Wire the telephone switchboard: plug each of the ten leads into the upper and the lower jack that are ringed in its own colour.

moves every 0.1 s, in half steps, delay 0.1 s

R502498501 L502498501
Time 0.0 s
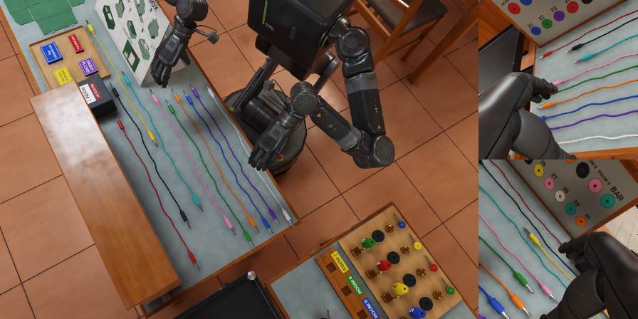C568 R468750423500600500436500423096t515488623i521606624m504606625r487607622l472604602e435713505 L540752360500600500564500577096t515512623i521394624m504394625r487393622l472396602e622741357

R502486501
R501466503
R499448502
R500440500
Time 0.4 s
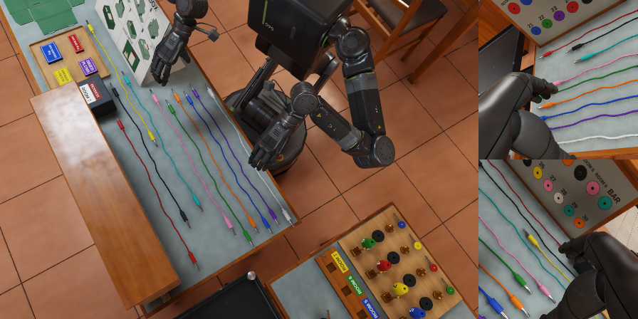C568 R467745423500600500436500423096t515488623i521606624m504606625r487607622l472604602e435710504 L540752360500600500564500577096t515512623i521394624m504394625r487393622l472396602e622740357

R502444501
R502452501
R502466501
hold
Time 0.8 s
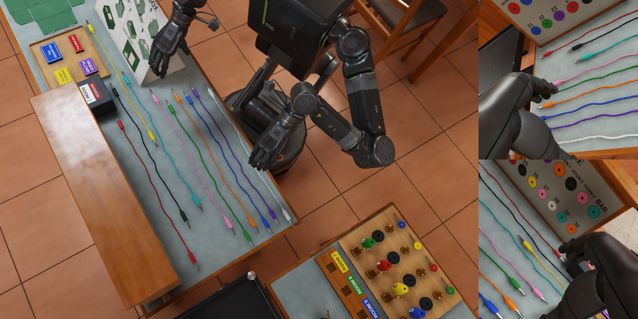C568 R468735423500600500436500423096t515488623i521606624m504606625r487607622l472604602e435706502 L540752360500600500564500577096t515512623i521394624m504394625r487393622l472396602e622741357

R501494503
hold
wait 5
R501496503 L499496502
R501488503e501498498 L501488503e496496503
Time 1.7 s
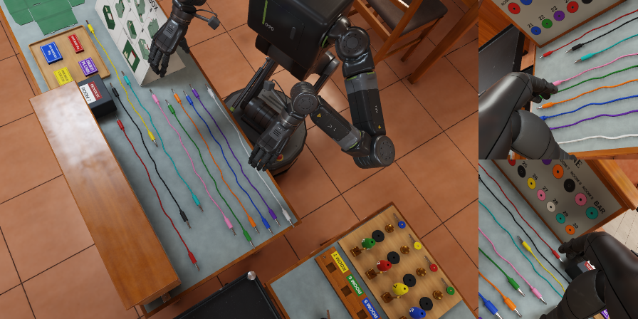C568 R468735423500600500436500423096t515488623i521606624m504606625r487607622l472604602e435706502 L540752360500600500564500577096t515512623i521394624m504394625r487393622l472396602e622741357

R501472503e503496495 L501474503e497484505
R502458501e506488494 L502458501e500470509
R504446502499500502500e506478492 L502446501e497460510
R504438502e506472492 L502438501e495456509
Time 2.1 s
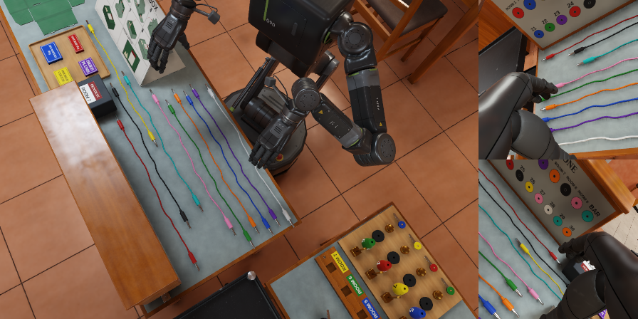C568 R468727423500600500436500423096t515488623i521606624m504606625r487607622l472604602e436703501 L540744360500600500564500577096t515512623i521394624m504394625r487393622l472396602e621735358

R501442503e507468495 L501442503e496454507
R499448502e506468497 L501446503e499456506
R500452500e506468497 L499452502e501458507
R500452500e506468497 L500452500e501458507
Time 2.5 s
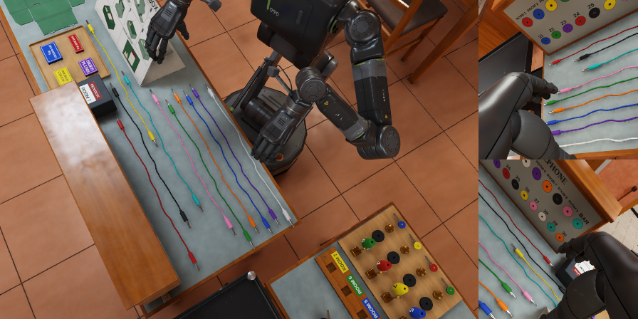C568 R468718424500600500436500423096t515488623i521606624m504606625r487607622l472604602e437699500 L540734360500600500564500577096t515512623i521394624m504394625r487393622l472396602e620728359

R500452500e505468496 L500454500e501458507
R502454501e505470496 L502454501e501458507
R502454501e506470494 L500452500e499458506
R502456501501500498500e506472494 L500454500e499460506
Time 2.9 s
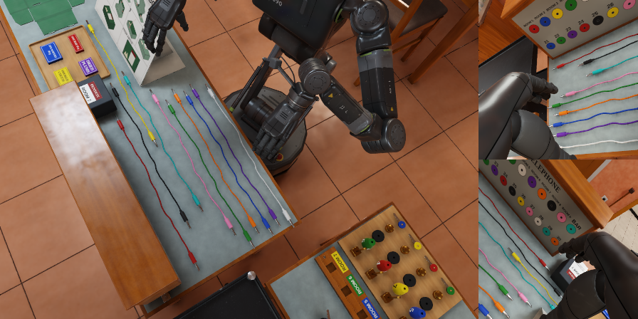C568 R468708423500600500436500423096t515488623i521606624m504606625r487607622l472604602e438692500 L540726360500600500564500577096t515512623i521394624m504394625r487393622l472396602e620720360

R499462502e505476496 L500462500e501464507
R499474502e505488496 L501474503e501476507
Re503502495 Le500492504
hold
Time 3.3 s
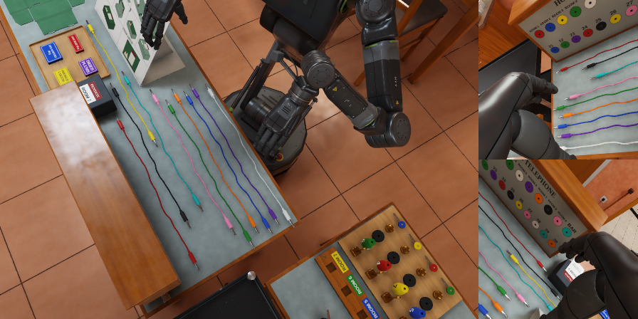C568 R467702423501600500436501423096t515488623i521606624m504606625r487607622l472604602e439688499 L540719360500600500564500577096t515512623i521394624m504394625r487393622l472396602e620713362

hold
hold
hold
R502496501
B502504495
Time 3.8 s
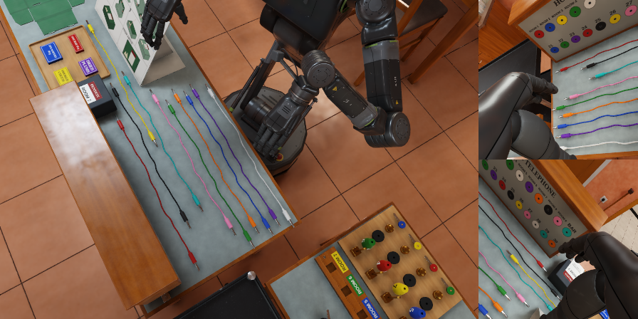C568 R468702423500600500436500423096t515488623i521606624m504606625r487607622l472604602e439689498 L540719360500600500564500577096t515512623i521394624m504394625r487393622l472396602e620713362

B506513485
B512524471
B519535458
B524544447
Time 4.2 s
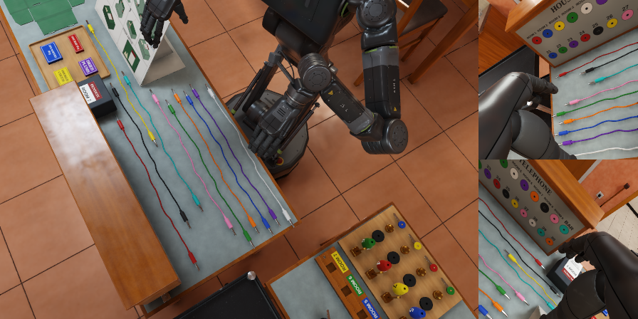C568 R468702424501600500431500427096t515488623i521606624m504606625r487607622l472604602e443688498 L536718356500600500569500573096t515512623i521394624m504394625r487393622l472396602e618713355

B528551439
B530553434
B532555431
B532555432
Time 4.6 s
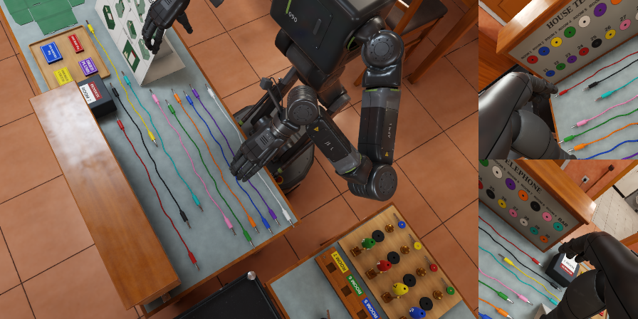C568 R469702417500600500419500441096t515488623i521606624m504606625r487607622l472604602e457688496 L524719338500600500581500559096t515512623i521394624m504394625r487393622l472396602e604713325

B529552437
B525545444
B521538453
B515528465
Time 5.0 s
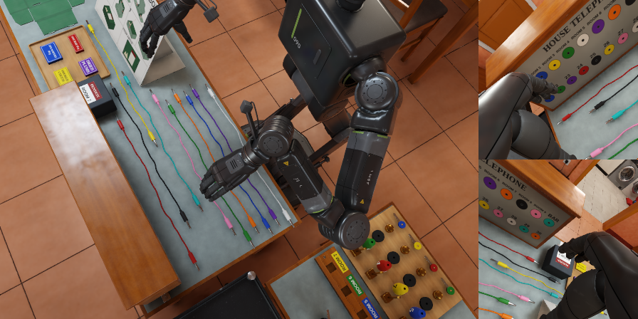C568 R468702411500600500410501457096t515488623i521606624m504606625r487607622l472604602e471688493 L507719324500600501590500543096t515512623i521394624m504394625r487393622l472396602e583713296

B509518478
hold
hold
hold
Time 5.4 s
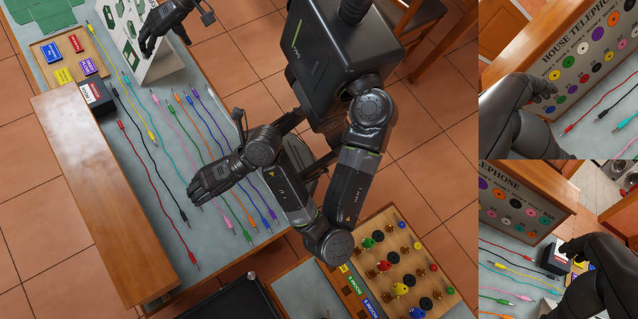C568 R467702411501600500408501462096t515488623i521606624m504606625r487607622l472604602e477688491 L502719322500600500592500538096t515512623i521394624m504394625r487393622l472396602e573713286

hold
hold
hold
hold
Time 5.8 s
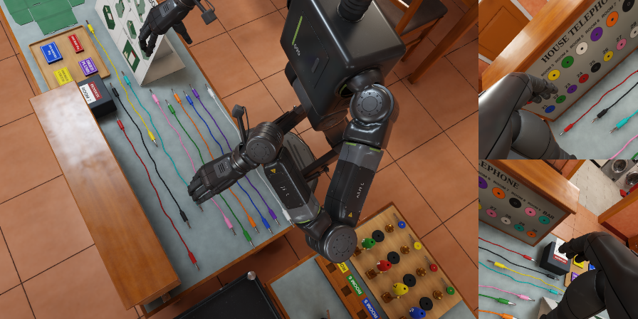C568 R467702411500600500408500462096t515488623i521606624m504606625r487607622l472604602e477688490 L502719322500600500592500538096t515512623i521394624m504394625r487393622l472396602e574713286

hold
hold
hold
Li499500500m500508500r500503501
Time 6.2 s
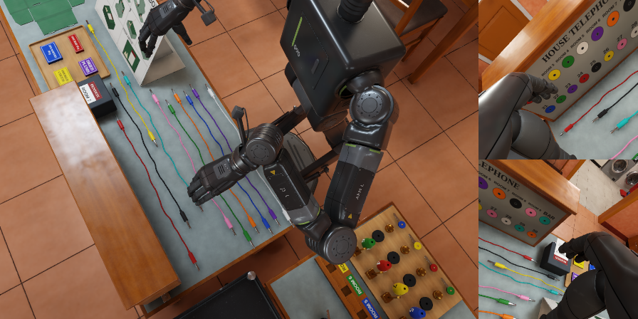C568 R467702411501600500408501462096t515488623i521606624m504606625r487607622l472604602e477688490 L502719322500600500592500538096t515512623i521394624m504394625r487393622l472396602e574713286

Li497500500m500530494r500525500l501510505
Li495500500m501553474r501555484l504540505
Li495500500m502552453r502559458l507562484
Lm502531457r502539446l506553457
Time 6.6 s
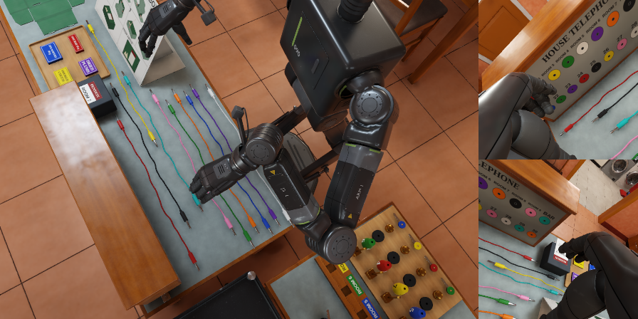C568 R467702411501600500408501462096t515488623i521606624m504606625r487607622l472604602e477688490 L502719322500600500592500538076t515512623i517395624m505446601r488446606l476436607e574713286

Lm501510474r502514464l503526456
Lr501502487l500503472
Lr500500498l500500492
Lr500500496l501499496
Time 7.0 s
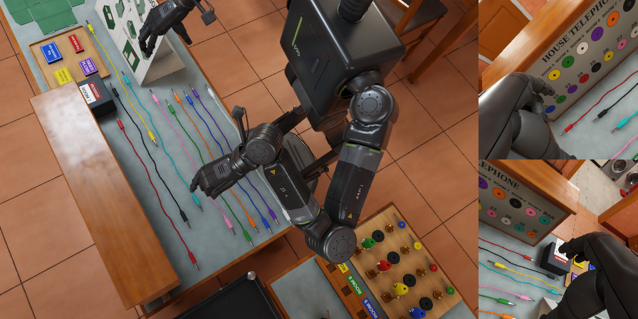C568 R467702411501600500408500462096t515488623i521606624m504606625r487607622l472604602e477688490 L502719322500600500592500538072t515512623i515395624m506456575r490460570l478461562e574713286

hold
Lr500500498
Ri499500500m500493500r500499500 Lr500500499l500500499
Ri497500500m500467494r500480501l501492504
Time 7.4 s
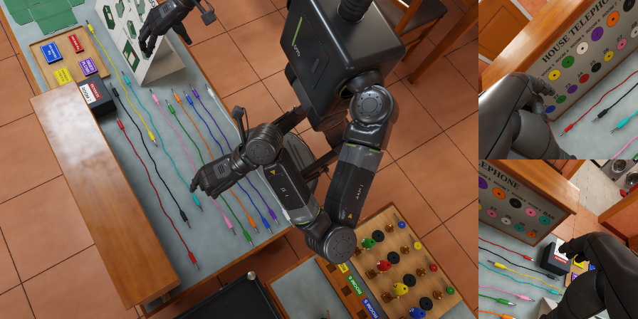C568 R467702411501600500408501462096t515488623i521606624m504606625r487607622l472604602e477688490 L502719322500600500592500538072t515512623i515395624m506456575r490460567l479461560e574713286

Ri495500500m501444473r501448487l503463506
Ri495500500m502448456r502437457l507439486
Rm501471460r502457447l507445457
Rr502485460l504472453
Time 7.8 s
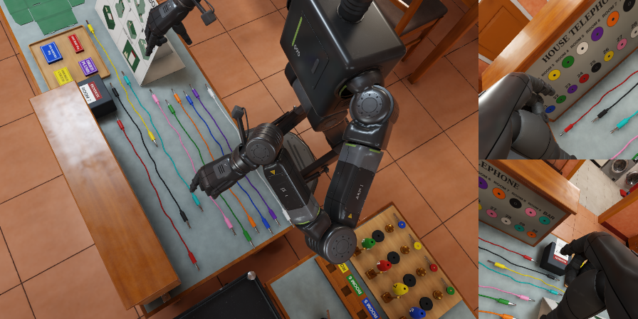C568 R467702411501600500408501462073t515488623i516605624m505547592r489545595l476553601e477688490 L502719322500600500592500538072t515512623i515395624m506456575r490460566l479461559e574713286

Rm501498493r501498486l501496471
Rm501500494r500500498l500501493
Rr500500498l501500498
Rm500500497r500501497l500500498
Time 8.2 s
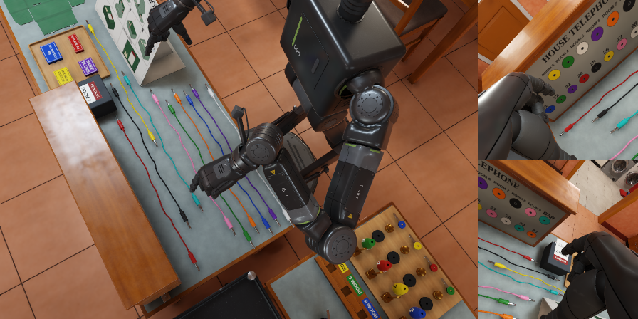C568 R467702411500600500408500462072t515488623i515605624m506544576r490540570l479539562e477688490 L502719322500600500592500538072t515512623i515395624m506456575r490460566l479461559e574713286

Rr500500498l500500498
Rr500500498
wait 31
Rt500505502i500490502 L498510504496500498500t500495502i500510502e499492497
Rt500510502i500484502 L494524506491498495500t500490502i500516502e497484494
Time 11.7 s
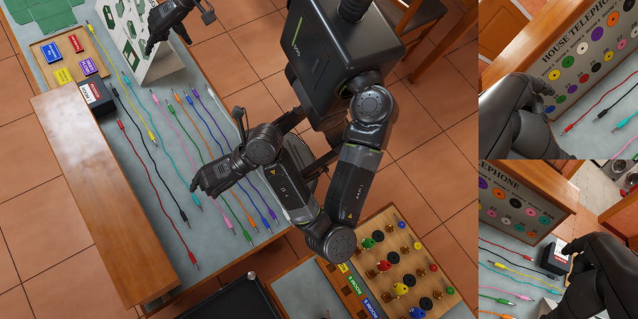C568 R467702411501600500408501462072t515488623i515605624m506544575r490540566l479539560e477688490 L502719322500600500592500538072t515512623i515395624m506456575r490460566l479461559e574713286

Rt500511501i500484501 L494536508486496493500t500489501i500516501e489480494
Rt500512500i500489500 L491542509484496492500t500488500i500512500e482486500
Rt500510500i500489500 L490550511482496491500t500490500i500511500e473500508
Rt500511500i500488500 L487554511480496491500t500489500i500512500e468512517
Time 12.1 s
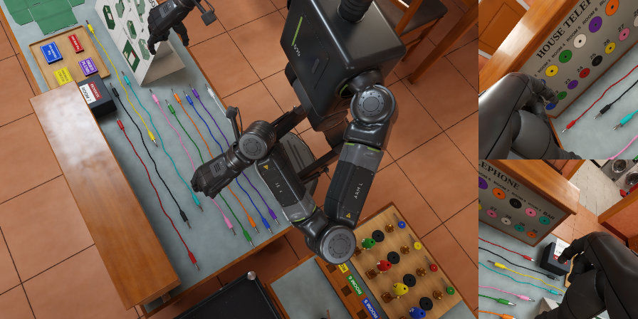C568 R467702411500600500408500462048t515502625i515587625m506544575r490540566l479539560e477688490 L500727323506599491591499540048t515498625i515414625m506456575r490460566l479461559e570710286

Rt500512500i500489500 L486558513478496491500t500488500i500512500
Rt500510500i500488500 L486556513478496491500t500490500i500512500
Rt500510500i500488500 L486560513477496488500t500490500i500511500
Rt500509500i500494500 L487558511479496489500t500491500i500506500
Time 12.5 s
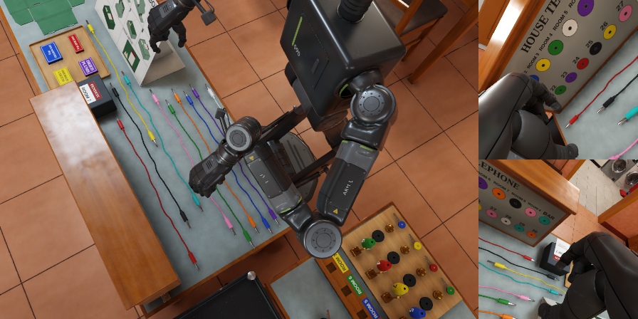C568 R467702411500600500408500462028t515514625i515572626m506543574r490540566l479539560e477688490 L497738324513596477590498543028t515486625i515428626m506456575r490460566l479461559e563714291

Rt500509500i500495500 L487558511479496489500t500491500i500505500
Rt500507500 L488558510478496491500t500496500
Rt500506499i501490498m500500499r500500499l500501499 L487558511478496491500t500494499i501510498m500500499r500500499l500500499
Rt500502500i500499500m500501500r500500499 L487558511479494489500t500498500i500501500l501500500
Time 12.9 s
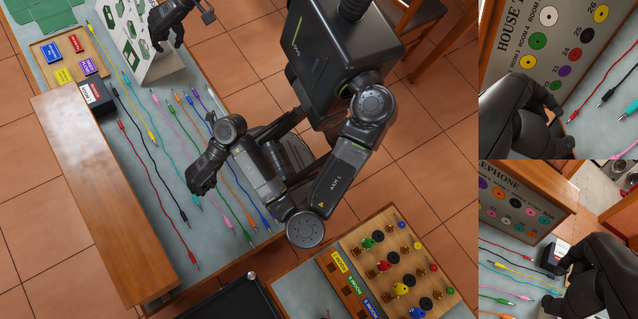C568 R467702411501600500408501462015t515524625i515566626m506543574r490540566l479539560e477688490 L495750326521591463589498546016t515477625i515435626m506456575r490460566l479461559e557719297

Rt500503499i500498499m500501500 L487560511479494489500t500496499i500502499l500500501
Rt500502500i499504501m500500501r500500501 L487560511478496491500t501487497i501509497m500500498r500499498l500500499e467516537
Rr500500501l500500501 L487558511478496491500t499497500i499497500m500500501r500500501l500500501e467514537
L486558509478496491500t499500501i499495501m500500501r500500501e468514540
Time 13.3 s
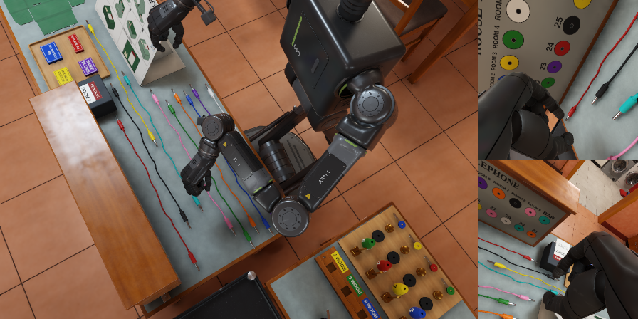C568 R467702411500600500408500462011t515527624i516563625m506544574r490540566l479540559e477688490 L492761327529583453587498549008t516471624i516440624m506456573r490460565l479461559e552722303

L486560509481496490500l500500501e468516544
L488560510481496490500
L487556511481496490500t500501500
L488552510482496491500
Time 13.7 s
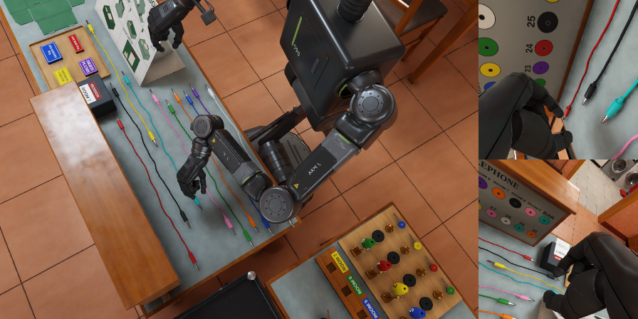C568 R467702411500600500408500462011t516528624i515565626m506544575r490540566l478539560e477688490 L489774329537572441585499552010t515471625i515435625m506456574r490460566l478461560e544726314

L490544506488498493500
L495538504493500496500
L498522504
L500508500499500502500
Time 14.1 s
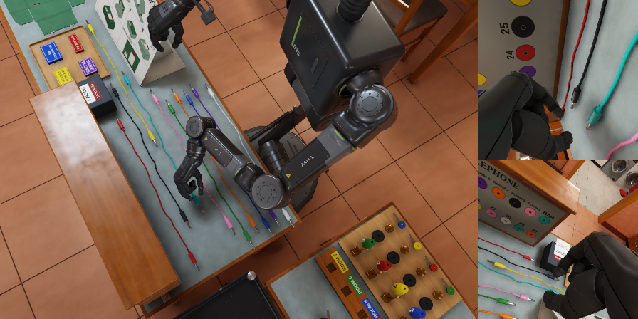C568 R467702412501600500408500462011t516528624i515565626m506544575r490540566l478539560e477688490 L487782330541565436584499554011t515472624i515435625m506456574r490460566l478461560e542729320

L501498498
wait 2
L503498499
hold
R504498497 L505498498
hold
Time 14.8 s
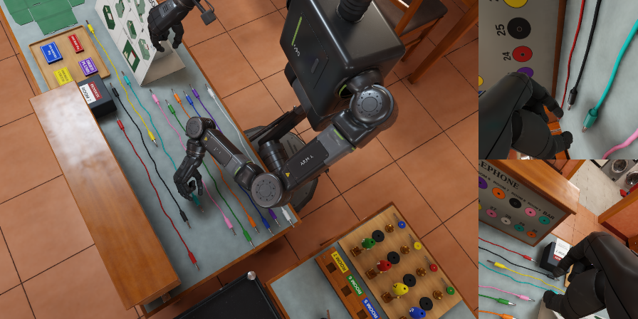C568 R467702411501600500408500462011t516528624i515565626m506544575r490540566l478539560e477688490 L487783330541565436584500554011t515472624i515435625m506456574r490460566l478461560e542729320

hold
hold
L500516500
L500536500500502500500
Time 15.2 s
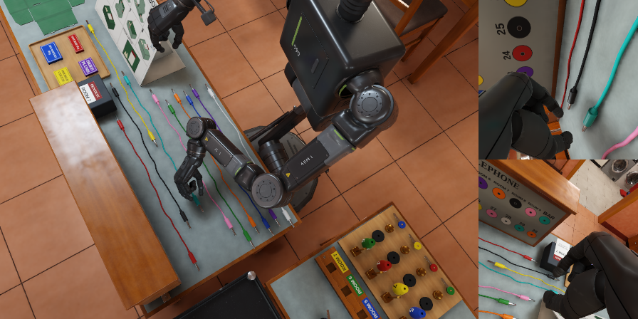C568 R467702411501600500408501462011t516528624i515565626m506544575r490540566l478539560e477688490 L487783330541565436584500554011t515472624i515435625m506456574r490460566l478461560e542730321

L502544501
L502540501
L500530500
L503524499
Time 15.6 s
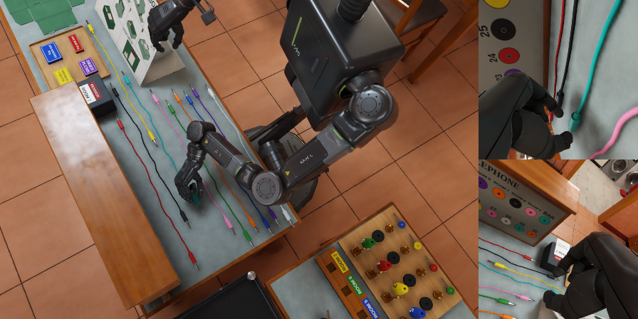C568 R467702411501600500408500462011t516528624i515565626m506544575r490540566l478539560e477688490 L487790330540565436585500553011t515472624i515435625m506456574r490460566l478461560e543732323

L503512499
L503504499
hold
R504498497
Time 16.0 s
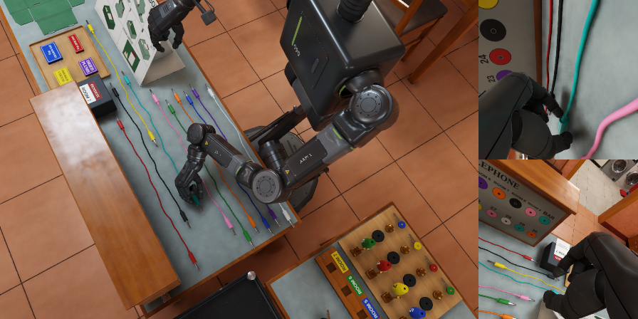C568 R467702411500600500408500462011t516528624i515565626m506544575r490540566l478539560e477688490 L487793330540565435585500553011t514472624i515435625m506456574r490460566l478461560e543733324

Lt501500500
Lt501494500i500504500
hold
Li501504500
L503500499t501495500i501506500
Lt501495500i501506500
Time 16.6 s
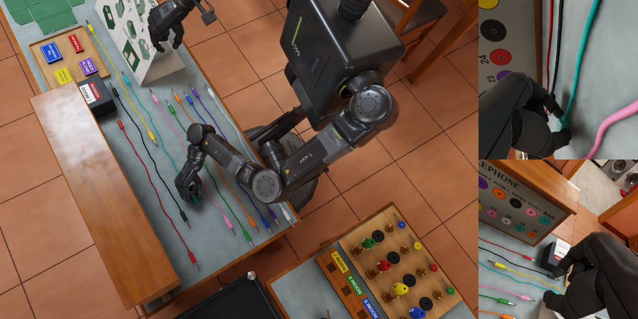C568 R467702411501600500408501462011t516528624i515565626m506544575r490540566l478539560e477688490 L487793330540565435585500553006t514467625i515437626m506456574r490460566l478461560e543733324

Lt501495500i501507500
Lt501499500i501506499
Lt501493498i502510497m500500499r500500499l501500499
Lt502487495i503516494m500500497r500500497l501500497
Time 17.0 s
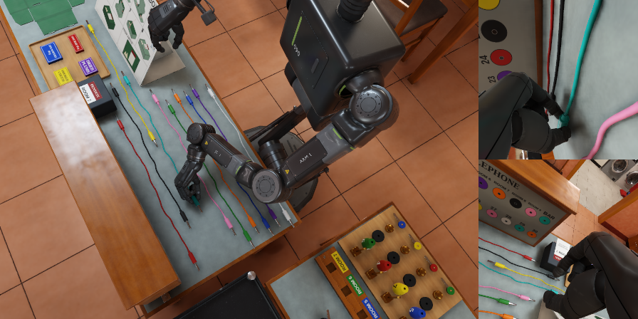C568 R467702411501600500408500462011t516528624i515565626m506544575r490540566l478539560e476688490 L487793330540565435585501553002t515465625i515439627m506456574r490460566l478461560e543733324

Lt502482493i504520492
L509496496m500500497r500500497l501500497
L518486487503500499500t502483494i503520493m500500497r500500497l501500497e506490476
L533478472m500500497r500500497
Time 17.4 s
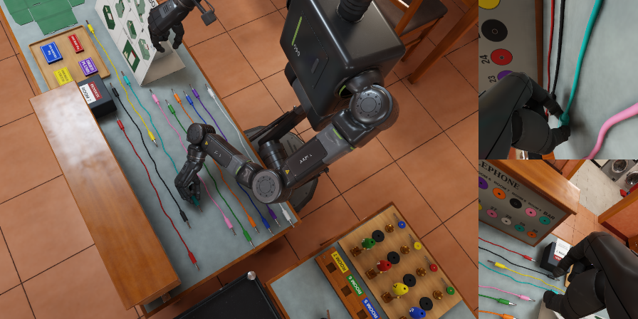C568 R467702411501600500408500462011t516528624i515565626m506544575r490540566l478539560e476688490 L487793330540565435585501553000t515463624i517440626m506456571r490460563l479461557e543733324

L547474455t502485495i502517494m500500497r500500497l500500498
L560480439t501490497i502512496m500500497r500500497l500500498
L563488425t501492498i502510497m500500497l500500498
L560494416m500500497r500499498l500499498
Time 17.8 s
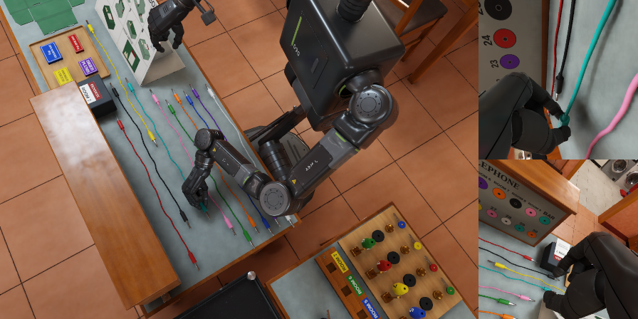C568 R467702411501600500408501462011t516528624i515565626m506544575r490540566l478539560e477688490 L495789322540566436585500553001t515464624i516441626m506456568r490460560l479461554e550731313

L558498413t501491497m500500497e559476432
L557500415m500499498l500499499e559472436
L556502416r499499499l500499499e559472443
L551504425
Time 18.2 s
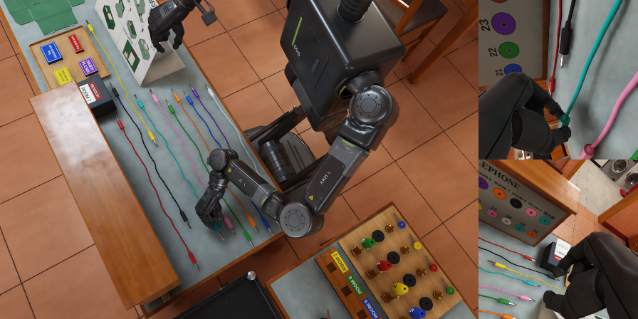C568 R467702411501600500408501462011t516528624i515565626m506544575r490540566l478539560e477689490 L506789306540566436585500553001t515465625i516441626m506456564r491460558l479460552e562727300

L543508437
L530514457r500498499l500499500
L519520474
L508518489
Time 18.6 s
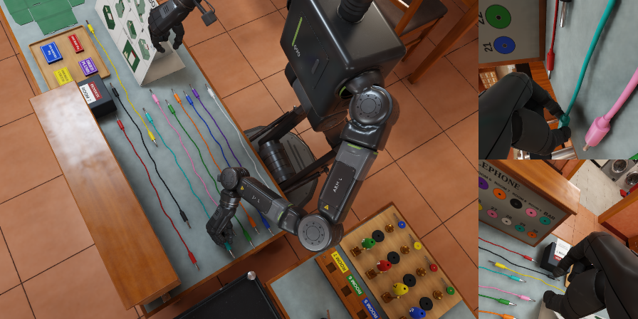C568 R467702411500600500408500462011t516528624i515565626m506544575r490540566l478539560e476688490 L515791293540566436585500553002t515465624i516441626m506455564r490459557l478459552e572723292

hold
hold
Lt502488496i501511496m500500499
Lt502486496i501512496
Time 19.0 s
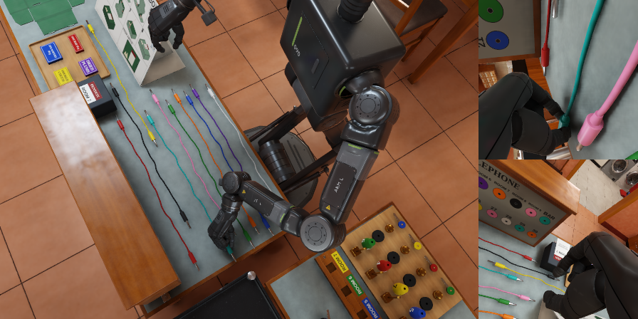C568 R467702411500600500408500462011t516528624i515565626m506544575r490540566l478539560e476688490 L516793291540566436585500553002t515465624i516441626m506455564r490457556l478458552e573724292

Lt501489497i501510497
L502500501t501497499i501503499
Lt500501500i501500500m500500501
Lt500502500i500499500
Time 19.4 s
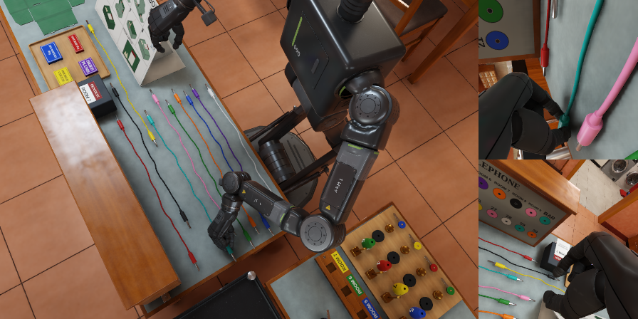C568 R467702411500600500408500462011t516528624i515565626m506544575r490540566l478539560e476688490 L516793291540566436585500553003t515465625i516441626m506455563r490457556l478458552e573724293

Lt500502500i500498500
Lt500502500i500497500
Lt500505500i500493500m500501501r500501501l500501501
Li499492500m500502504r500502504l501502503
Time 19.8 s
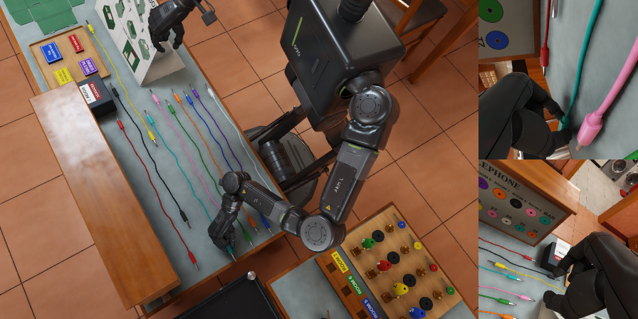C568 R467702411500600500408500462011t516528624i515565626m506544575r490540566l478539560e476688490 L516793291540566436585500553006t515468625i516440626m506455564r490457556l478458552e573724293

Lt500503500i499492500m500501503r500501504l500501502
Lm500502505r500503504l501501505
L500496500m500500506r500501505
L500474500l501501504
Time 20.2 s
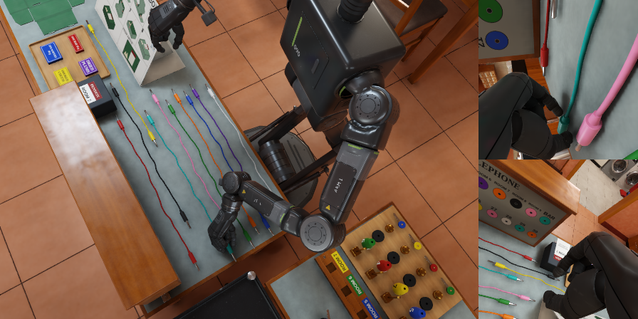C568 R467702411501600500408500462011t516528624i515565626m506544575r490540566l478539560e476688490 L516793291540566436585500553012t514472625i515433625m506457568r490459560l478460555e573724293

L497450505502500501500i500501500m500499504r500499503
L481440528510500507500i500503500r500500502l500500502
L460448554519500512500r500500502e478486499
L444464577524500515500l500500501e461498513
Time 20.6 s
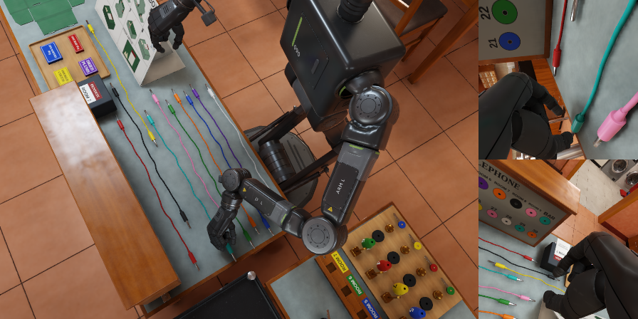C568 R467702411500600500408500462011t516528624i515565626m506544575r490540566l478539560e476688490 L513785295538569439585500553012t515472625i515433626m507457574r490460565l479461559e572721291

R501498503 L435480588526500516500e454512528
L433490593527500517500i500501500e453518534
L433492591527500517500
L432490591527500517500
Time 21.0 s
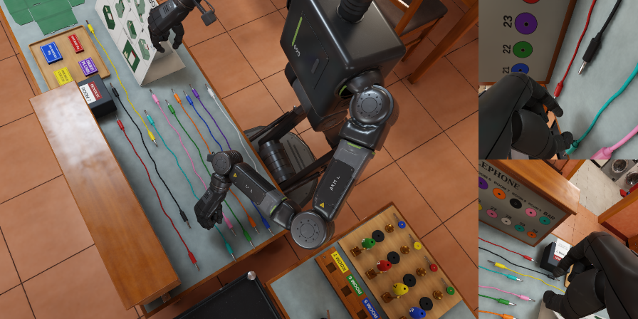C568 R467702411501600500408501462011t516528624i515565626m506544575r490540566l478539560e477688490 L502782310531581450585500553012t515472625i515434626m507457574r490460566l479461560e565723295

L433490591527500517500
L434490590526500516500
L433492591527500517500e456514545
L434492590526500519500e458510546
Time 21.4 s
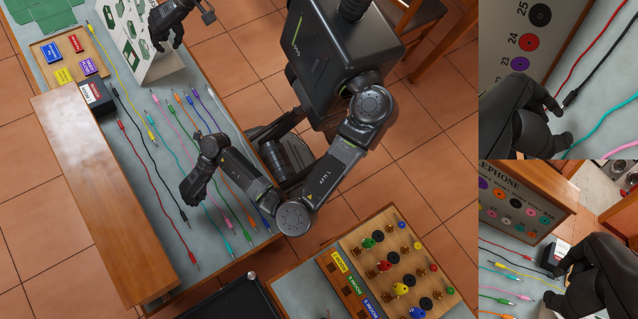C568 R467702411501600500408501462011t516528624i515565626m506544575r490540566l478539560e477688490 L486781331521593468585499553012t515472625i515434626m507457574r490460566l479461560e554727306

L433492589526500519500e460510546
L433492589526500519500
L434496590527500517500
L434498590527500517500
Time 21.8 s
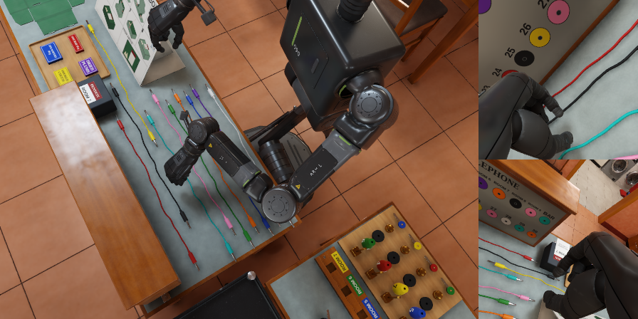C568 R467702411501600500408501462011t516528624i515565626m506544575r490540566l478539560e477688490 L473780347511598484585500553012t515472625i515434626m507457574r490460566l479461560e548729313

L434502590527502517500
L435506588526500519500e470508557
L440508584525500518500e472504557
L446508573519500515500e474502554
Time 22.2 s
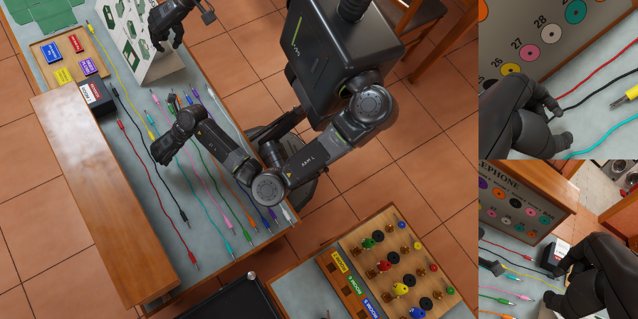C568 R467702411501600500408500462011t516528624i515565626m506544575r490540566l478539560e477688490 L458781368498600504585499553012t515472625i515434626m507457574r490460566l479461560e540731328

L457506559515500510500
L475504534
hold
hold
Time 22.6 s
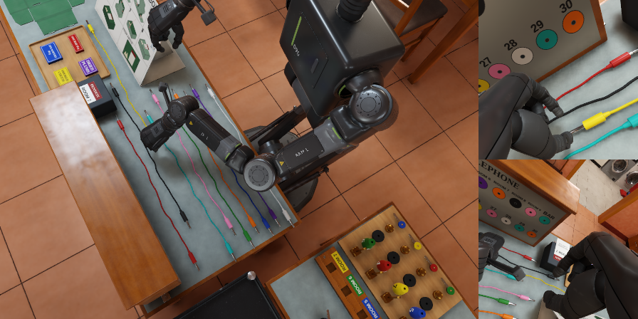C568 R467702411501600500408501462011t516528624i515565626m506544575r490540566l478539560e476688490 L450783378493599512585499553012t515472625i515434626m507457574r490460566l479461560e537732335

hold
hold
L493508512
L485516528
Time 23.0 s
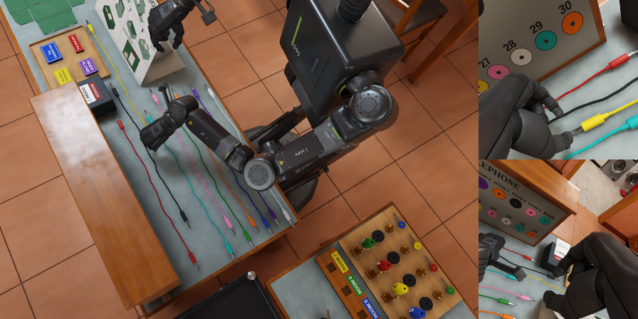C568 R467702411501600500408500462011t516528624i515565626m506544575r490540566l478539560e476688490 L450783378493599513585500553012t515472625i515434626m507457574r490460566l479461560e537732335

L479524539e479490543
L480526534499502502500e474480536
L486528522e477478522
L494526508e483482511
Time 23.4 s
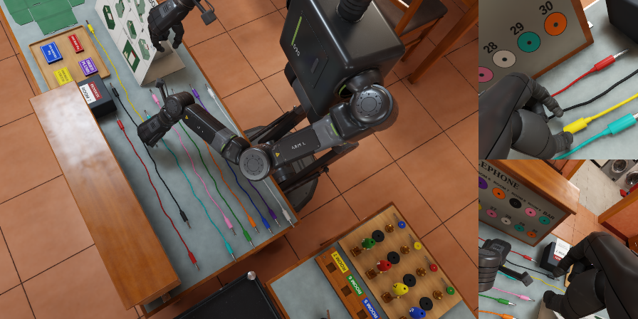C568 R467702411501600500408500462011t516528624i515565626m506544575r490540566l478539560e477688490 L446787384493599512585500552012t515472625i515434626m507457574r490460566l479461560e533730342

L502524501e490490506
L503518499e493492505
L503510499
hold
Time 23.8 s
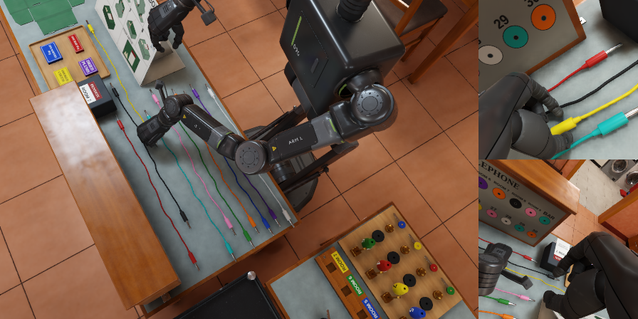C568 R467702411501600500408501462011t516528624i515565626m506544575r490540566l478539560e476688490 L445793386492599512586500552012t515472625i515434626m507457574r490460566l479461560e531727343

hold
Lt501499500
hold
Lt501494500i500506500
hold
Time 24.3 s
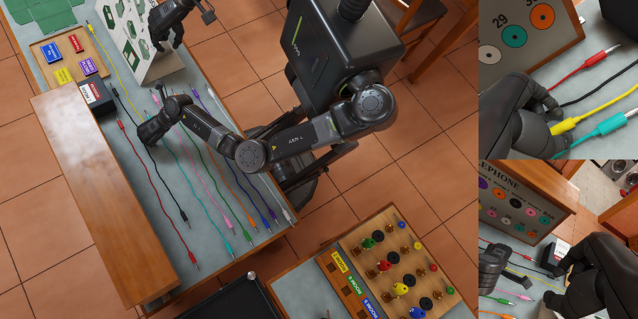C568 R467702411501600500408500462011t516528624i515565626m506544575r490540566l478539560e477688490 L445792386492599512586500552012t514472625i515434626m507457574r490460566l479461560e530727343

Lt501493500i501506500
Lt501492499i501506500
Lt501492499i501506500
Lt500496499i500503500
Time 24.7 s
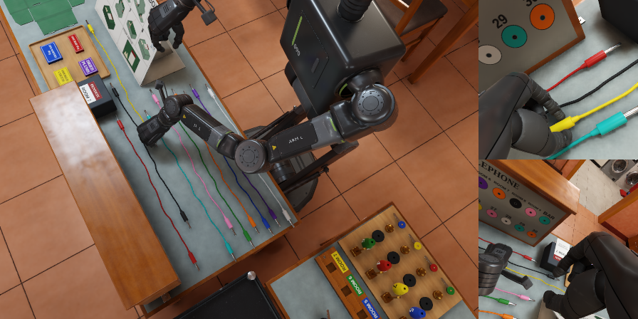C568 R467702411501600500408500462011t516528624i515565626m506544575r490540566l478539560e477688490 L445792386493599512586500552004t515468625i516441626m507457574r490460566l479461560e530727343

Lt501491497i501508497m500500499r500500499l500500499
L504504497t501485495i502514494m500500497r500500497l500500497
Lt502480493i503518492l501500497
Li503516493m500500497r500500497
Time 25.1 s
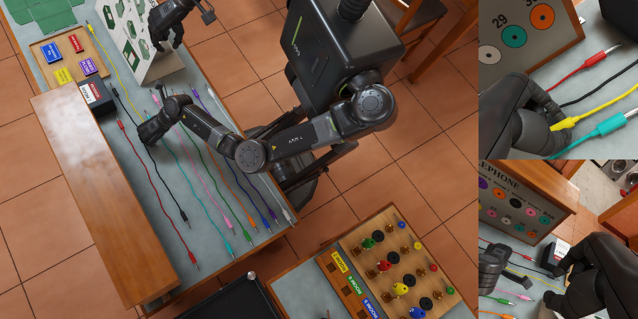C568 R467702411501600500408501462011t516528624i515565626m506544575r490540566l478539560e476688490 L445793386492599512586500552002t515467625i516443626m507457573r490460565l479461559e530727343

L506496489m500500497r500500497l501499498
L509486478m500500497l500500498e499492472
L516476461i503516494m500500497r500500497l500500498e504488450
L525472443m500500497r500500497l500500498
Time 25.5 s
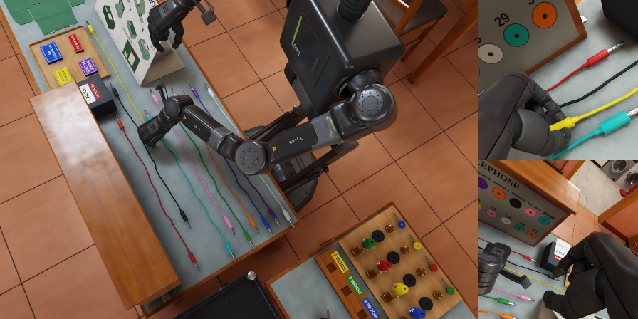C568 R467702411501600500408501462011t516528624i515565626m506544575r490540566l478539560e476688490 L446792384493599512585500552001t514466625i516443625m507456569r490460561l479460556e531727341

L538480428
L546488418i502517493m500500497r500499497l500499498
L552494414e545498415
L554496411e550494413
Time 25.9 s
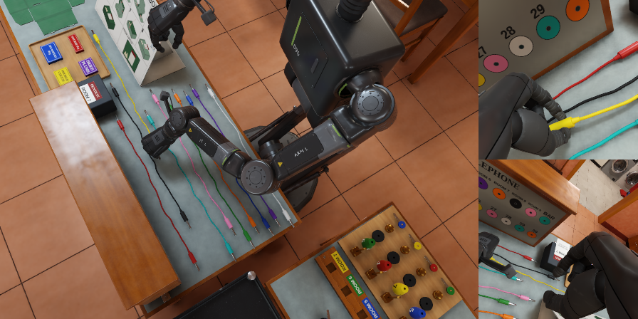C568 R467702411501600500408500462011t516528624i515565626m506544575r490540566l478539560e476688490 L452788371492599512586500552001t514466624i517443626m507456566r490460559l479460553e536726326

L555498414t503481494m500499498r499499499l500499499e554492420
L555500414e558490424
L556498412
L554498411r500498499l500499499
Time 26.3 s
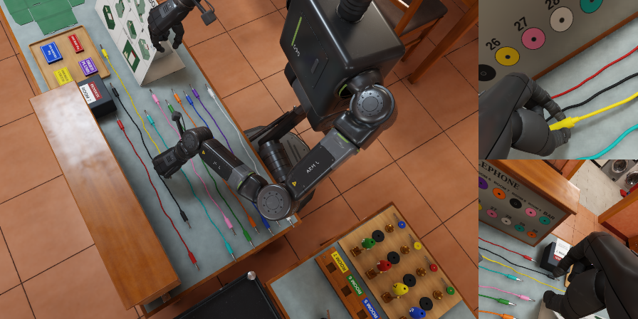C568 R467702411501600500408500462011t516528624i515565626m506544575r490540566l478539560e477688490 L463788352492599512586500552002t514466625i516443625m507455563r490459557l478459552e550724306

L555498414
L555498414e565478442
L555498414e566472444
L553498413e566470449
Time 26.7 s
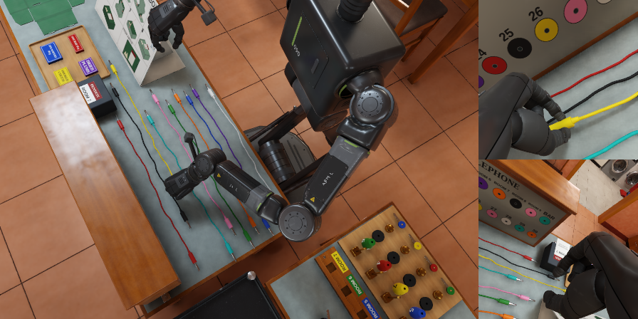C568 R467702411501600500408500462011t516528624i515565626m506544575r490540566l478539560e477688490 L473788337492599512586500552002t514466625i516443625m507455563r490457556l478458551e560722297

L553498413e567472454
L555498414e567470459
L555498414e567468463
L555498414e565466467
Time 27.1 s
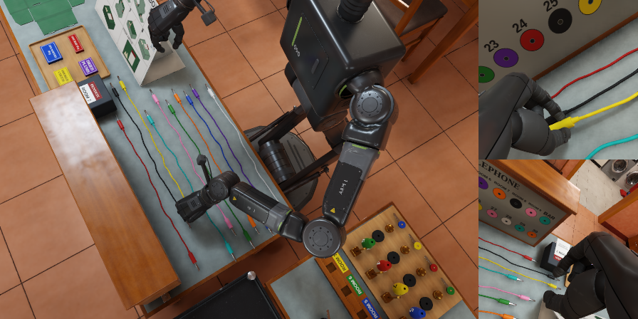C568 R467702411501600500408501462011t516528624i515565626m506544575r490540566l478539560e477688490 L483788320492599512586500552002t514466625i516443625m507455563r490457556l478458551e573716288

L555498414e562464472
L554498415
L553500417
L550504418
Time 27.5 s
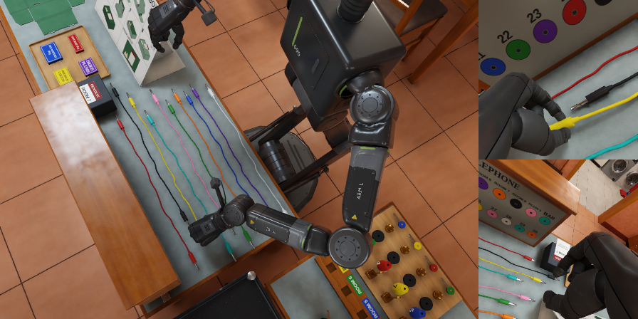C568 R467702411500600500408500462011t516528624i515565626m506544575r490540566l478539560e477688490 L494788302492599512586500552002t514466625i516443625m507455563r490457556l478458551e586709282

L546506427
L538508441t504481493
L528512460
L516518479
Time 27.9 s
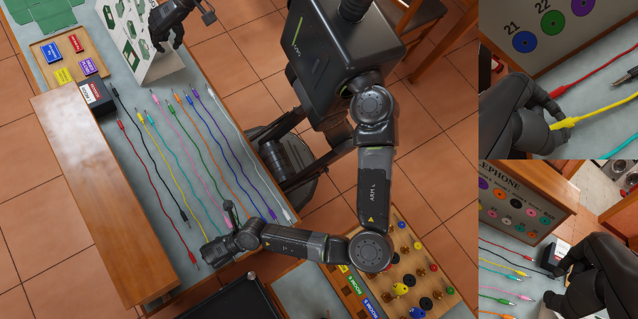C568 R467702411500600500408500462011t516528624i515565626m506544575r490540566l478539560e477688490 L503790288492599512586500552002t514466625i516443625m507455563r490457556l478458551e595704280

L506518492
L503510499
hold
hold
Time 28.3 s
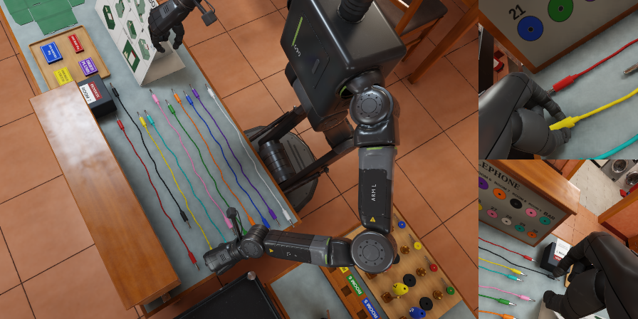C568 R467702411500600500408500462011t516528624i515565626m506544575r490540566l478539560e477688490 L505793285492599513586500552002t515466625i516443625m507455563r490457556l478458551e596704280

hold
Lt502491497i502509497
Lt499500500i500501500
Lt500501500i500499500
Lt500502500i500499500
Lt500502500i500498500
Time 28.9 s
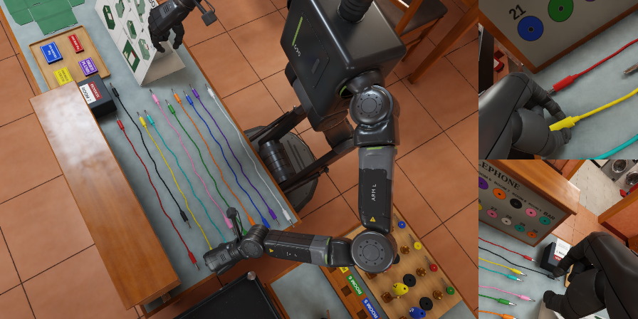C568 R467702411500600500408500462011t516528624i515565626m506544575r490540566l478539560e477688490 L505793285492599512586500552004t515467625i516441626m507455563r490457556l478458551e596704280

Lt500503500i499498499
Lt500507500i499493499m500500502r500501504l501502502
Li499493499m500501507l500501502
Lt500507500i499496500m500500505r500502507l500501504
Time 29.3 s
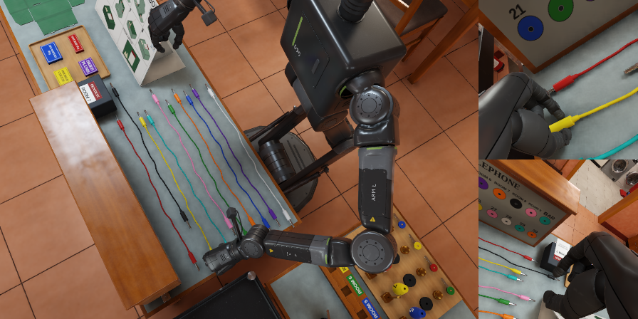C568 R467702411500600500408500462011t516528624i515565626m506544575r490540566l478539560e477688490 L505793284492599512586500552006t515468624i515439625m507455563r490457557l478458551e596704280

Lt500506500m500500503l500501503
L501488503t500505501m500501504r500499503l501503504
L501464503t500502501i500501500m499501506r500501504l501502505
L494446508493500496500t501489498i502509498m499500504r500501502l501500503
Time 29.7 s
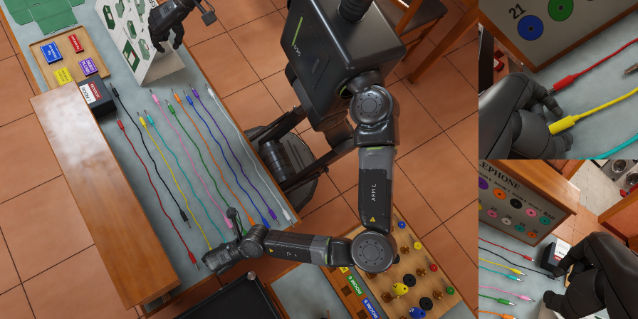C568 R467702411500600500408500462011t516528624i515565626m506544575r490540566l478539560e477688490 L505792285493599512586500552015t515475624i515434625m507456569r490459563l478460556e596704280

L484446521479500489500t502476493i503520493m500499499r500501499l500499499e478486495
L474464536469500481500t500495499i500503499m500500501r500500501l500500501
L466478543466500480500t499507502i498492502r500500501
L462488546464500479500i498488504m500500502l500500502
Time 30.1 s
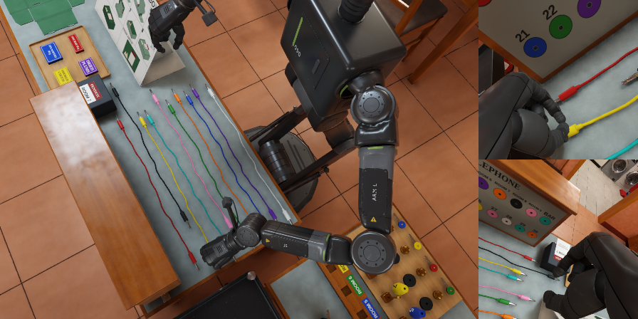C568 R468702411500600500408500462011t516528624i515565626m506544575r490540566l478539560e477688490 L502783288501600498586500552000t516462622i517444622m506457573r490460565l479461558e589703279

L461492547464500479500
L463494548464500479500
L463494548465500477500
L463494548464500479500e399522546
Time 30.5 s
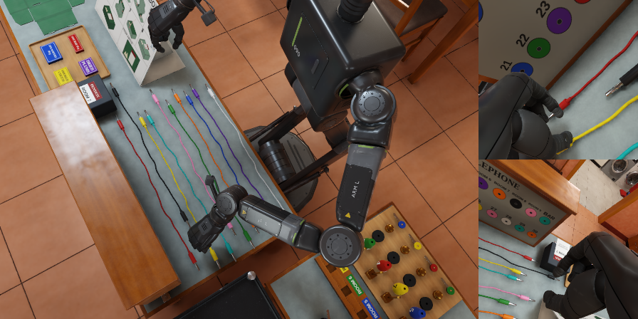C568 R467702411500600500408501462011t516528624i515565626m506544575r490540566l478539560e476688490 L495782295513596477586500552011t515472624i515435625m506456574r490460566l478461559e576708283

L463496548464500479500e399518553
L464496547464500479500
L464500547464500479500
L464502547464500479500
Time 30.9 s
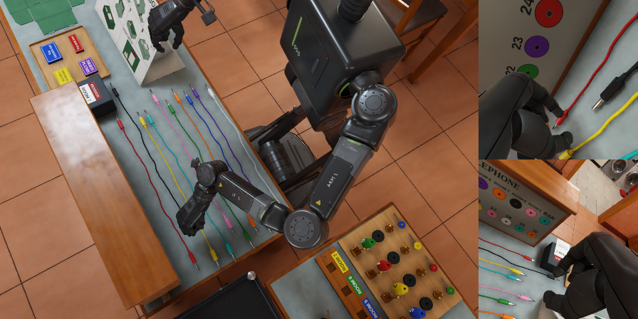C568 R467702411500600500408500462011t516528624i515565626m506544575r490540566l478539560e477688490 L488781304527585455586500552011t515472624i515435625m506456574r490460566l478461560e557712293

L465508545464500479500
L465512545467500480500
L467514546474502484500
L475512534482502491500
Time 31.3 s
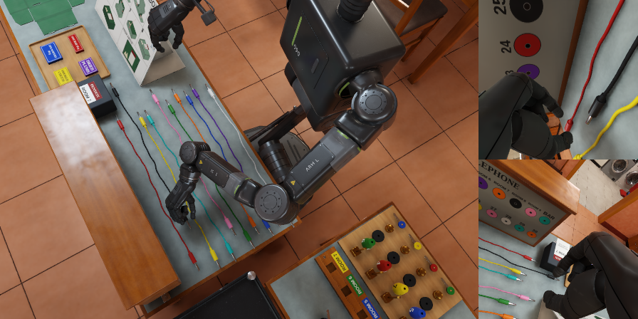C568 R467702411501600500408501462011t516528624i515565626m506544575r490540566l478539560e477688490 L481782312538567437586500552011t515472624i515435625m506456574r490460566l478461560e541717310

L488506519
hold
L503498499500500500500
hold
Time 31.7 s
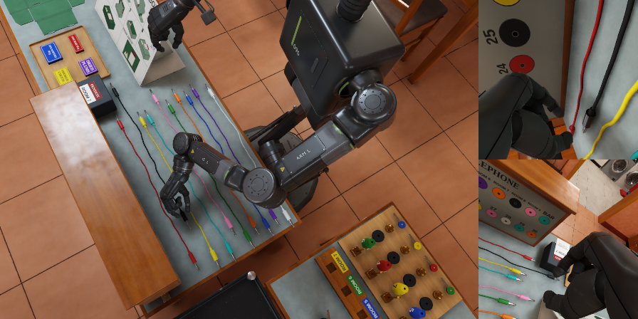C568 R467702411501600500408500462011t516528624i515565626m506544575r490540566l478539560e477688490 L478784316541560431586500551011t515472624i515435625m506456574r490460566l478461560e536719318

hold
L499516497500498500500
L496532495
L497540496502498501500e495514522
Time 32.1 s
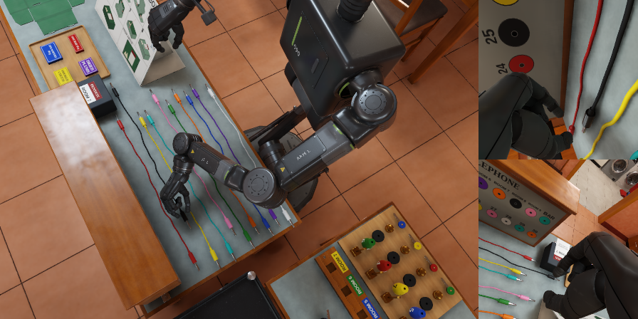C568 R467702411501600500408500462011t516528624i515565626m506544575r490540566l478539560e477688490 L478784316541560431586500552011t515472624i515435625m506456574r490460566l478461560e535720319

L499536497502498501500
L501528498
L503520499
L503510499
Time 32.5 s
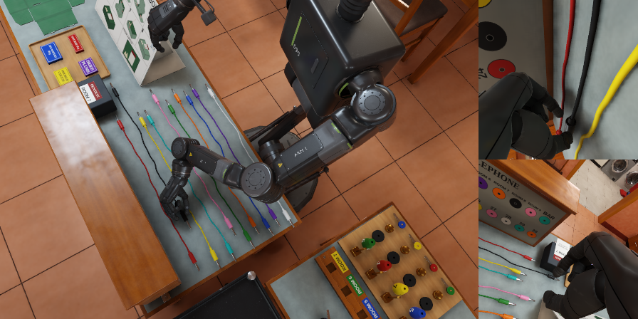C568 R467702411501600500408501462011t516528624i515565626m506544575r490540566l478539560e477688490 L477792316542560432585500553011t515472624i515435625m506456574r490460566l478461560e535722323

L503504499
hold
Lt501499500
Li500499500
Lt501494500i501504500
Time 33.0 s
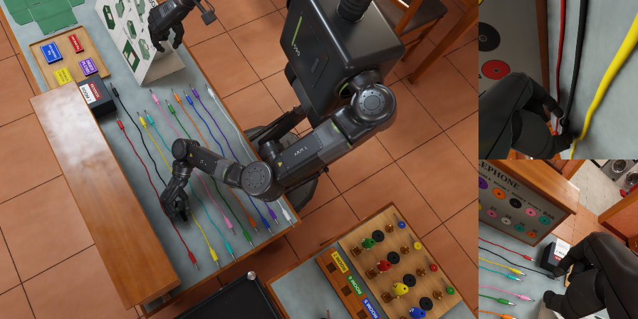C568 R467702411501600500408500462011t516528624i515565626m506544575r490540566l478539560e477688490 L477793316542560432585500553011t514472624i515435625m506456574r490460566l478461560e535723324

hold
hold
Lt500495500i500506500
Lt500495500
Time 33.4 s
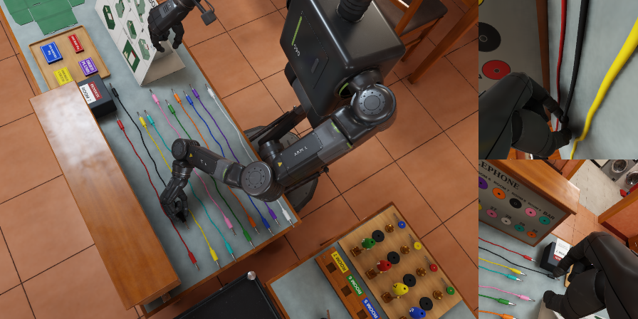C568 R467702411501600500408500462011t516528624i515565626m506544575r490540566l478539560e477688490 L477793316542560432585500553005t515467624i515437626m506456574r490460566l478461560e535723324

Lt500495500i501506500
Lt501497499i501506498
Lt501491497i502512496m500500498r500500498l501500498
Lt502485494i503518493m500500497r500500497
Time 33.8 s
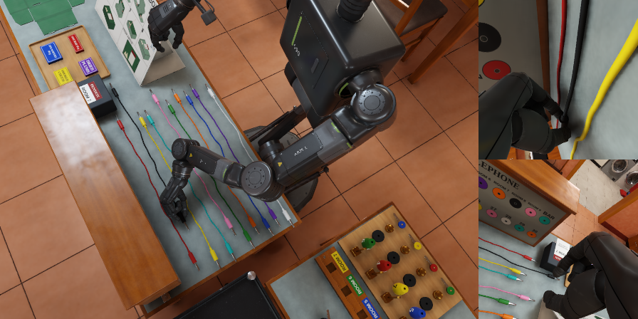C568 R467702411501600500408501462011t516528624i515565626m506544575r490540566l478539560e477688490 L477793316542560432585500553002t515465625i515440626m506456574r490460566l478461559e535723324

Lt502483493i503518493m500500497l501500497
L507496495t502482494i503519493m500500497r500500497
L512486486t502483494m500500497r500500497l501500497
L517478468t501486495i503516494m500500497
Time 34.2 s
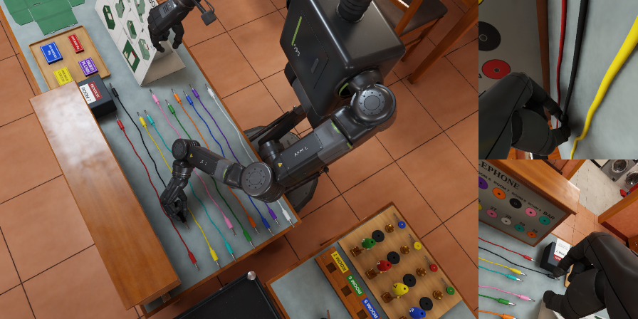C568 R467702411501600500408501462011t516528624i515565626m506544575r490540566l478539560e477688490 L477793315542560432585500553000t515464624i516441626m507456570r490460562l479461556e535723324

L523474453t501490497i502511497m500500497r500500497l500500498
L532480440t501492498i502509498m500500497l500500498
L540486428i501509497m500500497r500499497
L547492421m500500497l500499498e542480434
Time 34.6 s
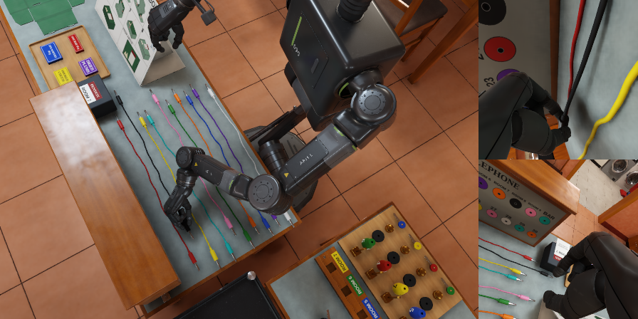C568 R467702411501600500408500462011t516528624i515565626m506544575r490540566l478539560e477688490 L483789304542560432585500553002t515465625i516441626m507456566r490460559l479461553e541720311

L548496417e544478438
L549500420e545482445
L546504427m500499499r499499499l500499499e545486454
L541508436
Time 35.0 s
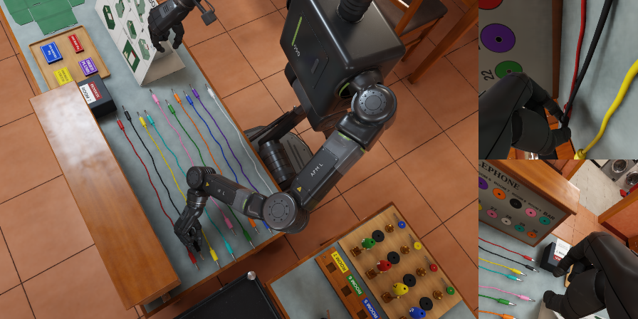C568 R467702411501600500408500462011t516528624i515565626m506544575r490540566l478539560e477688490 L492789288542560432585500553002t515465625i516441626m507456564r490459557l479460552e550716300

L534510448
L525512466
L515518481
L506516492
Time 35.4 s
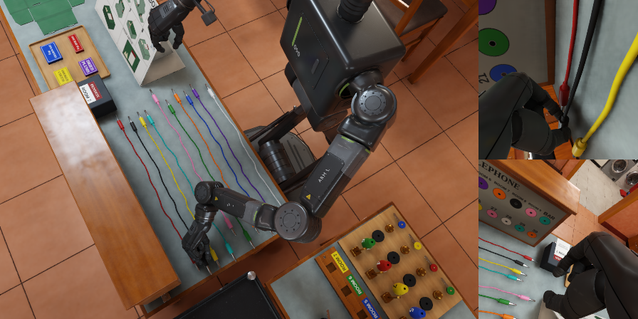C568 R467702411501600500408500462011t516528624i515565626m506544575r490540566l478539560e477688490 L497792281542561432585500553002t515465625i516441626m507455564r490458557l478459551e555716296

L504508497
hold
L502500501
hold
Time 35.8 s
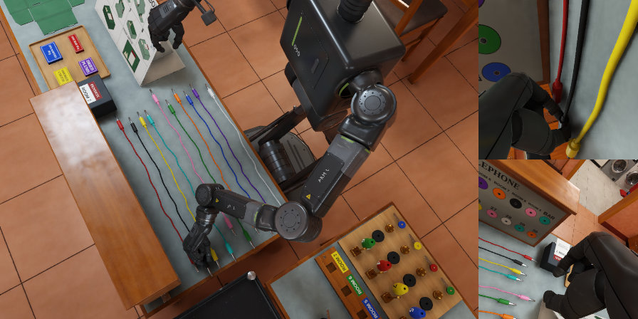C568 R467702411501600500408500462011t516528624i515565626m506544575r490540566l478539560e477688490 L497793280542560432585500553002t515465625i516441626m507455564r490458557l478459551e556717297

Lt501493498i501506498r500499500
Lt500498499i500502499
Lt500501500i500499500r500501500
Lt500501500i500499500r500501500
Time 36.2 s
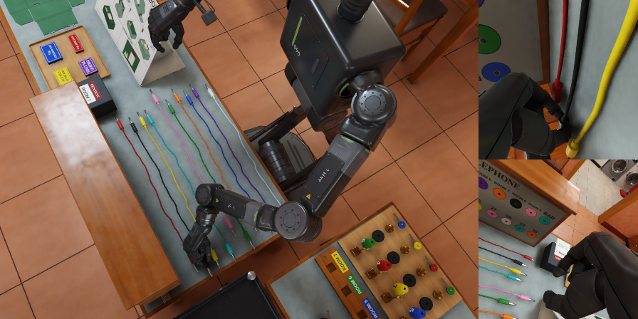C568 R467702411500600500408500462011t516528624i515565626m506544575r490540566l478539560e477688490 L497793280542560432585500553003t515466625i516441625m507455564r490458557l478459551e555717297

Lt500501500i500498500
Lt500502500i499497500
Lt500506500i499493500m500500502r500500501l500500501
Li499492500r500502503l501502503
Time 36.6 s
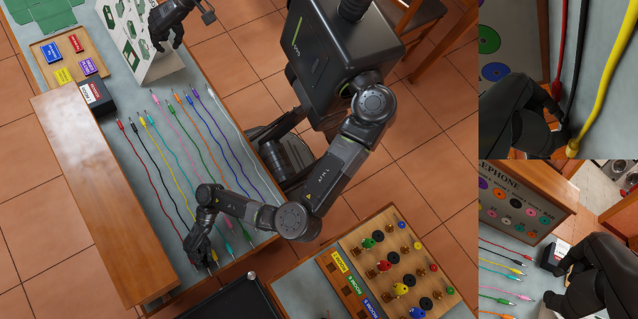C568 R467702411501600500408501462011t516528624i515565626m506544575r490540566l478539560e477688490 L497793280542560432585500553007t514469625i515439625m507455564r490459557l478459551e555717297

Lt500503499i499493500m500503505r500501506l500502505
Lt501501499i500495500m500501504r500500504l500501503
R502500501 Li500498500m500502505r500500503l500500502
R493516496505498503500e500494500 L502492501m500501504r500500502l501500502
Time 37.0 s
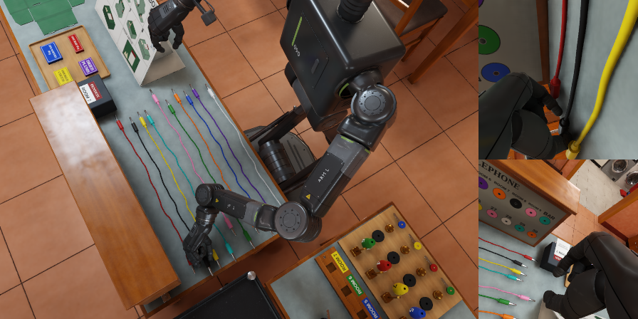C568 R467702411500600500408500462011t516528624i515565626m506544575r490540566l478539560e477688490 L497793280542560432585500553013t514472624i515431625m507457569r490460562l478461556e555717297

R480538491512498507500e498492499 L502488501t502500500i500501500r500500502
R465560484519498510500e494502490 L501482498t501500501i500503501m499500502r500500502
R458574480523496512500 L501482498i500503500m499499502r500500502l500500502
R453584477525494513500 L500480500i500503500r500500502
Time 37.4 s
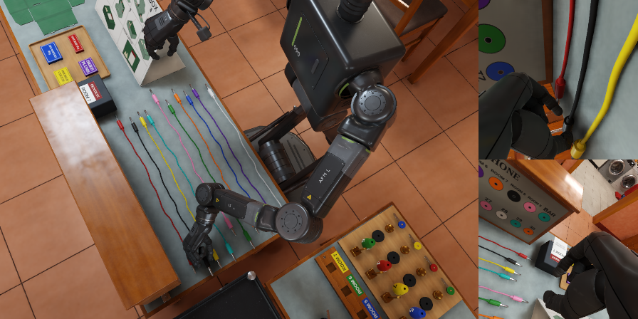C568 R461713409495599511408500460011t516528624i515565626m506544575r490540566l478539560e476689488 L497791280542560432585500553012t515472624i515433626m506458572r490460565l479461558e556716295

R450590478527494514500 L502478501l500500502
R449590480526494516500 L502474501m500499501
R450592478526494516500 L502474501
R450592478527496517500 L497472505500502500500
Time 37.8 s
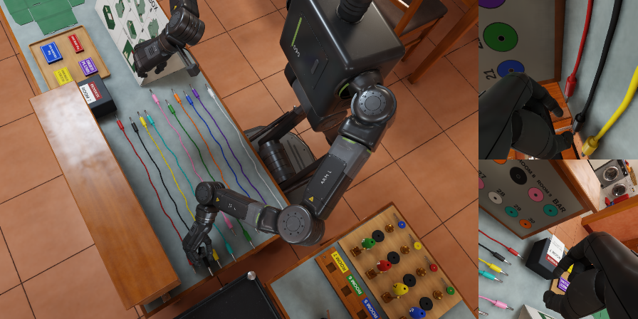C568 R451728405486595527410499457011t516528624i515565626m506544575r490540566l478539560e475694483 L497787280542561432585500553012t515472625i515434625m506457574r490460566l479461560e557714294

R450592478528496515500e495526450 L494472508e493484496
R450590478527494514500e498524449 L486474513500502500500
R448592479526494516500e499526445 L483480516
R448594479526494516500e506542442 L480486517
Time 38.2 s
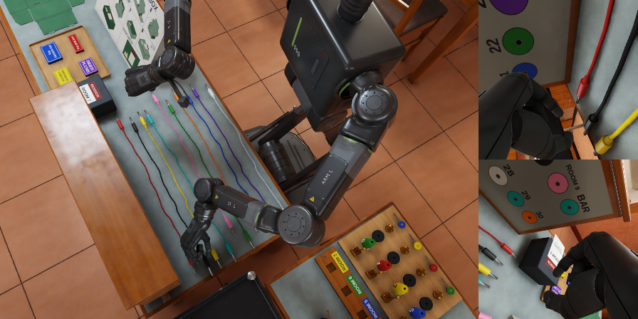C568 R439749401475586545412499453011t516528624i515565626m506544575r490540566l478540560e474700470 L495782282541561432586500552012t515472625i515434625m506457574r490460566l479461560e555711294

R448594479526494516500 L479492514500502500500
R450592478527494514500 L477498508
R450592478526494516500 L479502505
R449592480526494516500 L482504500
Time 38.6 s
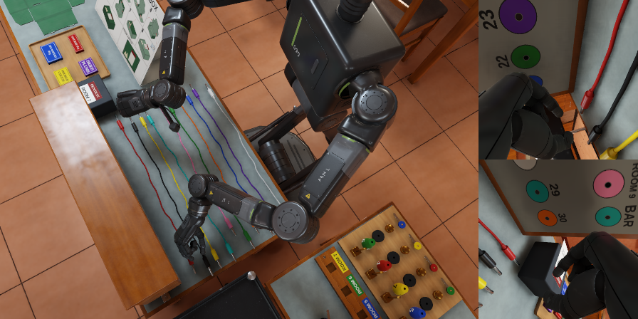C568 R430765398467575558413500450011t516528624i515565626m506544575r490540566l478540560e475707461 L491782284540561432586500551012t515472625i515434625m506457574r490460566l479461560e553711295

R453586482524496515500 L485506499
R458576485519496510500 L485506499
R468560488512496507500 L487506500
R480534494504498505500
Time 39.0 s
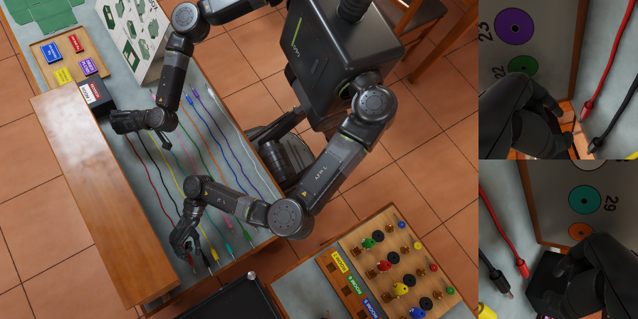C568 R420781395459562568415501448011t516528624i515565626m506544575r490540566l478540560e481715445 L487783283541561432586500551012t515472625i515434625m506457574r490460566l479461560e550712298

hold
R499500502499500502500 L501496503
hold
R502498501
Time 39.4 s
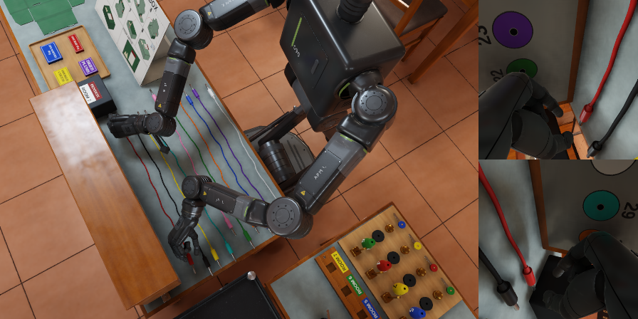C568 R419784394458560568415500447011t516528624i515565626m506544575r490540566l478540560e483718441 L486784283541561432586500551012t515472625i515434625m506457574r490460566l479461560e550713298

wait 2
L501496503
R500498504 L500496504
hold
R501498503
hold
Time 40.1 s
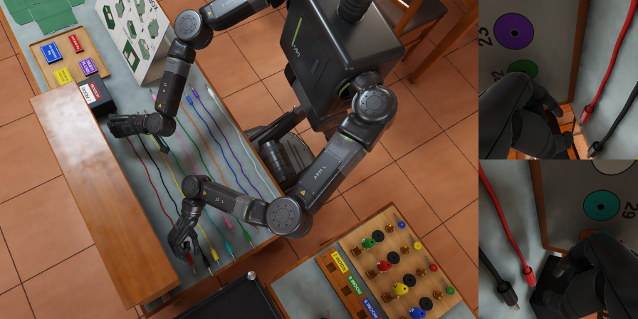C568 R418784394458560568415500447011t516528624i515565626m506544575r490540566l478540560e483718441 L486784283540561432586500551012t515472625i515434625m506457574r490460566l479461560e549713299

hold
R499514502 L496514498498510499500
R498532504 L494532494498516499500
R500540504e517514477 L496540495498516499500
R501534503 L499534497
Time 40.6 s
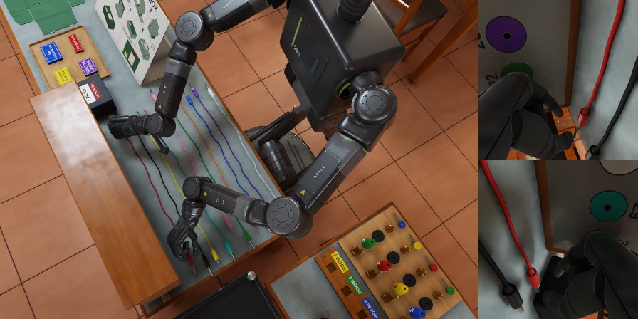C568 R418787394458560568415500448011t516528624i515565626m506544575r490540566l478540560e484719440 L485787283537560429589500546012t515472625i515434625m506457574r490460566l479461560e550714299

R502526501 L502526501500504500500
R502522501 L502522501500502500500
R501512503 L501510503
hold
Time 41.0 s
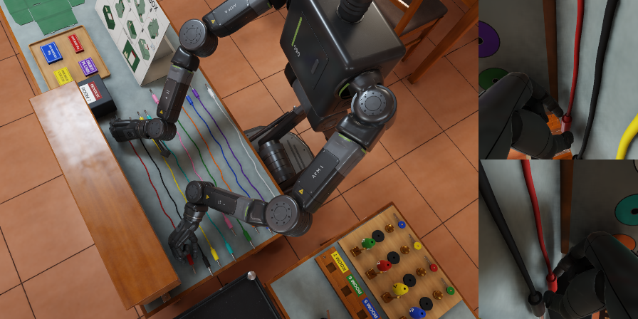C568 R418793394458560568415500447011t515528624i515564626m506544575r490540566l478540560e487722436 L485793282534560427591499542012t515472625i515434625m506457574r490460566l479461560e550717301

Ri500501500
hold
hold
Rt501505500i501495500 Lt500494500i500505500
hold
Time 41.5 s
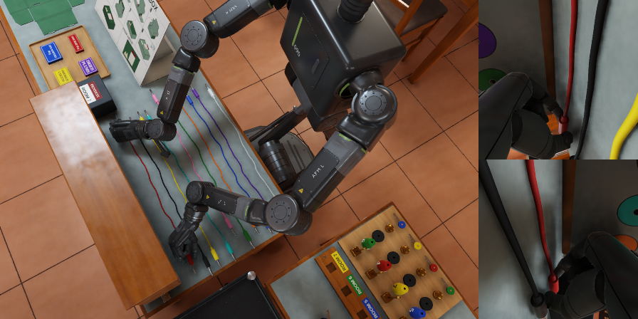C568 R418794394458560568415500447011t514528624i515564625m506544575r490540566l478540560e487722436 L485793282534560427591500542011t515472625i515435625m506457574r490460566l479461560e550717301

Ri501494500 Li501506500
R503502504t500504500i501493499 Lt501494500i501507500
Rt500504500i501492499 Lt500495500i501507500
Rt500504500i501492499 Lt500499499i501508499
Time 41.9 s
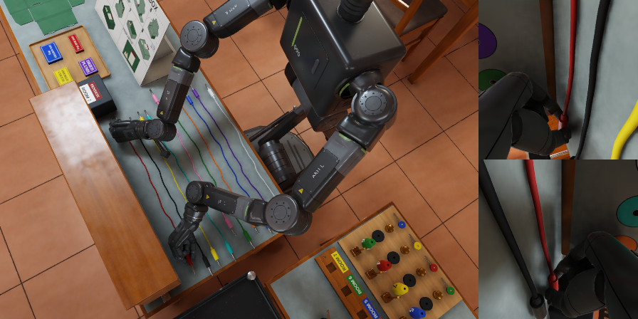C568 R418793394457560568415500447004t515533624i515562626m506544575r490540566l478540560e487722435 L485793282534560427591500542003t515466625i515439627m506456574r490460566l479461560e550717301

Rt501500500i501492499 Lt501494498i502509497l500500499
Rt501504499i501492498m500500499r500500499 Lt502487495i503515494m500500497r500500497l501500497
Rt501511496i502486495m500500497r500500497l501500498 L502500501t502480493i503518492
Rt502517494i504481492 Lm500500497r500500497
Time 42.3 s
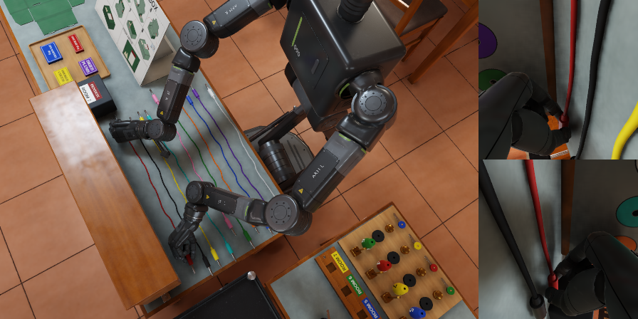C568 R418793394457560568415499447002t515535624i515559627m506544574r490540565l479540560e487722435 L485793282534560427591500542001t515465624i516442626m506456572r490460564l479461557e550717301

R507490504t502517494i504481492m500500497r500500497l501500497 L503488504m500500497r500500497l501500497
R512468504t502517494i504480492m500500497r500500497 L504468509m500500497
R523450494499494497500m500500497r500500497l501500497 L505448512498506499500t502485495i502515495m500500497r500500497e507470474
R535440480499480497500t502512496i500486495m500500497r500500497 L508444515498518495500t502490497i502510497m500500497r500500497l500500498e513460466
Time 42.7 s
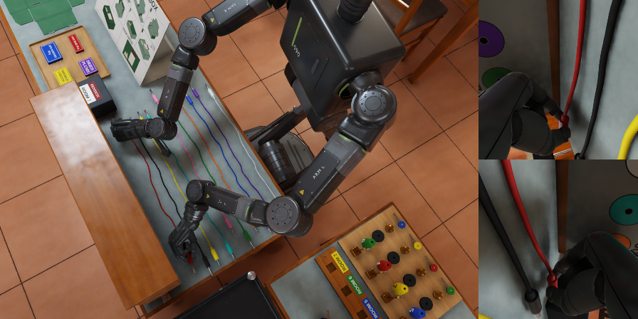C568 R419790394458560568415500447001t514536624i519558626m506544570r490540562l479540557e486721437 L485790283534560427591500542001t514465624i516442626m506456569r490460561l479461555e550716300

R549450463499468497500t503510497i499488496m500500497r500500497l500500498 L513448514498528490500t501491498i501508498m500500497l500500498
R556466450500464500500t504512496i500486495m500500497r500500497l500500498 L516452513499532488500m500500497r500499498l500499498
R560480441500462500500t504514496i501484495m500500497l500500498e492486507 L518456509498534487500t501491497m500500497
R561488440501460498500t503512496i501486495m500500497r500501498l500501498 L519460508498536487500r500499499l500499499
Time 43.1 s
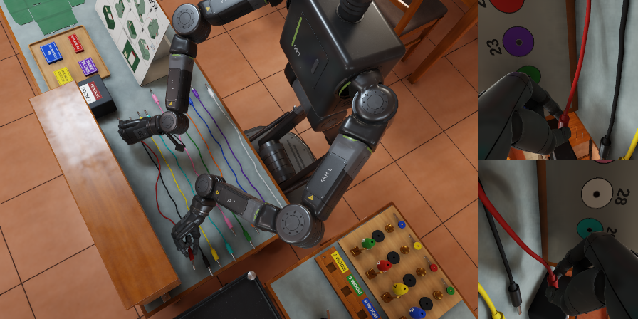C568 R430782384443561555431500428001t515535624i516558626m506544566r490540559l479540553e481716446 L487779285521557421597493521002t515465625i516441626m506456565r490460558l479460552e556707291

R560486439499460497500t502508498i500491497m500500497l500501498 L519460508498536487500
R559488441499462497500m500501498 L518458509499536488500m500499499r499499499l500499499
R559486441499460497500i501492497r499502499l500501499 L519456510499536488500
R559488441499460497500t501510497e496488491 L520458509498534487500
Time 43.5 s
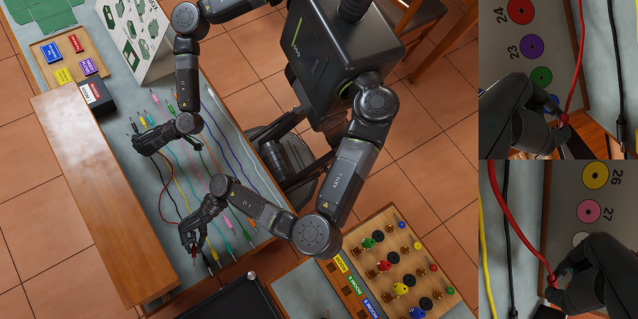C568 R439780372432562541449501414002t516534625i516558626m506545564r491541557l479541552e480715446 L490772286507555417599486500002t515465624i516441626m506455564r490459557l479459552e562701286

R558486442498460499500e494484490 L520458509498534487500r500498499
R559486441498460499500 L519458508498536487500e544456476
R558486442499460497500 L520458509498536487500e548456478
R559488441499460497500 L520456509498536487500e551460481
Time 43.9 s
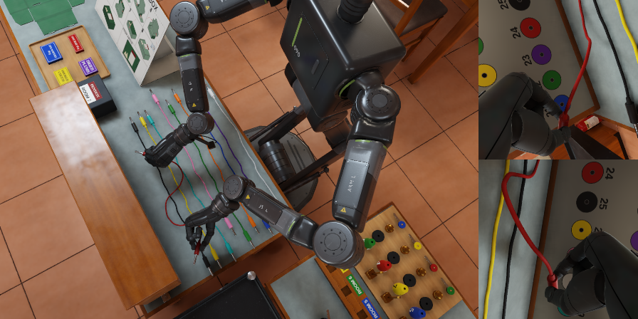C568 R450778359424562520475501403002t516534624i516558626m507545563r490542557l478541551e479712444 L493765287492554416594478476002t515465624i516441626m506455563r490457557l478459551e571693280

R558488442499460497500 L520456509499536488500e557460483
R556486441499460497500 L519458508499536488500
R556486441499460497500 L519458508498536487500
R556486441498462499500 L519458508498534487500
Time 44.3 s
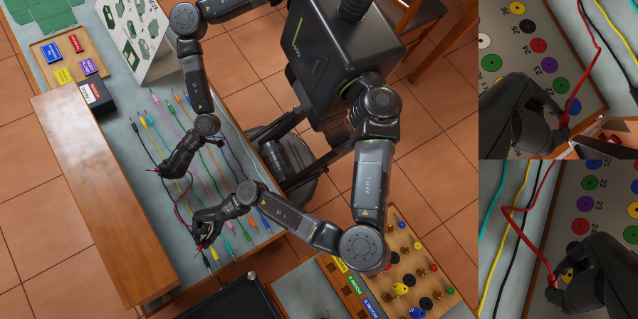C568 R462775346423564499502501400002t516534624i516558626m507545563r490542557l478541551e479710441 L496757289475554420583470454002t515465624i516441626m506455563r490457556l478459551e582685277

R555486443498462499500r500501500 L515456506498534487500
R556486441499460497500e502480470 L511456501498536487500
R545488440499460497500e503474465 L498462495498536487500
R530490434499460497500e506474458 L484472487499536488500e518478500
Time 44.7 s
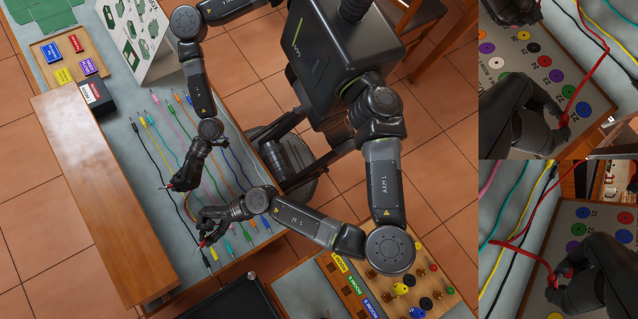C568 R473773334427565479529501404002t516534624i516558626m507545563r490543557l478541551e480707436 L498749289461556427567462436002t515465624i516441626m506455563r490457556l478459551e592679276

R501496437498464499500t501511497i502489497e507478461 L472482481499532488500e500482500
R472502447499468497500t501513496i502488496r500500499 L463490476498528490500e488486501
R454504462499478497500t501514495i502486495 L460496477499520493500i502510497e475496500
R453502473t502516495i503484494 L464498479
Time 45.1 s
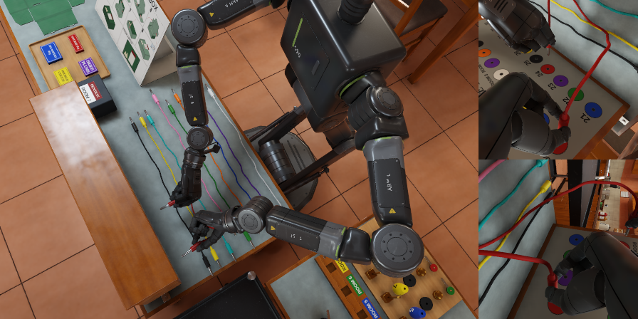C568 R472774321434565462550500413002t515535624i516558626m507545563r490543556l478541551e481703428 L492746285451558435550458424002t515465624i516441626m506455563r490457556l478459551e593675276

R468500483t502517494i503483494 L473498486
Rt501512496i502488496m500500499 L489502494
R497496501499500502500t501509497i501491497 L499498502
hold
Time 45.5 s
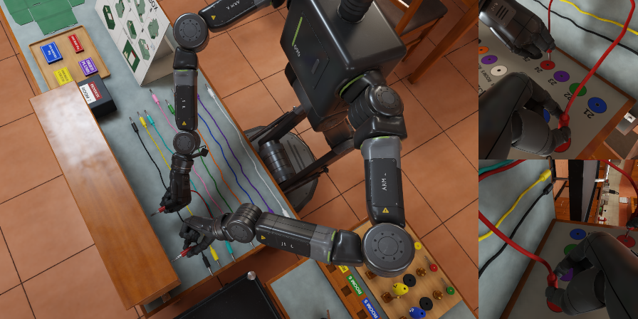C568 R466774317436566460552500415002t515535624i516558626m507545563r490543556l478541551e483702424 L487747282450559437547458423002t515465624i516441626m506455563r490457556l478459551e589675276

Rm500500501
hold
hold
hold
R503500504
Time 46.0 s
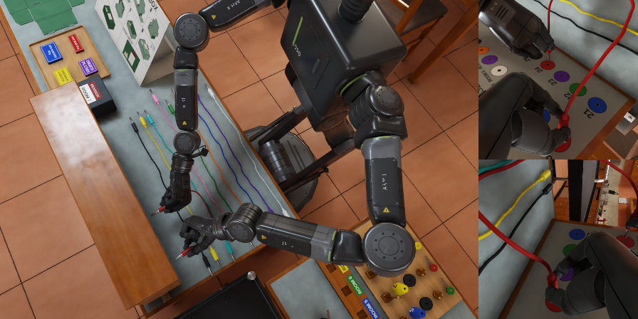C568 R466774317435565460552500415002t515534624i516558626m507545564r490543556l478541551e483702424 L487746282450559437547458423002t515465624i516441626m506455563r490457556l478459551e589675276

Lt502492498
hold
hold
R497492501e498502499 L496496503
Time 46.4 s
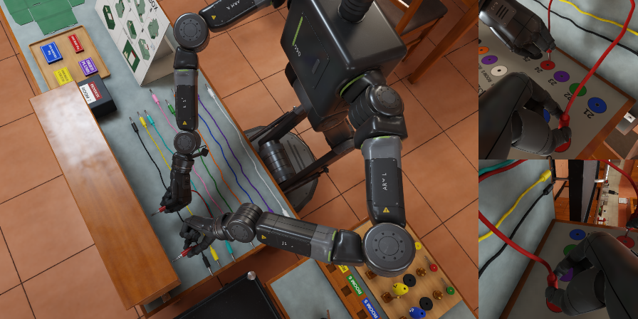C568 R466774318435565460553500415002t515534624i516558626m507545564r490543556l478541551e483702425 L487746282450559437547457423002t516465624i516441626m506455563r490457556l478459551e589675276

R492488498e498500499 L492496502
R490488497e500498496 L490496502
R490490497e503498495 L491496500
R487496495e506500489 L487496495
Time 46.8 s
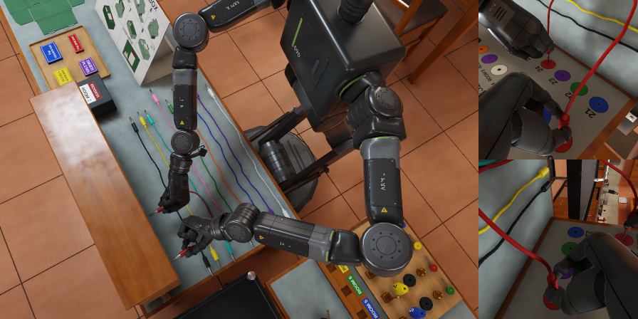C568 R465773317435565460552500415002t515534624i516558626m507545564r490543556l478541551e482702425 L486746282450559437547457423002t516465624i516441626m506455563r490457556l478459551e588675276

R483500493e508502484 L484498492
R482502491e511502483 L483496489
R484502492e511504483 L486496488
R490502497e507504490 L492496494
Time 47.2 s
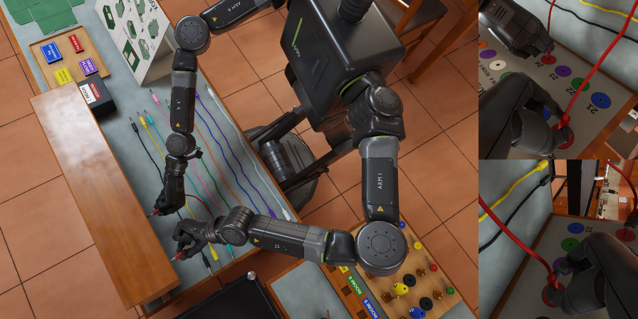C568 R461773315435565460553500415002t515535624i516558626m507545564r490543556l478541551e484702423 L483746280450559437547458423002t516465624i516441626m506455563r490457556l478459551e585674276

Rt501510497 Lt501490497
Rt500512497i501489497 Lt500489497i501512496
Rt501513496i502487496m500500499 Lt500487496i501513495l500499500
Rt501515495i502485495 Lt500485495i502515494
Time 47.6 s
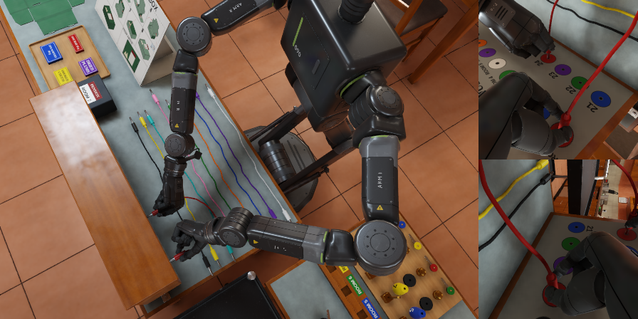C568 R461773314436565460553500415002t516535624i516559626m507545564r490543556l478541551e484703422 L482746280450559437547457423002t517465624i516441626m506455563r490457556l478459551e584674276

Rt501516494i503483493 Lt501484495i503516494m500500499r500500499
R491498500t502525490i504475489 L493496496t502475490i505524489
R485500499t503530486i506470485 L486496493t503469486i506529485
R477500497t503531486 L481496490i506530485
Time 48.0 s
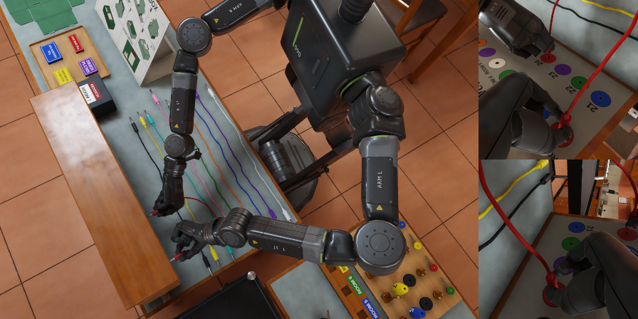C568 R461774314436565460553500415001t516535624i517558626m507545563r490543556l478541551e485703421 L482746279450559437547458423001t517464624i516442625m506455563r490457556l478458551e584674276

R468500497i505470485 L478498486
R466500496 L476496485t502470486
R468498497 L477496483e482490504
R474498498 L481498488
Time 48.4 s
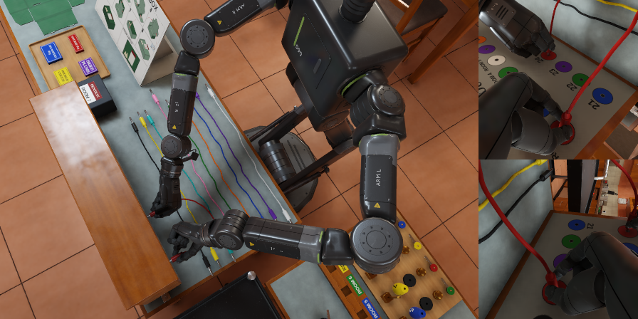C568 R459774313436565459554499416000t517536624i516558626m507545563r490543556l478541551e486702419 L480746278450560437547458423000t518464624i516442625m506455563r490457556l478458551e582674277

R492498502e496508507 L496500500
R500498504e494512515 L503498506
Re497510510 L506498506
Lt501473488i505527487
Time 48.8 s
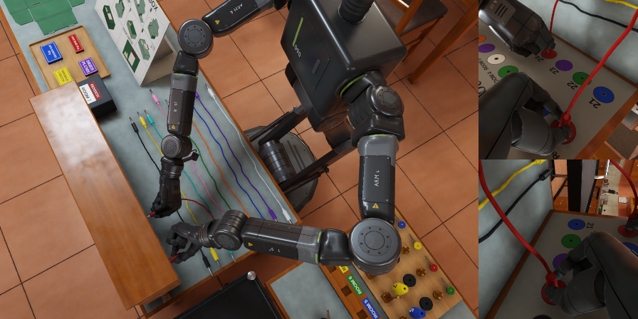C568 R459774313436565460553500415001t517536624i516558626m507545563r490543556l478541551e486703420 L479746278450559437547457423001t517464624i516442625m506455563r490457556l478458551e581673277

Lt500476490i504525489
Lt499484494i503517493m500500499r500499499l500500499
Lt499486495i502515494
L502498505t500483494i502519493
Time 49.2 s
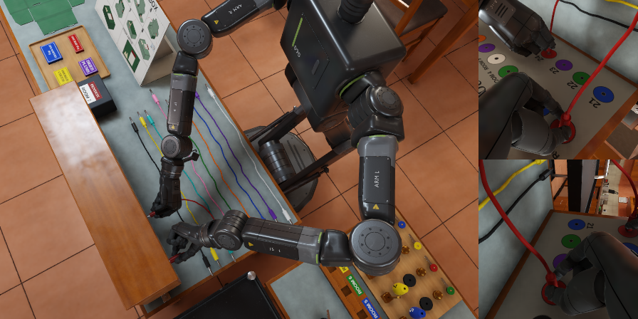C568 R459774313436565460553500415001t516536624i516558626m507545563r490543556l478541551e485703420 L480746278450559437547458423001t515464624i516441626m506455562r490457555l478458550e582673277

Rt501523491i504477490 Lt500486495i502516494
Rt500508497i501492497 Lm500500501
Rt500499500i499500500
Rt500499500i499501500 Lt501482494i503518493r500500501l501500501
Rt500498500i500501500 Lt502479492i504521491
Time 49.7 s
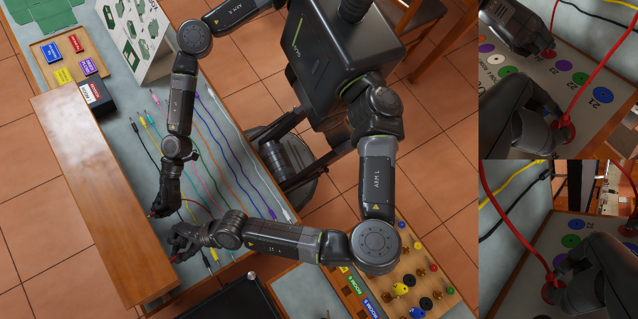C568 R459774313436565460553500415002t517535624i516559626m507545563r490543556l478541551e485703421 L480746278450559437547457423001t515465624i516442626m507455562r490456555l478458550e582673277

Rt500498500i500502500 Lt501481493i503519492
Rt500496500i500503499 Lt501485495i503515494
R503498504t500498500i499503499 Lt501482494i503518493
Lt501485495i503515495
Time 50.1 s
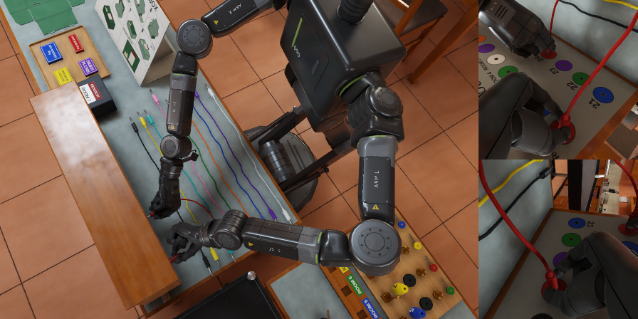C568 R458774313435565460552500415006t517532624i516562626m507545563r490543556l478541551e485703421 L479746278450559437547457423001t515465624i516442626m507455563r490456556l478458551e582673277

Rm500500502r500499502l500499502 Lt501484495i502516494
Rt499500500i500499500m500499505 Lt501481493i502520492
R504498505m500497506r500498506l501498505 Lt502478491i504523490
R506500506m500499507r500499504l501499503 Lt502479492i504521491
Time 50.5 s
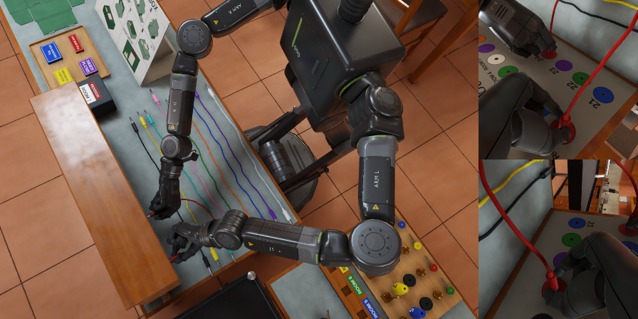C568 R459774313435565460552500415008t516531624i515564625m507544566r490542558l478540553e485704421 L480746278450559437547458423001t515465624i516442626m507455563r490456556l478458551e582673277

R508502506e503512504 Lt501485495i503515494r499500499
R508502506m500501504r500500502l500500502e503512504 Lt501483494i503518493
Rr500500502e502508501 Lt502479492i504521491
Rm499500502r500500502 Lt502476490i504524489
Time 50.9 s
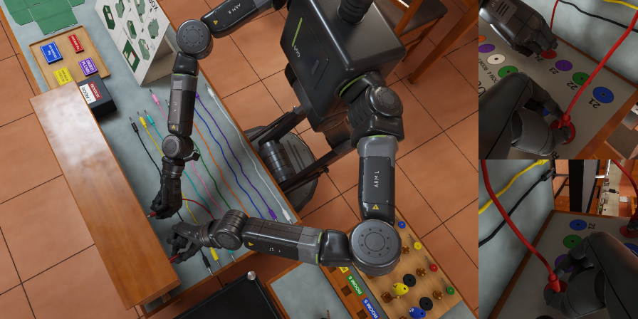C568 R460774314435565460552500415007t516531624i515563625m507543571r490541562l479539556e485705422 L480746278450559437547457423001t515464624i516442626m507455563r490457556l478458551e582673277

Rm499500502r500500502l500500502 Lt501479492i502521491
Rr500500502 Lt502477491i498524489
Rr500500502 Lt504479492i501522490
Rl501500501 Lt505483494i503518493
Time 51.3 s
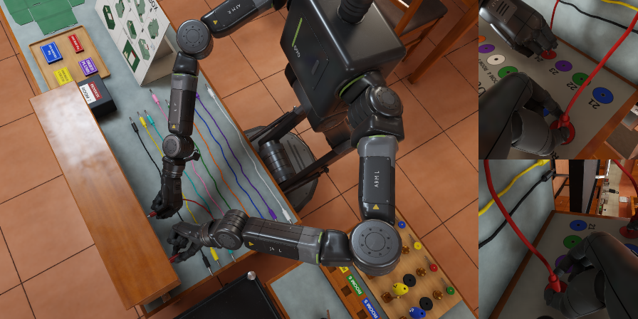C568 R460774314435565460552500415007t516531624i515563625m506543574r490541565l478539558e485706422 L480746278450559437547457423001t513464624i516442626m507455563r489457556l478458551e582673277

Lt505486496i502515495
hold
R503496504 Lt505485495
hold
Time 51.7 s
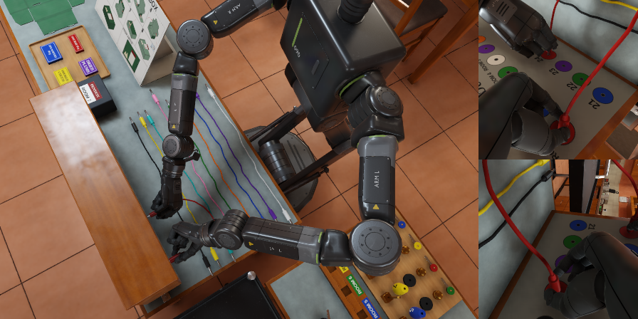C568 R460774314435565460552500415007t516531624i515563625m506543574r490541566l479539559e485706422 L480746278450559437547457423001t514465624i516442626m507455563r489457556l478458551e582673277

hold
hold
Rt499504500i500495500
hold
Rt500504500i501495500
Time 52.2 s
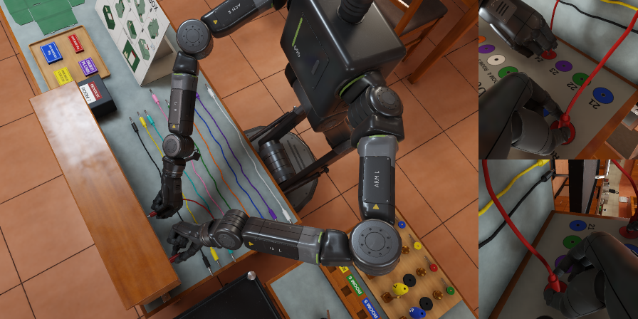C568 R460774314435565460552500415006t515531624i515562625m506543574r490541566l479539559e485705422 L480746278450559437547457423001t514465624i516442626m507455563r489457556l478458551e582673277

Rt500504500i500500499
Rt501510497i502489496m500500499r500500499l500500499
Rt502521492i504478491m500500497r500500497l500500497
Rt504529486i506469485
Rm500500497r500500497 Lt504482493i503518493
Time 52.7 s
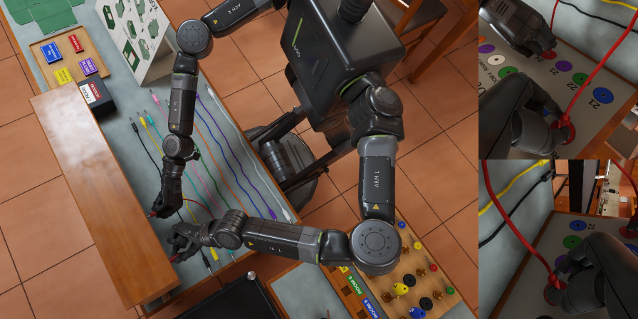C568 R460774314435565460552500415001t515536624i517559625m506543573r490541565l479539558e485705422 L480746278450559437547457423001t514465624i516442626m507455563r489457556l478458551e582673277

R496498503m500500497r500500497l501501498 L495496497t505479492i504521491
R486496501m500500497l501501498 L481496488t505481493i504519492
R478494499500500500500i505471486m500500497r500500497l501501498 L474496481t504484495i503516494
R471496498m500500497l500500498 L473498479t502480492i501519492
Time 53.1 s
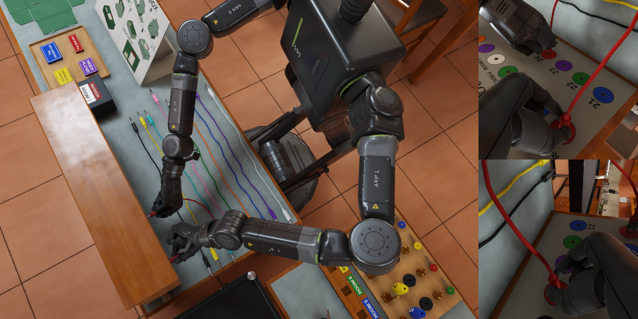C568 R460774314436565460553500415000t515536623i516558625m506544569r490541561l479540555e485705422 L479746278450559437547458423001t517465624i518442626m506455563r489457556l478458551e581673277

R471496496506502506500m500500497r500501497l500500498e508478472 L477500483t501478491i501522490
R473498495520502513500e514458456 Lt501475490i504525489
R476500494530502520500t502527488m501500497r500501498l500501498 L492504494t500474488i506527487
R478500495535502523500e538436425 L504504502t499471486i505530485
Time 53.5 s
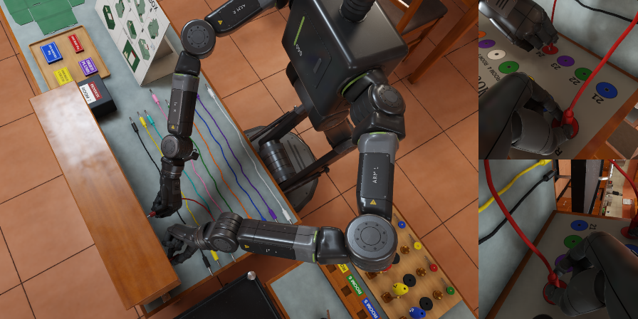C568 R459774313433566464554509416000t517537623i517559625m506544566r490541558l479540553e488698414 L477745277450559437547458423000t520463624i516442625m507455563r489457556l478458551e579672278

Rm500501498r499501498 L508504506i506530485
R476496503497502501500 L506504506t500471487
R476496507475502487500
R474494511465502481500
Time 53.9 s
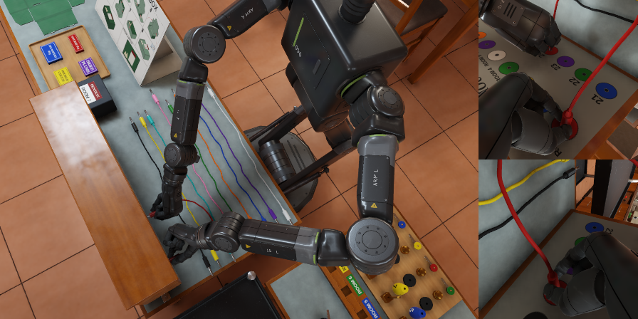C568 R459774313430565469553518417000t519536623i517558625m506544563r490542556l478541551e488696413 L477745277449559437547458423000t518463624i516442626m507455563r489457556l478458551e580673277

R475496509465504481500
R477498508465504481500
hold
R484496505502502505500
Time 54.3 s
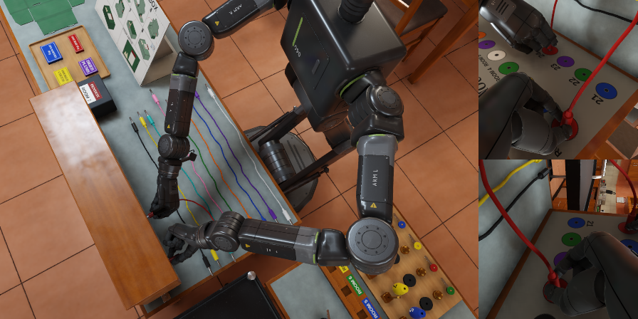C568 R458774313439566457553494415000t518537623i517558625m506545563r490542556l478541551e486706421 L477745277450559437548458423000t518463624i516442626m507455563r489457556l478458551e580673277

R494496503518502514500e501484485
R508496506 L504502505t500471486
R514496507
R511496508e501520514
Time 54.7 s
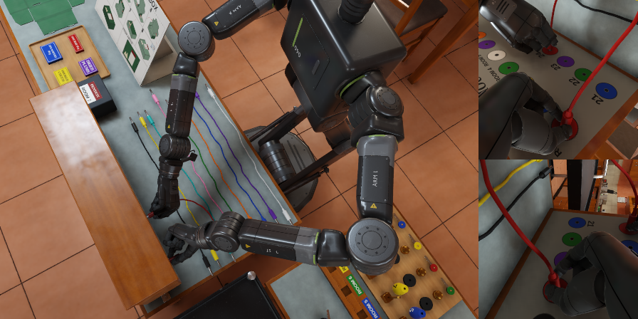C568 R458774313436565460553499415000t517537623i517559625m506545563r490542556l478541551e486707422 L477745277449559437548458423000t518463624i516442626m507455563r489457556l478458551e580673277

Rt505527488i506470485m500501499r500501500e502512508
hold
R511494506
Lt499471486i506530484
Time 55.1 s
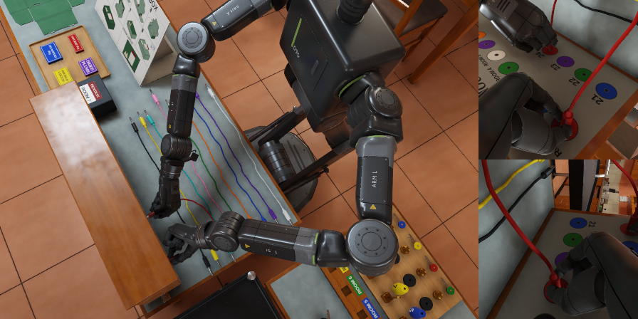C568 R458774313435565460552500415000t515537623i516559625m506545562r490543556l478541551e486710423 L477745277450559437548458423000t518463624i516442625m507455563r489457556l478458551e581673277

Lt499478491i505524490
Lt499492497i501508497
Lt500501500i500499500
Lt500501500i500499500
Lt500501500i500498500
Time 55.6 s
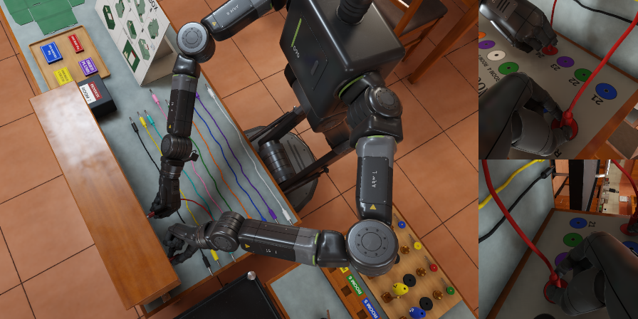C568 R458774313435565460552500415000t515537624i516559625m506546562r490543556l478541551e486710424 L477746277450559437548458423003t517466624i516440626m507455563r489457556l478458551e581673277

Rt507527487i506470485 Lt500501500i500498500
Lt501503500i500497500
hold
Lt501502499
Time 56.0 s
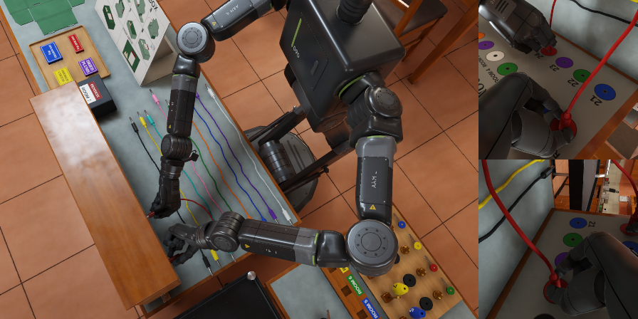C568 R458774313435565460552500415000t516537624i516559625m506546562r490543556l478541551e486710424 L478746277450559437547457423006t517468625i516438626m507455563r489457556l478458551e581673277

Lt499501500m500500502r500501502l500501501
Lt498500500m500502507r500502506l501502505
L506498506m500501504r500502504l500501503
L508498506t498500500m500501507r500502506l501502506
L510500507m500499504r500501505
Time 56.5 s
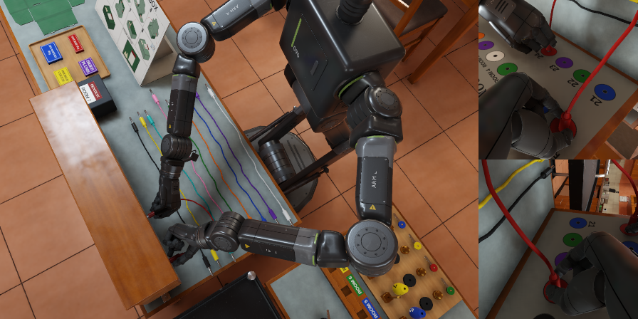C568 R458774313435565460552500415000t516537623i516559626m506546562r490543556l478541551e486710424 L478746277450559437547457423007t516469624i516437626m507456568r490459560l478460555e581673277

L510500507l501501504
Lm500500502
Lm500500502r500500501l500500501
hold
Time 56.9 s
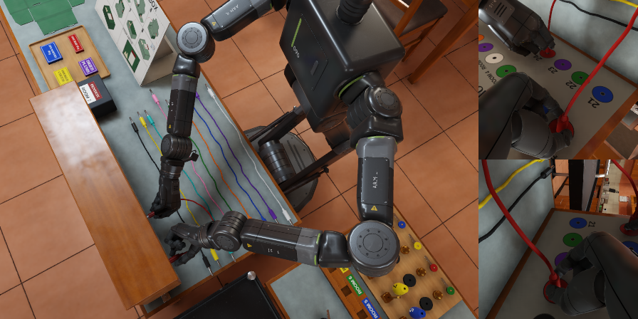C568 R458774313435565460552500415000t516537623i516559626m506546562r490543556l478541551e486710424 L479747277450559437547457423008t515469624i516437626m507456572r490459565l479461559e582673277

Lm500500502
Rt508527487 Lr500500501
hold
hold
L503496506
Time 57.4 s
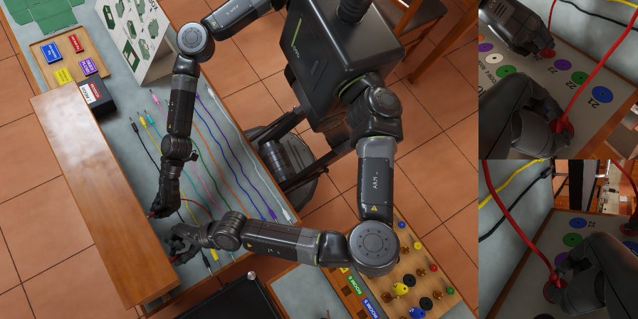C568 R458774313435565460552500415000t516537624i516559626m506546562r490543556l478541551e486710424 L479747277450559437547458423008t515469624i516437626m507456574r490460566l478461559e582673277

R510496507 L505496507
hold
hold
hold
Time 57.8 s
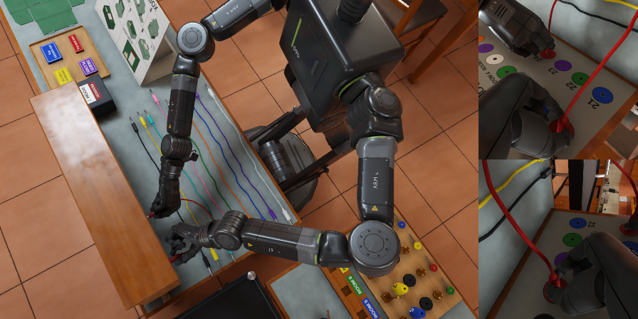C568 R458774313435565460552500415000t517537624i516559626m506546562r490543556l478541551e486710424 L479747278450559437547458423008t515469624i516437626m507456574r490460566l478461559e582673277

Lt500498500i500504500
Lt500495500i501507500
hold
Lt500498500i501507499
Lt501490497i502512496m500500499r500500499l501500499
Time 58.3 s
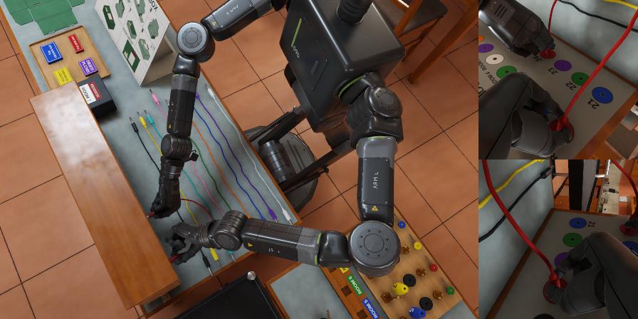C568 R458774313435565460552500415000t517537624i516559626m506546562r490543556l478541551e486710424 L479747278450559437547458423003t515467625i516441626m507456574r490460566l478461559e582673277

Lt502478492i504523490m500500497r500500497l501500498
R508496506 L499496502t504469486i506530484l501500497
R494498503 L489492494m500500497r500500497
R478498499e505470469 L478488486t504469486i506530485m500500497r500500497l501499497
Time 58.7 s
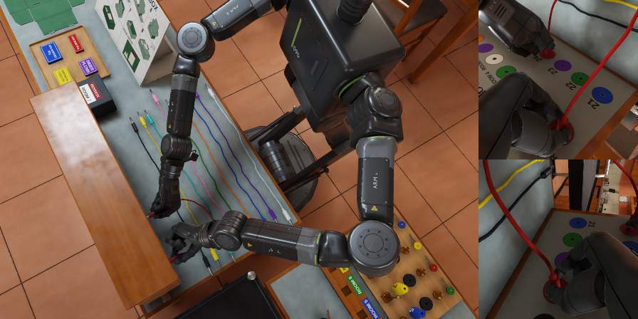C568 R458774313436565460553500415000t517537623i516559625m506546562r490543556l478541551e486709423 L479747278450560437547457423001t516465624i516443625m507456571r490460563l479461557e582673277

R472498497e507462461 L474488484m500500497
R469496495e509464462 L474490484i506531484m500500497r500500497l500499498
R469498495e509476475 L476492485m500500497r500499497l500500498
R476498499e503494490 L481494488
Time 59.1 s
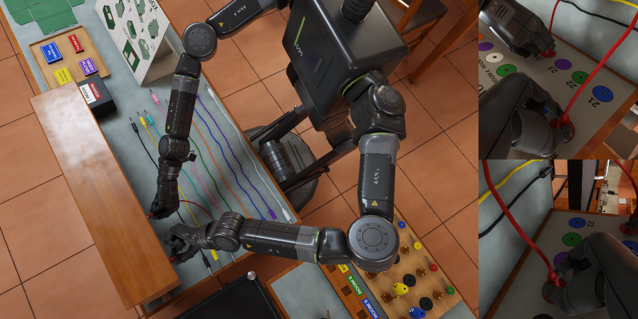C568 R457774312436565459554499416000t522537624i516558625m506546562r490543556l478541551e488703417 L479746277451560437547457423000t518464624i517442626m507456568r490460560l479460554e579673278

R494502503e500528518 L492494498m500500497r500499497l500499498
R505500507t500527488e499552536 L503496506
R505498507e500544530 L505496507m500500497r500499498l500499498
Re501522514
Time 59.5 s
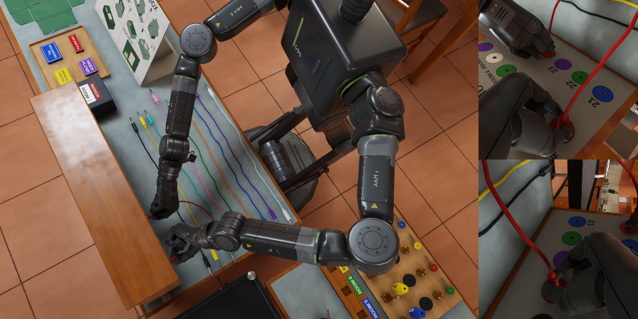C568 R457774312436565460553500415000t521536624i516558625m506546562r490543556l478541551e487707420 L479747277450559437547457423000t517464624i517442626m507456565r490459557l478459552e580673277

R501496507
Lm500499499r500499499l500499500
hold
hold
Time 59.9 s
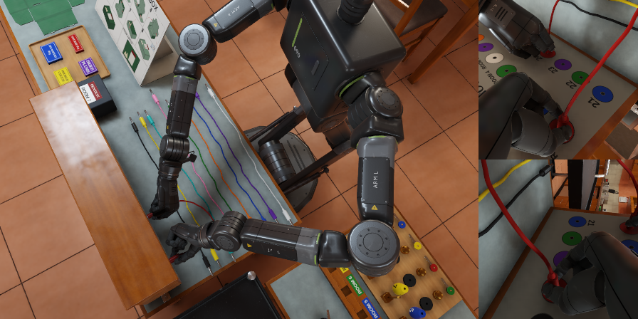C568 R457774312436565460553500415001t521536624i516558625m506546562r490543556l478541551e487710422 L479747277450559437547457423000t517464624i516442626m507455563r490458556l478459551e581673277

R491496504500500500500
R480492503e501476480
R477492501t501527487e503472477
R475492500e505478478
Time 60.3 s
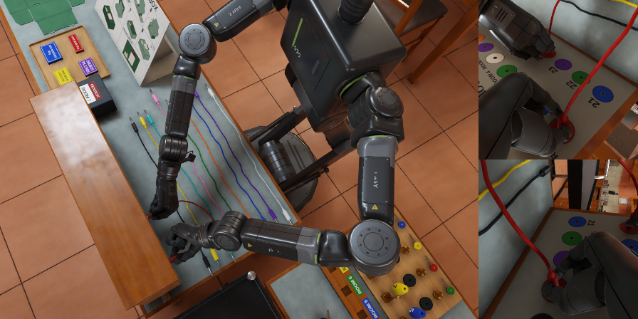C568 R457774312437566459554499416000t522537624i516558625m506546562r490543556l478541551e487707420 L479746277450559437547457423001t517464624i516442626m507455563r490457556l478458551e581673277

hold
R485494503t498527488
R497496505
R508496506
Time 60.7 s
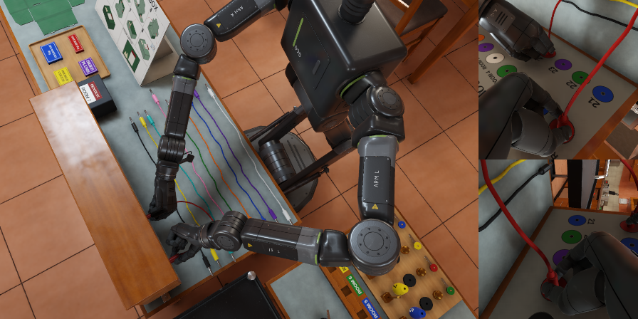C568 R456774311437566459554500416000t522537624i516558625m506546562r490543556l478541551e488706419 L479747277450559437547457423001t517464624i516442626m507455563r490457556l478458551e581673277

R508496506
hold
R504494505
hold
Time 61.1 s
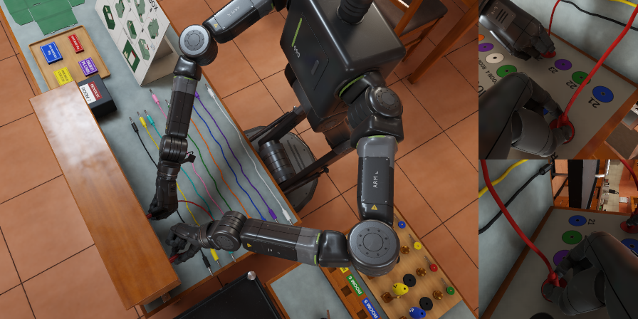C568 R457774312436565460553500415001t520536624i516558625m506545562r490543556l478541551e488711422 L479747277450559437547457423001t517464624i516442626m507455563r490457556l478458551e581673277

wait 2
Rt499514495i503484494 Lt501485495i502517494
Rt500499500i500499500 Lt499500500i500501500
Ri500501500 Lt500501500i500499500
Rt500499500i500501500 Lt500501500i500499500
Rt500499499i500501499 Lt500501499i500499499
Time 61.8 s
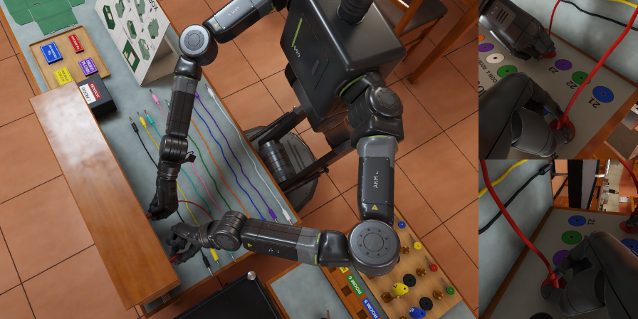C568 R457774312436565460553500415004t520534624i516560626m506546562r490543556l478541551e488711422 L479746278450559437547457423003t517466624i516440627m507455563r490457556l478458551e582673277

Rt500498500i500502500 Lt500502499i500498499
Rt498495500i499505499m500499504r500498503l500499502 Lt499506500i500493499m500502503r500500503l501502502
Rt496495501i499505500m500500505r500497504l500498505 Li499494499m500501504r500501504l500501502
Ri499502500m500499504r500498507 Lt498503501i499497500m500501508l501502506
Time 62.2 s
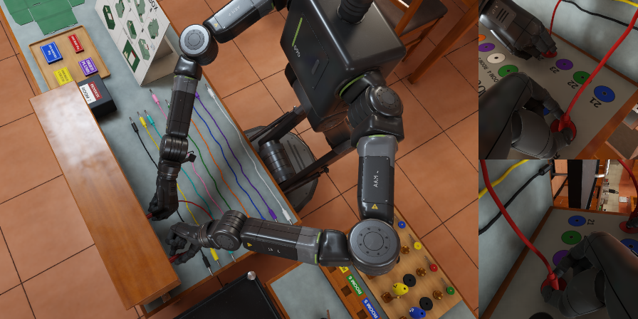C568 R457774312436565460553500415007t520532624i516563625m506545563r490543557l478541552e488711422 L479746278450559437547458423007t517469624i516438626m507455563r490457557l478459551e581673277

Rt497498500m500499506 Lm499499505r500502506l500500504
R513496509i500499500m500500504r500500504l501500502 L513494509m499500503l500501502
R530490520t499500500m500501504l501500502 L533488522m500500502r500501505l500500502
R549482535500502500500m500500502r500500502 L554484535499498502500m500500502r500500502
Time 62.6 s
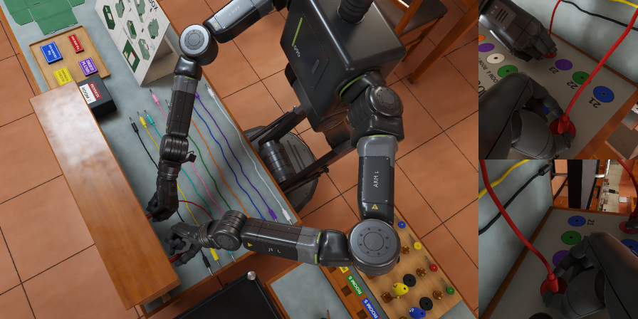C568 R458773312436565460553500415011t516528624i515565625m506544570r490540564l478539557e488711423 L479746278450559437547457423012t515472625i515434626m506456570r490460563l478460556e582673277

R564474545500504500500m500500502r500500502l500500502 L567486545499492502500m500500502r500500502
R574470553500512500500m500500502 L563492543500482504500m500500502l500500502
R572470552501524503500m500500502 L548498534500472509500m500500502
R568470552501534503500 L532502526501464512500m500500502
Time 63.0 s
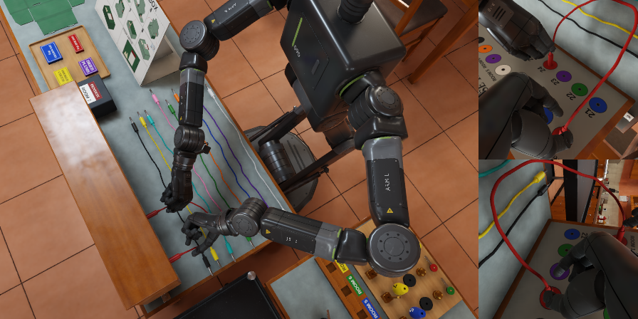C568 R471769321434566464548500412011t516528625i515565625m507544573r490540566l478539559e490726438 L492744286454558433554459427011t515472625i515434626m506457572r490460566l478460559e594677276

R564470550501538503500 L526504523501460514500l501501501
R561472555499540502500 L525504520501458514500
R553474562499540502500m500500501 L528504519501458514500e484516501
R529482570501538503500 L529506518500460513500e479514500
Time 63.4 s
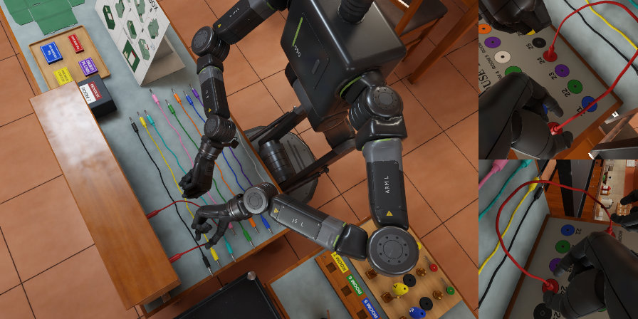C568 R483764332426565482525500403011t515528625i515565625m507544574r490540566l478539559e499738442 L498745289468555423575465444011t515472625i515434626m506457574r490460566l479461560e592681276

R497492573501538503500 L529510513500460513500e474514502
R467502571501538503500 L528514508501460512500e474518502
R449510566502538501500 L526518502502460513500
R441512564502538501500 L526522498502458513500
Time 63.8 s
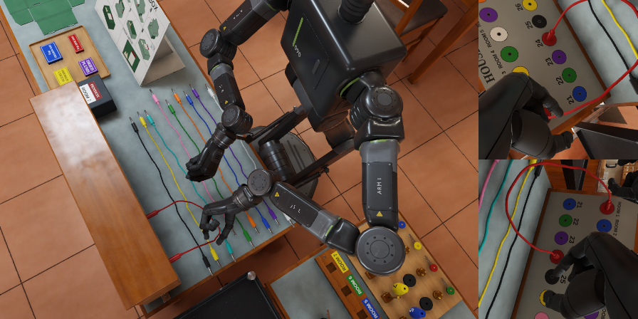C568 R481762347423564501499500400011t515528625i515565625m507544574r490540566l478539559e502742447 L505748291485553417590473467011t515472625i515434626m506457574r490460566l479461560e587684276

R439512563501538503500 L523522494500458513500
R440512561501538503500 L521522491500460513500
R440512561501538503500 L519522490500460513500
R438510562502538501500 L518524487501460512500
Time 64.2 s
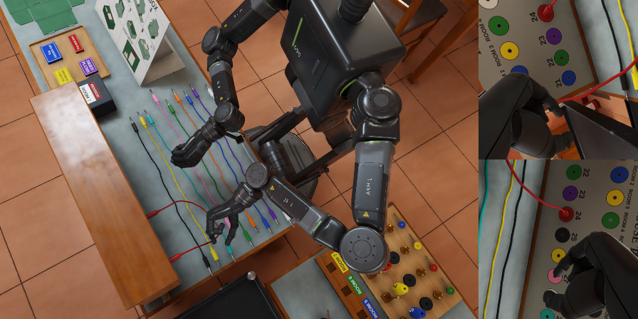C568 R469765360425563521473501404011t515528625i515565625m507544574r490540566l478539559e503744450 L510752289504554416598482493011t515472625i515434626m506457574r490460566l479461560e582690277

R438510562502538501500 L516524486501460512500
R439510563501538503500 L512526486501460512500
R439512563501538503500e494496506 L507528486500460513500e467524512
R438512562501538503500 L502530488501460514500
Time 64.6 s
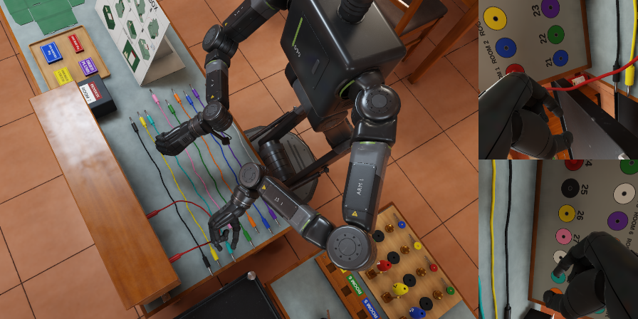C568 R457768372433562540449501414011t515528625i515565625m507544574r490540566l478539559e503744452 L513758286522556420597490520011t515472625i515434626m506457574r490460566l479461560e576695280

R436508561501538503500 L496530486501460514500
R438514562501538503500 L489534487501462512500
R437518559499536502500 L478540486500466509500
R439530551499536502500 L465552486501476507500
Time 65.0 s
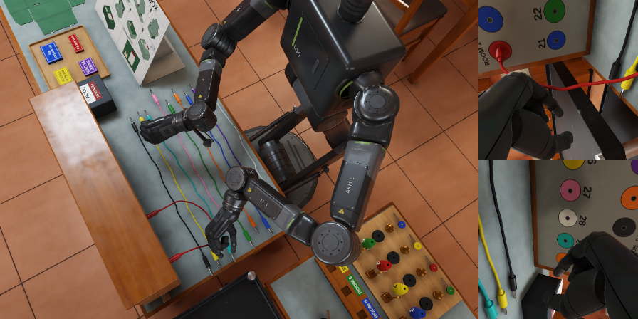C568 R444771385445561557429501430011t515528625i515565625m507544574r490540566l478539559e502743452 L512765283538559428589498545011t515472625i515434626m506457574r490460566l479461560e569702283

R439544538499538502500 L448570486500488504500
R447554524502532501500 L439576491e445538539
R456552515502522501500 L443568497
R469540511 L458546503
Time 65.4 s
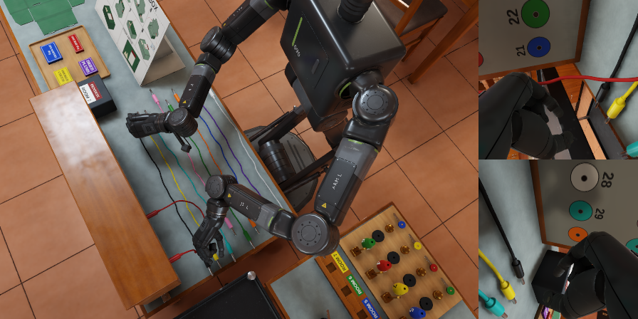C568 R434778392458561567415501447011t515528625i515565625m507544574r490540566l478539559e502742446 L504777281543560432585500553011t515472625i515434626m506457574r490460566l479461560e561708289

R486518506499504502500 L481520506
R498502504
hold
L502498501
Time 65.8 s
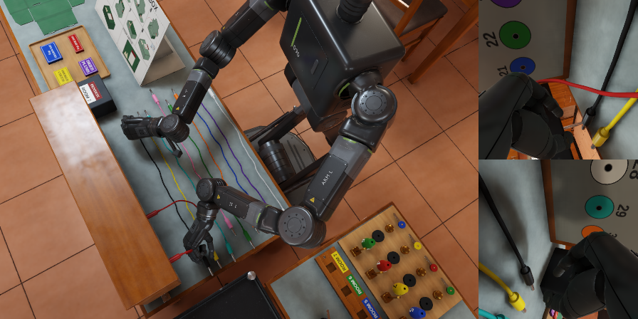C568 R430784393461560570413500451011t515528625i515565625m507544574r490540566l478539559e502741443 L498783281542560432585500552011t515472625i515434626m506457574r490460566l479461560e557711293

hold
R501502503 L499500502
R502516501 L500514500500506500500
R503532499 L500530500500510500500
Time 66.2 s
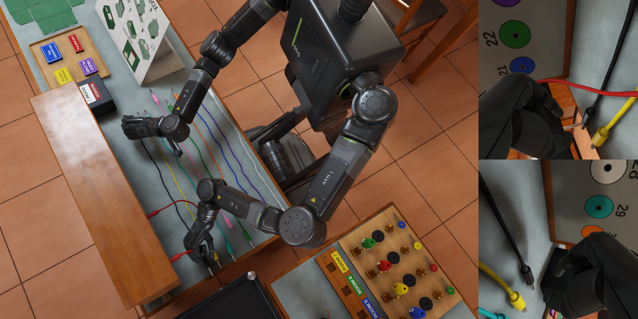C568 R430784393461560570413500451011t515528625i515565625m507544574r490540566l478539559e502741443 L498784281542560432585500552011t515472625i515434626m506457574r490460566l479461560e557711293

R503538499 L503538499500508500500
R503536499 L500536500500506500500
R502530501 L499530502
R501522503 L501522503
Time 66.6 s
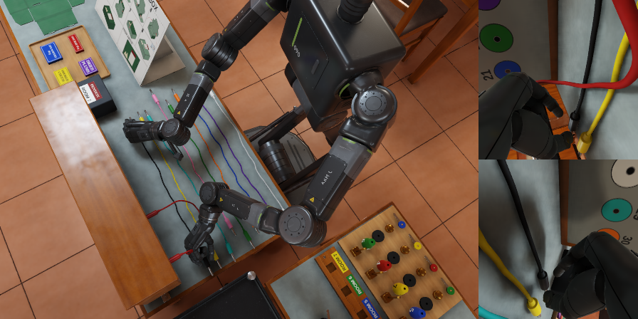C568 R431791393461560570413500451011t515528625i515565625m507544574r490540566l478539559e503742440 L498790280538560430588500548011t515472625i515434626m506457574r490460566l479461560e557714294

R501512503
L502502501
hold
Li500501500
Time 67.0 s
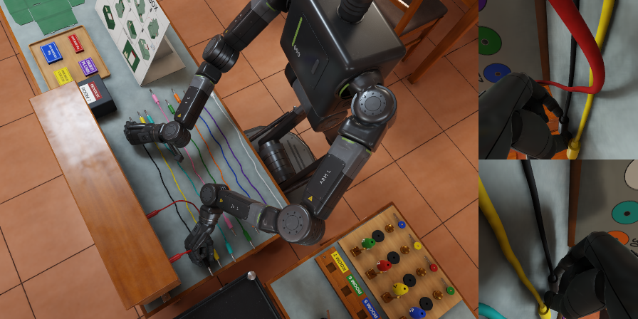C568 R431794392461560570413500451011t514529624i515565625m507544574r490540566l478539559e504742439 L498793280538560429588500547011t514471624i515434626m506457574r490460566l479461560e557716295

Lt501500500
Rt501505500i501495500 Lt501495500i501506500
hold
Rt501506500 Lt501495500i501506500
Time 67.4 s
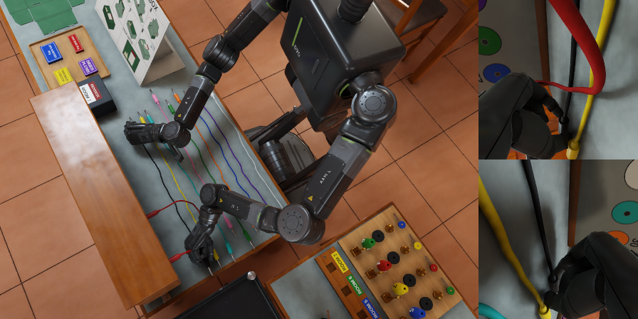C568 R431794392461560570413500451009t514530625i515565626m507544574r490540566l478539559e504742439 L498793280538560429588500547008t514469625i515436626m506457574r490460566l479461560e557716295

R503502504t501506500i501493500 Lt501495500i501508500
Rt501505500 L503500504t500495500
Rt501505500i501492500 Lt500495500i501509499
Rt500501500i501493499 Lt501494498i502510497r500500499l500500499
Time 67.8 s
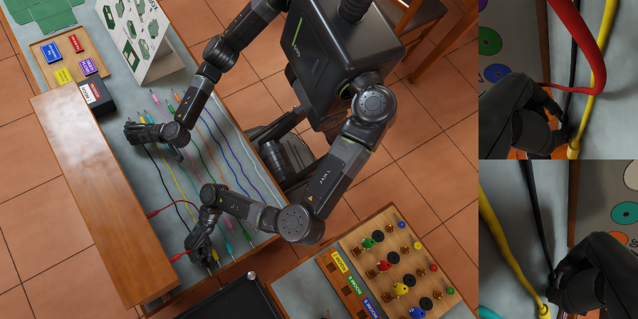C568 R431793392461560570413500451003t515535625i515562627m507544574r490540566l478539559e504742439 L498793280538560429588501547003t515466625i515439627m506456574r490460566l479461560e557716295

Rt501507497i502489496m500500499r500500499 Lt501487496i503518495m500500498r500500497l500500498
Rt502514495i503483494m500500497r500500497l501500497 Lt502480493i504524491m500500497l501500497
Rt502519493i504479492 Lt502480493i504524491m500500497r500500497
R506492506m500500497r500500497 L505488507m500500497r500500497l501499497
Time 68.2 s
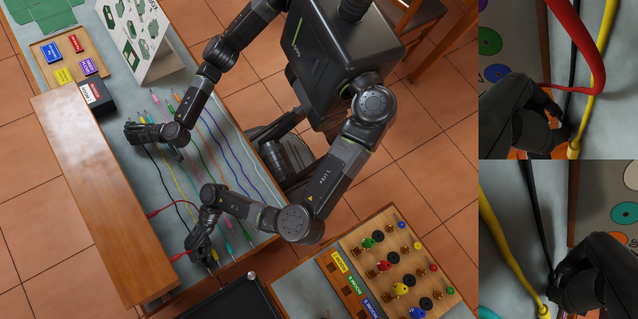C568 R431793392461560570413500451001t515536624i515560626m507544573r490540565l478539559e504742439 L498793280538560429588501547001t515464625i516441627m506456572r490460564l479461558e557716295

R510474503m500500497r500500497l501501498e492498516 L508472515m500500497r500500497e502480488
R512458502500494500500m500500497l501501498e489500528 L515450524504508497500m500500497r500500497l500500498
R513448500500484500500t501512496i501486495m500500497r500500497l500501498 L525428529503522499500t505484495i496519493m500500497r500500497l500500498
R518448500498476499500t501508498i500490497m500500497r500500497l500500498 L544426541503534499500t506491497i494513495m500500497l500500498
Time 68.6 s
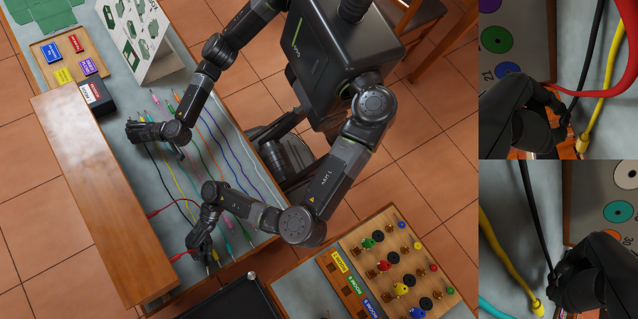C568 R432790392460560569413500450000t515537624i517560626m507544569r490540561l479540555e503742442 L499788282537560429589500546000t510462624i524444627m506456569r491460561l479460555e558712293

R520454497499470497500t501509497i500489496m500500497l500500498 L558432549500538500500t507489497i495515494m500500497r500499497l500499498
R520458492501466498500t502509497i501490497m500500497r500501497l500501498 L562440553500540500500t507486496i498518493m500500497l500499498
R517462489500464500500m500500497 L560444557501540498500t507482495i502520492r499499498
R518464487500464500500l500501499 L557448559501540498500t506480493i503522491m500499498r499499499l500499499e558466472
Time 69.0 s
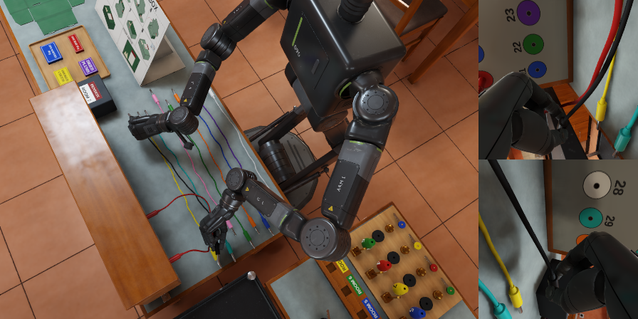C568 R435780390446561558427501432001t515536625i516559626m507544565r490541558l479541552e501742455 L509774292515561422598500519001t510465625i516443627m506456564r491459557l479460552e573703282

R518466487498466499500 L552450564503540499500t506479493l500499499e550468479
R518464487498466499500r500502499 L541460572503540499500i502522491r500499499e537478486
R517462489498464499500 L522472582501542498500r500498499e514492496
R517462489500464500500 L502488587501540498500e486504504
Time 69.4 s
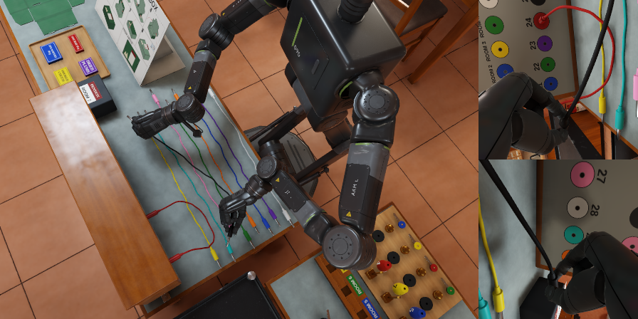C568 R438774387435561545443500418001t516536625i516560626m507544564r490541557l478541552e500742462 L517766303496562422600499495000t510464624i520444627m506455563r490459557l478459551e580698279

R517464489501464498500t501510497 L483502588501540498500e470514509
R517464489501466498500t500509497 L472512587502540501500e462516512
R515462488498466499500 L468514585502542501500e460514515
R516464486498466499500 L471514584503542499500e462512516
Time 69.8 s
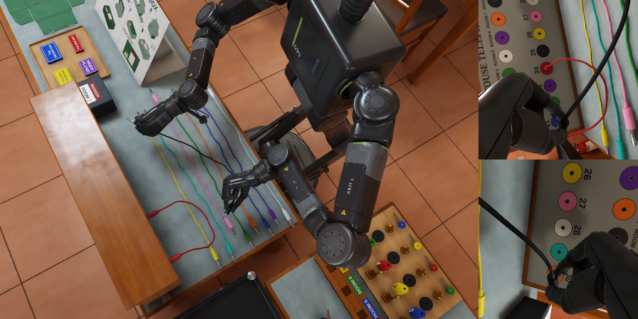C568 R441767384427561529464501407001t515536624i516560626m507544564r490543556l478541552e496738470 L514765320475562426594499467000t510465624i517443627m506455563r490457556l478459551e575700281

R518464487498464499500 L471514584503542499500e459510517
R518464487500464500500 L471514584503542499500
R515464488501464498500t501510497 L470512582503540499500
R515464488499466497500 L462512575503540499500
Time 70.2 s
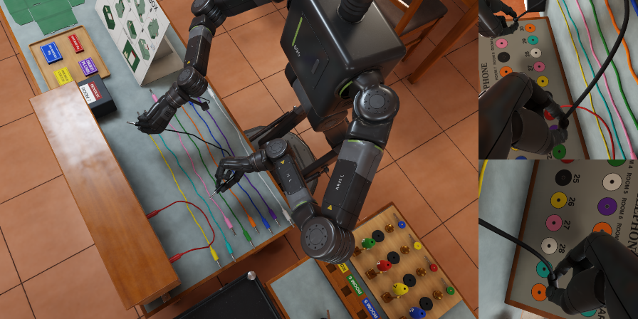C568 R444760380422562510488501401001t515536624i516560626m507544564r490543556l478541552e493733477 L507769336456564437581499442000t510465624i517443627m506455563r490457556l478459551e567702284

R515462488499464497500 L451514567502542501500e457492518
R515464488498464499500m500501499 L436512539502540501500t506480493e464472508
R512462486500464500500 L425508505503536499500
R508466484501466498500t502512496i502488496 L414504470503526499500
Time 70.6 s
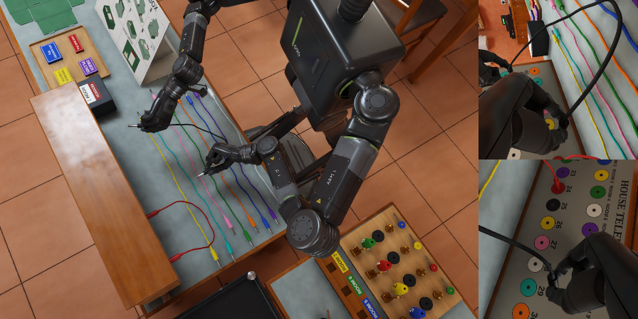C568 R447752376423562488515500401002t515536624i516560626m507545563r490543556l478541552e487723483 L495772350439564454560500420000t509465624i517443627m506455563r490457556l478459551e558699287

R502468479501464498500t501509497i501490497 L407502449
R490476477499464497500t502511497i502489497l500500499 L406502439500504500500t505480493e485478503
R478482477498464499500t501510497i501490497 L406502439e477482508
R468490479498468499500t502512496i502488496 L411500446e474484511
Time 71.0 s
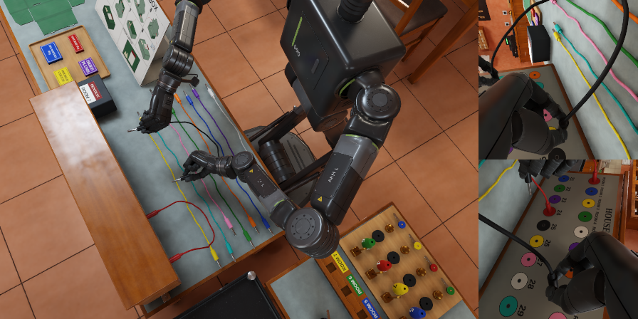C568 R447747371428563470539501408002t515536624i516560626m507545563r490543556l478541551e481711484 L477773340435565459553499415000t509465624i517443627m506455563r490457556l478459551e556694287

R464496479499474497500t502514496i502486495 L423500453e475494514
R464498479499484497500t501512496i502488496r499500499e474446473 L438500463
R466498480t501509497i502491497 L453500468
R478498486500498500500i501491497 L470498480
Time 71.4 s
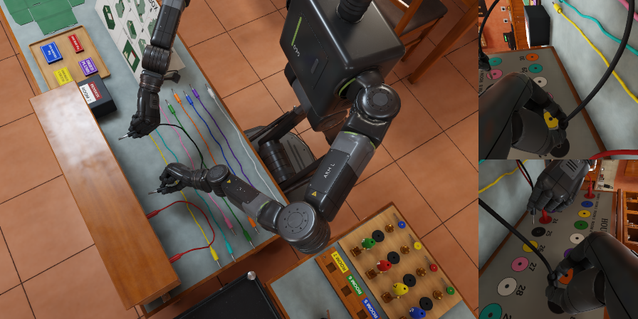C568 R440747366434563459552500415002t515536624i516559626m507545563r490543556l478541551e476701479 L461774331436565459553499415000t508464624i517444627m506455563r490457556l478459551e552693290

R492498494r500500501
Rl501500501
R502498501
L502498501
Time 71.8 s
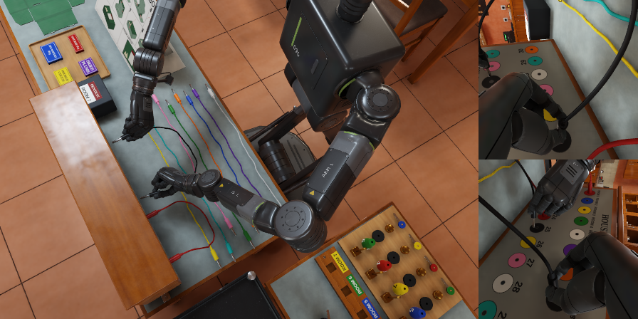C568 R437747365434564459553500415002t515536624i515560626m507545563r490543556l478541551e475700478 L459774329435565460553500415000t508464624i517444627m506455563r490457556l478459551e551694290

hold
hold
hold
R504498500 L502500501
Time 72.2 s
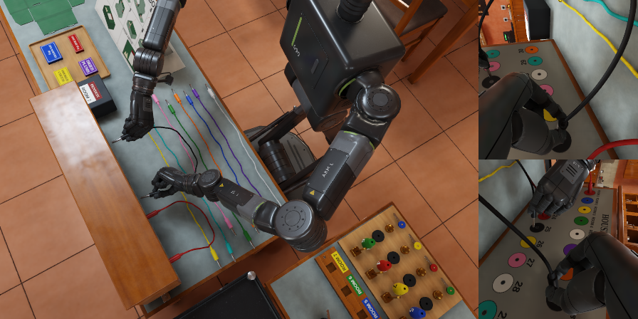C568 R437747365434564459553500415002t515536624i515560626m507545563r490543557l478541552e475701477 L459774329435565459553500415000t508464624i517444627m506455563r490457556l478459551e551694290

L501500498
hold
hold
hold
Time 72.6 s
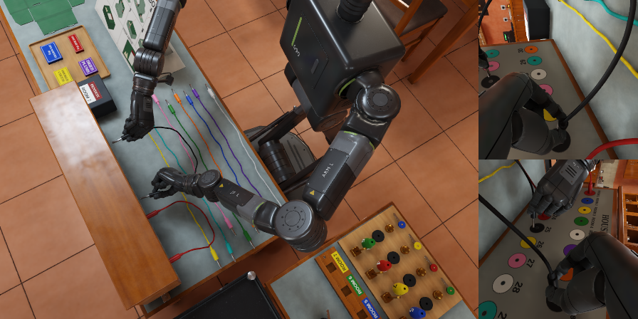C568 R437747365434564459553500415002t515536624i515560626m507545563r490543557l478541552e475701477 L458774329435565459553500415000t508464624i517444627m506455563r490457556l478459551e551694290

R501496498500498500500 L501498503497488505500
R497496496 L501500507495474509500
R495494497501496498500 L499500511494466511500
R495494497501496498500 L499498511494468511500
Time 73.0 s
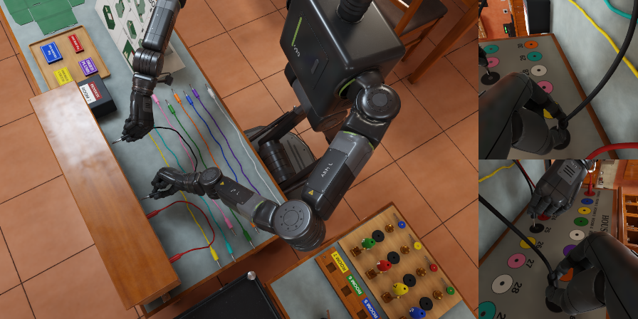C568 R437747364435564459553500416002t515536624i515560626m507545563r490543557l478541552e475700477 L458774329438562451562500421000t508464624i517444627m506455563r490457556l478459551e549697292

L500498504494478506500
hold
L502498501499498502500
hold
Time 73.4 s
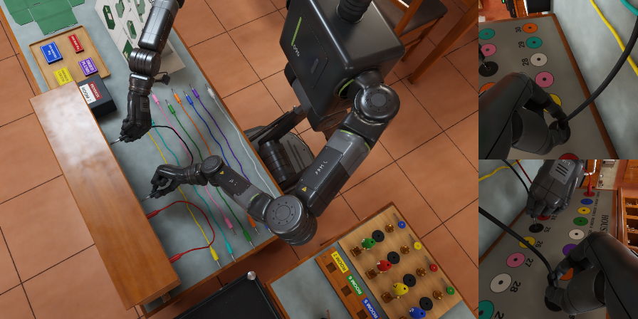C568 R436746364436564458555500416002t515536624i515560626m507545563r490543557l478541552e475699476 L458774329443558442571501430000t508464624i517444627m506455563r490457556l478459551e547699294

hold
hold
hold
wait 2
R498498499 L498496499
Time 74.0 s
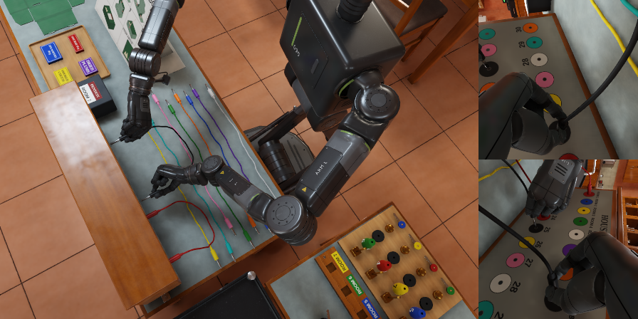C568 R436746364436564458555500416002t515536624i515560626m507545563r490543557l478541552e475699476 L458774330442558442571501430000t508464624i517444627m506455563r490457556l478459551e547699294

R495498497 L493494496e492488502
R488498493 L489494492e491490504
R482498491 L483496489
R483498489 L484498487
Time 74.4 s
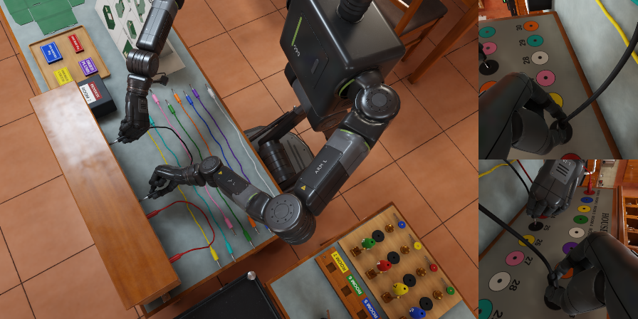C568 R433746362436564458555500416002t515536624i515560626m507545563r490543557l478541552e474700474 L456774328442558442571501430000t508464624i517444627m506455563r490457556l478459551e546698295

R485498490 L486500488
L493498492
R496496498 Lt506480494i503522491
Rt499511497i502489497r500500499
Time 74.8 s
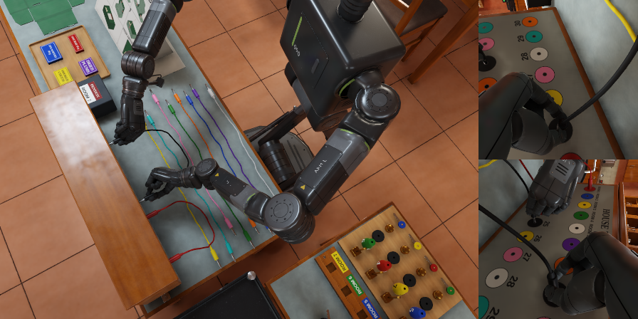C568 R432746361436564458555500416002t516536624i515560626m507545563r490543557l478541552e474700472 L454774327442558443571501430000t508465624i517444627m506455563r490457556l478459551e546698295

Rt499513496i502487496 L497498496
Rt500514495i503485495 L497498496
Rt501516495i503483494l500500499
Rt501517494i503482493
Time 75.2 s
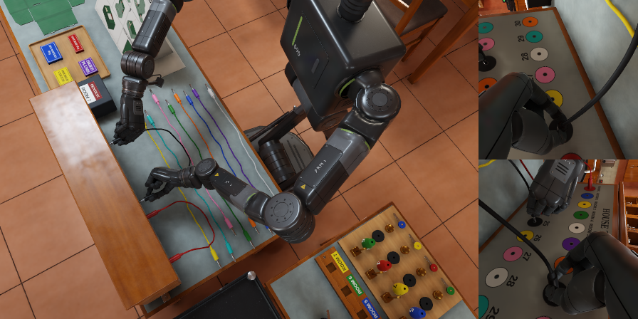C568 R431746361436564458555500416001t515536624i516560626m507545563r490543556l478541551e474700472 L454774327442558443571501430001t507466625i516445626m506455563r490457556l478459551e546698295

Rt501518494i503481493
hold
R496498498t502525490i504474489 L497498494t507470489i505527487
R491500495t502527488i503471487 L491496491t508465485i506532483
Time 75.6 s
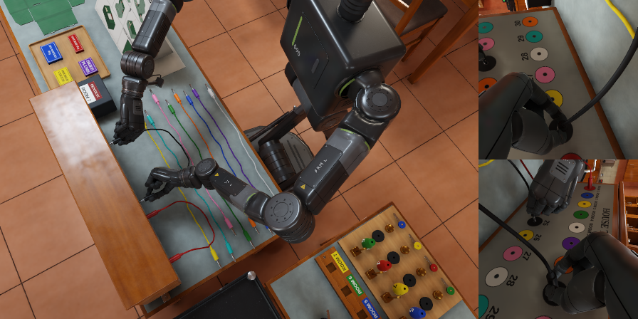C568 R431746361436564458555500416001t516537624i518560626m507545563r490543556l478541551e474700472 L454774327442558443571501430001t507466625i516446626m506455563r490457556l478459551e546698295

R485500494t503530486i504468484 L485496485i506532482
R480498491 L479494480t510465485
R477498492 L476494476t516468486i505530483
R474498493 L483492468t510488494i504523486
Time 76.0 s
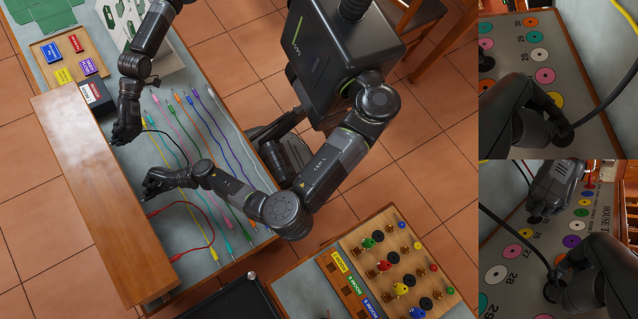C568 R429746360437565457555499417000t516538624i517560626m507545563r490543556l478541551e474701470 L451775327442559444570501429000t508444617i519457622m506454563r490457556l478459551e544699296

R480498494 L493492471t509489495i503519489
R495498497 L506494480
R504498500e497488510 L512494486t509488494i504519488
R506498501 L511494488
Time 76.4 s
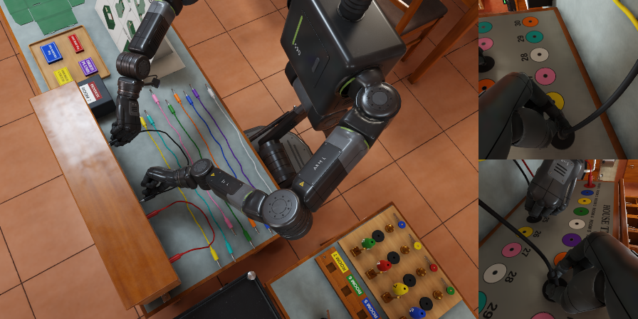C568 R429746360436565458555499417000t516538624i516560626m507545563r490543556l478541551e474702469 L451775327442559444570502429000t509445618i518456623m506454563r490457556l478459551e545699296

L507494486i504521487
Lt508493497i503515492m500500498r500499498l500499499
Lt507502502i502507496m500499498l500499498
Lt506510505i501499499m500499498r500499498
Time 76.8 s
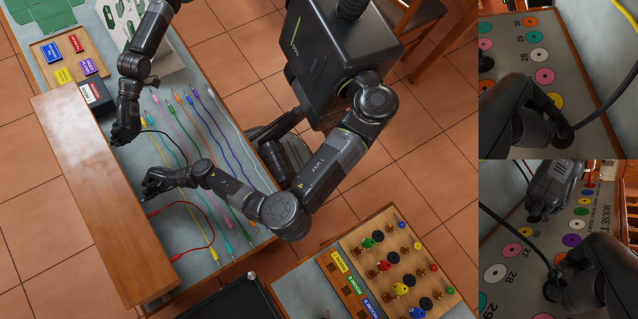C568 R429746360436564458555499416000t515538624i516560626m507545563r490543556l478541551e474700470 L451775327442558443570501429000t509445618i518455623m506454562r490457555l478458550e545699296

Rt503522491i504474489m500500499l500501500 Lt505512506i499496500m500501500r499500500l500500501
Rt502514495i502482493r500501499 Lt502507504i495501499m500502503r500501503l501501503
Rt502513495i502483494 Lt505496499i500516493m500502505r500502504
Rt502514495 Lt507489494i503523488m500500502r500501502
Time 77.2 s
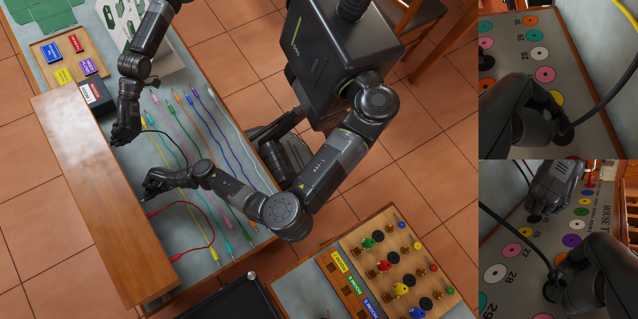C568 R429746360436564458555500416000t515537624i515560626m507545562r490543556l478542551e474700470 L452774327442558443571501429000t510447619i519451624m506455562r490457556l478458551e545699296

Lt508494496i502518491m500500502r500501502l500500501
Lt508508502i501501499m500503505r500502503l501501504
L505494487t507520506i498487502m500504508r500502507l501503505
Lt506521506i497484502m500501508r500500505l501502505
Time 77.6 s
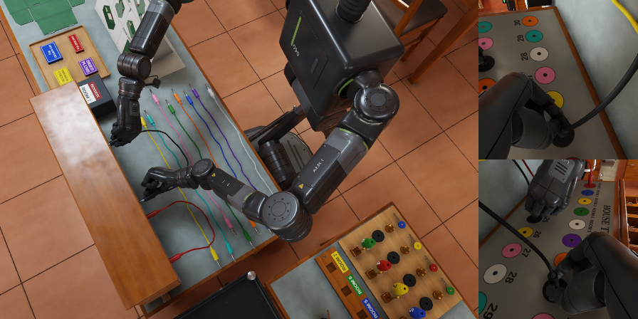C568 R429746360436564458555499416001t515537624i515560626m507545562r490544555l478542550e474700470 L452774327442558443571501429000t509448618i518452623m506457566r490459560l479459554e545699296

Lm500499506r500500504l500501504
Lt507519506m500499504r500500502l500500502
Rt502516494i503482493m500500501 L506506492t507520505r500500502
Rt502515495i503483494 Lt508523506l500500501
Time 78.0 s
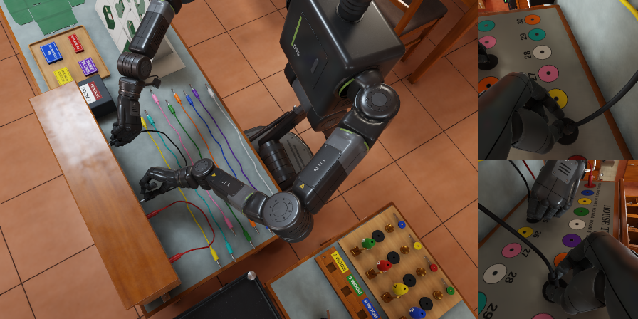C568 R429746360436564458555500416001t515537624i515560626m507545562r490544555l478542550e474700470 L451773327441557443571502429000t510454620i515438625m506457573r490460565l479461559e545698295

L507506490t509525506r500500501
Rt502517494i503480493 L510506489t510526506
Rt503521492i504477491 L510504489t510528506
Rt503523490i505474489 L511506488t510529505
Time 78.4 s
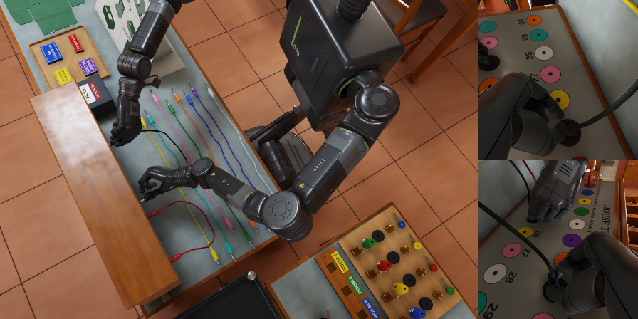C568 R429746360436564458555500416000t515538624i515560626m507545563r490544555l478542550e474700470 L452773326442557442571501430011t516473625i515437625m506457574r490460566l479461560e545698295

L505498496t505511501
Rt502515495i503483494m500500499 L503494499t496492499
Lt494486499
Lt495487498
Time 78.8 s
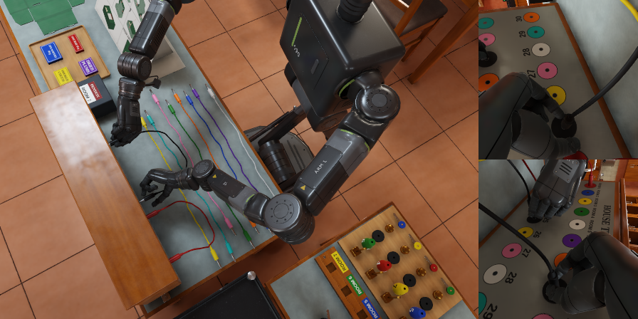C568 R429746360436564458555500416000t515537624i515560626m507545562r490544555l478542550e474700470 L452773325442558442571501430017t519479626i515437625m506457574r490460566l479461560e546698295

hold
L503498499
L505498498500510500500t499499500e503490495
L509498500501520498500e511486488
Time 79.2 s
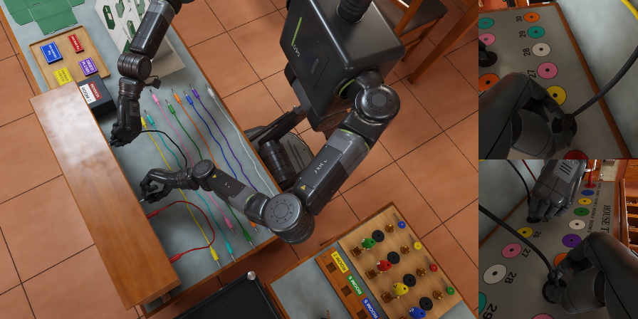C568 R429746360436564458555500416001t515537624i516560626m507545562r490544555l478542550e474700470 L452773325442558443571501429007t516470624i515437625m506457574r490460566l479461560e546698295

L512498499500526496500e517490484
L511500501500526496500e522498484
L509502500502524496500e518502487
L508502502501518498500
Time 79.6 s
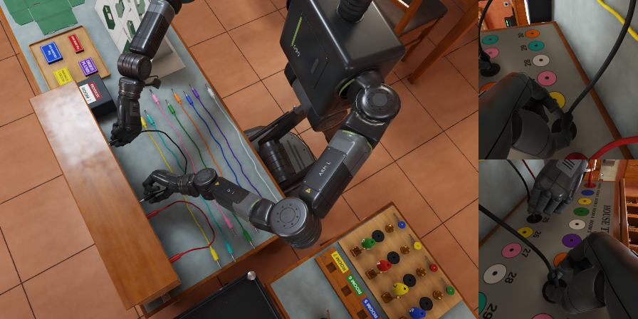C568 R429746360436564458555500416001t515537624i516560626m507545562r490544555l478542550e474700470 L453773326435559453558500419007t515469624i515437625m506457574r490460566l479461560e549696292

L506504501501510498500
L502502501
hold
hold
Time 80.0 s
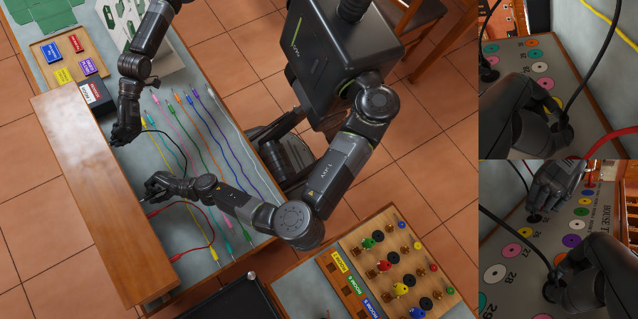C568 R429746360436564458555500416001t515537624i516560626m507545562r490544555l478542550e474700470 L454774326432560458553500415007t515469624i515437625m506457574r490460566l479461560e551696291

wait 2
Lt500498500i500502500
Lt500495500i500505500
hold
Lt500495500i501505500
Lt501497499i501505499
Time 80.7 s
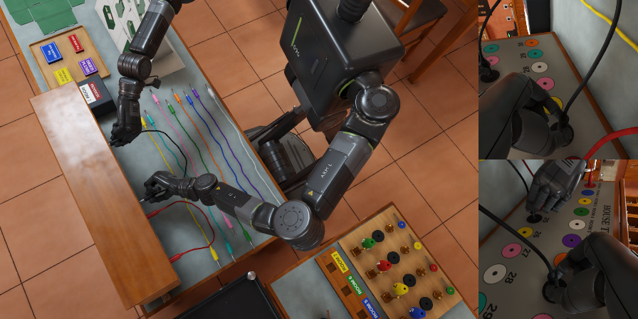C568 R429746360436564458555500416001t515537624i516560626m507545562r490544555l478542550e474700470 L454774326432560458553500415003t515466625i515440626m506457574r490460566l479461560e551696291

Lt502485495i503516494m500500498r500500498l500500498
Lt503474489i505526488m500500497r500500497l501500497
Lt504470486i506529485m500500497
Rt502516494i503484495m500500501 Lt504469486i506530485m500500497r500500497l501499497
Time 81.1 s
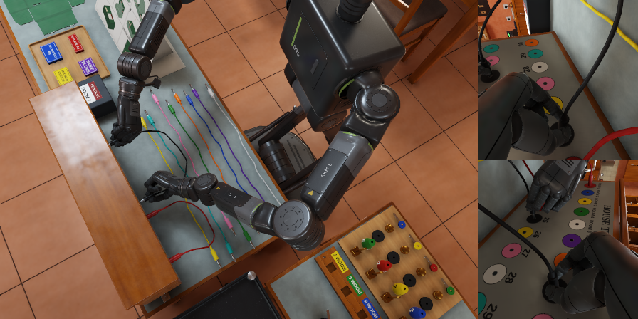C568 R429746360436564458555500416001t515537624i516560626m507545562r490544555l478542550e474700470 L454774326432560458553500415000t515464624i516442625m507457571r490460564l479461557e551696291

R490498497 L497496496t504470486m500500497r500500497
R476498494 L489494490m500500497l500500498
R469500490500500500500t501516494i502482494 L482494483m500500497r500500497l500500498
R467500489t500519493i502478492 L475494478
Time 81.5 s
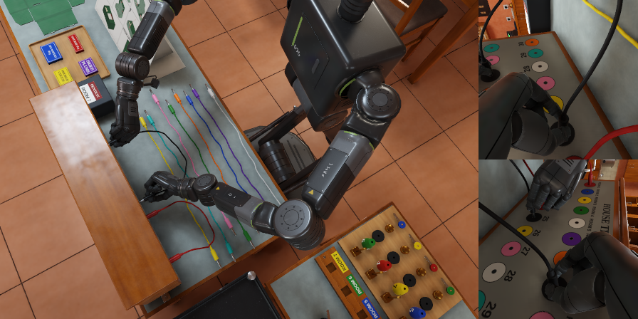C568 R427746359437565458555499417000t517538624i517561627m507545563r490544555l478542550e474701468 L453774325432561458552500415000t515464624i516442625m507456568r490460560l479461555e550697291

R473500490t501521491i503475489 L475496478m500500497r500499497l500499498
Rt501524489i503472487 L477496479
R495500497t502526488i506469486 L487498486t502471487m500500497r500499498l500499498
R508498502t502529486i507467484 L503500499
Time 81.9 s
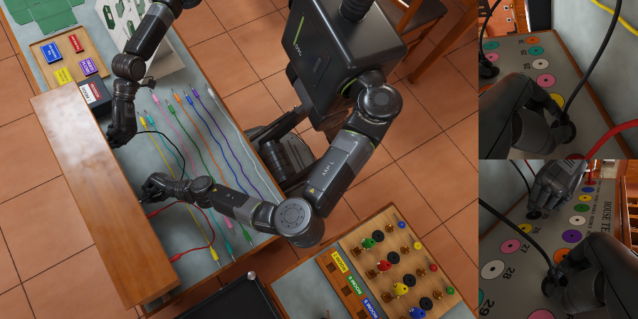C568 R426746359437565458556500417000t517539623i516561626m507545563r490544555l478542550e474702466 L451774324432561459552500415000t517464624i516442625m507456565r490459558l479460553e550697292

R511498501 L509500505
R508498502t502528486i506468485 Lm500499499r499499499l500499499
Rt501522490i505474489m500500499
hold
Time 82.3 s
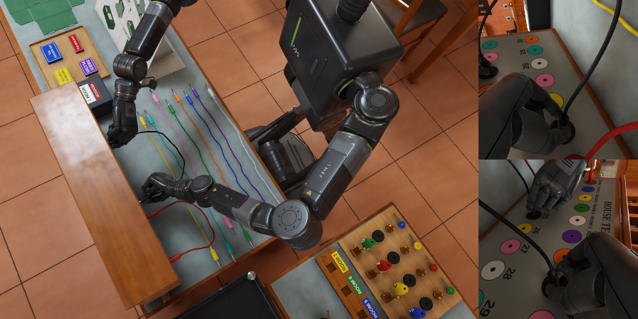C568 R427746359436565458555500416000t516539624i515561626m507545563r490544555l478542550e474701468 L451774324432560458553500415000t515464624i516442625m507456564r490458557l478459551e550697291

Rt500514495i503482494
L501496498
R506496501t501519493i504479492 L490492488
Rt501522490i504475490 L483490480
Rt502525488i505473488 L479490475499500502500
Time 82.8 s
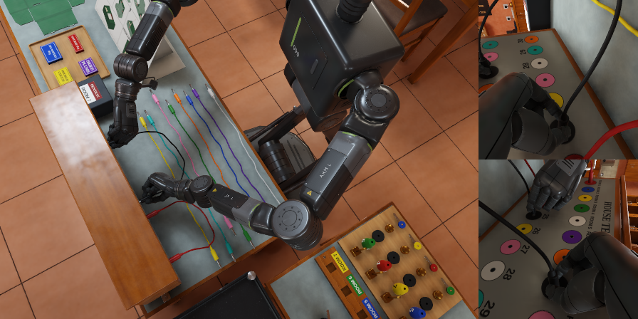C568 R427746359436564458555500416000t515538624i516561626m507545562r490544555l478542550e474701468 L451774324432561458552500415000t516464624i516442625m507455563r490458556l478458551e550697291

Rt503528487i503470486 L478492477
Rt505529486i500468484 L482494479
Rt508529486 L490494485
L498496495
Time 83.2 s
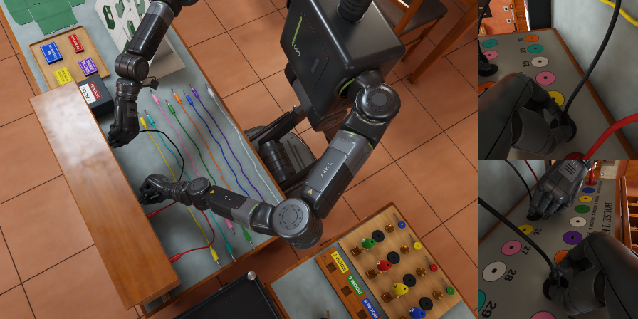C568 R428747359436565458555500416000t511539623i516560626m507545562r490544555l478542550e474701468 L450774323432561460551500414000t517464624i516442625m507455563r490458556l478458551e550697292

L504498502
L504498502
hold
hold
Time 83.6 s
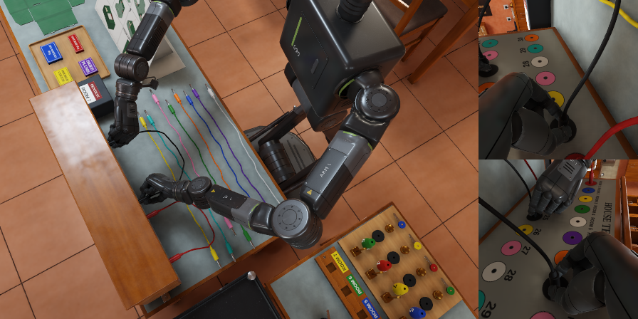C568 R428747359436565458555500416000t512538623i516560626m507545562r490544555l478542550e474701468 L450774324432560458552500415000t516464624i516442625m507455563r490458556l478458551e550698292

Rt505519493i503480493 Lt502481493i504519492
Rt501503499i500496499 Lt500497499i500503499
Rt500499500i500501500 Lt500501500i499499500
Rt499499500i499501500 Lt499502500i497499500
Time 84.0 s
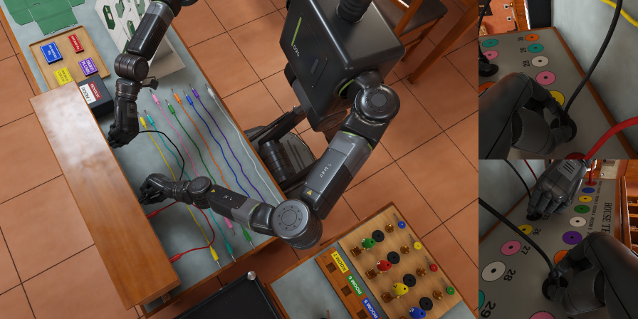C568 R428746359436565458555500416001t513537624i517561627m507545562r490544555l478542550e474701468 L450774324432560458552500415002t517465624i517441626m507455563r490458556l478458551e550698292

Rt500499500i500502500 Lt500502500i499499500
Rt500498499i500502499 L502498501t500502500i500498500
Rt500493500i499505499m500499503r500498502l501498502 Lt500505500i500495499m500500502r500501502l500501502
Rt502492500i499503499m500499506r500499504l500499503 Lt499505500i499495499m500503504r500501504l501502503
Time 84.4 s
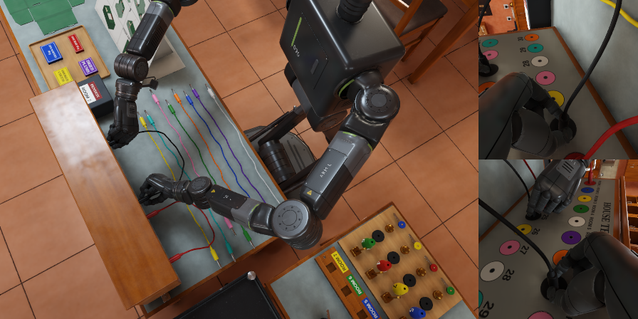C568 R427746359436564458555500416004t513535624i516563626m507545562r490544555l478542550e474701468 L450774323432560458552500415005t516467624i515439626m507455563r490458556l478458551e550698292

Rt502494501r500498507l501498506 Li499497500m500501507l501502505
Rt502498501m499499504r500500505l500499503 Lm500500504r500501506l500501503
R508496506m499498505r500499503l501498504 L511496506m500500503
R526492516i500499500r500500502l501499503e499486522 L527490517m499500502r500500504l500500502
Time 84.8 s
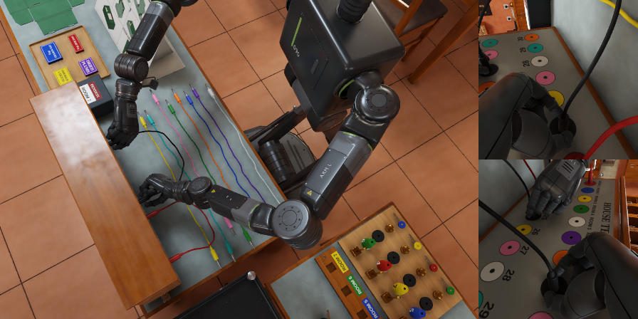C568 R428746359436564458555500416012t514528624i515566626m507544568r490542562l478540555e474701468 L450774323432560458552500415011t515472624i515434626m507457569r490459561l478460555e550698292

R544486528r500500502e499474540 L549482531500498500500r500500502e508474489
R563484540500502500500m500500502r500500502 L568472543500494500500m500500502r500500502
R570488544500508500500m500501502l500500502 L578470546500488500500m500500502l501500502
R560498536502518501500r500499501e517526545 L573472541500478500500m500500502
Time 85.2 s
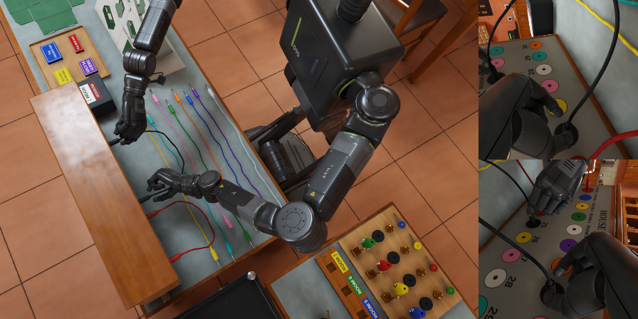C568 R435744363436564458554500416011t515528625i515566626m506542572r490542564l479539558e474697475 L458771328433560457554500416011t515472624i515434626m506457571r490460565l478460557e552693289

R547502527502528501500r500499501l500500501e523558528 L566474537500470500500m500500502
R538504522500534500500m500501501r500499501e527572517 L564474536500464500500m500499502
R537504524499538502500 L569474536498460499500l500501501
R538506527499538502500 L574472530498458499500e477516517
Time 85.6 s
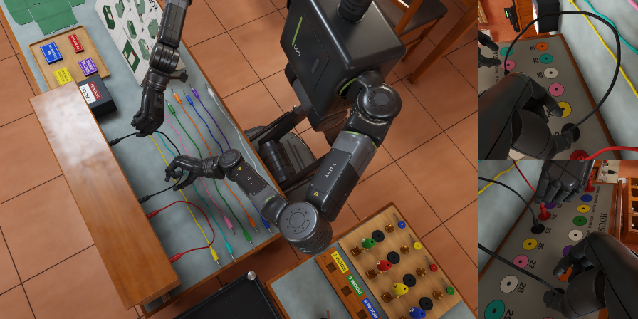C568 R446745370429565471538500407011t515528625i516565626m506543574r490540566l479539560e479709483 L474765337443560444570500429011t515472624i515434626m506457574r490460566l479460559e552693289

R538504527501538503500 L575472517498458499500e483520516
R531508532501538503500 L570478487500460500500e499518506
R522514536501540503500 L563488459500458500500e514516494
R507520538501540503500 L552494437499458502500e524512488
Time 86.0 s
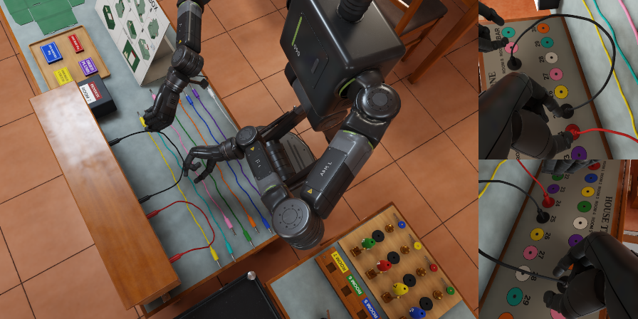C568 R452747377424564491512501401011t515528625i516565626m506543574r490540566l479539560e484719483 L489761337461560431587500451012t515472624i515434626m506457574r490460566l479461560e552696290

R500522534501538503500 L545496431499458502500e528510485
R490528531501538503500 L544498426500458500500e531506485
R485532528501538503500 L543500428498458499500e530504482
R481534524501538503500 L543498428498460499500e531502485
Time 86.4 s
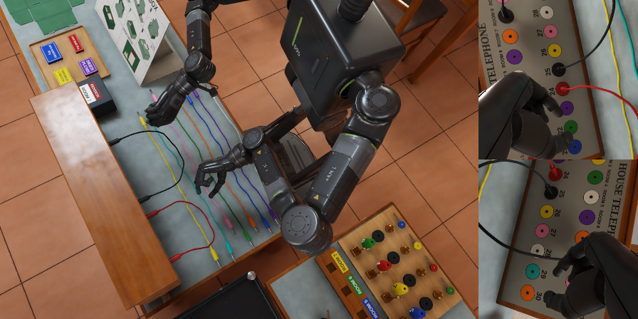C568 R451751384423563509489501401011t515528625i516565626m506543574r490540566l479539560e487724481 L497761325479560423597500474012t515472624i515434626m506457574r490460566l479461560e556698288

R479536523501538503500 L543496428500460500500e533500484
R478536520501538503500 L544498426500460500500e536498483
R478536520502536501500 L543498428500460500500
R476534519500536500500 L541498427498458499500
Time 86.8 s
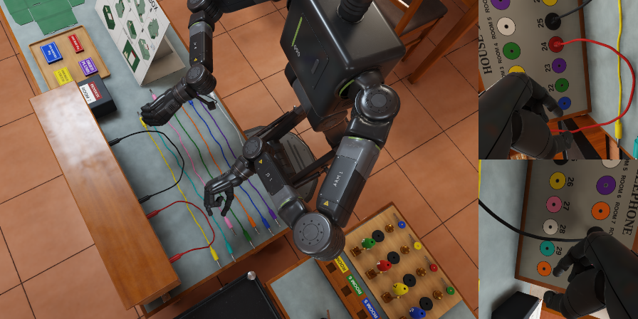C568 R447759389427562529464501407011t515528625i516565626m506543574r490540566l479539560e490730476 L507761310501561420600500501012t515472624i515434626m506457574r490460566l479461560e563698284

R475536521499538502500 L542498425498458499500
R475536521501538503500 L534504423499458502500
R476536519501538503500 L525512423499460502500e523496492
R479538518501538503500 L505532435500460500500
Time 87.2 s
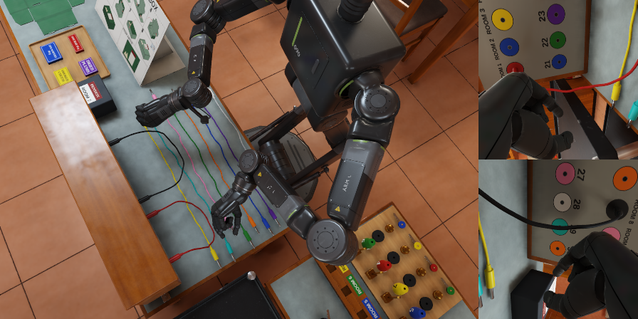C568 R442766393436561547442501419011t515528625i516565626m506543574r490540566l479539560e493735469 L515761295523560424596500529012t515472624i515434626m506457574r490460566l479461560e570698282

R481540515499538502500 L481550449500462500500
R485544512499536502500 L460570472500476500500
R485546510500536500500 L447580488498490499500
R490548511502528501500 L448574504
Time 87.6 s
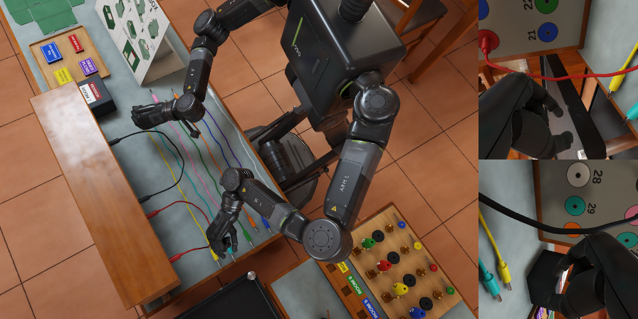C568 R439774397450561562423500437011t515528625i516565626m506543574r490540566l479539560e496738460 L514771284541560432586500552012t515472624i515434626m506457574r490460566l479461560e567702284

R495548509501520503500 L455558512e454532535
R498534508 L471532512
R500514504 L486512509
hold
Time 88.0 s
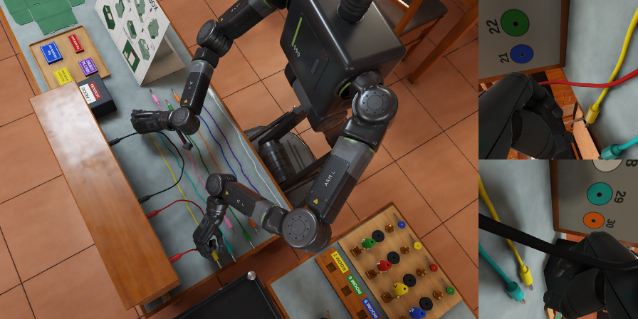C568 R437784398459560569414500449011t515528625i516565626m506543574r490540566l479539560e499740453 L505783285542560432585499552012t515472624i515434626m506457574r490460566l479461560e558709291

hold
hold
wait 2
R498498504
L501496503
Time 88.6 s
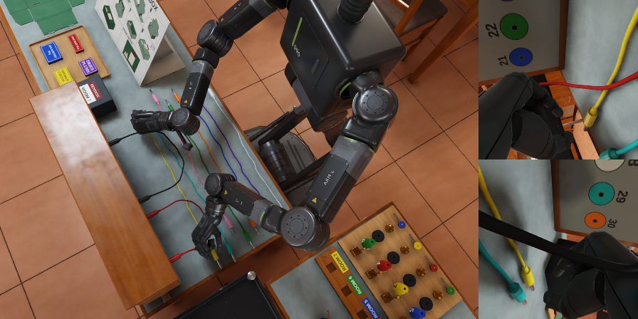C568 R437784398459560569414500449011t515528625i516565626m506543574r490540566l479539560e499740453 L504783285542560432585500552012t515472624i515434626m506457574r490460566l479461560e557709291

hold
hold
hold
R500514500t500504499i500497499 L502514508500502500500
R501532498498502499500t501513497i501488497m500500498r500500499l500501498 L502532513500504500500
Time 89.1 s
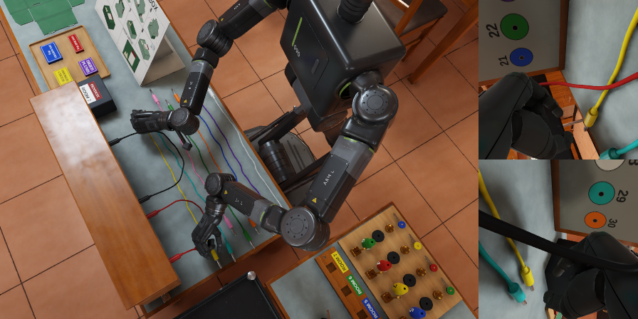C568 R437784399459560569414500449011t515528625i516565626m506543574r490540566l479539560e499740453 L504783285542560432585500552012t515472624i515434626m506457574r490460566l479461560e557709291

R501540498t500506499i500496499m500501500r500500501l501500500 L502542513500504500500
R500536500t502513496i502488496m500500498r500500498l500500498 L502536505
R502528501t499494502i499505502m500500502r500500501l500500501 L503528504
R504522502t499493502m500500501 L503522504502502501500
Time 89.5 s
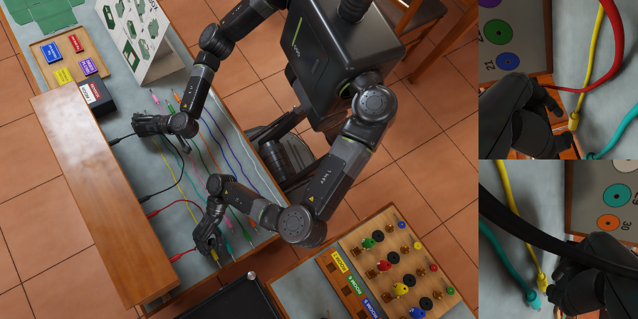C568 R437790398460560569413500450000t516538623i516557624m506544573r490540566l479539559e501742450 L504790286540560431586500550012t515472624i515434626m506457574r490460566l479461560e557713294

R503516504t502490503 L501512503
Rt504494501
Rt503498500 Li501501499
Ri500502500 Lt500499500
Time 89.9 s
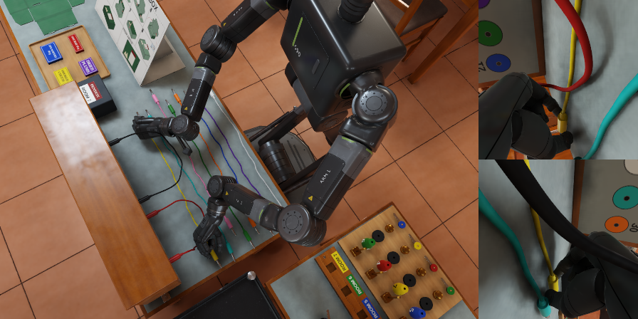C568 R437793398460560569414500450007t514530625i515561625m506544574r490540566l478539560e502742449 L504793287540561431587500550012t515472624i515434626m506457574r490460566l479461560e557715295

Rt502500500
Ri500503500
Lt501498500i500501500
Rt501505500i500497501 Lt501493499i501505499m500500498r500500498l500499498
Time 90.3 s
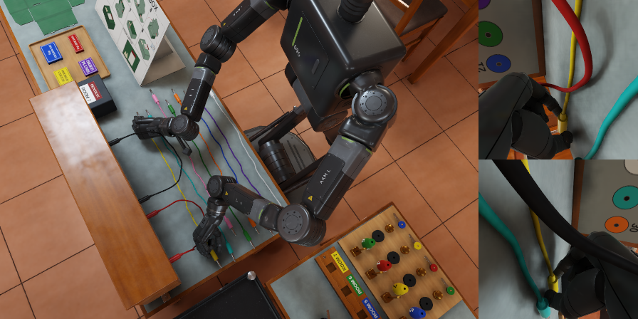C568 R437793398460560569414500450008t515530624i516562625m506544574r490540566l478539560e502742449 L504793287539561431587500549011t515471624i516435625m506456574r490460566l479461560e557715295

Ri500497501 Lt501492498i501506498m500500497r500500497l501500497
Rt500506500i500496500 Li500506499m500500497l501499497
Rt500505500i501493500 Lt500496499m500500497r500500497l501499497
R502500505501500498500t501502499i501496499 Lm500500497r500500497
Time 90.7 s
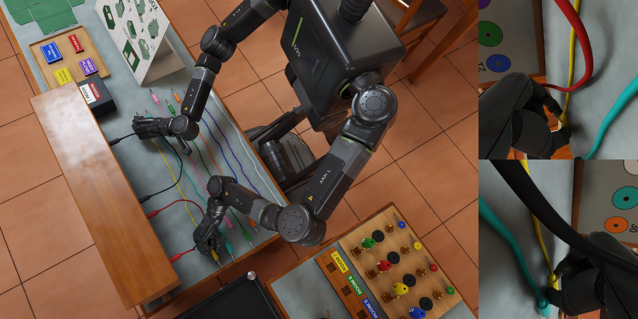C568 R437793398460560569414500450003t515534625i515561626m506544574r490540566l478539560e501742449 L504793287539561431587500549003t515465623i516439624m507456571r490460563l479461557e557715295

Rt501507498i502490497m500500499r500500499l501500499 Lt500496499i500504499m500500497l500500498
Rt502514495i503484494m500500497r500500497l501500497 Li501504499m500500497r500500497l500500498
Rt502518493i504481492 Lm500500497l500500498
R505488503i503482493m500500497r500500497 L503486504m500500497r500499497l500499498
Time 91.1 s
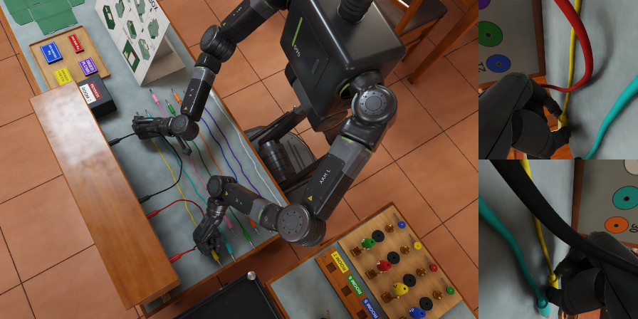C568 R437793398460560569414500450001t515535624i516559626m506544572r490540564l479539558e501742449 L504793287540561431587500550002t515465623i516440624m507456568r490460560l479460554e557715295

R509466500i503480492m500500497r500500497l500500498e488492510 L502466508t500496499m500500497
R517446498503492499500t501514496i501483494m500500497l501500498 L505448512497506501500i500505499m500499498l500499499
R528438499507480499500t501509498i501489497m500500497r500500497l501501498 L509442516500516500500m500499498r500499499l500499499e514462473
R544446498511470497500t501508498i502491497m500500497r500500497l500501498 L520444522500526500500t500495499
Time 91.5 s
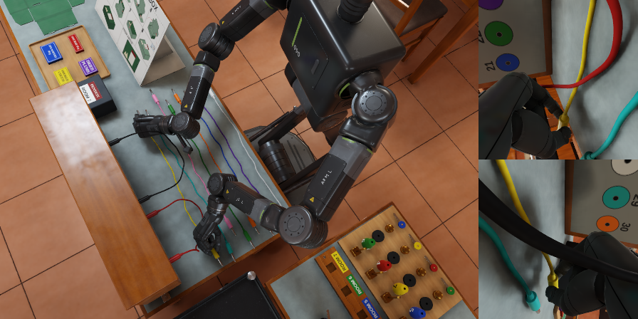C568 R439787397458560568415501447001t515535624i516558626m506544569r490540561l479539555e499741454 L505787288537560430588500547003t515465623i516440625m507456564r490459558l478459552e559710291

R557454499512464495500t501510497i502490497m500500497l500500498 L528448524500534500500t501494499r500499499
R564464498514462494500t501512496i502488496m500500497r500501497l500500498 L535456528500536500500i501506498r500499499
R566468499514462494500t502514496i502487495m500500497l500501498 L538460527500536500500t501491498i501508498
R564470500514462494500t502515495i502485494 L537462529500536500500r499499499l500500499
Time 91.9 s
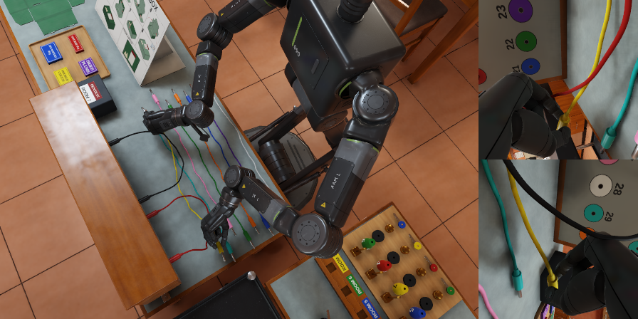C568 R449778396444556561431509428002t515535624i516558626m506544565r491540558l479540553e498741463 L510777292521561423597500526002t515465624i516440625m507455563r490458557l478458552e567703284

R564470500514462496500t502516494i503483493m500501498r499501499l500501499e491488538 L537462529500536500500t501489497i502510497e548466473
R564472498514462496500t502518494i503482493l500501499 L534460529500538500500i502511496e549464476
R565472493514462496500t501515495i502484494r499501499 L534460529500536500500t501488496i502512496
R563476488514462494500t501517494i502482493r500501499 L532460530501536498500
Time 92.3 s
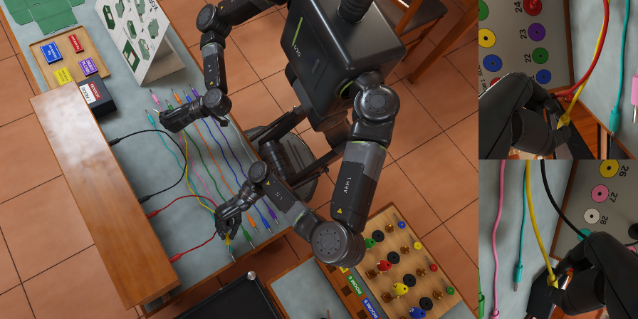C568 R460773395432553551450517415002t515535624i517558626m507545563r490541557l478541551e497739469 L515771297503561421600500504001t515464624i516440625m507455563r489457556l478458551e574698281

R560480480514462494500t501515495i502484494r500502499 L526458532501536498500t501487496i502513496e569478485
R559488470514462496500t501510497i502489496 L512458533500536500500t501486495i502514495e566482487
R554494463512462495500t501508498i501491497r500501500 L496460534500538500500m500500499
R549500458512464495500 L480462533500538500500t502485495i503515495
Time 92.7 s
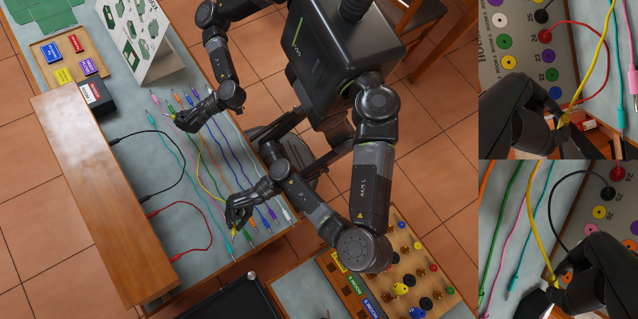C568 R472769391422551536474527407002t515535624i516558626m507545563r490543556l478542551e496737471 L519763303484561423598500479001t515464624i516441625m507455563r489457556l478458551e587693277

R544502455514462494500 L471466530500536500500
R543506453514462494500m500500501 L467470528500536500500i502515494
R541506452512462495500 L465470527500536500500
R541506452512462495500t502511497i502489497e486488470 L465470527502536501500
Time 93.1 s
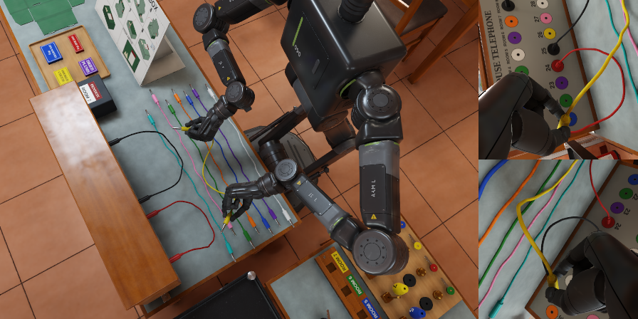C568 R482770380416551518503537407003t515534625i516558626m507545563r490543556l478542551e494737465 L513756310463561430588500453001t515464624i516441625m507455562r489457556l478458551e594688276

R539504453512462495500t502510497i502490497e484484467 L464470529502536501500
R527504449514462494500t502512496i502488496m500500499 L464470526500538500500
R508506446514462494500t501513496i502486495 L461470522501538498500
R484504444512464495500t501515495i502484494 L458472519501538498500e501472498
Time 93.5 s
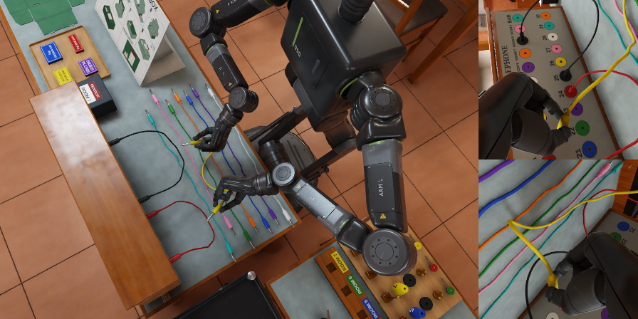C568 R488771370415552503524544414002t515535624i516558626m507545564r490543556l478542551e492734460 L506751315448561440576500435001t515464624i516441625m507455562r489457556l478458551e596685276

R458504451510466494500t502517494i503483493 L455476512502536501500e491472500
R435502452507474495500t502518494i503482493 L451480503502536501500e489474499
R416502449t503518494 L447484493500534500500t502484494
R406502443 L439490479500528500500
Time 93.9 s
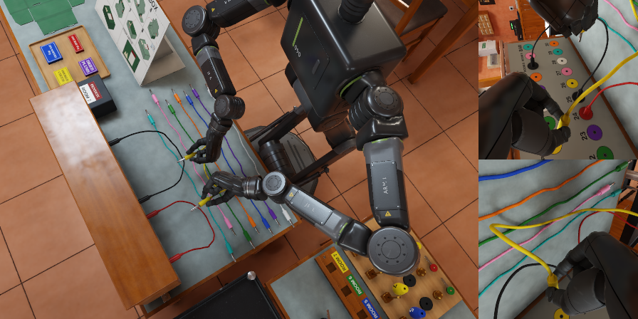C568 R482772359418555488544550425002t515535624i516558626m507545563r490543556l478542551e486727455 L497747317435562455557500418001t515464624i516441625m507455562r489457556l478458551e595679276

R402502441 L428494464
R409502445 L424498460
R422502454 L433498464
R436500464 L447498472
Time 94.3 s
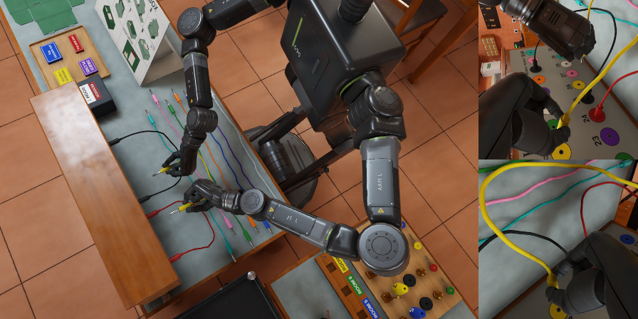C568 R463774347418556487545550426002t515535624i516558626m507545563r490543556l478542551e484722446 L483746311430562464547500411001t515464624i516441625m507455562r489457556l478458551e587676276

R451498474 L462498478
R470498484 L474498484
R488498493t502513496i502487496
Rt501509497i501492497 L497498501
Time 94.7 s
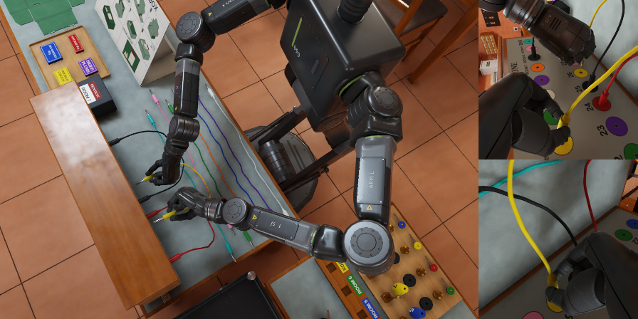C568 R452774341418556487545549426002t515535624i516558626m507545563r490543556l478542551e484719439 L474746306430562464547500412001t515464624i516441625m507455562r489457556l478458551e580676277

hold
hold
Rm500500501
hold
hold
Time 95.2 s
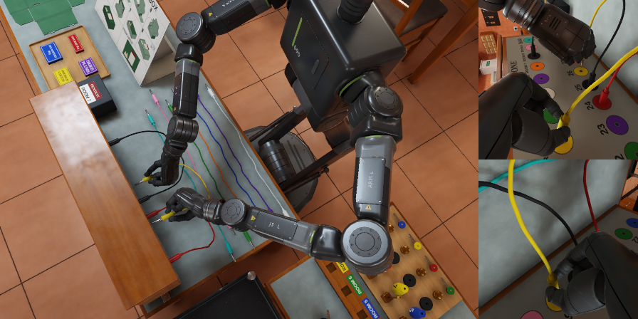C568 R452774341418556487546549426002t515535624i516559626m507545563r490543556l478542551e484719439 L473746306430562463547500412001t515464624i516441625m507455562r489457556l478458551e580676277

R503498504
hold
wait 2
R500498500500498500500 L501496503504498493500
R496498498 L499494502509498487500
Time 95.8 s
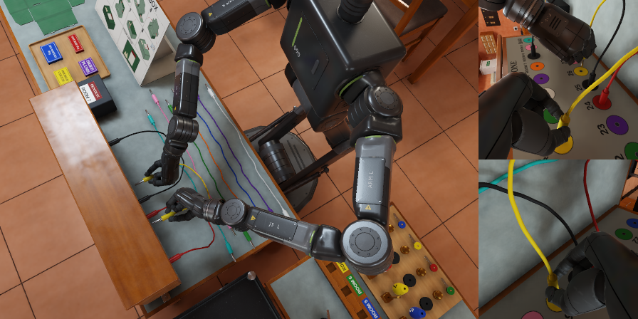C568 R452774341418556487546549426002t515535624i516559626m507545564r490543556l478542551e484719439 L473746306431562464547500412001t515464624i516441625m507455562r489457556l478458551e579675277

R496496498499498502500 L497492501512496481500
R496496498499498502500 L497494501510496481500
L499494502507496488500
hold
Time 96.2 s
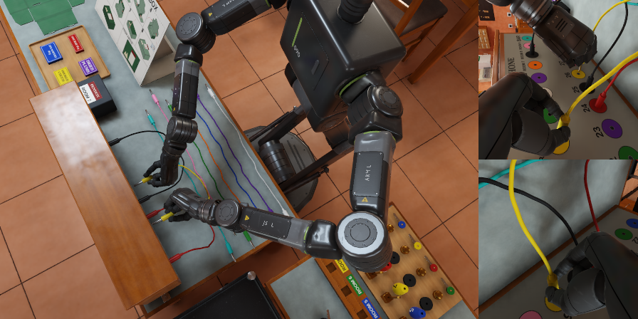C568 R451774340418555486546550427002t515535624i516559626m507545564r490543556l478542551e484719439 L473746306438571467549501413001t515464624i516441625m507455562r489457556l478458551e574667279

hold
hold
hold
hold
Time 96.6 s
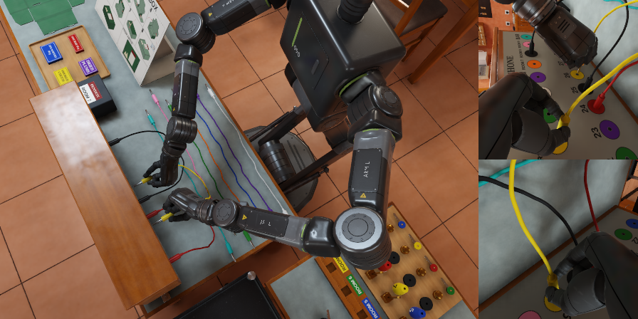C568 R451774340418555486546550427002t515535624i516559626m507545564r490543556l478542551e484719438 L473746305440573467549501413001t515464624i516441625m507455562r489457556l478458551e573665280

hold
hold
R496498503 L497496501
R491498500 L495496497
R485496494 L488496493
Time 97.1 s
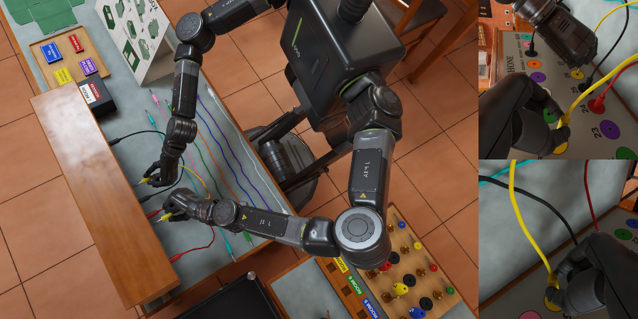C568 R451774340418555486546550427002t515535624i516559626m507545564r490543556l478542551e484719438 L473746305440573467549501413001t515464624i516441625m507455562r489457556l478458551e573665280

R482496491 L484498492
R482496491 L481498492
R483498493 L484496492
R490498497 L491496495
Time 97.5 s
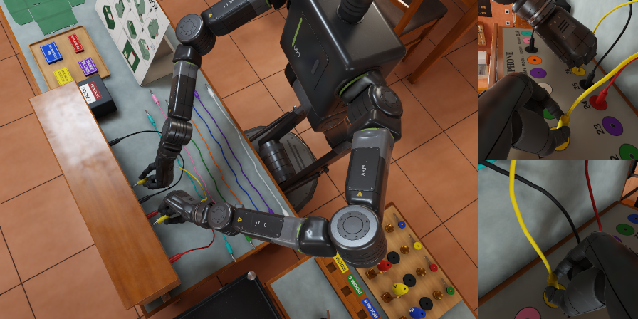C568 R448774338418555486546550427002t515535624i516559626m507545564r490543556l478542551e484718436 L470746303440573467549501413001t515464624i516441625m507455562r489457556l478458551e570665281

Ri502489497
R496496500t500511497i502488496 L497498501
Rt500513496i502486495m500500499 L497498501
Rt500515496i502484495
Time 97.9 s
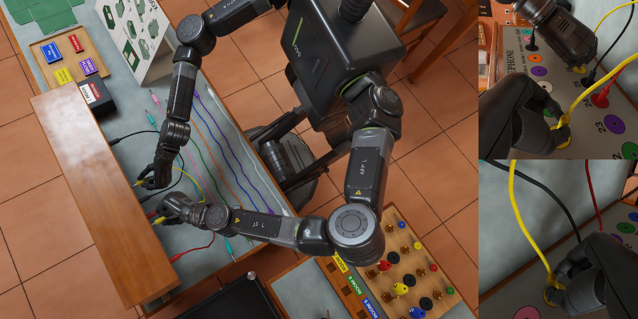C568 R447774337418555485547550427002t516535624i516558626m507545564r490543556l478542551e485717435 L469746303440573467549501413001t515464624i516441625m507455562r489457556l478458551e569665281

Rt501517495i503483494
R493498501t502525490i505475489 L495498497t503476490i504522491m500500501
R488498498t502531486i506470485 L489498492t504472487i505526488
R482498495i506469484 L484498487t504471487i505527487
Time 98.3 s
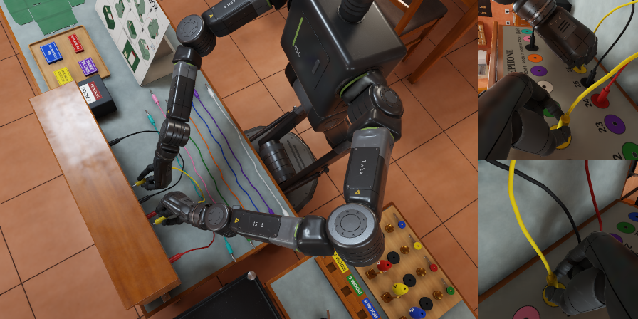C568 R447774337418555485547550427001t516535625i516558626m507545563r490543556l478542551e485717435 L469746303440573467549501413001t515464624i516441625m507455562r489457556l478458551e569665281

R478498495t503531486 L481498485
R478496495 L478496482
R474498493 L476498481
R480498496 L485500490
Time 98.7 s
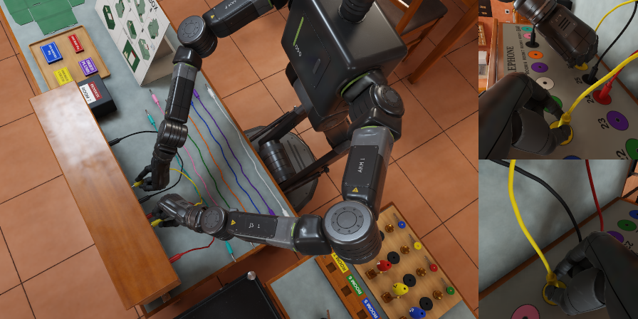C568 R445774336418556485547549427001t516536624i516558626m507545563r490543556l478542551e485717433 L466745301440573468549502413000t516463624i517441625m507455563r489457556l478458551e567665282

R493498501 L503502504
R503498504 L510500512
L510500512
hold
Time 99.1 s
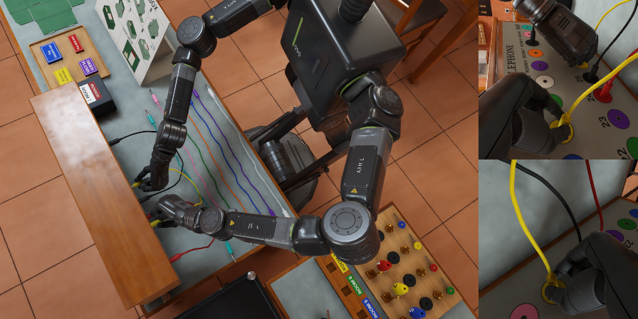C568 R445774336418556485547550427001t516536624i516558626m507545563r490543556l478542551e485716433 L466746301440573467549501413000t516463624i516441625m507455563r489457556l478458551e567665282

hold
hold
hold
R487498500 L494498494
R477498497 L482498483
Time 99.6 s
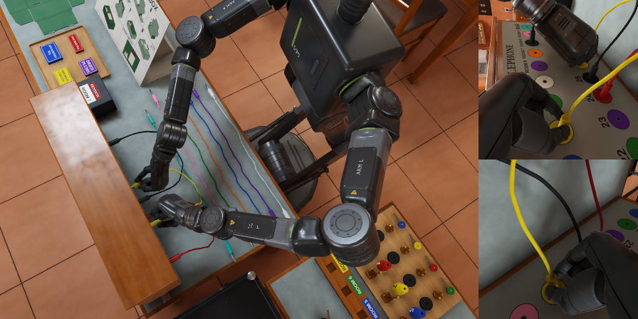C568 R445774336418555486547550427001t516536624i516558626m507545563r490543556l478542551e485717433 L466746301440573467550501413000t515463624i516441625m507455563r489457556l478458551e568665282

R471498496 L477498479
R468500492 L476500481
R470500493 L480500483
R473500495 L484500487t500473487i504528486m500500499
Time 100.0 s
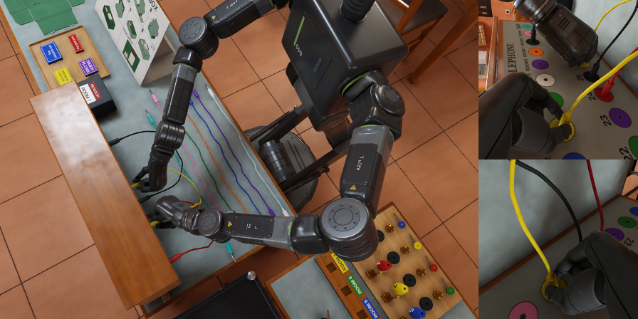C568 R443774335418556485547549427001t516536624i516558626m507545563r490543556l478542551e486716431 L465745300440573468549502413000t518462624i517441625m507455563r489457556l478458551e565665283

R475500496 L493500496
R477500497 L503500506
R488500501 L503500506
R500498504 L502500505
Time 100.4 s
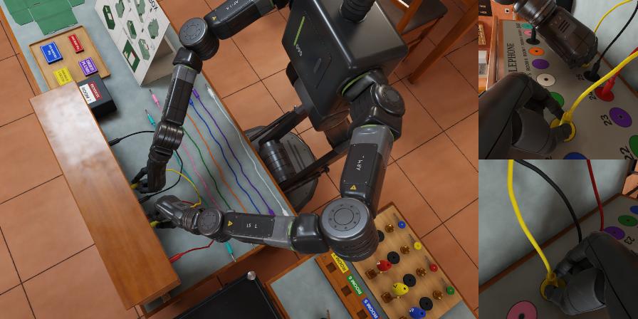C568 R442774334418556485547549427001t517536624i517557626m507545563r490543556l478542551e486716430 L465745300440573467549501413000t517462623i517441625m507455562r489457556l478458551e566665282

R502498505 L502500505
hold
hold
Rt502524490i504476489 Lt500480491i502522490
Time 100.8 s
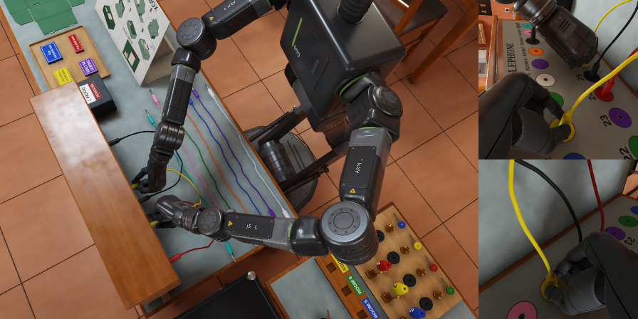C568 R443774334418555486547550427001t517535624i516558626m507545563r490543556l478542551e485716431 L465745300440573467550501413000t517462623i517441625m507455562r489457556l478458551e566664282

Rt500508497i501491497 Lt500493498i500508498
Rt500499500i500501500 Lt500501500i498500500
Rt500499500i500501500 Lt500502500i493498499
Rt500498500i500502500 Lt502502500i498498499
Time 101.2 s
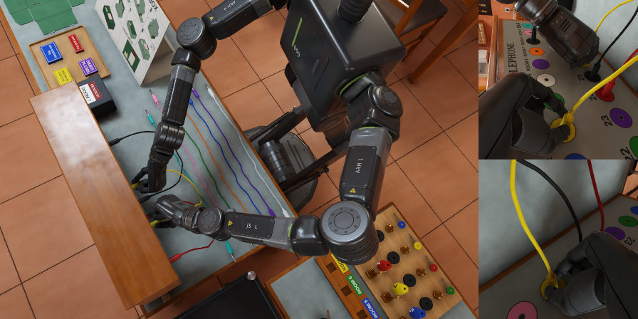C568 R443774334418555485547550427003t516534625i516559626m507545563r490543556l478542551e485716431 L465745300440573467550501413001t514463624i518440626m507455562r489457556l478458551e567664282

Rt500498500i500502500 Lt502502500i499498500
Rt500495500i500505500m500500502r500499501l500499501 Lt502503500i500496500
Rt499495500i499505499r500500503l500500503 Lt501503500i500497500
Rm500499507r500499505l500499504 Li500499500
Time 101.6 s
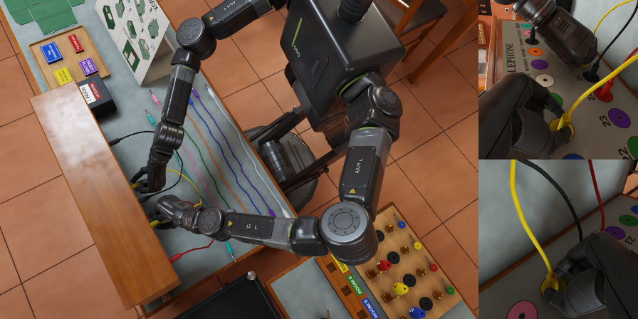C568 R442774334418555486546550427007t516531625i516562626m507545563r490543556l478542551e485716431 L465746300440573467549501413005t516466624i517437625m507455562r489457556l478458551e567664282

R503498504t499499500m500497506r500499503l501497504 Lt499504500i499501500m500501504r500500503l501501503
R504498505m500499507r500498506l501498505e497494501 L504496505i499500500m500501506r500501504l500501503
R519492515i500499500m499500505l500500503 L519490515i499499500r501503505l501502506
R538486527r500499505l500500503 L541486526i499499500m499500506r500502505l500501504
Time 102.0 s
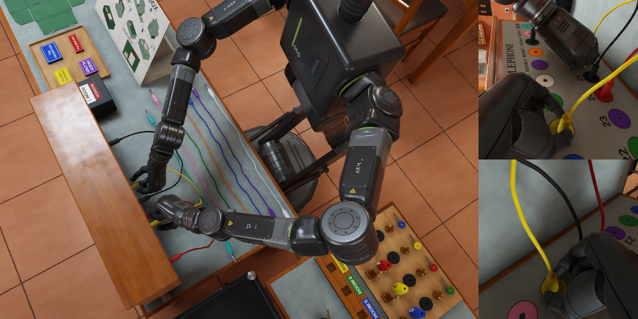C568 R443774335418555486546550427011t515528625i515566625m507543570r490541561l479539556e485716432 L465746300440573467549501413009t516470624i517436625m507456566r490458558l478459553e567664282

R558480540499502502500r500500502 L561484539498496499500t499501501m499500506r500500504l500500503
R569476545497506501500m500500501r500500501 L573488546497490501500i499500500m500500502r500500504l500500502
R567474545495516502500m500500501 L566496542497478501500m500500502r500500502
R560476541490528502500 L556504534497468501500m500500502r500500502l501500501
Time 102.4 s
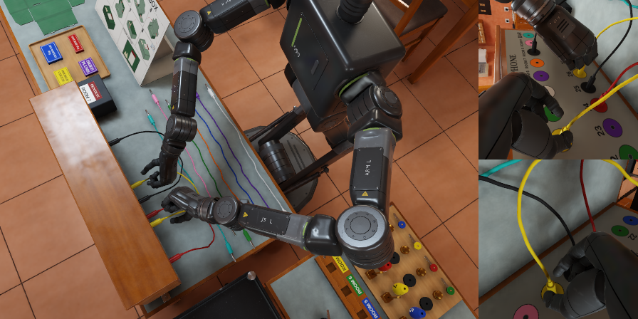C568 R452771341417555486545549426011t515528625i515565625m506543573r490540566l478539559e483717440 L476744307441573465552501415011t515472624i516435625m506457572r490459564l478460557e575663280

R555478538486534504500 L549510526496462500500r500500501l501500501e524548488
R551478536486536504500 L548512521496460500500e519556490
R552476539488536505500 L547516514495460502500e514556491
R551478541488536505500 L547518505495460502500l500501501e506552494
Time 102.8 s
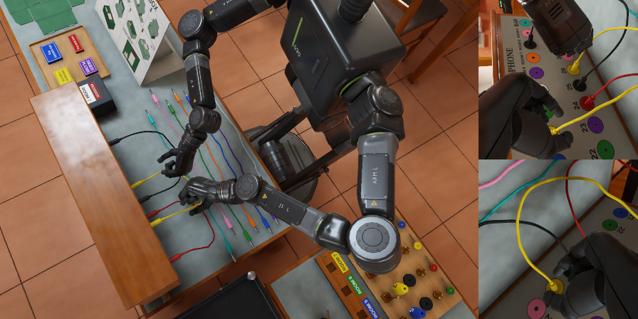C568 R464766349415553499528544414011t515528625i515565625m506543574r490540566l478539559e486724445 L486745311451572450571499429011t515472625i515435625m506457574r490460566l479460559e581671277

R545480547486536504500 L547520493493460501500e497544501
R535482554486536504500 L542522484493460501500
R516490560488536505500 L538524479495460502500
R498496564488536505500 L535526476496460500500
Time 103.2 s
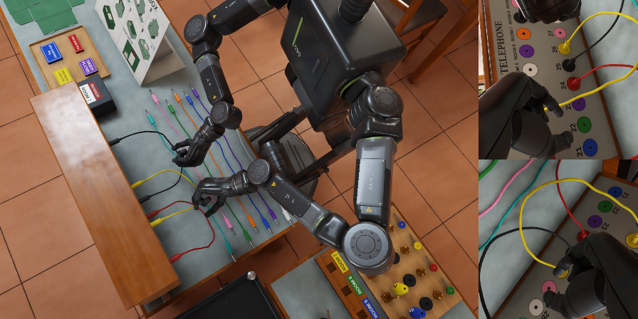C568 R473762360416551517502535406011t515528625i515565625m506543574r490540566l478539559e490731449 L497750309468569435589497454011t515472625i515435625m506457574r490460566l478461560e580681277

R482500563489536503500 L535524476496460500500
R473502563487536502500 L534524475493460501500
R470504561486536504500 L534524475493460501500
R468504560488534505500e503508529 L535524473495460502500e475522509
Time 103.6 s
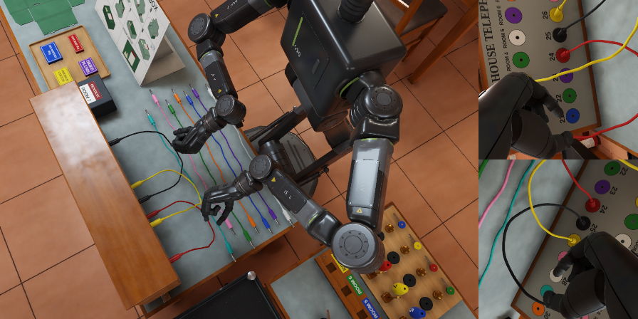C568 R470762371420551531481528406011t515528625i515565625m506543574r490540566l478539559e492734453 L504755304485567427597497477011t515472625i515435625m506457574r490460566l478461560e578685278

R466504559488534505500e501506528 L536524474495460502500
R464506560488536505500e504506527 L537526472493460501500
R463510557486536504500 L535526473494460499500
R459512553486536504500 L535526473496460500500
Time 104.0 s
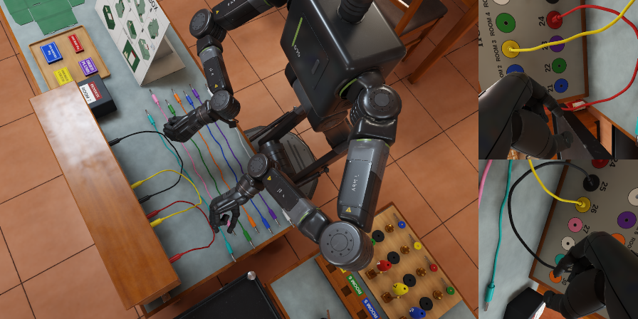C568 R464764383428552545458519411011t515528625i515565625m506543574r490540566l478539559e493735459 L511760298504564423600498504011t515472625i515435625m506457574r490460566l478461560e573690279

R452518547486534504500 L535524473496460500500
R449522541488534505500 L536526471495460502500
R449530536488534505500 L527530474495460502500
R452534531488536505500 L518538478495462502500
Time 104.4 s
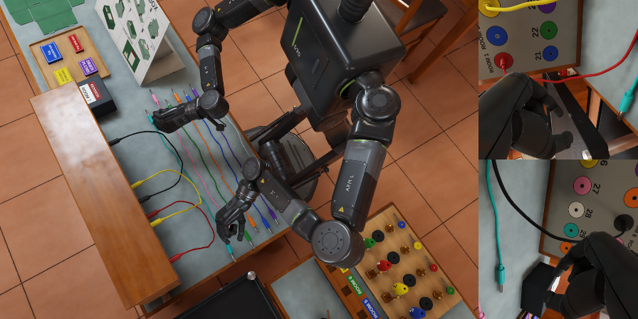C568 R454768394440555558435509424011t515528625i515565625m506543574r490540566l478539559e495738462 L520766292528562426594499534011t515472625i515435625m506457574r490460566l478461560e571697281

R458544528486536504500 L500554487496468500500e463536523
R465552522486532504500 L484566496496478500500e455542530
R474556520489526503500 L470566509498488499500e452544536
R481552515495516502500 L469554520e460538533
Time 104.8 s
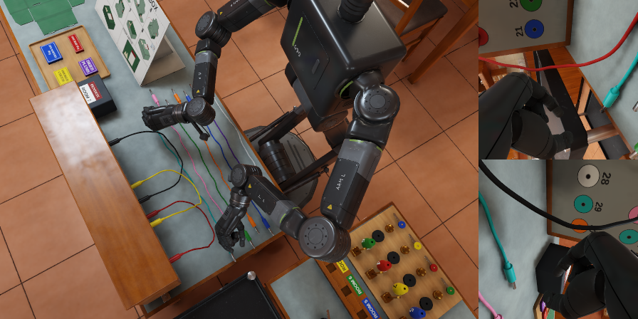C568 R446778399453559566419501441011t515528625i515565625m506543574r490540566l478539559e498740459 L520778289542560431585500552011t515472625i515435625m506457574r490460566l478461560e563705287

R492532511497508501500 L477530517
R499512506
hold
hold
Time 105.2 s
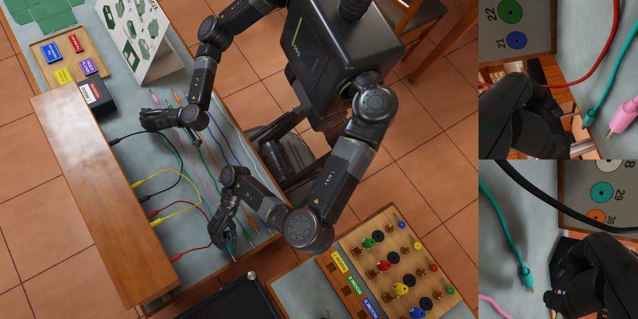C568 R444784401457560567416500446011t515528625i515565625m506543574r490540566l478539559e499741458 L516783291543560432585500553011t515472625i515435625m506457574r490460566l478461560e559708290

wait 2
R499498502 L501498503
hold
R500498500
hold
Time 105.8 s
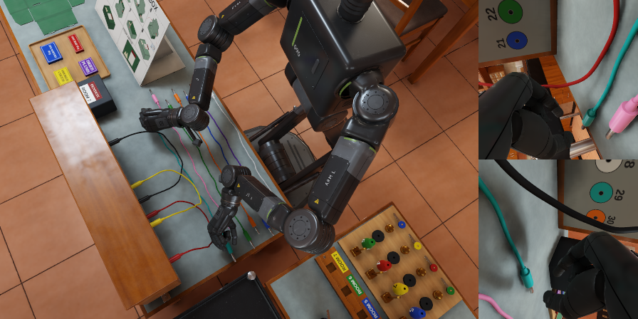C568 R444784401456560567416500445011t515528625i515565625m506543574r490540566l478539559e499741458 L516783291542560432585500553011t515472625i515435625m506457574r490460566l478461560e560708290

hold
hold
R503514504500502500500 L503514504499508502500
R506532506500506500500 L504532505499518502500
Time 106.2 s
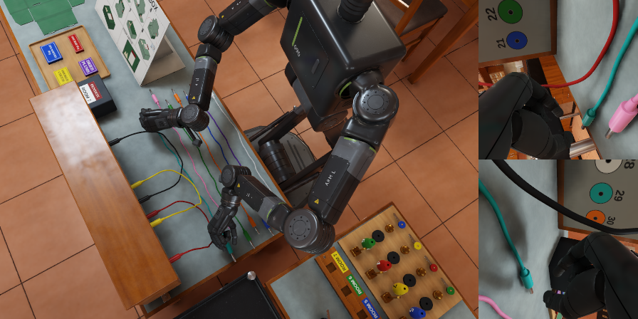C568 R444784400456560567416500445011t515528625i515565625m506543574r490540566l478539559e499741458 L516784291542560432585500552011t515472625i515435625m506457574r490460566l478461560e560708290

R506540506 L506540506500518500500
R504534502 L505536503500510500500
R502528501 L502528501500504500500
R502522501 L501522503
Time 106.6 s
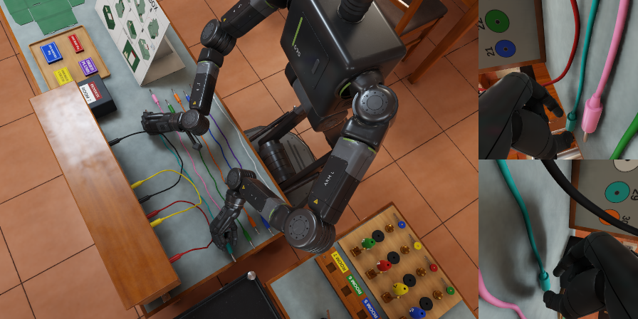C568 R445792401458560568415500448011t515528625i515565625m506543574r490540566l478539559e502743456 L516792292535560428590500544011t515472625i515435625m506457574r490460566l478461560e561712291

R501512503 L501510503
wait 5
R503500504
Lt501500500
hold
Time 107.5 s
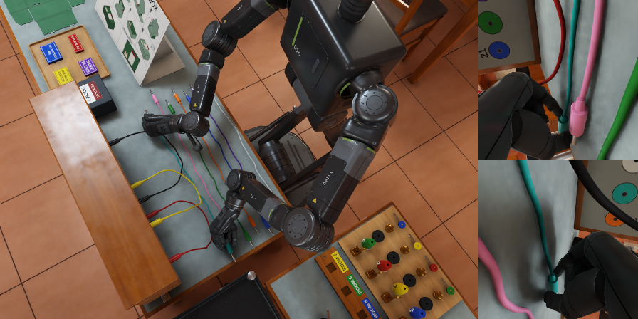C568 R445793401458560568415500448011t515528625i515565625m506543574r490540566l478539559e502743455 L516793292535560428590500544011t514471625i515434625m506457574r490460566l478461560e560712291

hold
Rt501505500i500496500 Lt501495500i500504500
hold
Rt500506500i500495500 Lt500494500i500505500
Rt501506500i501495500 Lt501494500i501505500
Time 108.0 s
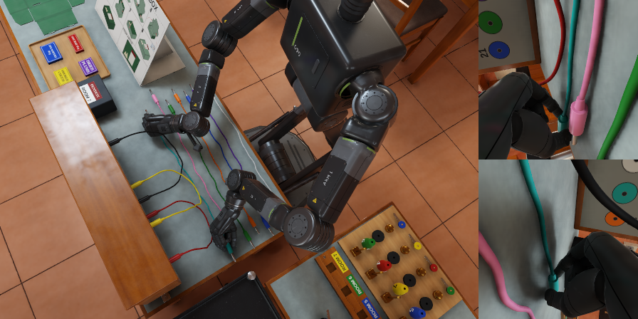C568 R445793401458560568415500448006t514532625i515564626m506543574r490540566l478539559e503744455 L516793292535560428590500544006t514468625i515437625m506457574r490460566l478461560e560712291

Rt501505500i501494500 Lt501495500i501506500
Rt501505500i501493500 Lt501495500i501506500
R501500503t501504499i501495499 Lt501495498i501506498
Rt501510496i502489496m500500498r500500498l501500499 Lt501487496i502513496m500500498r500500498l501499498
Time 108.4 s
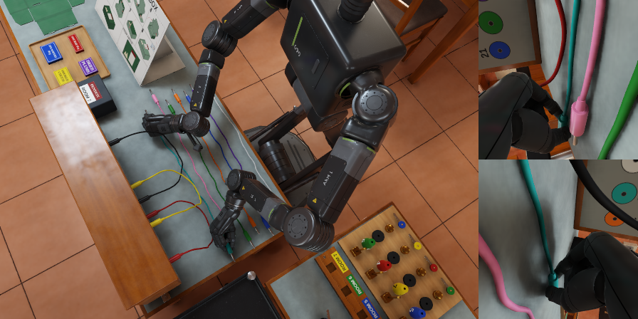C568 R445793401458560568415500448002t515536625i515561627m506543574r490540566l478539559e502743455 L516793292535560428590500544002t515465625i515439627m506457574r490460566l478461560e560712291

Rt502516494i503483493m500500497r500500497l501500497 Lt502481493i503520493m500500497r500500497
Rt502517493i503482492 Lt502480493i504521493l501499497
R502490501i503481493m500500497r500500497e492496502 L501486503m500500497r500500497
R504472500t502517494m500500497r500500497l501501498e488492505 L497462505m500500497r500500497l500500498e498478490
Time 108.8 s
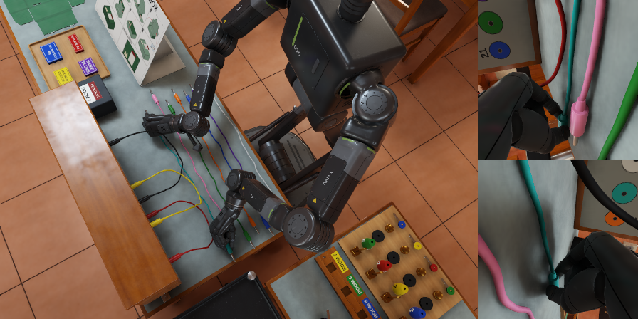C568 R445793401458560568415500448000t515537624i516560625m506544571r490540563l479539556e502743455 L516793292535560428590500544000t514463625i516440626m506456571r490460563l479460557e560712291

R504456497500496500500t501515495i502485495m500500497l501501498e485490510 L503436520501506503500i502520492m500500497l500500498e506464480
R505452496503488499500t501510497i502490497m500500497r500500497l500500498e485488519 L515418540503520506500t502486495i500515494m500500497r500500497l500500498e519458474
R504454497505480498500t501508498i502492498m500500497l500500498 L531420566504530509500t503488496i500513495m500500497l500499498e522464475
R503456499508474498500i501492498m500500497r500501497l500500498 L534428586503534511500t503486496i501515495m500500497r500499497l500499498
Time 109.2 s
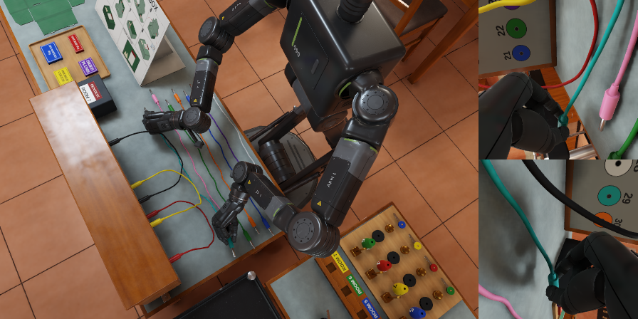C568 R445785400454559566419502442001t515536624i516560626m506544567r490540559l479540554e499741459 L518779299525562426594502533000t513464625i516440626m506456567r490460560l479460554e563705287

R500462500509470496500m500500497l500501498 L522446600503534511500t503484495i502517494m500500497l500499498
R497466501509468496500 L502460607503536511500t503482494i503518494m500500497r500499498l500499498
R496466500509468496500 L480476610506536510500t504480493i504520493m500499498r500499498l500499498e453514529
R496464500508468498500m500501499r499501499l500501499 L462488606506536510500t503482494i503517494e442514537
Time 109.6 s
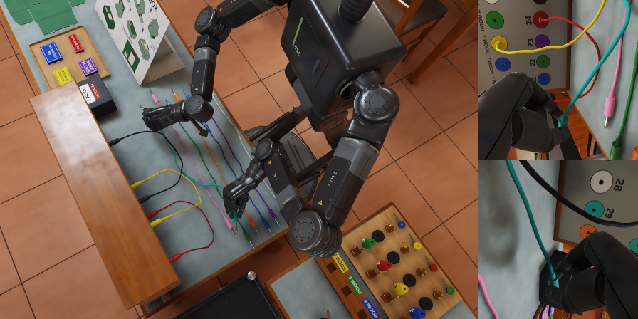C568 R445779399443557560431507428001t515536625i515560626m506544565r490541557l479541552e496739465 L520772316504565424599508513000t513464625i516441626m506456564r490459557l478459552e562705287

R493464501508468498500 L450496603505536512500t503484495i502515495m500499499r500499499e452526540
R493464501510468498500 L447500601503536511500t503490497i500510496r499498499e463536539
R496464500511470497500 L448500599506536510500t504489496i501511496e463528539
R498464499509468496500 L448498599506536510500t503489497i500510497e455516542
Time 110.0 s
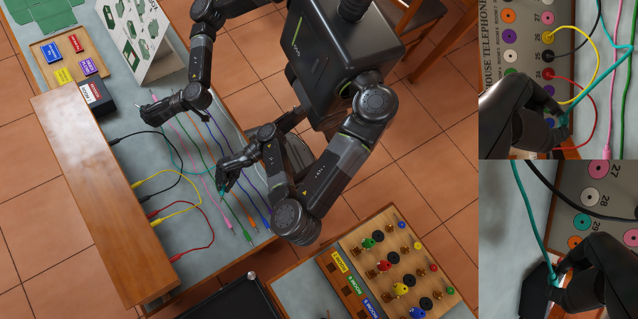C568 R443771399431554548451514414002t515536625i515560626m506545564r490542557l478542551e491732474 L507771339479567429598516486001t513464625i516440626m506455563r490457556l478458551e550711297

R496464500509468496500 L448498599505538512500i501510497e454508544
R493464501509468496500 L447500601505538512500e456506545
R493464501509470496500 L448500599505538512500i502512496r500500501e457502543
R493464501508468498500 L449500597508536511500t502487496i502514495e459500544
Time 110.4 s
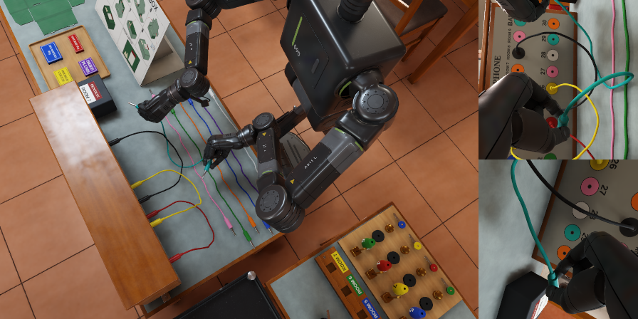C568 R441765398424553537468520407002t515536625i515560626m506545564r490542557l478542551e489727479 L497771356460567438591523466001t513464625i516440626m506455563r490457556l478458551e543712304

R496464500508468498500 L447498596508536511500t502485495i502515495e461498543
R494462499510468498500 L447498596506536510500t503483494i503516494e463496544
R496464500511468497500 L449500597505538512500t503481493i503518493r500500499
R494462499509468496500 L447500596505538512500t504480493i503520493e487518534
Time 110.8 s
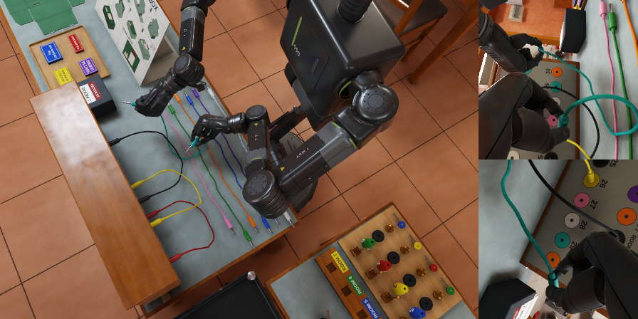C568 R439758397418553524489527404002t515536625i515560626m506545564r490542557l478542551e486720485 L485772376442566453578530446001t513463625i517441626m506455563r490457557l478458551e535712312

R494462499509468496500 L444500593508538511500t503480493e507538524
R493464496509470496500 L437500584508536511500i502520492e516544517
R491466495511468497500 L424502555505536512500e506520510
R485468494511468497500 L408504512505532512500e498492495
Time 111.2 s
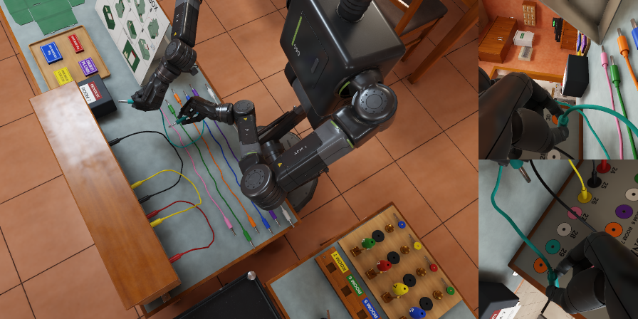C568 R438752396416554509511533406002t515536625i515560626m506545564r490542557l478542551e483711490 L473772395427563472560538430000t512463625i516441626m506455563r490457556l478458551e534718319

R481472492509468496500t501509497i502490497r500501500 L400502472505524507500e495474484
R477476488509468496500i502491497 L397502446503514504500e495474484
R476484485509468496500 L401502434e493480492
R474488484511468497500i501491497 L404502433e493488501
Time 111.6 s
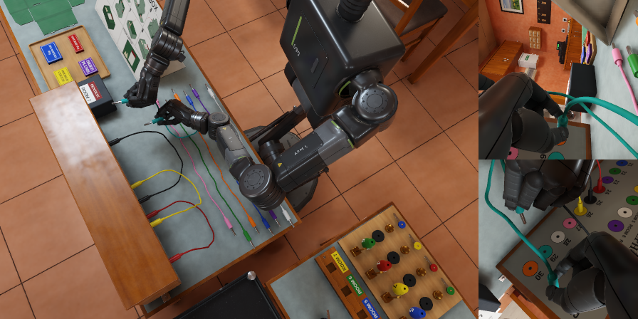C568 R433747394418556492534539414001t515536624i516560626m506545564r490543557l478542551e480700492 L450773389421560483548541423000t512463625i516441626m506455563r490457556l478458551e533714317

R473492483508472498500 L412500440t506480493e491494509
R467496480505478498500 L423500448e490500515
R467500480503488499500 L438498458
R470500480 L454500467t504482494i503518494
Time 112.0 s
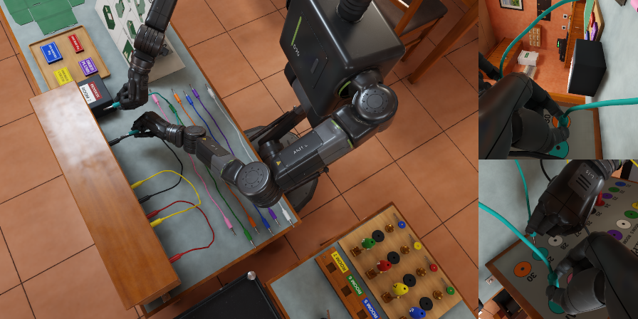C568 R427746391420558483547542422001t515536624i516560626m506545564r490543557l478542551e478697489 L435774379421560483548542423001t513464625i516441626m506455563r490457556l478458551e532713319

R480498483500498500500 L471498478t503487496i502513496
R491498491 L488498489t502489497i502510497
hold
Lm500500501
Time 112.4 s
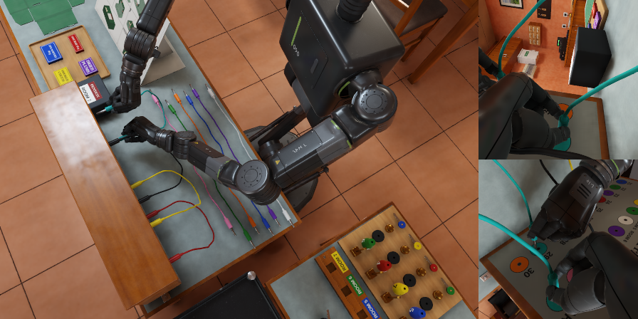C568 R423747388420558482548542423001t515536624i516560626m506545564r490543557l478542551e476696485 L430774375421560484548542423001t514464625i516441626m506455563r490457556l478458551e531714321

Lr500500501
hold
hold
R504496497 L504498497
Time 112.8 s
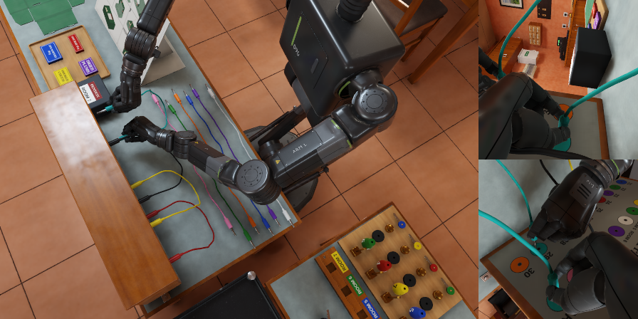C568 R423747388420558482548542423001t515536624i516560626m506545564r490543557l478542551e476696485 L430774376421560484548542423001t514464625i516441626m506455563r490457557l478458551e531715321

R505496496 L505498496
hold
hold
hold
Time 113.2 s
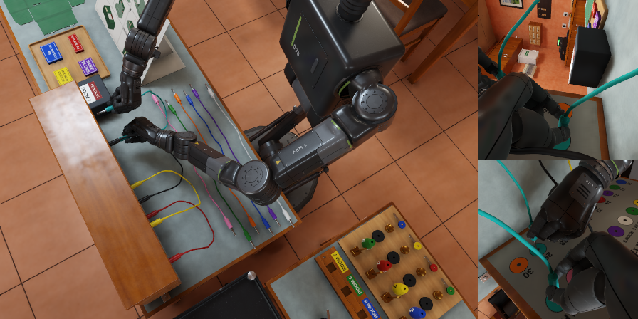C568 R423747388420558482548542423001t515536624i516560626m506545564r490543557l478542551e476696485 L430774375421560483548542423001t514464625i516441626m506455563r490457557l478458551e531715321

hold
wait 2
R498496495 L505494496
R493496492 L505494491
R492496489 L501494489
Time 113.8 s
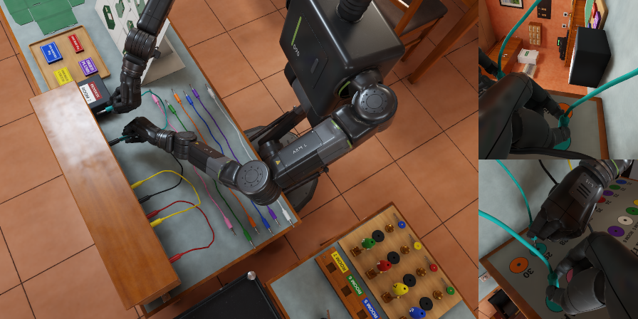C568 R423747387420558482548542423001t515536624i516560626m506545564r490543557l478542551e476696484 L430774375421560483548542423001t514464625i516441626m506455563r490457557l478458551e532714320

R491496491 L498496492
R489496490 L491496491
R485496490 L485498490
R483498489 L480498491
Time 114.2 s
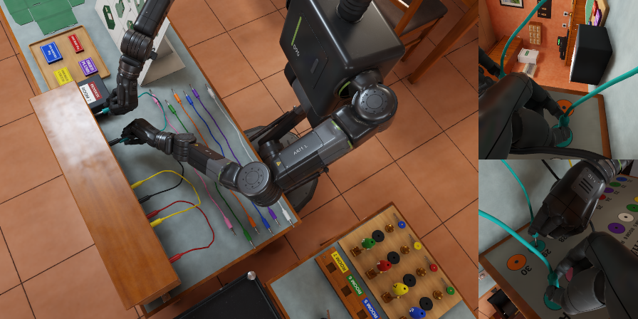C568 R420746385420558482548542423001t515536624i516560626m506545564r490543557l478542551e475696481 L429774373421560483548542423001t514464625i516441626m506455563r490457557l478458551e532715320

R485498490 L482498495
R492496494 L488498496
Ri501490497 L496496495t501487496i501512496
R497496496t501511497i502488496m500500499 Lt501486495i501513495r500500499
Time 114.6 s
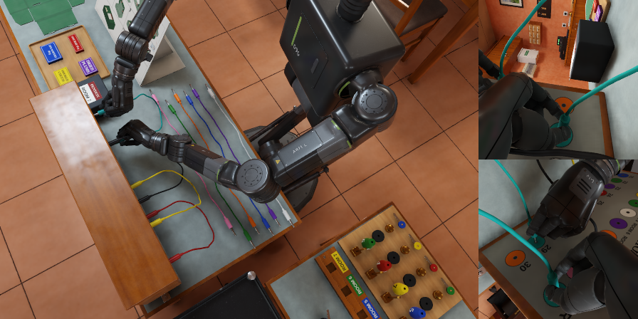C568 R418746384421558482548542423001t516536624i516560626m506545564r490543557l478542551e475697479 L426774372421560484548542423001t515464625i516441626m506455563r490457557l478458551e531716322

Rt501513496i502487496r500500499 Lt501484495i502515495
Rt501514495i503485495 Lt502482494i503517494m500500499
Rt501516494i503484494 Lt502481493i503518493
Rt501518494i503482493 Lt502479492i503520492
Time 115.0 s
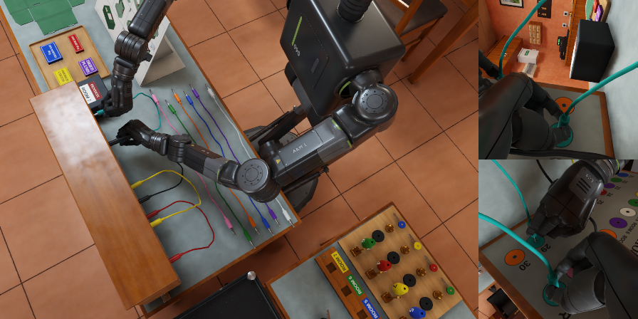C568 R417746384421558482548542423001t516536624i516560626m506545563r490543556l478542551e475697479 L426774372421560484548542423001t515464625i516441626m506455563r490457556l478458551e531716322

R499498497t502525489i504474488 L495496493t503472488i505528488e496494503
R493498496t503529486i505470485 L489496487t504467485i506532485e494496506
R486498493t503530486i505470485 L483496482t504467484i506532484e496500507
R481496490r500501500 L480496478e498504508
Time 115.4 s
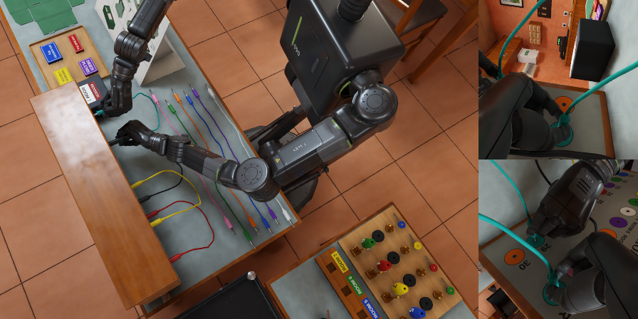C568 R417746384421558482548542423000t515537624i516559625m506545563r490543556l478542551e474697478 L425774372421560484548542423000t515463625i516441626m507455563r490457556l478458551e531716323

R479496489 L479496475t504467484e498502508
R476496490 L478496473
R484498492 L486498484
R501498498 L501498498
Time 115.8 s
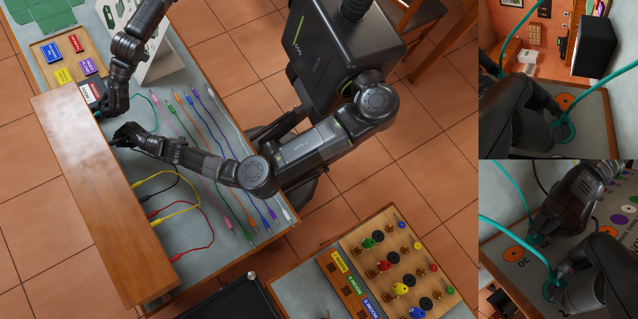C568 R415746383421558482548541423000t516538624i516560625m506545563r490543556l478542551e474697476 L423774370421560484547542422000t516463625i517441626m507455562r490457556l478458551e530716324

R511498501 L509498505
L509496505
Rt502523491i504476490m500500499r500500499 L508496502501500498500
Rt502518493i503481492
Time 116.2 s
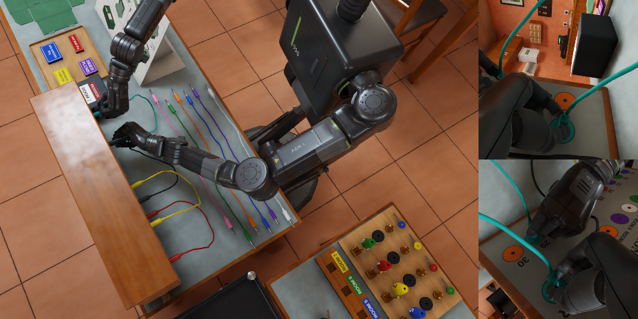C568 R415746382420558482548542423000t515537624i516559625m506545563r490543556l478542551e474697477 L423774370421559483548542423000t514463625i516441626m507455562r490457556l478458551e531716323

Rt502516494i503483493
Rt502519493i502481492
Rt502514495i503485495
R504496500t503519493i503481493 L504496500
R493496496t503522491i504478491 L494496490
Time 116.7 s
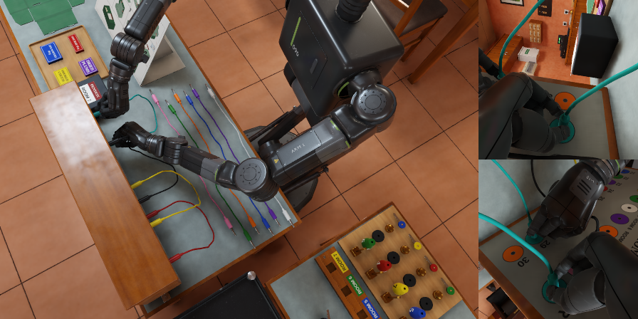C568 R415746383420558482548542423001t515537624i516560625m506545562r490543556l478542551e474697477 L423774370421560483548542423000t514463625i516441626m507455562r490457556l478458551e531716323

R484498492t503525490i504475489 L482498479
R479498489t502523491i503477490 L477498474
R475498487t503524490i505475489e494492477 L477498474
Rt503526488i504472486e495492484
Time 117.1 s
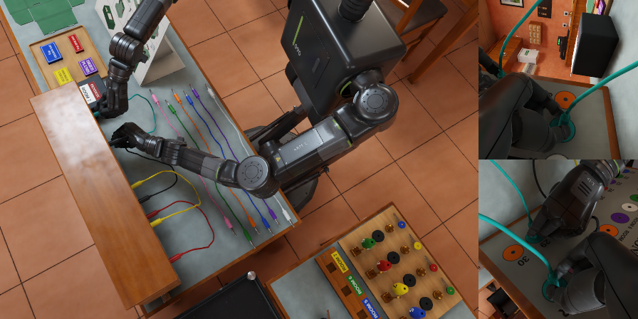C568 R414746382421558482548542423000t516537624i517560626m506545562r490543556l478542551e474697475 L422774370421560484547542423000t515463625i517441626m507455562r490457556l478458551e531717325

Rt503529486i503469484 L484498483
R495500497 L494498490
R504498500i505470485 L501498498
R504498500 L503498499
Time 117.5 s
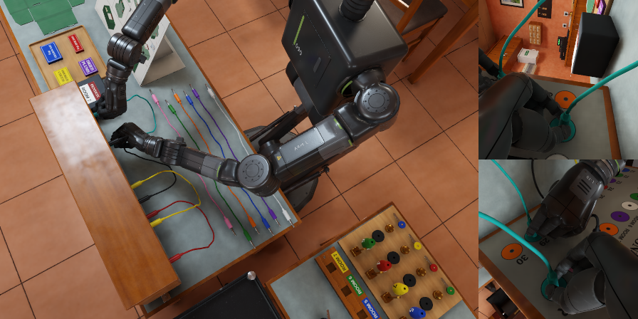C568 R414746382421558482548542423000t516537624i516559625m506545562r490543556l478542551e474696474 L422774370421560484547542423000t516463625i517441626m507455562r490457556l478458551e531718325

R504498500
Rt502527488i504473487
Rt503530486i505470485
Rt501523491i503477490
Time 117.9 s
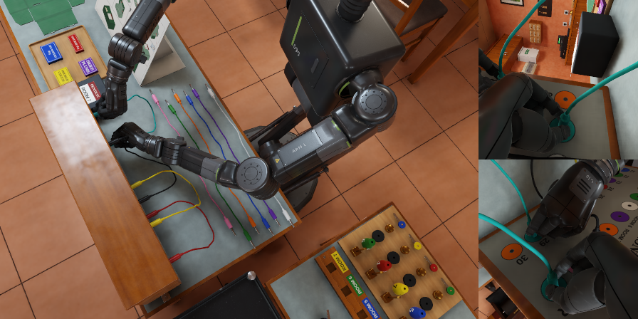C568 R414746382420558482548542423000t516537624i516559625m506545562r490543556l478542551e474696475 L422774370421560484548542423000t515463625i517441626m507455562r490457556l478458551e531717324

Rt501512496i502488496 Lt502483494i502518494
Rt501500500i501500500 Lt501500500i500501500
Rt500499500i499501500 Lt500501500i500499500
Rt500499500i499501500 Lt500501500i500499500
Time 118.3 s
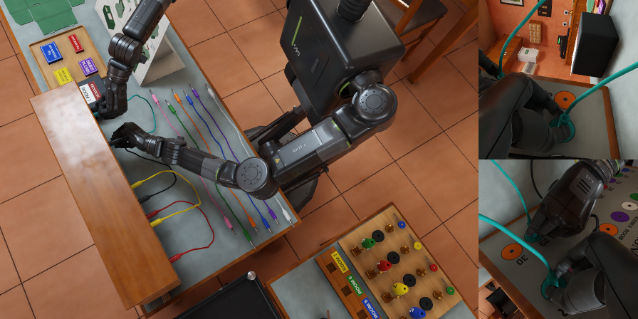C568 R414746382420558482548542423002t516536625i517561626m506545562r490543556l478542551e474696476 L422774370421560484548542423002t515464625i516440627m507455562r490457556l478458551e531717324

Rt500499500i500501500 Lt500501499i500499499
Rt500498500i500502500 L501496498t500502499i500498499
Rt500493499i500505499m500499504r500498504l500500502 Lt500509500i499494499m500501504r500502503l500501503
Ri499505500m500499506l500499503 Lt500507500i499494499r500503504
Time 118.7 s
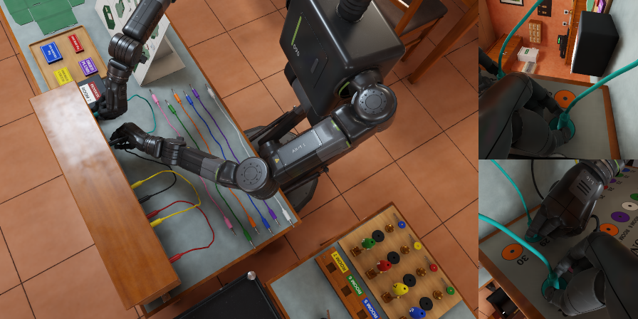C568 R414746382420558482548542423007t516533624i516564626m506545563r490543556l478542551e474696476 L422774370422560483548542423007t515467624i516436626m507455563r490458557l478458551e531717324

Rt500496500i499502500m500501507r500498507l501498506 Li499498499m500501508r500501505l501502506
Rm500500506 Lt500501500m500500505r500501503l500501503
R513494505m500500505r500500504l500500503 L512492507i500502500r500500502l500500503
R530488516m500499504r500500502l500500502 L533486520m500500502r500500502l500500502
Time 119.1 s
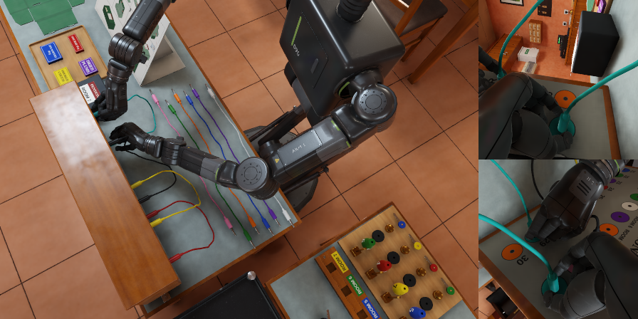C568 R414746382420558482548542423012t516528624i516566626m506544571r490541563l479540557e474696476 L422774370421560483548542423012t515472624i515434625m507456570r490460562l478460556e531717324

R552486530500502500500m500500503r500500502l500500502 L557476533500498500500m500500502r500500502e502472467
R569486541499506502500r500500502 L580470542501494498500m500500502r500500502e500462462
R571492542497514501500 L591466546498484495500m500500502r500500502l501500501e495456470
R559498534494526503500t499500500l500499501 L594466545498472492500m500500502r500500502e487464491
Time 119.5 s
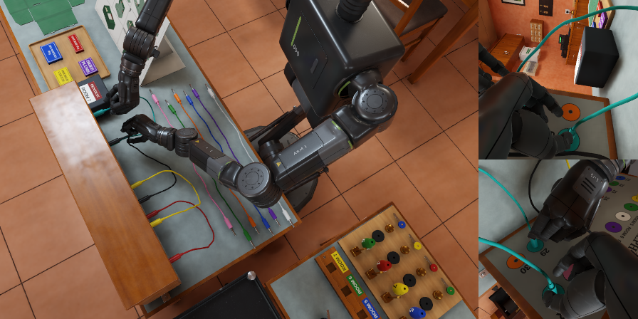C568 R426744389419557485544541420011t516528624i516566626m506544574r490541565l479540559e477695487 L436769378423560480552542425012t515472625i515434625m507457572r490460564l478460558e531711317

R546504524491534504500 L594466541495464488500r500500502e482474509
R542510522489538503500 L597468535496460486500l500501501e483490520
R539510525487540502500 L596472515494460486500e491502518
R536514526488540505500 L593480486495460488500e501510507
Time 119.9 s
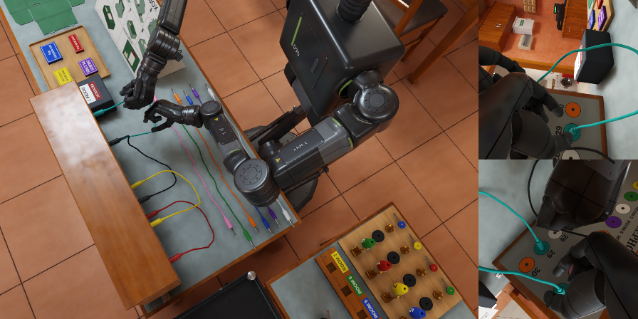C568 R434746395416555501523536409011t515528624i516566626m506544574r490541566l478539560e480701491 L455763383436565460572534440012t515472625i515434625m507457574r490460566l478461559e529708319

R532518526488538505500 L584490456495460488500e509514496
R527524526488538505500 L574502433495458488500e516516486
R520528526488540505500 L562508422495458488500e521518482
R515532526488540505500 L557510417496458491500e523516478
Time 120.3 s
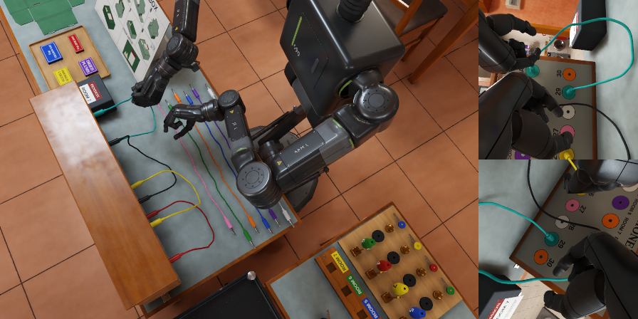C568 R439751402417553519497529404011t515528624i516566626m506544574r490541566l478539560e483710492 L470763371454568443588525460012t515472625i515434625m507457574r490460566l478461559e532710316

R510534528488538505500 L557510415496458491500e526518477
R508536527489538503500 L557510415497458489500e527516476
R507536526489538503500 L558510415497460489500e527512474
R507536526491538504500 L558512415495460488500
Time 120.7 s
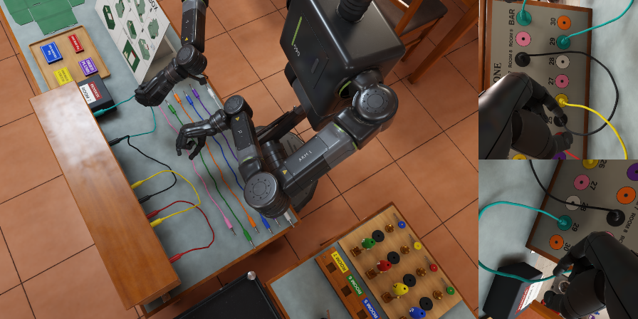C568 R440757407422553533474521406011t515528624i516566626m506544574r490541566l478539560e486716491 L481765357474569433597519482012t515472625i515434625m507457574r490460566l478461559e536712312

R504536527490538506500 L558512413495460488500
R505536525488538505500 L557512415495460488500
R506536528488538505500 L558512413494460490500e534508470
R507536526489538503500 L559512414494460490500e534504470
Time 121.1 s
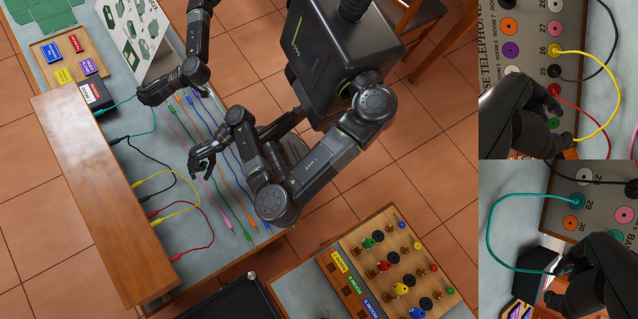C568 R441765413432555549450513414011t515528624i516566626m506544574r490541566l478539560e489723488 L493768339499568427599511508012t515472625i515434625m507457574r490460566l478461559e543715306

R507538524491538504500 L557512415495460488500e522486471
R508538523491538504500 L557514415495460488500e502454471
R510540519488538505500 L556526421495460488500e492452480
R511542517488538505500 L554544429495460488500e503484490
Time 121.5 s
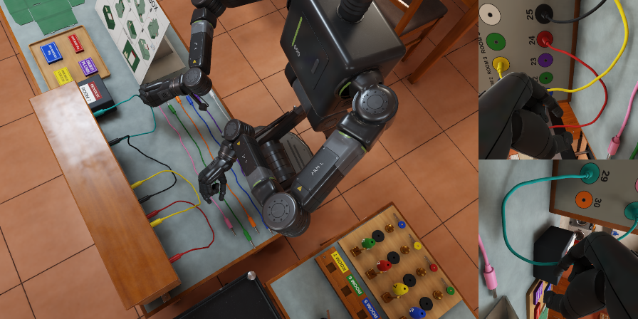C568 R443773418445557561429506430011t515528624i516566626m506544574r490541566l478539560e493730484 L505771322523565427594504534012t515472625i515434625m507457574r490460566l478461559e547712300

R514544516491534504500 L547558446497466489500e514516499
R516546517494526503500 L539562460497476494500e518528500
R513536514495514502500 L528546477497486496500
R509520509497506501500 L515524490
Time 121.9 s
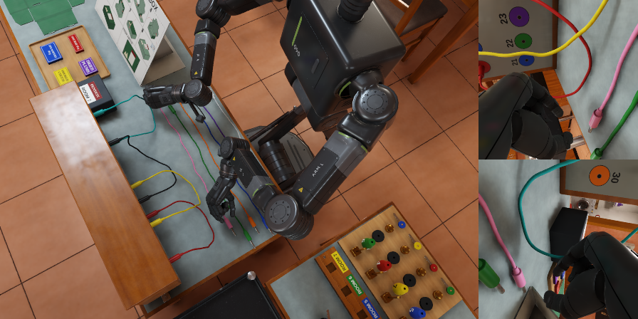C568 R446782422457559568416500446011t515528624i516566626m506544574r490541566l478539560e497736479 L514782312542561433585500553012t515472625i515434625m507457574r490460566l478461559e549712299

hold
hold
hold
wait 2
L501498503
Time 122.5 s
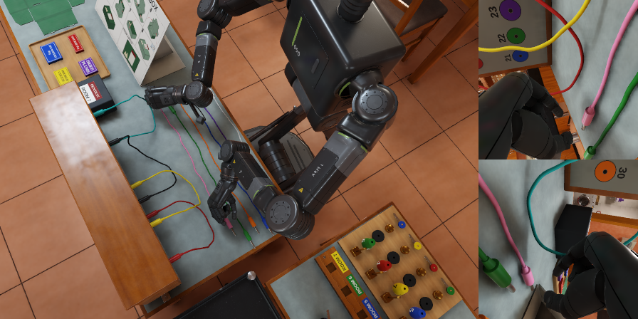C568 R446784422458560568415500447011t515528624i516566626m506544574r490541566l478539560e498737479 L515784311543560433584500554012t515472625i515434625m507457574r490460566l478461559e550713299

R500496500
hold
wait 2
R504516502 L502516501500502500500
R506532501 L502532501
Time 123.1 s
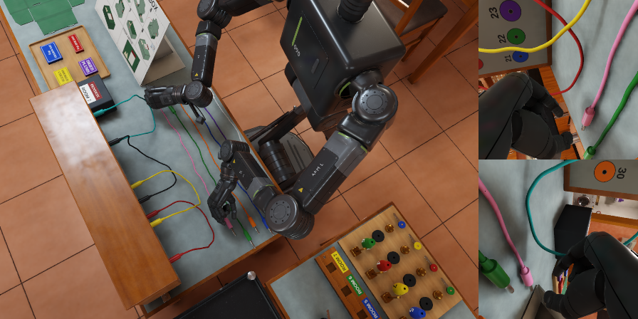C568 R446783422458560568415500447011t515528624i516566626m506544574r490541566l478539560e498737479 L515784312543560433584500554012t515472625i515434625m507457574r490460566l478461559e549714299

R506542501 L504540502
R504536500 L502534501499502502500
R502530501e501504494 L502528501
R502522501 L502522501
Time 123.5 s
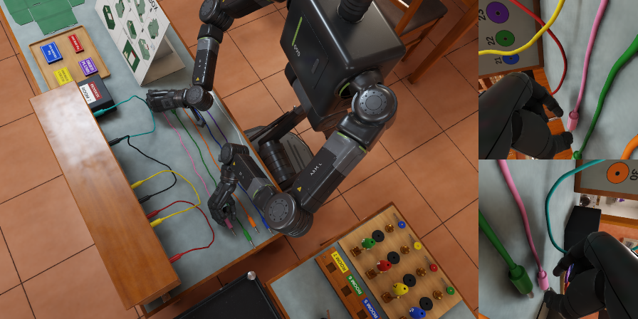C568 R447790422458560568415500447011t515528624i516566626m506544574r490541566l478539560e500739478 L515791312542560432585500553012t515472625i515434625m507457574r490460566l478461559e550717301

L502512501
R502502501
Lt501499500
hold
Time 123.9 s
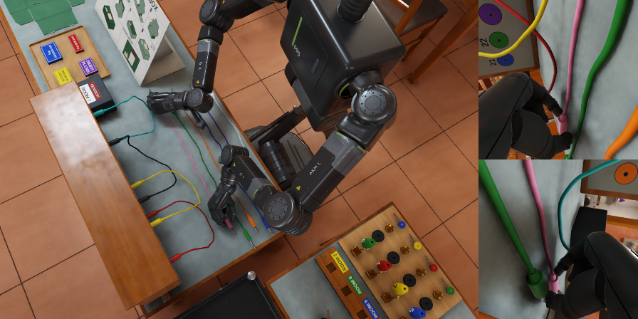C568 R447793422458560568415500447011t515528624i515566626m506544574r490541566l478539560e500740477 L515793312542560432585500552012t514472625i515435625m507457574r490460566l478461559e550719302

Ri499499500
Rt500505500i500494500 Lt501494500i500504500
hold
Rt501505500i501494500 Lt501494500i501505500
Rt500505500i501493500 Lt501494500i501506500
Rt500505500i501493500 Lt501495500
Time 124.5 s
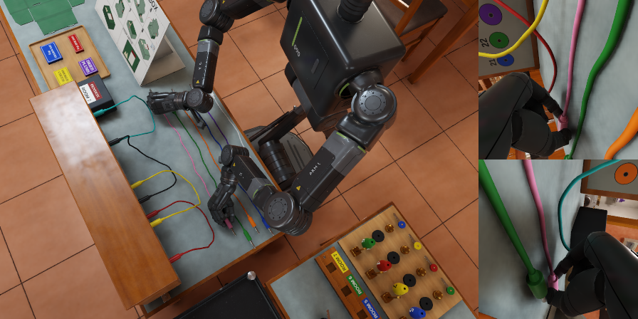C568 R447793422457560568415500447004t515533625i515560626m506544574r490541566l478539560e500740477 L515793312542560432585500552004t514466625i515437626m507457574r490460566l478461559e550719302

Rt500502500i500496499 Lt501494500i501507500
Rt501510497i502488496m500500499r500500499l501501499 Lt501496499i501505499
Rt502517494i503481493m500500497r500500497l501500497 Lt501490496i502512496m500500499r500500498l501500499
Rt501513496i502485495l501501497 Lt502484494i503518493m500500497r500500497l501500497
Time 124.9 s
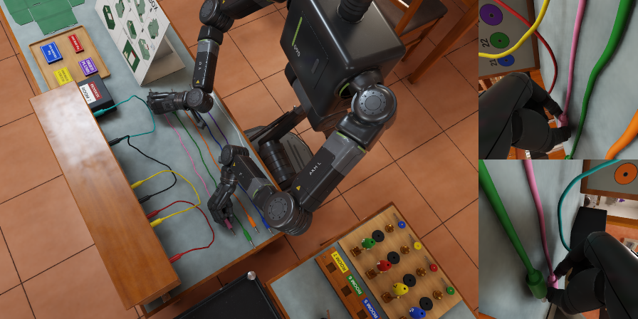C568 R447793422457560568415500447002t515534625i516559626m506544573r490541565l479539559e500740477 L515793312542560432585500552002t515464625i515439627m507457574r490460566l478461559e550719302

Rt502514496i503484495m500500497r500500497 Lt502483493i503519492
R501488498t501510497i502488496m500500497r500500497l501500497 L502488501t502482494i504519493m500500497r500500497
R500466496t501511497i502487496m500500497l500500498 L496464503i503519493m500500497r500500497l501499497
R502448492501494498500t501511497i502488496m500500497r500500497l500500498 L497440510500508500500t502485495i503516495m500500497e493464483
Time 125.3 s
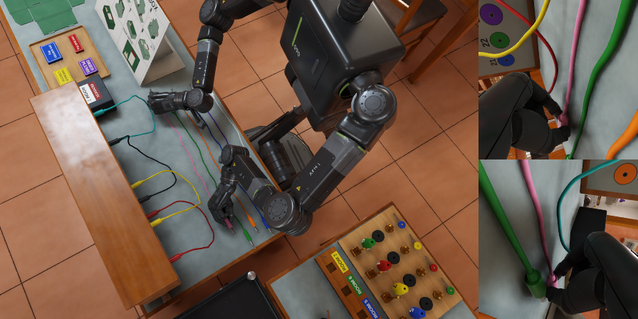C568 R446791422458560568415500447002t515534625i516558626m507544569r490541561l479539555e499739477 L515791312542560432585500552000t515463624i517440626m507456570r490460562l479461556e550718301

R506442492501482498500t501511497m500500497r500500497l500500498 L506430523501522498500t501490497i501511497m500500497r500500497
R514444494504470497500m500500497l500501498 L512436541501534498500t501492497i501509497m500500497r500499497l500500498
R521448495504464497500m500500497r500501498l500501498 L510452557500540500500t501491497i501510496m500500497l500500498
R527452496504462497500 L498468567502542501500t501489497i501512496m500500497r500499498
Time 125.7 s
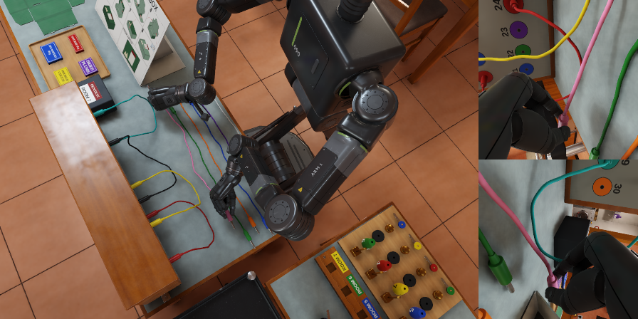C568 R448782420449560562423502436002t515534625i516558626m507544566r490541558l479540553e497736482 L515780317530561427593499538001t515464624i516440626m507456567r490459559l479460553e549712298

R529454497504462497500t501512497i501487496m500501498l500501499 L482482572503542499500t502490497i502510497m500500497r500499498l500499499e468490522
R528454494505462498500t501511497i501488496r499501499 L472488571501542498500i501509497m500499498l500499499e461488527
R525454491505462498500 L469492572500542500500r499499499e462490530
R521456486504462497500r499501499 L470490570502542501500t501491497r499499499l500499499e465488527
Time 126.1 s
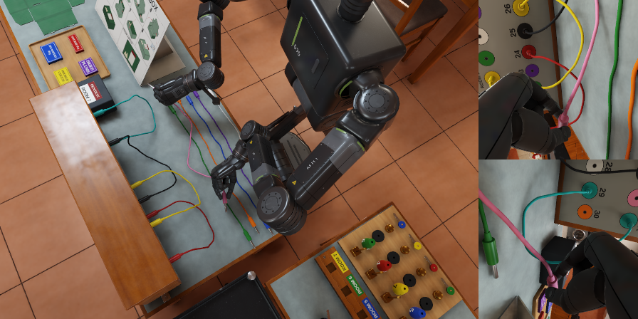C568 R452773419435559549443505418003t515534625i516558626m507545564r490542557l478541552e496730491 L510777331508561421600499510001t515464625i515440626m507456563r490458557l479459552e544709302

R517458480504462497500 L471490568503542499500l500499500e468484526
R512458473504462497500 L471490568503542499500e469482524
R508460468504462497500 L471492568503542499500
R504464466504462497500 L471492568502542501500
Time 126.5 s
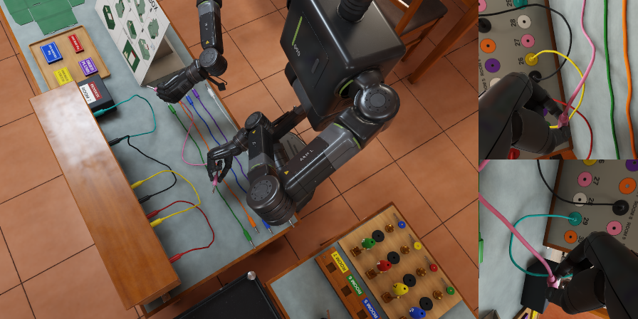C568 R455765414426559532466508406003t515534625i516558626m507545563r490542557l478541552e494723498 L503775345486562423598499481002t515464624i516440626m507455563r490458556l478458551e537707307

R502466467505462498500t501512496i502488496 L469490567502542501500
R501466464504462497500e482460509 L469490567503542499500e490494511
R501466464504462497500e480458508 L470490566503542499500e493494505
R501464464504462497500t501514496i502486495e479458505 L470492566503542499500t502489497i502511497e490486511
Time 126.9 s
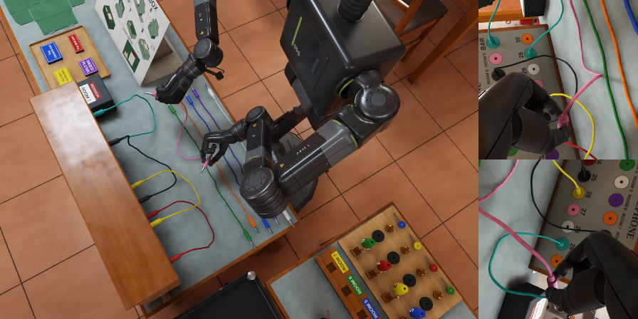C568 R455757405420559511495512401002t515534625i516558626m507545563r490542557l478541552e490713500 L495774360463563432587498451002t515464624i516440626m507455563r490458556l478458552e533704311

R501466464504462497500t501516495i503484494r500501499l500500499e482460504 L469490563502542501500t502487496i502512496e482476513
R498466465504462497500t501518495i503483494m500500499e481458501 L463490557502542501500t502485495i503514495e491478504
R496468464504462497500t502519494i503481493 L452492547503542499500t502484495i503516495l500500499e501482489
R492468464504462497500t502521493i503480492 L439494525504542500500t502482494i502517494e510476476
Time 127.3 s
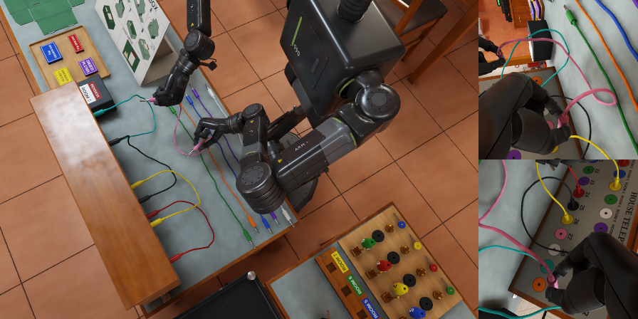C568 R454751398421561492521515403002t514535625i516558626m507545563r490543556l478541551e486705501 L487772373445564446569499428001t515464624i517440626m507455563r490458556l478458551e530700312

R484472462505462498500i504479492 L432498496504540500500i502518493r500499499e524478459
R479478462505462498500 L423498466502530501500e529478454
R474482464505462496500 L413502447502516501500e521484468
R458486460502470496500t504518493i499481492 L402500437e508480484
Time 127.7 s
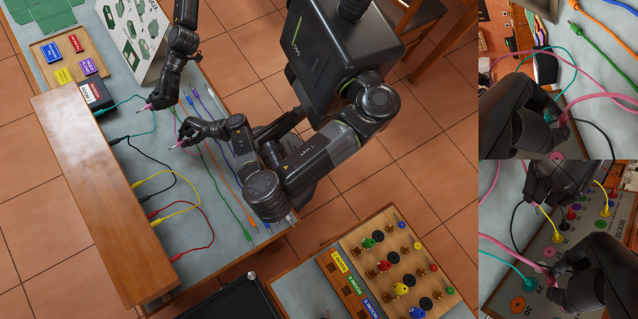C568 R451748391425562476542517411000t512535625i522556627m507545563r490543556l478541551e482698499 L473772371435564459554500416001t514464624i516441626m507455563r490457556l478458551e533697307

R437490453501482498500t508519493i497480491 L400502436e500486496
R427496450t510513496i496485494l500501500 L407502440e494488503
R431498455t510508498i495489496 L420502446
R445500462t510510497i497487495 L437500457
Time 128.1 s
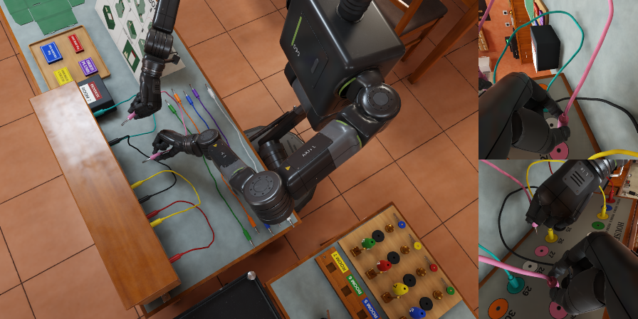C568 R437747380429563469552517417001t512535624i518558627m507545563r490543556l478542551e475688486 L452773357435564460553500415001t514464624i516441626m507455563r490457556l478458551e533694306

R460498472t508514496i500485494 L452498468
R475498482t504513496i502488496 L470498480500500500500t503487496i502513496m500500499
R489498492t500512497i501490497 Lt503491497i501508497
Rm500500501 L498498499
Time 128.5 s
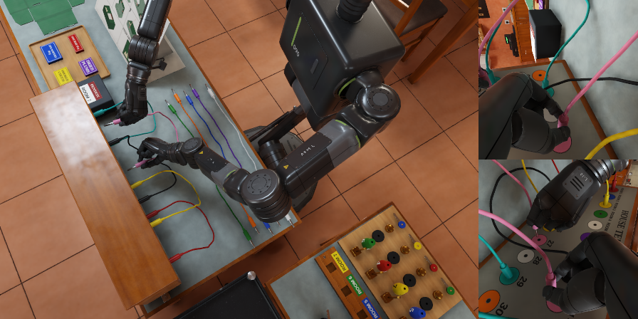C568 R430747376429563469552517417002t519534625i516557626m507545563r490543556l478542551e473687481 L445774353435564460553500415001t515464625i516440626m507455563r490457556l478458551e532694307

Rt498511497i502489497l501499501 Li501509497m500500501r500500501l501500501
Ri502488496r500500501
L503498499
hold
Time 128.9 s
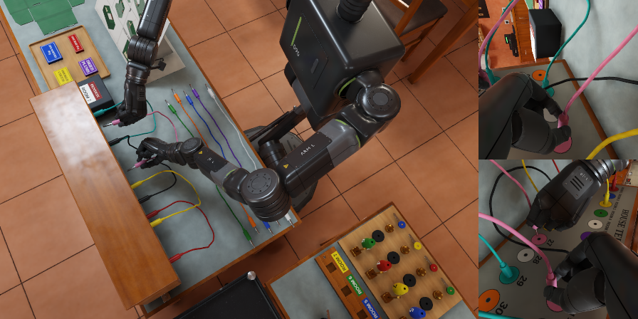C568 R430747376429563469552517417002t517534625i516558627m507545563r490543556l478541551e473687481 L445774353435564460553500415001t516464624i516440626m507455563r490457556l478458551e532694307

R504498500 L504498497
hold
R504498500
hold
Rt499511496 Lt500491497
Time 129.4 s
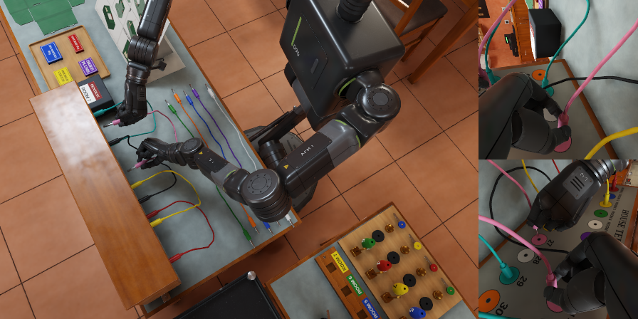C568 R430747376429563469552517417002t517534625i516558626m507545563r490543557l478541552e473687481 L445774353435564460553500415001t516464624i516440626m507455563r490457557l478458551e533694307

hold
R504498497
R503496490 L499496497
R500494482 L494494494
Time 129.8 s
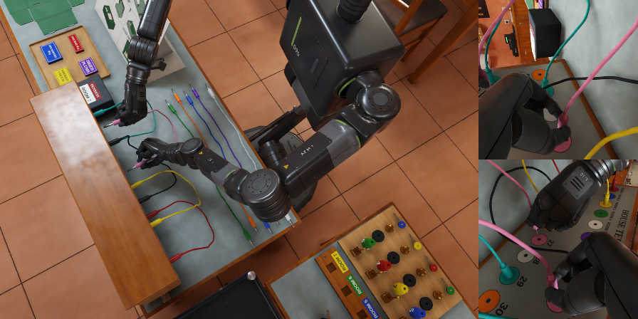C568 R430747376429563469552517417003t515534625i516557626m507545563r490543557l478541552e473688480 L445774353435564460553500415001t515464624i516440626m507455563r490457557l478458551e533694307

R498494483 L492494494
R495496488 L492496494
R489496492 L489498492
R484496492 L486498488
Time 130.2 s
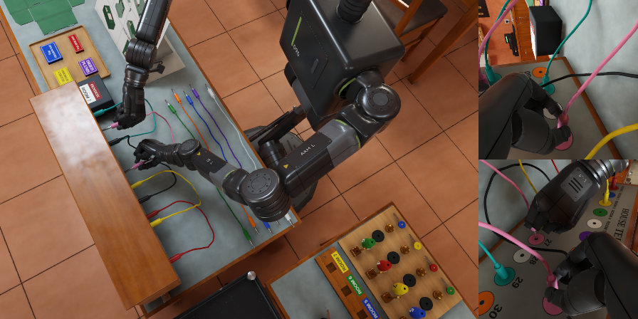C568 R429746373429563469552517417003t515534625i516557626m507545563r490543557l478541552e473688478 L443773351435564460553500415001t515464624i515440626m507455563r490457557l478458551e532694307

R481494492 L485500485
R482496495t499511497 L487500486
R489496499 L493498492
Rt499512497i502488496 L497496494i502511497
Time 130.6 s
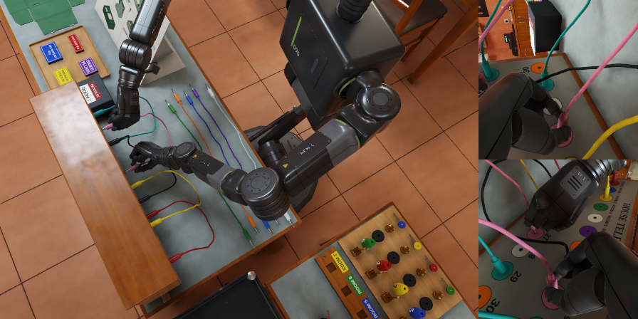C568 R425746372429563469552517417003t515534625i516557626m507545563r490543557l478541552e472688475 L440774349435565460553500415001t515464624i516440626m507455563r490457557l478458551e532694308

Rt500514496i502486495r500500499 Lt501489497i502512496
R499498497t501516495i503484494 Lt501487496i502514495r500500499
Rt501518495i503483494m500500499l500501499 Lt501485495i502515495m500500499
Rt501520494i503481493 Lt501483494i503516494
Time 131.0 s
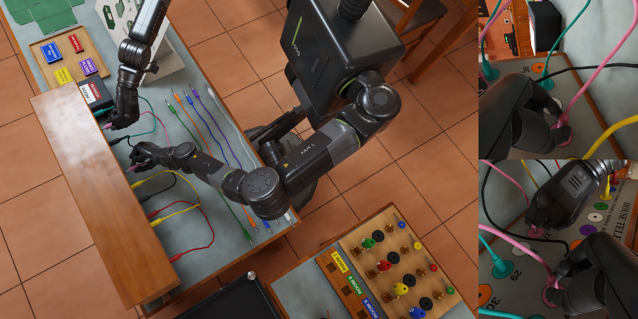C568 R425746372429563469552517417002t515534625i516557626m507545563r490543556l478541552e472688475 L440774349435565460553500415001t516464624i516441625m507455563r490457556l478458551e532695308

R497498496t503528489i505473488 L493496492t502475490i504524490m499500500
R491500495t504533485i507467483e499498493 L482496486t503469486i506530486
R486502493i507467482e497500485 L476496481i504531485
R481500490 L472496476
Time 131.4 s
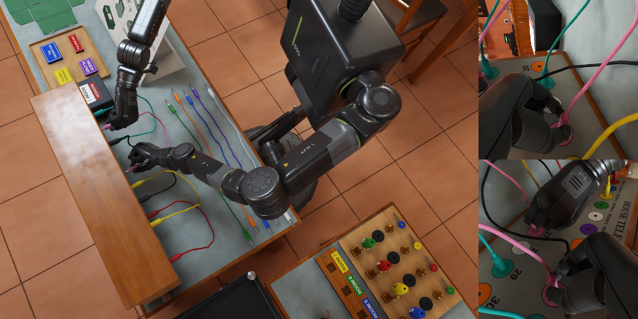C568 R424746372429563469552517417001t515535625i516557626m507545563r490543556l478542551e472688475 L438774348435565460553500415000t516463624i517441626m506455563r490457556l478458551e532695308

R478498491t503533485 L473496474
R475498491 L470494471
R482500491 L478496477
R497500496 L492500489
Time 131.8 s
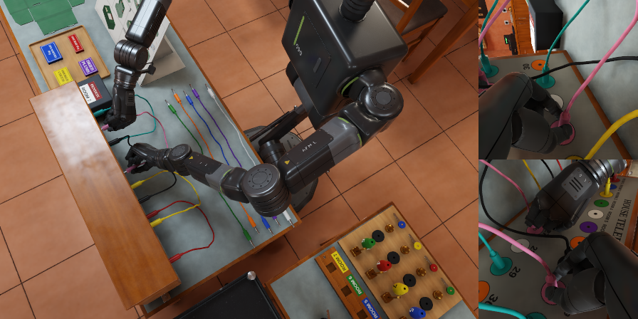C568 R423746371429563469553517417001t515535625i516557626m507545563r490543556l478542551e472689472 L437773348435565461552500414000t519463624i516441625m506455563r490457556l478458551e531695309

R507500499 L502500496
Le496496503
Rt503530487i506470485
R504498500t502526489i505474488 L498498495
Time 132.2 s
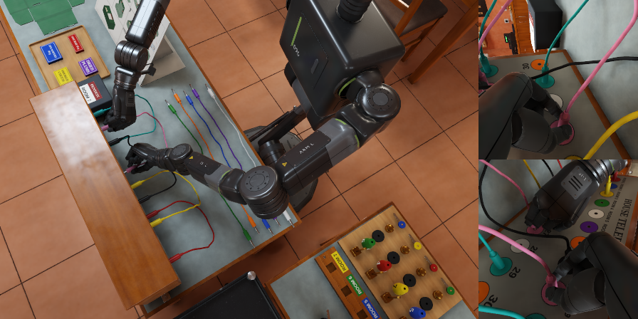C568 R423746371429563469552517416001t514535625i516557626m507545563r490543556l478542551e472688473 L437774348435565460552500415000t518463624i516441625m506455563r490457556l478458551e531695309

Rt502524490i505476489
R501498498t501517494i503483493r500500499 L497498494
R488498496 L490496488
R477498492 L483496480t502469485l500500499
R470498489t501519494i503481493 L477496474
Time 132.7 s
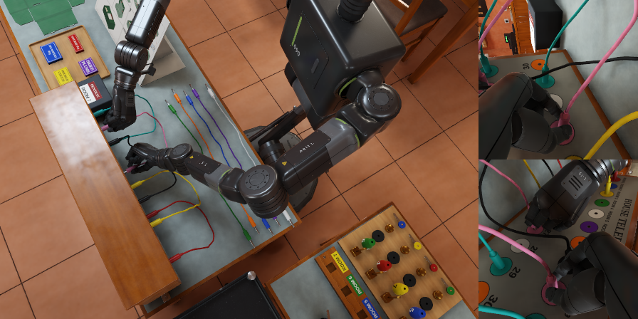C568 R423746371429563469552517417002t515534625i516557626m507545563r490543555l478542551e472689472 L437774348435565460552500415000t518463624i516441626m506455563r490457556l478458551e531694309

R469500486t501521493i504477491 L474496473497498501500
R474500489t501524491i505474489 L474496477485498494500
R481500492t501527489i506471486 L473498479473498486500
R495500497t500529487i505468484 L477500483465498481500e444426577
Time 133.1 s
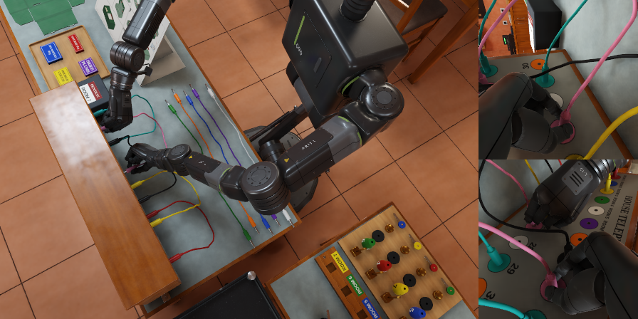C568 R421746370429563469553517417001t516535625i517558626m507545563r490543555l478542551e472690470 L437773347436565459551497414000t519462624i516440626m506455563r490457556l478458550e529692311

R506500501t503533485i507467483 L481498485466496482500e454442573
R506500501 L486498484488496496500e493492512
Rt504530487i506470485 L490498481514496512500e533550450
Rt504531486i506468484 L492498477530498520500e558592420
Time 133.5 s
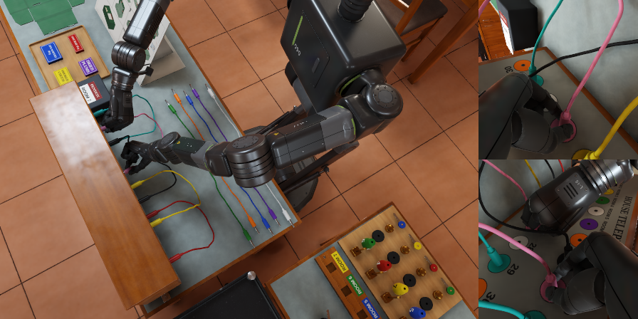C568 R421746370429563468552517416001t515535625i516557626m507545563r490543555l478542551e472689471 L435773347443564448550477416000t520463624i516441625m506455563r490457556l478458550e522682321

Rt503525490i505475489 L493498476533498524500
Rt502517494i503483493 L492496477534498525500
R503498499t503520493i504480492 L491498479529498522500
Rt503523491i504477490 L489498483507498508500
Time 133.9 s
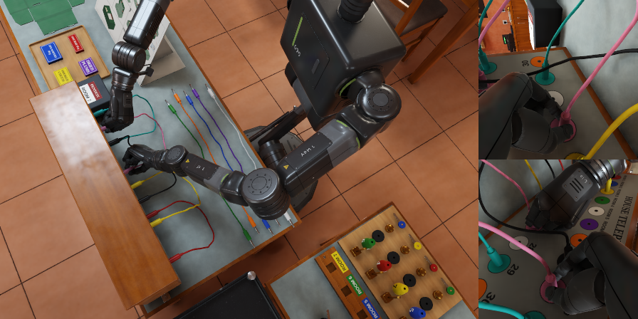C568 R421746370429563469552517416002t515535625i516557626m507545563r490543555l478542551e472689472 L435773347433565465551506414000t519463624i516441625m506455563r490457556l478458550e537704306

Rt502520493i502479492 L490498488485496494500
Rt503523491i498476489 L501496498480496491500
Rt505526489i500473487 L512498507
Rt505529488i500470485 L514500507
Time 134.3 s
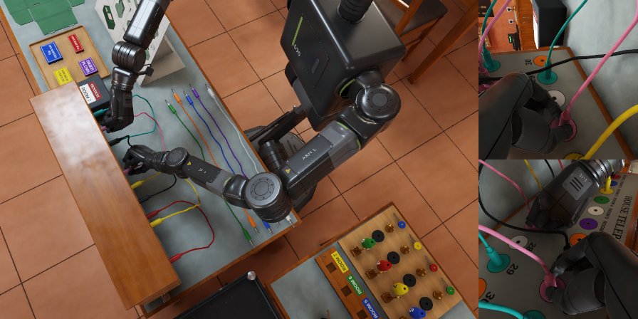C568 R421746370429563469552517416001t514535625i519557627m507545563r490543555l478542551e472689472 L435773347435565461552501415000t519463624i516441626m506455563r490457556l478458550e533699307

Rt508532486i505468484 Lt501473488i505528487m500500499
Rt508534484i506468483 Lt503471487i506530486
Lt503470486i506531485
Rt508534484
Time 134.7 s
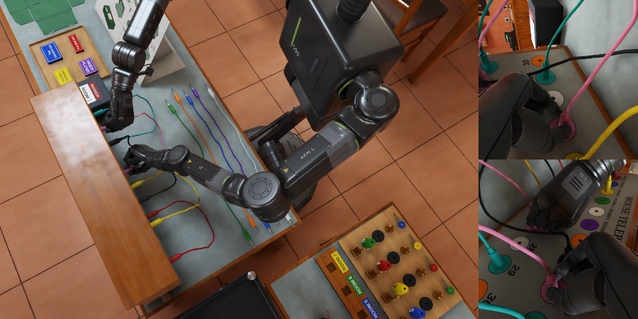C568 R422746370429563469552517417001t514535625i517557626m507545563r490543555l478542551e472688472 L436773347435564459553500415000t517463624i516441626m506455562r490457556l478458550e534699307

L501498498
L484496483
L477496474
Rt508526489i504475488 L478496473t502472488i506528487
Rt509528488i505473487 Lt500469486i506530485
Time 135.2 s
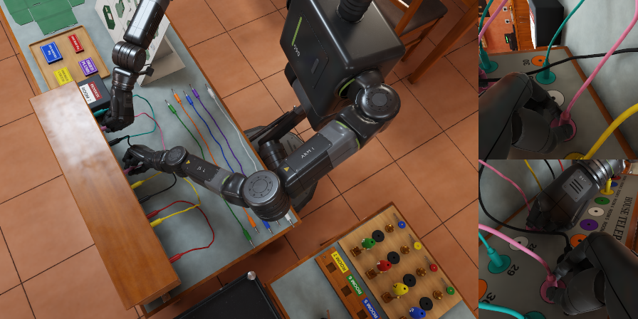C568 R422746370429563469552517416001t514535625i517557626m507545563r490543555l478542551e472689472 L435773346435565461552501414000t519463624i516441626m506455562r490457556l478458550e533699308

Rt509531486i505471485 L483498477
Rt509534484i506468484 L489498483
Rt509534484 L498500495
L503500499
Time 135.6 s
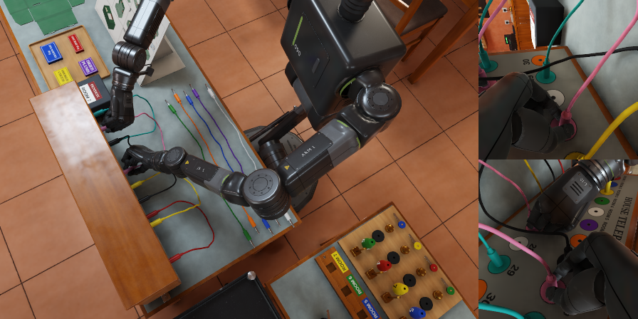C568 R422746370429563469552517417001t514535625i516557626m507545563r490543555l478542551e472689472 L435773346435565461551501414000t521463625i516442625m506455562r490457556l478458550e533699308

Rt509531486i506471486
Rt508527489i504475489
Rt508530487i505473487
Rt509533485i506470485
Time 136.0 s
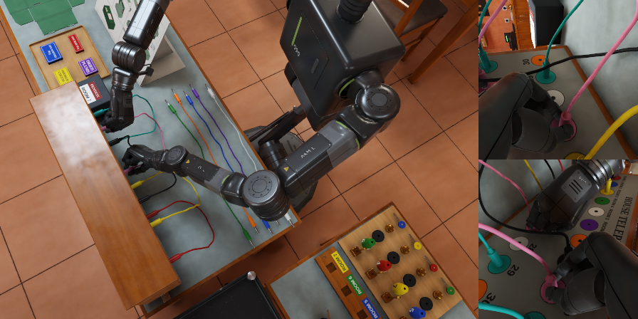C568 R422746370429563469552517417001t515535625i516557626m507545563r490543555l478542551e472689472 L435773346435565460552500415000t520464625i516442625m506455562r490457556l478458550e533699308

Rt506523491i503479491 Lt500476490i505523490
Rt502508498i501493498 Lt500492497i502508497
Rt500499500i501501500 Lt500501500i500499500
Rt500499500i501501500 Lt500501500i500499500
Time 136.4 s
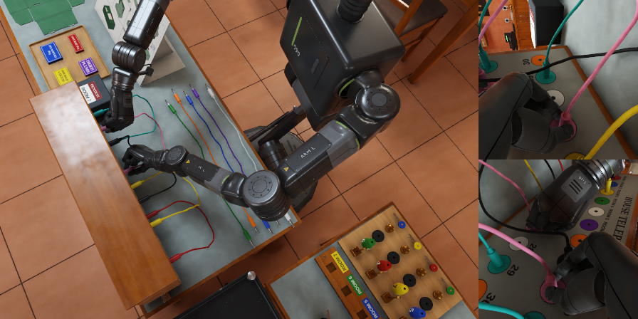C568 R422746370429563469552517417002t515534625i516557626m507545563r490543555l478542551e472689472 L435773346435565460552500415001t520464625i516441625m506455562r490457556l478458550e533699308

Rt500499500i500502500 Lt500502500i500499500
Rt500498500i500502500 Lt500502500i500498500
Rt500495499i499506499m500500502r500499502l500499501 L503498499t499506500i499495500m500500502r500501501l500501501
Rt500493499i499507499r500497503l501497503 Lt497506500i499494500m500503504r500501502l501503503
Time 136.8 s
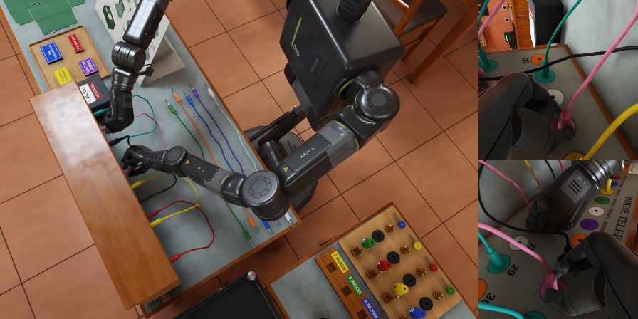C568 R421746370429563469552517416006t515532625i516560627m507545563r490543555l478542551e472689472 L434774346435564460553500415005t520467625i516439626m506455562r490457556l478458550e533699308

Rt500496499i499505499m500499507r500499505l501497506 Lt496504500i499496500m500500505r500502506l500501504
Rt500499500m500497506r500499504l501499504 Li500500499m500502506r500501504l500501503
R505496503t500502500m500499507r500499507l500500502 L505496503i500501500m500499507r500502504l501500506
R523492512m499501504r500499505l500500502e500482513 L525490513r500502503
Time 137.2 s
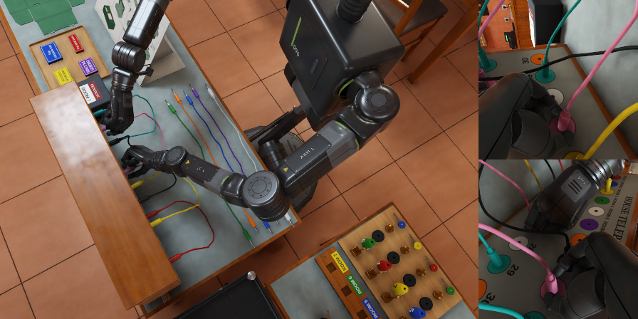C568 R421746370429563469552517416013t515527624i516566625m507544568r490541560l478539555e472688472 L435774346435564460553500415012t516472625i515433626m506457567r490459560l478460554e533699308

R543486525m499501503r500500504e503472533 L547482527i500501500r500501503e508482484
R564486538499506502500m500500502e509476552 L572474540500494500500t499500500m500500502r500500502
R576490545499512502500r500500501l501500502e515502562 L586468548500486500500m500500502r500500502
R574500539497522501500m500500502e520548556 L596468549498474499500r500500502
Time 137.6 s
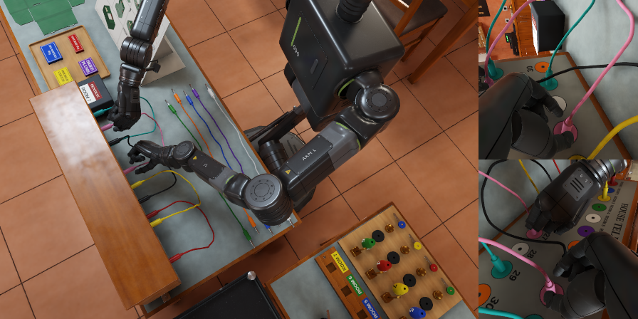C568 R430744375428563470550518415011t515528624i516566625m506544573r490540565l478539557e473685482 L444770352436564458555500416011t515472625i515435625m506457573r490461564l479460559e536696304

R560504532496532500500m500500501e523576542 L596466546497466501500
R546508529495540502500l500500501e524582527 L596466542497458501500r500499501
R541512529495542504500e522572514 L596470533498456499500
R539516530495542504500 L596478506498456499500
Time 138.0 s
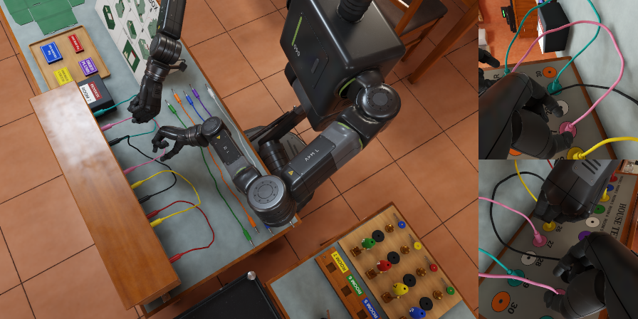C568 R441745382424562482534516407011t515528624i516566625m506543574r490540566l479539559e477696488 L461765359445564446570500429011t515472625i515435625m506457574r490461566l479460559e535697304

R539522530494542503500 L595490475498456499500
R533528531494542503500 L585502446497456501500
R527532530495542504500 L575510427497456501500e528526481
R523538530495542504500 L571514418497456501500e531518476
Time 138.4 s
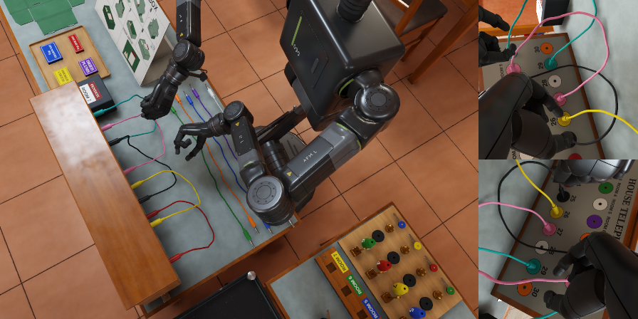C568 R448751390420560505503512401011t515528624i516566625m506543574r490540566l479539559e482711488 L482762354465563431589499455011t515472625i515435625m506457574r490460566l479460559e538703304

R521540529496540503500 L567514416497456501500e535516473
R517540532496540503500 L566514417498456499500e539520473
R515540531496540503500 L566512417498458499500e543516471
R516542533495542504500 L567514416498456499500e545516470
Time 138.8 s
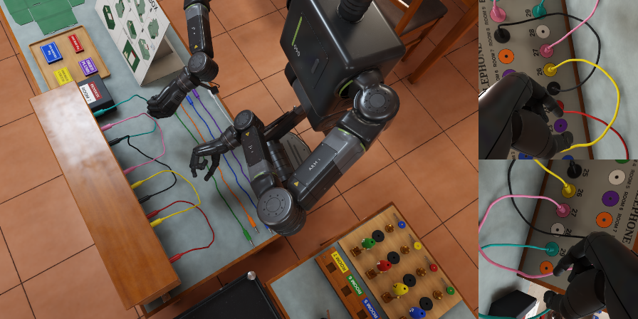C568 R451758396423559523479509403011t515528624i516566625m506543574r490540566l479539559e485718486 L494765339484562424598499479011t515472625i515435625m506457574r490460566l479460559e544706299

R517540532495542504500 L566514417497458501500e547514471
R517540532496542503500 L566514417497456501500e549512472
R516540529496540503500 L566512417497458501500e552506471
R517542527495540502500 L567514416498458499500e553502472
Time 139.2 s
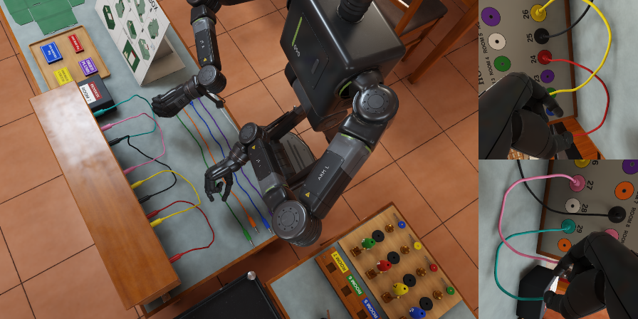C568 R454766403431559542452505413011t515528624i516566625m506543574r490540566l479539559e489727482 L508768323507562422600499508011t515472625i515435625m506457574r490460566l479460559e554708293

R520544526495540502500 L567518420498458499500
R521544525496540503500 L566534431498456499500
R522546523496540503500 L562552442497458501500
R523546521496532503500 L553562460497470501500
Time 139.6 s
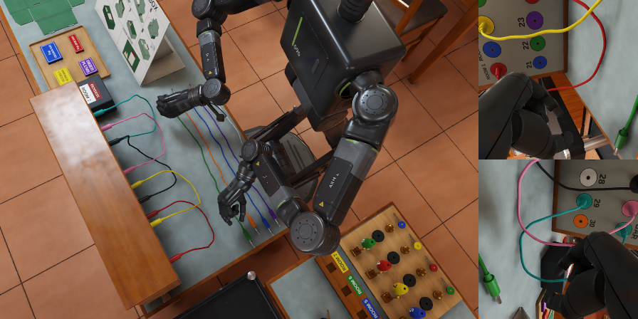C568 R458775409444560557430502429011t515528624i516566625m506543574r490540566l479539559e494734476 L522772307529561427593499537011t515472625i515435625m506457574r490460566l479460559e564710288

R524544519496522503500 L542556477497480501500
R517530516e512512495 L525536491
R508512506500504500500
hold
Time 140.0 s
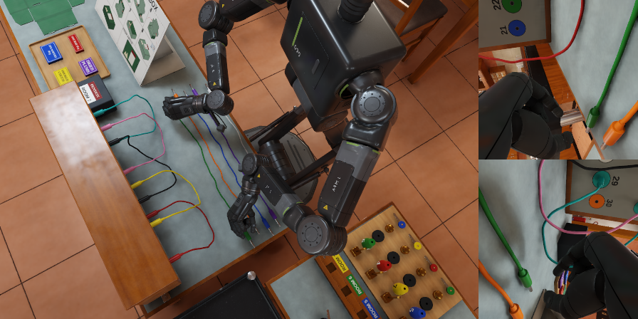C568 R463784413453560565419499442011t515528624i516566625m506543574r490540566l479539559e499739473 L531783301541560431586500551011t515472625i515435625m506457574r490460566l479460559e569716289

hold
R499498502
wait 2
R498498504 L498498504
hold
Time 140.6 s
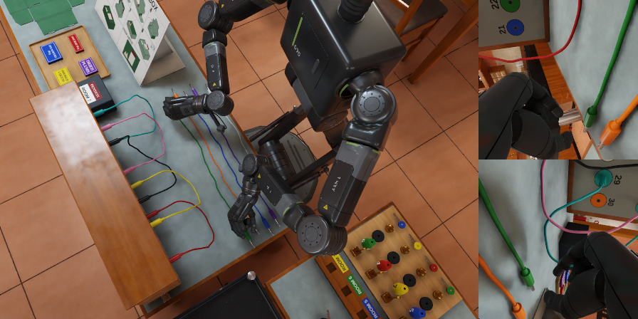C568 R462784413454560565419500442011t515528624i516566625m506543574r490540566l479539559e499739473 L531783301540560431586500551011t515472625i515435625m506457574r490460566l479460559e569716289

hold
L501498503
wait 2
R504516502500496500500 L503514504501498498500
R505534503500494500500 L503532506501496498500e489514512
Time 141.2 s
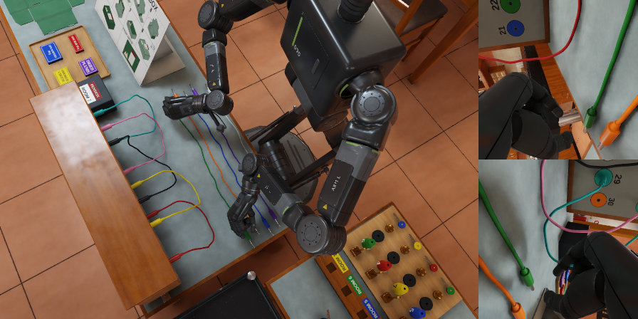C568 R462784413454560565419500442011t515528624i516566625m506543574r490540566l479539559e498739473 L530783301540560431586500551011t515472625i515435625m506457574r490460566l479460559e569716289

R504542505500494500500 L503540506
R502534501500496500500 L503536504500498500500
R502528501 L502530501
R502522501 L500522500
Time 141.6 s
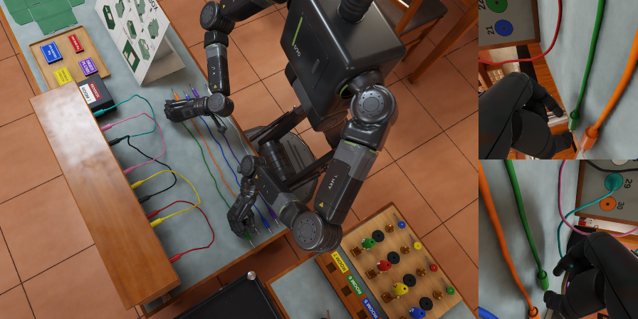C568 R463791413451560563421500439011t515528624i516566625m506543574r490540566l479539559e500741474 L531790302542560432585499553011t515472625i515435625m506457574r490460566l479460559e567719292

R501512503 L502512501
hold
hold
Ri499499500
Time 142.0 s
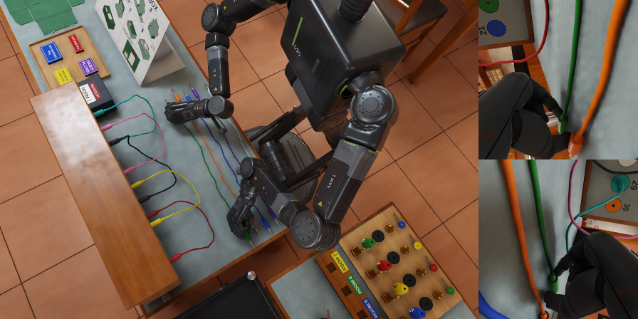C568 R463793413451560563421500439011t515528624i515566625m506543574r490540566l479539559e501742473 L531793302543560432585499553011t514472625i515434625m506457574r490460566l479460559e567721293

Lt501500499
Rt500504500i500495500 Lt501494500i501505500
hold
Rt501504500i501494500 Li501506500
Rt501504500i501494500 Lt501495500i501507500
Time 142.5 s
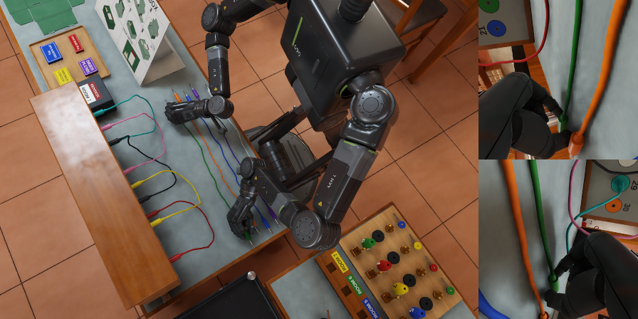C568 R463793413451560563421500439008t515531624i515564626m506543574r490540566l479539559e501742473 L531793302542560432585500553007t515468625i515436626m506457574r490460566l479460559e567721293

Rt500504500i501493500 Lt500494500i501507500
Rt500504500i501493499 Li501508499
Rt500501500i501495499 Lt500496499i501507498
Rt501507498i502490497m500500499r500500499l500500499 Lt501490496i502513495m500500498r500500498l500500499
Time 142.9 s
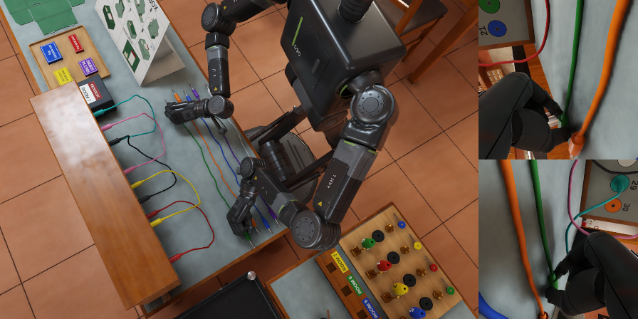C568 R463793413451560563421500439003t515534625i515560627m506543574r490540566l479539559e501742473 L531793302542560432585500553002t515465625i515439627m506457574r490460566l479460559e567720293

Rt502513495i503484494m500500497r500500497l501500497 Lt502484493i503519492m500500497r500500497l500500497
Rt502517493i503481492 Lt502482493i503520492
R501492498m500500497r500500497 L497488501m500500497r500500497
R498472495t501515495i503484494m500500497r500500497l501500498 L493466501m500500497r500500497l501500498
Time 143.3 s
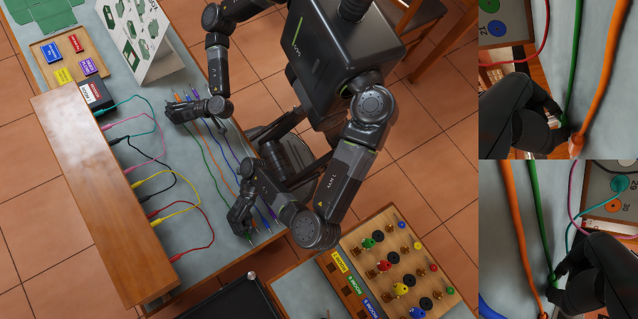C568 R463793413451560563421500439001t515535624i516558626m507544572r490540564l479539557e501742473 L531793302542560432585500553000t515464624i516441626m506456572r490460563l479460557e567720293

R498450487500494500500t501513496i502486495m500500497l501500498 L488450501499506497500t502485495i503516495m500500497l501499498
R503434486500486500500t501508498i502492498m500500497r500500497l500500498e476476512 L492452502499518493500t501490497i502511497m500500497r500500497l500499498
R516432479500476500500i501492498m500500497r500500497l500500498 L496462507498530487500t501492497i501509497m500500497l500500498
R531440467498470499500m500500497l500501498 L505468512498536487500m500500497r500499497l500500498e503466481
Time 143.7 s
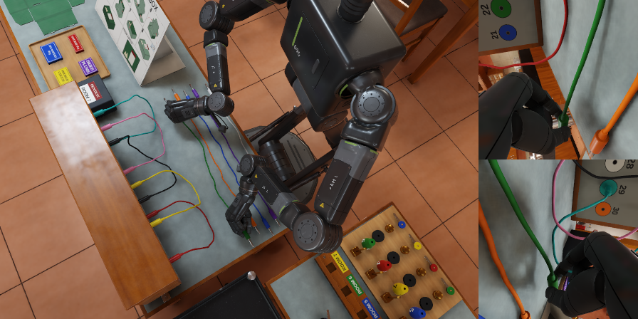C568 R462786411449560561424500436002t515534624i516558626m507544568r490540561l479539555e499739474 L529786302540559430587498548001t515464624i516441626m506456568r490460560l479460554e568717290

R539452453498466499500i501491497m500500497r500501498 L510472515498538487500m500500497l500499498
R534460441500466500500 L513476518499538486500t501490497m500500497
R527466435501466498500t501509498m500501498l500501499 L508482523497538485500
R525468432501466498500r499501499 L500484525497538485500m500499499r499499499
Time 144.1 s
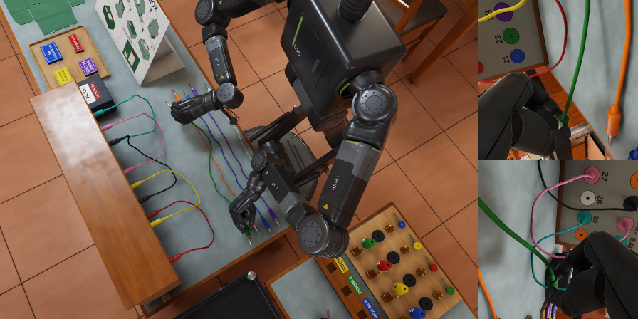C568 R468776402437561548439500420002t515534624i516558626m507544565r490540558l479540553e496736474 L530781304526555421596490525002t515465624i516441626m507456565r491459558l479459552e569711287

R525468432499466497500e480486474 L493484526499538486500
R527468433498466499500 L491486525499538486500
R526468434498466499500r500501499 L491486525499538486500e509486491
R526468434498466499500 L491486525499538486500e518490491
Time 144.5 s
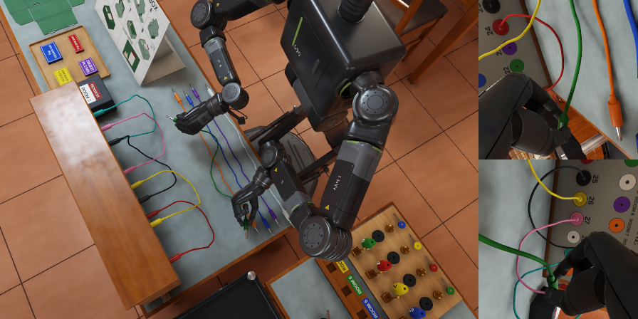C568 R473770387428561533459501409003t515534625i516558626m507545564r490541557l479541552e492734469 L528778309510552415598480499002t515465624i516441626m507455564r490458557l478459552e569707285

R526466434499464497500 L490486524499538486500e528494490
R526466434501464498500 L488486523498538487500e523490490
R523466435500466500500t502511497r500501499 L486486522499536486500t502490497i502510497r500499500
R523468435498466499500t501510497m500500499 L484486521499538486500t502491498i502509498
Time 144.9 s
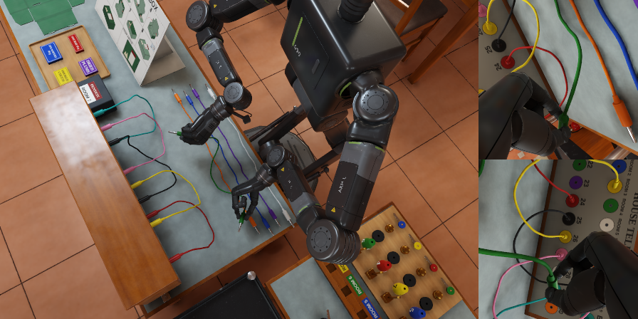C568 R478763373423562515482501402003t515534625i516558626m507545564r490542557l479541552e489731463 L526776313493551414592470475002t515465624i516441626m507455564r490458557l478459552e573705283

R521466434499466497500 L482486517499538486500e523478487
R521466434499466497500l500501500 L480488512499538486500e530478486
R524466433498466499500t502511497i502489497 L477490506499538486500t501489497i501511496r500499499
R526468434498464499500t502513496i502488496l500501499e481466467 L475490500498538487500t501487496i501513495m500500499l500500499
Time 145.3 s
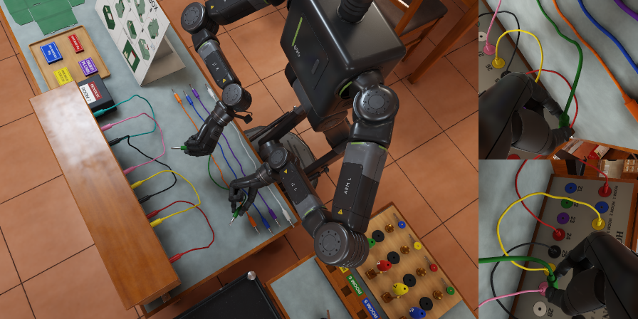C568 R482757359422563497505501400002t515534624i516558626m507545563r490543556l479541552e486727456 L521773317476551418579461453002t516465625i516440626m507455564r490458557l478459552e576701281

R523468435499464497500t502514495i502486495e479462466 L475494496499538486500t501486495i501515494e532470487
R520466436499464497500t502516494i502484494e480460465 L475494491499538486500t502484494i503516494e536472487
R514468435499466497500t502518494i503483494e483460464 L472496485499536486500t501486495i502514495
R506470433498466499500i503482493 L466498480499532488500t502484495i503516495
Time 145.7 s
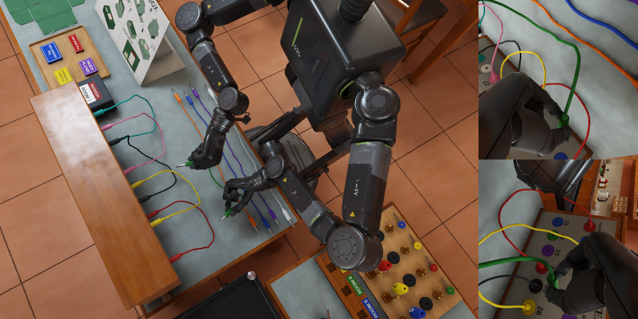C568 R487751345426563478529501404002t515535624i516558626m507545563r490543556l478542551e482720449 L516772316460553425560454435001t516464624i516441626m507455563r490457556l478459551e582695278

R488474433498468499500 L449500468500524491500t501486495i502514495
R466482437500472500500 L427502454500512496500t501491497i502509497
R444488443500480500500 L410502448
R431494450 L403502444i501509497e448480509
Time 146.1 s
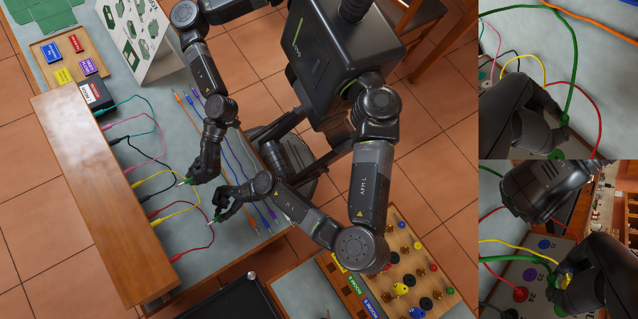C568 R484746329433564462550501414002t515535624i516558626m507545563r490543556l478542551e478708441 L503773308452556432546450426002t516464624i516441626m507455563r490457556l478459551e579688278

R432498457498496499500 L410500448t501489497i501511497
R444500466 L423498453t501488496i502513496
R455500474 L440500464t501486496i502515495
R465498481t502513496i502487496 L453500473t500488496i502514495
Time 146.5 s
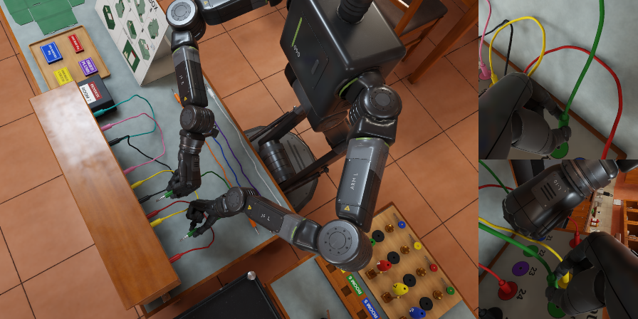C568 R472747321435564459553500415002t515535624i516558626m507545563r490543556l478542551e478704437 L487774299452556432546450426002t516464624i516440626m507455563r490457556l478459551e571686279

R475498487t501508497i501492497 L468498483t500492498i501510497
L486496493
Lm500500501
Rl500499501
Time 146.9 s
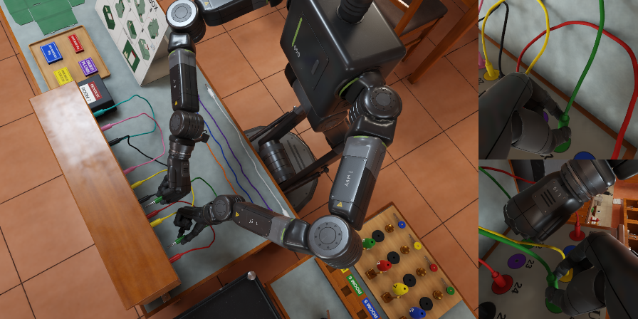C568 R466747317434564459553500415002t515534624i516558626m507545563r490543556l478542551e478702434 L480774294452556432546450426002t515465625i516441626m507455563r490457556l478459551e567685281

hold
hold
hold
hold
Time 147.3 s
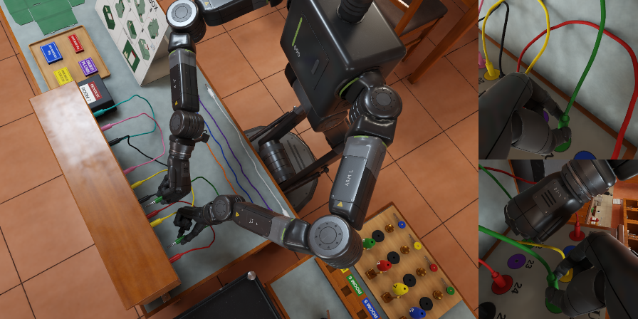C568 R467747318434564459553500415002t515534624i516558626m507545563r490543556l478541552e478702434 L480774294452556432546450426002t515465625i516441626m507455563r490457556l478459551e567685281

R503498504
L501498503
hold
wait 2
R492496498 L494498499
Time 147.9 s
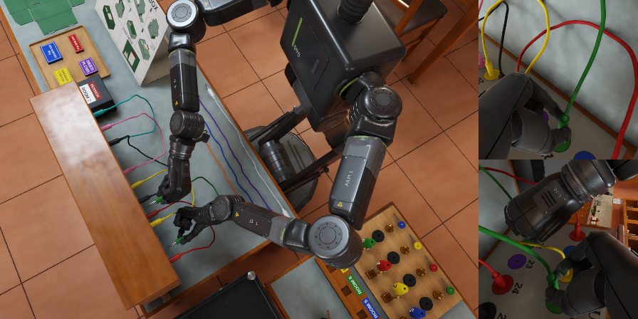C568 R467747318434564459553500415002t515534624i516558626m507545563r490543556l478541552e478702434 L480774294452556432546450426002t515465625i516441626m507455564r490457556l478459551e567685281

R483494493 L486498497
R478494491 L480496494
R478496491 L480496491
R480496491 L482496491
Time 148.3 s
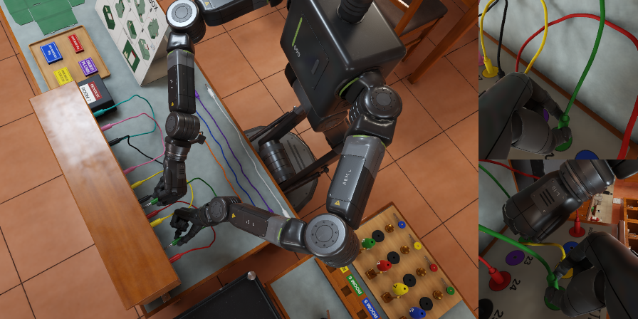C568 R463746316434564459553500415002t515534624i516558626m507545563r490543556l478541552e479700432 L477774293452556432546450426002t515465625i516441626m507455564r490457556l478459551e565685282

R483496493 L485496490
L492494494
R496494500t501510497i501491497 L495494497t500490497i502511497
Rt502512497i502489497 Lt500488496i502513496
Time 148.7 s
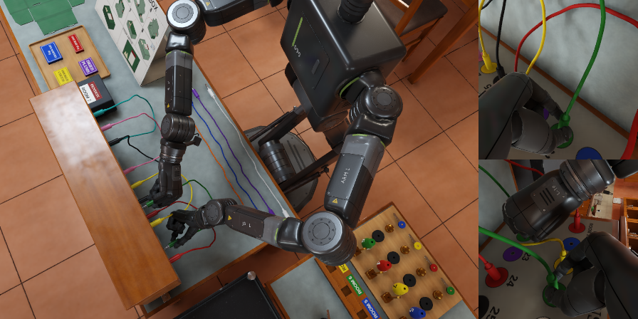C568 R461746314435564459553500415002t516534624i516558626m507545563r490543556l478541552e479698430 L476774292452556433546450426002t516465625i516441626m507455564r490457556l478459551e563684282

Rt502514496i502487496l501501499 Lt500486495i502514495m500500499
Rt501515495i502486495 Lt501484495i503516494
Rt501516494i503483494 Lt501483494i503518493
R493500501t502525490i505475489 L494496494t502474490i505525489
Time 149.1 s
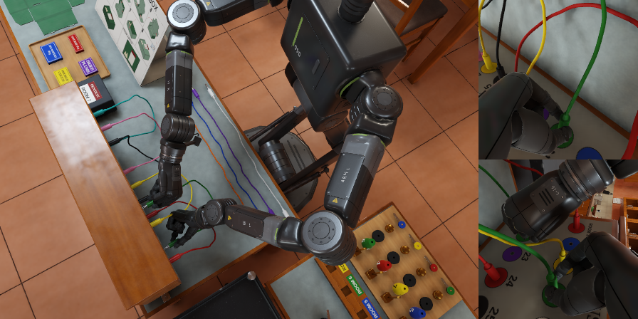C568 R461746314435564459553500415002t516535624i516558626m507545563r490543556l478542551e479698430 L475774292452556433545450426001t516465625i516442626m507455563r490457556l478459551e563684282

R485500499t503530486i506470485 L487494491t503469486i506531485
R477502497t503530486 L481494485t503468485i506531484
R469500495i506470485 L475494482e491502504
R471502496i506469485 L477496483e494504503
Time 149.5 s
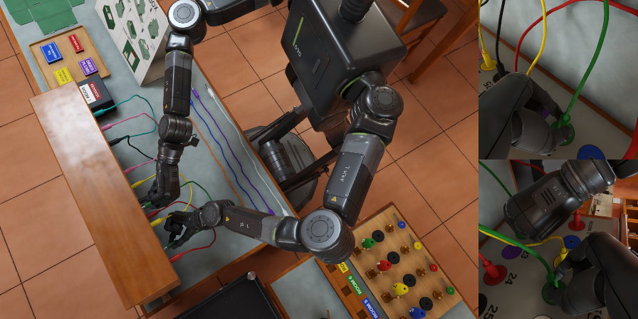C568 R459746313435564459553500416000t516536624i516558626m507545563r490543556l478542551e479697429 L474774291452556433545450426000t516464624i516442626m507455563r490457556l478459551e562684283

R468500497500502500500 L476494481
R477500497 L482496486
R493498501 L493498496
R501498503 L500498500
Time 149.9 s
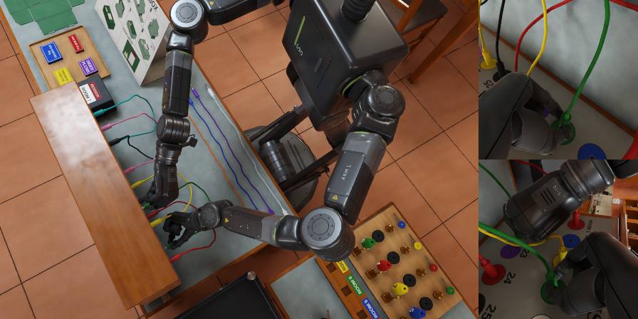C568 R459746313435564459554500416000t518536624i516558626m507545563r490543556l478542551e480695427 L473774290452556433545450426000t518464624i517442626m507455563r490457556l478459551e561685283

R501498503 L500498500
hold
hold
hold
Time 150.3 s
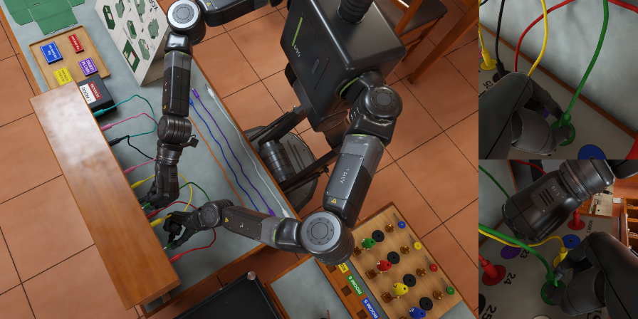C568 R459746313435564459553500415000t517536624i516558626m507545563r490543556l478542551e479697429 L473774291452556433545450426000t517464624i516442626m507455563r490457556l478459551e562685283

Rt500522491i504476489 Lt502469486
Rt500508497i501491497 Lt501477490i504523489m500500502r500501502l500501501
Rt500499500i500501500 Lt499493497i501508496m500501507r500504504l501501503
Rt500499500 Lt498504500i499497500m500500507r500502508l501502507
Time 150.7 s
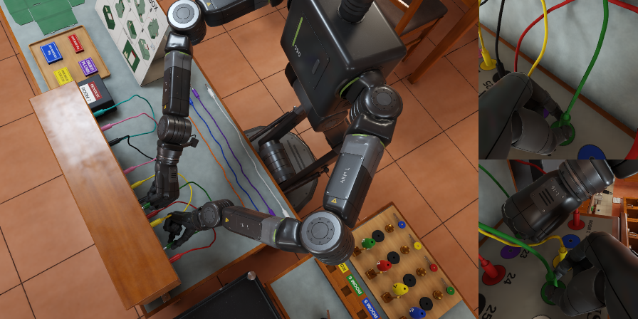C568 R459746313435564459553500415001t517535624i516559626m507545563r490543556l478542551e479697428 L473774291452556433545450426001t517464624i516442626m507455564r490458557l478459552e562685283

Rt500498500i500502500 Lt498505500i499496500m499501509r500501507l501501505
Rt500498500i500502500 Lt498505500i499496500r500500505l500501504
Rt500497500i499503500 Li500497500l500500504
Lt500501500i500499500r500500502l500500504
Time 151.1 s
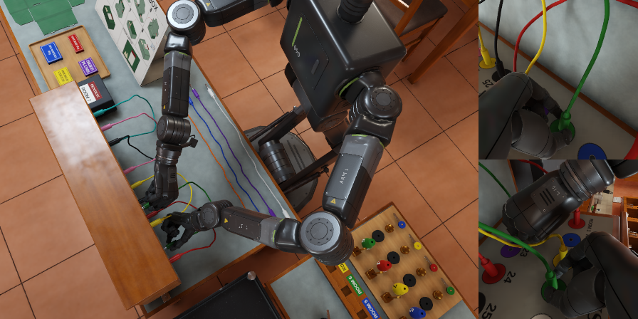C568 R458746313435564459553500415005t517533624i516562626m507545563r490543556l478542551e479697429 L473774290452556432546450426007t515469624i515437625m506457573r490460565l479461558e562685283

Rt500499500m500500502r500499501l500499501 Lr500500501l501500504
R503498504t499500500i500500499m500501504r500498504
Rm500500505r500499504l501498505
R504500505m500499507r500499507l500499503 L503500504
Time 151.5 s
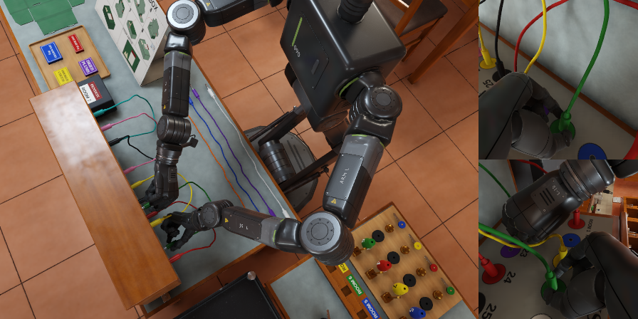C568 R459746313435564459553500415008t516531624i515563626m507545566r490541559l478541553e479697429 L473774290452556432546450426008t515470624i515437625m506457574r490460566l479461562e563685283

R508502506r500499505l500498506 L504500505
R510502507t499500500m499500503r500499505l500499504 L506500506l500500499
R510502507m499500502r500500502l501499504 L505500503
Rm500500502r500500502
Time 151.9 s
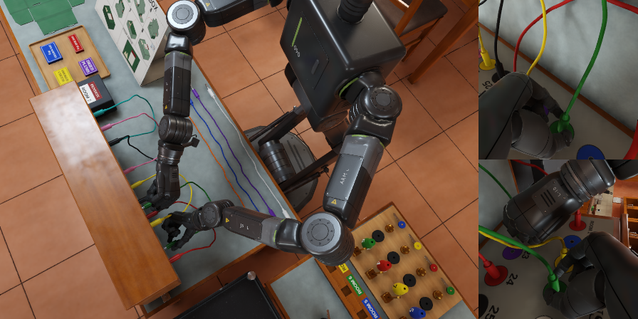C568 R460747314435564459553500415007t516531624i515563625m506544571r490540565l478539558e479698429 L474774290452556432546450426008t515469624i515437625m506457574r490460566l479461562e563685282

Ri500499500m500500502 L501498503l500500498
Rm500500502
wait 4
R503496504
hold
hold
hold
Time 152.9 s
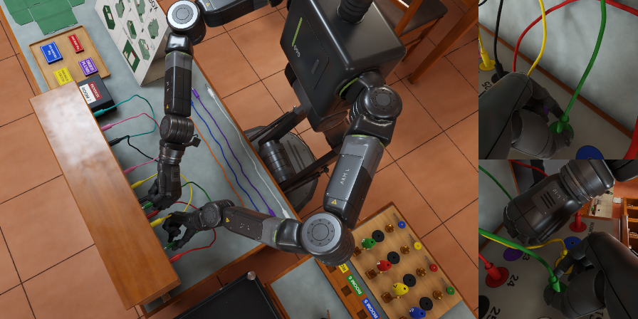C568 R460747314435564459553500415007t515531624i516562625m506544574r490540566l479539559e479698430 L474774291452556432546450426008t515469624i515437625m506457574r490460566l479461560e563686282

Rt500503500i500495500 Lt500495500i500505500
hold
Rt500503500i501495500 Li500505500
Rt500499500i501498499 Lt500499500i500502500
Rt501510497i502488496m500500499r500500499l500500499 Lt501488496i502513495m500500499r500500499l500500499
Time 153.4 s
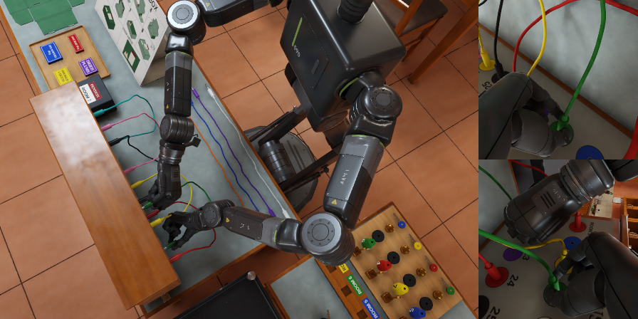C568 R461747314435564459553500415004t515533624i516559626m506544574r490540566l479539559e479698430 L474774291452556432546450426003t515467625i515440626m506457574r490460566l479461560e563686282

Rt502522492i504477490m500500497r500500497l500500498 Lt503476491i505525490m500500497r500500497l500500497
Rt503530487i505471485l501500497 Lt504468486i506531484l501500497
Ri506472486m500500497r500500497 Li506530485m500500497r500500497
R495496502t503526489i505475488m500500497r500500497l501501497 L498496499m500500497r500500497l501499497
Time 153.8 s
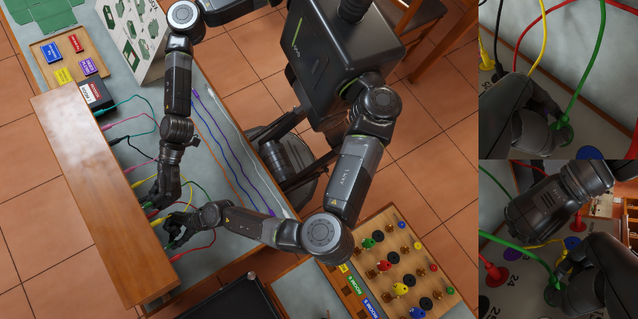C568 R460747314435564459553500415001t515535624i516557625m506544571r490540563l479539557e479698430 L474774290452556432546450426000t515465624i516442625m506456571r490460563l479461557e563686282

R485496499t502517494i503482493m500500497r500500497e499480488 L490494493i506530485m500500497
R476496499t502514496i503486495m500500497r500500497l500500498e499474488 L486492488m500500497r500500497
R471496496t501517494i503483493m500500497r500500497l500500498e501480485 L481492485m500500497r500500497l500500498
R469498495508502506500t501520492i504480491m500500497l500500498 L479494484490500497500
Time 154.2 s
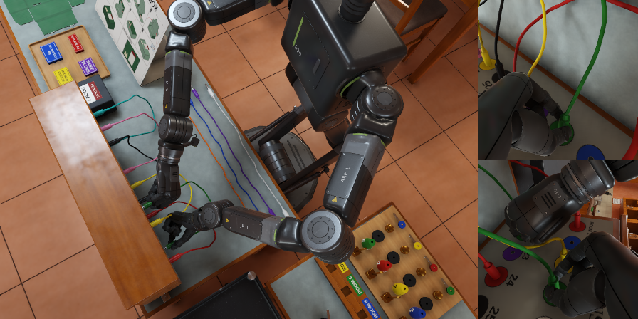C568 R460746314435564459554500416001t517535624i517558625m506544568r490540560l479539554e479696429 L473774290452556433545450426000t516464624i516442626m506456568r490460560l479460554e562685283

R476500494520502513500t500522491i503476489m500500497r500501497l500501498 L478496486479500489500m500500497r500499497l500500498e473498513
R480500496530502520500t499525489i502473487m500500497e514474460 L480498487468500483500e462504521
R484502496533500522500t499526488i498470484m500500497l500501499e521486457 L481500488463498480500m500500497l500499499e457510520
Rm500501498r499501499l500501499e515506476 L481498488477498488500e472510515
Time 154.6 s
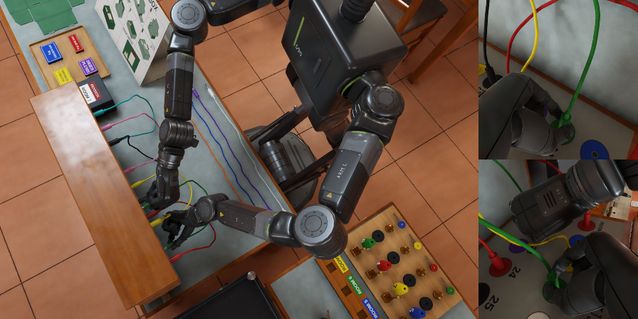C568 R459746313429563469553519417000t517536623i518558625m506544564r491541557l479540552e482691422 L473774290457549424539434435000t519464624i516442626m506456565r490459557l479460552e556685286

R478500499496502498500t502526488i504471485 L485496485501498503500m500499498r499499499l500499499
R476498503476502485500r499501499l500501499 L486494484523498517500
R476498503467502480500 L487494482531500523500
R475498505464502479500 L487494482533500524500r500498499l500499500
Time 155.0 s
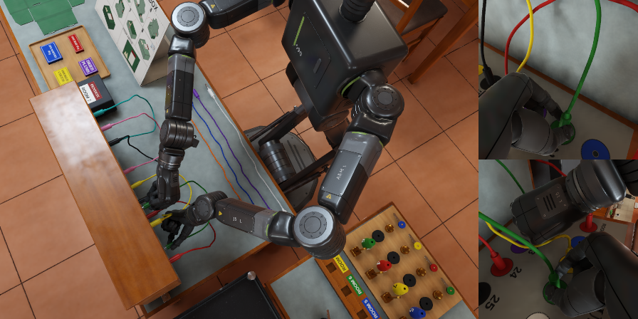C568 R459747313432564465554512416000t517536623i516558625m506545563r490542556l478541551e481695423 L473774290455552427542440431001t519464624i516442625m506455563r490459556l478459551e558687285

R475498505463502480500 L489494483535500523500
hold
R479498500503504504500 L488496489496498500500
R488498501517504511500 L493498496481498490500
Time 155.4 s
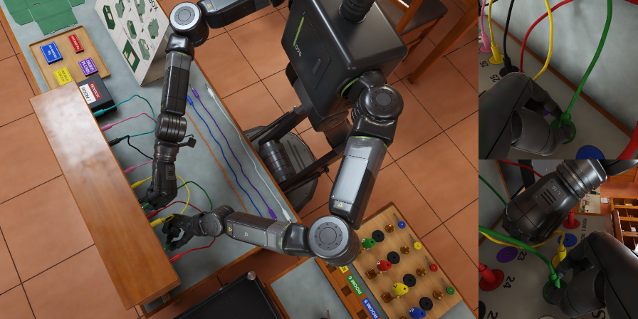C568 R458747313439564453554491416000t517536623i516558625m506545563r490542556l478542551e480702431 L472774289449559438547459422001t519464624i516442625m506455563r490457556l478458551e566689281

R504496505515502510500 L504500505
R510496507 L511500508
R510496507
Lt501472488i506528487
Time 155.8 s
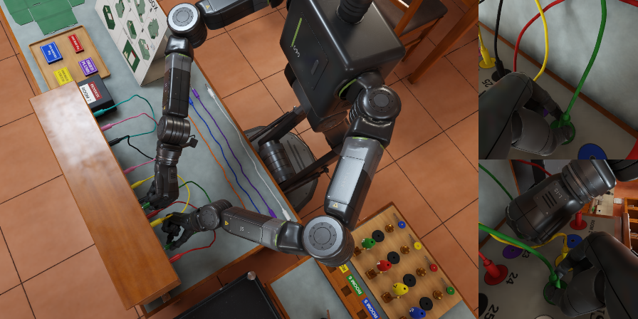C568 R459747313435564459553500415001t516536623i516558625m506545563r490542556l478542551e480700429 L472774290452556433546450426001t517464624i516442626m506455563r490457556l478458551e565689282

Rt502524490i505474488r500501500 Lt501469486i506531485
Rt503527488i506471486 Lt502469486
R504494505 L504498505i506532484
R490496502 L494498494
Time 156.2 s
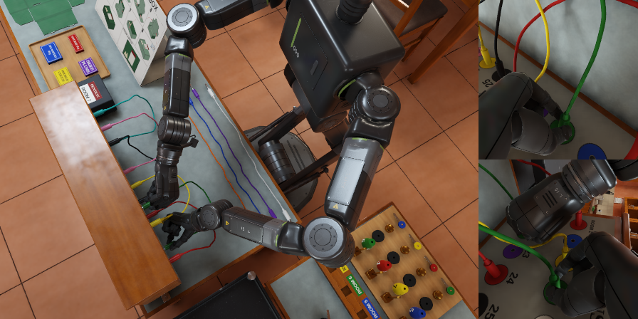C568 R459747313435564459553500415001t515536623i516558625m506545563r490543556l478542551e480701430 L473774290452556433546450426001t517464624i516442626m506455563r490457556l478458551e565689282

R474496498 L482496486
R464496495 L476496481
R462498491499502502500 L473496479497500501500
R464498492 L473498479
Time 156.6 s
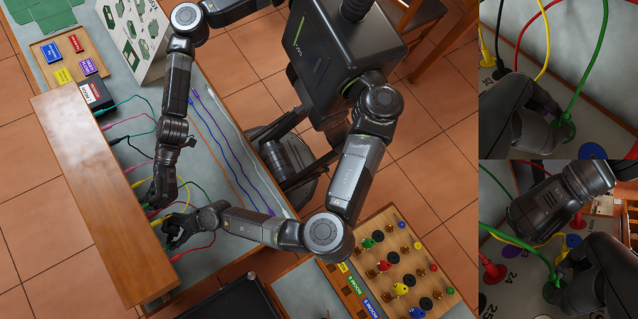C568 R458746312436564459554500416001t518536623i516558625m506545563r490543556l478542551e481699427 L472773289452556433545450426000t518463624i517441626m506455563r490457556l478458551e563688283

R472500494 L480500483
R490498502 L497500494
R508496506 L506500501
R508496506 L507500504
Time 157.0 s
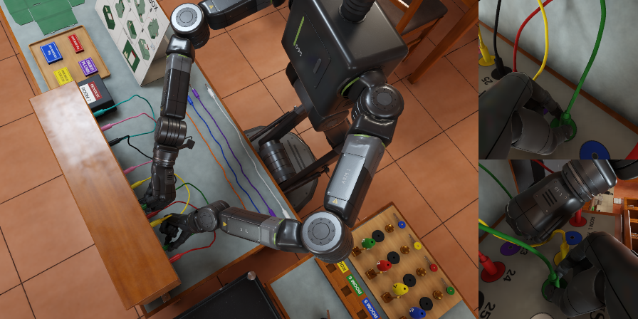C568 R457747312435564459553500416001t517536623i516558625m506545563r490543556l478542551e481699427 L471774289451556433545450426000t518464624i516442626m506455563r490457556l478458551e563688283

R506496506
Rt500524490i505473487
Rt500520492i504477490r500501499
Rt501523491i505474488
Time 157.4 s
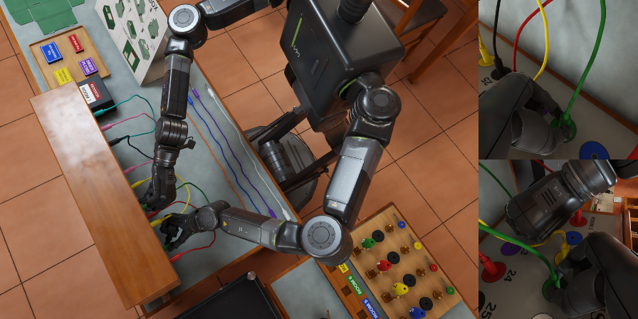C568 R457747312435564459553500415001t516536623i516558625m506545563r490543556l478542551e480700428 L471774289451555432545450426001t517464624i516442626m506455563r490457556l478458551e564689282

Rt500512496i501486495 Lt501472488i505529486m500500501r500500501
Rt501500500i499500500r500499500 Lt499486494i502516493m500500502r500500503l501502503
Rt501499500i500501500 Lt498502499i500499498m500501506r500502507l501502506
Rt501499500i500501500 Lt498508500i499493499m500501510r500502508l501502507
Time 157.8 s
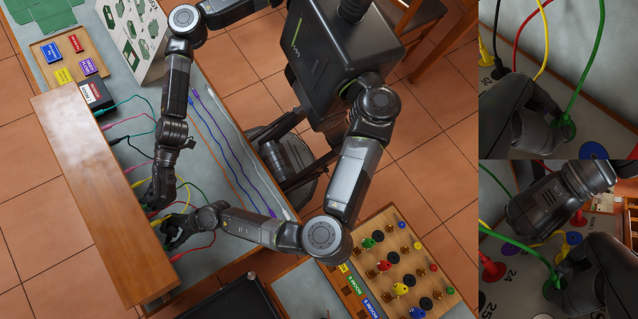C568 R457747312435564460553500415003t516535624i516560626m506545563r490543556l478542550e480700428 L471774289451555432545450426001t517464624i516441626m506455564r490457558l478459553e564689282

Rt500498499i499501499 Lt498508500i499493499r500502506l500501503
Rt500498499i499502499 Lt499507500i499494500l500500502
Rt499495500i499505499m500498503r500498502l501498502 Lt500502500i500498500m500500502r500500502l500500502
Rm500499504r500499506l500498505 Li500500501
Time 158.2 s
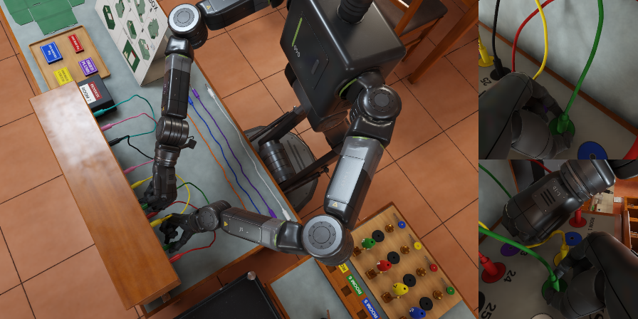C568 R458746312435564459553500415007t516532623i515562625m506545563r490542556l478541551e480700428 L472774289451555432545450426013t515473624i515434625m506456573r490460565l479460558e564689282

R512494511i500503500m500499507r500499505l500499504 L511494510r500500501
R532488521t500499501l500499506 L530490520
R555486538500502500500m500500503r500500502 L550482533500498500500l500501500
R569486553500506500500m500500502r500500502l501499504 L565476544501494503500
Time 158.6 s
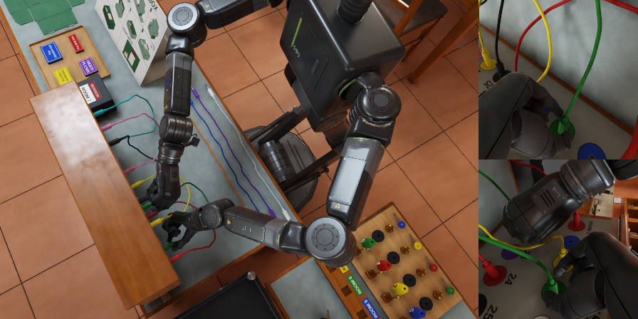C568 R463745316435564460553500415011t515528624i515566625m506544570r490541561l478539557e479702432 L476773292452555432546450427012t515472624i515434626m506456574r490460566l478461560e568689281

R576494565500516500500m500500502r500500502 L567474545502486505500e542508488
R574502571500528500500r500500502 L557478537502474510500e531514494
R557512576499536502500m500500502r500500502 L544480532501466512500
R536518585499540502500m500500502r500500502 L539482530501462514500
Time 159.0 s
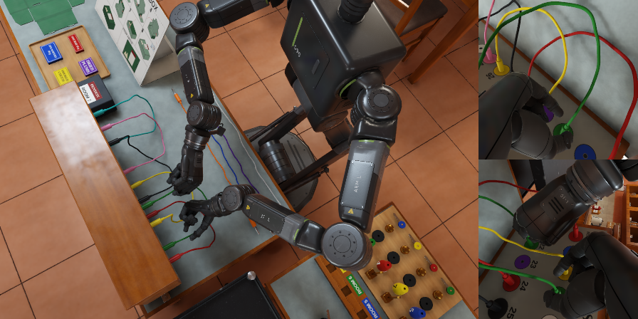C568 R475745327430564468542500409011t515529625i515566625m507544572r490541564l479539559e480710439 L487769298458554427556453432012t515472624i515434626m506456574r490460566l478461560e575691279

R513524591501542503500m500500502e516548538 L539482530501462514500
R494526592502542501500e512536541 L540480530501462514500
R484528594502542501500e512532542 L542480531501462514500
R480530593502540501500 L541482529501462514500
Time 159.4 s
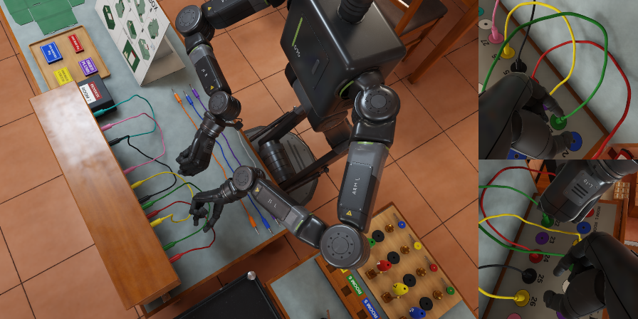C568 R477750345423563488515500401011t515529625i515566625m507543573r490541565l479539559e483721447 L495765304472552419576460449012t515472624i515434626m506456574r490460566l478461560e576696280

R479530591502540501500 L543486525501462514500
R478530593502540501500 L546490524501462514500
R478528593501542503500 L548496521501462514500
R478528593501540503500 L548502516500462513500
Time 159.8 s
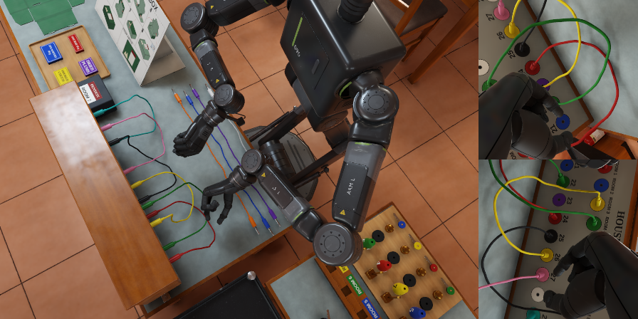C568 R473756364423563510488501401011t515529625i515566625m507543574r490541565l479539559e486727456 L505763308489551415590470470012t515472624i515434626m506456574r490460566l478461560e574701282

R477528590501540503500e513518539 L548506512500462513500
R476528592502540501500e512514538 L547510509501462514500
R478528593502540501500e513514539 L546516506501462514500
R476528592502540501500e517514541 L546520502501462514500
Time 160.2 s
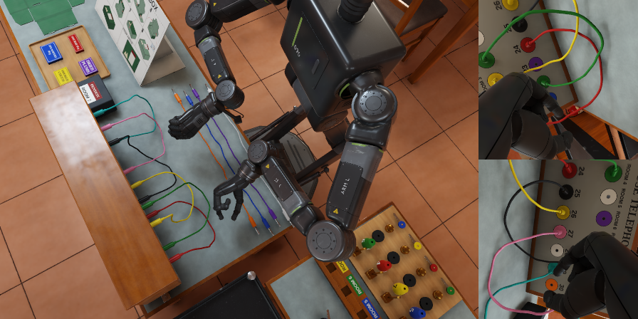C568 R468762383428562531462501408011t515529625i515566625m507543574r490541565l479539559e489731464 L515765310506552415598479494012t515472624i515434626m506456574r490460566l478461560e572708285

R477528590501540503500e516512538 L543520500500462513500
R476528592501540503500e516510538 L543522500500462513500
R481526583501536503500e515510535 L534524509502468513500e519554524
R488524566500530500500e514508525 L524522510503474511500e557584537
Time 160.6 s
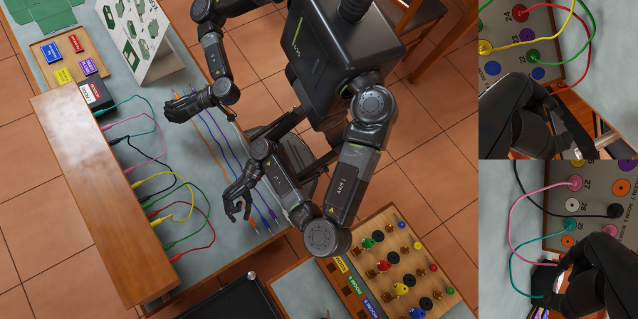C568 R464767401438561549438501421011t515529625i515566625m507543574r490541565l479539559e492733473 L524770310522554419597488519012t515472624i515434626m506456574r490460566l478461560e573716288

R493522551500524500500 L520518504500478509500e583600548
R496520546502522501500 L523516499499480506500e582590555
R502530551502524501500 L523522499500476509500e571582562
R511546560500532500500 L525532504501470512500e561578573
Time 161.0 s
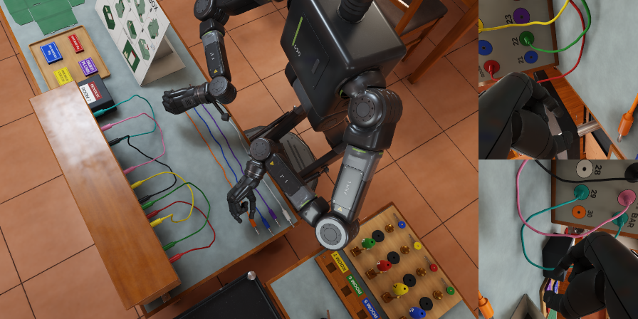C568 R463772412447561559426501433011t515529625i515566625m507543574r490541565l479539559e495735477 L528774311531557424594494534012t515472624i515434626m506456574r490460566l478461560e585732296

R517554561500530500500 L528542508501470512500e552566573
R521552554500522500500 L528546511500478509500e544548562
R516536538502512501500 L522536509499488506500e530528541
R509518518 L511518506499494502500
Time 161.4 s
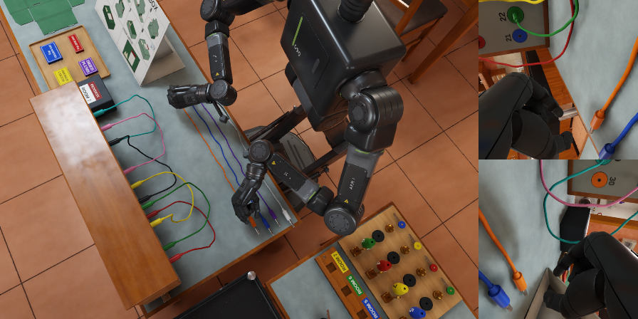C568 R466782424458561568415501447011t515529625i515566625m507543574r490541565l479539559e500739481 L534782313541560431586500550012t515472624i515434626m506456574r490460566l478461560e596745310

hold
hold
hold
hold
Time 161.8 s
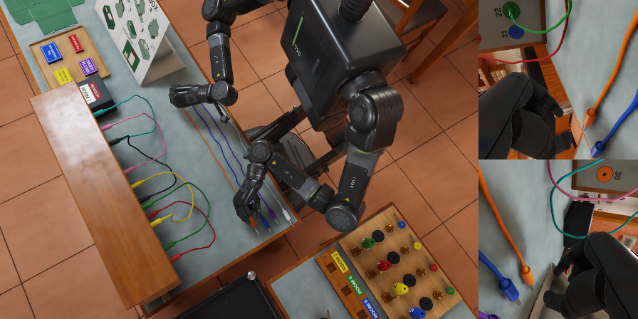C568 R467783425459560568415501448011t515529625i515566625m507543574r490541565l479539559e501739482 L535783313541560431586500552012t515472624i515434626m506456574r490460566l478461560e598747312

hold
R498498499
R499500497
hold
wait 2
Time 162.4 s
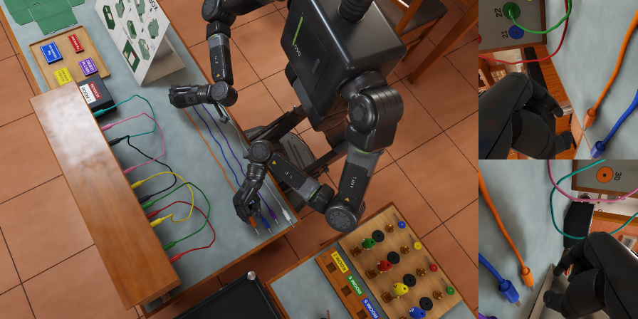C568 R467784424459560568415501448011t515529625i515566625m507543574r490541565l479539559e501739481 L535783313541560431586500552012t515472624i515434626m506456574r490460566l478461560e598747312

R498516504499500502500 L504518502500504500500e516506508
R498534504 L504534500500508500500e531510519
R498542504 L506542501e535514528
R499534502 L503536499500504500500e528514528
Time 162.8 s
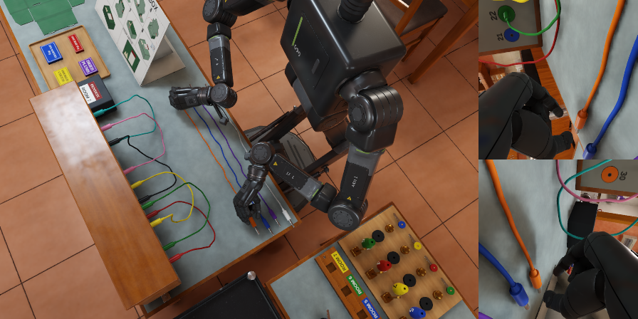C568 R467788425459560568415500448011t515529625i515566625m507543574r490541565l479539559e502740481 L535788313539560430587500549012t515472624i515434626m506456574r490460566l478461560e600748314

R500530500 L502530501e517512520
R500524500 L500522500e508506511
L499514502
R500504500
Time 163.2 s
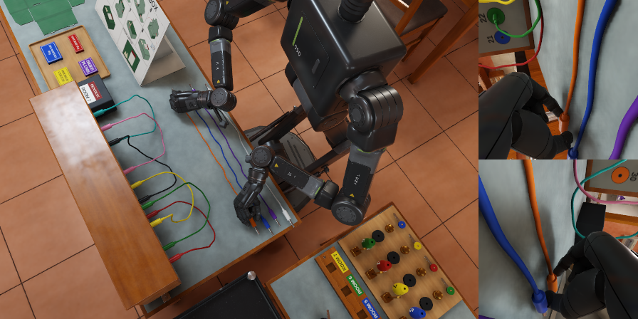C568 R466793425458560568415500448011t515529624i515566625m507543574r490541565l479539559e504742480 L535793313539560430588500548012t515472624i515435626m506456574r490460566l478461560e604750318

hold
hold
Rt501503500i500499500 Lt501498501i501504500
Rt501505500i500497500 Lt501496500i501506500
Rt501505500 Lt501495500
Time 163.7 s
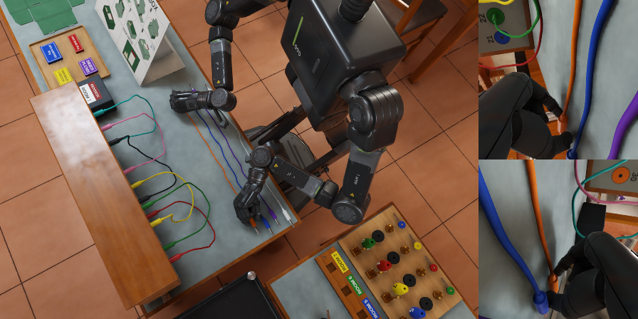C568 R467794425458560568415500448010t514529624i515566625m507543574r490541565l479539559e504742480 L535793313539560430588500548012t514472624i515435626m506456574r490460566l478461560e604750318

Rt501505500i500496500 Lt501494500i501508500
Rt501505500i501495500 Li501509499
Rt501505500 Lt500495500i501510499
Rt501505500i501494500 Lt500494500i501511499
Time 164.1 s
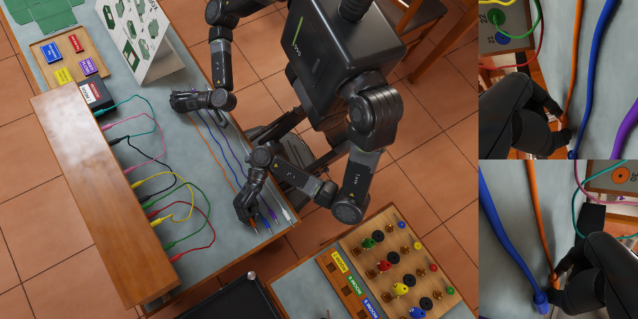C568 R467794425458560568415500448004t514534625i515564626m507543574r490541565l479539559e504742480 L535793313538560430588500548004t515467625i515438627m506456574r490460566l478461560e604750318

Rt501505500i501493500 Lt501495498i502509497
Rt501504499i501495499 Lt502489496i503515494m500500498r500500498l501499498
Rt502510496i502489496m500500499r500500499l500501499 Lt502483493i504521491m500500497r500500497
Rt502516493i503483493m500500497r500500497l501500497 Lt502482494m500500497l501499497
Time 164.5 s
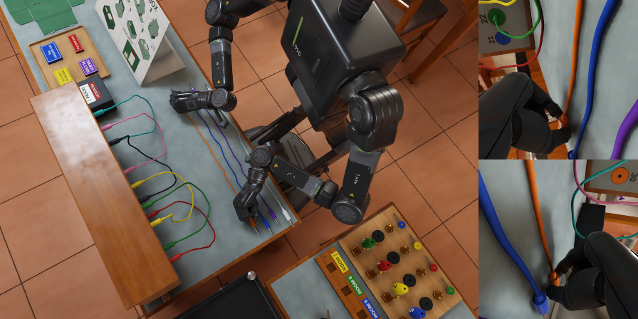C568 R467793425458560568415499448001t514537625i515563627m507543574r490541565l479539559e504742480 L535793313538560430588501548002t515465625i515441627m506456574r490460566l478461559e604750318

Rt502517493i503481493 Li504521492m500500497r500500497
R500498500m500500497r500500497l501500497 L502500501t502484494m500500497r500500497l500500498
R496478495m500500497r500500497l501500497 L496484500m500500497l500500498
R490458488501498498500m500500497 L487468502503502499500m500500497r500500497l500500498e498502504
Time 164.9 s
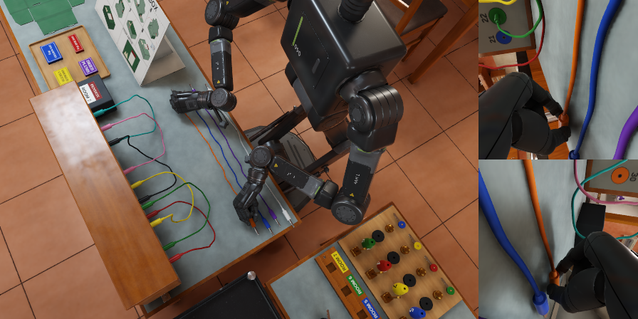C568 R467793425458560568415500448000t515539624i515562626m507544571r490541562l479539556e504742480 L535793313538559429588501548000t515464624i518441627m506456570r490460562l479460556e604750318

R490452485504488497500t501511497i502487496m500500497r500500497l500500498 L475448505502510501500e499504506
R495464488509474496500t501507498i502491497m500500497l500500498 L466440514500520500500t503488496i498515494m500500497r500499497l500499498e496500498
R498474492513466498500m500500497r500501497l500501498 L458444528501530498500t504492498i497510496m500500497l500499498
R499478493514464496500m500500497 L453454541501534498500t505492498l500499498
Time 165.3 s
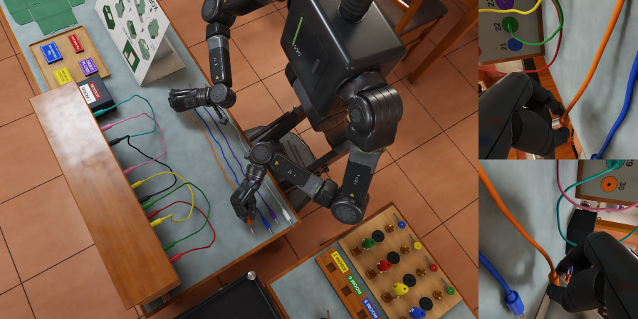C568 R465786422454559566419503441000t515538624i515562626m507544567r490540559l479539554e501739481 L531785314534560428591500542001t513465624i519442627m506456566r490460559l479460554e603751319

R500478491514462496500l500501499 L451462546501536498500m500499498r499499499
R500480491514462494500 L449466550502536501500i501509497l500499499
R501480489514462496500m500501499r499501499l500501499 L449466550502534501500
R501480489514462496500 L450466548502534501500
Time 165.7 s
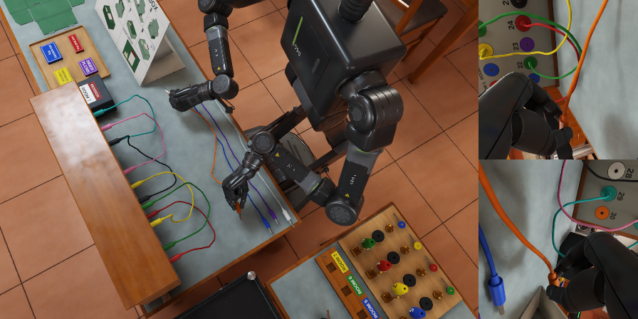C568 R464782420439554558437511423000t515537624i516561625m507544564r491541557l479540552e497734487 L520776322516561422598499520003t517466625i516442626m506455563r490458557l478459552e599750317

R502480488512462495500e480464525 L450466548500536500500t499490497r500499499
R501480489513462493500 L450466548501536498500
R500480487514462494500 L450466548503536499500e462492491
R500482487514462496500 L449466545503536499500e460490490
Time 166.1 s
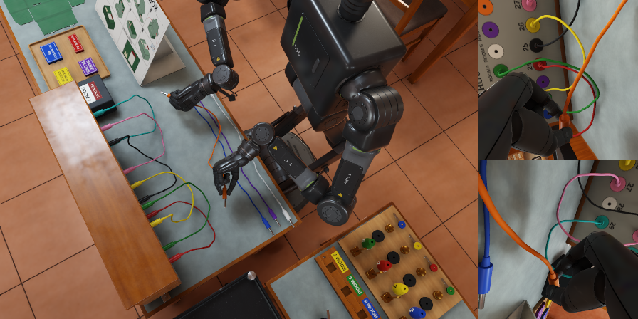C568 R464778418427552545459520411001t515537624i516561625m507545564r490542556l479541551e494727492 L510770332497561421600499496003t517466624i516442626m506455563r490458557l478458551e592750317

R498484487514462496500 L449466545502536501500e460490490
R495484488514462496500t502510497r500501500 L450466548502536501500
R491484486514462496500t501509497i500492498 L451466546502534501500
R490486485512462495500i501491498 L451464546503534499500
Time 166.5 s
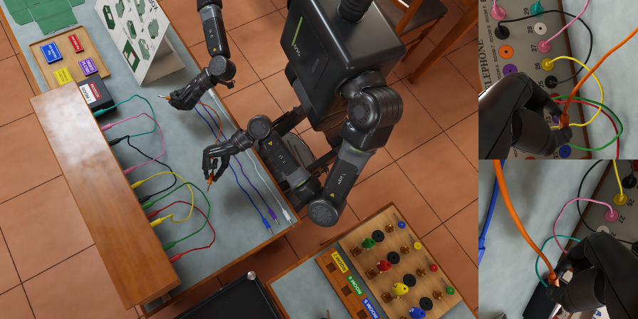C568 R463774414418550528487531406001t515537624i516561625m507545564r490542556l479541551e490719497 L497763343476562425595499469003t516466624i516442626m506455563r490457556l478458551e582748316

R487490486513462493500l500501500 L449464545503536499500
R486492488514462494500t502510497i502489497 L449466545502536501500
R483494489514462496500t502511496i502487496m500500499 L450466544502536501500t500489497i502512497
R483496489514462496500t502513495i502486495r500500499 L450466544503536499500t500487496i502513496
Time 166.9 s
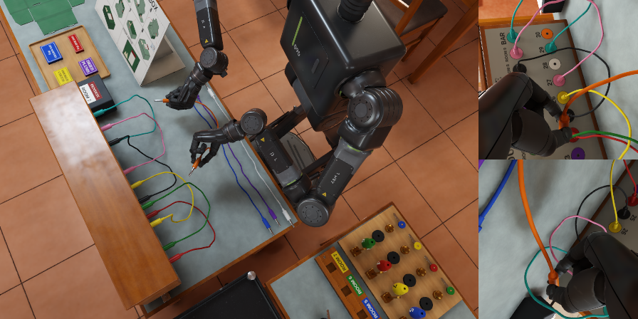C568 R460773411415552511513540409001t515538624i516562626m507545564r490543557l478542551e488711500 L486756352459563433585499447003t516466624i516442626m506455563r490457556l478458551e574745315

R480498491514462494500t502515495i502484495 L450464544503536499500t501485495i503515495
R479498489514464494500t502516494i502483494e479450498 L448466543502536501500t502484495i503517494
R473498486512466495500t502517494i502483494 L443468535502534501500t502482494i503518493
R464498479511470497500t502512496i502488496 L439470526503534499500t502481493i503519492
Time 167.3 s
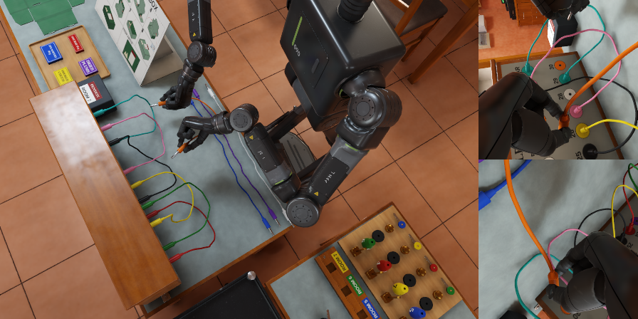C568 R457773409416554496534547418000t515538624i516561626m507545563r490543556l478542551e485704500 L477751360447563444572499430002t515466624i517442626m506455563r490457556l478458551e566742314

R440500464506482497500t501510497i502489497 L432478505503532499500
R419500448503492499500t501508498i501492498 L426484486502528501500t502482494
R406502439 L423492466502518501500
R407502440t501510497i501490497 L424496455
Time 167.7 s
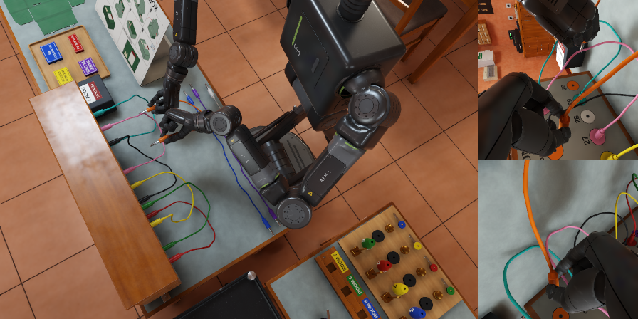C568 R446773402418556487546550426001t515537624i516562626m507545563r490543556l478542551e480698493 L463746364436564457555499417001t515465624i519442626m506455563r490457556l478458551e558734310

R417500447t501512496i502487496 L435498456
R431498455t501514495i502485495 L446498465
R446498465t501516494i503484494 L459498474t505485495i500516494m500500499r500499499l500500499
R460498472t501517494i503482494 L470500480t504490497i498511496
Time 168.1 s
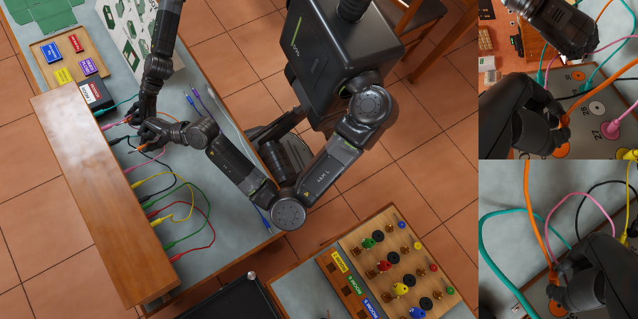C568 R428774391418556487546550426000t515538624i515561626m507545563r490543556l478542551e474695479 L449746356435564460553500415001t514465624i519443626m506455563r490457556l478458551e552728308

R478498486t501512496i502487496 L484498487t504491498i498509497
Rt501508497i501491497 L496498495m500500501l501500500
Lr500500501l501500501
R504498500m500500501 Lt501490497
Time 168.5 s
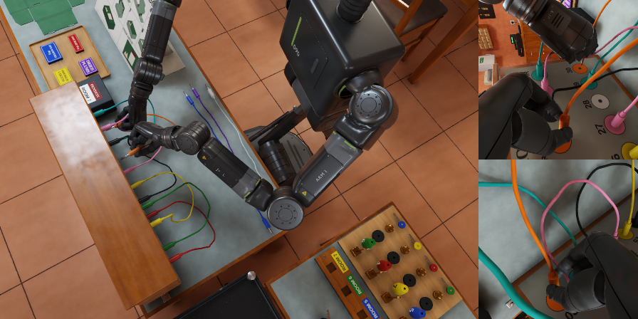C568 R423774387418556487546550426001t515537624i515561626m507545563r490543556l478542551e473694473 L444746353435564460552500415002t517466625i516442626m506455563r490457556l478458551e550727308

hold
hold
hold
R505496498 L504500497
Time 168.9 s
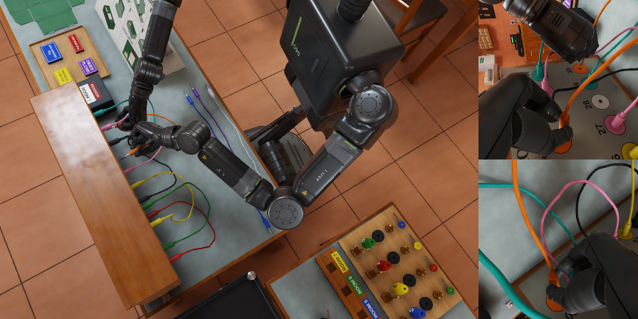C568 R423774387418556487546550426001t515537624i515561626m507545563r490543556l478542551e473694473 L444746353435564460552500415002t518466625i516442626m506455563r490457557l478458551e550727308

Lt499491497
hold
R502498501
hold
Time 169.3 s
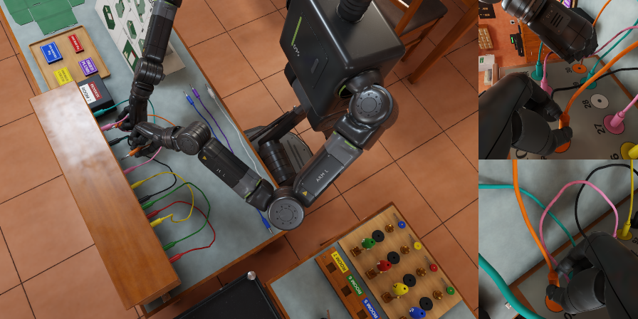C568 R423774387418556487546550426001t515537624i515561626m507545563r490543556l478542551e473694473 L444747353435564460552500415002t517466625i516442626m506455563r490457557l478458551e551727308

hold
hold
R497496496 L498494499
R492494494e495488484 L492492498
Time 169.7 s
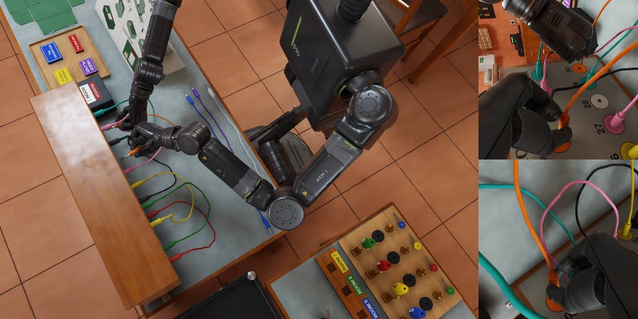C568 R423774387418556487546550426001t515537624i515561626m507545563r490543556l478542551e473694473 L444747353435564460553500415002t516466624i516442626m506455563r490457557l478458551e551727308

R490494493 L490492497
R492496494 L491494495
R489498492 L489496492
R486498488 L486498488
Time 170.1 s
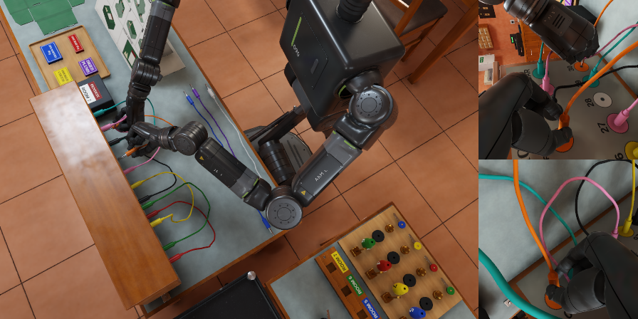C568 R420774386418556487546550426001t515537624i515561626m507545563r490543556l478542551e472692470 L442746352435564460553500415002t516466624i516442626m506455563r490457557l478458551e549726308

R483496489 L485500485
R485496490 L488498485
R490496493 L494498490
Rt500510497i501490497
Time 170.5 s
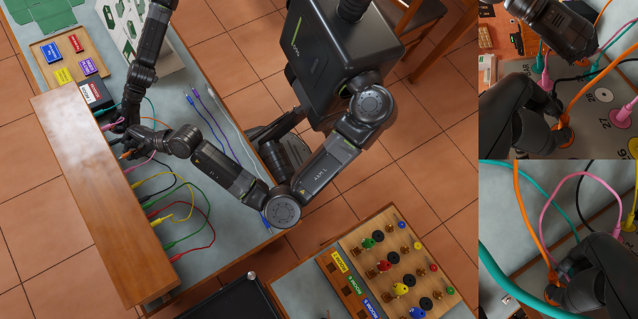C568 R418774384418556487546550426001t516537624i515561625m507545563r490543556l478542551e472692467 L439746350435564460552500415002t516466624i516442626m506455563r490457557l478458551e548724308

Rt500512497i502488497 Lt500489496i502512496
Rt500513496i502486496 Lt500487496i502514496r500500499
Rt501515495i503485495m500500499 Lt500485496i503515495
Rt501516494i503483494 L500498496t500484495i503517494m500500499
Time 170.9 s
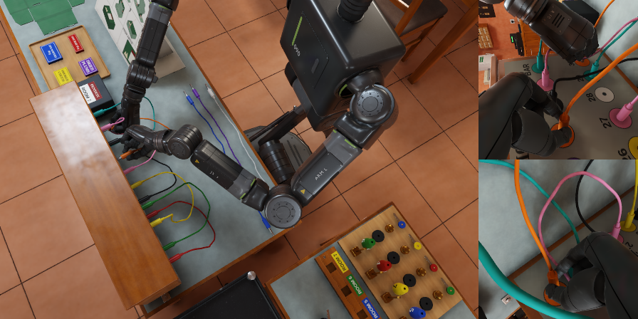C568 R418774384418556487546549426000t516538624i516561626m507545563r490543556l478542551e472691466 L439746350435564460552500415002t516466624i516442627m506455563r490457556l478458551e548724308

R493496496t502525489i505475489 L497498494t502475490i505525489m500501500
R488496493t502530486i505470486m499500500 L490500488t503469486i506531484m500500499
R482494491t502530485i506469485 L486500484t503469485i506531484
R475492487t502530485 L482500479
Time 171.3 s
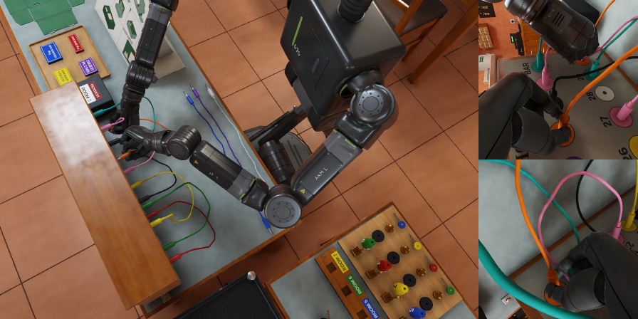C568 R417774384418556487546550426000t517539624i515561625m507545563r490543556l478542551e472691465 L438746349435564460552500415001t515465624i516443626m506455563r490457556l478458551e547724308

R471492487 L480500478i506531484
R475498487 L478500477
R484496492 L487500486
R496496495e500494500 L503498499
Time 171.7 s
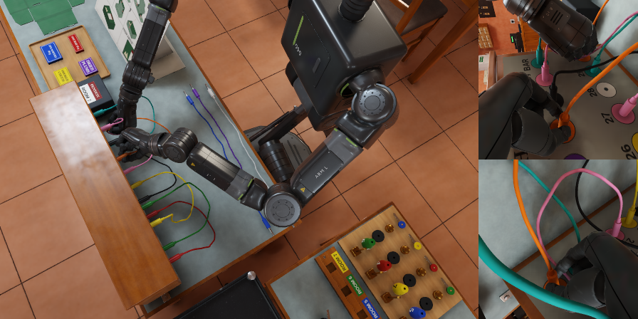C568 R415774383418556486546549426000t517539624i516561626m506545563r490543556l478542551e471690462 L436746347434564460552500415000t516464624i517442626m506455562r490457556l478458551e546723309

R499496497e499492502 L509498505
R499496497 L509498505
R499496497
hold
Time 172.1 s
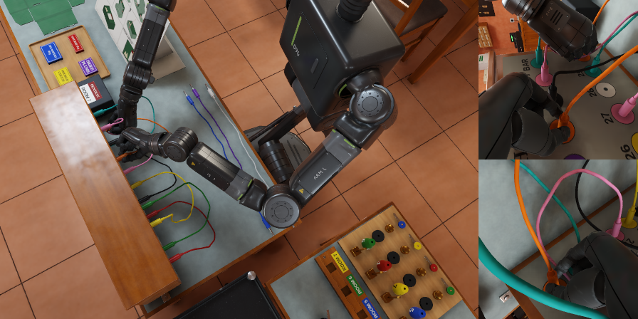C568 R415774383418556486546549426000t517539624i516561625m506545563r490543556l478542551e471689463 L436746347435564460553500415000t514464624i516442626m506455562r490457556l478458551e547723309

hold
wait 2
R493496496 L496498491t505471486i506533483l500500499
R488494493 L486498484
R481494492 L482498479t505474489i505530486
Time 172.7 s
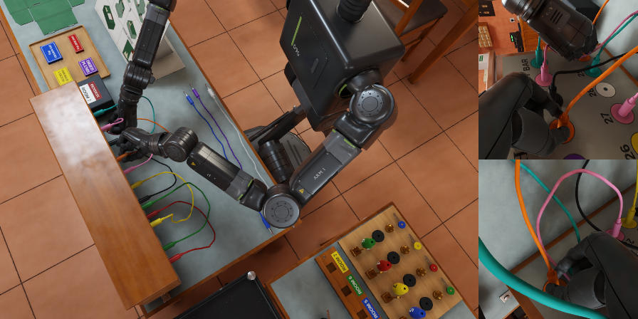C568 R415774383418556486546549426000t517539624i516561625m506545563r490543556l478542551e471689463 L436746347435564460552500415000t514464624i516442626m506455562r490457556l478458551e547723309

R480494491498500499500e499508488 L480500478t505472487i506531484
R480496491488500493500e503522511 Lt504471486i506533483
R480496494474502484500e509542534 L490500485
R480496496467502480500e515562544 L498500492
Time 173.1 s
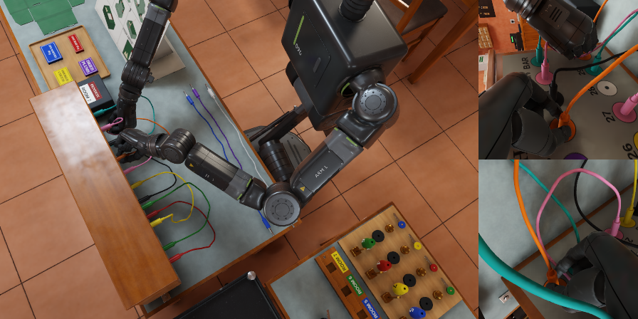C568 R415774383421558484548544424000t517539624i517561625m506545563r490543556l478542551e472693465 L435746347434564460552500414000t516464624i516442626m506455562r490457556l478458550e545722309

R480496496468502483500e520566543 L504498500
R483496493489500499500 L506498501
R489498492514500512500
R491498491530500520500e481430438
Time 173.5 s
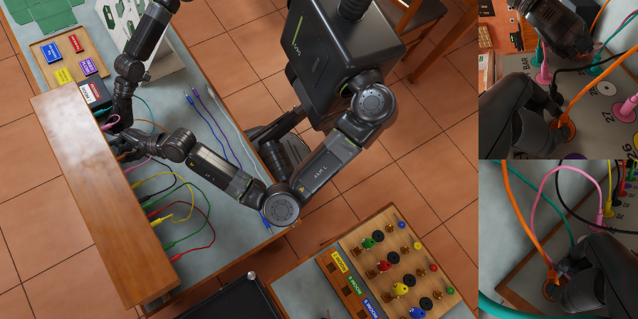C568 R414774383426563475551528419000t517539624i516561625m506545563r490543556l478542551e474699470 L435746347435564460552500415001t515464624i516442626m506455562r490457556l478458550e546723309

R491498491530502520500e488446442
R489496494510502507500e499486481
R489496499489502494500
R489496499494502499500e502512505
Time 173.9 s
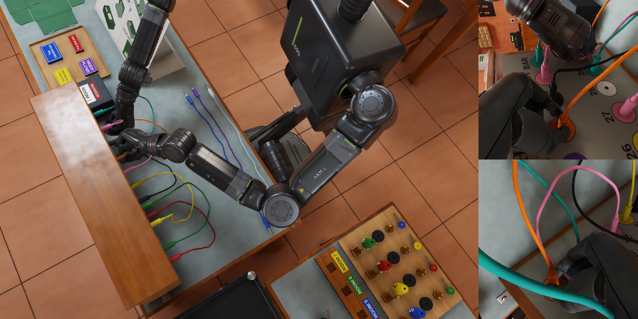C568 R414774382420558484548546425000t517539624i516561625m506545563r490543556l478542551e471689462 L435746347434564460552500415000t515464624i516442626m506455562r490457556l478458550e546723309

R495498497512500511500e498488478
R504498497518500514500
R512498502
R512496502
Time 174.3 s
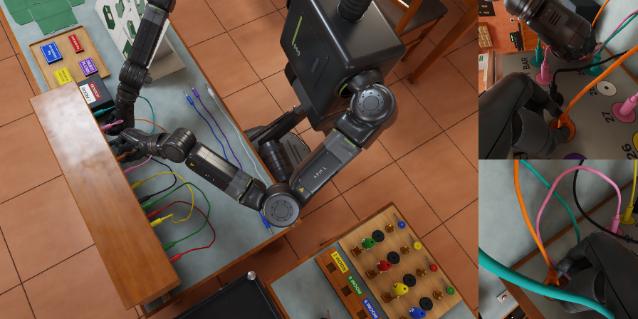C568 R414774382419556485547548426000t517539624i516561625m506545563r490543556l478542551e471689461 L435746347435564460552500415000t515464624i516442626m506455562r490457556l478458550e546723309

hold
hold
hold
R496496495
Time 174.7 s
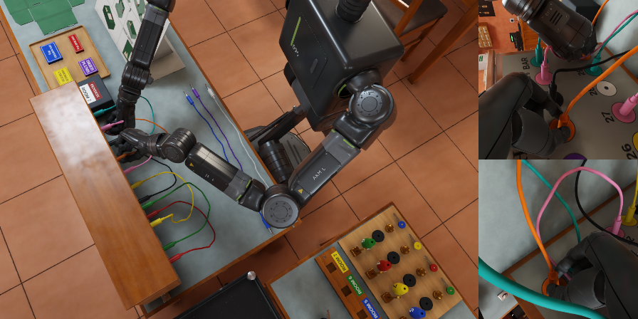C568 R414774382418556486546549426000t515539624i516561625m506545563r490543556l478542551e471689463 L435746347435564460552500415000t515464624i516442626m506455562r490457556l478458550e546723309

R484492492e500508482
R481490490t503527488i505472488
R481492490t503529486i505471486
R484494492t502530485i505469485
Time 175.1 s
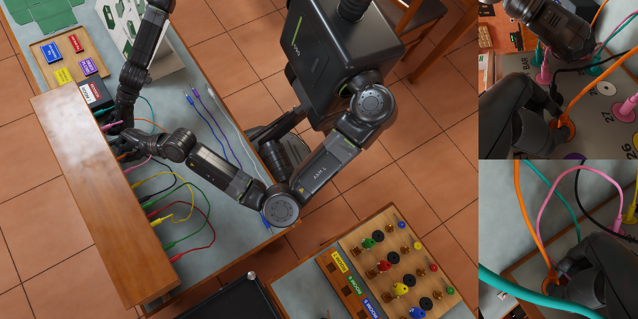C568 R413773382419557486547549426000t516539624i516561626m506545563r490543556l478542551e471690461 L436746347435564460552500415000t515464624i516442626m506455562r490457556l478458550e546723309

R488494493501502503500
R496496498 Lt506471487
R504498500
R506500501
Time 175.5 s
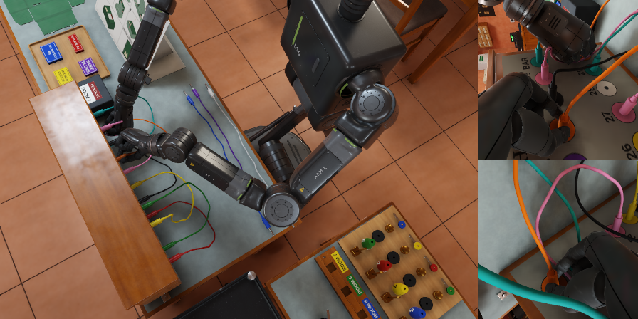C568 R413773382419556487546549427000t517539624i517561626m506545563r490543556l478542551e471690460 L436746347435564460552500415000t515464624i516442626m506455562r490457556l478458550e546723309

hold
hold
hold
Rt502527488i504472487m500500501r500500501 Lt503484495i503517494
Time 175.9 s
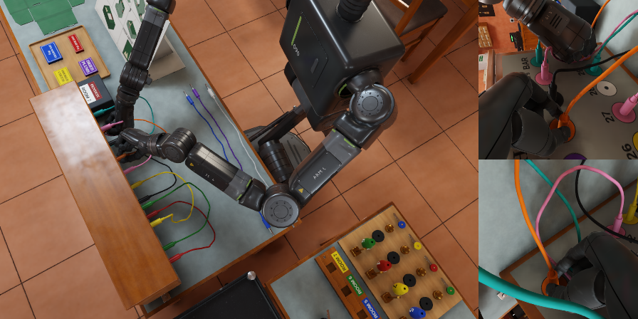C568 R413774382418556487546550426000t516539624i517561626m506545563r490543556l478542551e471690461 L435746347435564460552500415001t515464624i516442626m506455562r490457556l478458550e546723309

Rt501513495i502484494m500498503r500499502l500499501 Lt500501500i500501500
Rt499496500i499499499m500500506r500498505l501499504 Li500499500
R503498499t499490500i499504500m500499507r500498508l501498505 Lt500502500i499499500
Rt499489500i499505500r500499507l500499504 Lt500502500i499499499
Ri499504500m500500502 Lt500503500i499499499
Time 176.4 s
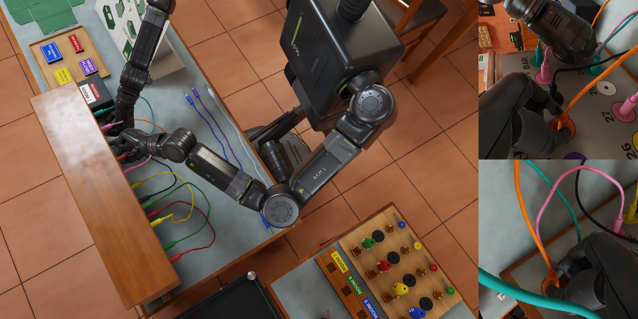C568 R413774382418556487546550426006t515533624i516563625m506543569r490540562l479540556e471690461 L436746347435564460553500415004t515466624i516439627m506455562r490457556l478458550e546723309

Rt500497500i499502500m500500502r500500502l500500502 Lt500506500i499493498m500501504r500502503l500501503
Rm500500502 Lt500504500r500503504
Rt500501500i500499500m500500503r500500501l500500502 Li500496499m500501508r500502507l501502506
Ri500499500 Li500500501m500500505l501501503
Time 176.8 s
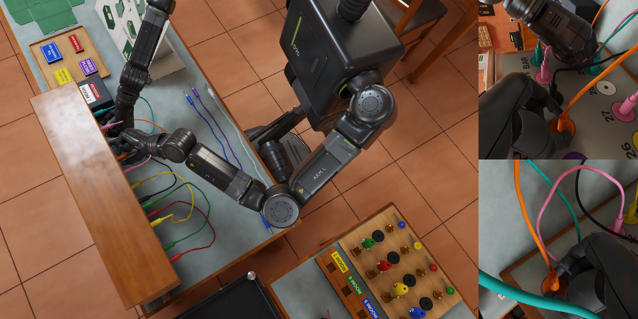C568 R413774382418556487546550426012t515527624i515566625m506543571r490540565l478540558e471690461 L436746347435564460553500415011t515471624i515434625m507456565r490459558l478459553e546723309

R514494507m500500502 L512494507i500502500r500501503l500500502
R534488518l501499501 L531490519i500502500m500500502r500500502l501501503
R554482531500502500500 L557486530500498500500m500500502r500500502
R570476539497506501500 L579486539500494500500r500500502l501501503
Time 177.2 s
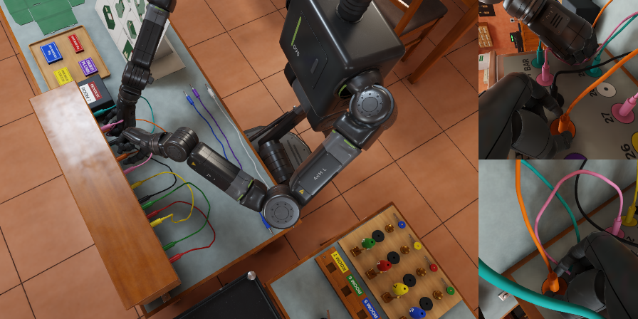C568 R417773384418556487546550426011t515528624i515565625m506543574r490540566l479540559e472690468 L439745349435564460553500415011t515471624i515434625m507456571r490460564l479461557e549724308

R572476543495516502500 L591494541498486499500m500500502r500500502
R563476535491526504500 L596504537498474499500m500500502l500500501
R551480527488534505500 L595514521497464501500e535550523
R546482524486538506500 L593520499499458502500m499500502
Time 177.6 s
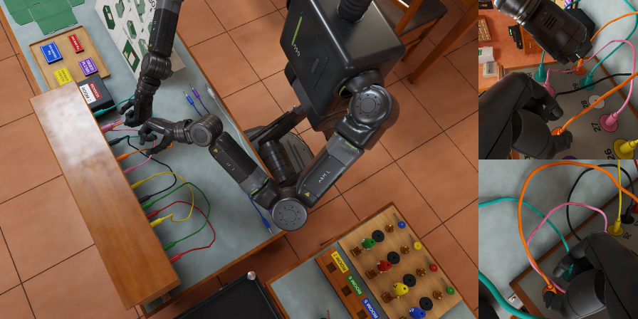C568 R430768392416554495536547419011t515528624i515565625m506543574r490540566l479539559e475697482 L457745356440564452562499422011t515471624i515434625m507457573r490460566l479461559e556733310

R547482523486538506500 L591524478499458502500
R547480523486538506500 L586528457498458499500
R549480524488538505500e512528511 L582530448498460499500
R549484526488540505500e511526506 L580530443498460499500
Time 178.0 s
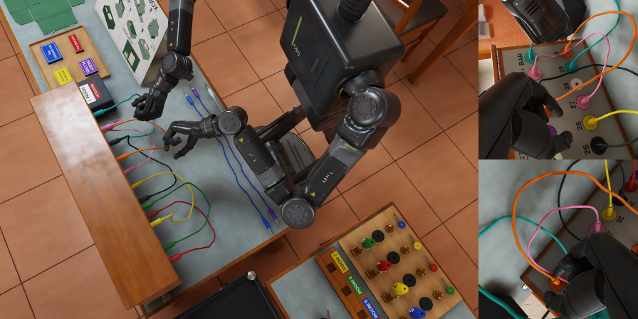C568 R437765396415552509515540410011t515528624i515565625m506543574r490540566l479539559e478703486 L473749352453563438579500439011t515471624i515434625m506457574r490460566l479461560e564739312

R549488526486538504500 L579530445498460499500
R549494526486538506500 L578530442498458499500
R549500528487538507500 L577530444497458501500
R549506528487538507500 L579528445496458500500
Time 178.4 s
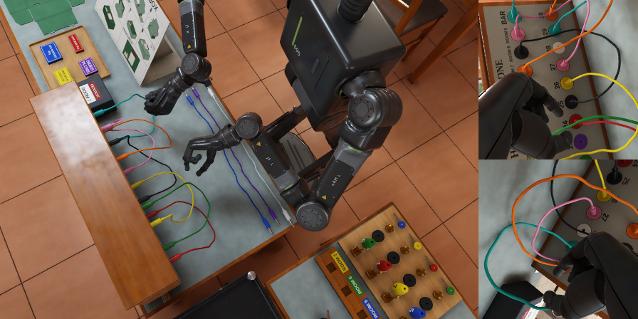C568 R448763403419551528486530406011t515528624i515565625m506543574r490540566l479539559e482711487 L491756339474563427594499466011t515471624i515434625m506457574r490460566l479461560e579745311

R546510529486538504500 L578528446496460498500e552508496
R544516528486538504500 L577528444498460499500e551504493
R542520527486538504500 L577530441497460501500e553502494
R542524527488538505500 L576530443497460501500e552502496
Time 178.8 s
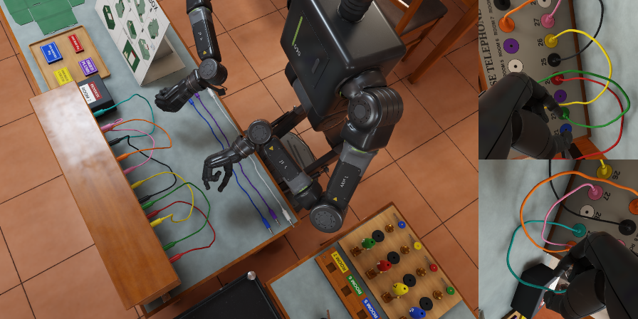C568 R456765409426552542464522409011t515528624i515565625m506543574r490540566l479539559e484717485 L505761329492562422599499489011t515471624i515434625m506457574r490460566l479461560e587746311

R541524526488538505500 L577528444498460499500
R539528525488538505500 L577528444498460499500
R537530524486538504500 L577532448498460499500
R537532524486538504500e525540479 L578538455497460501500e562512524
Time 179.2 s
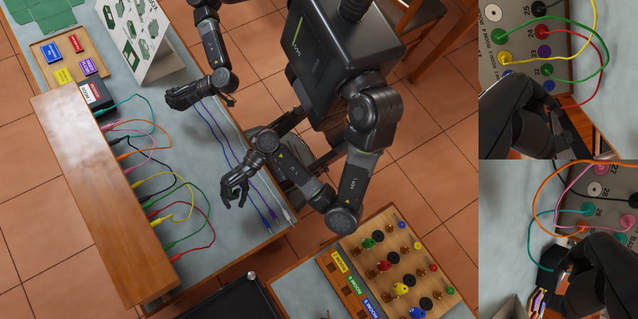C568 R465770415437554555441513420011t515528624i515565625m506543574r490540566l479539559e489726482 L521767318513561422599499516011t515471624i515434625m506457574r490460566l479461560e598745310

R536534526488540505500e526538480 L579546470497460501500e572526556
R535534523488538505500 L579554488498460499500e575536585
R535536523488534505500 L573554498498466499500e570532594
R535538523491524504500 L562548503498476499500e566522585
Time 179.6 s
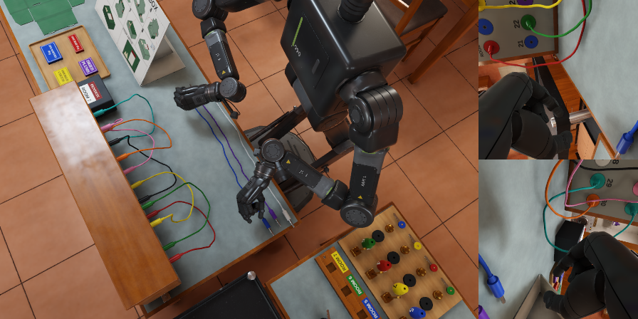C568 R472777420451558565422504438011t515528624i515565625m506543574r490540566l479539559e494734478 L537776311534561428591500542011t515471624i515434625m506457574r490460566l479461560e611749319

R528532519495514502500 L543534505498488499500e550510560
Le526504532
R504504502500502500500 L504504500
hold
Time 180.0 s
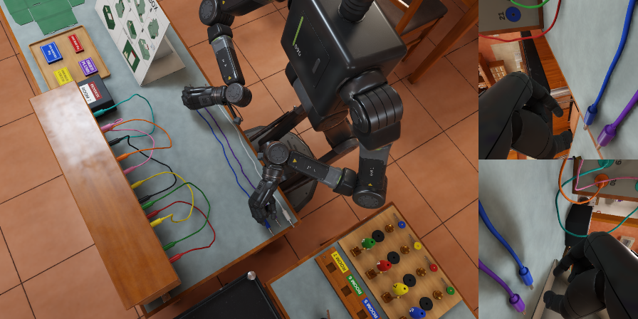C568 R478783423458560568415500447011t515528624i515565625m506543574r490540566l479539559e499739478 L547783312542560432585500552011t515471624i515434625m506457574r490460566l479461560e621752331

L498500499
hold
hold
R496500500 L497498501
R495500502 L495500502
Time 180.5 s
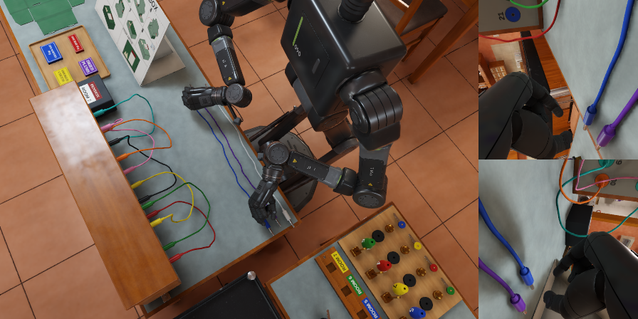C568 R478783423458560568415500447011t515528624i515565625m506543574r490540566l479539559e499739478 L547783312542560432585500552011t515471624i515434625m506457574r490460566l479461560e621752331

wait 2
L500498500
hold
R500502500 L500502500
R503518499500496500500 L500518500
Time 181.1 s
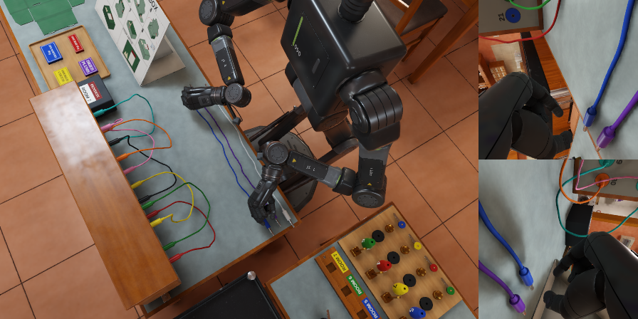C568 R478783423458560568415500447011t515528624i515565625m506543574r490540566l479539559e499738478 L546783312542560432585500552011t515471624i515434625m506457574r490460566l479461560e621752332

R504534500500492500500 L500534500
R504540500500492500500 L500540500
R502536501 L500536500502500501500
R500530500 L500530500
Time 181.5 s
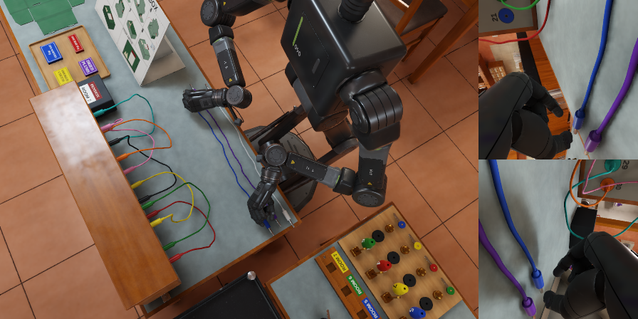C568 R478789423455560566417500444011t515528624i515565625m506543574r490540566l479539559e500740479 L547788312542560432585500552011t515471624i515434625m506457574r490460566l479461560e621753333

R498524499 L500524500
hold
R500504500 L499504502
R500500500501498498500
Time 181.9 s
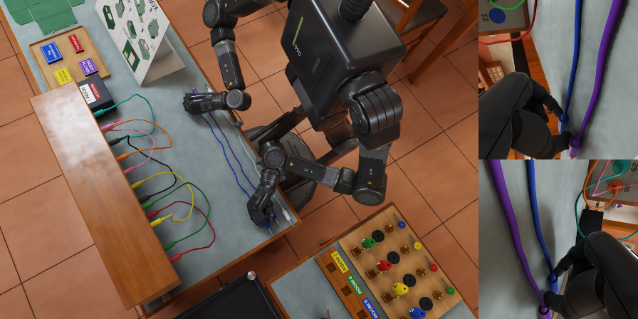C568 R478793423455560566417500444011t515528624i515565625m506543574r490540566l479539559e502741478 L547793312542560432585500552011t514471624i515434625m506457574r490460566l479461560e621753333

hold
Lt501501501i500501500
Rt501504500i501495500 Lt501496500i500505500
hold
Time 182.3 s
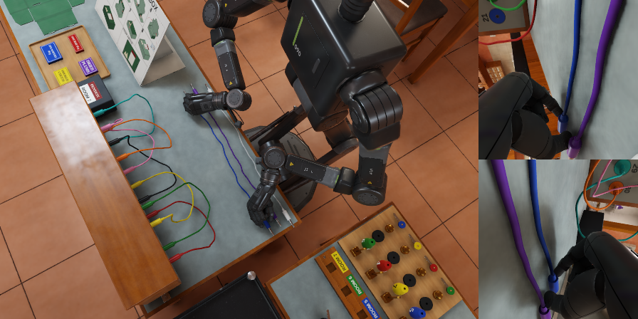C568 R478794423455560566418501443011t515528624i515566626m506543574r490540566l479539559e502741478 L547793312542560432585500552011t514471624i515434625m506457574r490460566l479461560e621753333

Ri501494500 Lt501495500i501506500
Rt500504500i501493499 Lt500496500i501507500
Ri501493499 Lt500496500
Rt500503500i501493499 Lt500496500i501508499
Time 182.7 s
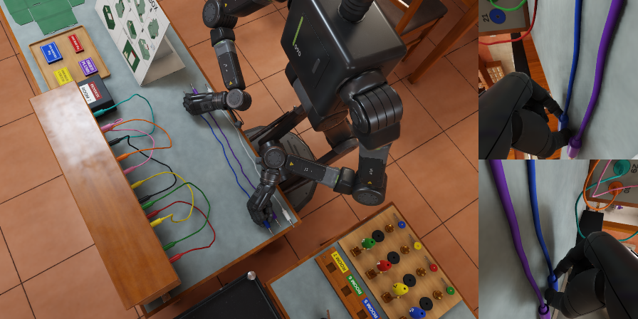C568 R478793423455560566418500443004t515533624i516561626m506543574r490540566l479539559e502741478 L547793312542560432585500552004t515466624i515438626m506457575r490460566l479461560e621753333

Rt500501500i500496499 Lt500499500i501505499
Rt501508498i502490497m500500498r500500498l500500499 Lt501493498i502511497m500500498r500500499l500500499
Rt502514495i503485494m500500497r500500497l500500497 Lt502487495i503517494m501500497r500500497l500500497
Rt502517494i503483493m500500497l501500497 Lt502483494i504520492l501500497
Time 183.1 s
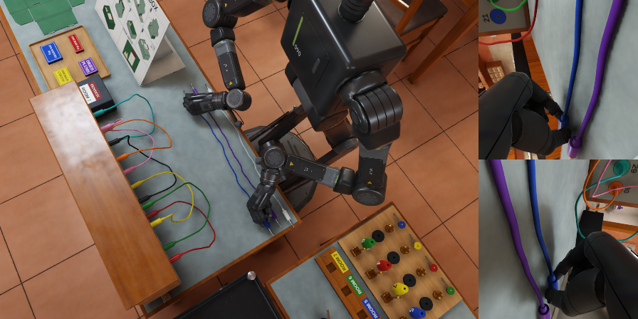C568 R478793423455560566418500443002t515534624i516559626m506543573r490540565l479539559e502741478 L547793312542560432585500552002t515465624i515440627m506457574r490460566l479461559e621753333

R496492498t502517494i503482493m500500497r500500497 L496490500m500500497r500500497
R493472492m500500497r500500497l501501498 L488468498t502483494i504520492m500500497r500500497l501499497
R490450477497496501500t501514496i502485495m500500497l500500498e480484491 L481454497499508497500i502519493m500500497
R493438458493486501500t501509497i502491497m500500497r500500497l500500498e473480488 L481456497498520492500t502488496i499514495m500500497r500500497
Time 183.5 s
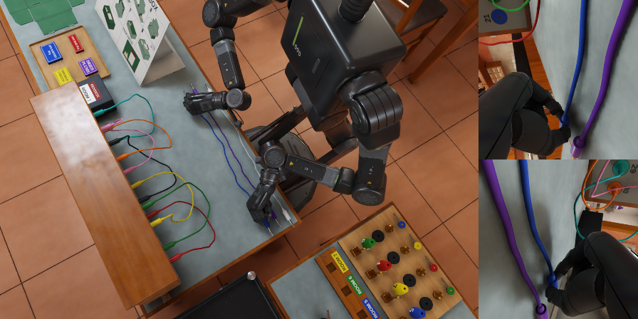C568 R478790422455560566418501443001t515535624i516558625m506544569r490540562l479540556e500740478 L545790312541561432585500552000t514465624i520442626m506456570r490460562l479461555e620753333

R501442437488474501500t500507498i501492498m500500497l500500498 L483466498498530487500t503492498i497510497m500500497r500500497l500500498
R513456421488468501500m500500497r500501497l500501498 L486474497499536486500t504492498m500500497l500500498e509478453
R518468410487466502500t501508498m500500497l500501498 L486476497499538486500i501510497m500500497r500499498e511474449
R521472405487466502500m500501498 L486480497499538486500l500499499e509472448
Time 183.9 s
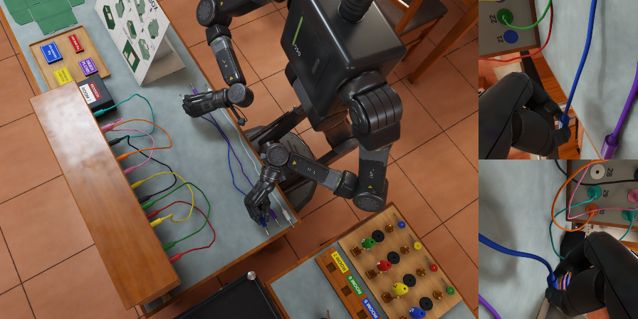C568 R478781411446563555427496432002t515534624i516558626m506544566r490540559l479540553e497737475 L542784312533557425593494537002t515466624i516442626m506456567r490460559l479460553e621751327

R520474407486466501500 L484480496498538487500
R521474409487466500500m500501499r499501499l500501499 L481480497498538487500m500499499r499499499
R519474408486466501500e487490464 L481482497497538485500
R519474408486466501500e484486462 L481482497497538485500
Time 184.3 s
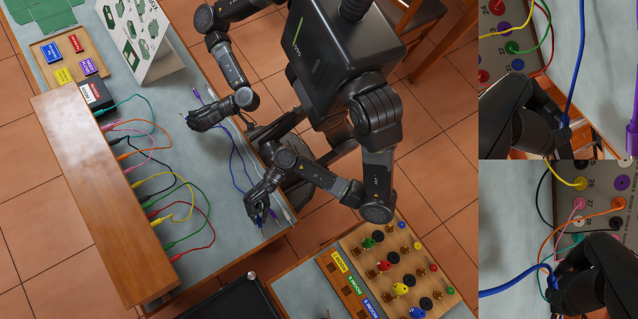C568 R482776392434567535444489418003t515534624i516558626m507545564r490541558l479541552e495737467 L539780311517553417598486512002t516466625i516442626m507456565r490459558l479459552e623745317

R518474410486466501500 L482482495499536486500
R521474409487464500500i501493497r500501499 L480482494499538486500
R520472411486464501500t501509497i501492497 L480484494499538486500
R522470412486464501500t502511497i502490497m500500499e486482466 L480484494499538486500
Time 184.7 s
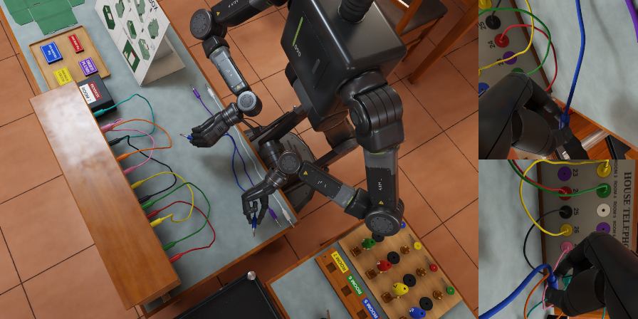C568 R486771373428568513465481408003t515534624i516558626m507545564r490542557l478541551e492735459 L534776310501551414596476487002t516466625i516442626m507455564r490458557l479459552e623738308

R523466415486466501500t502513496i502488496e486480463 L479486493499536486500t500490497r500499499l500499500
R524464416487466500500t502514495i502486495e486478463 L478488491499536486500
R526462417486466501500t502512496i502488496r500501499e486480466 L478488491499538486500
R526460417486464501500t502514495i503487495e486476466 L478488491499538486500i502510497m500500499
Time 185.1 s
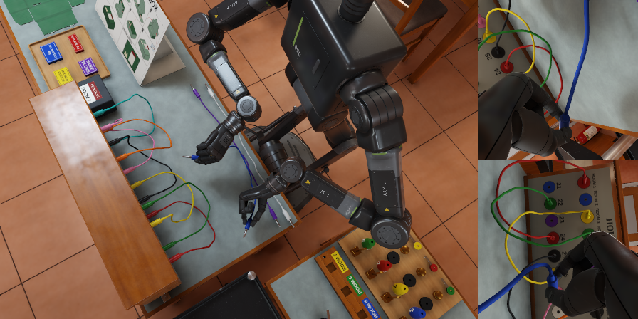C568 R491764352427568487490471405002t515534624i516558626m507545563r490543556l478541551e489730450 L529774308482551416585465461002t516466624i516442626m507455564r490458557l478458552e621726296

R528462417486464501500t502515495i503485494e489476465 L479490489498538487500t500488496i502512496l500500499
R526460417486464501500t502517494i502483493e490476463 L477494488499538486500t500486495i502514495r500499499
R525462418487466500500e491476461 L478496486499538486500t501484495i503515494
R525462418487466500500e495476459 L478496486499538486500t501487496i503514495
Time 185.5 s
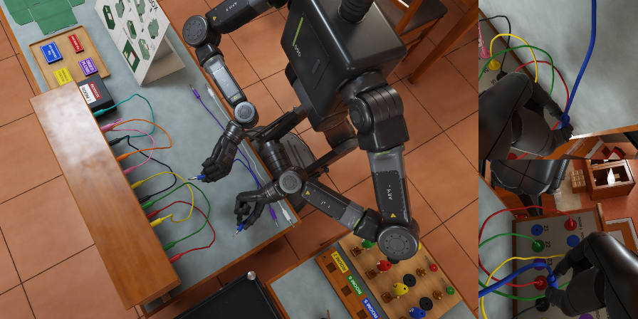C568 R496757336432565466511463408002t515534624i516557625m507545563r490543556l478541551e488727445 L525773306467552421571458443002t515465624i516442626m507455563r490457556l478458551e620718290

R522460416486466501500i503484494e496474457 L475496482498536487500t501485495i503515494
R520462415486466501500e498474456 L468498479498532487500t501483494i502517493
R502466415486466501500 L449500468498524490500t501485495i501515494
R475474419487468500500 L427500454t501490497i501510497m500499499
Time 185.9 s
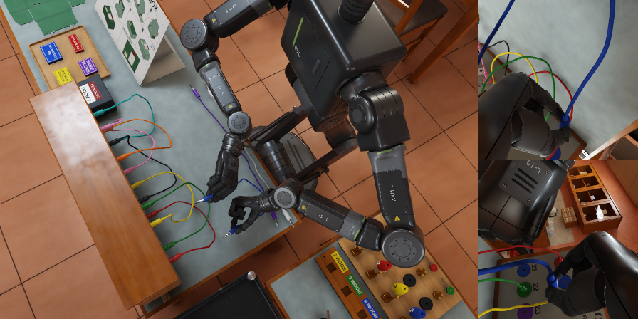C568 R501749316443560444534455418002t515534624i516558626m507545563r490543556l478541551e487720434 L518773302453554430549450428001t515465624i516442626m507455563r490457556l478458551e615709284

R448484427488474501500 L409502445t501491498i501509498
R428492439 L403502444m499500500
R424498451 L408500447t502489497i502512496
R432500462 L422500454t502488496i503514495
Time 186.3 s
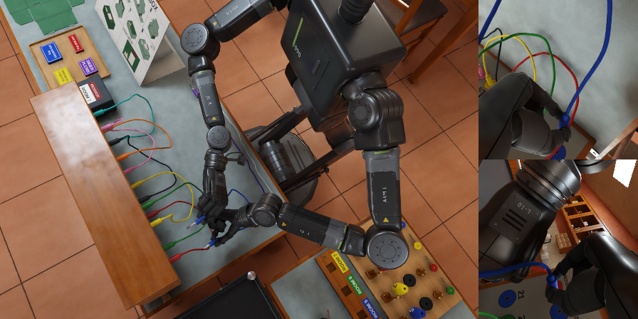C568 R493747303451556433545450426002t515534624i516558626m507545563r490543556l478541551e488719429 L503773292452555432546450427002t515465625i516441627m506455562r490457556l478458551e606714284

R448500470500500500500 L438498463t502486495i503515494m501500500
R459498478t502514495i502486495 L453500473t501484494i502516494
R473498486t502509497i501491497 L470498484t501489496i501511496
R487498495t502507498i501493498 L485498494t501491497i501509497
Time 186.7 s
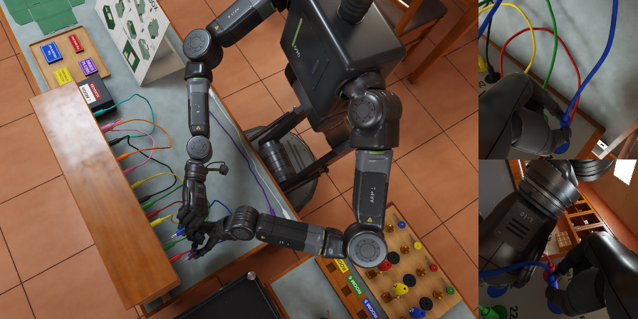C568 R482747295452556433545450426002t515534624i516558626m507545563r490543556l478541551e491718423 L489774284452555432546450427002t516465624i516442626m507455563r490457556l478458551e596718285

hold
Rt501508498
Rr500500501 Lm500500501
hold
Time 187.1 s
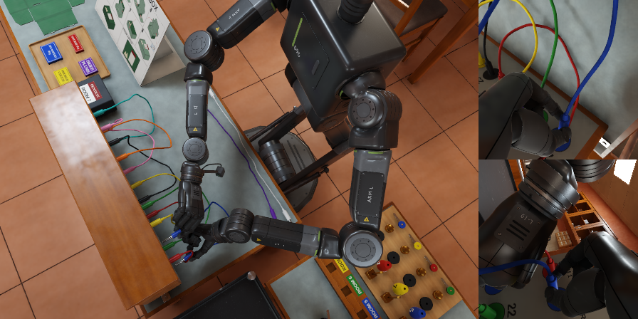C568 R480747294452556433545450426003t516534624i516558626m507545563r490543556l478541551e491718422 L487774282452555432546450427002t515465624i516442626m507455563r490457556l478458551e594718286

hold
R503496504 L504496502
hold
hold
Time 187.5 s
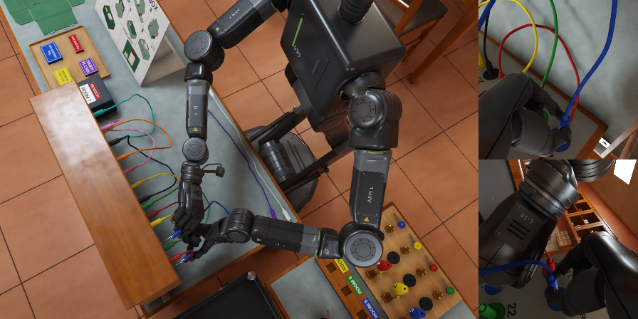C568 R480747295452556433545450426003t516534624i516558626m507545563r490543557l478541551e491718422 L488774282452555432546450427002t515465624i516442626m507455564r490457556l478458551e594718285

R503496504
hold
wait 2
L517496516
L533494527
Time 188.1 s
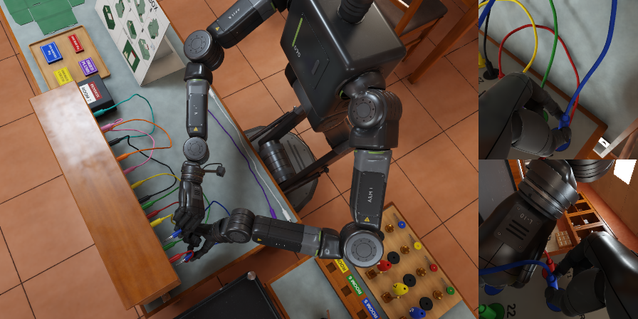C568 R480747295452556433545450426003t516534624i516558626m507545563r490543557l478541551e491717422 L488774282452555432546450427002t515465624i516442626m507455564r490457556l478458551e594718285

L552494539
L559494547t500492498i501511497r500500501l501500501
L561494551
L557494551
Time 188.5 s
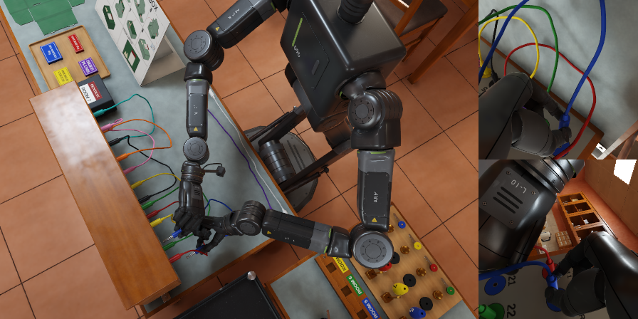C568 R480747295452556433545450426003t516534624i516558626m507545563r490543557l478541551e491717422 L496773289452555432546450427002t515465624i516442626m507455564r490457556l478458551e601716285

L547494543
L535494537
L508496520
L480496503
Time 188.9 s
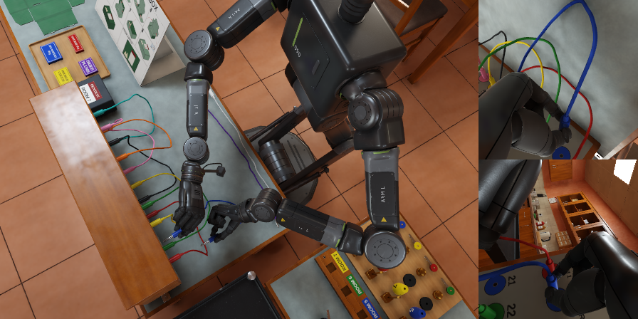C568 R480747295452556433545450426003t516534624i516558626m507545563r490543557l478541551e491717422 L506772297451555432546450427003t515466625i516443626m507455564r490457557l478458552e608714285

L458498485
L451498474
L449500464
L449500459
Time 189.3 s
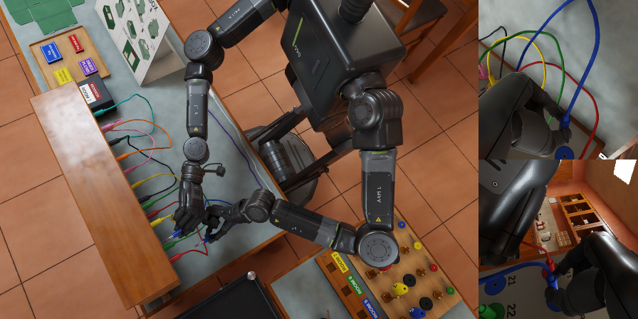C568 R480747295452556433545450426003t516534624i516558626m507545563r490543557l478541551e491717422 L499773295452555432546450427003t515466625i516443626m507455564r490457557l478458552e603717285

L458502460
L465502463
L473502470t501488497i502512496r500500499
L475498478t501487496i502514495m500500499l500500499
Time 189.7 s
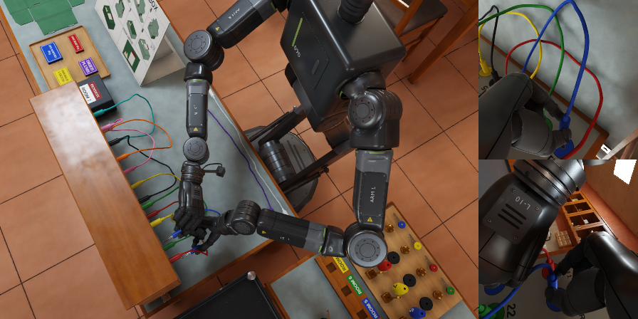C568 R480747295452556433545450426003t516534624i516559626m507545563r490543557l478541551e491717422 L490774286452555432546450427003t515466625i516443626m507455564r490457557l478458552e595718286

L485498490t501485495i503516494
Lt501483494i503518493
Lt502482494i504519493
Lt502484495i503517494
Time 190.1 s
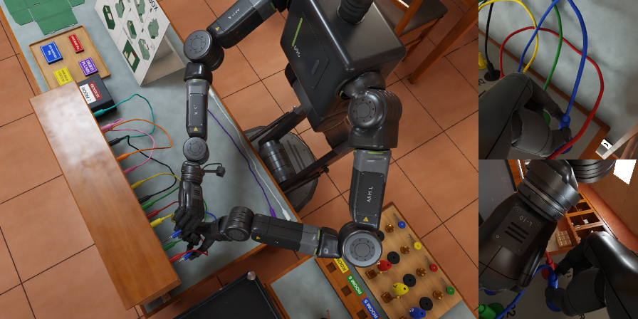C568 R480747295452556433545450426002t516534624i516559626m507545563r490543557l478541551e491717422 L487774284452555432546450427002t515466624i516443626m507455563r490457556l478458551e594718286

Lt501489497i501512496r500500499
Lt501491497i498510496
hold
Lr500500501
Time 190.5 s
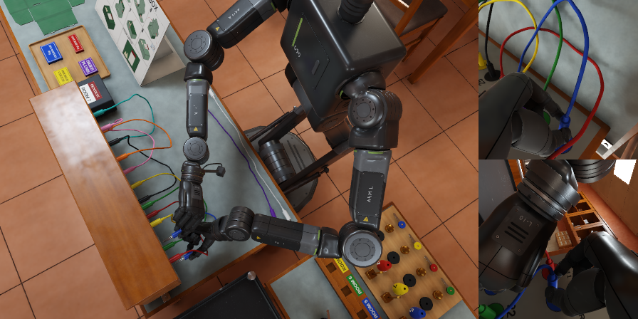C568 R480747295452556433545450426002t516534624i516559626m507545563r490543557l478541551e491717422 L487774284451555432546450427002t515466625i516443626m507455563r490457556l478458551e594718286

R499494502 L500496500i502510497m499500501l500500501
R496486498 L497496496
R493484496 L496498495
R493488496 L493498496
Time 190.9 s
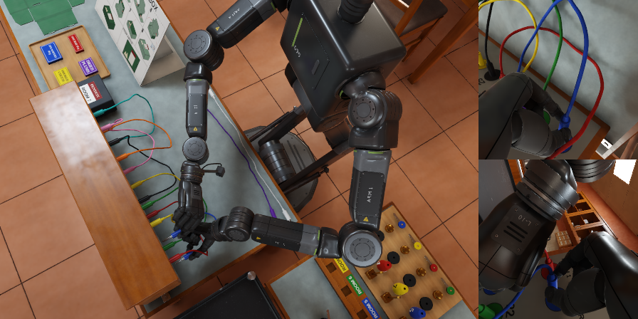C568 R480746294452556433545450426002t516534624i516559626m507545563r490543557l478541551e491717422 L487774283452555432546450427003t515466624i516442626m506455563r490457557l478458551e594718286

R488494496 L490498497
R485496494 L486498493
R481500492 L482498491
R479504493t502508498i501491497 L481496490
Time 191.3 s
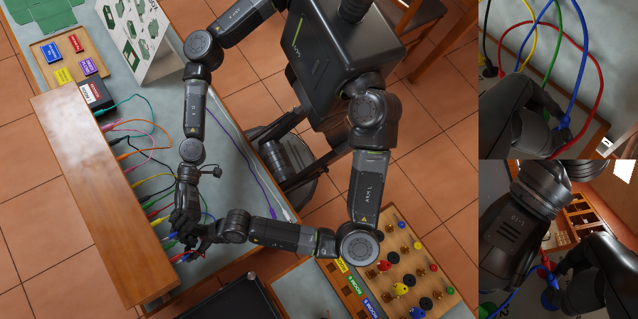C568 R477745292452556432545450426002t516535624i516558626m507545563r490543557l478541551e492715419 L485774281452555432546450427002t515466624i516442626m506455564r490457557l478458552e591719286

R482506495t501509497i501489496r500500499 L484494492t501489497i501512496
Rt501510497i502487495 L490494497t502488497i502513496m500500499r500500499
R492504502t500510496i502485494 Lt501486496i502515495l501500499
Rt500511496i503483494 L496494500503500499500t502484495i503517494
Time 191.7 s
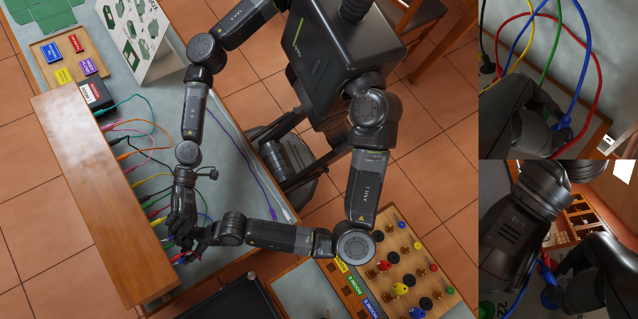C568 R476745291452556432546450427000t517537623i516559626m507545563r490543556l478541551e493716418 L483774280451555432546449427002t515466624i516443626m506455564r490457557l478458552e590719286

Rt500513495i503482493 Lt502482494i503518492
Lt502481494i503520492
hold
Rt500512496
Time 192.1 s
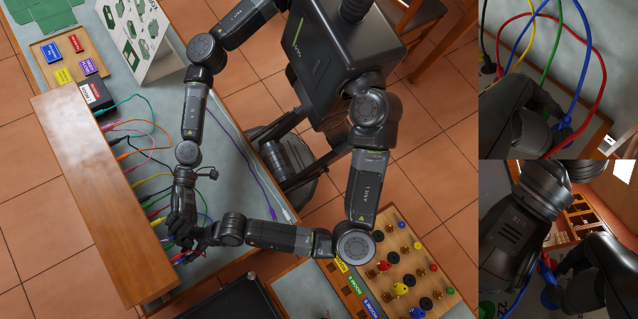C568 R476745291452556432546450427000t517537623i516559626m507545563r490543556l478541551e493716418 L483774280451555432546450426002t515466625i517444626m506455563r490457556l478458551e590719286

hold
hold
R497502505
R506500510
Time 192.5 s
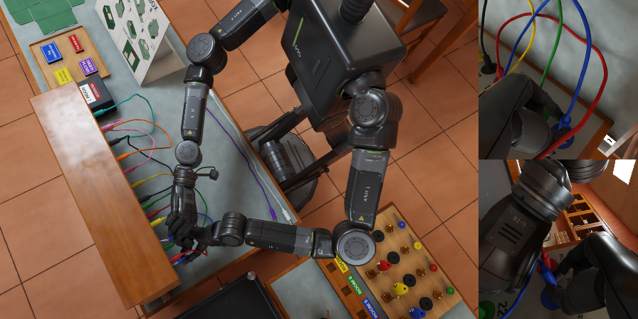C568 R476745291452556432546450427000t517537623i516558626m507545563r490543556l478541551e493716418 L483774280451555432546450426002t515466625i516443626m506455563r490457556l478458551e589719286

R512500511
R519498510
R516496508t500506498i501494498
Rt499493502i499506502m500499505r500498504l501499504
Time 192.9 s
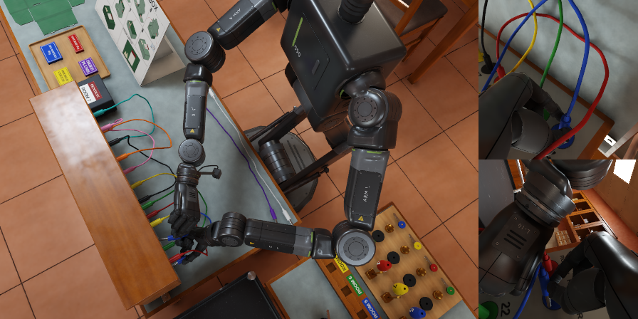C568 R478746293452556433545450426000t516541622i517551623m507545563r490543556l478541551e492716420 L482774280451555433546450426002t515466625i516443626m506455563r490457556l478458551e589719286

Ri500502502m500499511r500497510l501498508
hold
Ri500498501l500499505
Rt500502500i500498500
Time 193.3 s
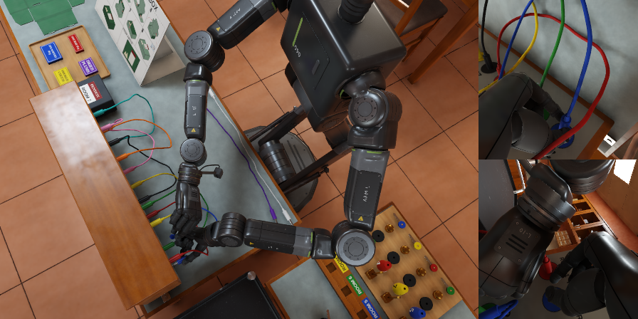C568 R479746293452556433545450426000t515534624i517554625m507544573r490540565l479539559e492716420 L482774280451556433546450426002t515466625i516443626m506455563r490457556l478458551e589719286

Rt501510498i501492497m500500499r500500499l500500499
Rt500504500i500498499m500500501r500501500l501500500
Rt500503500r500500501
Rt500503501i500500501r500500501l500500501
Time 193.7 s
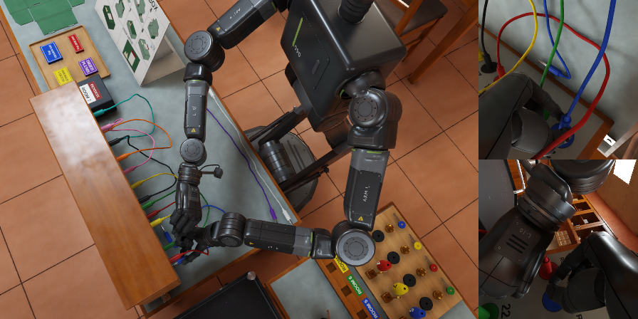C568 R479746293452556433545450426000t515538624i517551625m507544574r490540566l479539559e492716420 L482774280452556433546450426002t515466625i516443626m506455563r490457556l478458551e589719286

Rt500504500
Rt499505500
Rt500507498i501493498m500500499r500500499l500500499 Lt502480493i504520492
Rt500505498i501494498m500500497r500500497l500500497 L495496497t503471488i505529486
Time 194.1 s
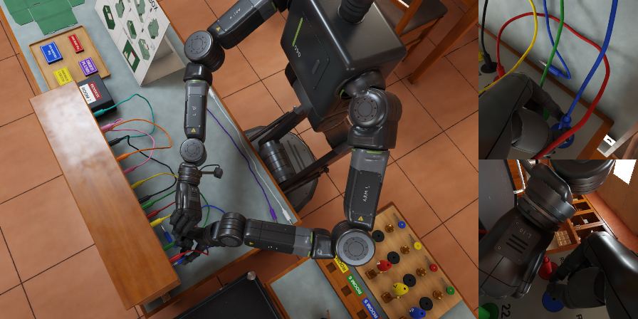C568 R479746293452556433545450426000t515541625i517552626m507544575r490540566l479539560e492716420 L482774280452556432546450426002t516466625i520443626m506455563r490457556l478458551e589719286

Rt501505498l501500497 L493498496t503468486i502532483
Rm500500497r500500497 L496500498t504468485i496532482
Rt501504499i500499500r500501499 Lt507469486
Rt500504499i500501500m500499500r500500501l500500501 Lt510469486i505532483
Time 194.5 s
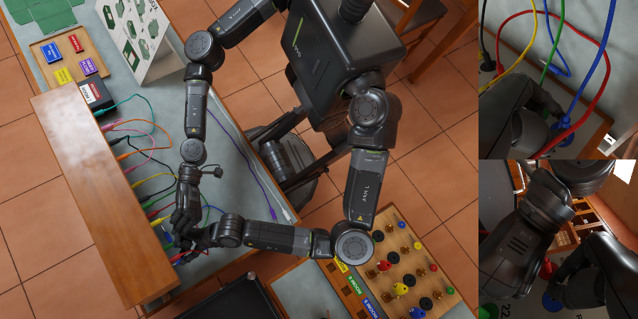C568 R479745293452556433545450426000t515539625i517550625m507544571r490540563l479539557e492716420 L482774279452556432546450426000t512465624i517444626m506455563r490457556l478458551e589719286

Rm500500502
Rt500505499i500499500 L501496503500500500500
Rt500504499i500501500l500500501
Ri500500499r500500501
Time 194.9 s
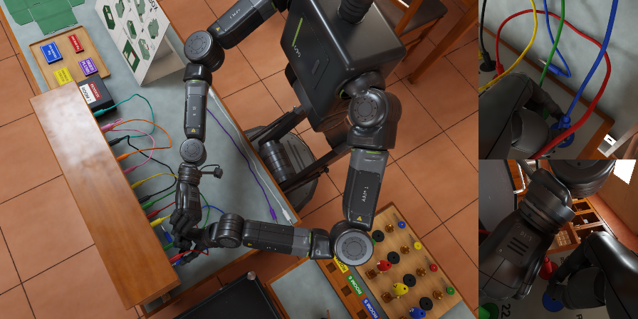C568 R478746293452556433545450426000t515539625i517551626m507544573r490540564l479539558e492716420 L481774279452556433545450426001t513465624i516444626m506455563r490457556l478458551e588719286

Rt501506498i501495498m500500499r500501499l500500499
Rm500500497r500501498l500501498
Rr500500497 L500496500t509475490i505525489m500499499r499499499l500499499
Rm500500497r500500497l500501498 L496494498497500501500t508483494i502516493
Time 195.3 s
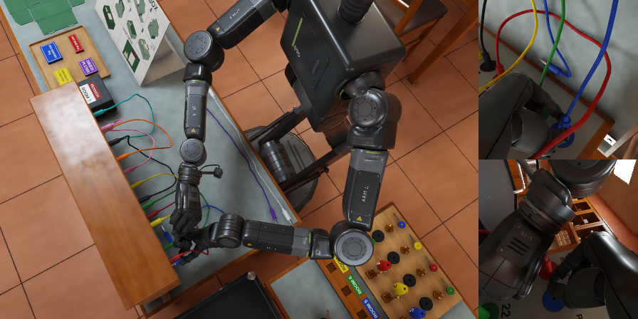C568 R478746293452556433545450426000t515541624i517552626m507544570r490541563l478540557e491716420 L481774279452556433545450426001t513465624i516444626m506455563r490457556l478458551e588719286

L494492494496500503500t508482494i503517493
Ri501495499 L490492493t507479492i504520491
Rm500500499 L491492491504498505500t505476491i504523490m500501500l500501501
L496494491517498511500t504473489i505526488
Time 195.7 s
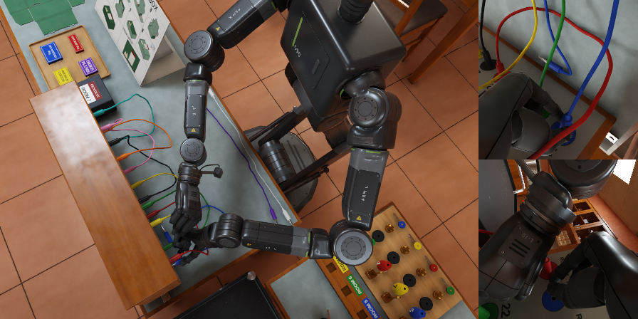C568 R478745293452556433545450426000t515541624i517552626m507544569r490541561l478540555e491716420 L480773279451555432546450426002t518466625i516443626m506454562r489456555l478457550e588719286

L498494490528500519500t503470487i505529486m500501501
Ri500496498 L500494491533500522500t503468485i505532483
Rt500504498 L499494493523500517500t501468485
Ri500497499 L496496495497498501500
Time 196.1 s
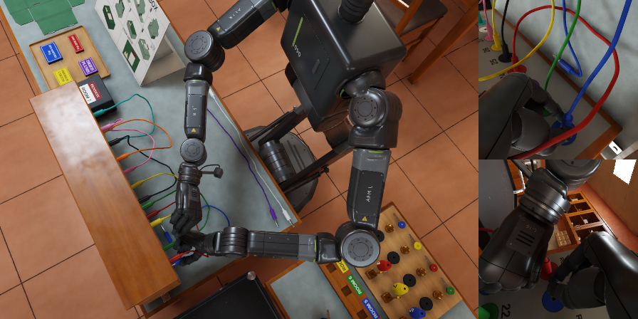C568 R479745293452556433545450426000t515540625i517551625m507544568r490541561l478540555e492716420 L480773279445561443550470419001t518465625i517444626m506455563r489456555l477458551e591717285

Rt500502499i500502500m500500502r500500501l501499501 L494498499475500487500
Rt500503499i500502500m500500503r500500502l501499502 L494498499465500481500
Rt500504499i500501500 L495498497475498487500
Rr500500502 L497496494499498502500
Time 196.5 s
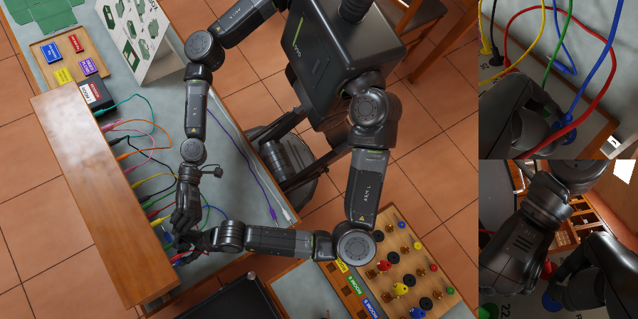C568 R478745293452556433545450426000t514539624i517550625m507544571r490541563l479539557e492716420 L480773279450556434547454425000t517465624i516444626m506455563r489456555l477458551e588718286

L498494492510498507500
Rm500500501 L498496495496500498500
Rt500503499 L498498499482500491500
Rl500500501 L503500504484498492500
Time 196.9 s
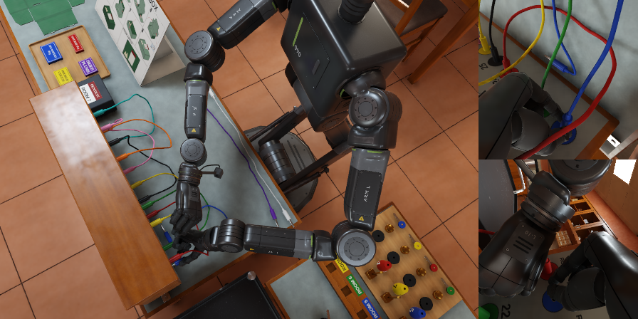C568 R479745293452556433545450426000t514539625i517550625m507544572r491540564l479539557e492716420 L480773279450557435547455424000t517465624i516444626m506455563r489456555l477458551e589718286

L504500505
L505500503
hold
Lt503471488i506529486
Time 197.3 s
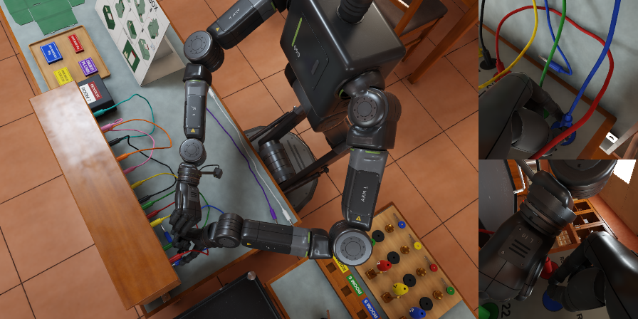C568 R478746293452556433545450426000t514538625i517550625m507544572r490541564l479539558e492716420 L480774279452555432546450427000t515465624i516444626m506455563r489456555l477458551e588719286

Lt503469486i506532484
Lt504469486
Li507532483
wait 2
Rl500500499
Ri500502500
hold
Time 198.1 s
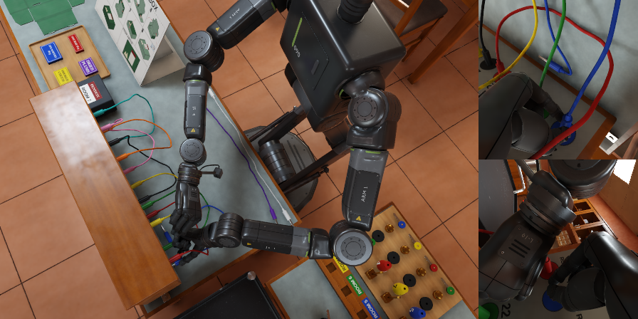C568 R478746293452556433545450426000t514538625i518550625m507544572r490541564l479539557e492716420 L480774279452555432546450427000t515465624i516443626m506455563r489456555l477458551e588719286

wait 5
Lt504473489i505528487
Lt501488497i502512496
Lt500501500i500499500
Ri500502500
Lt500502499i500499499
Lt501502499i500499499
Lt501504500i500496500
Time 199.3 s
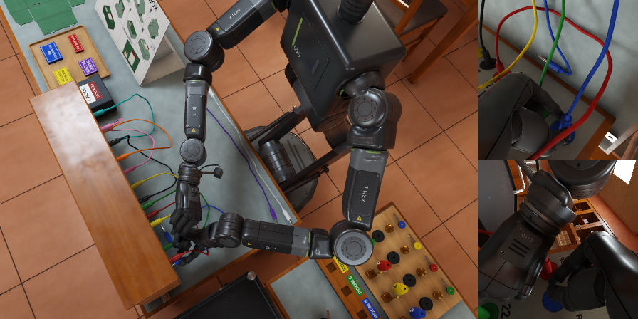C568 R479746293452556433545450426000t514538625i518550625m507544572r490541564l479539557e492716420 L481774279452555432546450427004t514467625i516441626m506455563r489456555l477458551e588719286

Li499495499m500499503r500501502l500500501
Lt500501500i499497499m500501507r500501505l501502505
L501498503499502502500m500501505r501503508l501501504
L503498504i500501500m500501507r500501504l501502506
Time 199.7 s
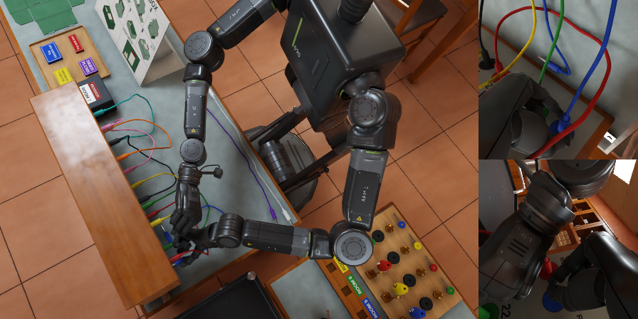C568 R479746293452556433545450426000t514538625i518550625m507544572r490541564l479539557e492716420 L481774279452555432546450427009t515470624i515436625m506456567r490458559l478460553e588719286

L504500502r500500502
Lm500500505r500500502l501501504
Lm500500502
L504498502m500500502r500500502
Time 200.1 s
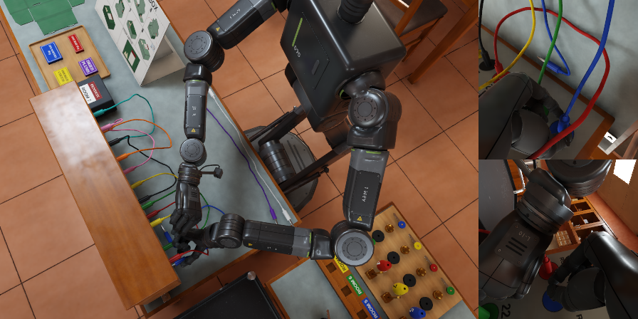C568 R478746293452556433545450426000t514538625i518550625m507544572r490541564l479539557e491716420 L481774279451554432546450427007t515469624i515437625m506456573r490459563l479461559e589719286

Lm500500501r500500502
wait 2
Lr500501501
hold
Lt500498500i500503500
Lt500496500i501504500
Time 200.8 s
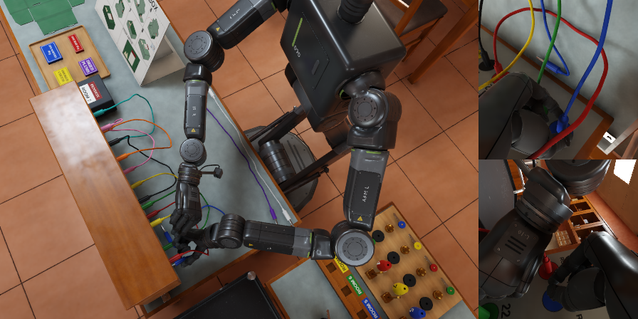C568 R478746293452556433545450426000t514538625i518550625m507544572r490541564l479539557e491716420 L481774279451554432546450427007t515469624i515437625m506456574r490460566l479461559e589719286

Li501504500
Lt500497500i500503500
Lt500499500i500503499
Lt501487496i502515495m500500498r500500498l500500499
Lt503475490i505525489m500500497r500500497l500500497
Lt504470486i506530485m500500497l501500497
L499496502m500500497r500500497
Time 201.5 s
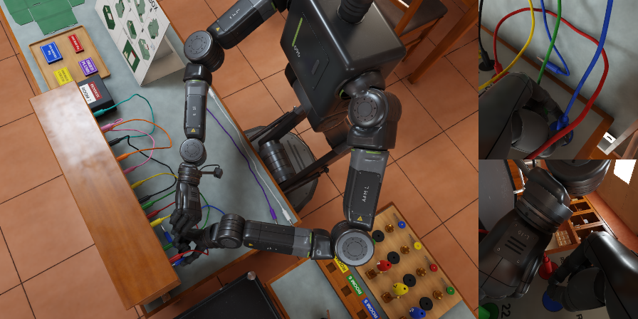C568 R478746293452556433545450426000t514538625i518550625m507544572r490541564l479539557e492716420 L481774279451554432546450427001t515465624i516442625m506456573r490460565l479461558e589719286

L495492497m500500497r500500497l501499497
L491490495m500500497
L488488493t503472488m500500497r500500497
L487490491503500504500t503472487m500500497r500499497l500500498
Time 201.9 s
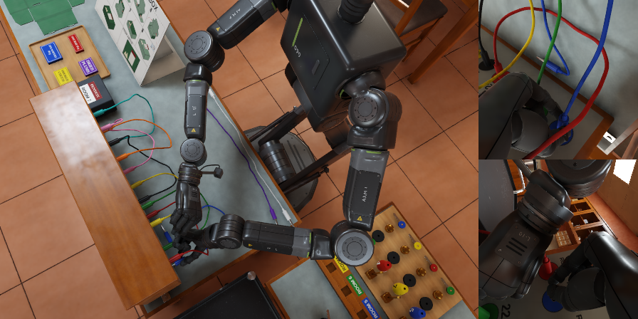C568 R479745293452556433545450426000t514538625i518550625m507544572r490541564l479539557e492716420 L481774278451555432546450427000t516464623i516442625m507456569r490460561l479460555e588719286

L489490490515500510500
L492490489526500519500m500500497r500499497l500500498
L493492487533498522500
L492492489525498520500
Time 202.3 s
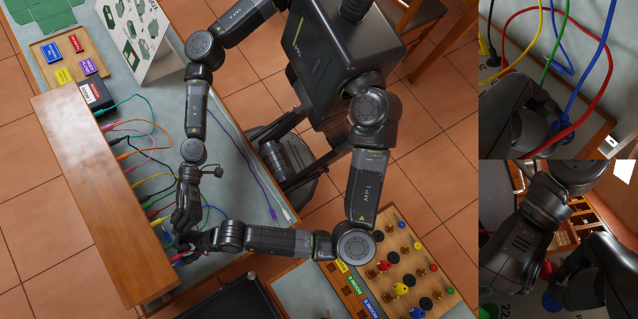C568 R479745293452556433545450426000t514538625i518550625m507544572r490541564l479539557e492716420 L481774278448559438548459422000t517464624i516442625m507456566r490459558l479460553e590717285

L492492494502500505500m500499498r499499499l500499499
L492494498478500491500
L491494500466500482500
Rt500503498 L492494498472498485500m500500499r500498499l500499500
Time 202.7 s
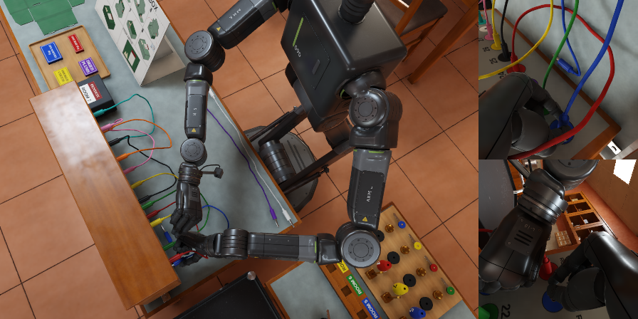C568 R479745293452556433545450426000t514538625i518550625m507544572r490541564l479539557e492716420 L480774278447559439548462421001t517464624i516442625m507455563r490458556l478459551e589718285

L493492496496498500500
Rt500504498 L494492494511498510500
Rt501505498i501500499m500500499r500500499 L497492494499500502500
Rm500500498r499500498l500500499 L496494498482500491500
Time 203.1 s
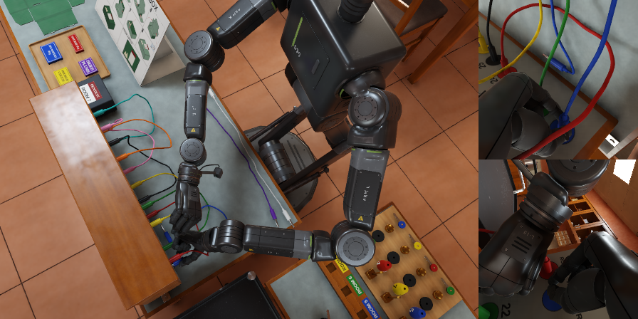C568 R479746293452556433545450426000t514538624i518549625m507544572r490541564l479539557e492716420 L480774278449558437548459423000t517464624i516442625m507455563r490457556l478458551e589718286

Rm500500497l500501498 L502496505482500491500
Ri500501500r500501498 L507498508
Rt500505499
Rm500500499
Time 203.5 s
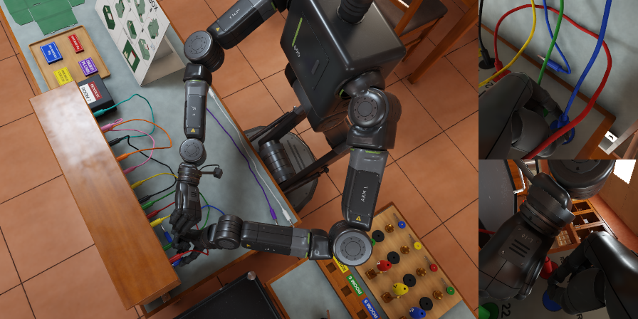C568 R478746293452556433545450426000t514538623i519549625m507544569r490541561l478540556e491716420 L480774278451555432546450427001t516464624i516442625m507455563r490457556l478458551e588718286

L506496506
hold
hold
Ri500502500 L498494499
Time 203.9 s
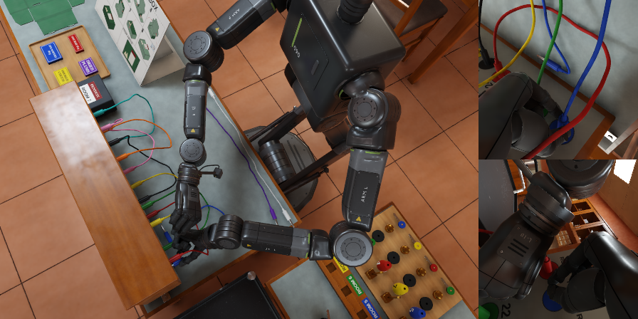C568 R478746293452556433545450426000t514538624i519549625m507544568r490541561l478540555e491716420 L480774278451555432546450427001t515464624i516442625m507455563r490457556l478458551e588718286

Ri500502500 L489492492
Rt500504498i500502500 L481490488
Ri500502500 L479490484
Ri500502500 L481492485
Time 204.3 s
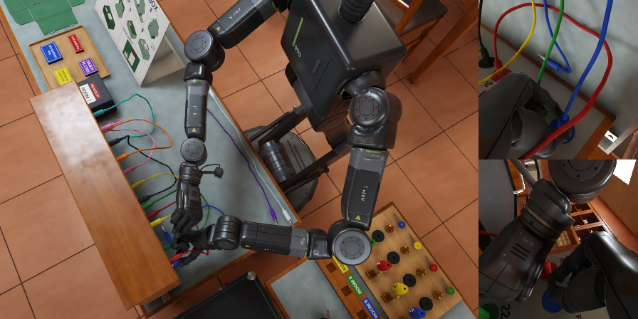C568 R479745293452556433545450426000t514538623i519549625m507544568r490541561l478540555e492716420 L479774278452556432545450426000t517464624i516442625m507455563r490457556l478458551e586718286

Ri500502500
Ri500502500 L494494494
Ri500502500 L504496502
Ri500502500 L505498503
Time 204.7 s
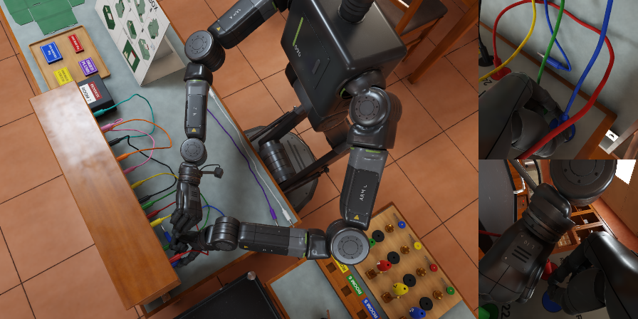C568 R479745293452556433545450426000t514538623i519549625m507544568r490541561l478540555e492716420 L479774277452555432545450426000t517464624i516442625m507455563r490457556l478458551e585718286

Ri500502500
Ri500502500
Ri500502500
Ri500502500
R504494509t500503499 Lt501481493i503520492
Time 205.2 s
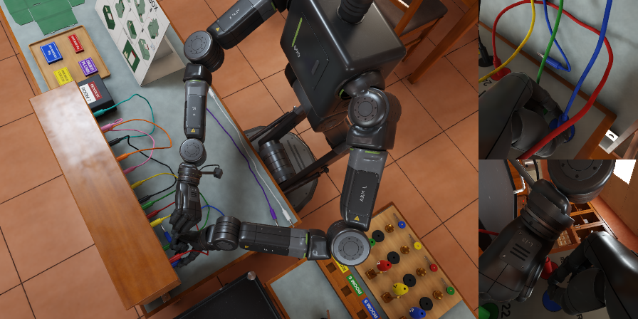C568 R478746293452556433545450426000t514538623i519549625m507544568r490541561l478540555e491716420 L479774277451555432546450427000t516464624i516442625m507455563r490457556l478458551e586719286

R511484526t500498500i499507501m500500502r500499501l501499501 Lt500495499i501505499
R522476548t500490500i499516502m500499504r500499503l501499503 Lt500501500i500499500
R531476573t500486500i498522502m500500505r500498503l501498503 Lt500501500i500499500
R536484589502502501500t500489501i498515500m500500504r500499503 Lt500502499i500499499
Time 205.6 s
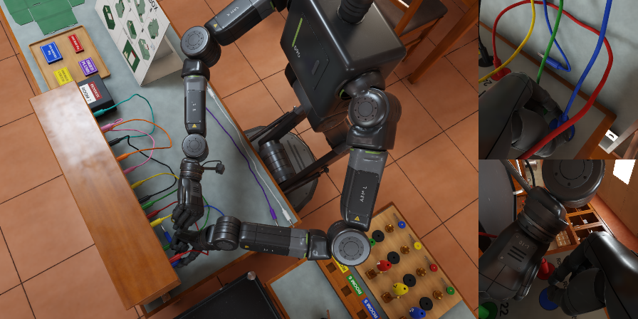C568 R481743299451556433545450426002t514533623i518557627m507543571r490540563l479539557e486714428 L479774277451555432546450427003t516465624i516439626m507455563r490457556l478458551e587719286

R538496599506512501500t500495501i498507499l500500502 Lt500502500i500499500
R539506602512524499500i499500499 Lt500505500i500496500m500500502r500501502l500501501
R534514606513530500500t501501500i499499499r500501501e483496554 Li500495500m500503504r500504504l500500503
R524516608513532500500t500502500 L506496506i500497500m500500505r500501505l501502505
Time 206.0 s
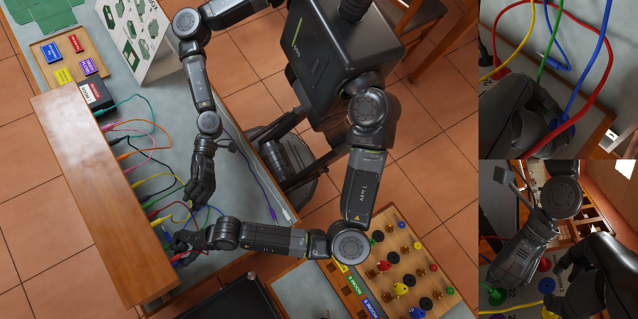C568 R488743318445559441537454420016t514525624i516568626m507544574r490540565l479539560e480713442 L479774277451555432546450427008t516469624i516437626m507455564r490457557l478459552e587718286

R512518606515532501500t500502500 L518492514m500502506r500501503l500501503
R505520607516532499500t500501500 L533488524t499501501m499498505r500499504l501502504
R500520606515532501500t501501500e499512545 L548482532m499500506r500499503
R499520608515532501500e501512541 L561478539501498503500r500499503l501501503
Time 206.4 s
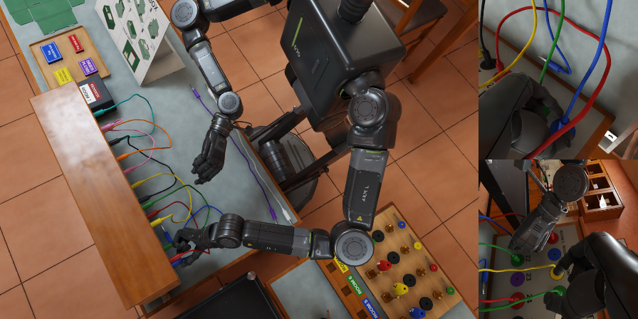C568 R490747340434564459519462409013t514527624i515567625m507544574r491540566l479539560e480715452 L483773280451555432546450427011t515471624i516434626m506456570r490459562l478461557e592717285

R500520606515532501500e504516539 L568472543507498508500i499501500m500500502r500500502
R500520606515534501500e509520539 L572472547512496511500m500500501l500500502
R500522606515534501500e512520538 L572468547518494514500r500501501
R497522607515534501500t500501500e512520538 L571470549519494515500m500500501r500501501
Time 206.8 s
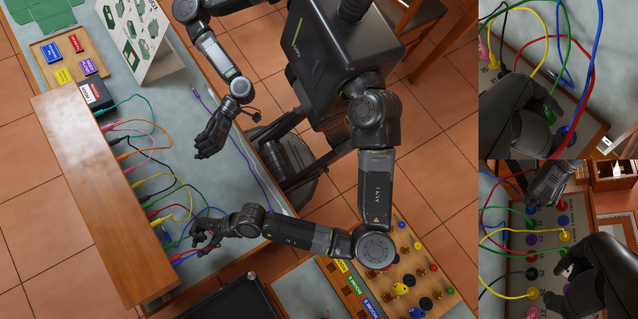C568 R489751361427566481499471404013t515527624i515567625m507544574r491540566l479539560e481719461 L496768289450556434550456425011t515471625i515435626m506457573r490459565l479461559e605711283

R496522606516532499500e513520539 L568470552520494517500
R494522605515532501500e513520539 L557474559520494517500r500501501
R494524605515532501500e515518540 L535484571520494517500
R492528604515534501500e517518541 L508498579518494517500
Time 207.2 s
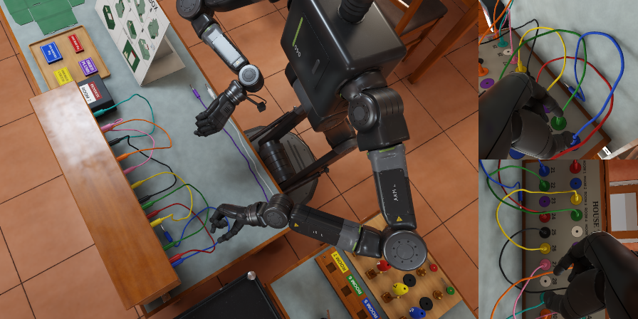C568 R489755383425567503479481404012t515528624i515567625m507544574r491540566l479539560e483722470 L509763299446558440557473422011t515471625i515435626m506457574r490460566l478461560e617705283

R490530604518534500500e519516542 L482512581520494517500
R488530604517532502500e520512544 L471526573520494517500
R488530604515532501500e518510548 L473546556519494515500
R487530602515532501500e518506548 L483558536516496513500
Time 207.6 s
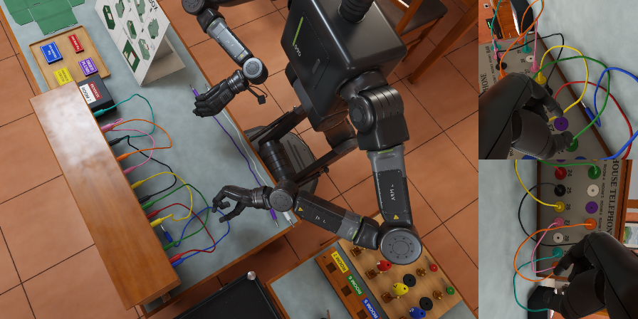C568 R487761404428565526459491409012t515528624i515567625m507544574r491540566l479539560e487724479 L506766314441560446562491422011t515471625i515435626m506457574r490460566l478461560e617721290

R488528600515532501500e519504549 L491558520511498510500
R489526594513528500500e519498551 L496548512
R490524583509522500500e516494551 L497530505
R491518563504512500500 L499510502500500500500
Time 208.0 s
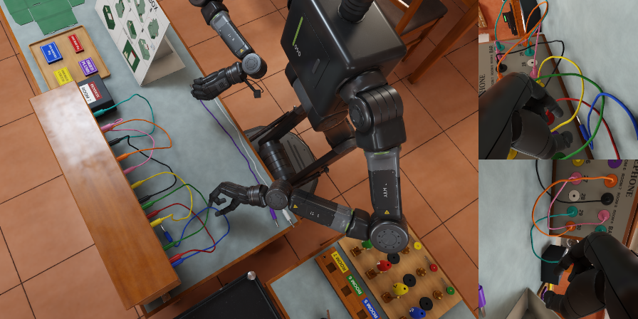C568 R485766422434561544443498418012t515528624i515567625m507544574r491540566l479539560e490724487 L504776318439560448564500423011t515471625i515435626m506457574r490460566l478461560e618728296

R496510537503506499500
hold
R500498500
hold
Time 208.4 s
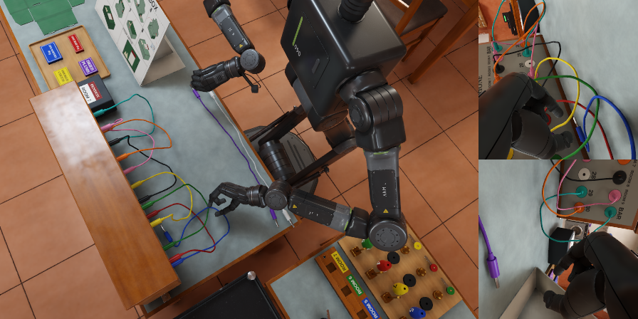C568 R485769431437561549438500422012t515528624i515567625m507544574r491540566l479539560e491723493 L504777318438560448564500423011t515471625i515435626m506457574r490460566l478461560e618729297

hold
hold
R498500499 L497498501
R496500498 L496498500
hold
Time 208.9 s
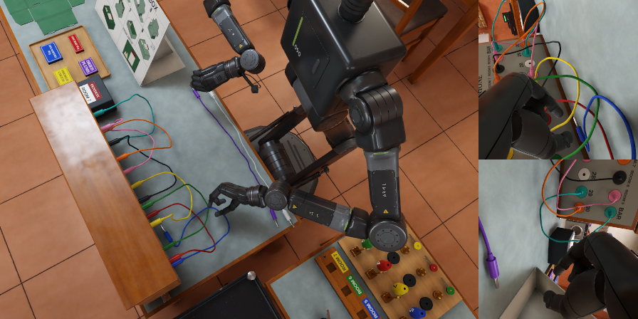C568 R484768431437560549438500422012t515528624i515567625m507544574r491540566l479539560e491723493 L504777318438560448564500423011t515471625i515435626m506457574r490460566l478461560e618729297

R498500499
hold
hold
L480500487500494500500
L459500474500486500500
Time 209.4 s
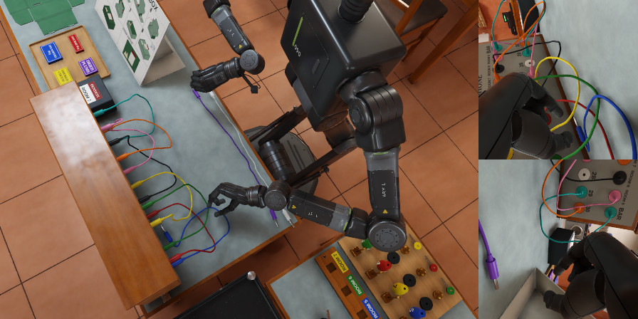C568 R484769430437560549438500422012t515528624i515567625m507544574r491540566l479539560e491723493 L503777318439560448564500423011t515471625i515435626m506457574r490460566l478461560e617730297

L443502463502482501500
L440504459500482500500
L438508458500482500500
L441516462500482500500
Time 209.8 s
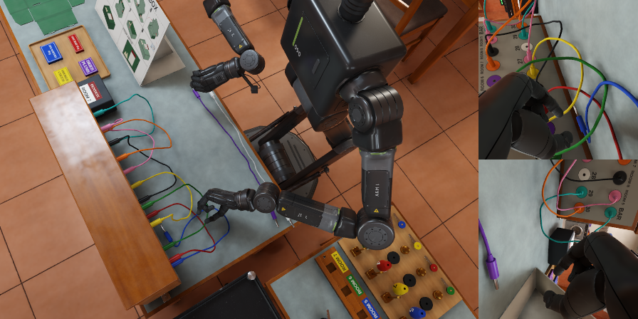C568 R484769430437560549438500422012t515528624i515567625m507544574r491540566l479539560e491723493 L494778311444560443572500430011t515471625i515435626m506457574r490460566l478461560e610734299

L447528467500486500500
L456542472500490500500
L467548480
L477548488500498500500
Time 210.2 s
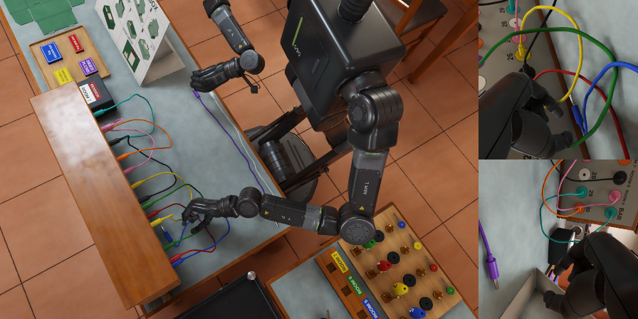C568 R484769430437561549438500422012t515528624i515567625m507544574r491540566l479539560e491723493 L483785304450560437579500438011t515471625i515435626m506457574r490460566l478461560e599741304

L488540493
L493530496
L496516498
hold
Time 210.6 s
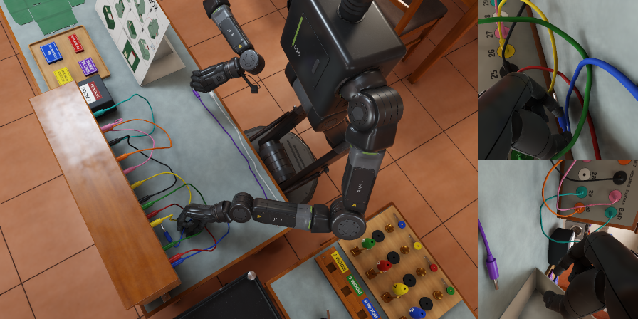C568 R484769430437561549438500422012t515528624i515567625m507544574r491540566l479539560e491723493 L480792302451560437579500438011t515471625i515435626m506457574r490460566l478461560e597743307

hold
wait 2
Lt501494500i501506500
hold
Lt501494500i501506500
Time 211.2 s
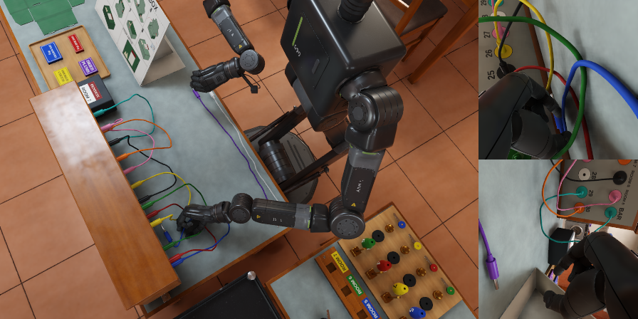C568 R484769430437560549438500422012t515528624i515567625m507544574r491540566l479539560e491723493 L480792302451560437579500438009t515471625i515436626m506457574r490460566l478461560e597743307

Lt500494500i501506500
Lt500494500i501506500
Lt499494500i500506500
Lt499494499i500506499
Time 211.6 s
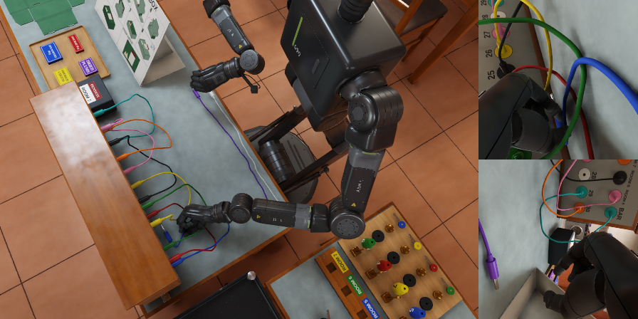C568 R484769430437560549438500422012t515528624i515567625m507544574r491540566l479539560e491723493 L480792302451560437579500438000t515462625i517444626m506457574r490460566l478461560e597743307

Lt500492499i501507498
Li501507498
Lt501495499i501504499
Lt501492497i502511497m500500499r500500499l500500499
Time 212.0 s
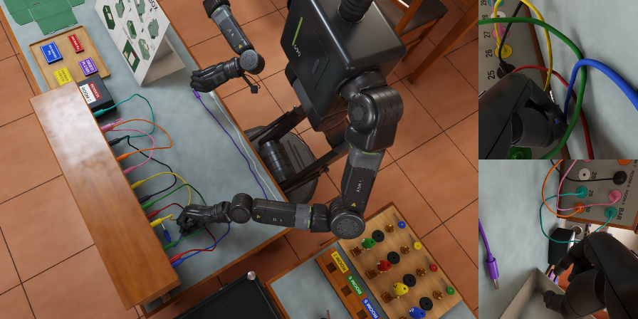C568 R484769430437560549438500422012t515528624i515567625m507544574r491540566l479539560e491723493 L480792302451560437579500438000t515460625i516445626m506456574r490460566l478461560e597743307

Lt502486494i503516494m500500497r500500497l501500497
Lt502483493i503519493
Lm500500497r500500497l501499497
L504492502m500500497r500500497l501499497
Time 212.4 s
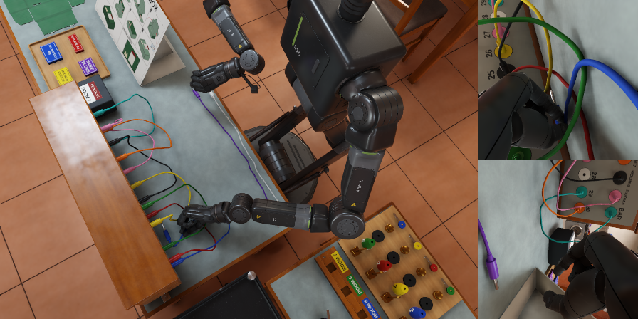C568 R484769430437560549438500422012t515528624i515567625m507544574r491540566l479539560e491723493 L480792302451560437579500438000t515461625i517447626m506456572r490460564l479461558e597743307

L508478506m500500497
L513462509m500500497r500500497l500500498
L519448515500498500500m500500497r500500497l500500498
L525440518500496500500m500500497l500500498
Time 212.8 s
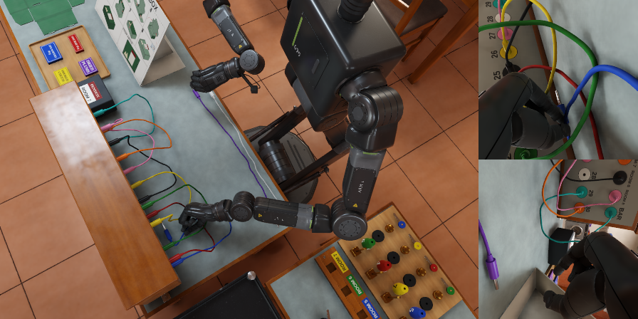C568 R484769430437560549438500422012t515528624i515567625m507544574r491540566l479539560e491723493 L482789303451560437579500438000t515461625i517447626m506456568r490460561l479460555e598742306

L527436521500494500500m500500497r500499498l500499498
L530436520500492500500m500500497r500499498l500499498
L534440525500492500500m500499498
L538442527500492500500r499499499l500499499
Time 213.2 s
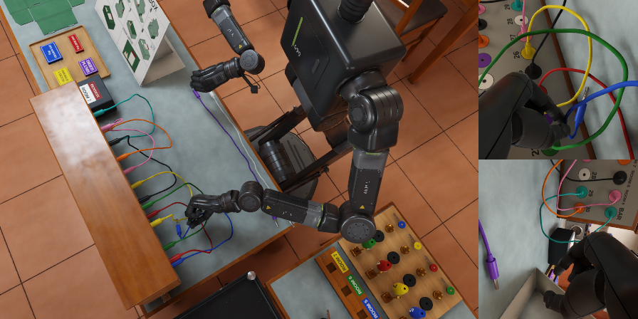C568 R484769430437560549438500422012t515528624i515567625m507544574r491540566l479539560e491723493 L487777307453560436581500441000t515461625i517447626m506456564r490459558l479459552e603740304

L541444529500492500500m500499499e522492496
L543446530500492500500r499498499
L544450532500492500500
L544452532500494500500
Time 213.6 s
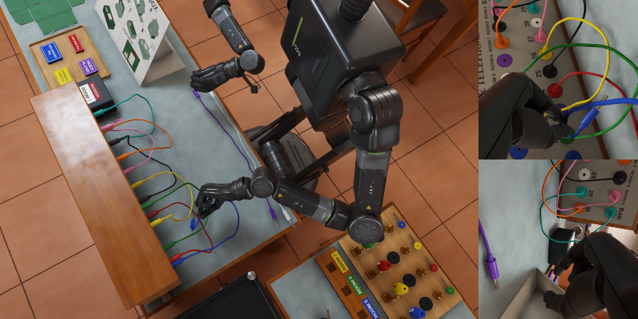C568 R484769430437560549438500422012t515528624i515567625m507544574r491540566l479539560e491723493 L495766312456560433584500445000t515462625i517447626m506455563r490458556l478458551e608739303

L542454531500494500500
L538458527498494499500
L533464522
L523474517
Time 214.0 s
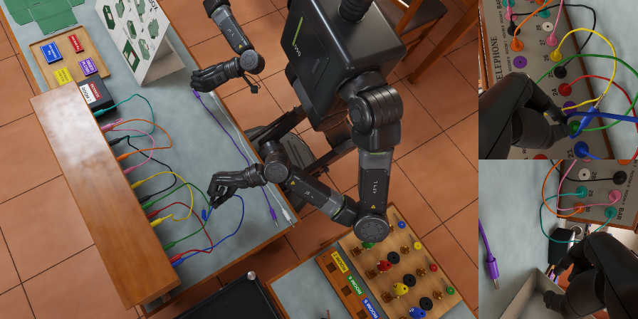C568 R484769430437560549438500422012t515528624i515567625m507544574r491540566l479539560e491723493 L504757318459560431586501449000t515462625i517447626m506455563r490458556l478458551e612739304

L511488508500498500500
hold
L498500499
hold
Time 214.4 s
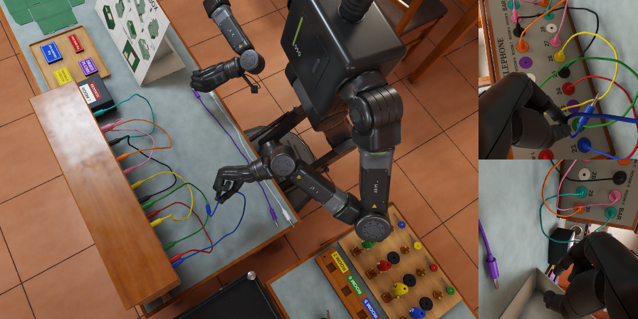C568 R484769430437560549438500422012t515528624i515567625m507544574r491540566l479539560e491723493 L507754321460560431587500450000t515462625i517447626m506455563r490458556l478458551e613739305

hold
hold
hold
hold
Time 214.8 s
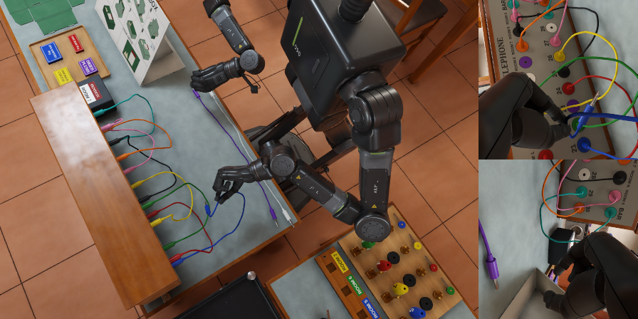C568 R484769430437560549438500422012t515528624i515567625m507544574r491540566l479539560e491723493 L507754320460560431587500450000t515462625i517447626m506455563r490458556l478458551e613739305

hold
hold
L501510514500498500500
L505524530500494500500
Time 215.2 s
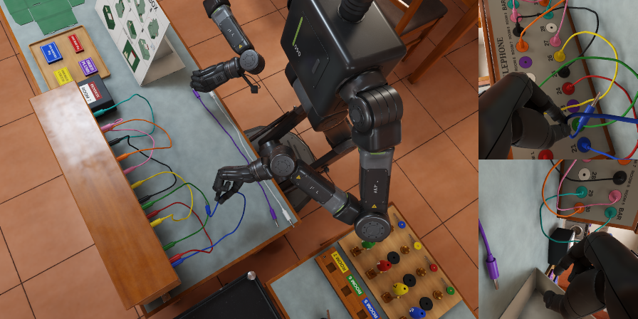C568 R484769430437560549438500422012t515528624i515567625m507544574r491540566l479539560e491723493 L507754320460560431587500450000t515462625i517447626m506455563r490458556l478458551e613740305

L510538546501492498500
L512544554500490500500
L513548557500488500500
L513552557500488500500
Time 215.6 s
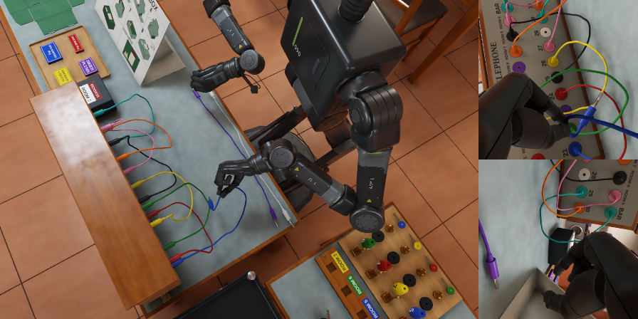C568 R484769430437560549438500422012t515528624i515567625m507544574r491540566l479539560e491723493 L508760328463560429589500454000t515462625i517447626m506455563r490458556l478458551e613746314

L515552553500490500500
L519556546500492500500
L523560537500494500500
L529564531
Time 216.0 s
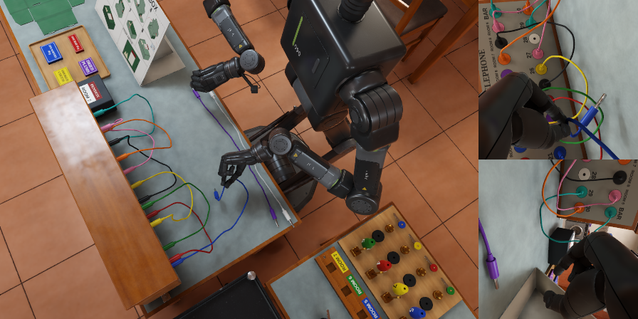C568 R484769431437561549438500422012t515528624i515567625m507544574r491540566l479539560e491723493 L512771338469560427592500461000t515462625i517447626m506455563r490458556l478458551e616752327

L533564527e535494519
L538560522
L540554519
L539546516
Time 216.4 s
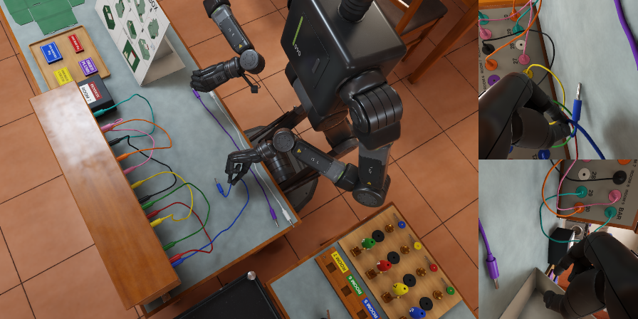C568 R484769431437561549438500422012t515528624i515567625m507544574r491540566l479539560e491723493 L518783344470560426593500462000t515462625i517447626m506455563r490458556l478458551e623752332

L533536515
L526528511
L513516505
L504506500
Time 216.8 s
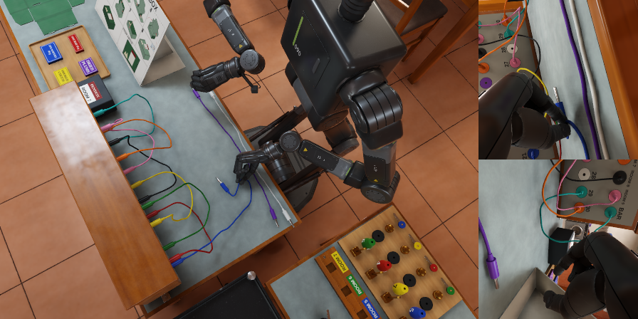C568 R484769431437560549438500422012t515528624i515567625m507544574r491540566l479539560e491723493 L525791347469560426593500462000t515462625i517447626m506455563r490458556l478458551e629750335

hold
hold
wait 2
L499500497
hold
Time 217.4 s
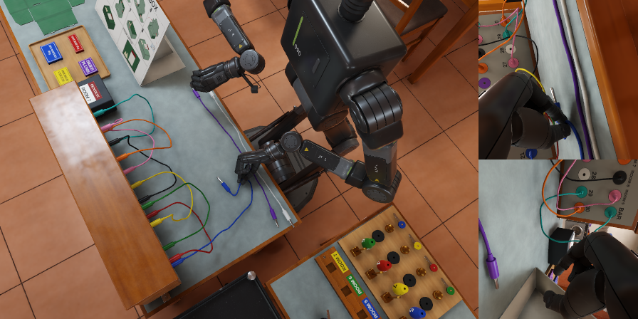C568 R484769431437560549438500422012t515528624i515567625m507544574r491540566l479539560e491723493 L526792347470560426593500462000t515462625i517447626m506455563r490458556l478458551e630750335

hold
hold
Lt501484494i502514494m500500501
Lt500494497i500504498m500501505r500501502l501501503
Lt500506499i499492499m500501509r500502505l501502507
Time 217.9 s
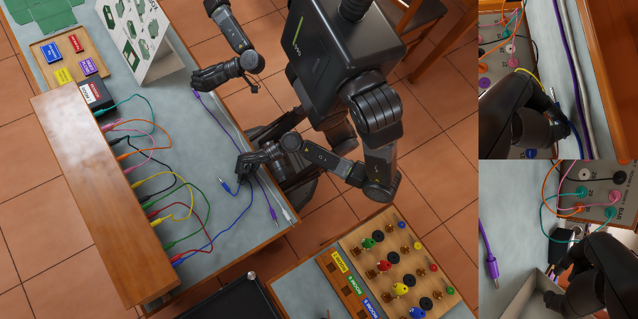C568 R484769431437560549438500422012t515528624i515567625m507544574r491540566l479539560e491723493 L526792347470560426593500462000t515461625i517447626m506455563r490458556l478458551e630750335

Lt500510499i498488499m500499508r500502509l500501505
Lt500512500i498487499m500500502l500501503
Lt500508500i499492500m500500502r500500504l500500502
Lt500503500i500498500r500500502
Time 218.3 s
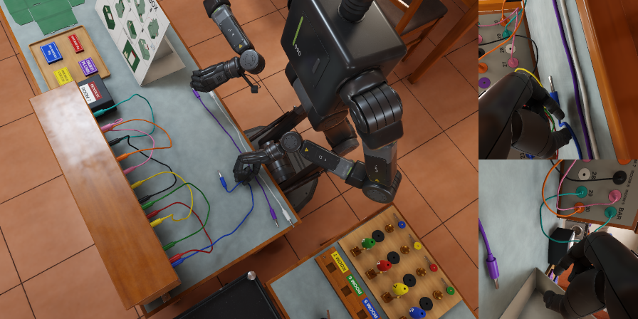C568 R484769431437560549438500422012t515528624i515567625m507544574r491540566l479539560e491723493 L526792347470560426593500462008t515469624i515437625m506455571r490460564l478460557e630750335

Lm500500502l500500502
L498486499t500499500m500500502
L496464498
L497456496501508498500l501501501
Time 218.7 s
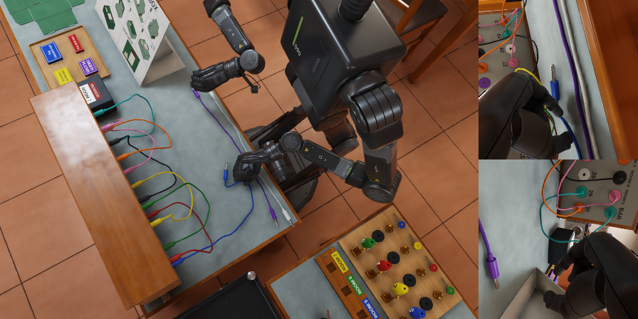C568 R484769431437560549438500422012t515528624i515567625m507544574r491540566l479539560e491723493 L526791347470560426593500462012t515472624i515434625m506456573r490460566l478460559e630750335

L498468495500524500500
L499484493500536500500
L499490493500540500500
L499490493500540500500
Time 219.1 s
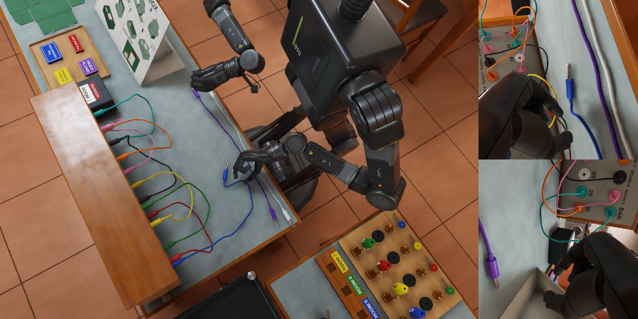C568 R484769431437560549438500422012t515528624i515567625m507544574r491540566l479539560e491723493 L525785347458560432585500447011t515471624i515435625m506456574r490460566l479461560e631744322

L499492493500540500500
L497492494500540500500
L495494493500540500500
L495494493500542500500
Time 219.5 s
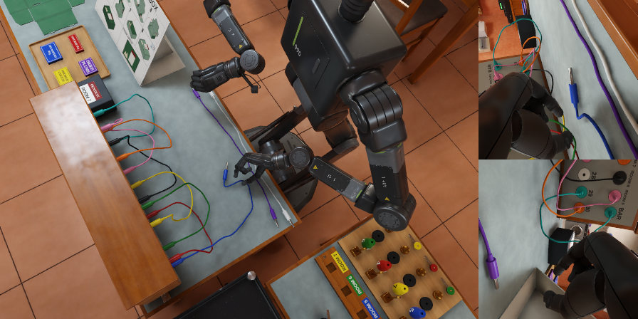C568 R484769430437560549438500422012t515528624i515567625m507544574r491540566l479539560e491723493 L525783346443560444570500429011t515471624i515435625m506456574r490460566l479461560e630736311

L496496491501542498500
L494494490501540498500
L494496490500540500500
L493496492500540500500
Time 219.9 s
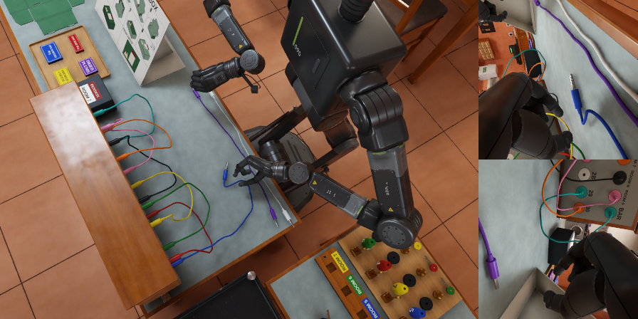C568 R484769430437560549438500422012t515528624i515567625m507544574r491540566l479539560e491723493 L523783345430560462547500412011t515471624i515435625m506456574r490460566l479461560e625725297

L493496492500542500500
L491496491501542498500
L492496489501542498500
L489496490500540500500
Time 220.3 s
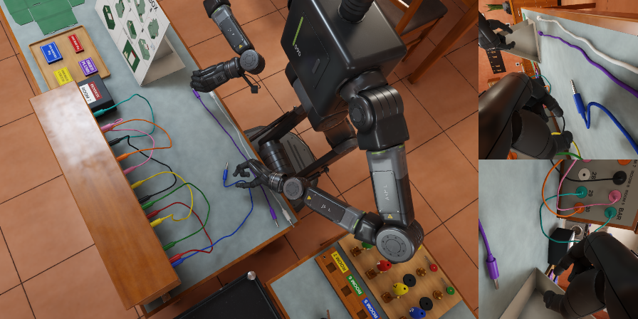C568 R484769430437560549438500422012t515528624i515567625m507544574r491540566l479539560e491723493 L522782344422560486517500401011t515471624i515435625m506456574r490460566l479461560e614712285

L489496490502540501500
L489496490500540500500
L492496489500540500500
L491496491500540500500
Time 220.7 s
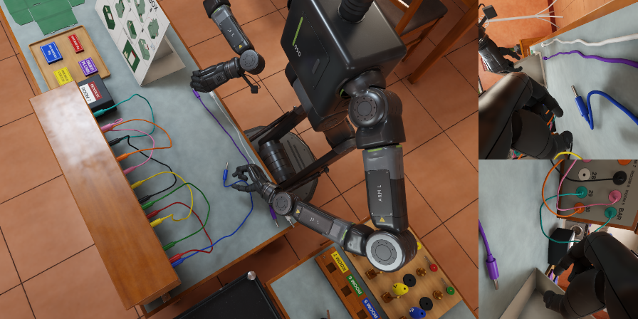C568 R484769430437560549438500422012t515528624i515567625m507544574r491540566l479539560e491723493 L520781343420560505493500400011t515471624i515435625m506456574r490460566l479461560e605704280

L490498493501542498500
L489498492499542497500
L489498492498540499500
L489498492500540500500
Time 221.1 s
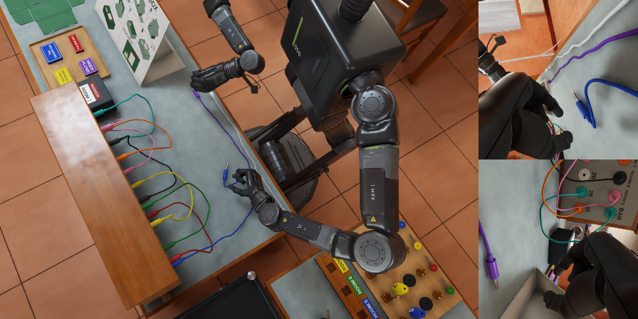C568 R484769430437560549438500422012t515528624i515567625m507544574r491540566l479539560e491723493 L519781342425560527466500406011t515471624i515435625m506456574r490460566l479461560e596701279

L488500493500542500500
L488500493500542500500
L488500493500540500500
L486506493500536500500
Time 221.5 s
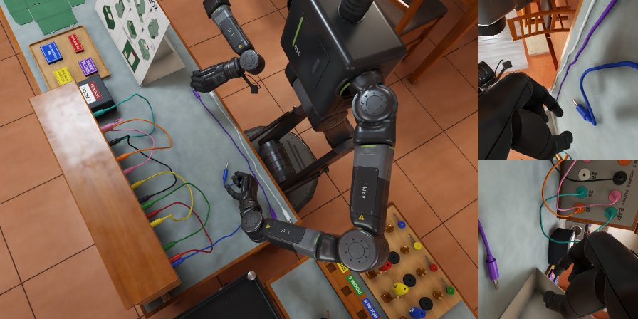C568 R484769430437560549438500422012t515528624i515567625m507544574r491540566l479539560e491723493 L517781341435560547441500419011t515471624i515435625m506456574r490460566l479461560e587701279

L481512492500530500500
L483512493498522499500
hold
L498500499
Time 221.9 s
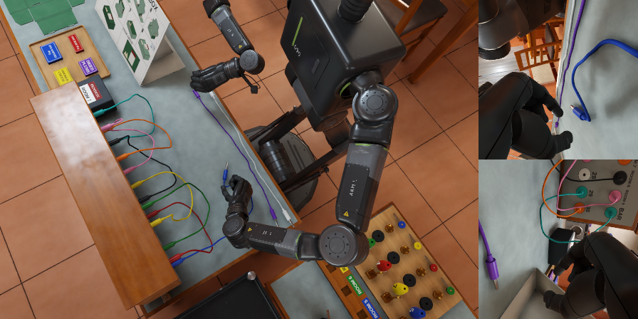C568 R484769430437560549438500422012t515528624i515567625m507544574r491540566l479539560e491723493 L514783340447560560425500433011t515471624i515435625m506456574r490460566l479461560e577704282

hold
hold
hold
hold
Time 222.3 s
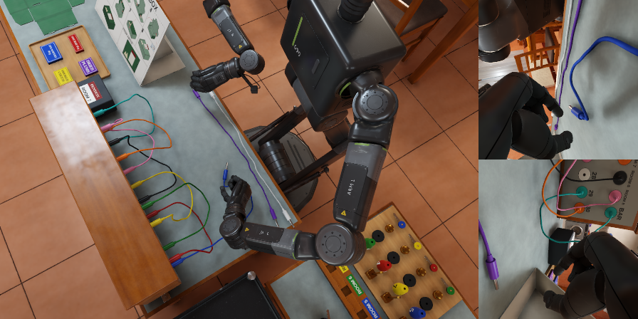C568 R484769430437560549438500422012t515528624i515567625m507544574r491540566l479539560e491723493 L514783340448561560425500434011t515471624i515435625m506456574r490460566l479461560e576704282

L501498503
L503500504
hold
hold
hold
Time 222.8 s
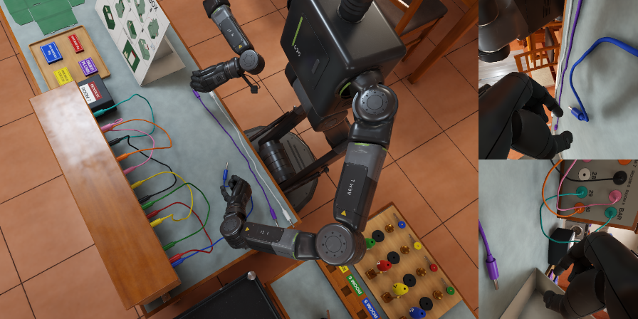C568 R484769430437560549438500422012t515528624i515567625m507544574r491540566l479539560e491723493 L514784340448561560425500434011t515471624i515435625m506456574r490460566l479461560e576704282

L497502514500514500500t500501500i500499500
L492508528502526501500
L489510537502534501500
L489512537500534500500t500501500
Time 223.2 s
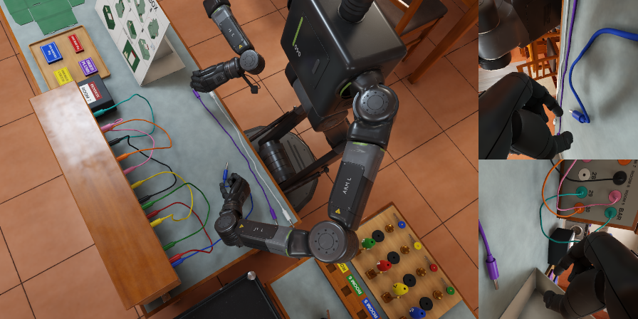C568 R484769430437560549438500422012t515528624i515567625m507544574r491540566l479539560e491723493 L514785343454560566418500443012t515472624i515434625m506456574r490460566l479461560e572705283

L490514536500536500500
L492518532500534500500
L495524522500524500500
L501528512500514500500
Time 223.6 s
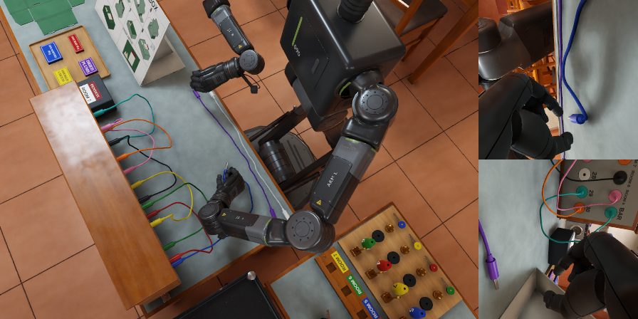C568 R484769430437561549438500422012t515528624i515567625m507544574r491540566l479539560e491723493 L512789351472560575406500465013t515473624i515434625m506456574r490460566l479461560e558710291

L503526504
L502522501
hold
hold
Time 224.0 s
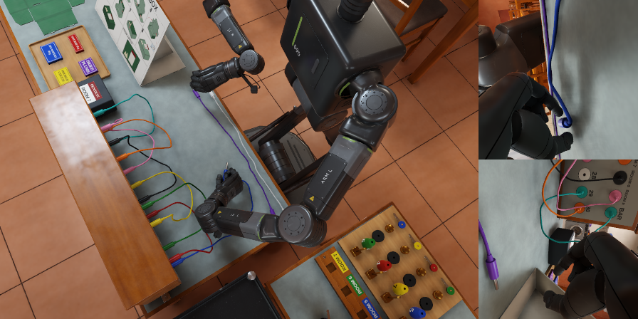C568 R484769430437561549438500422012t515528624i515567625m507544574r491540566l479539560e491723493 L512793351474559576406501467013t515473624i515434625m506456574r490460566l479461560e557713294

hold
Lt500498500i499501500
Lt500496500i499503500
Lt500496500i500503500
Lt500496500i500504500
Lt500496500i500504500
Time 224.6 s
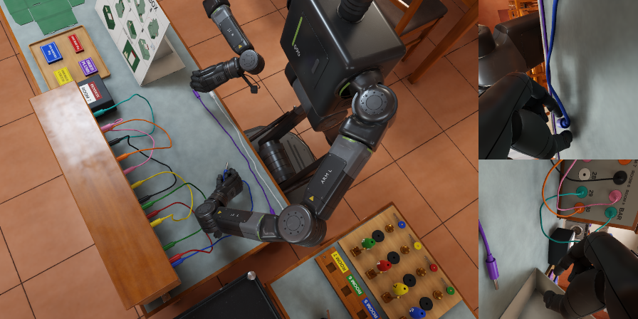C568 R484769430437561549438500422012t515528624i515567625m507544574r491540566l479539560e491723493 L512793351474560576406500467009t515470624i515436625m506456574r490460566l479461560e557713294

Li500504500
Lt500501500i500499500
Lt501495498i501506498m500500499r500500499l500500499
Lt501488496i502512496m500500497r500500497l501500497
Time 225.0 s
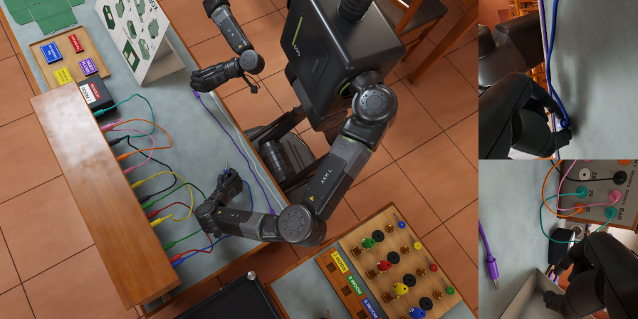C568 R484769430437561549438500422012t515528624i515567625m507544574r491540566l479539560e491723493 L512793351474560576406500467006t515468624i515438625m506456574r490460566l479461560e557713294

Lt502484495i503516495
L502496501m500500497r500500497l501499497
L504480502m500500497r500500497l501500497
L504464502500494500500t501486496i502514495m500500497
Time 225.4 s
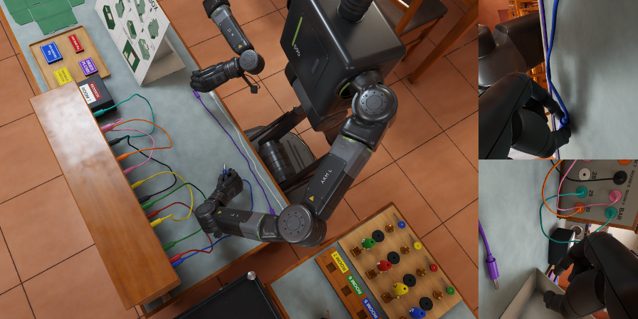C568 R484769430437561549438500422012t515528624i515567625m507544574r491540566l479539560e491723493 L512793351474560576406500467002t515465623i516441625m506456571r490460563l479461557e557713294

L506460501500482500500t501486495m500500497r500500497l500500498
L507468499500468500500i502515494m500500497r500499497l500500498
R502498501 L510474498500462500500
L511476497500460500500m500500497r500499497l500499498
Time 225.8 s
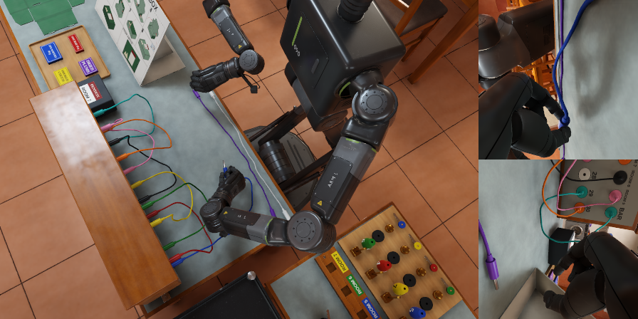C568 R484769430438561549438500422012t515528624i515567625m507544574r491540566l479539560e491723493 L513787351466560572410500457001t516464623i517441625m506456567r490460560l479461554e563709288

L513478493500460500500
L512480490500462500500
L512480490500462500500m500499498r500499499l500499499
L512482490500462500500
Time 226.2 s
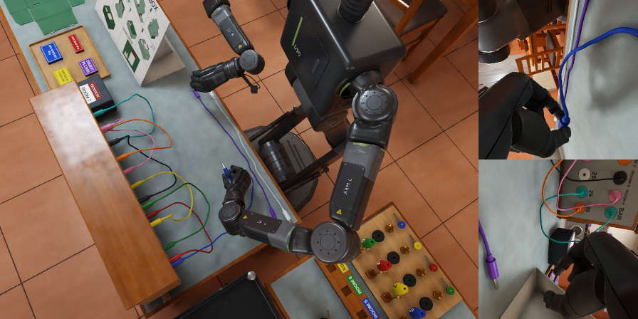C568 R484769430437561549438500422012t515528624i515567625m507544574r491540566l479539560e491723493 L514783349448560560425500434001t516465623i517441625m507456564r490459557l479460552e575706283

L513482489500462500500
L513482489500460500500r499499499l500499499
L513484489502460501500
L510484489502462501500
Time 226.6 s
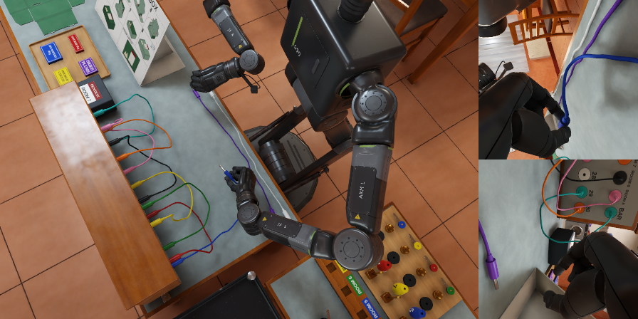C568 R484769430437560549438500422012t515528624i515567625m507544574r491540566l479539560e491723493 L516780346434560544444500417002t516465623i517441625m507455563r490458556l478459551e588702279

L510484489500462500500
L509482491500462500500
L509484491500462500500
L509484491500460500500
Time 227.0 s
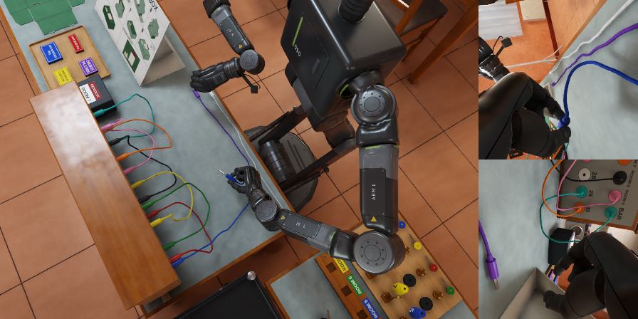C568 R484769430437560549438500422012t515528624i515567625m507544574r491540566l479539560e491723493 L518776343424560523471501404002t516465623i517441625m507455563r490458556l478458550e600699278

L508482489500460500500
L510482489500462500500
L509484491500462500500
L506486492500464500500
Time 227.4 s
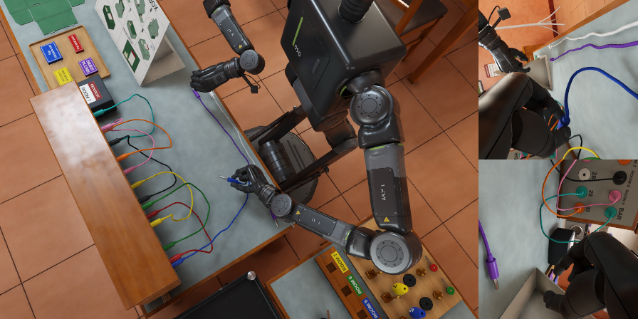C568 R484769430437560549438500422012t515528624i515567625m507544574r491540566l479539560e491723493 L519774340420560505495501400002t516465623i517441625m507455563r490458556l478458550e607698279

L506490494500476500500
hold
L497496501499498502500
hold
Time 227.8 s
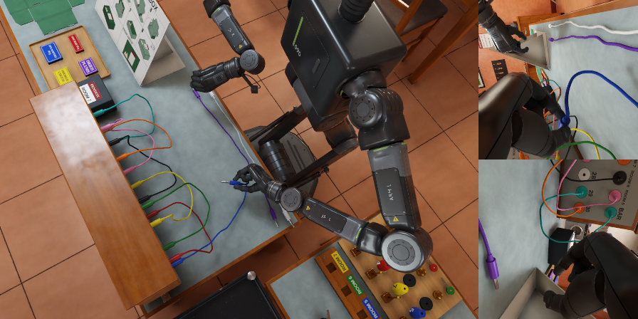C568 R484769430437560549438500422012t515528624i515567625m507544574r491540566l479539560e491723493 L521772338421561491512501401002t516465623i517441625m507455563r490458556l478458550e614700281

hold
hold
L487494482498492499500
L472490463495482497500t502486496r500499500
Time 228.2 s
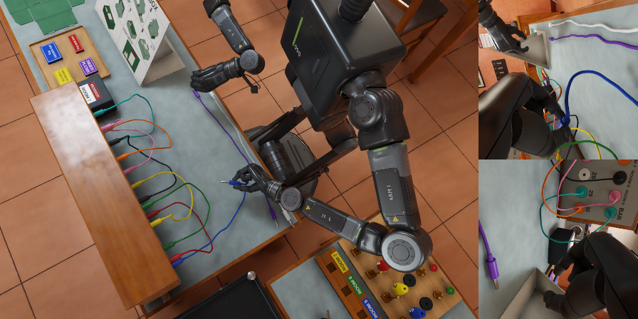C568 R484769430437560549438500422012t515528624i515567625m507544574r491540566l479539560e491723493 L520771337421560489514500401002t516465623i517441625m507455563r490458556l478458550e613700281

L458482442493472496500
L451472431491466495500
L451454426491462495500
L456436434489462494500
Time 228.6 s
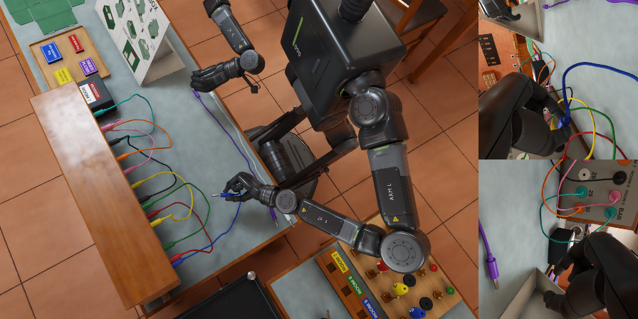C568 R484769430437560549438500422012t515528624i515567625m507544574r491540566l479539560e491723493 L512768326426561472531495405002t516465624i517441625m507455563r490457556l478458550e611698279

L463422442489460494500
L466414448490460493500
L459422449490462493500
L445434446489464494500
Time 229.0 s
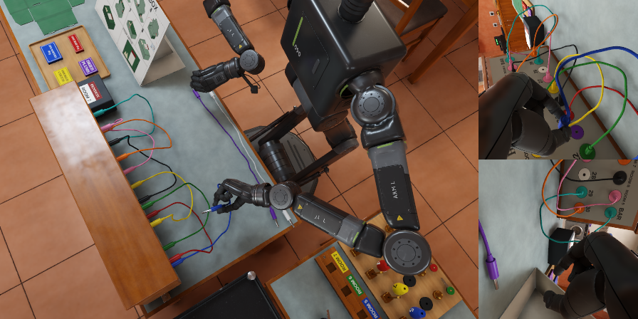C568 R484769430437560549438500422012t515528624i515567625m507544574r491540566l479539560e491723493 L504751312441562448557486419002t516465624i517441625m507455563r490457556l478458550e607691277

L426460443493474496500
L413480442496484498500
L414494448
L426500456
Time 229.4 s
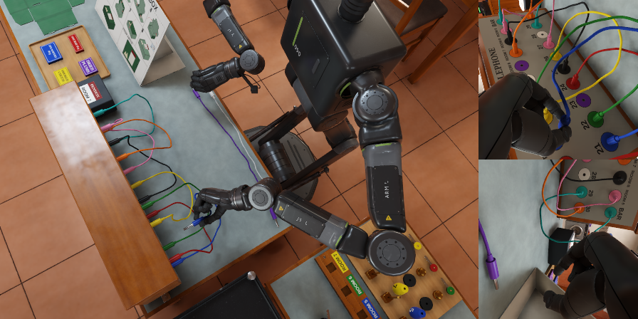C568 R484769430437560549438500422012t515528624i515567625m507544574r491540566l479539560e491723493 L489746300450561439567482428002t516465624i517441625m507455563r490457556l478458550e595694277

L445500467
L459500476499500502500
L477498488
hold
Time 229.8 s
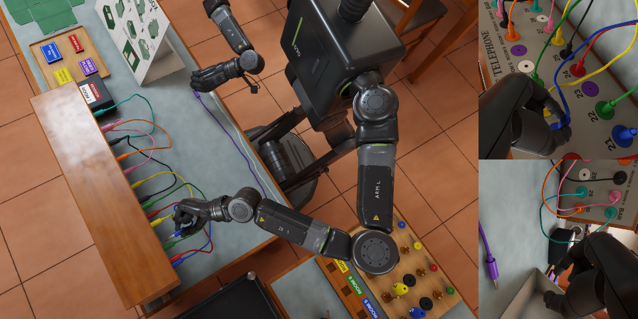C568 R484769430437560549438500422012t515528624i515567625m507544574r491540566l479539560e491723493 L480746295450561439567483428002t516465624i517441625m507455563r490457556l478458550e590694277

hold
hold
L502498501
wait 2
L498496499
L495492497
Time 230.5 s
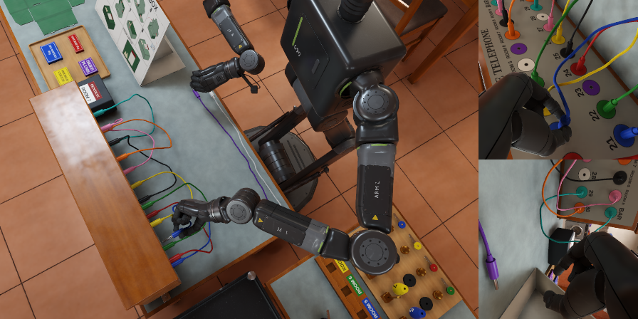C568 R484769430437560549438500422012t515528624i515567625m507544574r491540566l479539560e491723493 L480746294449561438567483428002t516465624i517441625m507455563r490457556l478458550e589695277

L493492496
L491496495
L488498493
L484498492
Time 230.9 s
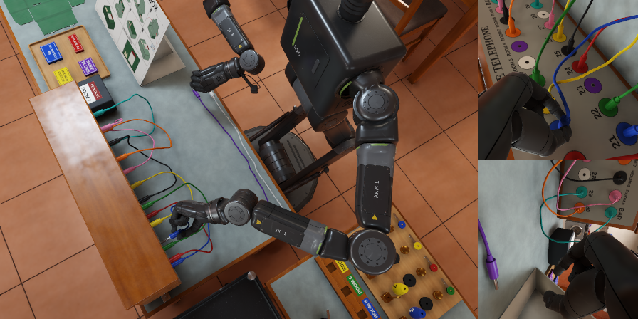C568 R484769430437560549438500422012t515528624i515567625m507544574r491540566l479539560e491723493 L479746293450561438567483428002t516465624i517441625m507455563r490457556l478458550e589694277

L488498493
L495498497
hold
hold
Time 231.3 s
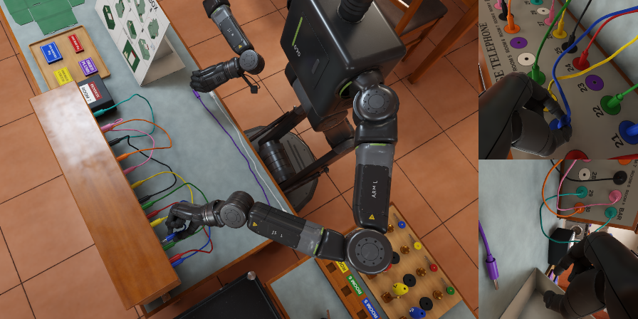C568 R484769430437560549438500422012t515528624i515567625m507544574r491540566l479539560e491723493 L476746292450561438567483428002t516465624i517441625m507455563r490457556l478458550e587694277

hold
hold
L498498499500502500500
L494500494501506498500
L494500494501514498500
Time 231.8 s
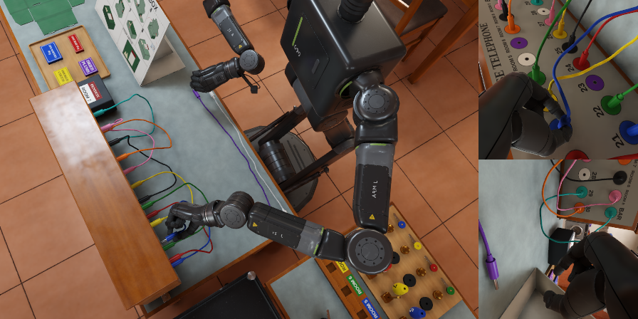C568 R484769430437560549438500422012t515528624i515567625m507544574r491540566l479539560e491723493 L476746292449561439566483427002t516465624i517441625m507455563r490457556l478458550e587694277

L496498495502520496500
L498498495504524497500
L498496495504524497500
L500496496503516499500
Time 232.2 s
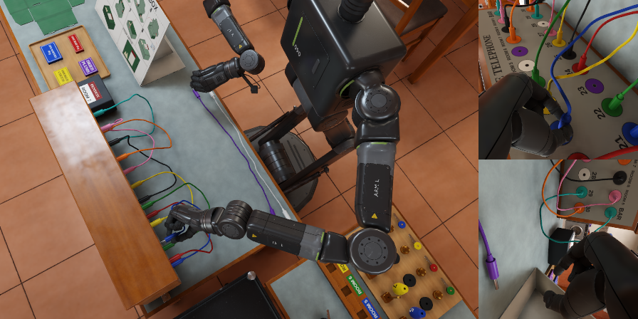C568 R484769430437560549438500422012t515528624i515567625m507544574r491540566l479539560e491723493 L475746291443563447556483419002t518465624i517441625m507455563r490457556l478458550e587691277

Lt499486495
hold
hold
L497498501
L494498499t499478491i503522491l501500501
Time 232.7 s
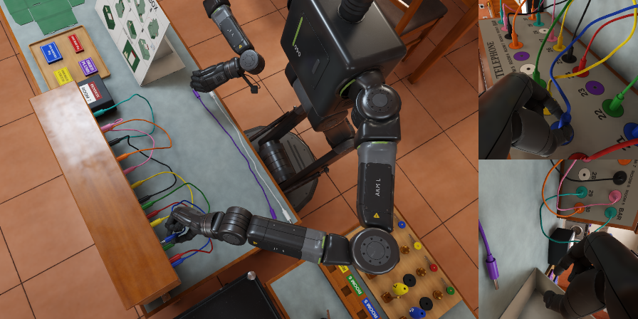C568 R484769430437560549438500422012t515528624i515567625m507544574r491540566l479539560e491723493 L475746290440563451551483416001t518464624i517441625m507455563r490457556l478458550e587689277

L489500494t500474488i504526488
L485498490t500473488i504527487
L481498485i502528486
L481498485
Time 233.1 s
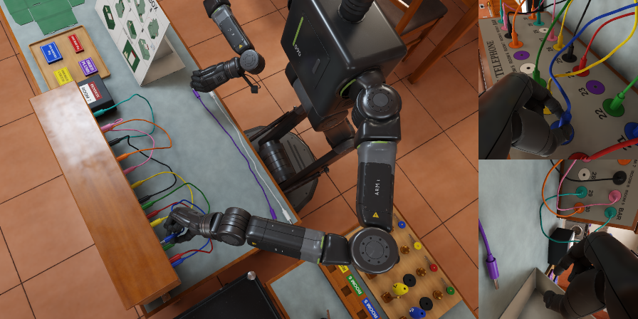C568 R484768430437560549438500422012t515528624i515567625m507544574r491540566l479539560e491723493 L474746290440563451551483416000t518463623i517441625m507455563r490457556l478458551e586689277

L483496484
L489496490
L496498498
L501500503
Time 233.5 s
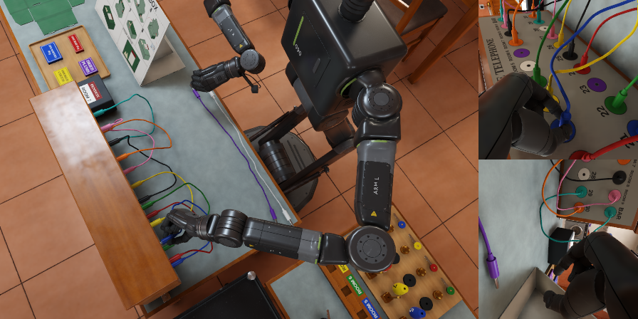C568 R484768431437560549438500422012t515528624i515567625m507544574r491540566l479539560e491723493 L473746289440564451551483416000t518463623i517441625m507455563r490457556l478458551e585689277

hold
hold
hold
L491498491t499474488
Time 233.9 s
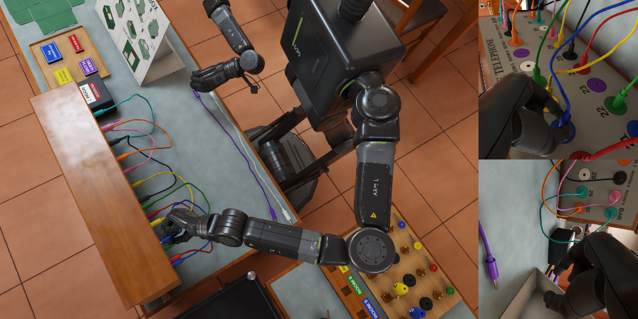C568 R484769430437560549438500422012t515528624i515567625m507544574r491540566l479539560e491723493 L473746289440563451551483416000t518463623i517441625m507455563r490457556l478458551e586689277

L483496482
L477496479
L477496479
L479498480
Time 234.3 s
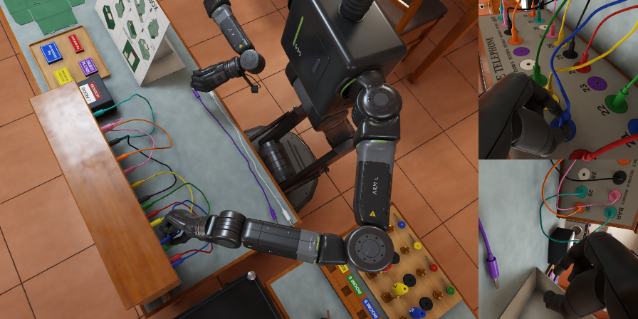C568 R484768431437560549438500422012t515528624i515567625m507544574r491540566l479539560e491723493 L472746288440564452551483416000t518463623i517441625m507455563r490457556l478458551e584689277

L483498482
L484498483t500474488
L485498485
L492498494
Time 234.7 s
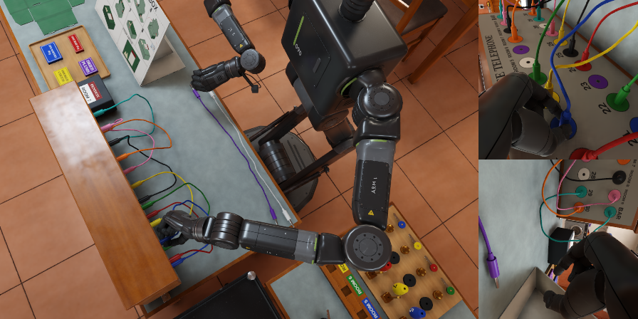C568 R485768431437560549438500421012t515528624i515567625m507544574r491540566l479539560e491723493 L471746288440564452551483415000t518462623i517441625m507455563r490457556l478458551e583689277

L500500500
L502500501
hold
hold
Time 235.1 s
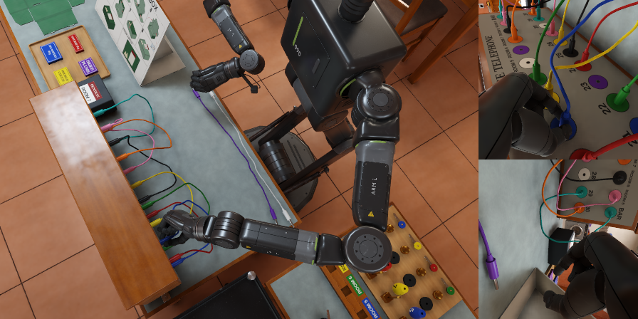C568 R484769430437560549438500422012t515528624i515567625m507544574r491540566l479539560e491723493 L471746288440563451551483416000t518463623i517441625m507455563r490457556l478458551e584689277

hold
Lt501486495i502515495
Lt501500500i500501500
Lt500501500i500499500
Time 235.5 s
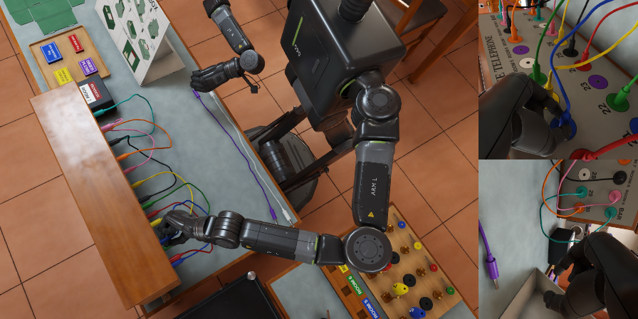C568 R484769430437560549438500422012t515528624i515567625m507544574r491540566l479539560e491723493 L471746288440563451551483416001t518463624i517440625m507455563r490457556l478458551e584689277

Lt500501500i500499500
Lt500502500i500499500
Lt500502500i500498500
Lt500504499i500497499
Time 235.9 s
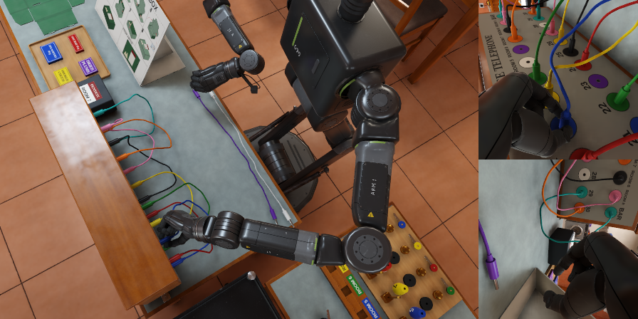C568 R484769430437560549438500422012t515528624i515567625m507544574r491540566l479539560e491723493 L471746288440563451551483416005t518466624i517438626m507455563r490457556l478458551e584689277

L501498503t500502500
Lt499503500m500501502r500501502l500501501
Lt498503501i499500501m500501506r500502503l501502503
R501500503 L511490508i499500501m500502507r500503504l501503504
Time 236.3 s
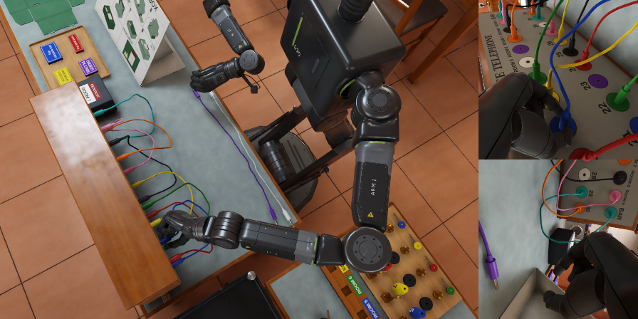C568 R484769430437560549438500422012t515528624i515567625m507544574r491540566l479539560e491723493 L471746288440563451551483416008t518469624i517435625m507455564r490458557l478459552e584689277

R499504502500504500500 L528476519t498502501m500501507r500501506l500501505
R499508502500508500500 L549466531500498500500i499500500m500500505l500501504
R502510501500510500500 L568466543499492502500m500500502r500500504
R502510501500510500500 L578478548499480502500m500500502l501500502
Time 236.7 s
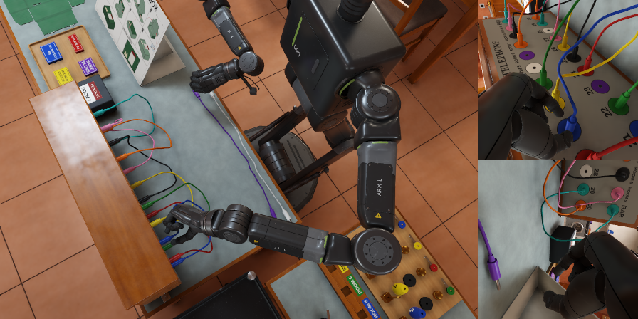C568 R484770430440560552435500424012t515528624i515567625m507544574r491540566l479539560e492725492 L479741293441563450553483417010t515471625i515435626m507457572r490459564l478461558e591688276

R501510503500508500500 L576494549499468502500m500500502r500500502l501500502
R499510502500508500500 L570508544500460504500
R497510501500510500500 L564518538499458506500r500500501l500500501
R497510501500510500500 L563526531499458506500
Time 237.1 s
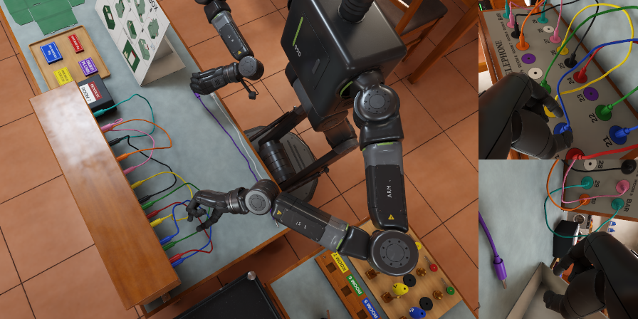C568 R484772431442560555431500428012t515528624i515567625m507544574r491540566l479539560e492726490 L493741300451562438569484430010t515471625i515435626m507457574r490459566l479461559e598690276

R497512501500510500500 L561536526499456506500
R499512502500508500500 L558546519499456506500
R499510502500508500500e514518494 L555552516499458506500
R497510501499508502500e522524501 L553554515499458506500e478546511
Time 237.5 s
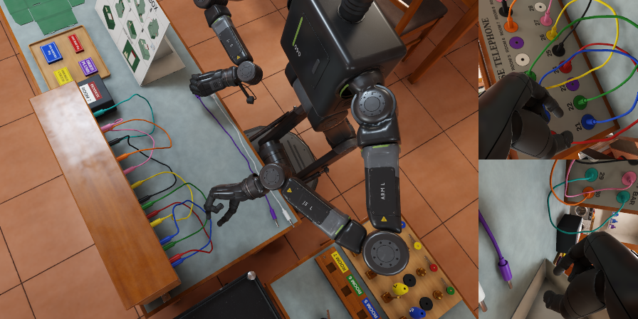C568 R484775431446560559426500433012t515528624i515567625m507544574r491540566l479539560e494729488 L507750305471560425589488456010t515471625i515435626m507457574r490460566l478461560e598700278

R497510501500510500500e526528502 L554552513499458506500
R497510501500510500500e527526501 L554554513500456504500
R499510502500508500500e525524500 L553556512500456504500
R499510502500508500500e525522500 L553554512500458504500
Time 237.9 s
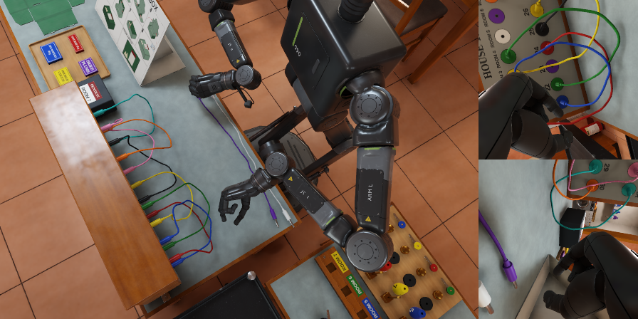C568 R484777431450560563422500438012t515528624i515567625m507544574r491540566l479539560e499734488 L518761307491559420598492483010t515471625i515435626m507457574r490460566l478461560e593710282

R497512501500508500500e523522499 L553554510498458504500
R497510501500510500500e524522497 L556552514498456504500
R499510502499510502500e522520496 L557550517498456504500
R499508502499508502500e520518497 L553540519500462504500
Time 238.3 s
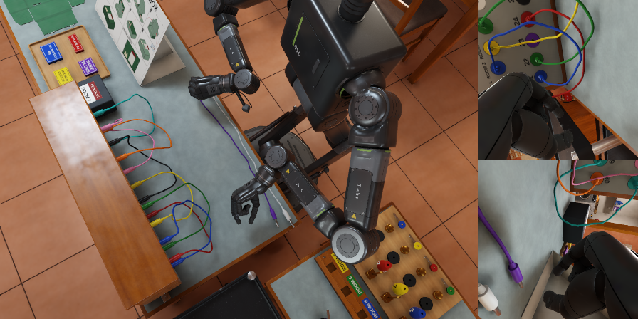C568 R483779431454560565418500442012t515528624i515567625m507544574r491540566l479539560e503738488 L528771309510559420599494509010t515471625i515435626m507457574r490460566l478461560e591719286

R499508502500506500500e515514497 L544530519498468504500
R498508499500504500500e514512496 L537524520500474504500e509548534
R498506499500504500500e513510498 L533520522500474504500e550570556
R499508502500504500500e512508499 L538520522501474503500e587590584
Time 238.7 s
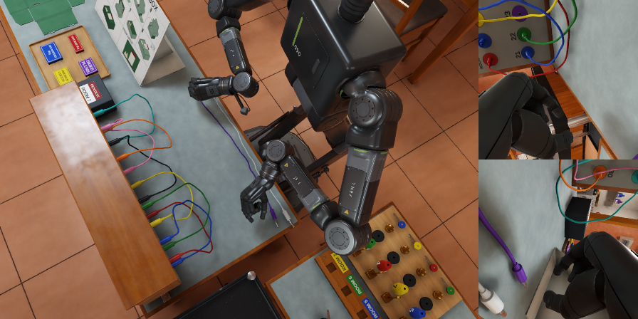C568 R483781431457560567416500446012t515528624i515567625m507544574r491540566l479539560e506741488 L538777313525559424595498530010t515471625i515435626m507457574r490460566l478461560e591728292

R501508503e512508502 L545520522499470502500e596590601
R499508502e514508503 L551520523499472502500e585570600
R499510502e516508504 L554522526497476501500e570548585
R499510502e514508503 L546520524497482501500e554530565
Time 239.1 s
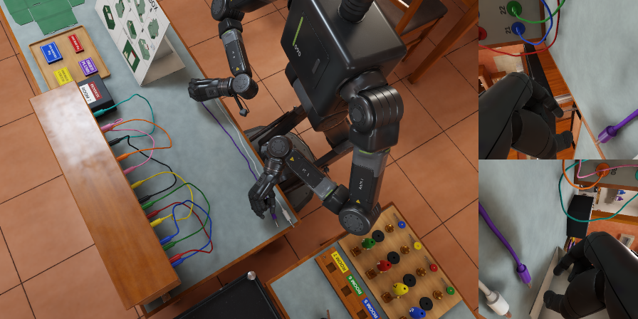C568 R483782431458560568415500447012t515528624i515567625m507544574r491540566l479539560e508743488 L547781317539560430588499548010t515471625i515435626m507457574r490460566l478461560e607744310

L526512516e530514536
R498502499 Le511504513
L498500499
hold
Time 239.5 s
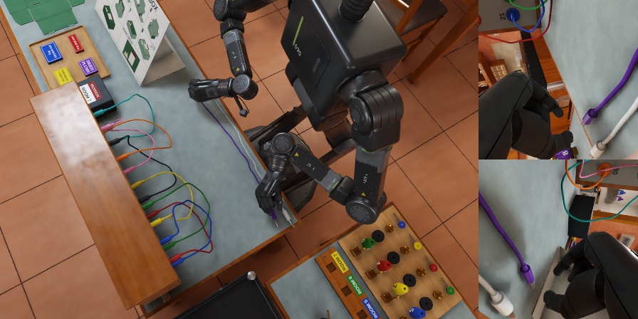C568 R483784432458560568415500447012t515528624i515567625m507544574r491540566l479539560e510743488 L552783320542560432585500553010t515471625i515435626m507457574r490460566l478461560e614748318

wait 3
L498498499
hold
hold
R502516496500498500500e515510501 L500516500502514501500e522492496
R503532495500496500500e530518502 L504532502502528501500e545484497
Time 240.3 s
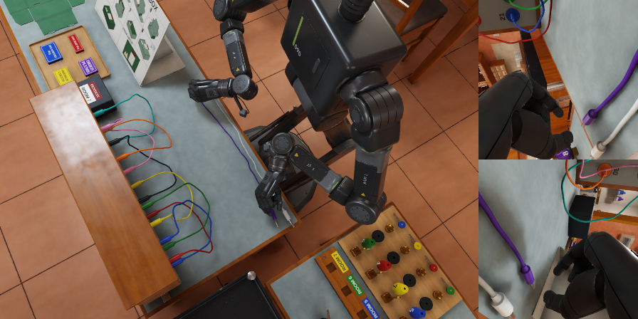C568 R483784432458560568415500447012t515528624i515567625m507544574r491540566l479539560e510743488 L552783320542560432585500553010t515471625i515435626m507457574r490460566l478461560e614748318

R503540495500494500500e540522505 L508540502500530500500e551484502
R501536498e538520504 L506538501500522500500e543490509
R500530500 L502532501
R498524499 L499526502502504501500
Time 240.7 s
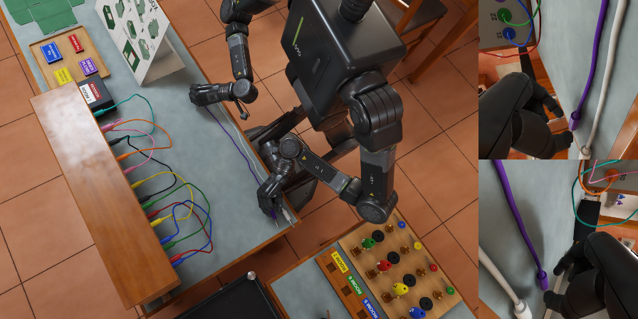C568 R484791431456560567417500445012t515528624i515567625m507544574r491540566l479539560e518748489 L553791320530560426593500537010t515471625i515435626m507457574r490460566l478461560e623746319

R498514499 L497514501
hold
R500500500501500498500t501502500i500499500
Rt501511497i501490497m500500498r499500498l500500498
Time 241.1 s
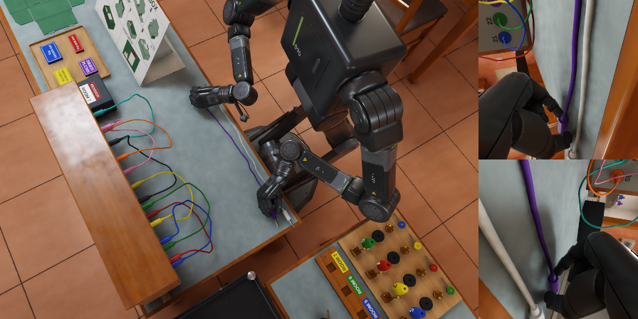C568 R484793431456560567417500445012t514529624i515568626m507544574r491540566l479539560e518748489 L553793320529561426593500536010t514471625i515435625m507457574r490460566l478461560e624746320

Rt502519494i503481494m500500497r500500497
Rt502519493i503480493m500500497l501500497 Lt501494500i501505500
Rt501510497i502489497m500500497r500500497
Rt500501500i500497500m500500497r500500497l501501497 Lt501494500i501506500
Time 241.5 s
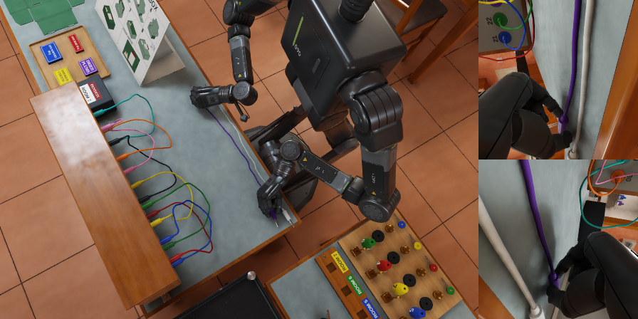C568 R484794431456560567417500445000t515536622i516560624m507544571r490540563l479539557e518748489 L553793320528561426593500536006t514468625i515436626m507457574r490460566l478461560e624746320

Rt501500500i500498500m500500497 Lt501494500i501507500
Rt501503499i500497499m500500497r500500497l500500498 Lt501495500i501508500
Rt501502499i501498499m500500497l500500498
Rt501504499i501496499m500500497r500501497l500500498 Lt501493497i502510496m500500499r500500499
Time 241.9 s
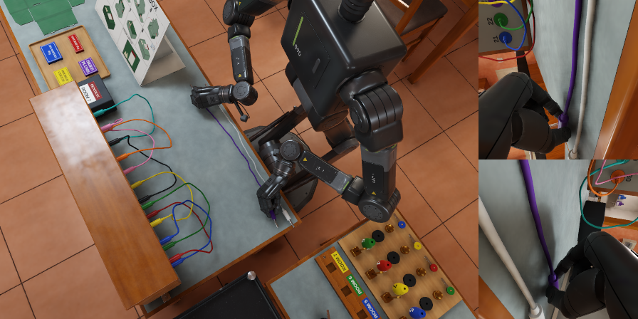C568 R484793431456560567417500445002t515535623i516560624m507544567r491540560l479540555e518748489 L553793320528561426593501536002t515465625i515439627m507457574r490460566l478461560e624746320

Rm500500497l500501498 Lt502487495i503516494m500500497r500500497l501500498
Ri500495499 Lt502482492i504520491
Ri500496499m500501498r499501499l500501499 Lt502482493m500500497r500500497l501499497
R495490497l500501499 L496490500t502483494m500500497r500500497
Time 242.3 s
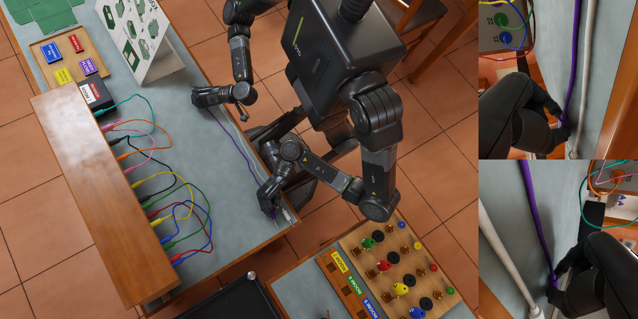C568 R484793431456560567417500445002t515535623i516560624m507544564r491541558l479541552e518748489 L553793320528560426593501536000t515463624i516440626m507457571r490460563l479461558e624746320

R489468490r499501499 L487468500m500500497l501500497
R485448476500492500500r500501499e502502496 L476450499499508497500t502486495i502517494m500500497r500500497l500500498
R486440463500478500500e498498499 L470448500498522495500t501490497i500512496m500500497l500500498
R486444450500468500500 L467458503498534492500t501492498i500510497m500500497r500499497l500500498
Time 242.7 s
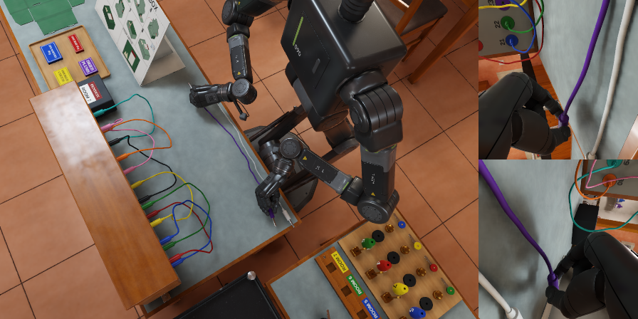C568 R482787428454560565419500442003t516535623i516560624m507545563r490542557l478541552e518748488 L550787320526560425594499533000t515464624i517441626m507456568r490460560l479460555e623746319

R487456439500462500500 L464468508498540492500m500500497l500499498
R487466430498460499500 L460476511500540491500r500499498
R488470428499458497500 L456480511500540491500m500499498l500499499
R488470428501460498500t500505499i501496499 L455484512498540492500t502490497r500499499l500499499
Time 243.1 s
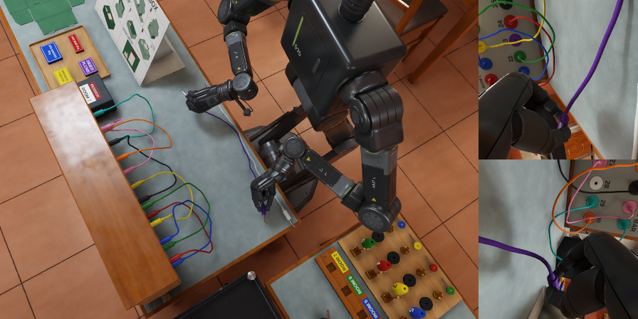C568 R479778415439560551436500423003t516535623i516560624m507545563r490542556l478541552e514746487 L542781321509558419600494507001t515465625i516441626m507456565r490459558l478460553e621742312

R487472430500460500500t500506499i501494499 L455484512498542492500t502488497i502511497l500499499
R488472428498460499500t500508498i501492498e462480487 L457484513499542493500t502486496i502513496r500499499
R490470429498458499500t501510497i502490497 L456484511500542491500t502489497i502511497m500500499
R489468431498460499500t501511496i502489496r500501499 L456484511500540491500t502487496i502513496r499499499l500500499
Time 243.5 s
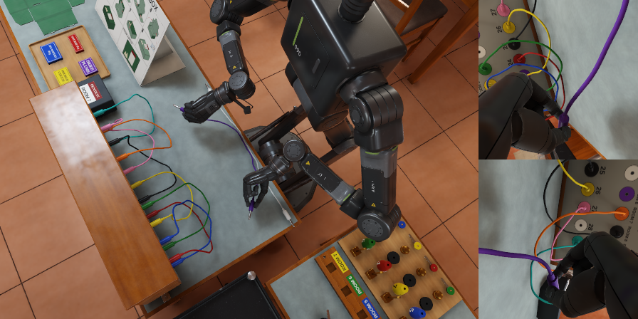C568 R477773400427561532460501408002t515535623i516560625m507545563r490542556l478541552e508744484 L533778324489557419597488479001t515464625i516441626m507455564r490458557l478458552e618738305

R491466432499460497500t502513496i502487495 L456484511498540492500t502486495i503515495
R493462433499460497500 L456484511499540493500t502484495i503517494
R496458435498458499500t502514496i502487495l500500499 L454484505499542493500t502483494i503519493
R497454437498458499500 L453486500500542491500t502482493i502520492
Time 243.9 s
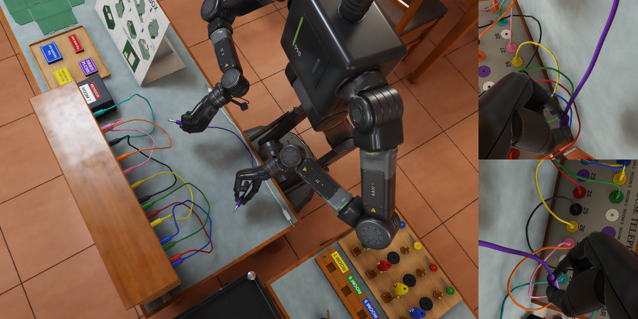C568 R475766385422561512486501401001t515536623i516559624m507545563r490543556l478541551e500739480 L523775326471557424587483454001t515464625i517441626m507455563r489457556l478458551e614733299

R499454438498458499500e452458484 L453488495498540490500
R499452438501460498500 L453490491498540490500
R501454439501460498500 L453494486499542493500
R499452438499460497500 L454496480499540493500
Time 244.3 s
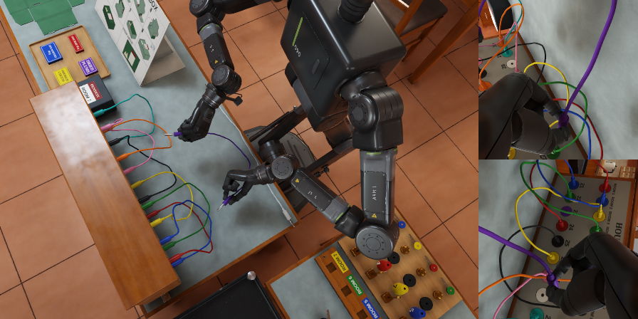C568 R475756370422562487518501402001t515536624i516559624m507545563r490543556l478541551e489729475 L512773325452559435567476429001t515464624i516441626m507455563r489457556l478458551e608722289

R494456438498460499500 L453498473499538493500
R484460437498458499500 L440498464499528493500
R471468439499458497500 L422500452
R449476442499466497500 L407502444501504498500e436492493
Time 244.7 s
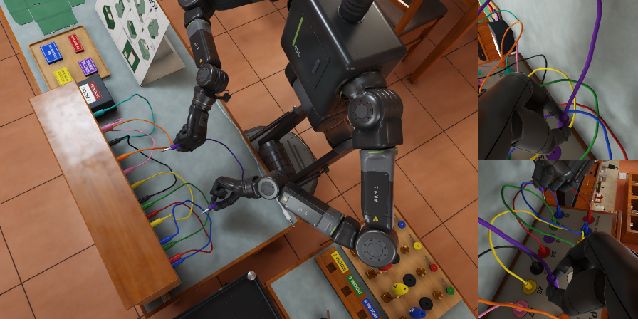C568 R473748356430562466544501410001t515536624i516559624m507545563r490543556l478541551e481718470 L500773318443561445551473418001t515464624i516441626m507455563r489457556l478458551e601716284

R429486442498480499500 L400504440t502487496i502513495e429494497
R420496446498490499500 L404504447t502485495i503515494
R425500454 L415502460t502483494i503517494
R439498465 L431500477t502482493i503519493
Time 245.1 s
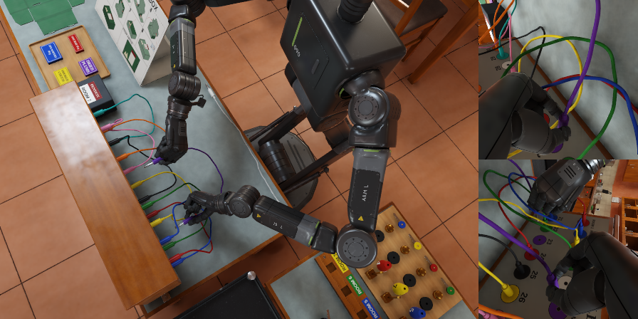C568 R460747346434563459553500415001t515536624i516559624m507545563r490543556l478541551e476709464 L483775308443561445551473418001t515464624i516441626m507455563r489457556l478458551e591715284

R455498474 L445496493
R472500485t502509497i501491497 L464496504t501485495i503517494
R485498494t501504499i500496499 L484496505t501490497i502512496
Rl500500501 Lt501492498i502510497
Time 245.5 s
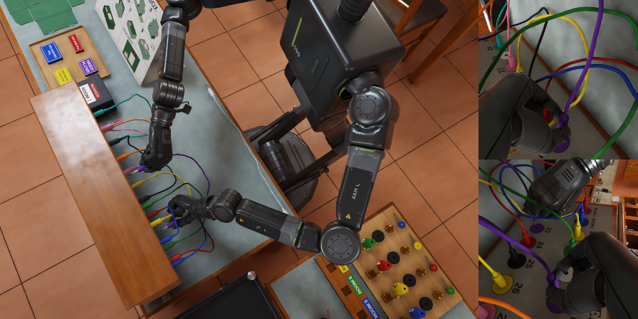C568 R452747341434563459553500415001t516536624i516560625m507545563r490543556l478541551e475704457 L473775306443561445550474418001t515464624i516441626m507455563r489457556l478459551e581716286

Rr500500501
Rt501506498i501494498 Ll501500501
Lm500500501
hold
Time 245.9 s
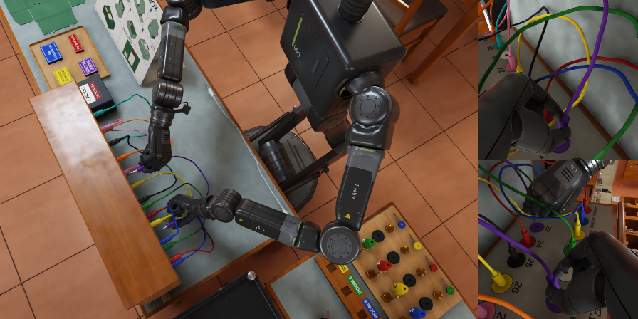C568 R452747341434562459553500415002t516535624i516560625m507545563r490543556l478541551e474704457 L473775306443561445551474418002t515465625i516441626m507455563r489457556l478459551e581716286

R503498504
R504498505 L502496505
hold
hold
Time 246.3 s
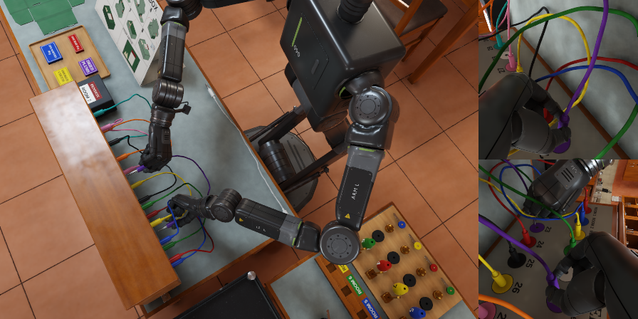C568 R452747341434563459553500415002t516535624i516560625m507545563r490543556l478541551e474704457 L473774306443561445551474418002t515465625i516441626m507455564r489457556l478459551e581716286

hold
R496498503 L501494498
R493498501 L498492495
R491496500 L495492493
R492496498 L492494494
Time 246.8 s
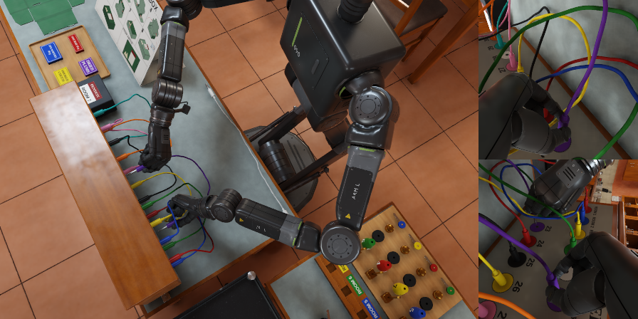C568 R451747341434562459553500415002t516535624i516560625m507545563r490543556l478541551e474703457 L473774305443561445551474418002t515465625i516441626m507455564r489457556l478458551e580715286

R488496493 L487496495
R484496492 L483498493
R482492491 L481498492
R484490492 L483498493
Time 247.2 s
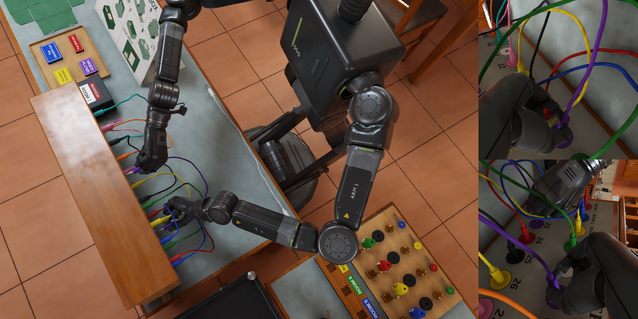C568 R448747339434562459553500415002t516535624i516560625m507545563r490543556l478541551e474702455 L470774304443561445551474418002t515465625i516441626m507455564r489457556l478458551e579715286

L490498497
R496494500t500507498i501493498l501500500 Lt500490497i501511497
Rt499508498i501492498 Lt500488496i501513496m500500499
Rt499510497i501490497 Lt501486496i502515495
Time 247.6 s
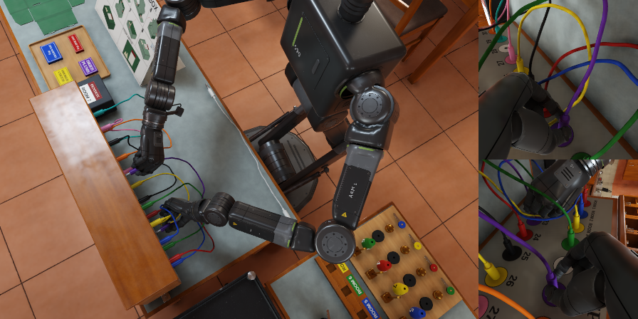C568 R447746338434563459553500415002t517536624i516560625m507545563r490543557l478541551e474700453 L468774303443561445550474418002t515465625i516441626m507455564r489457556l478458551e577715286

Rt499511496i501488496r499500499 Lt501484495i503516494
Rt500513496i502487496 Lt501483494i503518493
R493498501t501521491i504479491 L495496497t503474489i505526488
R485500499t501527488i505473488 L490498493t503468485i506531484
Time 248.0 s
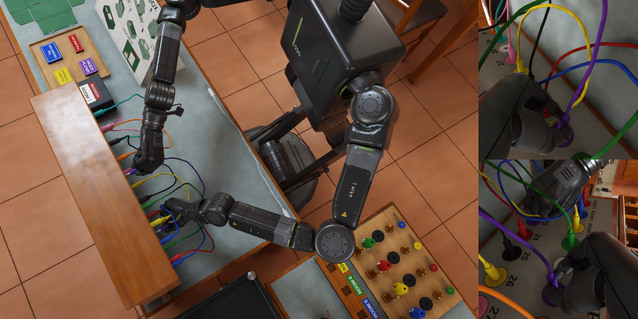C568 R447746338434563459553500415001t517536623i516559625m507545563r490543556l478541551e474700453 L468774303443562445550474418001t515465625i516442626m507455563r489457556l478458551e577715286

R478502495i504473487 L485496490
R472500492t501526488i503472486 L479496484i506532484
R471502491 L479498484
R469500495i505473487e497476485 L481498485
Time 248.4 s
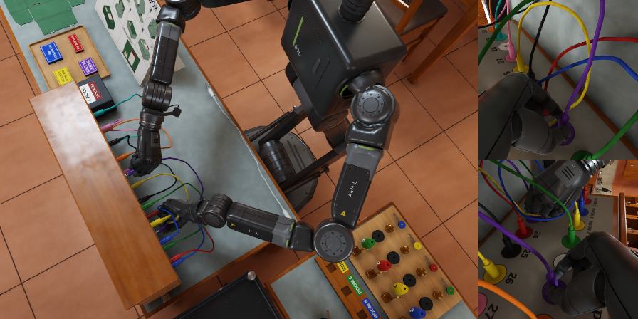C568 R445746337434563458553499415000t516537623i516559625m507545563r489543556l478541551e473698451 L467774302443562446550474418000t515464624i516442626m507455563r489457556l478458551e575714286

R478500495e498486490 L485498490
R492498498 L495498497
R502500501 L499500502
R502500501 L499500502
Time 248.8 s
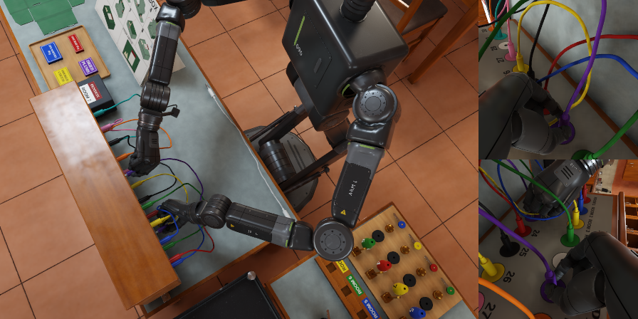C568 R444746337434563458553500415000t518538623i516559625m507545563r489543556l478541551e473697451 L467773302443561446550474418000t516464624i517442626m507455563r489457556l478458551e575714286

hold
hold
Rt500520492i504479491
Rt500507498i501493498 L498498499
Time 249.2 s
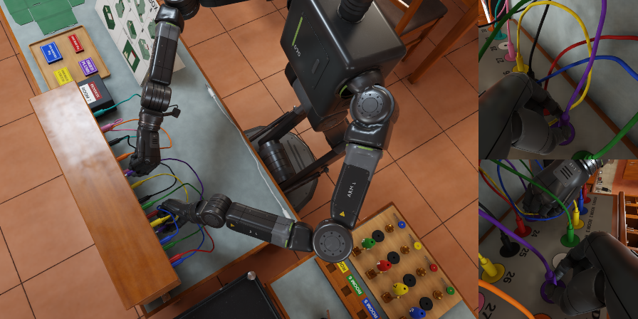C568 R444746337434563459553500415000t518538623i516559625m507545563r489543556l478541551e473697451 L466774302443561445550474418000t516464624i517442626m507455563r489457556l478458551e575714286

Rt500499500i500501500
R499500502t500499500
Rt500499500i500501500
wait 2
R504500505t500501499
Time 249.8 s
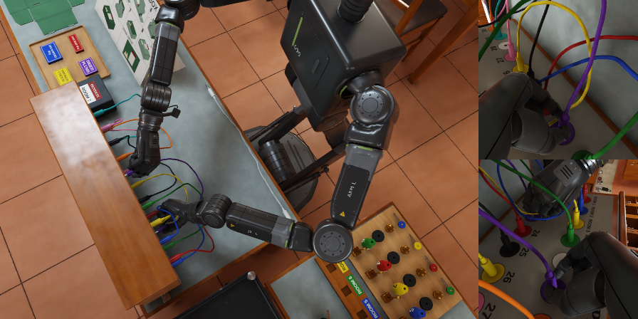C568 R444746336434562459553500415003t518535624i516561625m507545563r489543556l478541551e473697451 L467774302443561446550474418000t516464624i517442626m507455563r489457556l478458551e575714286

R506502506
R510504507
R511504506i500499499
hold
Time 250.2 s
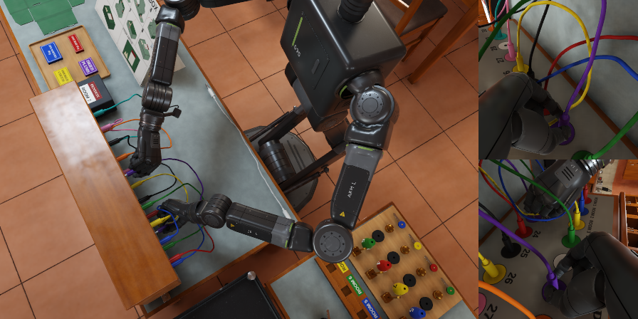C568 R445746337434562459553500415004t518534623i516561625m507545563r489543556l478541551e473698452 L467774302443561446550474418000t516464624i517442626m507455563r489457556l478458551e575714286

hold
Rt497499500i499501500m499499511r501497510l501498508
Rt498508498i501492498m499499509r501497508l501498507
Rt500518494i503482494m500499505r500499504l501499503
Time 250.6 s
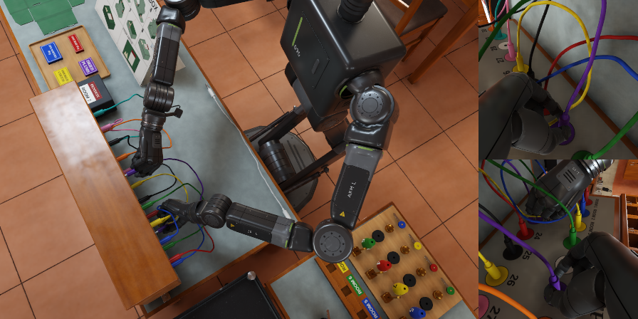C568 R446747337434563459553500415004t517534623i516561624m507544565r490542558l478541553e474699452 L467774302443561445550474418000t516464624i517442626m507455563r489457556l478458551e576714286

Rt502526489i505475489m500500497r500500497l500500498
Rt502522491i504479491m500500497r500500497
Rt501517494i503484494m500500497r500500497l500501498
R502494501t501512496i502488496m500500497r500501497l501501498
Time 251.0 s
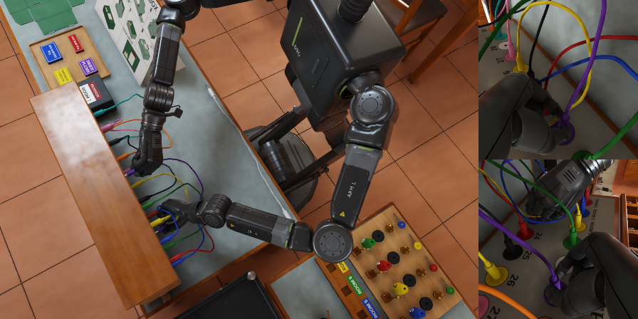C568 R446747337434563459553500415000t516536623i516559624m506544569r490540561l479540555e474699452 L467774302443561445550474418000t516464624i517442626m507455563r489457556l478458551e576714286

Rt500508498i500492498m500500497l501501498
Rt500505499i500495499m500500497r500501497l500501498
Rt500503499i500497499l500501498
Rt499502499i499499499m500501499r499501499
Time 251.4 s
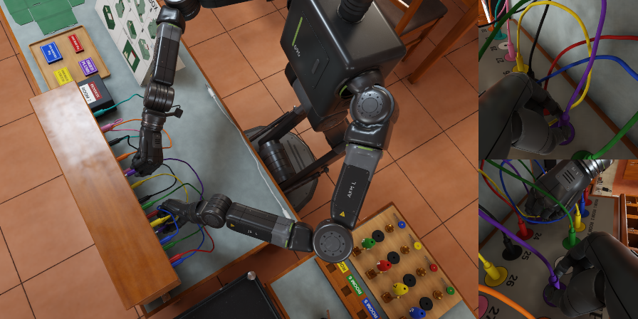C568 R446747337434563459553500415002t517535624i517559625m507544565r490541557l479541553e474699452 L467774302443561445550474418000t516464624i517442626m507455563r489457556l478458551e576714286

Rt500509497i501492497m500501501r499501501l500500501
Rt501519493i503482493
Rt503527488i505475488
R501498503i504475488m500500499r500501499l500500499
R495498502t502527488m500500498 L496498498
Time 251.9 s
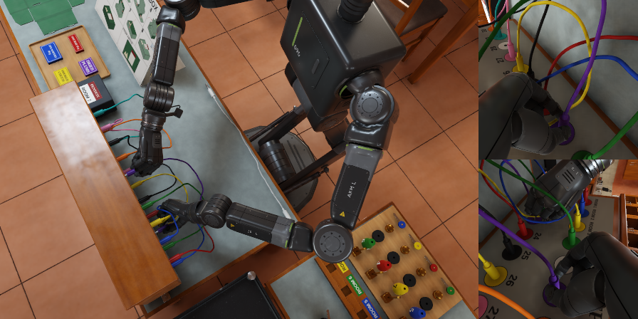C568 R446747337434563459553500415001t517536623i516558624m507545565r490542558l478541553e473699452 L467774302443561445550474418000t516464624i517442626m507455563r489457556l478458551e576714286

R485498499r500501498l500500498 L494498494
R477496497i504475488 L489498490
R472498497 L484498487
R472498494508500506500 L485498485506500506500
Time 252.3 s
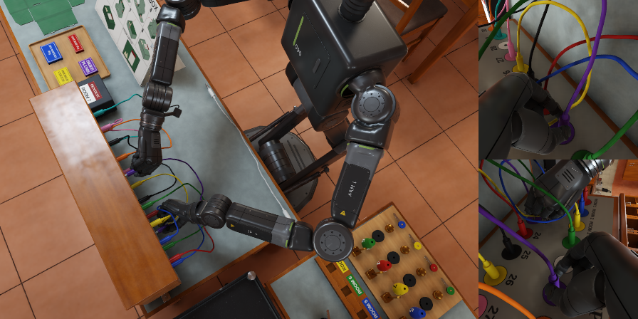C568 R445746337434563458553499415000t518537623i517559624m507545564r490543556l478541551e473698451 L467774302443562446550474418000t516463624i517441626m507455563r489457556l478458551e575714286

R472500492520502513500 L486498484519500512500
R478500491530502520500 L489500483529500518500
R481500492535502523500 L490498485533500522500
R483500498521502516500
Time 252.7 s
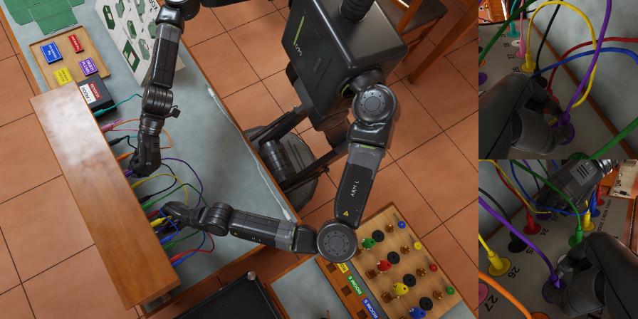C568 R444746336429562467553516417000t518536623i516559624m507544563r490543556l478541551e473694446 L466774301438564455551490415000t516463624i517442626m507455563r489457556l478458551e577713285

R483498502496502498500 L488498489496498500500
R481498506476502485500 L487500495473498486500
R480498508466502480500 L488498498466498480500
R481498506464502479500 L488498496464498479500
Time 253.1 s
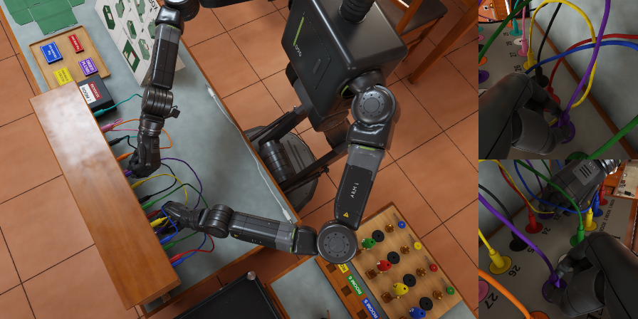C568 R444746336431563465553512416000t518537623i516559624m507544563r490543556l478541551e473693446 L466774301439563452551485415000t516463624i517441626m507455563r489457556l478458551e577713285

R483498507464502479500 L488498496464498479500
R484498505
R486498501503502504500 L493498492502498501500
R495498502518502514500 L499498493517498511500
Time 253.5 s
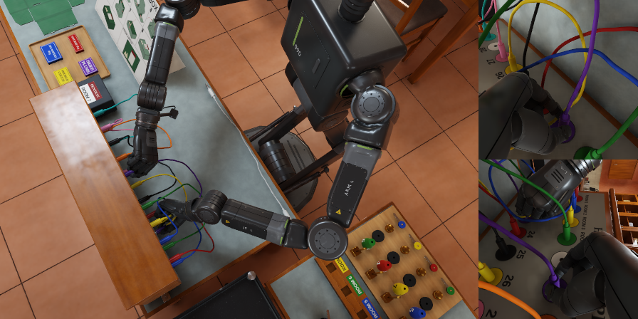C568 R443747336437563454553492416000t518537623i516559624m507544563r490543556l478541551e473698451 L465774301445560442549467419000t516463624i517441626m507455563r489457556l478458551e573715287

R510496503 L508498502
R515496506 L511498508
L509498509500500500500
R511496508 Lt503476490i504526488l500500499
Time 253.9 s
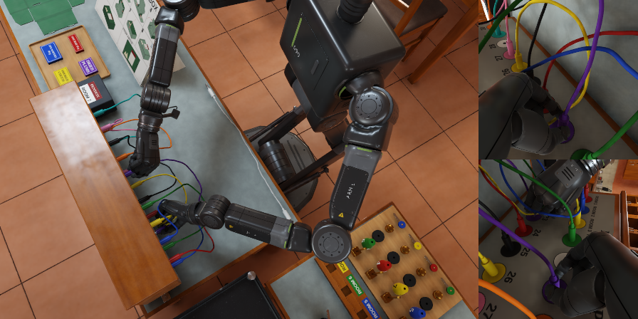C568 R444747336434562459553500415000t517536623i516559624m507544563r490543556l478541551e473699451 L466774301443561445551474418000t514463624i516441626m507455563r489457556l478458551e575715287

Lt504474489i505527487
Lt504472487i505530485
R506496506 L504496505t505469485i506533483
R491498500 L493494496
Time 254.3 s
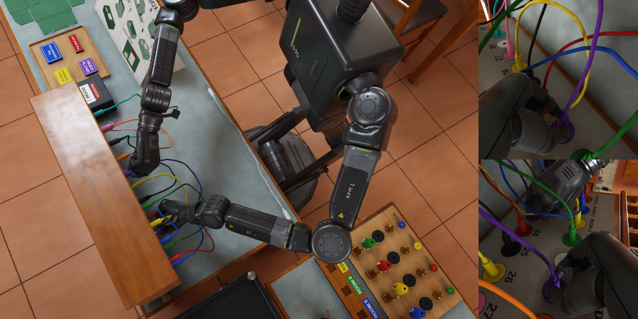C568 R444747336433562459553500415000t517536623i516559624m507544563r490543556l478541551e473699452 L466774301443561445551474418000t514463624i516441626m507455563r489457556l478459551e576715287

R474498493 L482494486
R470496493 L478494482t504472488i505530486
R470496493 L475496480t504471486i505532484
Lt503469486i505533483
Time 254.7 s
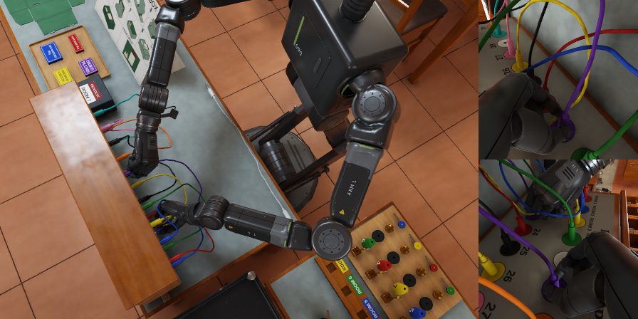C568 R443746336434563458553500415000t519536623i516559624m507544563r490543556l478541551e473696449 L465773300443562446550474418000t516463624i517441626m507455563r489457556l478459551e574714287

R478498495 L482498486
R490498497 L494498494
R502498501 L503498504
R504498502 L504498505
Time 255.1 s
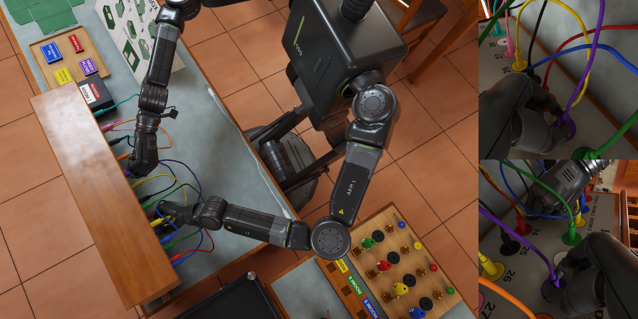C568 R443746336434563458553500415000t519536623i516559624m507544563r490543556l478541551e473696449 L464774300443561445550474418000t515463624i517441626m507455563r489457556l478458551e573714287

hold
hold
hold
Rt500514495i502487495 Lt504472487i505530485m500500501l500500501
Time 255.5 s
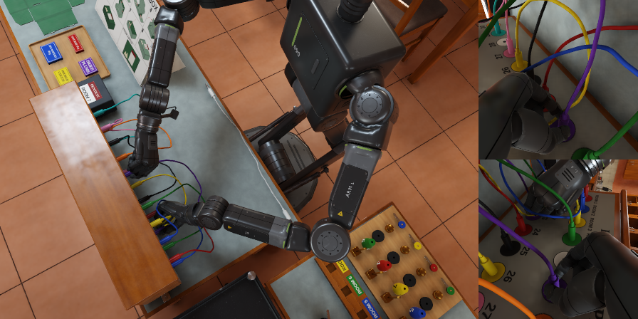C568 R443747336434563459553500415000t519536623i516559624m507544563r490543556l478541551e473698450 L464774300443561445551474418000t515463624i517441626m507455563r489457556l478458551e574715287

Rt501500500i500499500 Lt502486494i502516493m499501505r500501504l501502502
Rt500499500i500501500 Lt501502499i500500498m499501510r501502508l501502505
Rt500499500i500502500 Lt500508500i499494499m499500507r501502506l501502507
Rt499499500i500502500 Lt501509500i499494499m500500503l501501506
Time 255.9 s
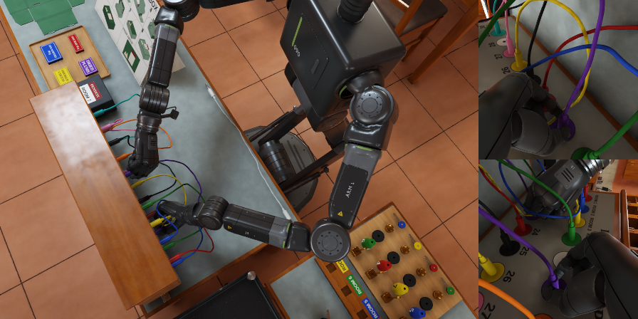C568 R443746336434563459553500415003t520534624i516560624m507544563r490543556l478541551e473698450 L464774300443561445551474418002t515465624i516439625m506457570r490459561l478461554e574715287

Rt499499500 Lt500508501i498494500m500500502r500500502
Ri500501500 Lt500503500i499497500m500500502
Ri500500499 Lr500500502l500500501
R513496509i500499500 L511496508t500499500i500499501m500500502r500500502
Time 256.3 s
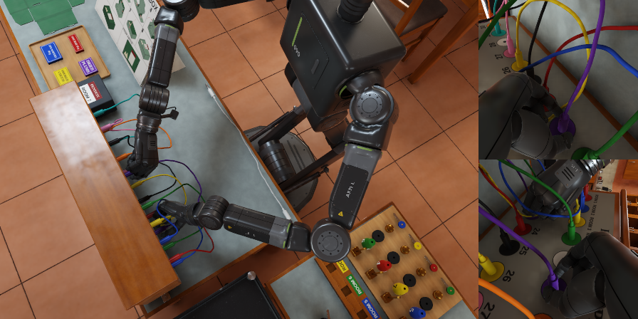C568 R443746335434562459553500415005t519533624i516562624m507544563r490543556l478541551e473698450 L465774300443561445551474418012t515473624i515434625m506456573r490459564l479461559e574715287

R532490521 L528490519
R556486536500502500500 L553482533500498500500i500500501
R572486552500506500500 L570474544499496502500i500502500
R579494560502516501500t499497500i500501500m500500502r500498503l501498502 L576472549501486503500
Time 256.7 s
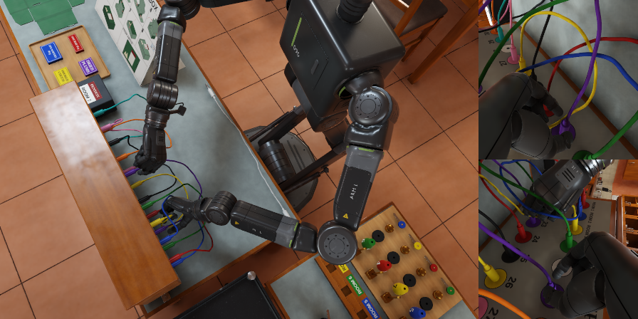C568 R452745341433563460552500414005t519533624i516561624m507544563r490543556l478541551e474703458 L473771305443561444552474419012t515472624i515434626m506457574r490459566l479461559e582715285

R575504563502528501500t498496500i500502500m500499507r500497504l501497503e525568543 L574472548500474504500
R566514564500536500500t497496501i499503501r500498507l501499505e530572534 L569472545501464507500
R550522572499540502500m500500503l501500503 L566472542501462507500
R533530579499542502500i499502501m500500502r500500504l501500502 L568474538501460507500
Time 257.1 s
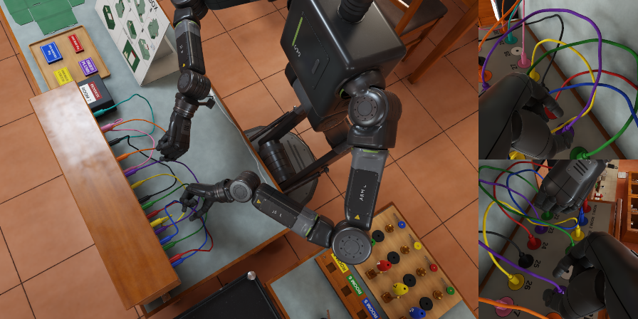C568 R465747355426563475532500405010t516529624i515565625m507543570r490540562l478539556e480717466 L488766314454559434568477431011t515472624i515435626m506457574r490459566l479461559e591722288

R520534581499542502500t499500500m500500502l500500502 L573478534501460507500
R511540583501540503500m499501503r500500502 L576486522500460509500
R508542583501540503500m500500502r500500502l500500502 L578498507498462508500
R506544582502540501500m500500502 L576512493499460506500
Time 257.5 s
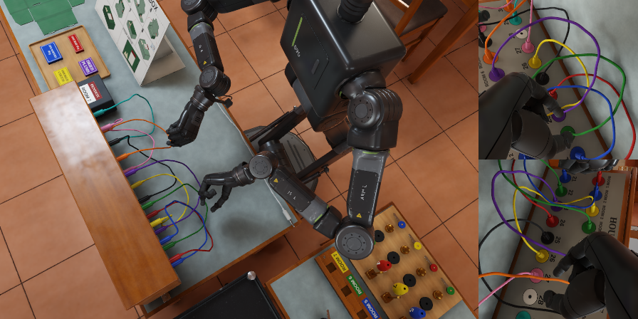C568 R468754369422562494508500400011t515529624i515565626m506544572r490540565l478539557e485725471 L501763318467558425584481448011t515472624i515435626m506457574r490459566l479461559e595727291

R506542582500540500500m500500502l501500502 L574522480499460506500
R504542582502540501500e534528529 L569526473501460507500
R504544582501542503500e533526527 L568528470499462506500
R504544582501542503500m500500501 L568528470499462506500
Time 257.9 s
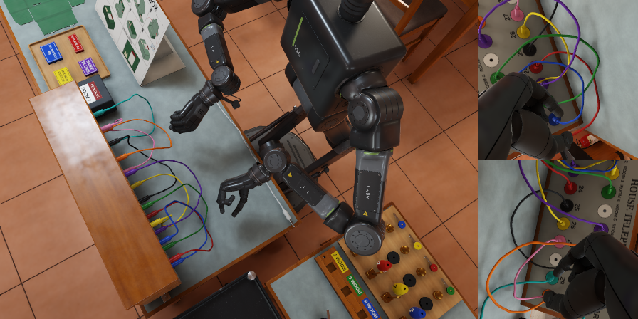C568 R469763388423561518477500403011t515529624i515565626m506544574r490540566l479539559e494734480 L518768312488557419596486476011t515472624i515435626m506457574r490459566l479461559e605730295

R504544582500540500500 L568528470499462506500
R509540582502540501500 L569528477501460507500
R516540581502540501500 L571528486501460507500
R530538577502540501500 L572526500501460507500e526518523
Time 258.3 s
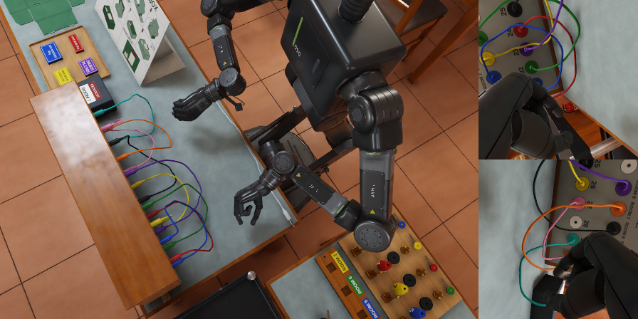C568 R470771403429561536455500411011t515529624i515565626m506543574r490540566l479539560e500737484 L531773308504557418600490499011t515472624i515435626m506457574r490459566l479461559e611731297

R542534570500540500500 L573524512499462506500e521524529
R555528563500540500500 L571522524499462506500e519532537
R565524557502540501500e556538496 L569522532499462506500e523538551
R568524556502540501500e584548499 L567520536501460507500e535542566
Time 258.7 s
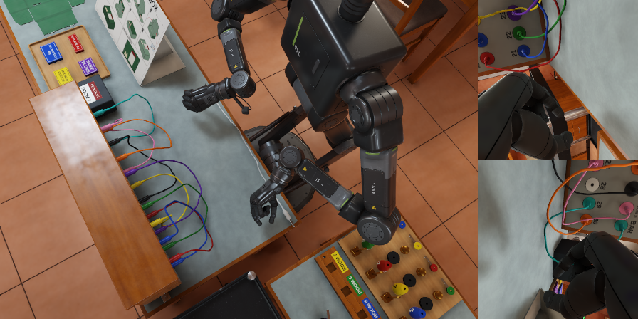C568 R481778419443561556430500429011t515529624i515565626m506544574r490540566l479539560e511745487 L548778311525558422596496528011t515472624i515435626m506457574r490459566l479461559e618737305

R569524554502540501500e610552502 L567520536501460507500e547544582
R565522553502536501500e615546509 L565520535500466504500e558536587
R559518547502524501500e603530514 L560518532500476504500e562522580
R540512535502514501500e577516518 L544514523499486502500e551510561
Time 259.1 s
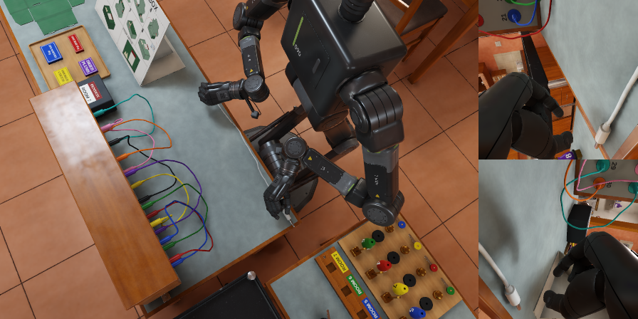C568 R494782429457560567416500445011t515529624i515565626m506544574r490540566l479539560e527752487 L560782318538560430588500547011t515472624i515435626m506457574r490459566l479461559e625743317

R518506517 L521506511
R503502504
R496500498500500500500
R496500498
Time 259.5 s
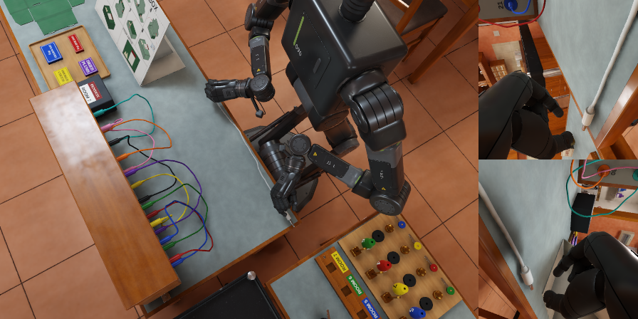C568 R498783432459560569414500449011t515529624i515565626m506544574r490540566l479539560e537754489 L564783320541560431586500551011t515472624i515435626m506457574r490459566l479461559e631745324

hold
hold
R497500501
R496502500 L498500499
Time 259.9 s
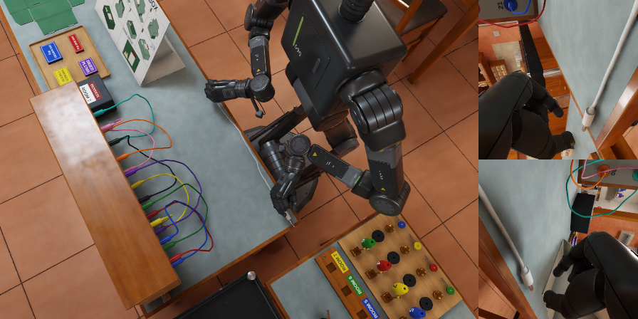C568 R498783432459560569414500449011t515529624i515565626m506544574r490540566l479539560e537754489 L564783320541560431586500551011t515472624i515435626m506457574r490459566l479461559e631745324

hold
hold
hold
R500518500e518504500 L496516503e509504518
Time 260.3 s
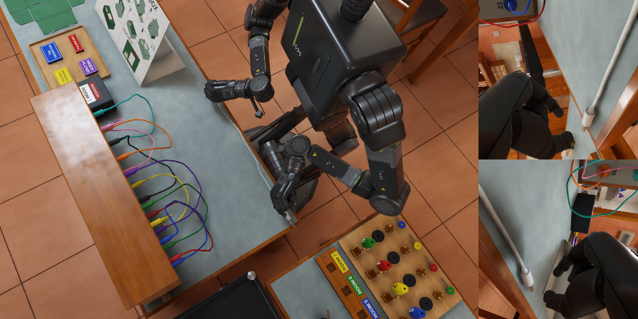C568 R498783432459560569414500449011t515529624i515565626m506544574r490540566l479539560e537754489 L564784320541560431586500551011t515472624i515435626m506457574r490459566l479461559e631744324

R500536500e537506499 L498532504e515508535
R502544501e546508499 L498540504e520508544
R500536500e542506497 L498536504e518506539
R500530500e529504497 L499530502e511504526
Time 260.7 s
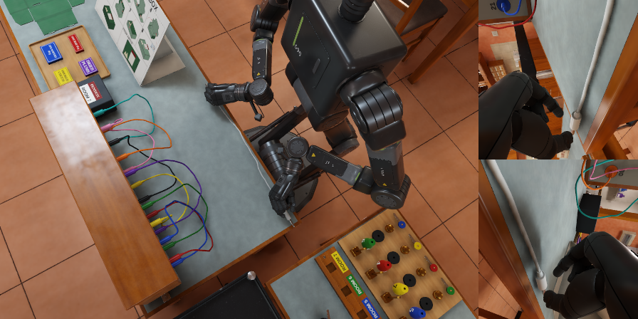C568 R498791432459560569414500449011t515529624i515565626m506544574r490540566l479539560e544755489 L564790320541560431586500551011t515472624i515435626m506457574r490459566l479461559e634746332

R498524499 L498524499
R498514499
hold
hold
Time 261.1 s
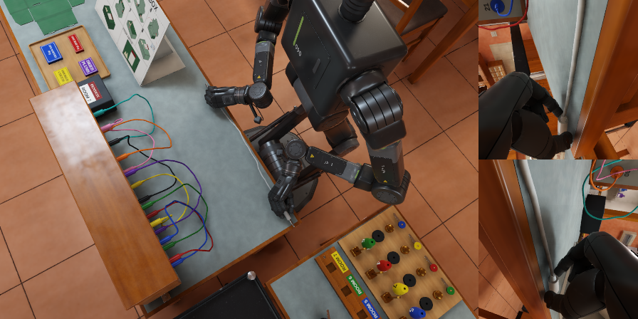C568 R498794432459560569414500449011t514528624i515565626m506544574r490540566l479539560e546756489 L564793320541560431586500551011t514472624i515435626m506457574r490459566l479461559e635747333

Rt501505500i501494500 Lt501495500i501506500
hold
Rt501505500i501493500 Lt501495500i501507500
R499502502499500497500t500505500i501491499 Lt500495500i501508499
Rt500505500i501490499 Lt500495500i501509499
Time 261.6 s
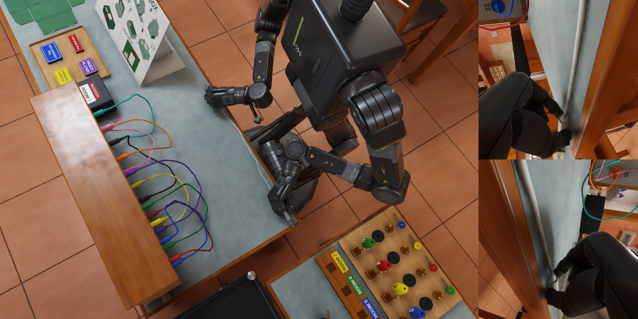C568 R498793432459560569414499449005t515533624i515563627m506544574r490540566l479539560e546756489 L564793320540560431586501551005t515468624i515439626m506456574r490459566l479461559e635747333

Rt500505500i501490499 Lt500495500i501509499
Rt501503499i502492498 Lt501495498i502509497m500500499
Rt502510497i503486495m500500498r500500498l500500498 Lt502488495i503515494m500500497r500500497l500499498
Rt502516494i503480492m500500497r500500497 Lt503483493i504520491l501500497
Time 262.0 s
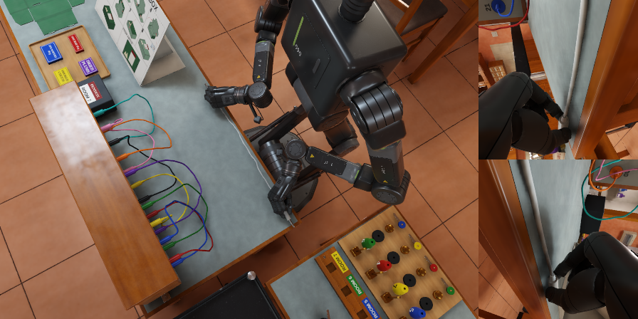C568 R498793432459560568414499449002t515535625i516559627m506544574r490540565l479539559e546756489 L564793320540560431586501551002t515466624i516442626m506456573r490459565l479461559e635747333

Rt502517493i504479491m500500497l501500497 Lt502483494i503519492m500500497
R499492497t502519493i504479492m500500497r500500497 L496492503i503520492m500500497r500500497l501499497
R494470490m500500497r500500497l501501498 L488474501m500500497l501500498
R487454482503492499500t501518494m500500497l500500498e508504489 L476454499503506499500t501489496i502514495m500500497r499500497l500500498
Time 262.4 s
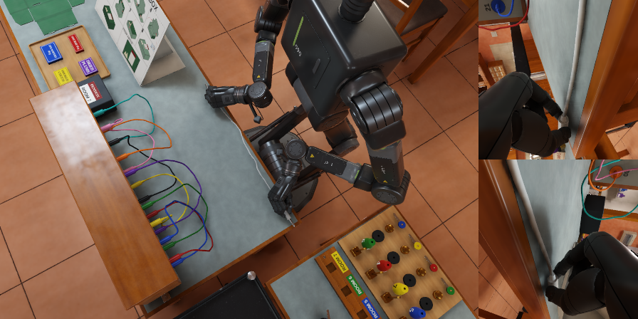C568 R498791431459560569414500449000t515536624i518558627m506544570r490540562l479539556e546756488 L563791320541560431586500551001t515465624i516442626m506456569r491459561l479460555e634747333

R484450475506480497500t501512496i500484494m500500497r500500497l500500498e506502497 L464442499503516499500t501493498i502509497m500500497r499500497l500500498
R485458472509470496500t502508498i499489496m500500497l500500498 L452444504500526500500m500500497l500500498
R484468467511464497500t503509498m500500497r500501497l500501498 L440456511500532500500t501492498m500500497r500499497l500499498
R482480461511460497500m500500497l500501498 L431466515500534500500i501509497m500500497
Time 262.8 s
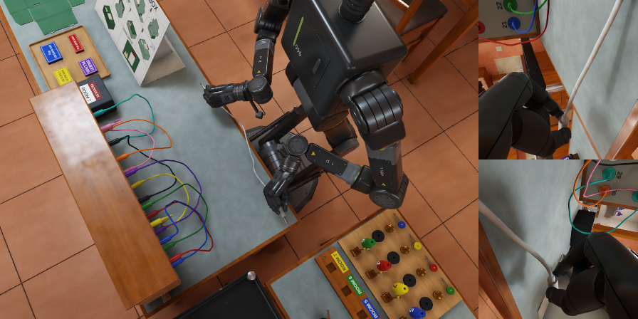C568 R495783426451558565422504437002t514534625i516558626m507544567r490540559l479540554e546756488 L556782321532561427592500540002t515466624i516442626m506456566r490459559l479460553e633747330

R481486458512460495500t502511497i501490497 L428472516500536500500
R482488457512460495500 L428474516502536501500t501491498m500499499r500499499l500499499
R484486458512462495500m500501499r500501499l500501499 L430474517503536499500
R484486458510462494500t502513496i502488496m500501499 L430474517503536499500e463500467
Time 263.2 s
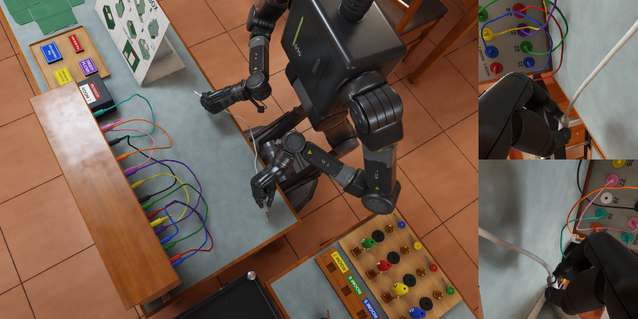C568 R491780418436555554442512419002t515534625i516558626m507544564r490541558l478541552e540755489 L542777324514561422599500517003t515467624i516442626m506455564r490458557l478459552e627748326

R483488459510462494500t502511497i502490497 L431474515500536500500t501490497i501510497r500499500
R480488460509460496500t502513496i502488496r499501499 L429474514500536500500t502488496i502511496m500500499r500499499
R481488458511460497500t501514495i502486495m500500499 L428474516502536501500t501491497i501509497
R481486458512462495500t501516495i502485495e448484500 L430472517503536499500t502490497i502511497
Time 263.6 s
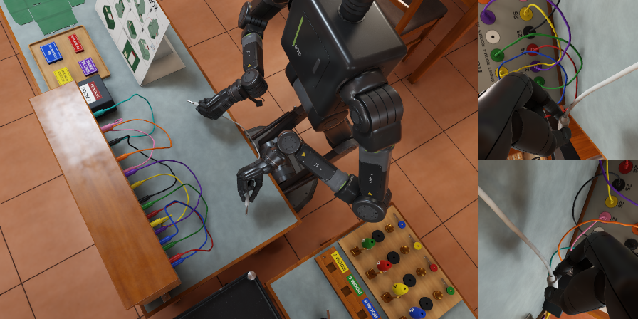C568 R488778409425554539466520408002t516534625i516558626m507545564r490542556l478542551e532753489 L527772327495561421600499492002t515466624i516442626m506455564r490457556l478459551e619748320

R481488458510462494500t501514496i502486496r500501499e446482496 L434468517503536499500t502488496i502512496
R480488457510462494500t501516495i503485495e445478498 L435464520502536501500t502486496i503514495
R479488459510462494500t501517494i503482493e447478497 L436462523502536501500t502484495i503516494
R478486461512460495500t501518493i503480492 L438460524502536501500t502482494i503517493
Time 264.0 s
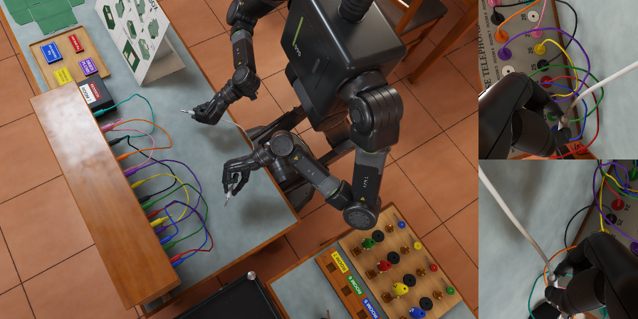C568 R484776400419554523491528404002t516535625i516558627m507545563r490543556l478542551e522750488 L514766331476562425595499469002t515466624i517443626m506455563r490457556l478459551e611747314

R476488460512460495500t501519493i503480492 L439460522503536499500i502518493
R472490463512460495500 L440458523503536499500
R470492464510462494500 L439458525502536501500
R466494466510462494500 L441458525502536501500
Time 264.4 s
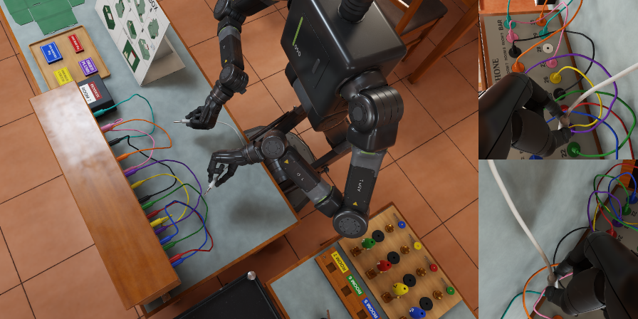C568 R479774391417555505518535408001t516535625i516558626m507545563r490543556l478542551e511745487 L501758336459563434584499446002t515466624i517443626m506455563r490457556l478459551e601744308

R462494469510462494500 L439458525502538501500
R457496470509464496500 L438458519503538499500
R451498469509466496500 L434462513501536498500
R438502463506476497500 L432470500501534498500
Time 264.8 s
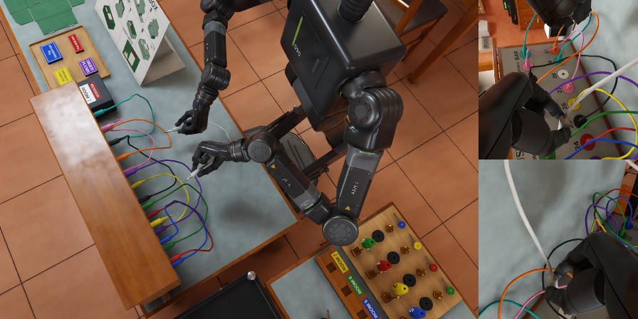C568 R471773384419558488541540418001t516535625i516558626m507545563r490543556l478542551e500737485 L488750341444563447568500427002t515466624i516443626m506455563r490457556l478459551e590738301

R419502452504488497500 L428478487502532501500
R410504443t501516495i503483494 L425486471502524501500
R406502439t501518494i503481493 L422494459
R412504444t501519493 L426500456502504501500
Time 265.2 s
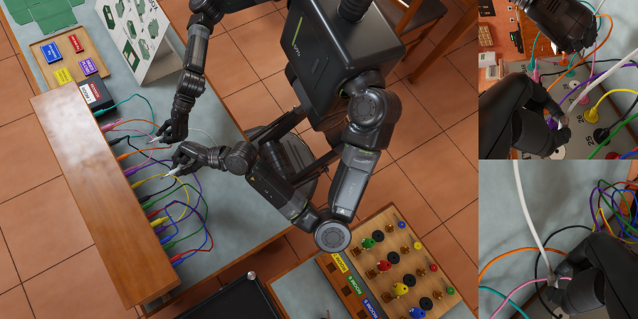C568 R455774374421559483548542423002t516535625i516558626m507545563r490543556l478542551e491731477 L473746338435564458554500416002t515466624i516443626m506455563r490457556l478459551e580730295

R422502454i504479492 L436500462t504482493
R438500467 L451500472
R451498476 L464498479t503485495i502515494l500499499
R469498486t502516495i499482493 L476498485t502491498i501510497m500500499
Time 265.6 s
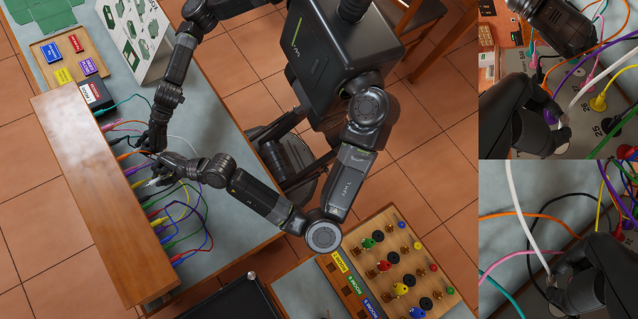C568 R440775365421560484548542423001t514535624i521557627m507545563r490543556l478542551e486727465 L461747330435564459553500415002t516465624i516442626m506455563r490457556l478459551e573726294

R485496494t503510497i496487495l500500499 Lt501492498i501509497
Rt505508498i496489496 L498498499m500500501l500500501
Rl501500500 Lm500500501
Rm500500501r500500501l501500501
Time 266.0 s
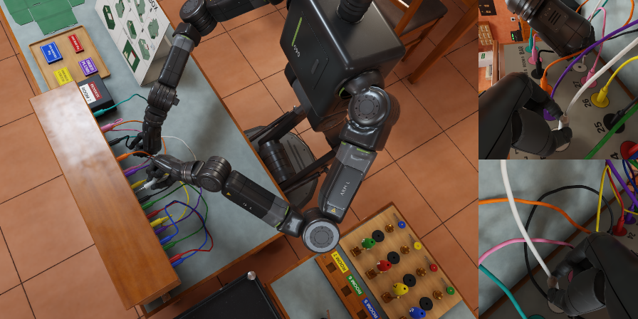C568 R437775364421559483548542423002t513534624i516557627m507545563r490543556l478542550e485726462 L458747329434564460553501415003t516466624i516442626m507455563r490457556l478458551e571725294

hold
hold
R503498504
L503498504
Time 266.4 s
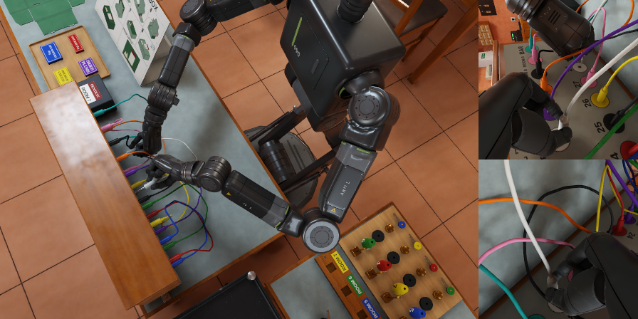C568 R437775364421559483548542423003t514534625i516557626m507545564r490543557l478542551e485726462 L458747329434564459553501415003t516466624i516442626m507455563r490457556l478458551e571725294

hold
hold
hold
R502492496 L498494504
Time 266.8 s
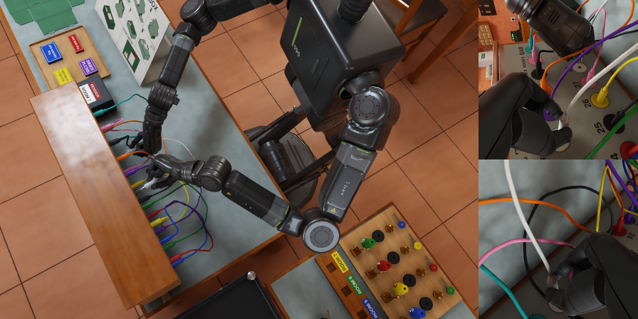C568 R437775364421559483548542423003t514534625i516557626m507545564r490543557l478542552e485726462 L459747329434564459553501415003t516466624i516442626m507455563r490457556l478458551e571725294

R502488492 L495492504
R498488492 L494492503
R494492494 L494496499
R488496493 L489498494
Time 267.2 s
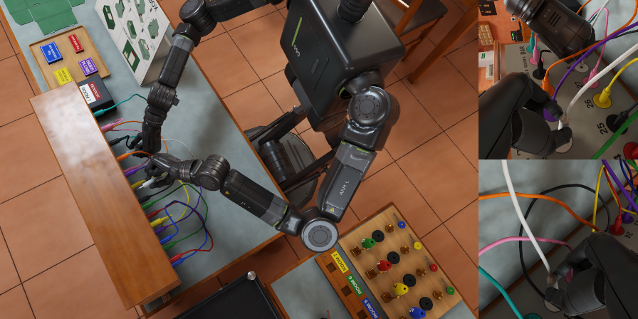C568 R437773363421559483548542423003t515534625i516557626m507545564r490543557l478542552e485725461 L457746329434564460553501415003t516466624i516442626m507455563r490457556l478458551e569725295

R485498490 L485498490t499491497r500500501
L489498492
R496498498
hold
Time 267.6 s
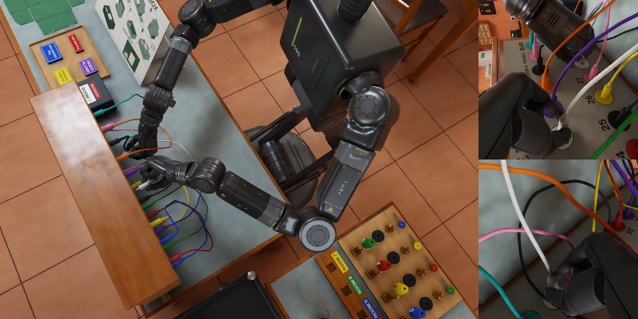C568 R434773361421559483548542423003t515534625i516557626m507545564r490543557l478542552e484725459 L455746327434564459553500415002t515466624i516442626m507455563r490457557l478458552e568724295

hold
R501498503
hold
hold
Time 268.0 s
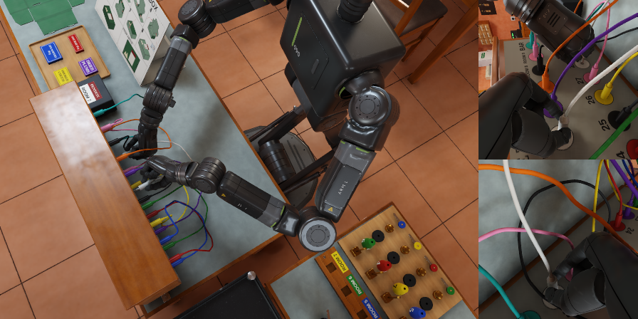C568 R434773361421559483548542423003t515534625i516557626m507545564r490543557l478542552e484725459 L455746327434564459553501415002t515466624i516442626m507455563r490457557l478458552e568724295

hold
hold
R490500497 L492498494
R478502491t502515496i503485495 L482498483t502487496i502513495
R474502489t502517495i503482494 L477498479t502485496i502515495
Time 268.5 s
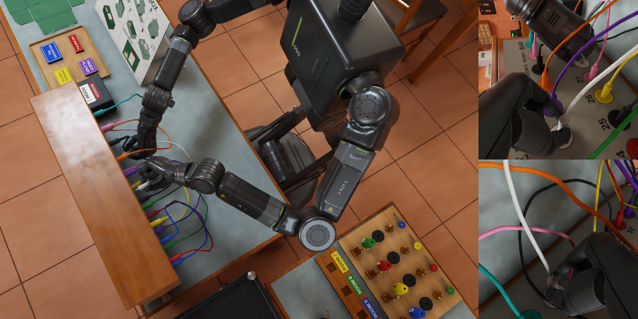C568 R433774361421559483548542423002t515534625i516557626m507545564r490543557l478542552e484724457 L454746326434564460553501415002t515466624i516442626m507455563r490457557l478458552e567723295

R474498489t501519494i503481493m500500499 L477498479t502482494i503518493r499500499
R481498492t502522492i504477490r500500499 L480498483t502479492i504521491
R480496494t502525490i505474488 L483498484t501477490i505524489m500500499l501500499
R490498497t502528489i505472487l500500499 L494498494t500474489i505527488
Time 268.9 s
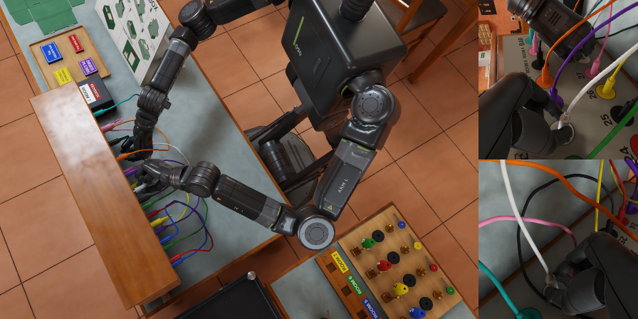C568 R431774360422560483548542423002t516534625i516557626m507545563r490543556l478542551e484723455 L452746325434564460552501415001t517465624i516442626m507455563r489457556l478458552e565722295

R500498500t502531487i506469485 L506498506t501472487i506530485
R502498501t503533485i507467483 L508498506t501470486i506531484
R502498501 Lt502473488i505528486
Lt502476490i505525488
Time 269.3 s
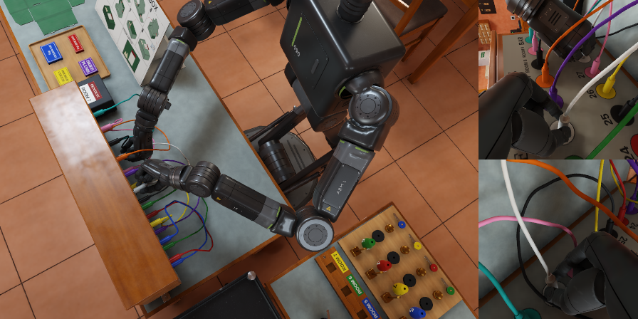C568 R431774359421560483548542423001t516534625i516556626m507545563r490543556l478542551e484724455 L452746325434564460553501415001t515465624i516442626m507455563r489457556l478458551e566723295

Lt501480493i503522491
Lt502477491i504524489
R496496500 L499498497t503473489i504529486
R489498499 L487500486t504471486i500531483
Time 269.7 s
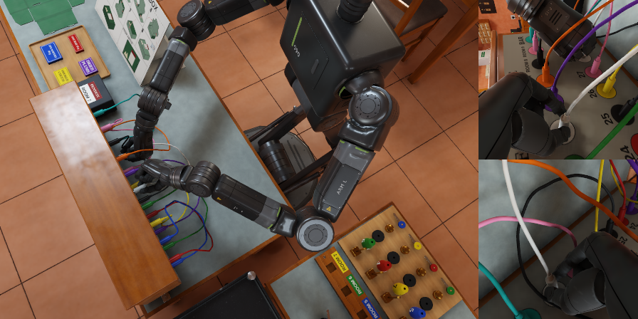C568 R431774359421559483548542423001t516534625i516556626m507545563r490543556l478542551e484724455 L452746325434564459553501415000t514464624i520442626m507455562r489457556l478458551e566723295

R486498497 L475498478t506474489i503529486
R482498495 L471498473t506473488i505530485
R480498494493500496500 L474498477t506471487i506531484
R480498496479500489500 Lt504471487i506532484
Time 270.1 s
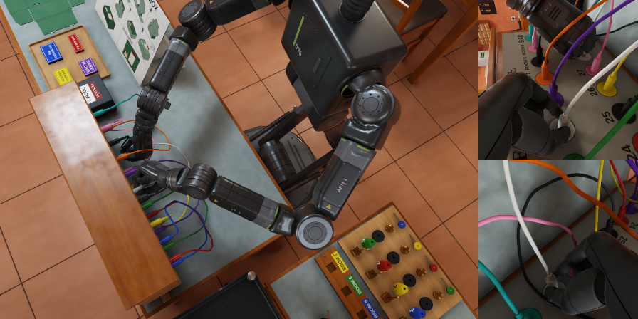C568 R431774359422560482549540422001t516534625i516556626m507545563r490543556l478542551e484723454 L450746323434564460552501415000t516464624i516442626m507455562r489457556l478458551e564722295

R480498499468500483500 L487500486
R483500502466500480500 L499498497
R486498501 L505498503
R488498498503500504500
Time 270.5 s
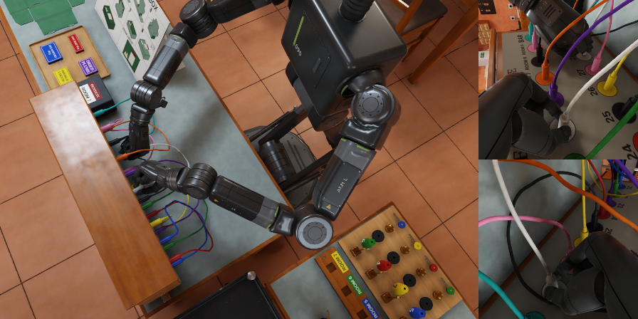C568 R430774359429564471552520417001t516534625i516556626m507545563r490543556l478542551e485725458 L450746324434564460553500415001t516464624i516442626m507455562r489457556l478458551e564722295

R491500495523500517500
R494500494533500522500 Lt503474489i506529486
R493500496522502514500 Lt503478491i505525488
R491498500496502498500 Lt503475490i505528487
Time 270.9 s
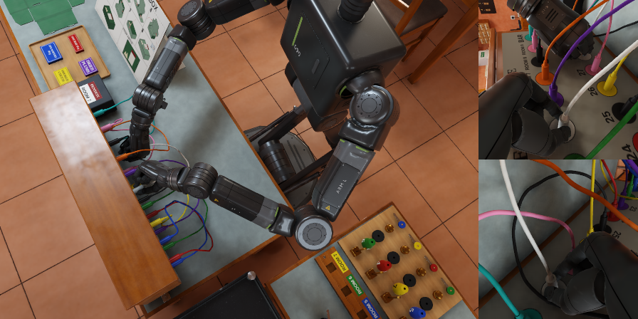C568 R429774358423561480550537421001t516534625i516556626m507545563r490543556l478542551e484724456 L450746324434564460553501415001t515464624i516442626m507455562r489457556l478458551e564722295

R492498502 Lt503473488i506531485
R493500501504500505500 Lt504471487i506532483
R500500500519500512500 Lt503474489i505529486
R512498504e495492497 Lt503478491i504525488
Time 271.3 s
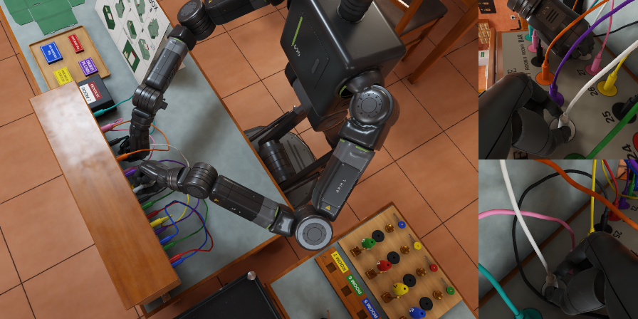C568 R429774358422560481549539422001t516534625i516556626m507545563r490543556l478542551e484723454 L450746324434564460553501415001t516464624i516442626m507455562r489457556l478458551e565722295

R515496506 Lt503475490i505528487
R514498507t503531487i506469485 Lt504472488i506531485
R512498507500500500500t504532486i507467484 Lt504471487i506532484
Rt504534485i507466482
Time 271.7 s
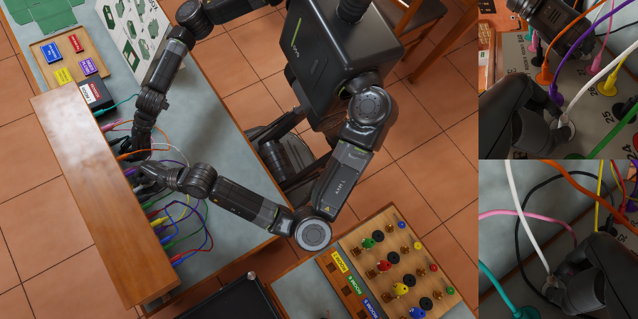C568 R430774359421559483548541423001t514535625i516557627m507545563r490543556l478542551e483722455 L450746324434564460553501415001t516465624i516442626m507455562r489457556l478458551e565722295

Ri507465482
R508498502
R498496499
R487496495
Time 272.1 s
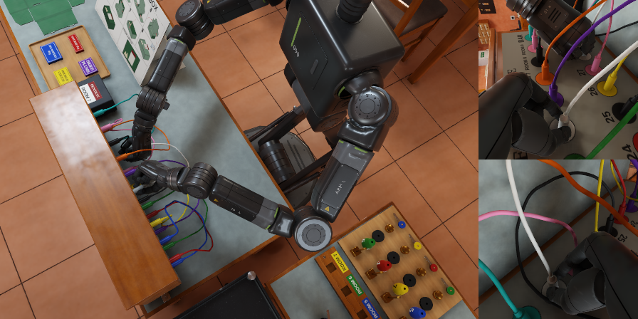C568 R430774359421559483548541423001t513535625i516557627m507545563r490543556l478542551e483723455 L450746324434564460553500415001t516464624i516442626m507455562r489457556l478458551e565722295

R485496494t504531487i506468484
R483496493t504532486i506466483
Rt504533485i507465482
hold
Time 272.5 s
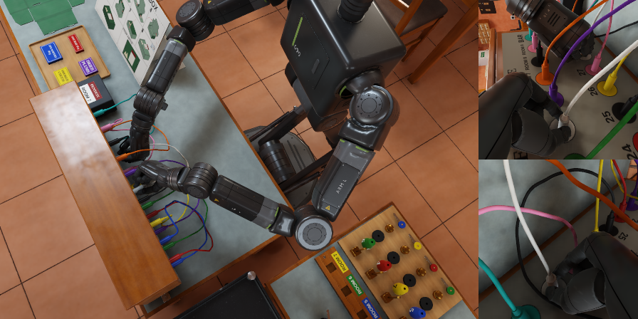C568 R429774358422560483548541423001t515535625i517557627m507545563r490543556l478542551e483722453 L450746324434564459553500415001t516464624i516442626m507455562r489457556l478458551e565722295

R497498501
R505498503
R505498503
Lt505473489i506529486
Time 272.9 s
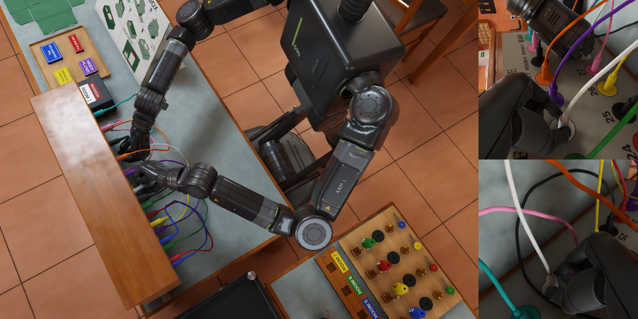C568 R429774358421559483548542423001t514535625i516557627m507545563r490543556l478542551e483722454 L450746324434564460553501415001t516464624i516442626m507455562r489457556l478458551e565722295

Rt503527489i505471487 Lt505471487i506531484
Rt502518494i504479492m500501499r500501499
Ri503480493
Rt502519494i502478492 Lt504474489i505529486
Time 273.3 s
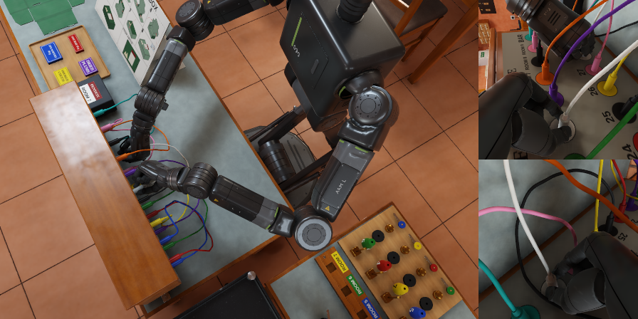C568 R429774358421559483548541423002t515535625i519558627m507546562r490544555l478542551e483722454 L450746324434564460553501415001t516464624i516442626m507455562r489457556l478458551e565722295

Rt502520493i501477491m500500501r500500501 Lt503480492i504522490
Rt502513495i503486494m500500502r500498502l500499501 Lt501493498i501508498
Rt501498498i500502498m500499505r500496504l501499503 Lt500501500i501500500
Rt501488499i499514498m500498510r500499506l501498507 Lt500501500i500499500
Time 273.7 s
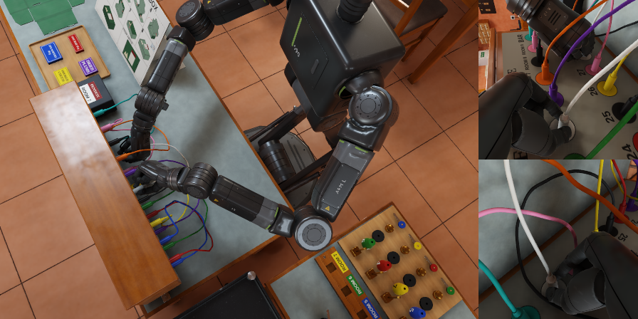C568 R429774358421559483548542423002t514534625i516558627m507546563r490542557l478541551e483722454 L450746324434564460553501415002t516465624i516441626m507455562r489457556l478458551e565722295

Rt501486500i499515499m500499506r500499505l501499505 Lt500502500i500499500
Rt501487500i499514499r500500504 Lt500502500i500498500
Rt500495500i500506500m499500502l500500502 Lt500506500i500494499m500500502r500501501l500501501
Rt500499500i500501500m499499504r500500502 Lt500510500i500489498r501503503
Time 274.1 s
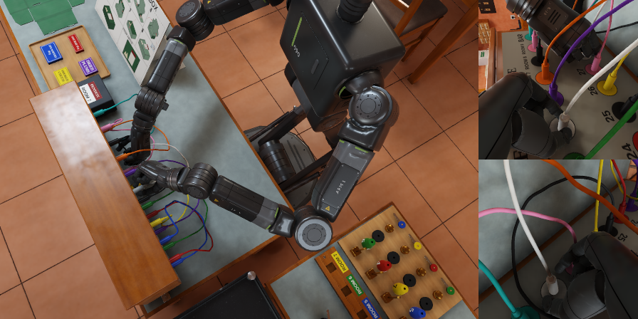C568 R429774358421559483548541423023t515521624i515573625m507544570r490541563l479540557e483722454 L450746323434564459553500415006t516467624i516438627m507455562r489457556l478458551e565722295

Rr500500502l500500502 Lt499511500i499488499m500501507r500502506l501502505
Rm500500502r500500502 Li499493500m500500506r500501504l501501503
Rr500500502l500500501 Lm500500506r500500503l501501506
Lt500501500m500500505r500500502
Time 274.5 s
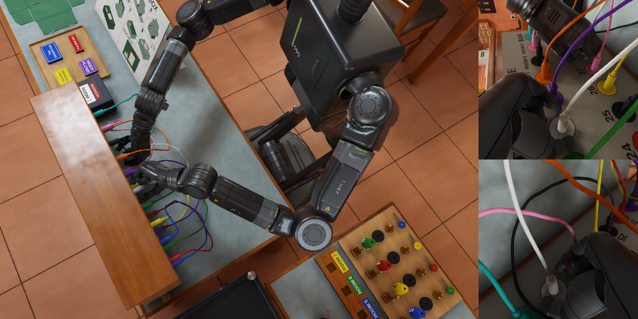C568 R429774358421559483548541423022t515521624i515573625m506543574r490541565l478540559e483722454 L450746323434564459553501415022t515479624i515427626m507456570r490460561l479460555e565722295

R504498505 L504496505m500501504r500500502l500501504
R520492513 L519492515m500500502r500500502l500500502
R539486525 L539486525m500500502r500500502l500500501
R561478539497502501500 L562486537500498500500r500500502
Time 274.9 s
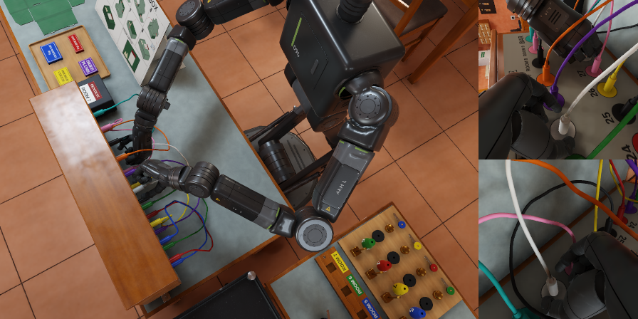C568 R432773359421559483548541423022t515521624i515573625m506543574r490541566l478540559e483723456 L452746325434564460553501415022t515479624i515427626m507456573r490460564l478461559e565722295

R572474547496506500500 L577488547500496500500r500500502
R578472550489516499500 L587500553498486499500
R575470546481526497500 L588510551497474501500
R575470546477530497500 L590522543497466501500
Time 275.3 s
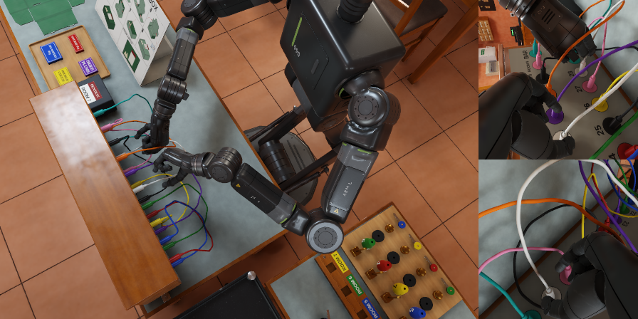C568 R445768368420559485543537418022t515521624i515573625m506543574r490541566l478540559e486726468 L467745334437563455558500418022t515479624i515427626m507456574r490460566l478461559e573726294

R572470547476532499500 L591528533497466501500
R569476553478532499500 L593536520497466501500
R568482556477532497500 L594544511497466501500
R562492562477532497500 L592548506497466501500
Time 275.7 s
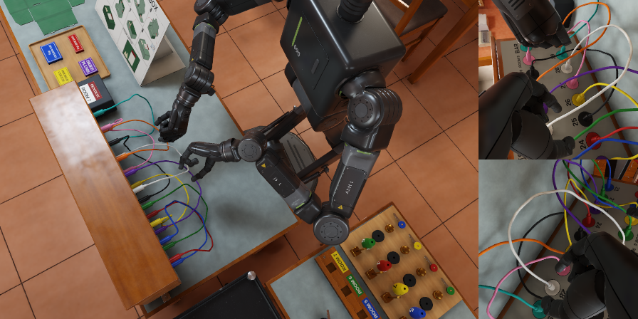C568 R459764378419559493525522406022t515521624i515573625m506543574r490541566l478540559e495735479 L486751339448562441575500434022t515479624i515427626m507456575r490460566l478461559e583738301

R557500568476532499500 L590548505497466501500
R552510573478532499500 L588548506497466501500
R545514574480530499500 L583546506496468503500
R539516568485522499500 L572540504497476501500
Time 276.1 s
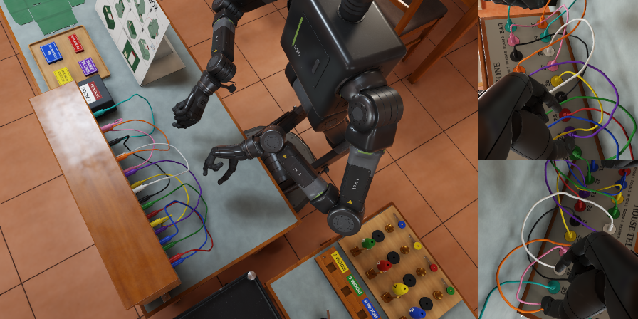C568 R470764392420560501504506400022t515521624i515573625m506543574r490541566l478540559e510742491 L504760339462561430588500452022t515479624i515427626m507456575r490460566l478461559e598746310

R532514555489514499500 L558532501497486501500
R519510533 L534518500
hold
L499500497
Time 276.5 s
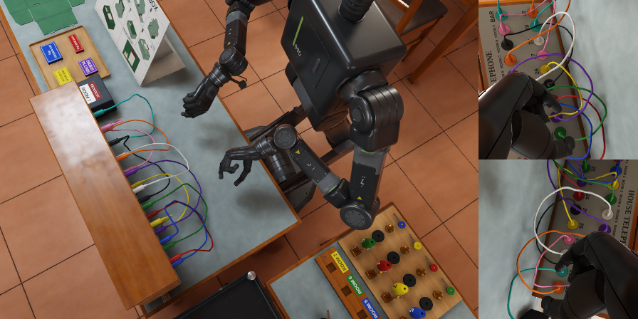C568 R476766402420560503495499400022t515521624i515573625m506543574r490541566l478540559e520743501 L515766340468560427592500460022t515479624i515427626m507456575r490460566l478461559e609747314

R496500498
hold
hold
hold
R496500498 L496500498
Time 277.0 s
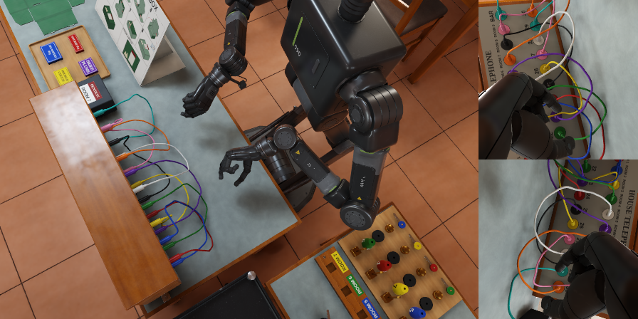C568 R476767402420560504495500400022t515521624i515573625m506543574r490541566l478540559e521743501 L514766339468560427592500460022t515479624i515427626m507456575r490460566l478461559e609747314

hold
hold
hold
hold
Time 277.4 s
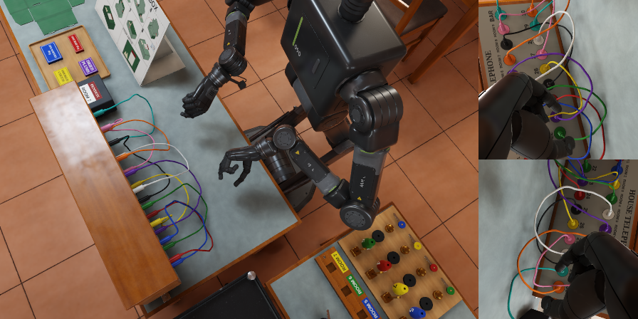C568 R476767402420560504495500400022t515521624i515573625m506543574r490541566l478540559e520743501 L514766339468560427592500460022t515479624i515427626m507456575r490460566l478461559e609747314

hold
hold
hold
hold
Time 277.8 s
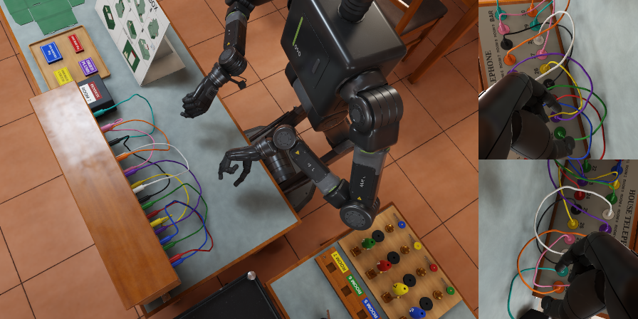C568 R476767402420560504495500400022t515521624i515573625m506543574r490541566l478540559e520743501 L514766339468560427592500460022t515479624i515427626m507456575r490460566l478461559e609747314

hold
hold
hold
hold
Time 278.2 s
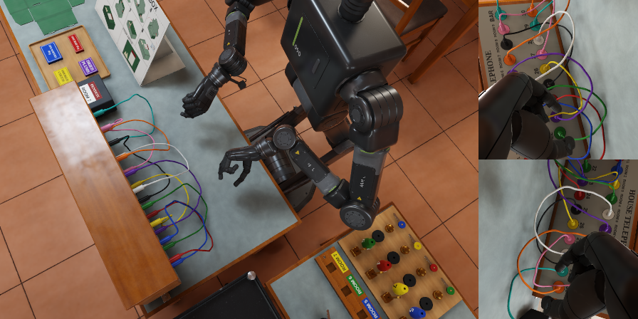C568 R476767402420560504495500400022t515521624i515573625m506543574r490541566l478540559e520743501 L514766339468560427592500460022t515479624i515427626m507456575r490460566l478461559e609747314

done
